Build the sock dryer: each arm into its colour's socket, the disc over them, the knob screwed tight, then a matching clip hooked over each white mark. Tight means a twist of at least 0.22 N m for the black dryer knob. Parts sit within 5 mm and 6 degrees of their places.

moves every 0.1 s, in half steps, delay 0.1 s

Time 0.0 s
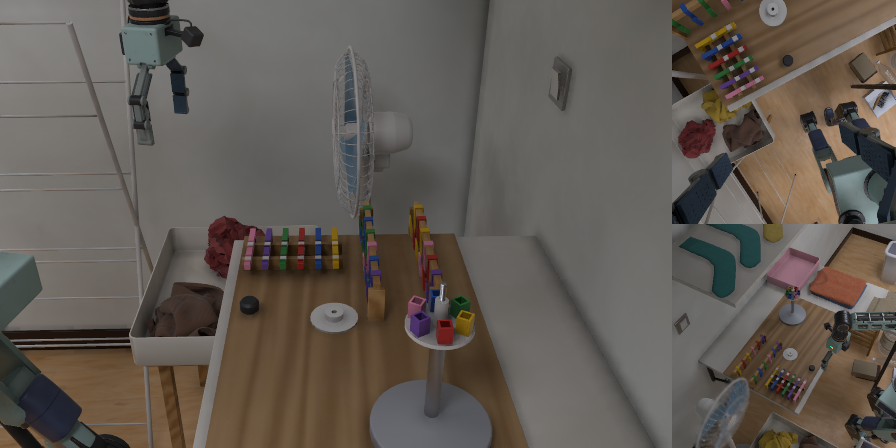C530 R426608522499600500481500402138e349539480

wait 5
Re505500491
hold
hold
hold
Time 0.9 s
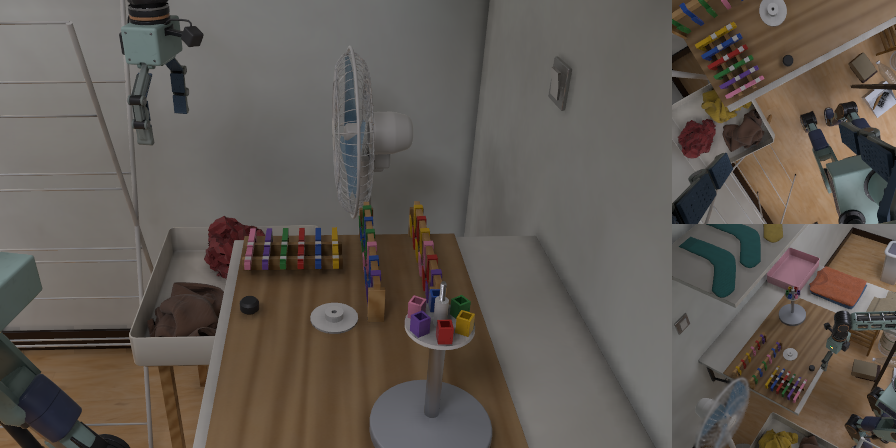C530 R426608522499600500481500402138e349539479

hold
hold
hold
B505501502
B515503507
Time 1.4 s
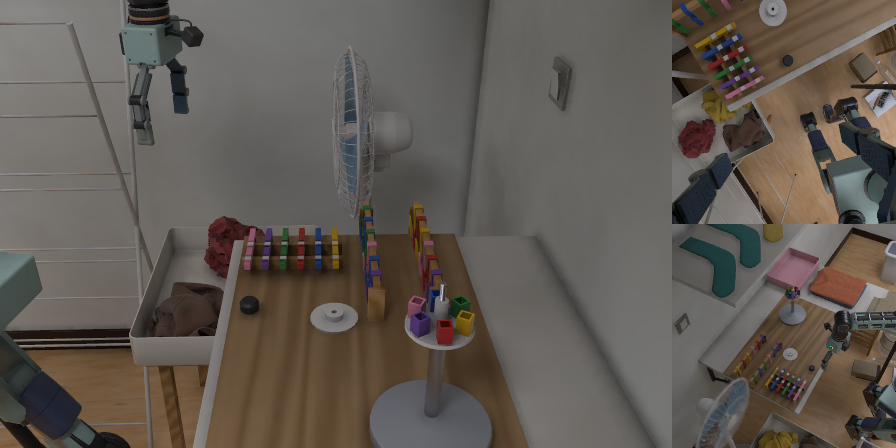C530 R426608522499600500481500402138e349539479

B528506512
B539508517
B548510520
B555511524
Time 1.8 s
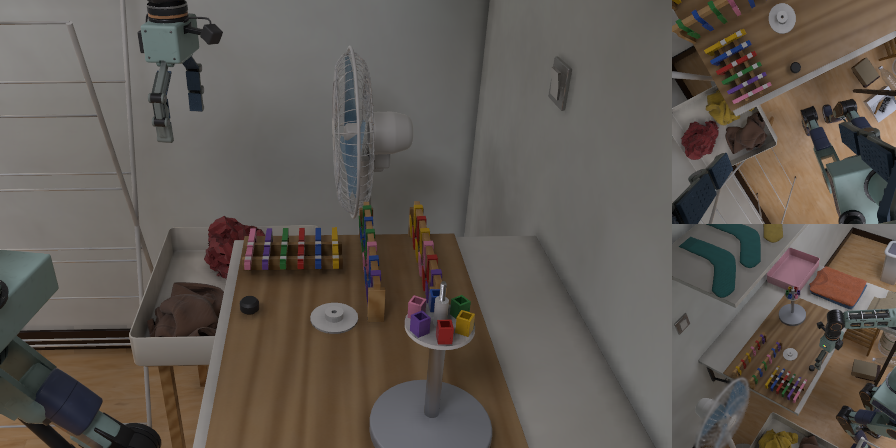C530 R435608526499600500484500401138e360539480

B561513526
B562514527
B562514527
B561513527
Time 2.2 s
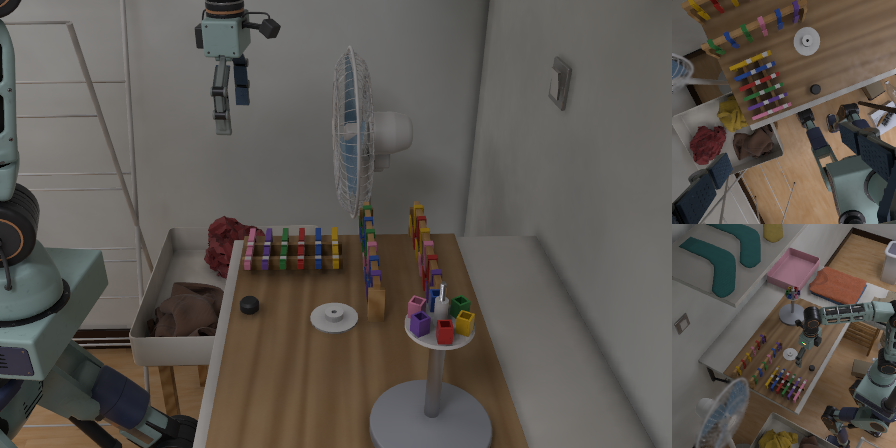C530 R457608534499600500492500400138e386539483

B557512525
B549510521
B541509518
B531507514
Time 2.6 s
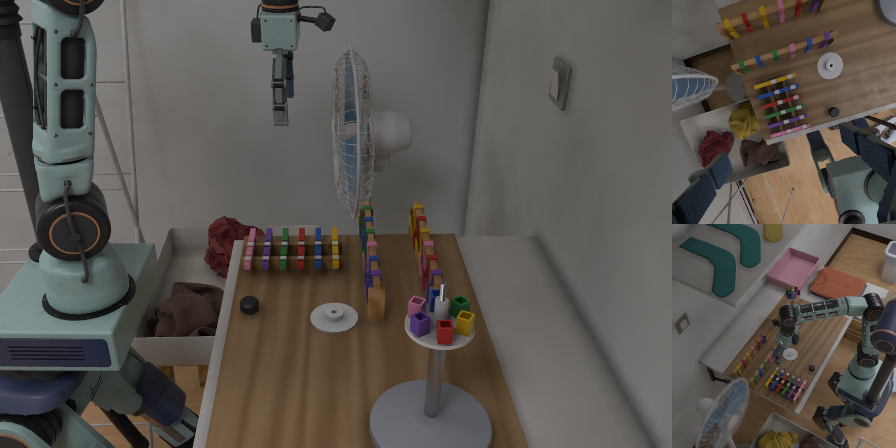C530 R478608545499600500499500400138e410539488

B520504509
B508501504
hold
hold
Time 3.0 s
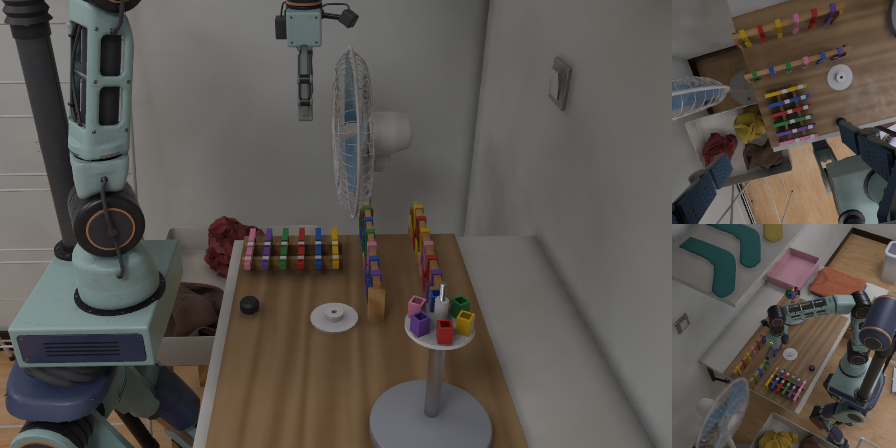C530 R486608549499600500502500400138e420539491

hold
hold
hold
hold
B500497500
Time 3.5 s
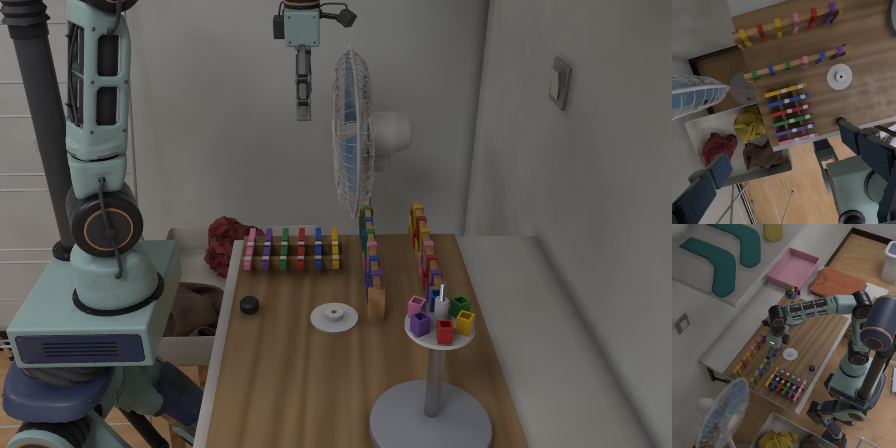C530 R485608549499600500502500400138e420539491

B499491500
B499483500
B500477500
B500473499
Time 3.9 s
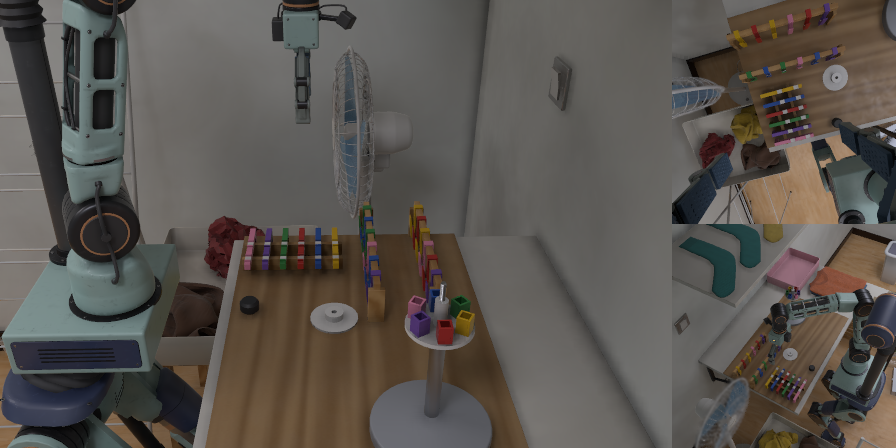C530 R485608544499600500502500400138e419539487

B499470499
B498467500
B499467500
B499469499
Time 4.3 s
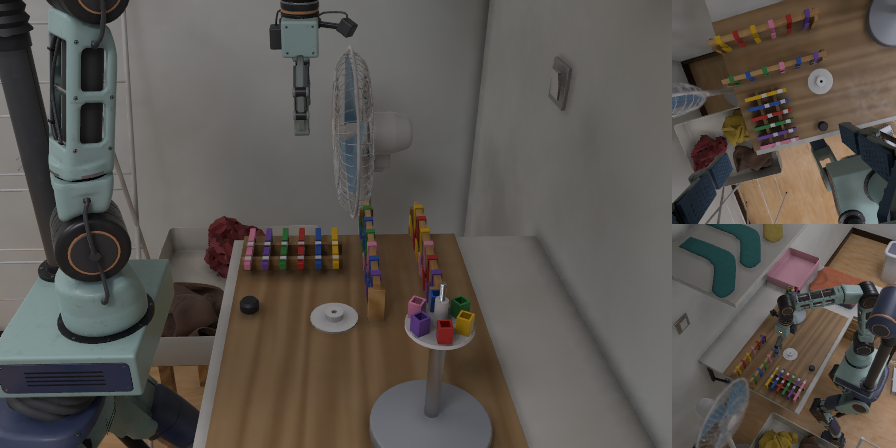C530 R485608530499600500502500400138e419539474

B499472499
B499476500
B500482500
B500488500
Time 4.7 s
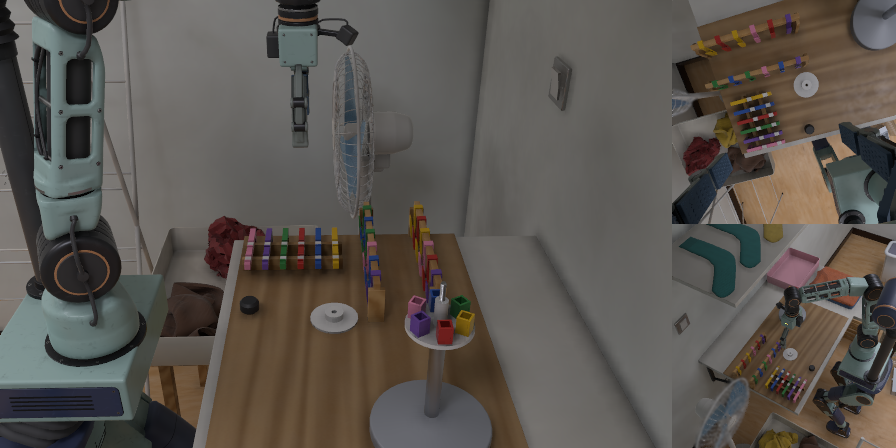C530 R485608518499600500502500400138e419539461

hold
hold
hold
hold
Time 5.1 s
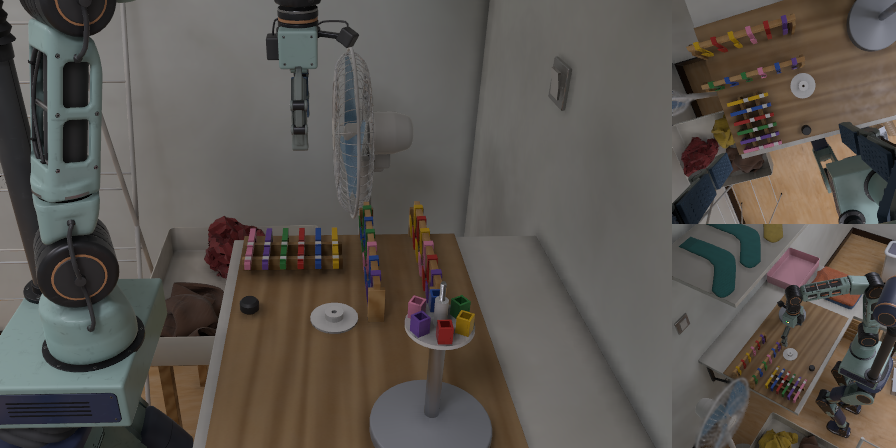C530 R485608517499600500502500400138e419539458

hold
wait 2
R500502500e500490500
Re500482500
Re500478500
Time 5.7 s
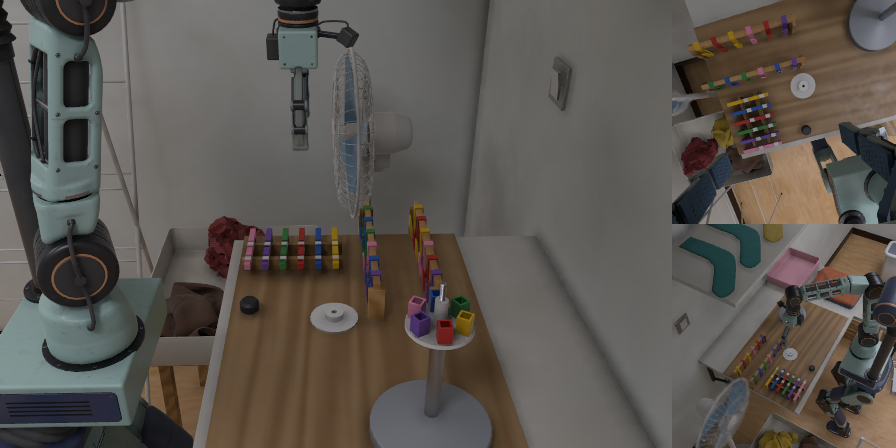C530 R485608517499600500502500400138e419539458

Re500474500
Re500468500
Re501464502
Re503462500
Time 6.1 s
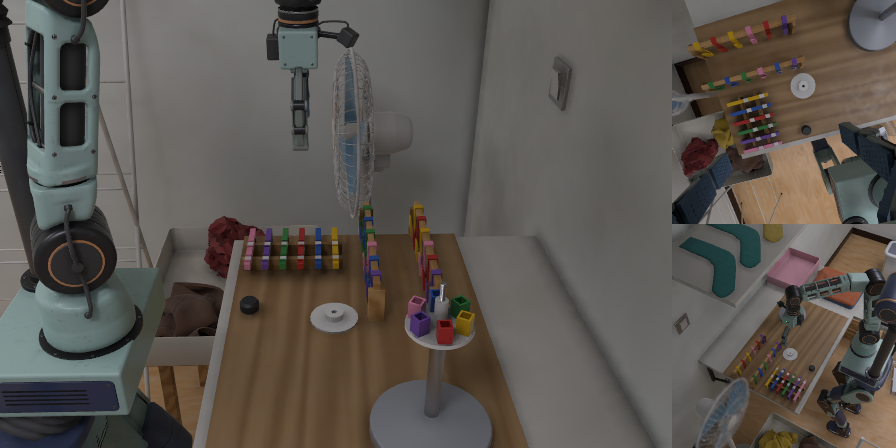C530 R485608517499600500502500400138e419533458

Re504460502
Re504460502
Re505460503
Re507460502
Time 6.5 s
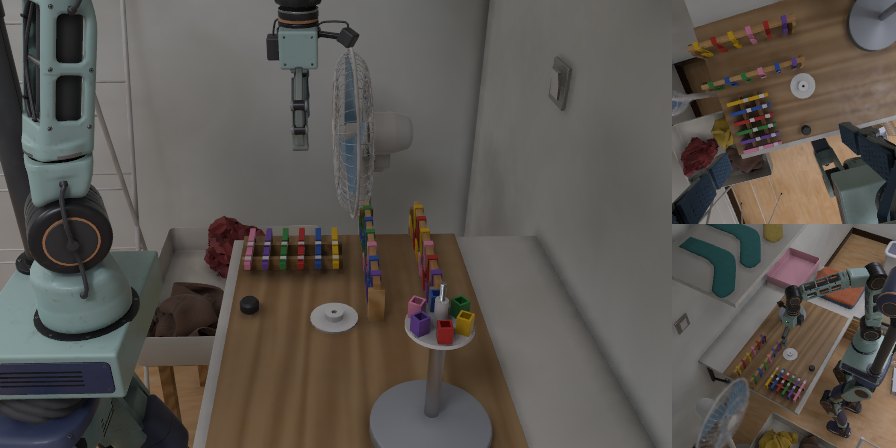C530 R485608517499600500502500400138e420524459

Re507460502
Re508464504
Re507466505
Re505474503
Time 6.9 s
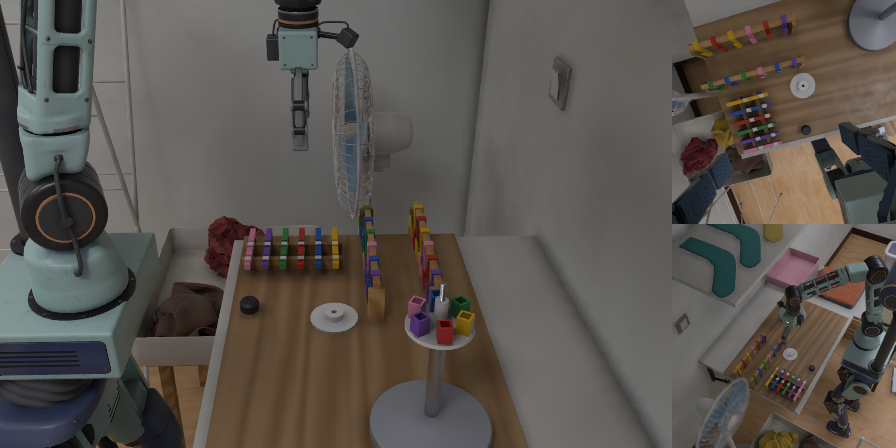C530 R485608517499600500502500400138e422516460

R500498500e504478502
Re504484502
R500498500
hold
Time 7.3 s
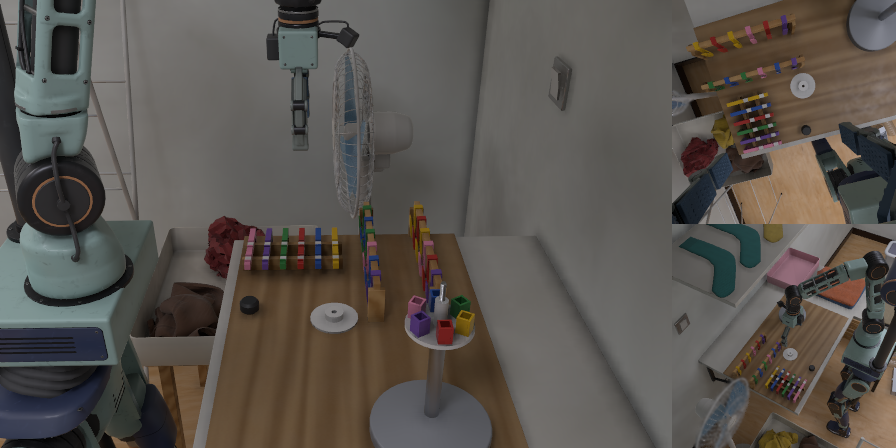C530 R485608516499600500502500400138e423511460

hold
hold
hold
R500516518500478500460
R496538539500454500460
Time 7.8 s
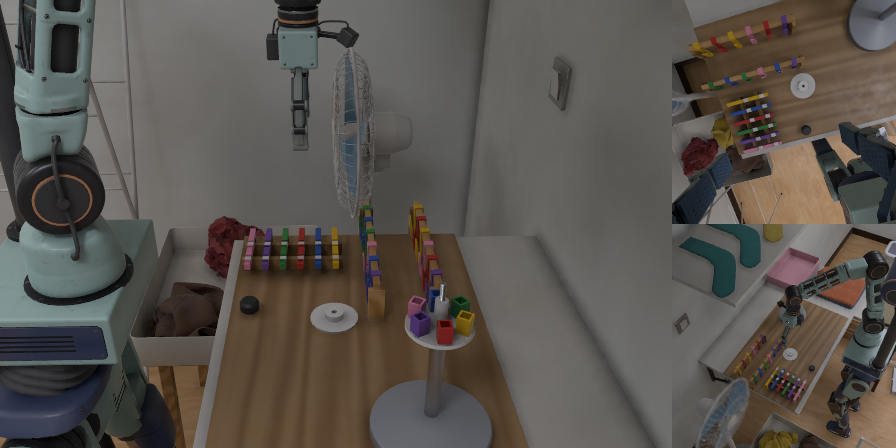C530 R485608517499600500502500400138e423511460

R495572561500432500460
R492600573500416500460
R492614576502412499460
R492618579502410499460
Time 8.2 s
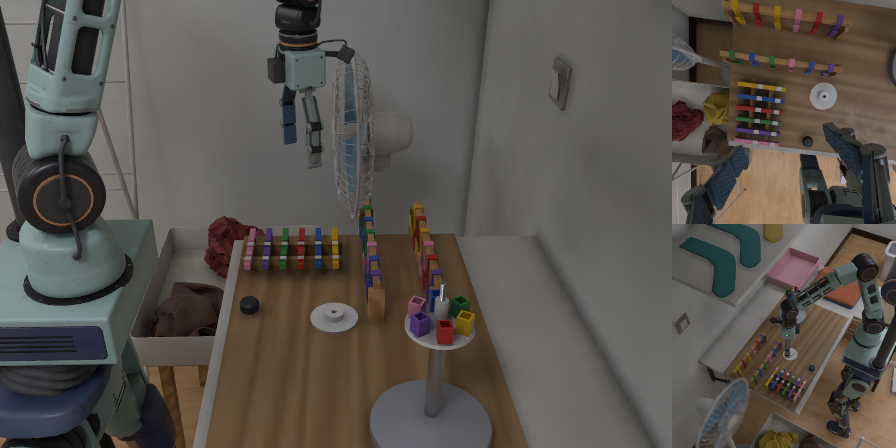C530 R484622528499600499548500412099e434514467

R492620576502412499460
R492622573502414499460
R493622570503418497466
R492614563503428497500
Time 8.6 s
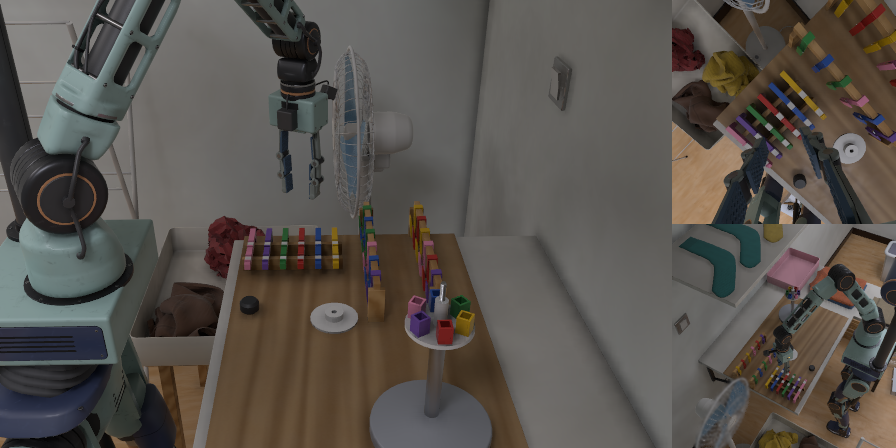C530 R482649544499600499592500460041e451527481

R495590545502448499500
R499562527503470500500
R500532513503486500500
R500510503502496499500
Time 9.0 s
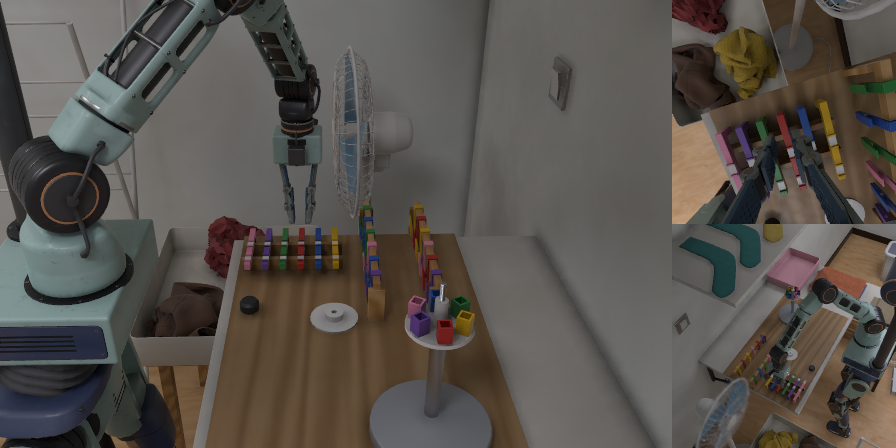C530 R481669554499600499600501500022e461540492

hold
hold
R502512496
R503524495
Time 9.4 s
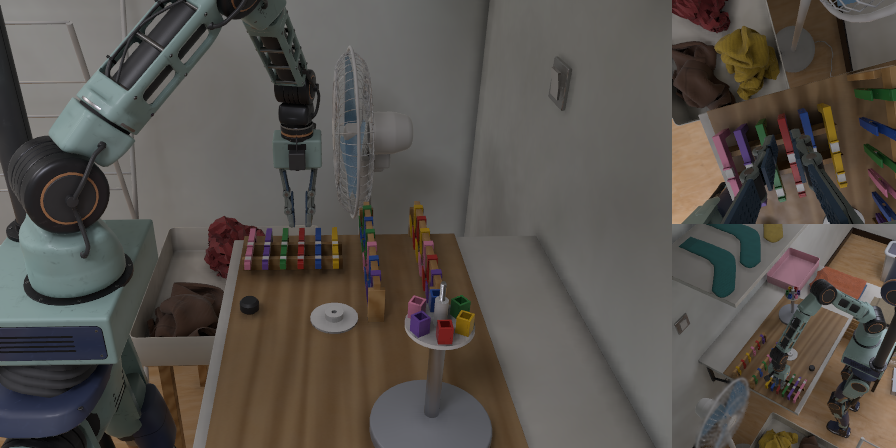C530 R481670555500600500600500502022e461541493

R502534499
R500536500
R500528500
R500512500502500499485
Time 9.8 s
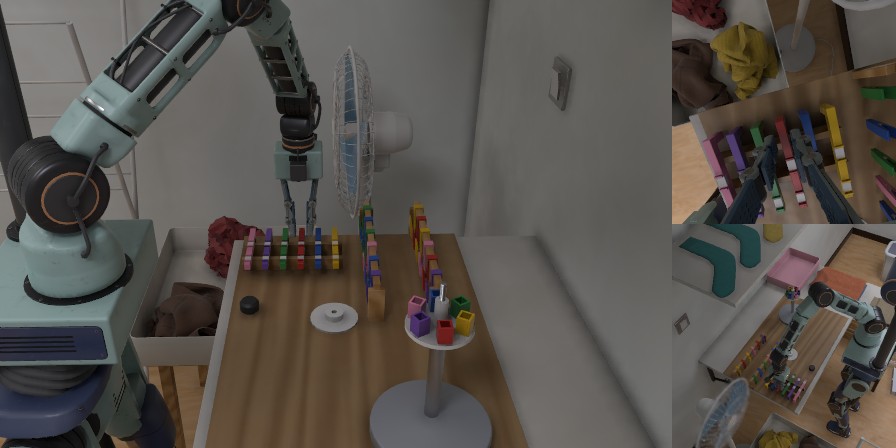C530 R481677554500600500600500502022e463544495

hold
R500500500
hold
hold
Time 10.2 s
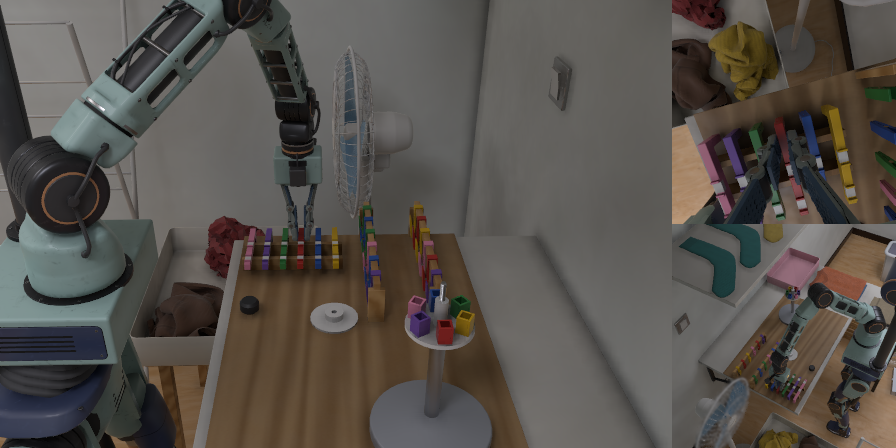C530 R481679554500600500600500502011e463545496

hold
R500496497
R501476492
R502450480
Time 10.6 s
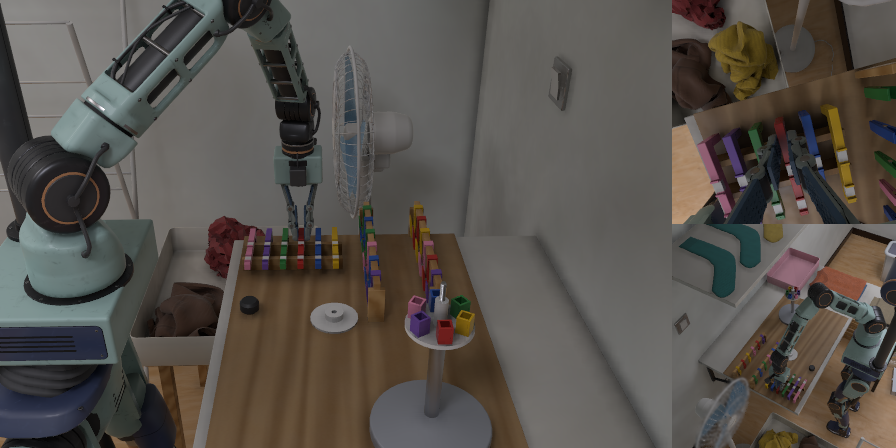C530 R481678554500600500600500502011e463544495

R508430450
R514422416
R522428397
R525436392
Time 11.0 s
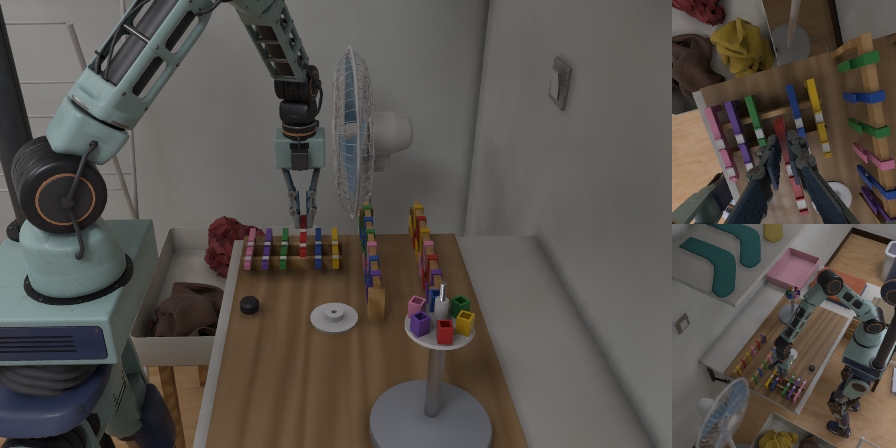C530 R484663541501600501600499502011e459533483

R528440389
R532444387496500501500
R533446383
R532452384e460466432
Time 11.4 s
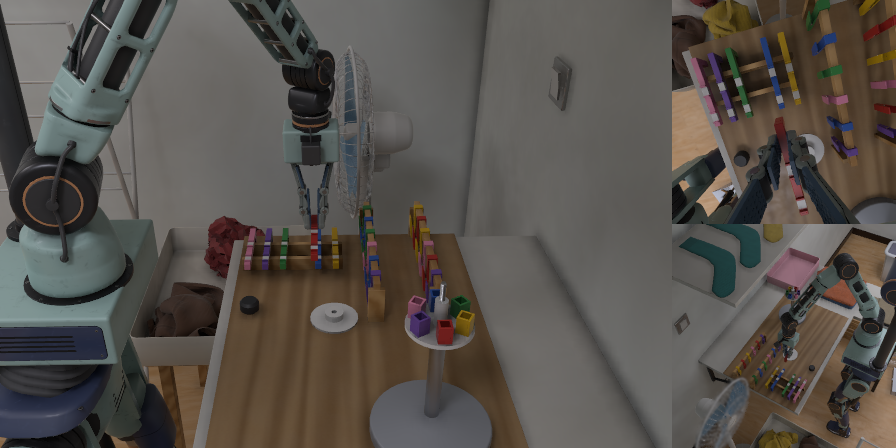C530 R490650516500600501600500502011e451522465

R532454381
R535456381
R536456383
R536456380
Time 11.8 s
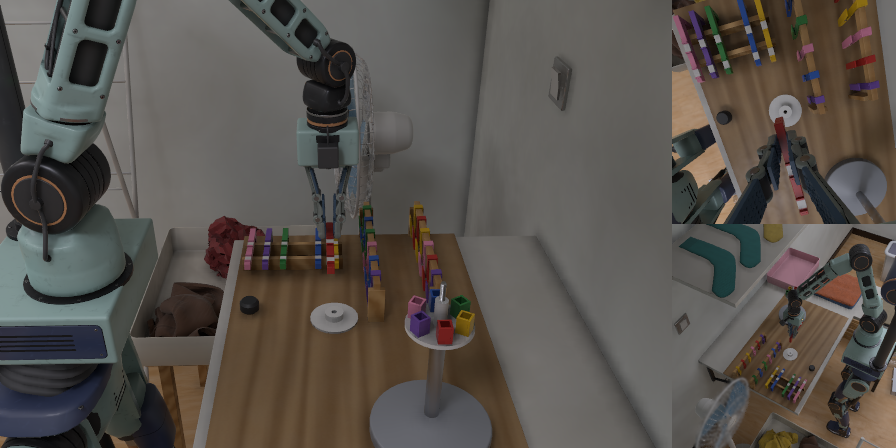C530 R498639490500600501600500502011e442515452

R537460384
R541460382497500500500
R542462381
R542462381
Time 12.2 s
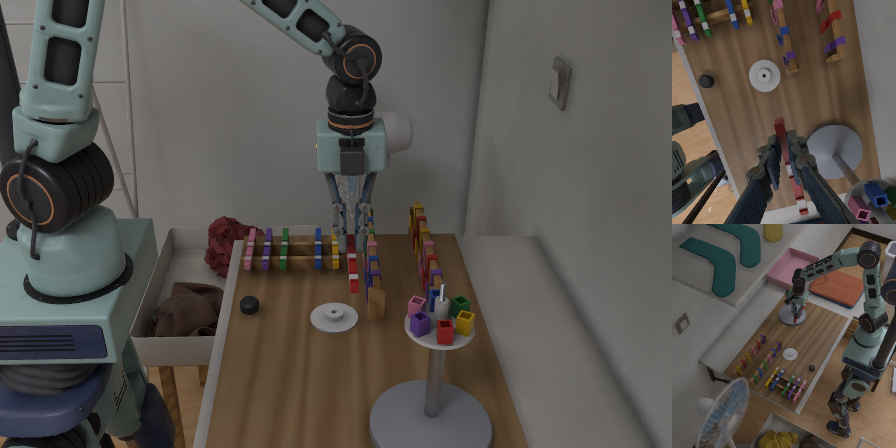C530 R506630465500600501600500502011e434513445

R543466382
R546466380
R552470383
R556472385
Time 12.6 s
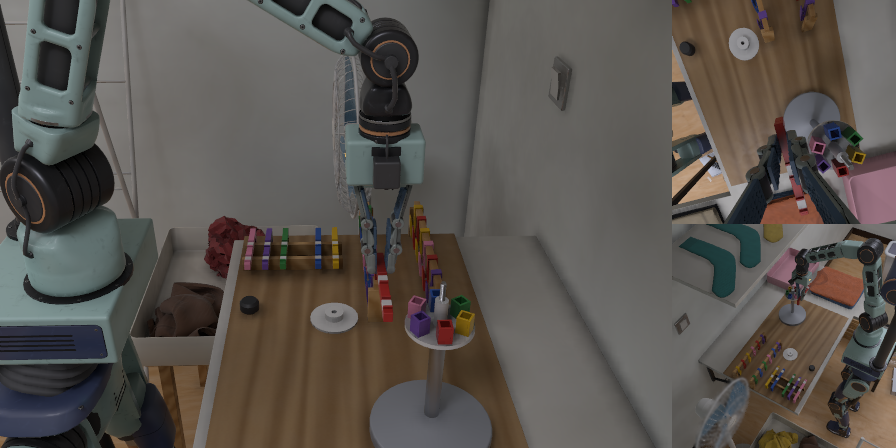C530 R516622439500600501600500502011e436514439

R558480391
R562488405
R558498435
R547508469
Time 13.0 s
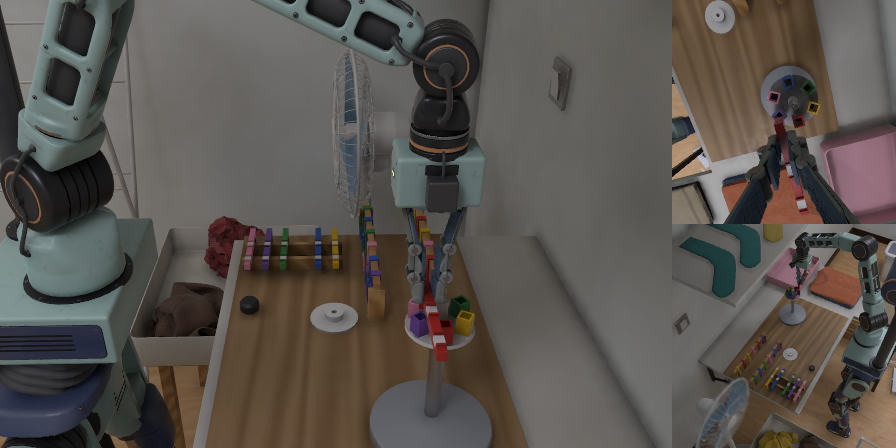C530 R529619416500600501600500502011e445519429

R526506491
hold
hold
hold
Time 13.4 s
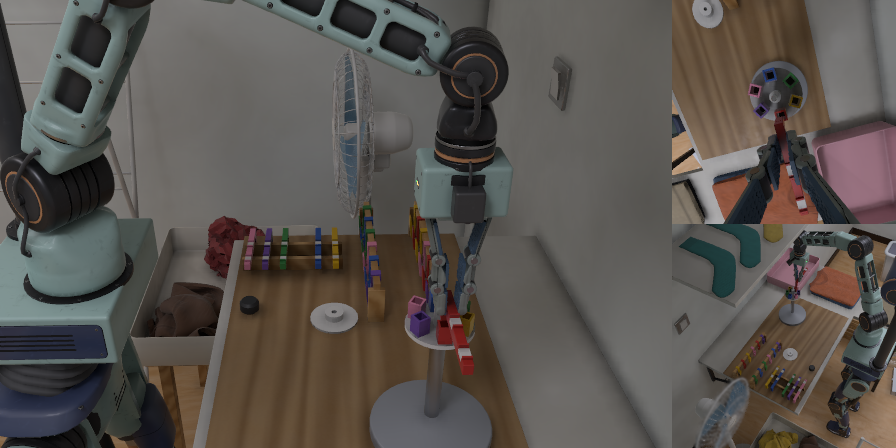C530 R534620414500600500600500502011e450523426

hold
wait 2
R500500503
hold
R501500502
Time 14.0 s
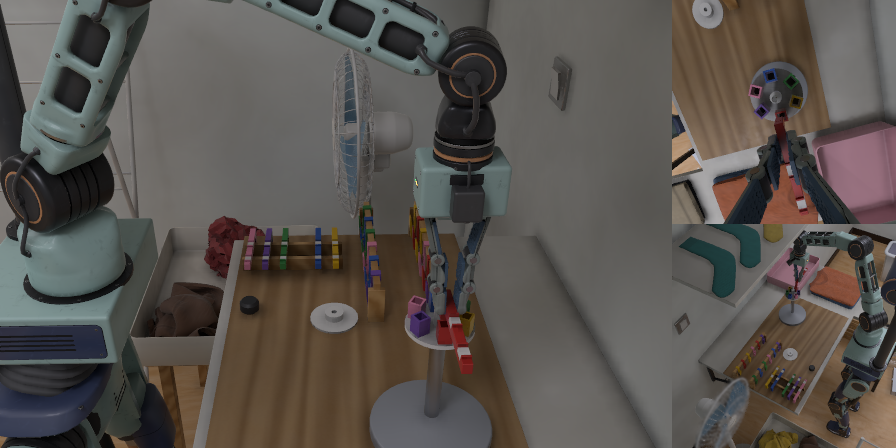C530 R534620414500600500600500502011e450523426

hold
hold
R500502500
R501508502
R501512502500502500500
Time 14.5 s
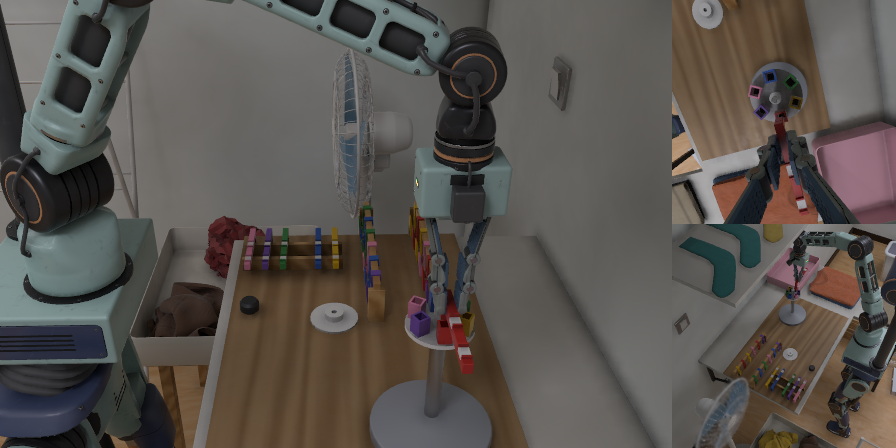C530 R534620414500600500600500502011e450523426

R501512502
R501510502
R501510502
R501510502
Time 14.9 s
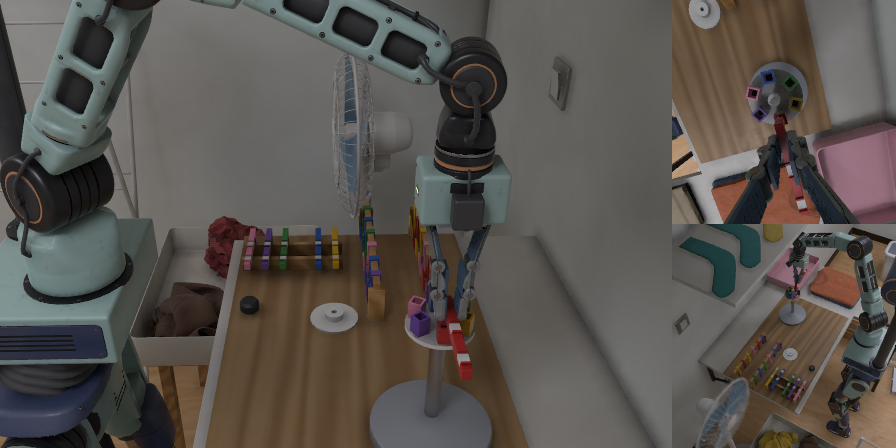C530 R534623415500600500600500501011e451524426

R500510500
R500510500
R500512500
R500512500
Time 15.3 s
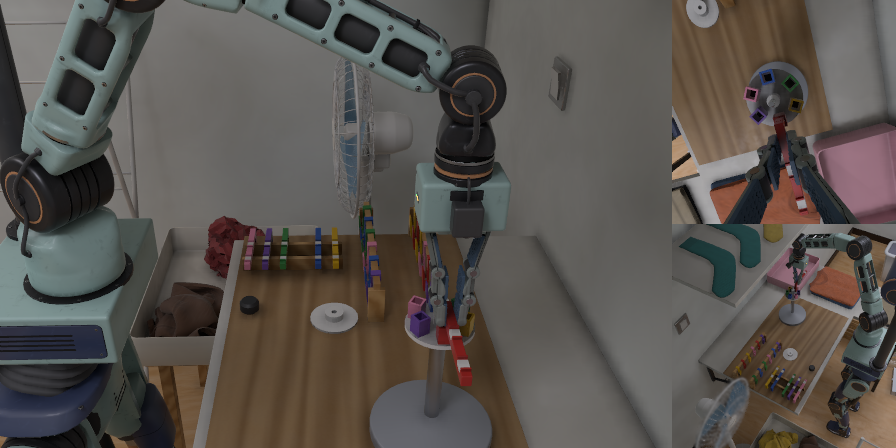C530 R534625415500600500600500501011e452524425

R500512500
R500510500
R500512500
R500512500
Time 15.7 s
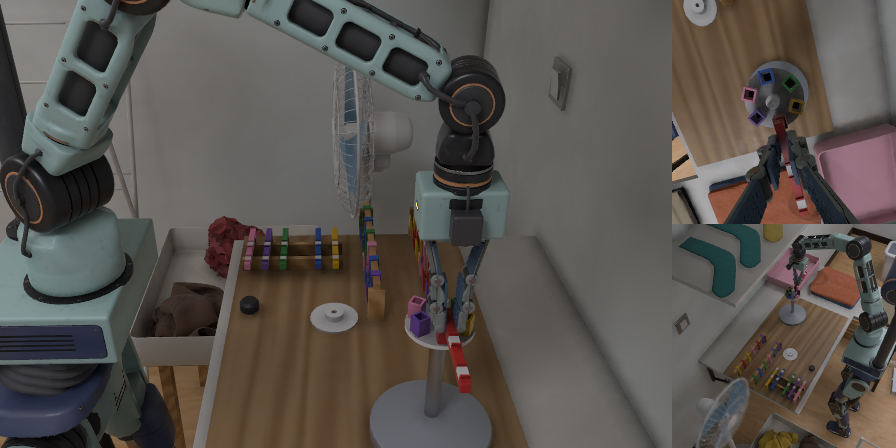C530 R534627415500600500600500501011e452525425

R500510500
R500508500
hold
hold
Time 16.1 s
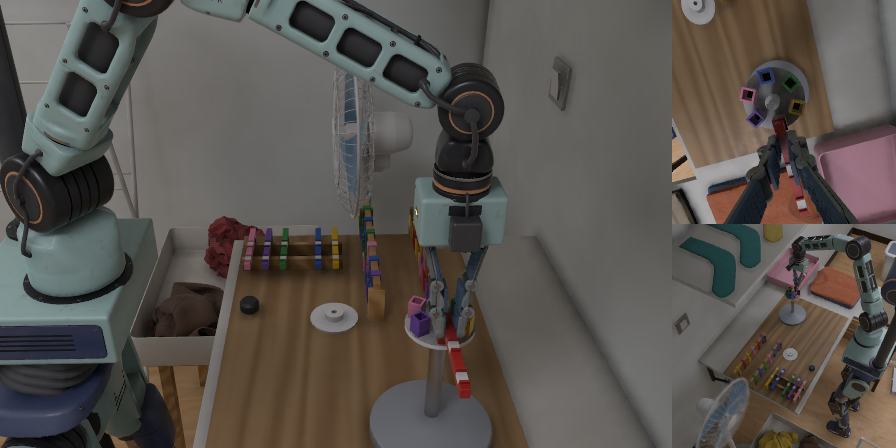C530 R534629415500600500600500501011e453525425

R500500500
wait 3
R500500500500500500511
hold
hold
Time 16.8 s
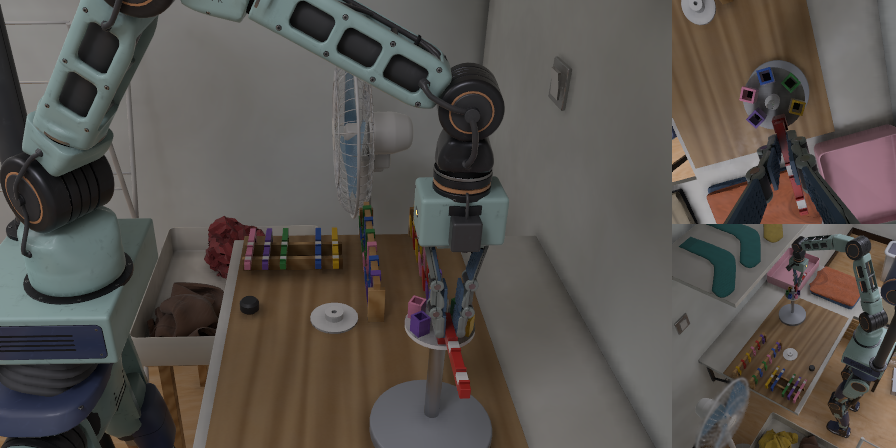C530 R534629415500600500600500501013e453525425

hold
R500498500
R500476503
R496448511
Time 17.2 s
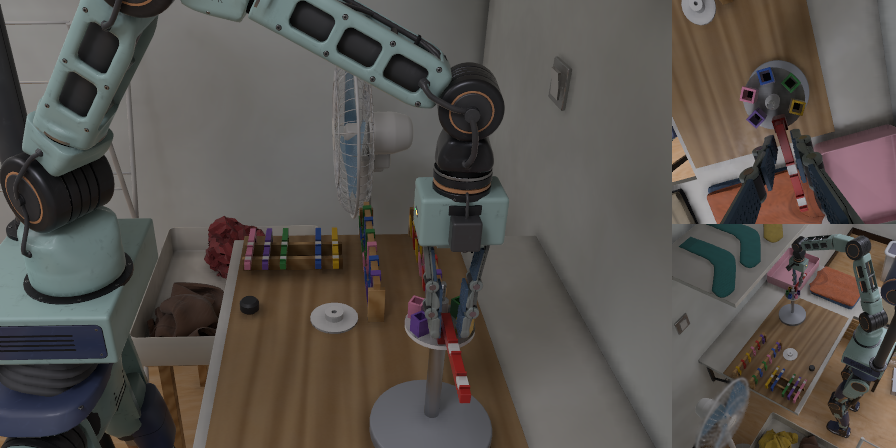C530 R534629415500600500600500501022e453525425

R479434540
R461438576
R448462604
R441490618
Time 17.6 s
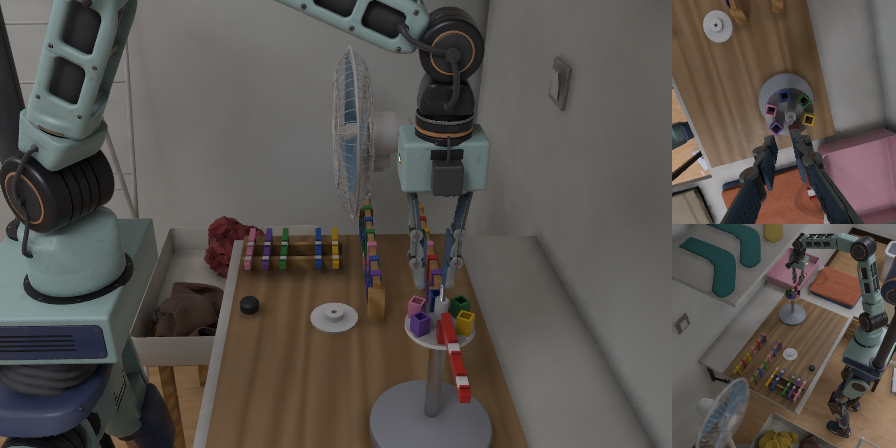C530 R529615426501600500600499501022e445519431

R438512623
R438524623
R441532618
R439538619
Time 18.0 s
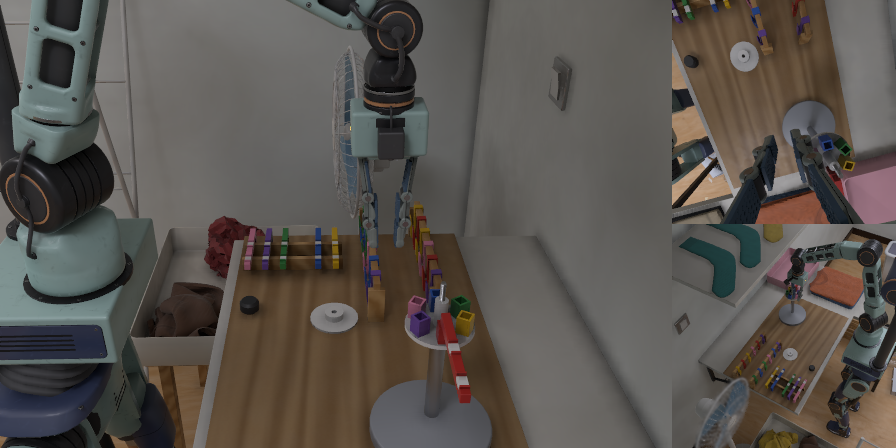C530 R515618453501600500600499501022e435513442

R443540616501498502500
R441544618
R443546614
R444548612
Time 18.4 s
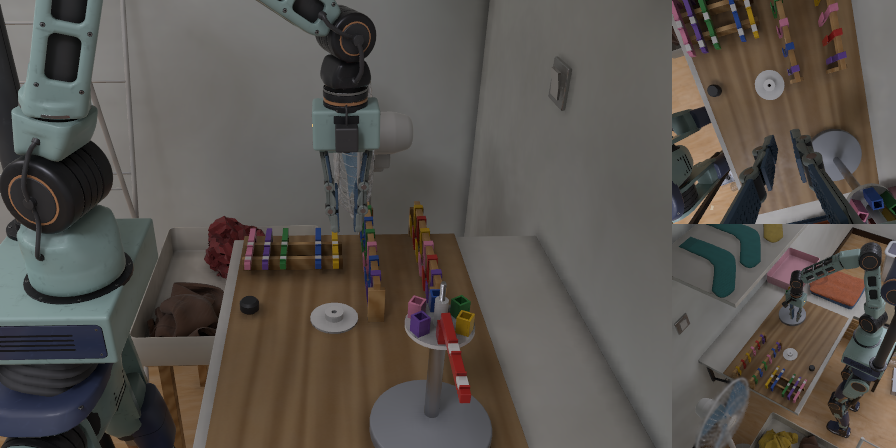C530 R502628479500600499600500501022e432512448

R444552615
R443554616503500500500
R444554612
R443556614
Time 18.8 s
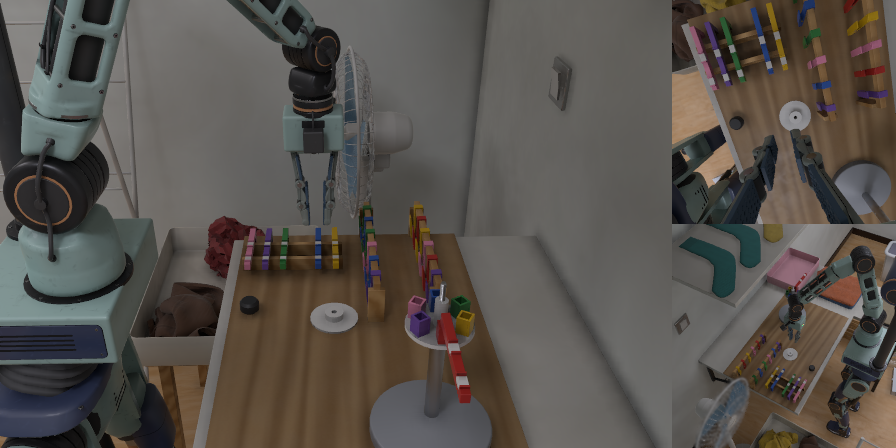C530 R489639504500600499600500501022e438514455

R444558612503500500500
R446558611
R446560608
R445564609503500500500
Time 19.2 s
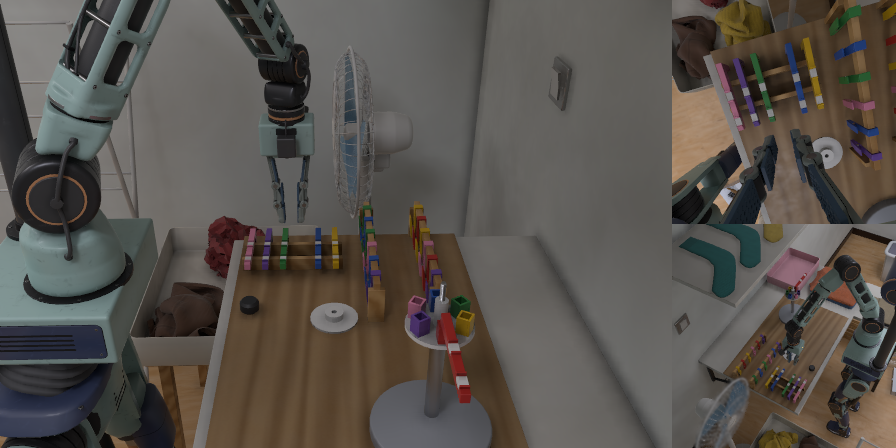C530 R477652528500600499600500501022e448520468

R448564604
R453562598503500500500
R464556576
R478542546
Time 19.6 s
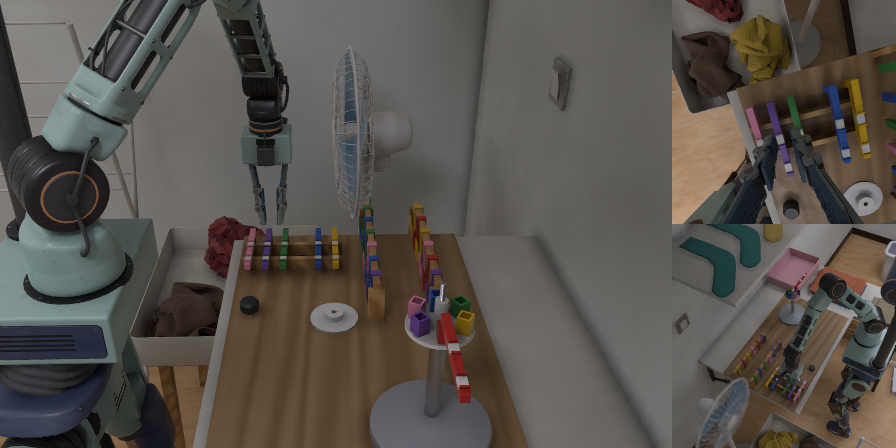C530 R466667550500600499600500502022e454531488

R491522520
R498506507
hold
hold
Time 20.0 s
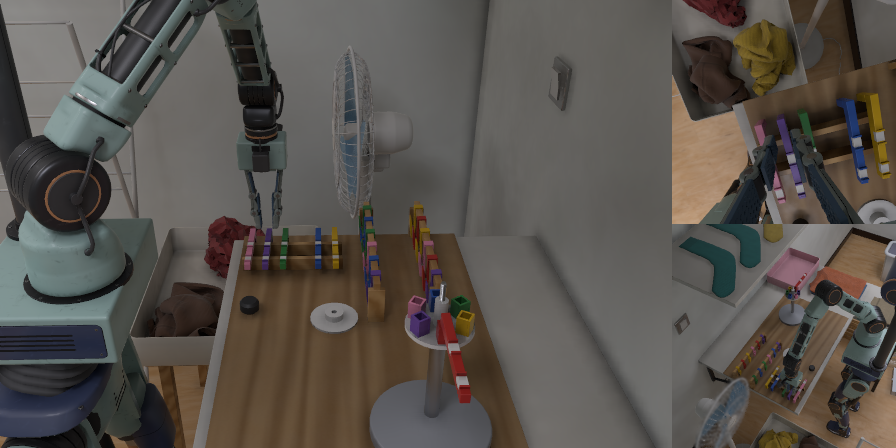C530 R464671555500600500600500502022e455536495

hold
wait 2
R500500497
hold
hold
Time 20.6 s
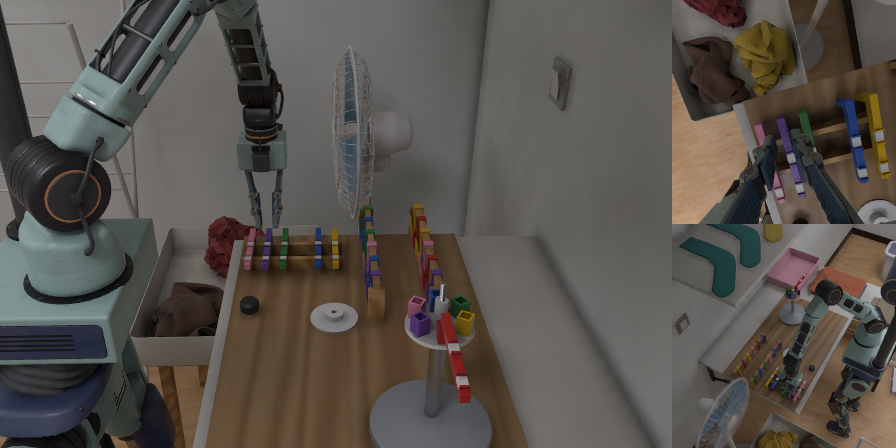C530 R464671554500600500600500502022e455536495

hold
R502512499
R502524499
R502534499
R500534500
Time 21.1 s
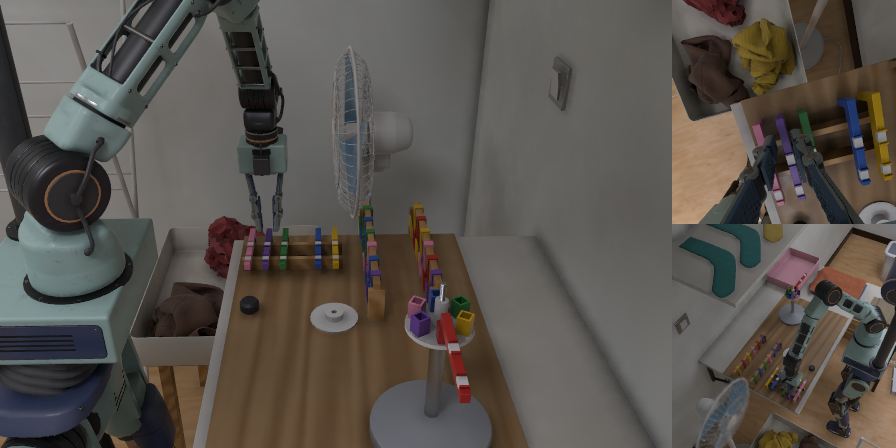C530 R464673554500600500600500502022e455537496

R500524500
R500512500500500500485
hold
R500502500
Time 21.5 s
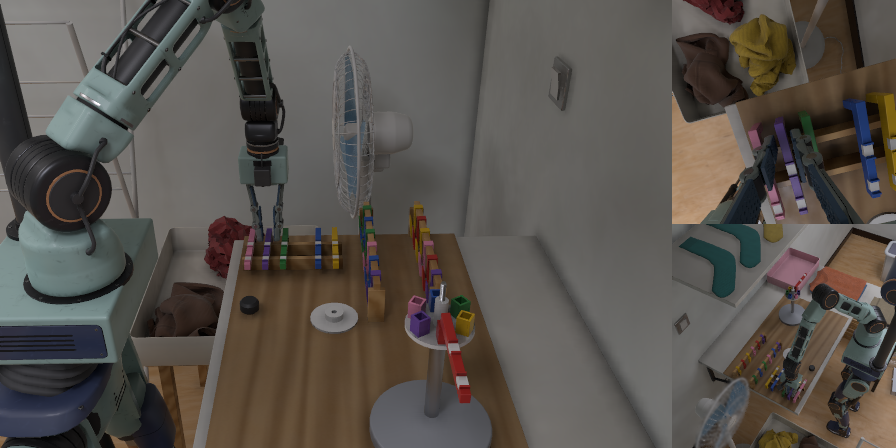C530 R464679554500600500600500502022e457540498

hold
R500500500
hold
R500496500
R502474499
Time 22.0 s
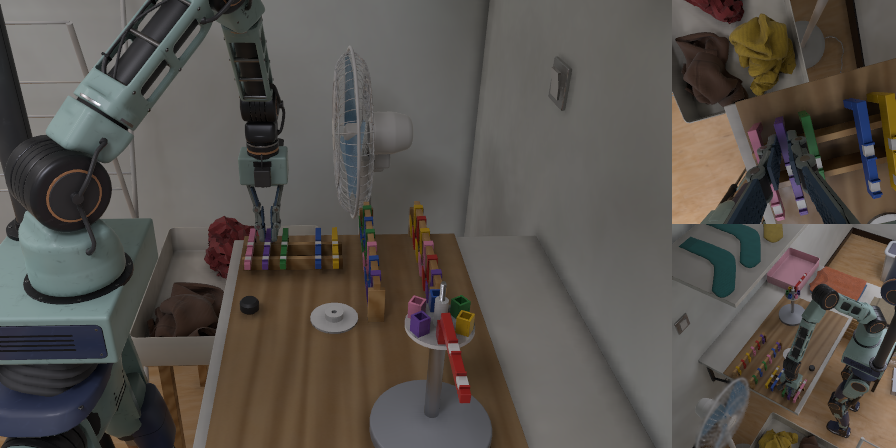C530 R464679554500600500600500502011e457540498

R504446492500502500500
R513418471500506500500
R522404448500512500500
R532408428498516501500
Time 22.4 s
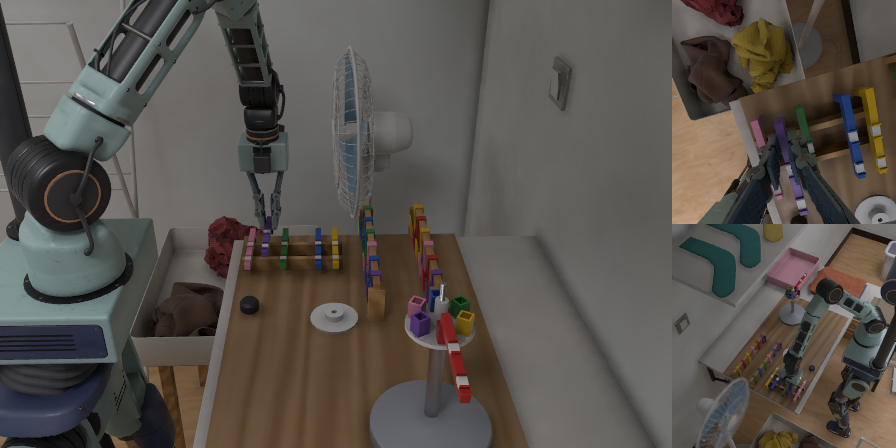C530 R465668551501600500600499499011e454533491

R539416412498520501500
R541428402498522501500
R543436395498522501500
R547444392498524501500
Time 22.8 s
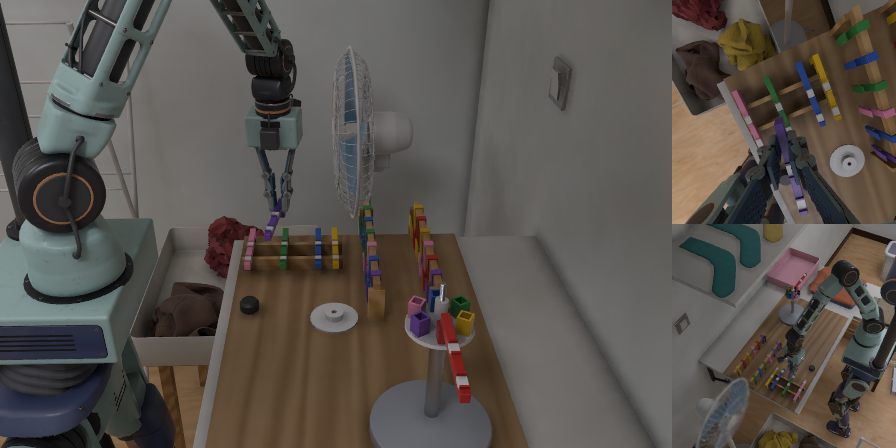C530 R473649533500600501599500485011e446520473

R548450391497524500500
R550454387497526500500
R548458388498526501500
R550462387498526501500
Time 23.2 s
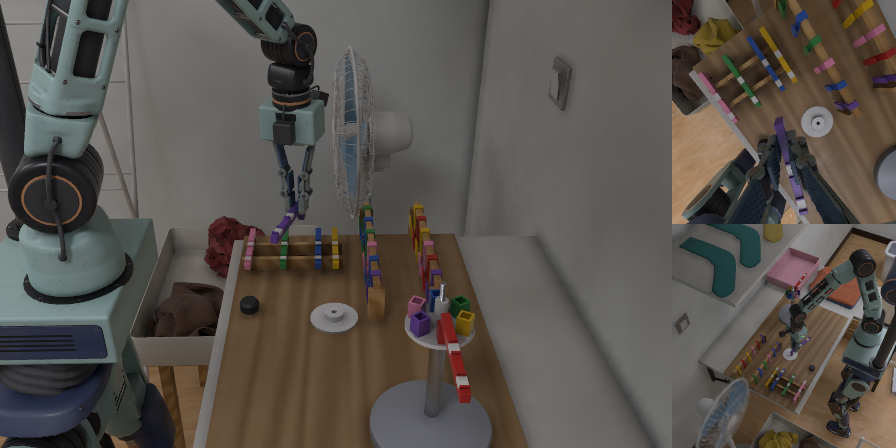C530 R483638510500600501595500467011e435513459

R550464384497526500500
R550468387497526500500
R550470387497526500500
R552472383497526500500
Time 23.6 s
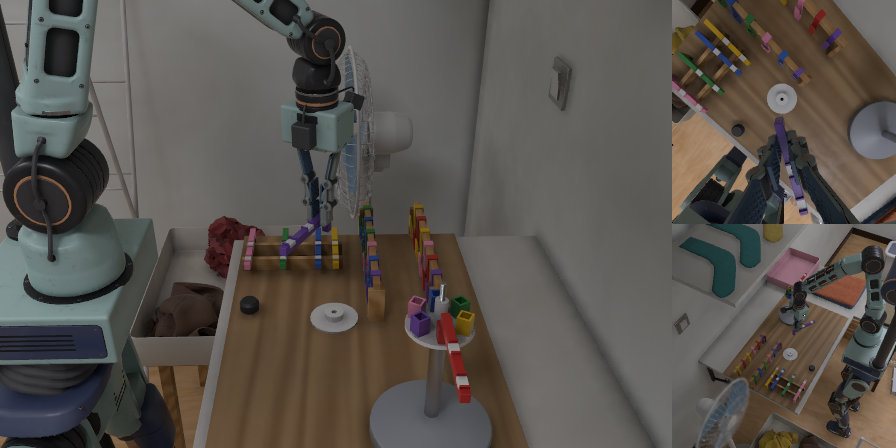C530 R494630485500600501586501449011e428511453

R552472383497526500500
R552476383499526498500
R550480384500526500500
R551482382498528501500
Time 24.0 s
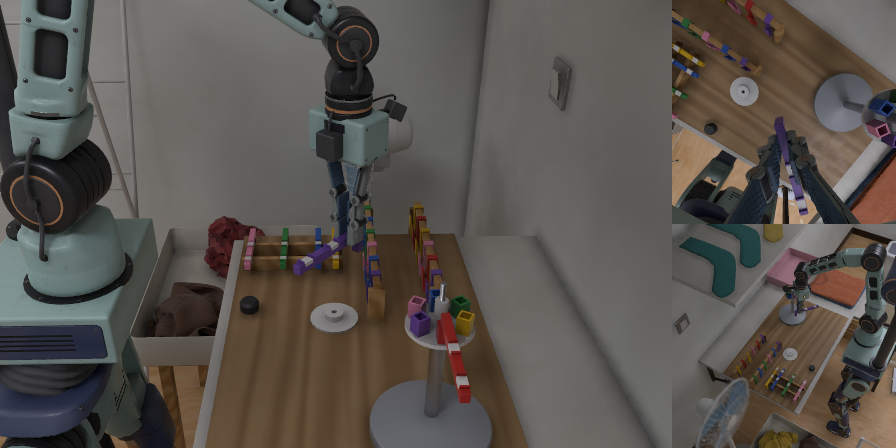C530 R505624460500600501575500433011e429511449

R552484383497526500500
R550490387499526498500
R545494394499524498500
R536504417499518498500
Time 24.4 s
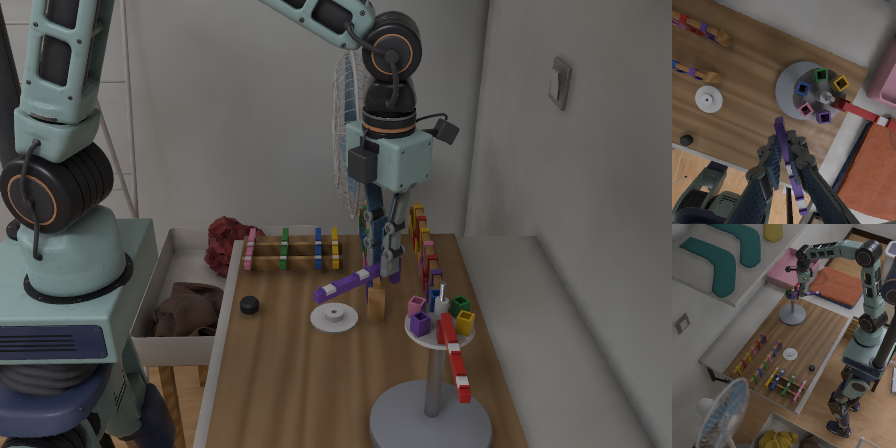C530 R516620434499600501560501420011e437514442

R524510447497512500500e524512475
R511508478
R503502495499502498500
hold
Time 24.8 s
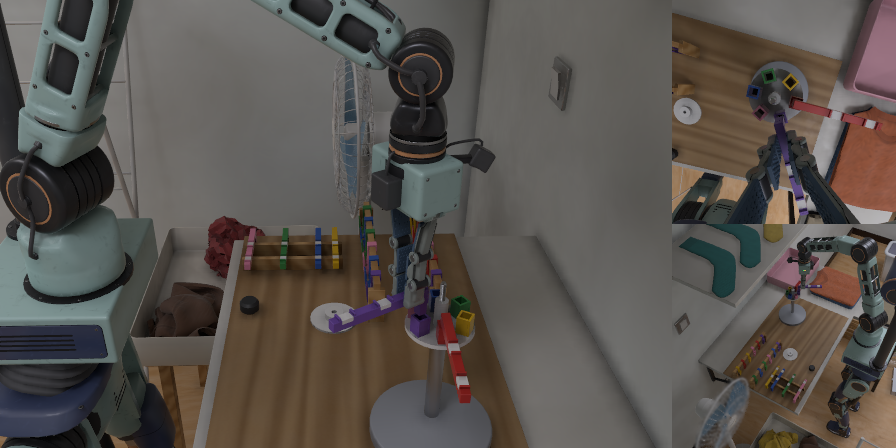C530 R522622421499600500551501414011e443517437

hold
hold
R500504500
R500506500
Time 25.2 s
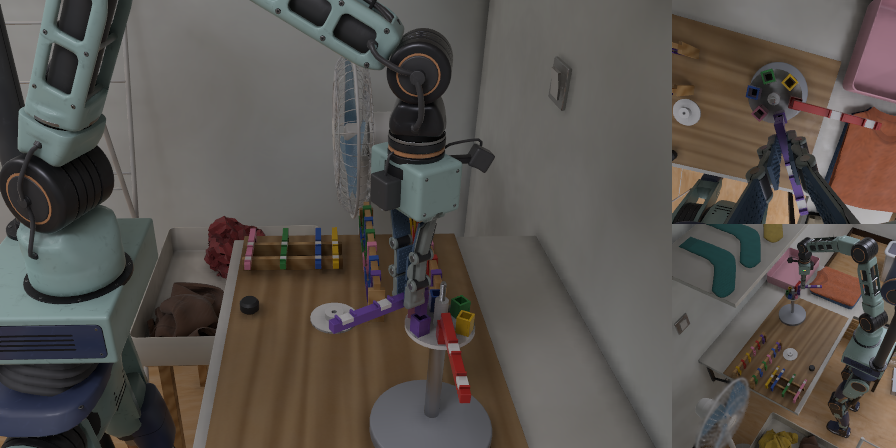C530 R522622421500600500551500414011e442516437

R500510500
R500510500
R500512500
R500512500
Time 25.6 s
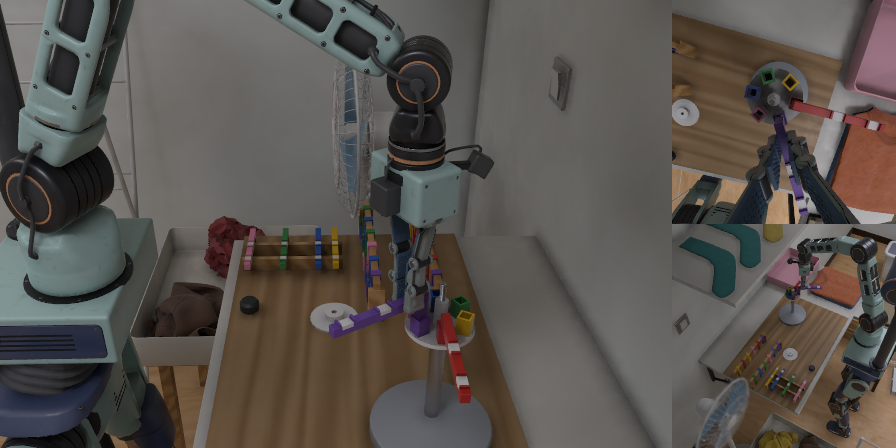C530 R522624421500600500551500414011e443517437

R500512500
R500510500
R500510500
R500512500
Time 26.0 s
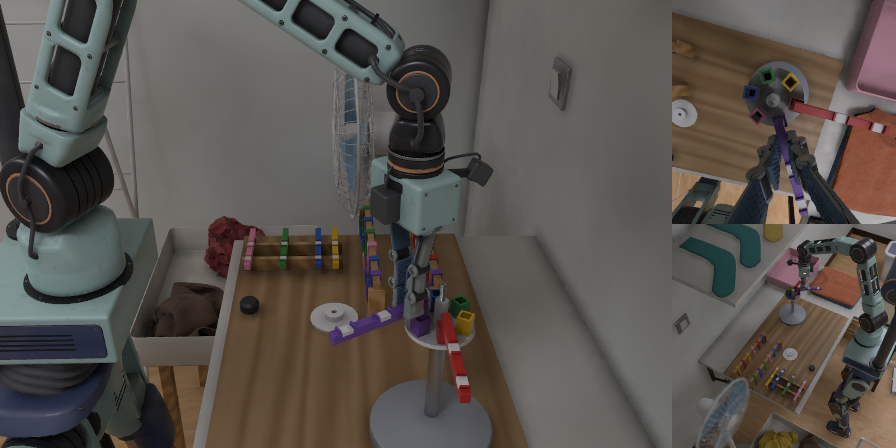C530 R522626421500600500551500414011e444517436

R500512500
R500510500
R500510500
R500508500
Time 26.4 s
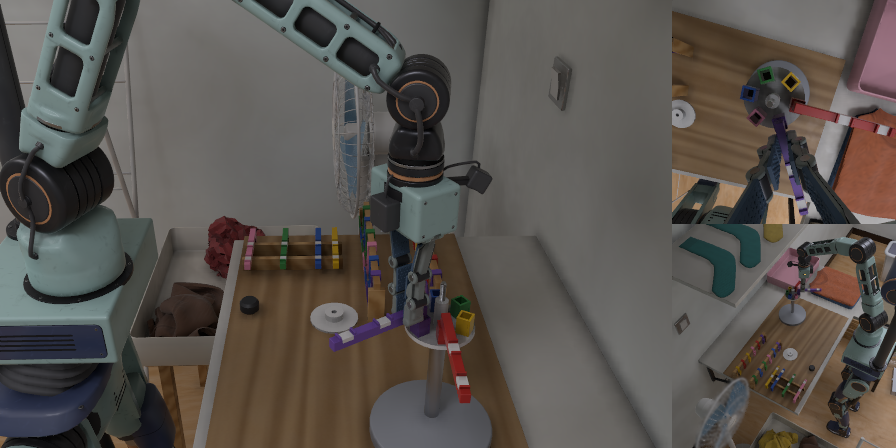C530 R522629421500600500551500414011e445518436

hold
hold
R500502500500502500511
hold
R500500500500500500500
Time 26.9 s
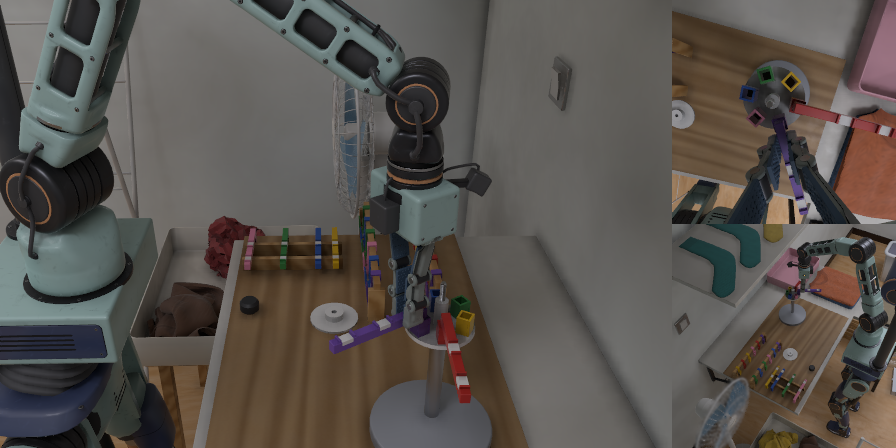C530 R522629421500600500551500414014e445518436

hold
R500490500
R500466503
R499436511500504500500
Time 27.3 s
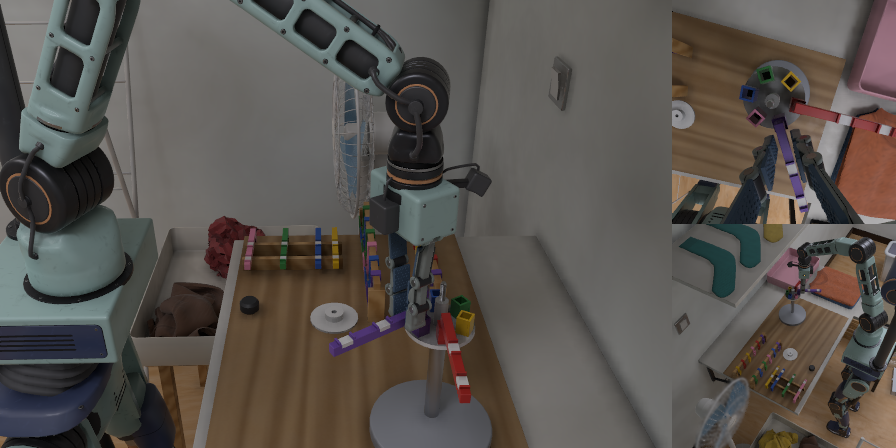C530 R522629421500600500551500414022e445518436

R494412531498514501500
R490410560500528503500
R483434594500542503500
R479468617500552503500
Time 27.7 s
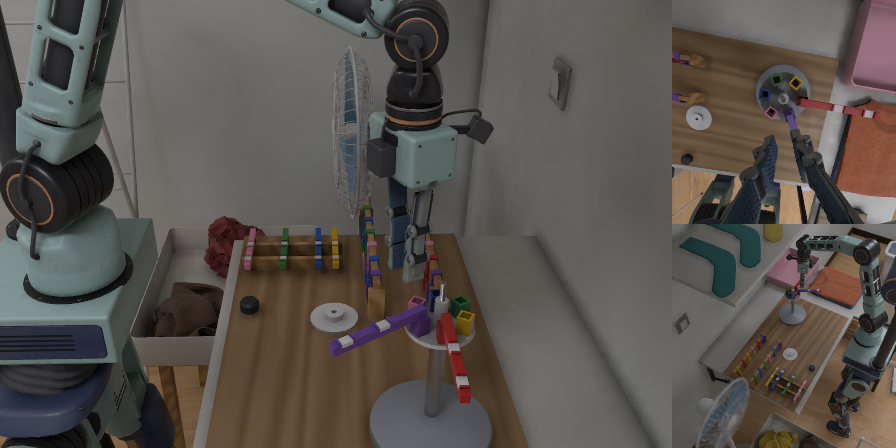C530 R521612428500600500541500409022e438514441

R479500626501556504500
R477520627502558506500
R480534622501556504500
R478542621503556503500
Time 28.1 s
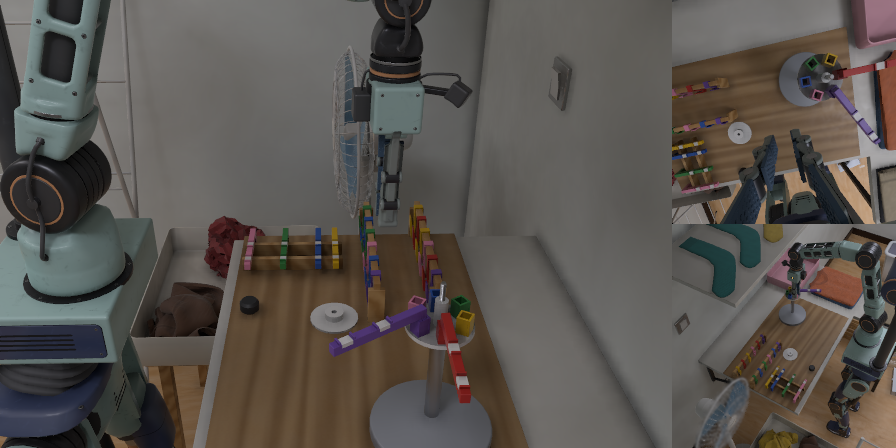C530 R516610455497600500502500400022e435512448

R479548620503556503500
R479552617504554505500
R481556616505552503500
R481558613504552502500
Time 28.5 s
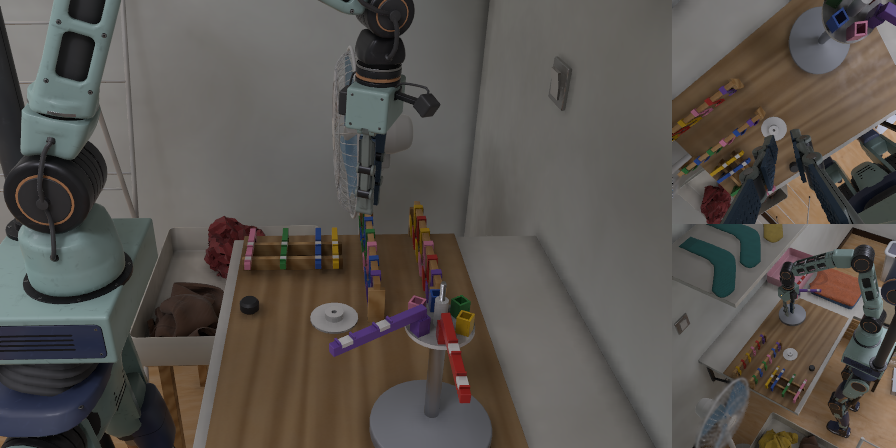C530 R511620481494600502461499408022e439514454

R480560612504552502500
R482564610504550502500
R482566610504550502500
R482568610506550501500
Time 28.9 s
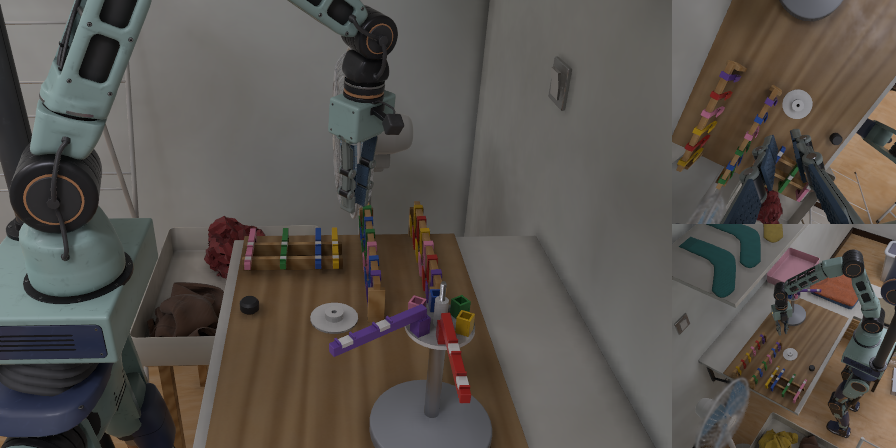C530 R507633505493600505429499429022e446518463

R483570609506550501500
R483572606506550501500
R484572604506548501500
R484574601506546501500
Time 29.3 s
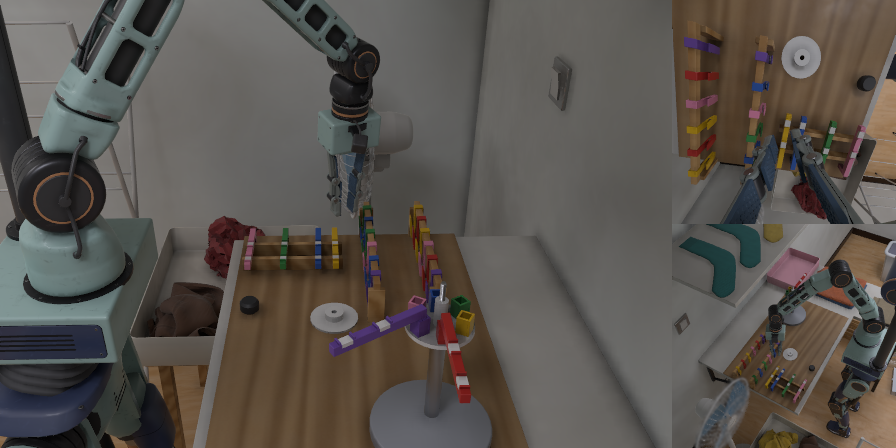C530 R503647526495599509410499456022e453525477

R485574595504544499500
R487568583504538499500
R491554559504528499500
R497536531504516499500
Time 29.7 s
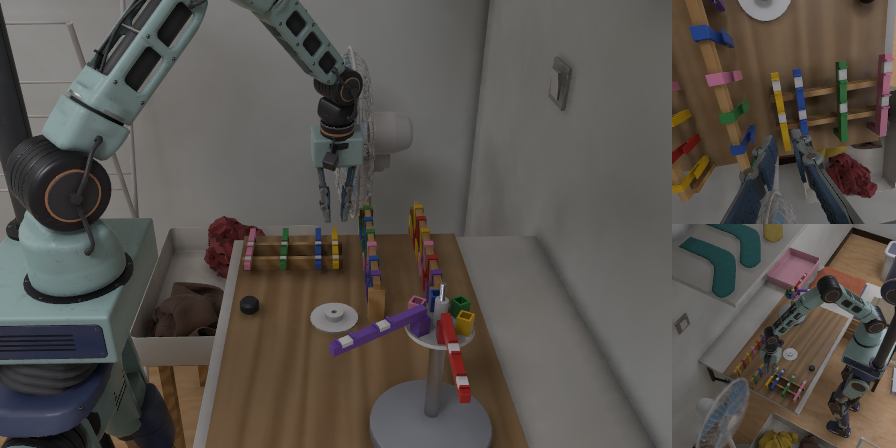C530 R499665550498599513400499491022e456536493

R502514512502506499500
hold
R502500499
hold
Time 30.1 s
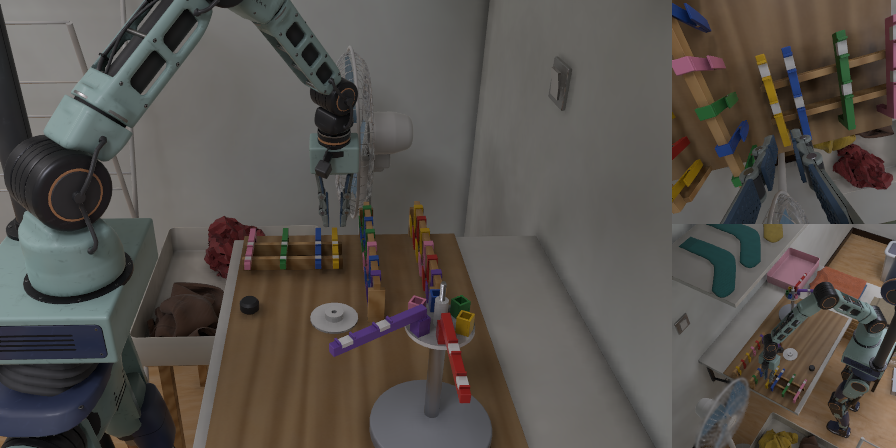C530 R499670554500599513400500499022e456539498

R500504500
R500516500
R502528499
R502536499e518520503
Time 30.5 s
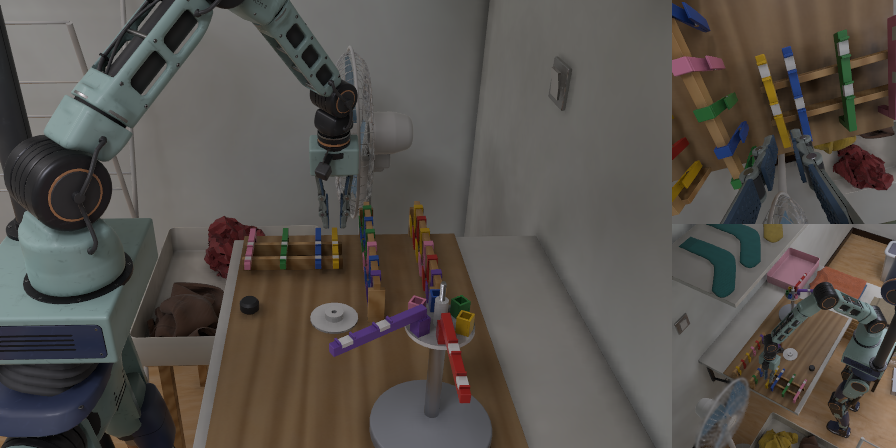C530 R499672554500599514400500498022e457540498

R500534500
R500522500
R500510500500500500485
R500504500
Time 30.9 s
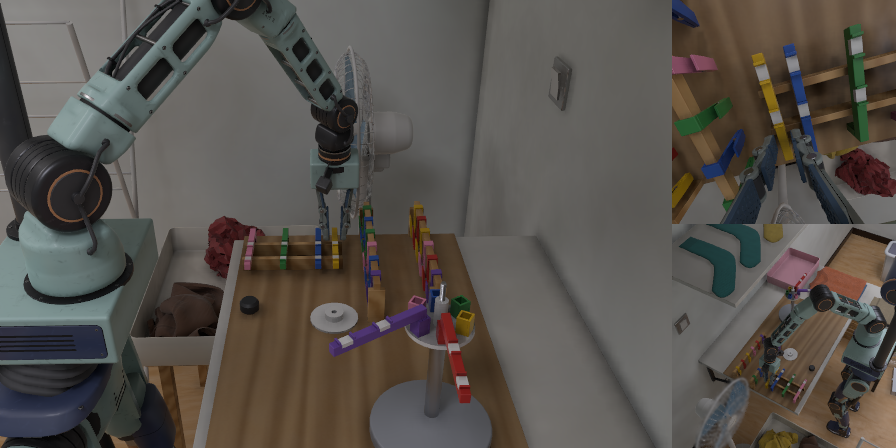C530 R499678554500599514400500498022e460544499

hold
hold
hold
hold
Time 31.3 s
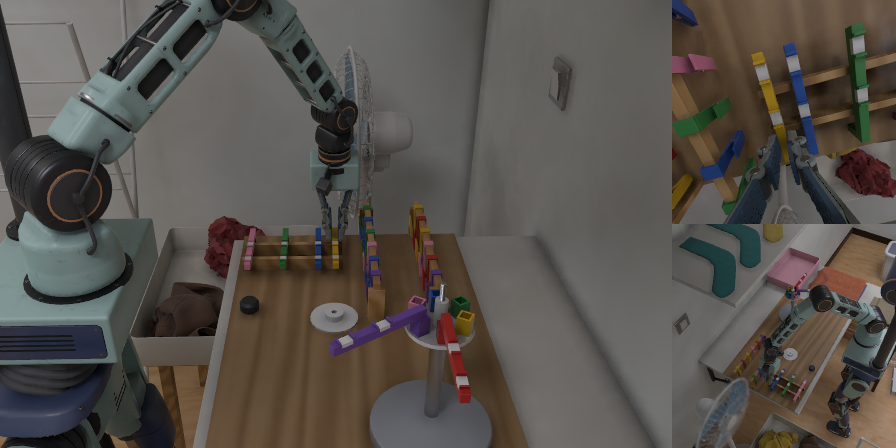C530 R499679554500599514400500499011e460544499

R500494497
R504476489500498500500
R510452471500494500500
R522434441500486500500
R530424416500480500500
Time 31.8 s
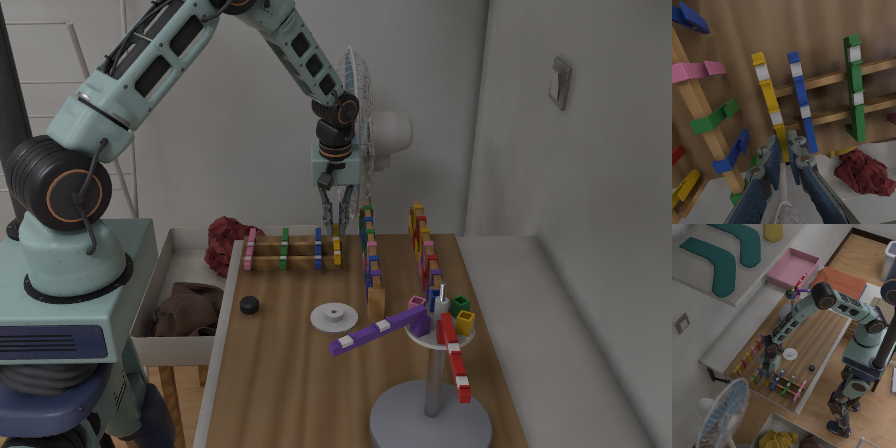C530 R500673551500599514400500496011e459540496

R535422404500478500500
R537422400498478501500
R538424397498478501500
R538424394498476501500
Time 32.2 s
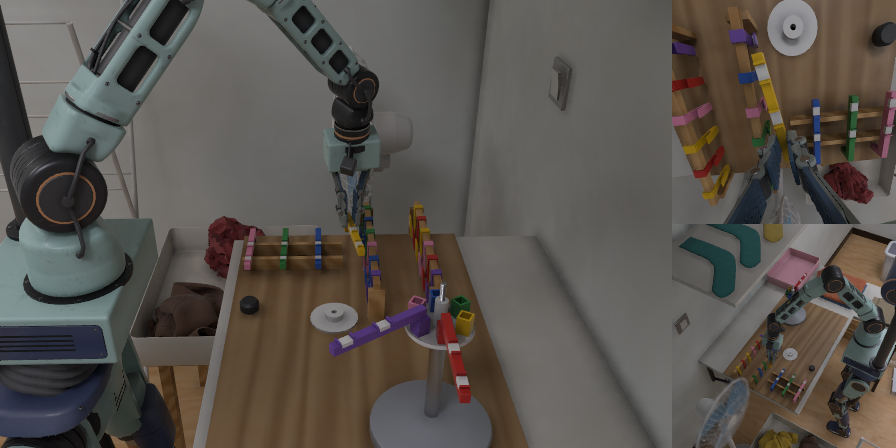C530 R507656531498599514402501481011e457529479

R538424392498476501500
R538426394498476501500
R539430393498476501500
R541430389497474500500
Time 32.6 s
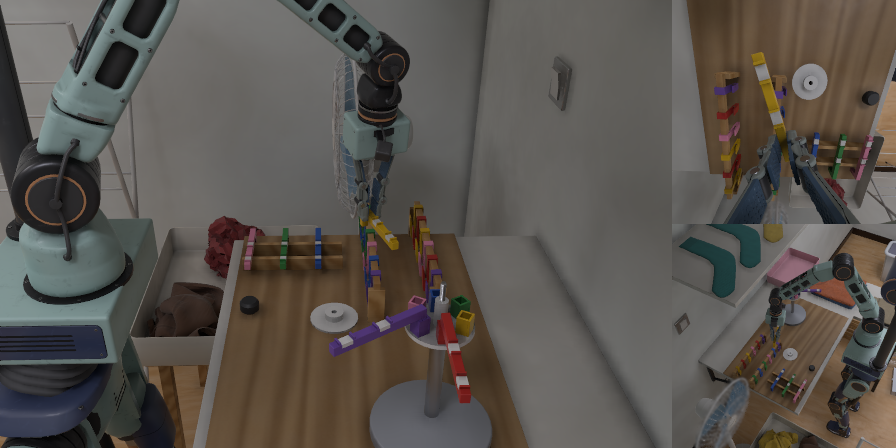C530 R515640508495599514407500463011e453522464

R541432389497474500500
R541434389498474501500
R542438386498474501500
R542442386498476501500
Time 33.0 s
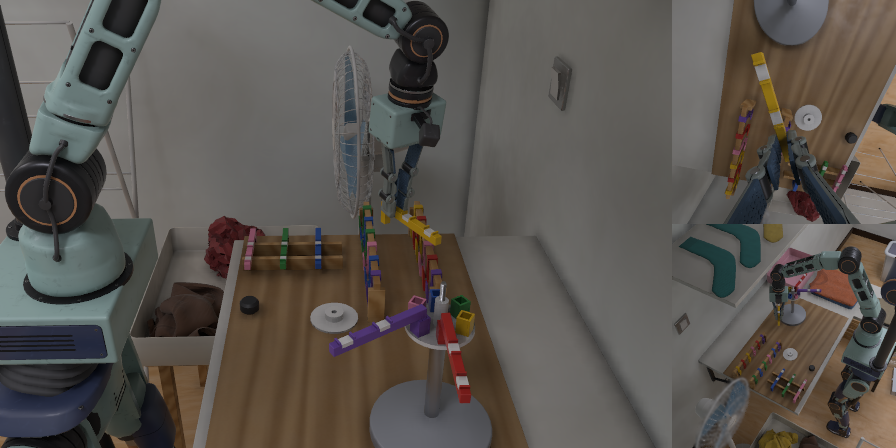C530 R524624484493599512416500446011e451520455

R542444386498474501500e517510458
R542450386499474498500
R545454378499472498500
R544464377498472501500
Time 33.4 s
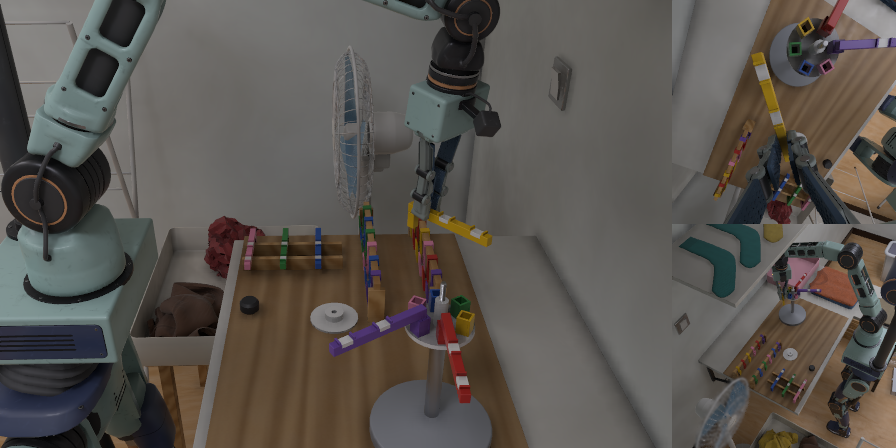C530 R533612459490599510428500431011e454522446

R545482378498472501500
R545506384499474498500
R537542400499478498500
R526566427499484498500
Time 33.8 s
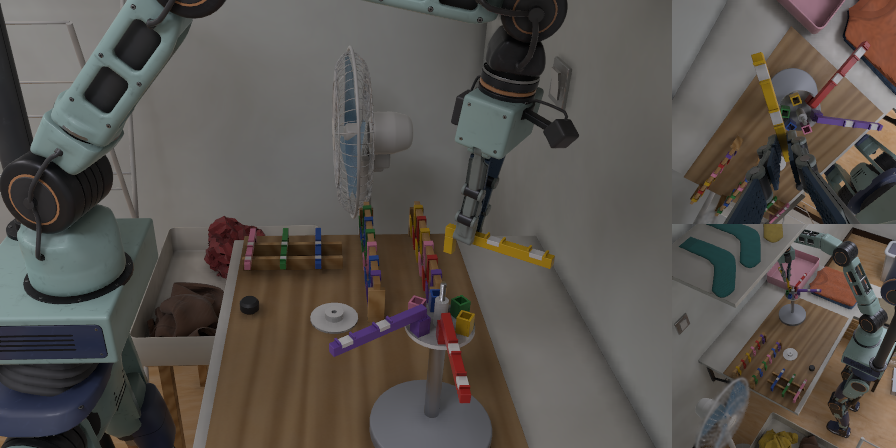C530 R543607432488599508444500417011e464530436

R515568462497490500500
R506550488
R500524500
hold
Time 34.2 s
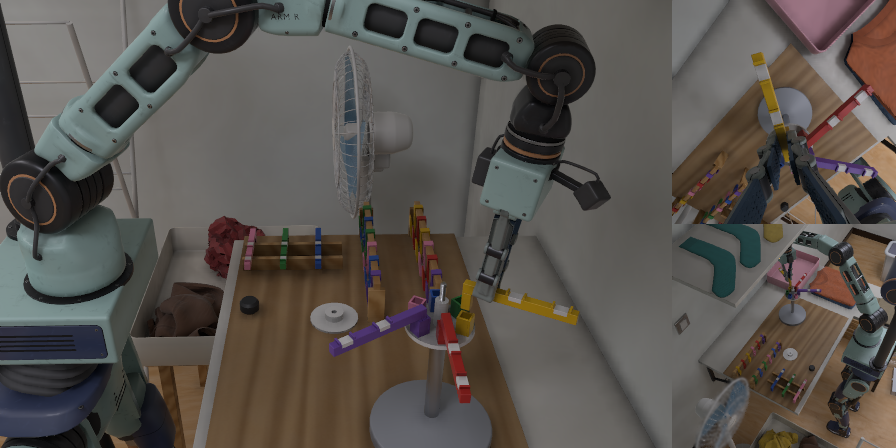C530 R547620421487599507451500413011e470536431

hold
hold
R501502502
R501506502
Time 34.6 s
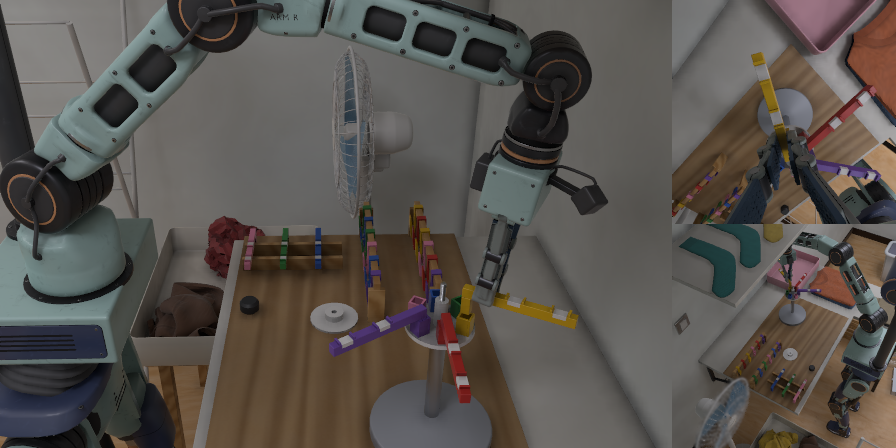C530 R547621421488599506451499413011e470536432

R503510500
R502512499
R500510500502498499500
R498510501
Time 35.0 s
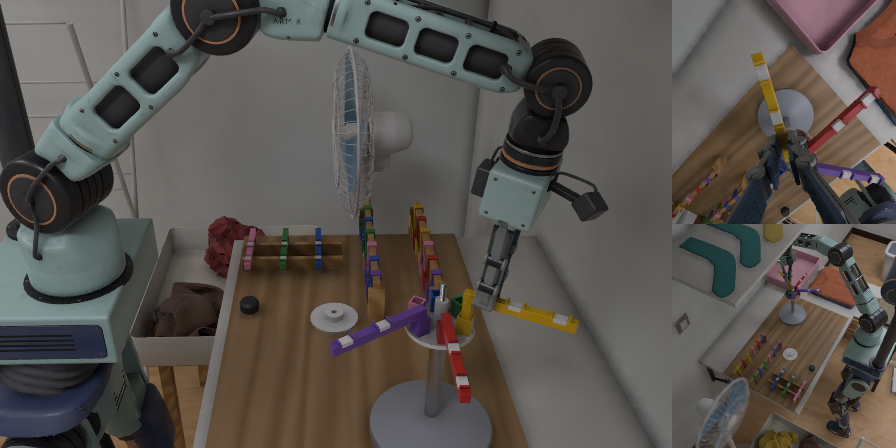C530 R547623421488599506451500413011e470537431

R500510500500500500500
R502512499
R502512499
R500512500
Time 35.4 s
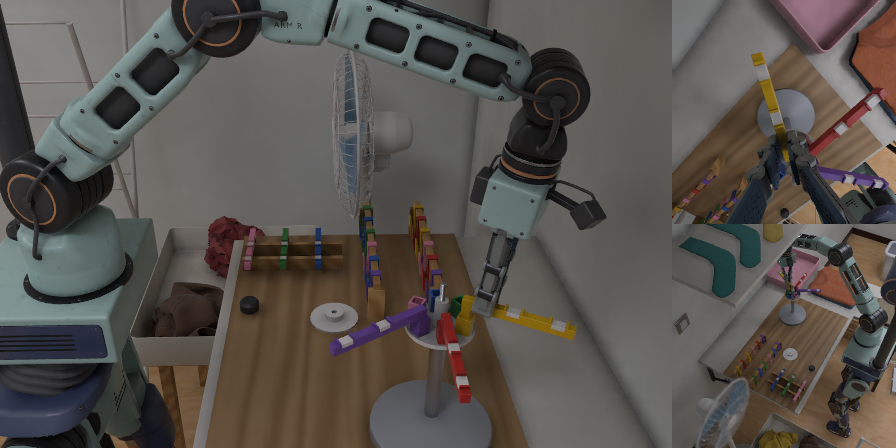C530 R547626421487599507452500412011e471537431

R500512500
R500510500
R500510500
R500512500
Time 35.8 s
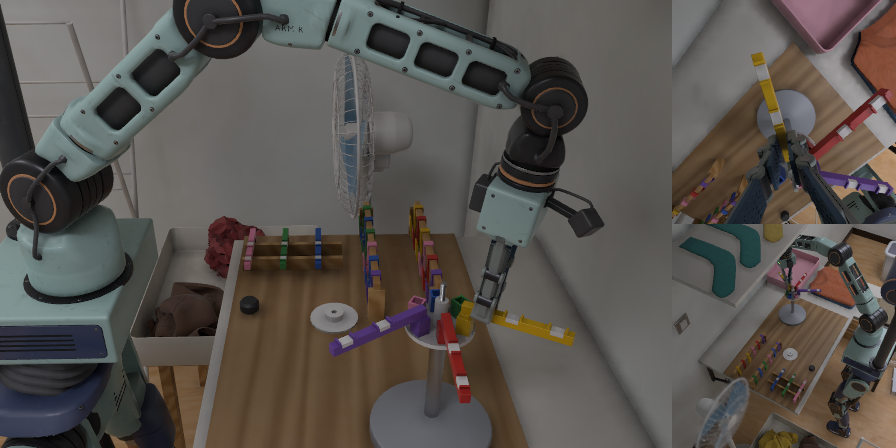C530 R547628422488599507452500412011e471538431

hold
hold
R500502500500500500511
hold
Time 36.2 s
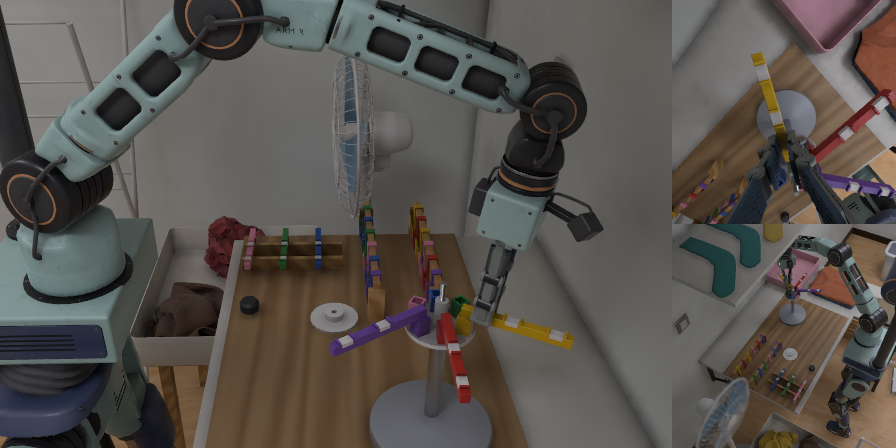C530 R547629422488599507452500412011e471538431

hold
hold
R500494500
R500472503
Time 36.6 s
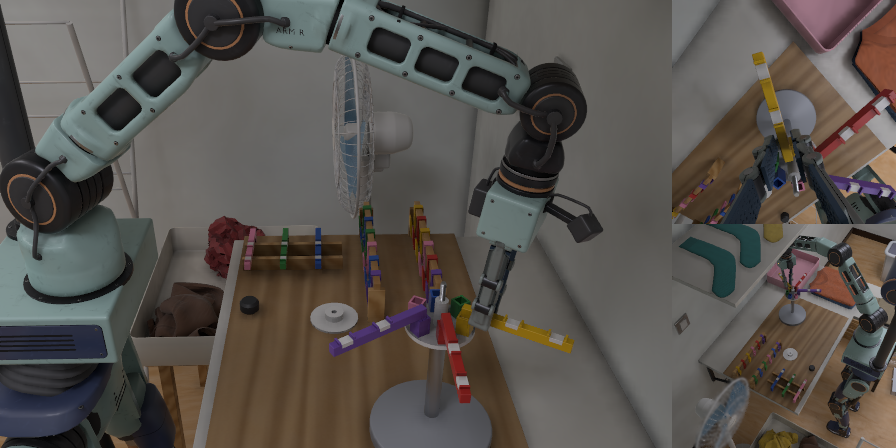C530 R547629422488599507452500412022e471538431

R494446512500502500500
R477434542500510500500
R458438572500518500500
R443462598500522500500
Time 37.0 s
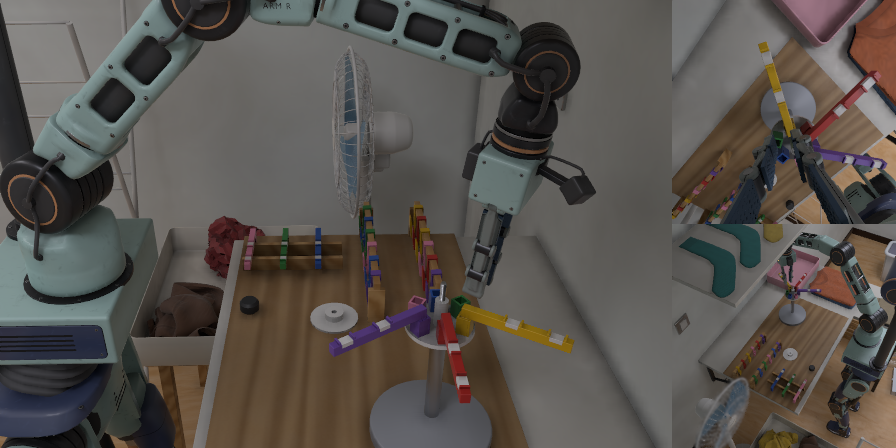C530 R544618428488599508447500415022e467533433

R437490613500524500500
R436514614501526502500
R435524617501526502500
R436532614501526502500
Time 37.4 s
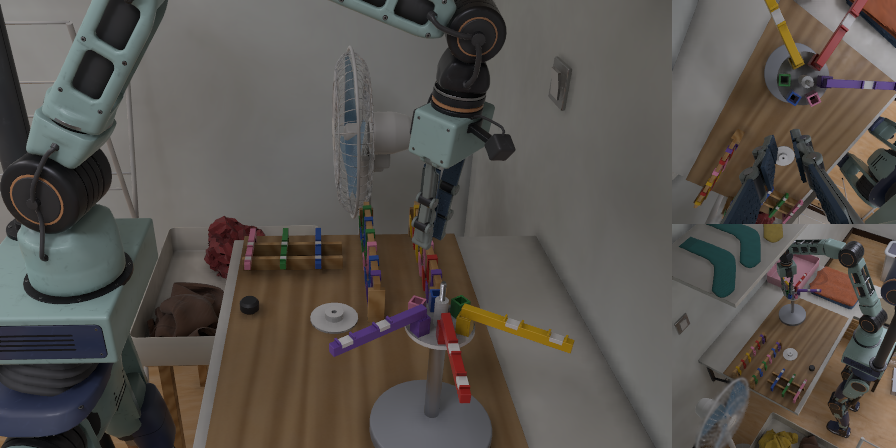C530 R530617452490599509432500427022e454522443

R437536613501526502500
R437542613501526502500
R437544610502524499500
R437546613502524499500
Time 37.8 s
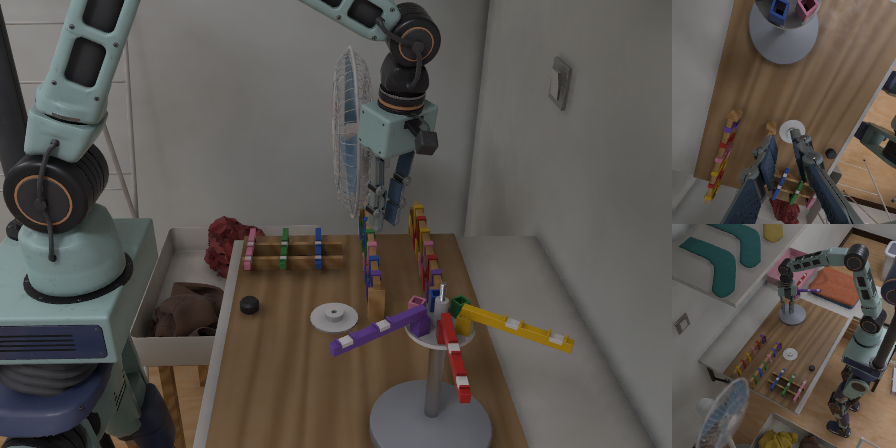C530 R516625477492599511419500441022e445517451

R439548609501526502500e491498523
R441552608501526502500
R441554608503524500500
R439554609503524500500
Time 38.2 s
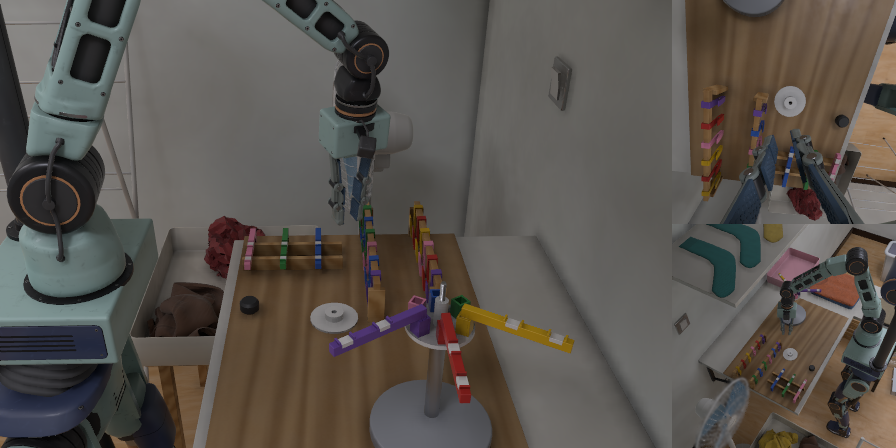C530 R503636500494599512410500457022e443516458

R439556606502524499500
R442558606502524499500
R441558605503524500500
R442560604501524502500
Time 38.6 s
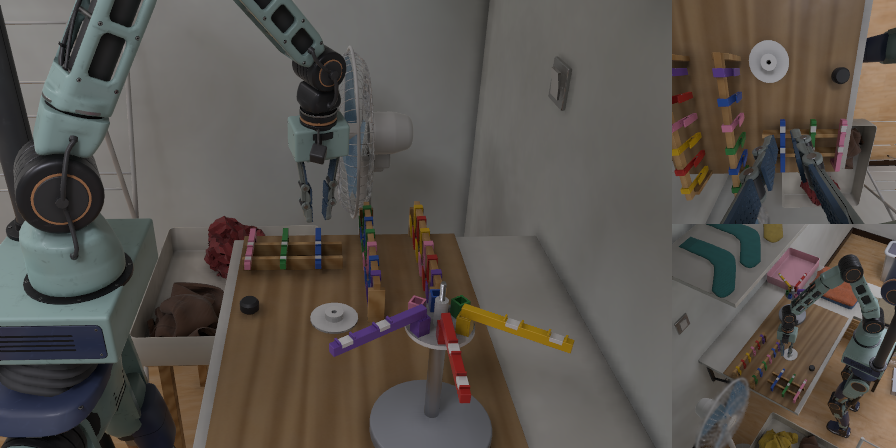C530 R489649524497599513403500474022e444519469

R444562602501524502500
R446566601503524500500
R448564591502522499500
R463552566502516499500
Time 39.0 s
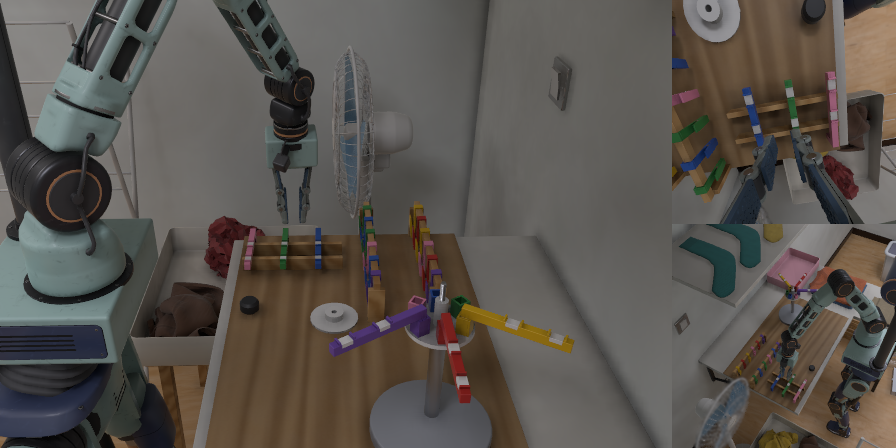C530 R477663546498599513400499492022e446526486

R477540542503510500500
R492520519
hold
R500498500
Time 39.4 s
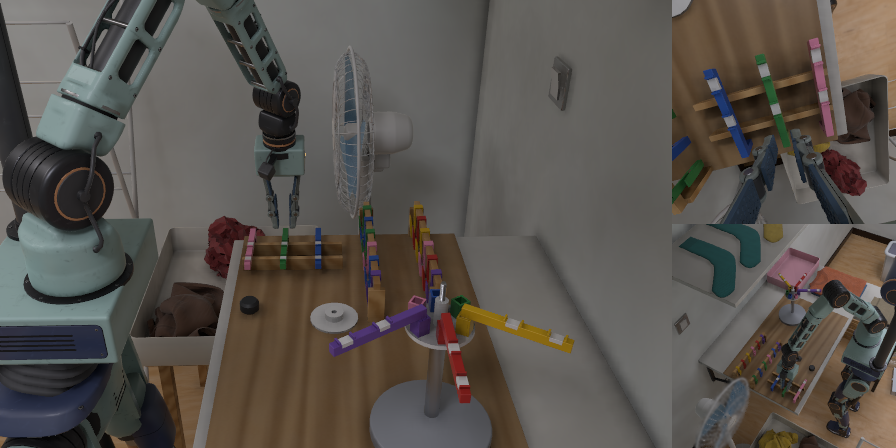C530 R473671554499599514400500498022e446532497

hold
R502502499
R502512499
R500524497
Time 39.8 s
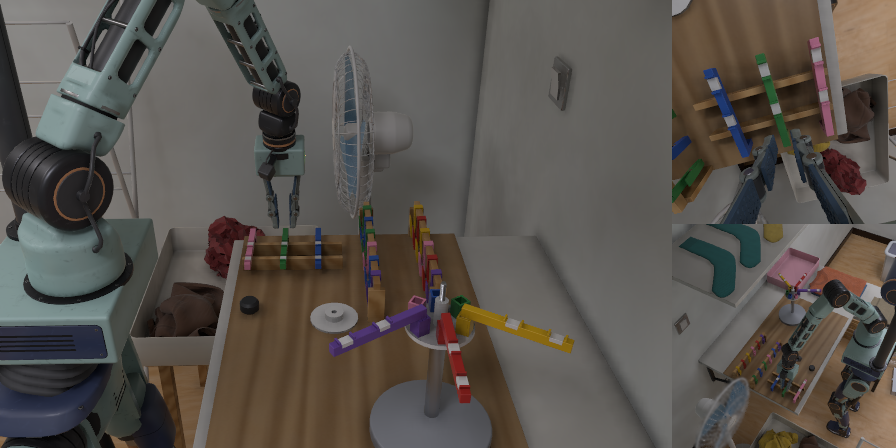C530 R473671554500599514400500498022e446531497

R500534497
R500536500
R500526500
R500512500500500500485
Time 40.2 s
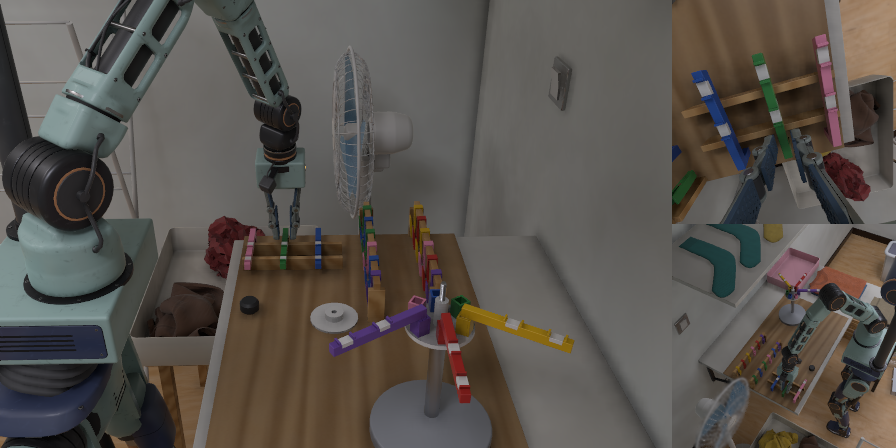C530 R473678553499599514400500498022e448535500

R500504500
hold
hold
hold
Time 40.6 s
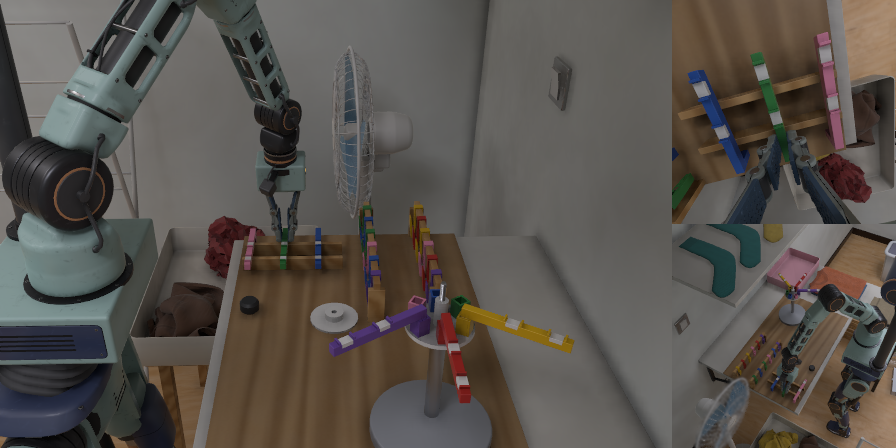C530 R473679553499599514400500498011e449536500

hold
R500494500
R502470496
R505442491499496498500
R519414472499484498500
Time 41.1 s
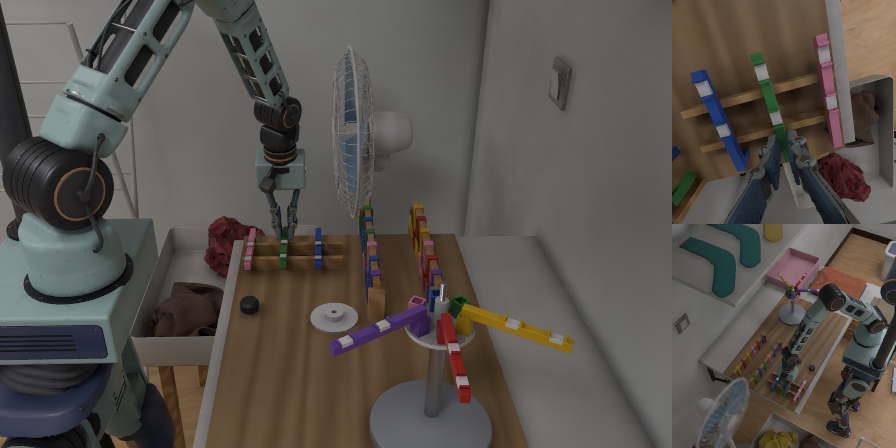C530 R473676553499599514400500498011e448534499

R531400449500474500500e496446413
R546402427498464501500
R556412411498456501500
R560426405498452501500
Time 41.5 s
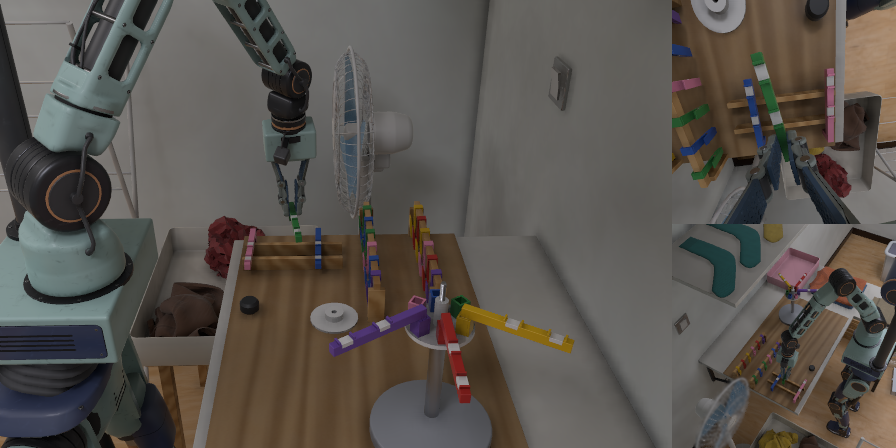C530 R479656543498599514402501480011e445524483

R563434400498448501500
R566442395497446500500
R566448395497446500500
R567452392498446501500
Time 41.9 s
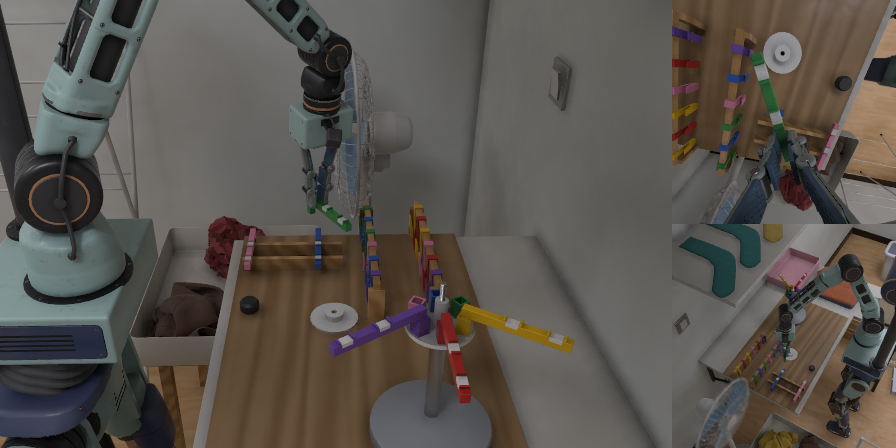C530 R493641522493599512417501445011e445518466

R568458390498444501500
R571462388497442500500
R571464388497442500500
R571466391499444498500
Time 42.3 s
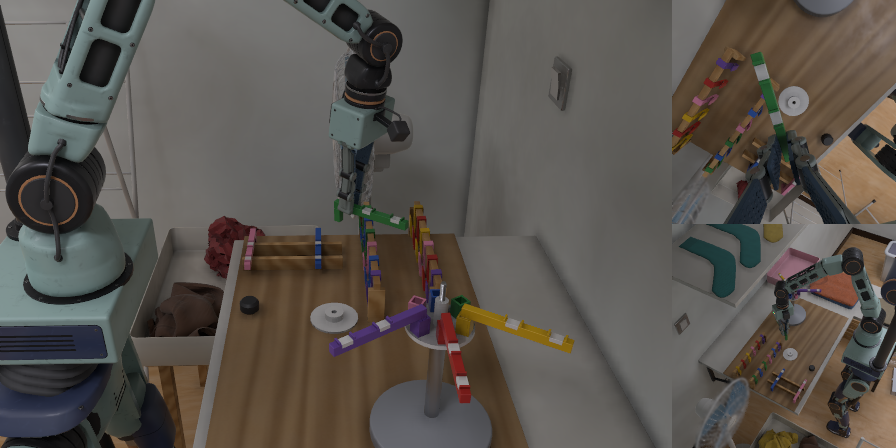C530 R508631498488599508447500415011e448518457

R573470387499442498500
R571474388497442500500
R570476389497442500500e538524458
R571478388499442498500
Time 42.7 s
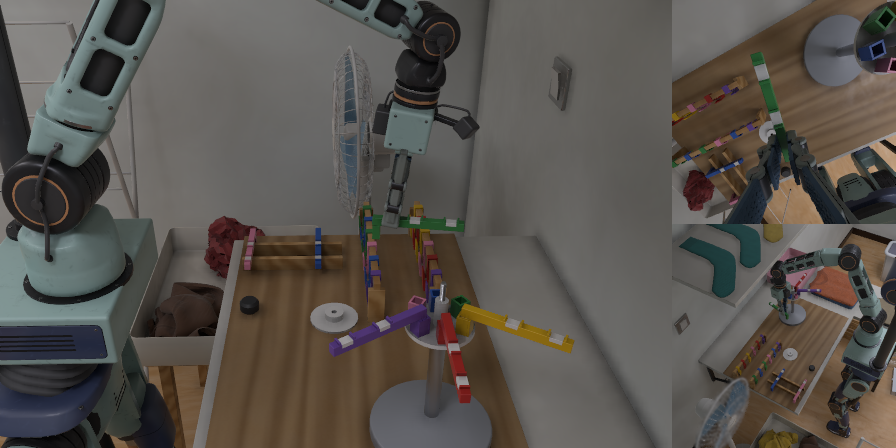C530 R523624473486599502487500401011e454522449

R573482384499440498500
R571488388499442498500
R568492396497446500500
R551502420497458500500
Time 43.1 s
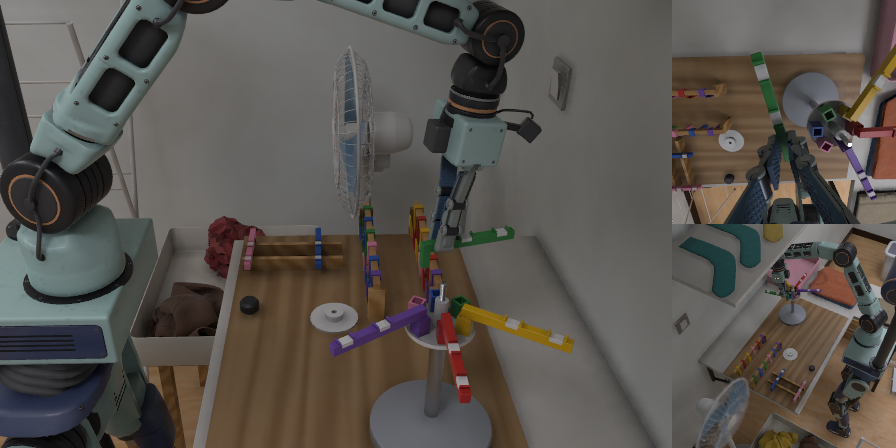C530 R539620449486599497530501405011e463529439

R532510451499472498500
R515508477499486498500
hold
hold
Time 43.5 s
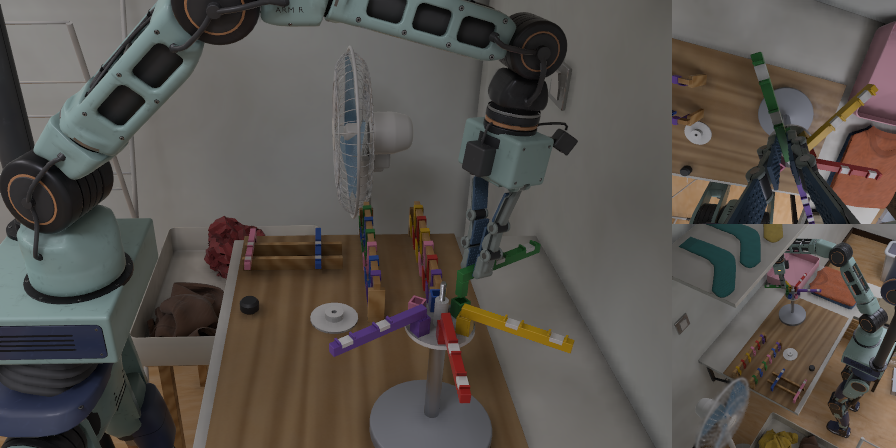C530 R546621436487599493551501414011e469534435

hold
hold
hold
R500502500
R500506500
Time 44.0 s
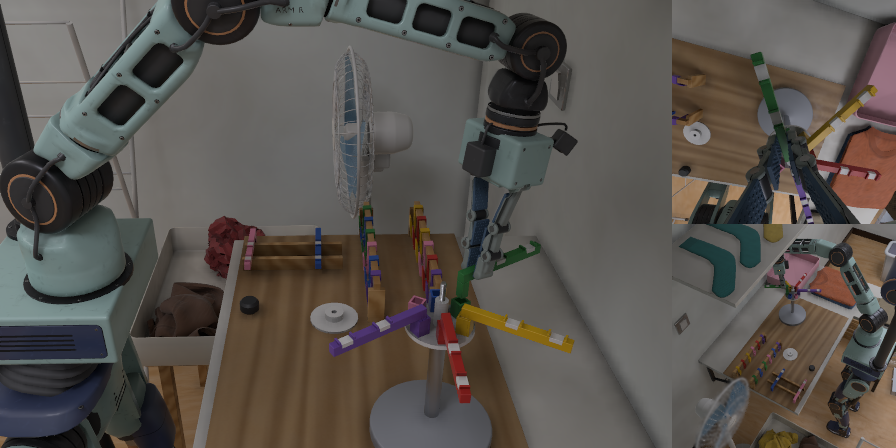C530 R547621436488599493551500414011e469534435

R500510500
R500512500
R500512500
R500512500
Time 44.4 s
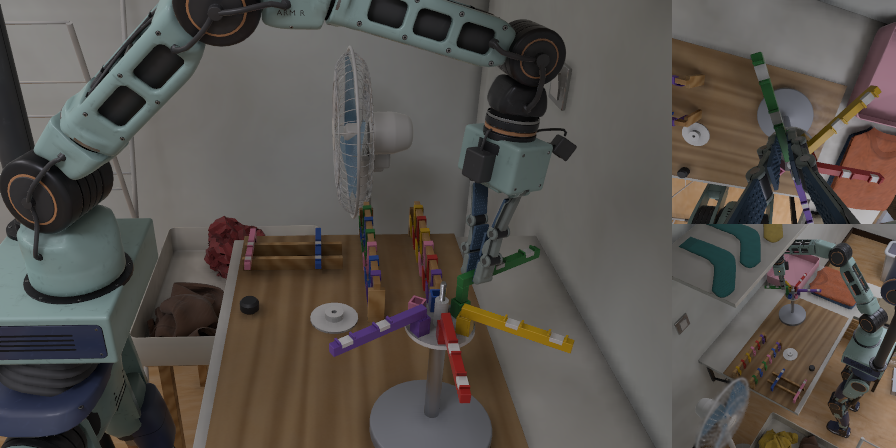C530 R547623436488599493551500414011e469535435

R500512500
R500512500
R500510500
R500510500
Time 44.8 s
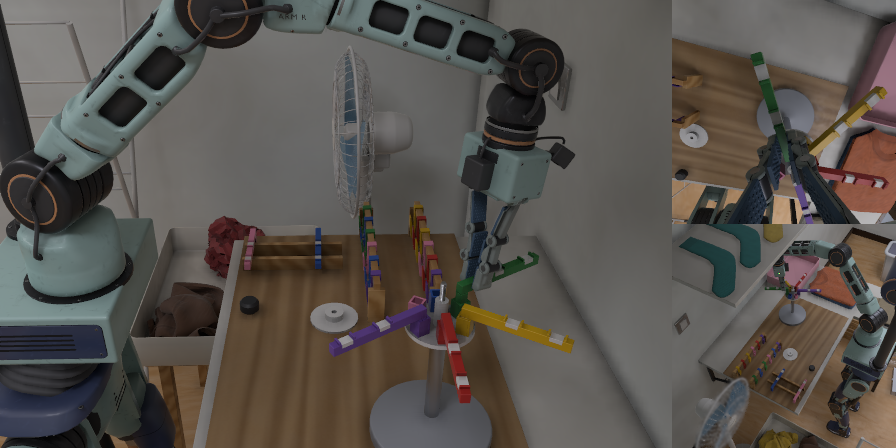C530 R547626436488599493551500414011e469535435

R500512500
R500512500
R500512500
R500510500
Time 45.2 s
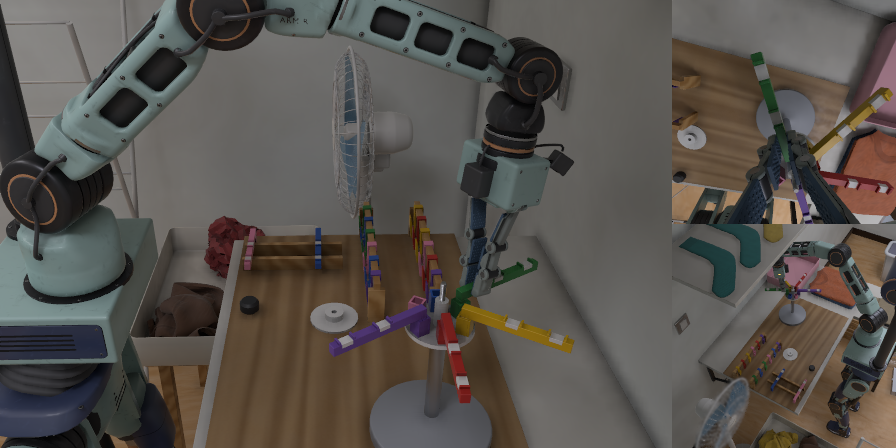C530 R547628436488599493551500414011e470536434

hold
hold
R501502502500500500511
hold
R500500500
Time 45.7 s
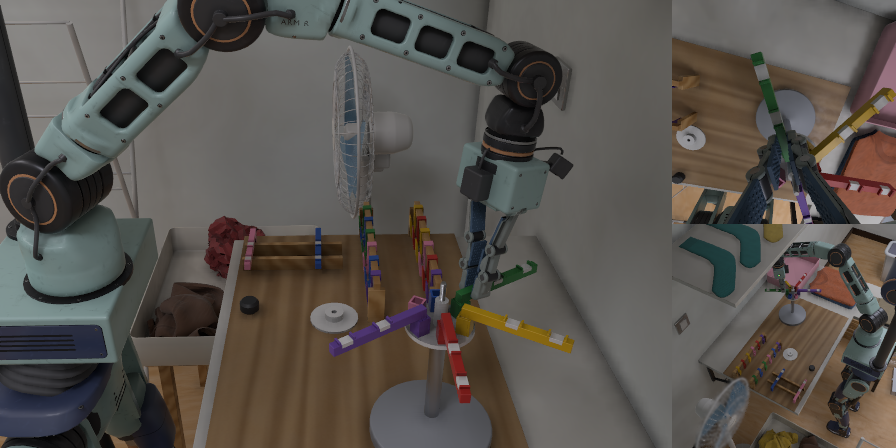C530 R547629436488599493551500414012e470536434

hold
R500488500
R500462503
R493432513500496500500
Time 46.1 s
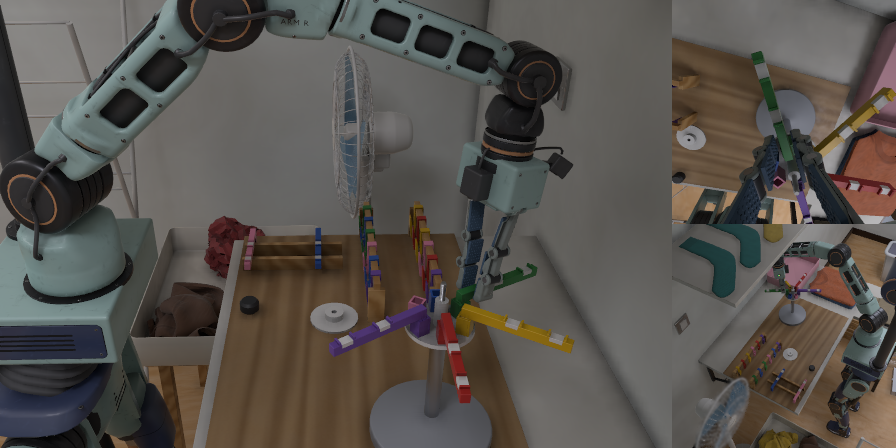C530 R547629436488599493551500414022e470536434

R481408536500490497500
R468408565500484497500
R453438598502476499500
R445480617502470499500
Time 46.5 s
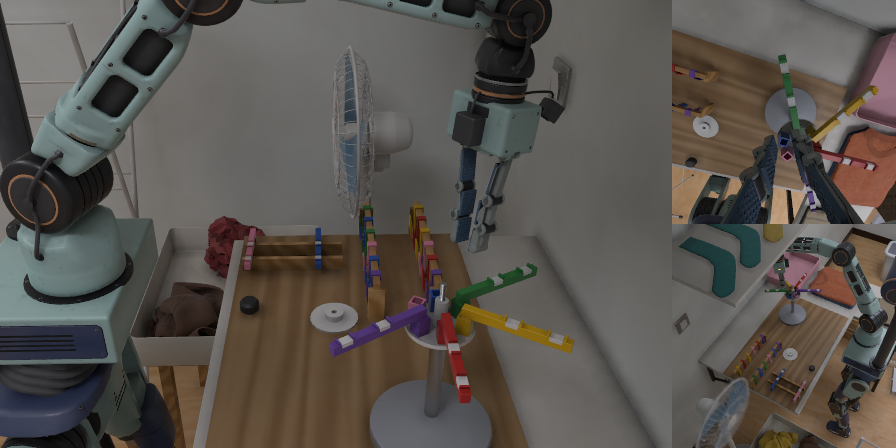C530 R543611444490599492557500418022e463529438

R442512622503468497500e460470527
R442530622503468497500
R445544617504470499500
R447552618504472499500
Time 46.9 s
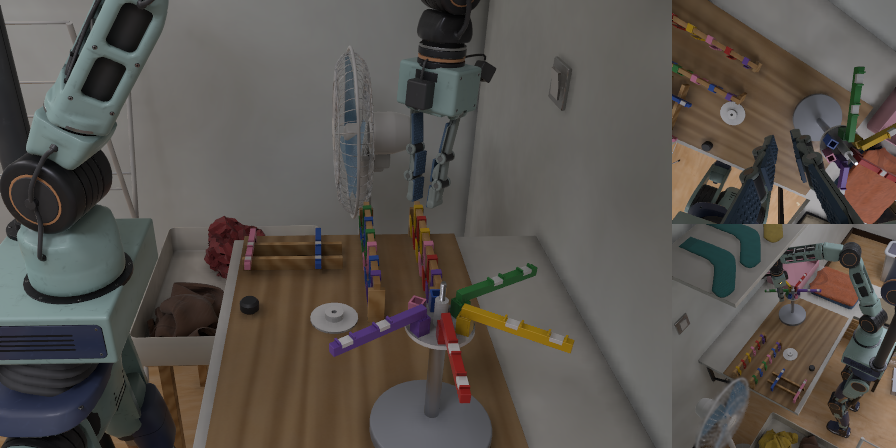C530 R530611470494599492575499433022e454522445

R447558613504472499500
R446562614504470499500
R449564608504472499500
R447570610504472499500
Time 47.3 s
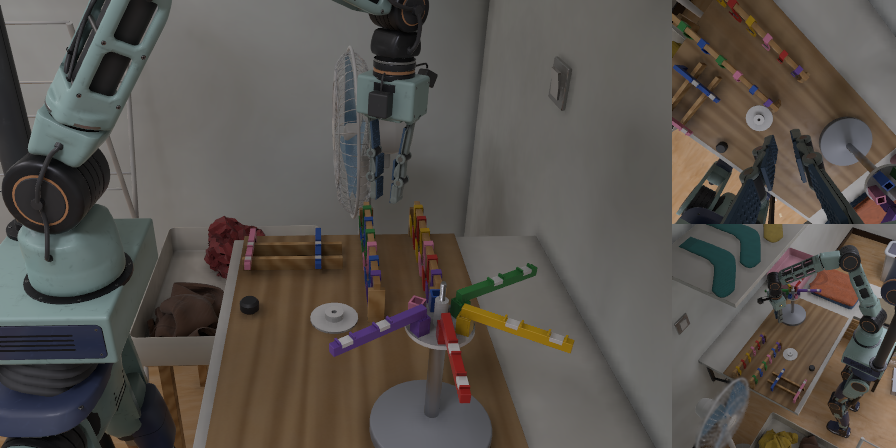C530 R519624495497600493587500451022e454521453

R449572608506474498500
R449574608506474498500
R451574604504474499500
R451578604506472501500
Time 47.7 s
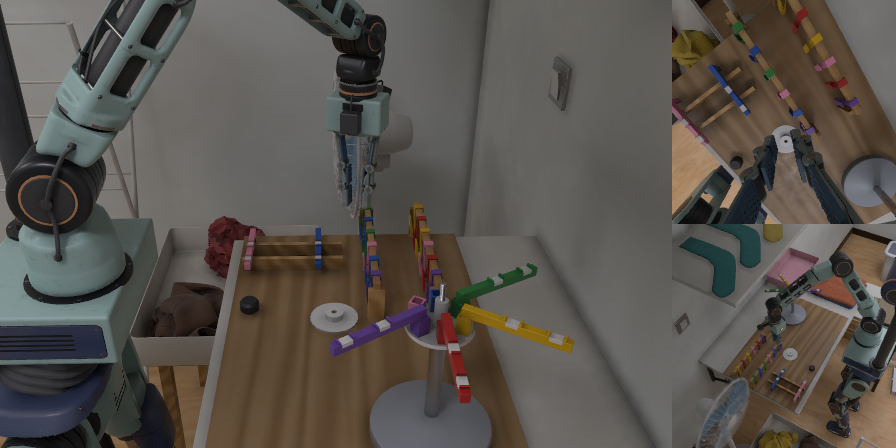C530 R507639518499600495595500470022e459526462

R454578602506474501500e537546558
R454580599506476498500e533552563
R456582595506476498500
R460578584504478499500
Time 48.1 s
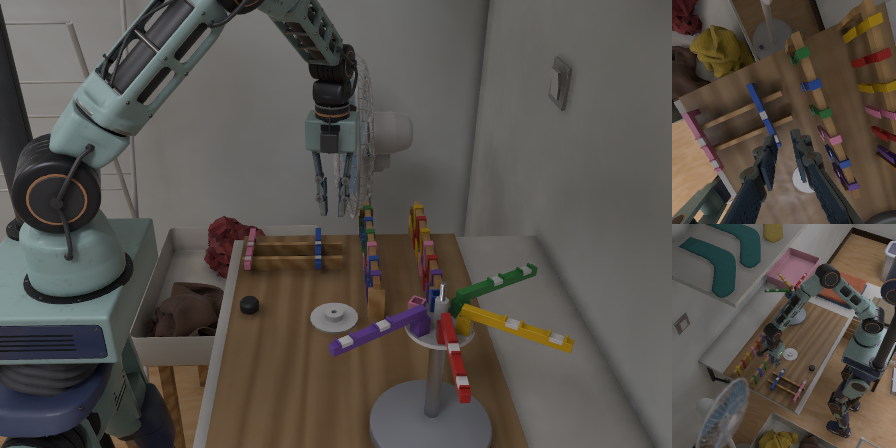C530 R497657541500600498599500490022e467536476

R473562558503486500500
R485540533503492500500
R494518512
hold
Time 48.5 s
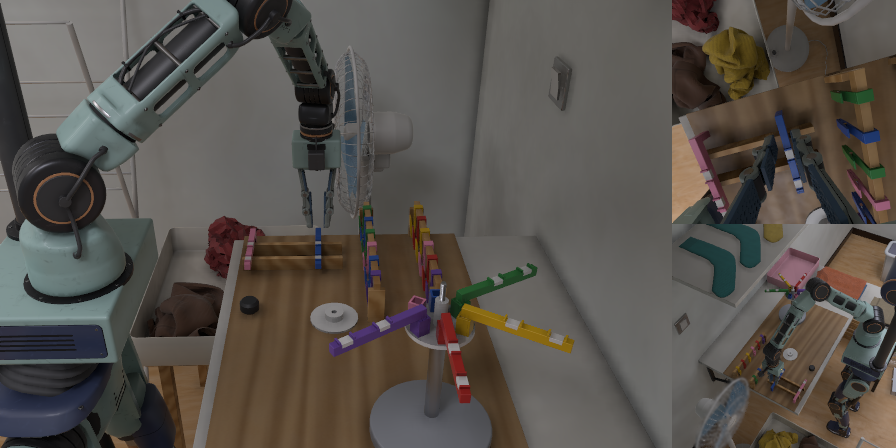C530 R490671554500600499600500502022e470546488

hold
hold
R502510499
R502524499
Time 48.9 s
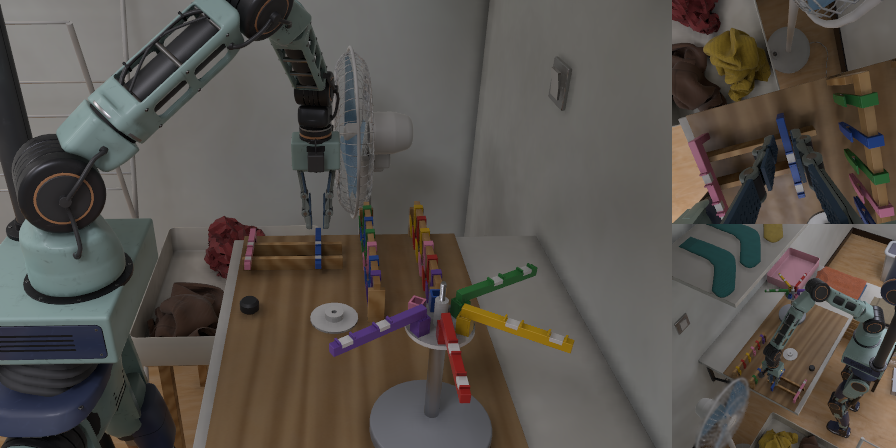C530 R490671555500600500600500502022e471546488

R502532499
R500532500
R500524500
R500512500502500499485
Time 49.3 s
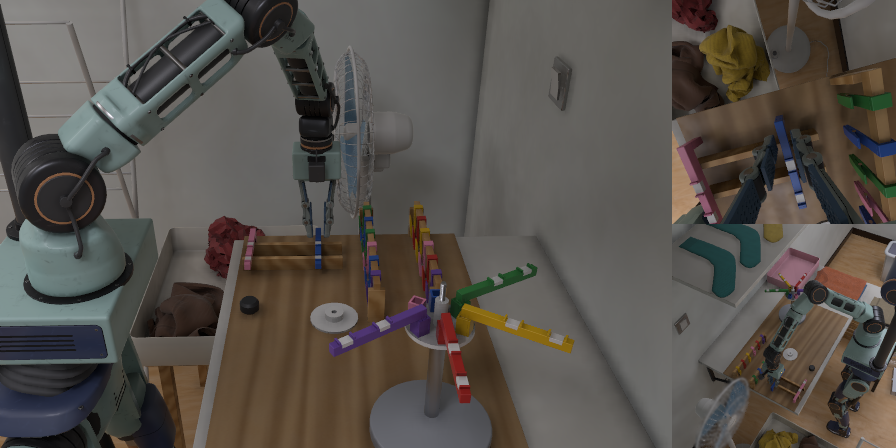C530 R490677554500600500600500502022e472550490

R500504500
R500502500500500500500
hold
hold
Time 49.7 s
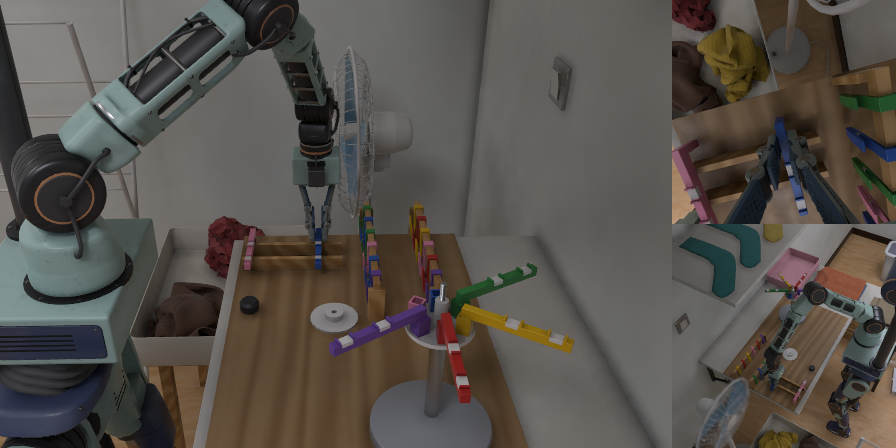C530 R490679554500600500600500502011e472550490

hold
R500498500
R504482492500506500500
R508462478500518500500
R518442449500542500500
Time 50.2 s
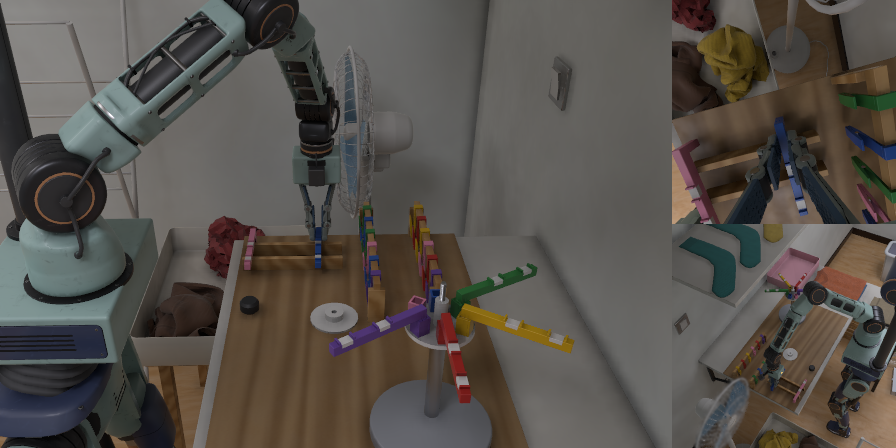C530 R491678554500600500600500500011e472549489

R530430419500564500500
R539426402501576502500
R542428396500582503500
R541428395497584503500
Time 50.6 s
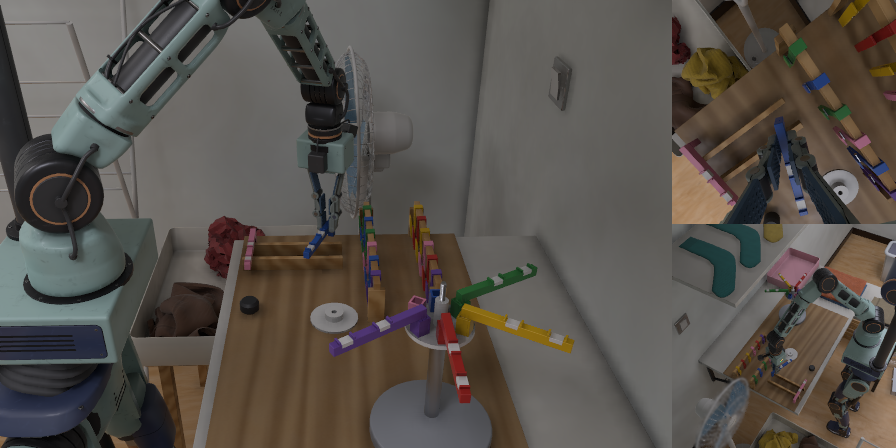C530 R496663538501600501591500458011e466535478

R541428392498586501500
R543430388498590501500
R543432388498588501500
R544436392498586501500
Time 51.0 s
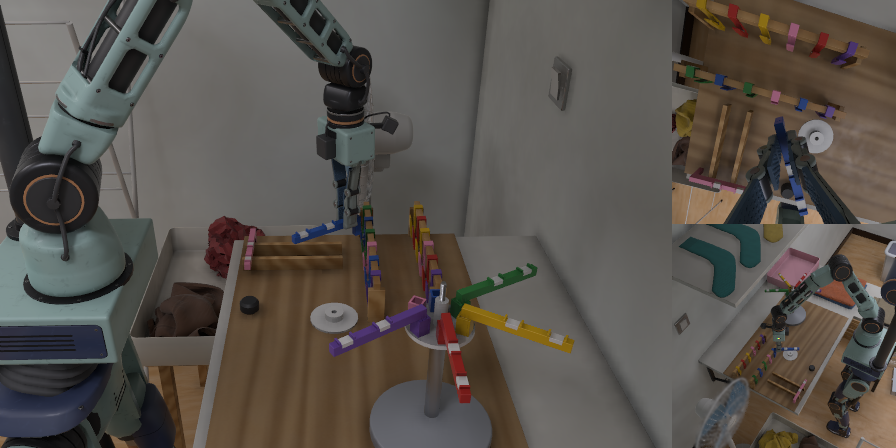C530 R506647515500600501546500411011e455524465

R544436389500590500500
R544438387500590500500
R544438387500590500500
R544440387498592501500
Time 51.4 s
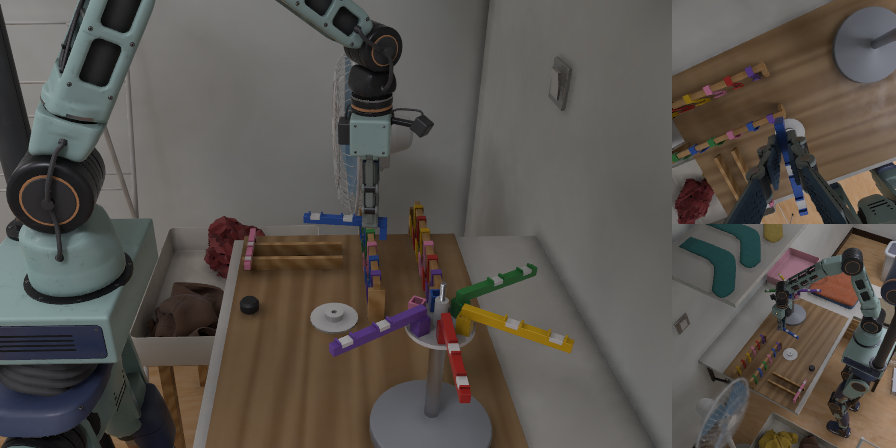C530 R515633491500600501480501402011e446518457

R544446387498592501500
R546450382500594500500
R545458384500592500500
R546472385500592500500e523510474
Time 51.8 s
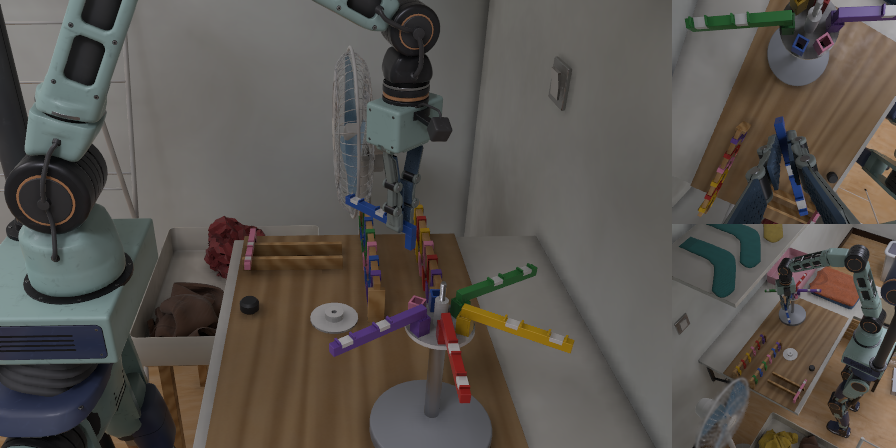C530 R525621466500600501422501438011e444516453

R542490396500584500500
R527514429497558500500
R515530465497530500500
R506524488499512498500
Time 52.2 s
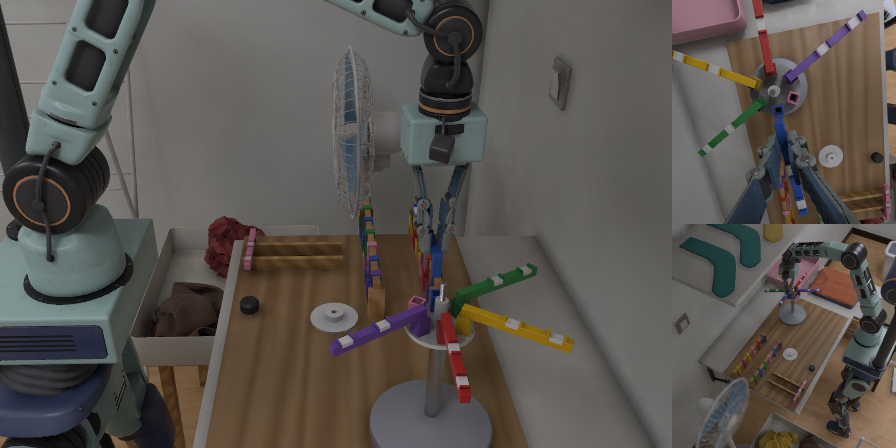C530 R533618444500600501400500493011e450519448

hold
hold
hold
hold
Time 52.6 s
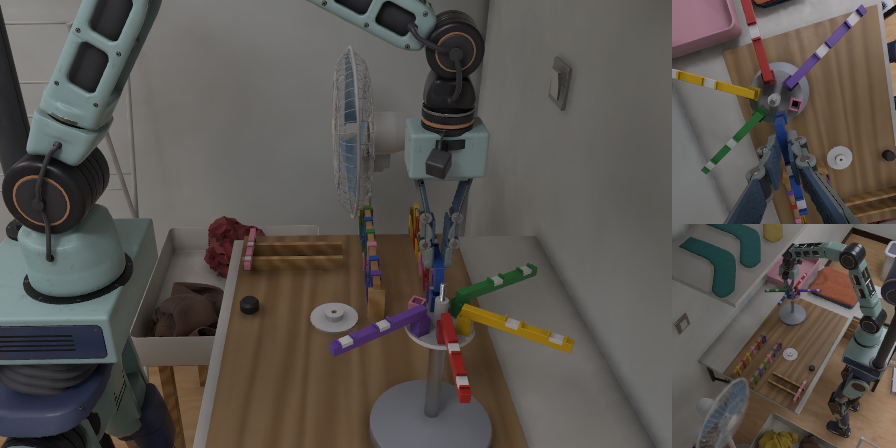C530 R534621442500600500400500499011e451520448

hold
R500502500
R501506502
R501510502
R500512500
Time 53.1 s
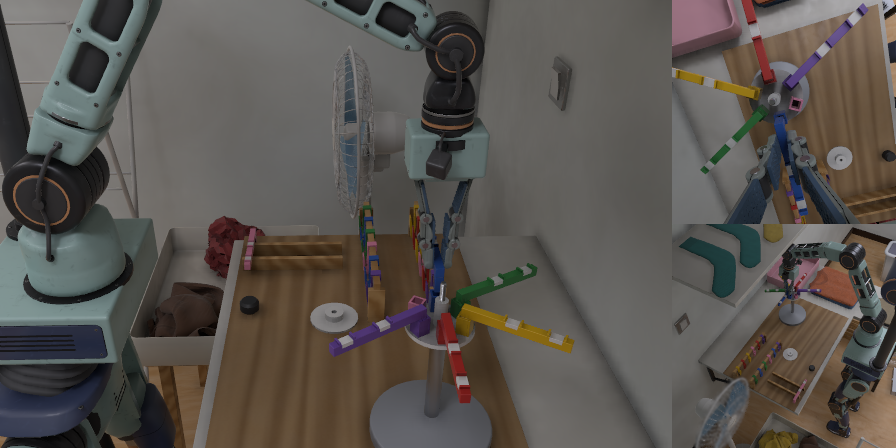C530 R534622443500600500400500498011e452520448

R500512500
R500512500
R500510500
R500510500
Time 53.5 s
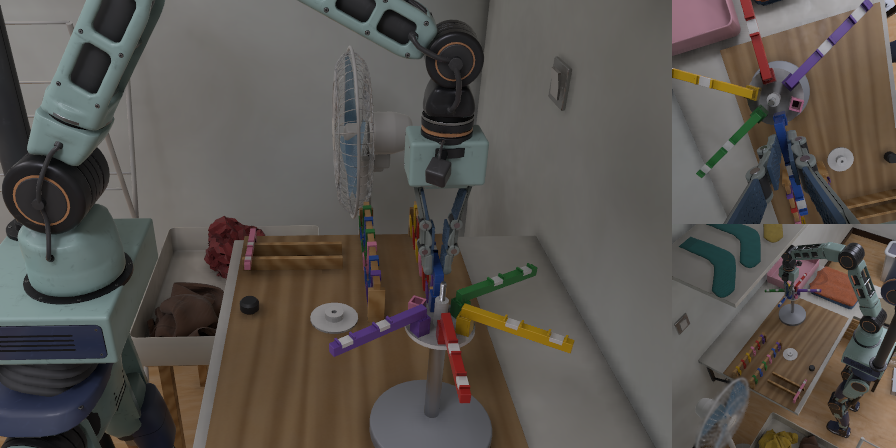C530 R534625443500600500400500498011e452520448

R500512500
R500512500
R500512500
R500510500
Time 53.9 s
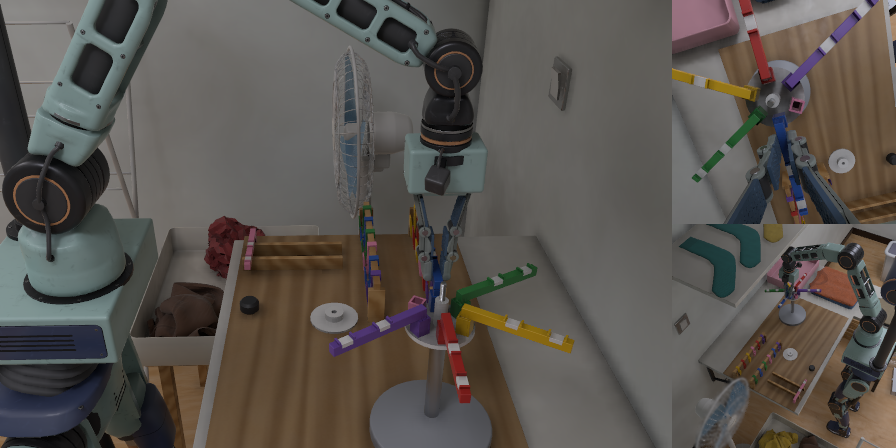C530 R534627443500600500400500498011e453521448

R500510500
R500508500
hold
R500502500
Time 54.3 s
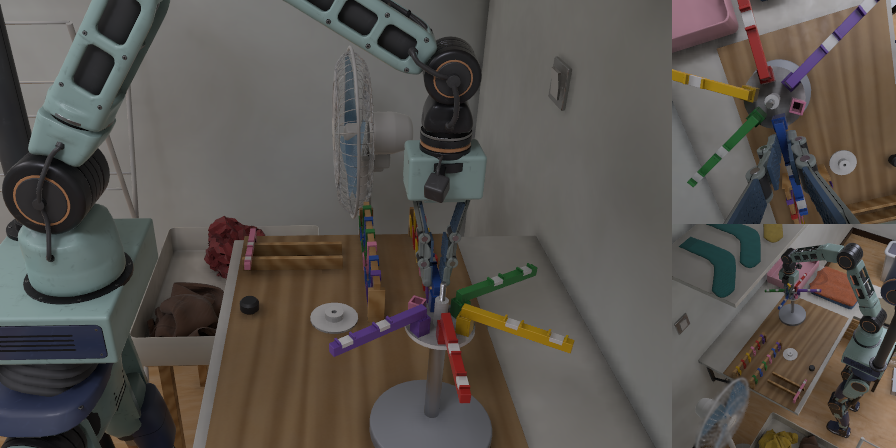C530 R534629443500600500400500498011e454521448

hold
hold
R500502500500500500511
hold
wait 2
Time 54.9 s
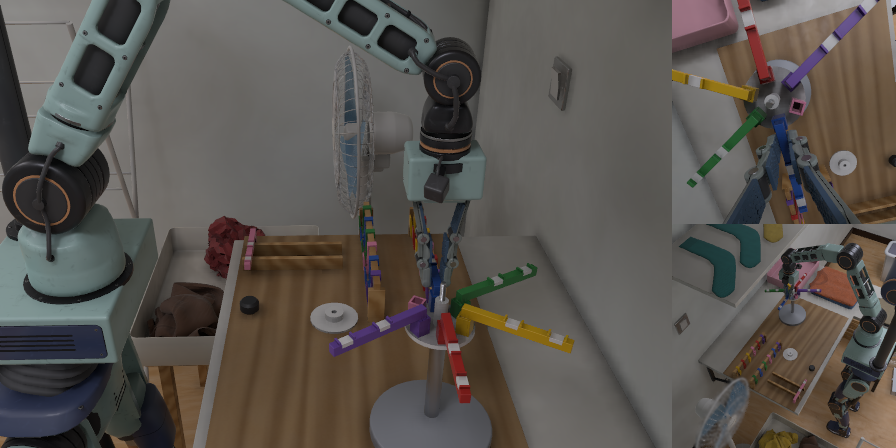C530 R534630443500600500400500498018e454521448

R498490501
R498464504
R488440517
R468432546
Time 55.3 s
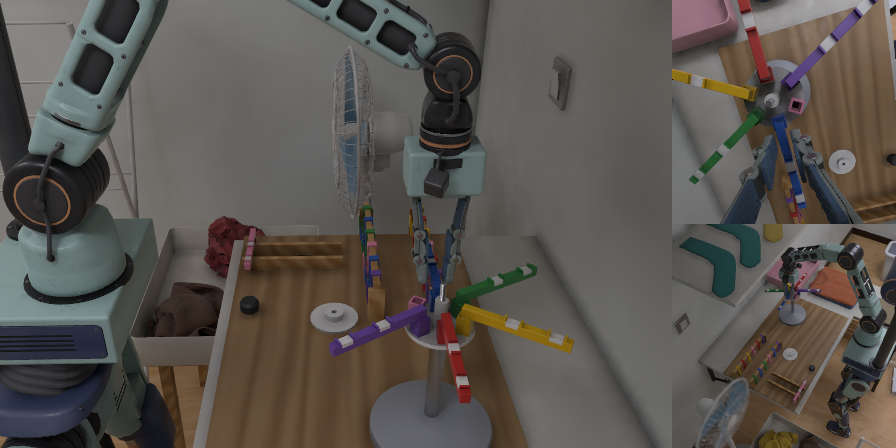C530 R534626443500600500400500498022e452521448

R447444574
R433476596
R425504607
R423524609
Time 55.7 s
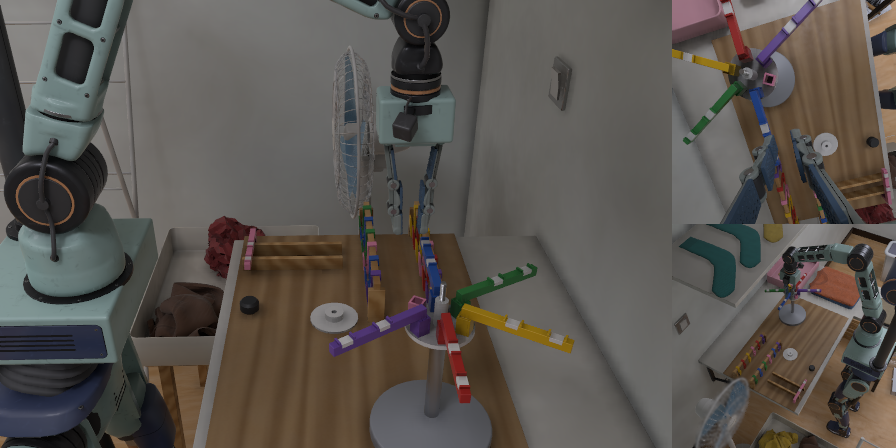C530 R523615458501600500400501498022e440515452

R423534609
R425540605
R425546605
R427550603
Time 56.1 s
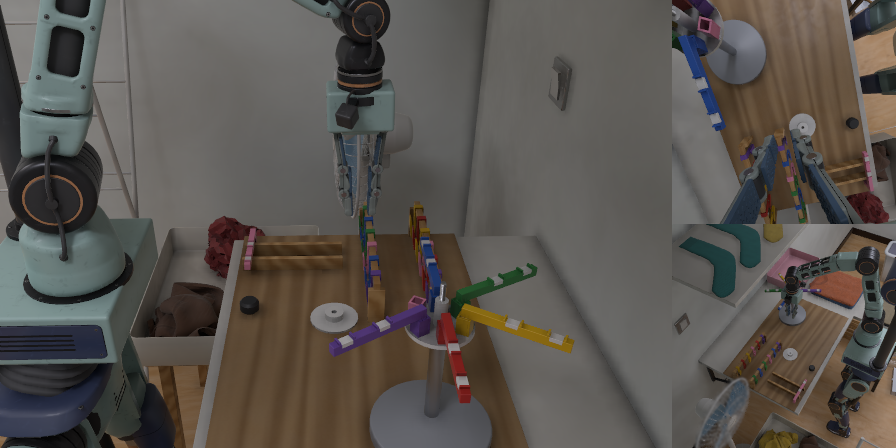C530 R507622481501600499400501498022e431512457

R430552601
R428556602
R430558601
R428562602
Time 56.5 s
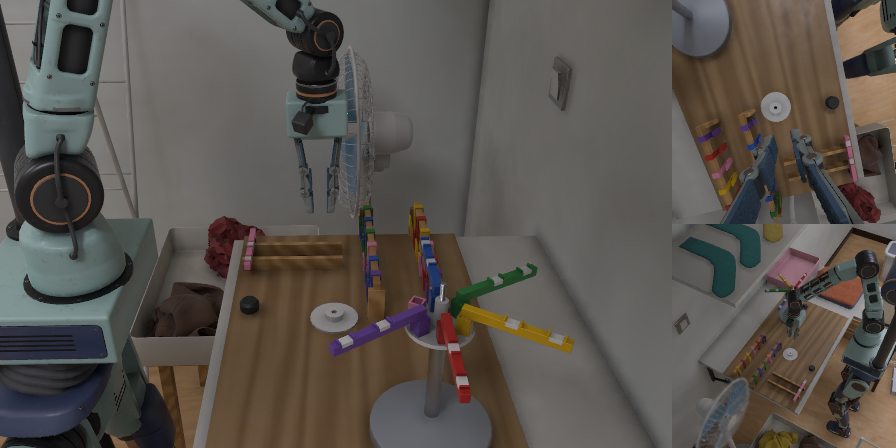C530 R491633503501600499400501498022e431512463

R431562600503500500500
R433562598
R433564596
R432568597
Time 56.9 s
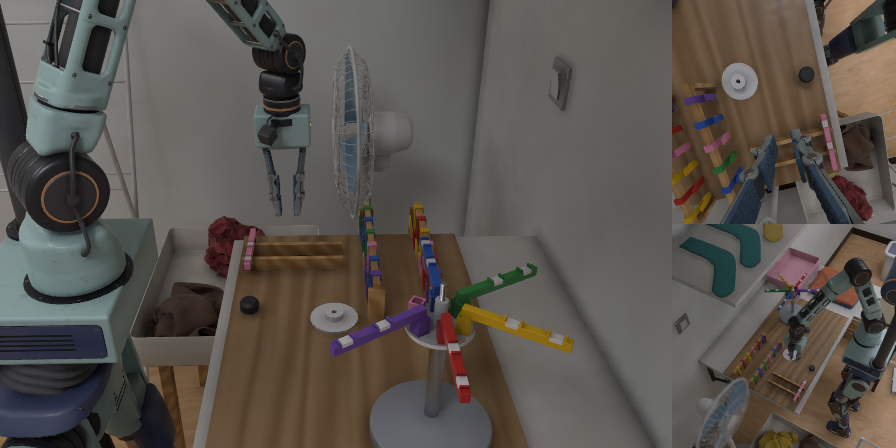C530 R475647525501600499400501498022e436517475

R433570596
R438570589504500502500
R447566577e487544583
R462552554e476534569
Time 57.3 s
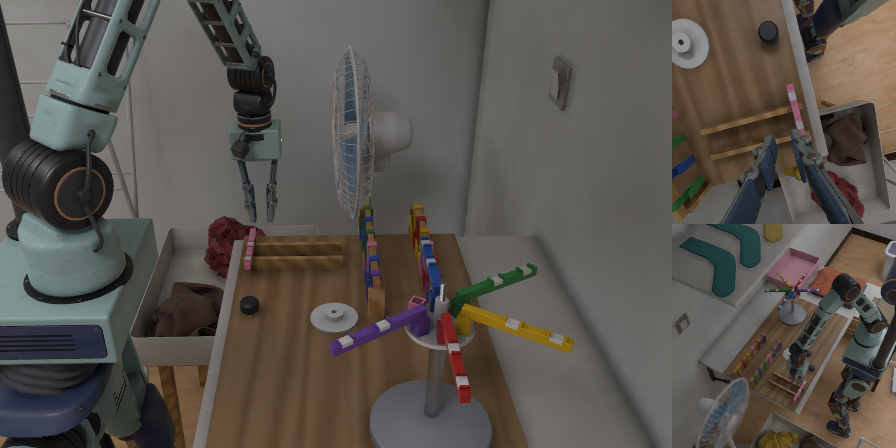C530 R461663546500600499400500498022e439526493

R477536532e480524545
R494516512
R501502502
R500498500
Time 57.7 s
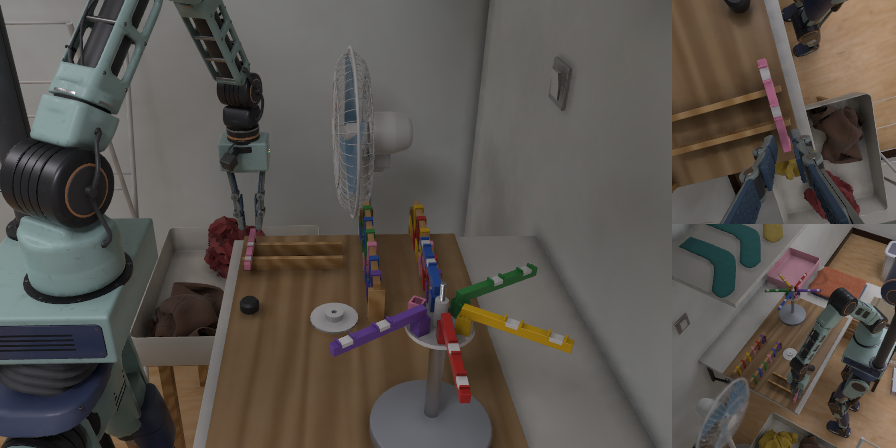C530 R455671554500600500400500498022e435531504

hold
hold
R502512499
R502524496
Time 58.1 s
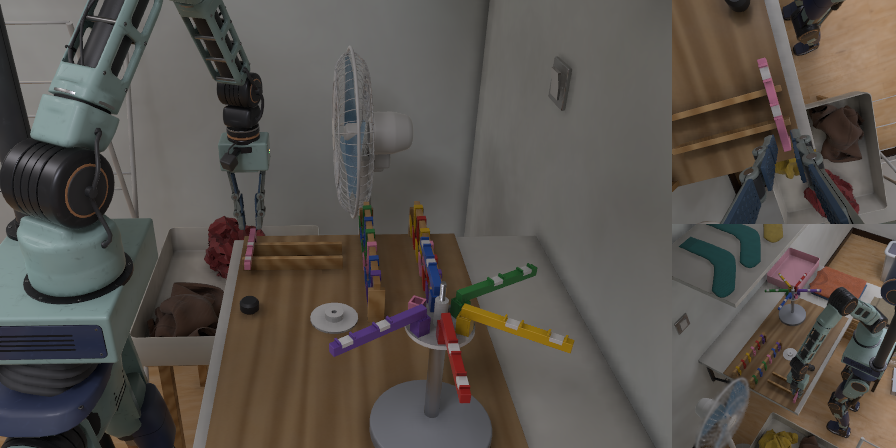C530 R455671554500600500400500498022e435531503

R503532497e496518524
R502532499
R498524501
R500514500500500500485
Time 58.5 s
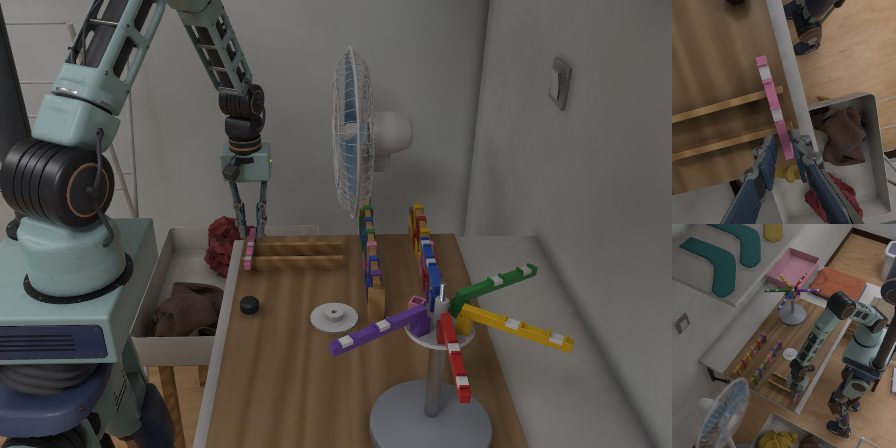C530 R455677554500600500400500498022e435534507

hold
hold
hold
hold
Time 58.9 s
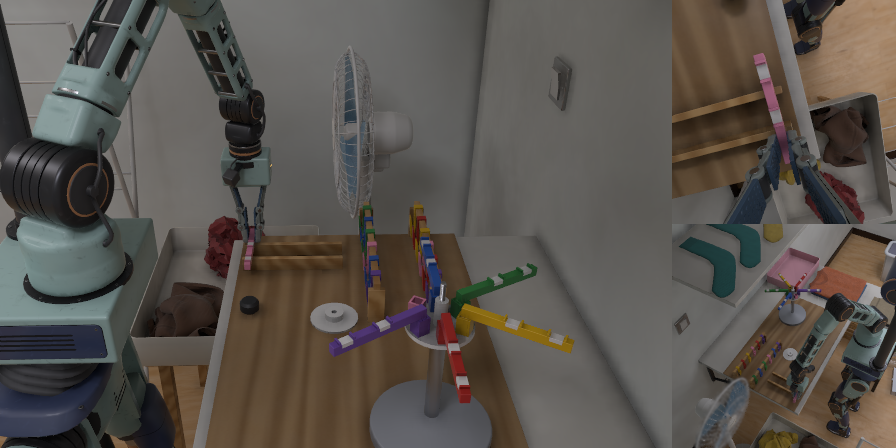C530 R455679554500600500400500498011e436535508

hold
R500498497
R504482492500492500500
R510464481499480498500
R526444456499456498500
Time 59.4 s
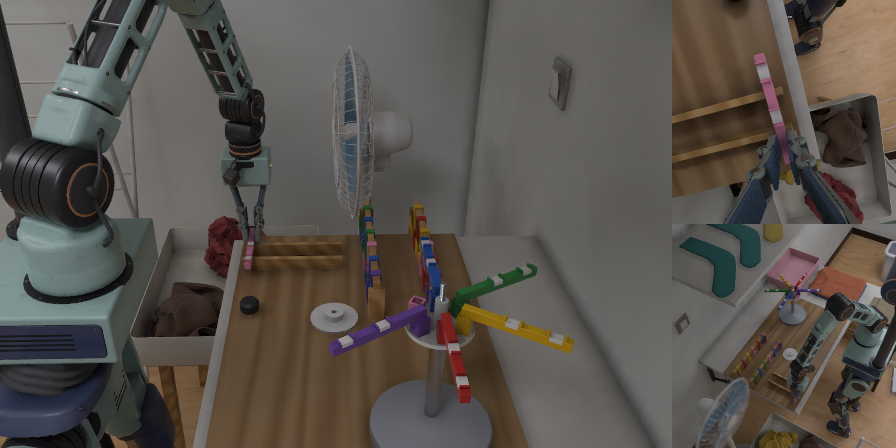C530 R456678553500600500400500496011e436534507

R540434432500432500500
R547432418498418501500
R549432411497412500500
R550432410497408500500
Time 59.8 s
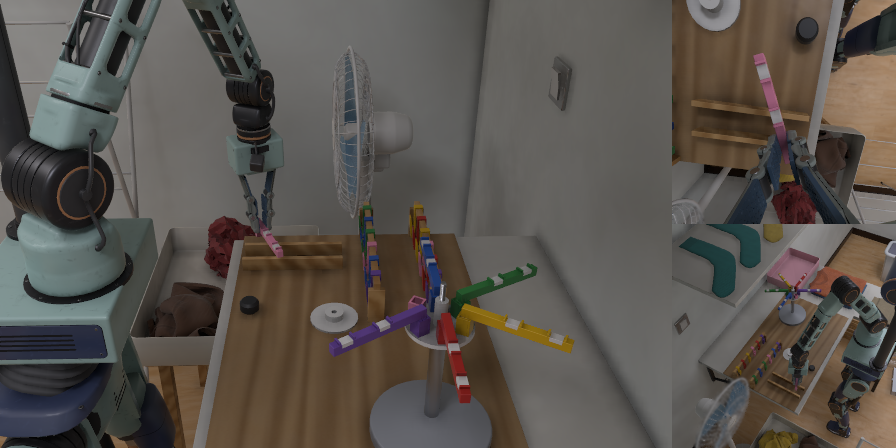C530 R463664540500600501412501452011e439524491

R550436410497410500500
R552438409497408500500
R549440411497408500500
R550440410497406500500
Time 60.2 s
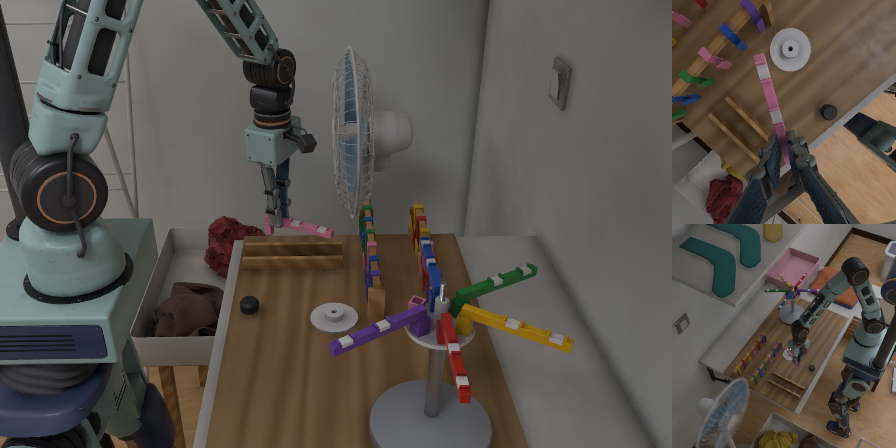C530 R474650520500600501462501407011e438516470

R550442410497408500500
R552444411496408498500
R552444409496406498500
R550448410497406500500
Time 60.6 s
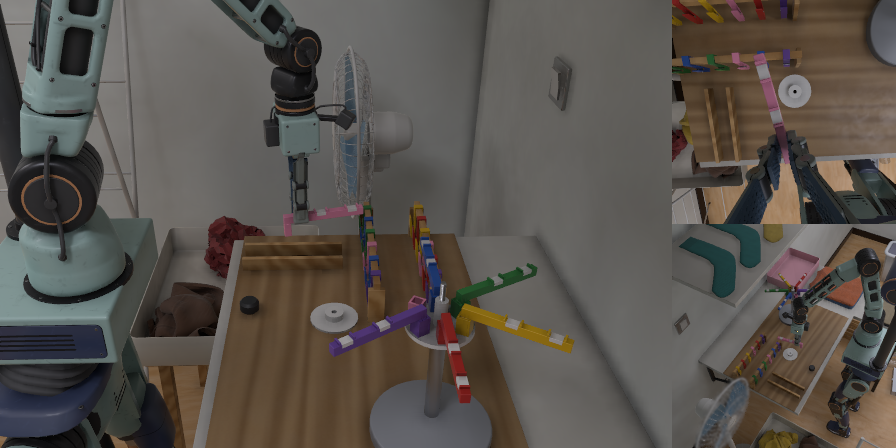C530 R485636501500600501531501405011e430512458

R550450410497406500500
R552452411497408500500
R550454413497408500500
R550456410497406500500
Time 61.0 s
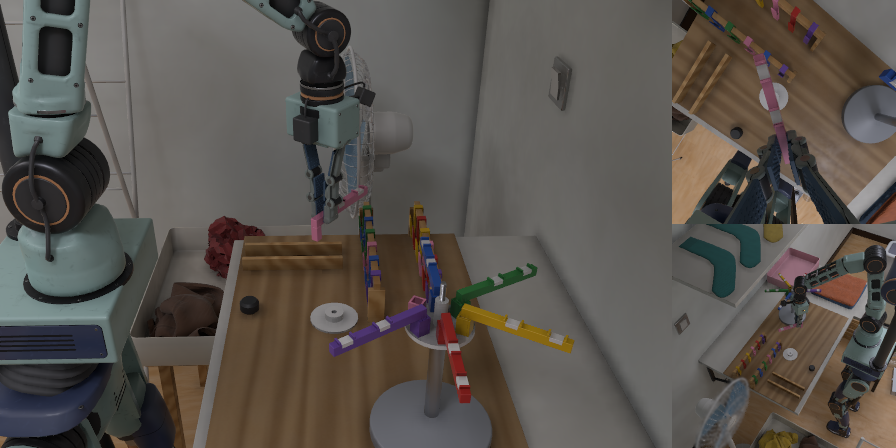C530 R496625481500600501585501447011e426510452

R550458410497406500500
R550464410497408500500
R550470410497408500500
R550476410499406498500
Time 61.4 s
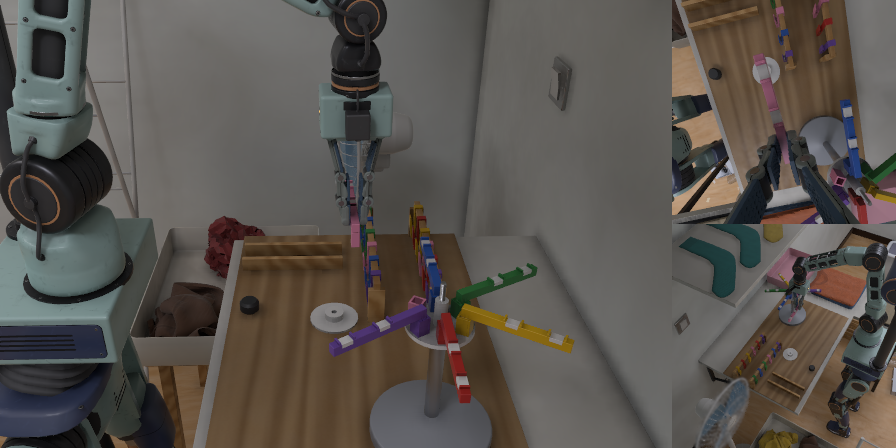C530 R507616461499600500599500514011e428511448

R549486414499410498500
R545508419499416498500e540516457
R543530429497424500500
R529542450499448498500
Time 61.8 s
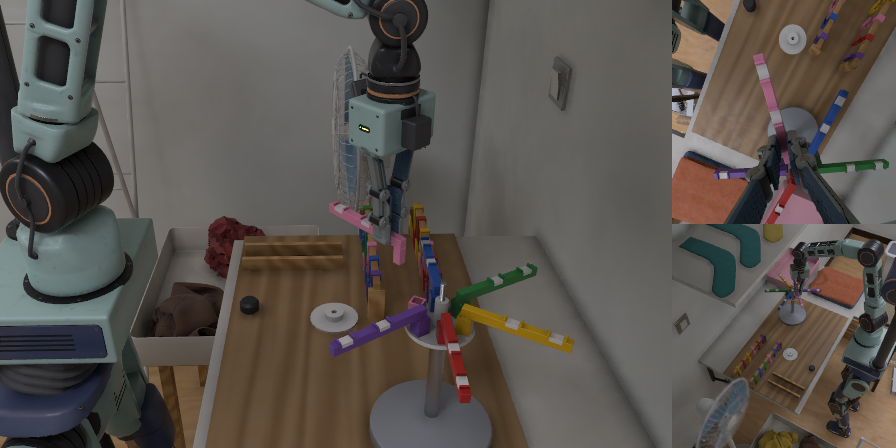C530 R518613442500600501569500573011e435513441

R512542480499476498500
R502526496499492498500
R500510500
hold
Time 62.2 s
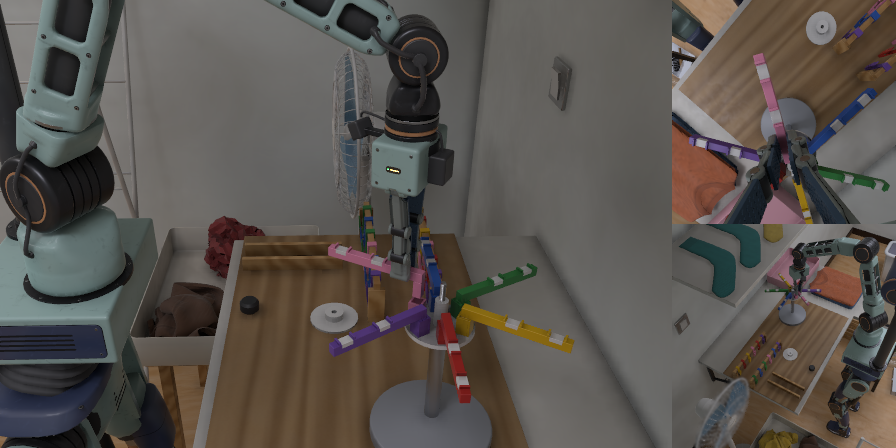C530 R522621435500600500548500587011e441516436

hold
hold
R500504500
R500508500
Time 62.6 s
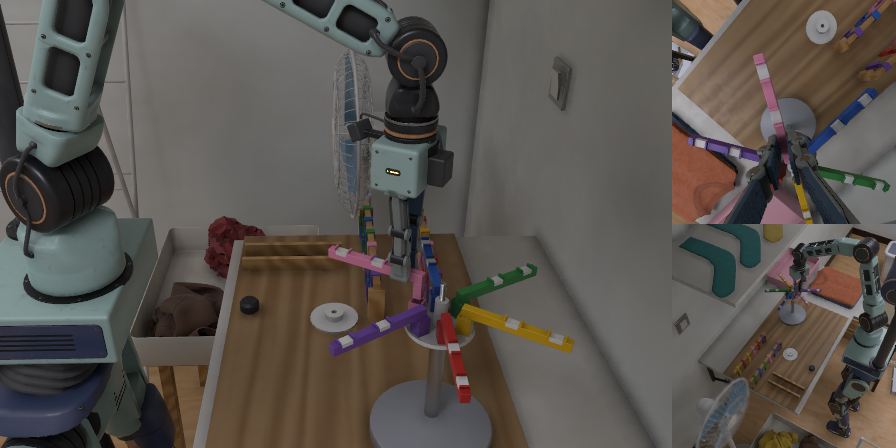C530 R522622435500600500549500587011e441516436

R498510501
R498510501
R500510500
R500512500
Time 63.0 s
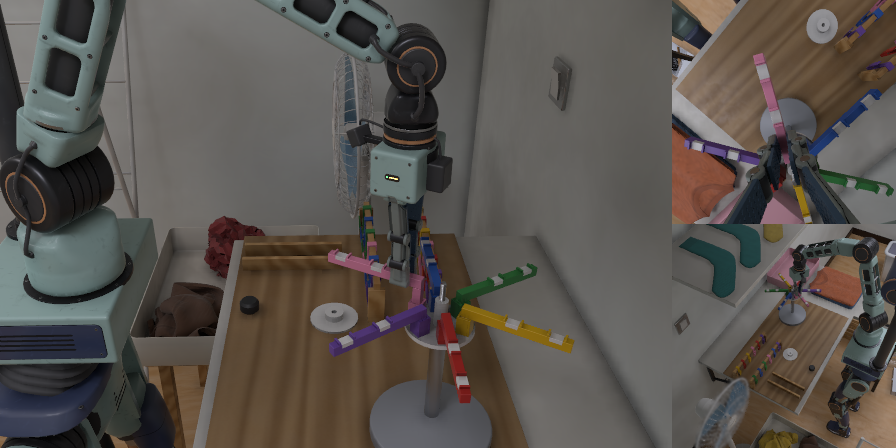C530 R522624435500600500549500587011e441516436

R500512500
R500510500
R501510502
R501512502
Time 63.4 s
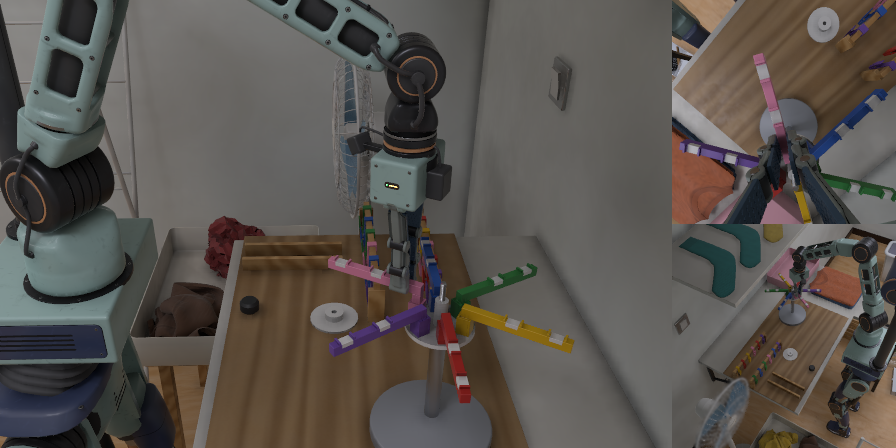C530 R522626435500600500549500587011e442517435

R500512500
R500512500
R500510500
R500508500
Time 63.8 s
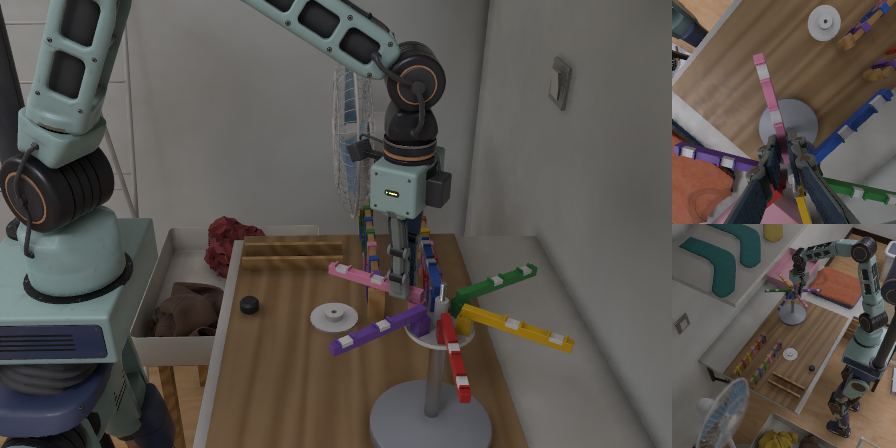C530 R522629435500600500549500587011e444517435

hold
hold
R500502500500500500511
hold
hold
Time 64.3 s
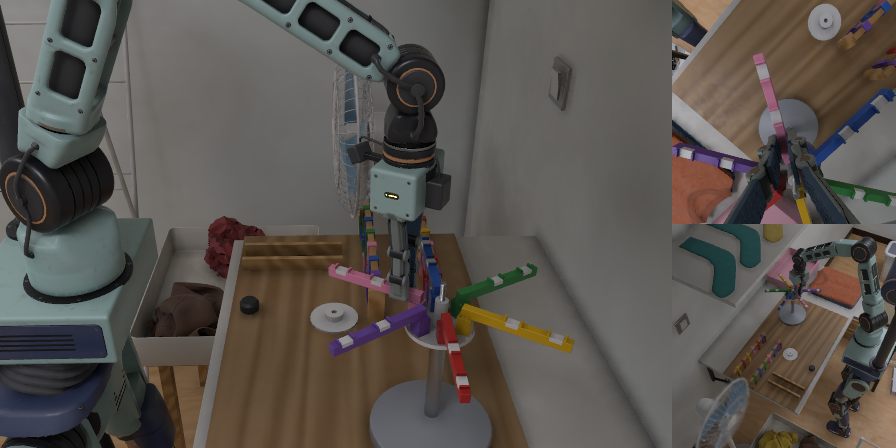C530 R522629435500600500549500587011e444517435

hold
R500490503
R498468507
R489454524500502500500
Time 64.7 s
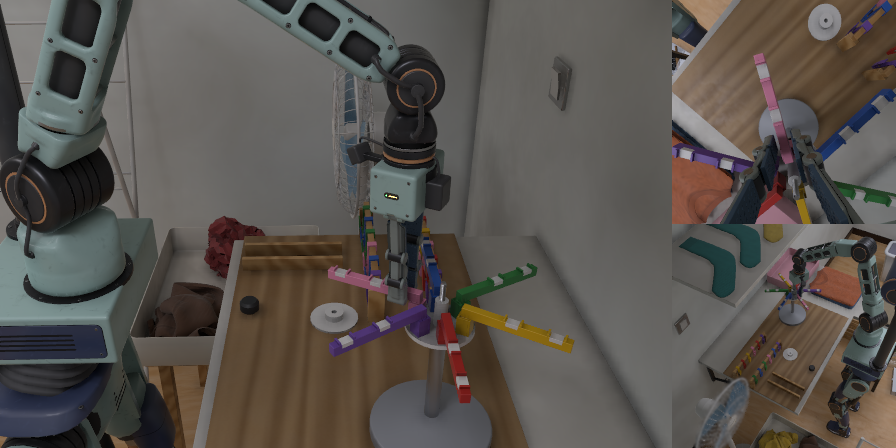C530 R522629436500600500549500587022e444517435

R475456561500506500500
R463470594500508500530
R457494609500508500500
R456518613501508502500
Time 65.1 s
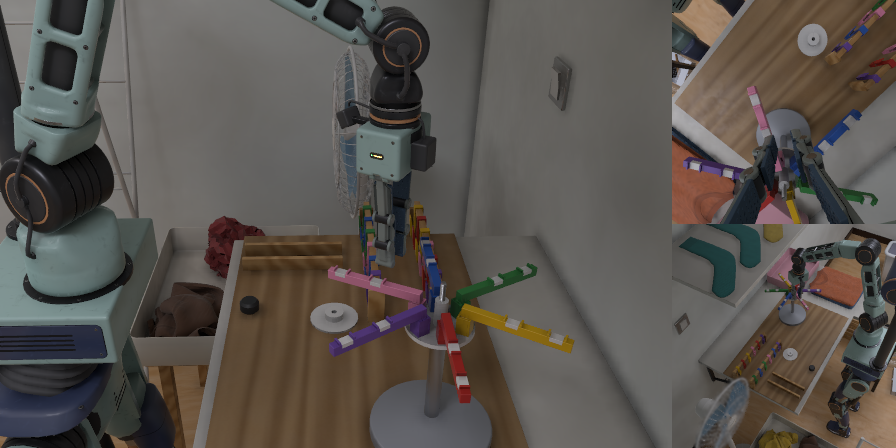C530 R517620448501600500552500585023e436514441

R457538609501510502500
R459554608501510502500
R464568599501508502500
R466582592503506500500
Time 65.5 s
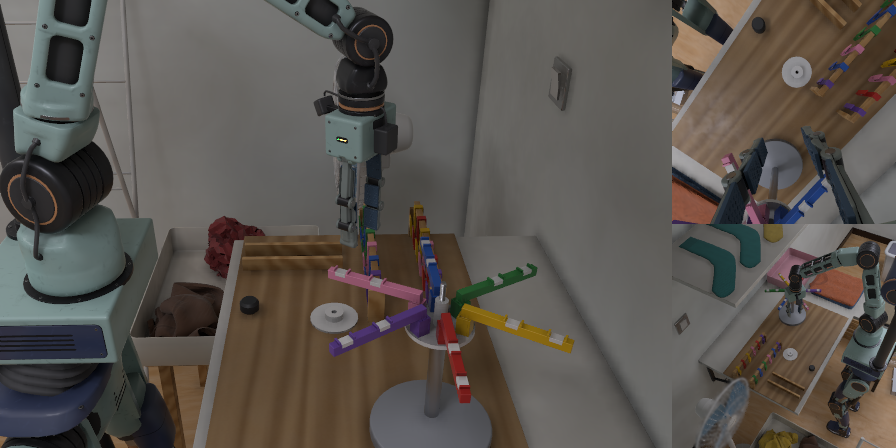C530 R508627472500600499558500582052e435513447

R471594578502506499500
R475602564502506499500
R479612553
R486616540503504500500
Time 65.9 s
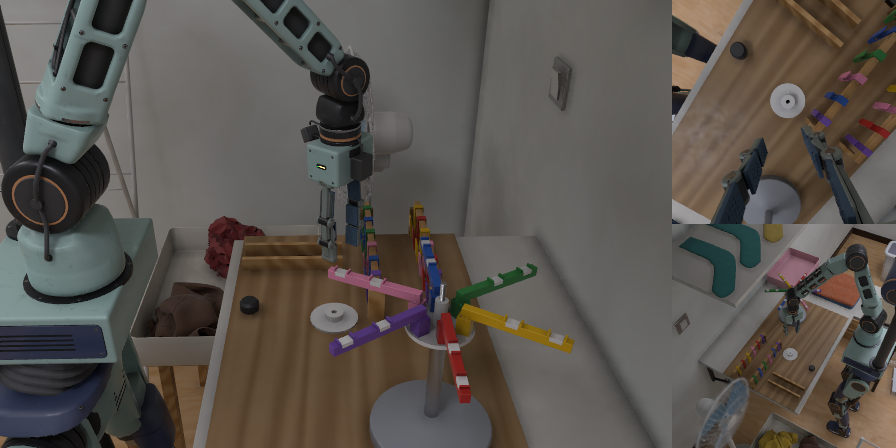C530 R501648489500600499562501579052e448518452

R490616526
R494604515
R498574507
R500546503
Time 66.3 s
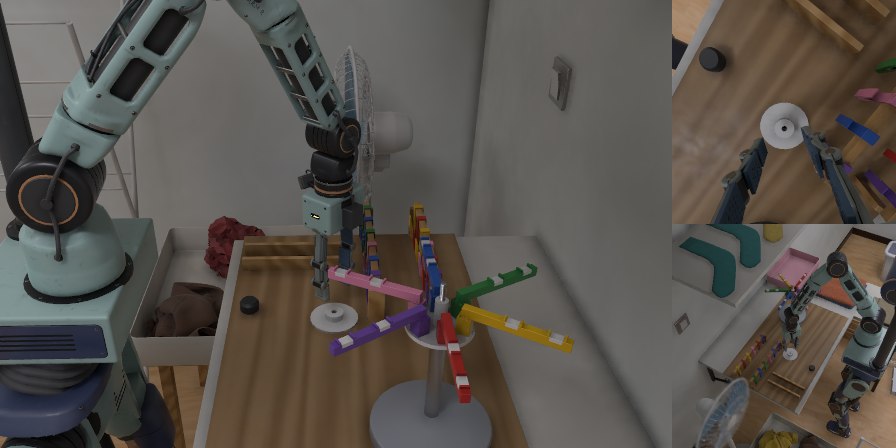C530 R498673496499600500563501578052e464529461

R500520500
hold
hold
hold
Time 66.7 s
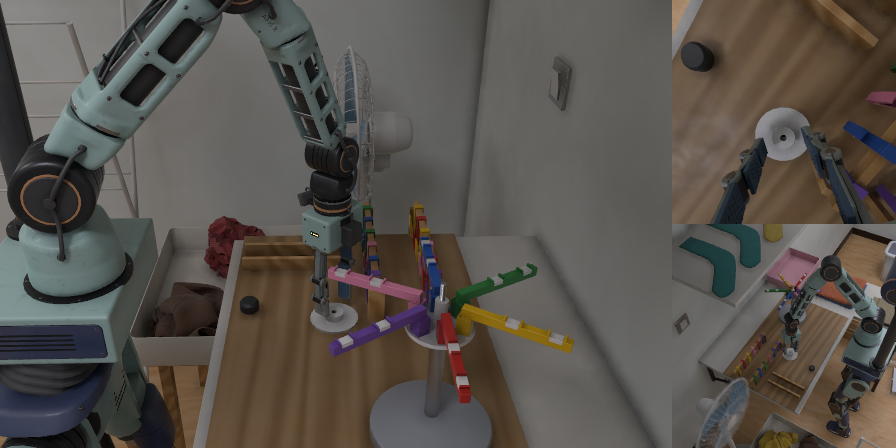C530 R498679496500600500563500578052e468533463

R502508499
R500518497
R500524497
R500526500
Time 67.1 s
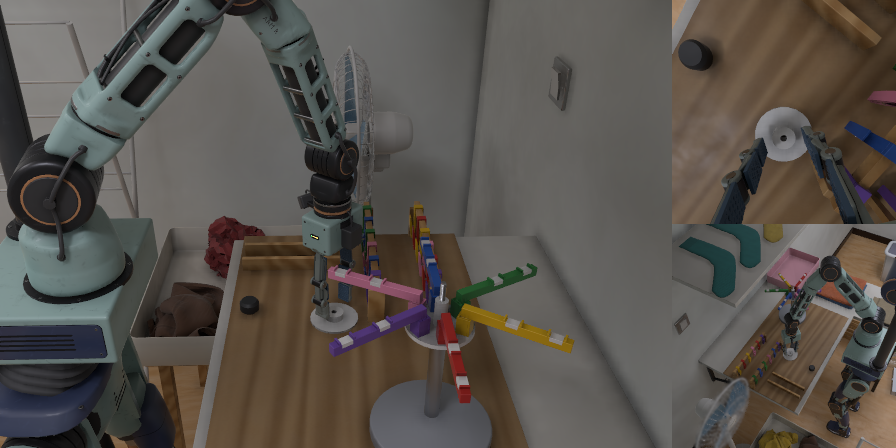C530 R498681496500600500563500578052e468534464

R500518500
R500510500500500500474
hold
hold
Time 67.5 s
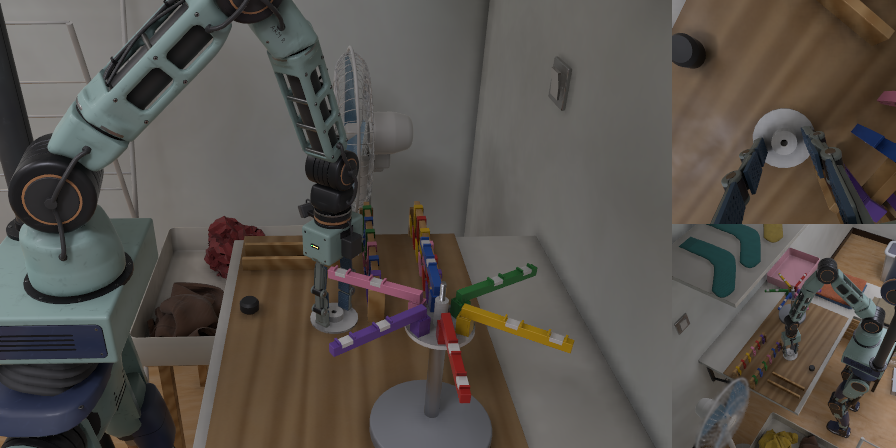C530 R498685495500600500563500578050e471536466

hold
R500500500
hold
R500496500
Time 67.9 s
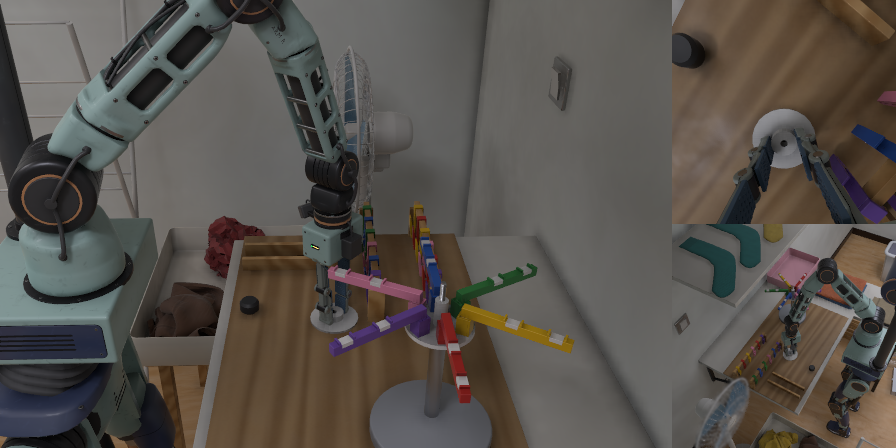C530 R498685495500600500563500578032e471536466

R502470499500500500490
R502438496
R504404486
R511378476
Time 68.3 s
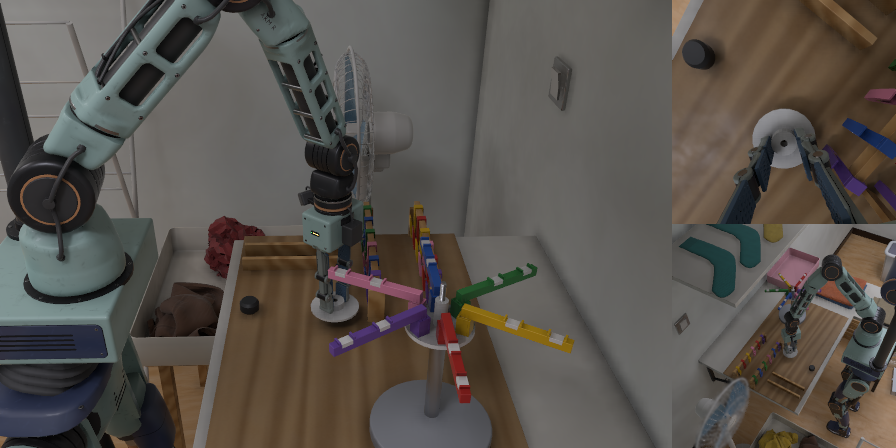C530 R499675495500600500563500578032e467532463

R519372464
R528372452498500501500e419450458
R532382438
R537390428
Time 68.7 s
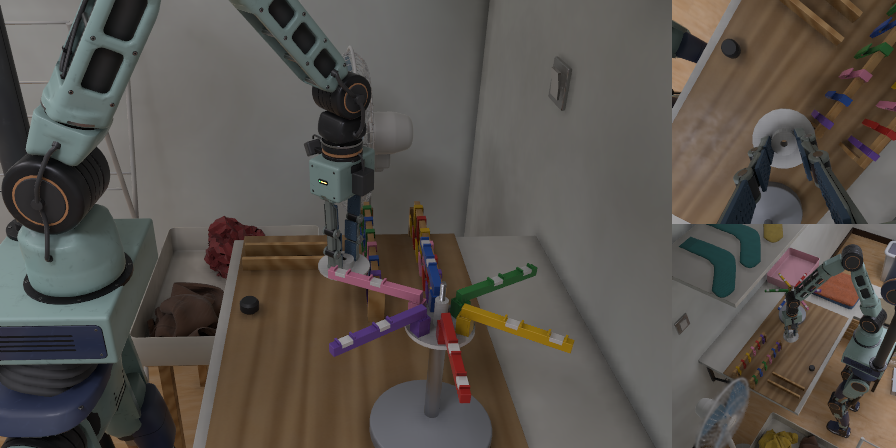C530 R503648486501600500563500578032e450519451

R546396417
R549404408
R551416401
R556426395
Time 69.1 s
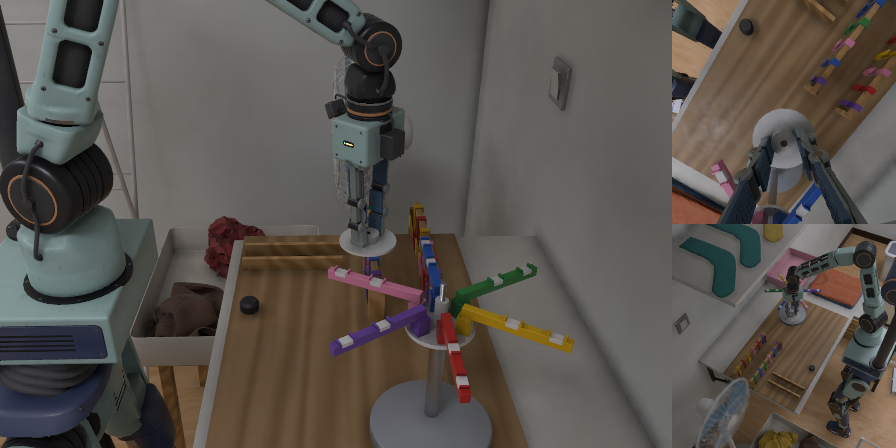C530 R513626468500600501563499578032e439514445

R561436388
R562450385
R563468381
R560490390
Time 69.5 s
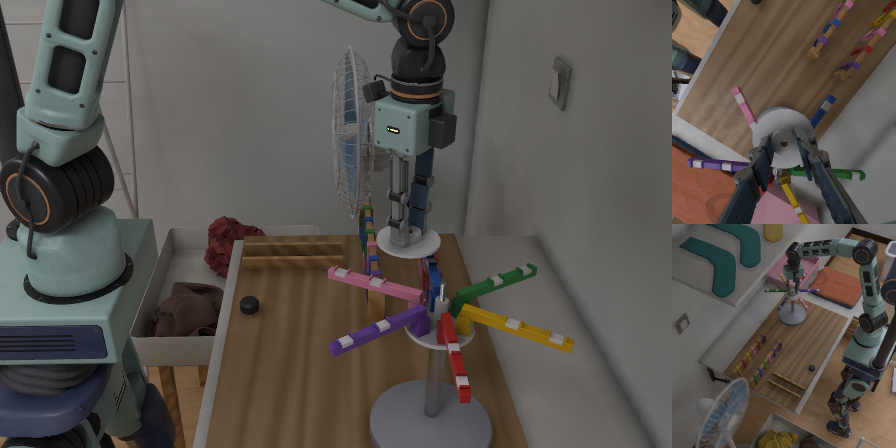C530 R526613444500600501563499578032e441516439

R544512418
R525526451
R510520481
hold
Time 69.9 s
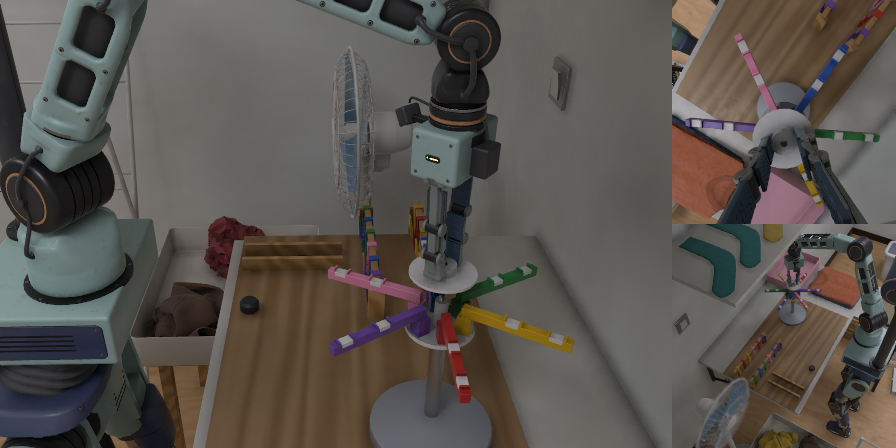C530 R534616429500600501563500578032e449521432

hold
hold
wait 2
R501504502
R501508502
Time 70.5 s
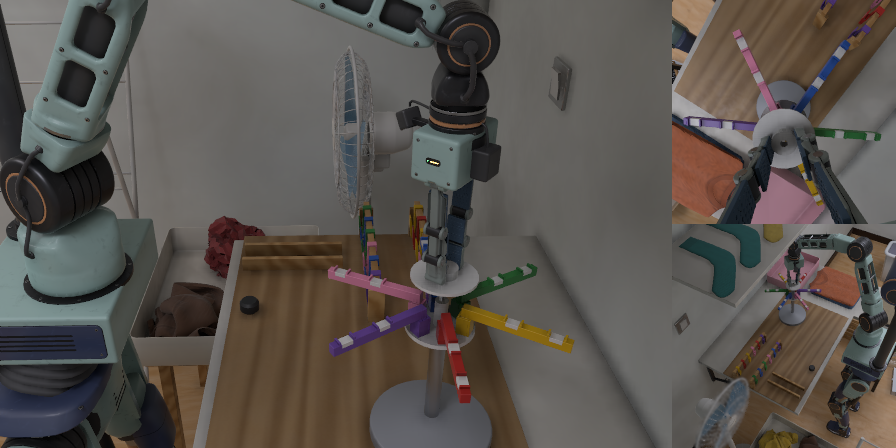C530 R534616429500600500563500578032e449521431

R498512501
R498512501
R500510500
R502510499
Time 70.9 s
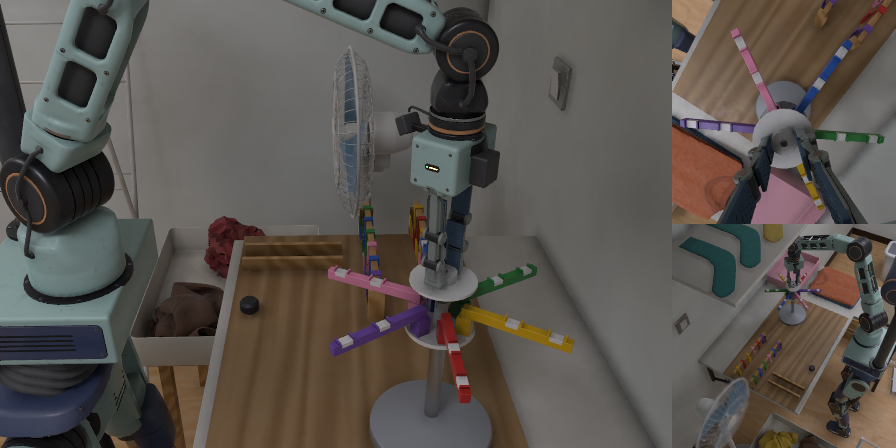C530 R534618429500600500563500578032e450521431

R500512500
R500512500
R500510500
R500510500
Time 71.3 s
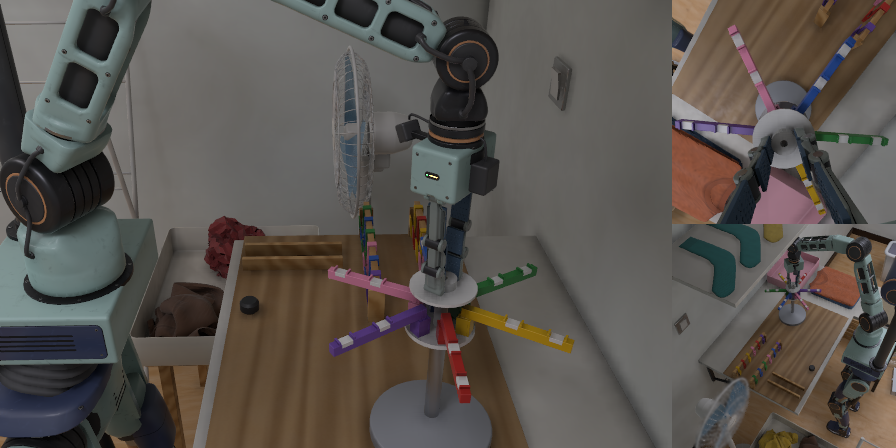C530 R534621429500600500563500578032e450522431

R500512500
R500512500
R500510500
R500510500
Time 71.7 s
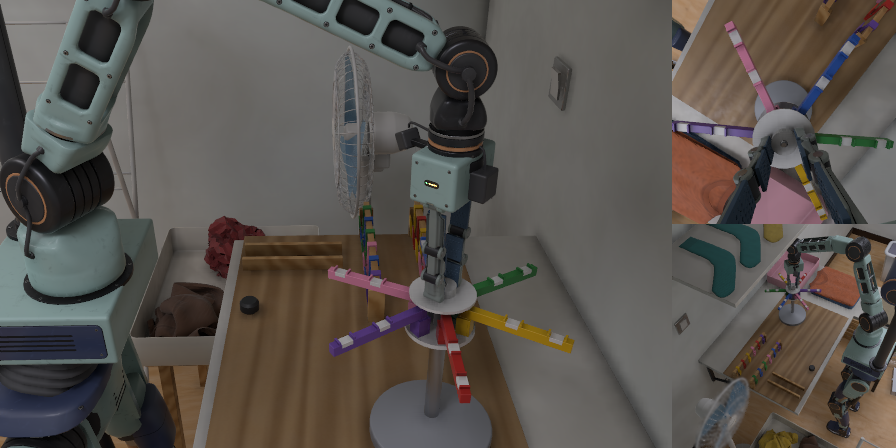C530 R534623429500600500563500578032e451522431

R500508500
R500504500
hold
hold
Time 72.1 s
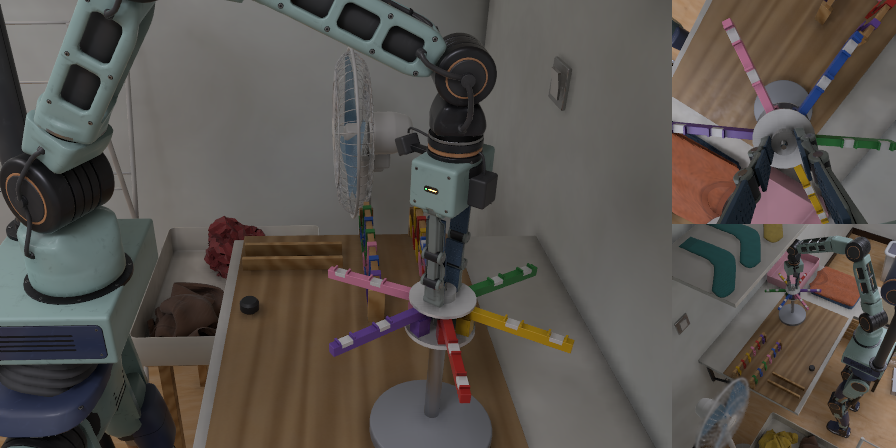C530 R534625429500600500563500578032e452523430

hold
hold
R498502501
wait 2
R500502500
hold
R500502500500500500521
hold
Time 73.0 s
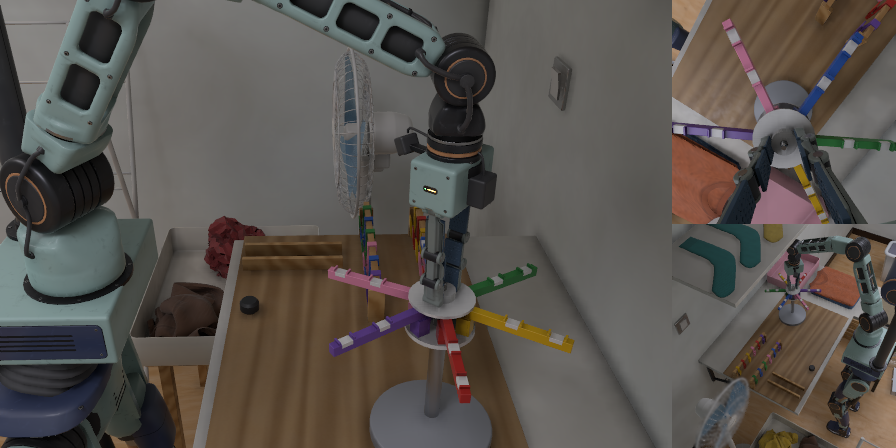C530 R534625429500600500563500578032e451523430

hold
hold
hold
hold
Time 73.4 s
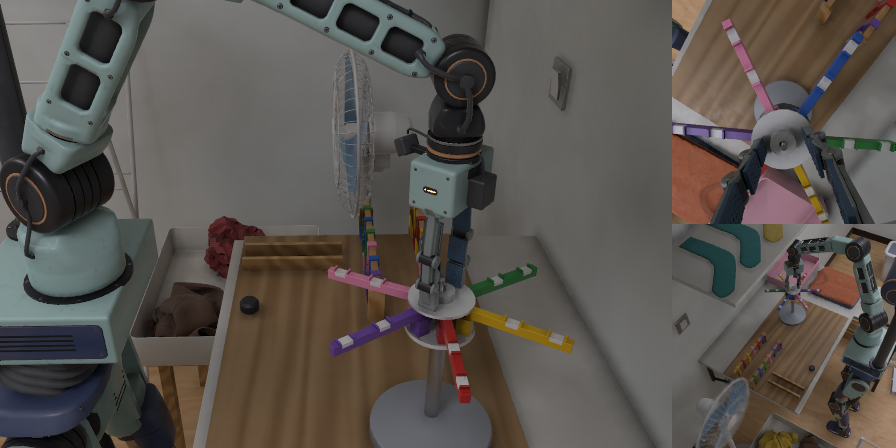C530 R534625429500600500563500578053e451523430

R500498500
R500478500
R497456503500502500500
R476454522500508500500
R453468546500516500500
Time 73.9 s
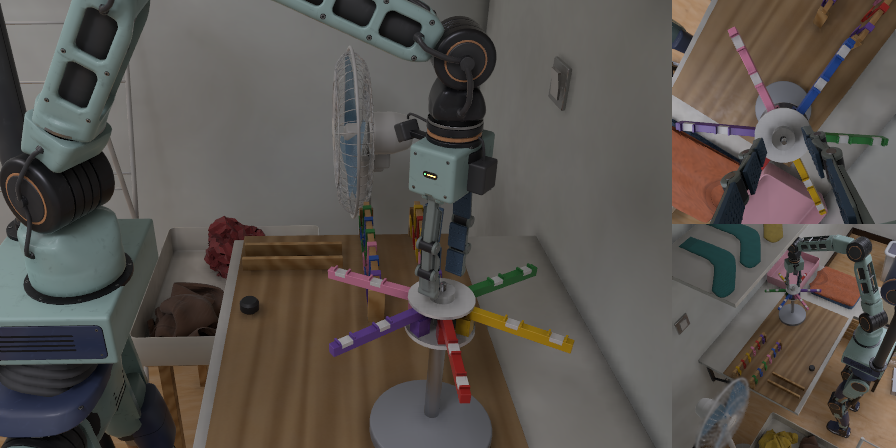C530 R533619430500600500564499577053e450521431

R430488570500524500500
R414506585498528501500
R407522591498530501500
R407530591500530500500
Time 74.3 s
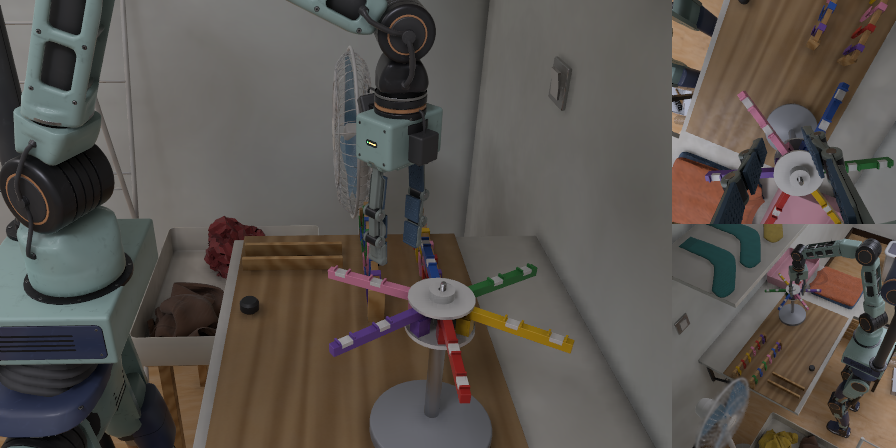C530 R517618446500600499577500564053e437514440

R410536586501530502500
R412542585501530502500
R413548586503530500500
R413554586503530500500
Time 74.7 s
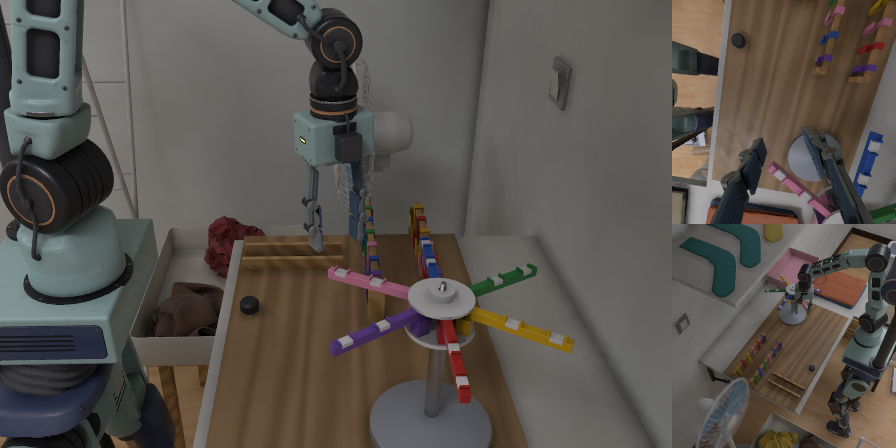C530 R497626465501600499590500544053e424510449

R416558584501528502500
R419564581503526503500
R421570577504526502500
R424578575503526500500
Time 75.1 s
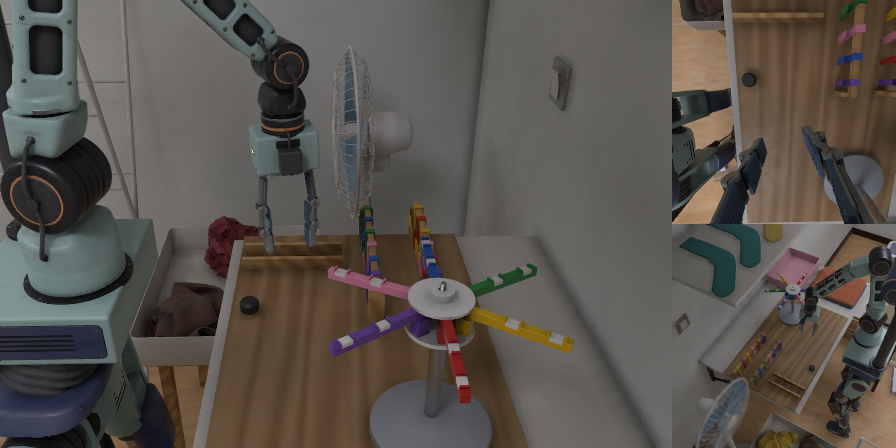C530 R478639483500600499597500525053e420509453

R429586571501524502500
R436594567501522502500
R449602554504518502500
R459606541504516502500
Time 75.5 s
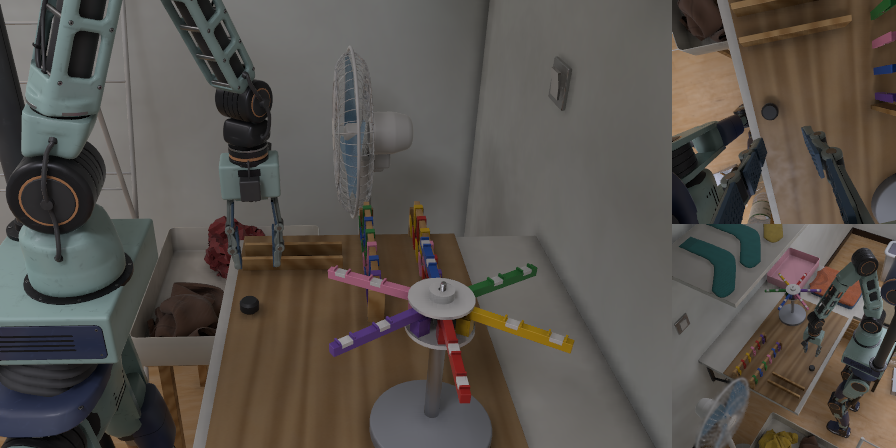C530 R463659498500600499600500508053e434513458

R476586525
R486562511
R497532503502502499500
hold
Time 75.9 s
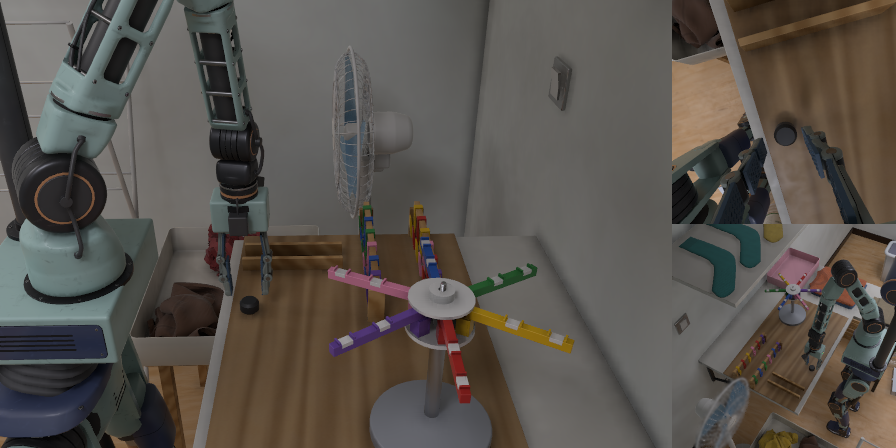C530 R459676502500600499600500502053e448522475

hold
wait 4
R501500502
hold
hold
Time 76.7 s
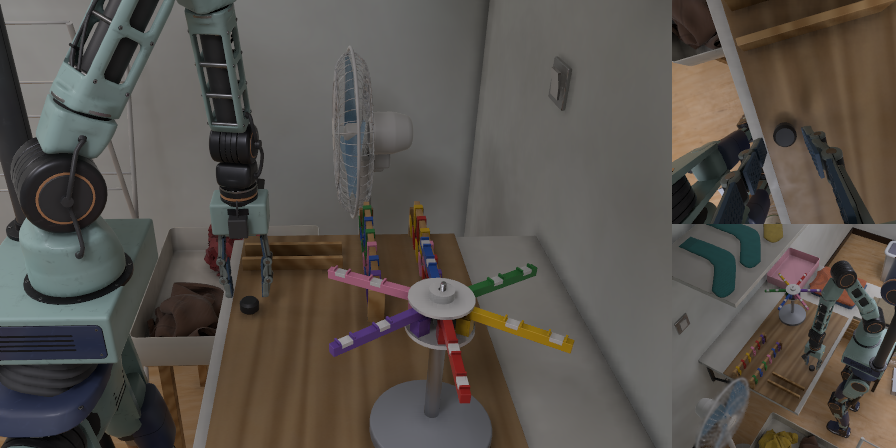C530 R459677502500600500600500502053e448523476

hold
R500510497
R500524497
R500532497
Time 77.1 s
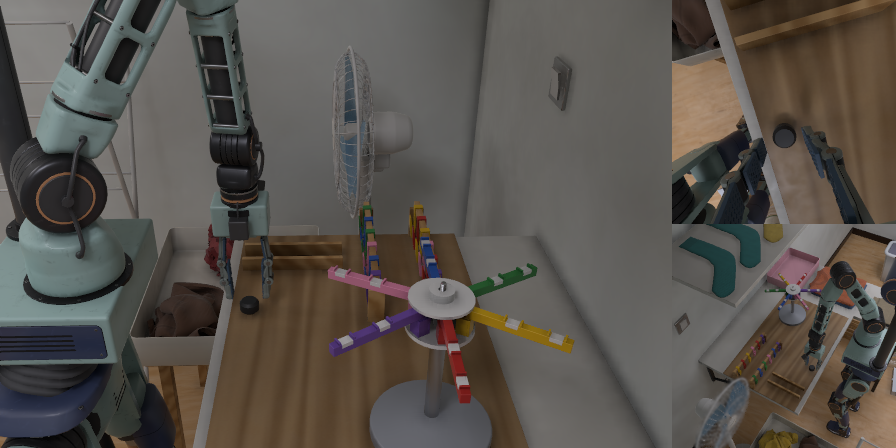C530 R459678502500600500600500502053e449523477

R501532502
R500524500
R500512500500500500475
R500504500
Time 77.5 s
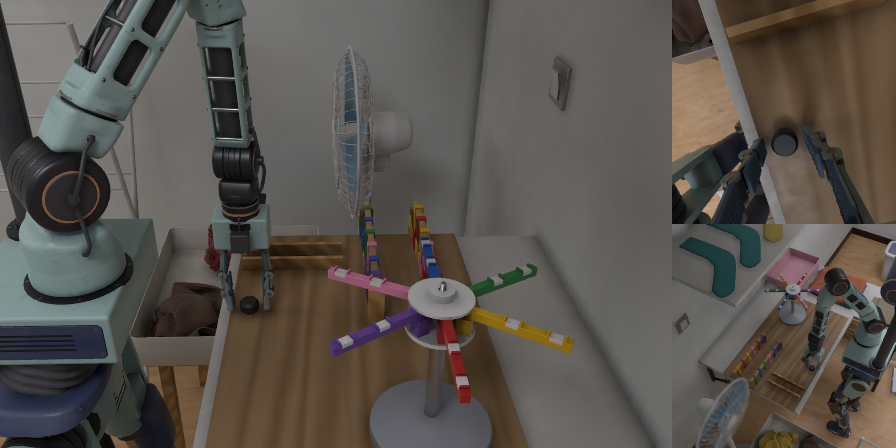C530 R459684502500600500600500502053e451528484

hold
hold
hold
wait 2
R500500500500500500490
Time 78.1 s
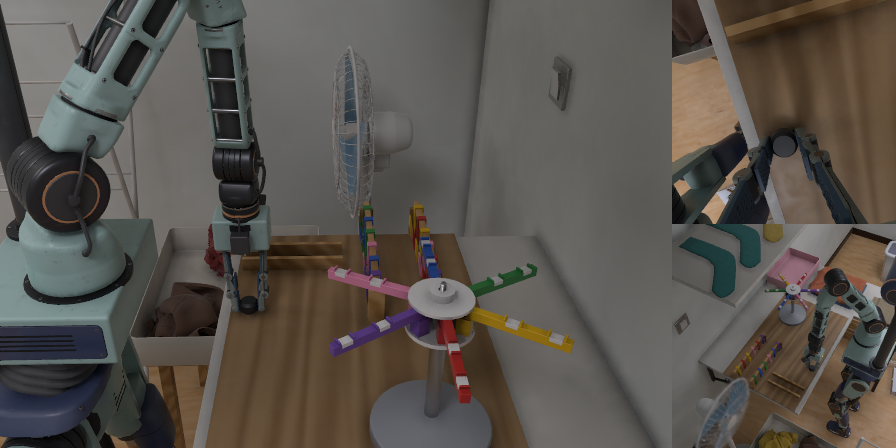C530 R459684502500600500600500502034e451528485

hold
hold
R500496500
R502474499
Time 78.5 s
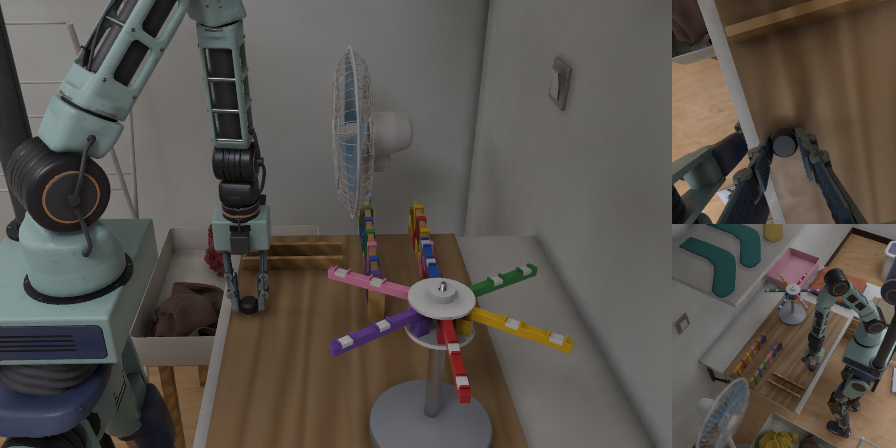C530 R459684502500600500600500502033e451528485

R506446495
R516416485500496500500e466448404
R529396472500492500500e442442390
R540390457500488500500
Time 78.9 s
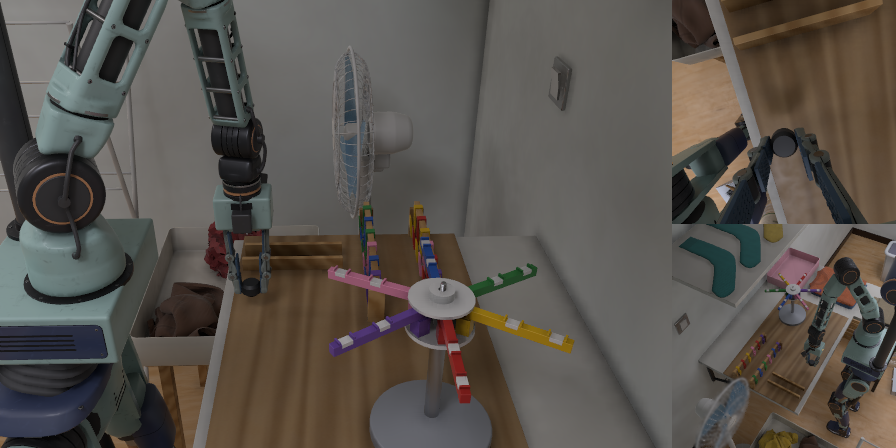C530 R462670500501600500600499504033e447521472

R550396447498486501500
R560402441498482501500
R565412437498480501500
R573418431497480500500
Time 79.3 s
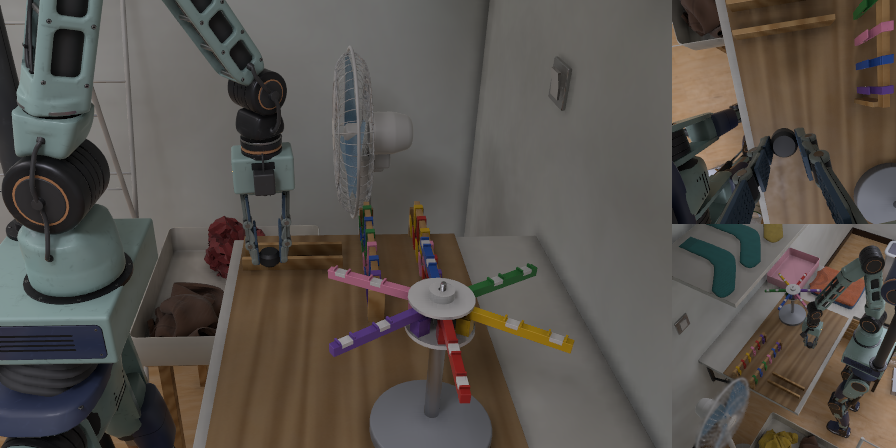C530 R473648488500600501599500515033e429511454

R576424425497478500500
R581428422498478501500
R581434422498478501500
R584440419499476498500
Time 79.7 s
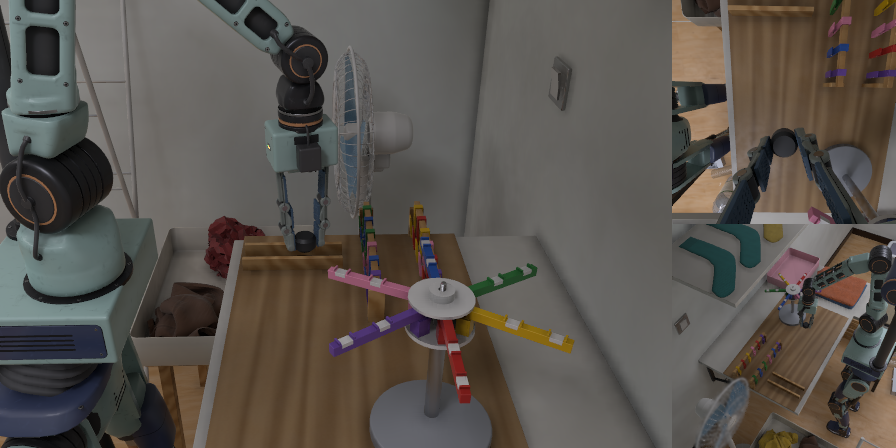C530 R489631472499600501595501531033e421509451

R585446418499476498500
R587448414499476498500
R588454415499476498500
R590460414499474498500
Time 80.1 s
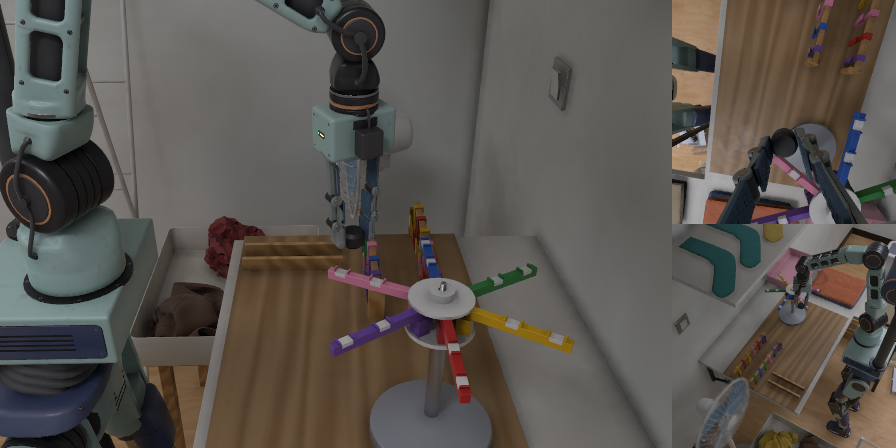C530 R508619454500600501588500548033e427511446

R591468413497474500500
R587480414499476498500
R582492420499476498500
R559510442499484498500
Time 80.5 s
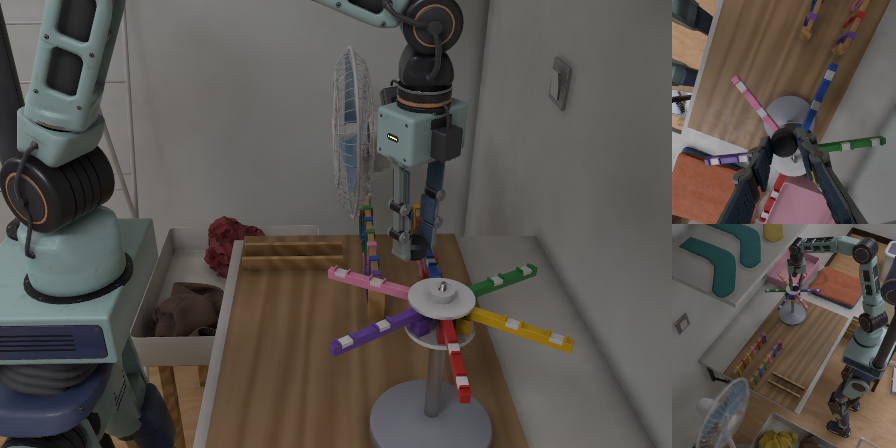C530 R527613435499600501577500564033e441516437

R535522467499490498500
R514516489
hold
hold
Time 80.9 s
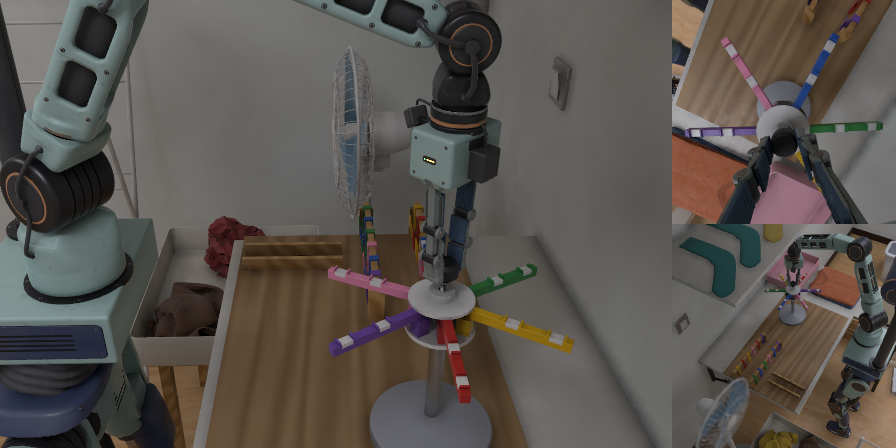C530 R534616429500600500572500569033e449521431

R500500500
hold
R500504500
R498510501
R500512500
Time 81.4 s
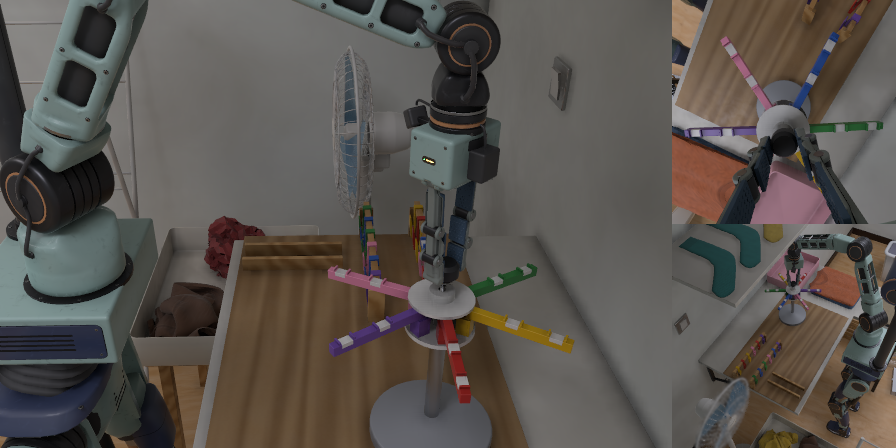C530 R534616429500600500572500569033e449521431

R500512500
R500512500
R500510500
R500506500
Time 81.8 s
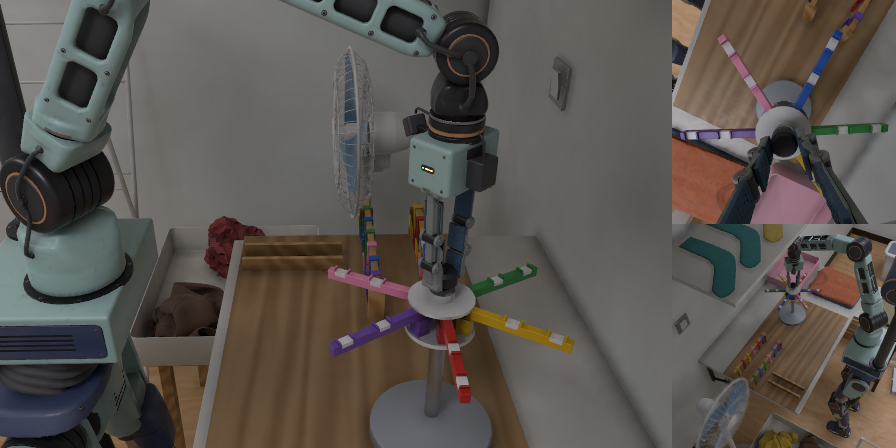C530 R534619429500600500572500569033e450521431

hold
hold
R498506501500544500500
R498506501500590500500
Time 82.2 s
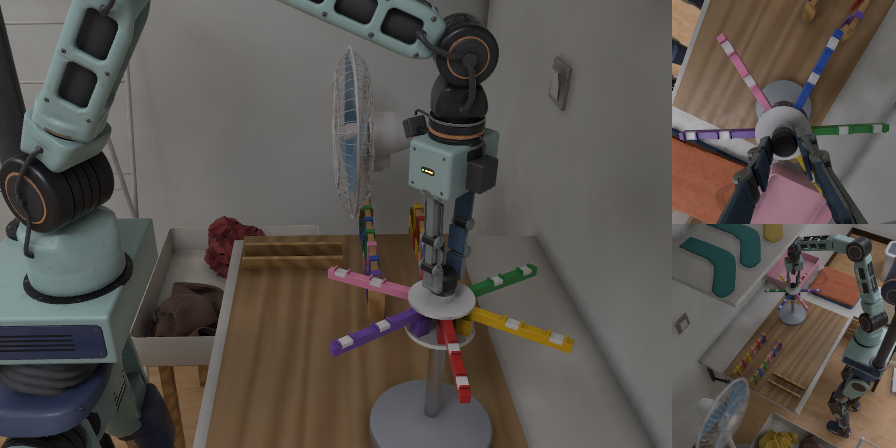C530 R534619429500600500575500566033e450522431

R498506501502606499500
R498506501502608499500
R498506501502610499500
R498506501502608499500
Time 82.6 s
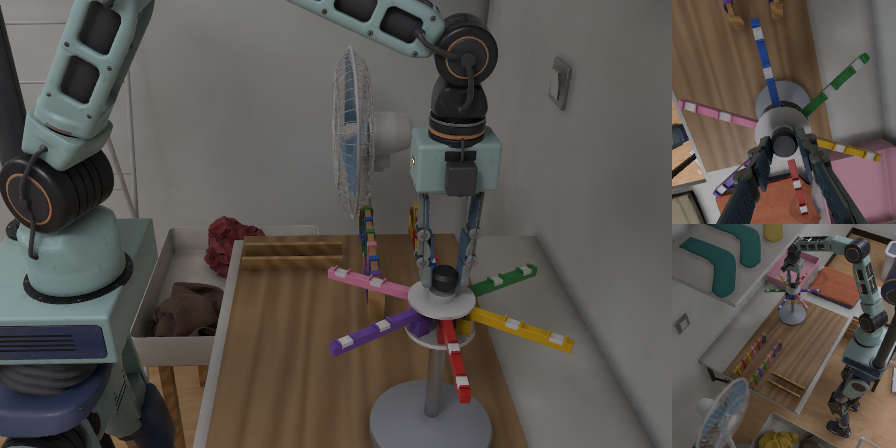C530 R534619429500600500600500494033e451521435

R498506501502608499500
R498506501502610499500
R498506501502608499500
R498506501500606500500
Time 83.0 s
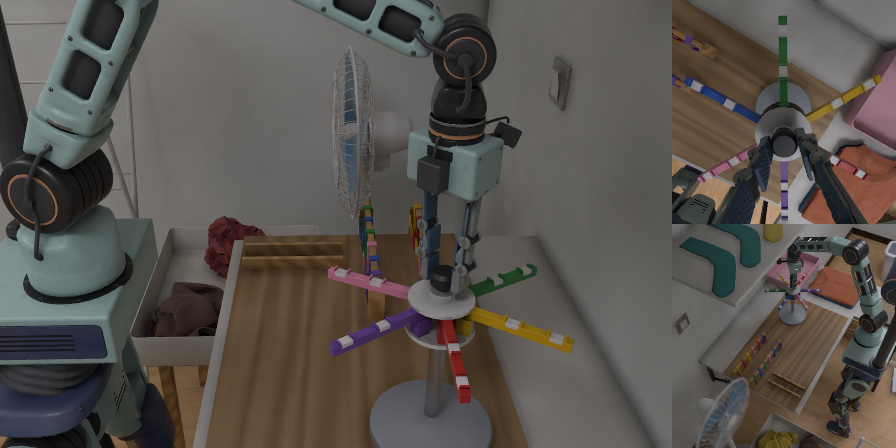C530 R534619429500600500565500424033e451521439

R498506501501610502500
R498506501503610500500
R497506503502608499500
R497506503502608499500
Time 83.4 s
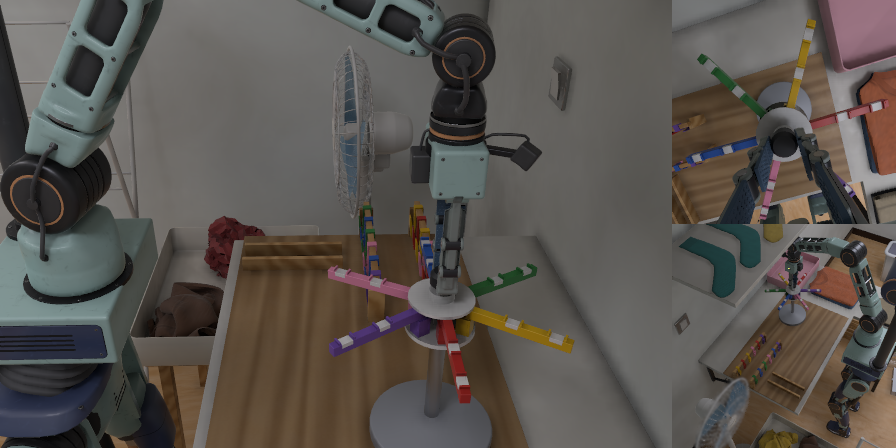C530 R534620429500600500490500401033e452521443

R497506503503610500500
R497506503503606500500
R497506503503610500500
R497506503503608500500
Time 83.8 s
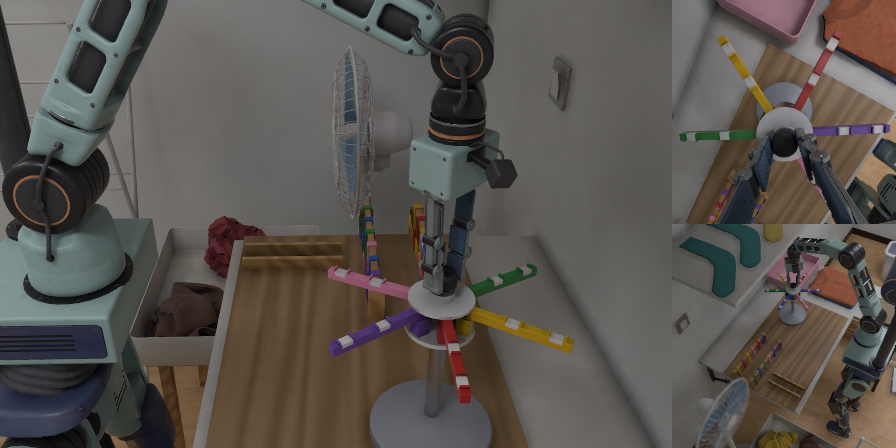C530 R534620428500600499421499439033e452521447

R497506503503608500500
R497506503502608499500
R497506503502608499500
R497506503502608499500
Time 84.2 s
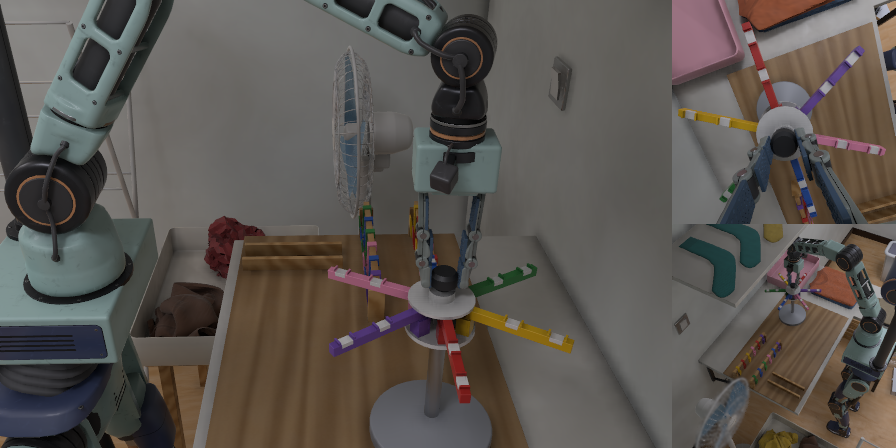C530 R534620428500600499401500515033e454521451

R497506503502610499500
R498506501502602499500
R498506501500564500500
R498506501500524500500
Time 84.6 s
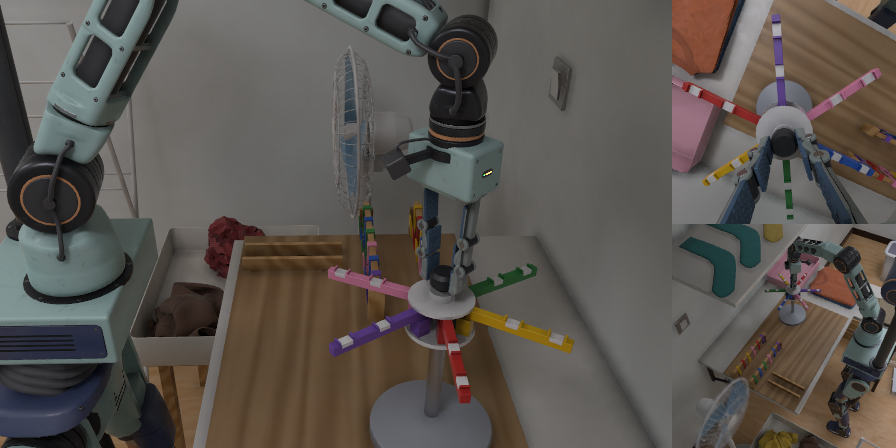C530 R534620429500600500437500578033e454522454

hold
hold
R500500500
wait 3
R500504500500458500511
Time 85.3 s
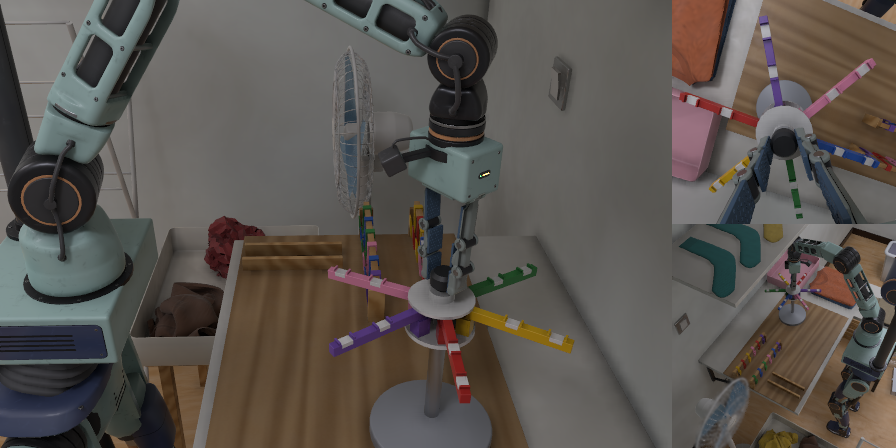C530 R534620429500600500441500581033e454522455

R498506501500414500500
R500504503498398501500
R500500500498398501500
R500500500500398500500
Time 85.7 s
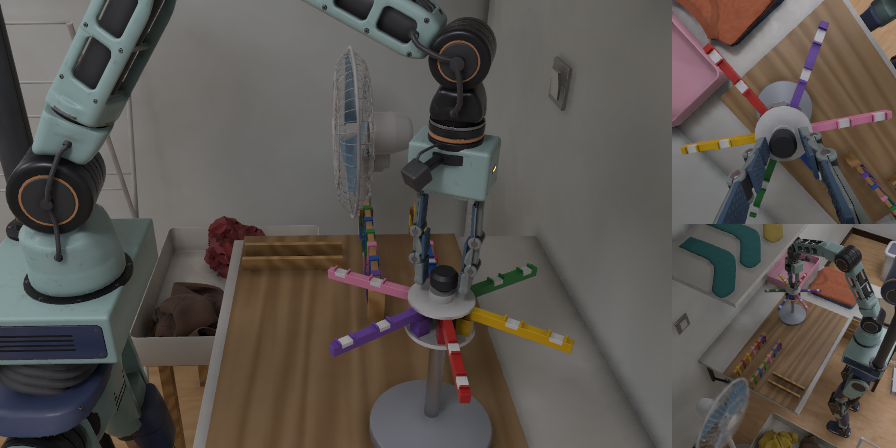C530 R534620429500600500405500532045e454521452

R500500500500398500500
R500500500500400500500
R501500502500400500500
R500500500500396500500
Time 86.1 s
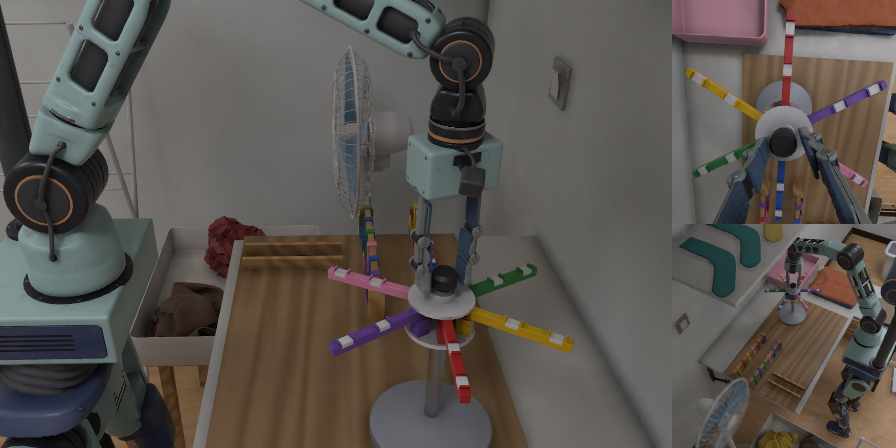C530 R534620429500600500410500457045e453521449

R500500500500396500500
R500500500500398500500
R500500500500398500500
R500500500498398501500
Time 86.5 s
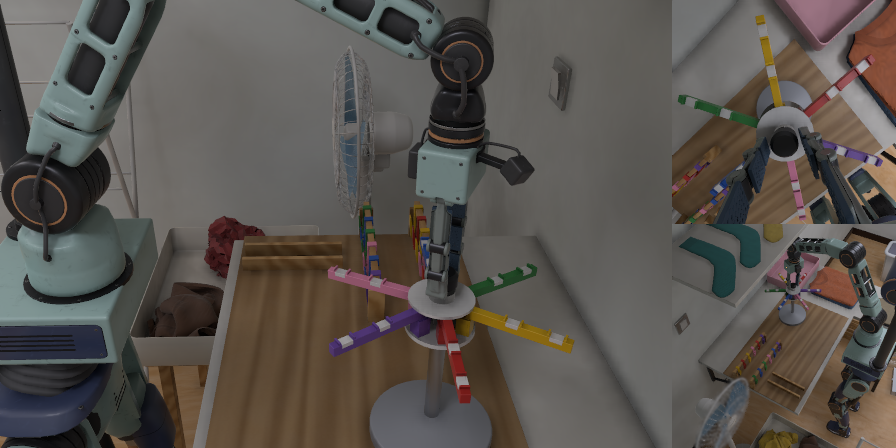C530 R534620429500600500466500406045e452521445

R500500500498398501500
R500500500500396500500
R500500500500398500500
R500500500500398500500
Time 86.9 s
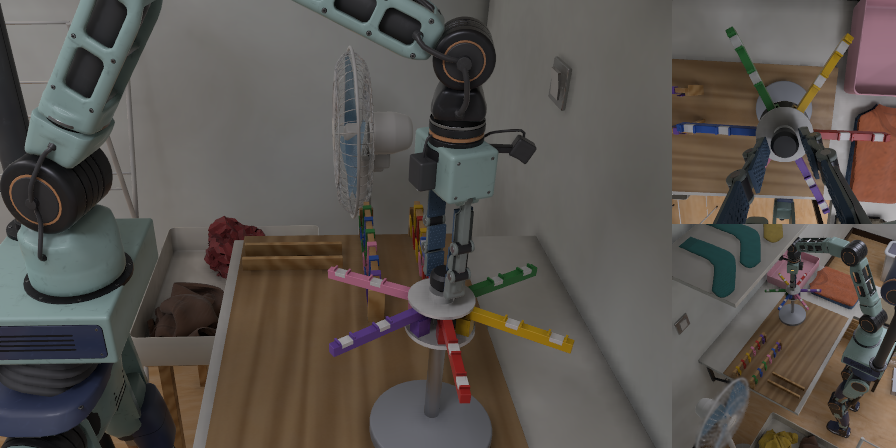C530 R534620429500600500542500409045e452521441

R500500500500398500500
R500500500500400500500
R500500500497396500500
R500500500497398500500
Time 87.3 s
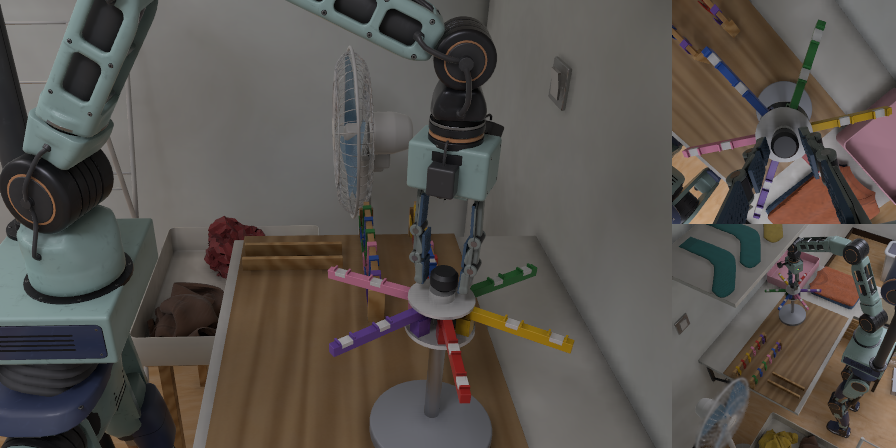C530 R534620429500600500593500464045e451521437

R500500500500396500500
R500500500500396500500
R500500500500412500479
R498500501500488500500
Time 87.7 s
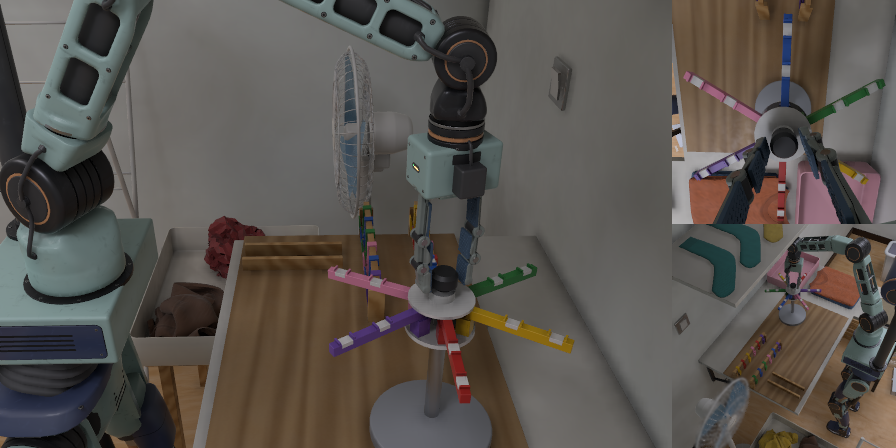C530 R534620429500600500592500539045e450521434

R500500500500566500500
R500500500500604500500
R500500500500610500500
R499500498500610500500
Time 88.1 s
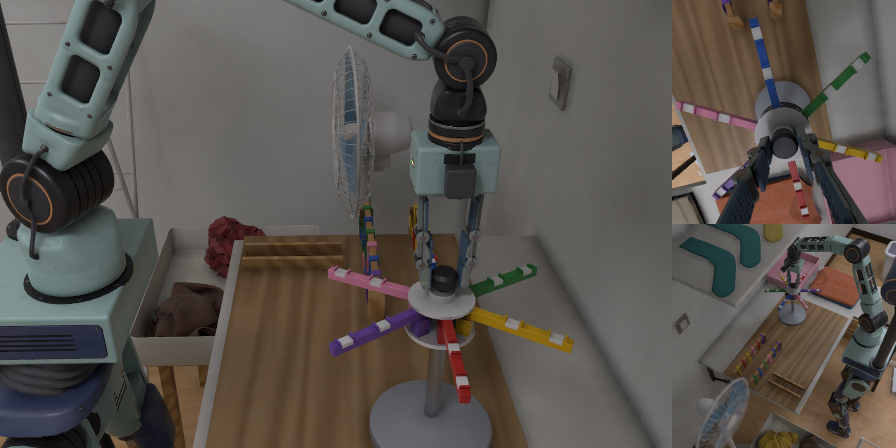C530 R534620429500600500600500493035e451521435

R499500498502610499500
R497500500502610499500
R497500500502608499500
R497500500501612502500
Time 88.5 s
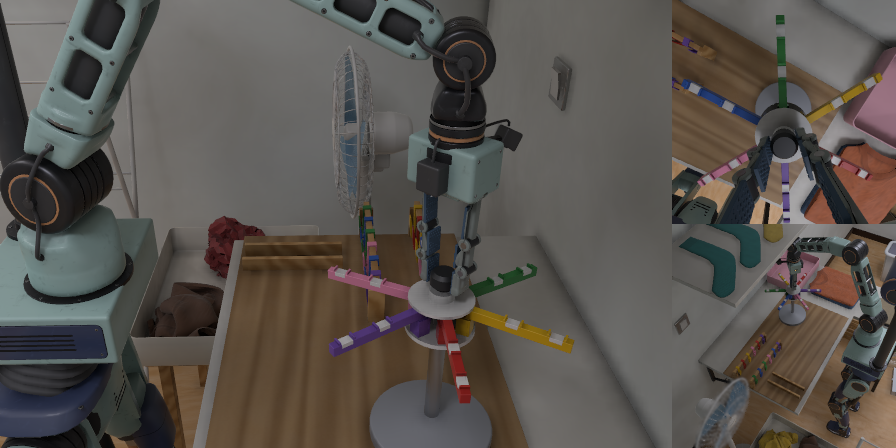C530 R534620429500600500562500421035e451521439

R497500500501612502500
R496500501501610502500
R496502501503610500500
R496502501503608500500
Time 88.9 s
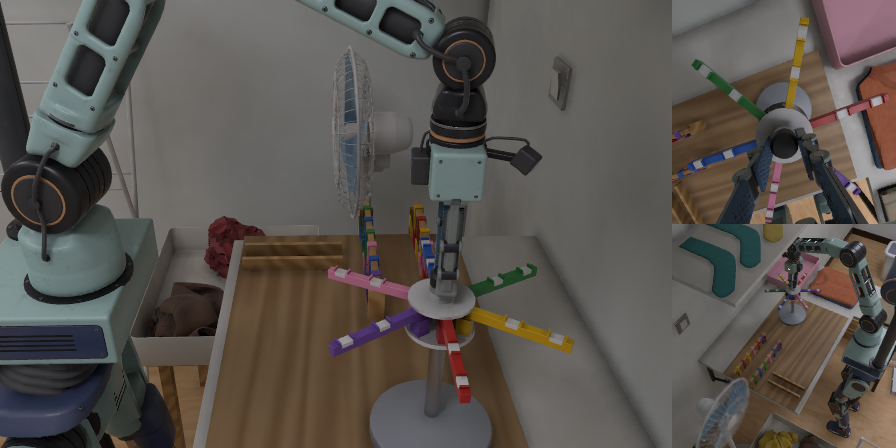C530 R534620429500600499483499401035e452521443

R497502503503610500500
R497502503503612500500
R497502503502612499500
R497502503502610499500
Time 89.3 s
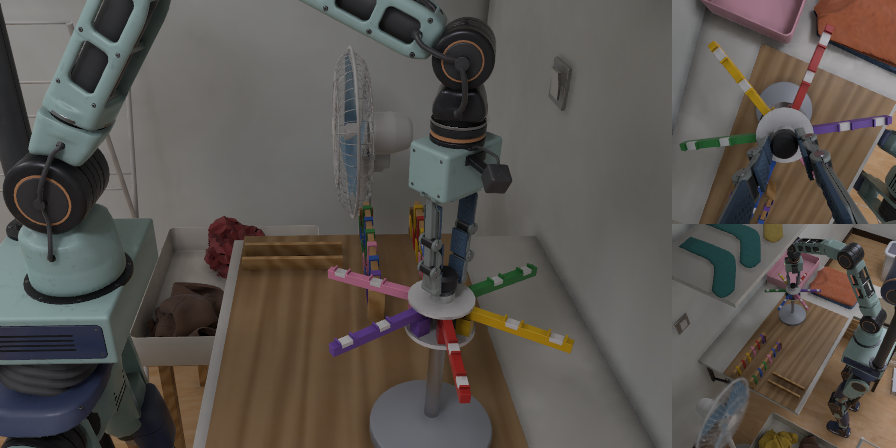C530 R534620428500600499416499446035e453521447

R497502503502610499500
R497502503502612499500
R498502504502610499500
R498502504502608499500
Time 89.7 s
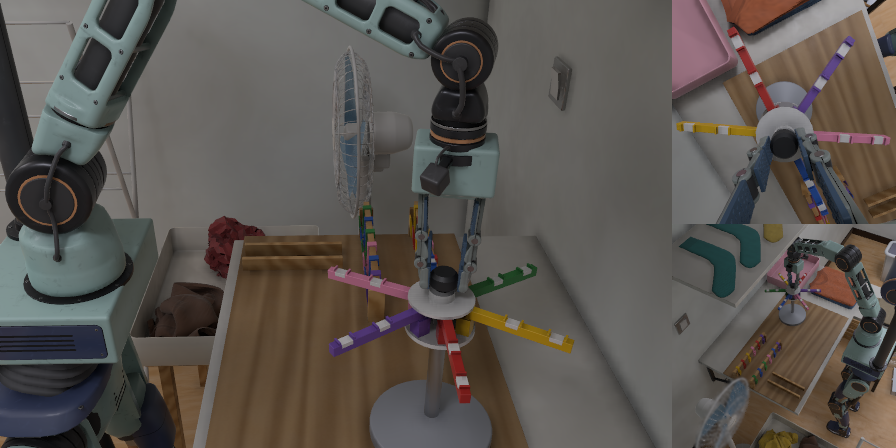C530 R534620428499600500404499527035e454521451

R498502504500610497500
R500502503500610497500
R500502503500602500500
R500502503500566500500
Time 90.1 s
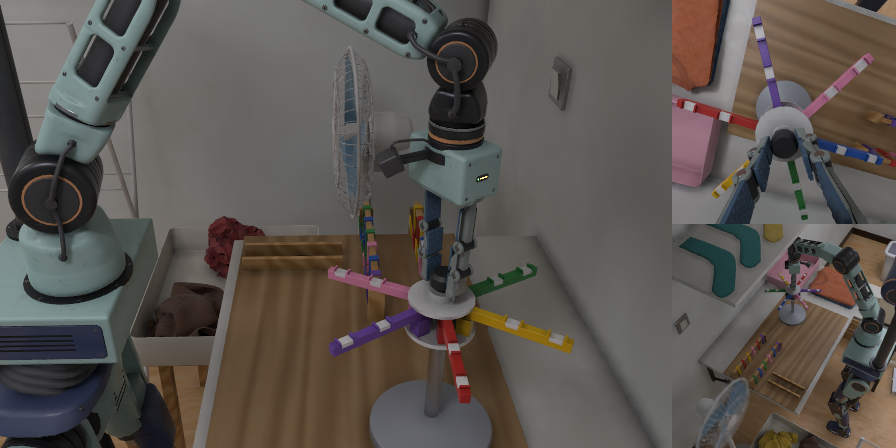C530 R534620428500600500455500589034e455522456

hold
hold
R500502503500500500500
hold
R500502503500492500510
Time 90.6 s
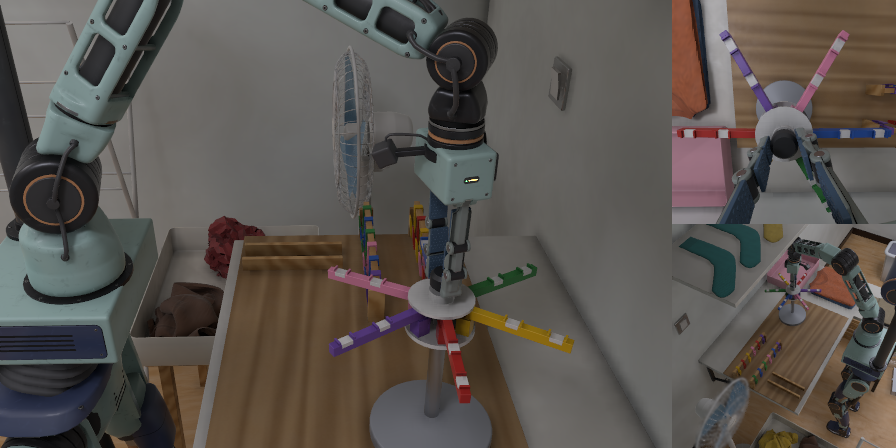C530 R534620429500600500472500596034e455523457

R500502503500454500500
R500500500500412500500
R500498497500394500500
R502498499499392498500
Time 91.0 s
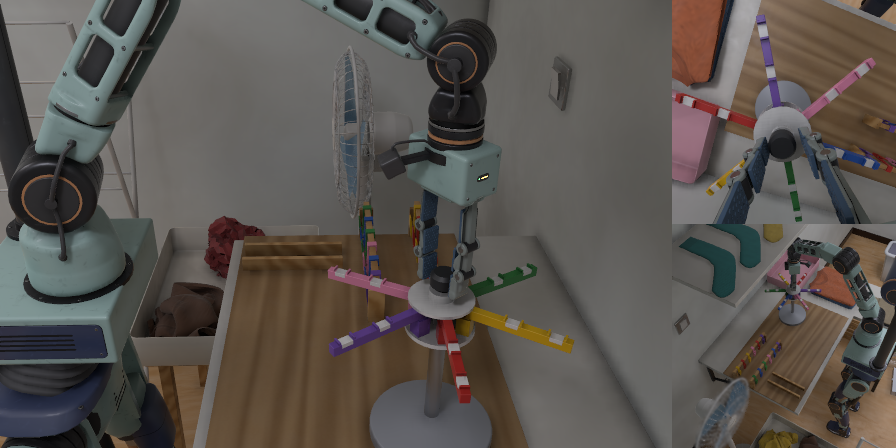C530 R534621429500600500433500575045e455522456

R500500500499390498500
R500500500498392501500
R502500499498390501500
R500500500500390500500
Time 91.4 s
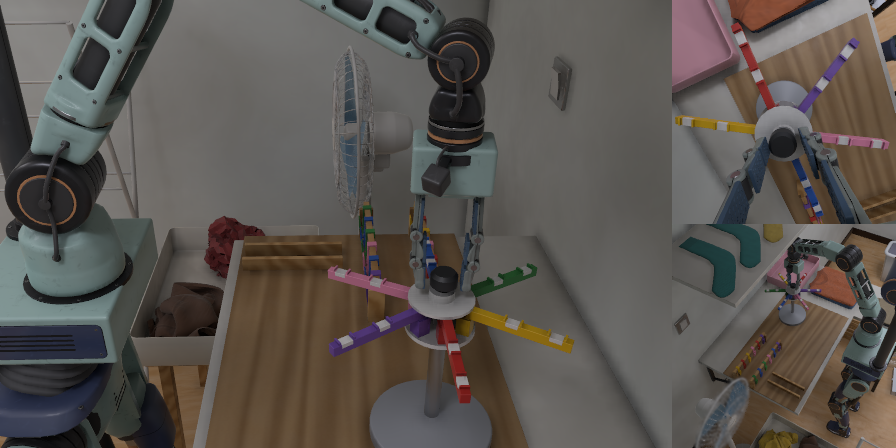C530 R534620429500600500400500502045e454521451

R499500498500388500500
R500500500500392500500
R501500502500392500500
R500500500498390501500
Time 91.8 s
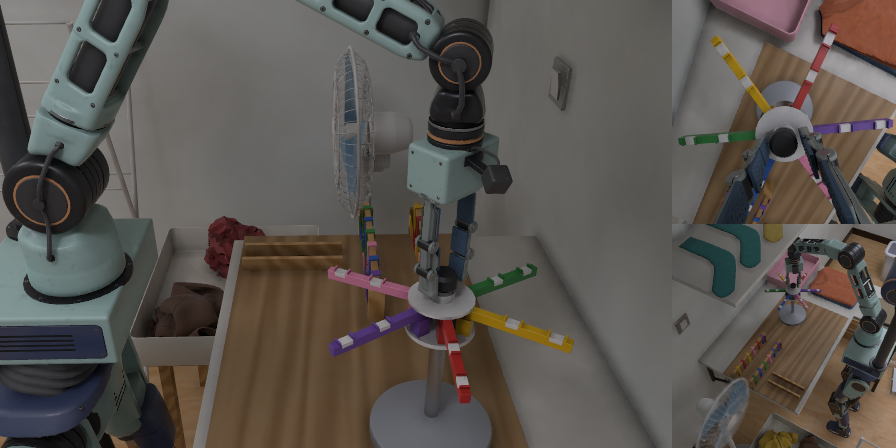C530 R534621429500600500432500427045e453521447

R500498500498392501500
R500500500500392500500
R500500500500390500500
R499500498498390501500
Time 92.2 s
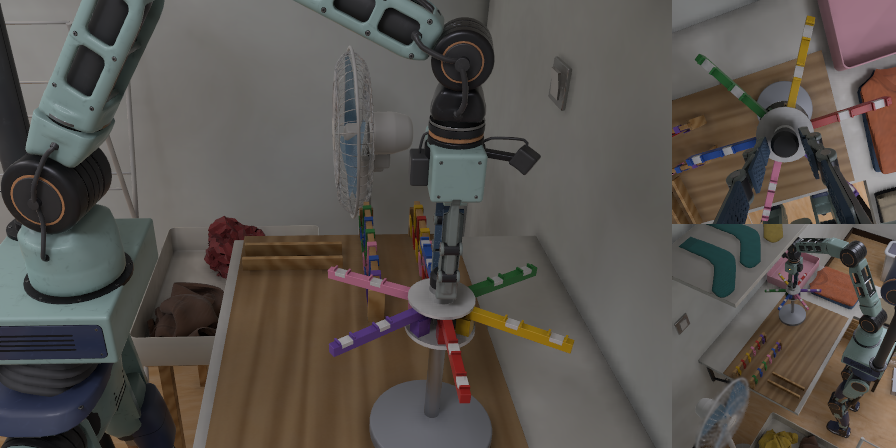C530 R534621429500600500508500400045e452521443

R500500500498392501500
R501500502500392500500
R500500500500392500500
R500500500500390500500
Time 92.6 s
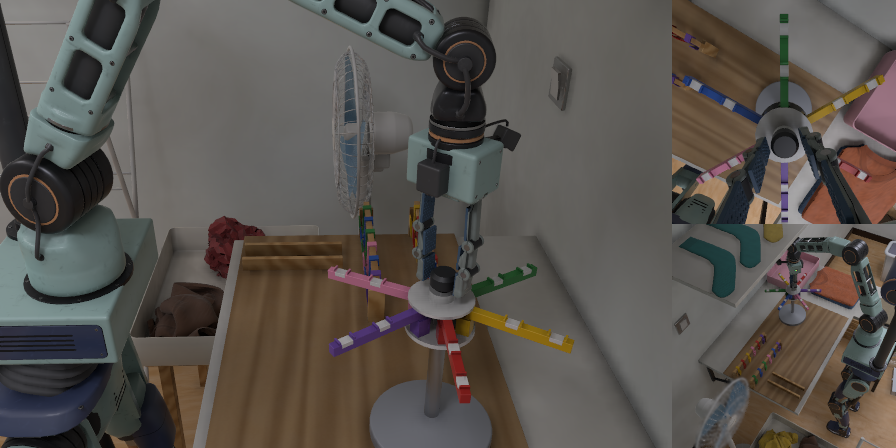C530 R534620429500600500578500438045e451521439

R500500500498390501500
R500500500498392501500
R500500500500390500500
R500500500500406500479
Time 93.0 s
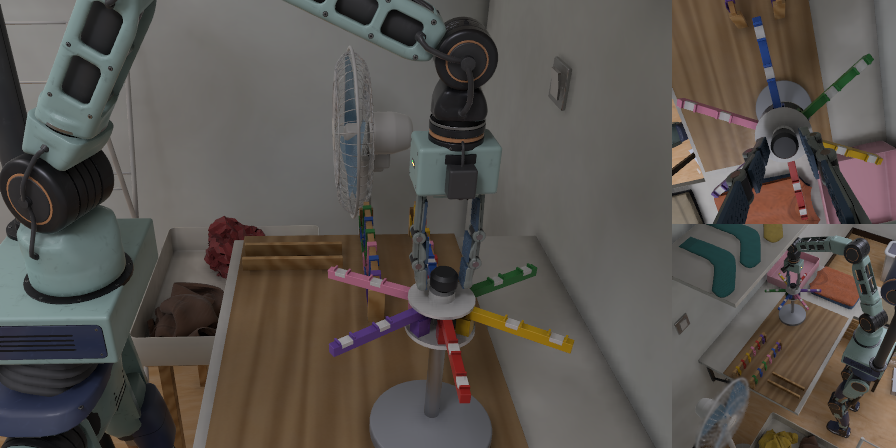C530 R534620429500600500599501516045e451521435

R500502500500482500500
R500502500500564500500
R500500500502604499500
R500500500502612499500
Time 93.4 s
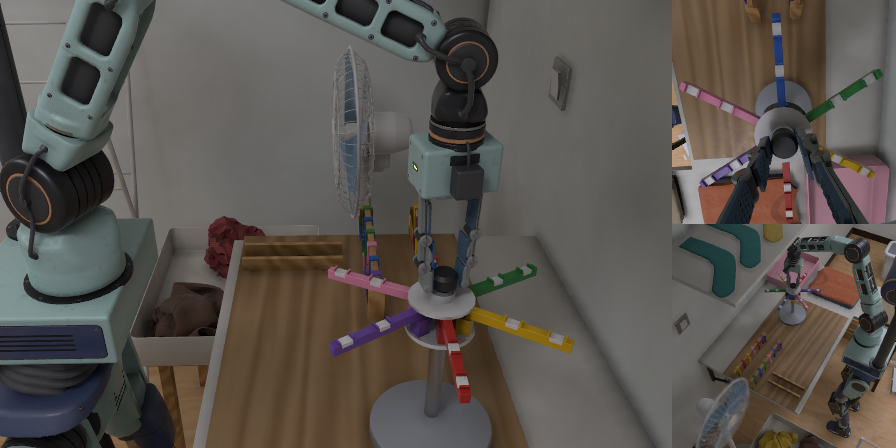C530 R534621429500600500598500522035e451521434

R498500501500612500500
R498500501500612500500
R497500500502610499500
R497500500502610499500
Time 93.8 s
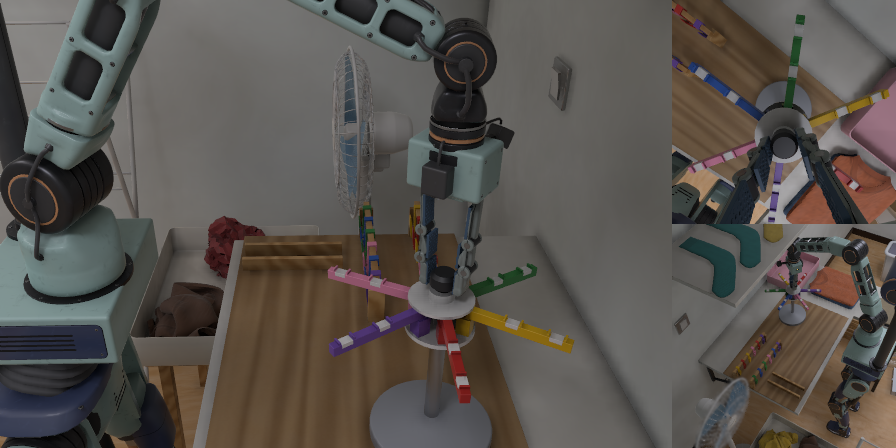C530 R534621429500600500575500434034e452521439

R497500500500612500500
R498500501501610502500
R498500501501610502500
R497500503500612500500
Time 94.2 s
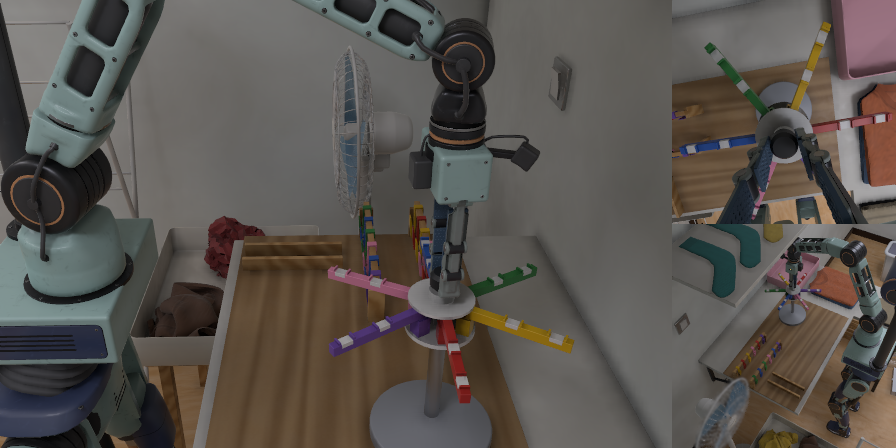C530 R534621429500600500501500400034e452521443

R497500503502610499500
R497500503503612500500
R497500503503612500500
R497500503502610499500
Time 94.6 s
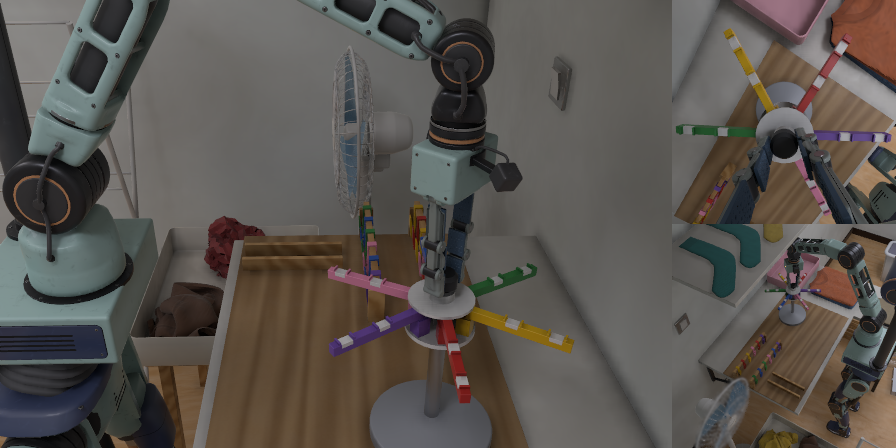C530 R534621428500600500426499433034e453521447

R497500503502610499500
R497500503502610499500
R497500503502610499500
R497500503502608499500
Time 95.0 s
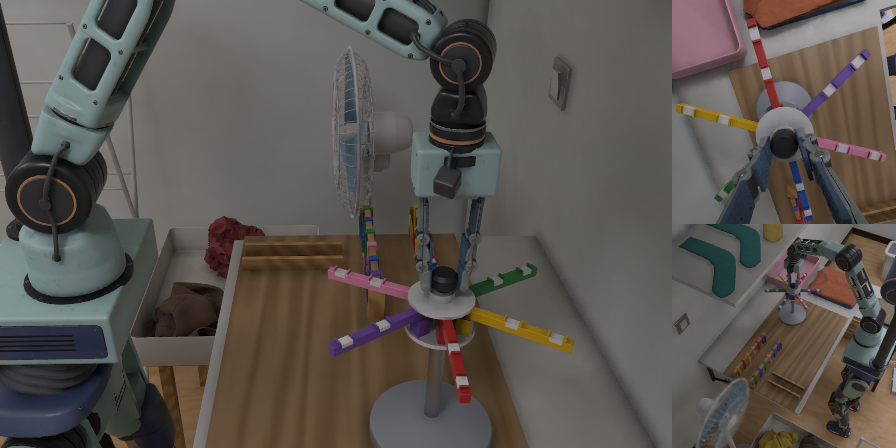C530 R534621428500600500400500510034e454521451

R498500501502610499500
R498500501502612499500
R500500503500610500500
R498500501500602500500
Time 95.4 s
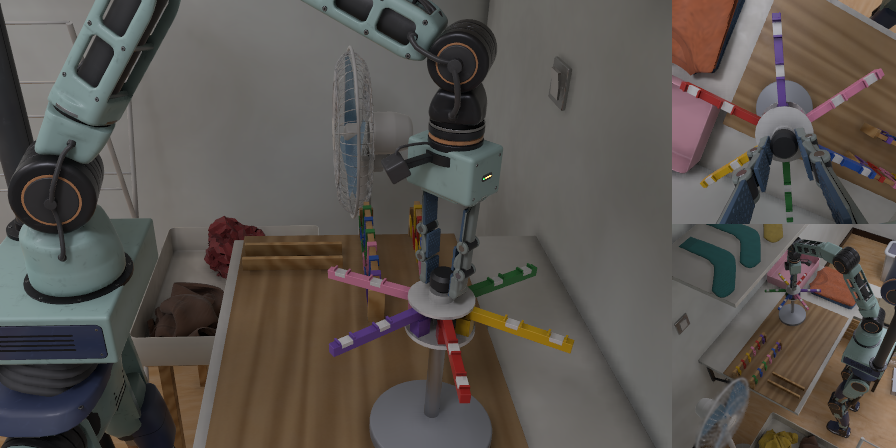C530 R534621429500600500440500580034e455522455

R498500501500562500500
R498500501500524500500
hold
hold
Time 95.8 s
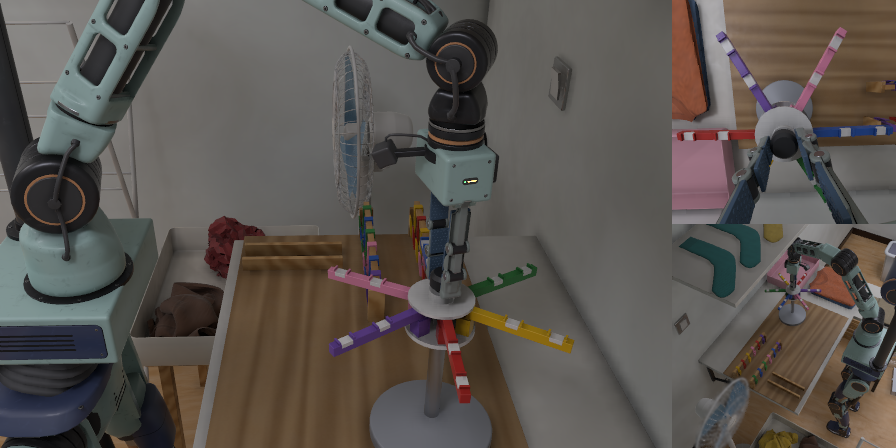C530 R534621429500600500475500597034e456523458

R498500501500452500511
R498500501500406500500
R500500500500390500500
R502498499500390500500
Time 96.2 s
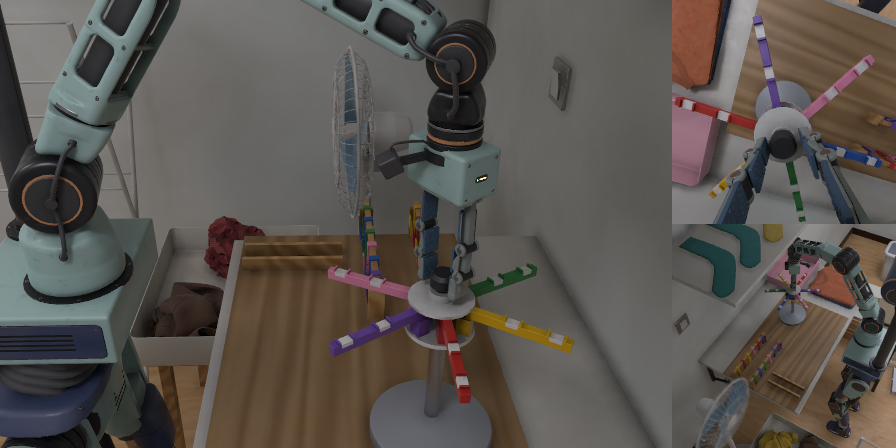C530 R534621429500600500436500577045e455522456

R502498499500390500500
R500500500500388500500
R500500500500390500500
R500500500498388501500
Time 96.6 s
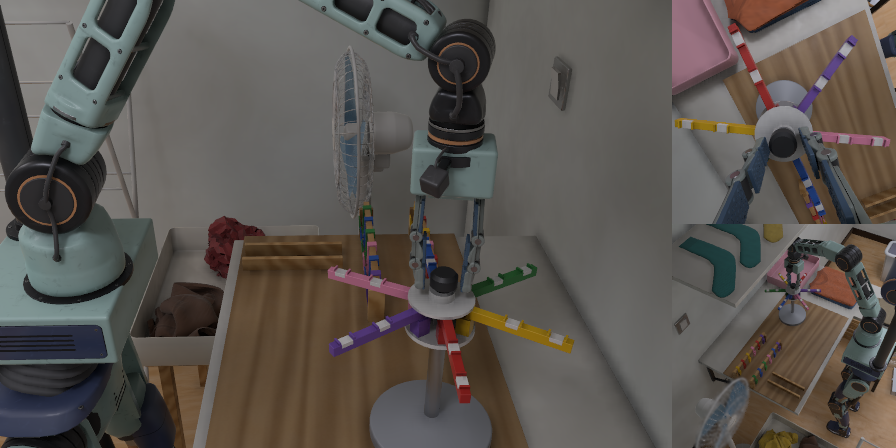C530 R534621429500600500400500504045e454521451

R500500500499390498500
R500500500500390500500
R500498500498392501500
R501500502500390500500
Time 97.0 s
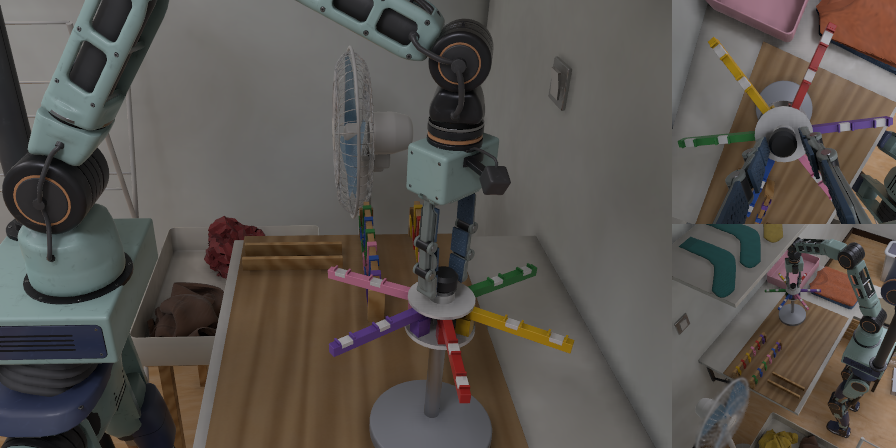C530 R534621429500600500430500428045e453521447

R500500500500390500500
R499500498498388501500
R500500500498392501500
R501500502500390500500
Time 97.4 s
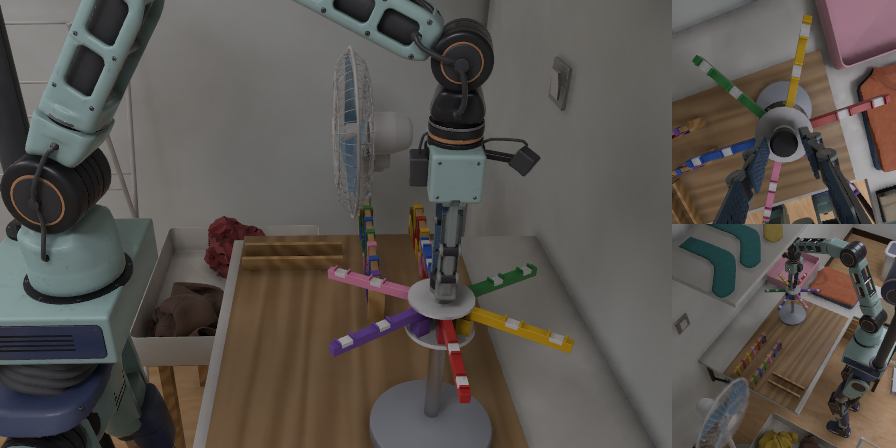C530 R534621429500600500506500400045e452521443

R500500500500390500500
R499500498500390500500
R500500500498390501500
R500500500498390501500
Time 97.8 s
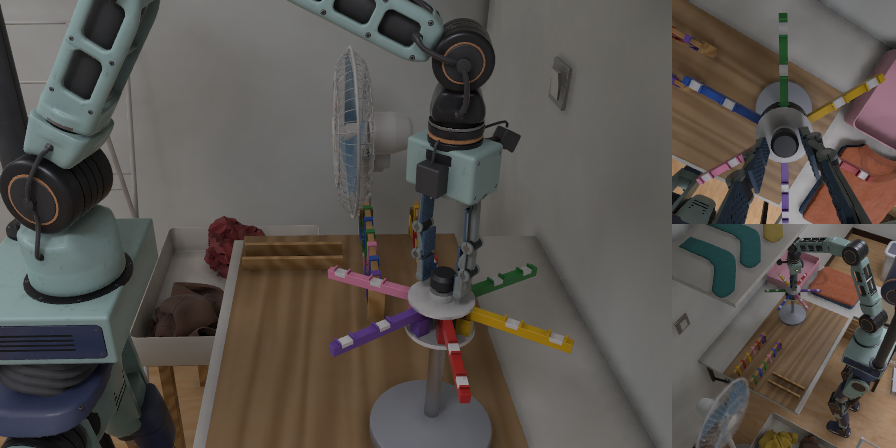C530 R534621429500600500578500437045e451521439

R500500500500390500500
R500500500500392500500
R500500500500390500500
R500500500500406500479
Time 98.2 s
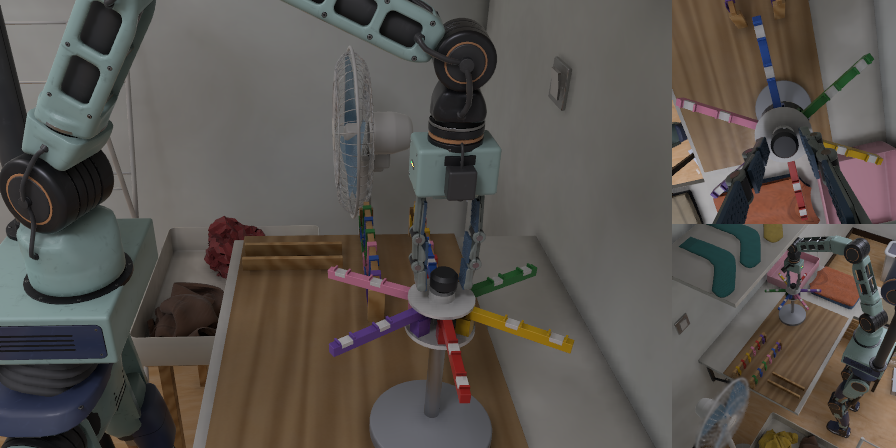C530 R534621429500600500599500516045e451521435

R500500500500482500500
R500502500500566500500
R501500502500604500500
R500500500500610500500
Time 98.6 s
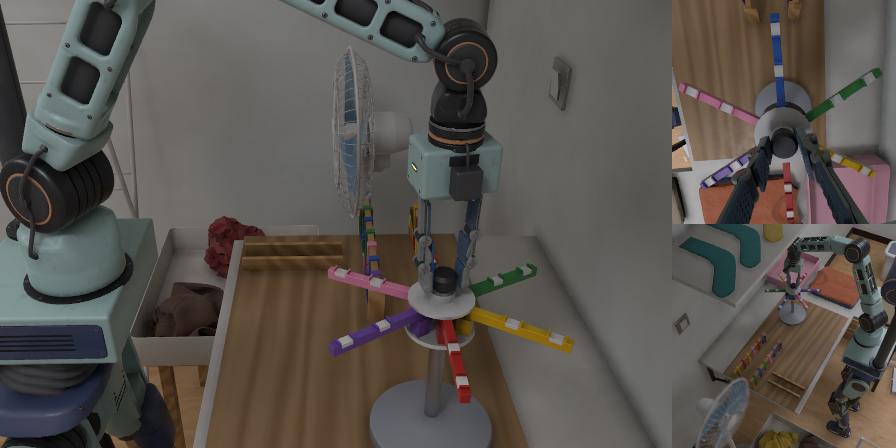C530 R534621429500600500599500511035e451521435

R498500501500612500500
R498500501502612499500
R497500500502610499500
R497500500500608500500
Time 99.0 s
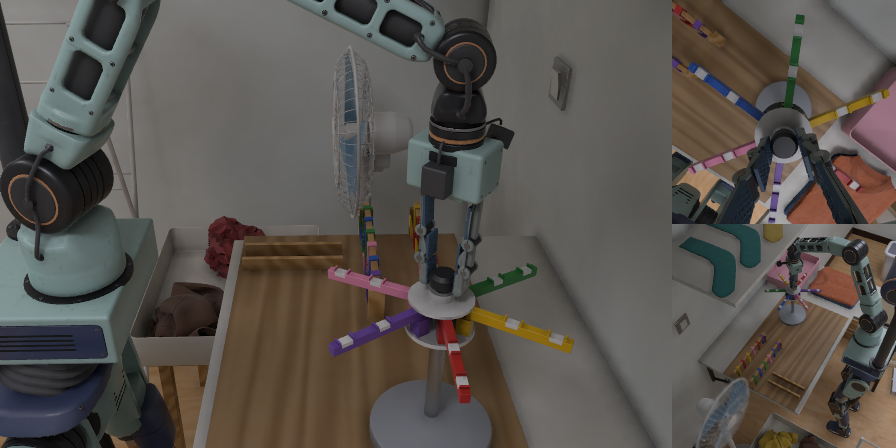C530 R534621429500600500574500433035e451521439

R498500501500610500500
R498500501500612500500
R498500501502610499500
R498502501502612499500
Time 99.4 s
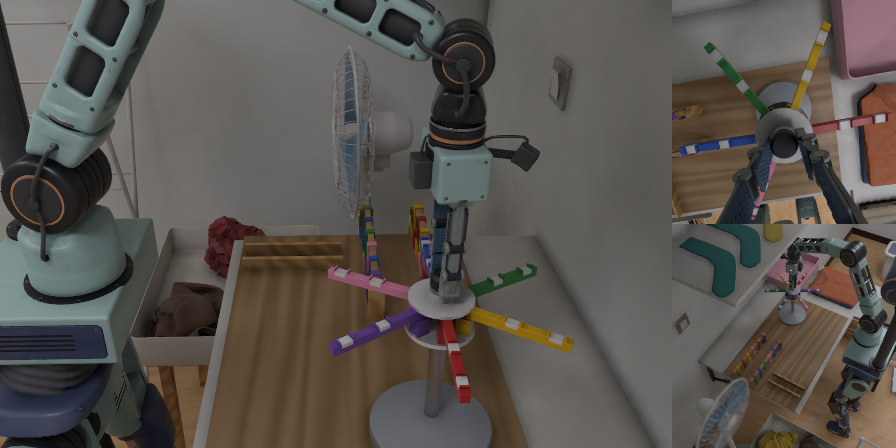C530 R534621429500600500501500400034e452521443

R497502503503612500500
R497502503503612500500
R497502503503610500500
R497502503502610499500
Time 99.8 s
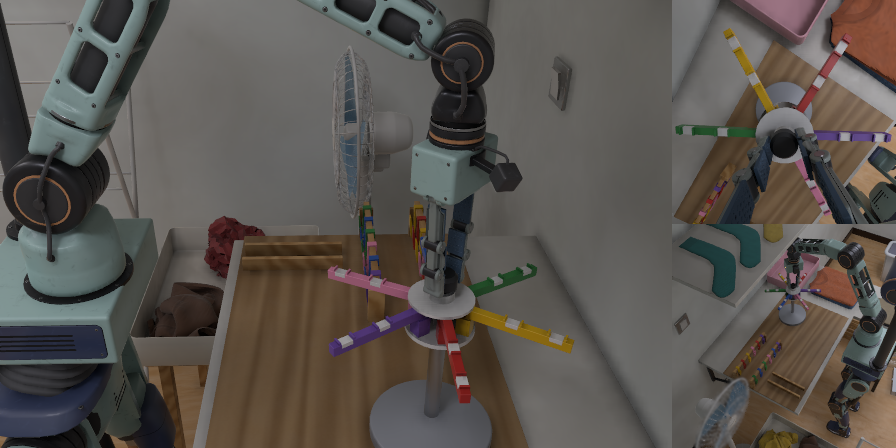C530 R534621429500600499426499433034e453521447

R497502503502608499500
R497502503502612499500
R497502503502610499500
R497502503502612499500
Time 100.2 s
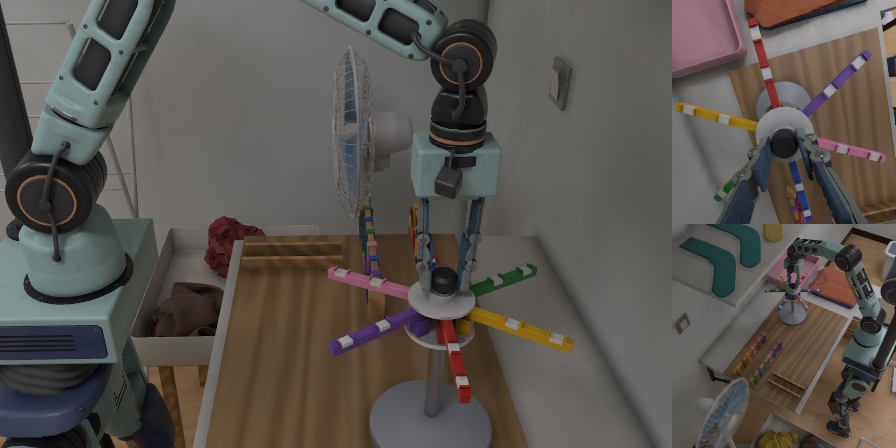C530 R534621428499600500400500509034e454521451

R498502501502612499500
R498502501502608499500
R498502501500610500500
R498502501500604500500
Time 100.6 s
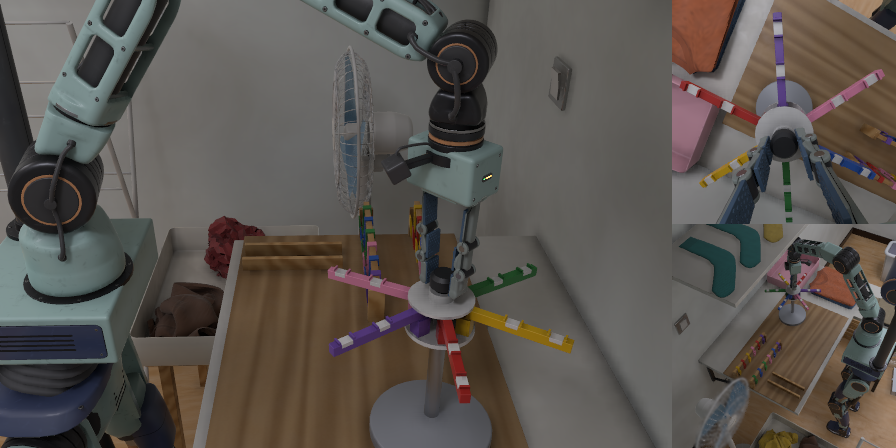C530 R534621429500600500440500580034e455522455

R498502501500564500500
hold
hold
hold
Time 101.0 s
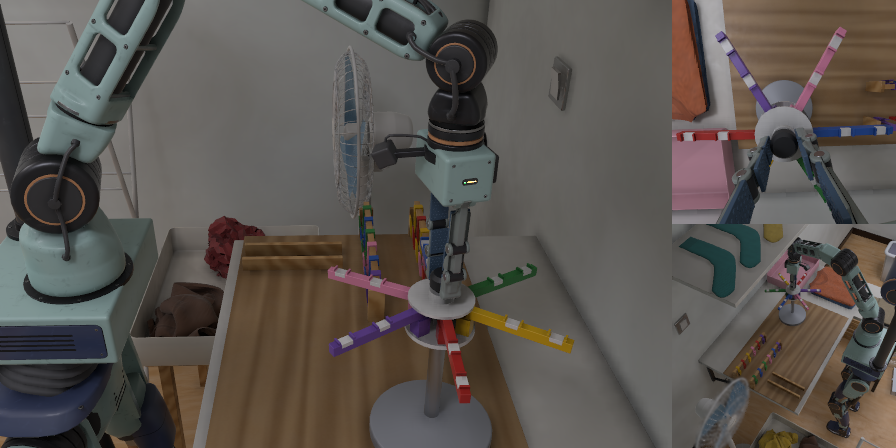C530 R534621429500600500475500597034e456523458

R498502501500454500510
R498502501500408500500
R501500502500388500500
R502498499498390501500
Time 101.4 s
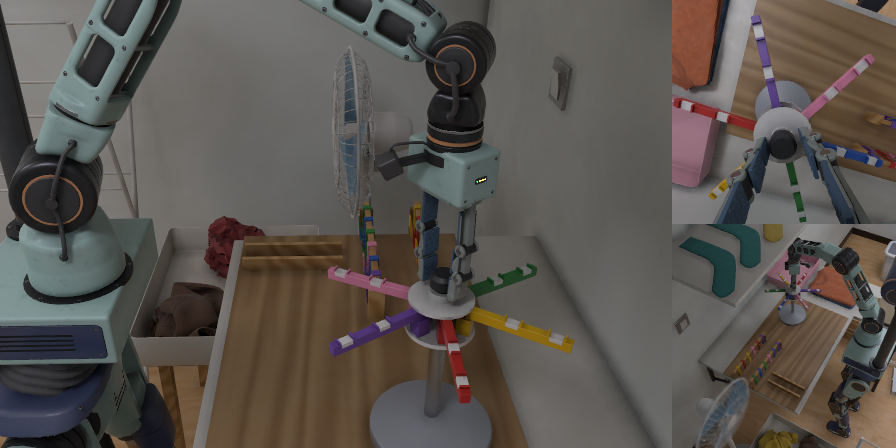C530 R534621429500600500436500577045e455522456

R502498499500390500500
R500500500500390500500
R500500500499390498500
R500500500500390500500
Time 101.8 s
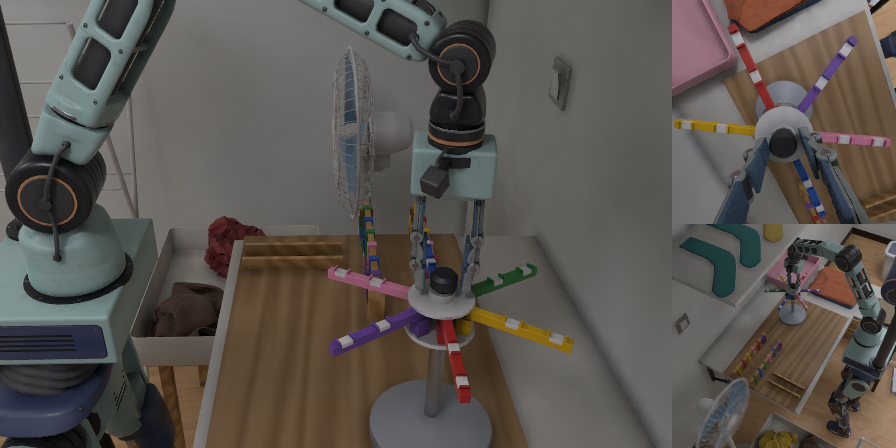C530 R534621429500600500400500504045e454521452

R500500500500390500500
R500500500500388500500
R500498500498390501500
R500498500498392501500
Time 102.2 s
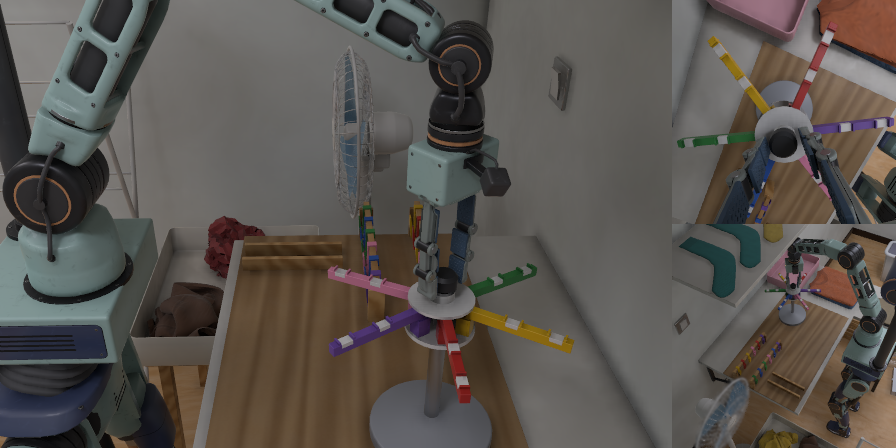C530 R534621429500600500430500429045e453521447

R500500500500390500500
R500500500500390500500
R500500500500390500500
R500500500500390500500
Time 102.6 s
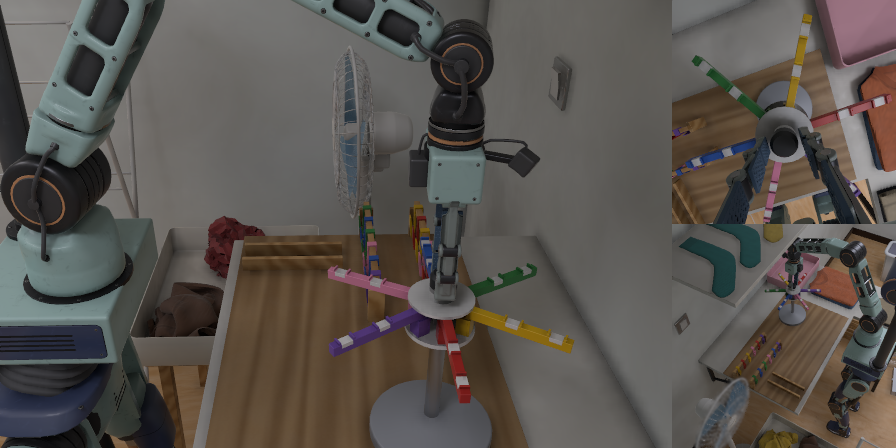C530 R534621429500600500505500400045e452521443

R500500500498390501500
R500500500498390501500
R501500502500392500500
R500500500500392500500
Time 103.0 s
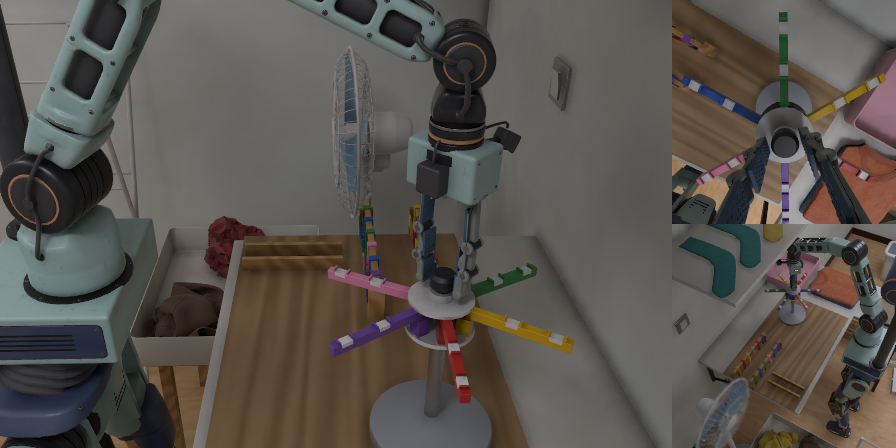C530 R534621429500600500578500437045e452521439

R499500498500390500500
R500500500500392500500
R500500500498390501500
R500500500498404501479
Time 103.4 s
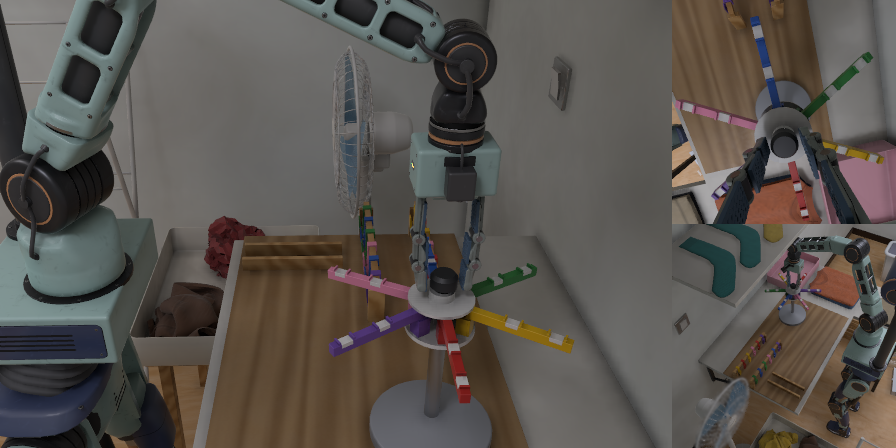C530 R534621429500600500599500515045e451521435

R500502500500484500500
R500502500502566499500
R501500502502604499500
R498500501500612500500
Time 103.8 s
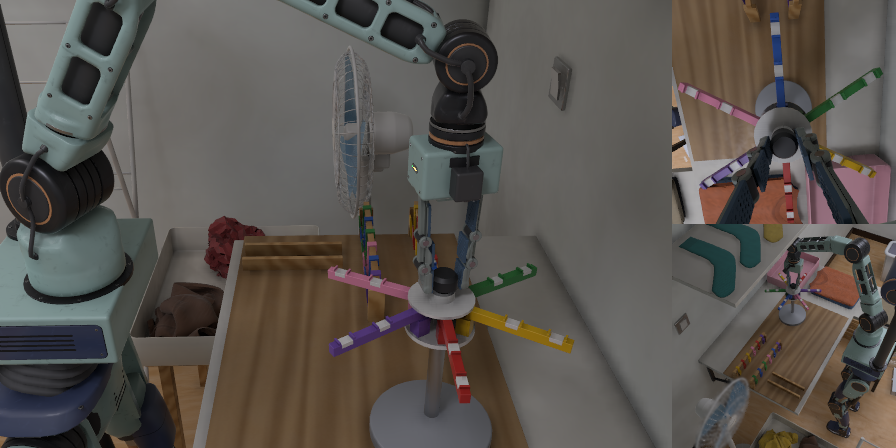C530 R534621429500600500600500509035e451521435

R498500501500610500500
R498500501502610499500
R498500501502610499500
R498500501500612500500
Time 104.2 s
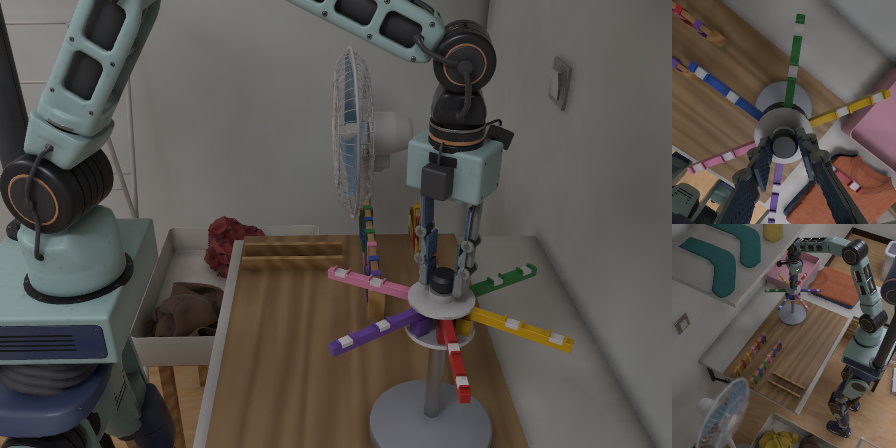C530 R534621429500600500574500433034e452521439

R498500501500610500500
R498500501500610500500
R498500501502610499500
R498500501502610499500
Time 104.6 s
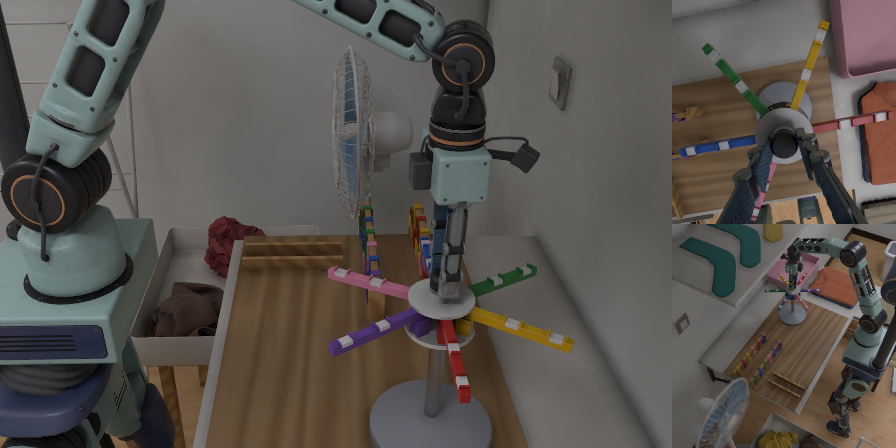C530 R534621429500600500499500400034e452521443

R498500501503610500500
R498500501503610500500
R497500503502610499500
R497500503502610499500
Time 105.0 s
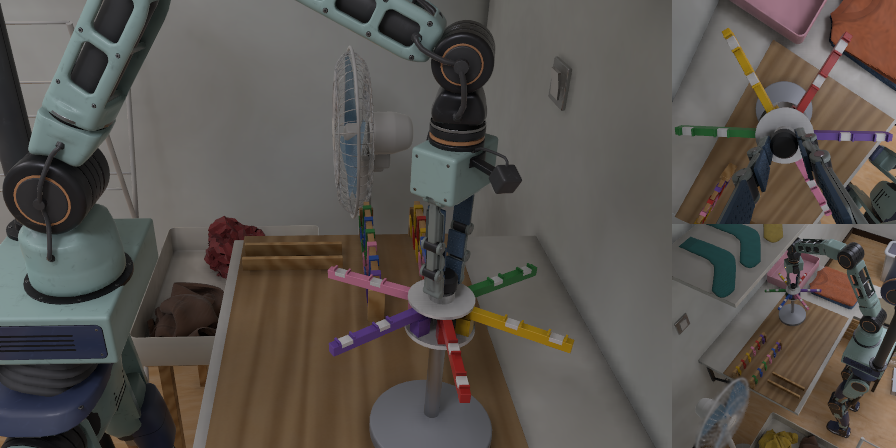C530 R534621429500600500425499434034e453521447

R498500501502608499500
R498500501502610499500
R498500501502612499500
R498500501502612499500
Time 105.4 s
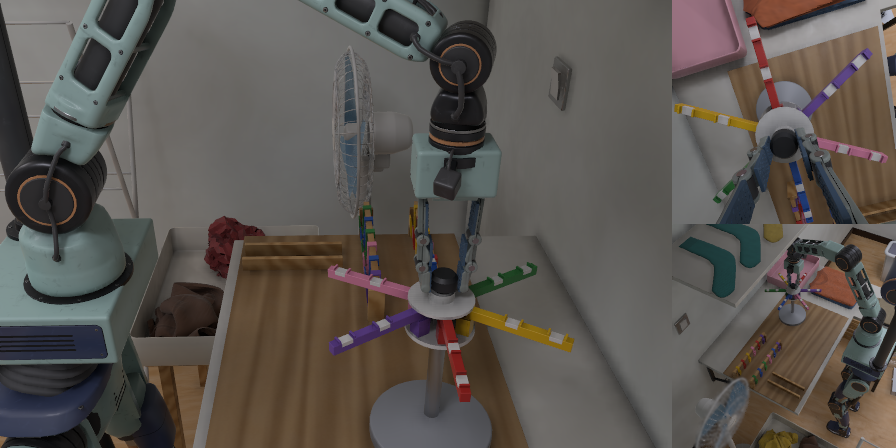C530 R534621429500600500401500511034e454521451

R498500501502608499500
R498500501502610499500
R498502501500610500500
R498502501500604500500
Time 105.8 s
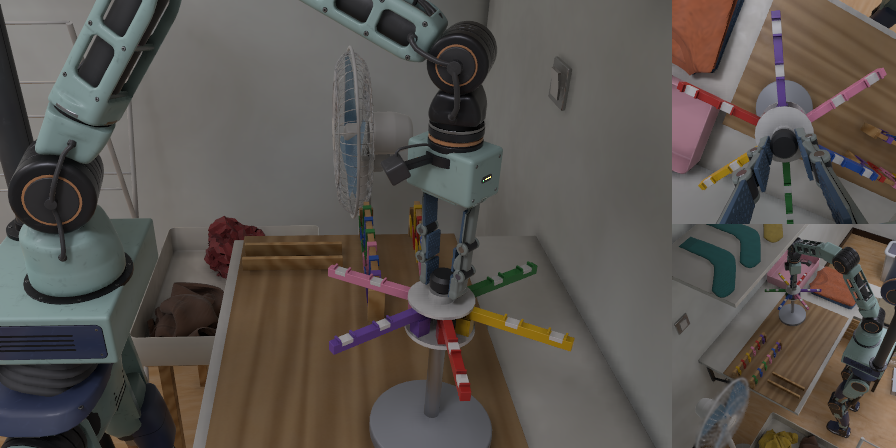C530 R534621429500600500441500580034e455522455

R498500501500566500500
hold
hold
hold
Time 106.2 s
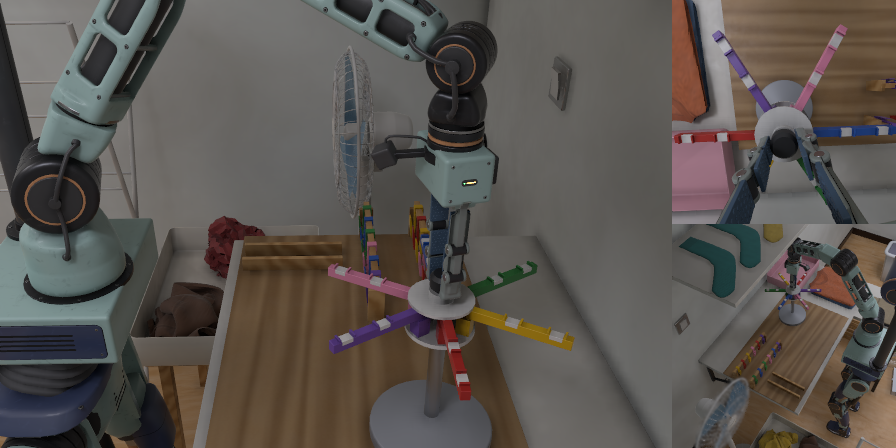C530 R534621429500600500476500597034e456523459

R498500501500452500511
R498500501500406500500
R500500500500388500500
R502500499498388501500
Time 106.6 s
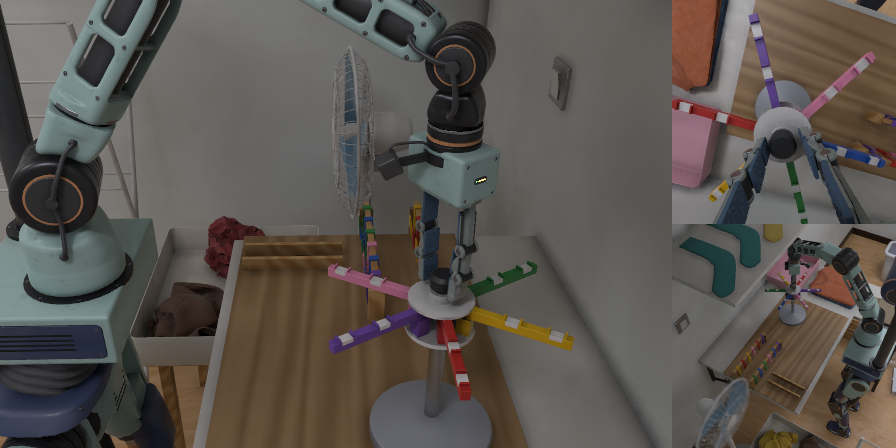C530 R534621429500600500437500578045e455522456

R503500500498388501500
R500498500500390500500
R500498500500390500500
R500500500500388500500
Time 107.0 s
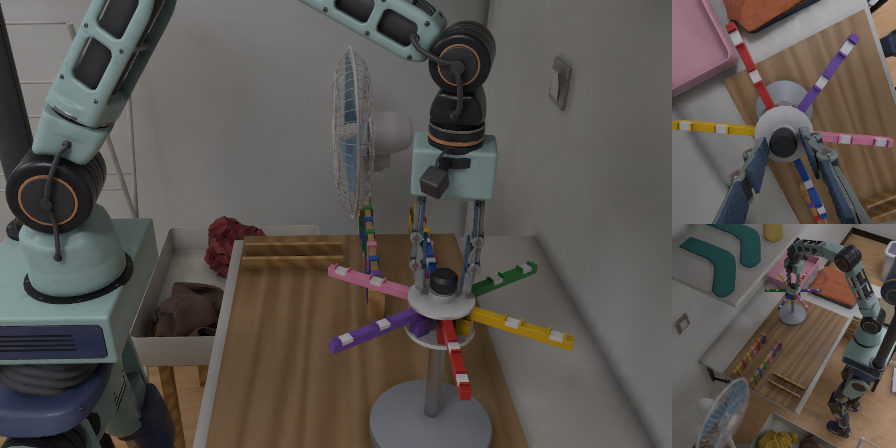C530 R534621429500600500400500505045e454521452

R500500500500390500500
R499500498500390500500
R500500500500388500500
R501500502500390500500
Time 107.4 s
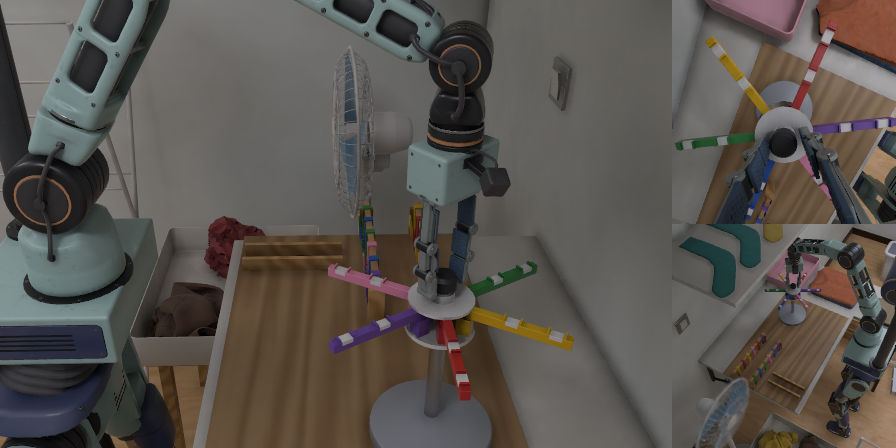C530 R534621429500600500430500429045e453521447

R500500500498392501500
R500500500498392501500
R500500500500390500500
R500500500500388500500
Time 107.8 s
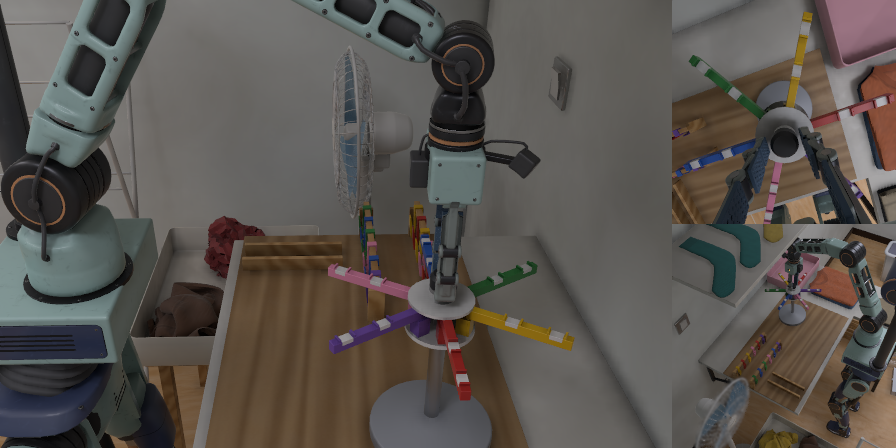C530 R534621429500600500505500400045e453521444

R500500500500390500500
R500500500500392500500
R500500500500390500500
R500500500497404500479
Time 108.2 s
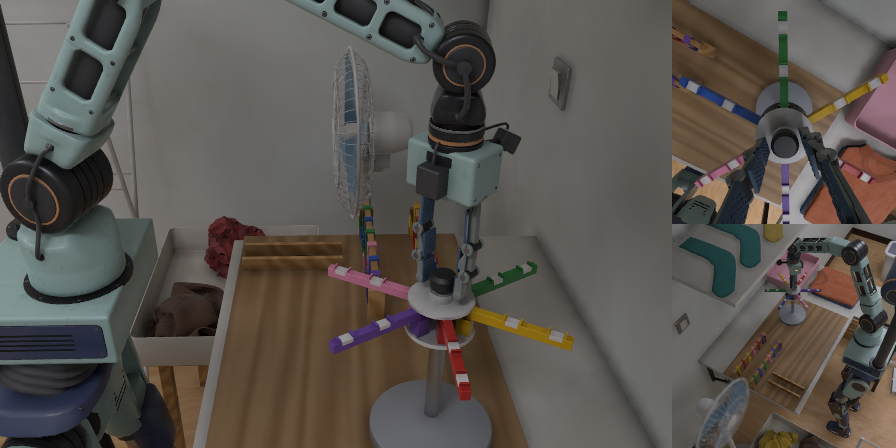C530 R534621429500600500577500436045e452521439

R500500500500474500500
R500500500500550500500
R500500500500586500500
R498500501500592500500
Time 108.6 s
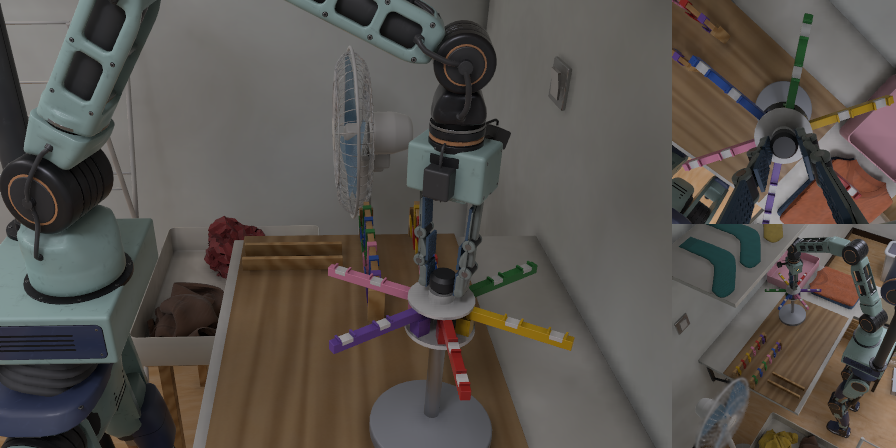C530 R534621429500600500579500439035e452521438

R498500501502592499500
R498500501502594499500
R498500501500592500500
R498500501501590502500
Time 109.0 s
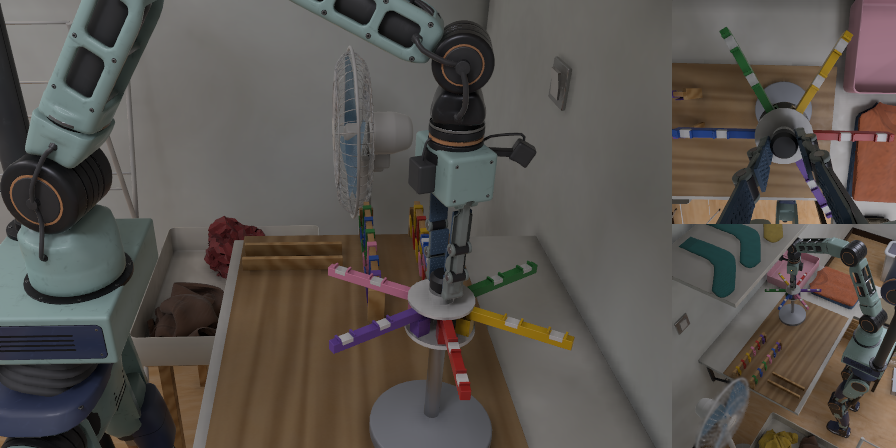C530 R534621429500600500521500402034e452521442

R498500501503578500500
R498500501502564499500
R497500503502558499500
R497500503502558499500
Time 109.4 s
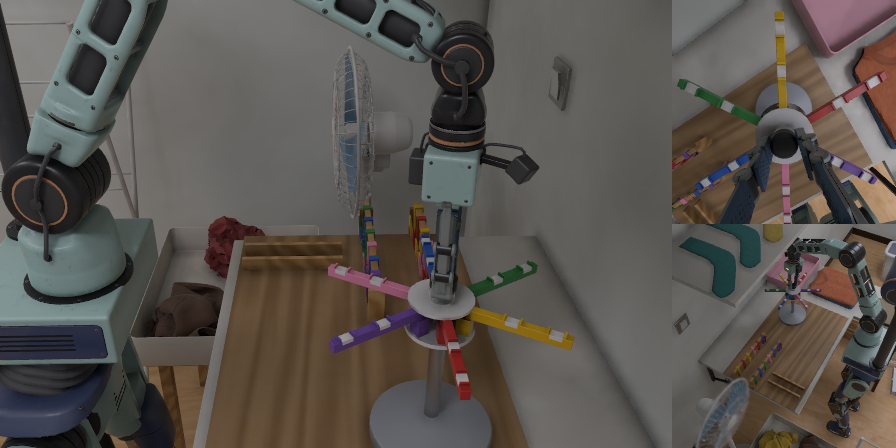C530 R534621429500600499468499405034e453521445

R498500501503558500500
R498500501503556500500
R498500501502558499500
R497500503502554499500
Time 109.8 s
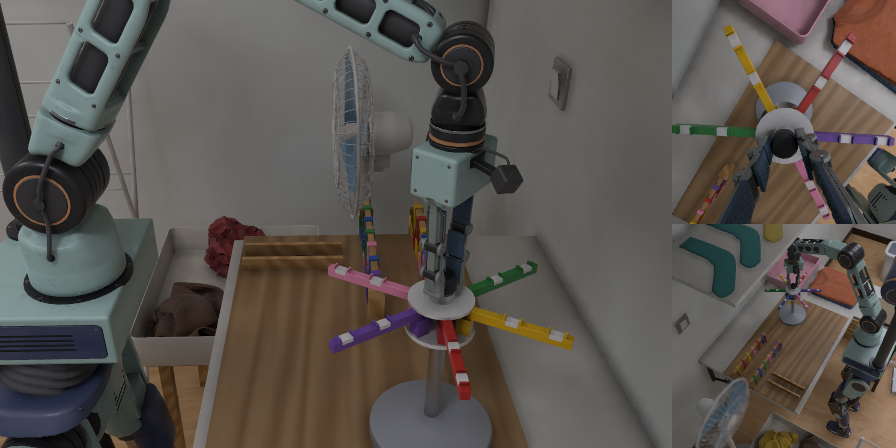C530 R534621429500600500431500427034e453521447

R497500503502544499500
R498500501501530502500
R500500500500492500500
hold
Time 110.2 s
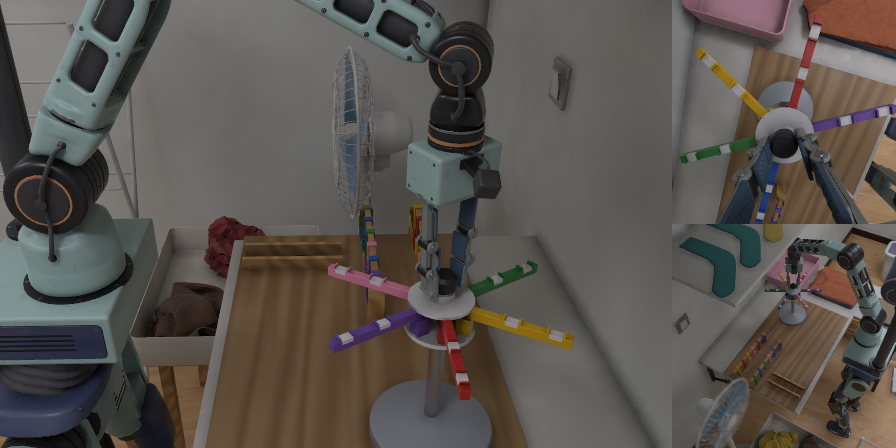C530 R534621429500600500415500447034e453521448

hold
hold
hold
R500498500500522500500
R500498500500546500500
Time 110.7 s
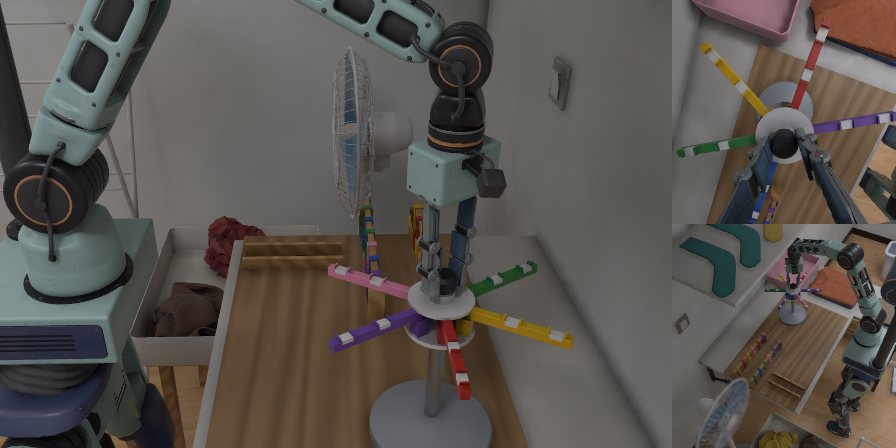C530 R534622429500600500418500443034e453521448

R500500500500496500500
hold
hold
hold
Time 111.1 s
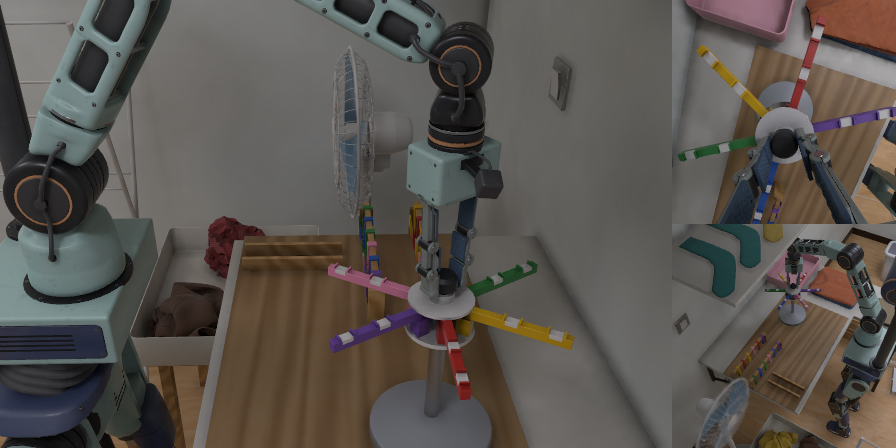C530 R534622429500600500416500445033e453521448

hold
R500500500500522500500
R500500500500546500500
R500500500500496500500
hold
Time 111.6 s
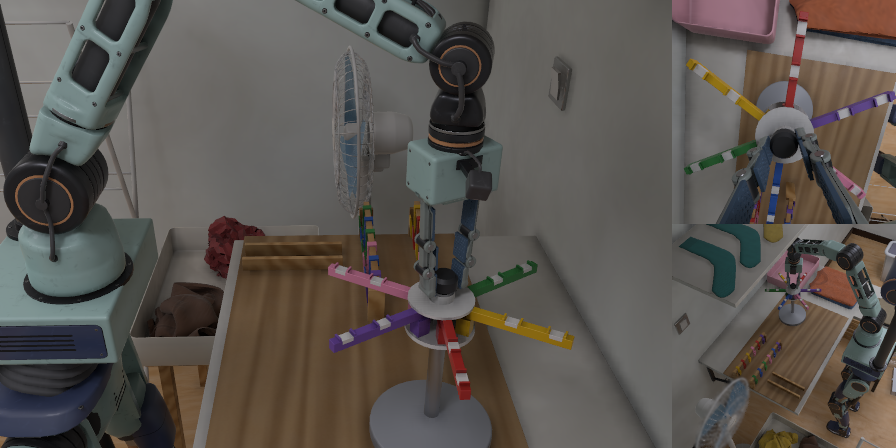C530 R534622429500600499409500458035e454521449

hold
hold
hold
R500500500500522500500
R500500500500546500500
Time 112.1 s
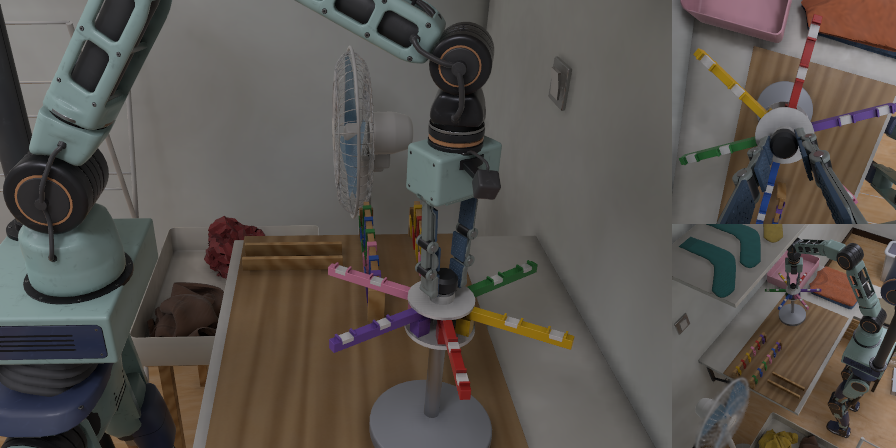C530 R534622429500600500414500448034e453521448

R500500500500496500500
hold
hold
hold
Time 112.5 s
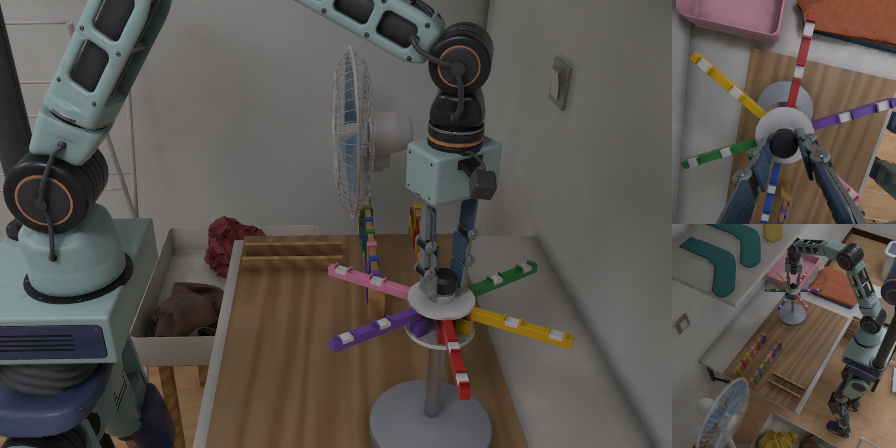C530 R534622429500600500412500452034e453521449

hold
R500500500500522500500
R500500500500544500500
R500500500500496500500
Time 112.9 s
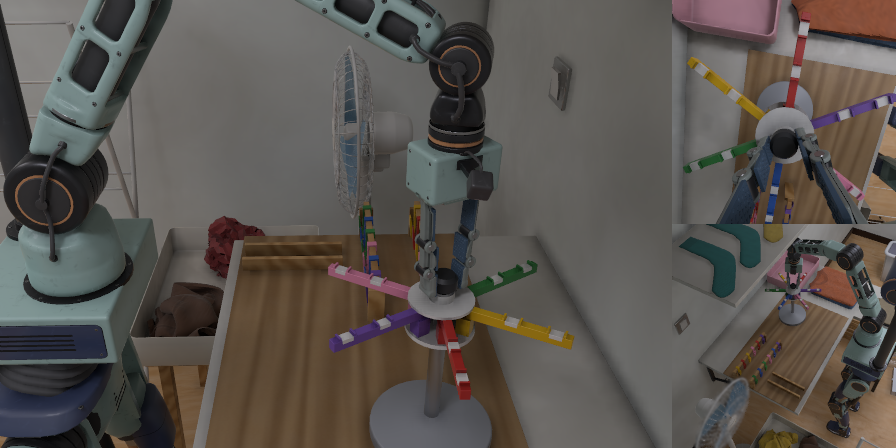C530 R534622429500600499408500460035e454521449

hold
hold
hold
hold
R498500501500524500500
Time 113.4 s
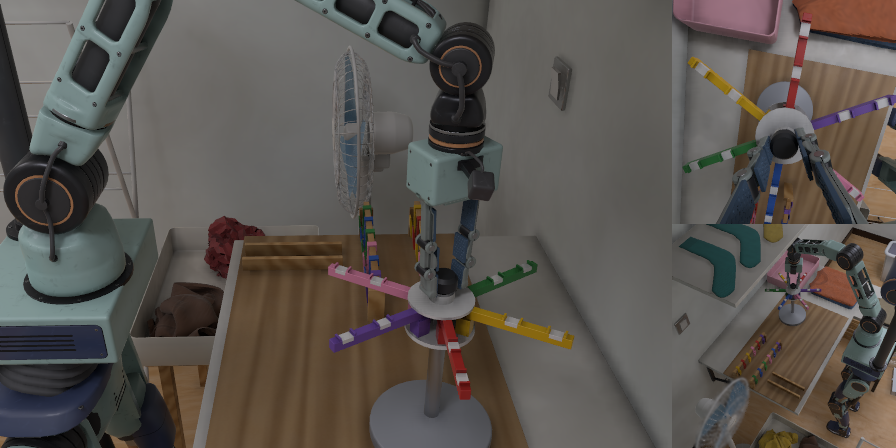C530 R534622428500600499410500455034e454521449

R498500501500548500500
R500500500500494500500
hold
hold
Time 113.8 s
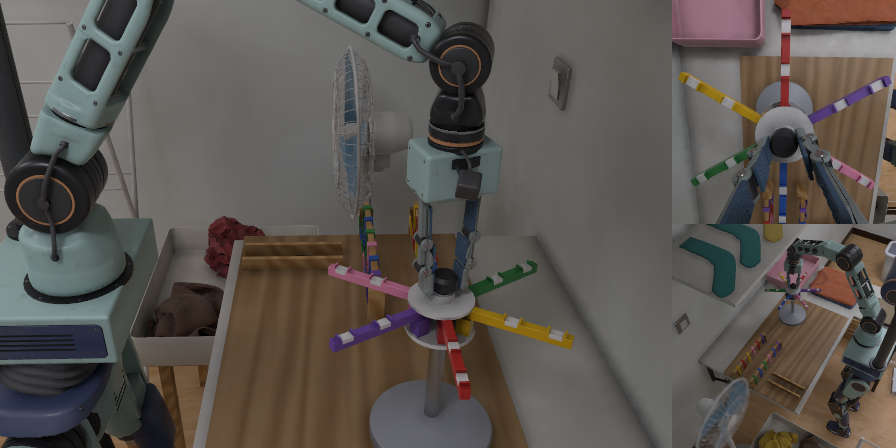C530 R534622429500600499407499464035e454521449

hold
hold
R500500497500522500500
R500500497500548500500
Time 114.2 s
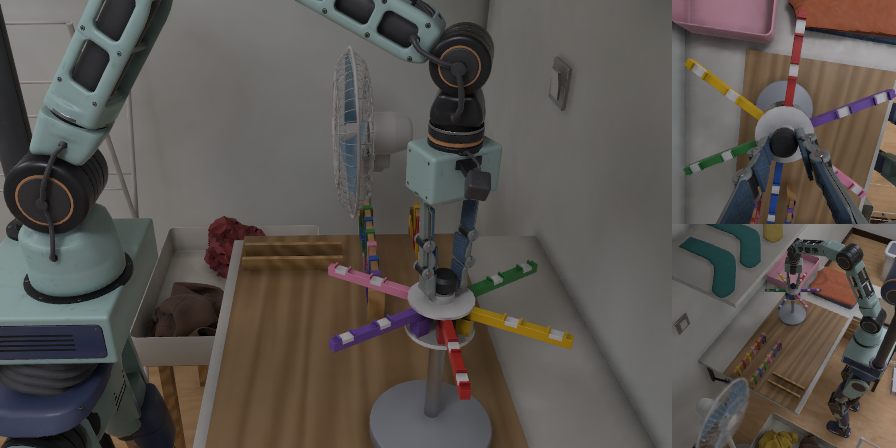C530 R534622429500600500408500460034e454521449

R500500500500498500500
hold
hold
hold
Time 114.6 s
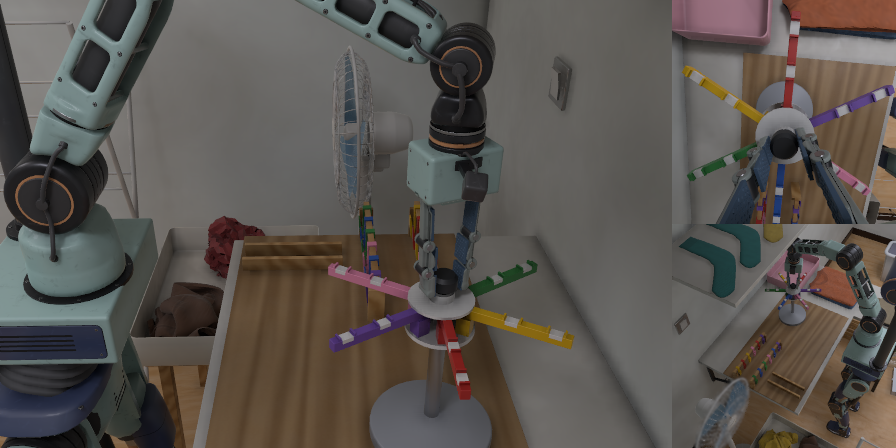C530 R534622428500600500407500464034e454521449

hold
R500500503500522500500
R500500503500546500500
R500500500500498500500
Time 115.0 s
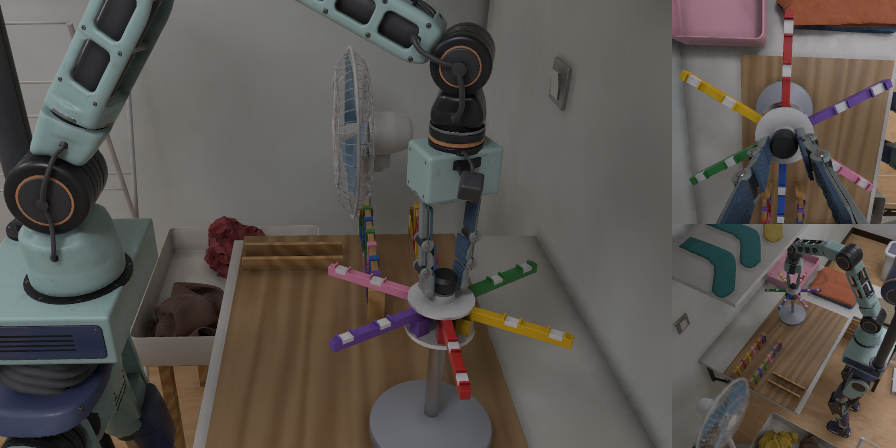C530 R534622429500600499404500473035e454521450

hold
hold
hold
hold
R500500500500500500500
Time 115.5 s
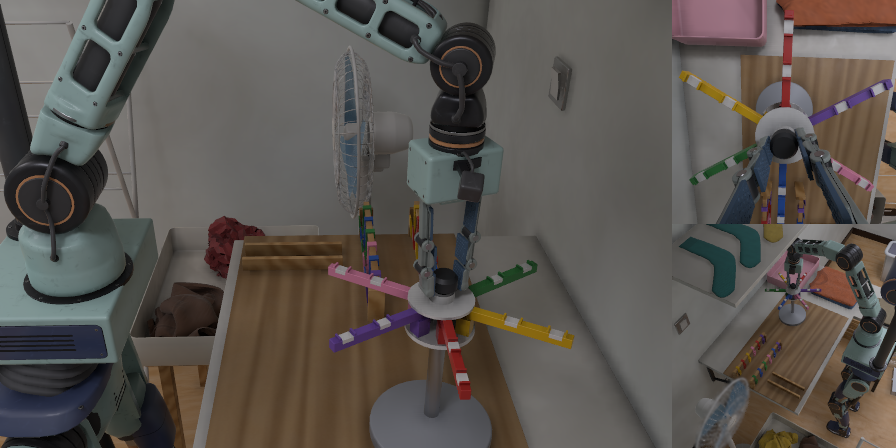C530 R534622429500600499405499468034e454521449

R500500500500504500500
R500500500500506500500
R500500500500508500500
R500500500500498500500
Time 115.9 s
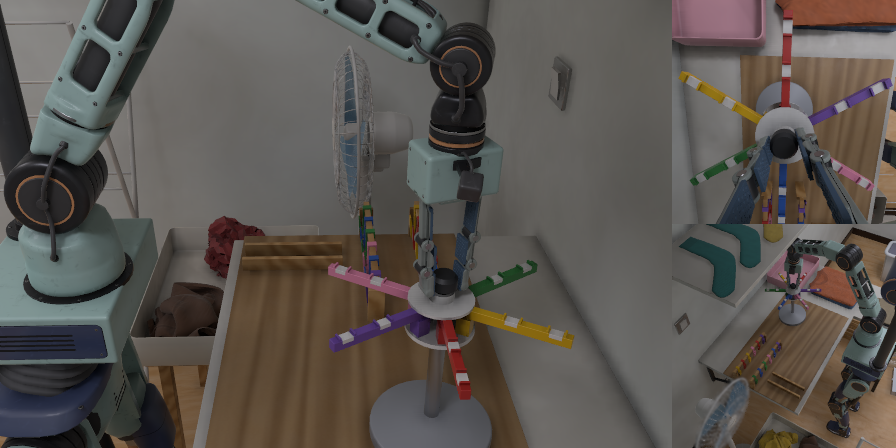C530 R534622429500600499405500470034e454521450

hold
hold
hold
hold
R500500500500498500513
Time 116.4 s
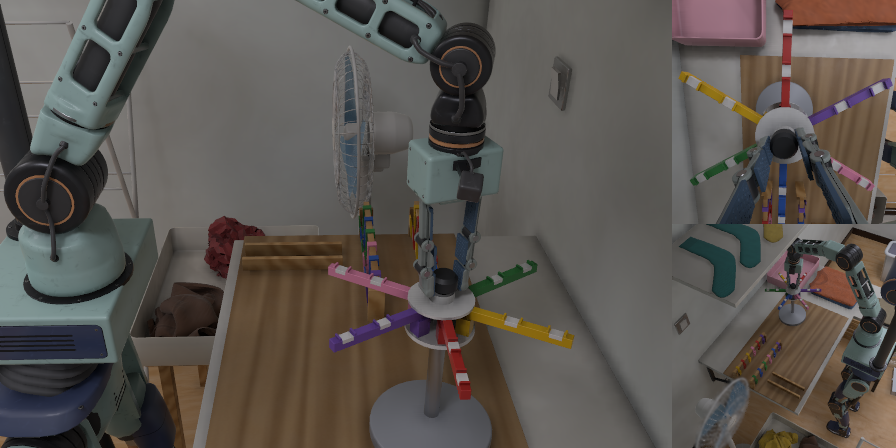C530 R534622429500600499405500469034e454521450

hold
hold
hold
R500486500
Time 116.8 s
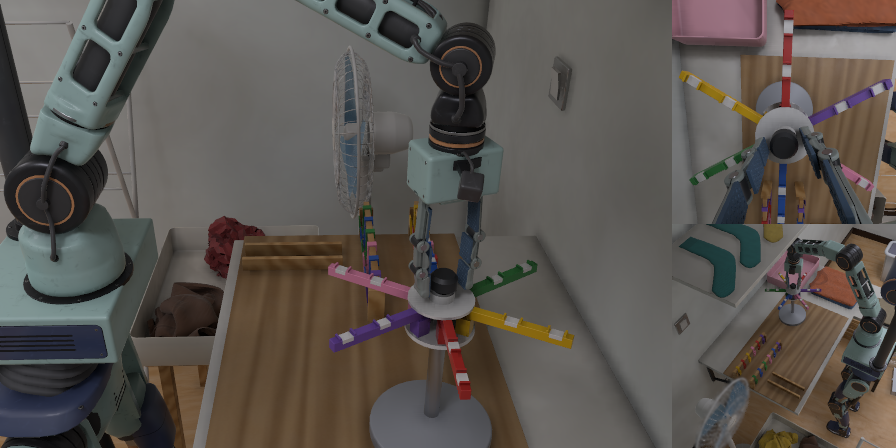C530 R534622429500600499405500469047e454521449

R500460500
R501438514500502500500
R504430540500504500500
R508444573500508500483
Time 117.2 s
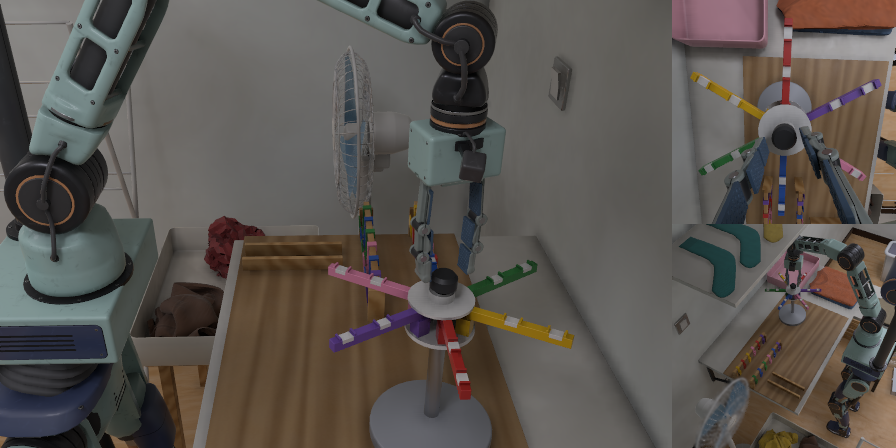C530 R534614430500600500405500469048e452520450

R513472605500510500500
R514502622500512500500
R514524625501512502500
R514538622503512500500
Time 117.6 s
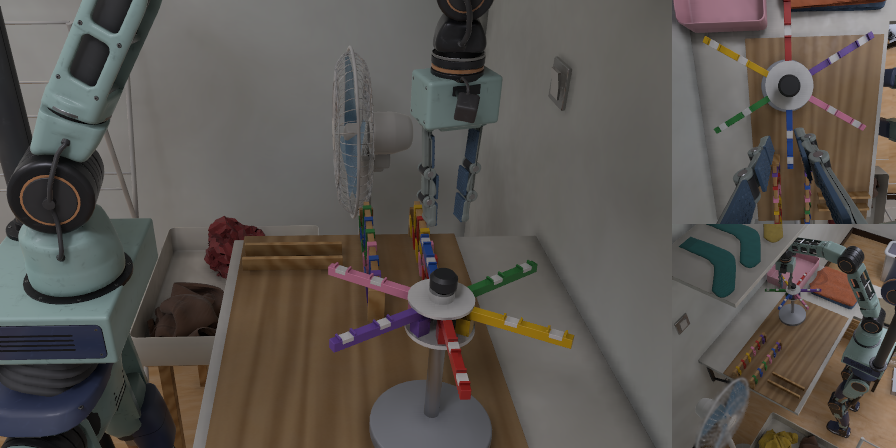C530 R537607450500600499403500476030e450519456

R515548620502512499500
R513554618502512499500
R514562612502512499500
R513570608502510499500
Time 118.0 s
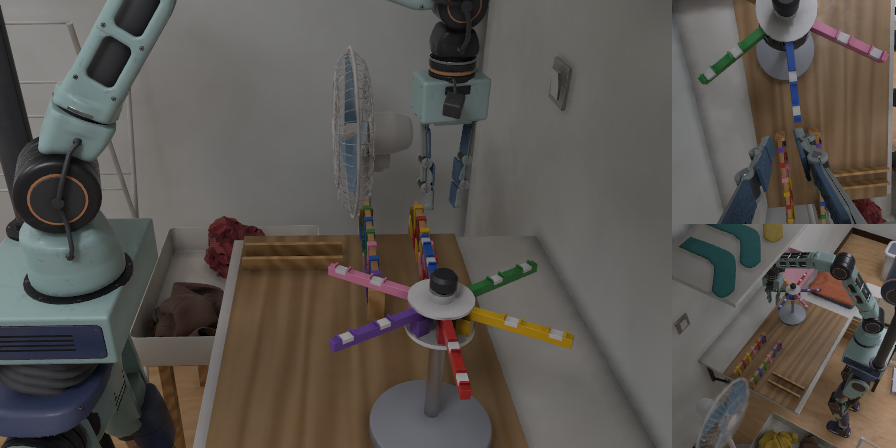C530 R540617477500600500401500485030e455524466

R512576604502510499500
R510582595502510499500
R511590586502508499500
R511598574502506499500
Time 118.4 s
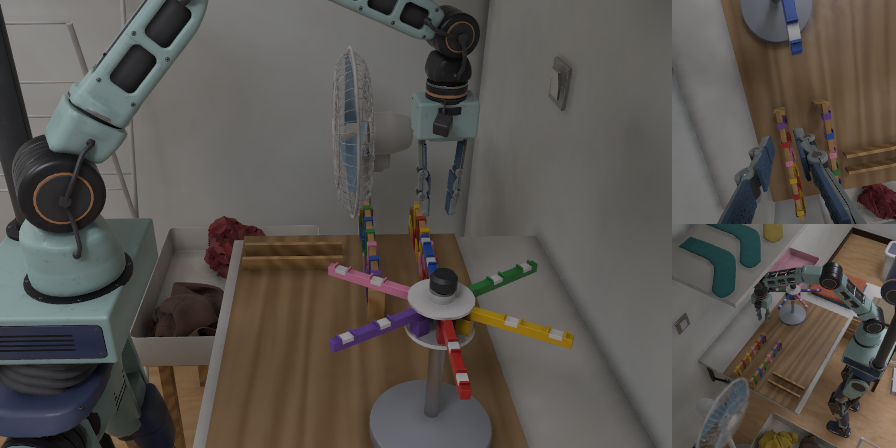C530 R542634500500600500400500493031e463533477

R508606561502506499500
R506592539502504499500
R502570519
R501542504
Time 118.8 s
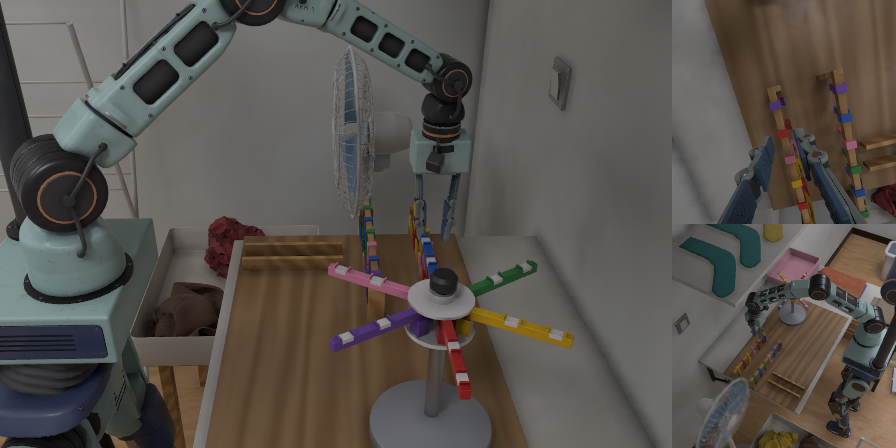C530 R544655513499600499400499497031e470545486

R500516500
hold
hold
hold
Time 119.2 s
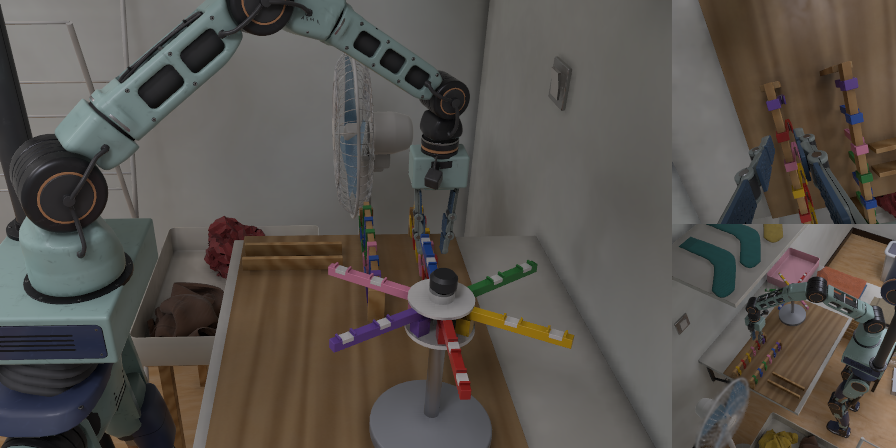C530 R544661514500600500400500497031e472547487

R502512499
R503522500500502500500
R503530500
R503530500
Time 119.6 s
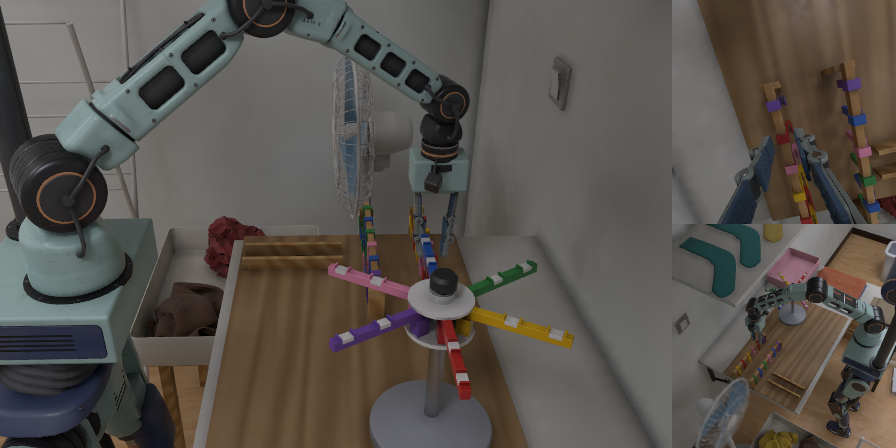C530 R544663514500600500400500498031e472549488

R500524500
R500512500500500500479
hold
hold
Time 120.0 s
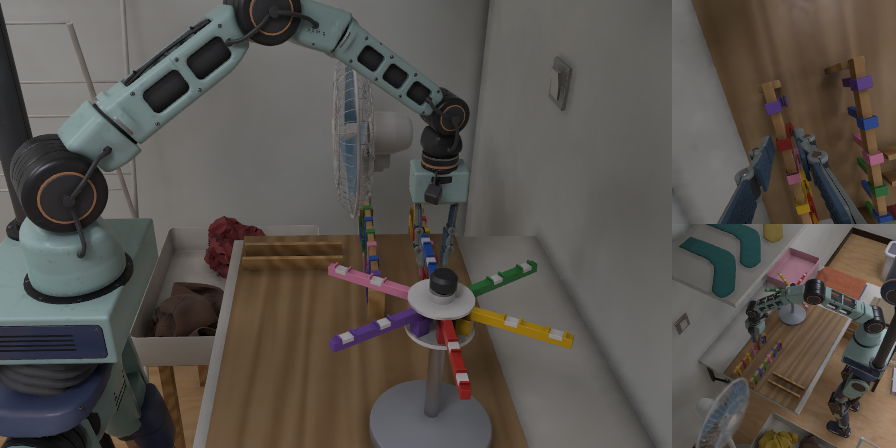C530 R544668514500600500400500498030e474551488

hold
hold
hold
R500496500
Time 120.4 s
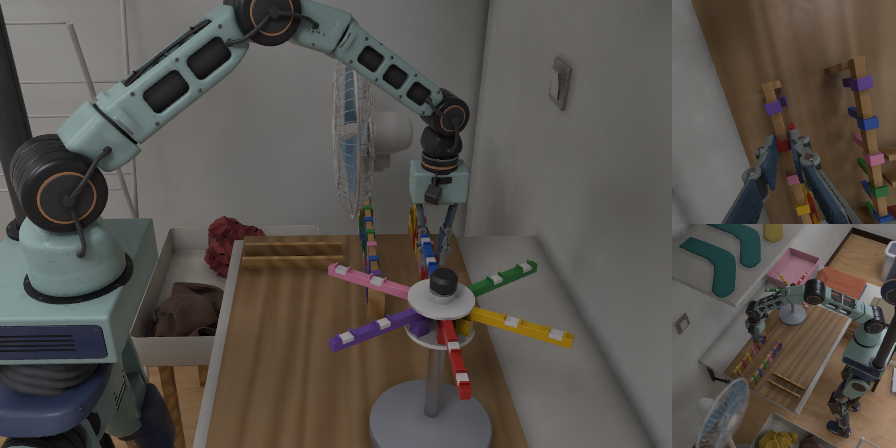C530 R544668514500600500400500498018e474551488

R498472501
R500440503
R500402497
R500380487
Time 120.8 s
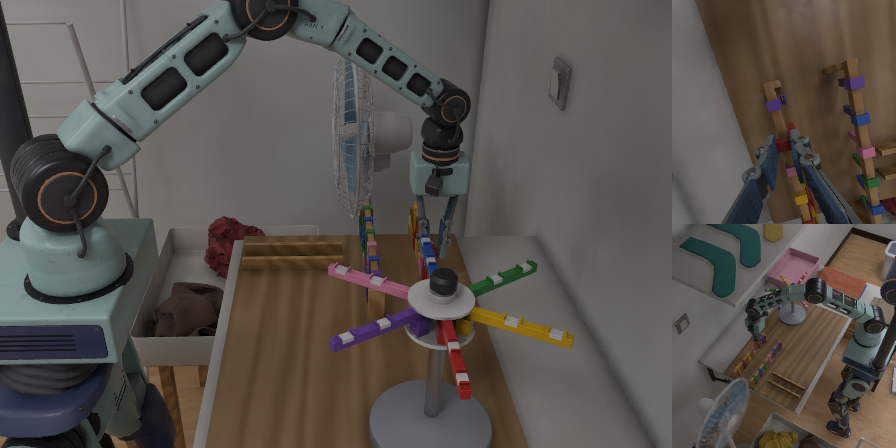C530 R544662514500600500400500498018e472548488

R498374468
R491380448
R488388428
R486398413
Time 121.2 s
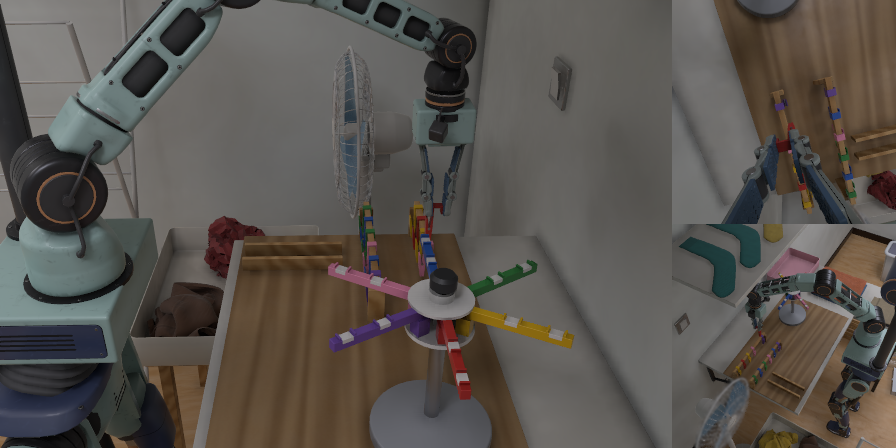C530 R544635508501600500400501498018e464536481

R485408399
R484420392
R483430385
R482438380
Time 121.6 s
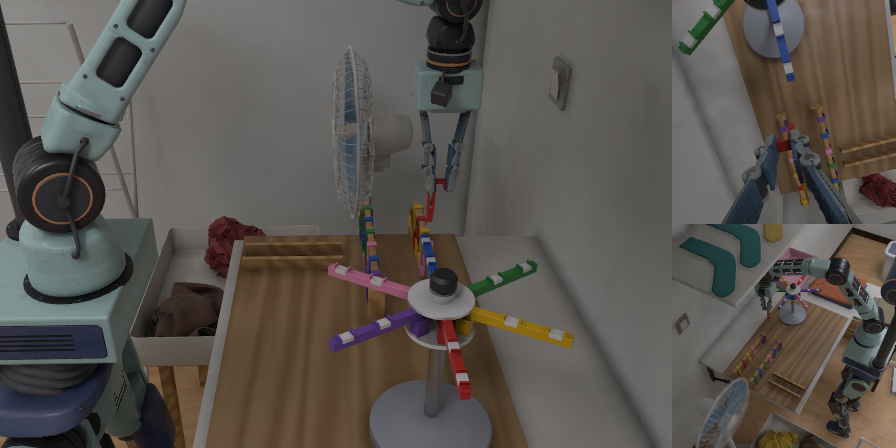C530 R540615487500600501400500498018e456525470

R481448379498500501500
R481456376
R483464372
R485472370
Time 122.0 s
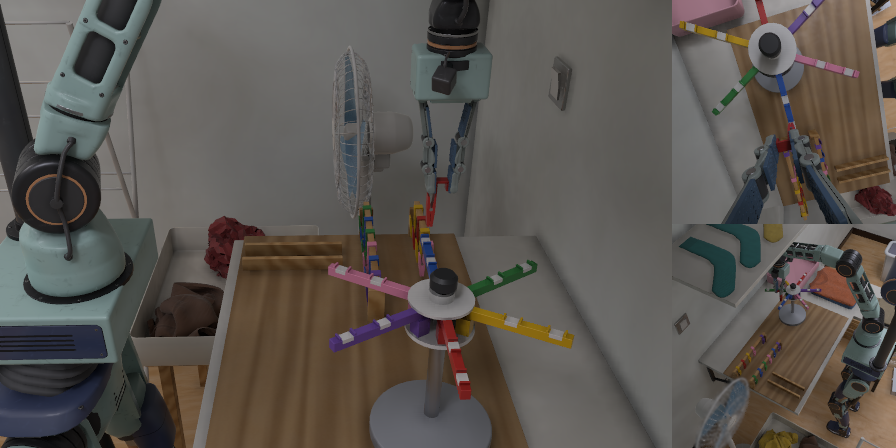C530 R536602460500600501400500498018e449519460

R486482369
R485490365
R487504366
R490520367
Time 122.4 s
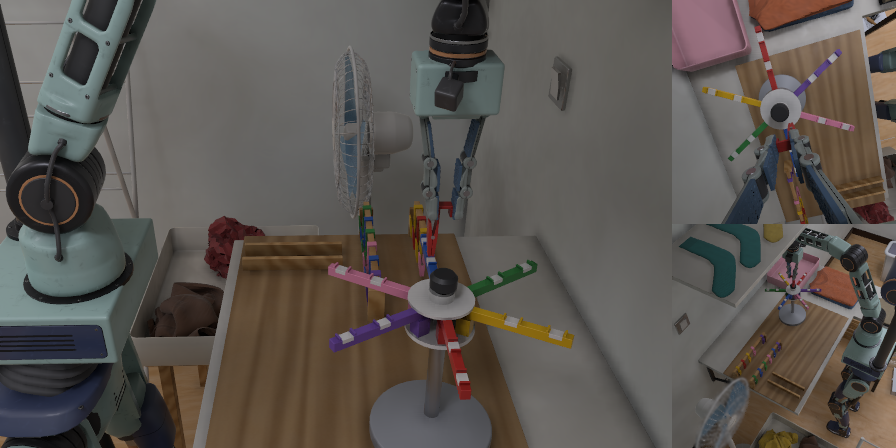C530 R533598431500600501400500498018e448518451

R493540371
R499556382
R504578401
R509592426
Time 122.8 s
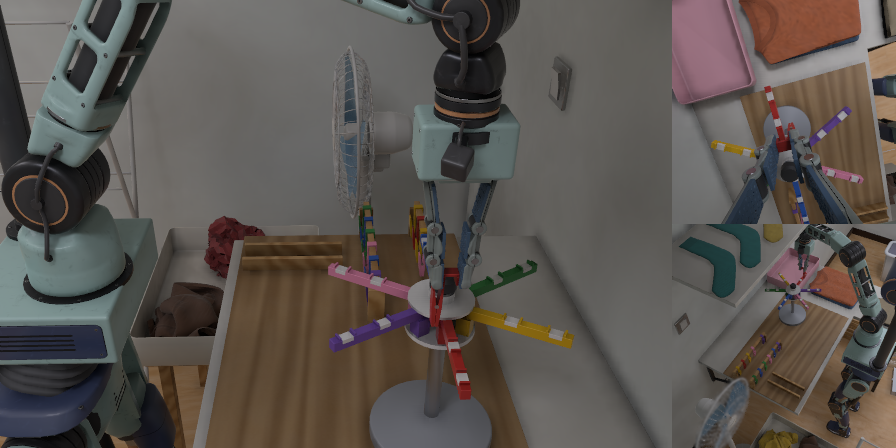C530 R532606403500600501400500498018e454522442

R510584456
R510558481
R505528496
R501508502
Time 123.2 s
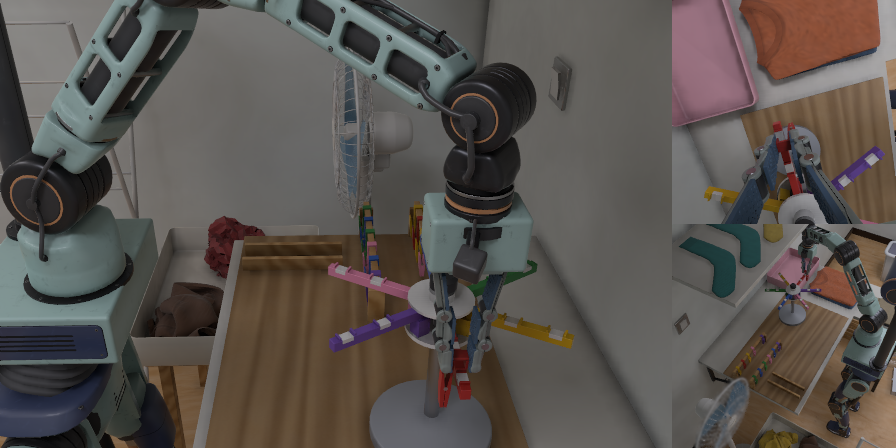C530 R534623391500600501400500498018e462528436

hold
hold
hold
R503504500
R506508498
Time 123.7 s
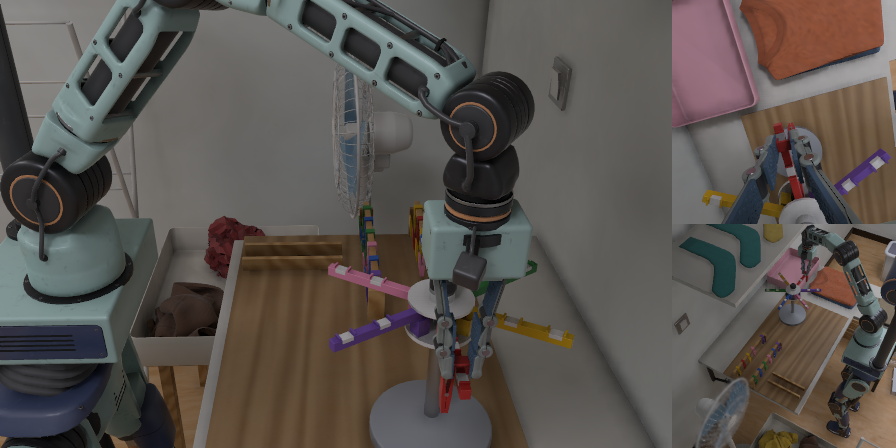C530 R534624391500600500400500498018e462528437

R507510499
R504510499
R503510500
R500512500
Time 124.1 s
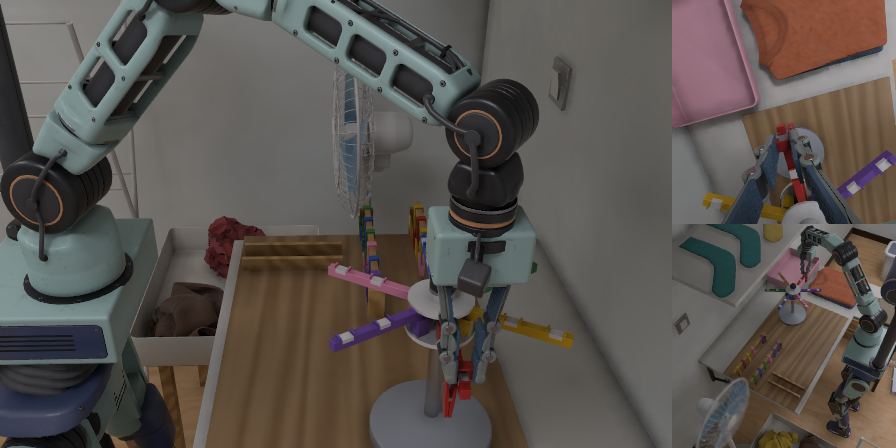C530 R535626391500600500400500498018e464530436

R500512500
R500512500
R500516500
R500518500
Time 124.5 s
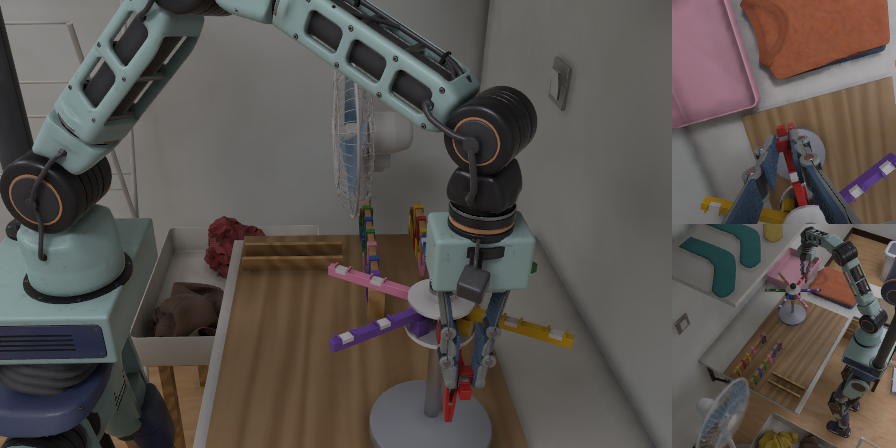C530 R535627391500600500400500498018e464530436

R500520500
R500524500
R500526500
R500526500
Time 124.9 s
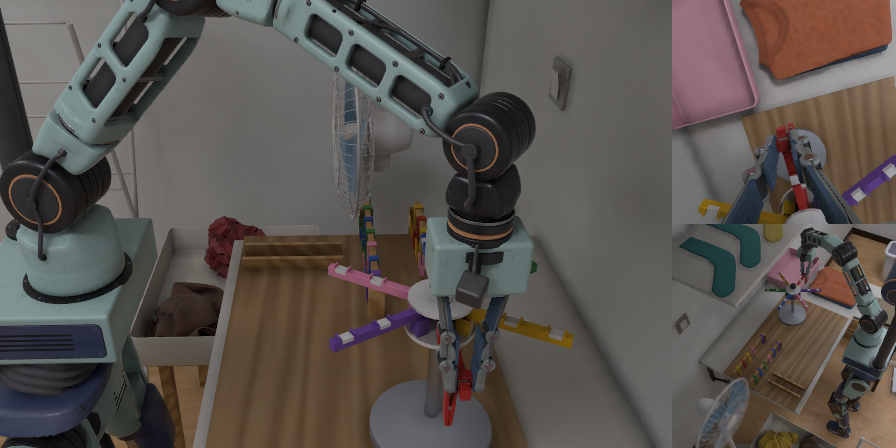C530 R535629391501600500400501498018e465530436

R500524500
hold
hold
R501510502
R500500500498500501513
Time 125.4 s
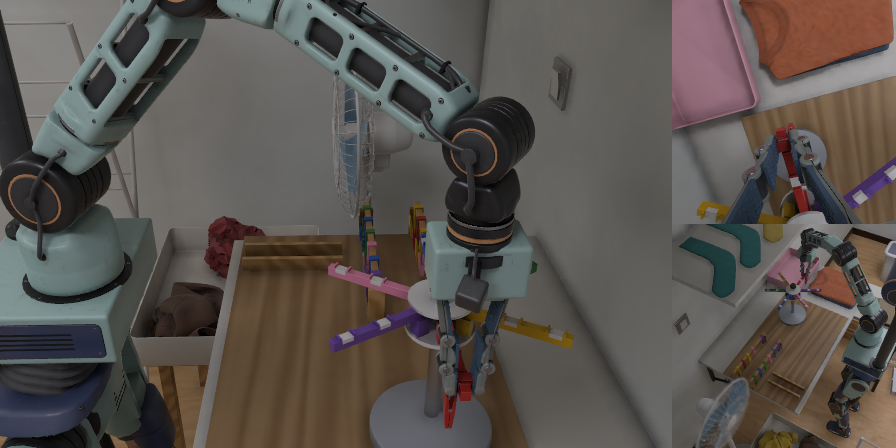C530 R535630391501600500400501498018e465531436

R500498500
hold
hold
R498496501
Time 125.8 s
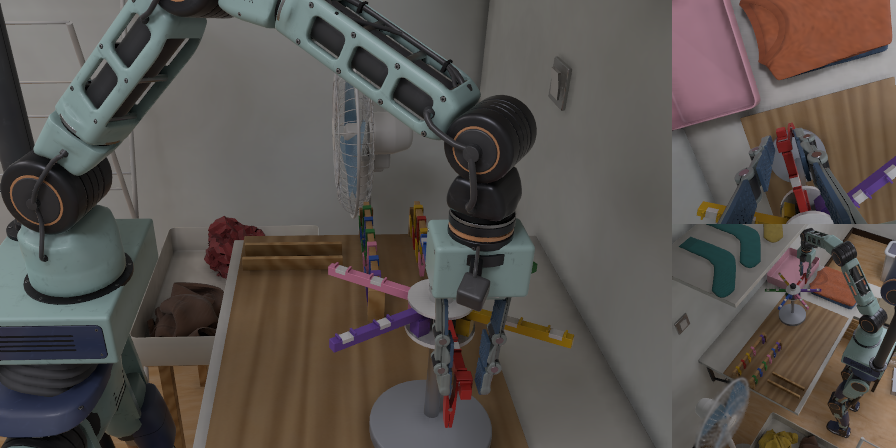C530 R535629391500600500400500498031e465530436

R500472503
R500446510
R503434544
R505436586
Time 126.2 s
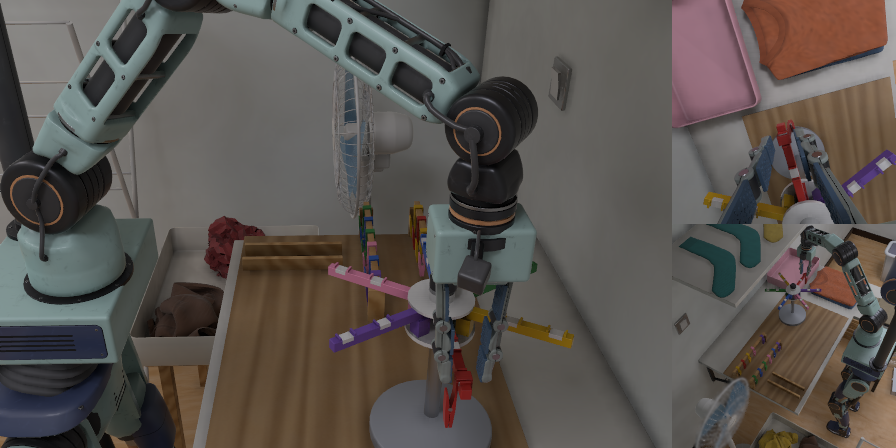C530 R535624392500600500400500498031e463529437

R508454617
R508472630501500502500
R509490635
R509498635
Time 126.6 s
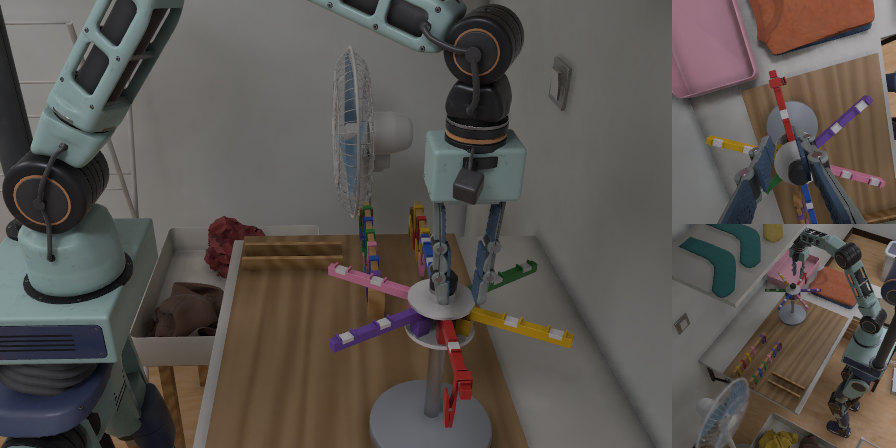C530 R536613415500600500400500498031e456523447

R509504637
R508510633
R509516635
R509520635
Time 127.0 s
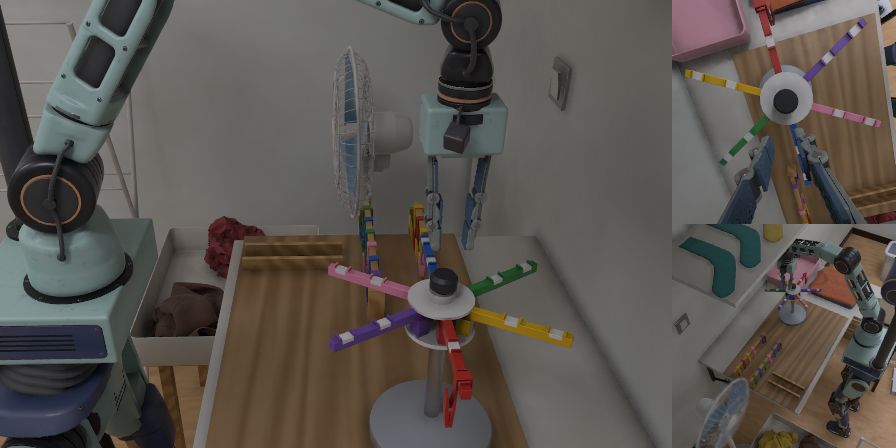C530 R538614445500600500400500498031e453521457

R510524636
R509526632
R508530630
R508536630
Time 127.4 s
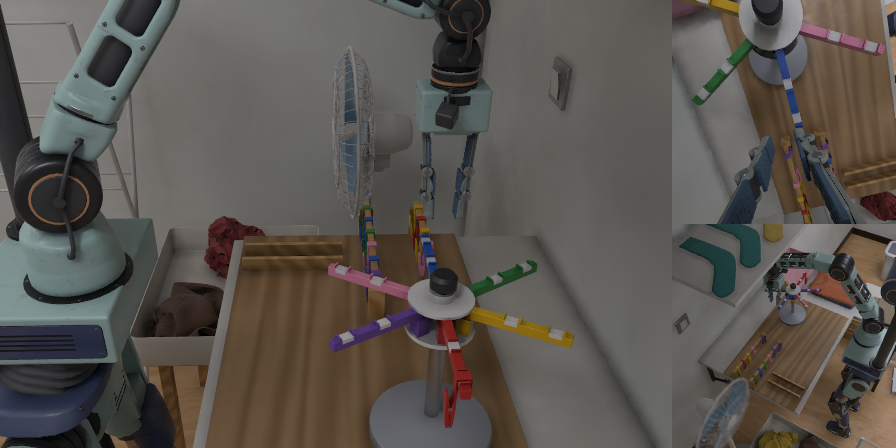C530 R540619474500600499400500498031e456524467

R509542629
R508546627
R507552626
R507558623
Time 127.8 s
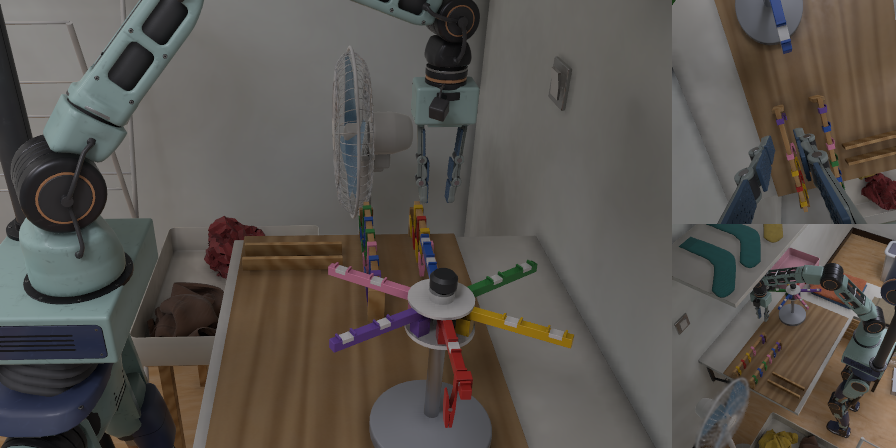C530 R542627502499600499400499498031e461532479

R508568617
R509578609
R508590589
R506596570
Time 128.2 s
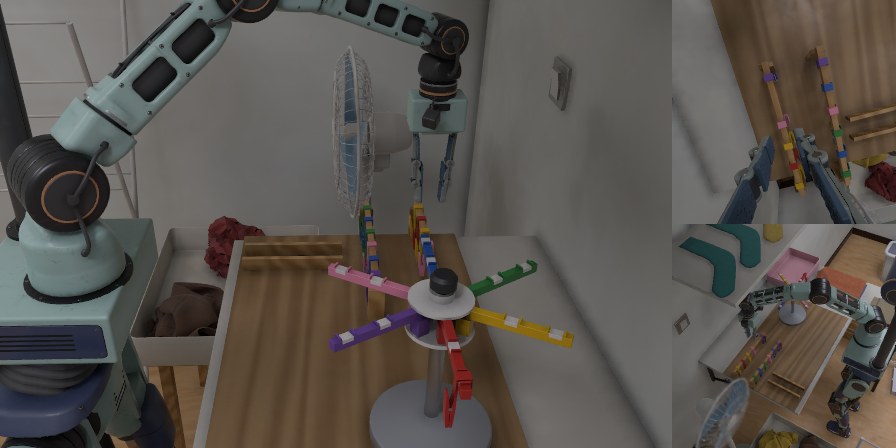C530 R543642528499600499400499498031e468546492

R504582543
R502560519
R501530504
hold
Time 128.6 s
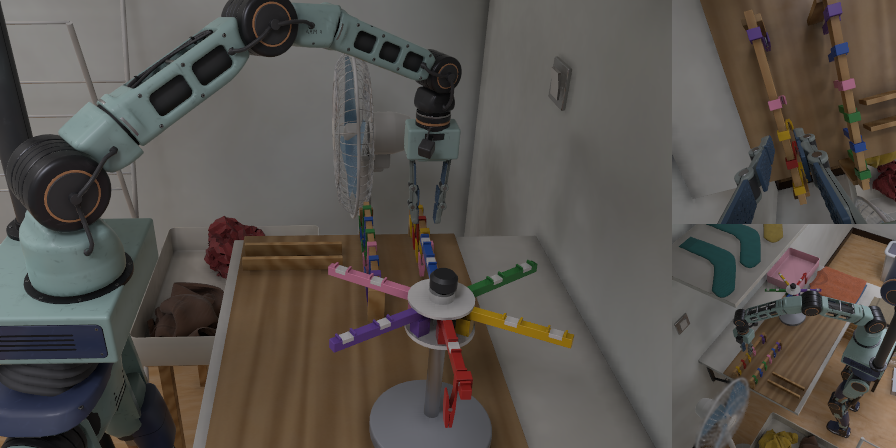C530 R544660539500600499400499498031e472559499

R502500499502500499500
hold
R502502499
R500510500
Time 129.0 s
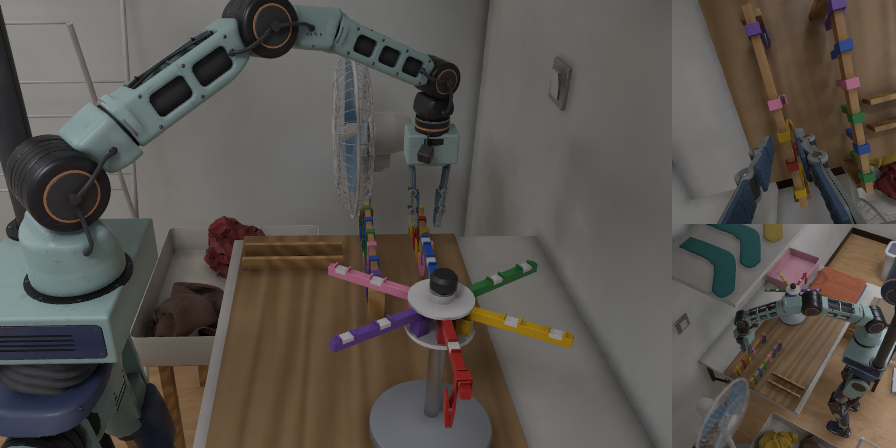C530 R544661539500600500400500498031e472559499

R500520500
R500528500
R500528500
R500520500
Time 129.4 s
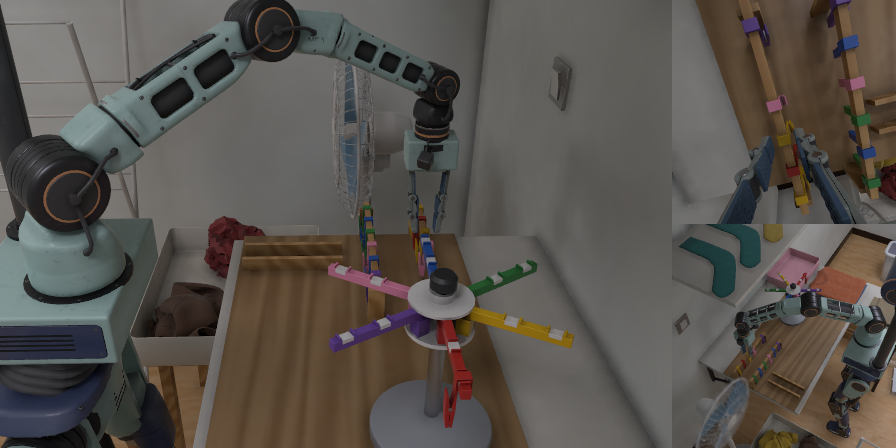C530 R544665539500600500400500498031e473561500

R500512500500500500479
R500506500
hold
hold
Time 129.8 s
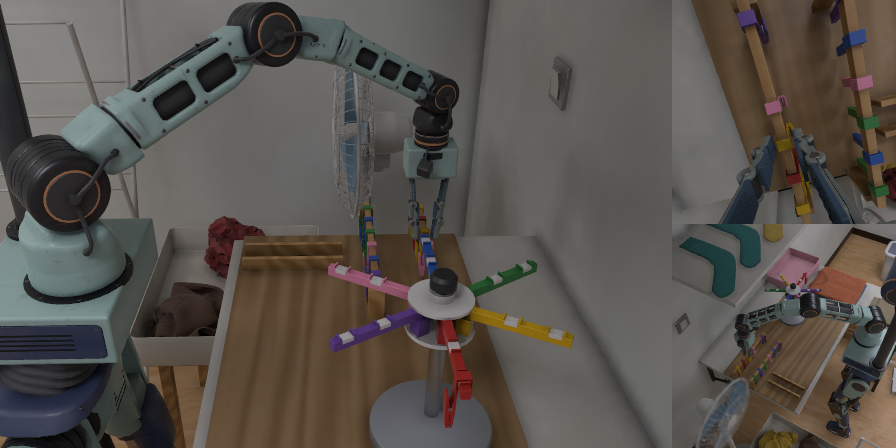C530 R544668539500600500400500498022e473562500

hold
hold
R500494500
R499470498
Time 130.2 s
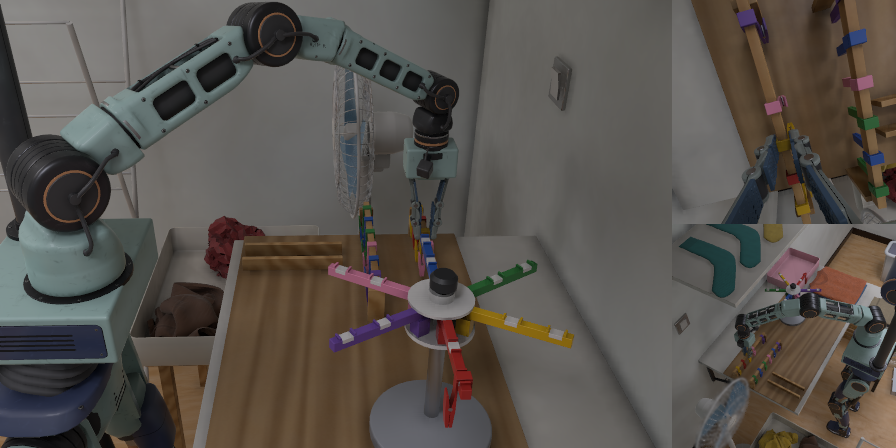C530 R544668539500600500400500498018e473562500

R497440493
R491408474500494500500
R486392452500488500500
R488390428498482501500
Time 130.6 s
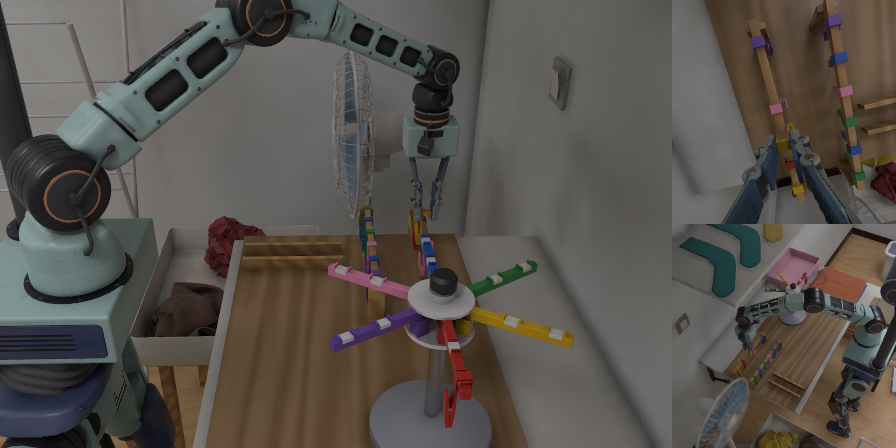C530 R543653535501600500400501495018e470554498

R492396408498476501500
R496408397500472503500
R500418389498470501500
R503430384498468501500
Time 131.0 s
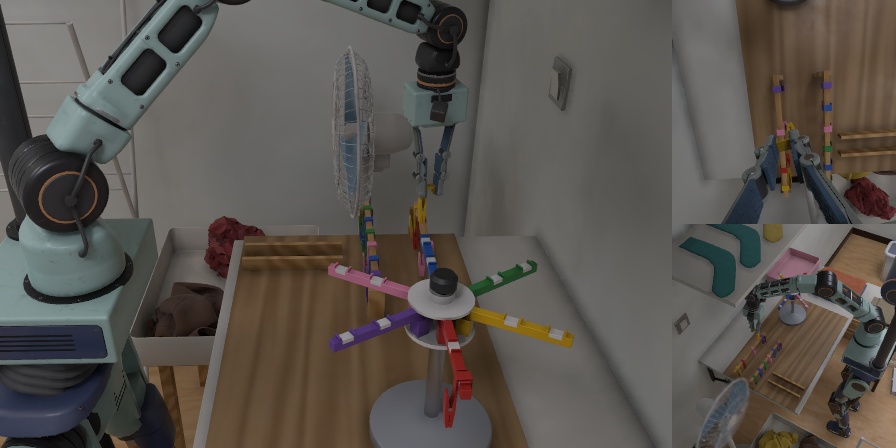C530 R541631515501600501403501477018e463537485

R507432376498466501500
R507440376498468501500
R510448376497466500500
R512452372497464500500
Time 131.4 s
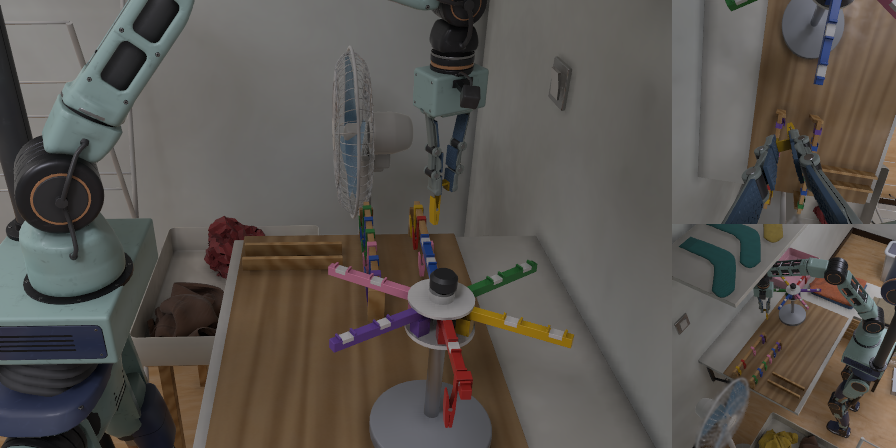C530 R543617488500600501412501453018e459527471

R513458371498466501500
R516462368498466501500
R518466364498466501500
R521474364498468501500
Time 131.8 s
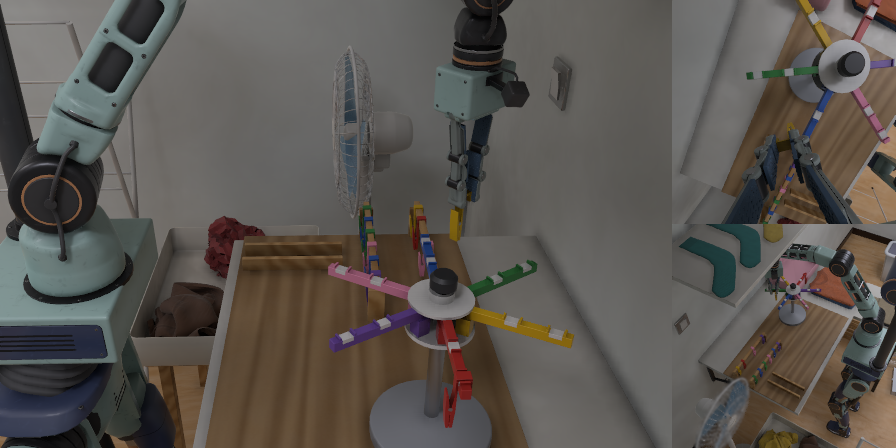C530 R546608459500600501427500432018e458524459

R522482369497470500500
R526488368497470500500
R529498368499474498500
R539516370499480498500
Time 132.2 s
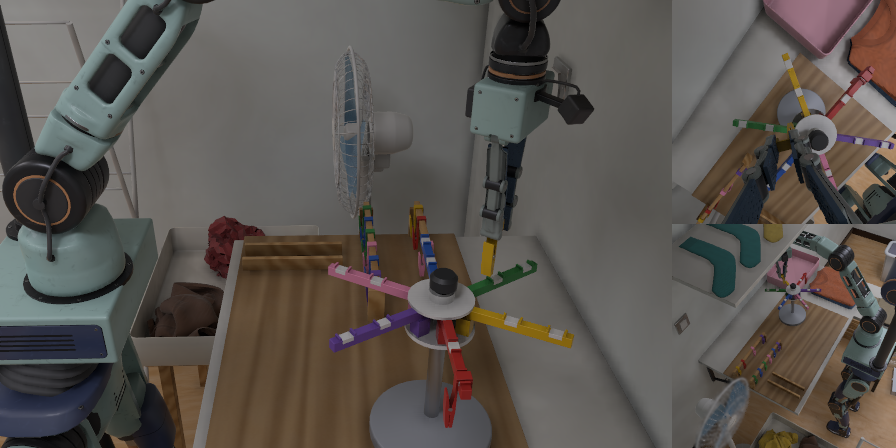C530 R551604430500600500444500417018e464528447

R546536380499486498500
R553564416
R553584454
R542576494
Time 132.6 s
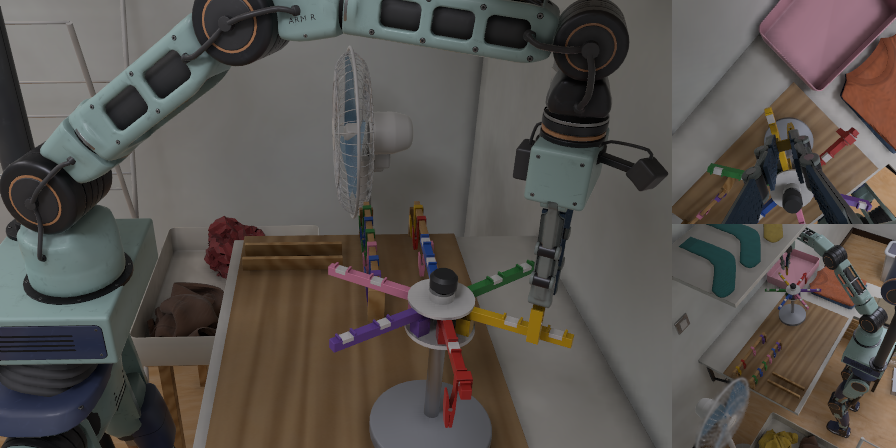C530 R561614408500600501452501413018e475542434

R527554514
R513526516499500498500
hold
hold
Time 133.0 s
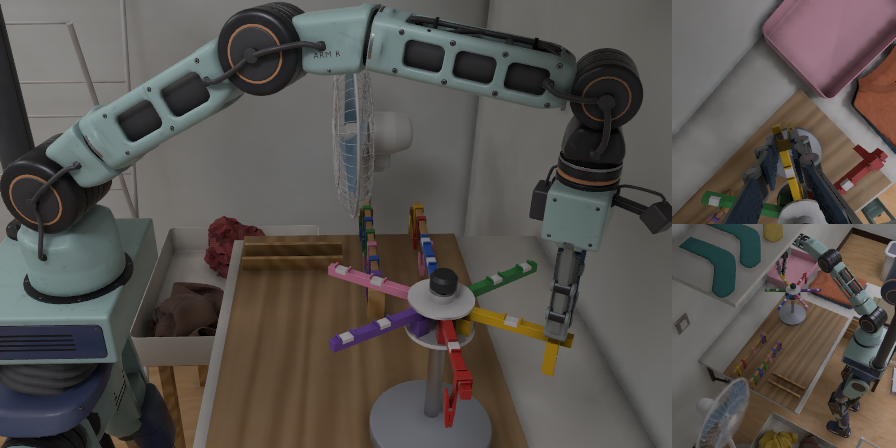C530 R566624409500600500452500412018e481550434

hold
hold
R503504503
R503506507
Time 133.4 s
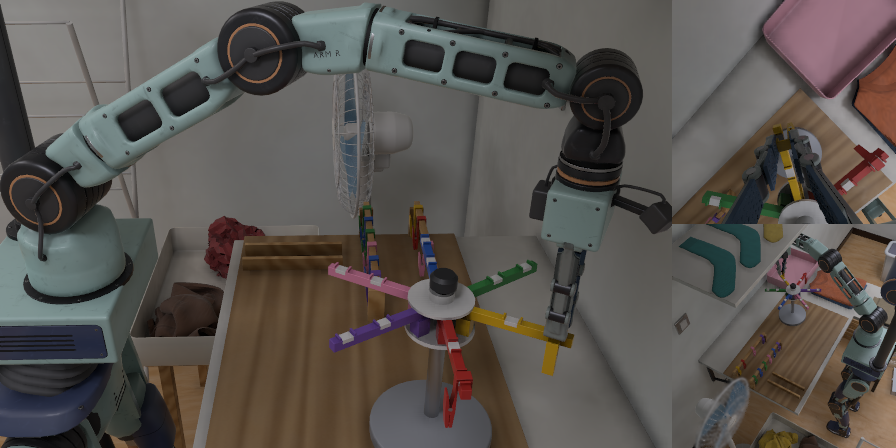C530 R566624409500600500452500413018e481550434

R505508509
R502508506
R501510502
R500510500
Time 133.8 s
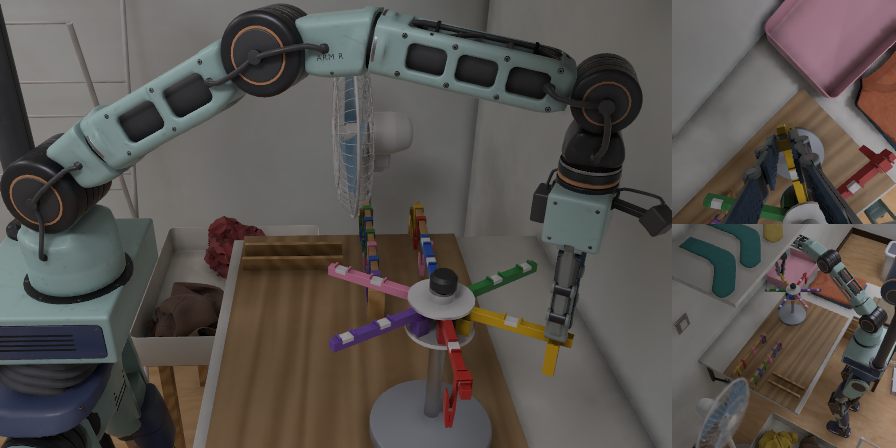C530 R567626411500600500452500413018e482550434

R500512500
R500512500
R500514500
R500516500
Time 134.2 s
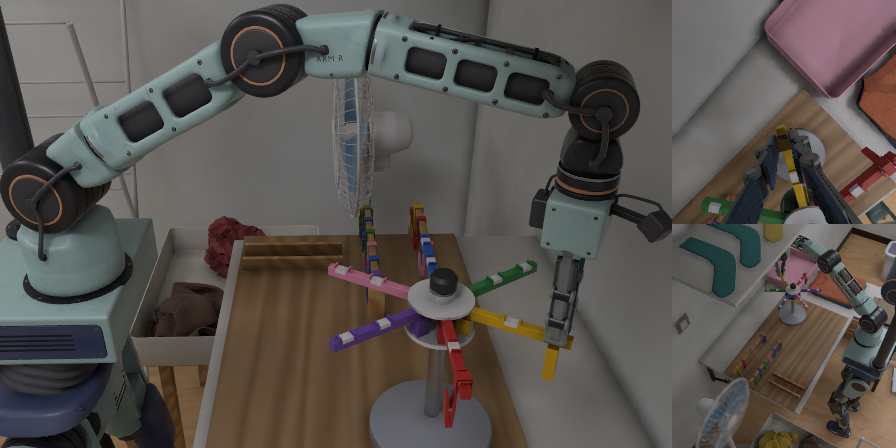C530 R567628411500600500452500413018e482550434

R500518500
R500522500
R500524500
R500524500
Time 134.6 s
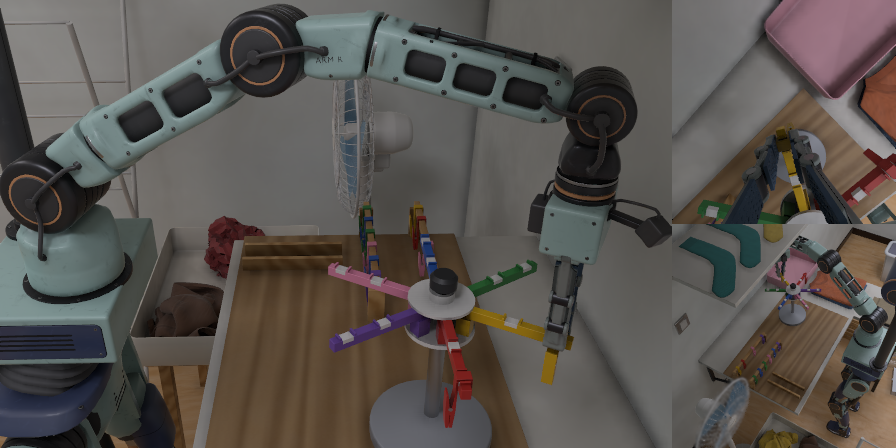C530 R567629411501600500452500413018e482550434

R500522500
R500522500
hold
hold
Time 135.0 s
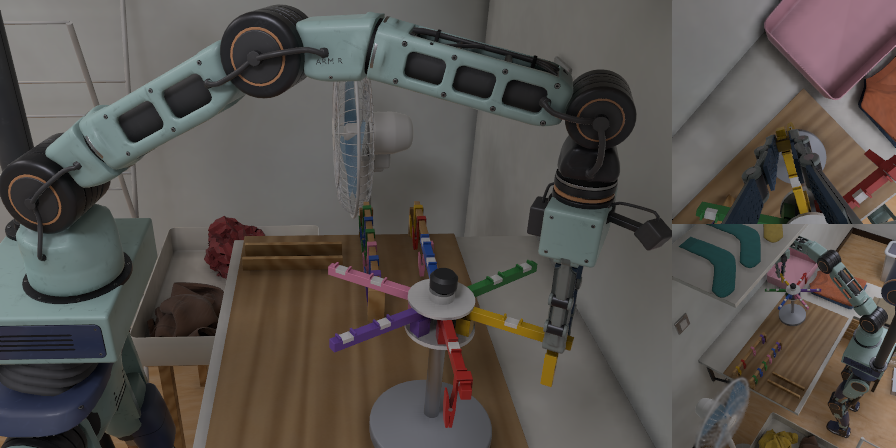C530 R567630411501600500452500413018e482551434

R500510500
R500500500501500502513
R500498500
hold
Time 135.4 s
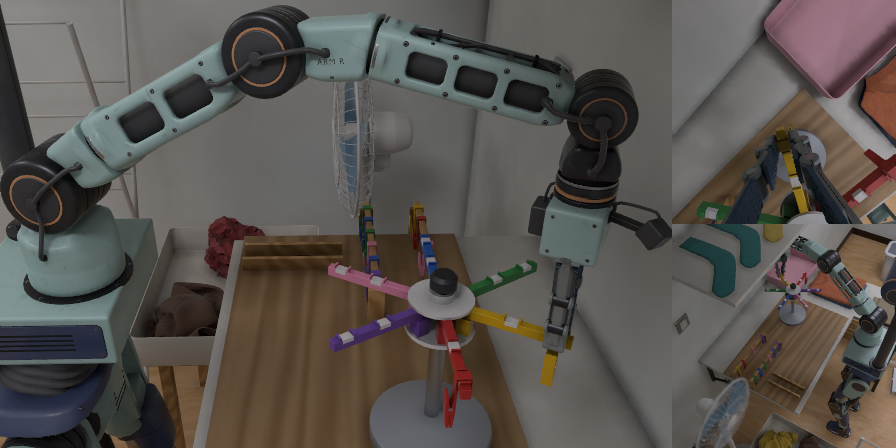C530 R567630411500600500452500413020e482551434

hold
R500496500
R500474500
R498446504500502500500
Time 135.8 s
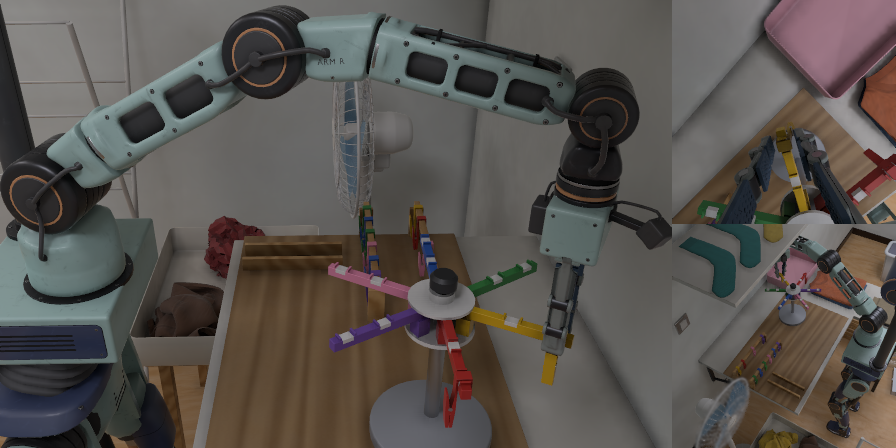C530 R567629411500600500452500413031e482551434

R492424522500508500500
R488420549500516500500
R482450582500526500500
R474484611500536500500
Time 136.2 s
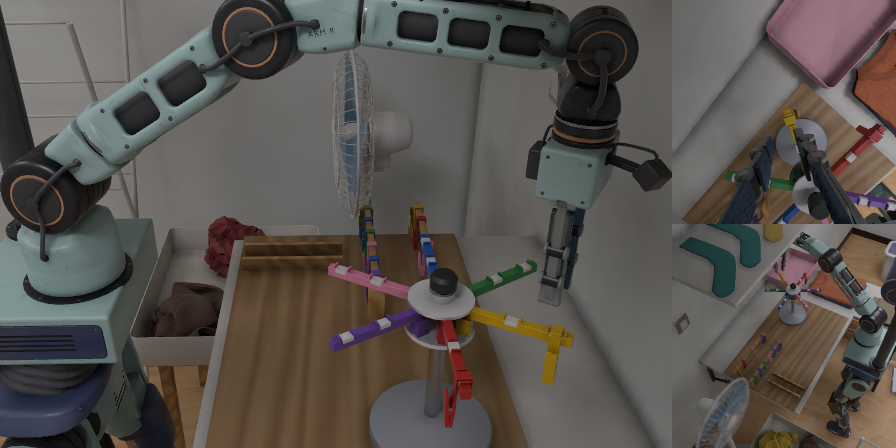C530 R565613418501600500444501417031e480546437

R470518622500540500500
R471536619501540502500
R473550615501538502500
R474558614501538502500
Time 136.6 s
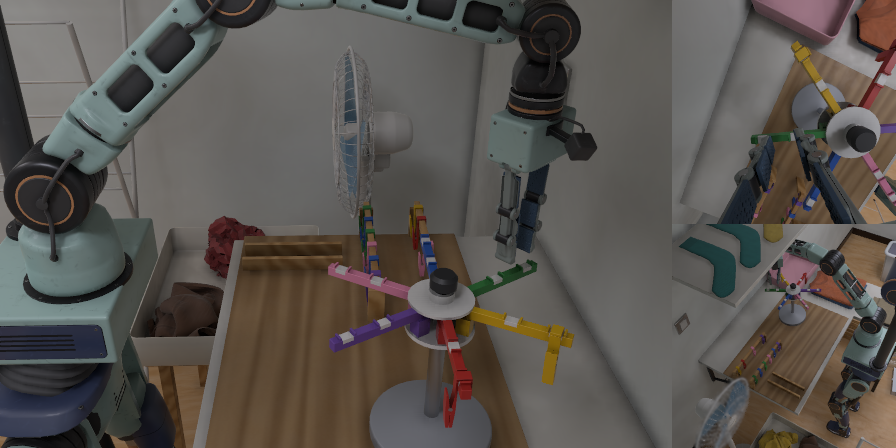C530 R559618444500600500422500437031e472536451

R473564612500536500500
R475566608500536500500
R473570607503536500500
R476572600503534500500
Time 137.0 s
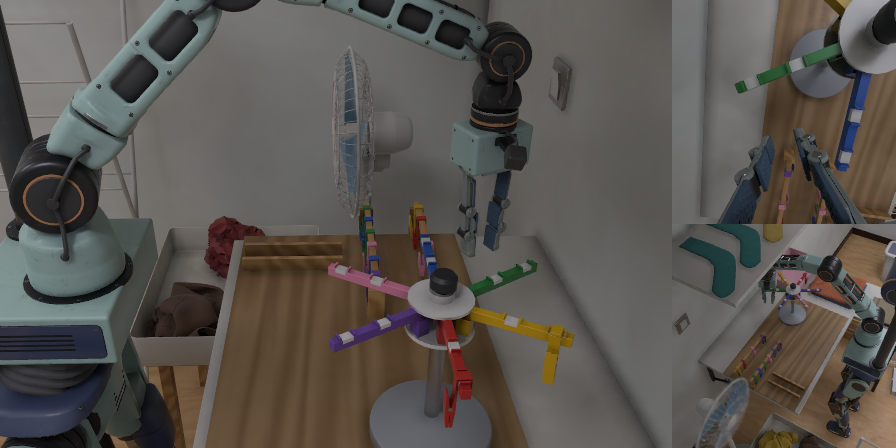C530 R553632468500600499408500461031e469534463

R477576601502534499500
R477578601500532500500
R478578593500530500500
R479578585501528502500
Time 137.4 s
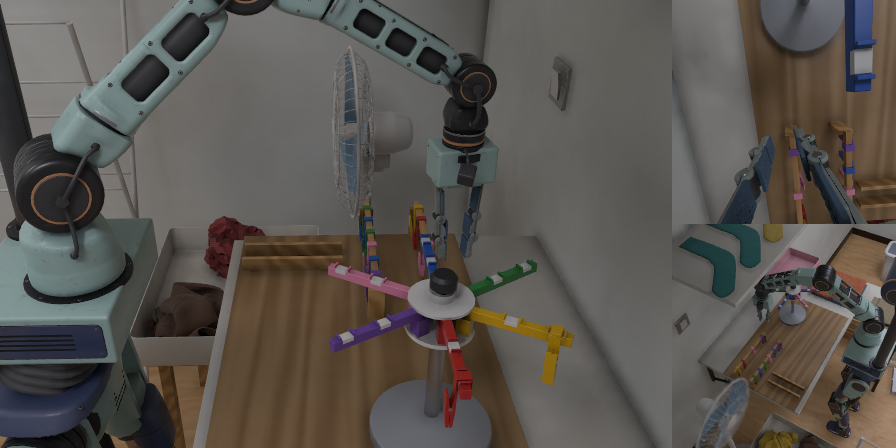C530 R548649490500600500401500485031e469538475

R485560558502520499500
R492544538502512499500
R497522515
hold
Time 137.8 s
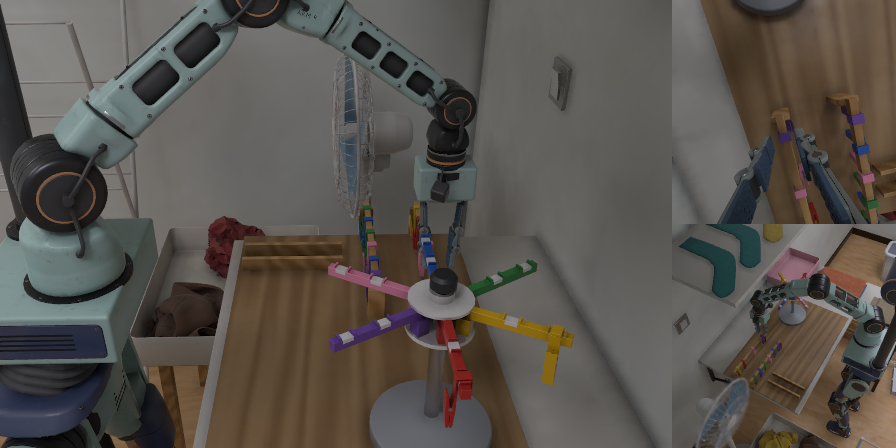C530 R545661501500600499400500498031e471545484

hold
hold
hold
R502510499
R500520500500502500500
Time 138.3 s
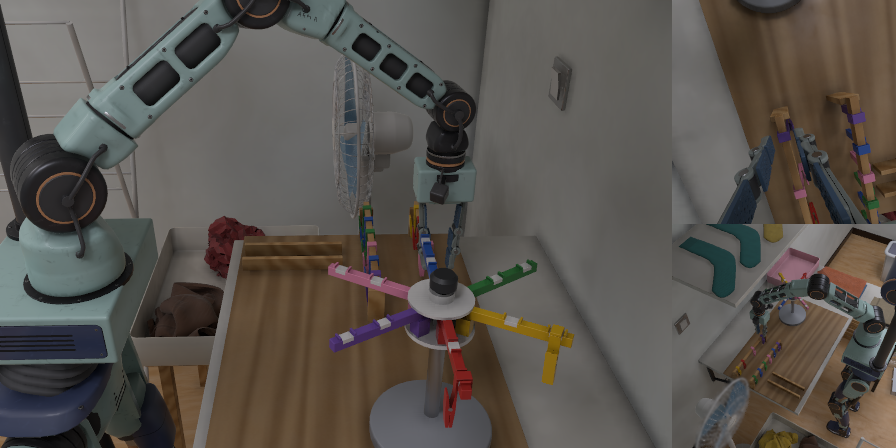C530 R545661501500600500400500498031e471545485

R500528500
R500528500
R500522500
R500512500500500500479
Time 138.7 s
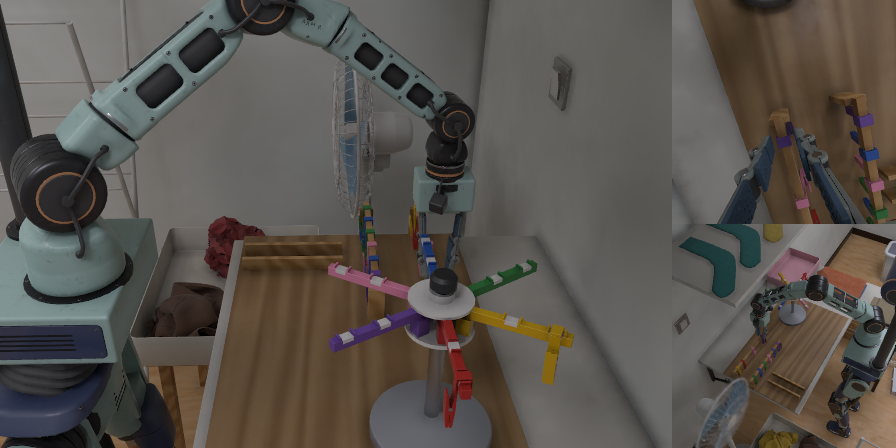C530 R545666501500600500400500499031e473548485

R500504500
hold
hold
hold
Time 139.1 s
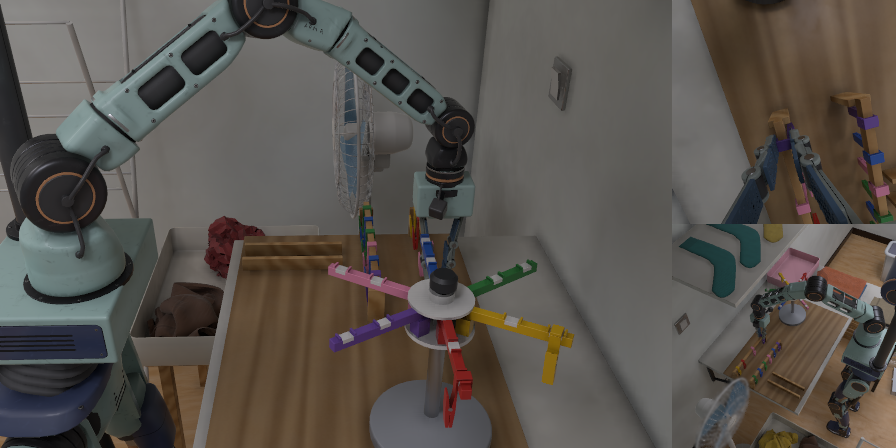C530 R545668501500600500400500499018e474548485

hold
R500496500
R500472500
R497442500
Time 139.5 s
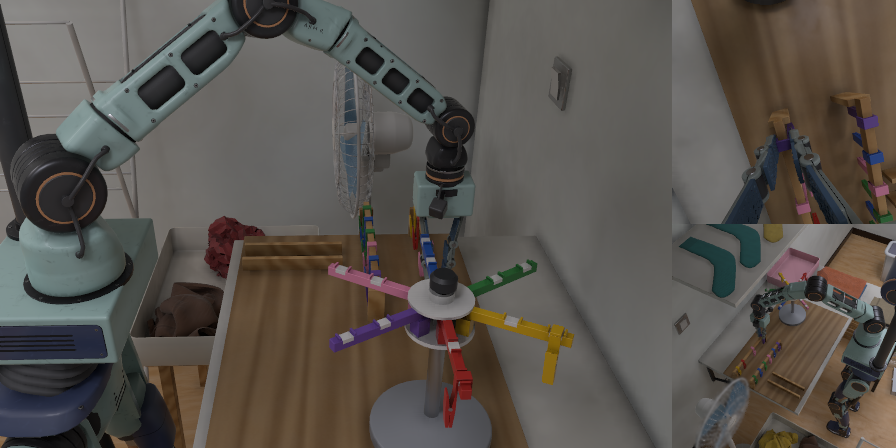C530 R545667501500600500400500499018e473548485

R489408493500504500500
R480388482500508500500
R472382466500514500500
R468384448500522503500
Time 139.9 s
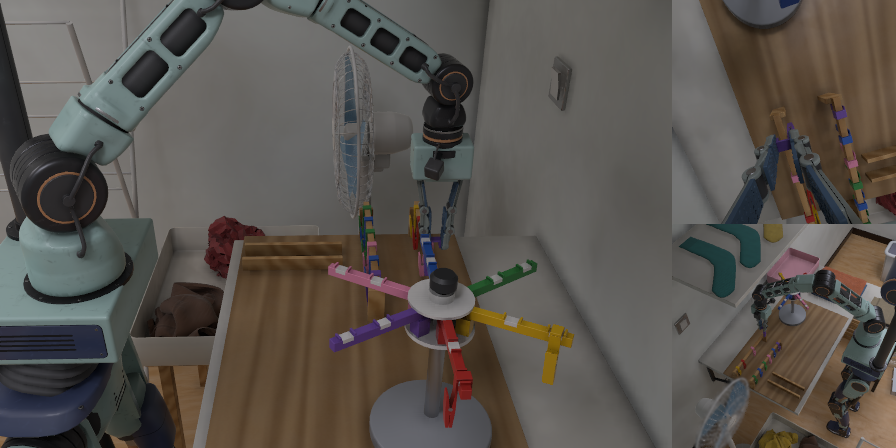C530 R542646499501600500400501503018e466538483

R461394433500528503500
R458404420500532503500
R455418410500536503500
R453428401498538501500
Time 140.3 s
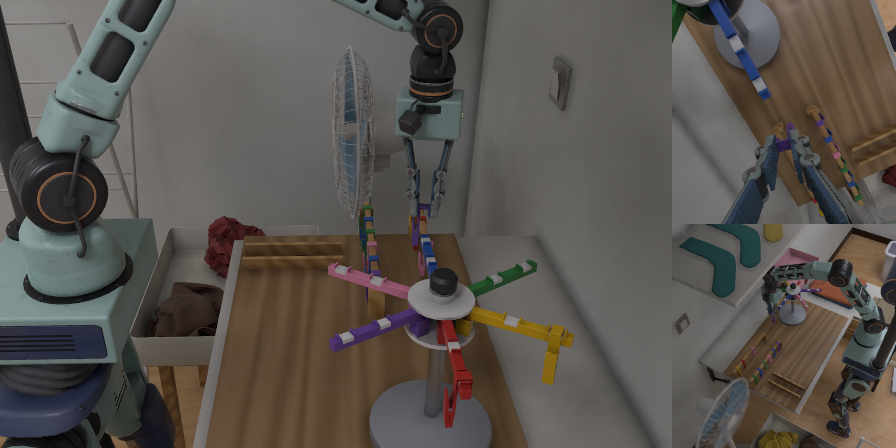C530 R534624484501600501403501524018e453524474

R451438393498540501500
R449446387500542503500
R451458385500542503500
R451470383498542501500
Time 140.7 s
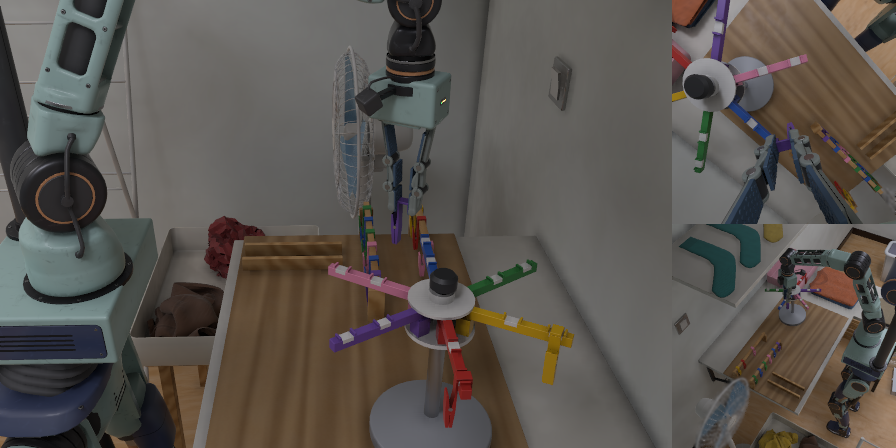C530 R523610460501600501415500553018e440515464

R450482381498540501500
R447494378498540501500
R448512380498538501500
R452528387498532501500
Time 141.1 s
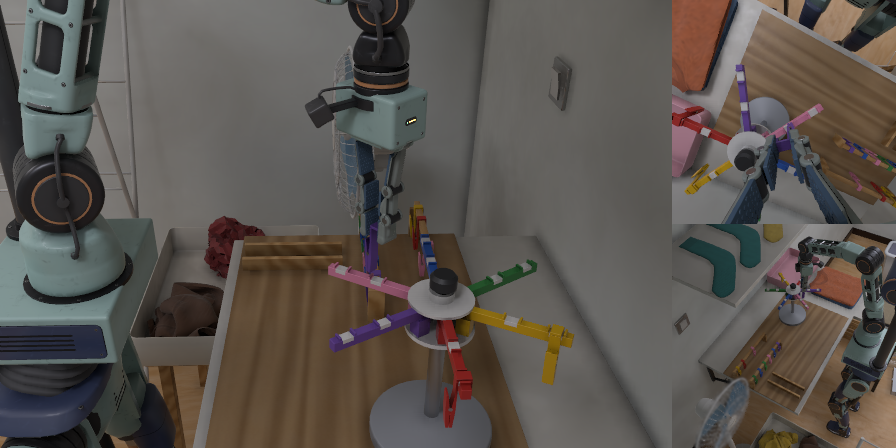C530 R512607434501600501435500576018e430511455

R455552397498524501500
R462568412498518501500
R473564442498510501500
R486548470
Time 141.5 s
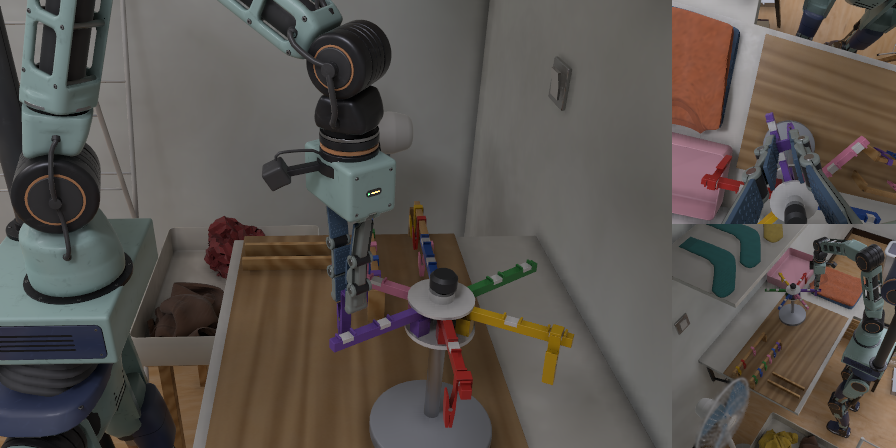C530 R503619413500600501449499586018e432512452

R493526488
hold
R500500500
hold
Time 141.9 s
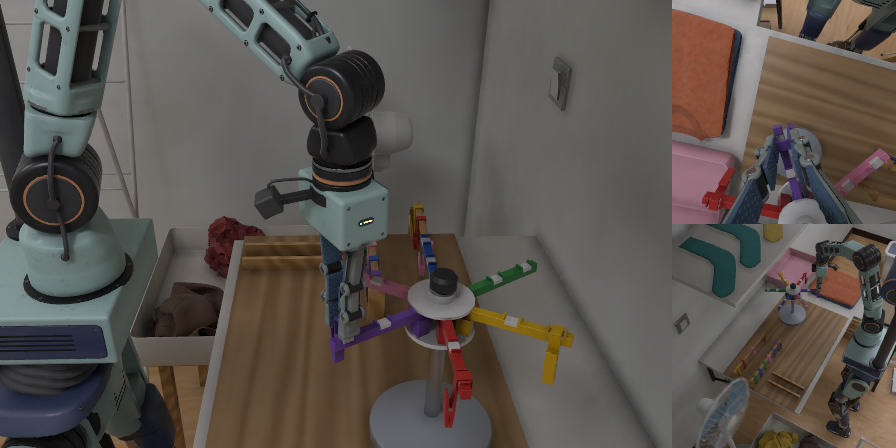C530 R501624411500600500449500586018e435513451

hold
R503504497
R505506493
R505506493
R503508497
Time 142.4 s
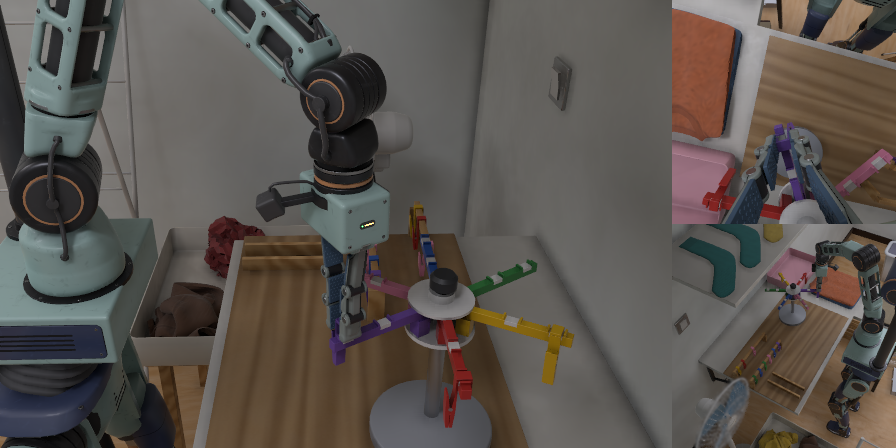C530 R502625410500600500449500586018e436513451

R502510499
R500510500
R500512500
R500514500
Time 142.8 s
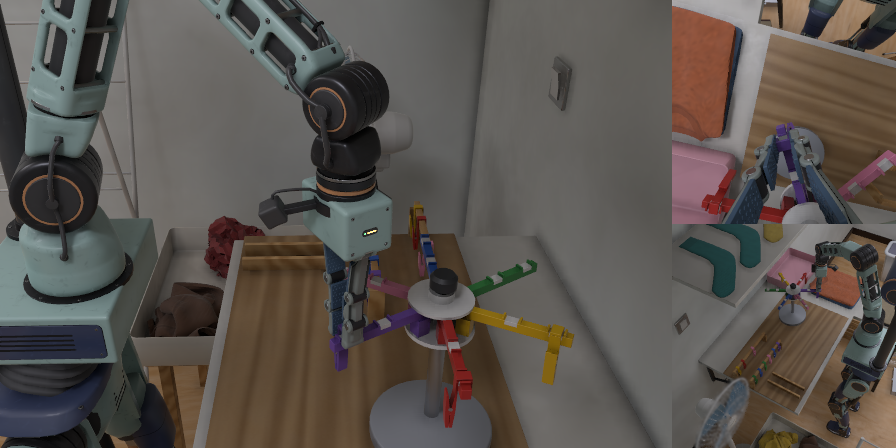C530 R502627409500600500449500586018e438514451

R500516500
R500518500
R500520500500498500500
R500522500
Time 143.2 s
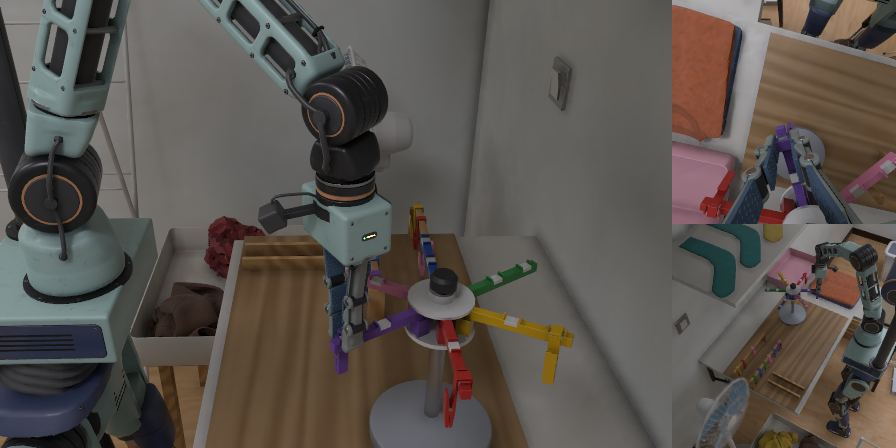C530 R502628409500600500449500586018e439514451

R498524501
R498524501
hold
hold
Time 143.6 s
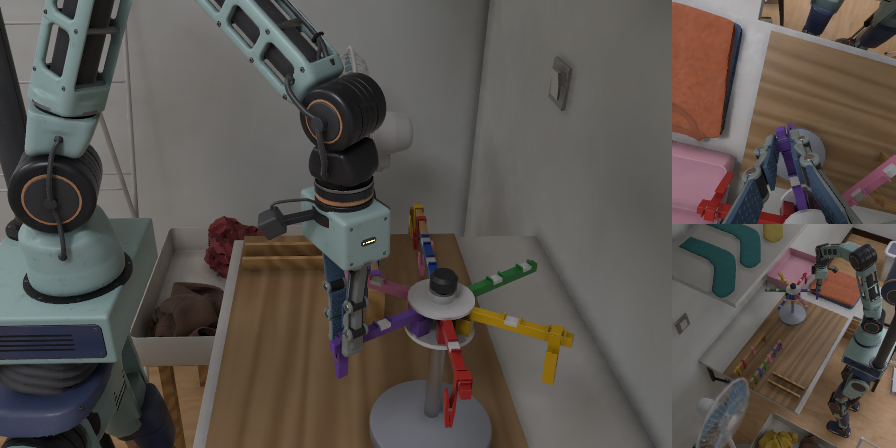C530 R502629409501600500448500586018e439514451

R500508500
R500500500500500503513
R498500501
R498500501
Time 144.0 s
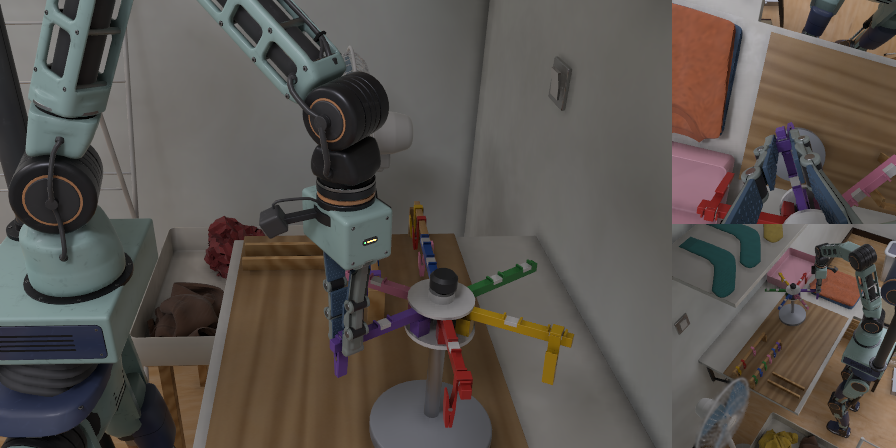C530 R502629409500600500448500586022e439514451

hold
R500494500
R501472502
R503448510500498500500
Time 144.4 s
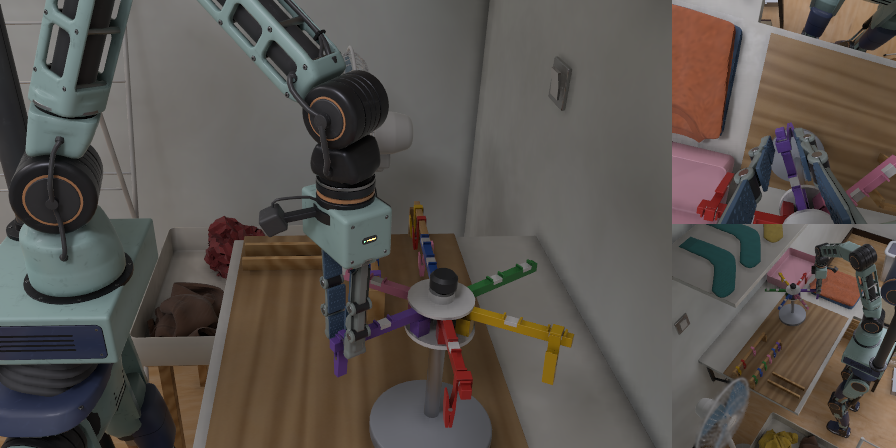C530 R502628410499600500448500586031e439514451

R504444546500490500500
R510458585500480500500
R514482615500474500500
R515506630500470500500
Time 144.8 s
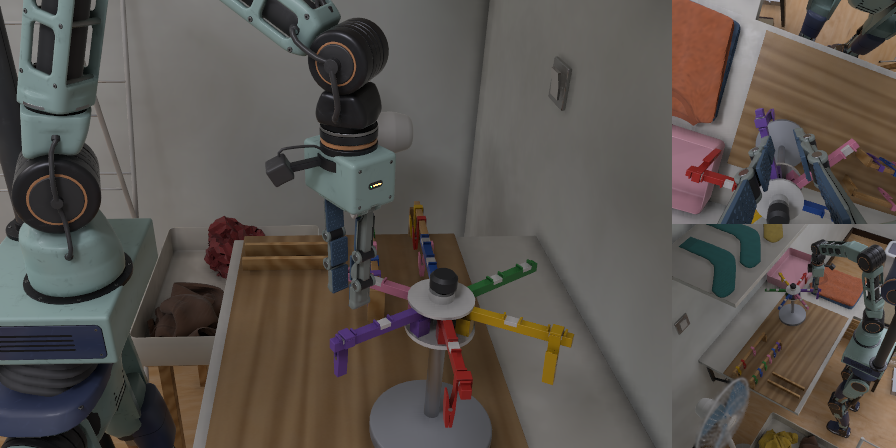C530 R504618422500600500440500580031e430511452

R516522637500468500500
R516532637503468500500
R516536631503468500500
R515540632502468499500
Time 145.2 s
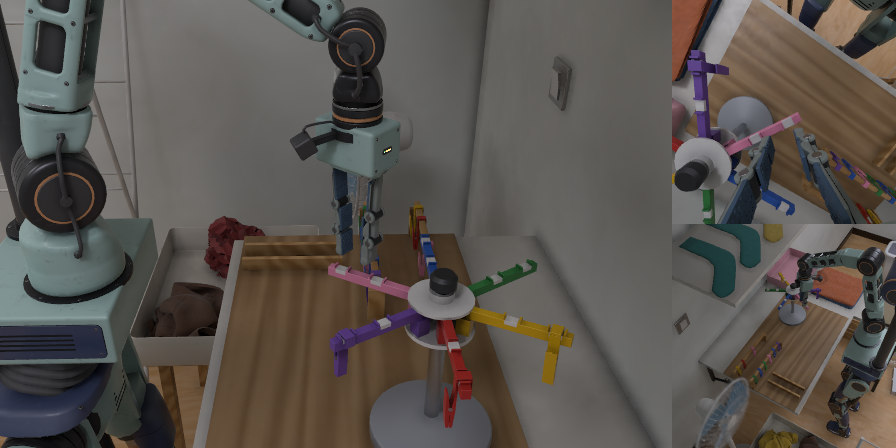C530 R507623452500600500423500563031e429511457

R515544632502470499500
R515546632502470499500
R515548630502470499500
R515550627503470500500
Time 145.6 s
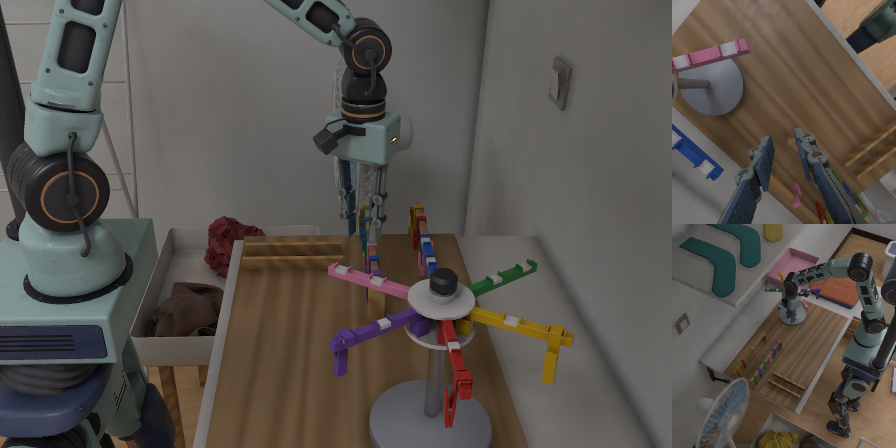C530 R510632481500600499410500544031e436514466

R515552627503470500500
R517554625502470499500
R516556624502472499500
R516558624502472499500
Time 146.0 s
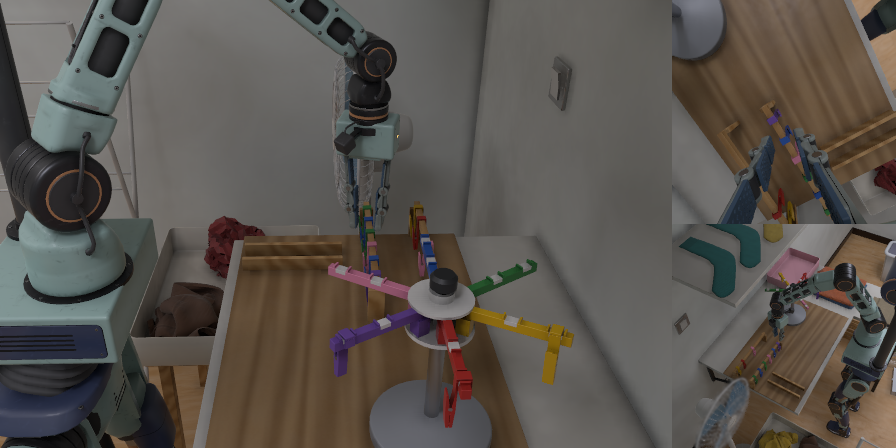C530 R513644508500600499402500522031e445522480

R516562621502472499500
R515562614502474499500
R511554584502480499500
R508540551502488499500
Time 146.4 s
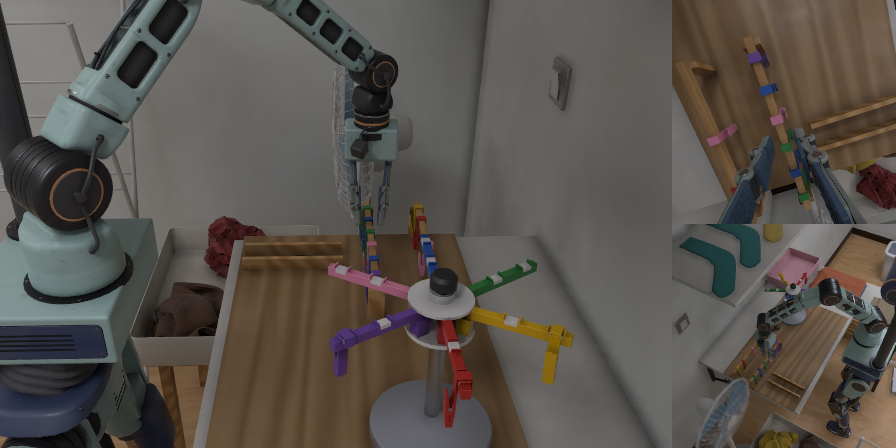C530 R516657534499600499400499502031e454535495

R506520521503494497500
hold
hold
hold
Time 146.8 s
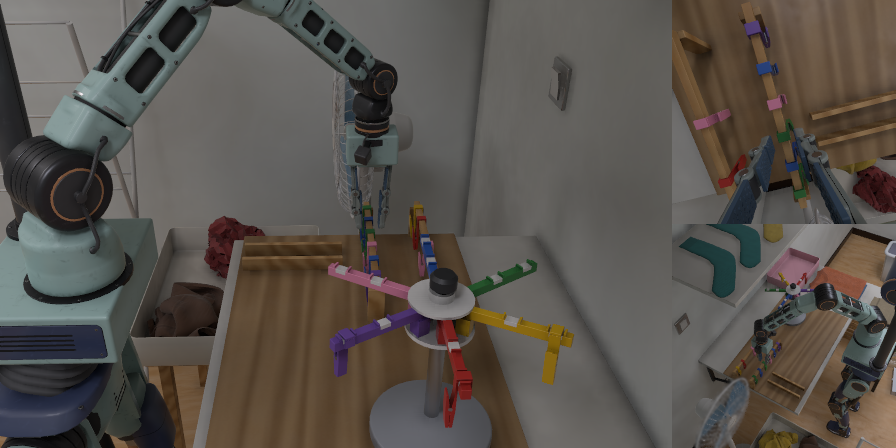C530 R516661538500600500400500498031e456540499

R502510499500502500500
R502520499
R502528499
R500528500
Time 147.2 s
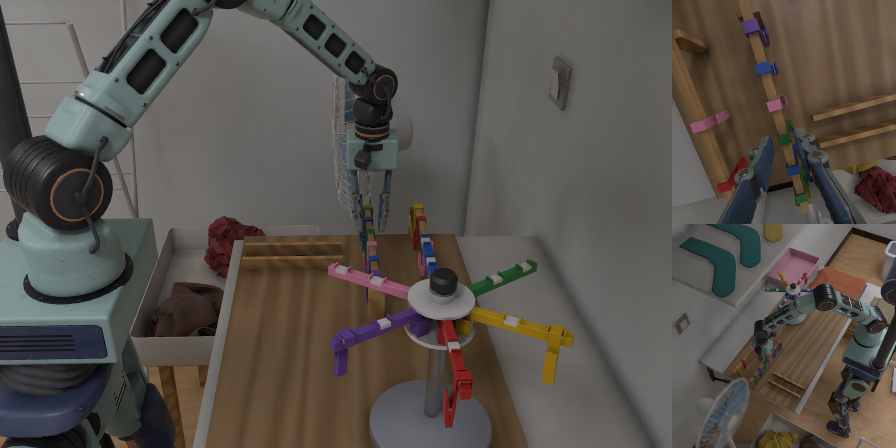C530 R517664538500600500400500499031e457541499

R500520500
R500512500500500500479
hold
hold
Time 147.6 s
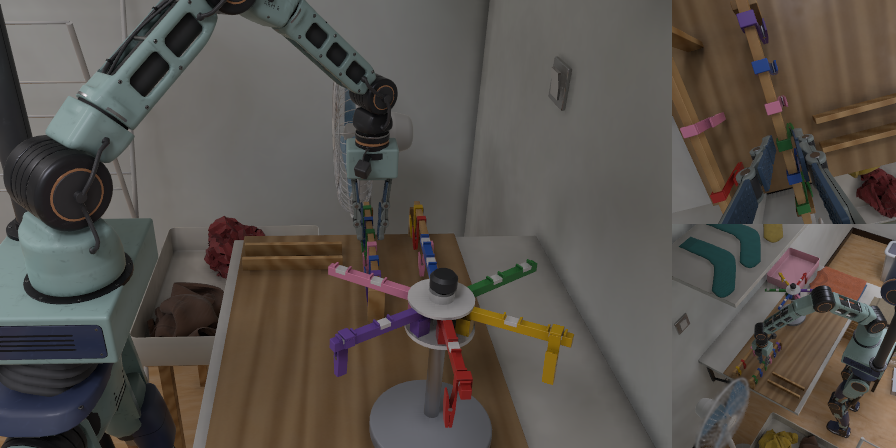C530 R517668538500600500400500499023e458543500

R500500500
hold
hold
R500496500
R500472500
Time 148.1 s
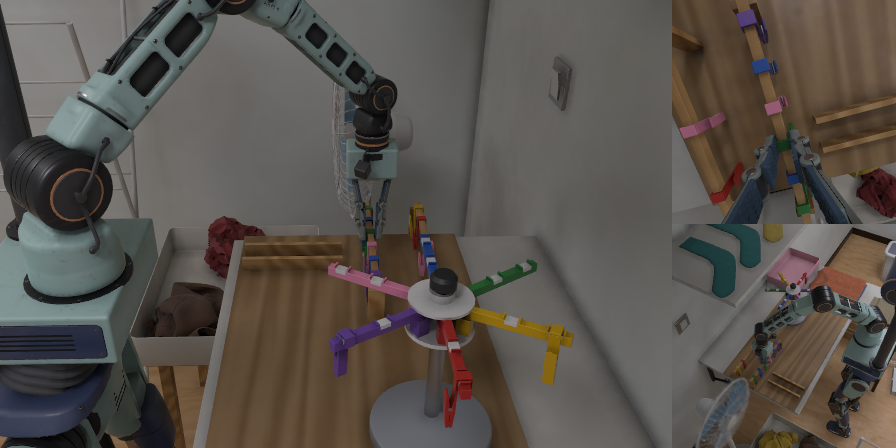C530 R517668538500600500400500499018e458543500

R497444497500498500500
R493412482500486500500
R492390465500472500500
R504386445498454501500
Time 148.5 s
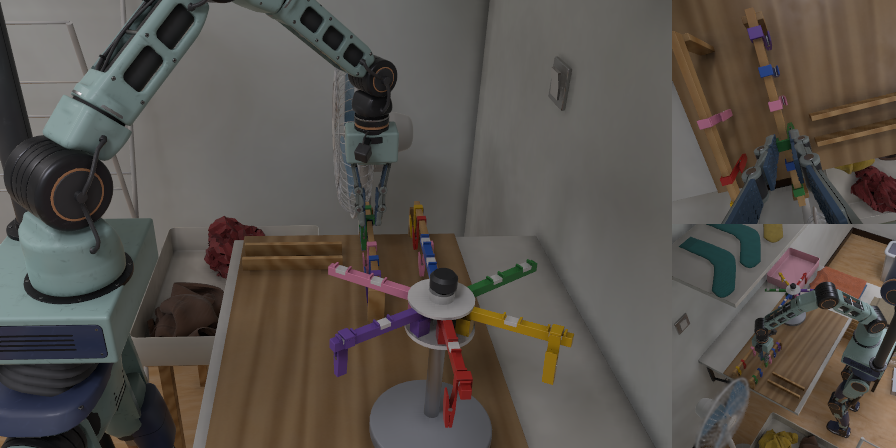C530 R516656537501600500400501494018e454537496

R518392431498438501500
R531402418498426501500
R538410410498418501500
R545420404498412501500
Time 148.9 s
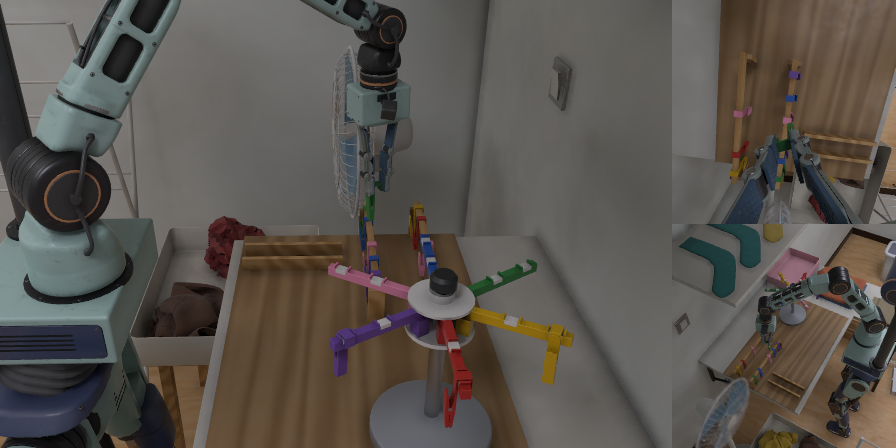C530 R519633522501600501412501453018e450525481

R551430401497410500500
R558436396497410500500
R561440394497410500500
R562450395497414500500
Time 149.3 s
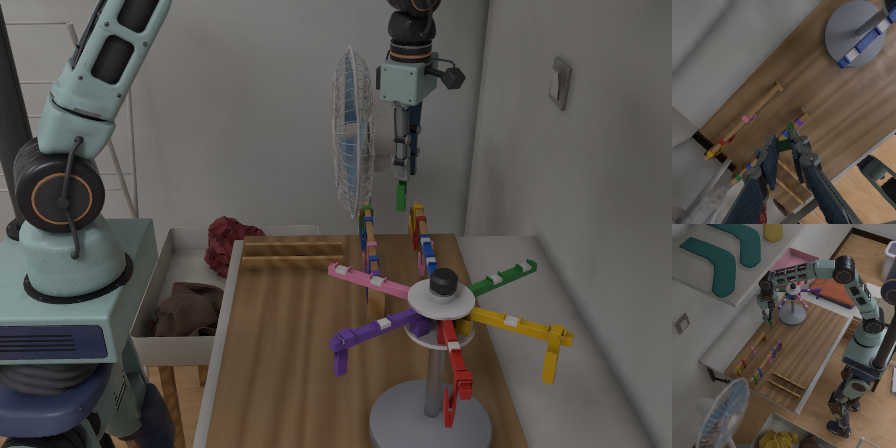C530 R530616501500600500461500408018e451522468

R565456393497418500500
R567462389500424500500
R568470390500432500500
R572480389499444498500
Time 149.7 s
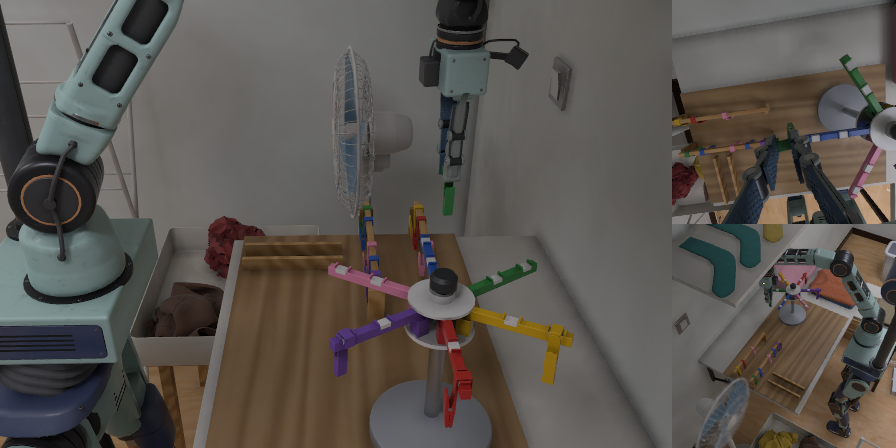C530 R544606477500600500521501402018e459525458

R574492391497456500500
R573514394499476498500
R569538405499492498500
R550568438
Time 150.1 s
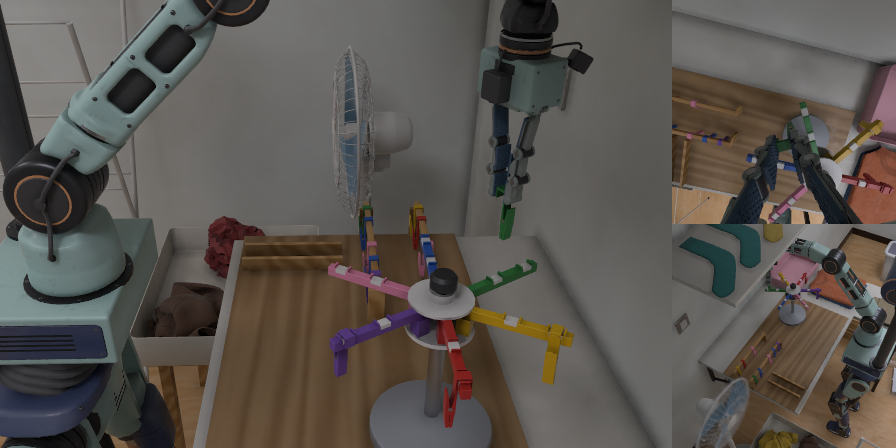C530 R560604454499600501551501414018e472536449

R530588473
R510580500
R497556513
R494530512
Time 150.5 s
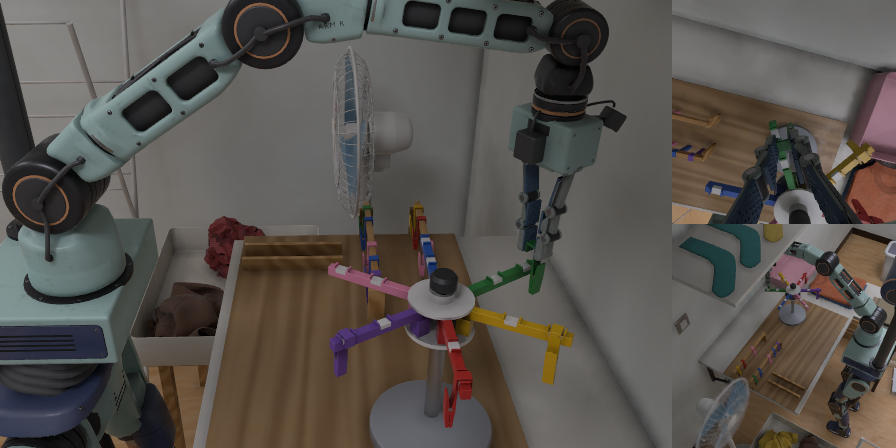C530 R567620445499600500551500414018e479545445

hold
hold
hold
R500500503
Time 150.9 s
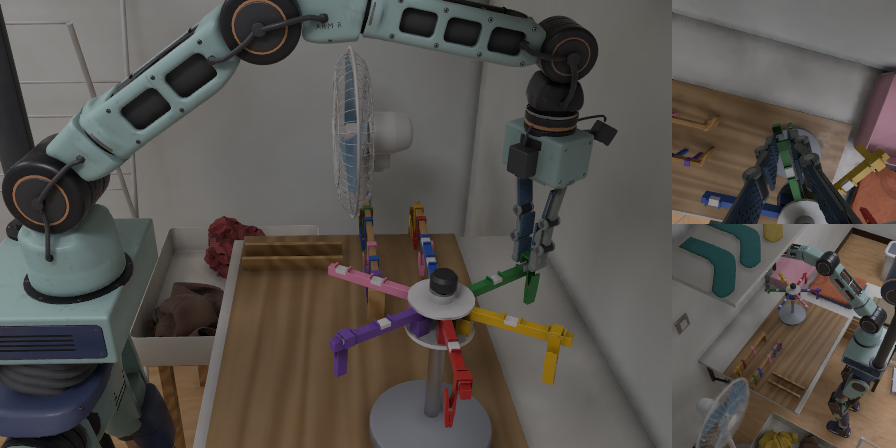C530 R567624446500600500551500414018e479544446

R498504507
R498506510
R498508507
R497510503
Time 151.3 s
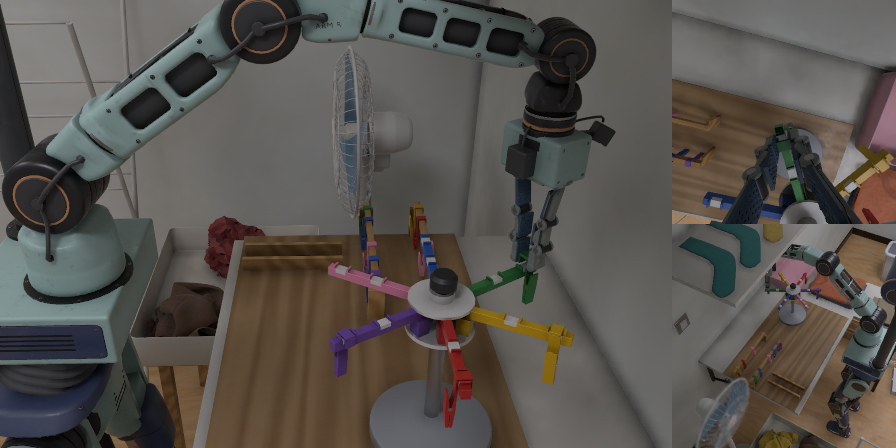C530 R566625448500600500551500414018e479543447

R500512500
R500512500
R500512500
R500514500
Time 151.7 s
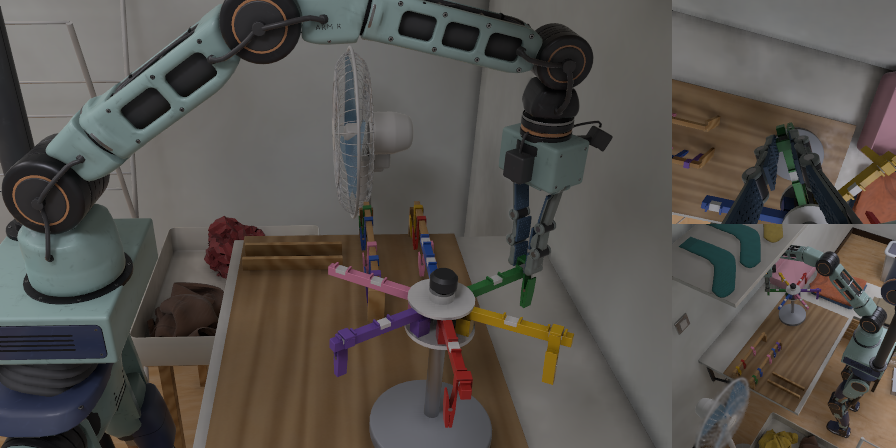C530 R566627448500600500551500414018e479544447

R500518500
R500522500
R500526500
R500528500
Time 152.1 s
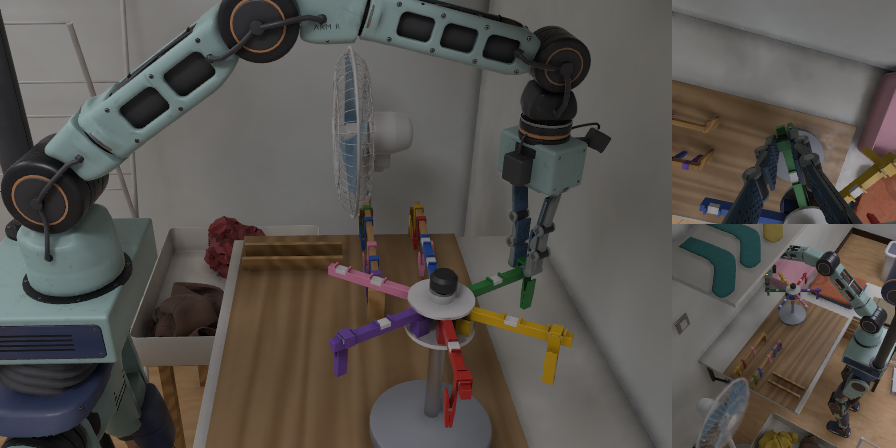C530 R566628448501600500551499414018e479543447

R500532500
R500530500
hold
R500522500
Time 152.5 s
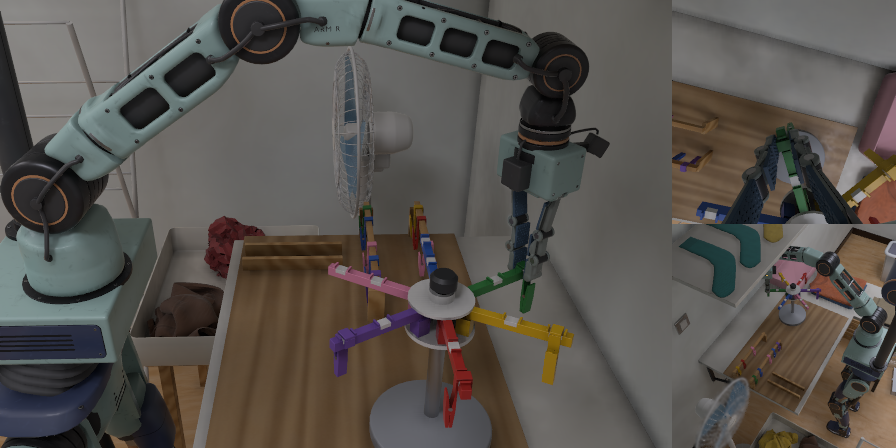C530 R566629448501600500551499414018e479544447

hold
hold
hold
R500510500
R500500500501498502513
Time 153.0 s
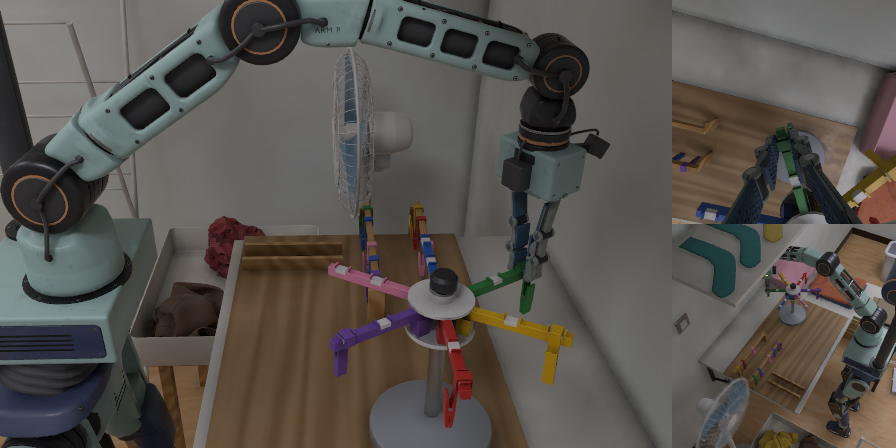C530 R566630448501600500551499414018e479544447

R500498500
hold
hold
R500496500
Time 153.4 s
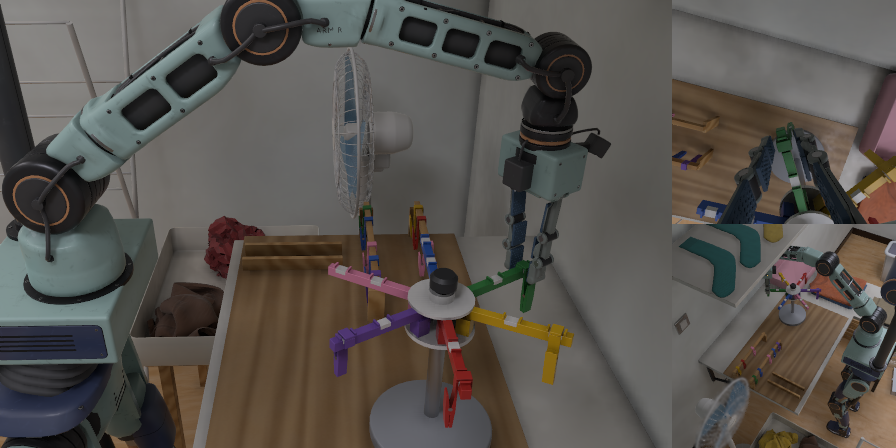C530 R566629448500600500552500414031e479544446

R500476500
R498448504
R486426521500494500500
R474420541498484501500
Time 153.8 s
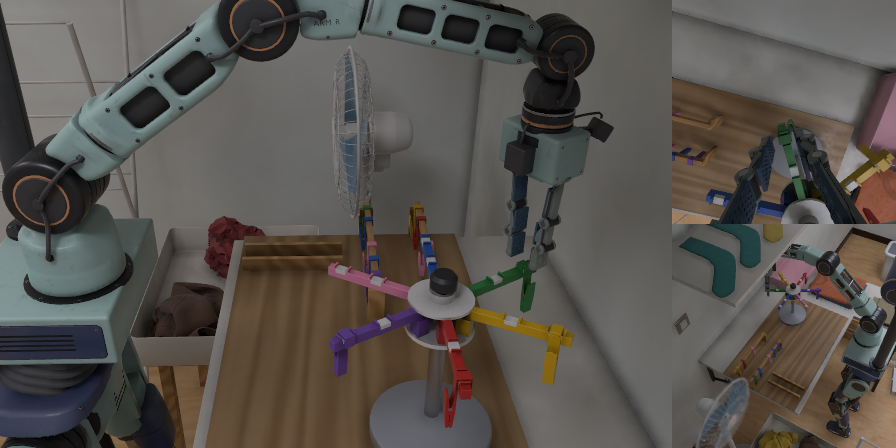C530 R566622449500600500552500415031e478543447

R454446571498472501500
R440484595500464500500
R434518603500460500500
R436536601500460500500
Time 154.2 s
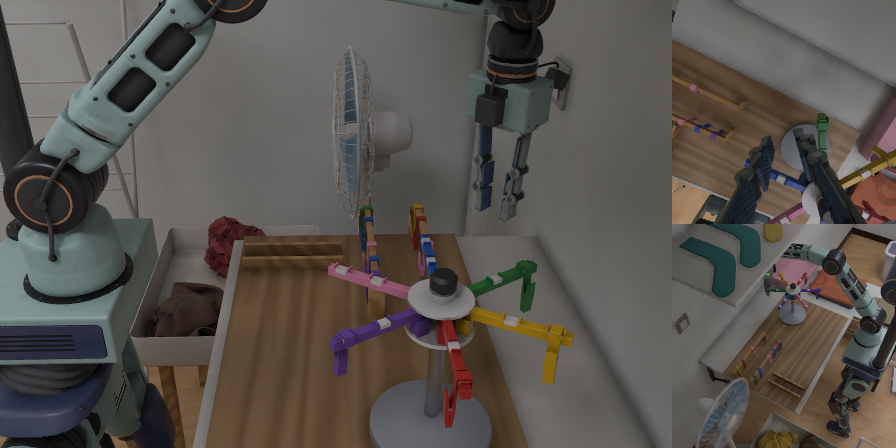C530 R555613465501600500570500428031e469533451

R437550600500462500500
R439556596498464501500
R440562595500464503500
R442568594501464502500
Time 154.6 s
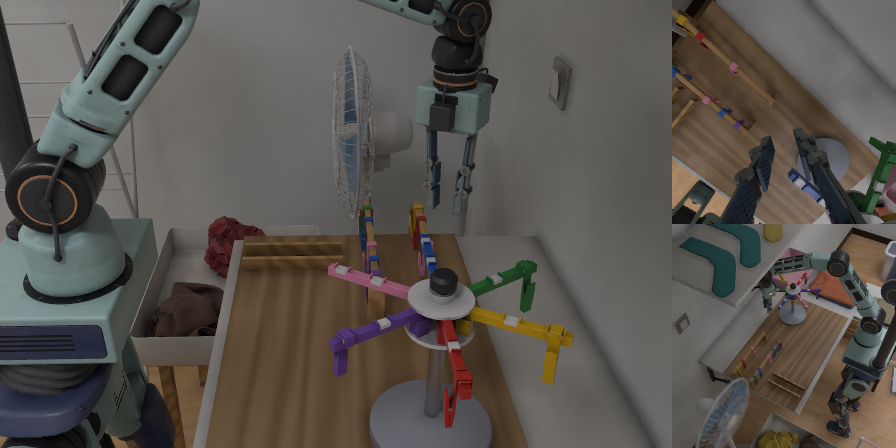C530 R541624487500600499587499451031e462527458

R444572592503464500500
R442572591500464500500
R446574585500466500500
R447578584501468502500
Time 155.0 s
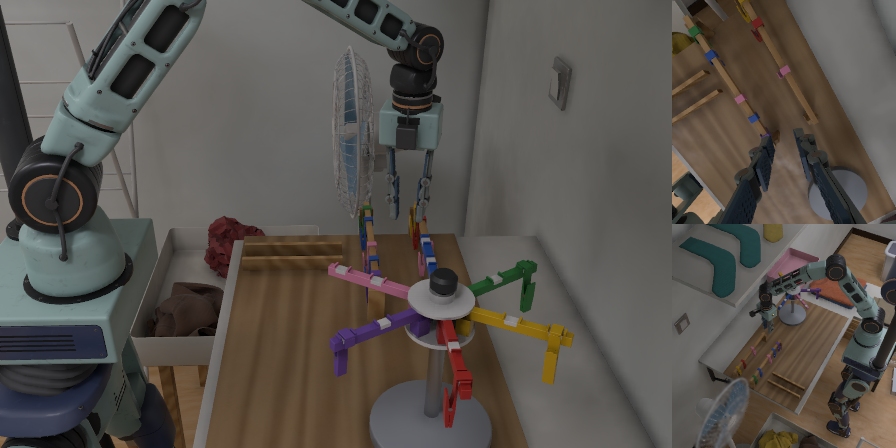C530 R529640507500600499597500477031e462528464

R449578580501470502500
R456576572502474499500
R468562552502480499500
R478546530500488500500
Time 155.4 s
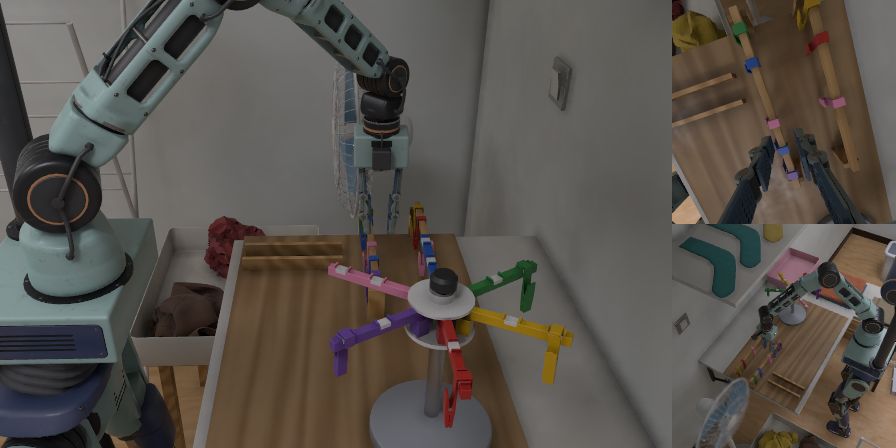C530 R518657523500600500600500498031e466534473

R493522513
R500506503502498499500
R502498499
hold
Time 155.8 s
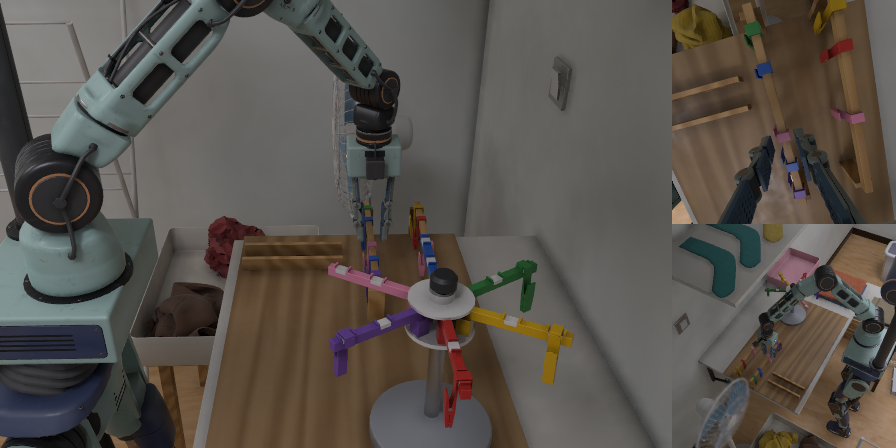C530 R517661526500600500600500502031e467537477

R500500500
R500510500
R500520500
R501528502
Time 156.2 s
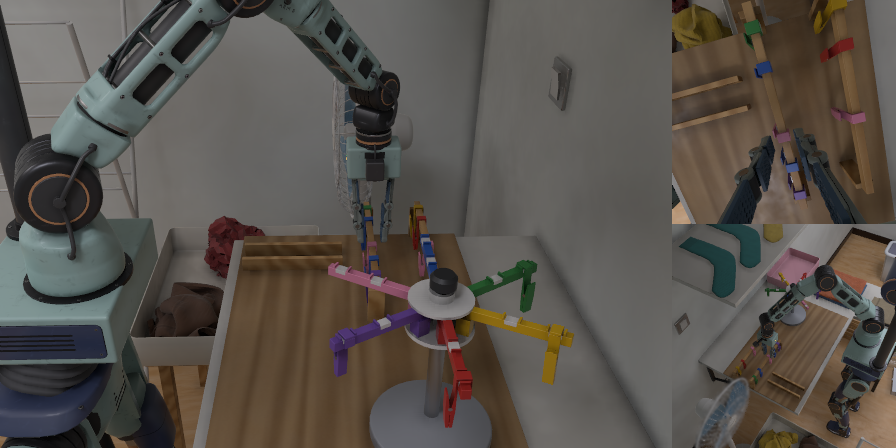C530 R517663525501600500600499502031e468537476

R500528500
R500522500
R500512500501502502479
hold
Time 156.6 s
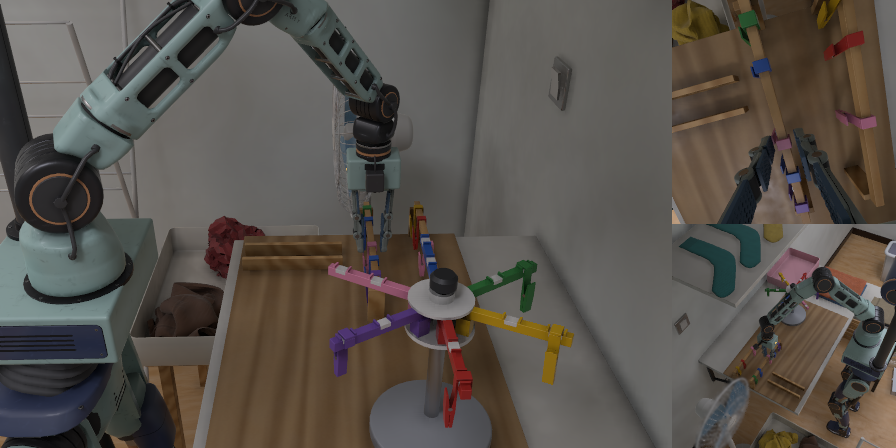C530 R517668526500600500600500502031e470539478

R500500500500500500500
R500500500
hold
hold
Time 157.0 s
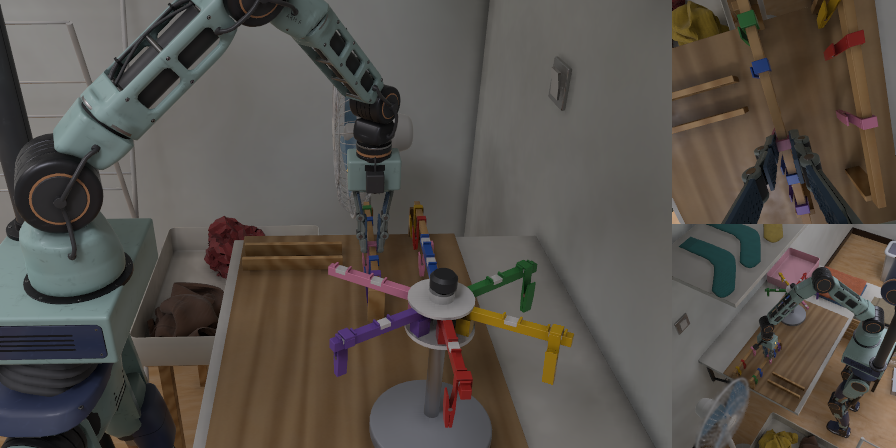C530 R517668526500600500600500502018e470540478

R500496500
R499470498
R496438495500504500500
R491406476500520500500
R485388453498538501500
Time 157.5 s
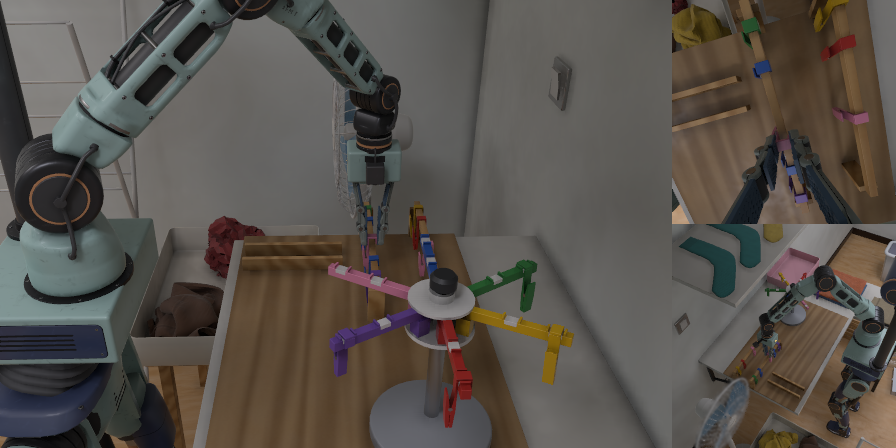C530 R517661525500600500600500500018e467536476

R479388424498560501500
R477406402500578503500
R480424387501590502500
R482438380500596503500
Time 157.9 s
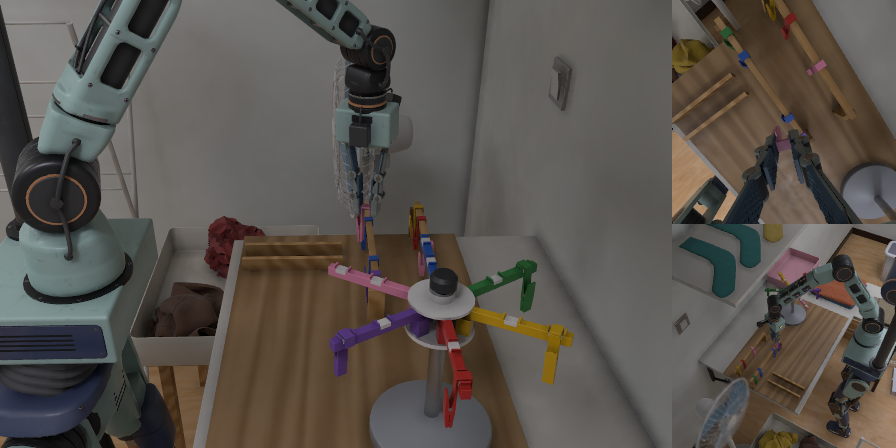C530 R513638510501600500591500459018e451521466

R480448374500600503500
R481458376498600501500
R481466376498600501500
R481474371500600503500
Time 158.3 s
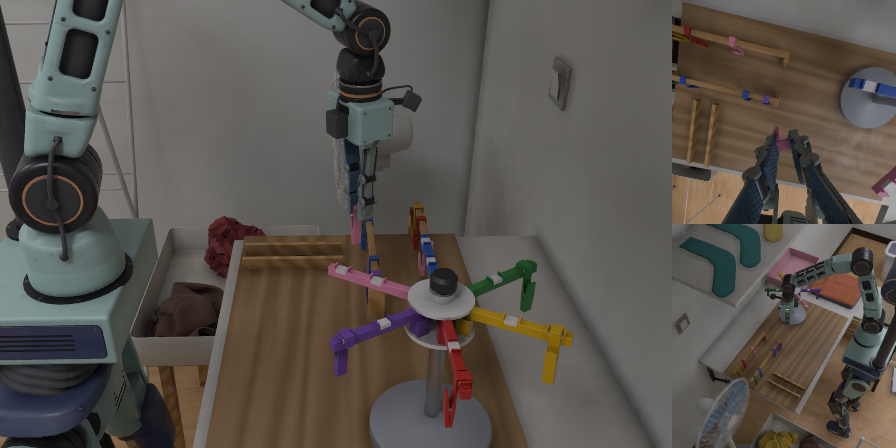C530 R509626484501600501540500408018e435513457

R479484373500594503500
R479494376498592501500
R481504404497566500500
R487512436497540500500
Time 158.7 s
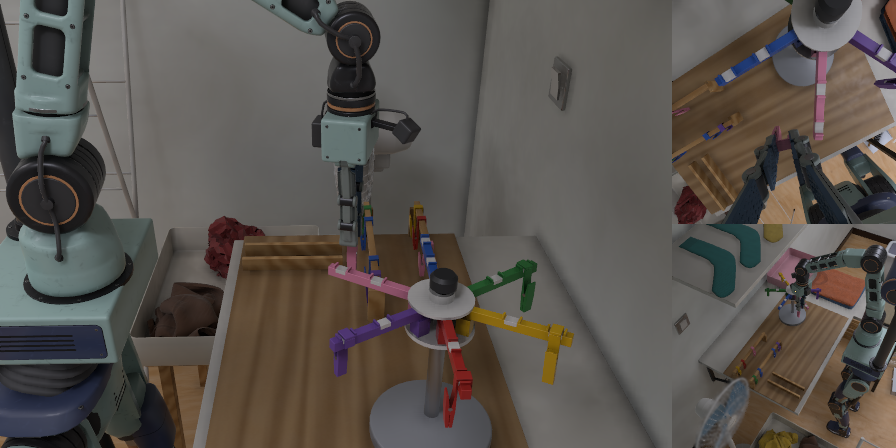C530 R504622456500600501468501405018e426510452

R493512469498518501500
hold
hold
R498500501
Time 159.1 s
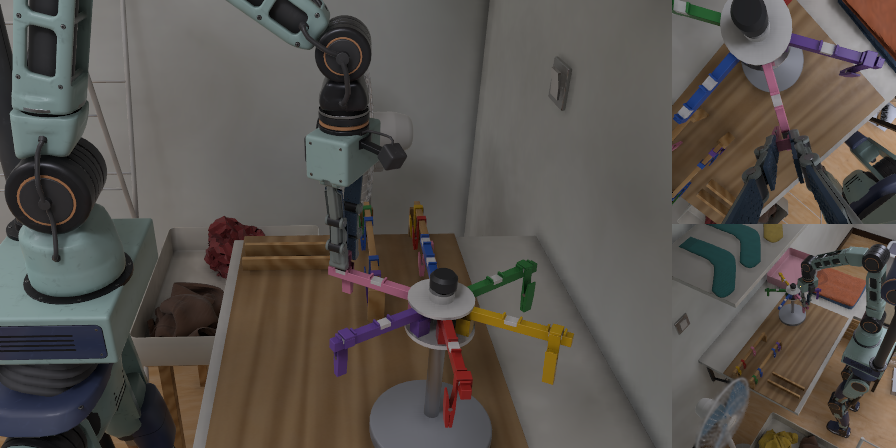C530 R502624448500600500451500413018e426510451

hold
R497504497
R498506494
R498508494
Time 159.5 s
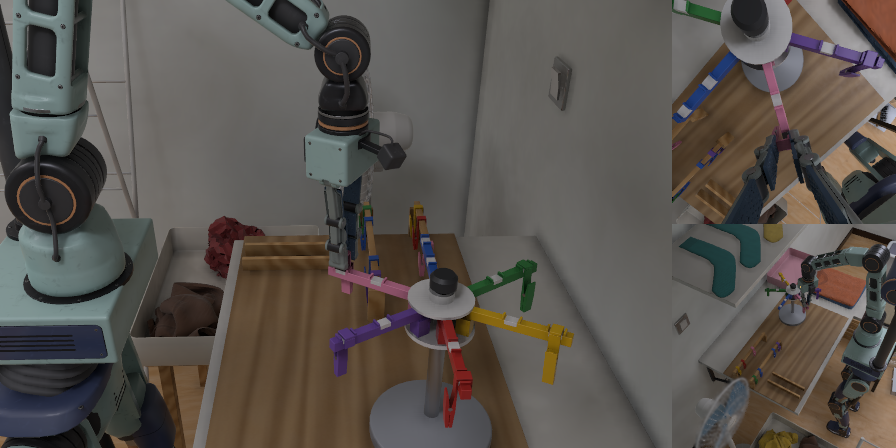C530 R502624448500600500451500413018e425510451

R497510497
R499512498
R500510500
R500510500
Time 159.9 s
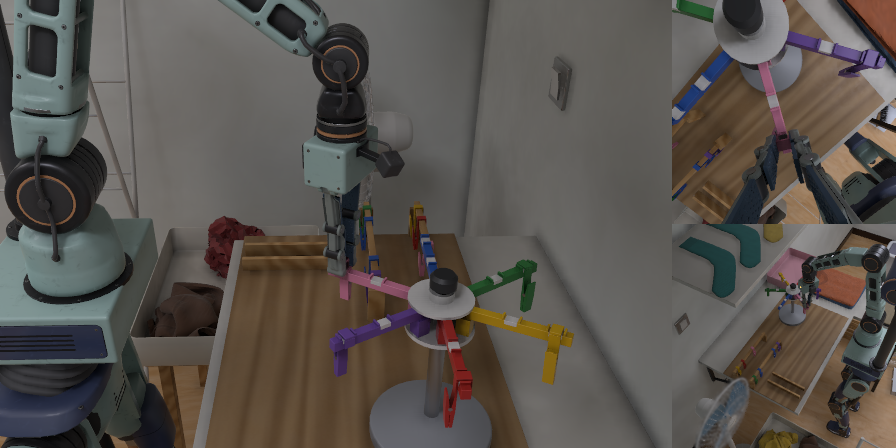C530 R502626447500600500451500413018e426510451

R500512500
R500516500
R500518500
R500520500
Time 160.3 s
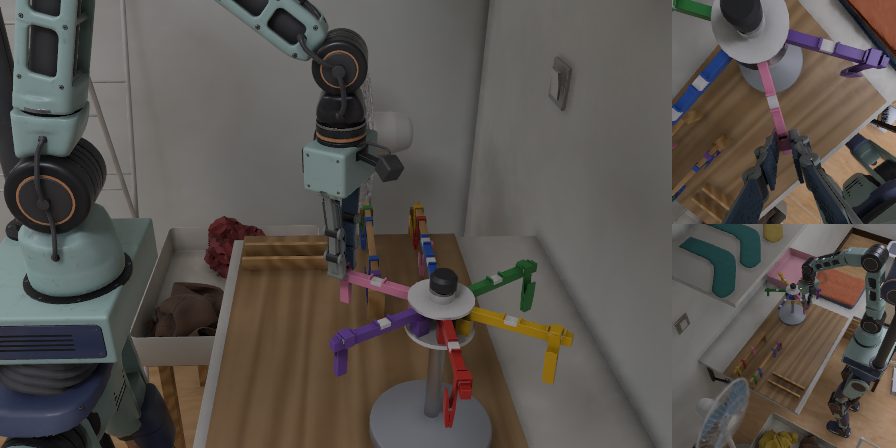C530 R502628447500600500451500413018e427510451

R500522500
R500524500
hold
R500516500
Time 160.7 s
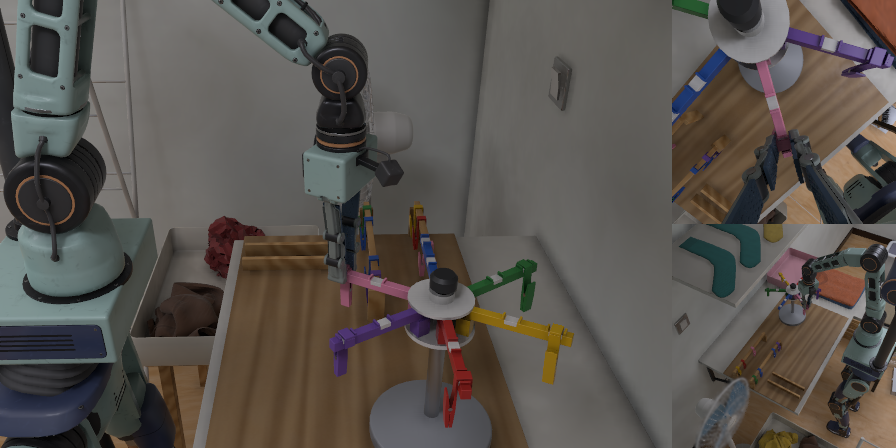C530 R502629447500600500451500413018e428511451

hold
hold
R500508500
R500500500500500500513
R500500500
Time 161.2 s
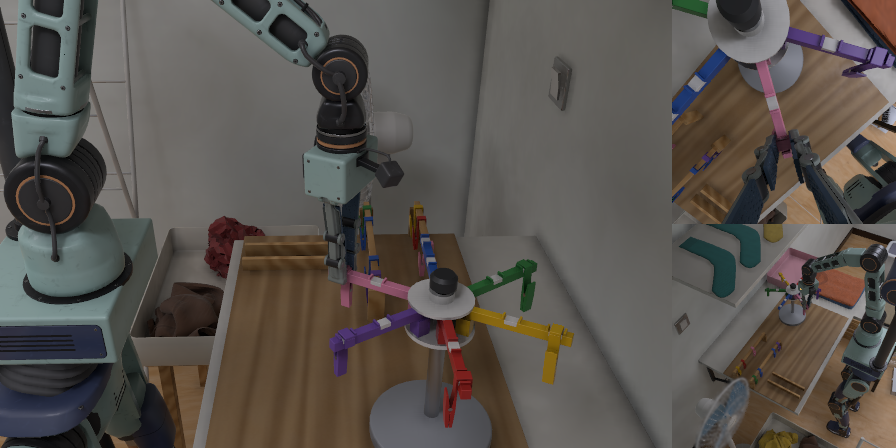C530 R502629447500600500451500413018e428511451

hold
hold
R500494500
R498472501
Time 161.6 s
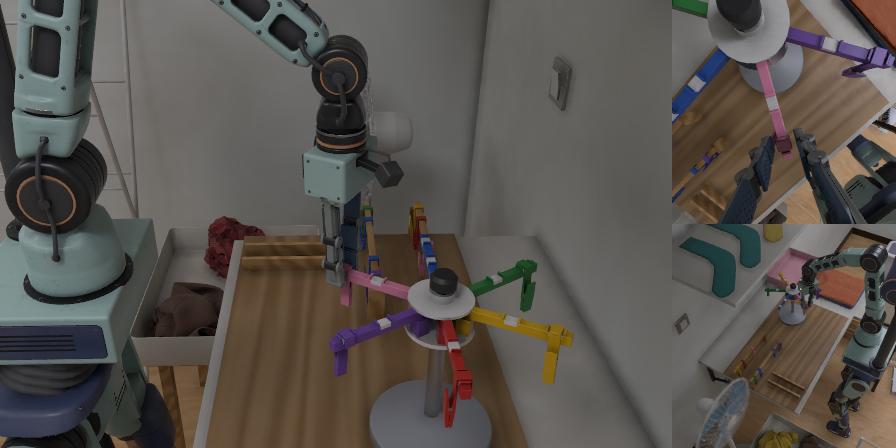C530 R502629447500600500451500413031e428511451

R501450507500504500500
R506444529500514500500
R514456555501526502500
R522492588501540502500
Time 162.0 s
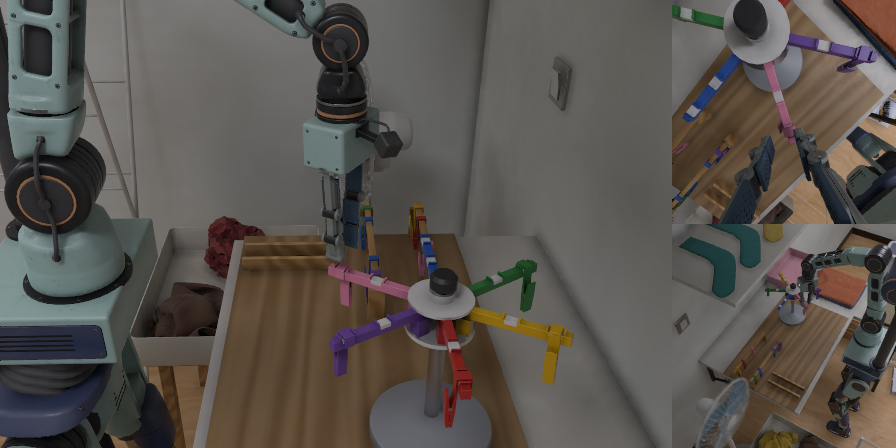C530 R502619451501600500445501416031e423510451

R527530609500548500500
R528552617500550500500
R525562613503550500500
R524572609503550500500
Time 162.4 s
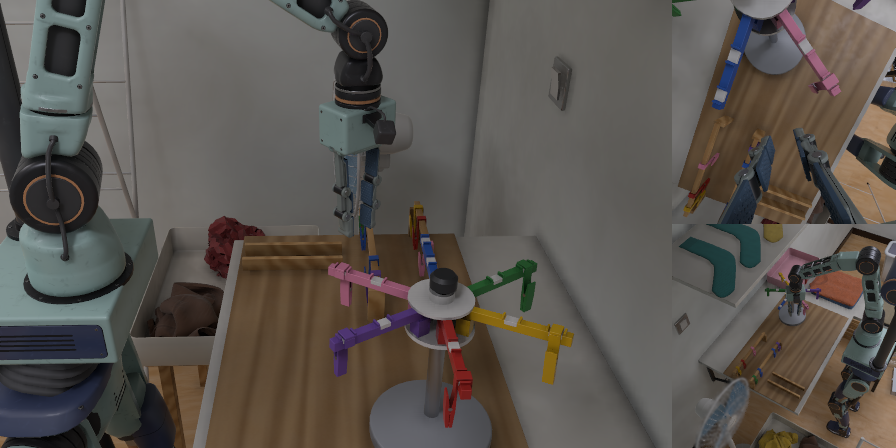C530 R508626474500600499420499440031e431512456

R525578606502548499500
R524582602502546499500
R524584599503544497500
R523584592503542497500
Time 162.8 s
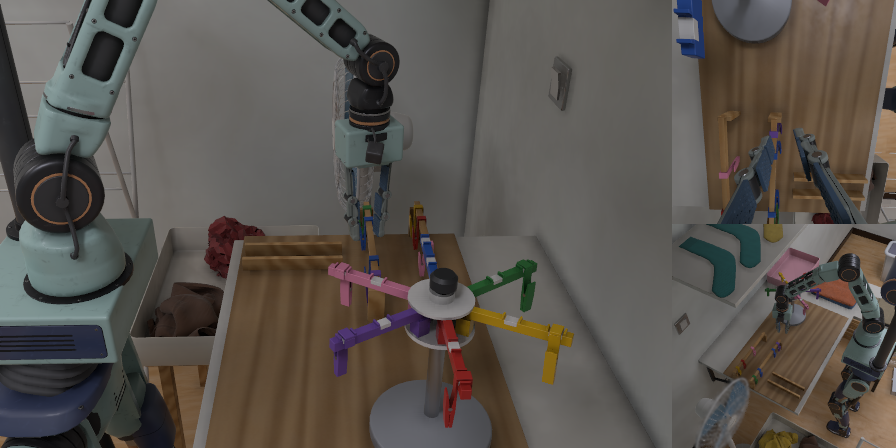C530 R513643497499600499404499472031e446519467

R521582583502538499500
R515570560502528499500
R509550534502516499500
R504524512
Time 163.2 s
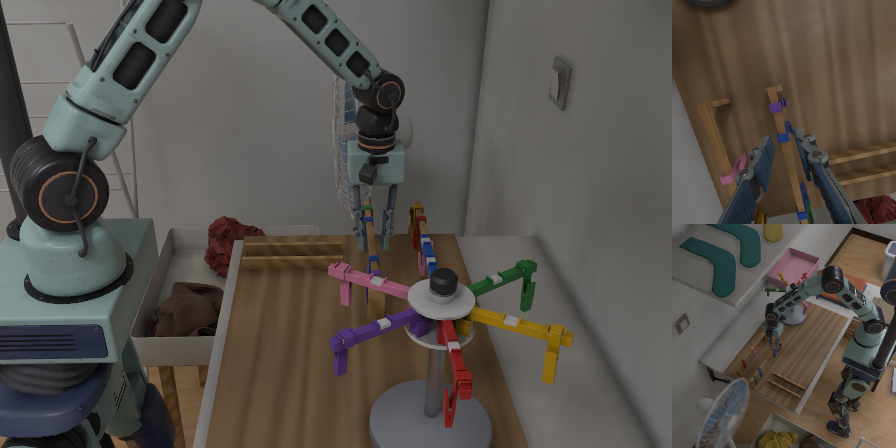C530 R517659512499600499400499496031e457530481

R503506503503502497500
hold
hold
R500510497
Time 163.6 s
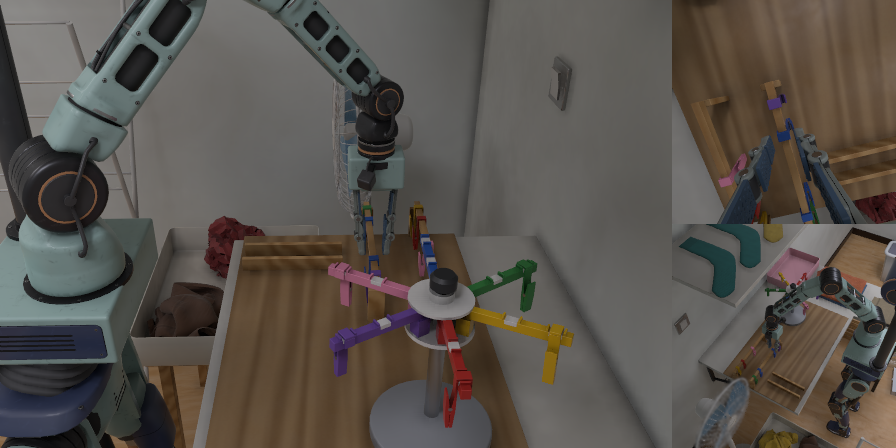C530 R517661513500600500400500498031e459532483

R500522497
R502528499498502501500
R500528500
R500522500
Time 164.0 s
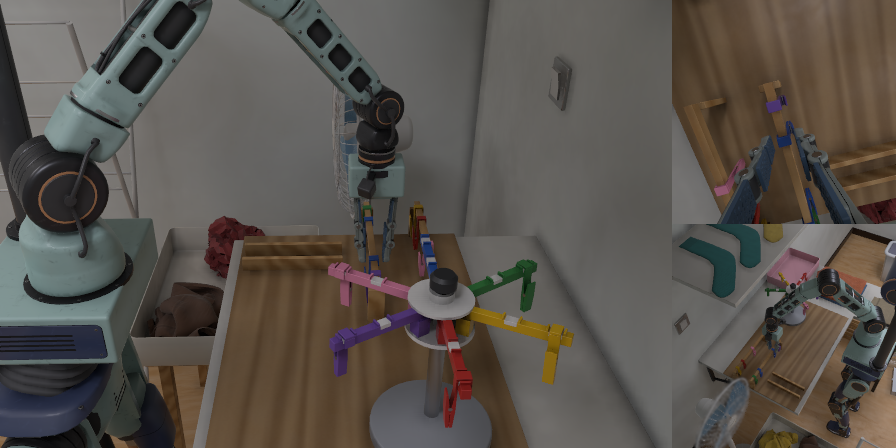C530 R517666513500600500400500499031e460534484

R500512500502500499479
hold
hold
R500500500
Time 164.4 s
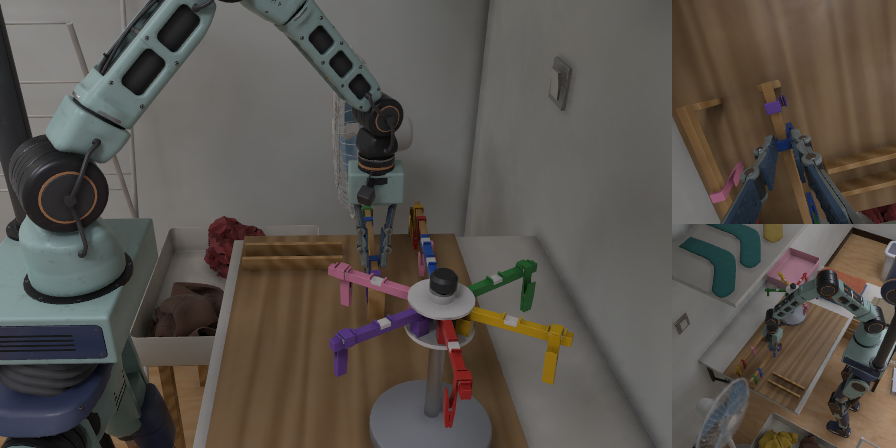C530 R517668513500600500400500499018e462535484

hold
hold
R500496500
R500474500
R499444498500498500500
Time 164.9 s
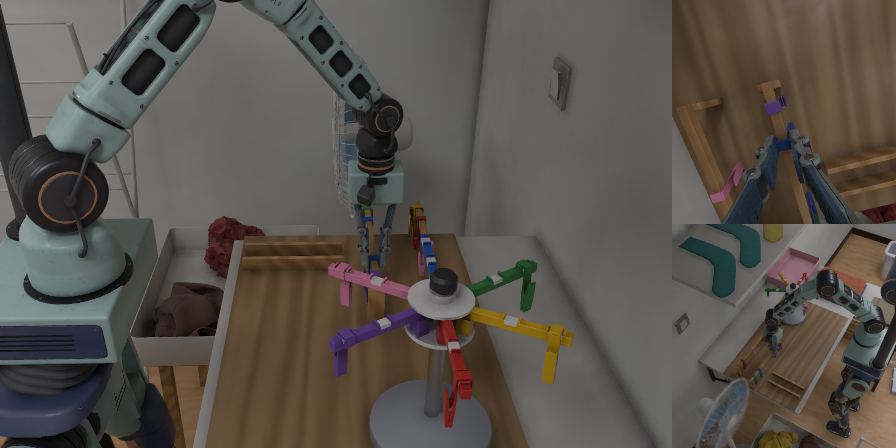C530 R517668513500600500400500499018e462535484

R499410496500490500500
R501390492498480501500
R507380484498462501500
R515382475497442500500
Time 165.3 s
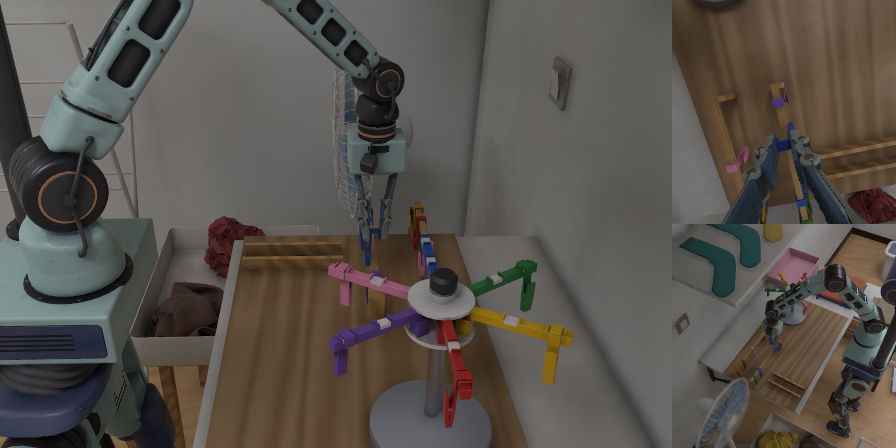C530 R517650512500600501400500491018e454527479

R522398467498424501500
R527418463498414501500
R530440460498410501500
R530454460500408500500
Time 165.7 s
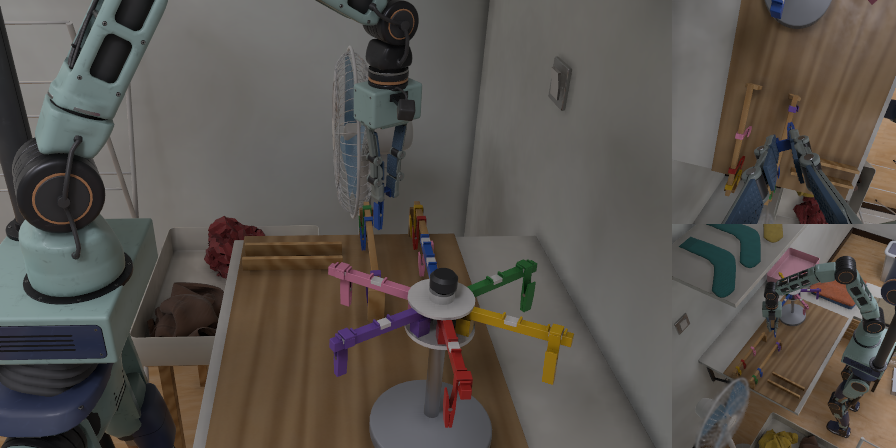C530 R521627506500600500419500442018e449521470

R528468462500410500500
R528476459499410498500
R528482459497408500500
R528486459497408500500
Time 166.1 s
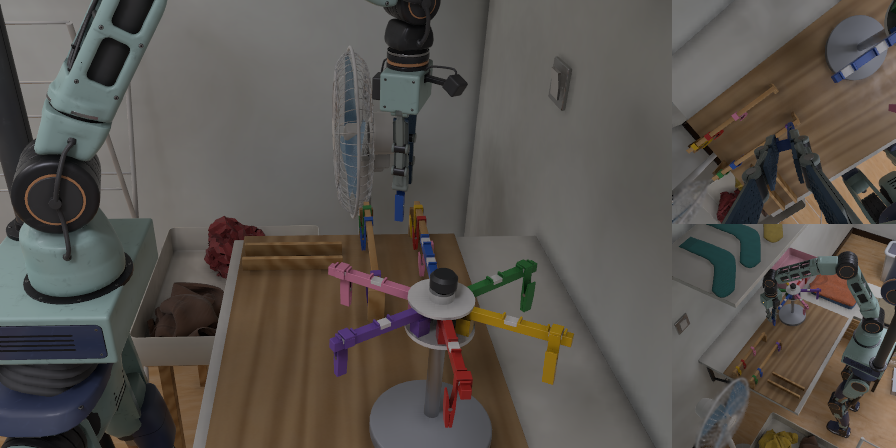C530 R528619497500600500475500403018e451520463

R527492457500408500500
R524498457500410500500
R522502454499408498500
R522506454497408500500
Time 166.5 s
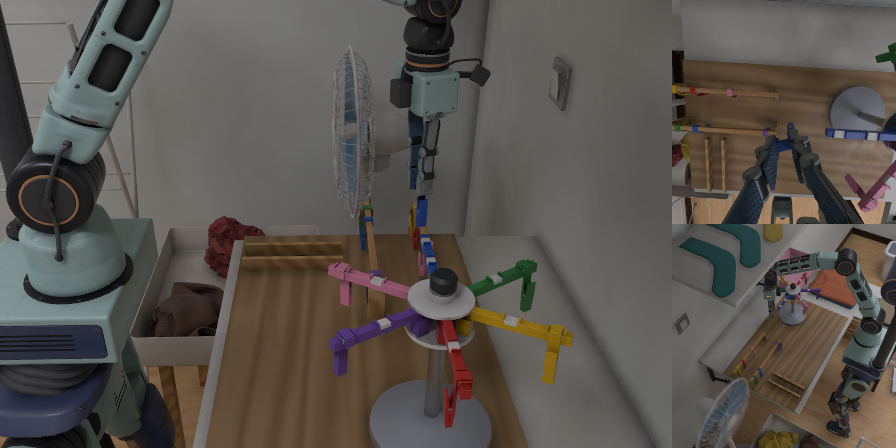C530 R533617487500600501542501409018e454522457

R519508451497408500500
R515514449499410498500
R505520447500412500500
R497524446498420501500
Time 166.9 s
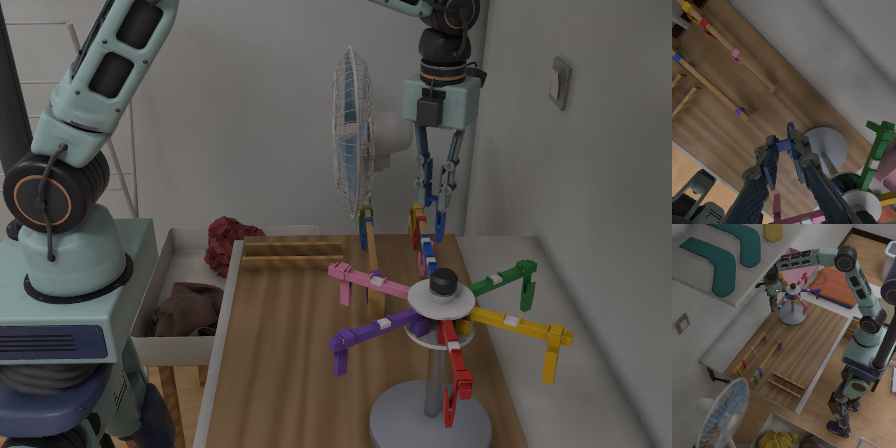C530 R538619477500600500590500457018e457523450

R486524452498442501500
R479522465499466498500
R483512483500486500500
R495504494500496500500
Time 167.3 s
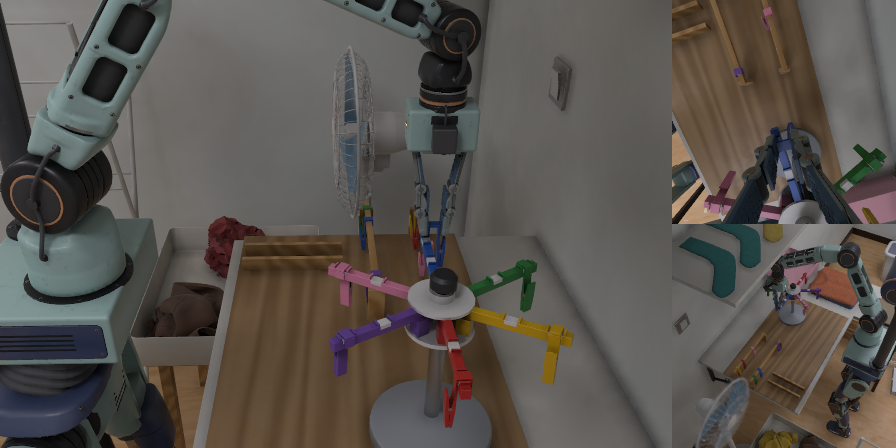C530 R535624467500600500600500500018e455522444

R500500500
hold
hold
R497502500
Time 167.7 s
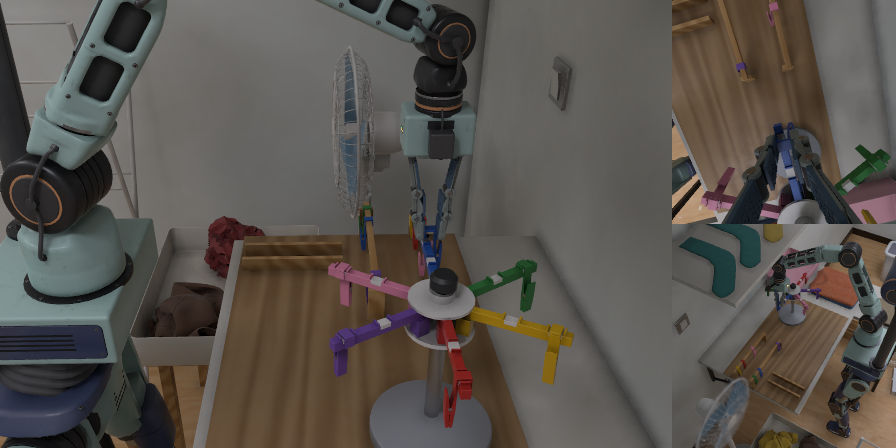C530 R534624466500600500600500502018e455522444

R496506501500502500500
R494510502
R497510503500502500500
R500510500
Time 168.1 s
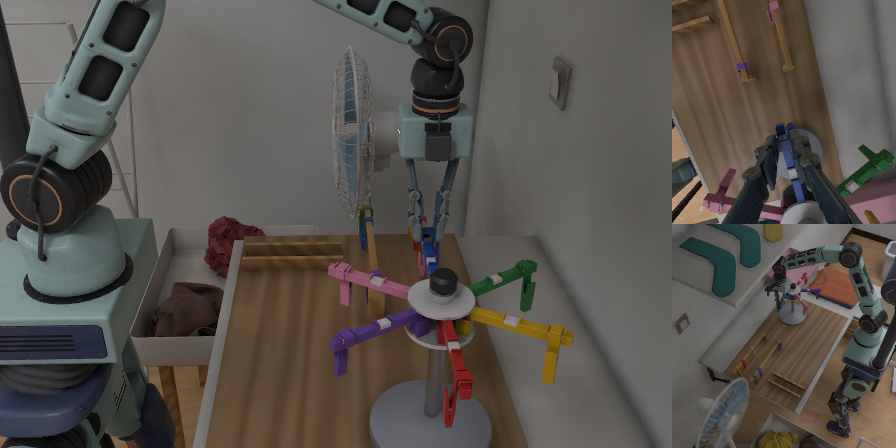C530 R533626466500600500600500501018e454522444

R500512500
R499512498
R500514500
R500518500
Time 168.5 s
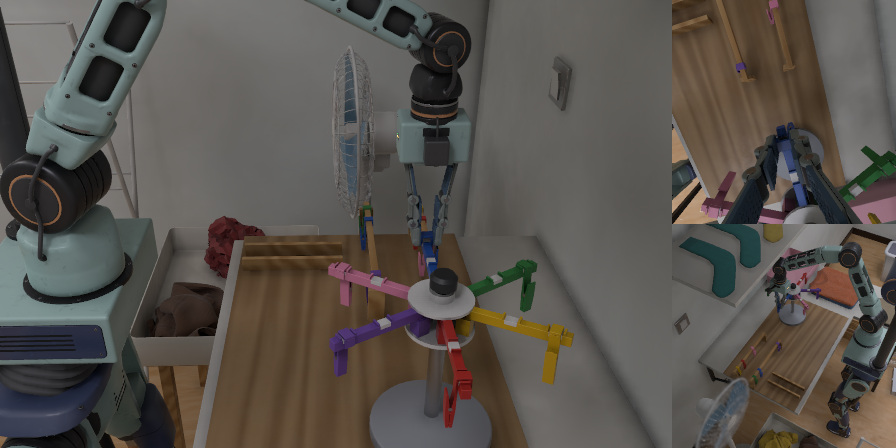C530 R533627466501600500600499500018e455522444

R500520500
R500522500
R500522500
R500522500
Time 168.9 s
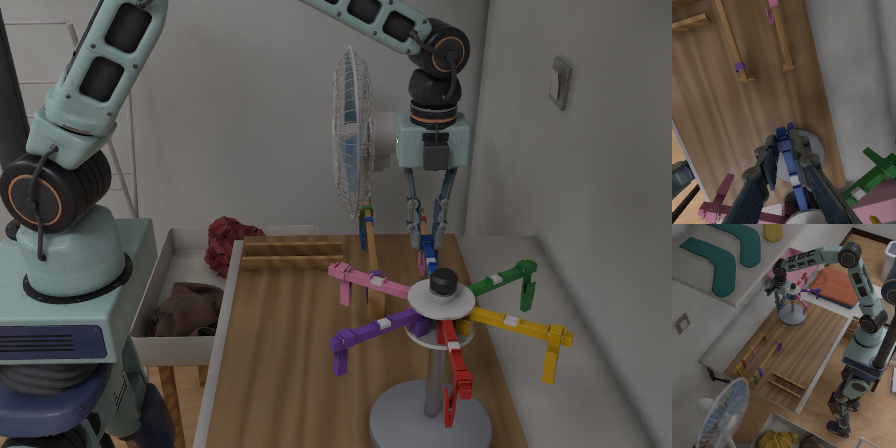C530 R533629466501600500600499500018e456523444

R500522500
hold
hold
R499510498
R499500498501500502513
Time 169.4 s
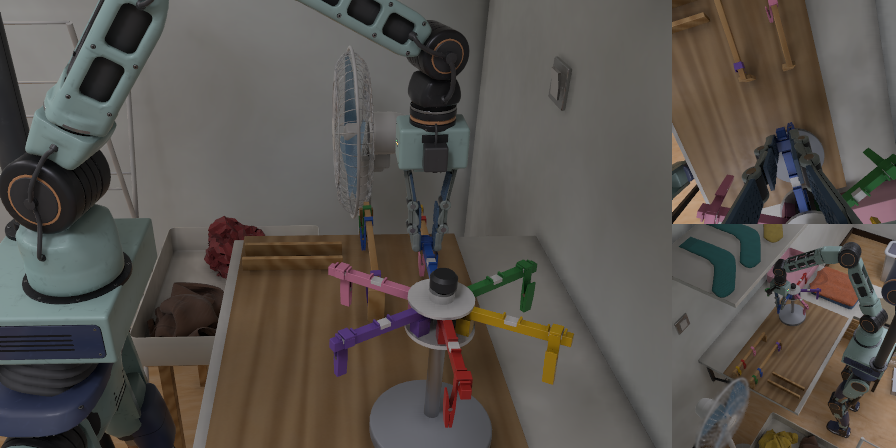C530 R533630466501600500600499500018e456523444

R499498498
hold
hold
R501496502
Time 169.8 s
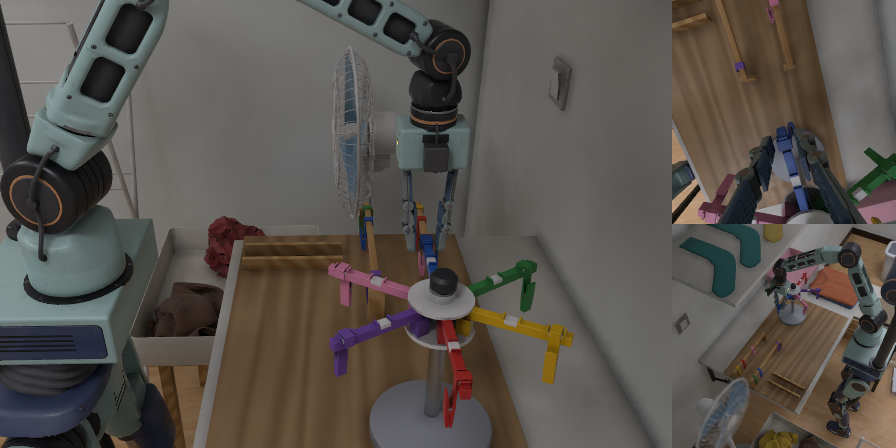C530 R533629466500600500600500500031e455523444

R501478502
R501460507
R504464533
R509482565
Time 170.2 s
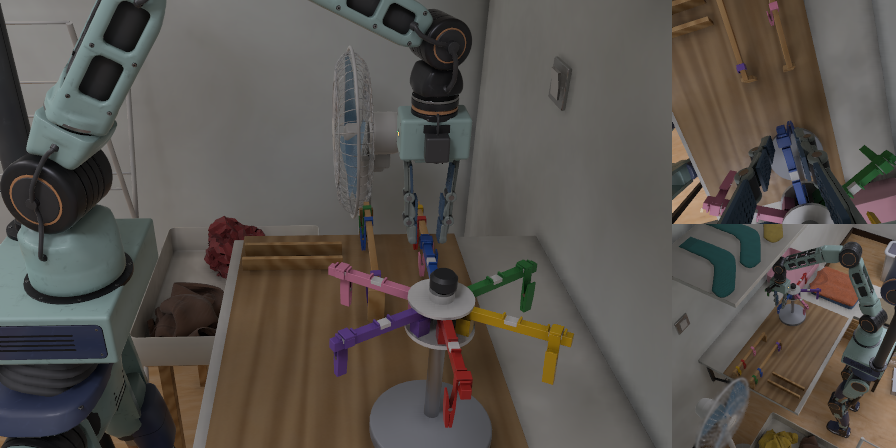C530 R533625467500600500600500500031e454522444

R513508595
R515526614
R513540618
R513546618500498500500
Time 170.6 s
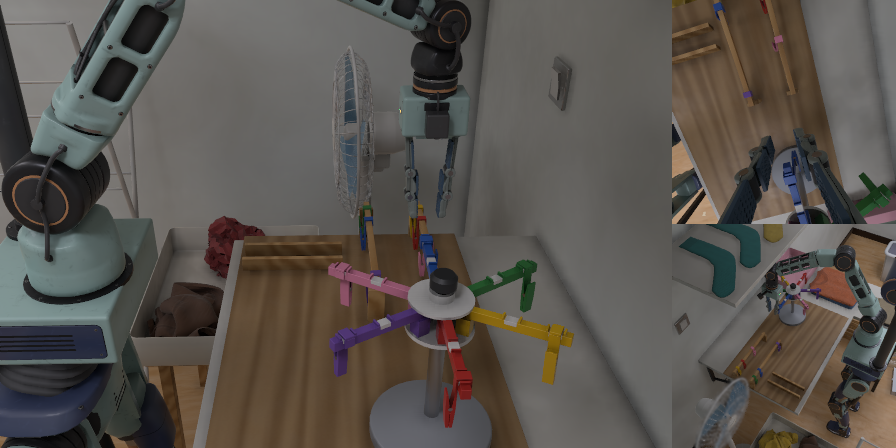C530 R536625486500600500600500500031e460525451

R514548615
R515552614
R514554612
R514556612
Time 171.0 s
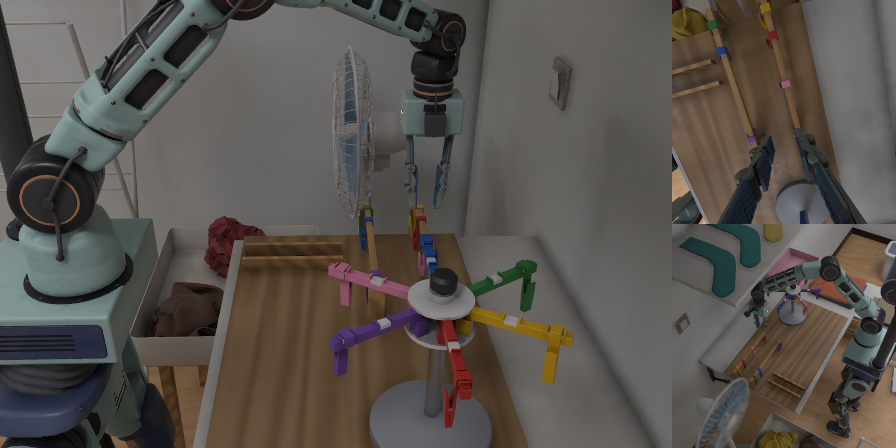C530 R539636511499600499600501501031e471536465

R514560612
R516562611
R515564604
R513564592
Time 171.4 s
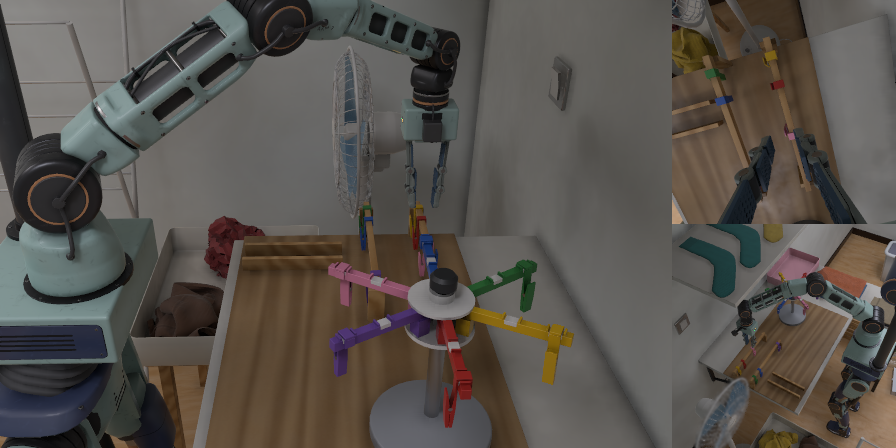C530 R542649536499600499600501501031e478552481

R509552565
R506538539
R505520516
hold
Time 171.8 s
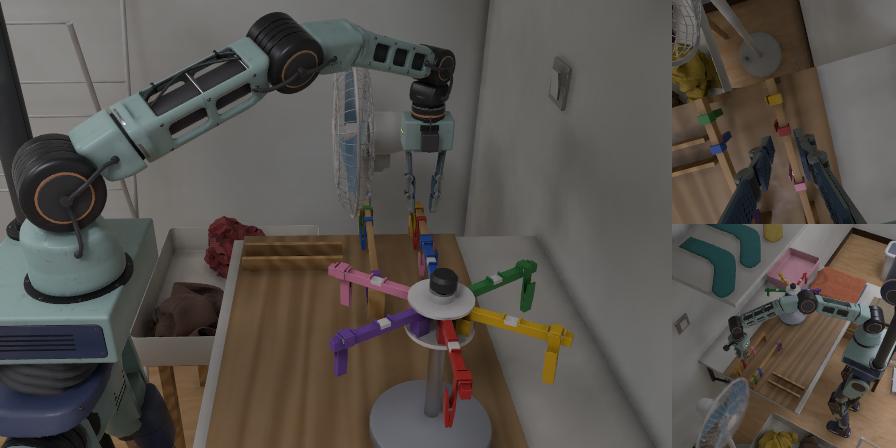C530 R543660551500600499600500501031e481568493

hold
hold
R500510500
R498522501
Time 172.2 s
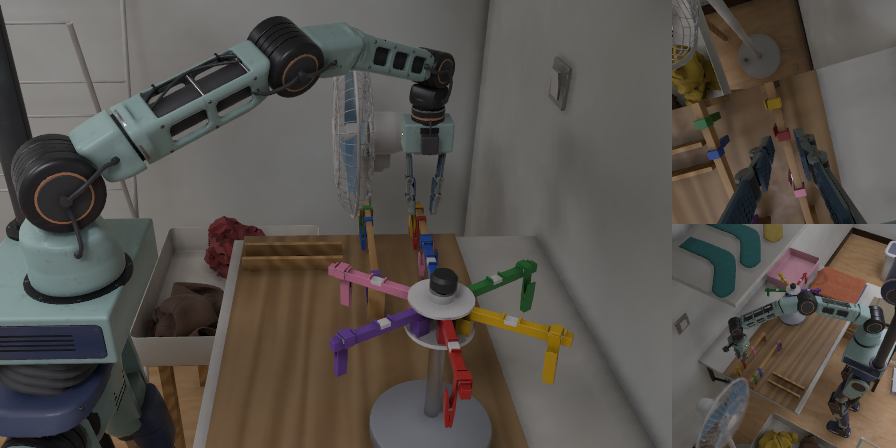C530 R544661551500600499600500501031e481569493

R498530501
R501530502
R501522502
R500512500503498500479
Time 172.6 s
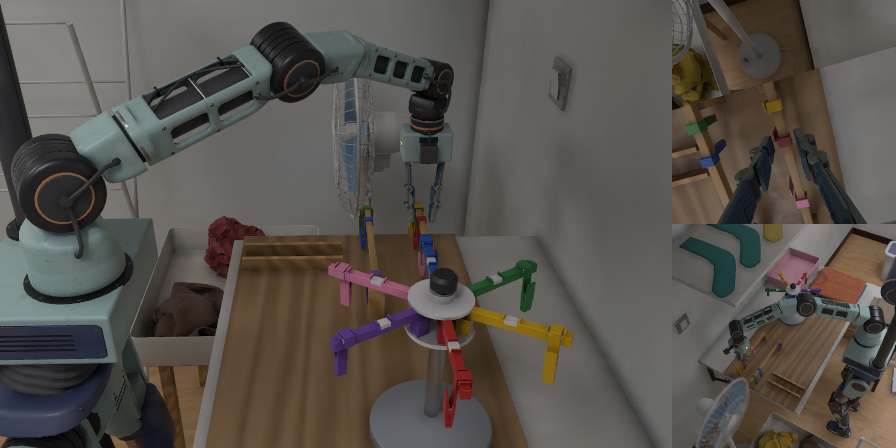C530 R543667551500600499600500501031e482572494

hold
R500500497500500500500
hold
hold
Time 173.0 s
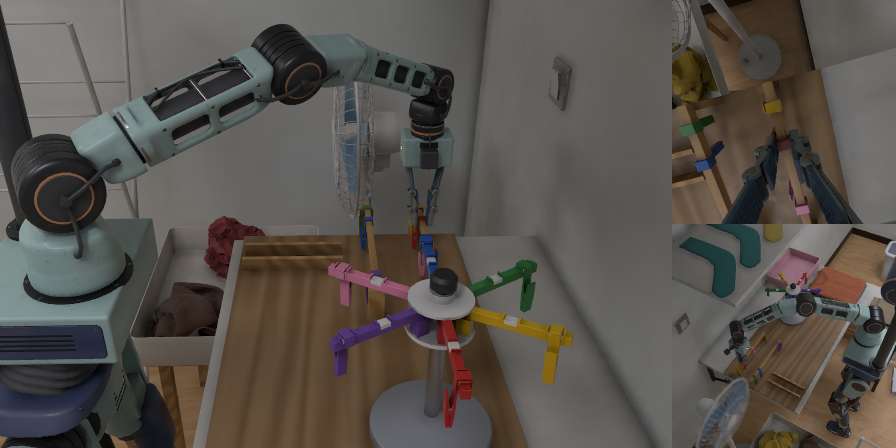C530 R544668551500600500600500502018e482572493

hold
R500496500
R498474501
R496446495
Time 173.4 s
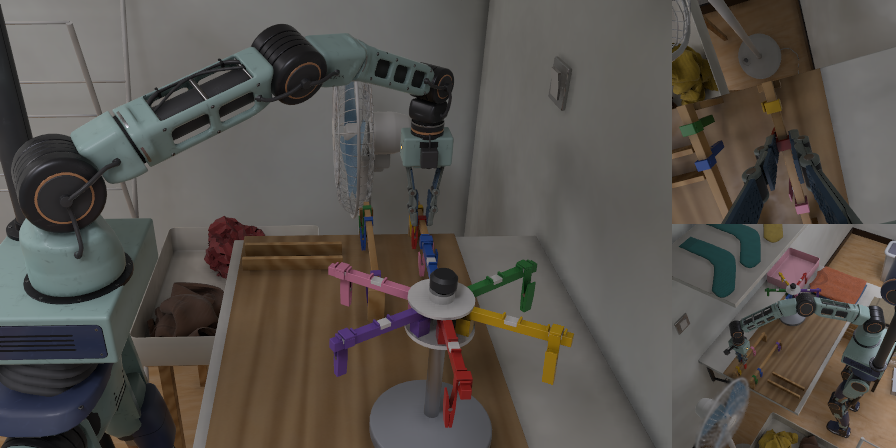C530 R544668551500600500600500502018e482572493

R489416473
R481402445
R478404422
R477412405
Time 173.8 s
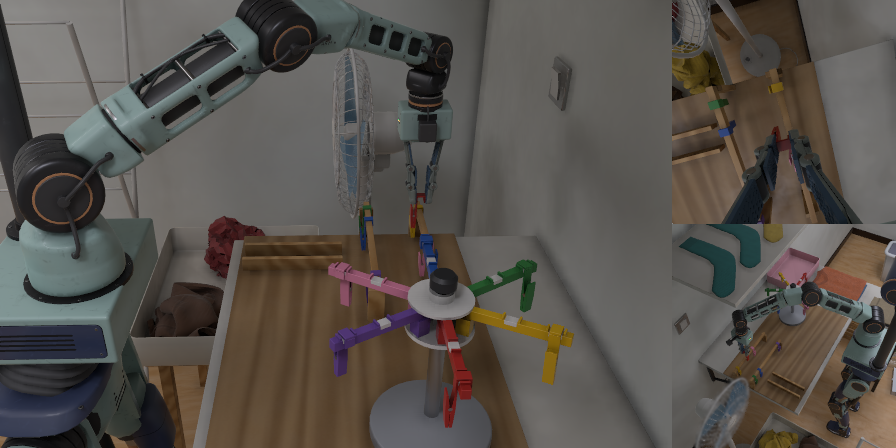C530 R541649544501600501600499502018e479558487

R478424394
R480432390
R479434386
R481438384
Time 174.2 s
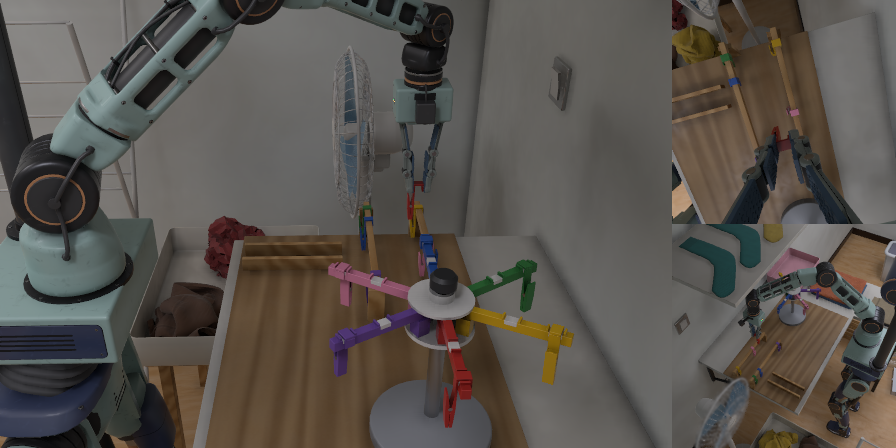C530 R536633521501600501600499502018e470537471

R482442380
R484448382
R484452379
R484454376
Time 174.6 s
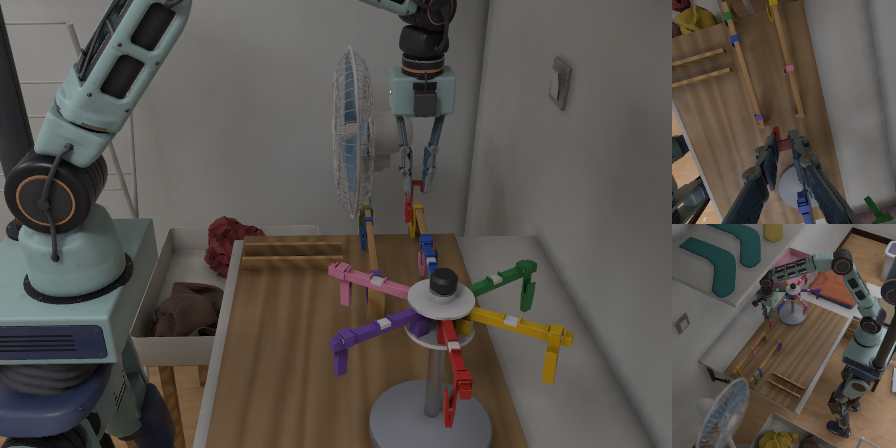C530 R532620495501600501600499502018e459525456

R486458378497500503500
R487462376
R487466374
R487468374
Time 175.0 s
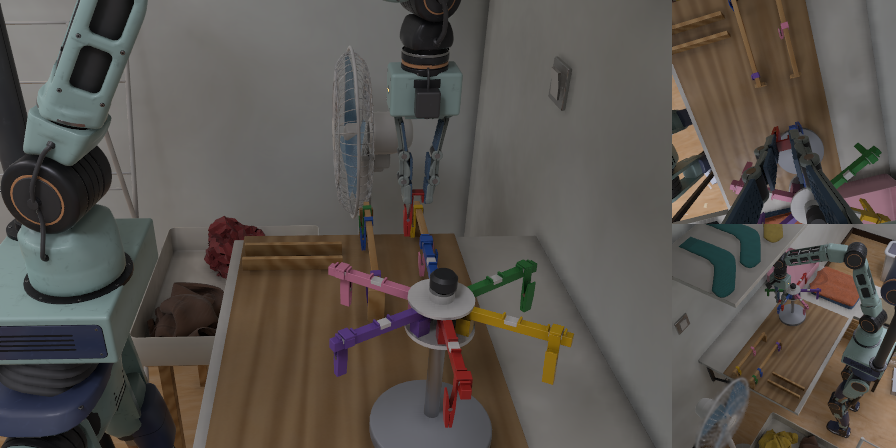C530 R529611468500600500600500502018e448518447

R490474374
R492480373
R495488370
R499496369
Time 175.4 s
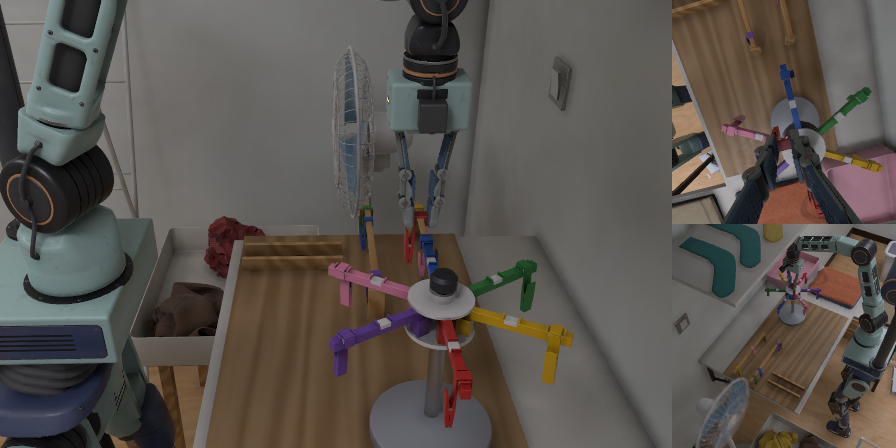C530 R527606440500600501600500502018e442516441

R505512373
R508530377497500500500
R519556400e531526452
R526576427
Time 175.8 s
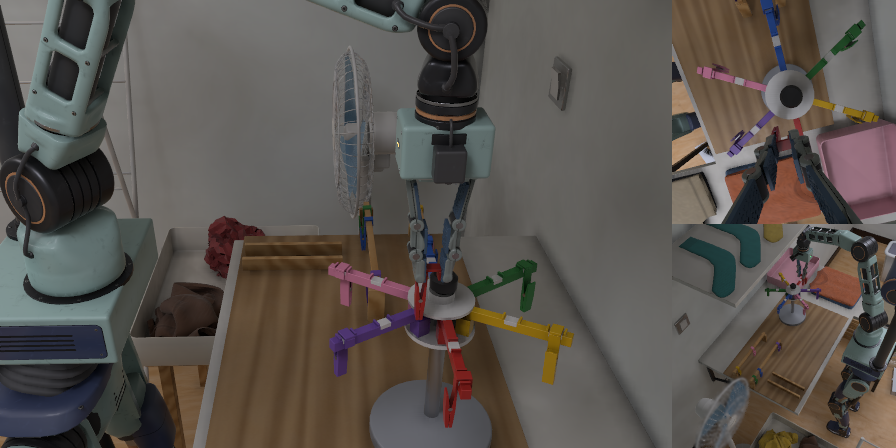C530 R528610413499600501600501502018e444518432

R527572460
R520554489
R510528502
hold
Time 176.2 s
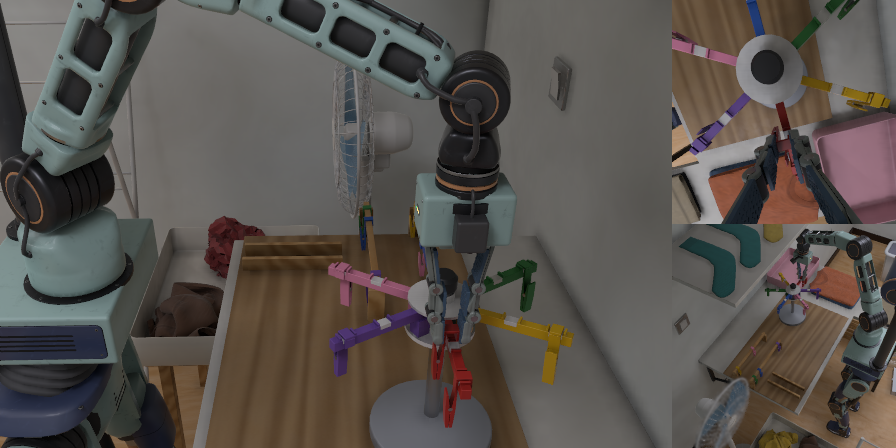C530 R533624405499600500600501502018e452524425

hold
hold
hold
R503504500
R507508499
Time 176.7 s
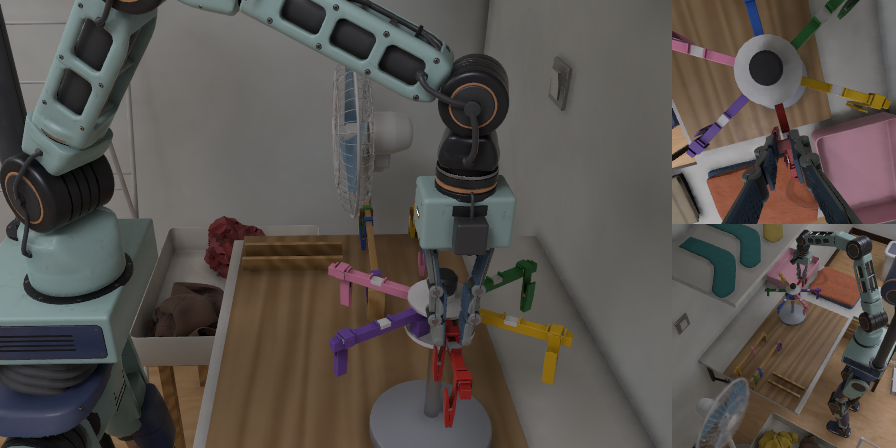C530 R533624405500600500600500502018e452525425

R507510499
R506510501
R503508500
R500510500
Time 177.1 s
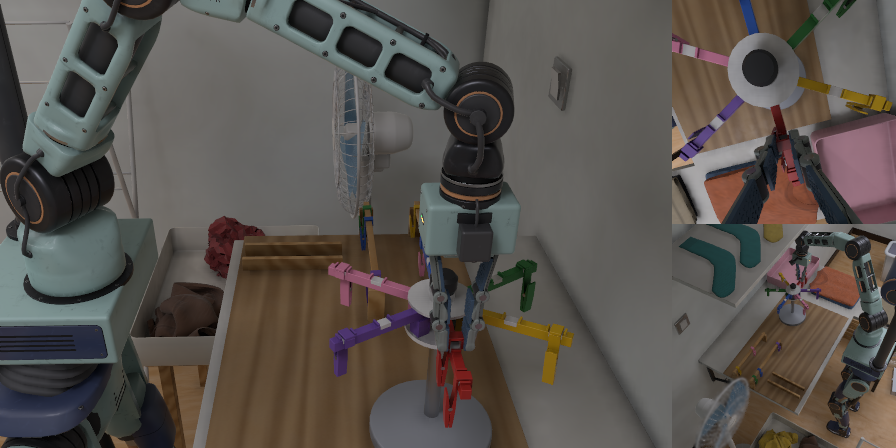C530 R534626405500600500600500502018e454526424

R500512500
R500512500
R500516500
R500520500
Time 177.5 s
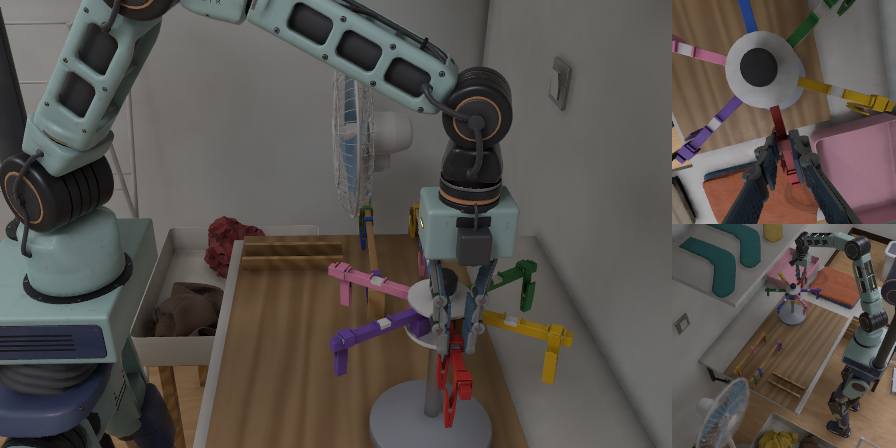C530 R535628405500600500600500502018e454526424

R500522500
R500524500
R500524500
R500522500
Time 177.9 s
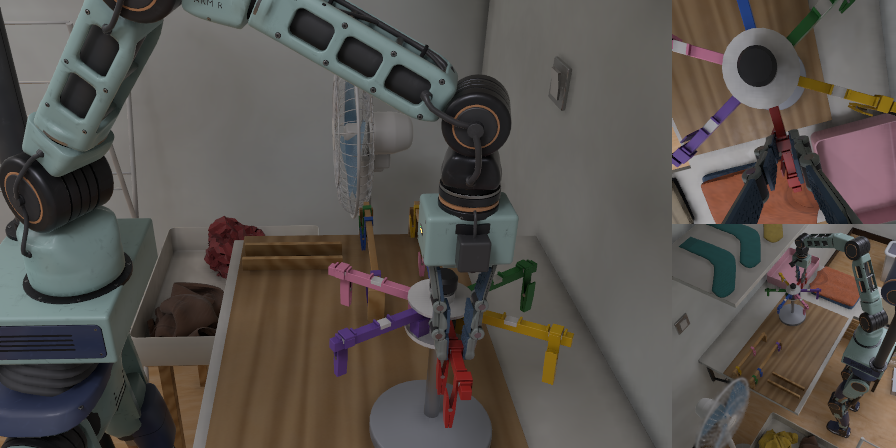C530 R535629405500600500600500502018e455526424

hold
hold
R500512500
R500502500501500502513
R500500500
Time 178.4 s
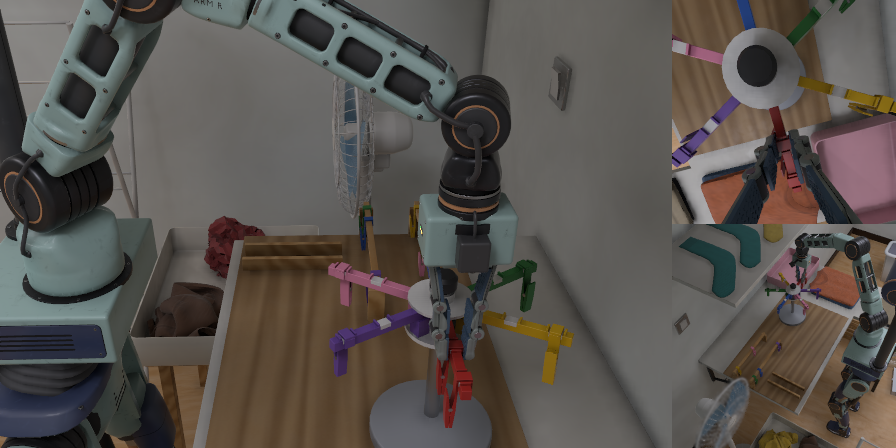C530 R535629405500600500600500502018e455527424

hold
hold
R498494501
R500470503
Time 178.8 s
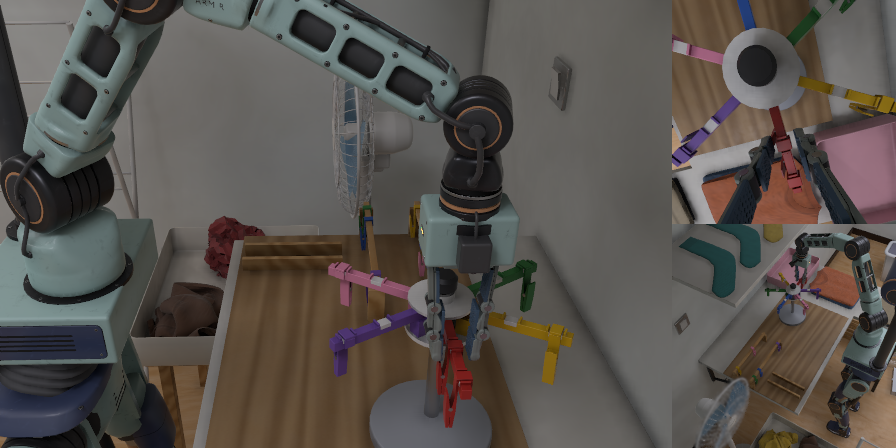C530 R535629405500600500600500502031e455527424

R499442511
R491424543
R486422581
R480440614
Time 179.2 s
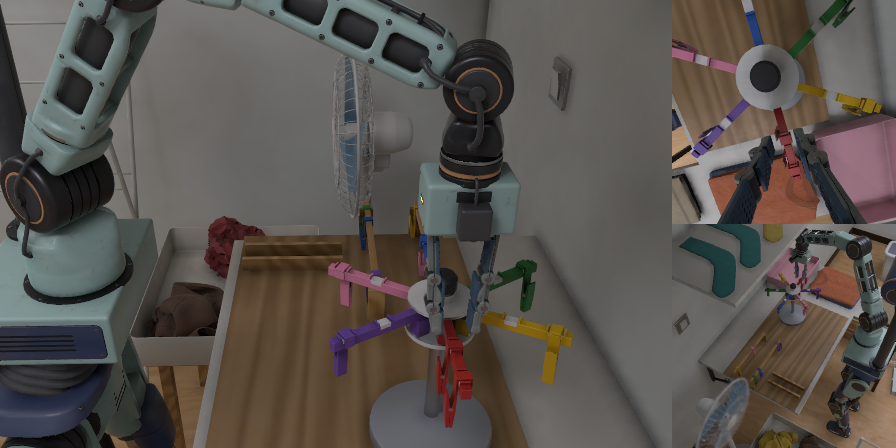C530 R534619409500600500600500502031e451523427

R477468627
R476490635
R477504637
R476518635
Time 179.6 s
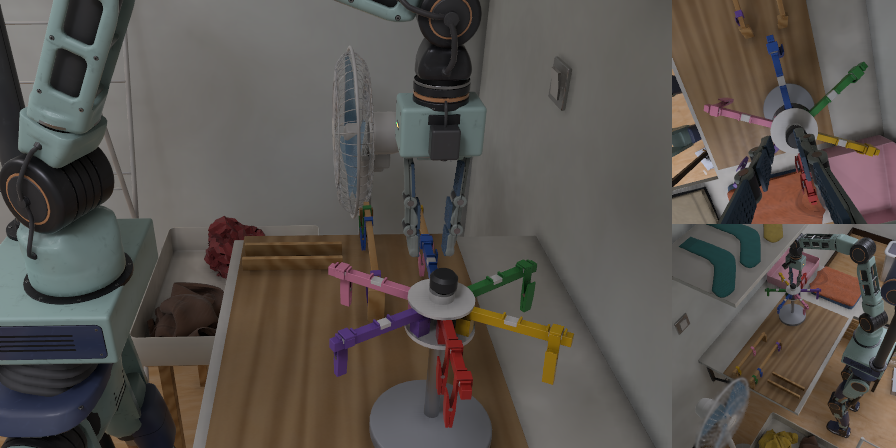C530 R529610436500600500600500502031e443517438

R475530631
R477542630
R478554629
R479568620
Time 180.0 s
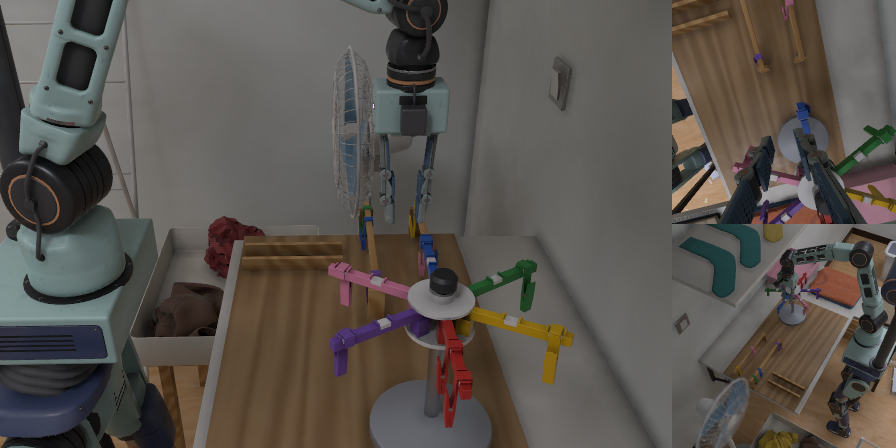C530 R524616465500600499600500502031e443516446

R482578610502500499500
R483592599
R485604587
R491614564503500500500
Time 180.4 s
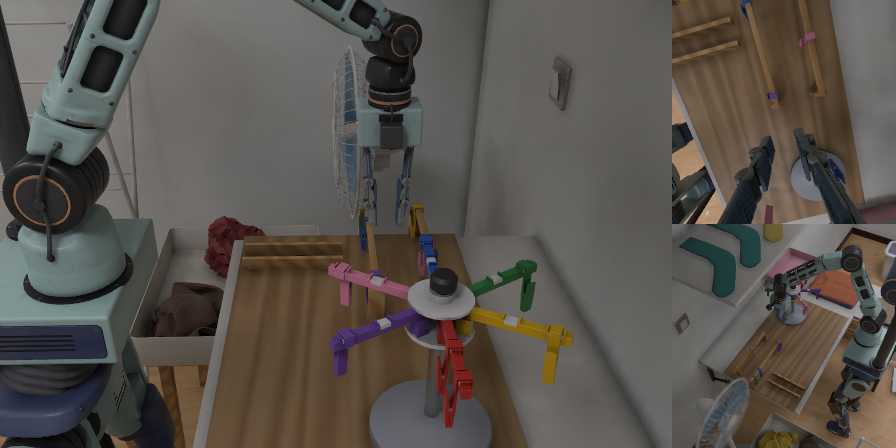C530 R519633490500600499600500502031e452520453

R493616545
R496594524
R499564508
R500532500
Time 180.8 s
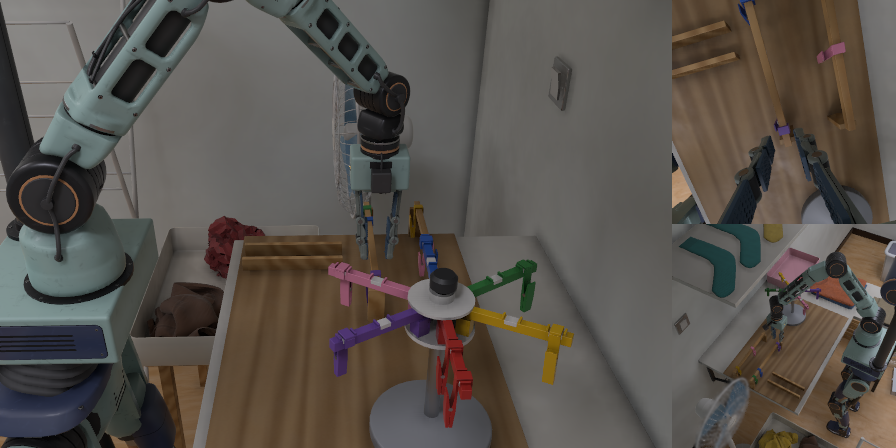C530 R517657501499600499600501502031e464529460

R500510497502500499500
hold
hold
R500510500
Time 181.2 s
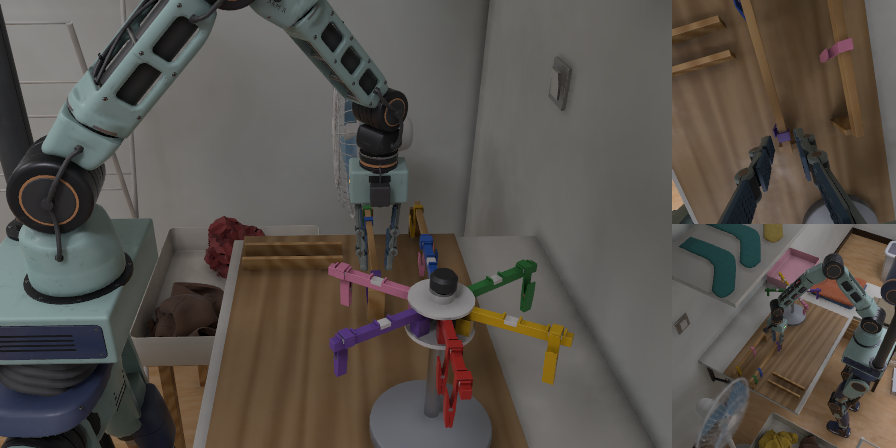C530 R517661501500600500600500502031e466531461

R500522503
R500528503
R500528500
R502520499
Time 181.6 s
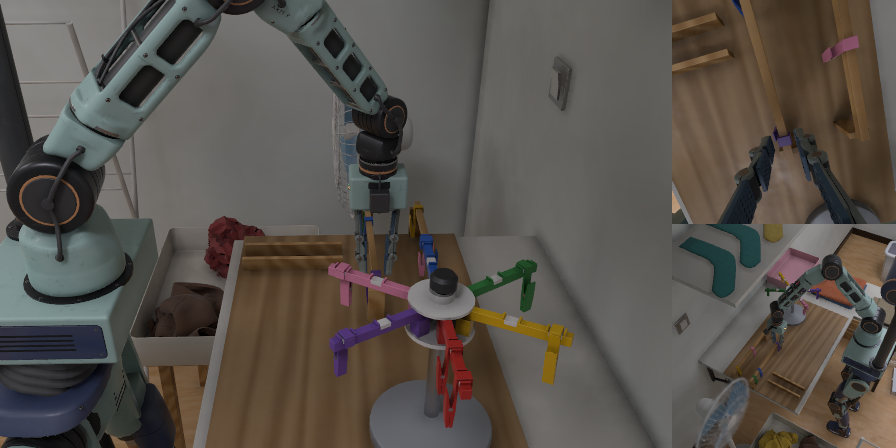C530 R517665501500600500600500502031e468533462

R500512500500500500479
hold
R500502500
hold
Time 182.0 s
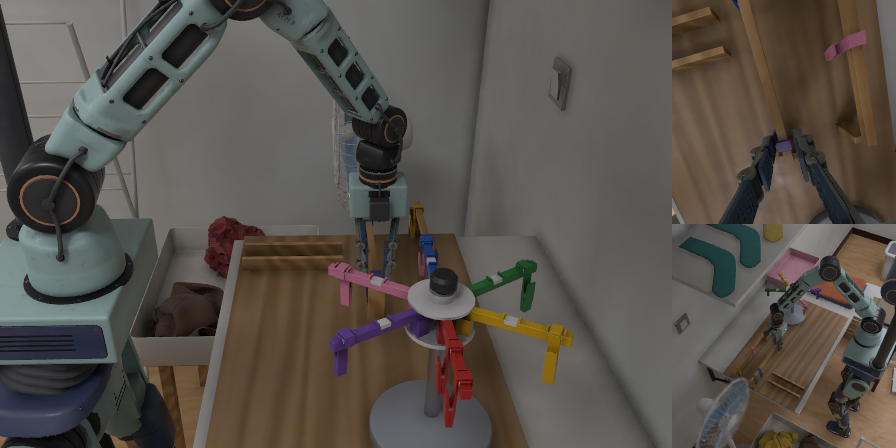C530 R517668501500600500600500502022e469534463

hold
hold
R500494500
R500470500
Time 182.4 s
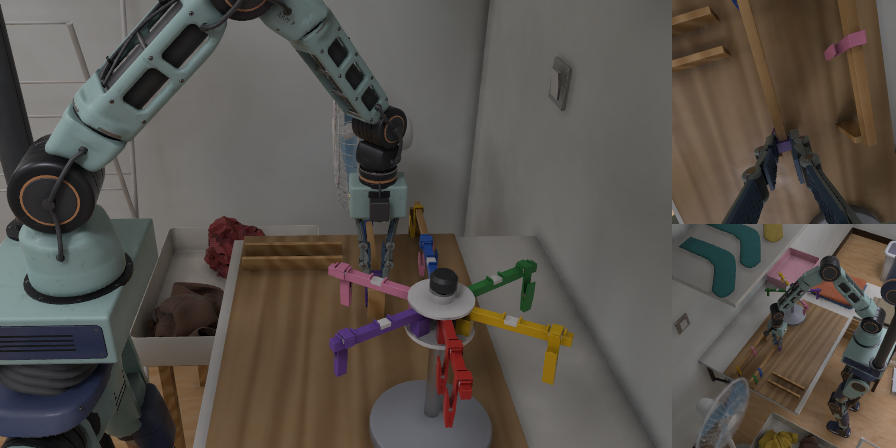C530 R517668501500600500600500502018e469534463

R499440498
R497408490500504500500
R496384480500508500500
R494376464498512501500
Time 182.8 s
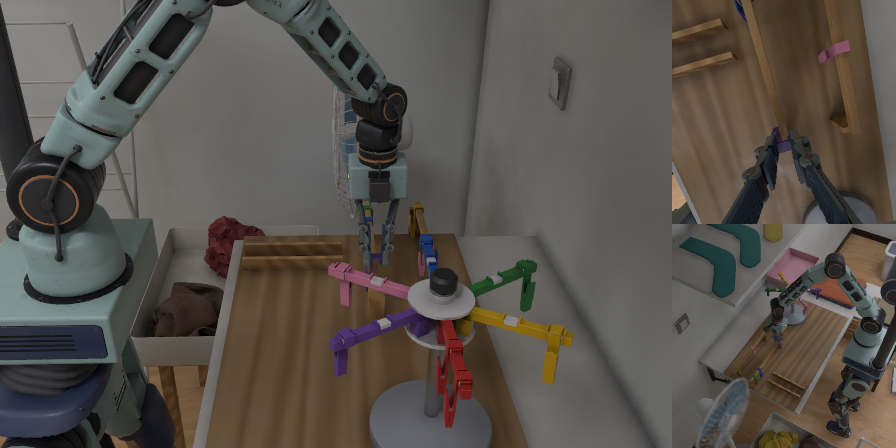C530 R517656500501600500600499500018e463528460

R492376449498518501500
R491388432500526503500
R490398418500532503500
R490406402498538501500
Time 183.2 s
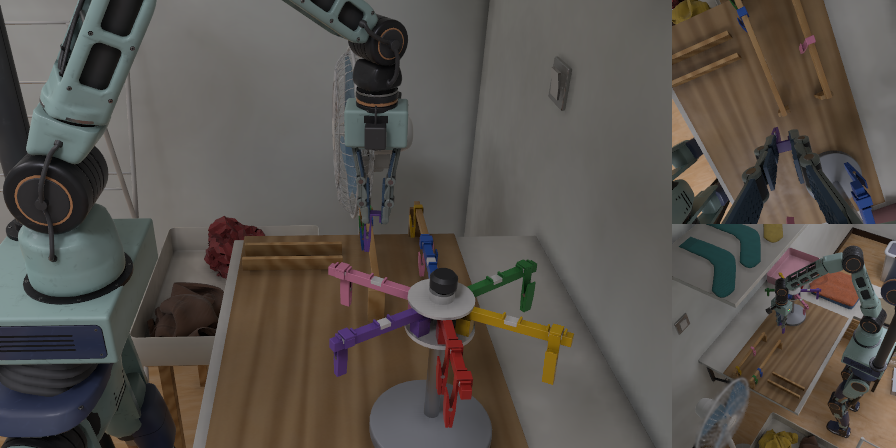C530 R516630490501600500599499487018e446517453

R490418392498542501500
R492434385500544500500
R493446374500548500500
R492464370500548503500
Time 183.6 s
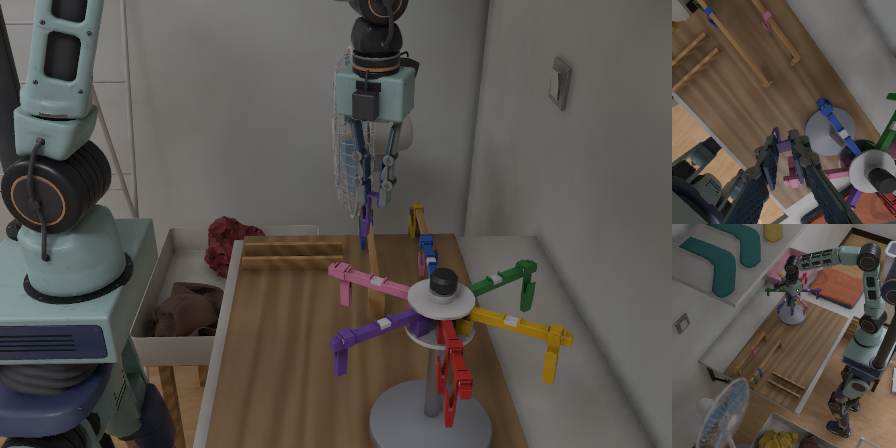C530 R514611467501600501591499458018e431512449

R494480369498550501500
R496504369498550501500
R498528370498546501500
R503556389498536501500
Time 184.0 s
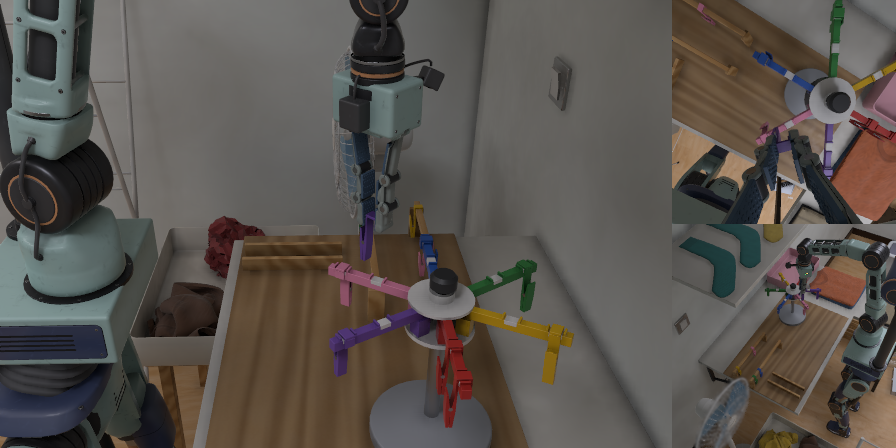C530 R512607439500600501569500427018e428511446

R506576410497528500500
R507572445499516498500
R504556473499508498500
R502530490
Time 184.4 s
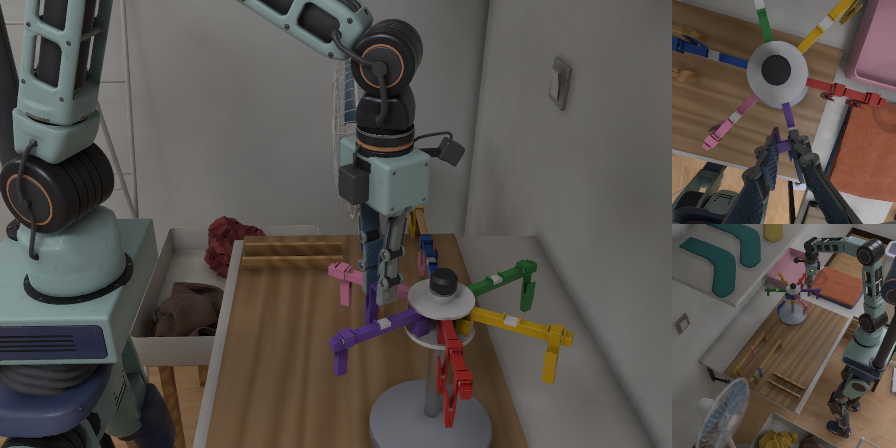C530 R513620419500600501551501414018e436514440

hold
hold
hold
hold
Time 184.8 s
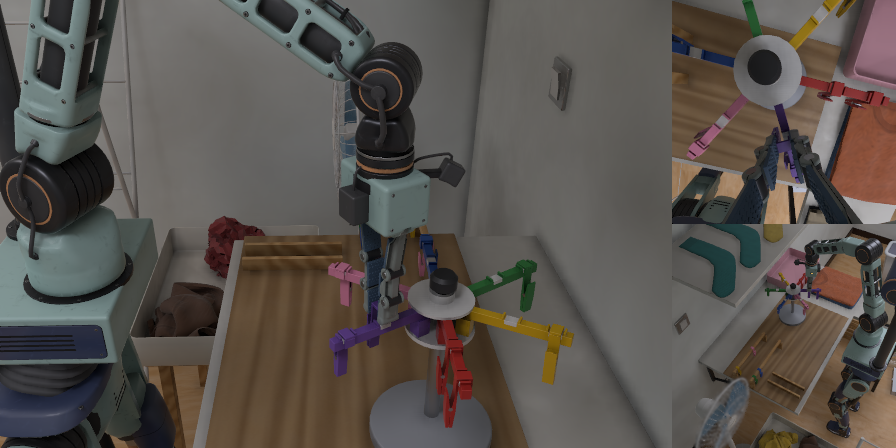C530 R513624418500600500550500414018e437514439

R504504499
R506506495500498500500
R506508495
R505508496
R502510499
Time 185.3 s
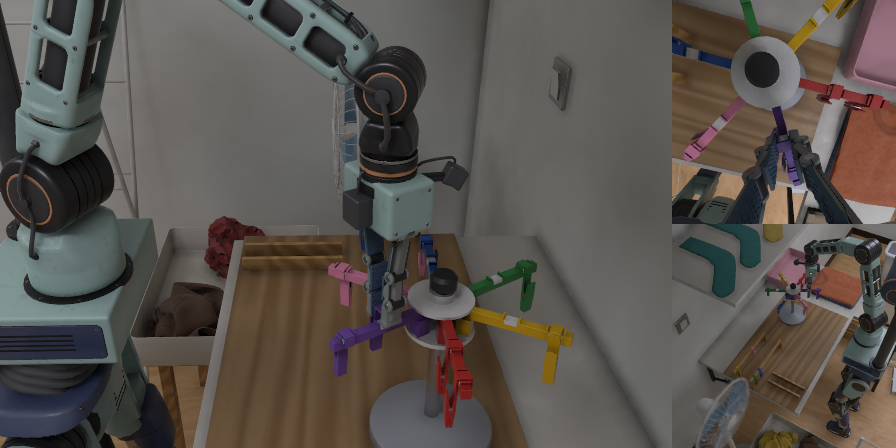C530 R514625417500600500551500414018e438515438

R500512500
R500512500
R500512500
R500516500
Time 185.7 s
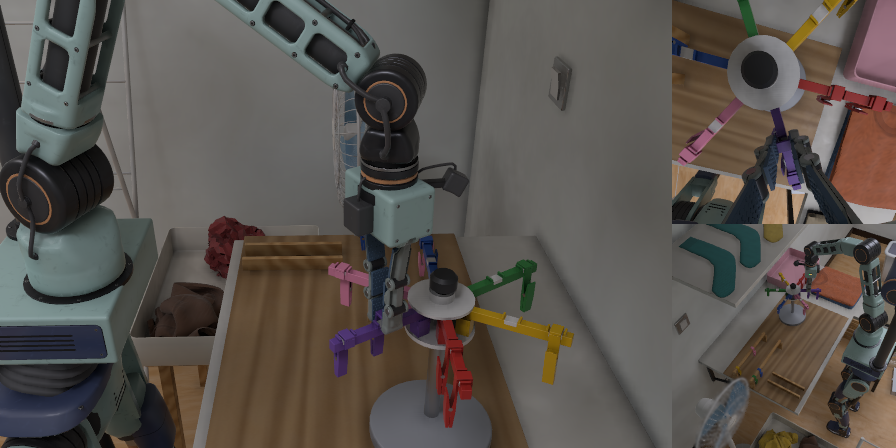C530 R515627417500600500551500414018e439515438

R500518500
R500520500
R500522500
R500522500
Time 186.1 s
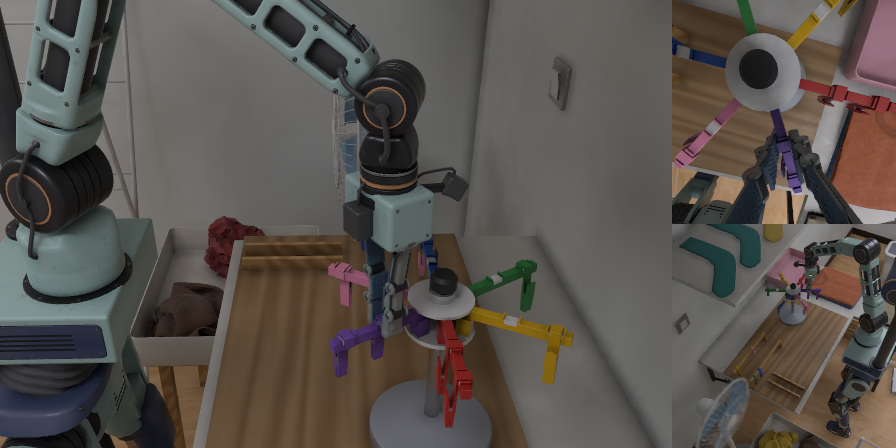C530 R515629417501600500551500414018e440516438

hold
hold
R498508501
R498502501501500502513
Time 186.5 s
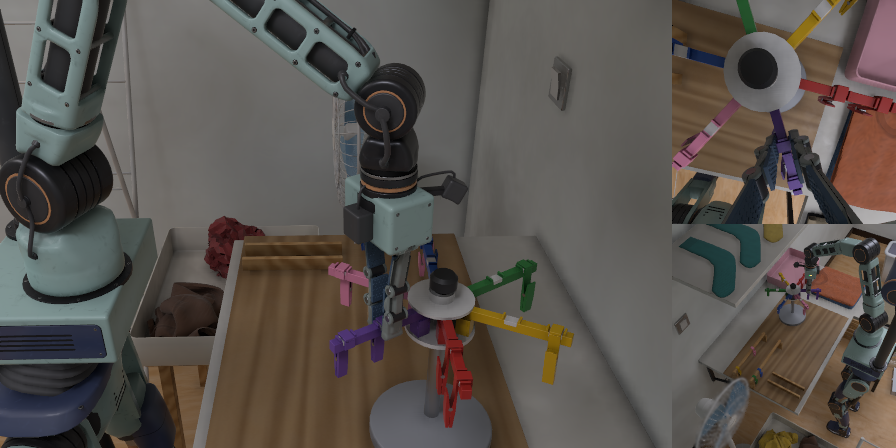C530 R515630417501600500551500414018e441516437

R498500501
hold
hold
R502494499
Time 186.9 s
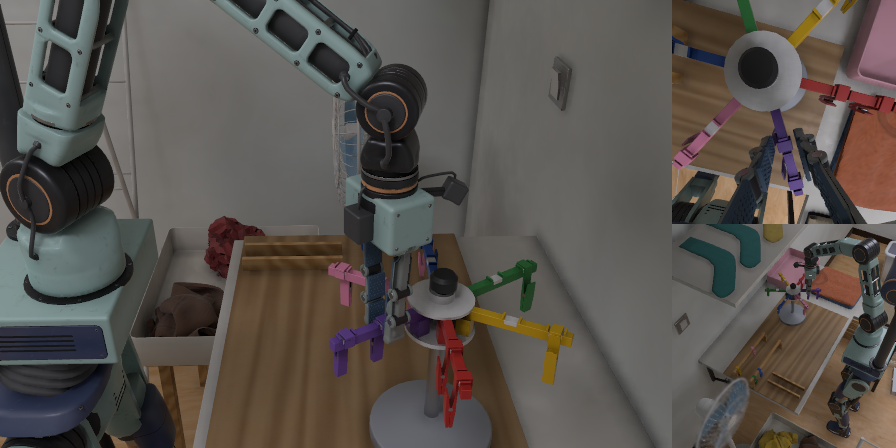C530 R514630417500600500551500414031e441516437

R501472502
R502448509500498500500
R509438539500488500500
R521440573500480500500
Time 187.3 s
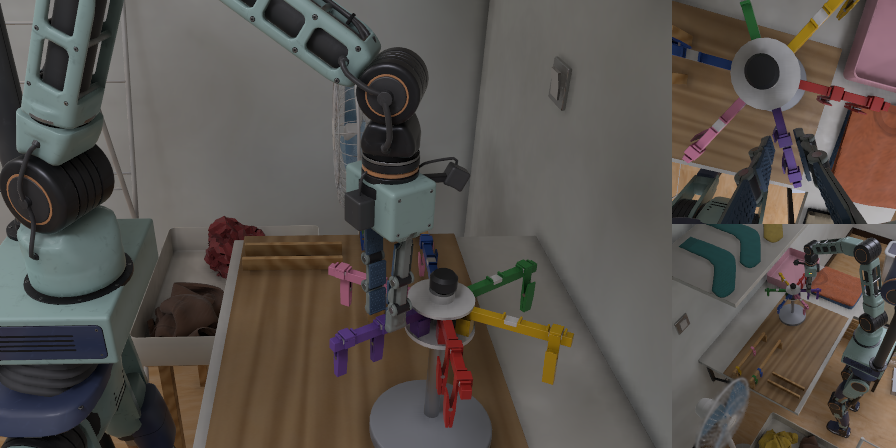C530 R515624418500600500552500414031e438515439

R529460603498472501500
R533482620500466500500
R534504624500466500500
R535514626500466500500
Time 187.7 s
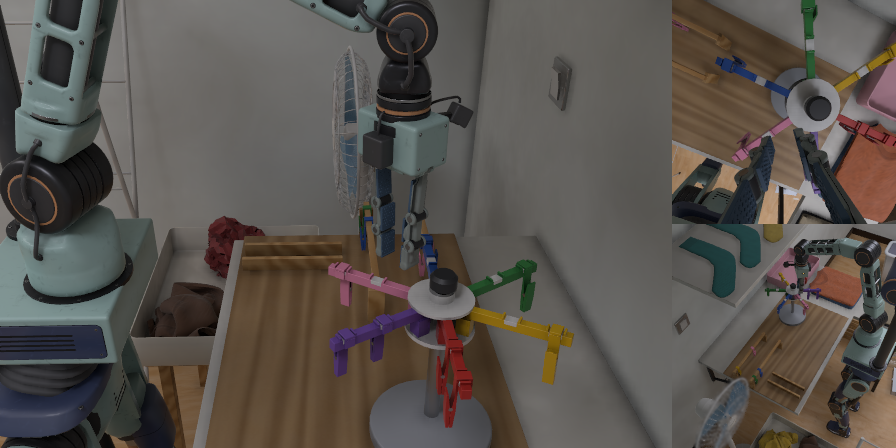C530 R520615438500600500568500427031e437514444

R534522624500466500500
R534528624502466499500
R534534624502466499500
R533538623502466499500
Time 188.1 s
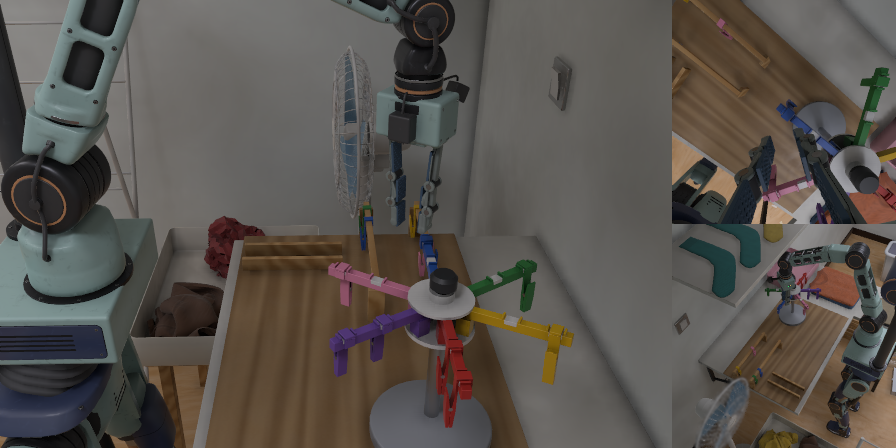C530 R528619466500600499584500446031e447518449

R533544620502466499500
R532548618502468499500
R532554616502468499500
R532562616502468499500
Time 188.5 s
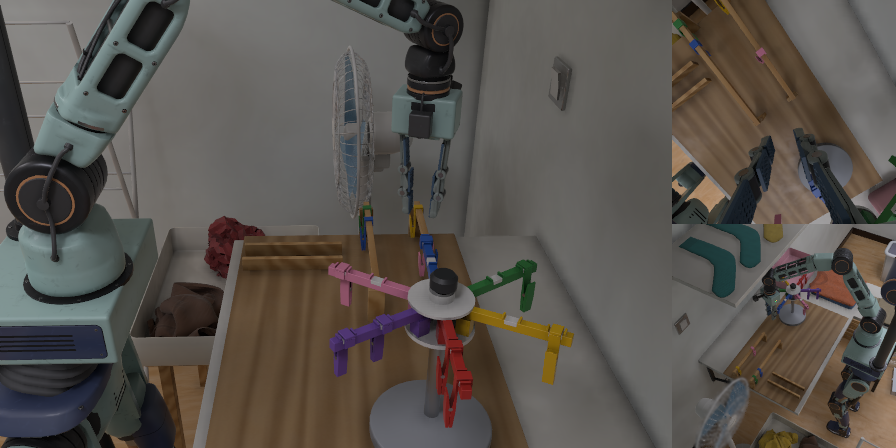C530 R535628492500600499595500469031e461526457

R532570608502470499500
R530578600502472499500
R525586585502478499500
R520590569502482499500
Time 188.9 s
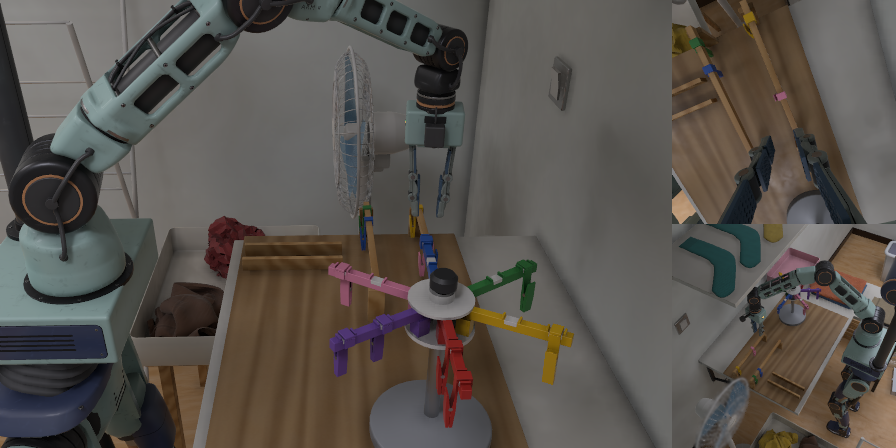C530 R541644516499600499600501492031e474541469

R513578541503488497500
R508556516
R503528503
hold
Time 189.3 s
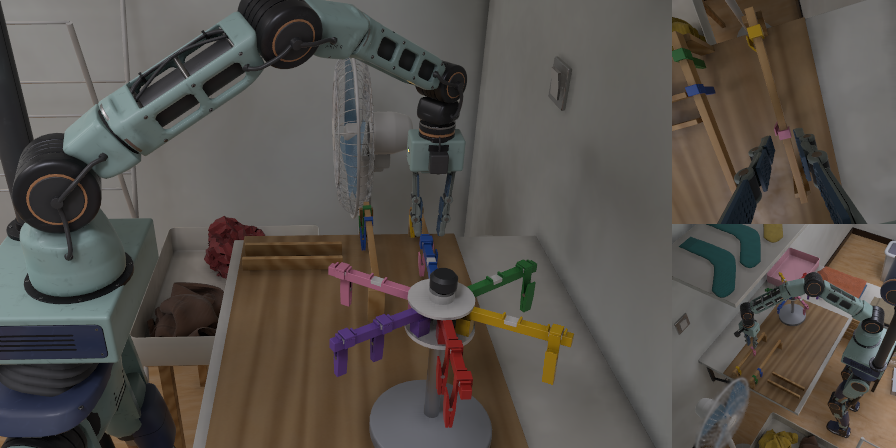C530 R544660526499600500600501502031e481554476

hold
hold
hold
hold
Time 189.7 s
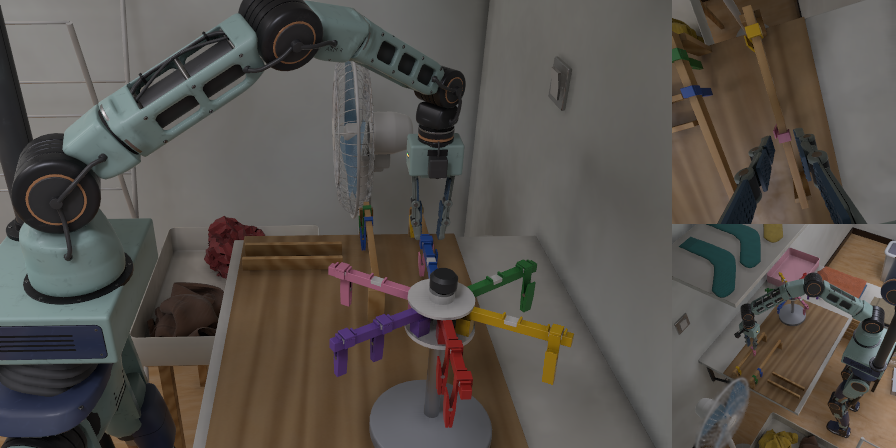C530 R544661527500600500600500501031e481554476

R500510500
R500522500
R500530500
R502530499500498500500
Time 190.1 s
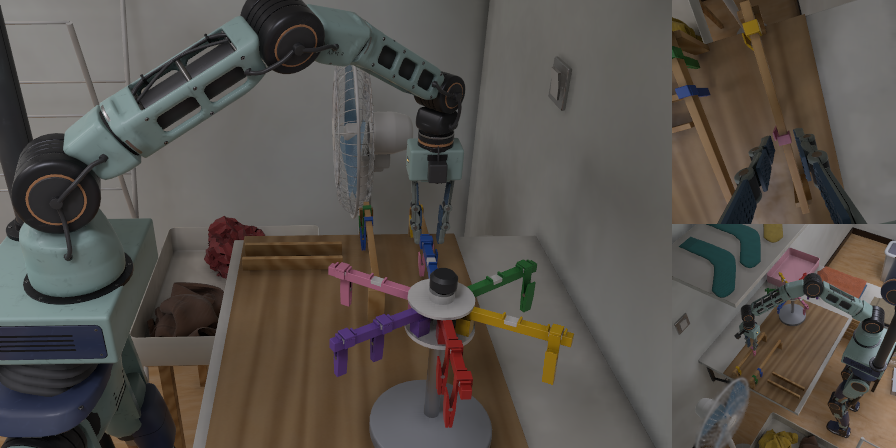C530 R544664526500600500600500501031e482555477

R500522500
R499512498500500500479
R500504500
hold
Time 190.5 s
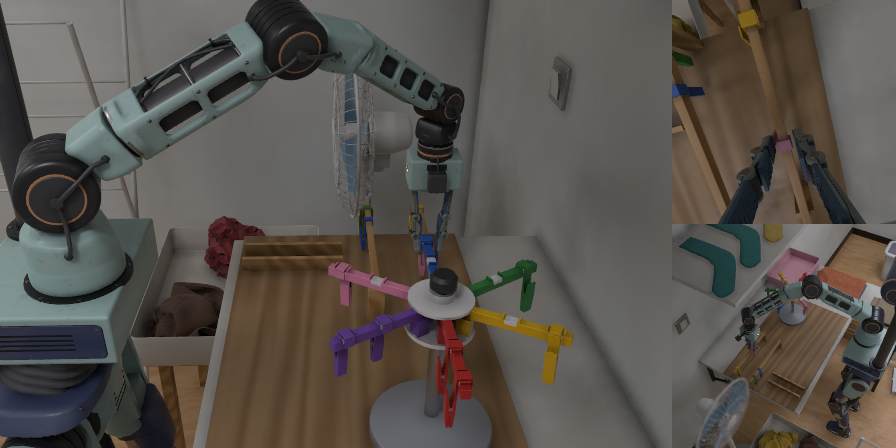C530 R544668526500600500600500502023e483557477

R500500500
hold
hold
R500494500
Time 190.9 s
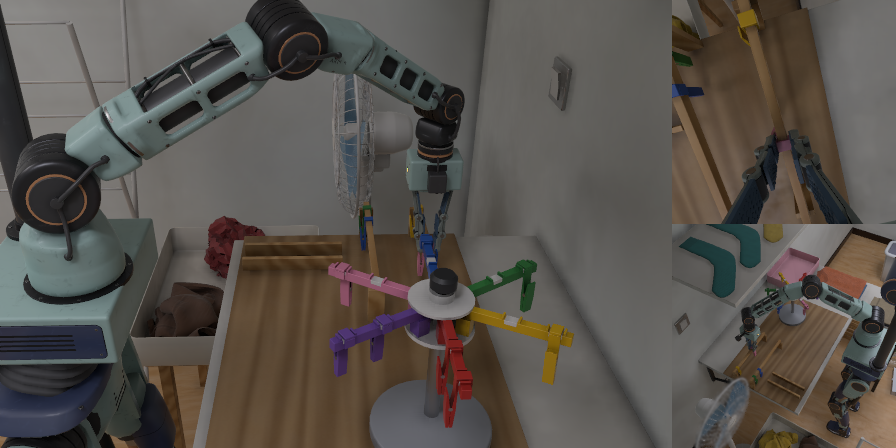C530 R544668526500600500600500502018e483557477

R499472498
R496442495500502500500
R488410479500516500500e474444475
R477394459498532501500e461426465
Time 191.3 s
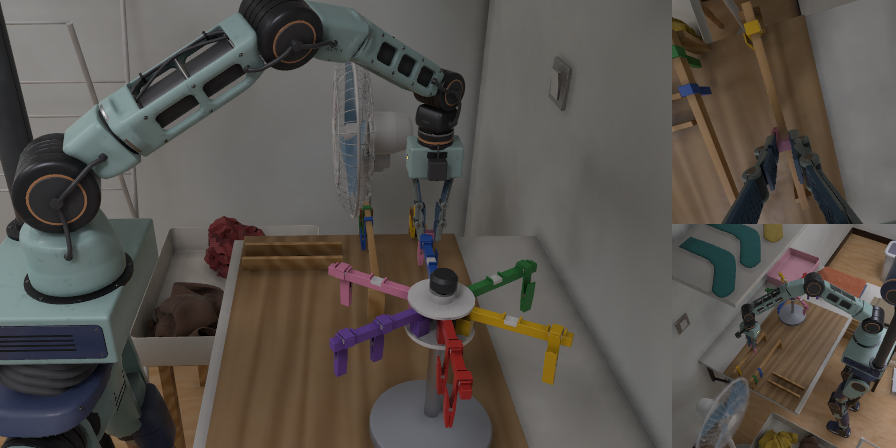C530 R544659525500600501600500500018e481554476

R470396434498548501500
R466404414500564503500
R464420398500574503500
R463432388500580503500
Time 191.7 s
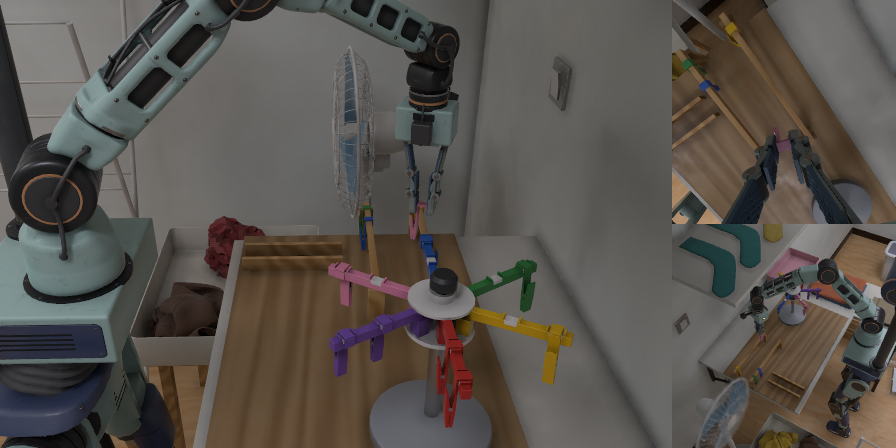C530 R537638510501600500592499461018e470536467

R461440382500586503500
R461448382500588503500
R461458379500590503500
R459464374498592501500
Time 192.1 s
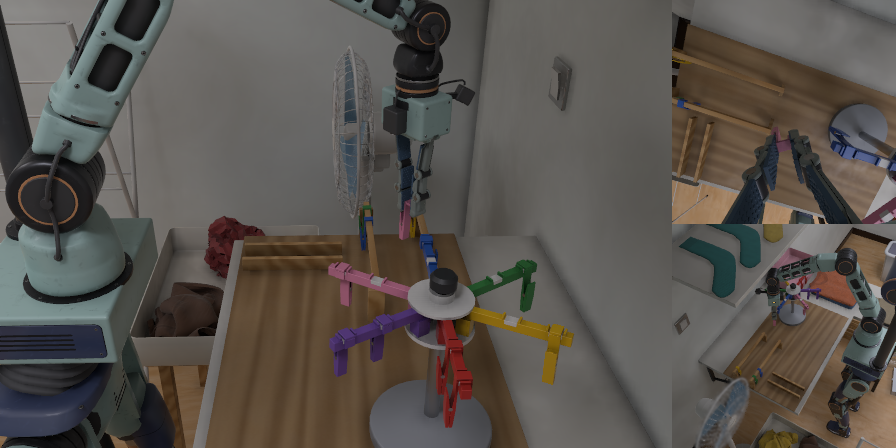C530 R529625485501600501549500413018e454521458

R459474374498590501500
R459482374500588503500
R461496377501584502500
R464510383500578500500
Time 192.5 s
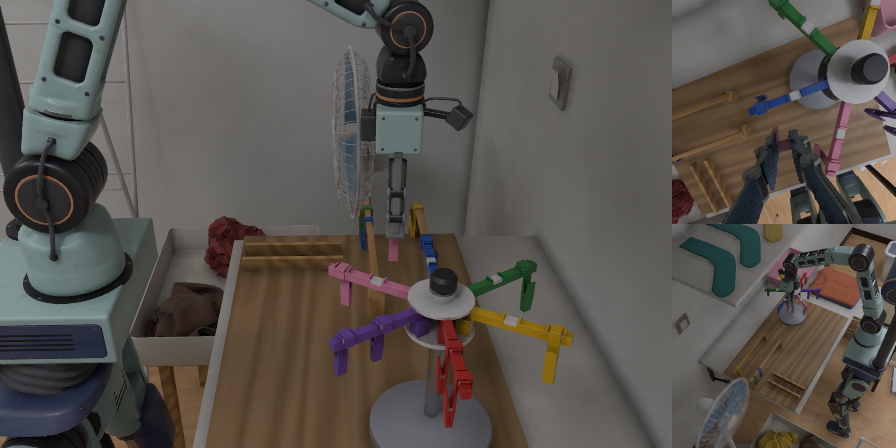C530 R520620457500600501484501401018e440514452

R471522413498554501500
R481528451498528501500
R494520479
hold
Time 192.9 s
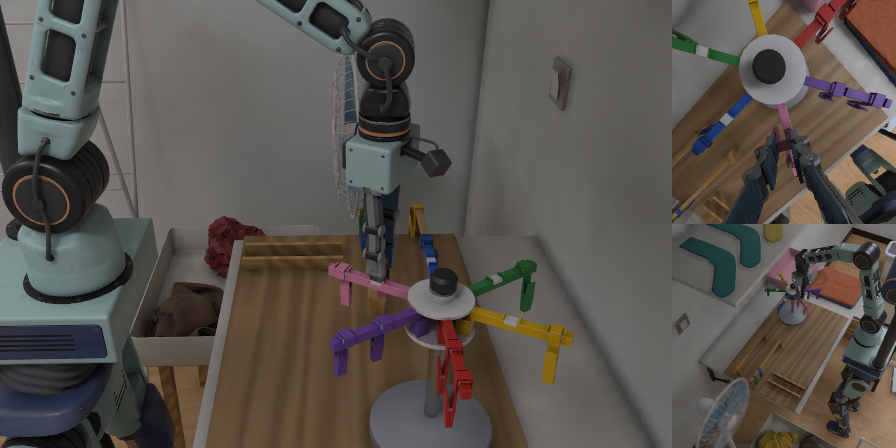C530 R514624441500600501451501413018e436513448

hold
hold
R499502498500500500500
R496504495
R495508494
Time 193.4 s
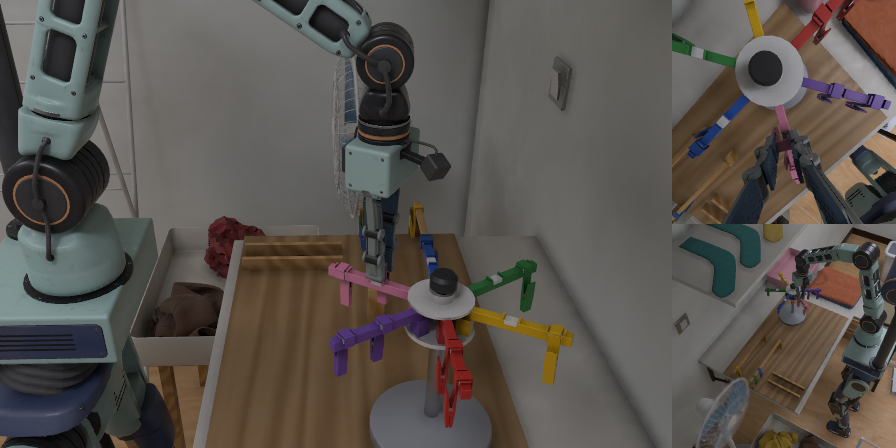C530 R514625441500600500451500413018e436513448

R496510495
R499510498
R502510499
R502512499
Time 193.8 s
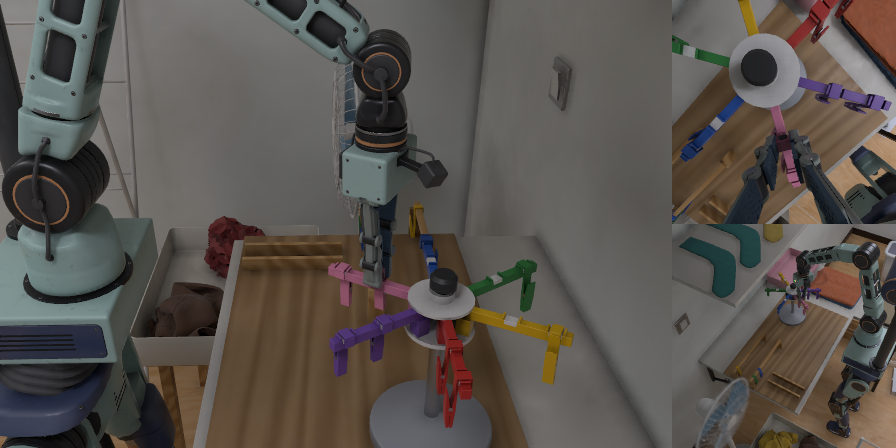C530 R514626440500600500451500413018e437513448

R500512500
R500514500
R500518500
R500520500
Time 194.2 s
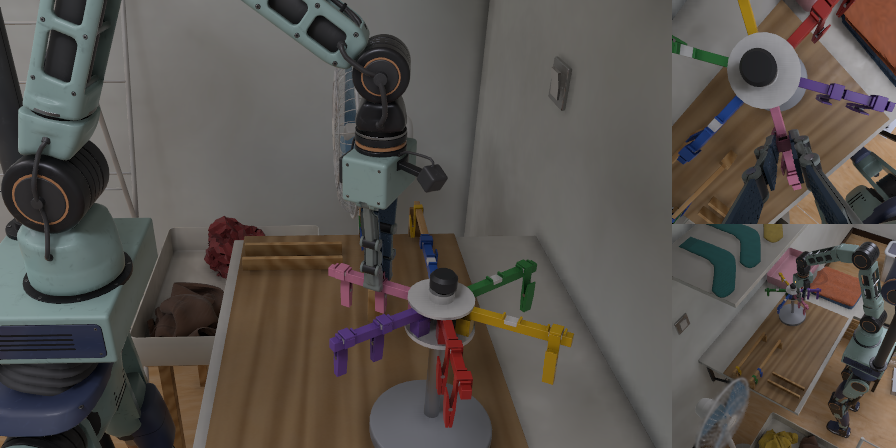C530 R514628440501600500451500413018e438513448

R500522500
R500524500
R500522500
hold
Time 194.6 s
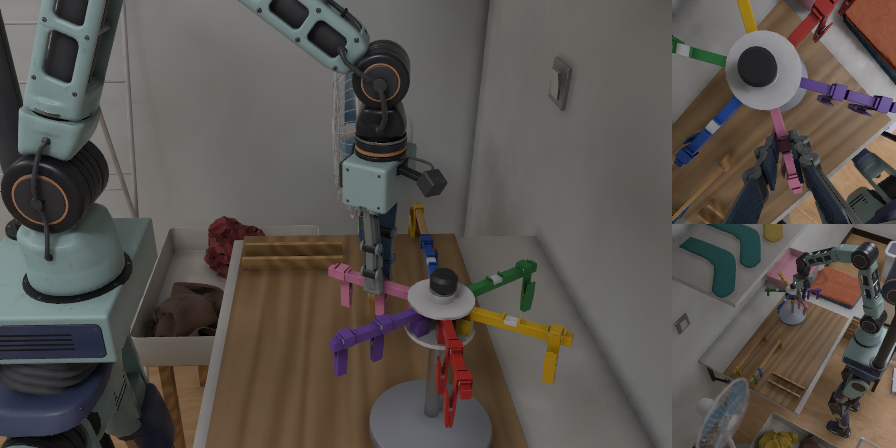C530 R514630440501600500451500413018e439514448

hold
R498508501
R498502501500500503513
R498500501
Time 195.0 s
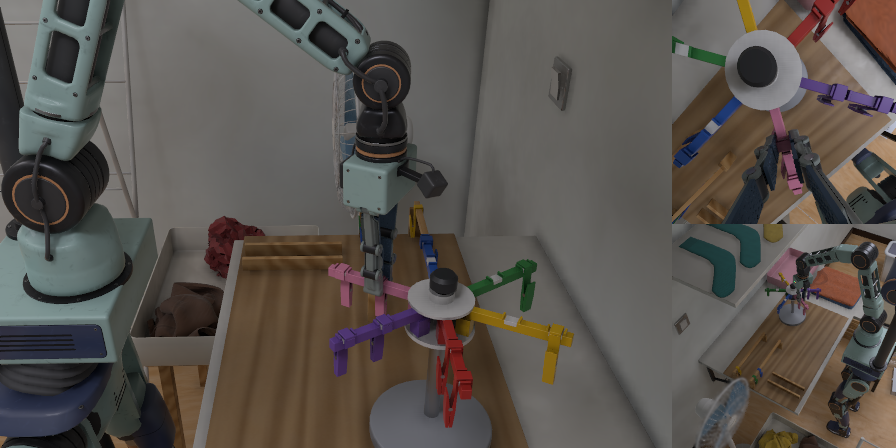C530 R514630440500600500451500413018e439514448

R500500500500500500500
hold
R500494500
R498472501
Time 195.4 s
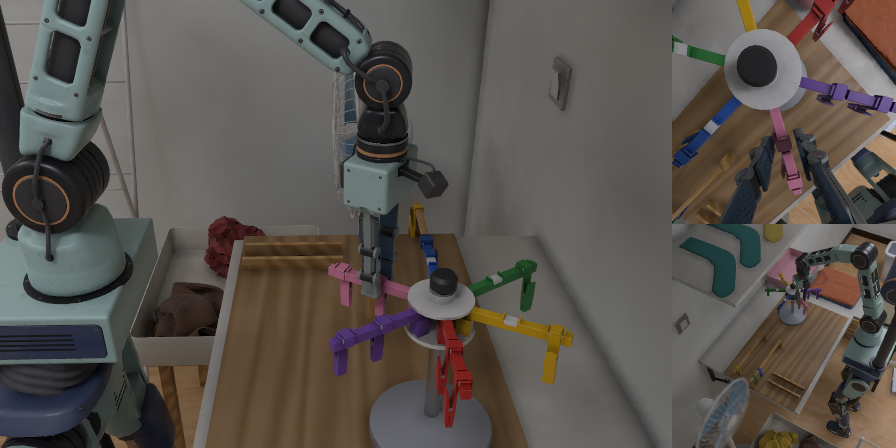C530 R514630440500600500451500413031e439514448

R500448510500504500500
R501444543500512500500
R502458581500520500500
R504484613500530500500
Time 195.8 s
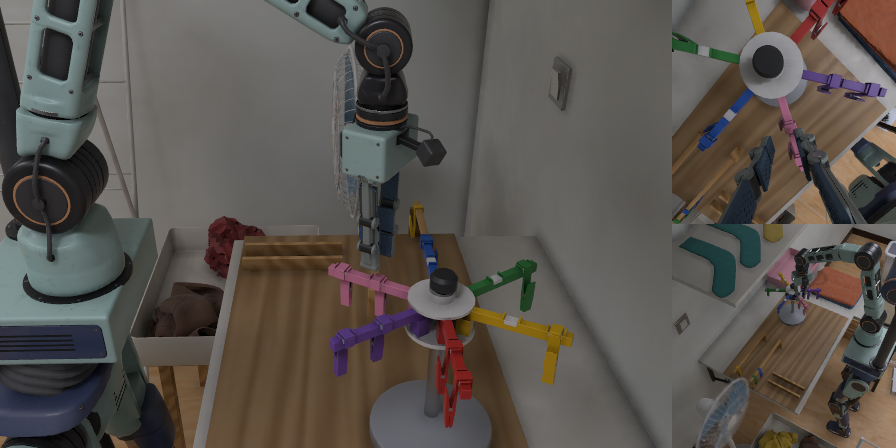C530 R514620446500600500446500416031e434512449

R504510628500536500500
R505528633502536499500
R503538634502536499500
R502544630503534500500
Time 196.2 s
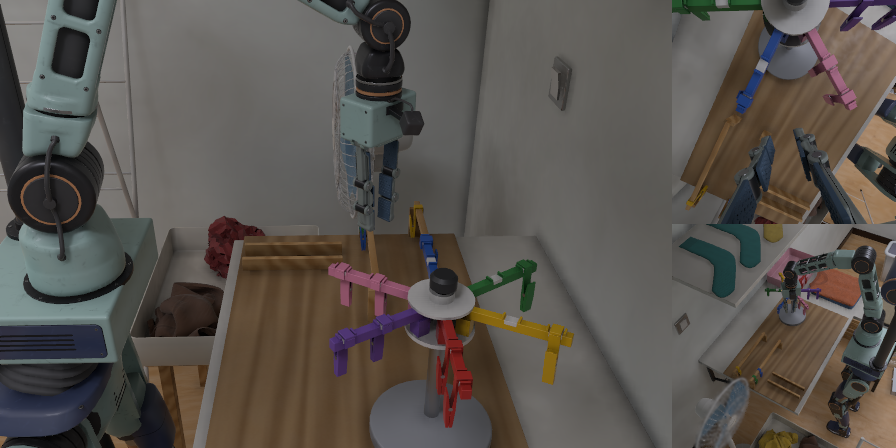C530 R515622474500600499426500433031e436513456

R504548628503534500500
R504552628503536500500
R503554627502534499500
R503556624502534499500
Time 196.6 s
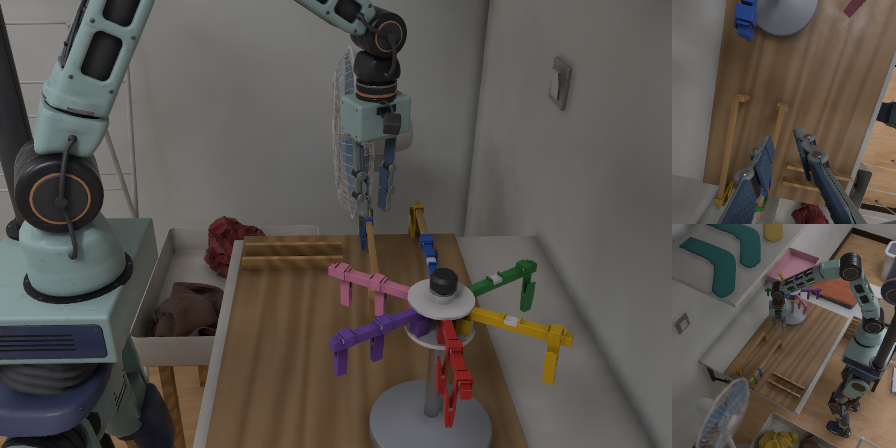C530 R515633502499600499411499454031e446518466

R503558621502534499500
R504562623503534500500
R505566620502534499500
R504566613503532497500
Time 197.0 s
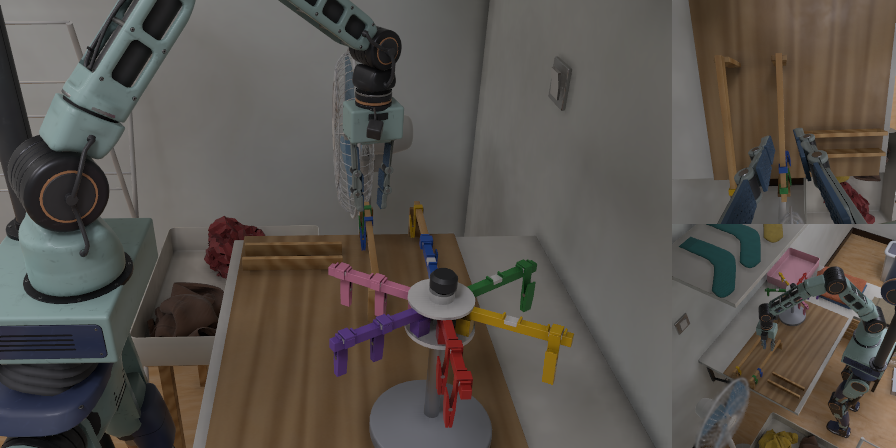C530 R516646529499600499402499478031e455529483

R502566607503528497500
R503556577502522499500
R502544547502514499500
R504522520
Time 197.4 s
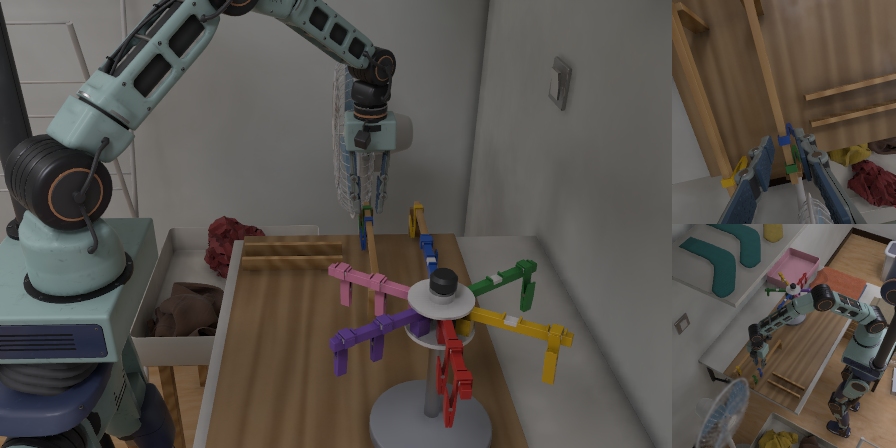C530 R516660549500600499400499497031e459543499

hold
hold
hold
hold
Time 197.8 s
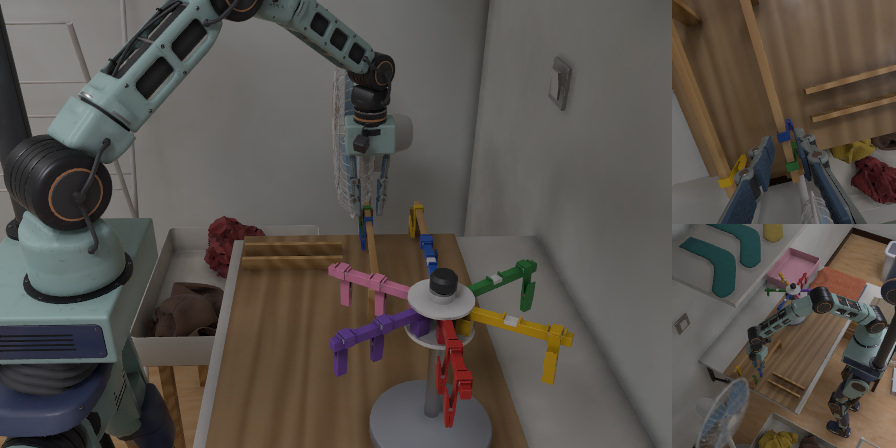C530 R516661551500600500400500498031e460545501

hold
R502510499500502500500
R502522499
R500528500
R500528500
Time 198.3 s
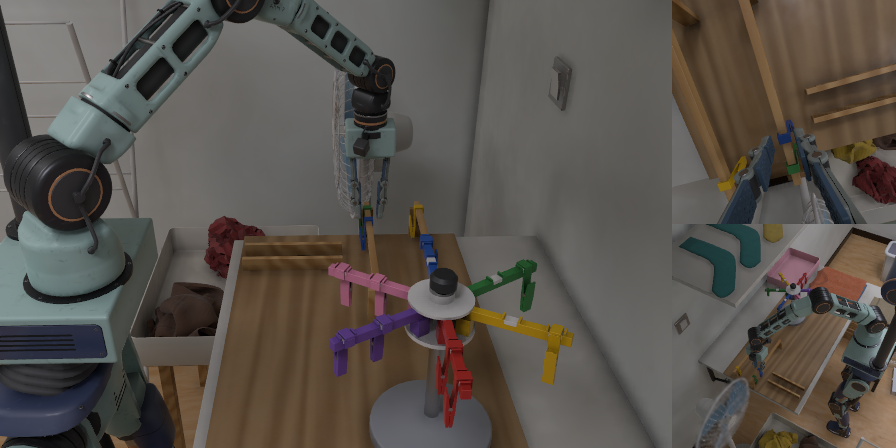C530 R516663550500600500400500499031e460546501

R500522500
R500512500500500500479
R500504500
hold
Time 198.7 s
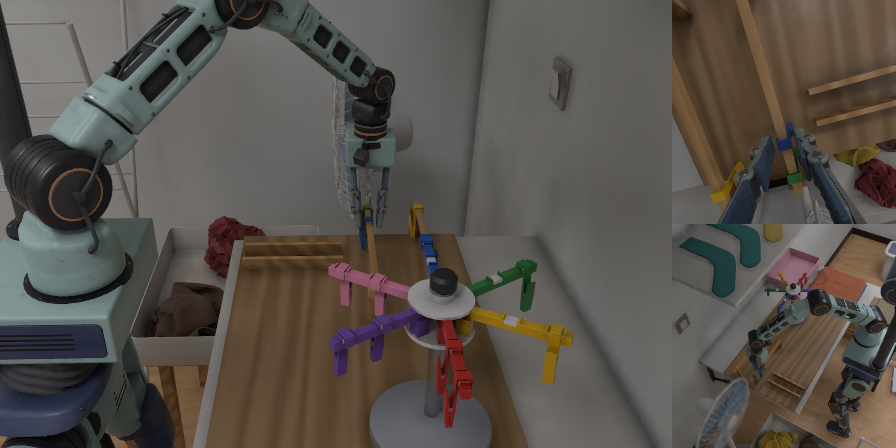C530 R516668550500600500400500499028e462548502

hold
hold
hold
R500496500
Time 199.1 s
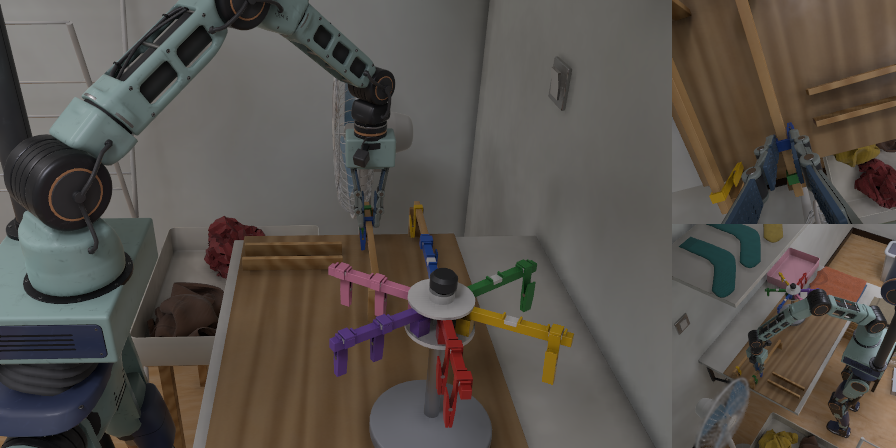C530 R516668551500600500400500499018e462549502

R500478500
R497458497500498500500
R486442486502482499500
R475434469500462500500
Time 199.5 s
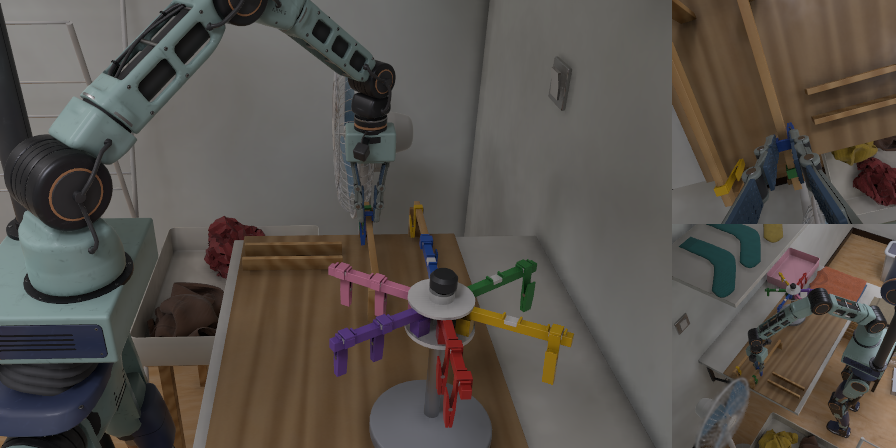C530 R516664550500600500400500498018e460546501

R483422441498438501500e484438433
R500410418498418501500e489436414
R513408402498410501500e488442409
R519412400498408501500
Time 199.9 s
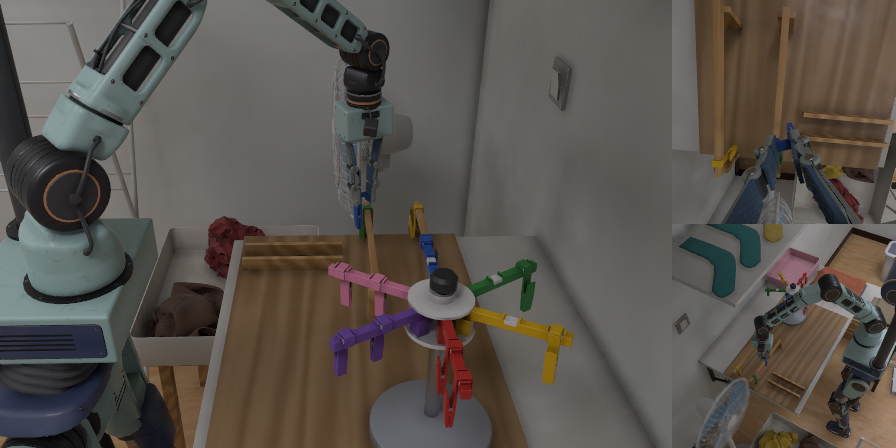C530 R513647539501600500410501456018e456532487

R524418396497406500500
R528420395496406501500
R528426395496406501500
R529428394498404501500
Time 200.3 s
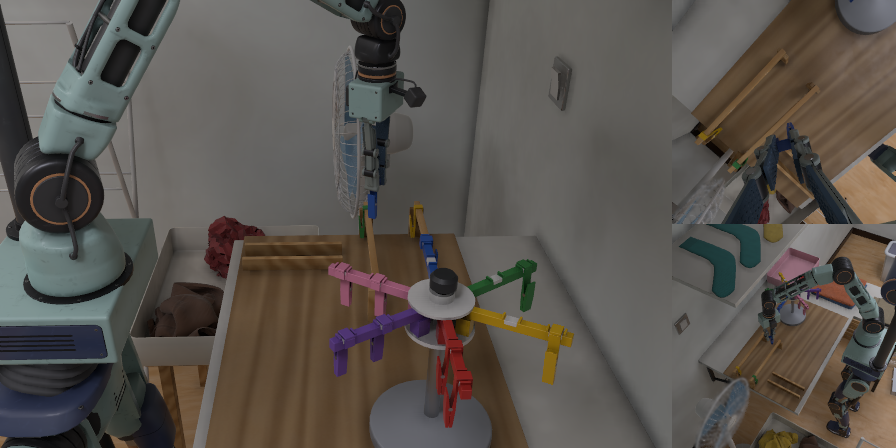C530 R518628516501600500460501408018e452522469

R531436395498406501500
R532440394497406500500
R534446393497404500500
R532452394497404500500
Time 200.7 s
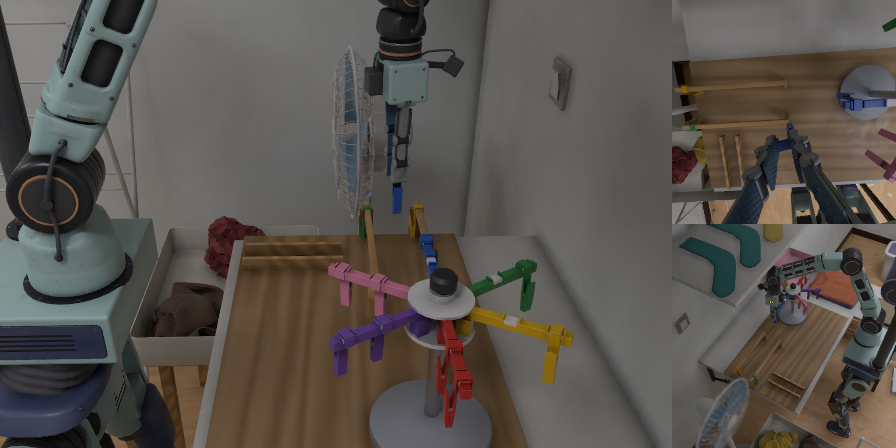C530 R525613493500600501530501405018e448518457

R534460393497404500500
R532474394497406500500
R529498394497404500500
R526524399497410500500
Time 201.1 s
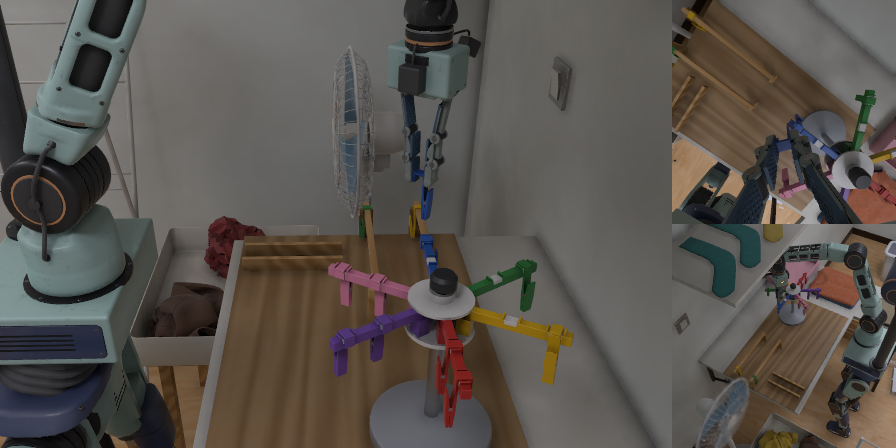C530 R532605470500600501585500448018e448518447

R518560424498430501500
R506590451498454501500
R498586478499476498500
R495558497
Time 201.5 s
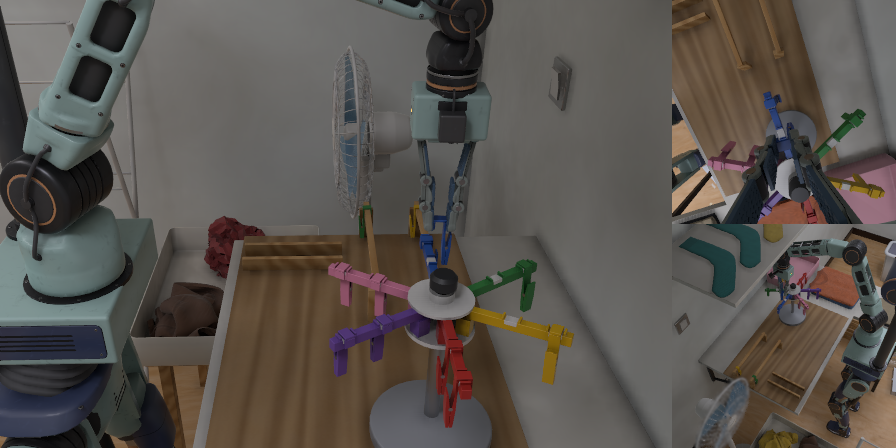C530 R536616453499600501600501498018e452521439

R494530502
hold
hold
hold
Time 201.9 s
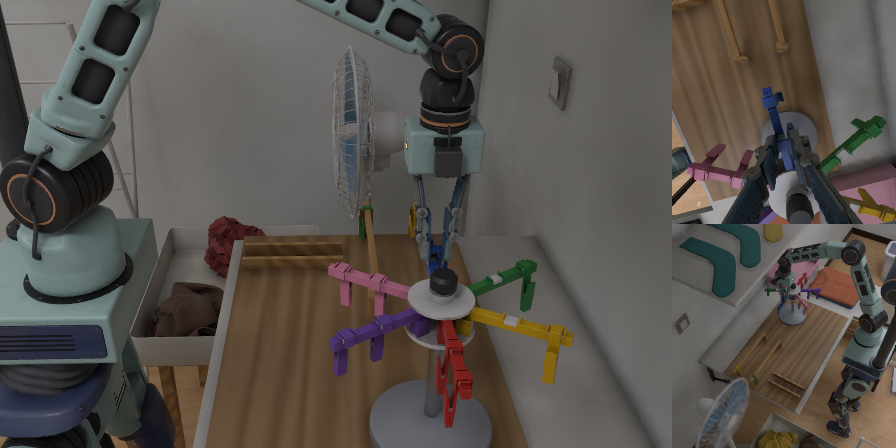C530 R535625452500600500600500501018e453522439

R498500501
R496504501
R493508501
R494510499
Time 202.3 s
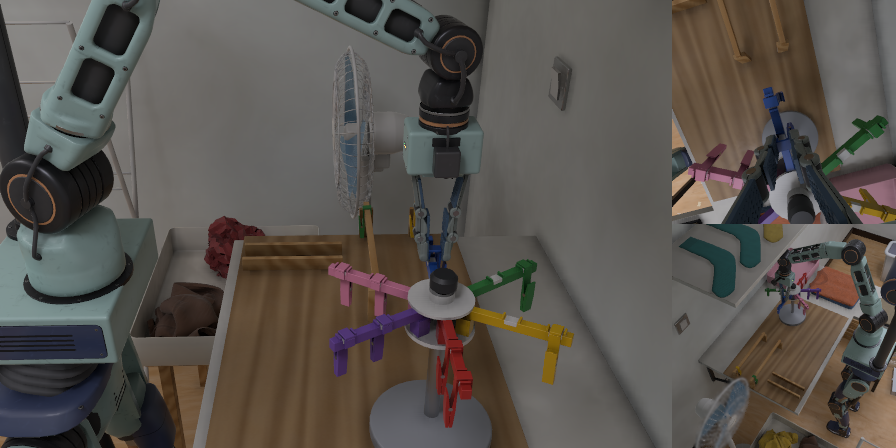C530 R534625452500600500600500501018e453522439

R497510500
R500512500
R500512500
R500512500
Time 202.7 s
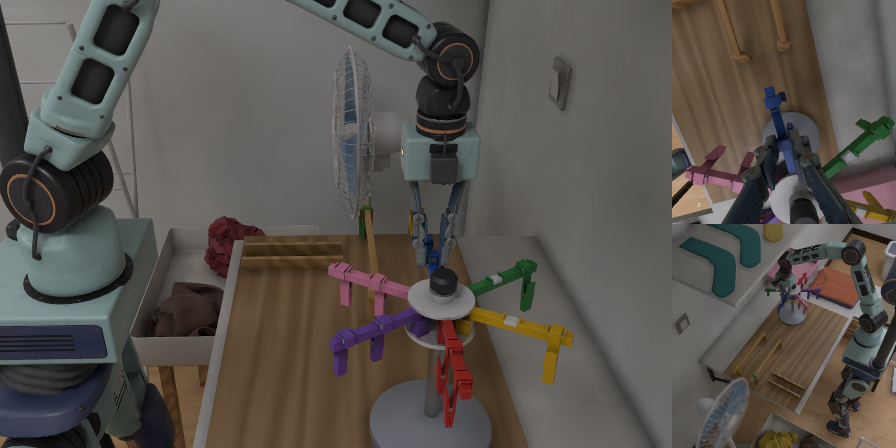C530 R534627452500600500600500501018e453522439

R500516500
R500518500
R500520500e508506491
R500522500
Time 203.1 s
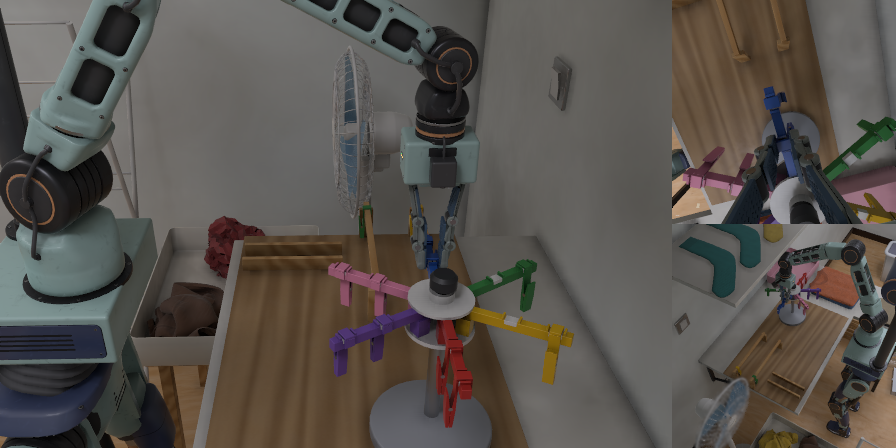C530 R534629452501600500600499501018e454522438

R500524500
hold
R500520500
hold
hold
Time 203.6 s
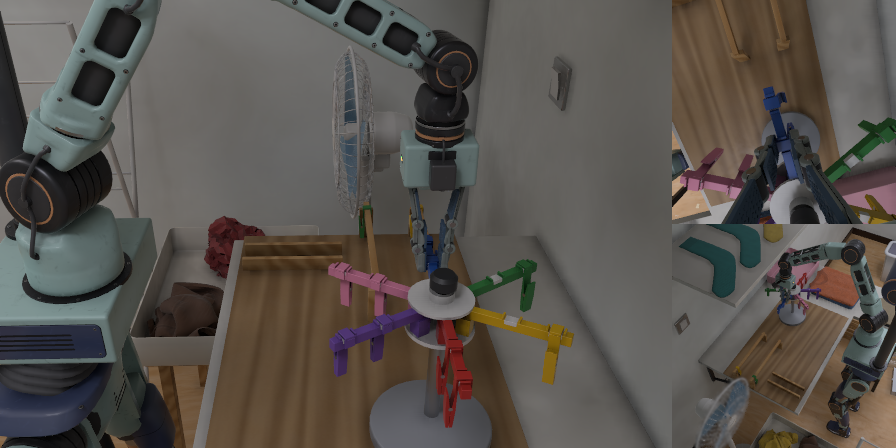C530 R534630452501600500600499501018e455523438

R499510498
R499502498501500502513
R499500498
hold
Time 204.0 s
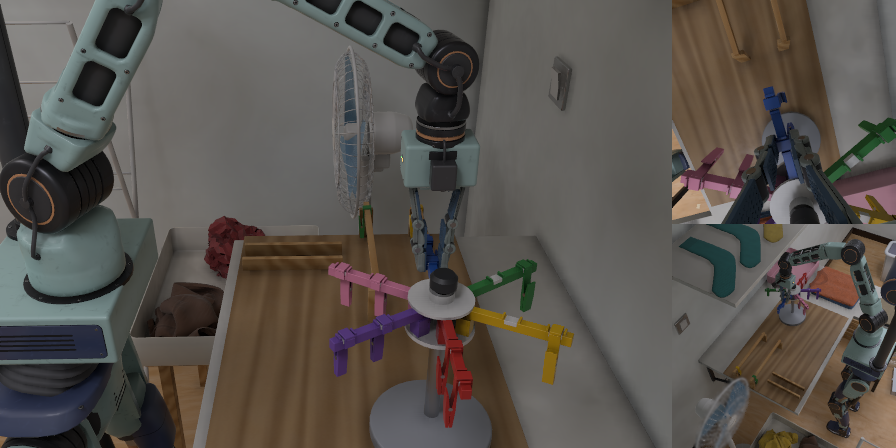C530 R534630452500600500600500501020e454523437

hold
R501494502
R500472503
R499448511
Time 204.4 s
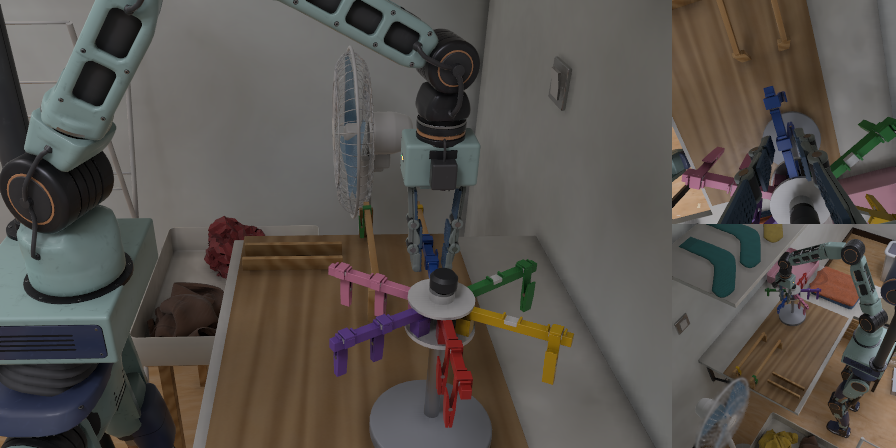C530 R534628452500600500600500501031e454523437

R493442542
R486456581503500500500
R483486612
R481510626504500502500
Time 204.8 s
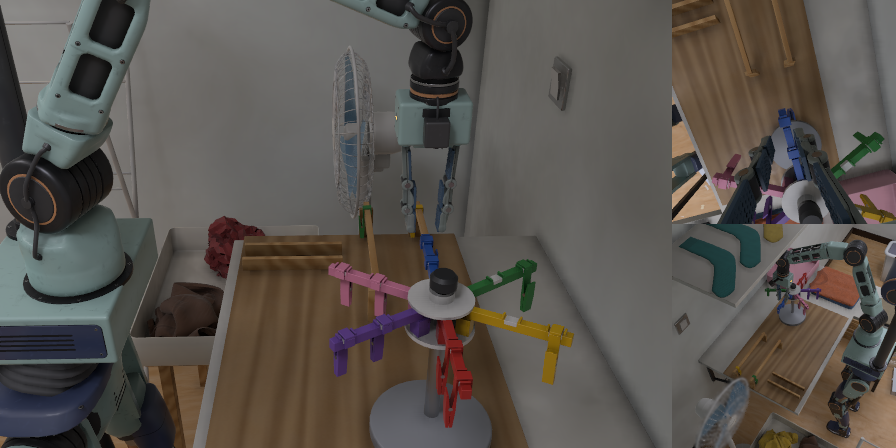C530 R532618464500600502600500501031e450520441

R480528634506498501500
R479538633507498499500
R480542627506500501500
R480548627506500501500
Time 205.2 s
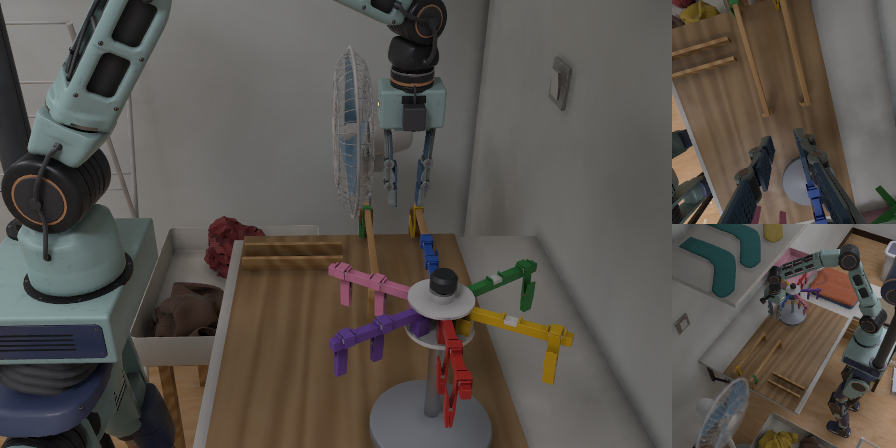C530 R527624493500600505600500502031e454521449

R481552629507500499500
R480552624507500499500
R480554624507500499500
R481560626
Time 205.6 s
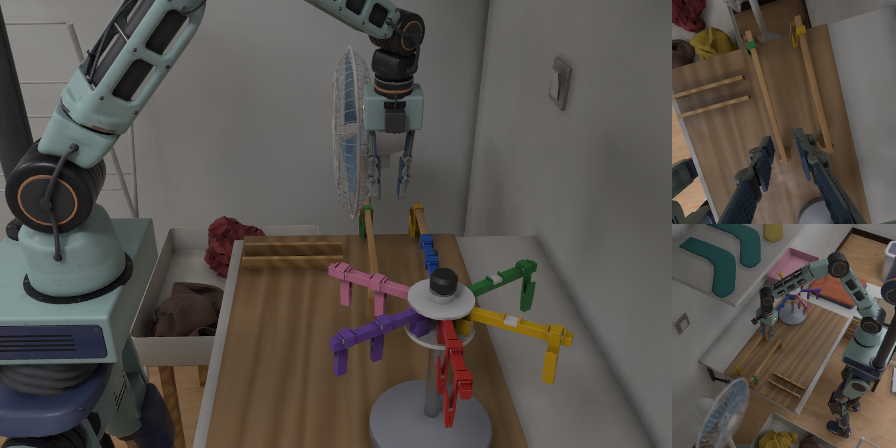C530 R522636521499600508600501502031e462527460

R482562623506500498500
R482564620507500499500
R483564615507500499500
R485566605
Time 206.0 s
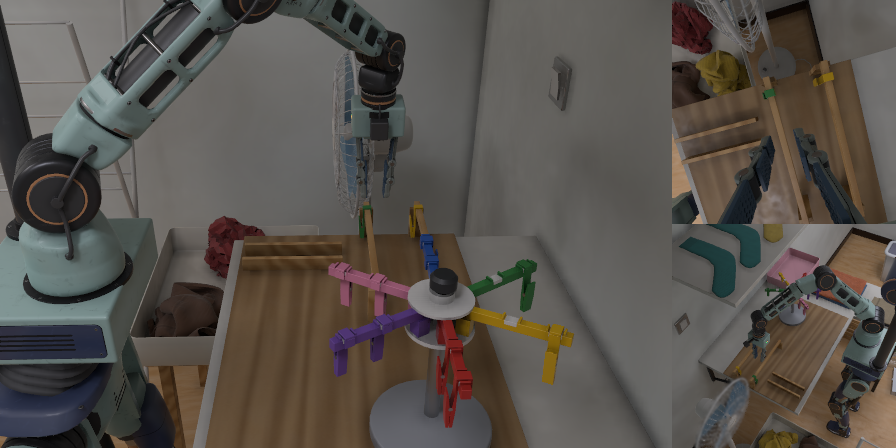C530 R518650548499599511600501502031e469538476

R491556577504500499500
R494540546
R498522520
hold
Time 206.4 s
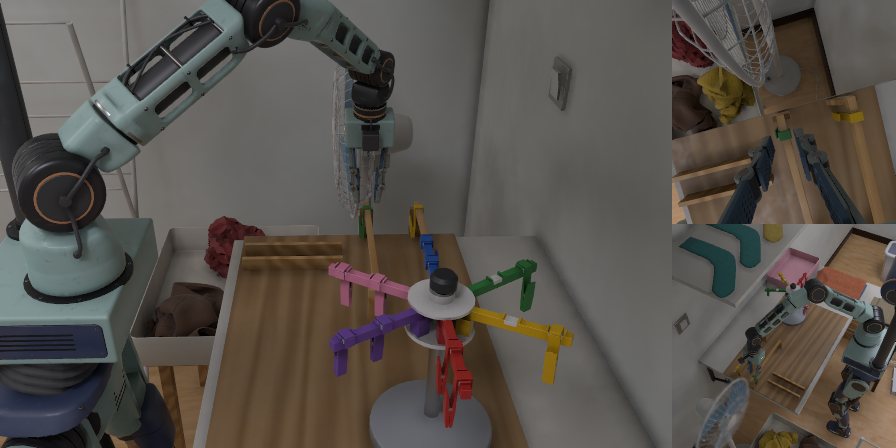C530 R516661562499599513600501502031e473549488

hold
R502498499
R503500500
R503510500
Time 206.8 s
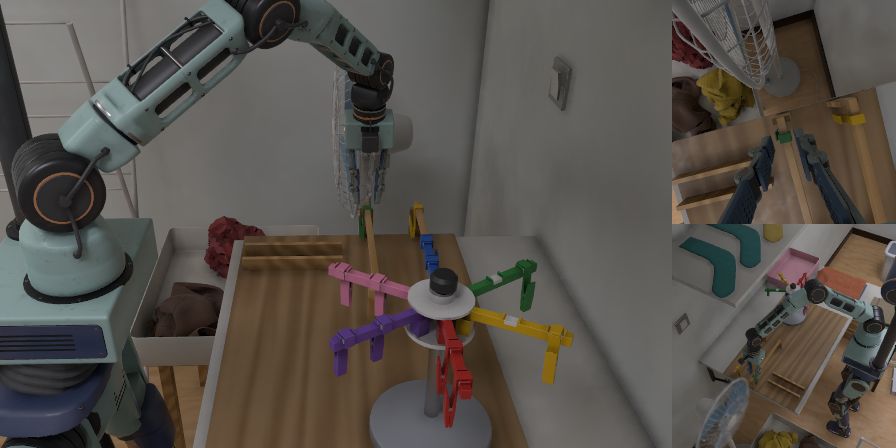C530 R516661563500599513600500502031e473550488

R502522499
R500530500
R500532500
R500524500
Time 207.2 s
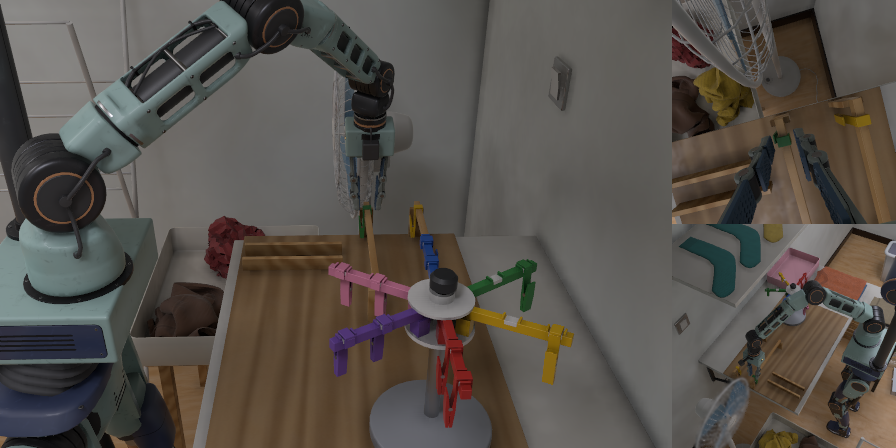C530 R516666563499599513600500502031e474552489

R500512500502500499479
hold
hold
R500500500
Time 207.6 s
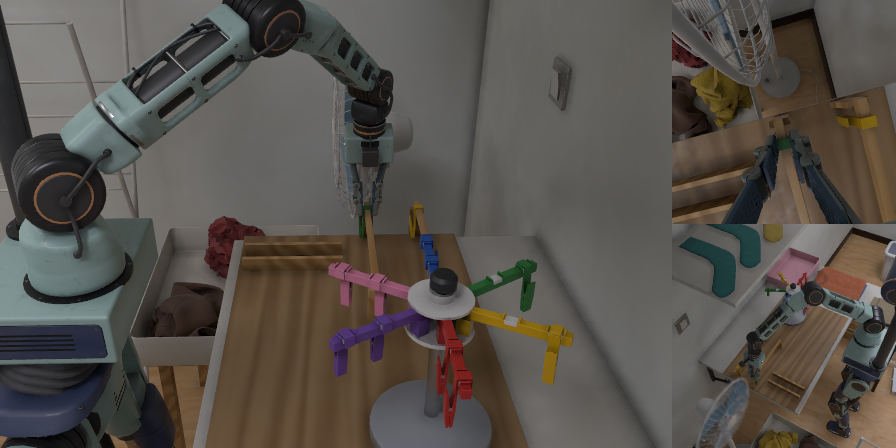C530 R516668563500599514600500502018e475553489

hold
hold
R500496500
R498478501
R497454500500502500500
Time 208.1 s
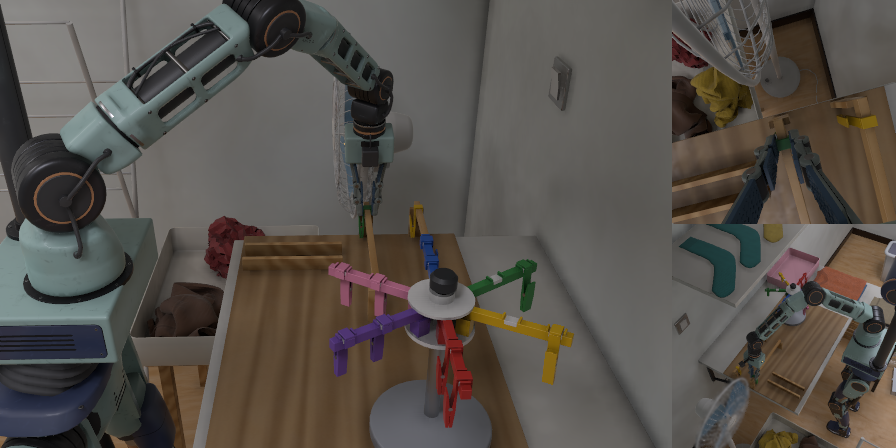C530 R516668563500599514600500502018e475553489

R492432491500516500500
R488420479498534501500
R499412452498558501500
R515410423501578502500
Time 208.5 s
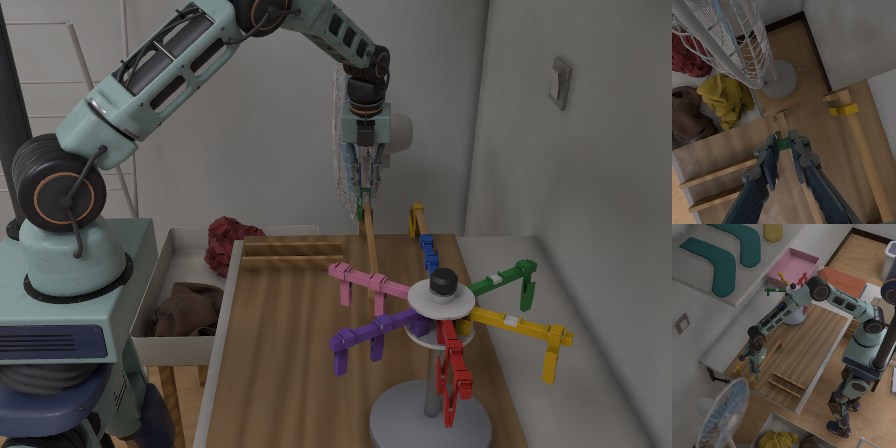C530 R515655561502599514599500489018e469543486

R527418406501586502500
R535424397500590503500
R535434397498590501500
R539436393498594501500
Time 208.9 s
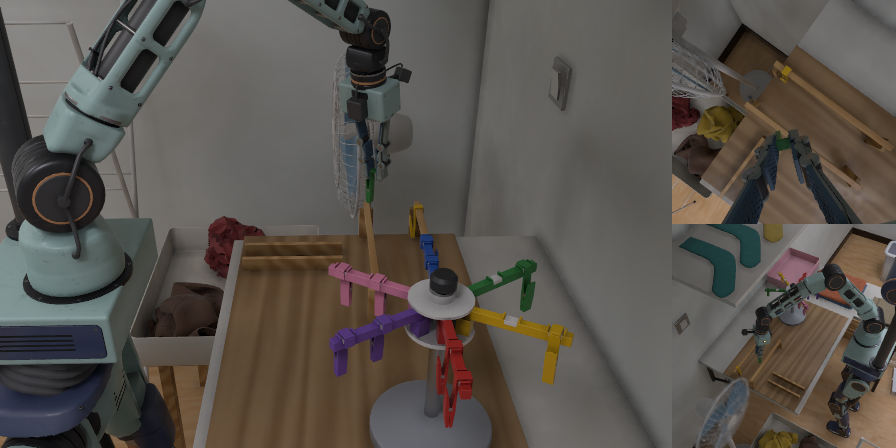C530 R520636542510599511574500433018e457528477

R539442393498592501500
R542444393498592501500
R541448392500592500500
R541452392500592500500
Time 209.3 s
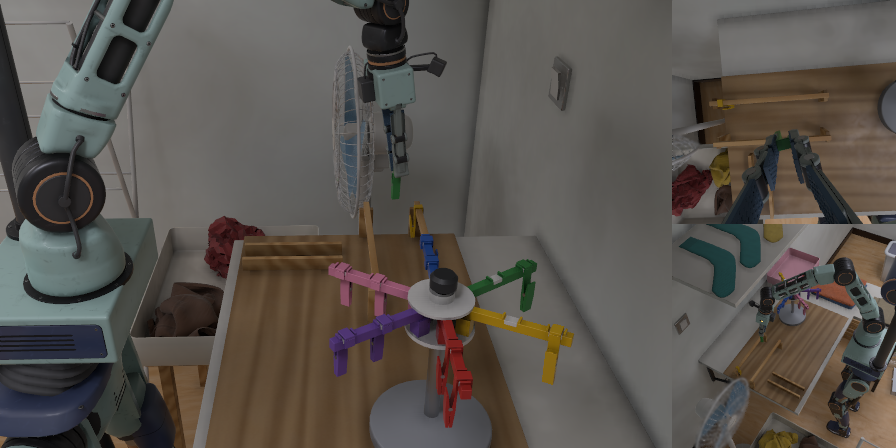C530 R528623518514599502512500401018e449522472

R542456393498592501500
R543460395498590501500
R542464396500590500500
R541464392500594500500
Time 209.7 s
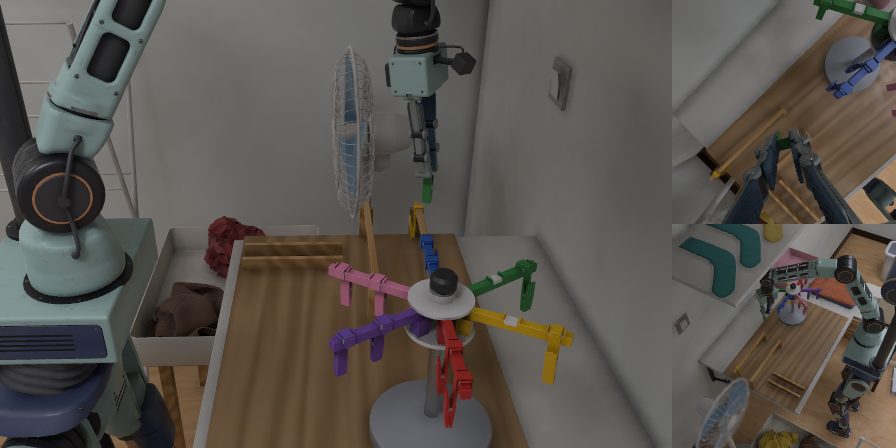C530 R537613495511599493446500416018e449521470

R539470393500594500500
R540474398500590500500
R539480399500590500500
R539484399500592500500
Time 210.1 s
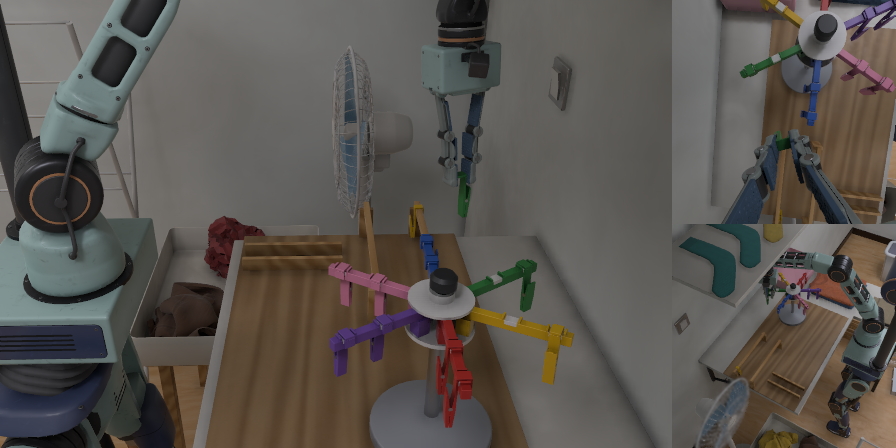C530 R546605472504599487404500471018e457525468

R537494403500592500500
R534502405497594500500
R530518411497592500500
R523536424500586500500
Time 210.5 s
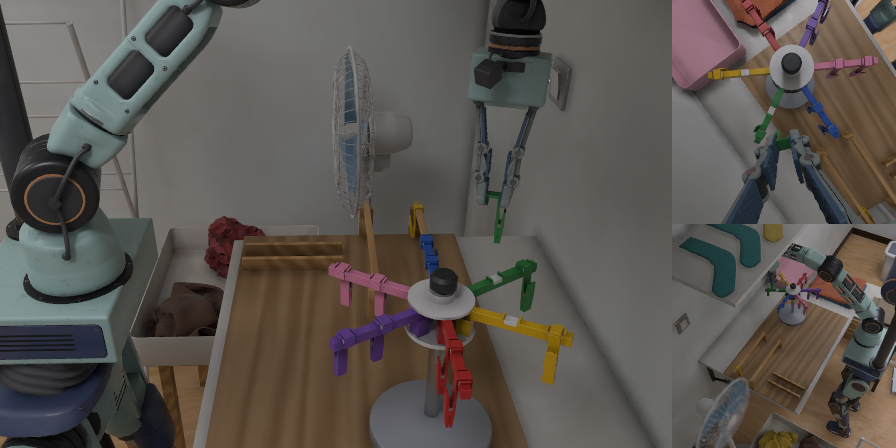C530 R554604450494599488408500540018e470535463

R510564448502574499500
R497582474499558498500
R490574498499532498500
R490552510499512498500
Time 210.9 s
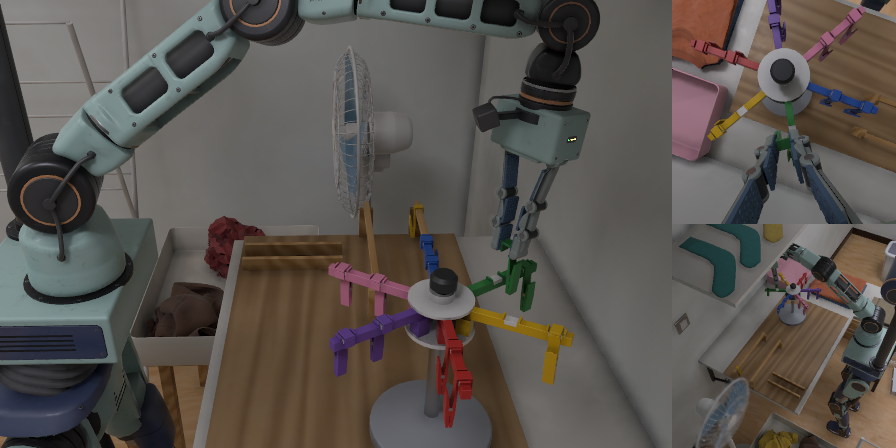C530 R557616438488599493444499583018e478543458

R492526509
hold
hold
hold
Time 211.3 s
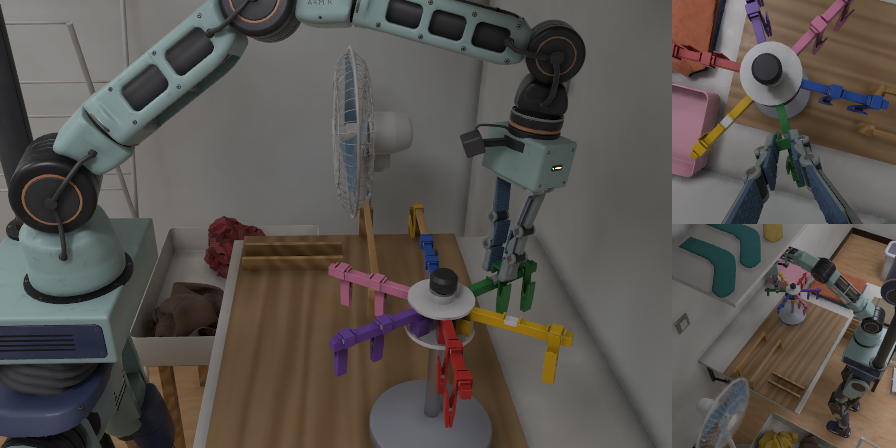C530 R555624440488599493449500586018e477543461

hold
R498504504
R497508505
R496508508
R498508507
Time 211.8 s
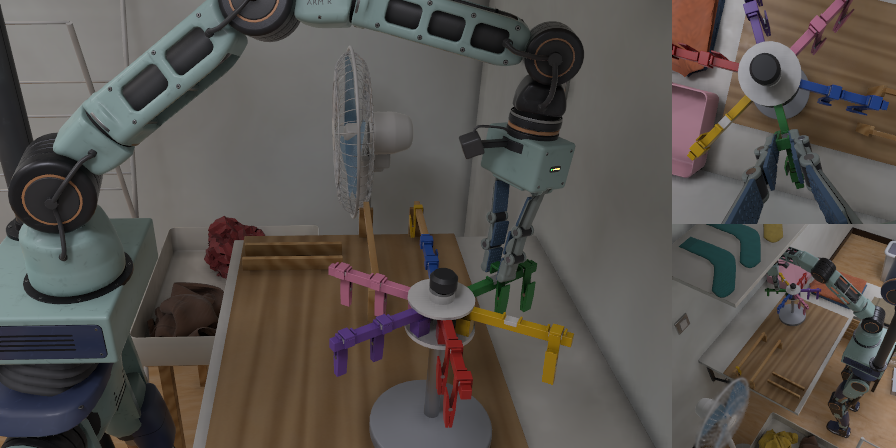C530 R555624440488599493449500586018e477542461

R500510503
R500512500
R500512500
R499510498
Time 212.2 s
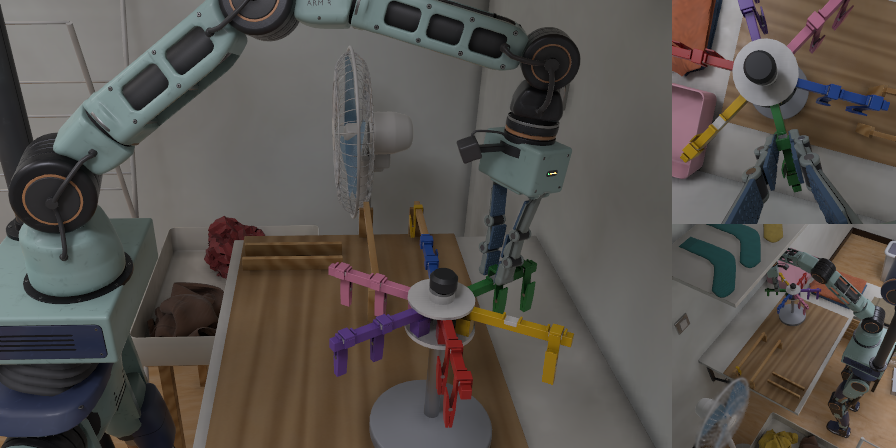C530 R555626441488599493449500586018e477543462

R500514500
R500518500
R500522500
R500524500
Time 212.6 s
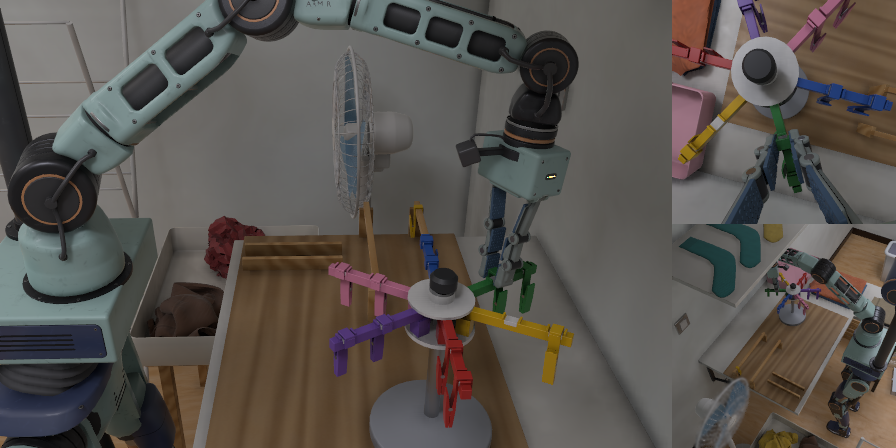C530 R555627441489599493449501586018e477543462

R500526500
R500530500
R500528500
hold
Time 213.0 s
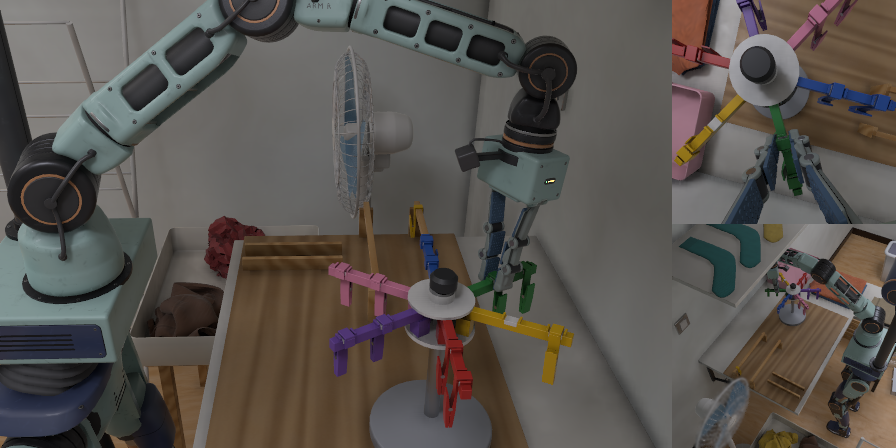C530 R555629441489599493449501586018e478543462

hold
R500510500
R500502500501498502513
R500500500
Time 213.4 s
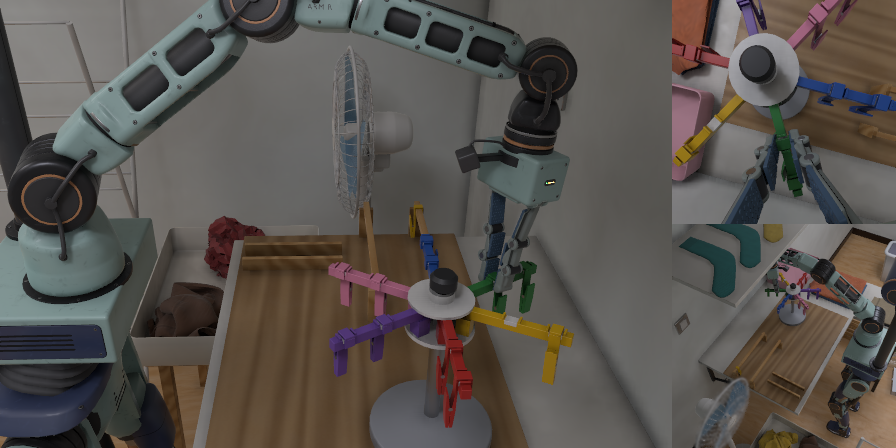C530 R555629441489599493449500586018e478543462

R499498498
hold
R500494500
R501470502
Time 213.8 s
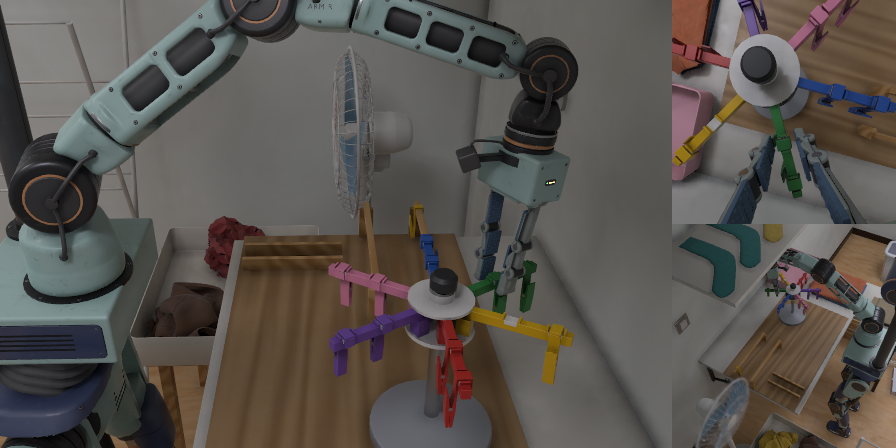C530 R555629441488599493448500585031e478543462

R501442507
R497424534502492499500
R492422569502482496500
R489450604503474495500
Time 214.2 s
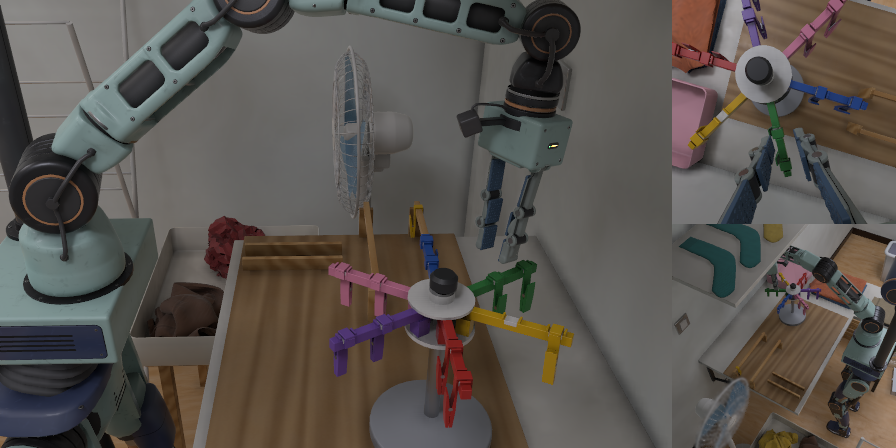C530 R554616446490599493444500583031e475540462

R489486625503470495500
R490514634506468495500
R490528637506468495500
R488538631506468495500
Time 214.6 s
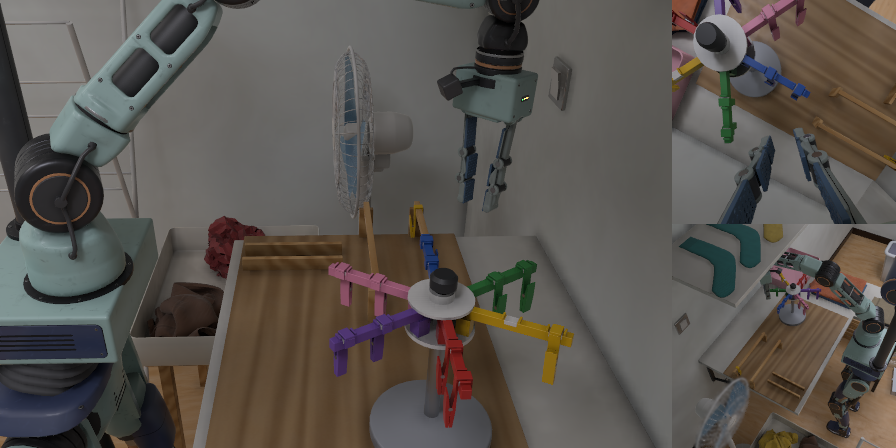C530 R552614473496600495427500568031e468535471

R488546631509468495500
R488552631509468495500
R490552624507468497500
R489556625507468497500
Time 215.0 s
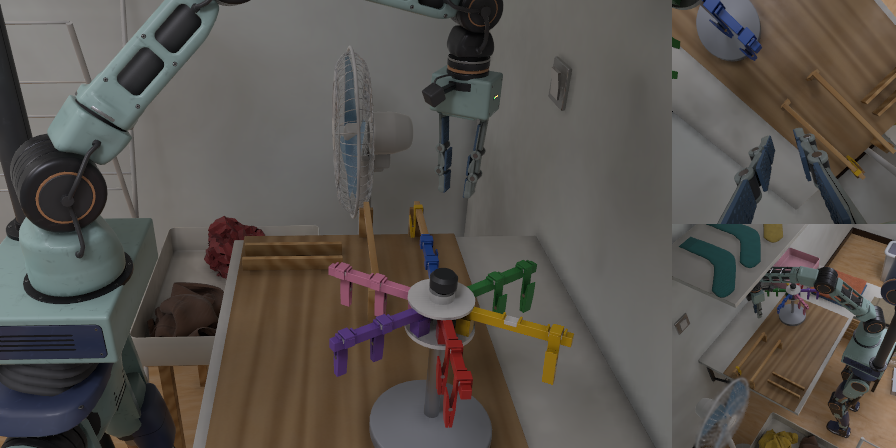C530 R549624502500600499413500549031e465536480

R490558624509470495500
R490560621510472497500
R489566623510470497500
R491568618509470498500
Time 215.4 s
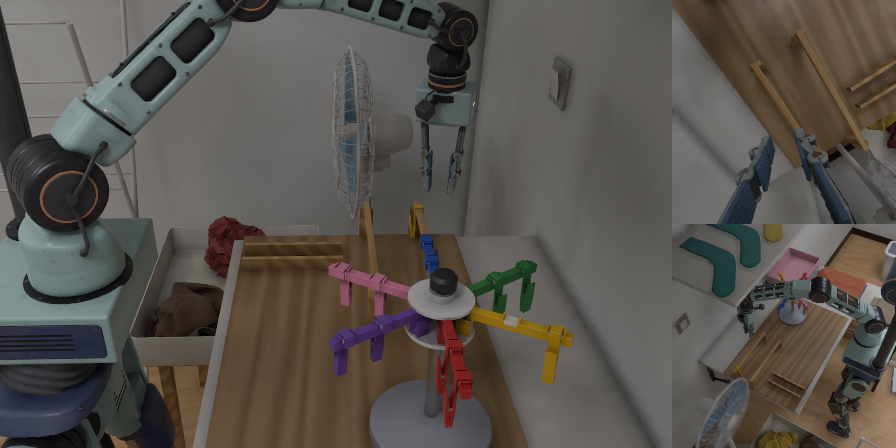C530 R547637529501600505404500527031e467544489

R489570620509472498500
R491572613509474498500
R492570602509474498500
R495558576507482499500
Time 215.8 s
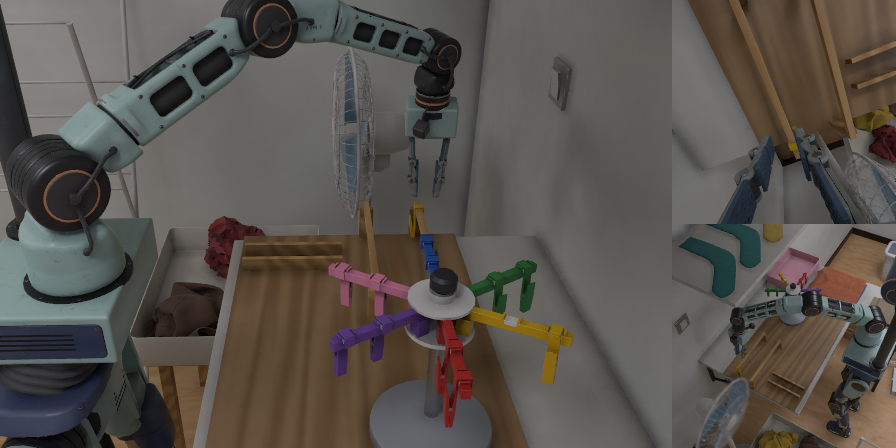C530 R544653554500599511400499506031e472559500

R498544548504490499500
R499524521503494497500
hold
hold
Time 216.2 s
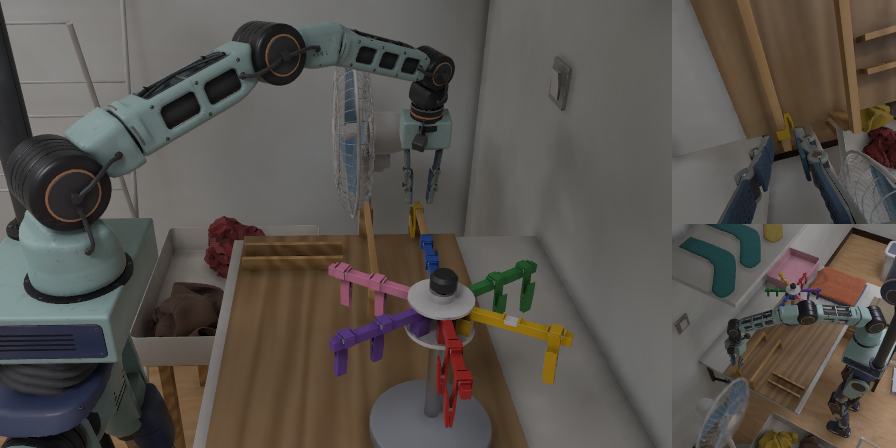C530 R543661563500599513400500498031e474570504

hold
hold
hold
R500510500
R501522502
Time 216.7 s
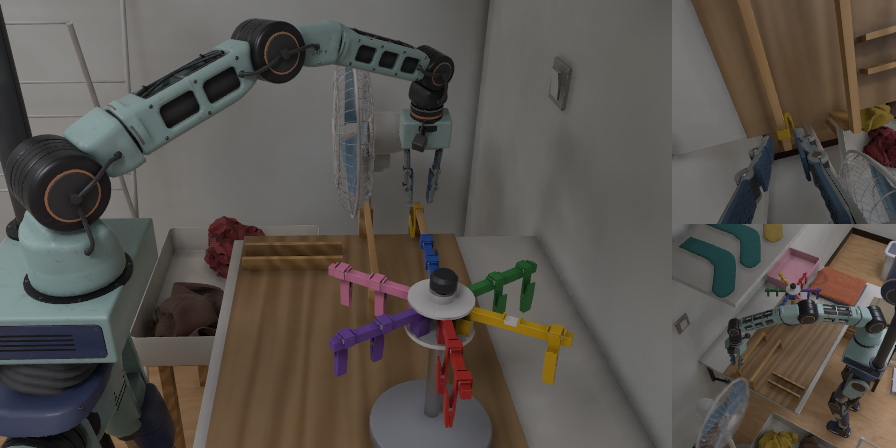C530 R543661563500599514400500498031e474569504

R501532502
R501532502
R500524500
R500512500500500500479
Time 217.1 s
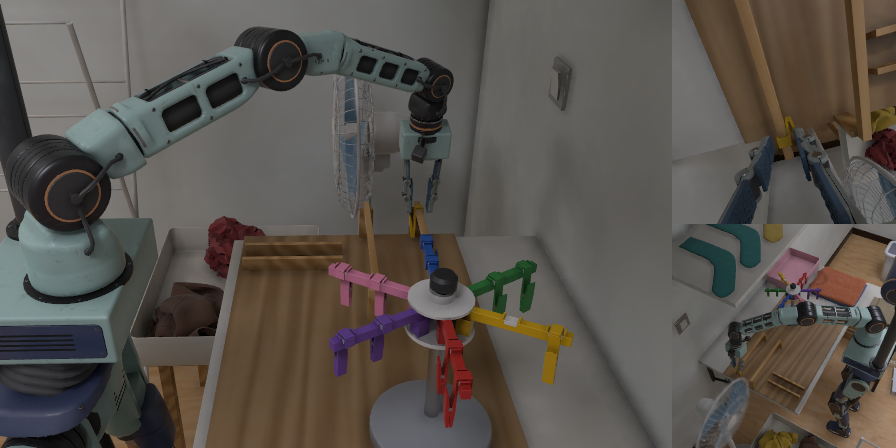C530 R543667563500599514400500498031e475573505

hold
hold
hold
hold
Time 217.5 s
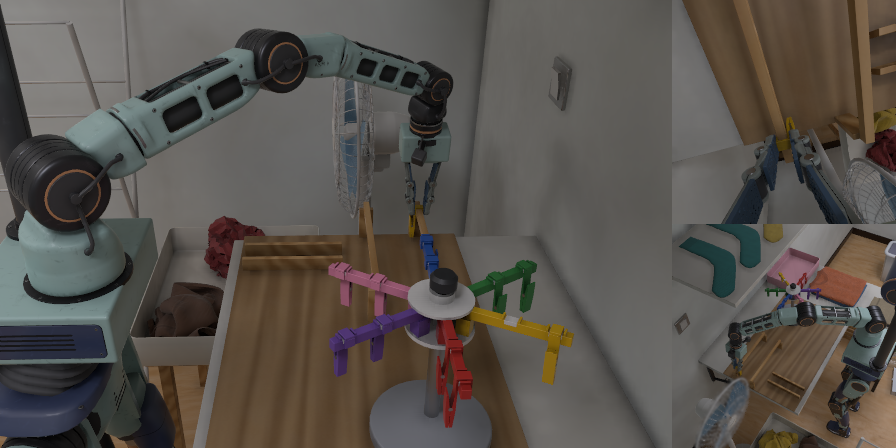C530 R543668563500599514400500498018e475573505

hold
R500496500
R499474498
R497446493
R490418469500492500500
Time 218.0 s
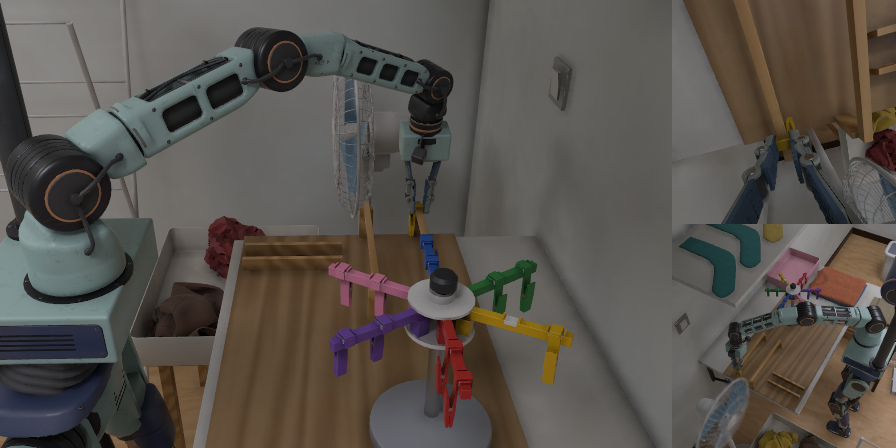C530 R543666563500599514400500498018e474572505

R486406439500484500500
R489404411500478503500e487404436
R492412395500476503500
R496420387498474501500
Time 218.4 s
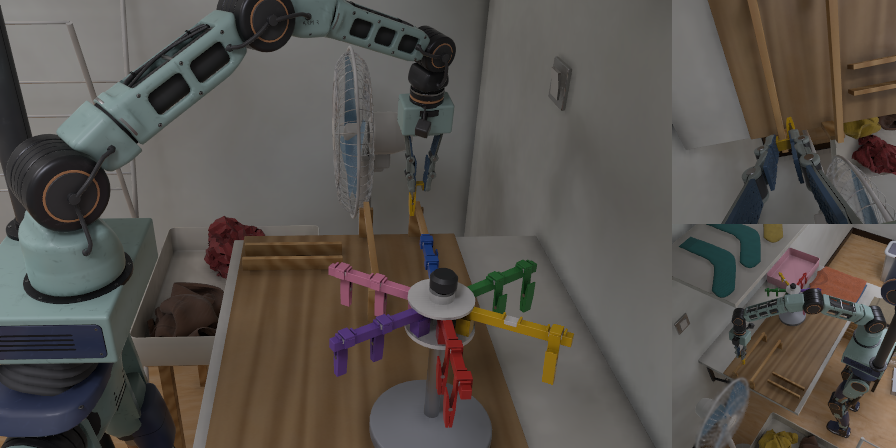C530 R541647552499599514401501488018e471553496

R495424383498472501500
R498428380497472503500
R503432377497472503500
R503436377498472501500
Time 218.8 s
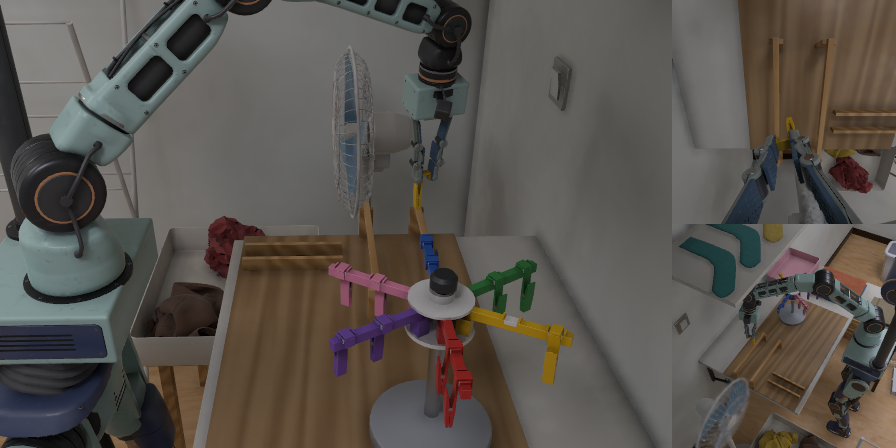C530 R541630527496599514405501469018e466537481

R501440375498472501500
R503442371498472501500
R505446373498472501500
R506450371498472501500
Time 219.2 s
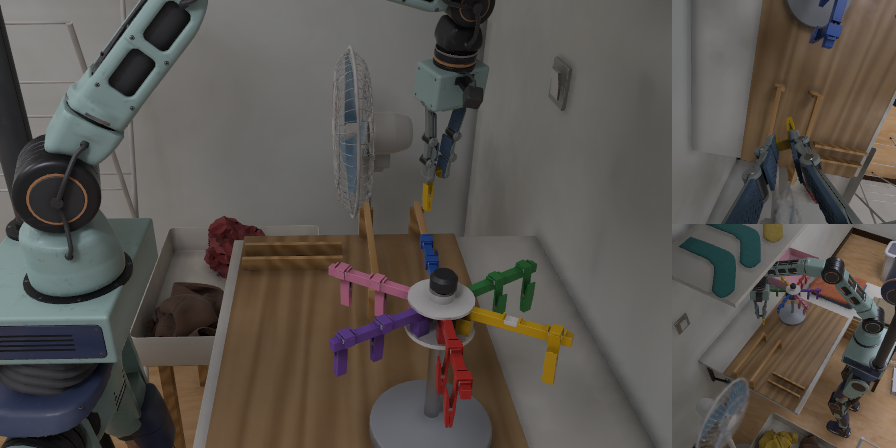C530 R541616499493599513414501450018e463529467

R507452373498474501500
R509454369497472500500
R509460369497472500500
R509466369498474501500
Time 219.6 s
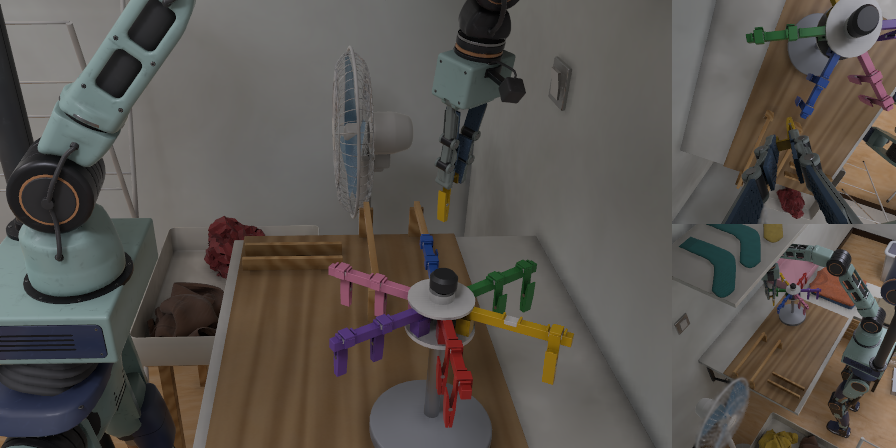C530 R543605471491599511426501433018e462527456

R511474365498474501500
R514484362498476501500
R518496364498476501500
R523518370499480498500
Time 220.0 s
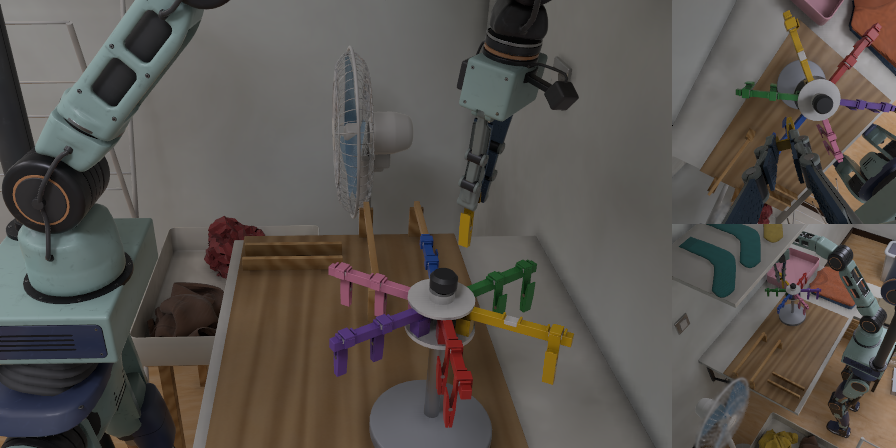C530 R545599442489599509440500420018e466530445

R528546382499484498500
R530578416
R532602456
R524592488
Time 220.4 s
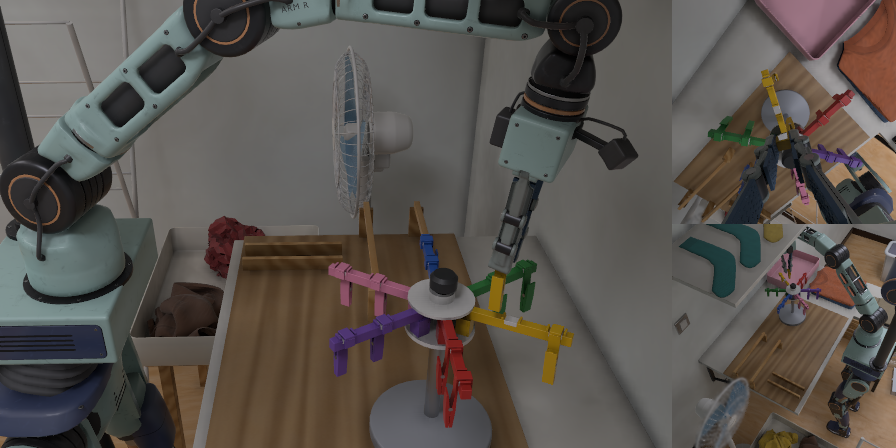C530 R551609417488599508450501413018e474540434

R515564506
R506530508
hold
R501500502
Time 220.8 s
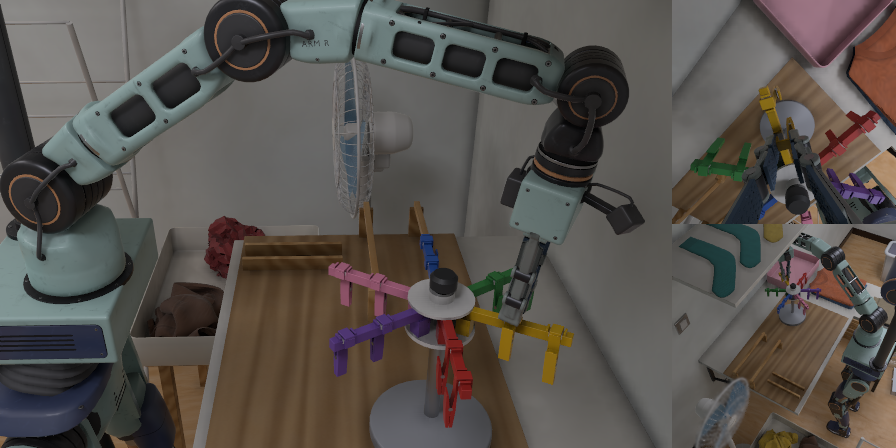C530 R554623416488599507450500413018e478545433

hold
hold
R499504506500498500500
R501506507
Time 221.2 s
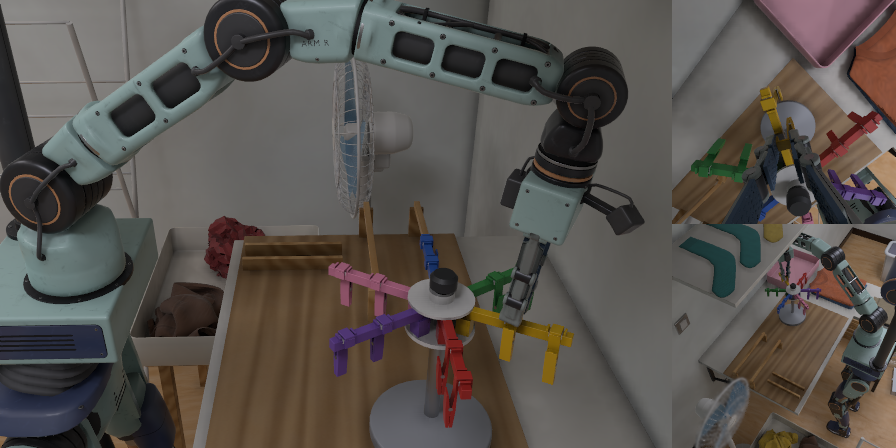C530 R555623416488599507450500413018e478545433

R501508507
R502510506
R501510502
R500510500
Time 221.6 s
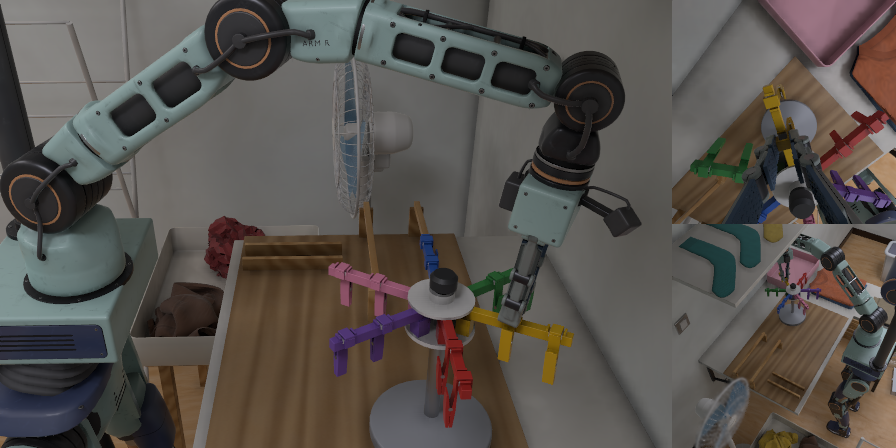C530 R555625417488599507451500413018e478545434

R500512500
R500512500
R500514500
R500516500
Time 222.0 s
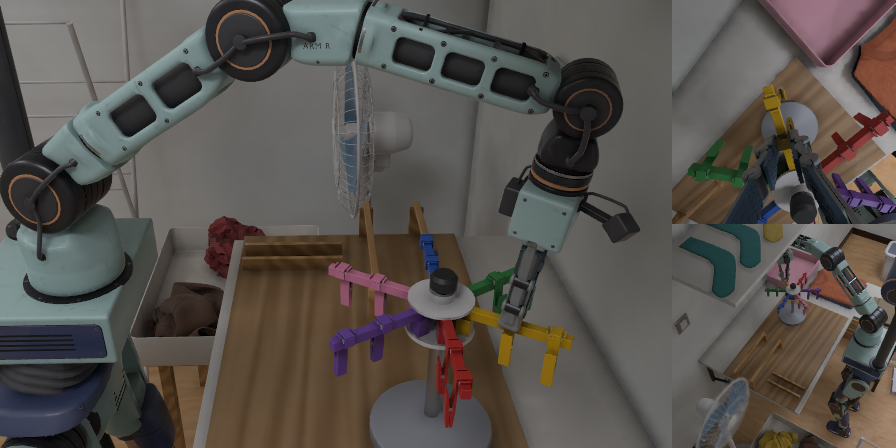C530 R555627417488599507451500413018e478545434

R500520500
R500522500
R500524500
R500524500
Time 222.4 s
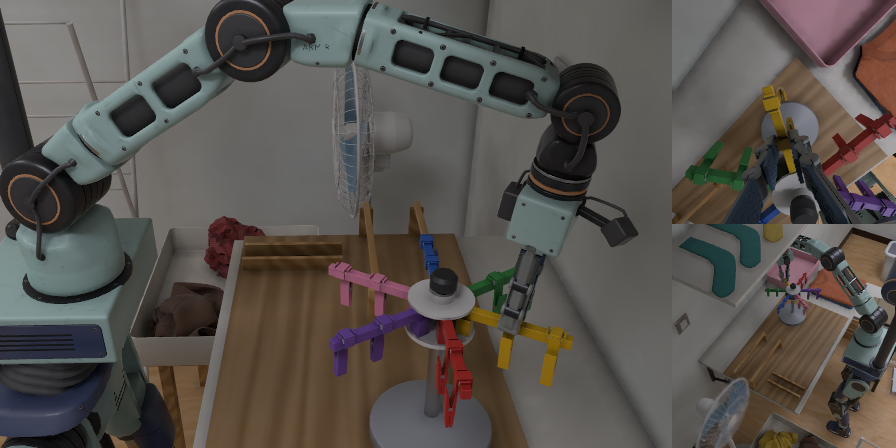C530 R555628417489599507451500413018e479546434

R500522500
hold
hold
R500510500
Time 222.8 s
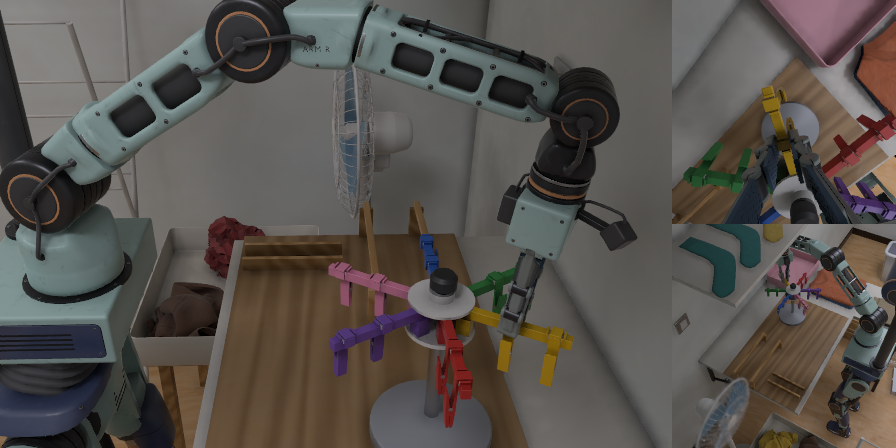C530 R555629417489599507451500413018e479546434

R500502500500498503513
R500500500
R500498500500500500500
hold
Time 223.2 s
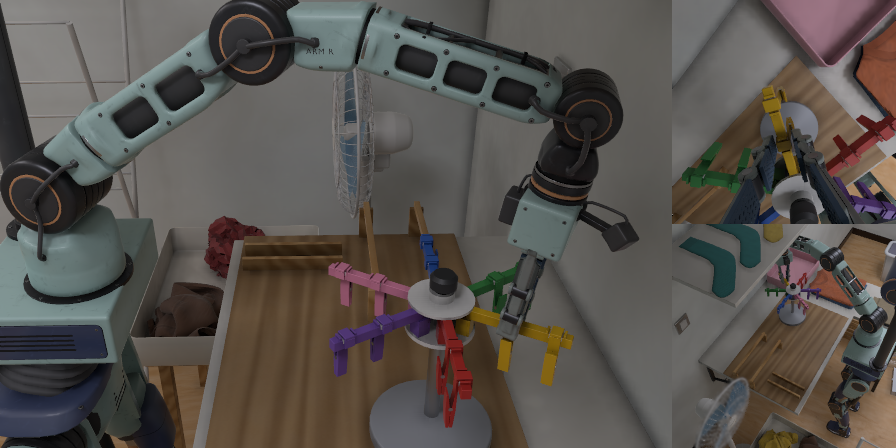C530 R555630417487599507452500412030e479546434

R500496500
R500476500
R497448505
R483424527499500498500
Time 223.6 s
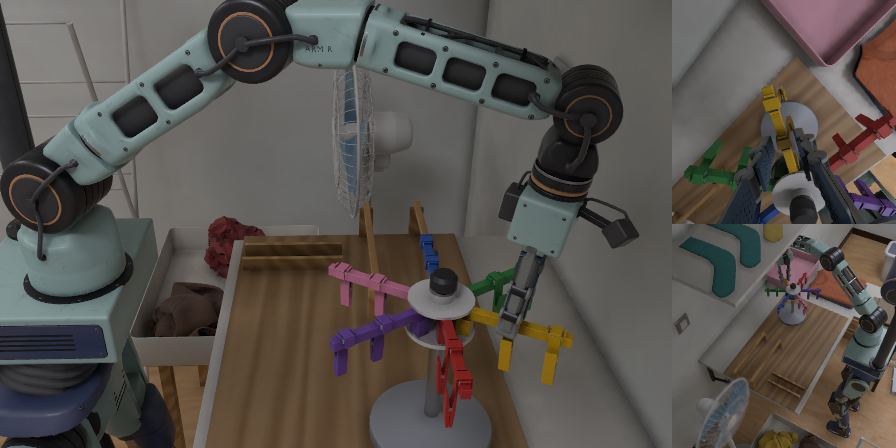C530 R555627417488599507451500413031e478545434

R468416552
R452422578497500497500
R442438594498500494500
R436456599498500494500
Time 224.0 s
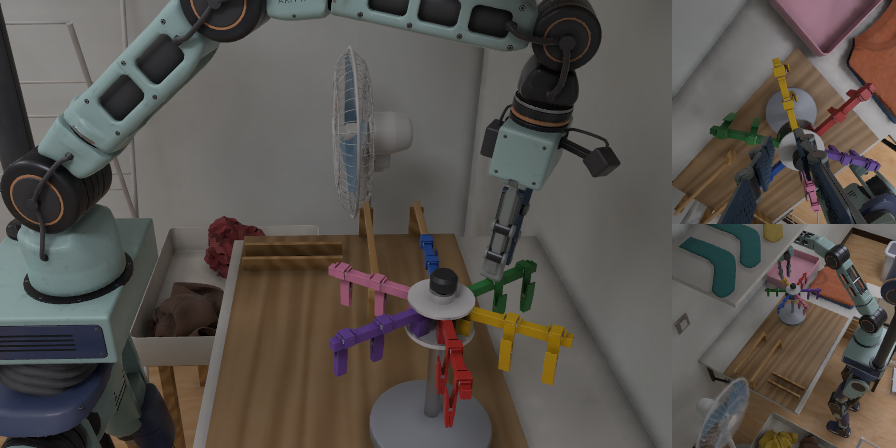C530 R549610428490599506451500413031e469533440

R436466601497500497500
R435474604497500497500
R434482605497500497500
R434488605497500497500
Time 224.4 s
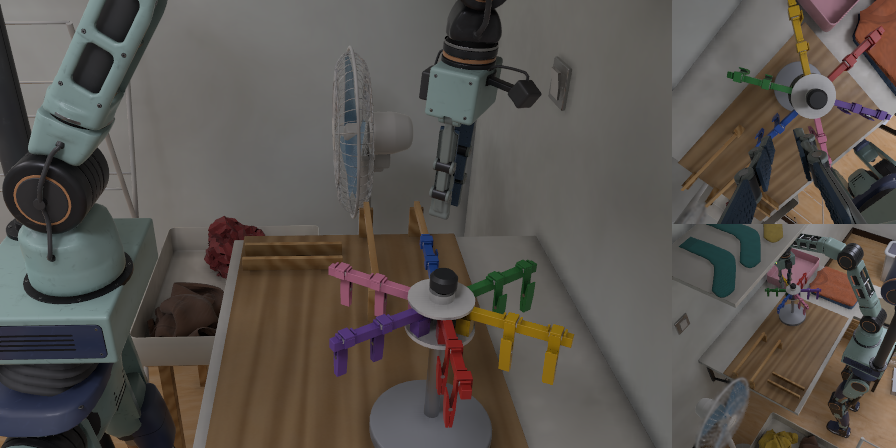C530 R534602450494600503451500413031e451519450

R435492607499500496500
R437500603499500496500
R440508595497500497500
R457516568497500497500
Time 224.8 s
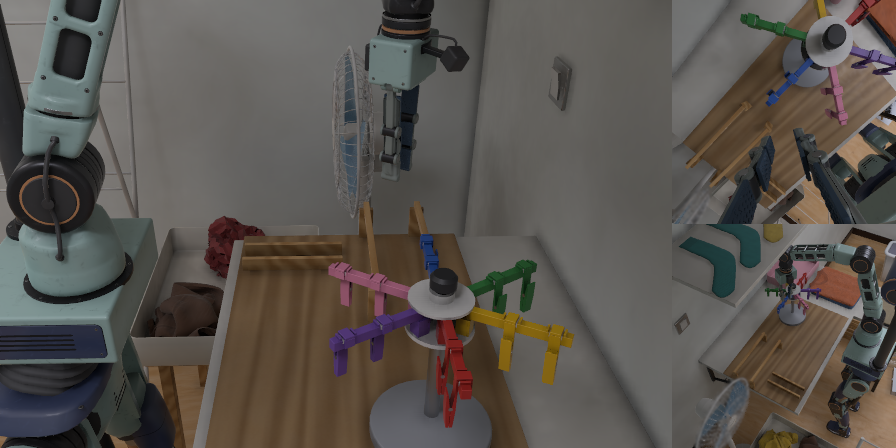C530 R520601473499600501451500413031e436513455

R474518544
R488512517
R497504505
hold
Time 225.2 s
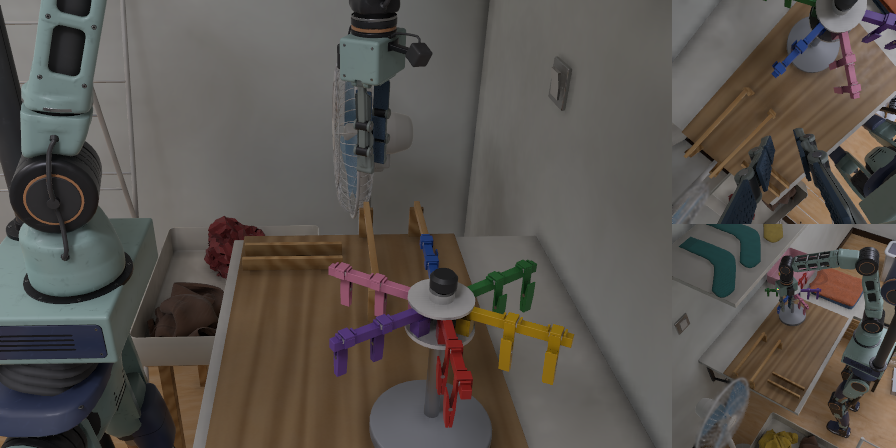C530 R513604484500600499451500413031e432512457

hold
hold
hold
hold
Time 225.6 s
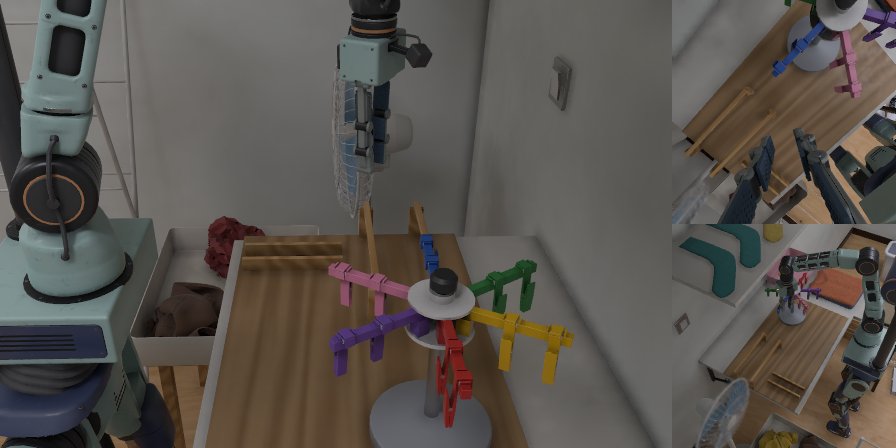C530 R513604484500600500451500413031e432512457

hold
hold
hold
hold
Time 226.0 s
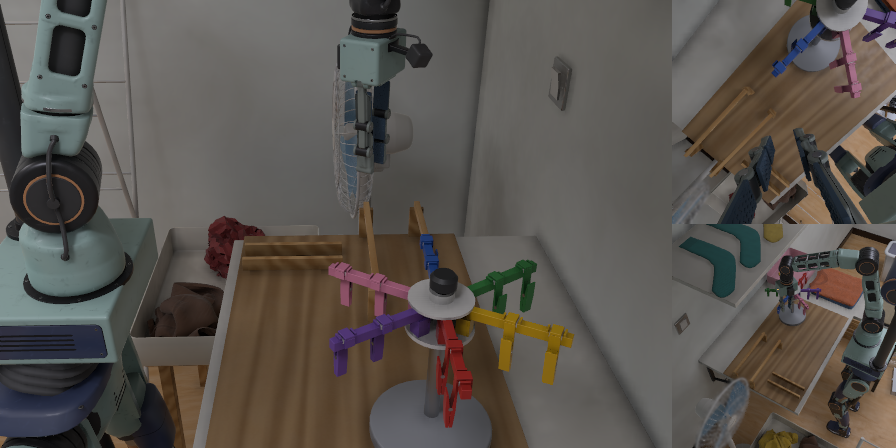C530 R513604484500600500451500413031e432512457

done
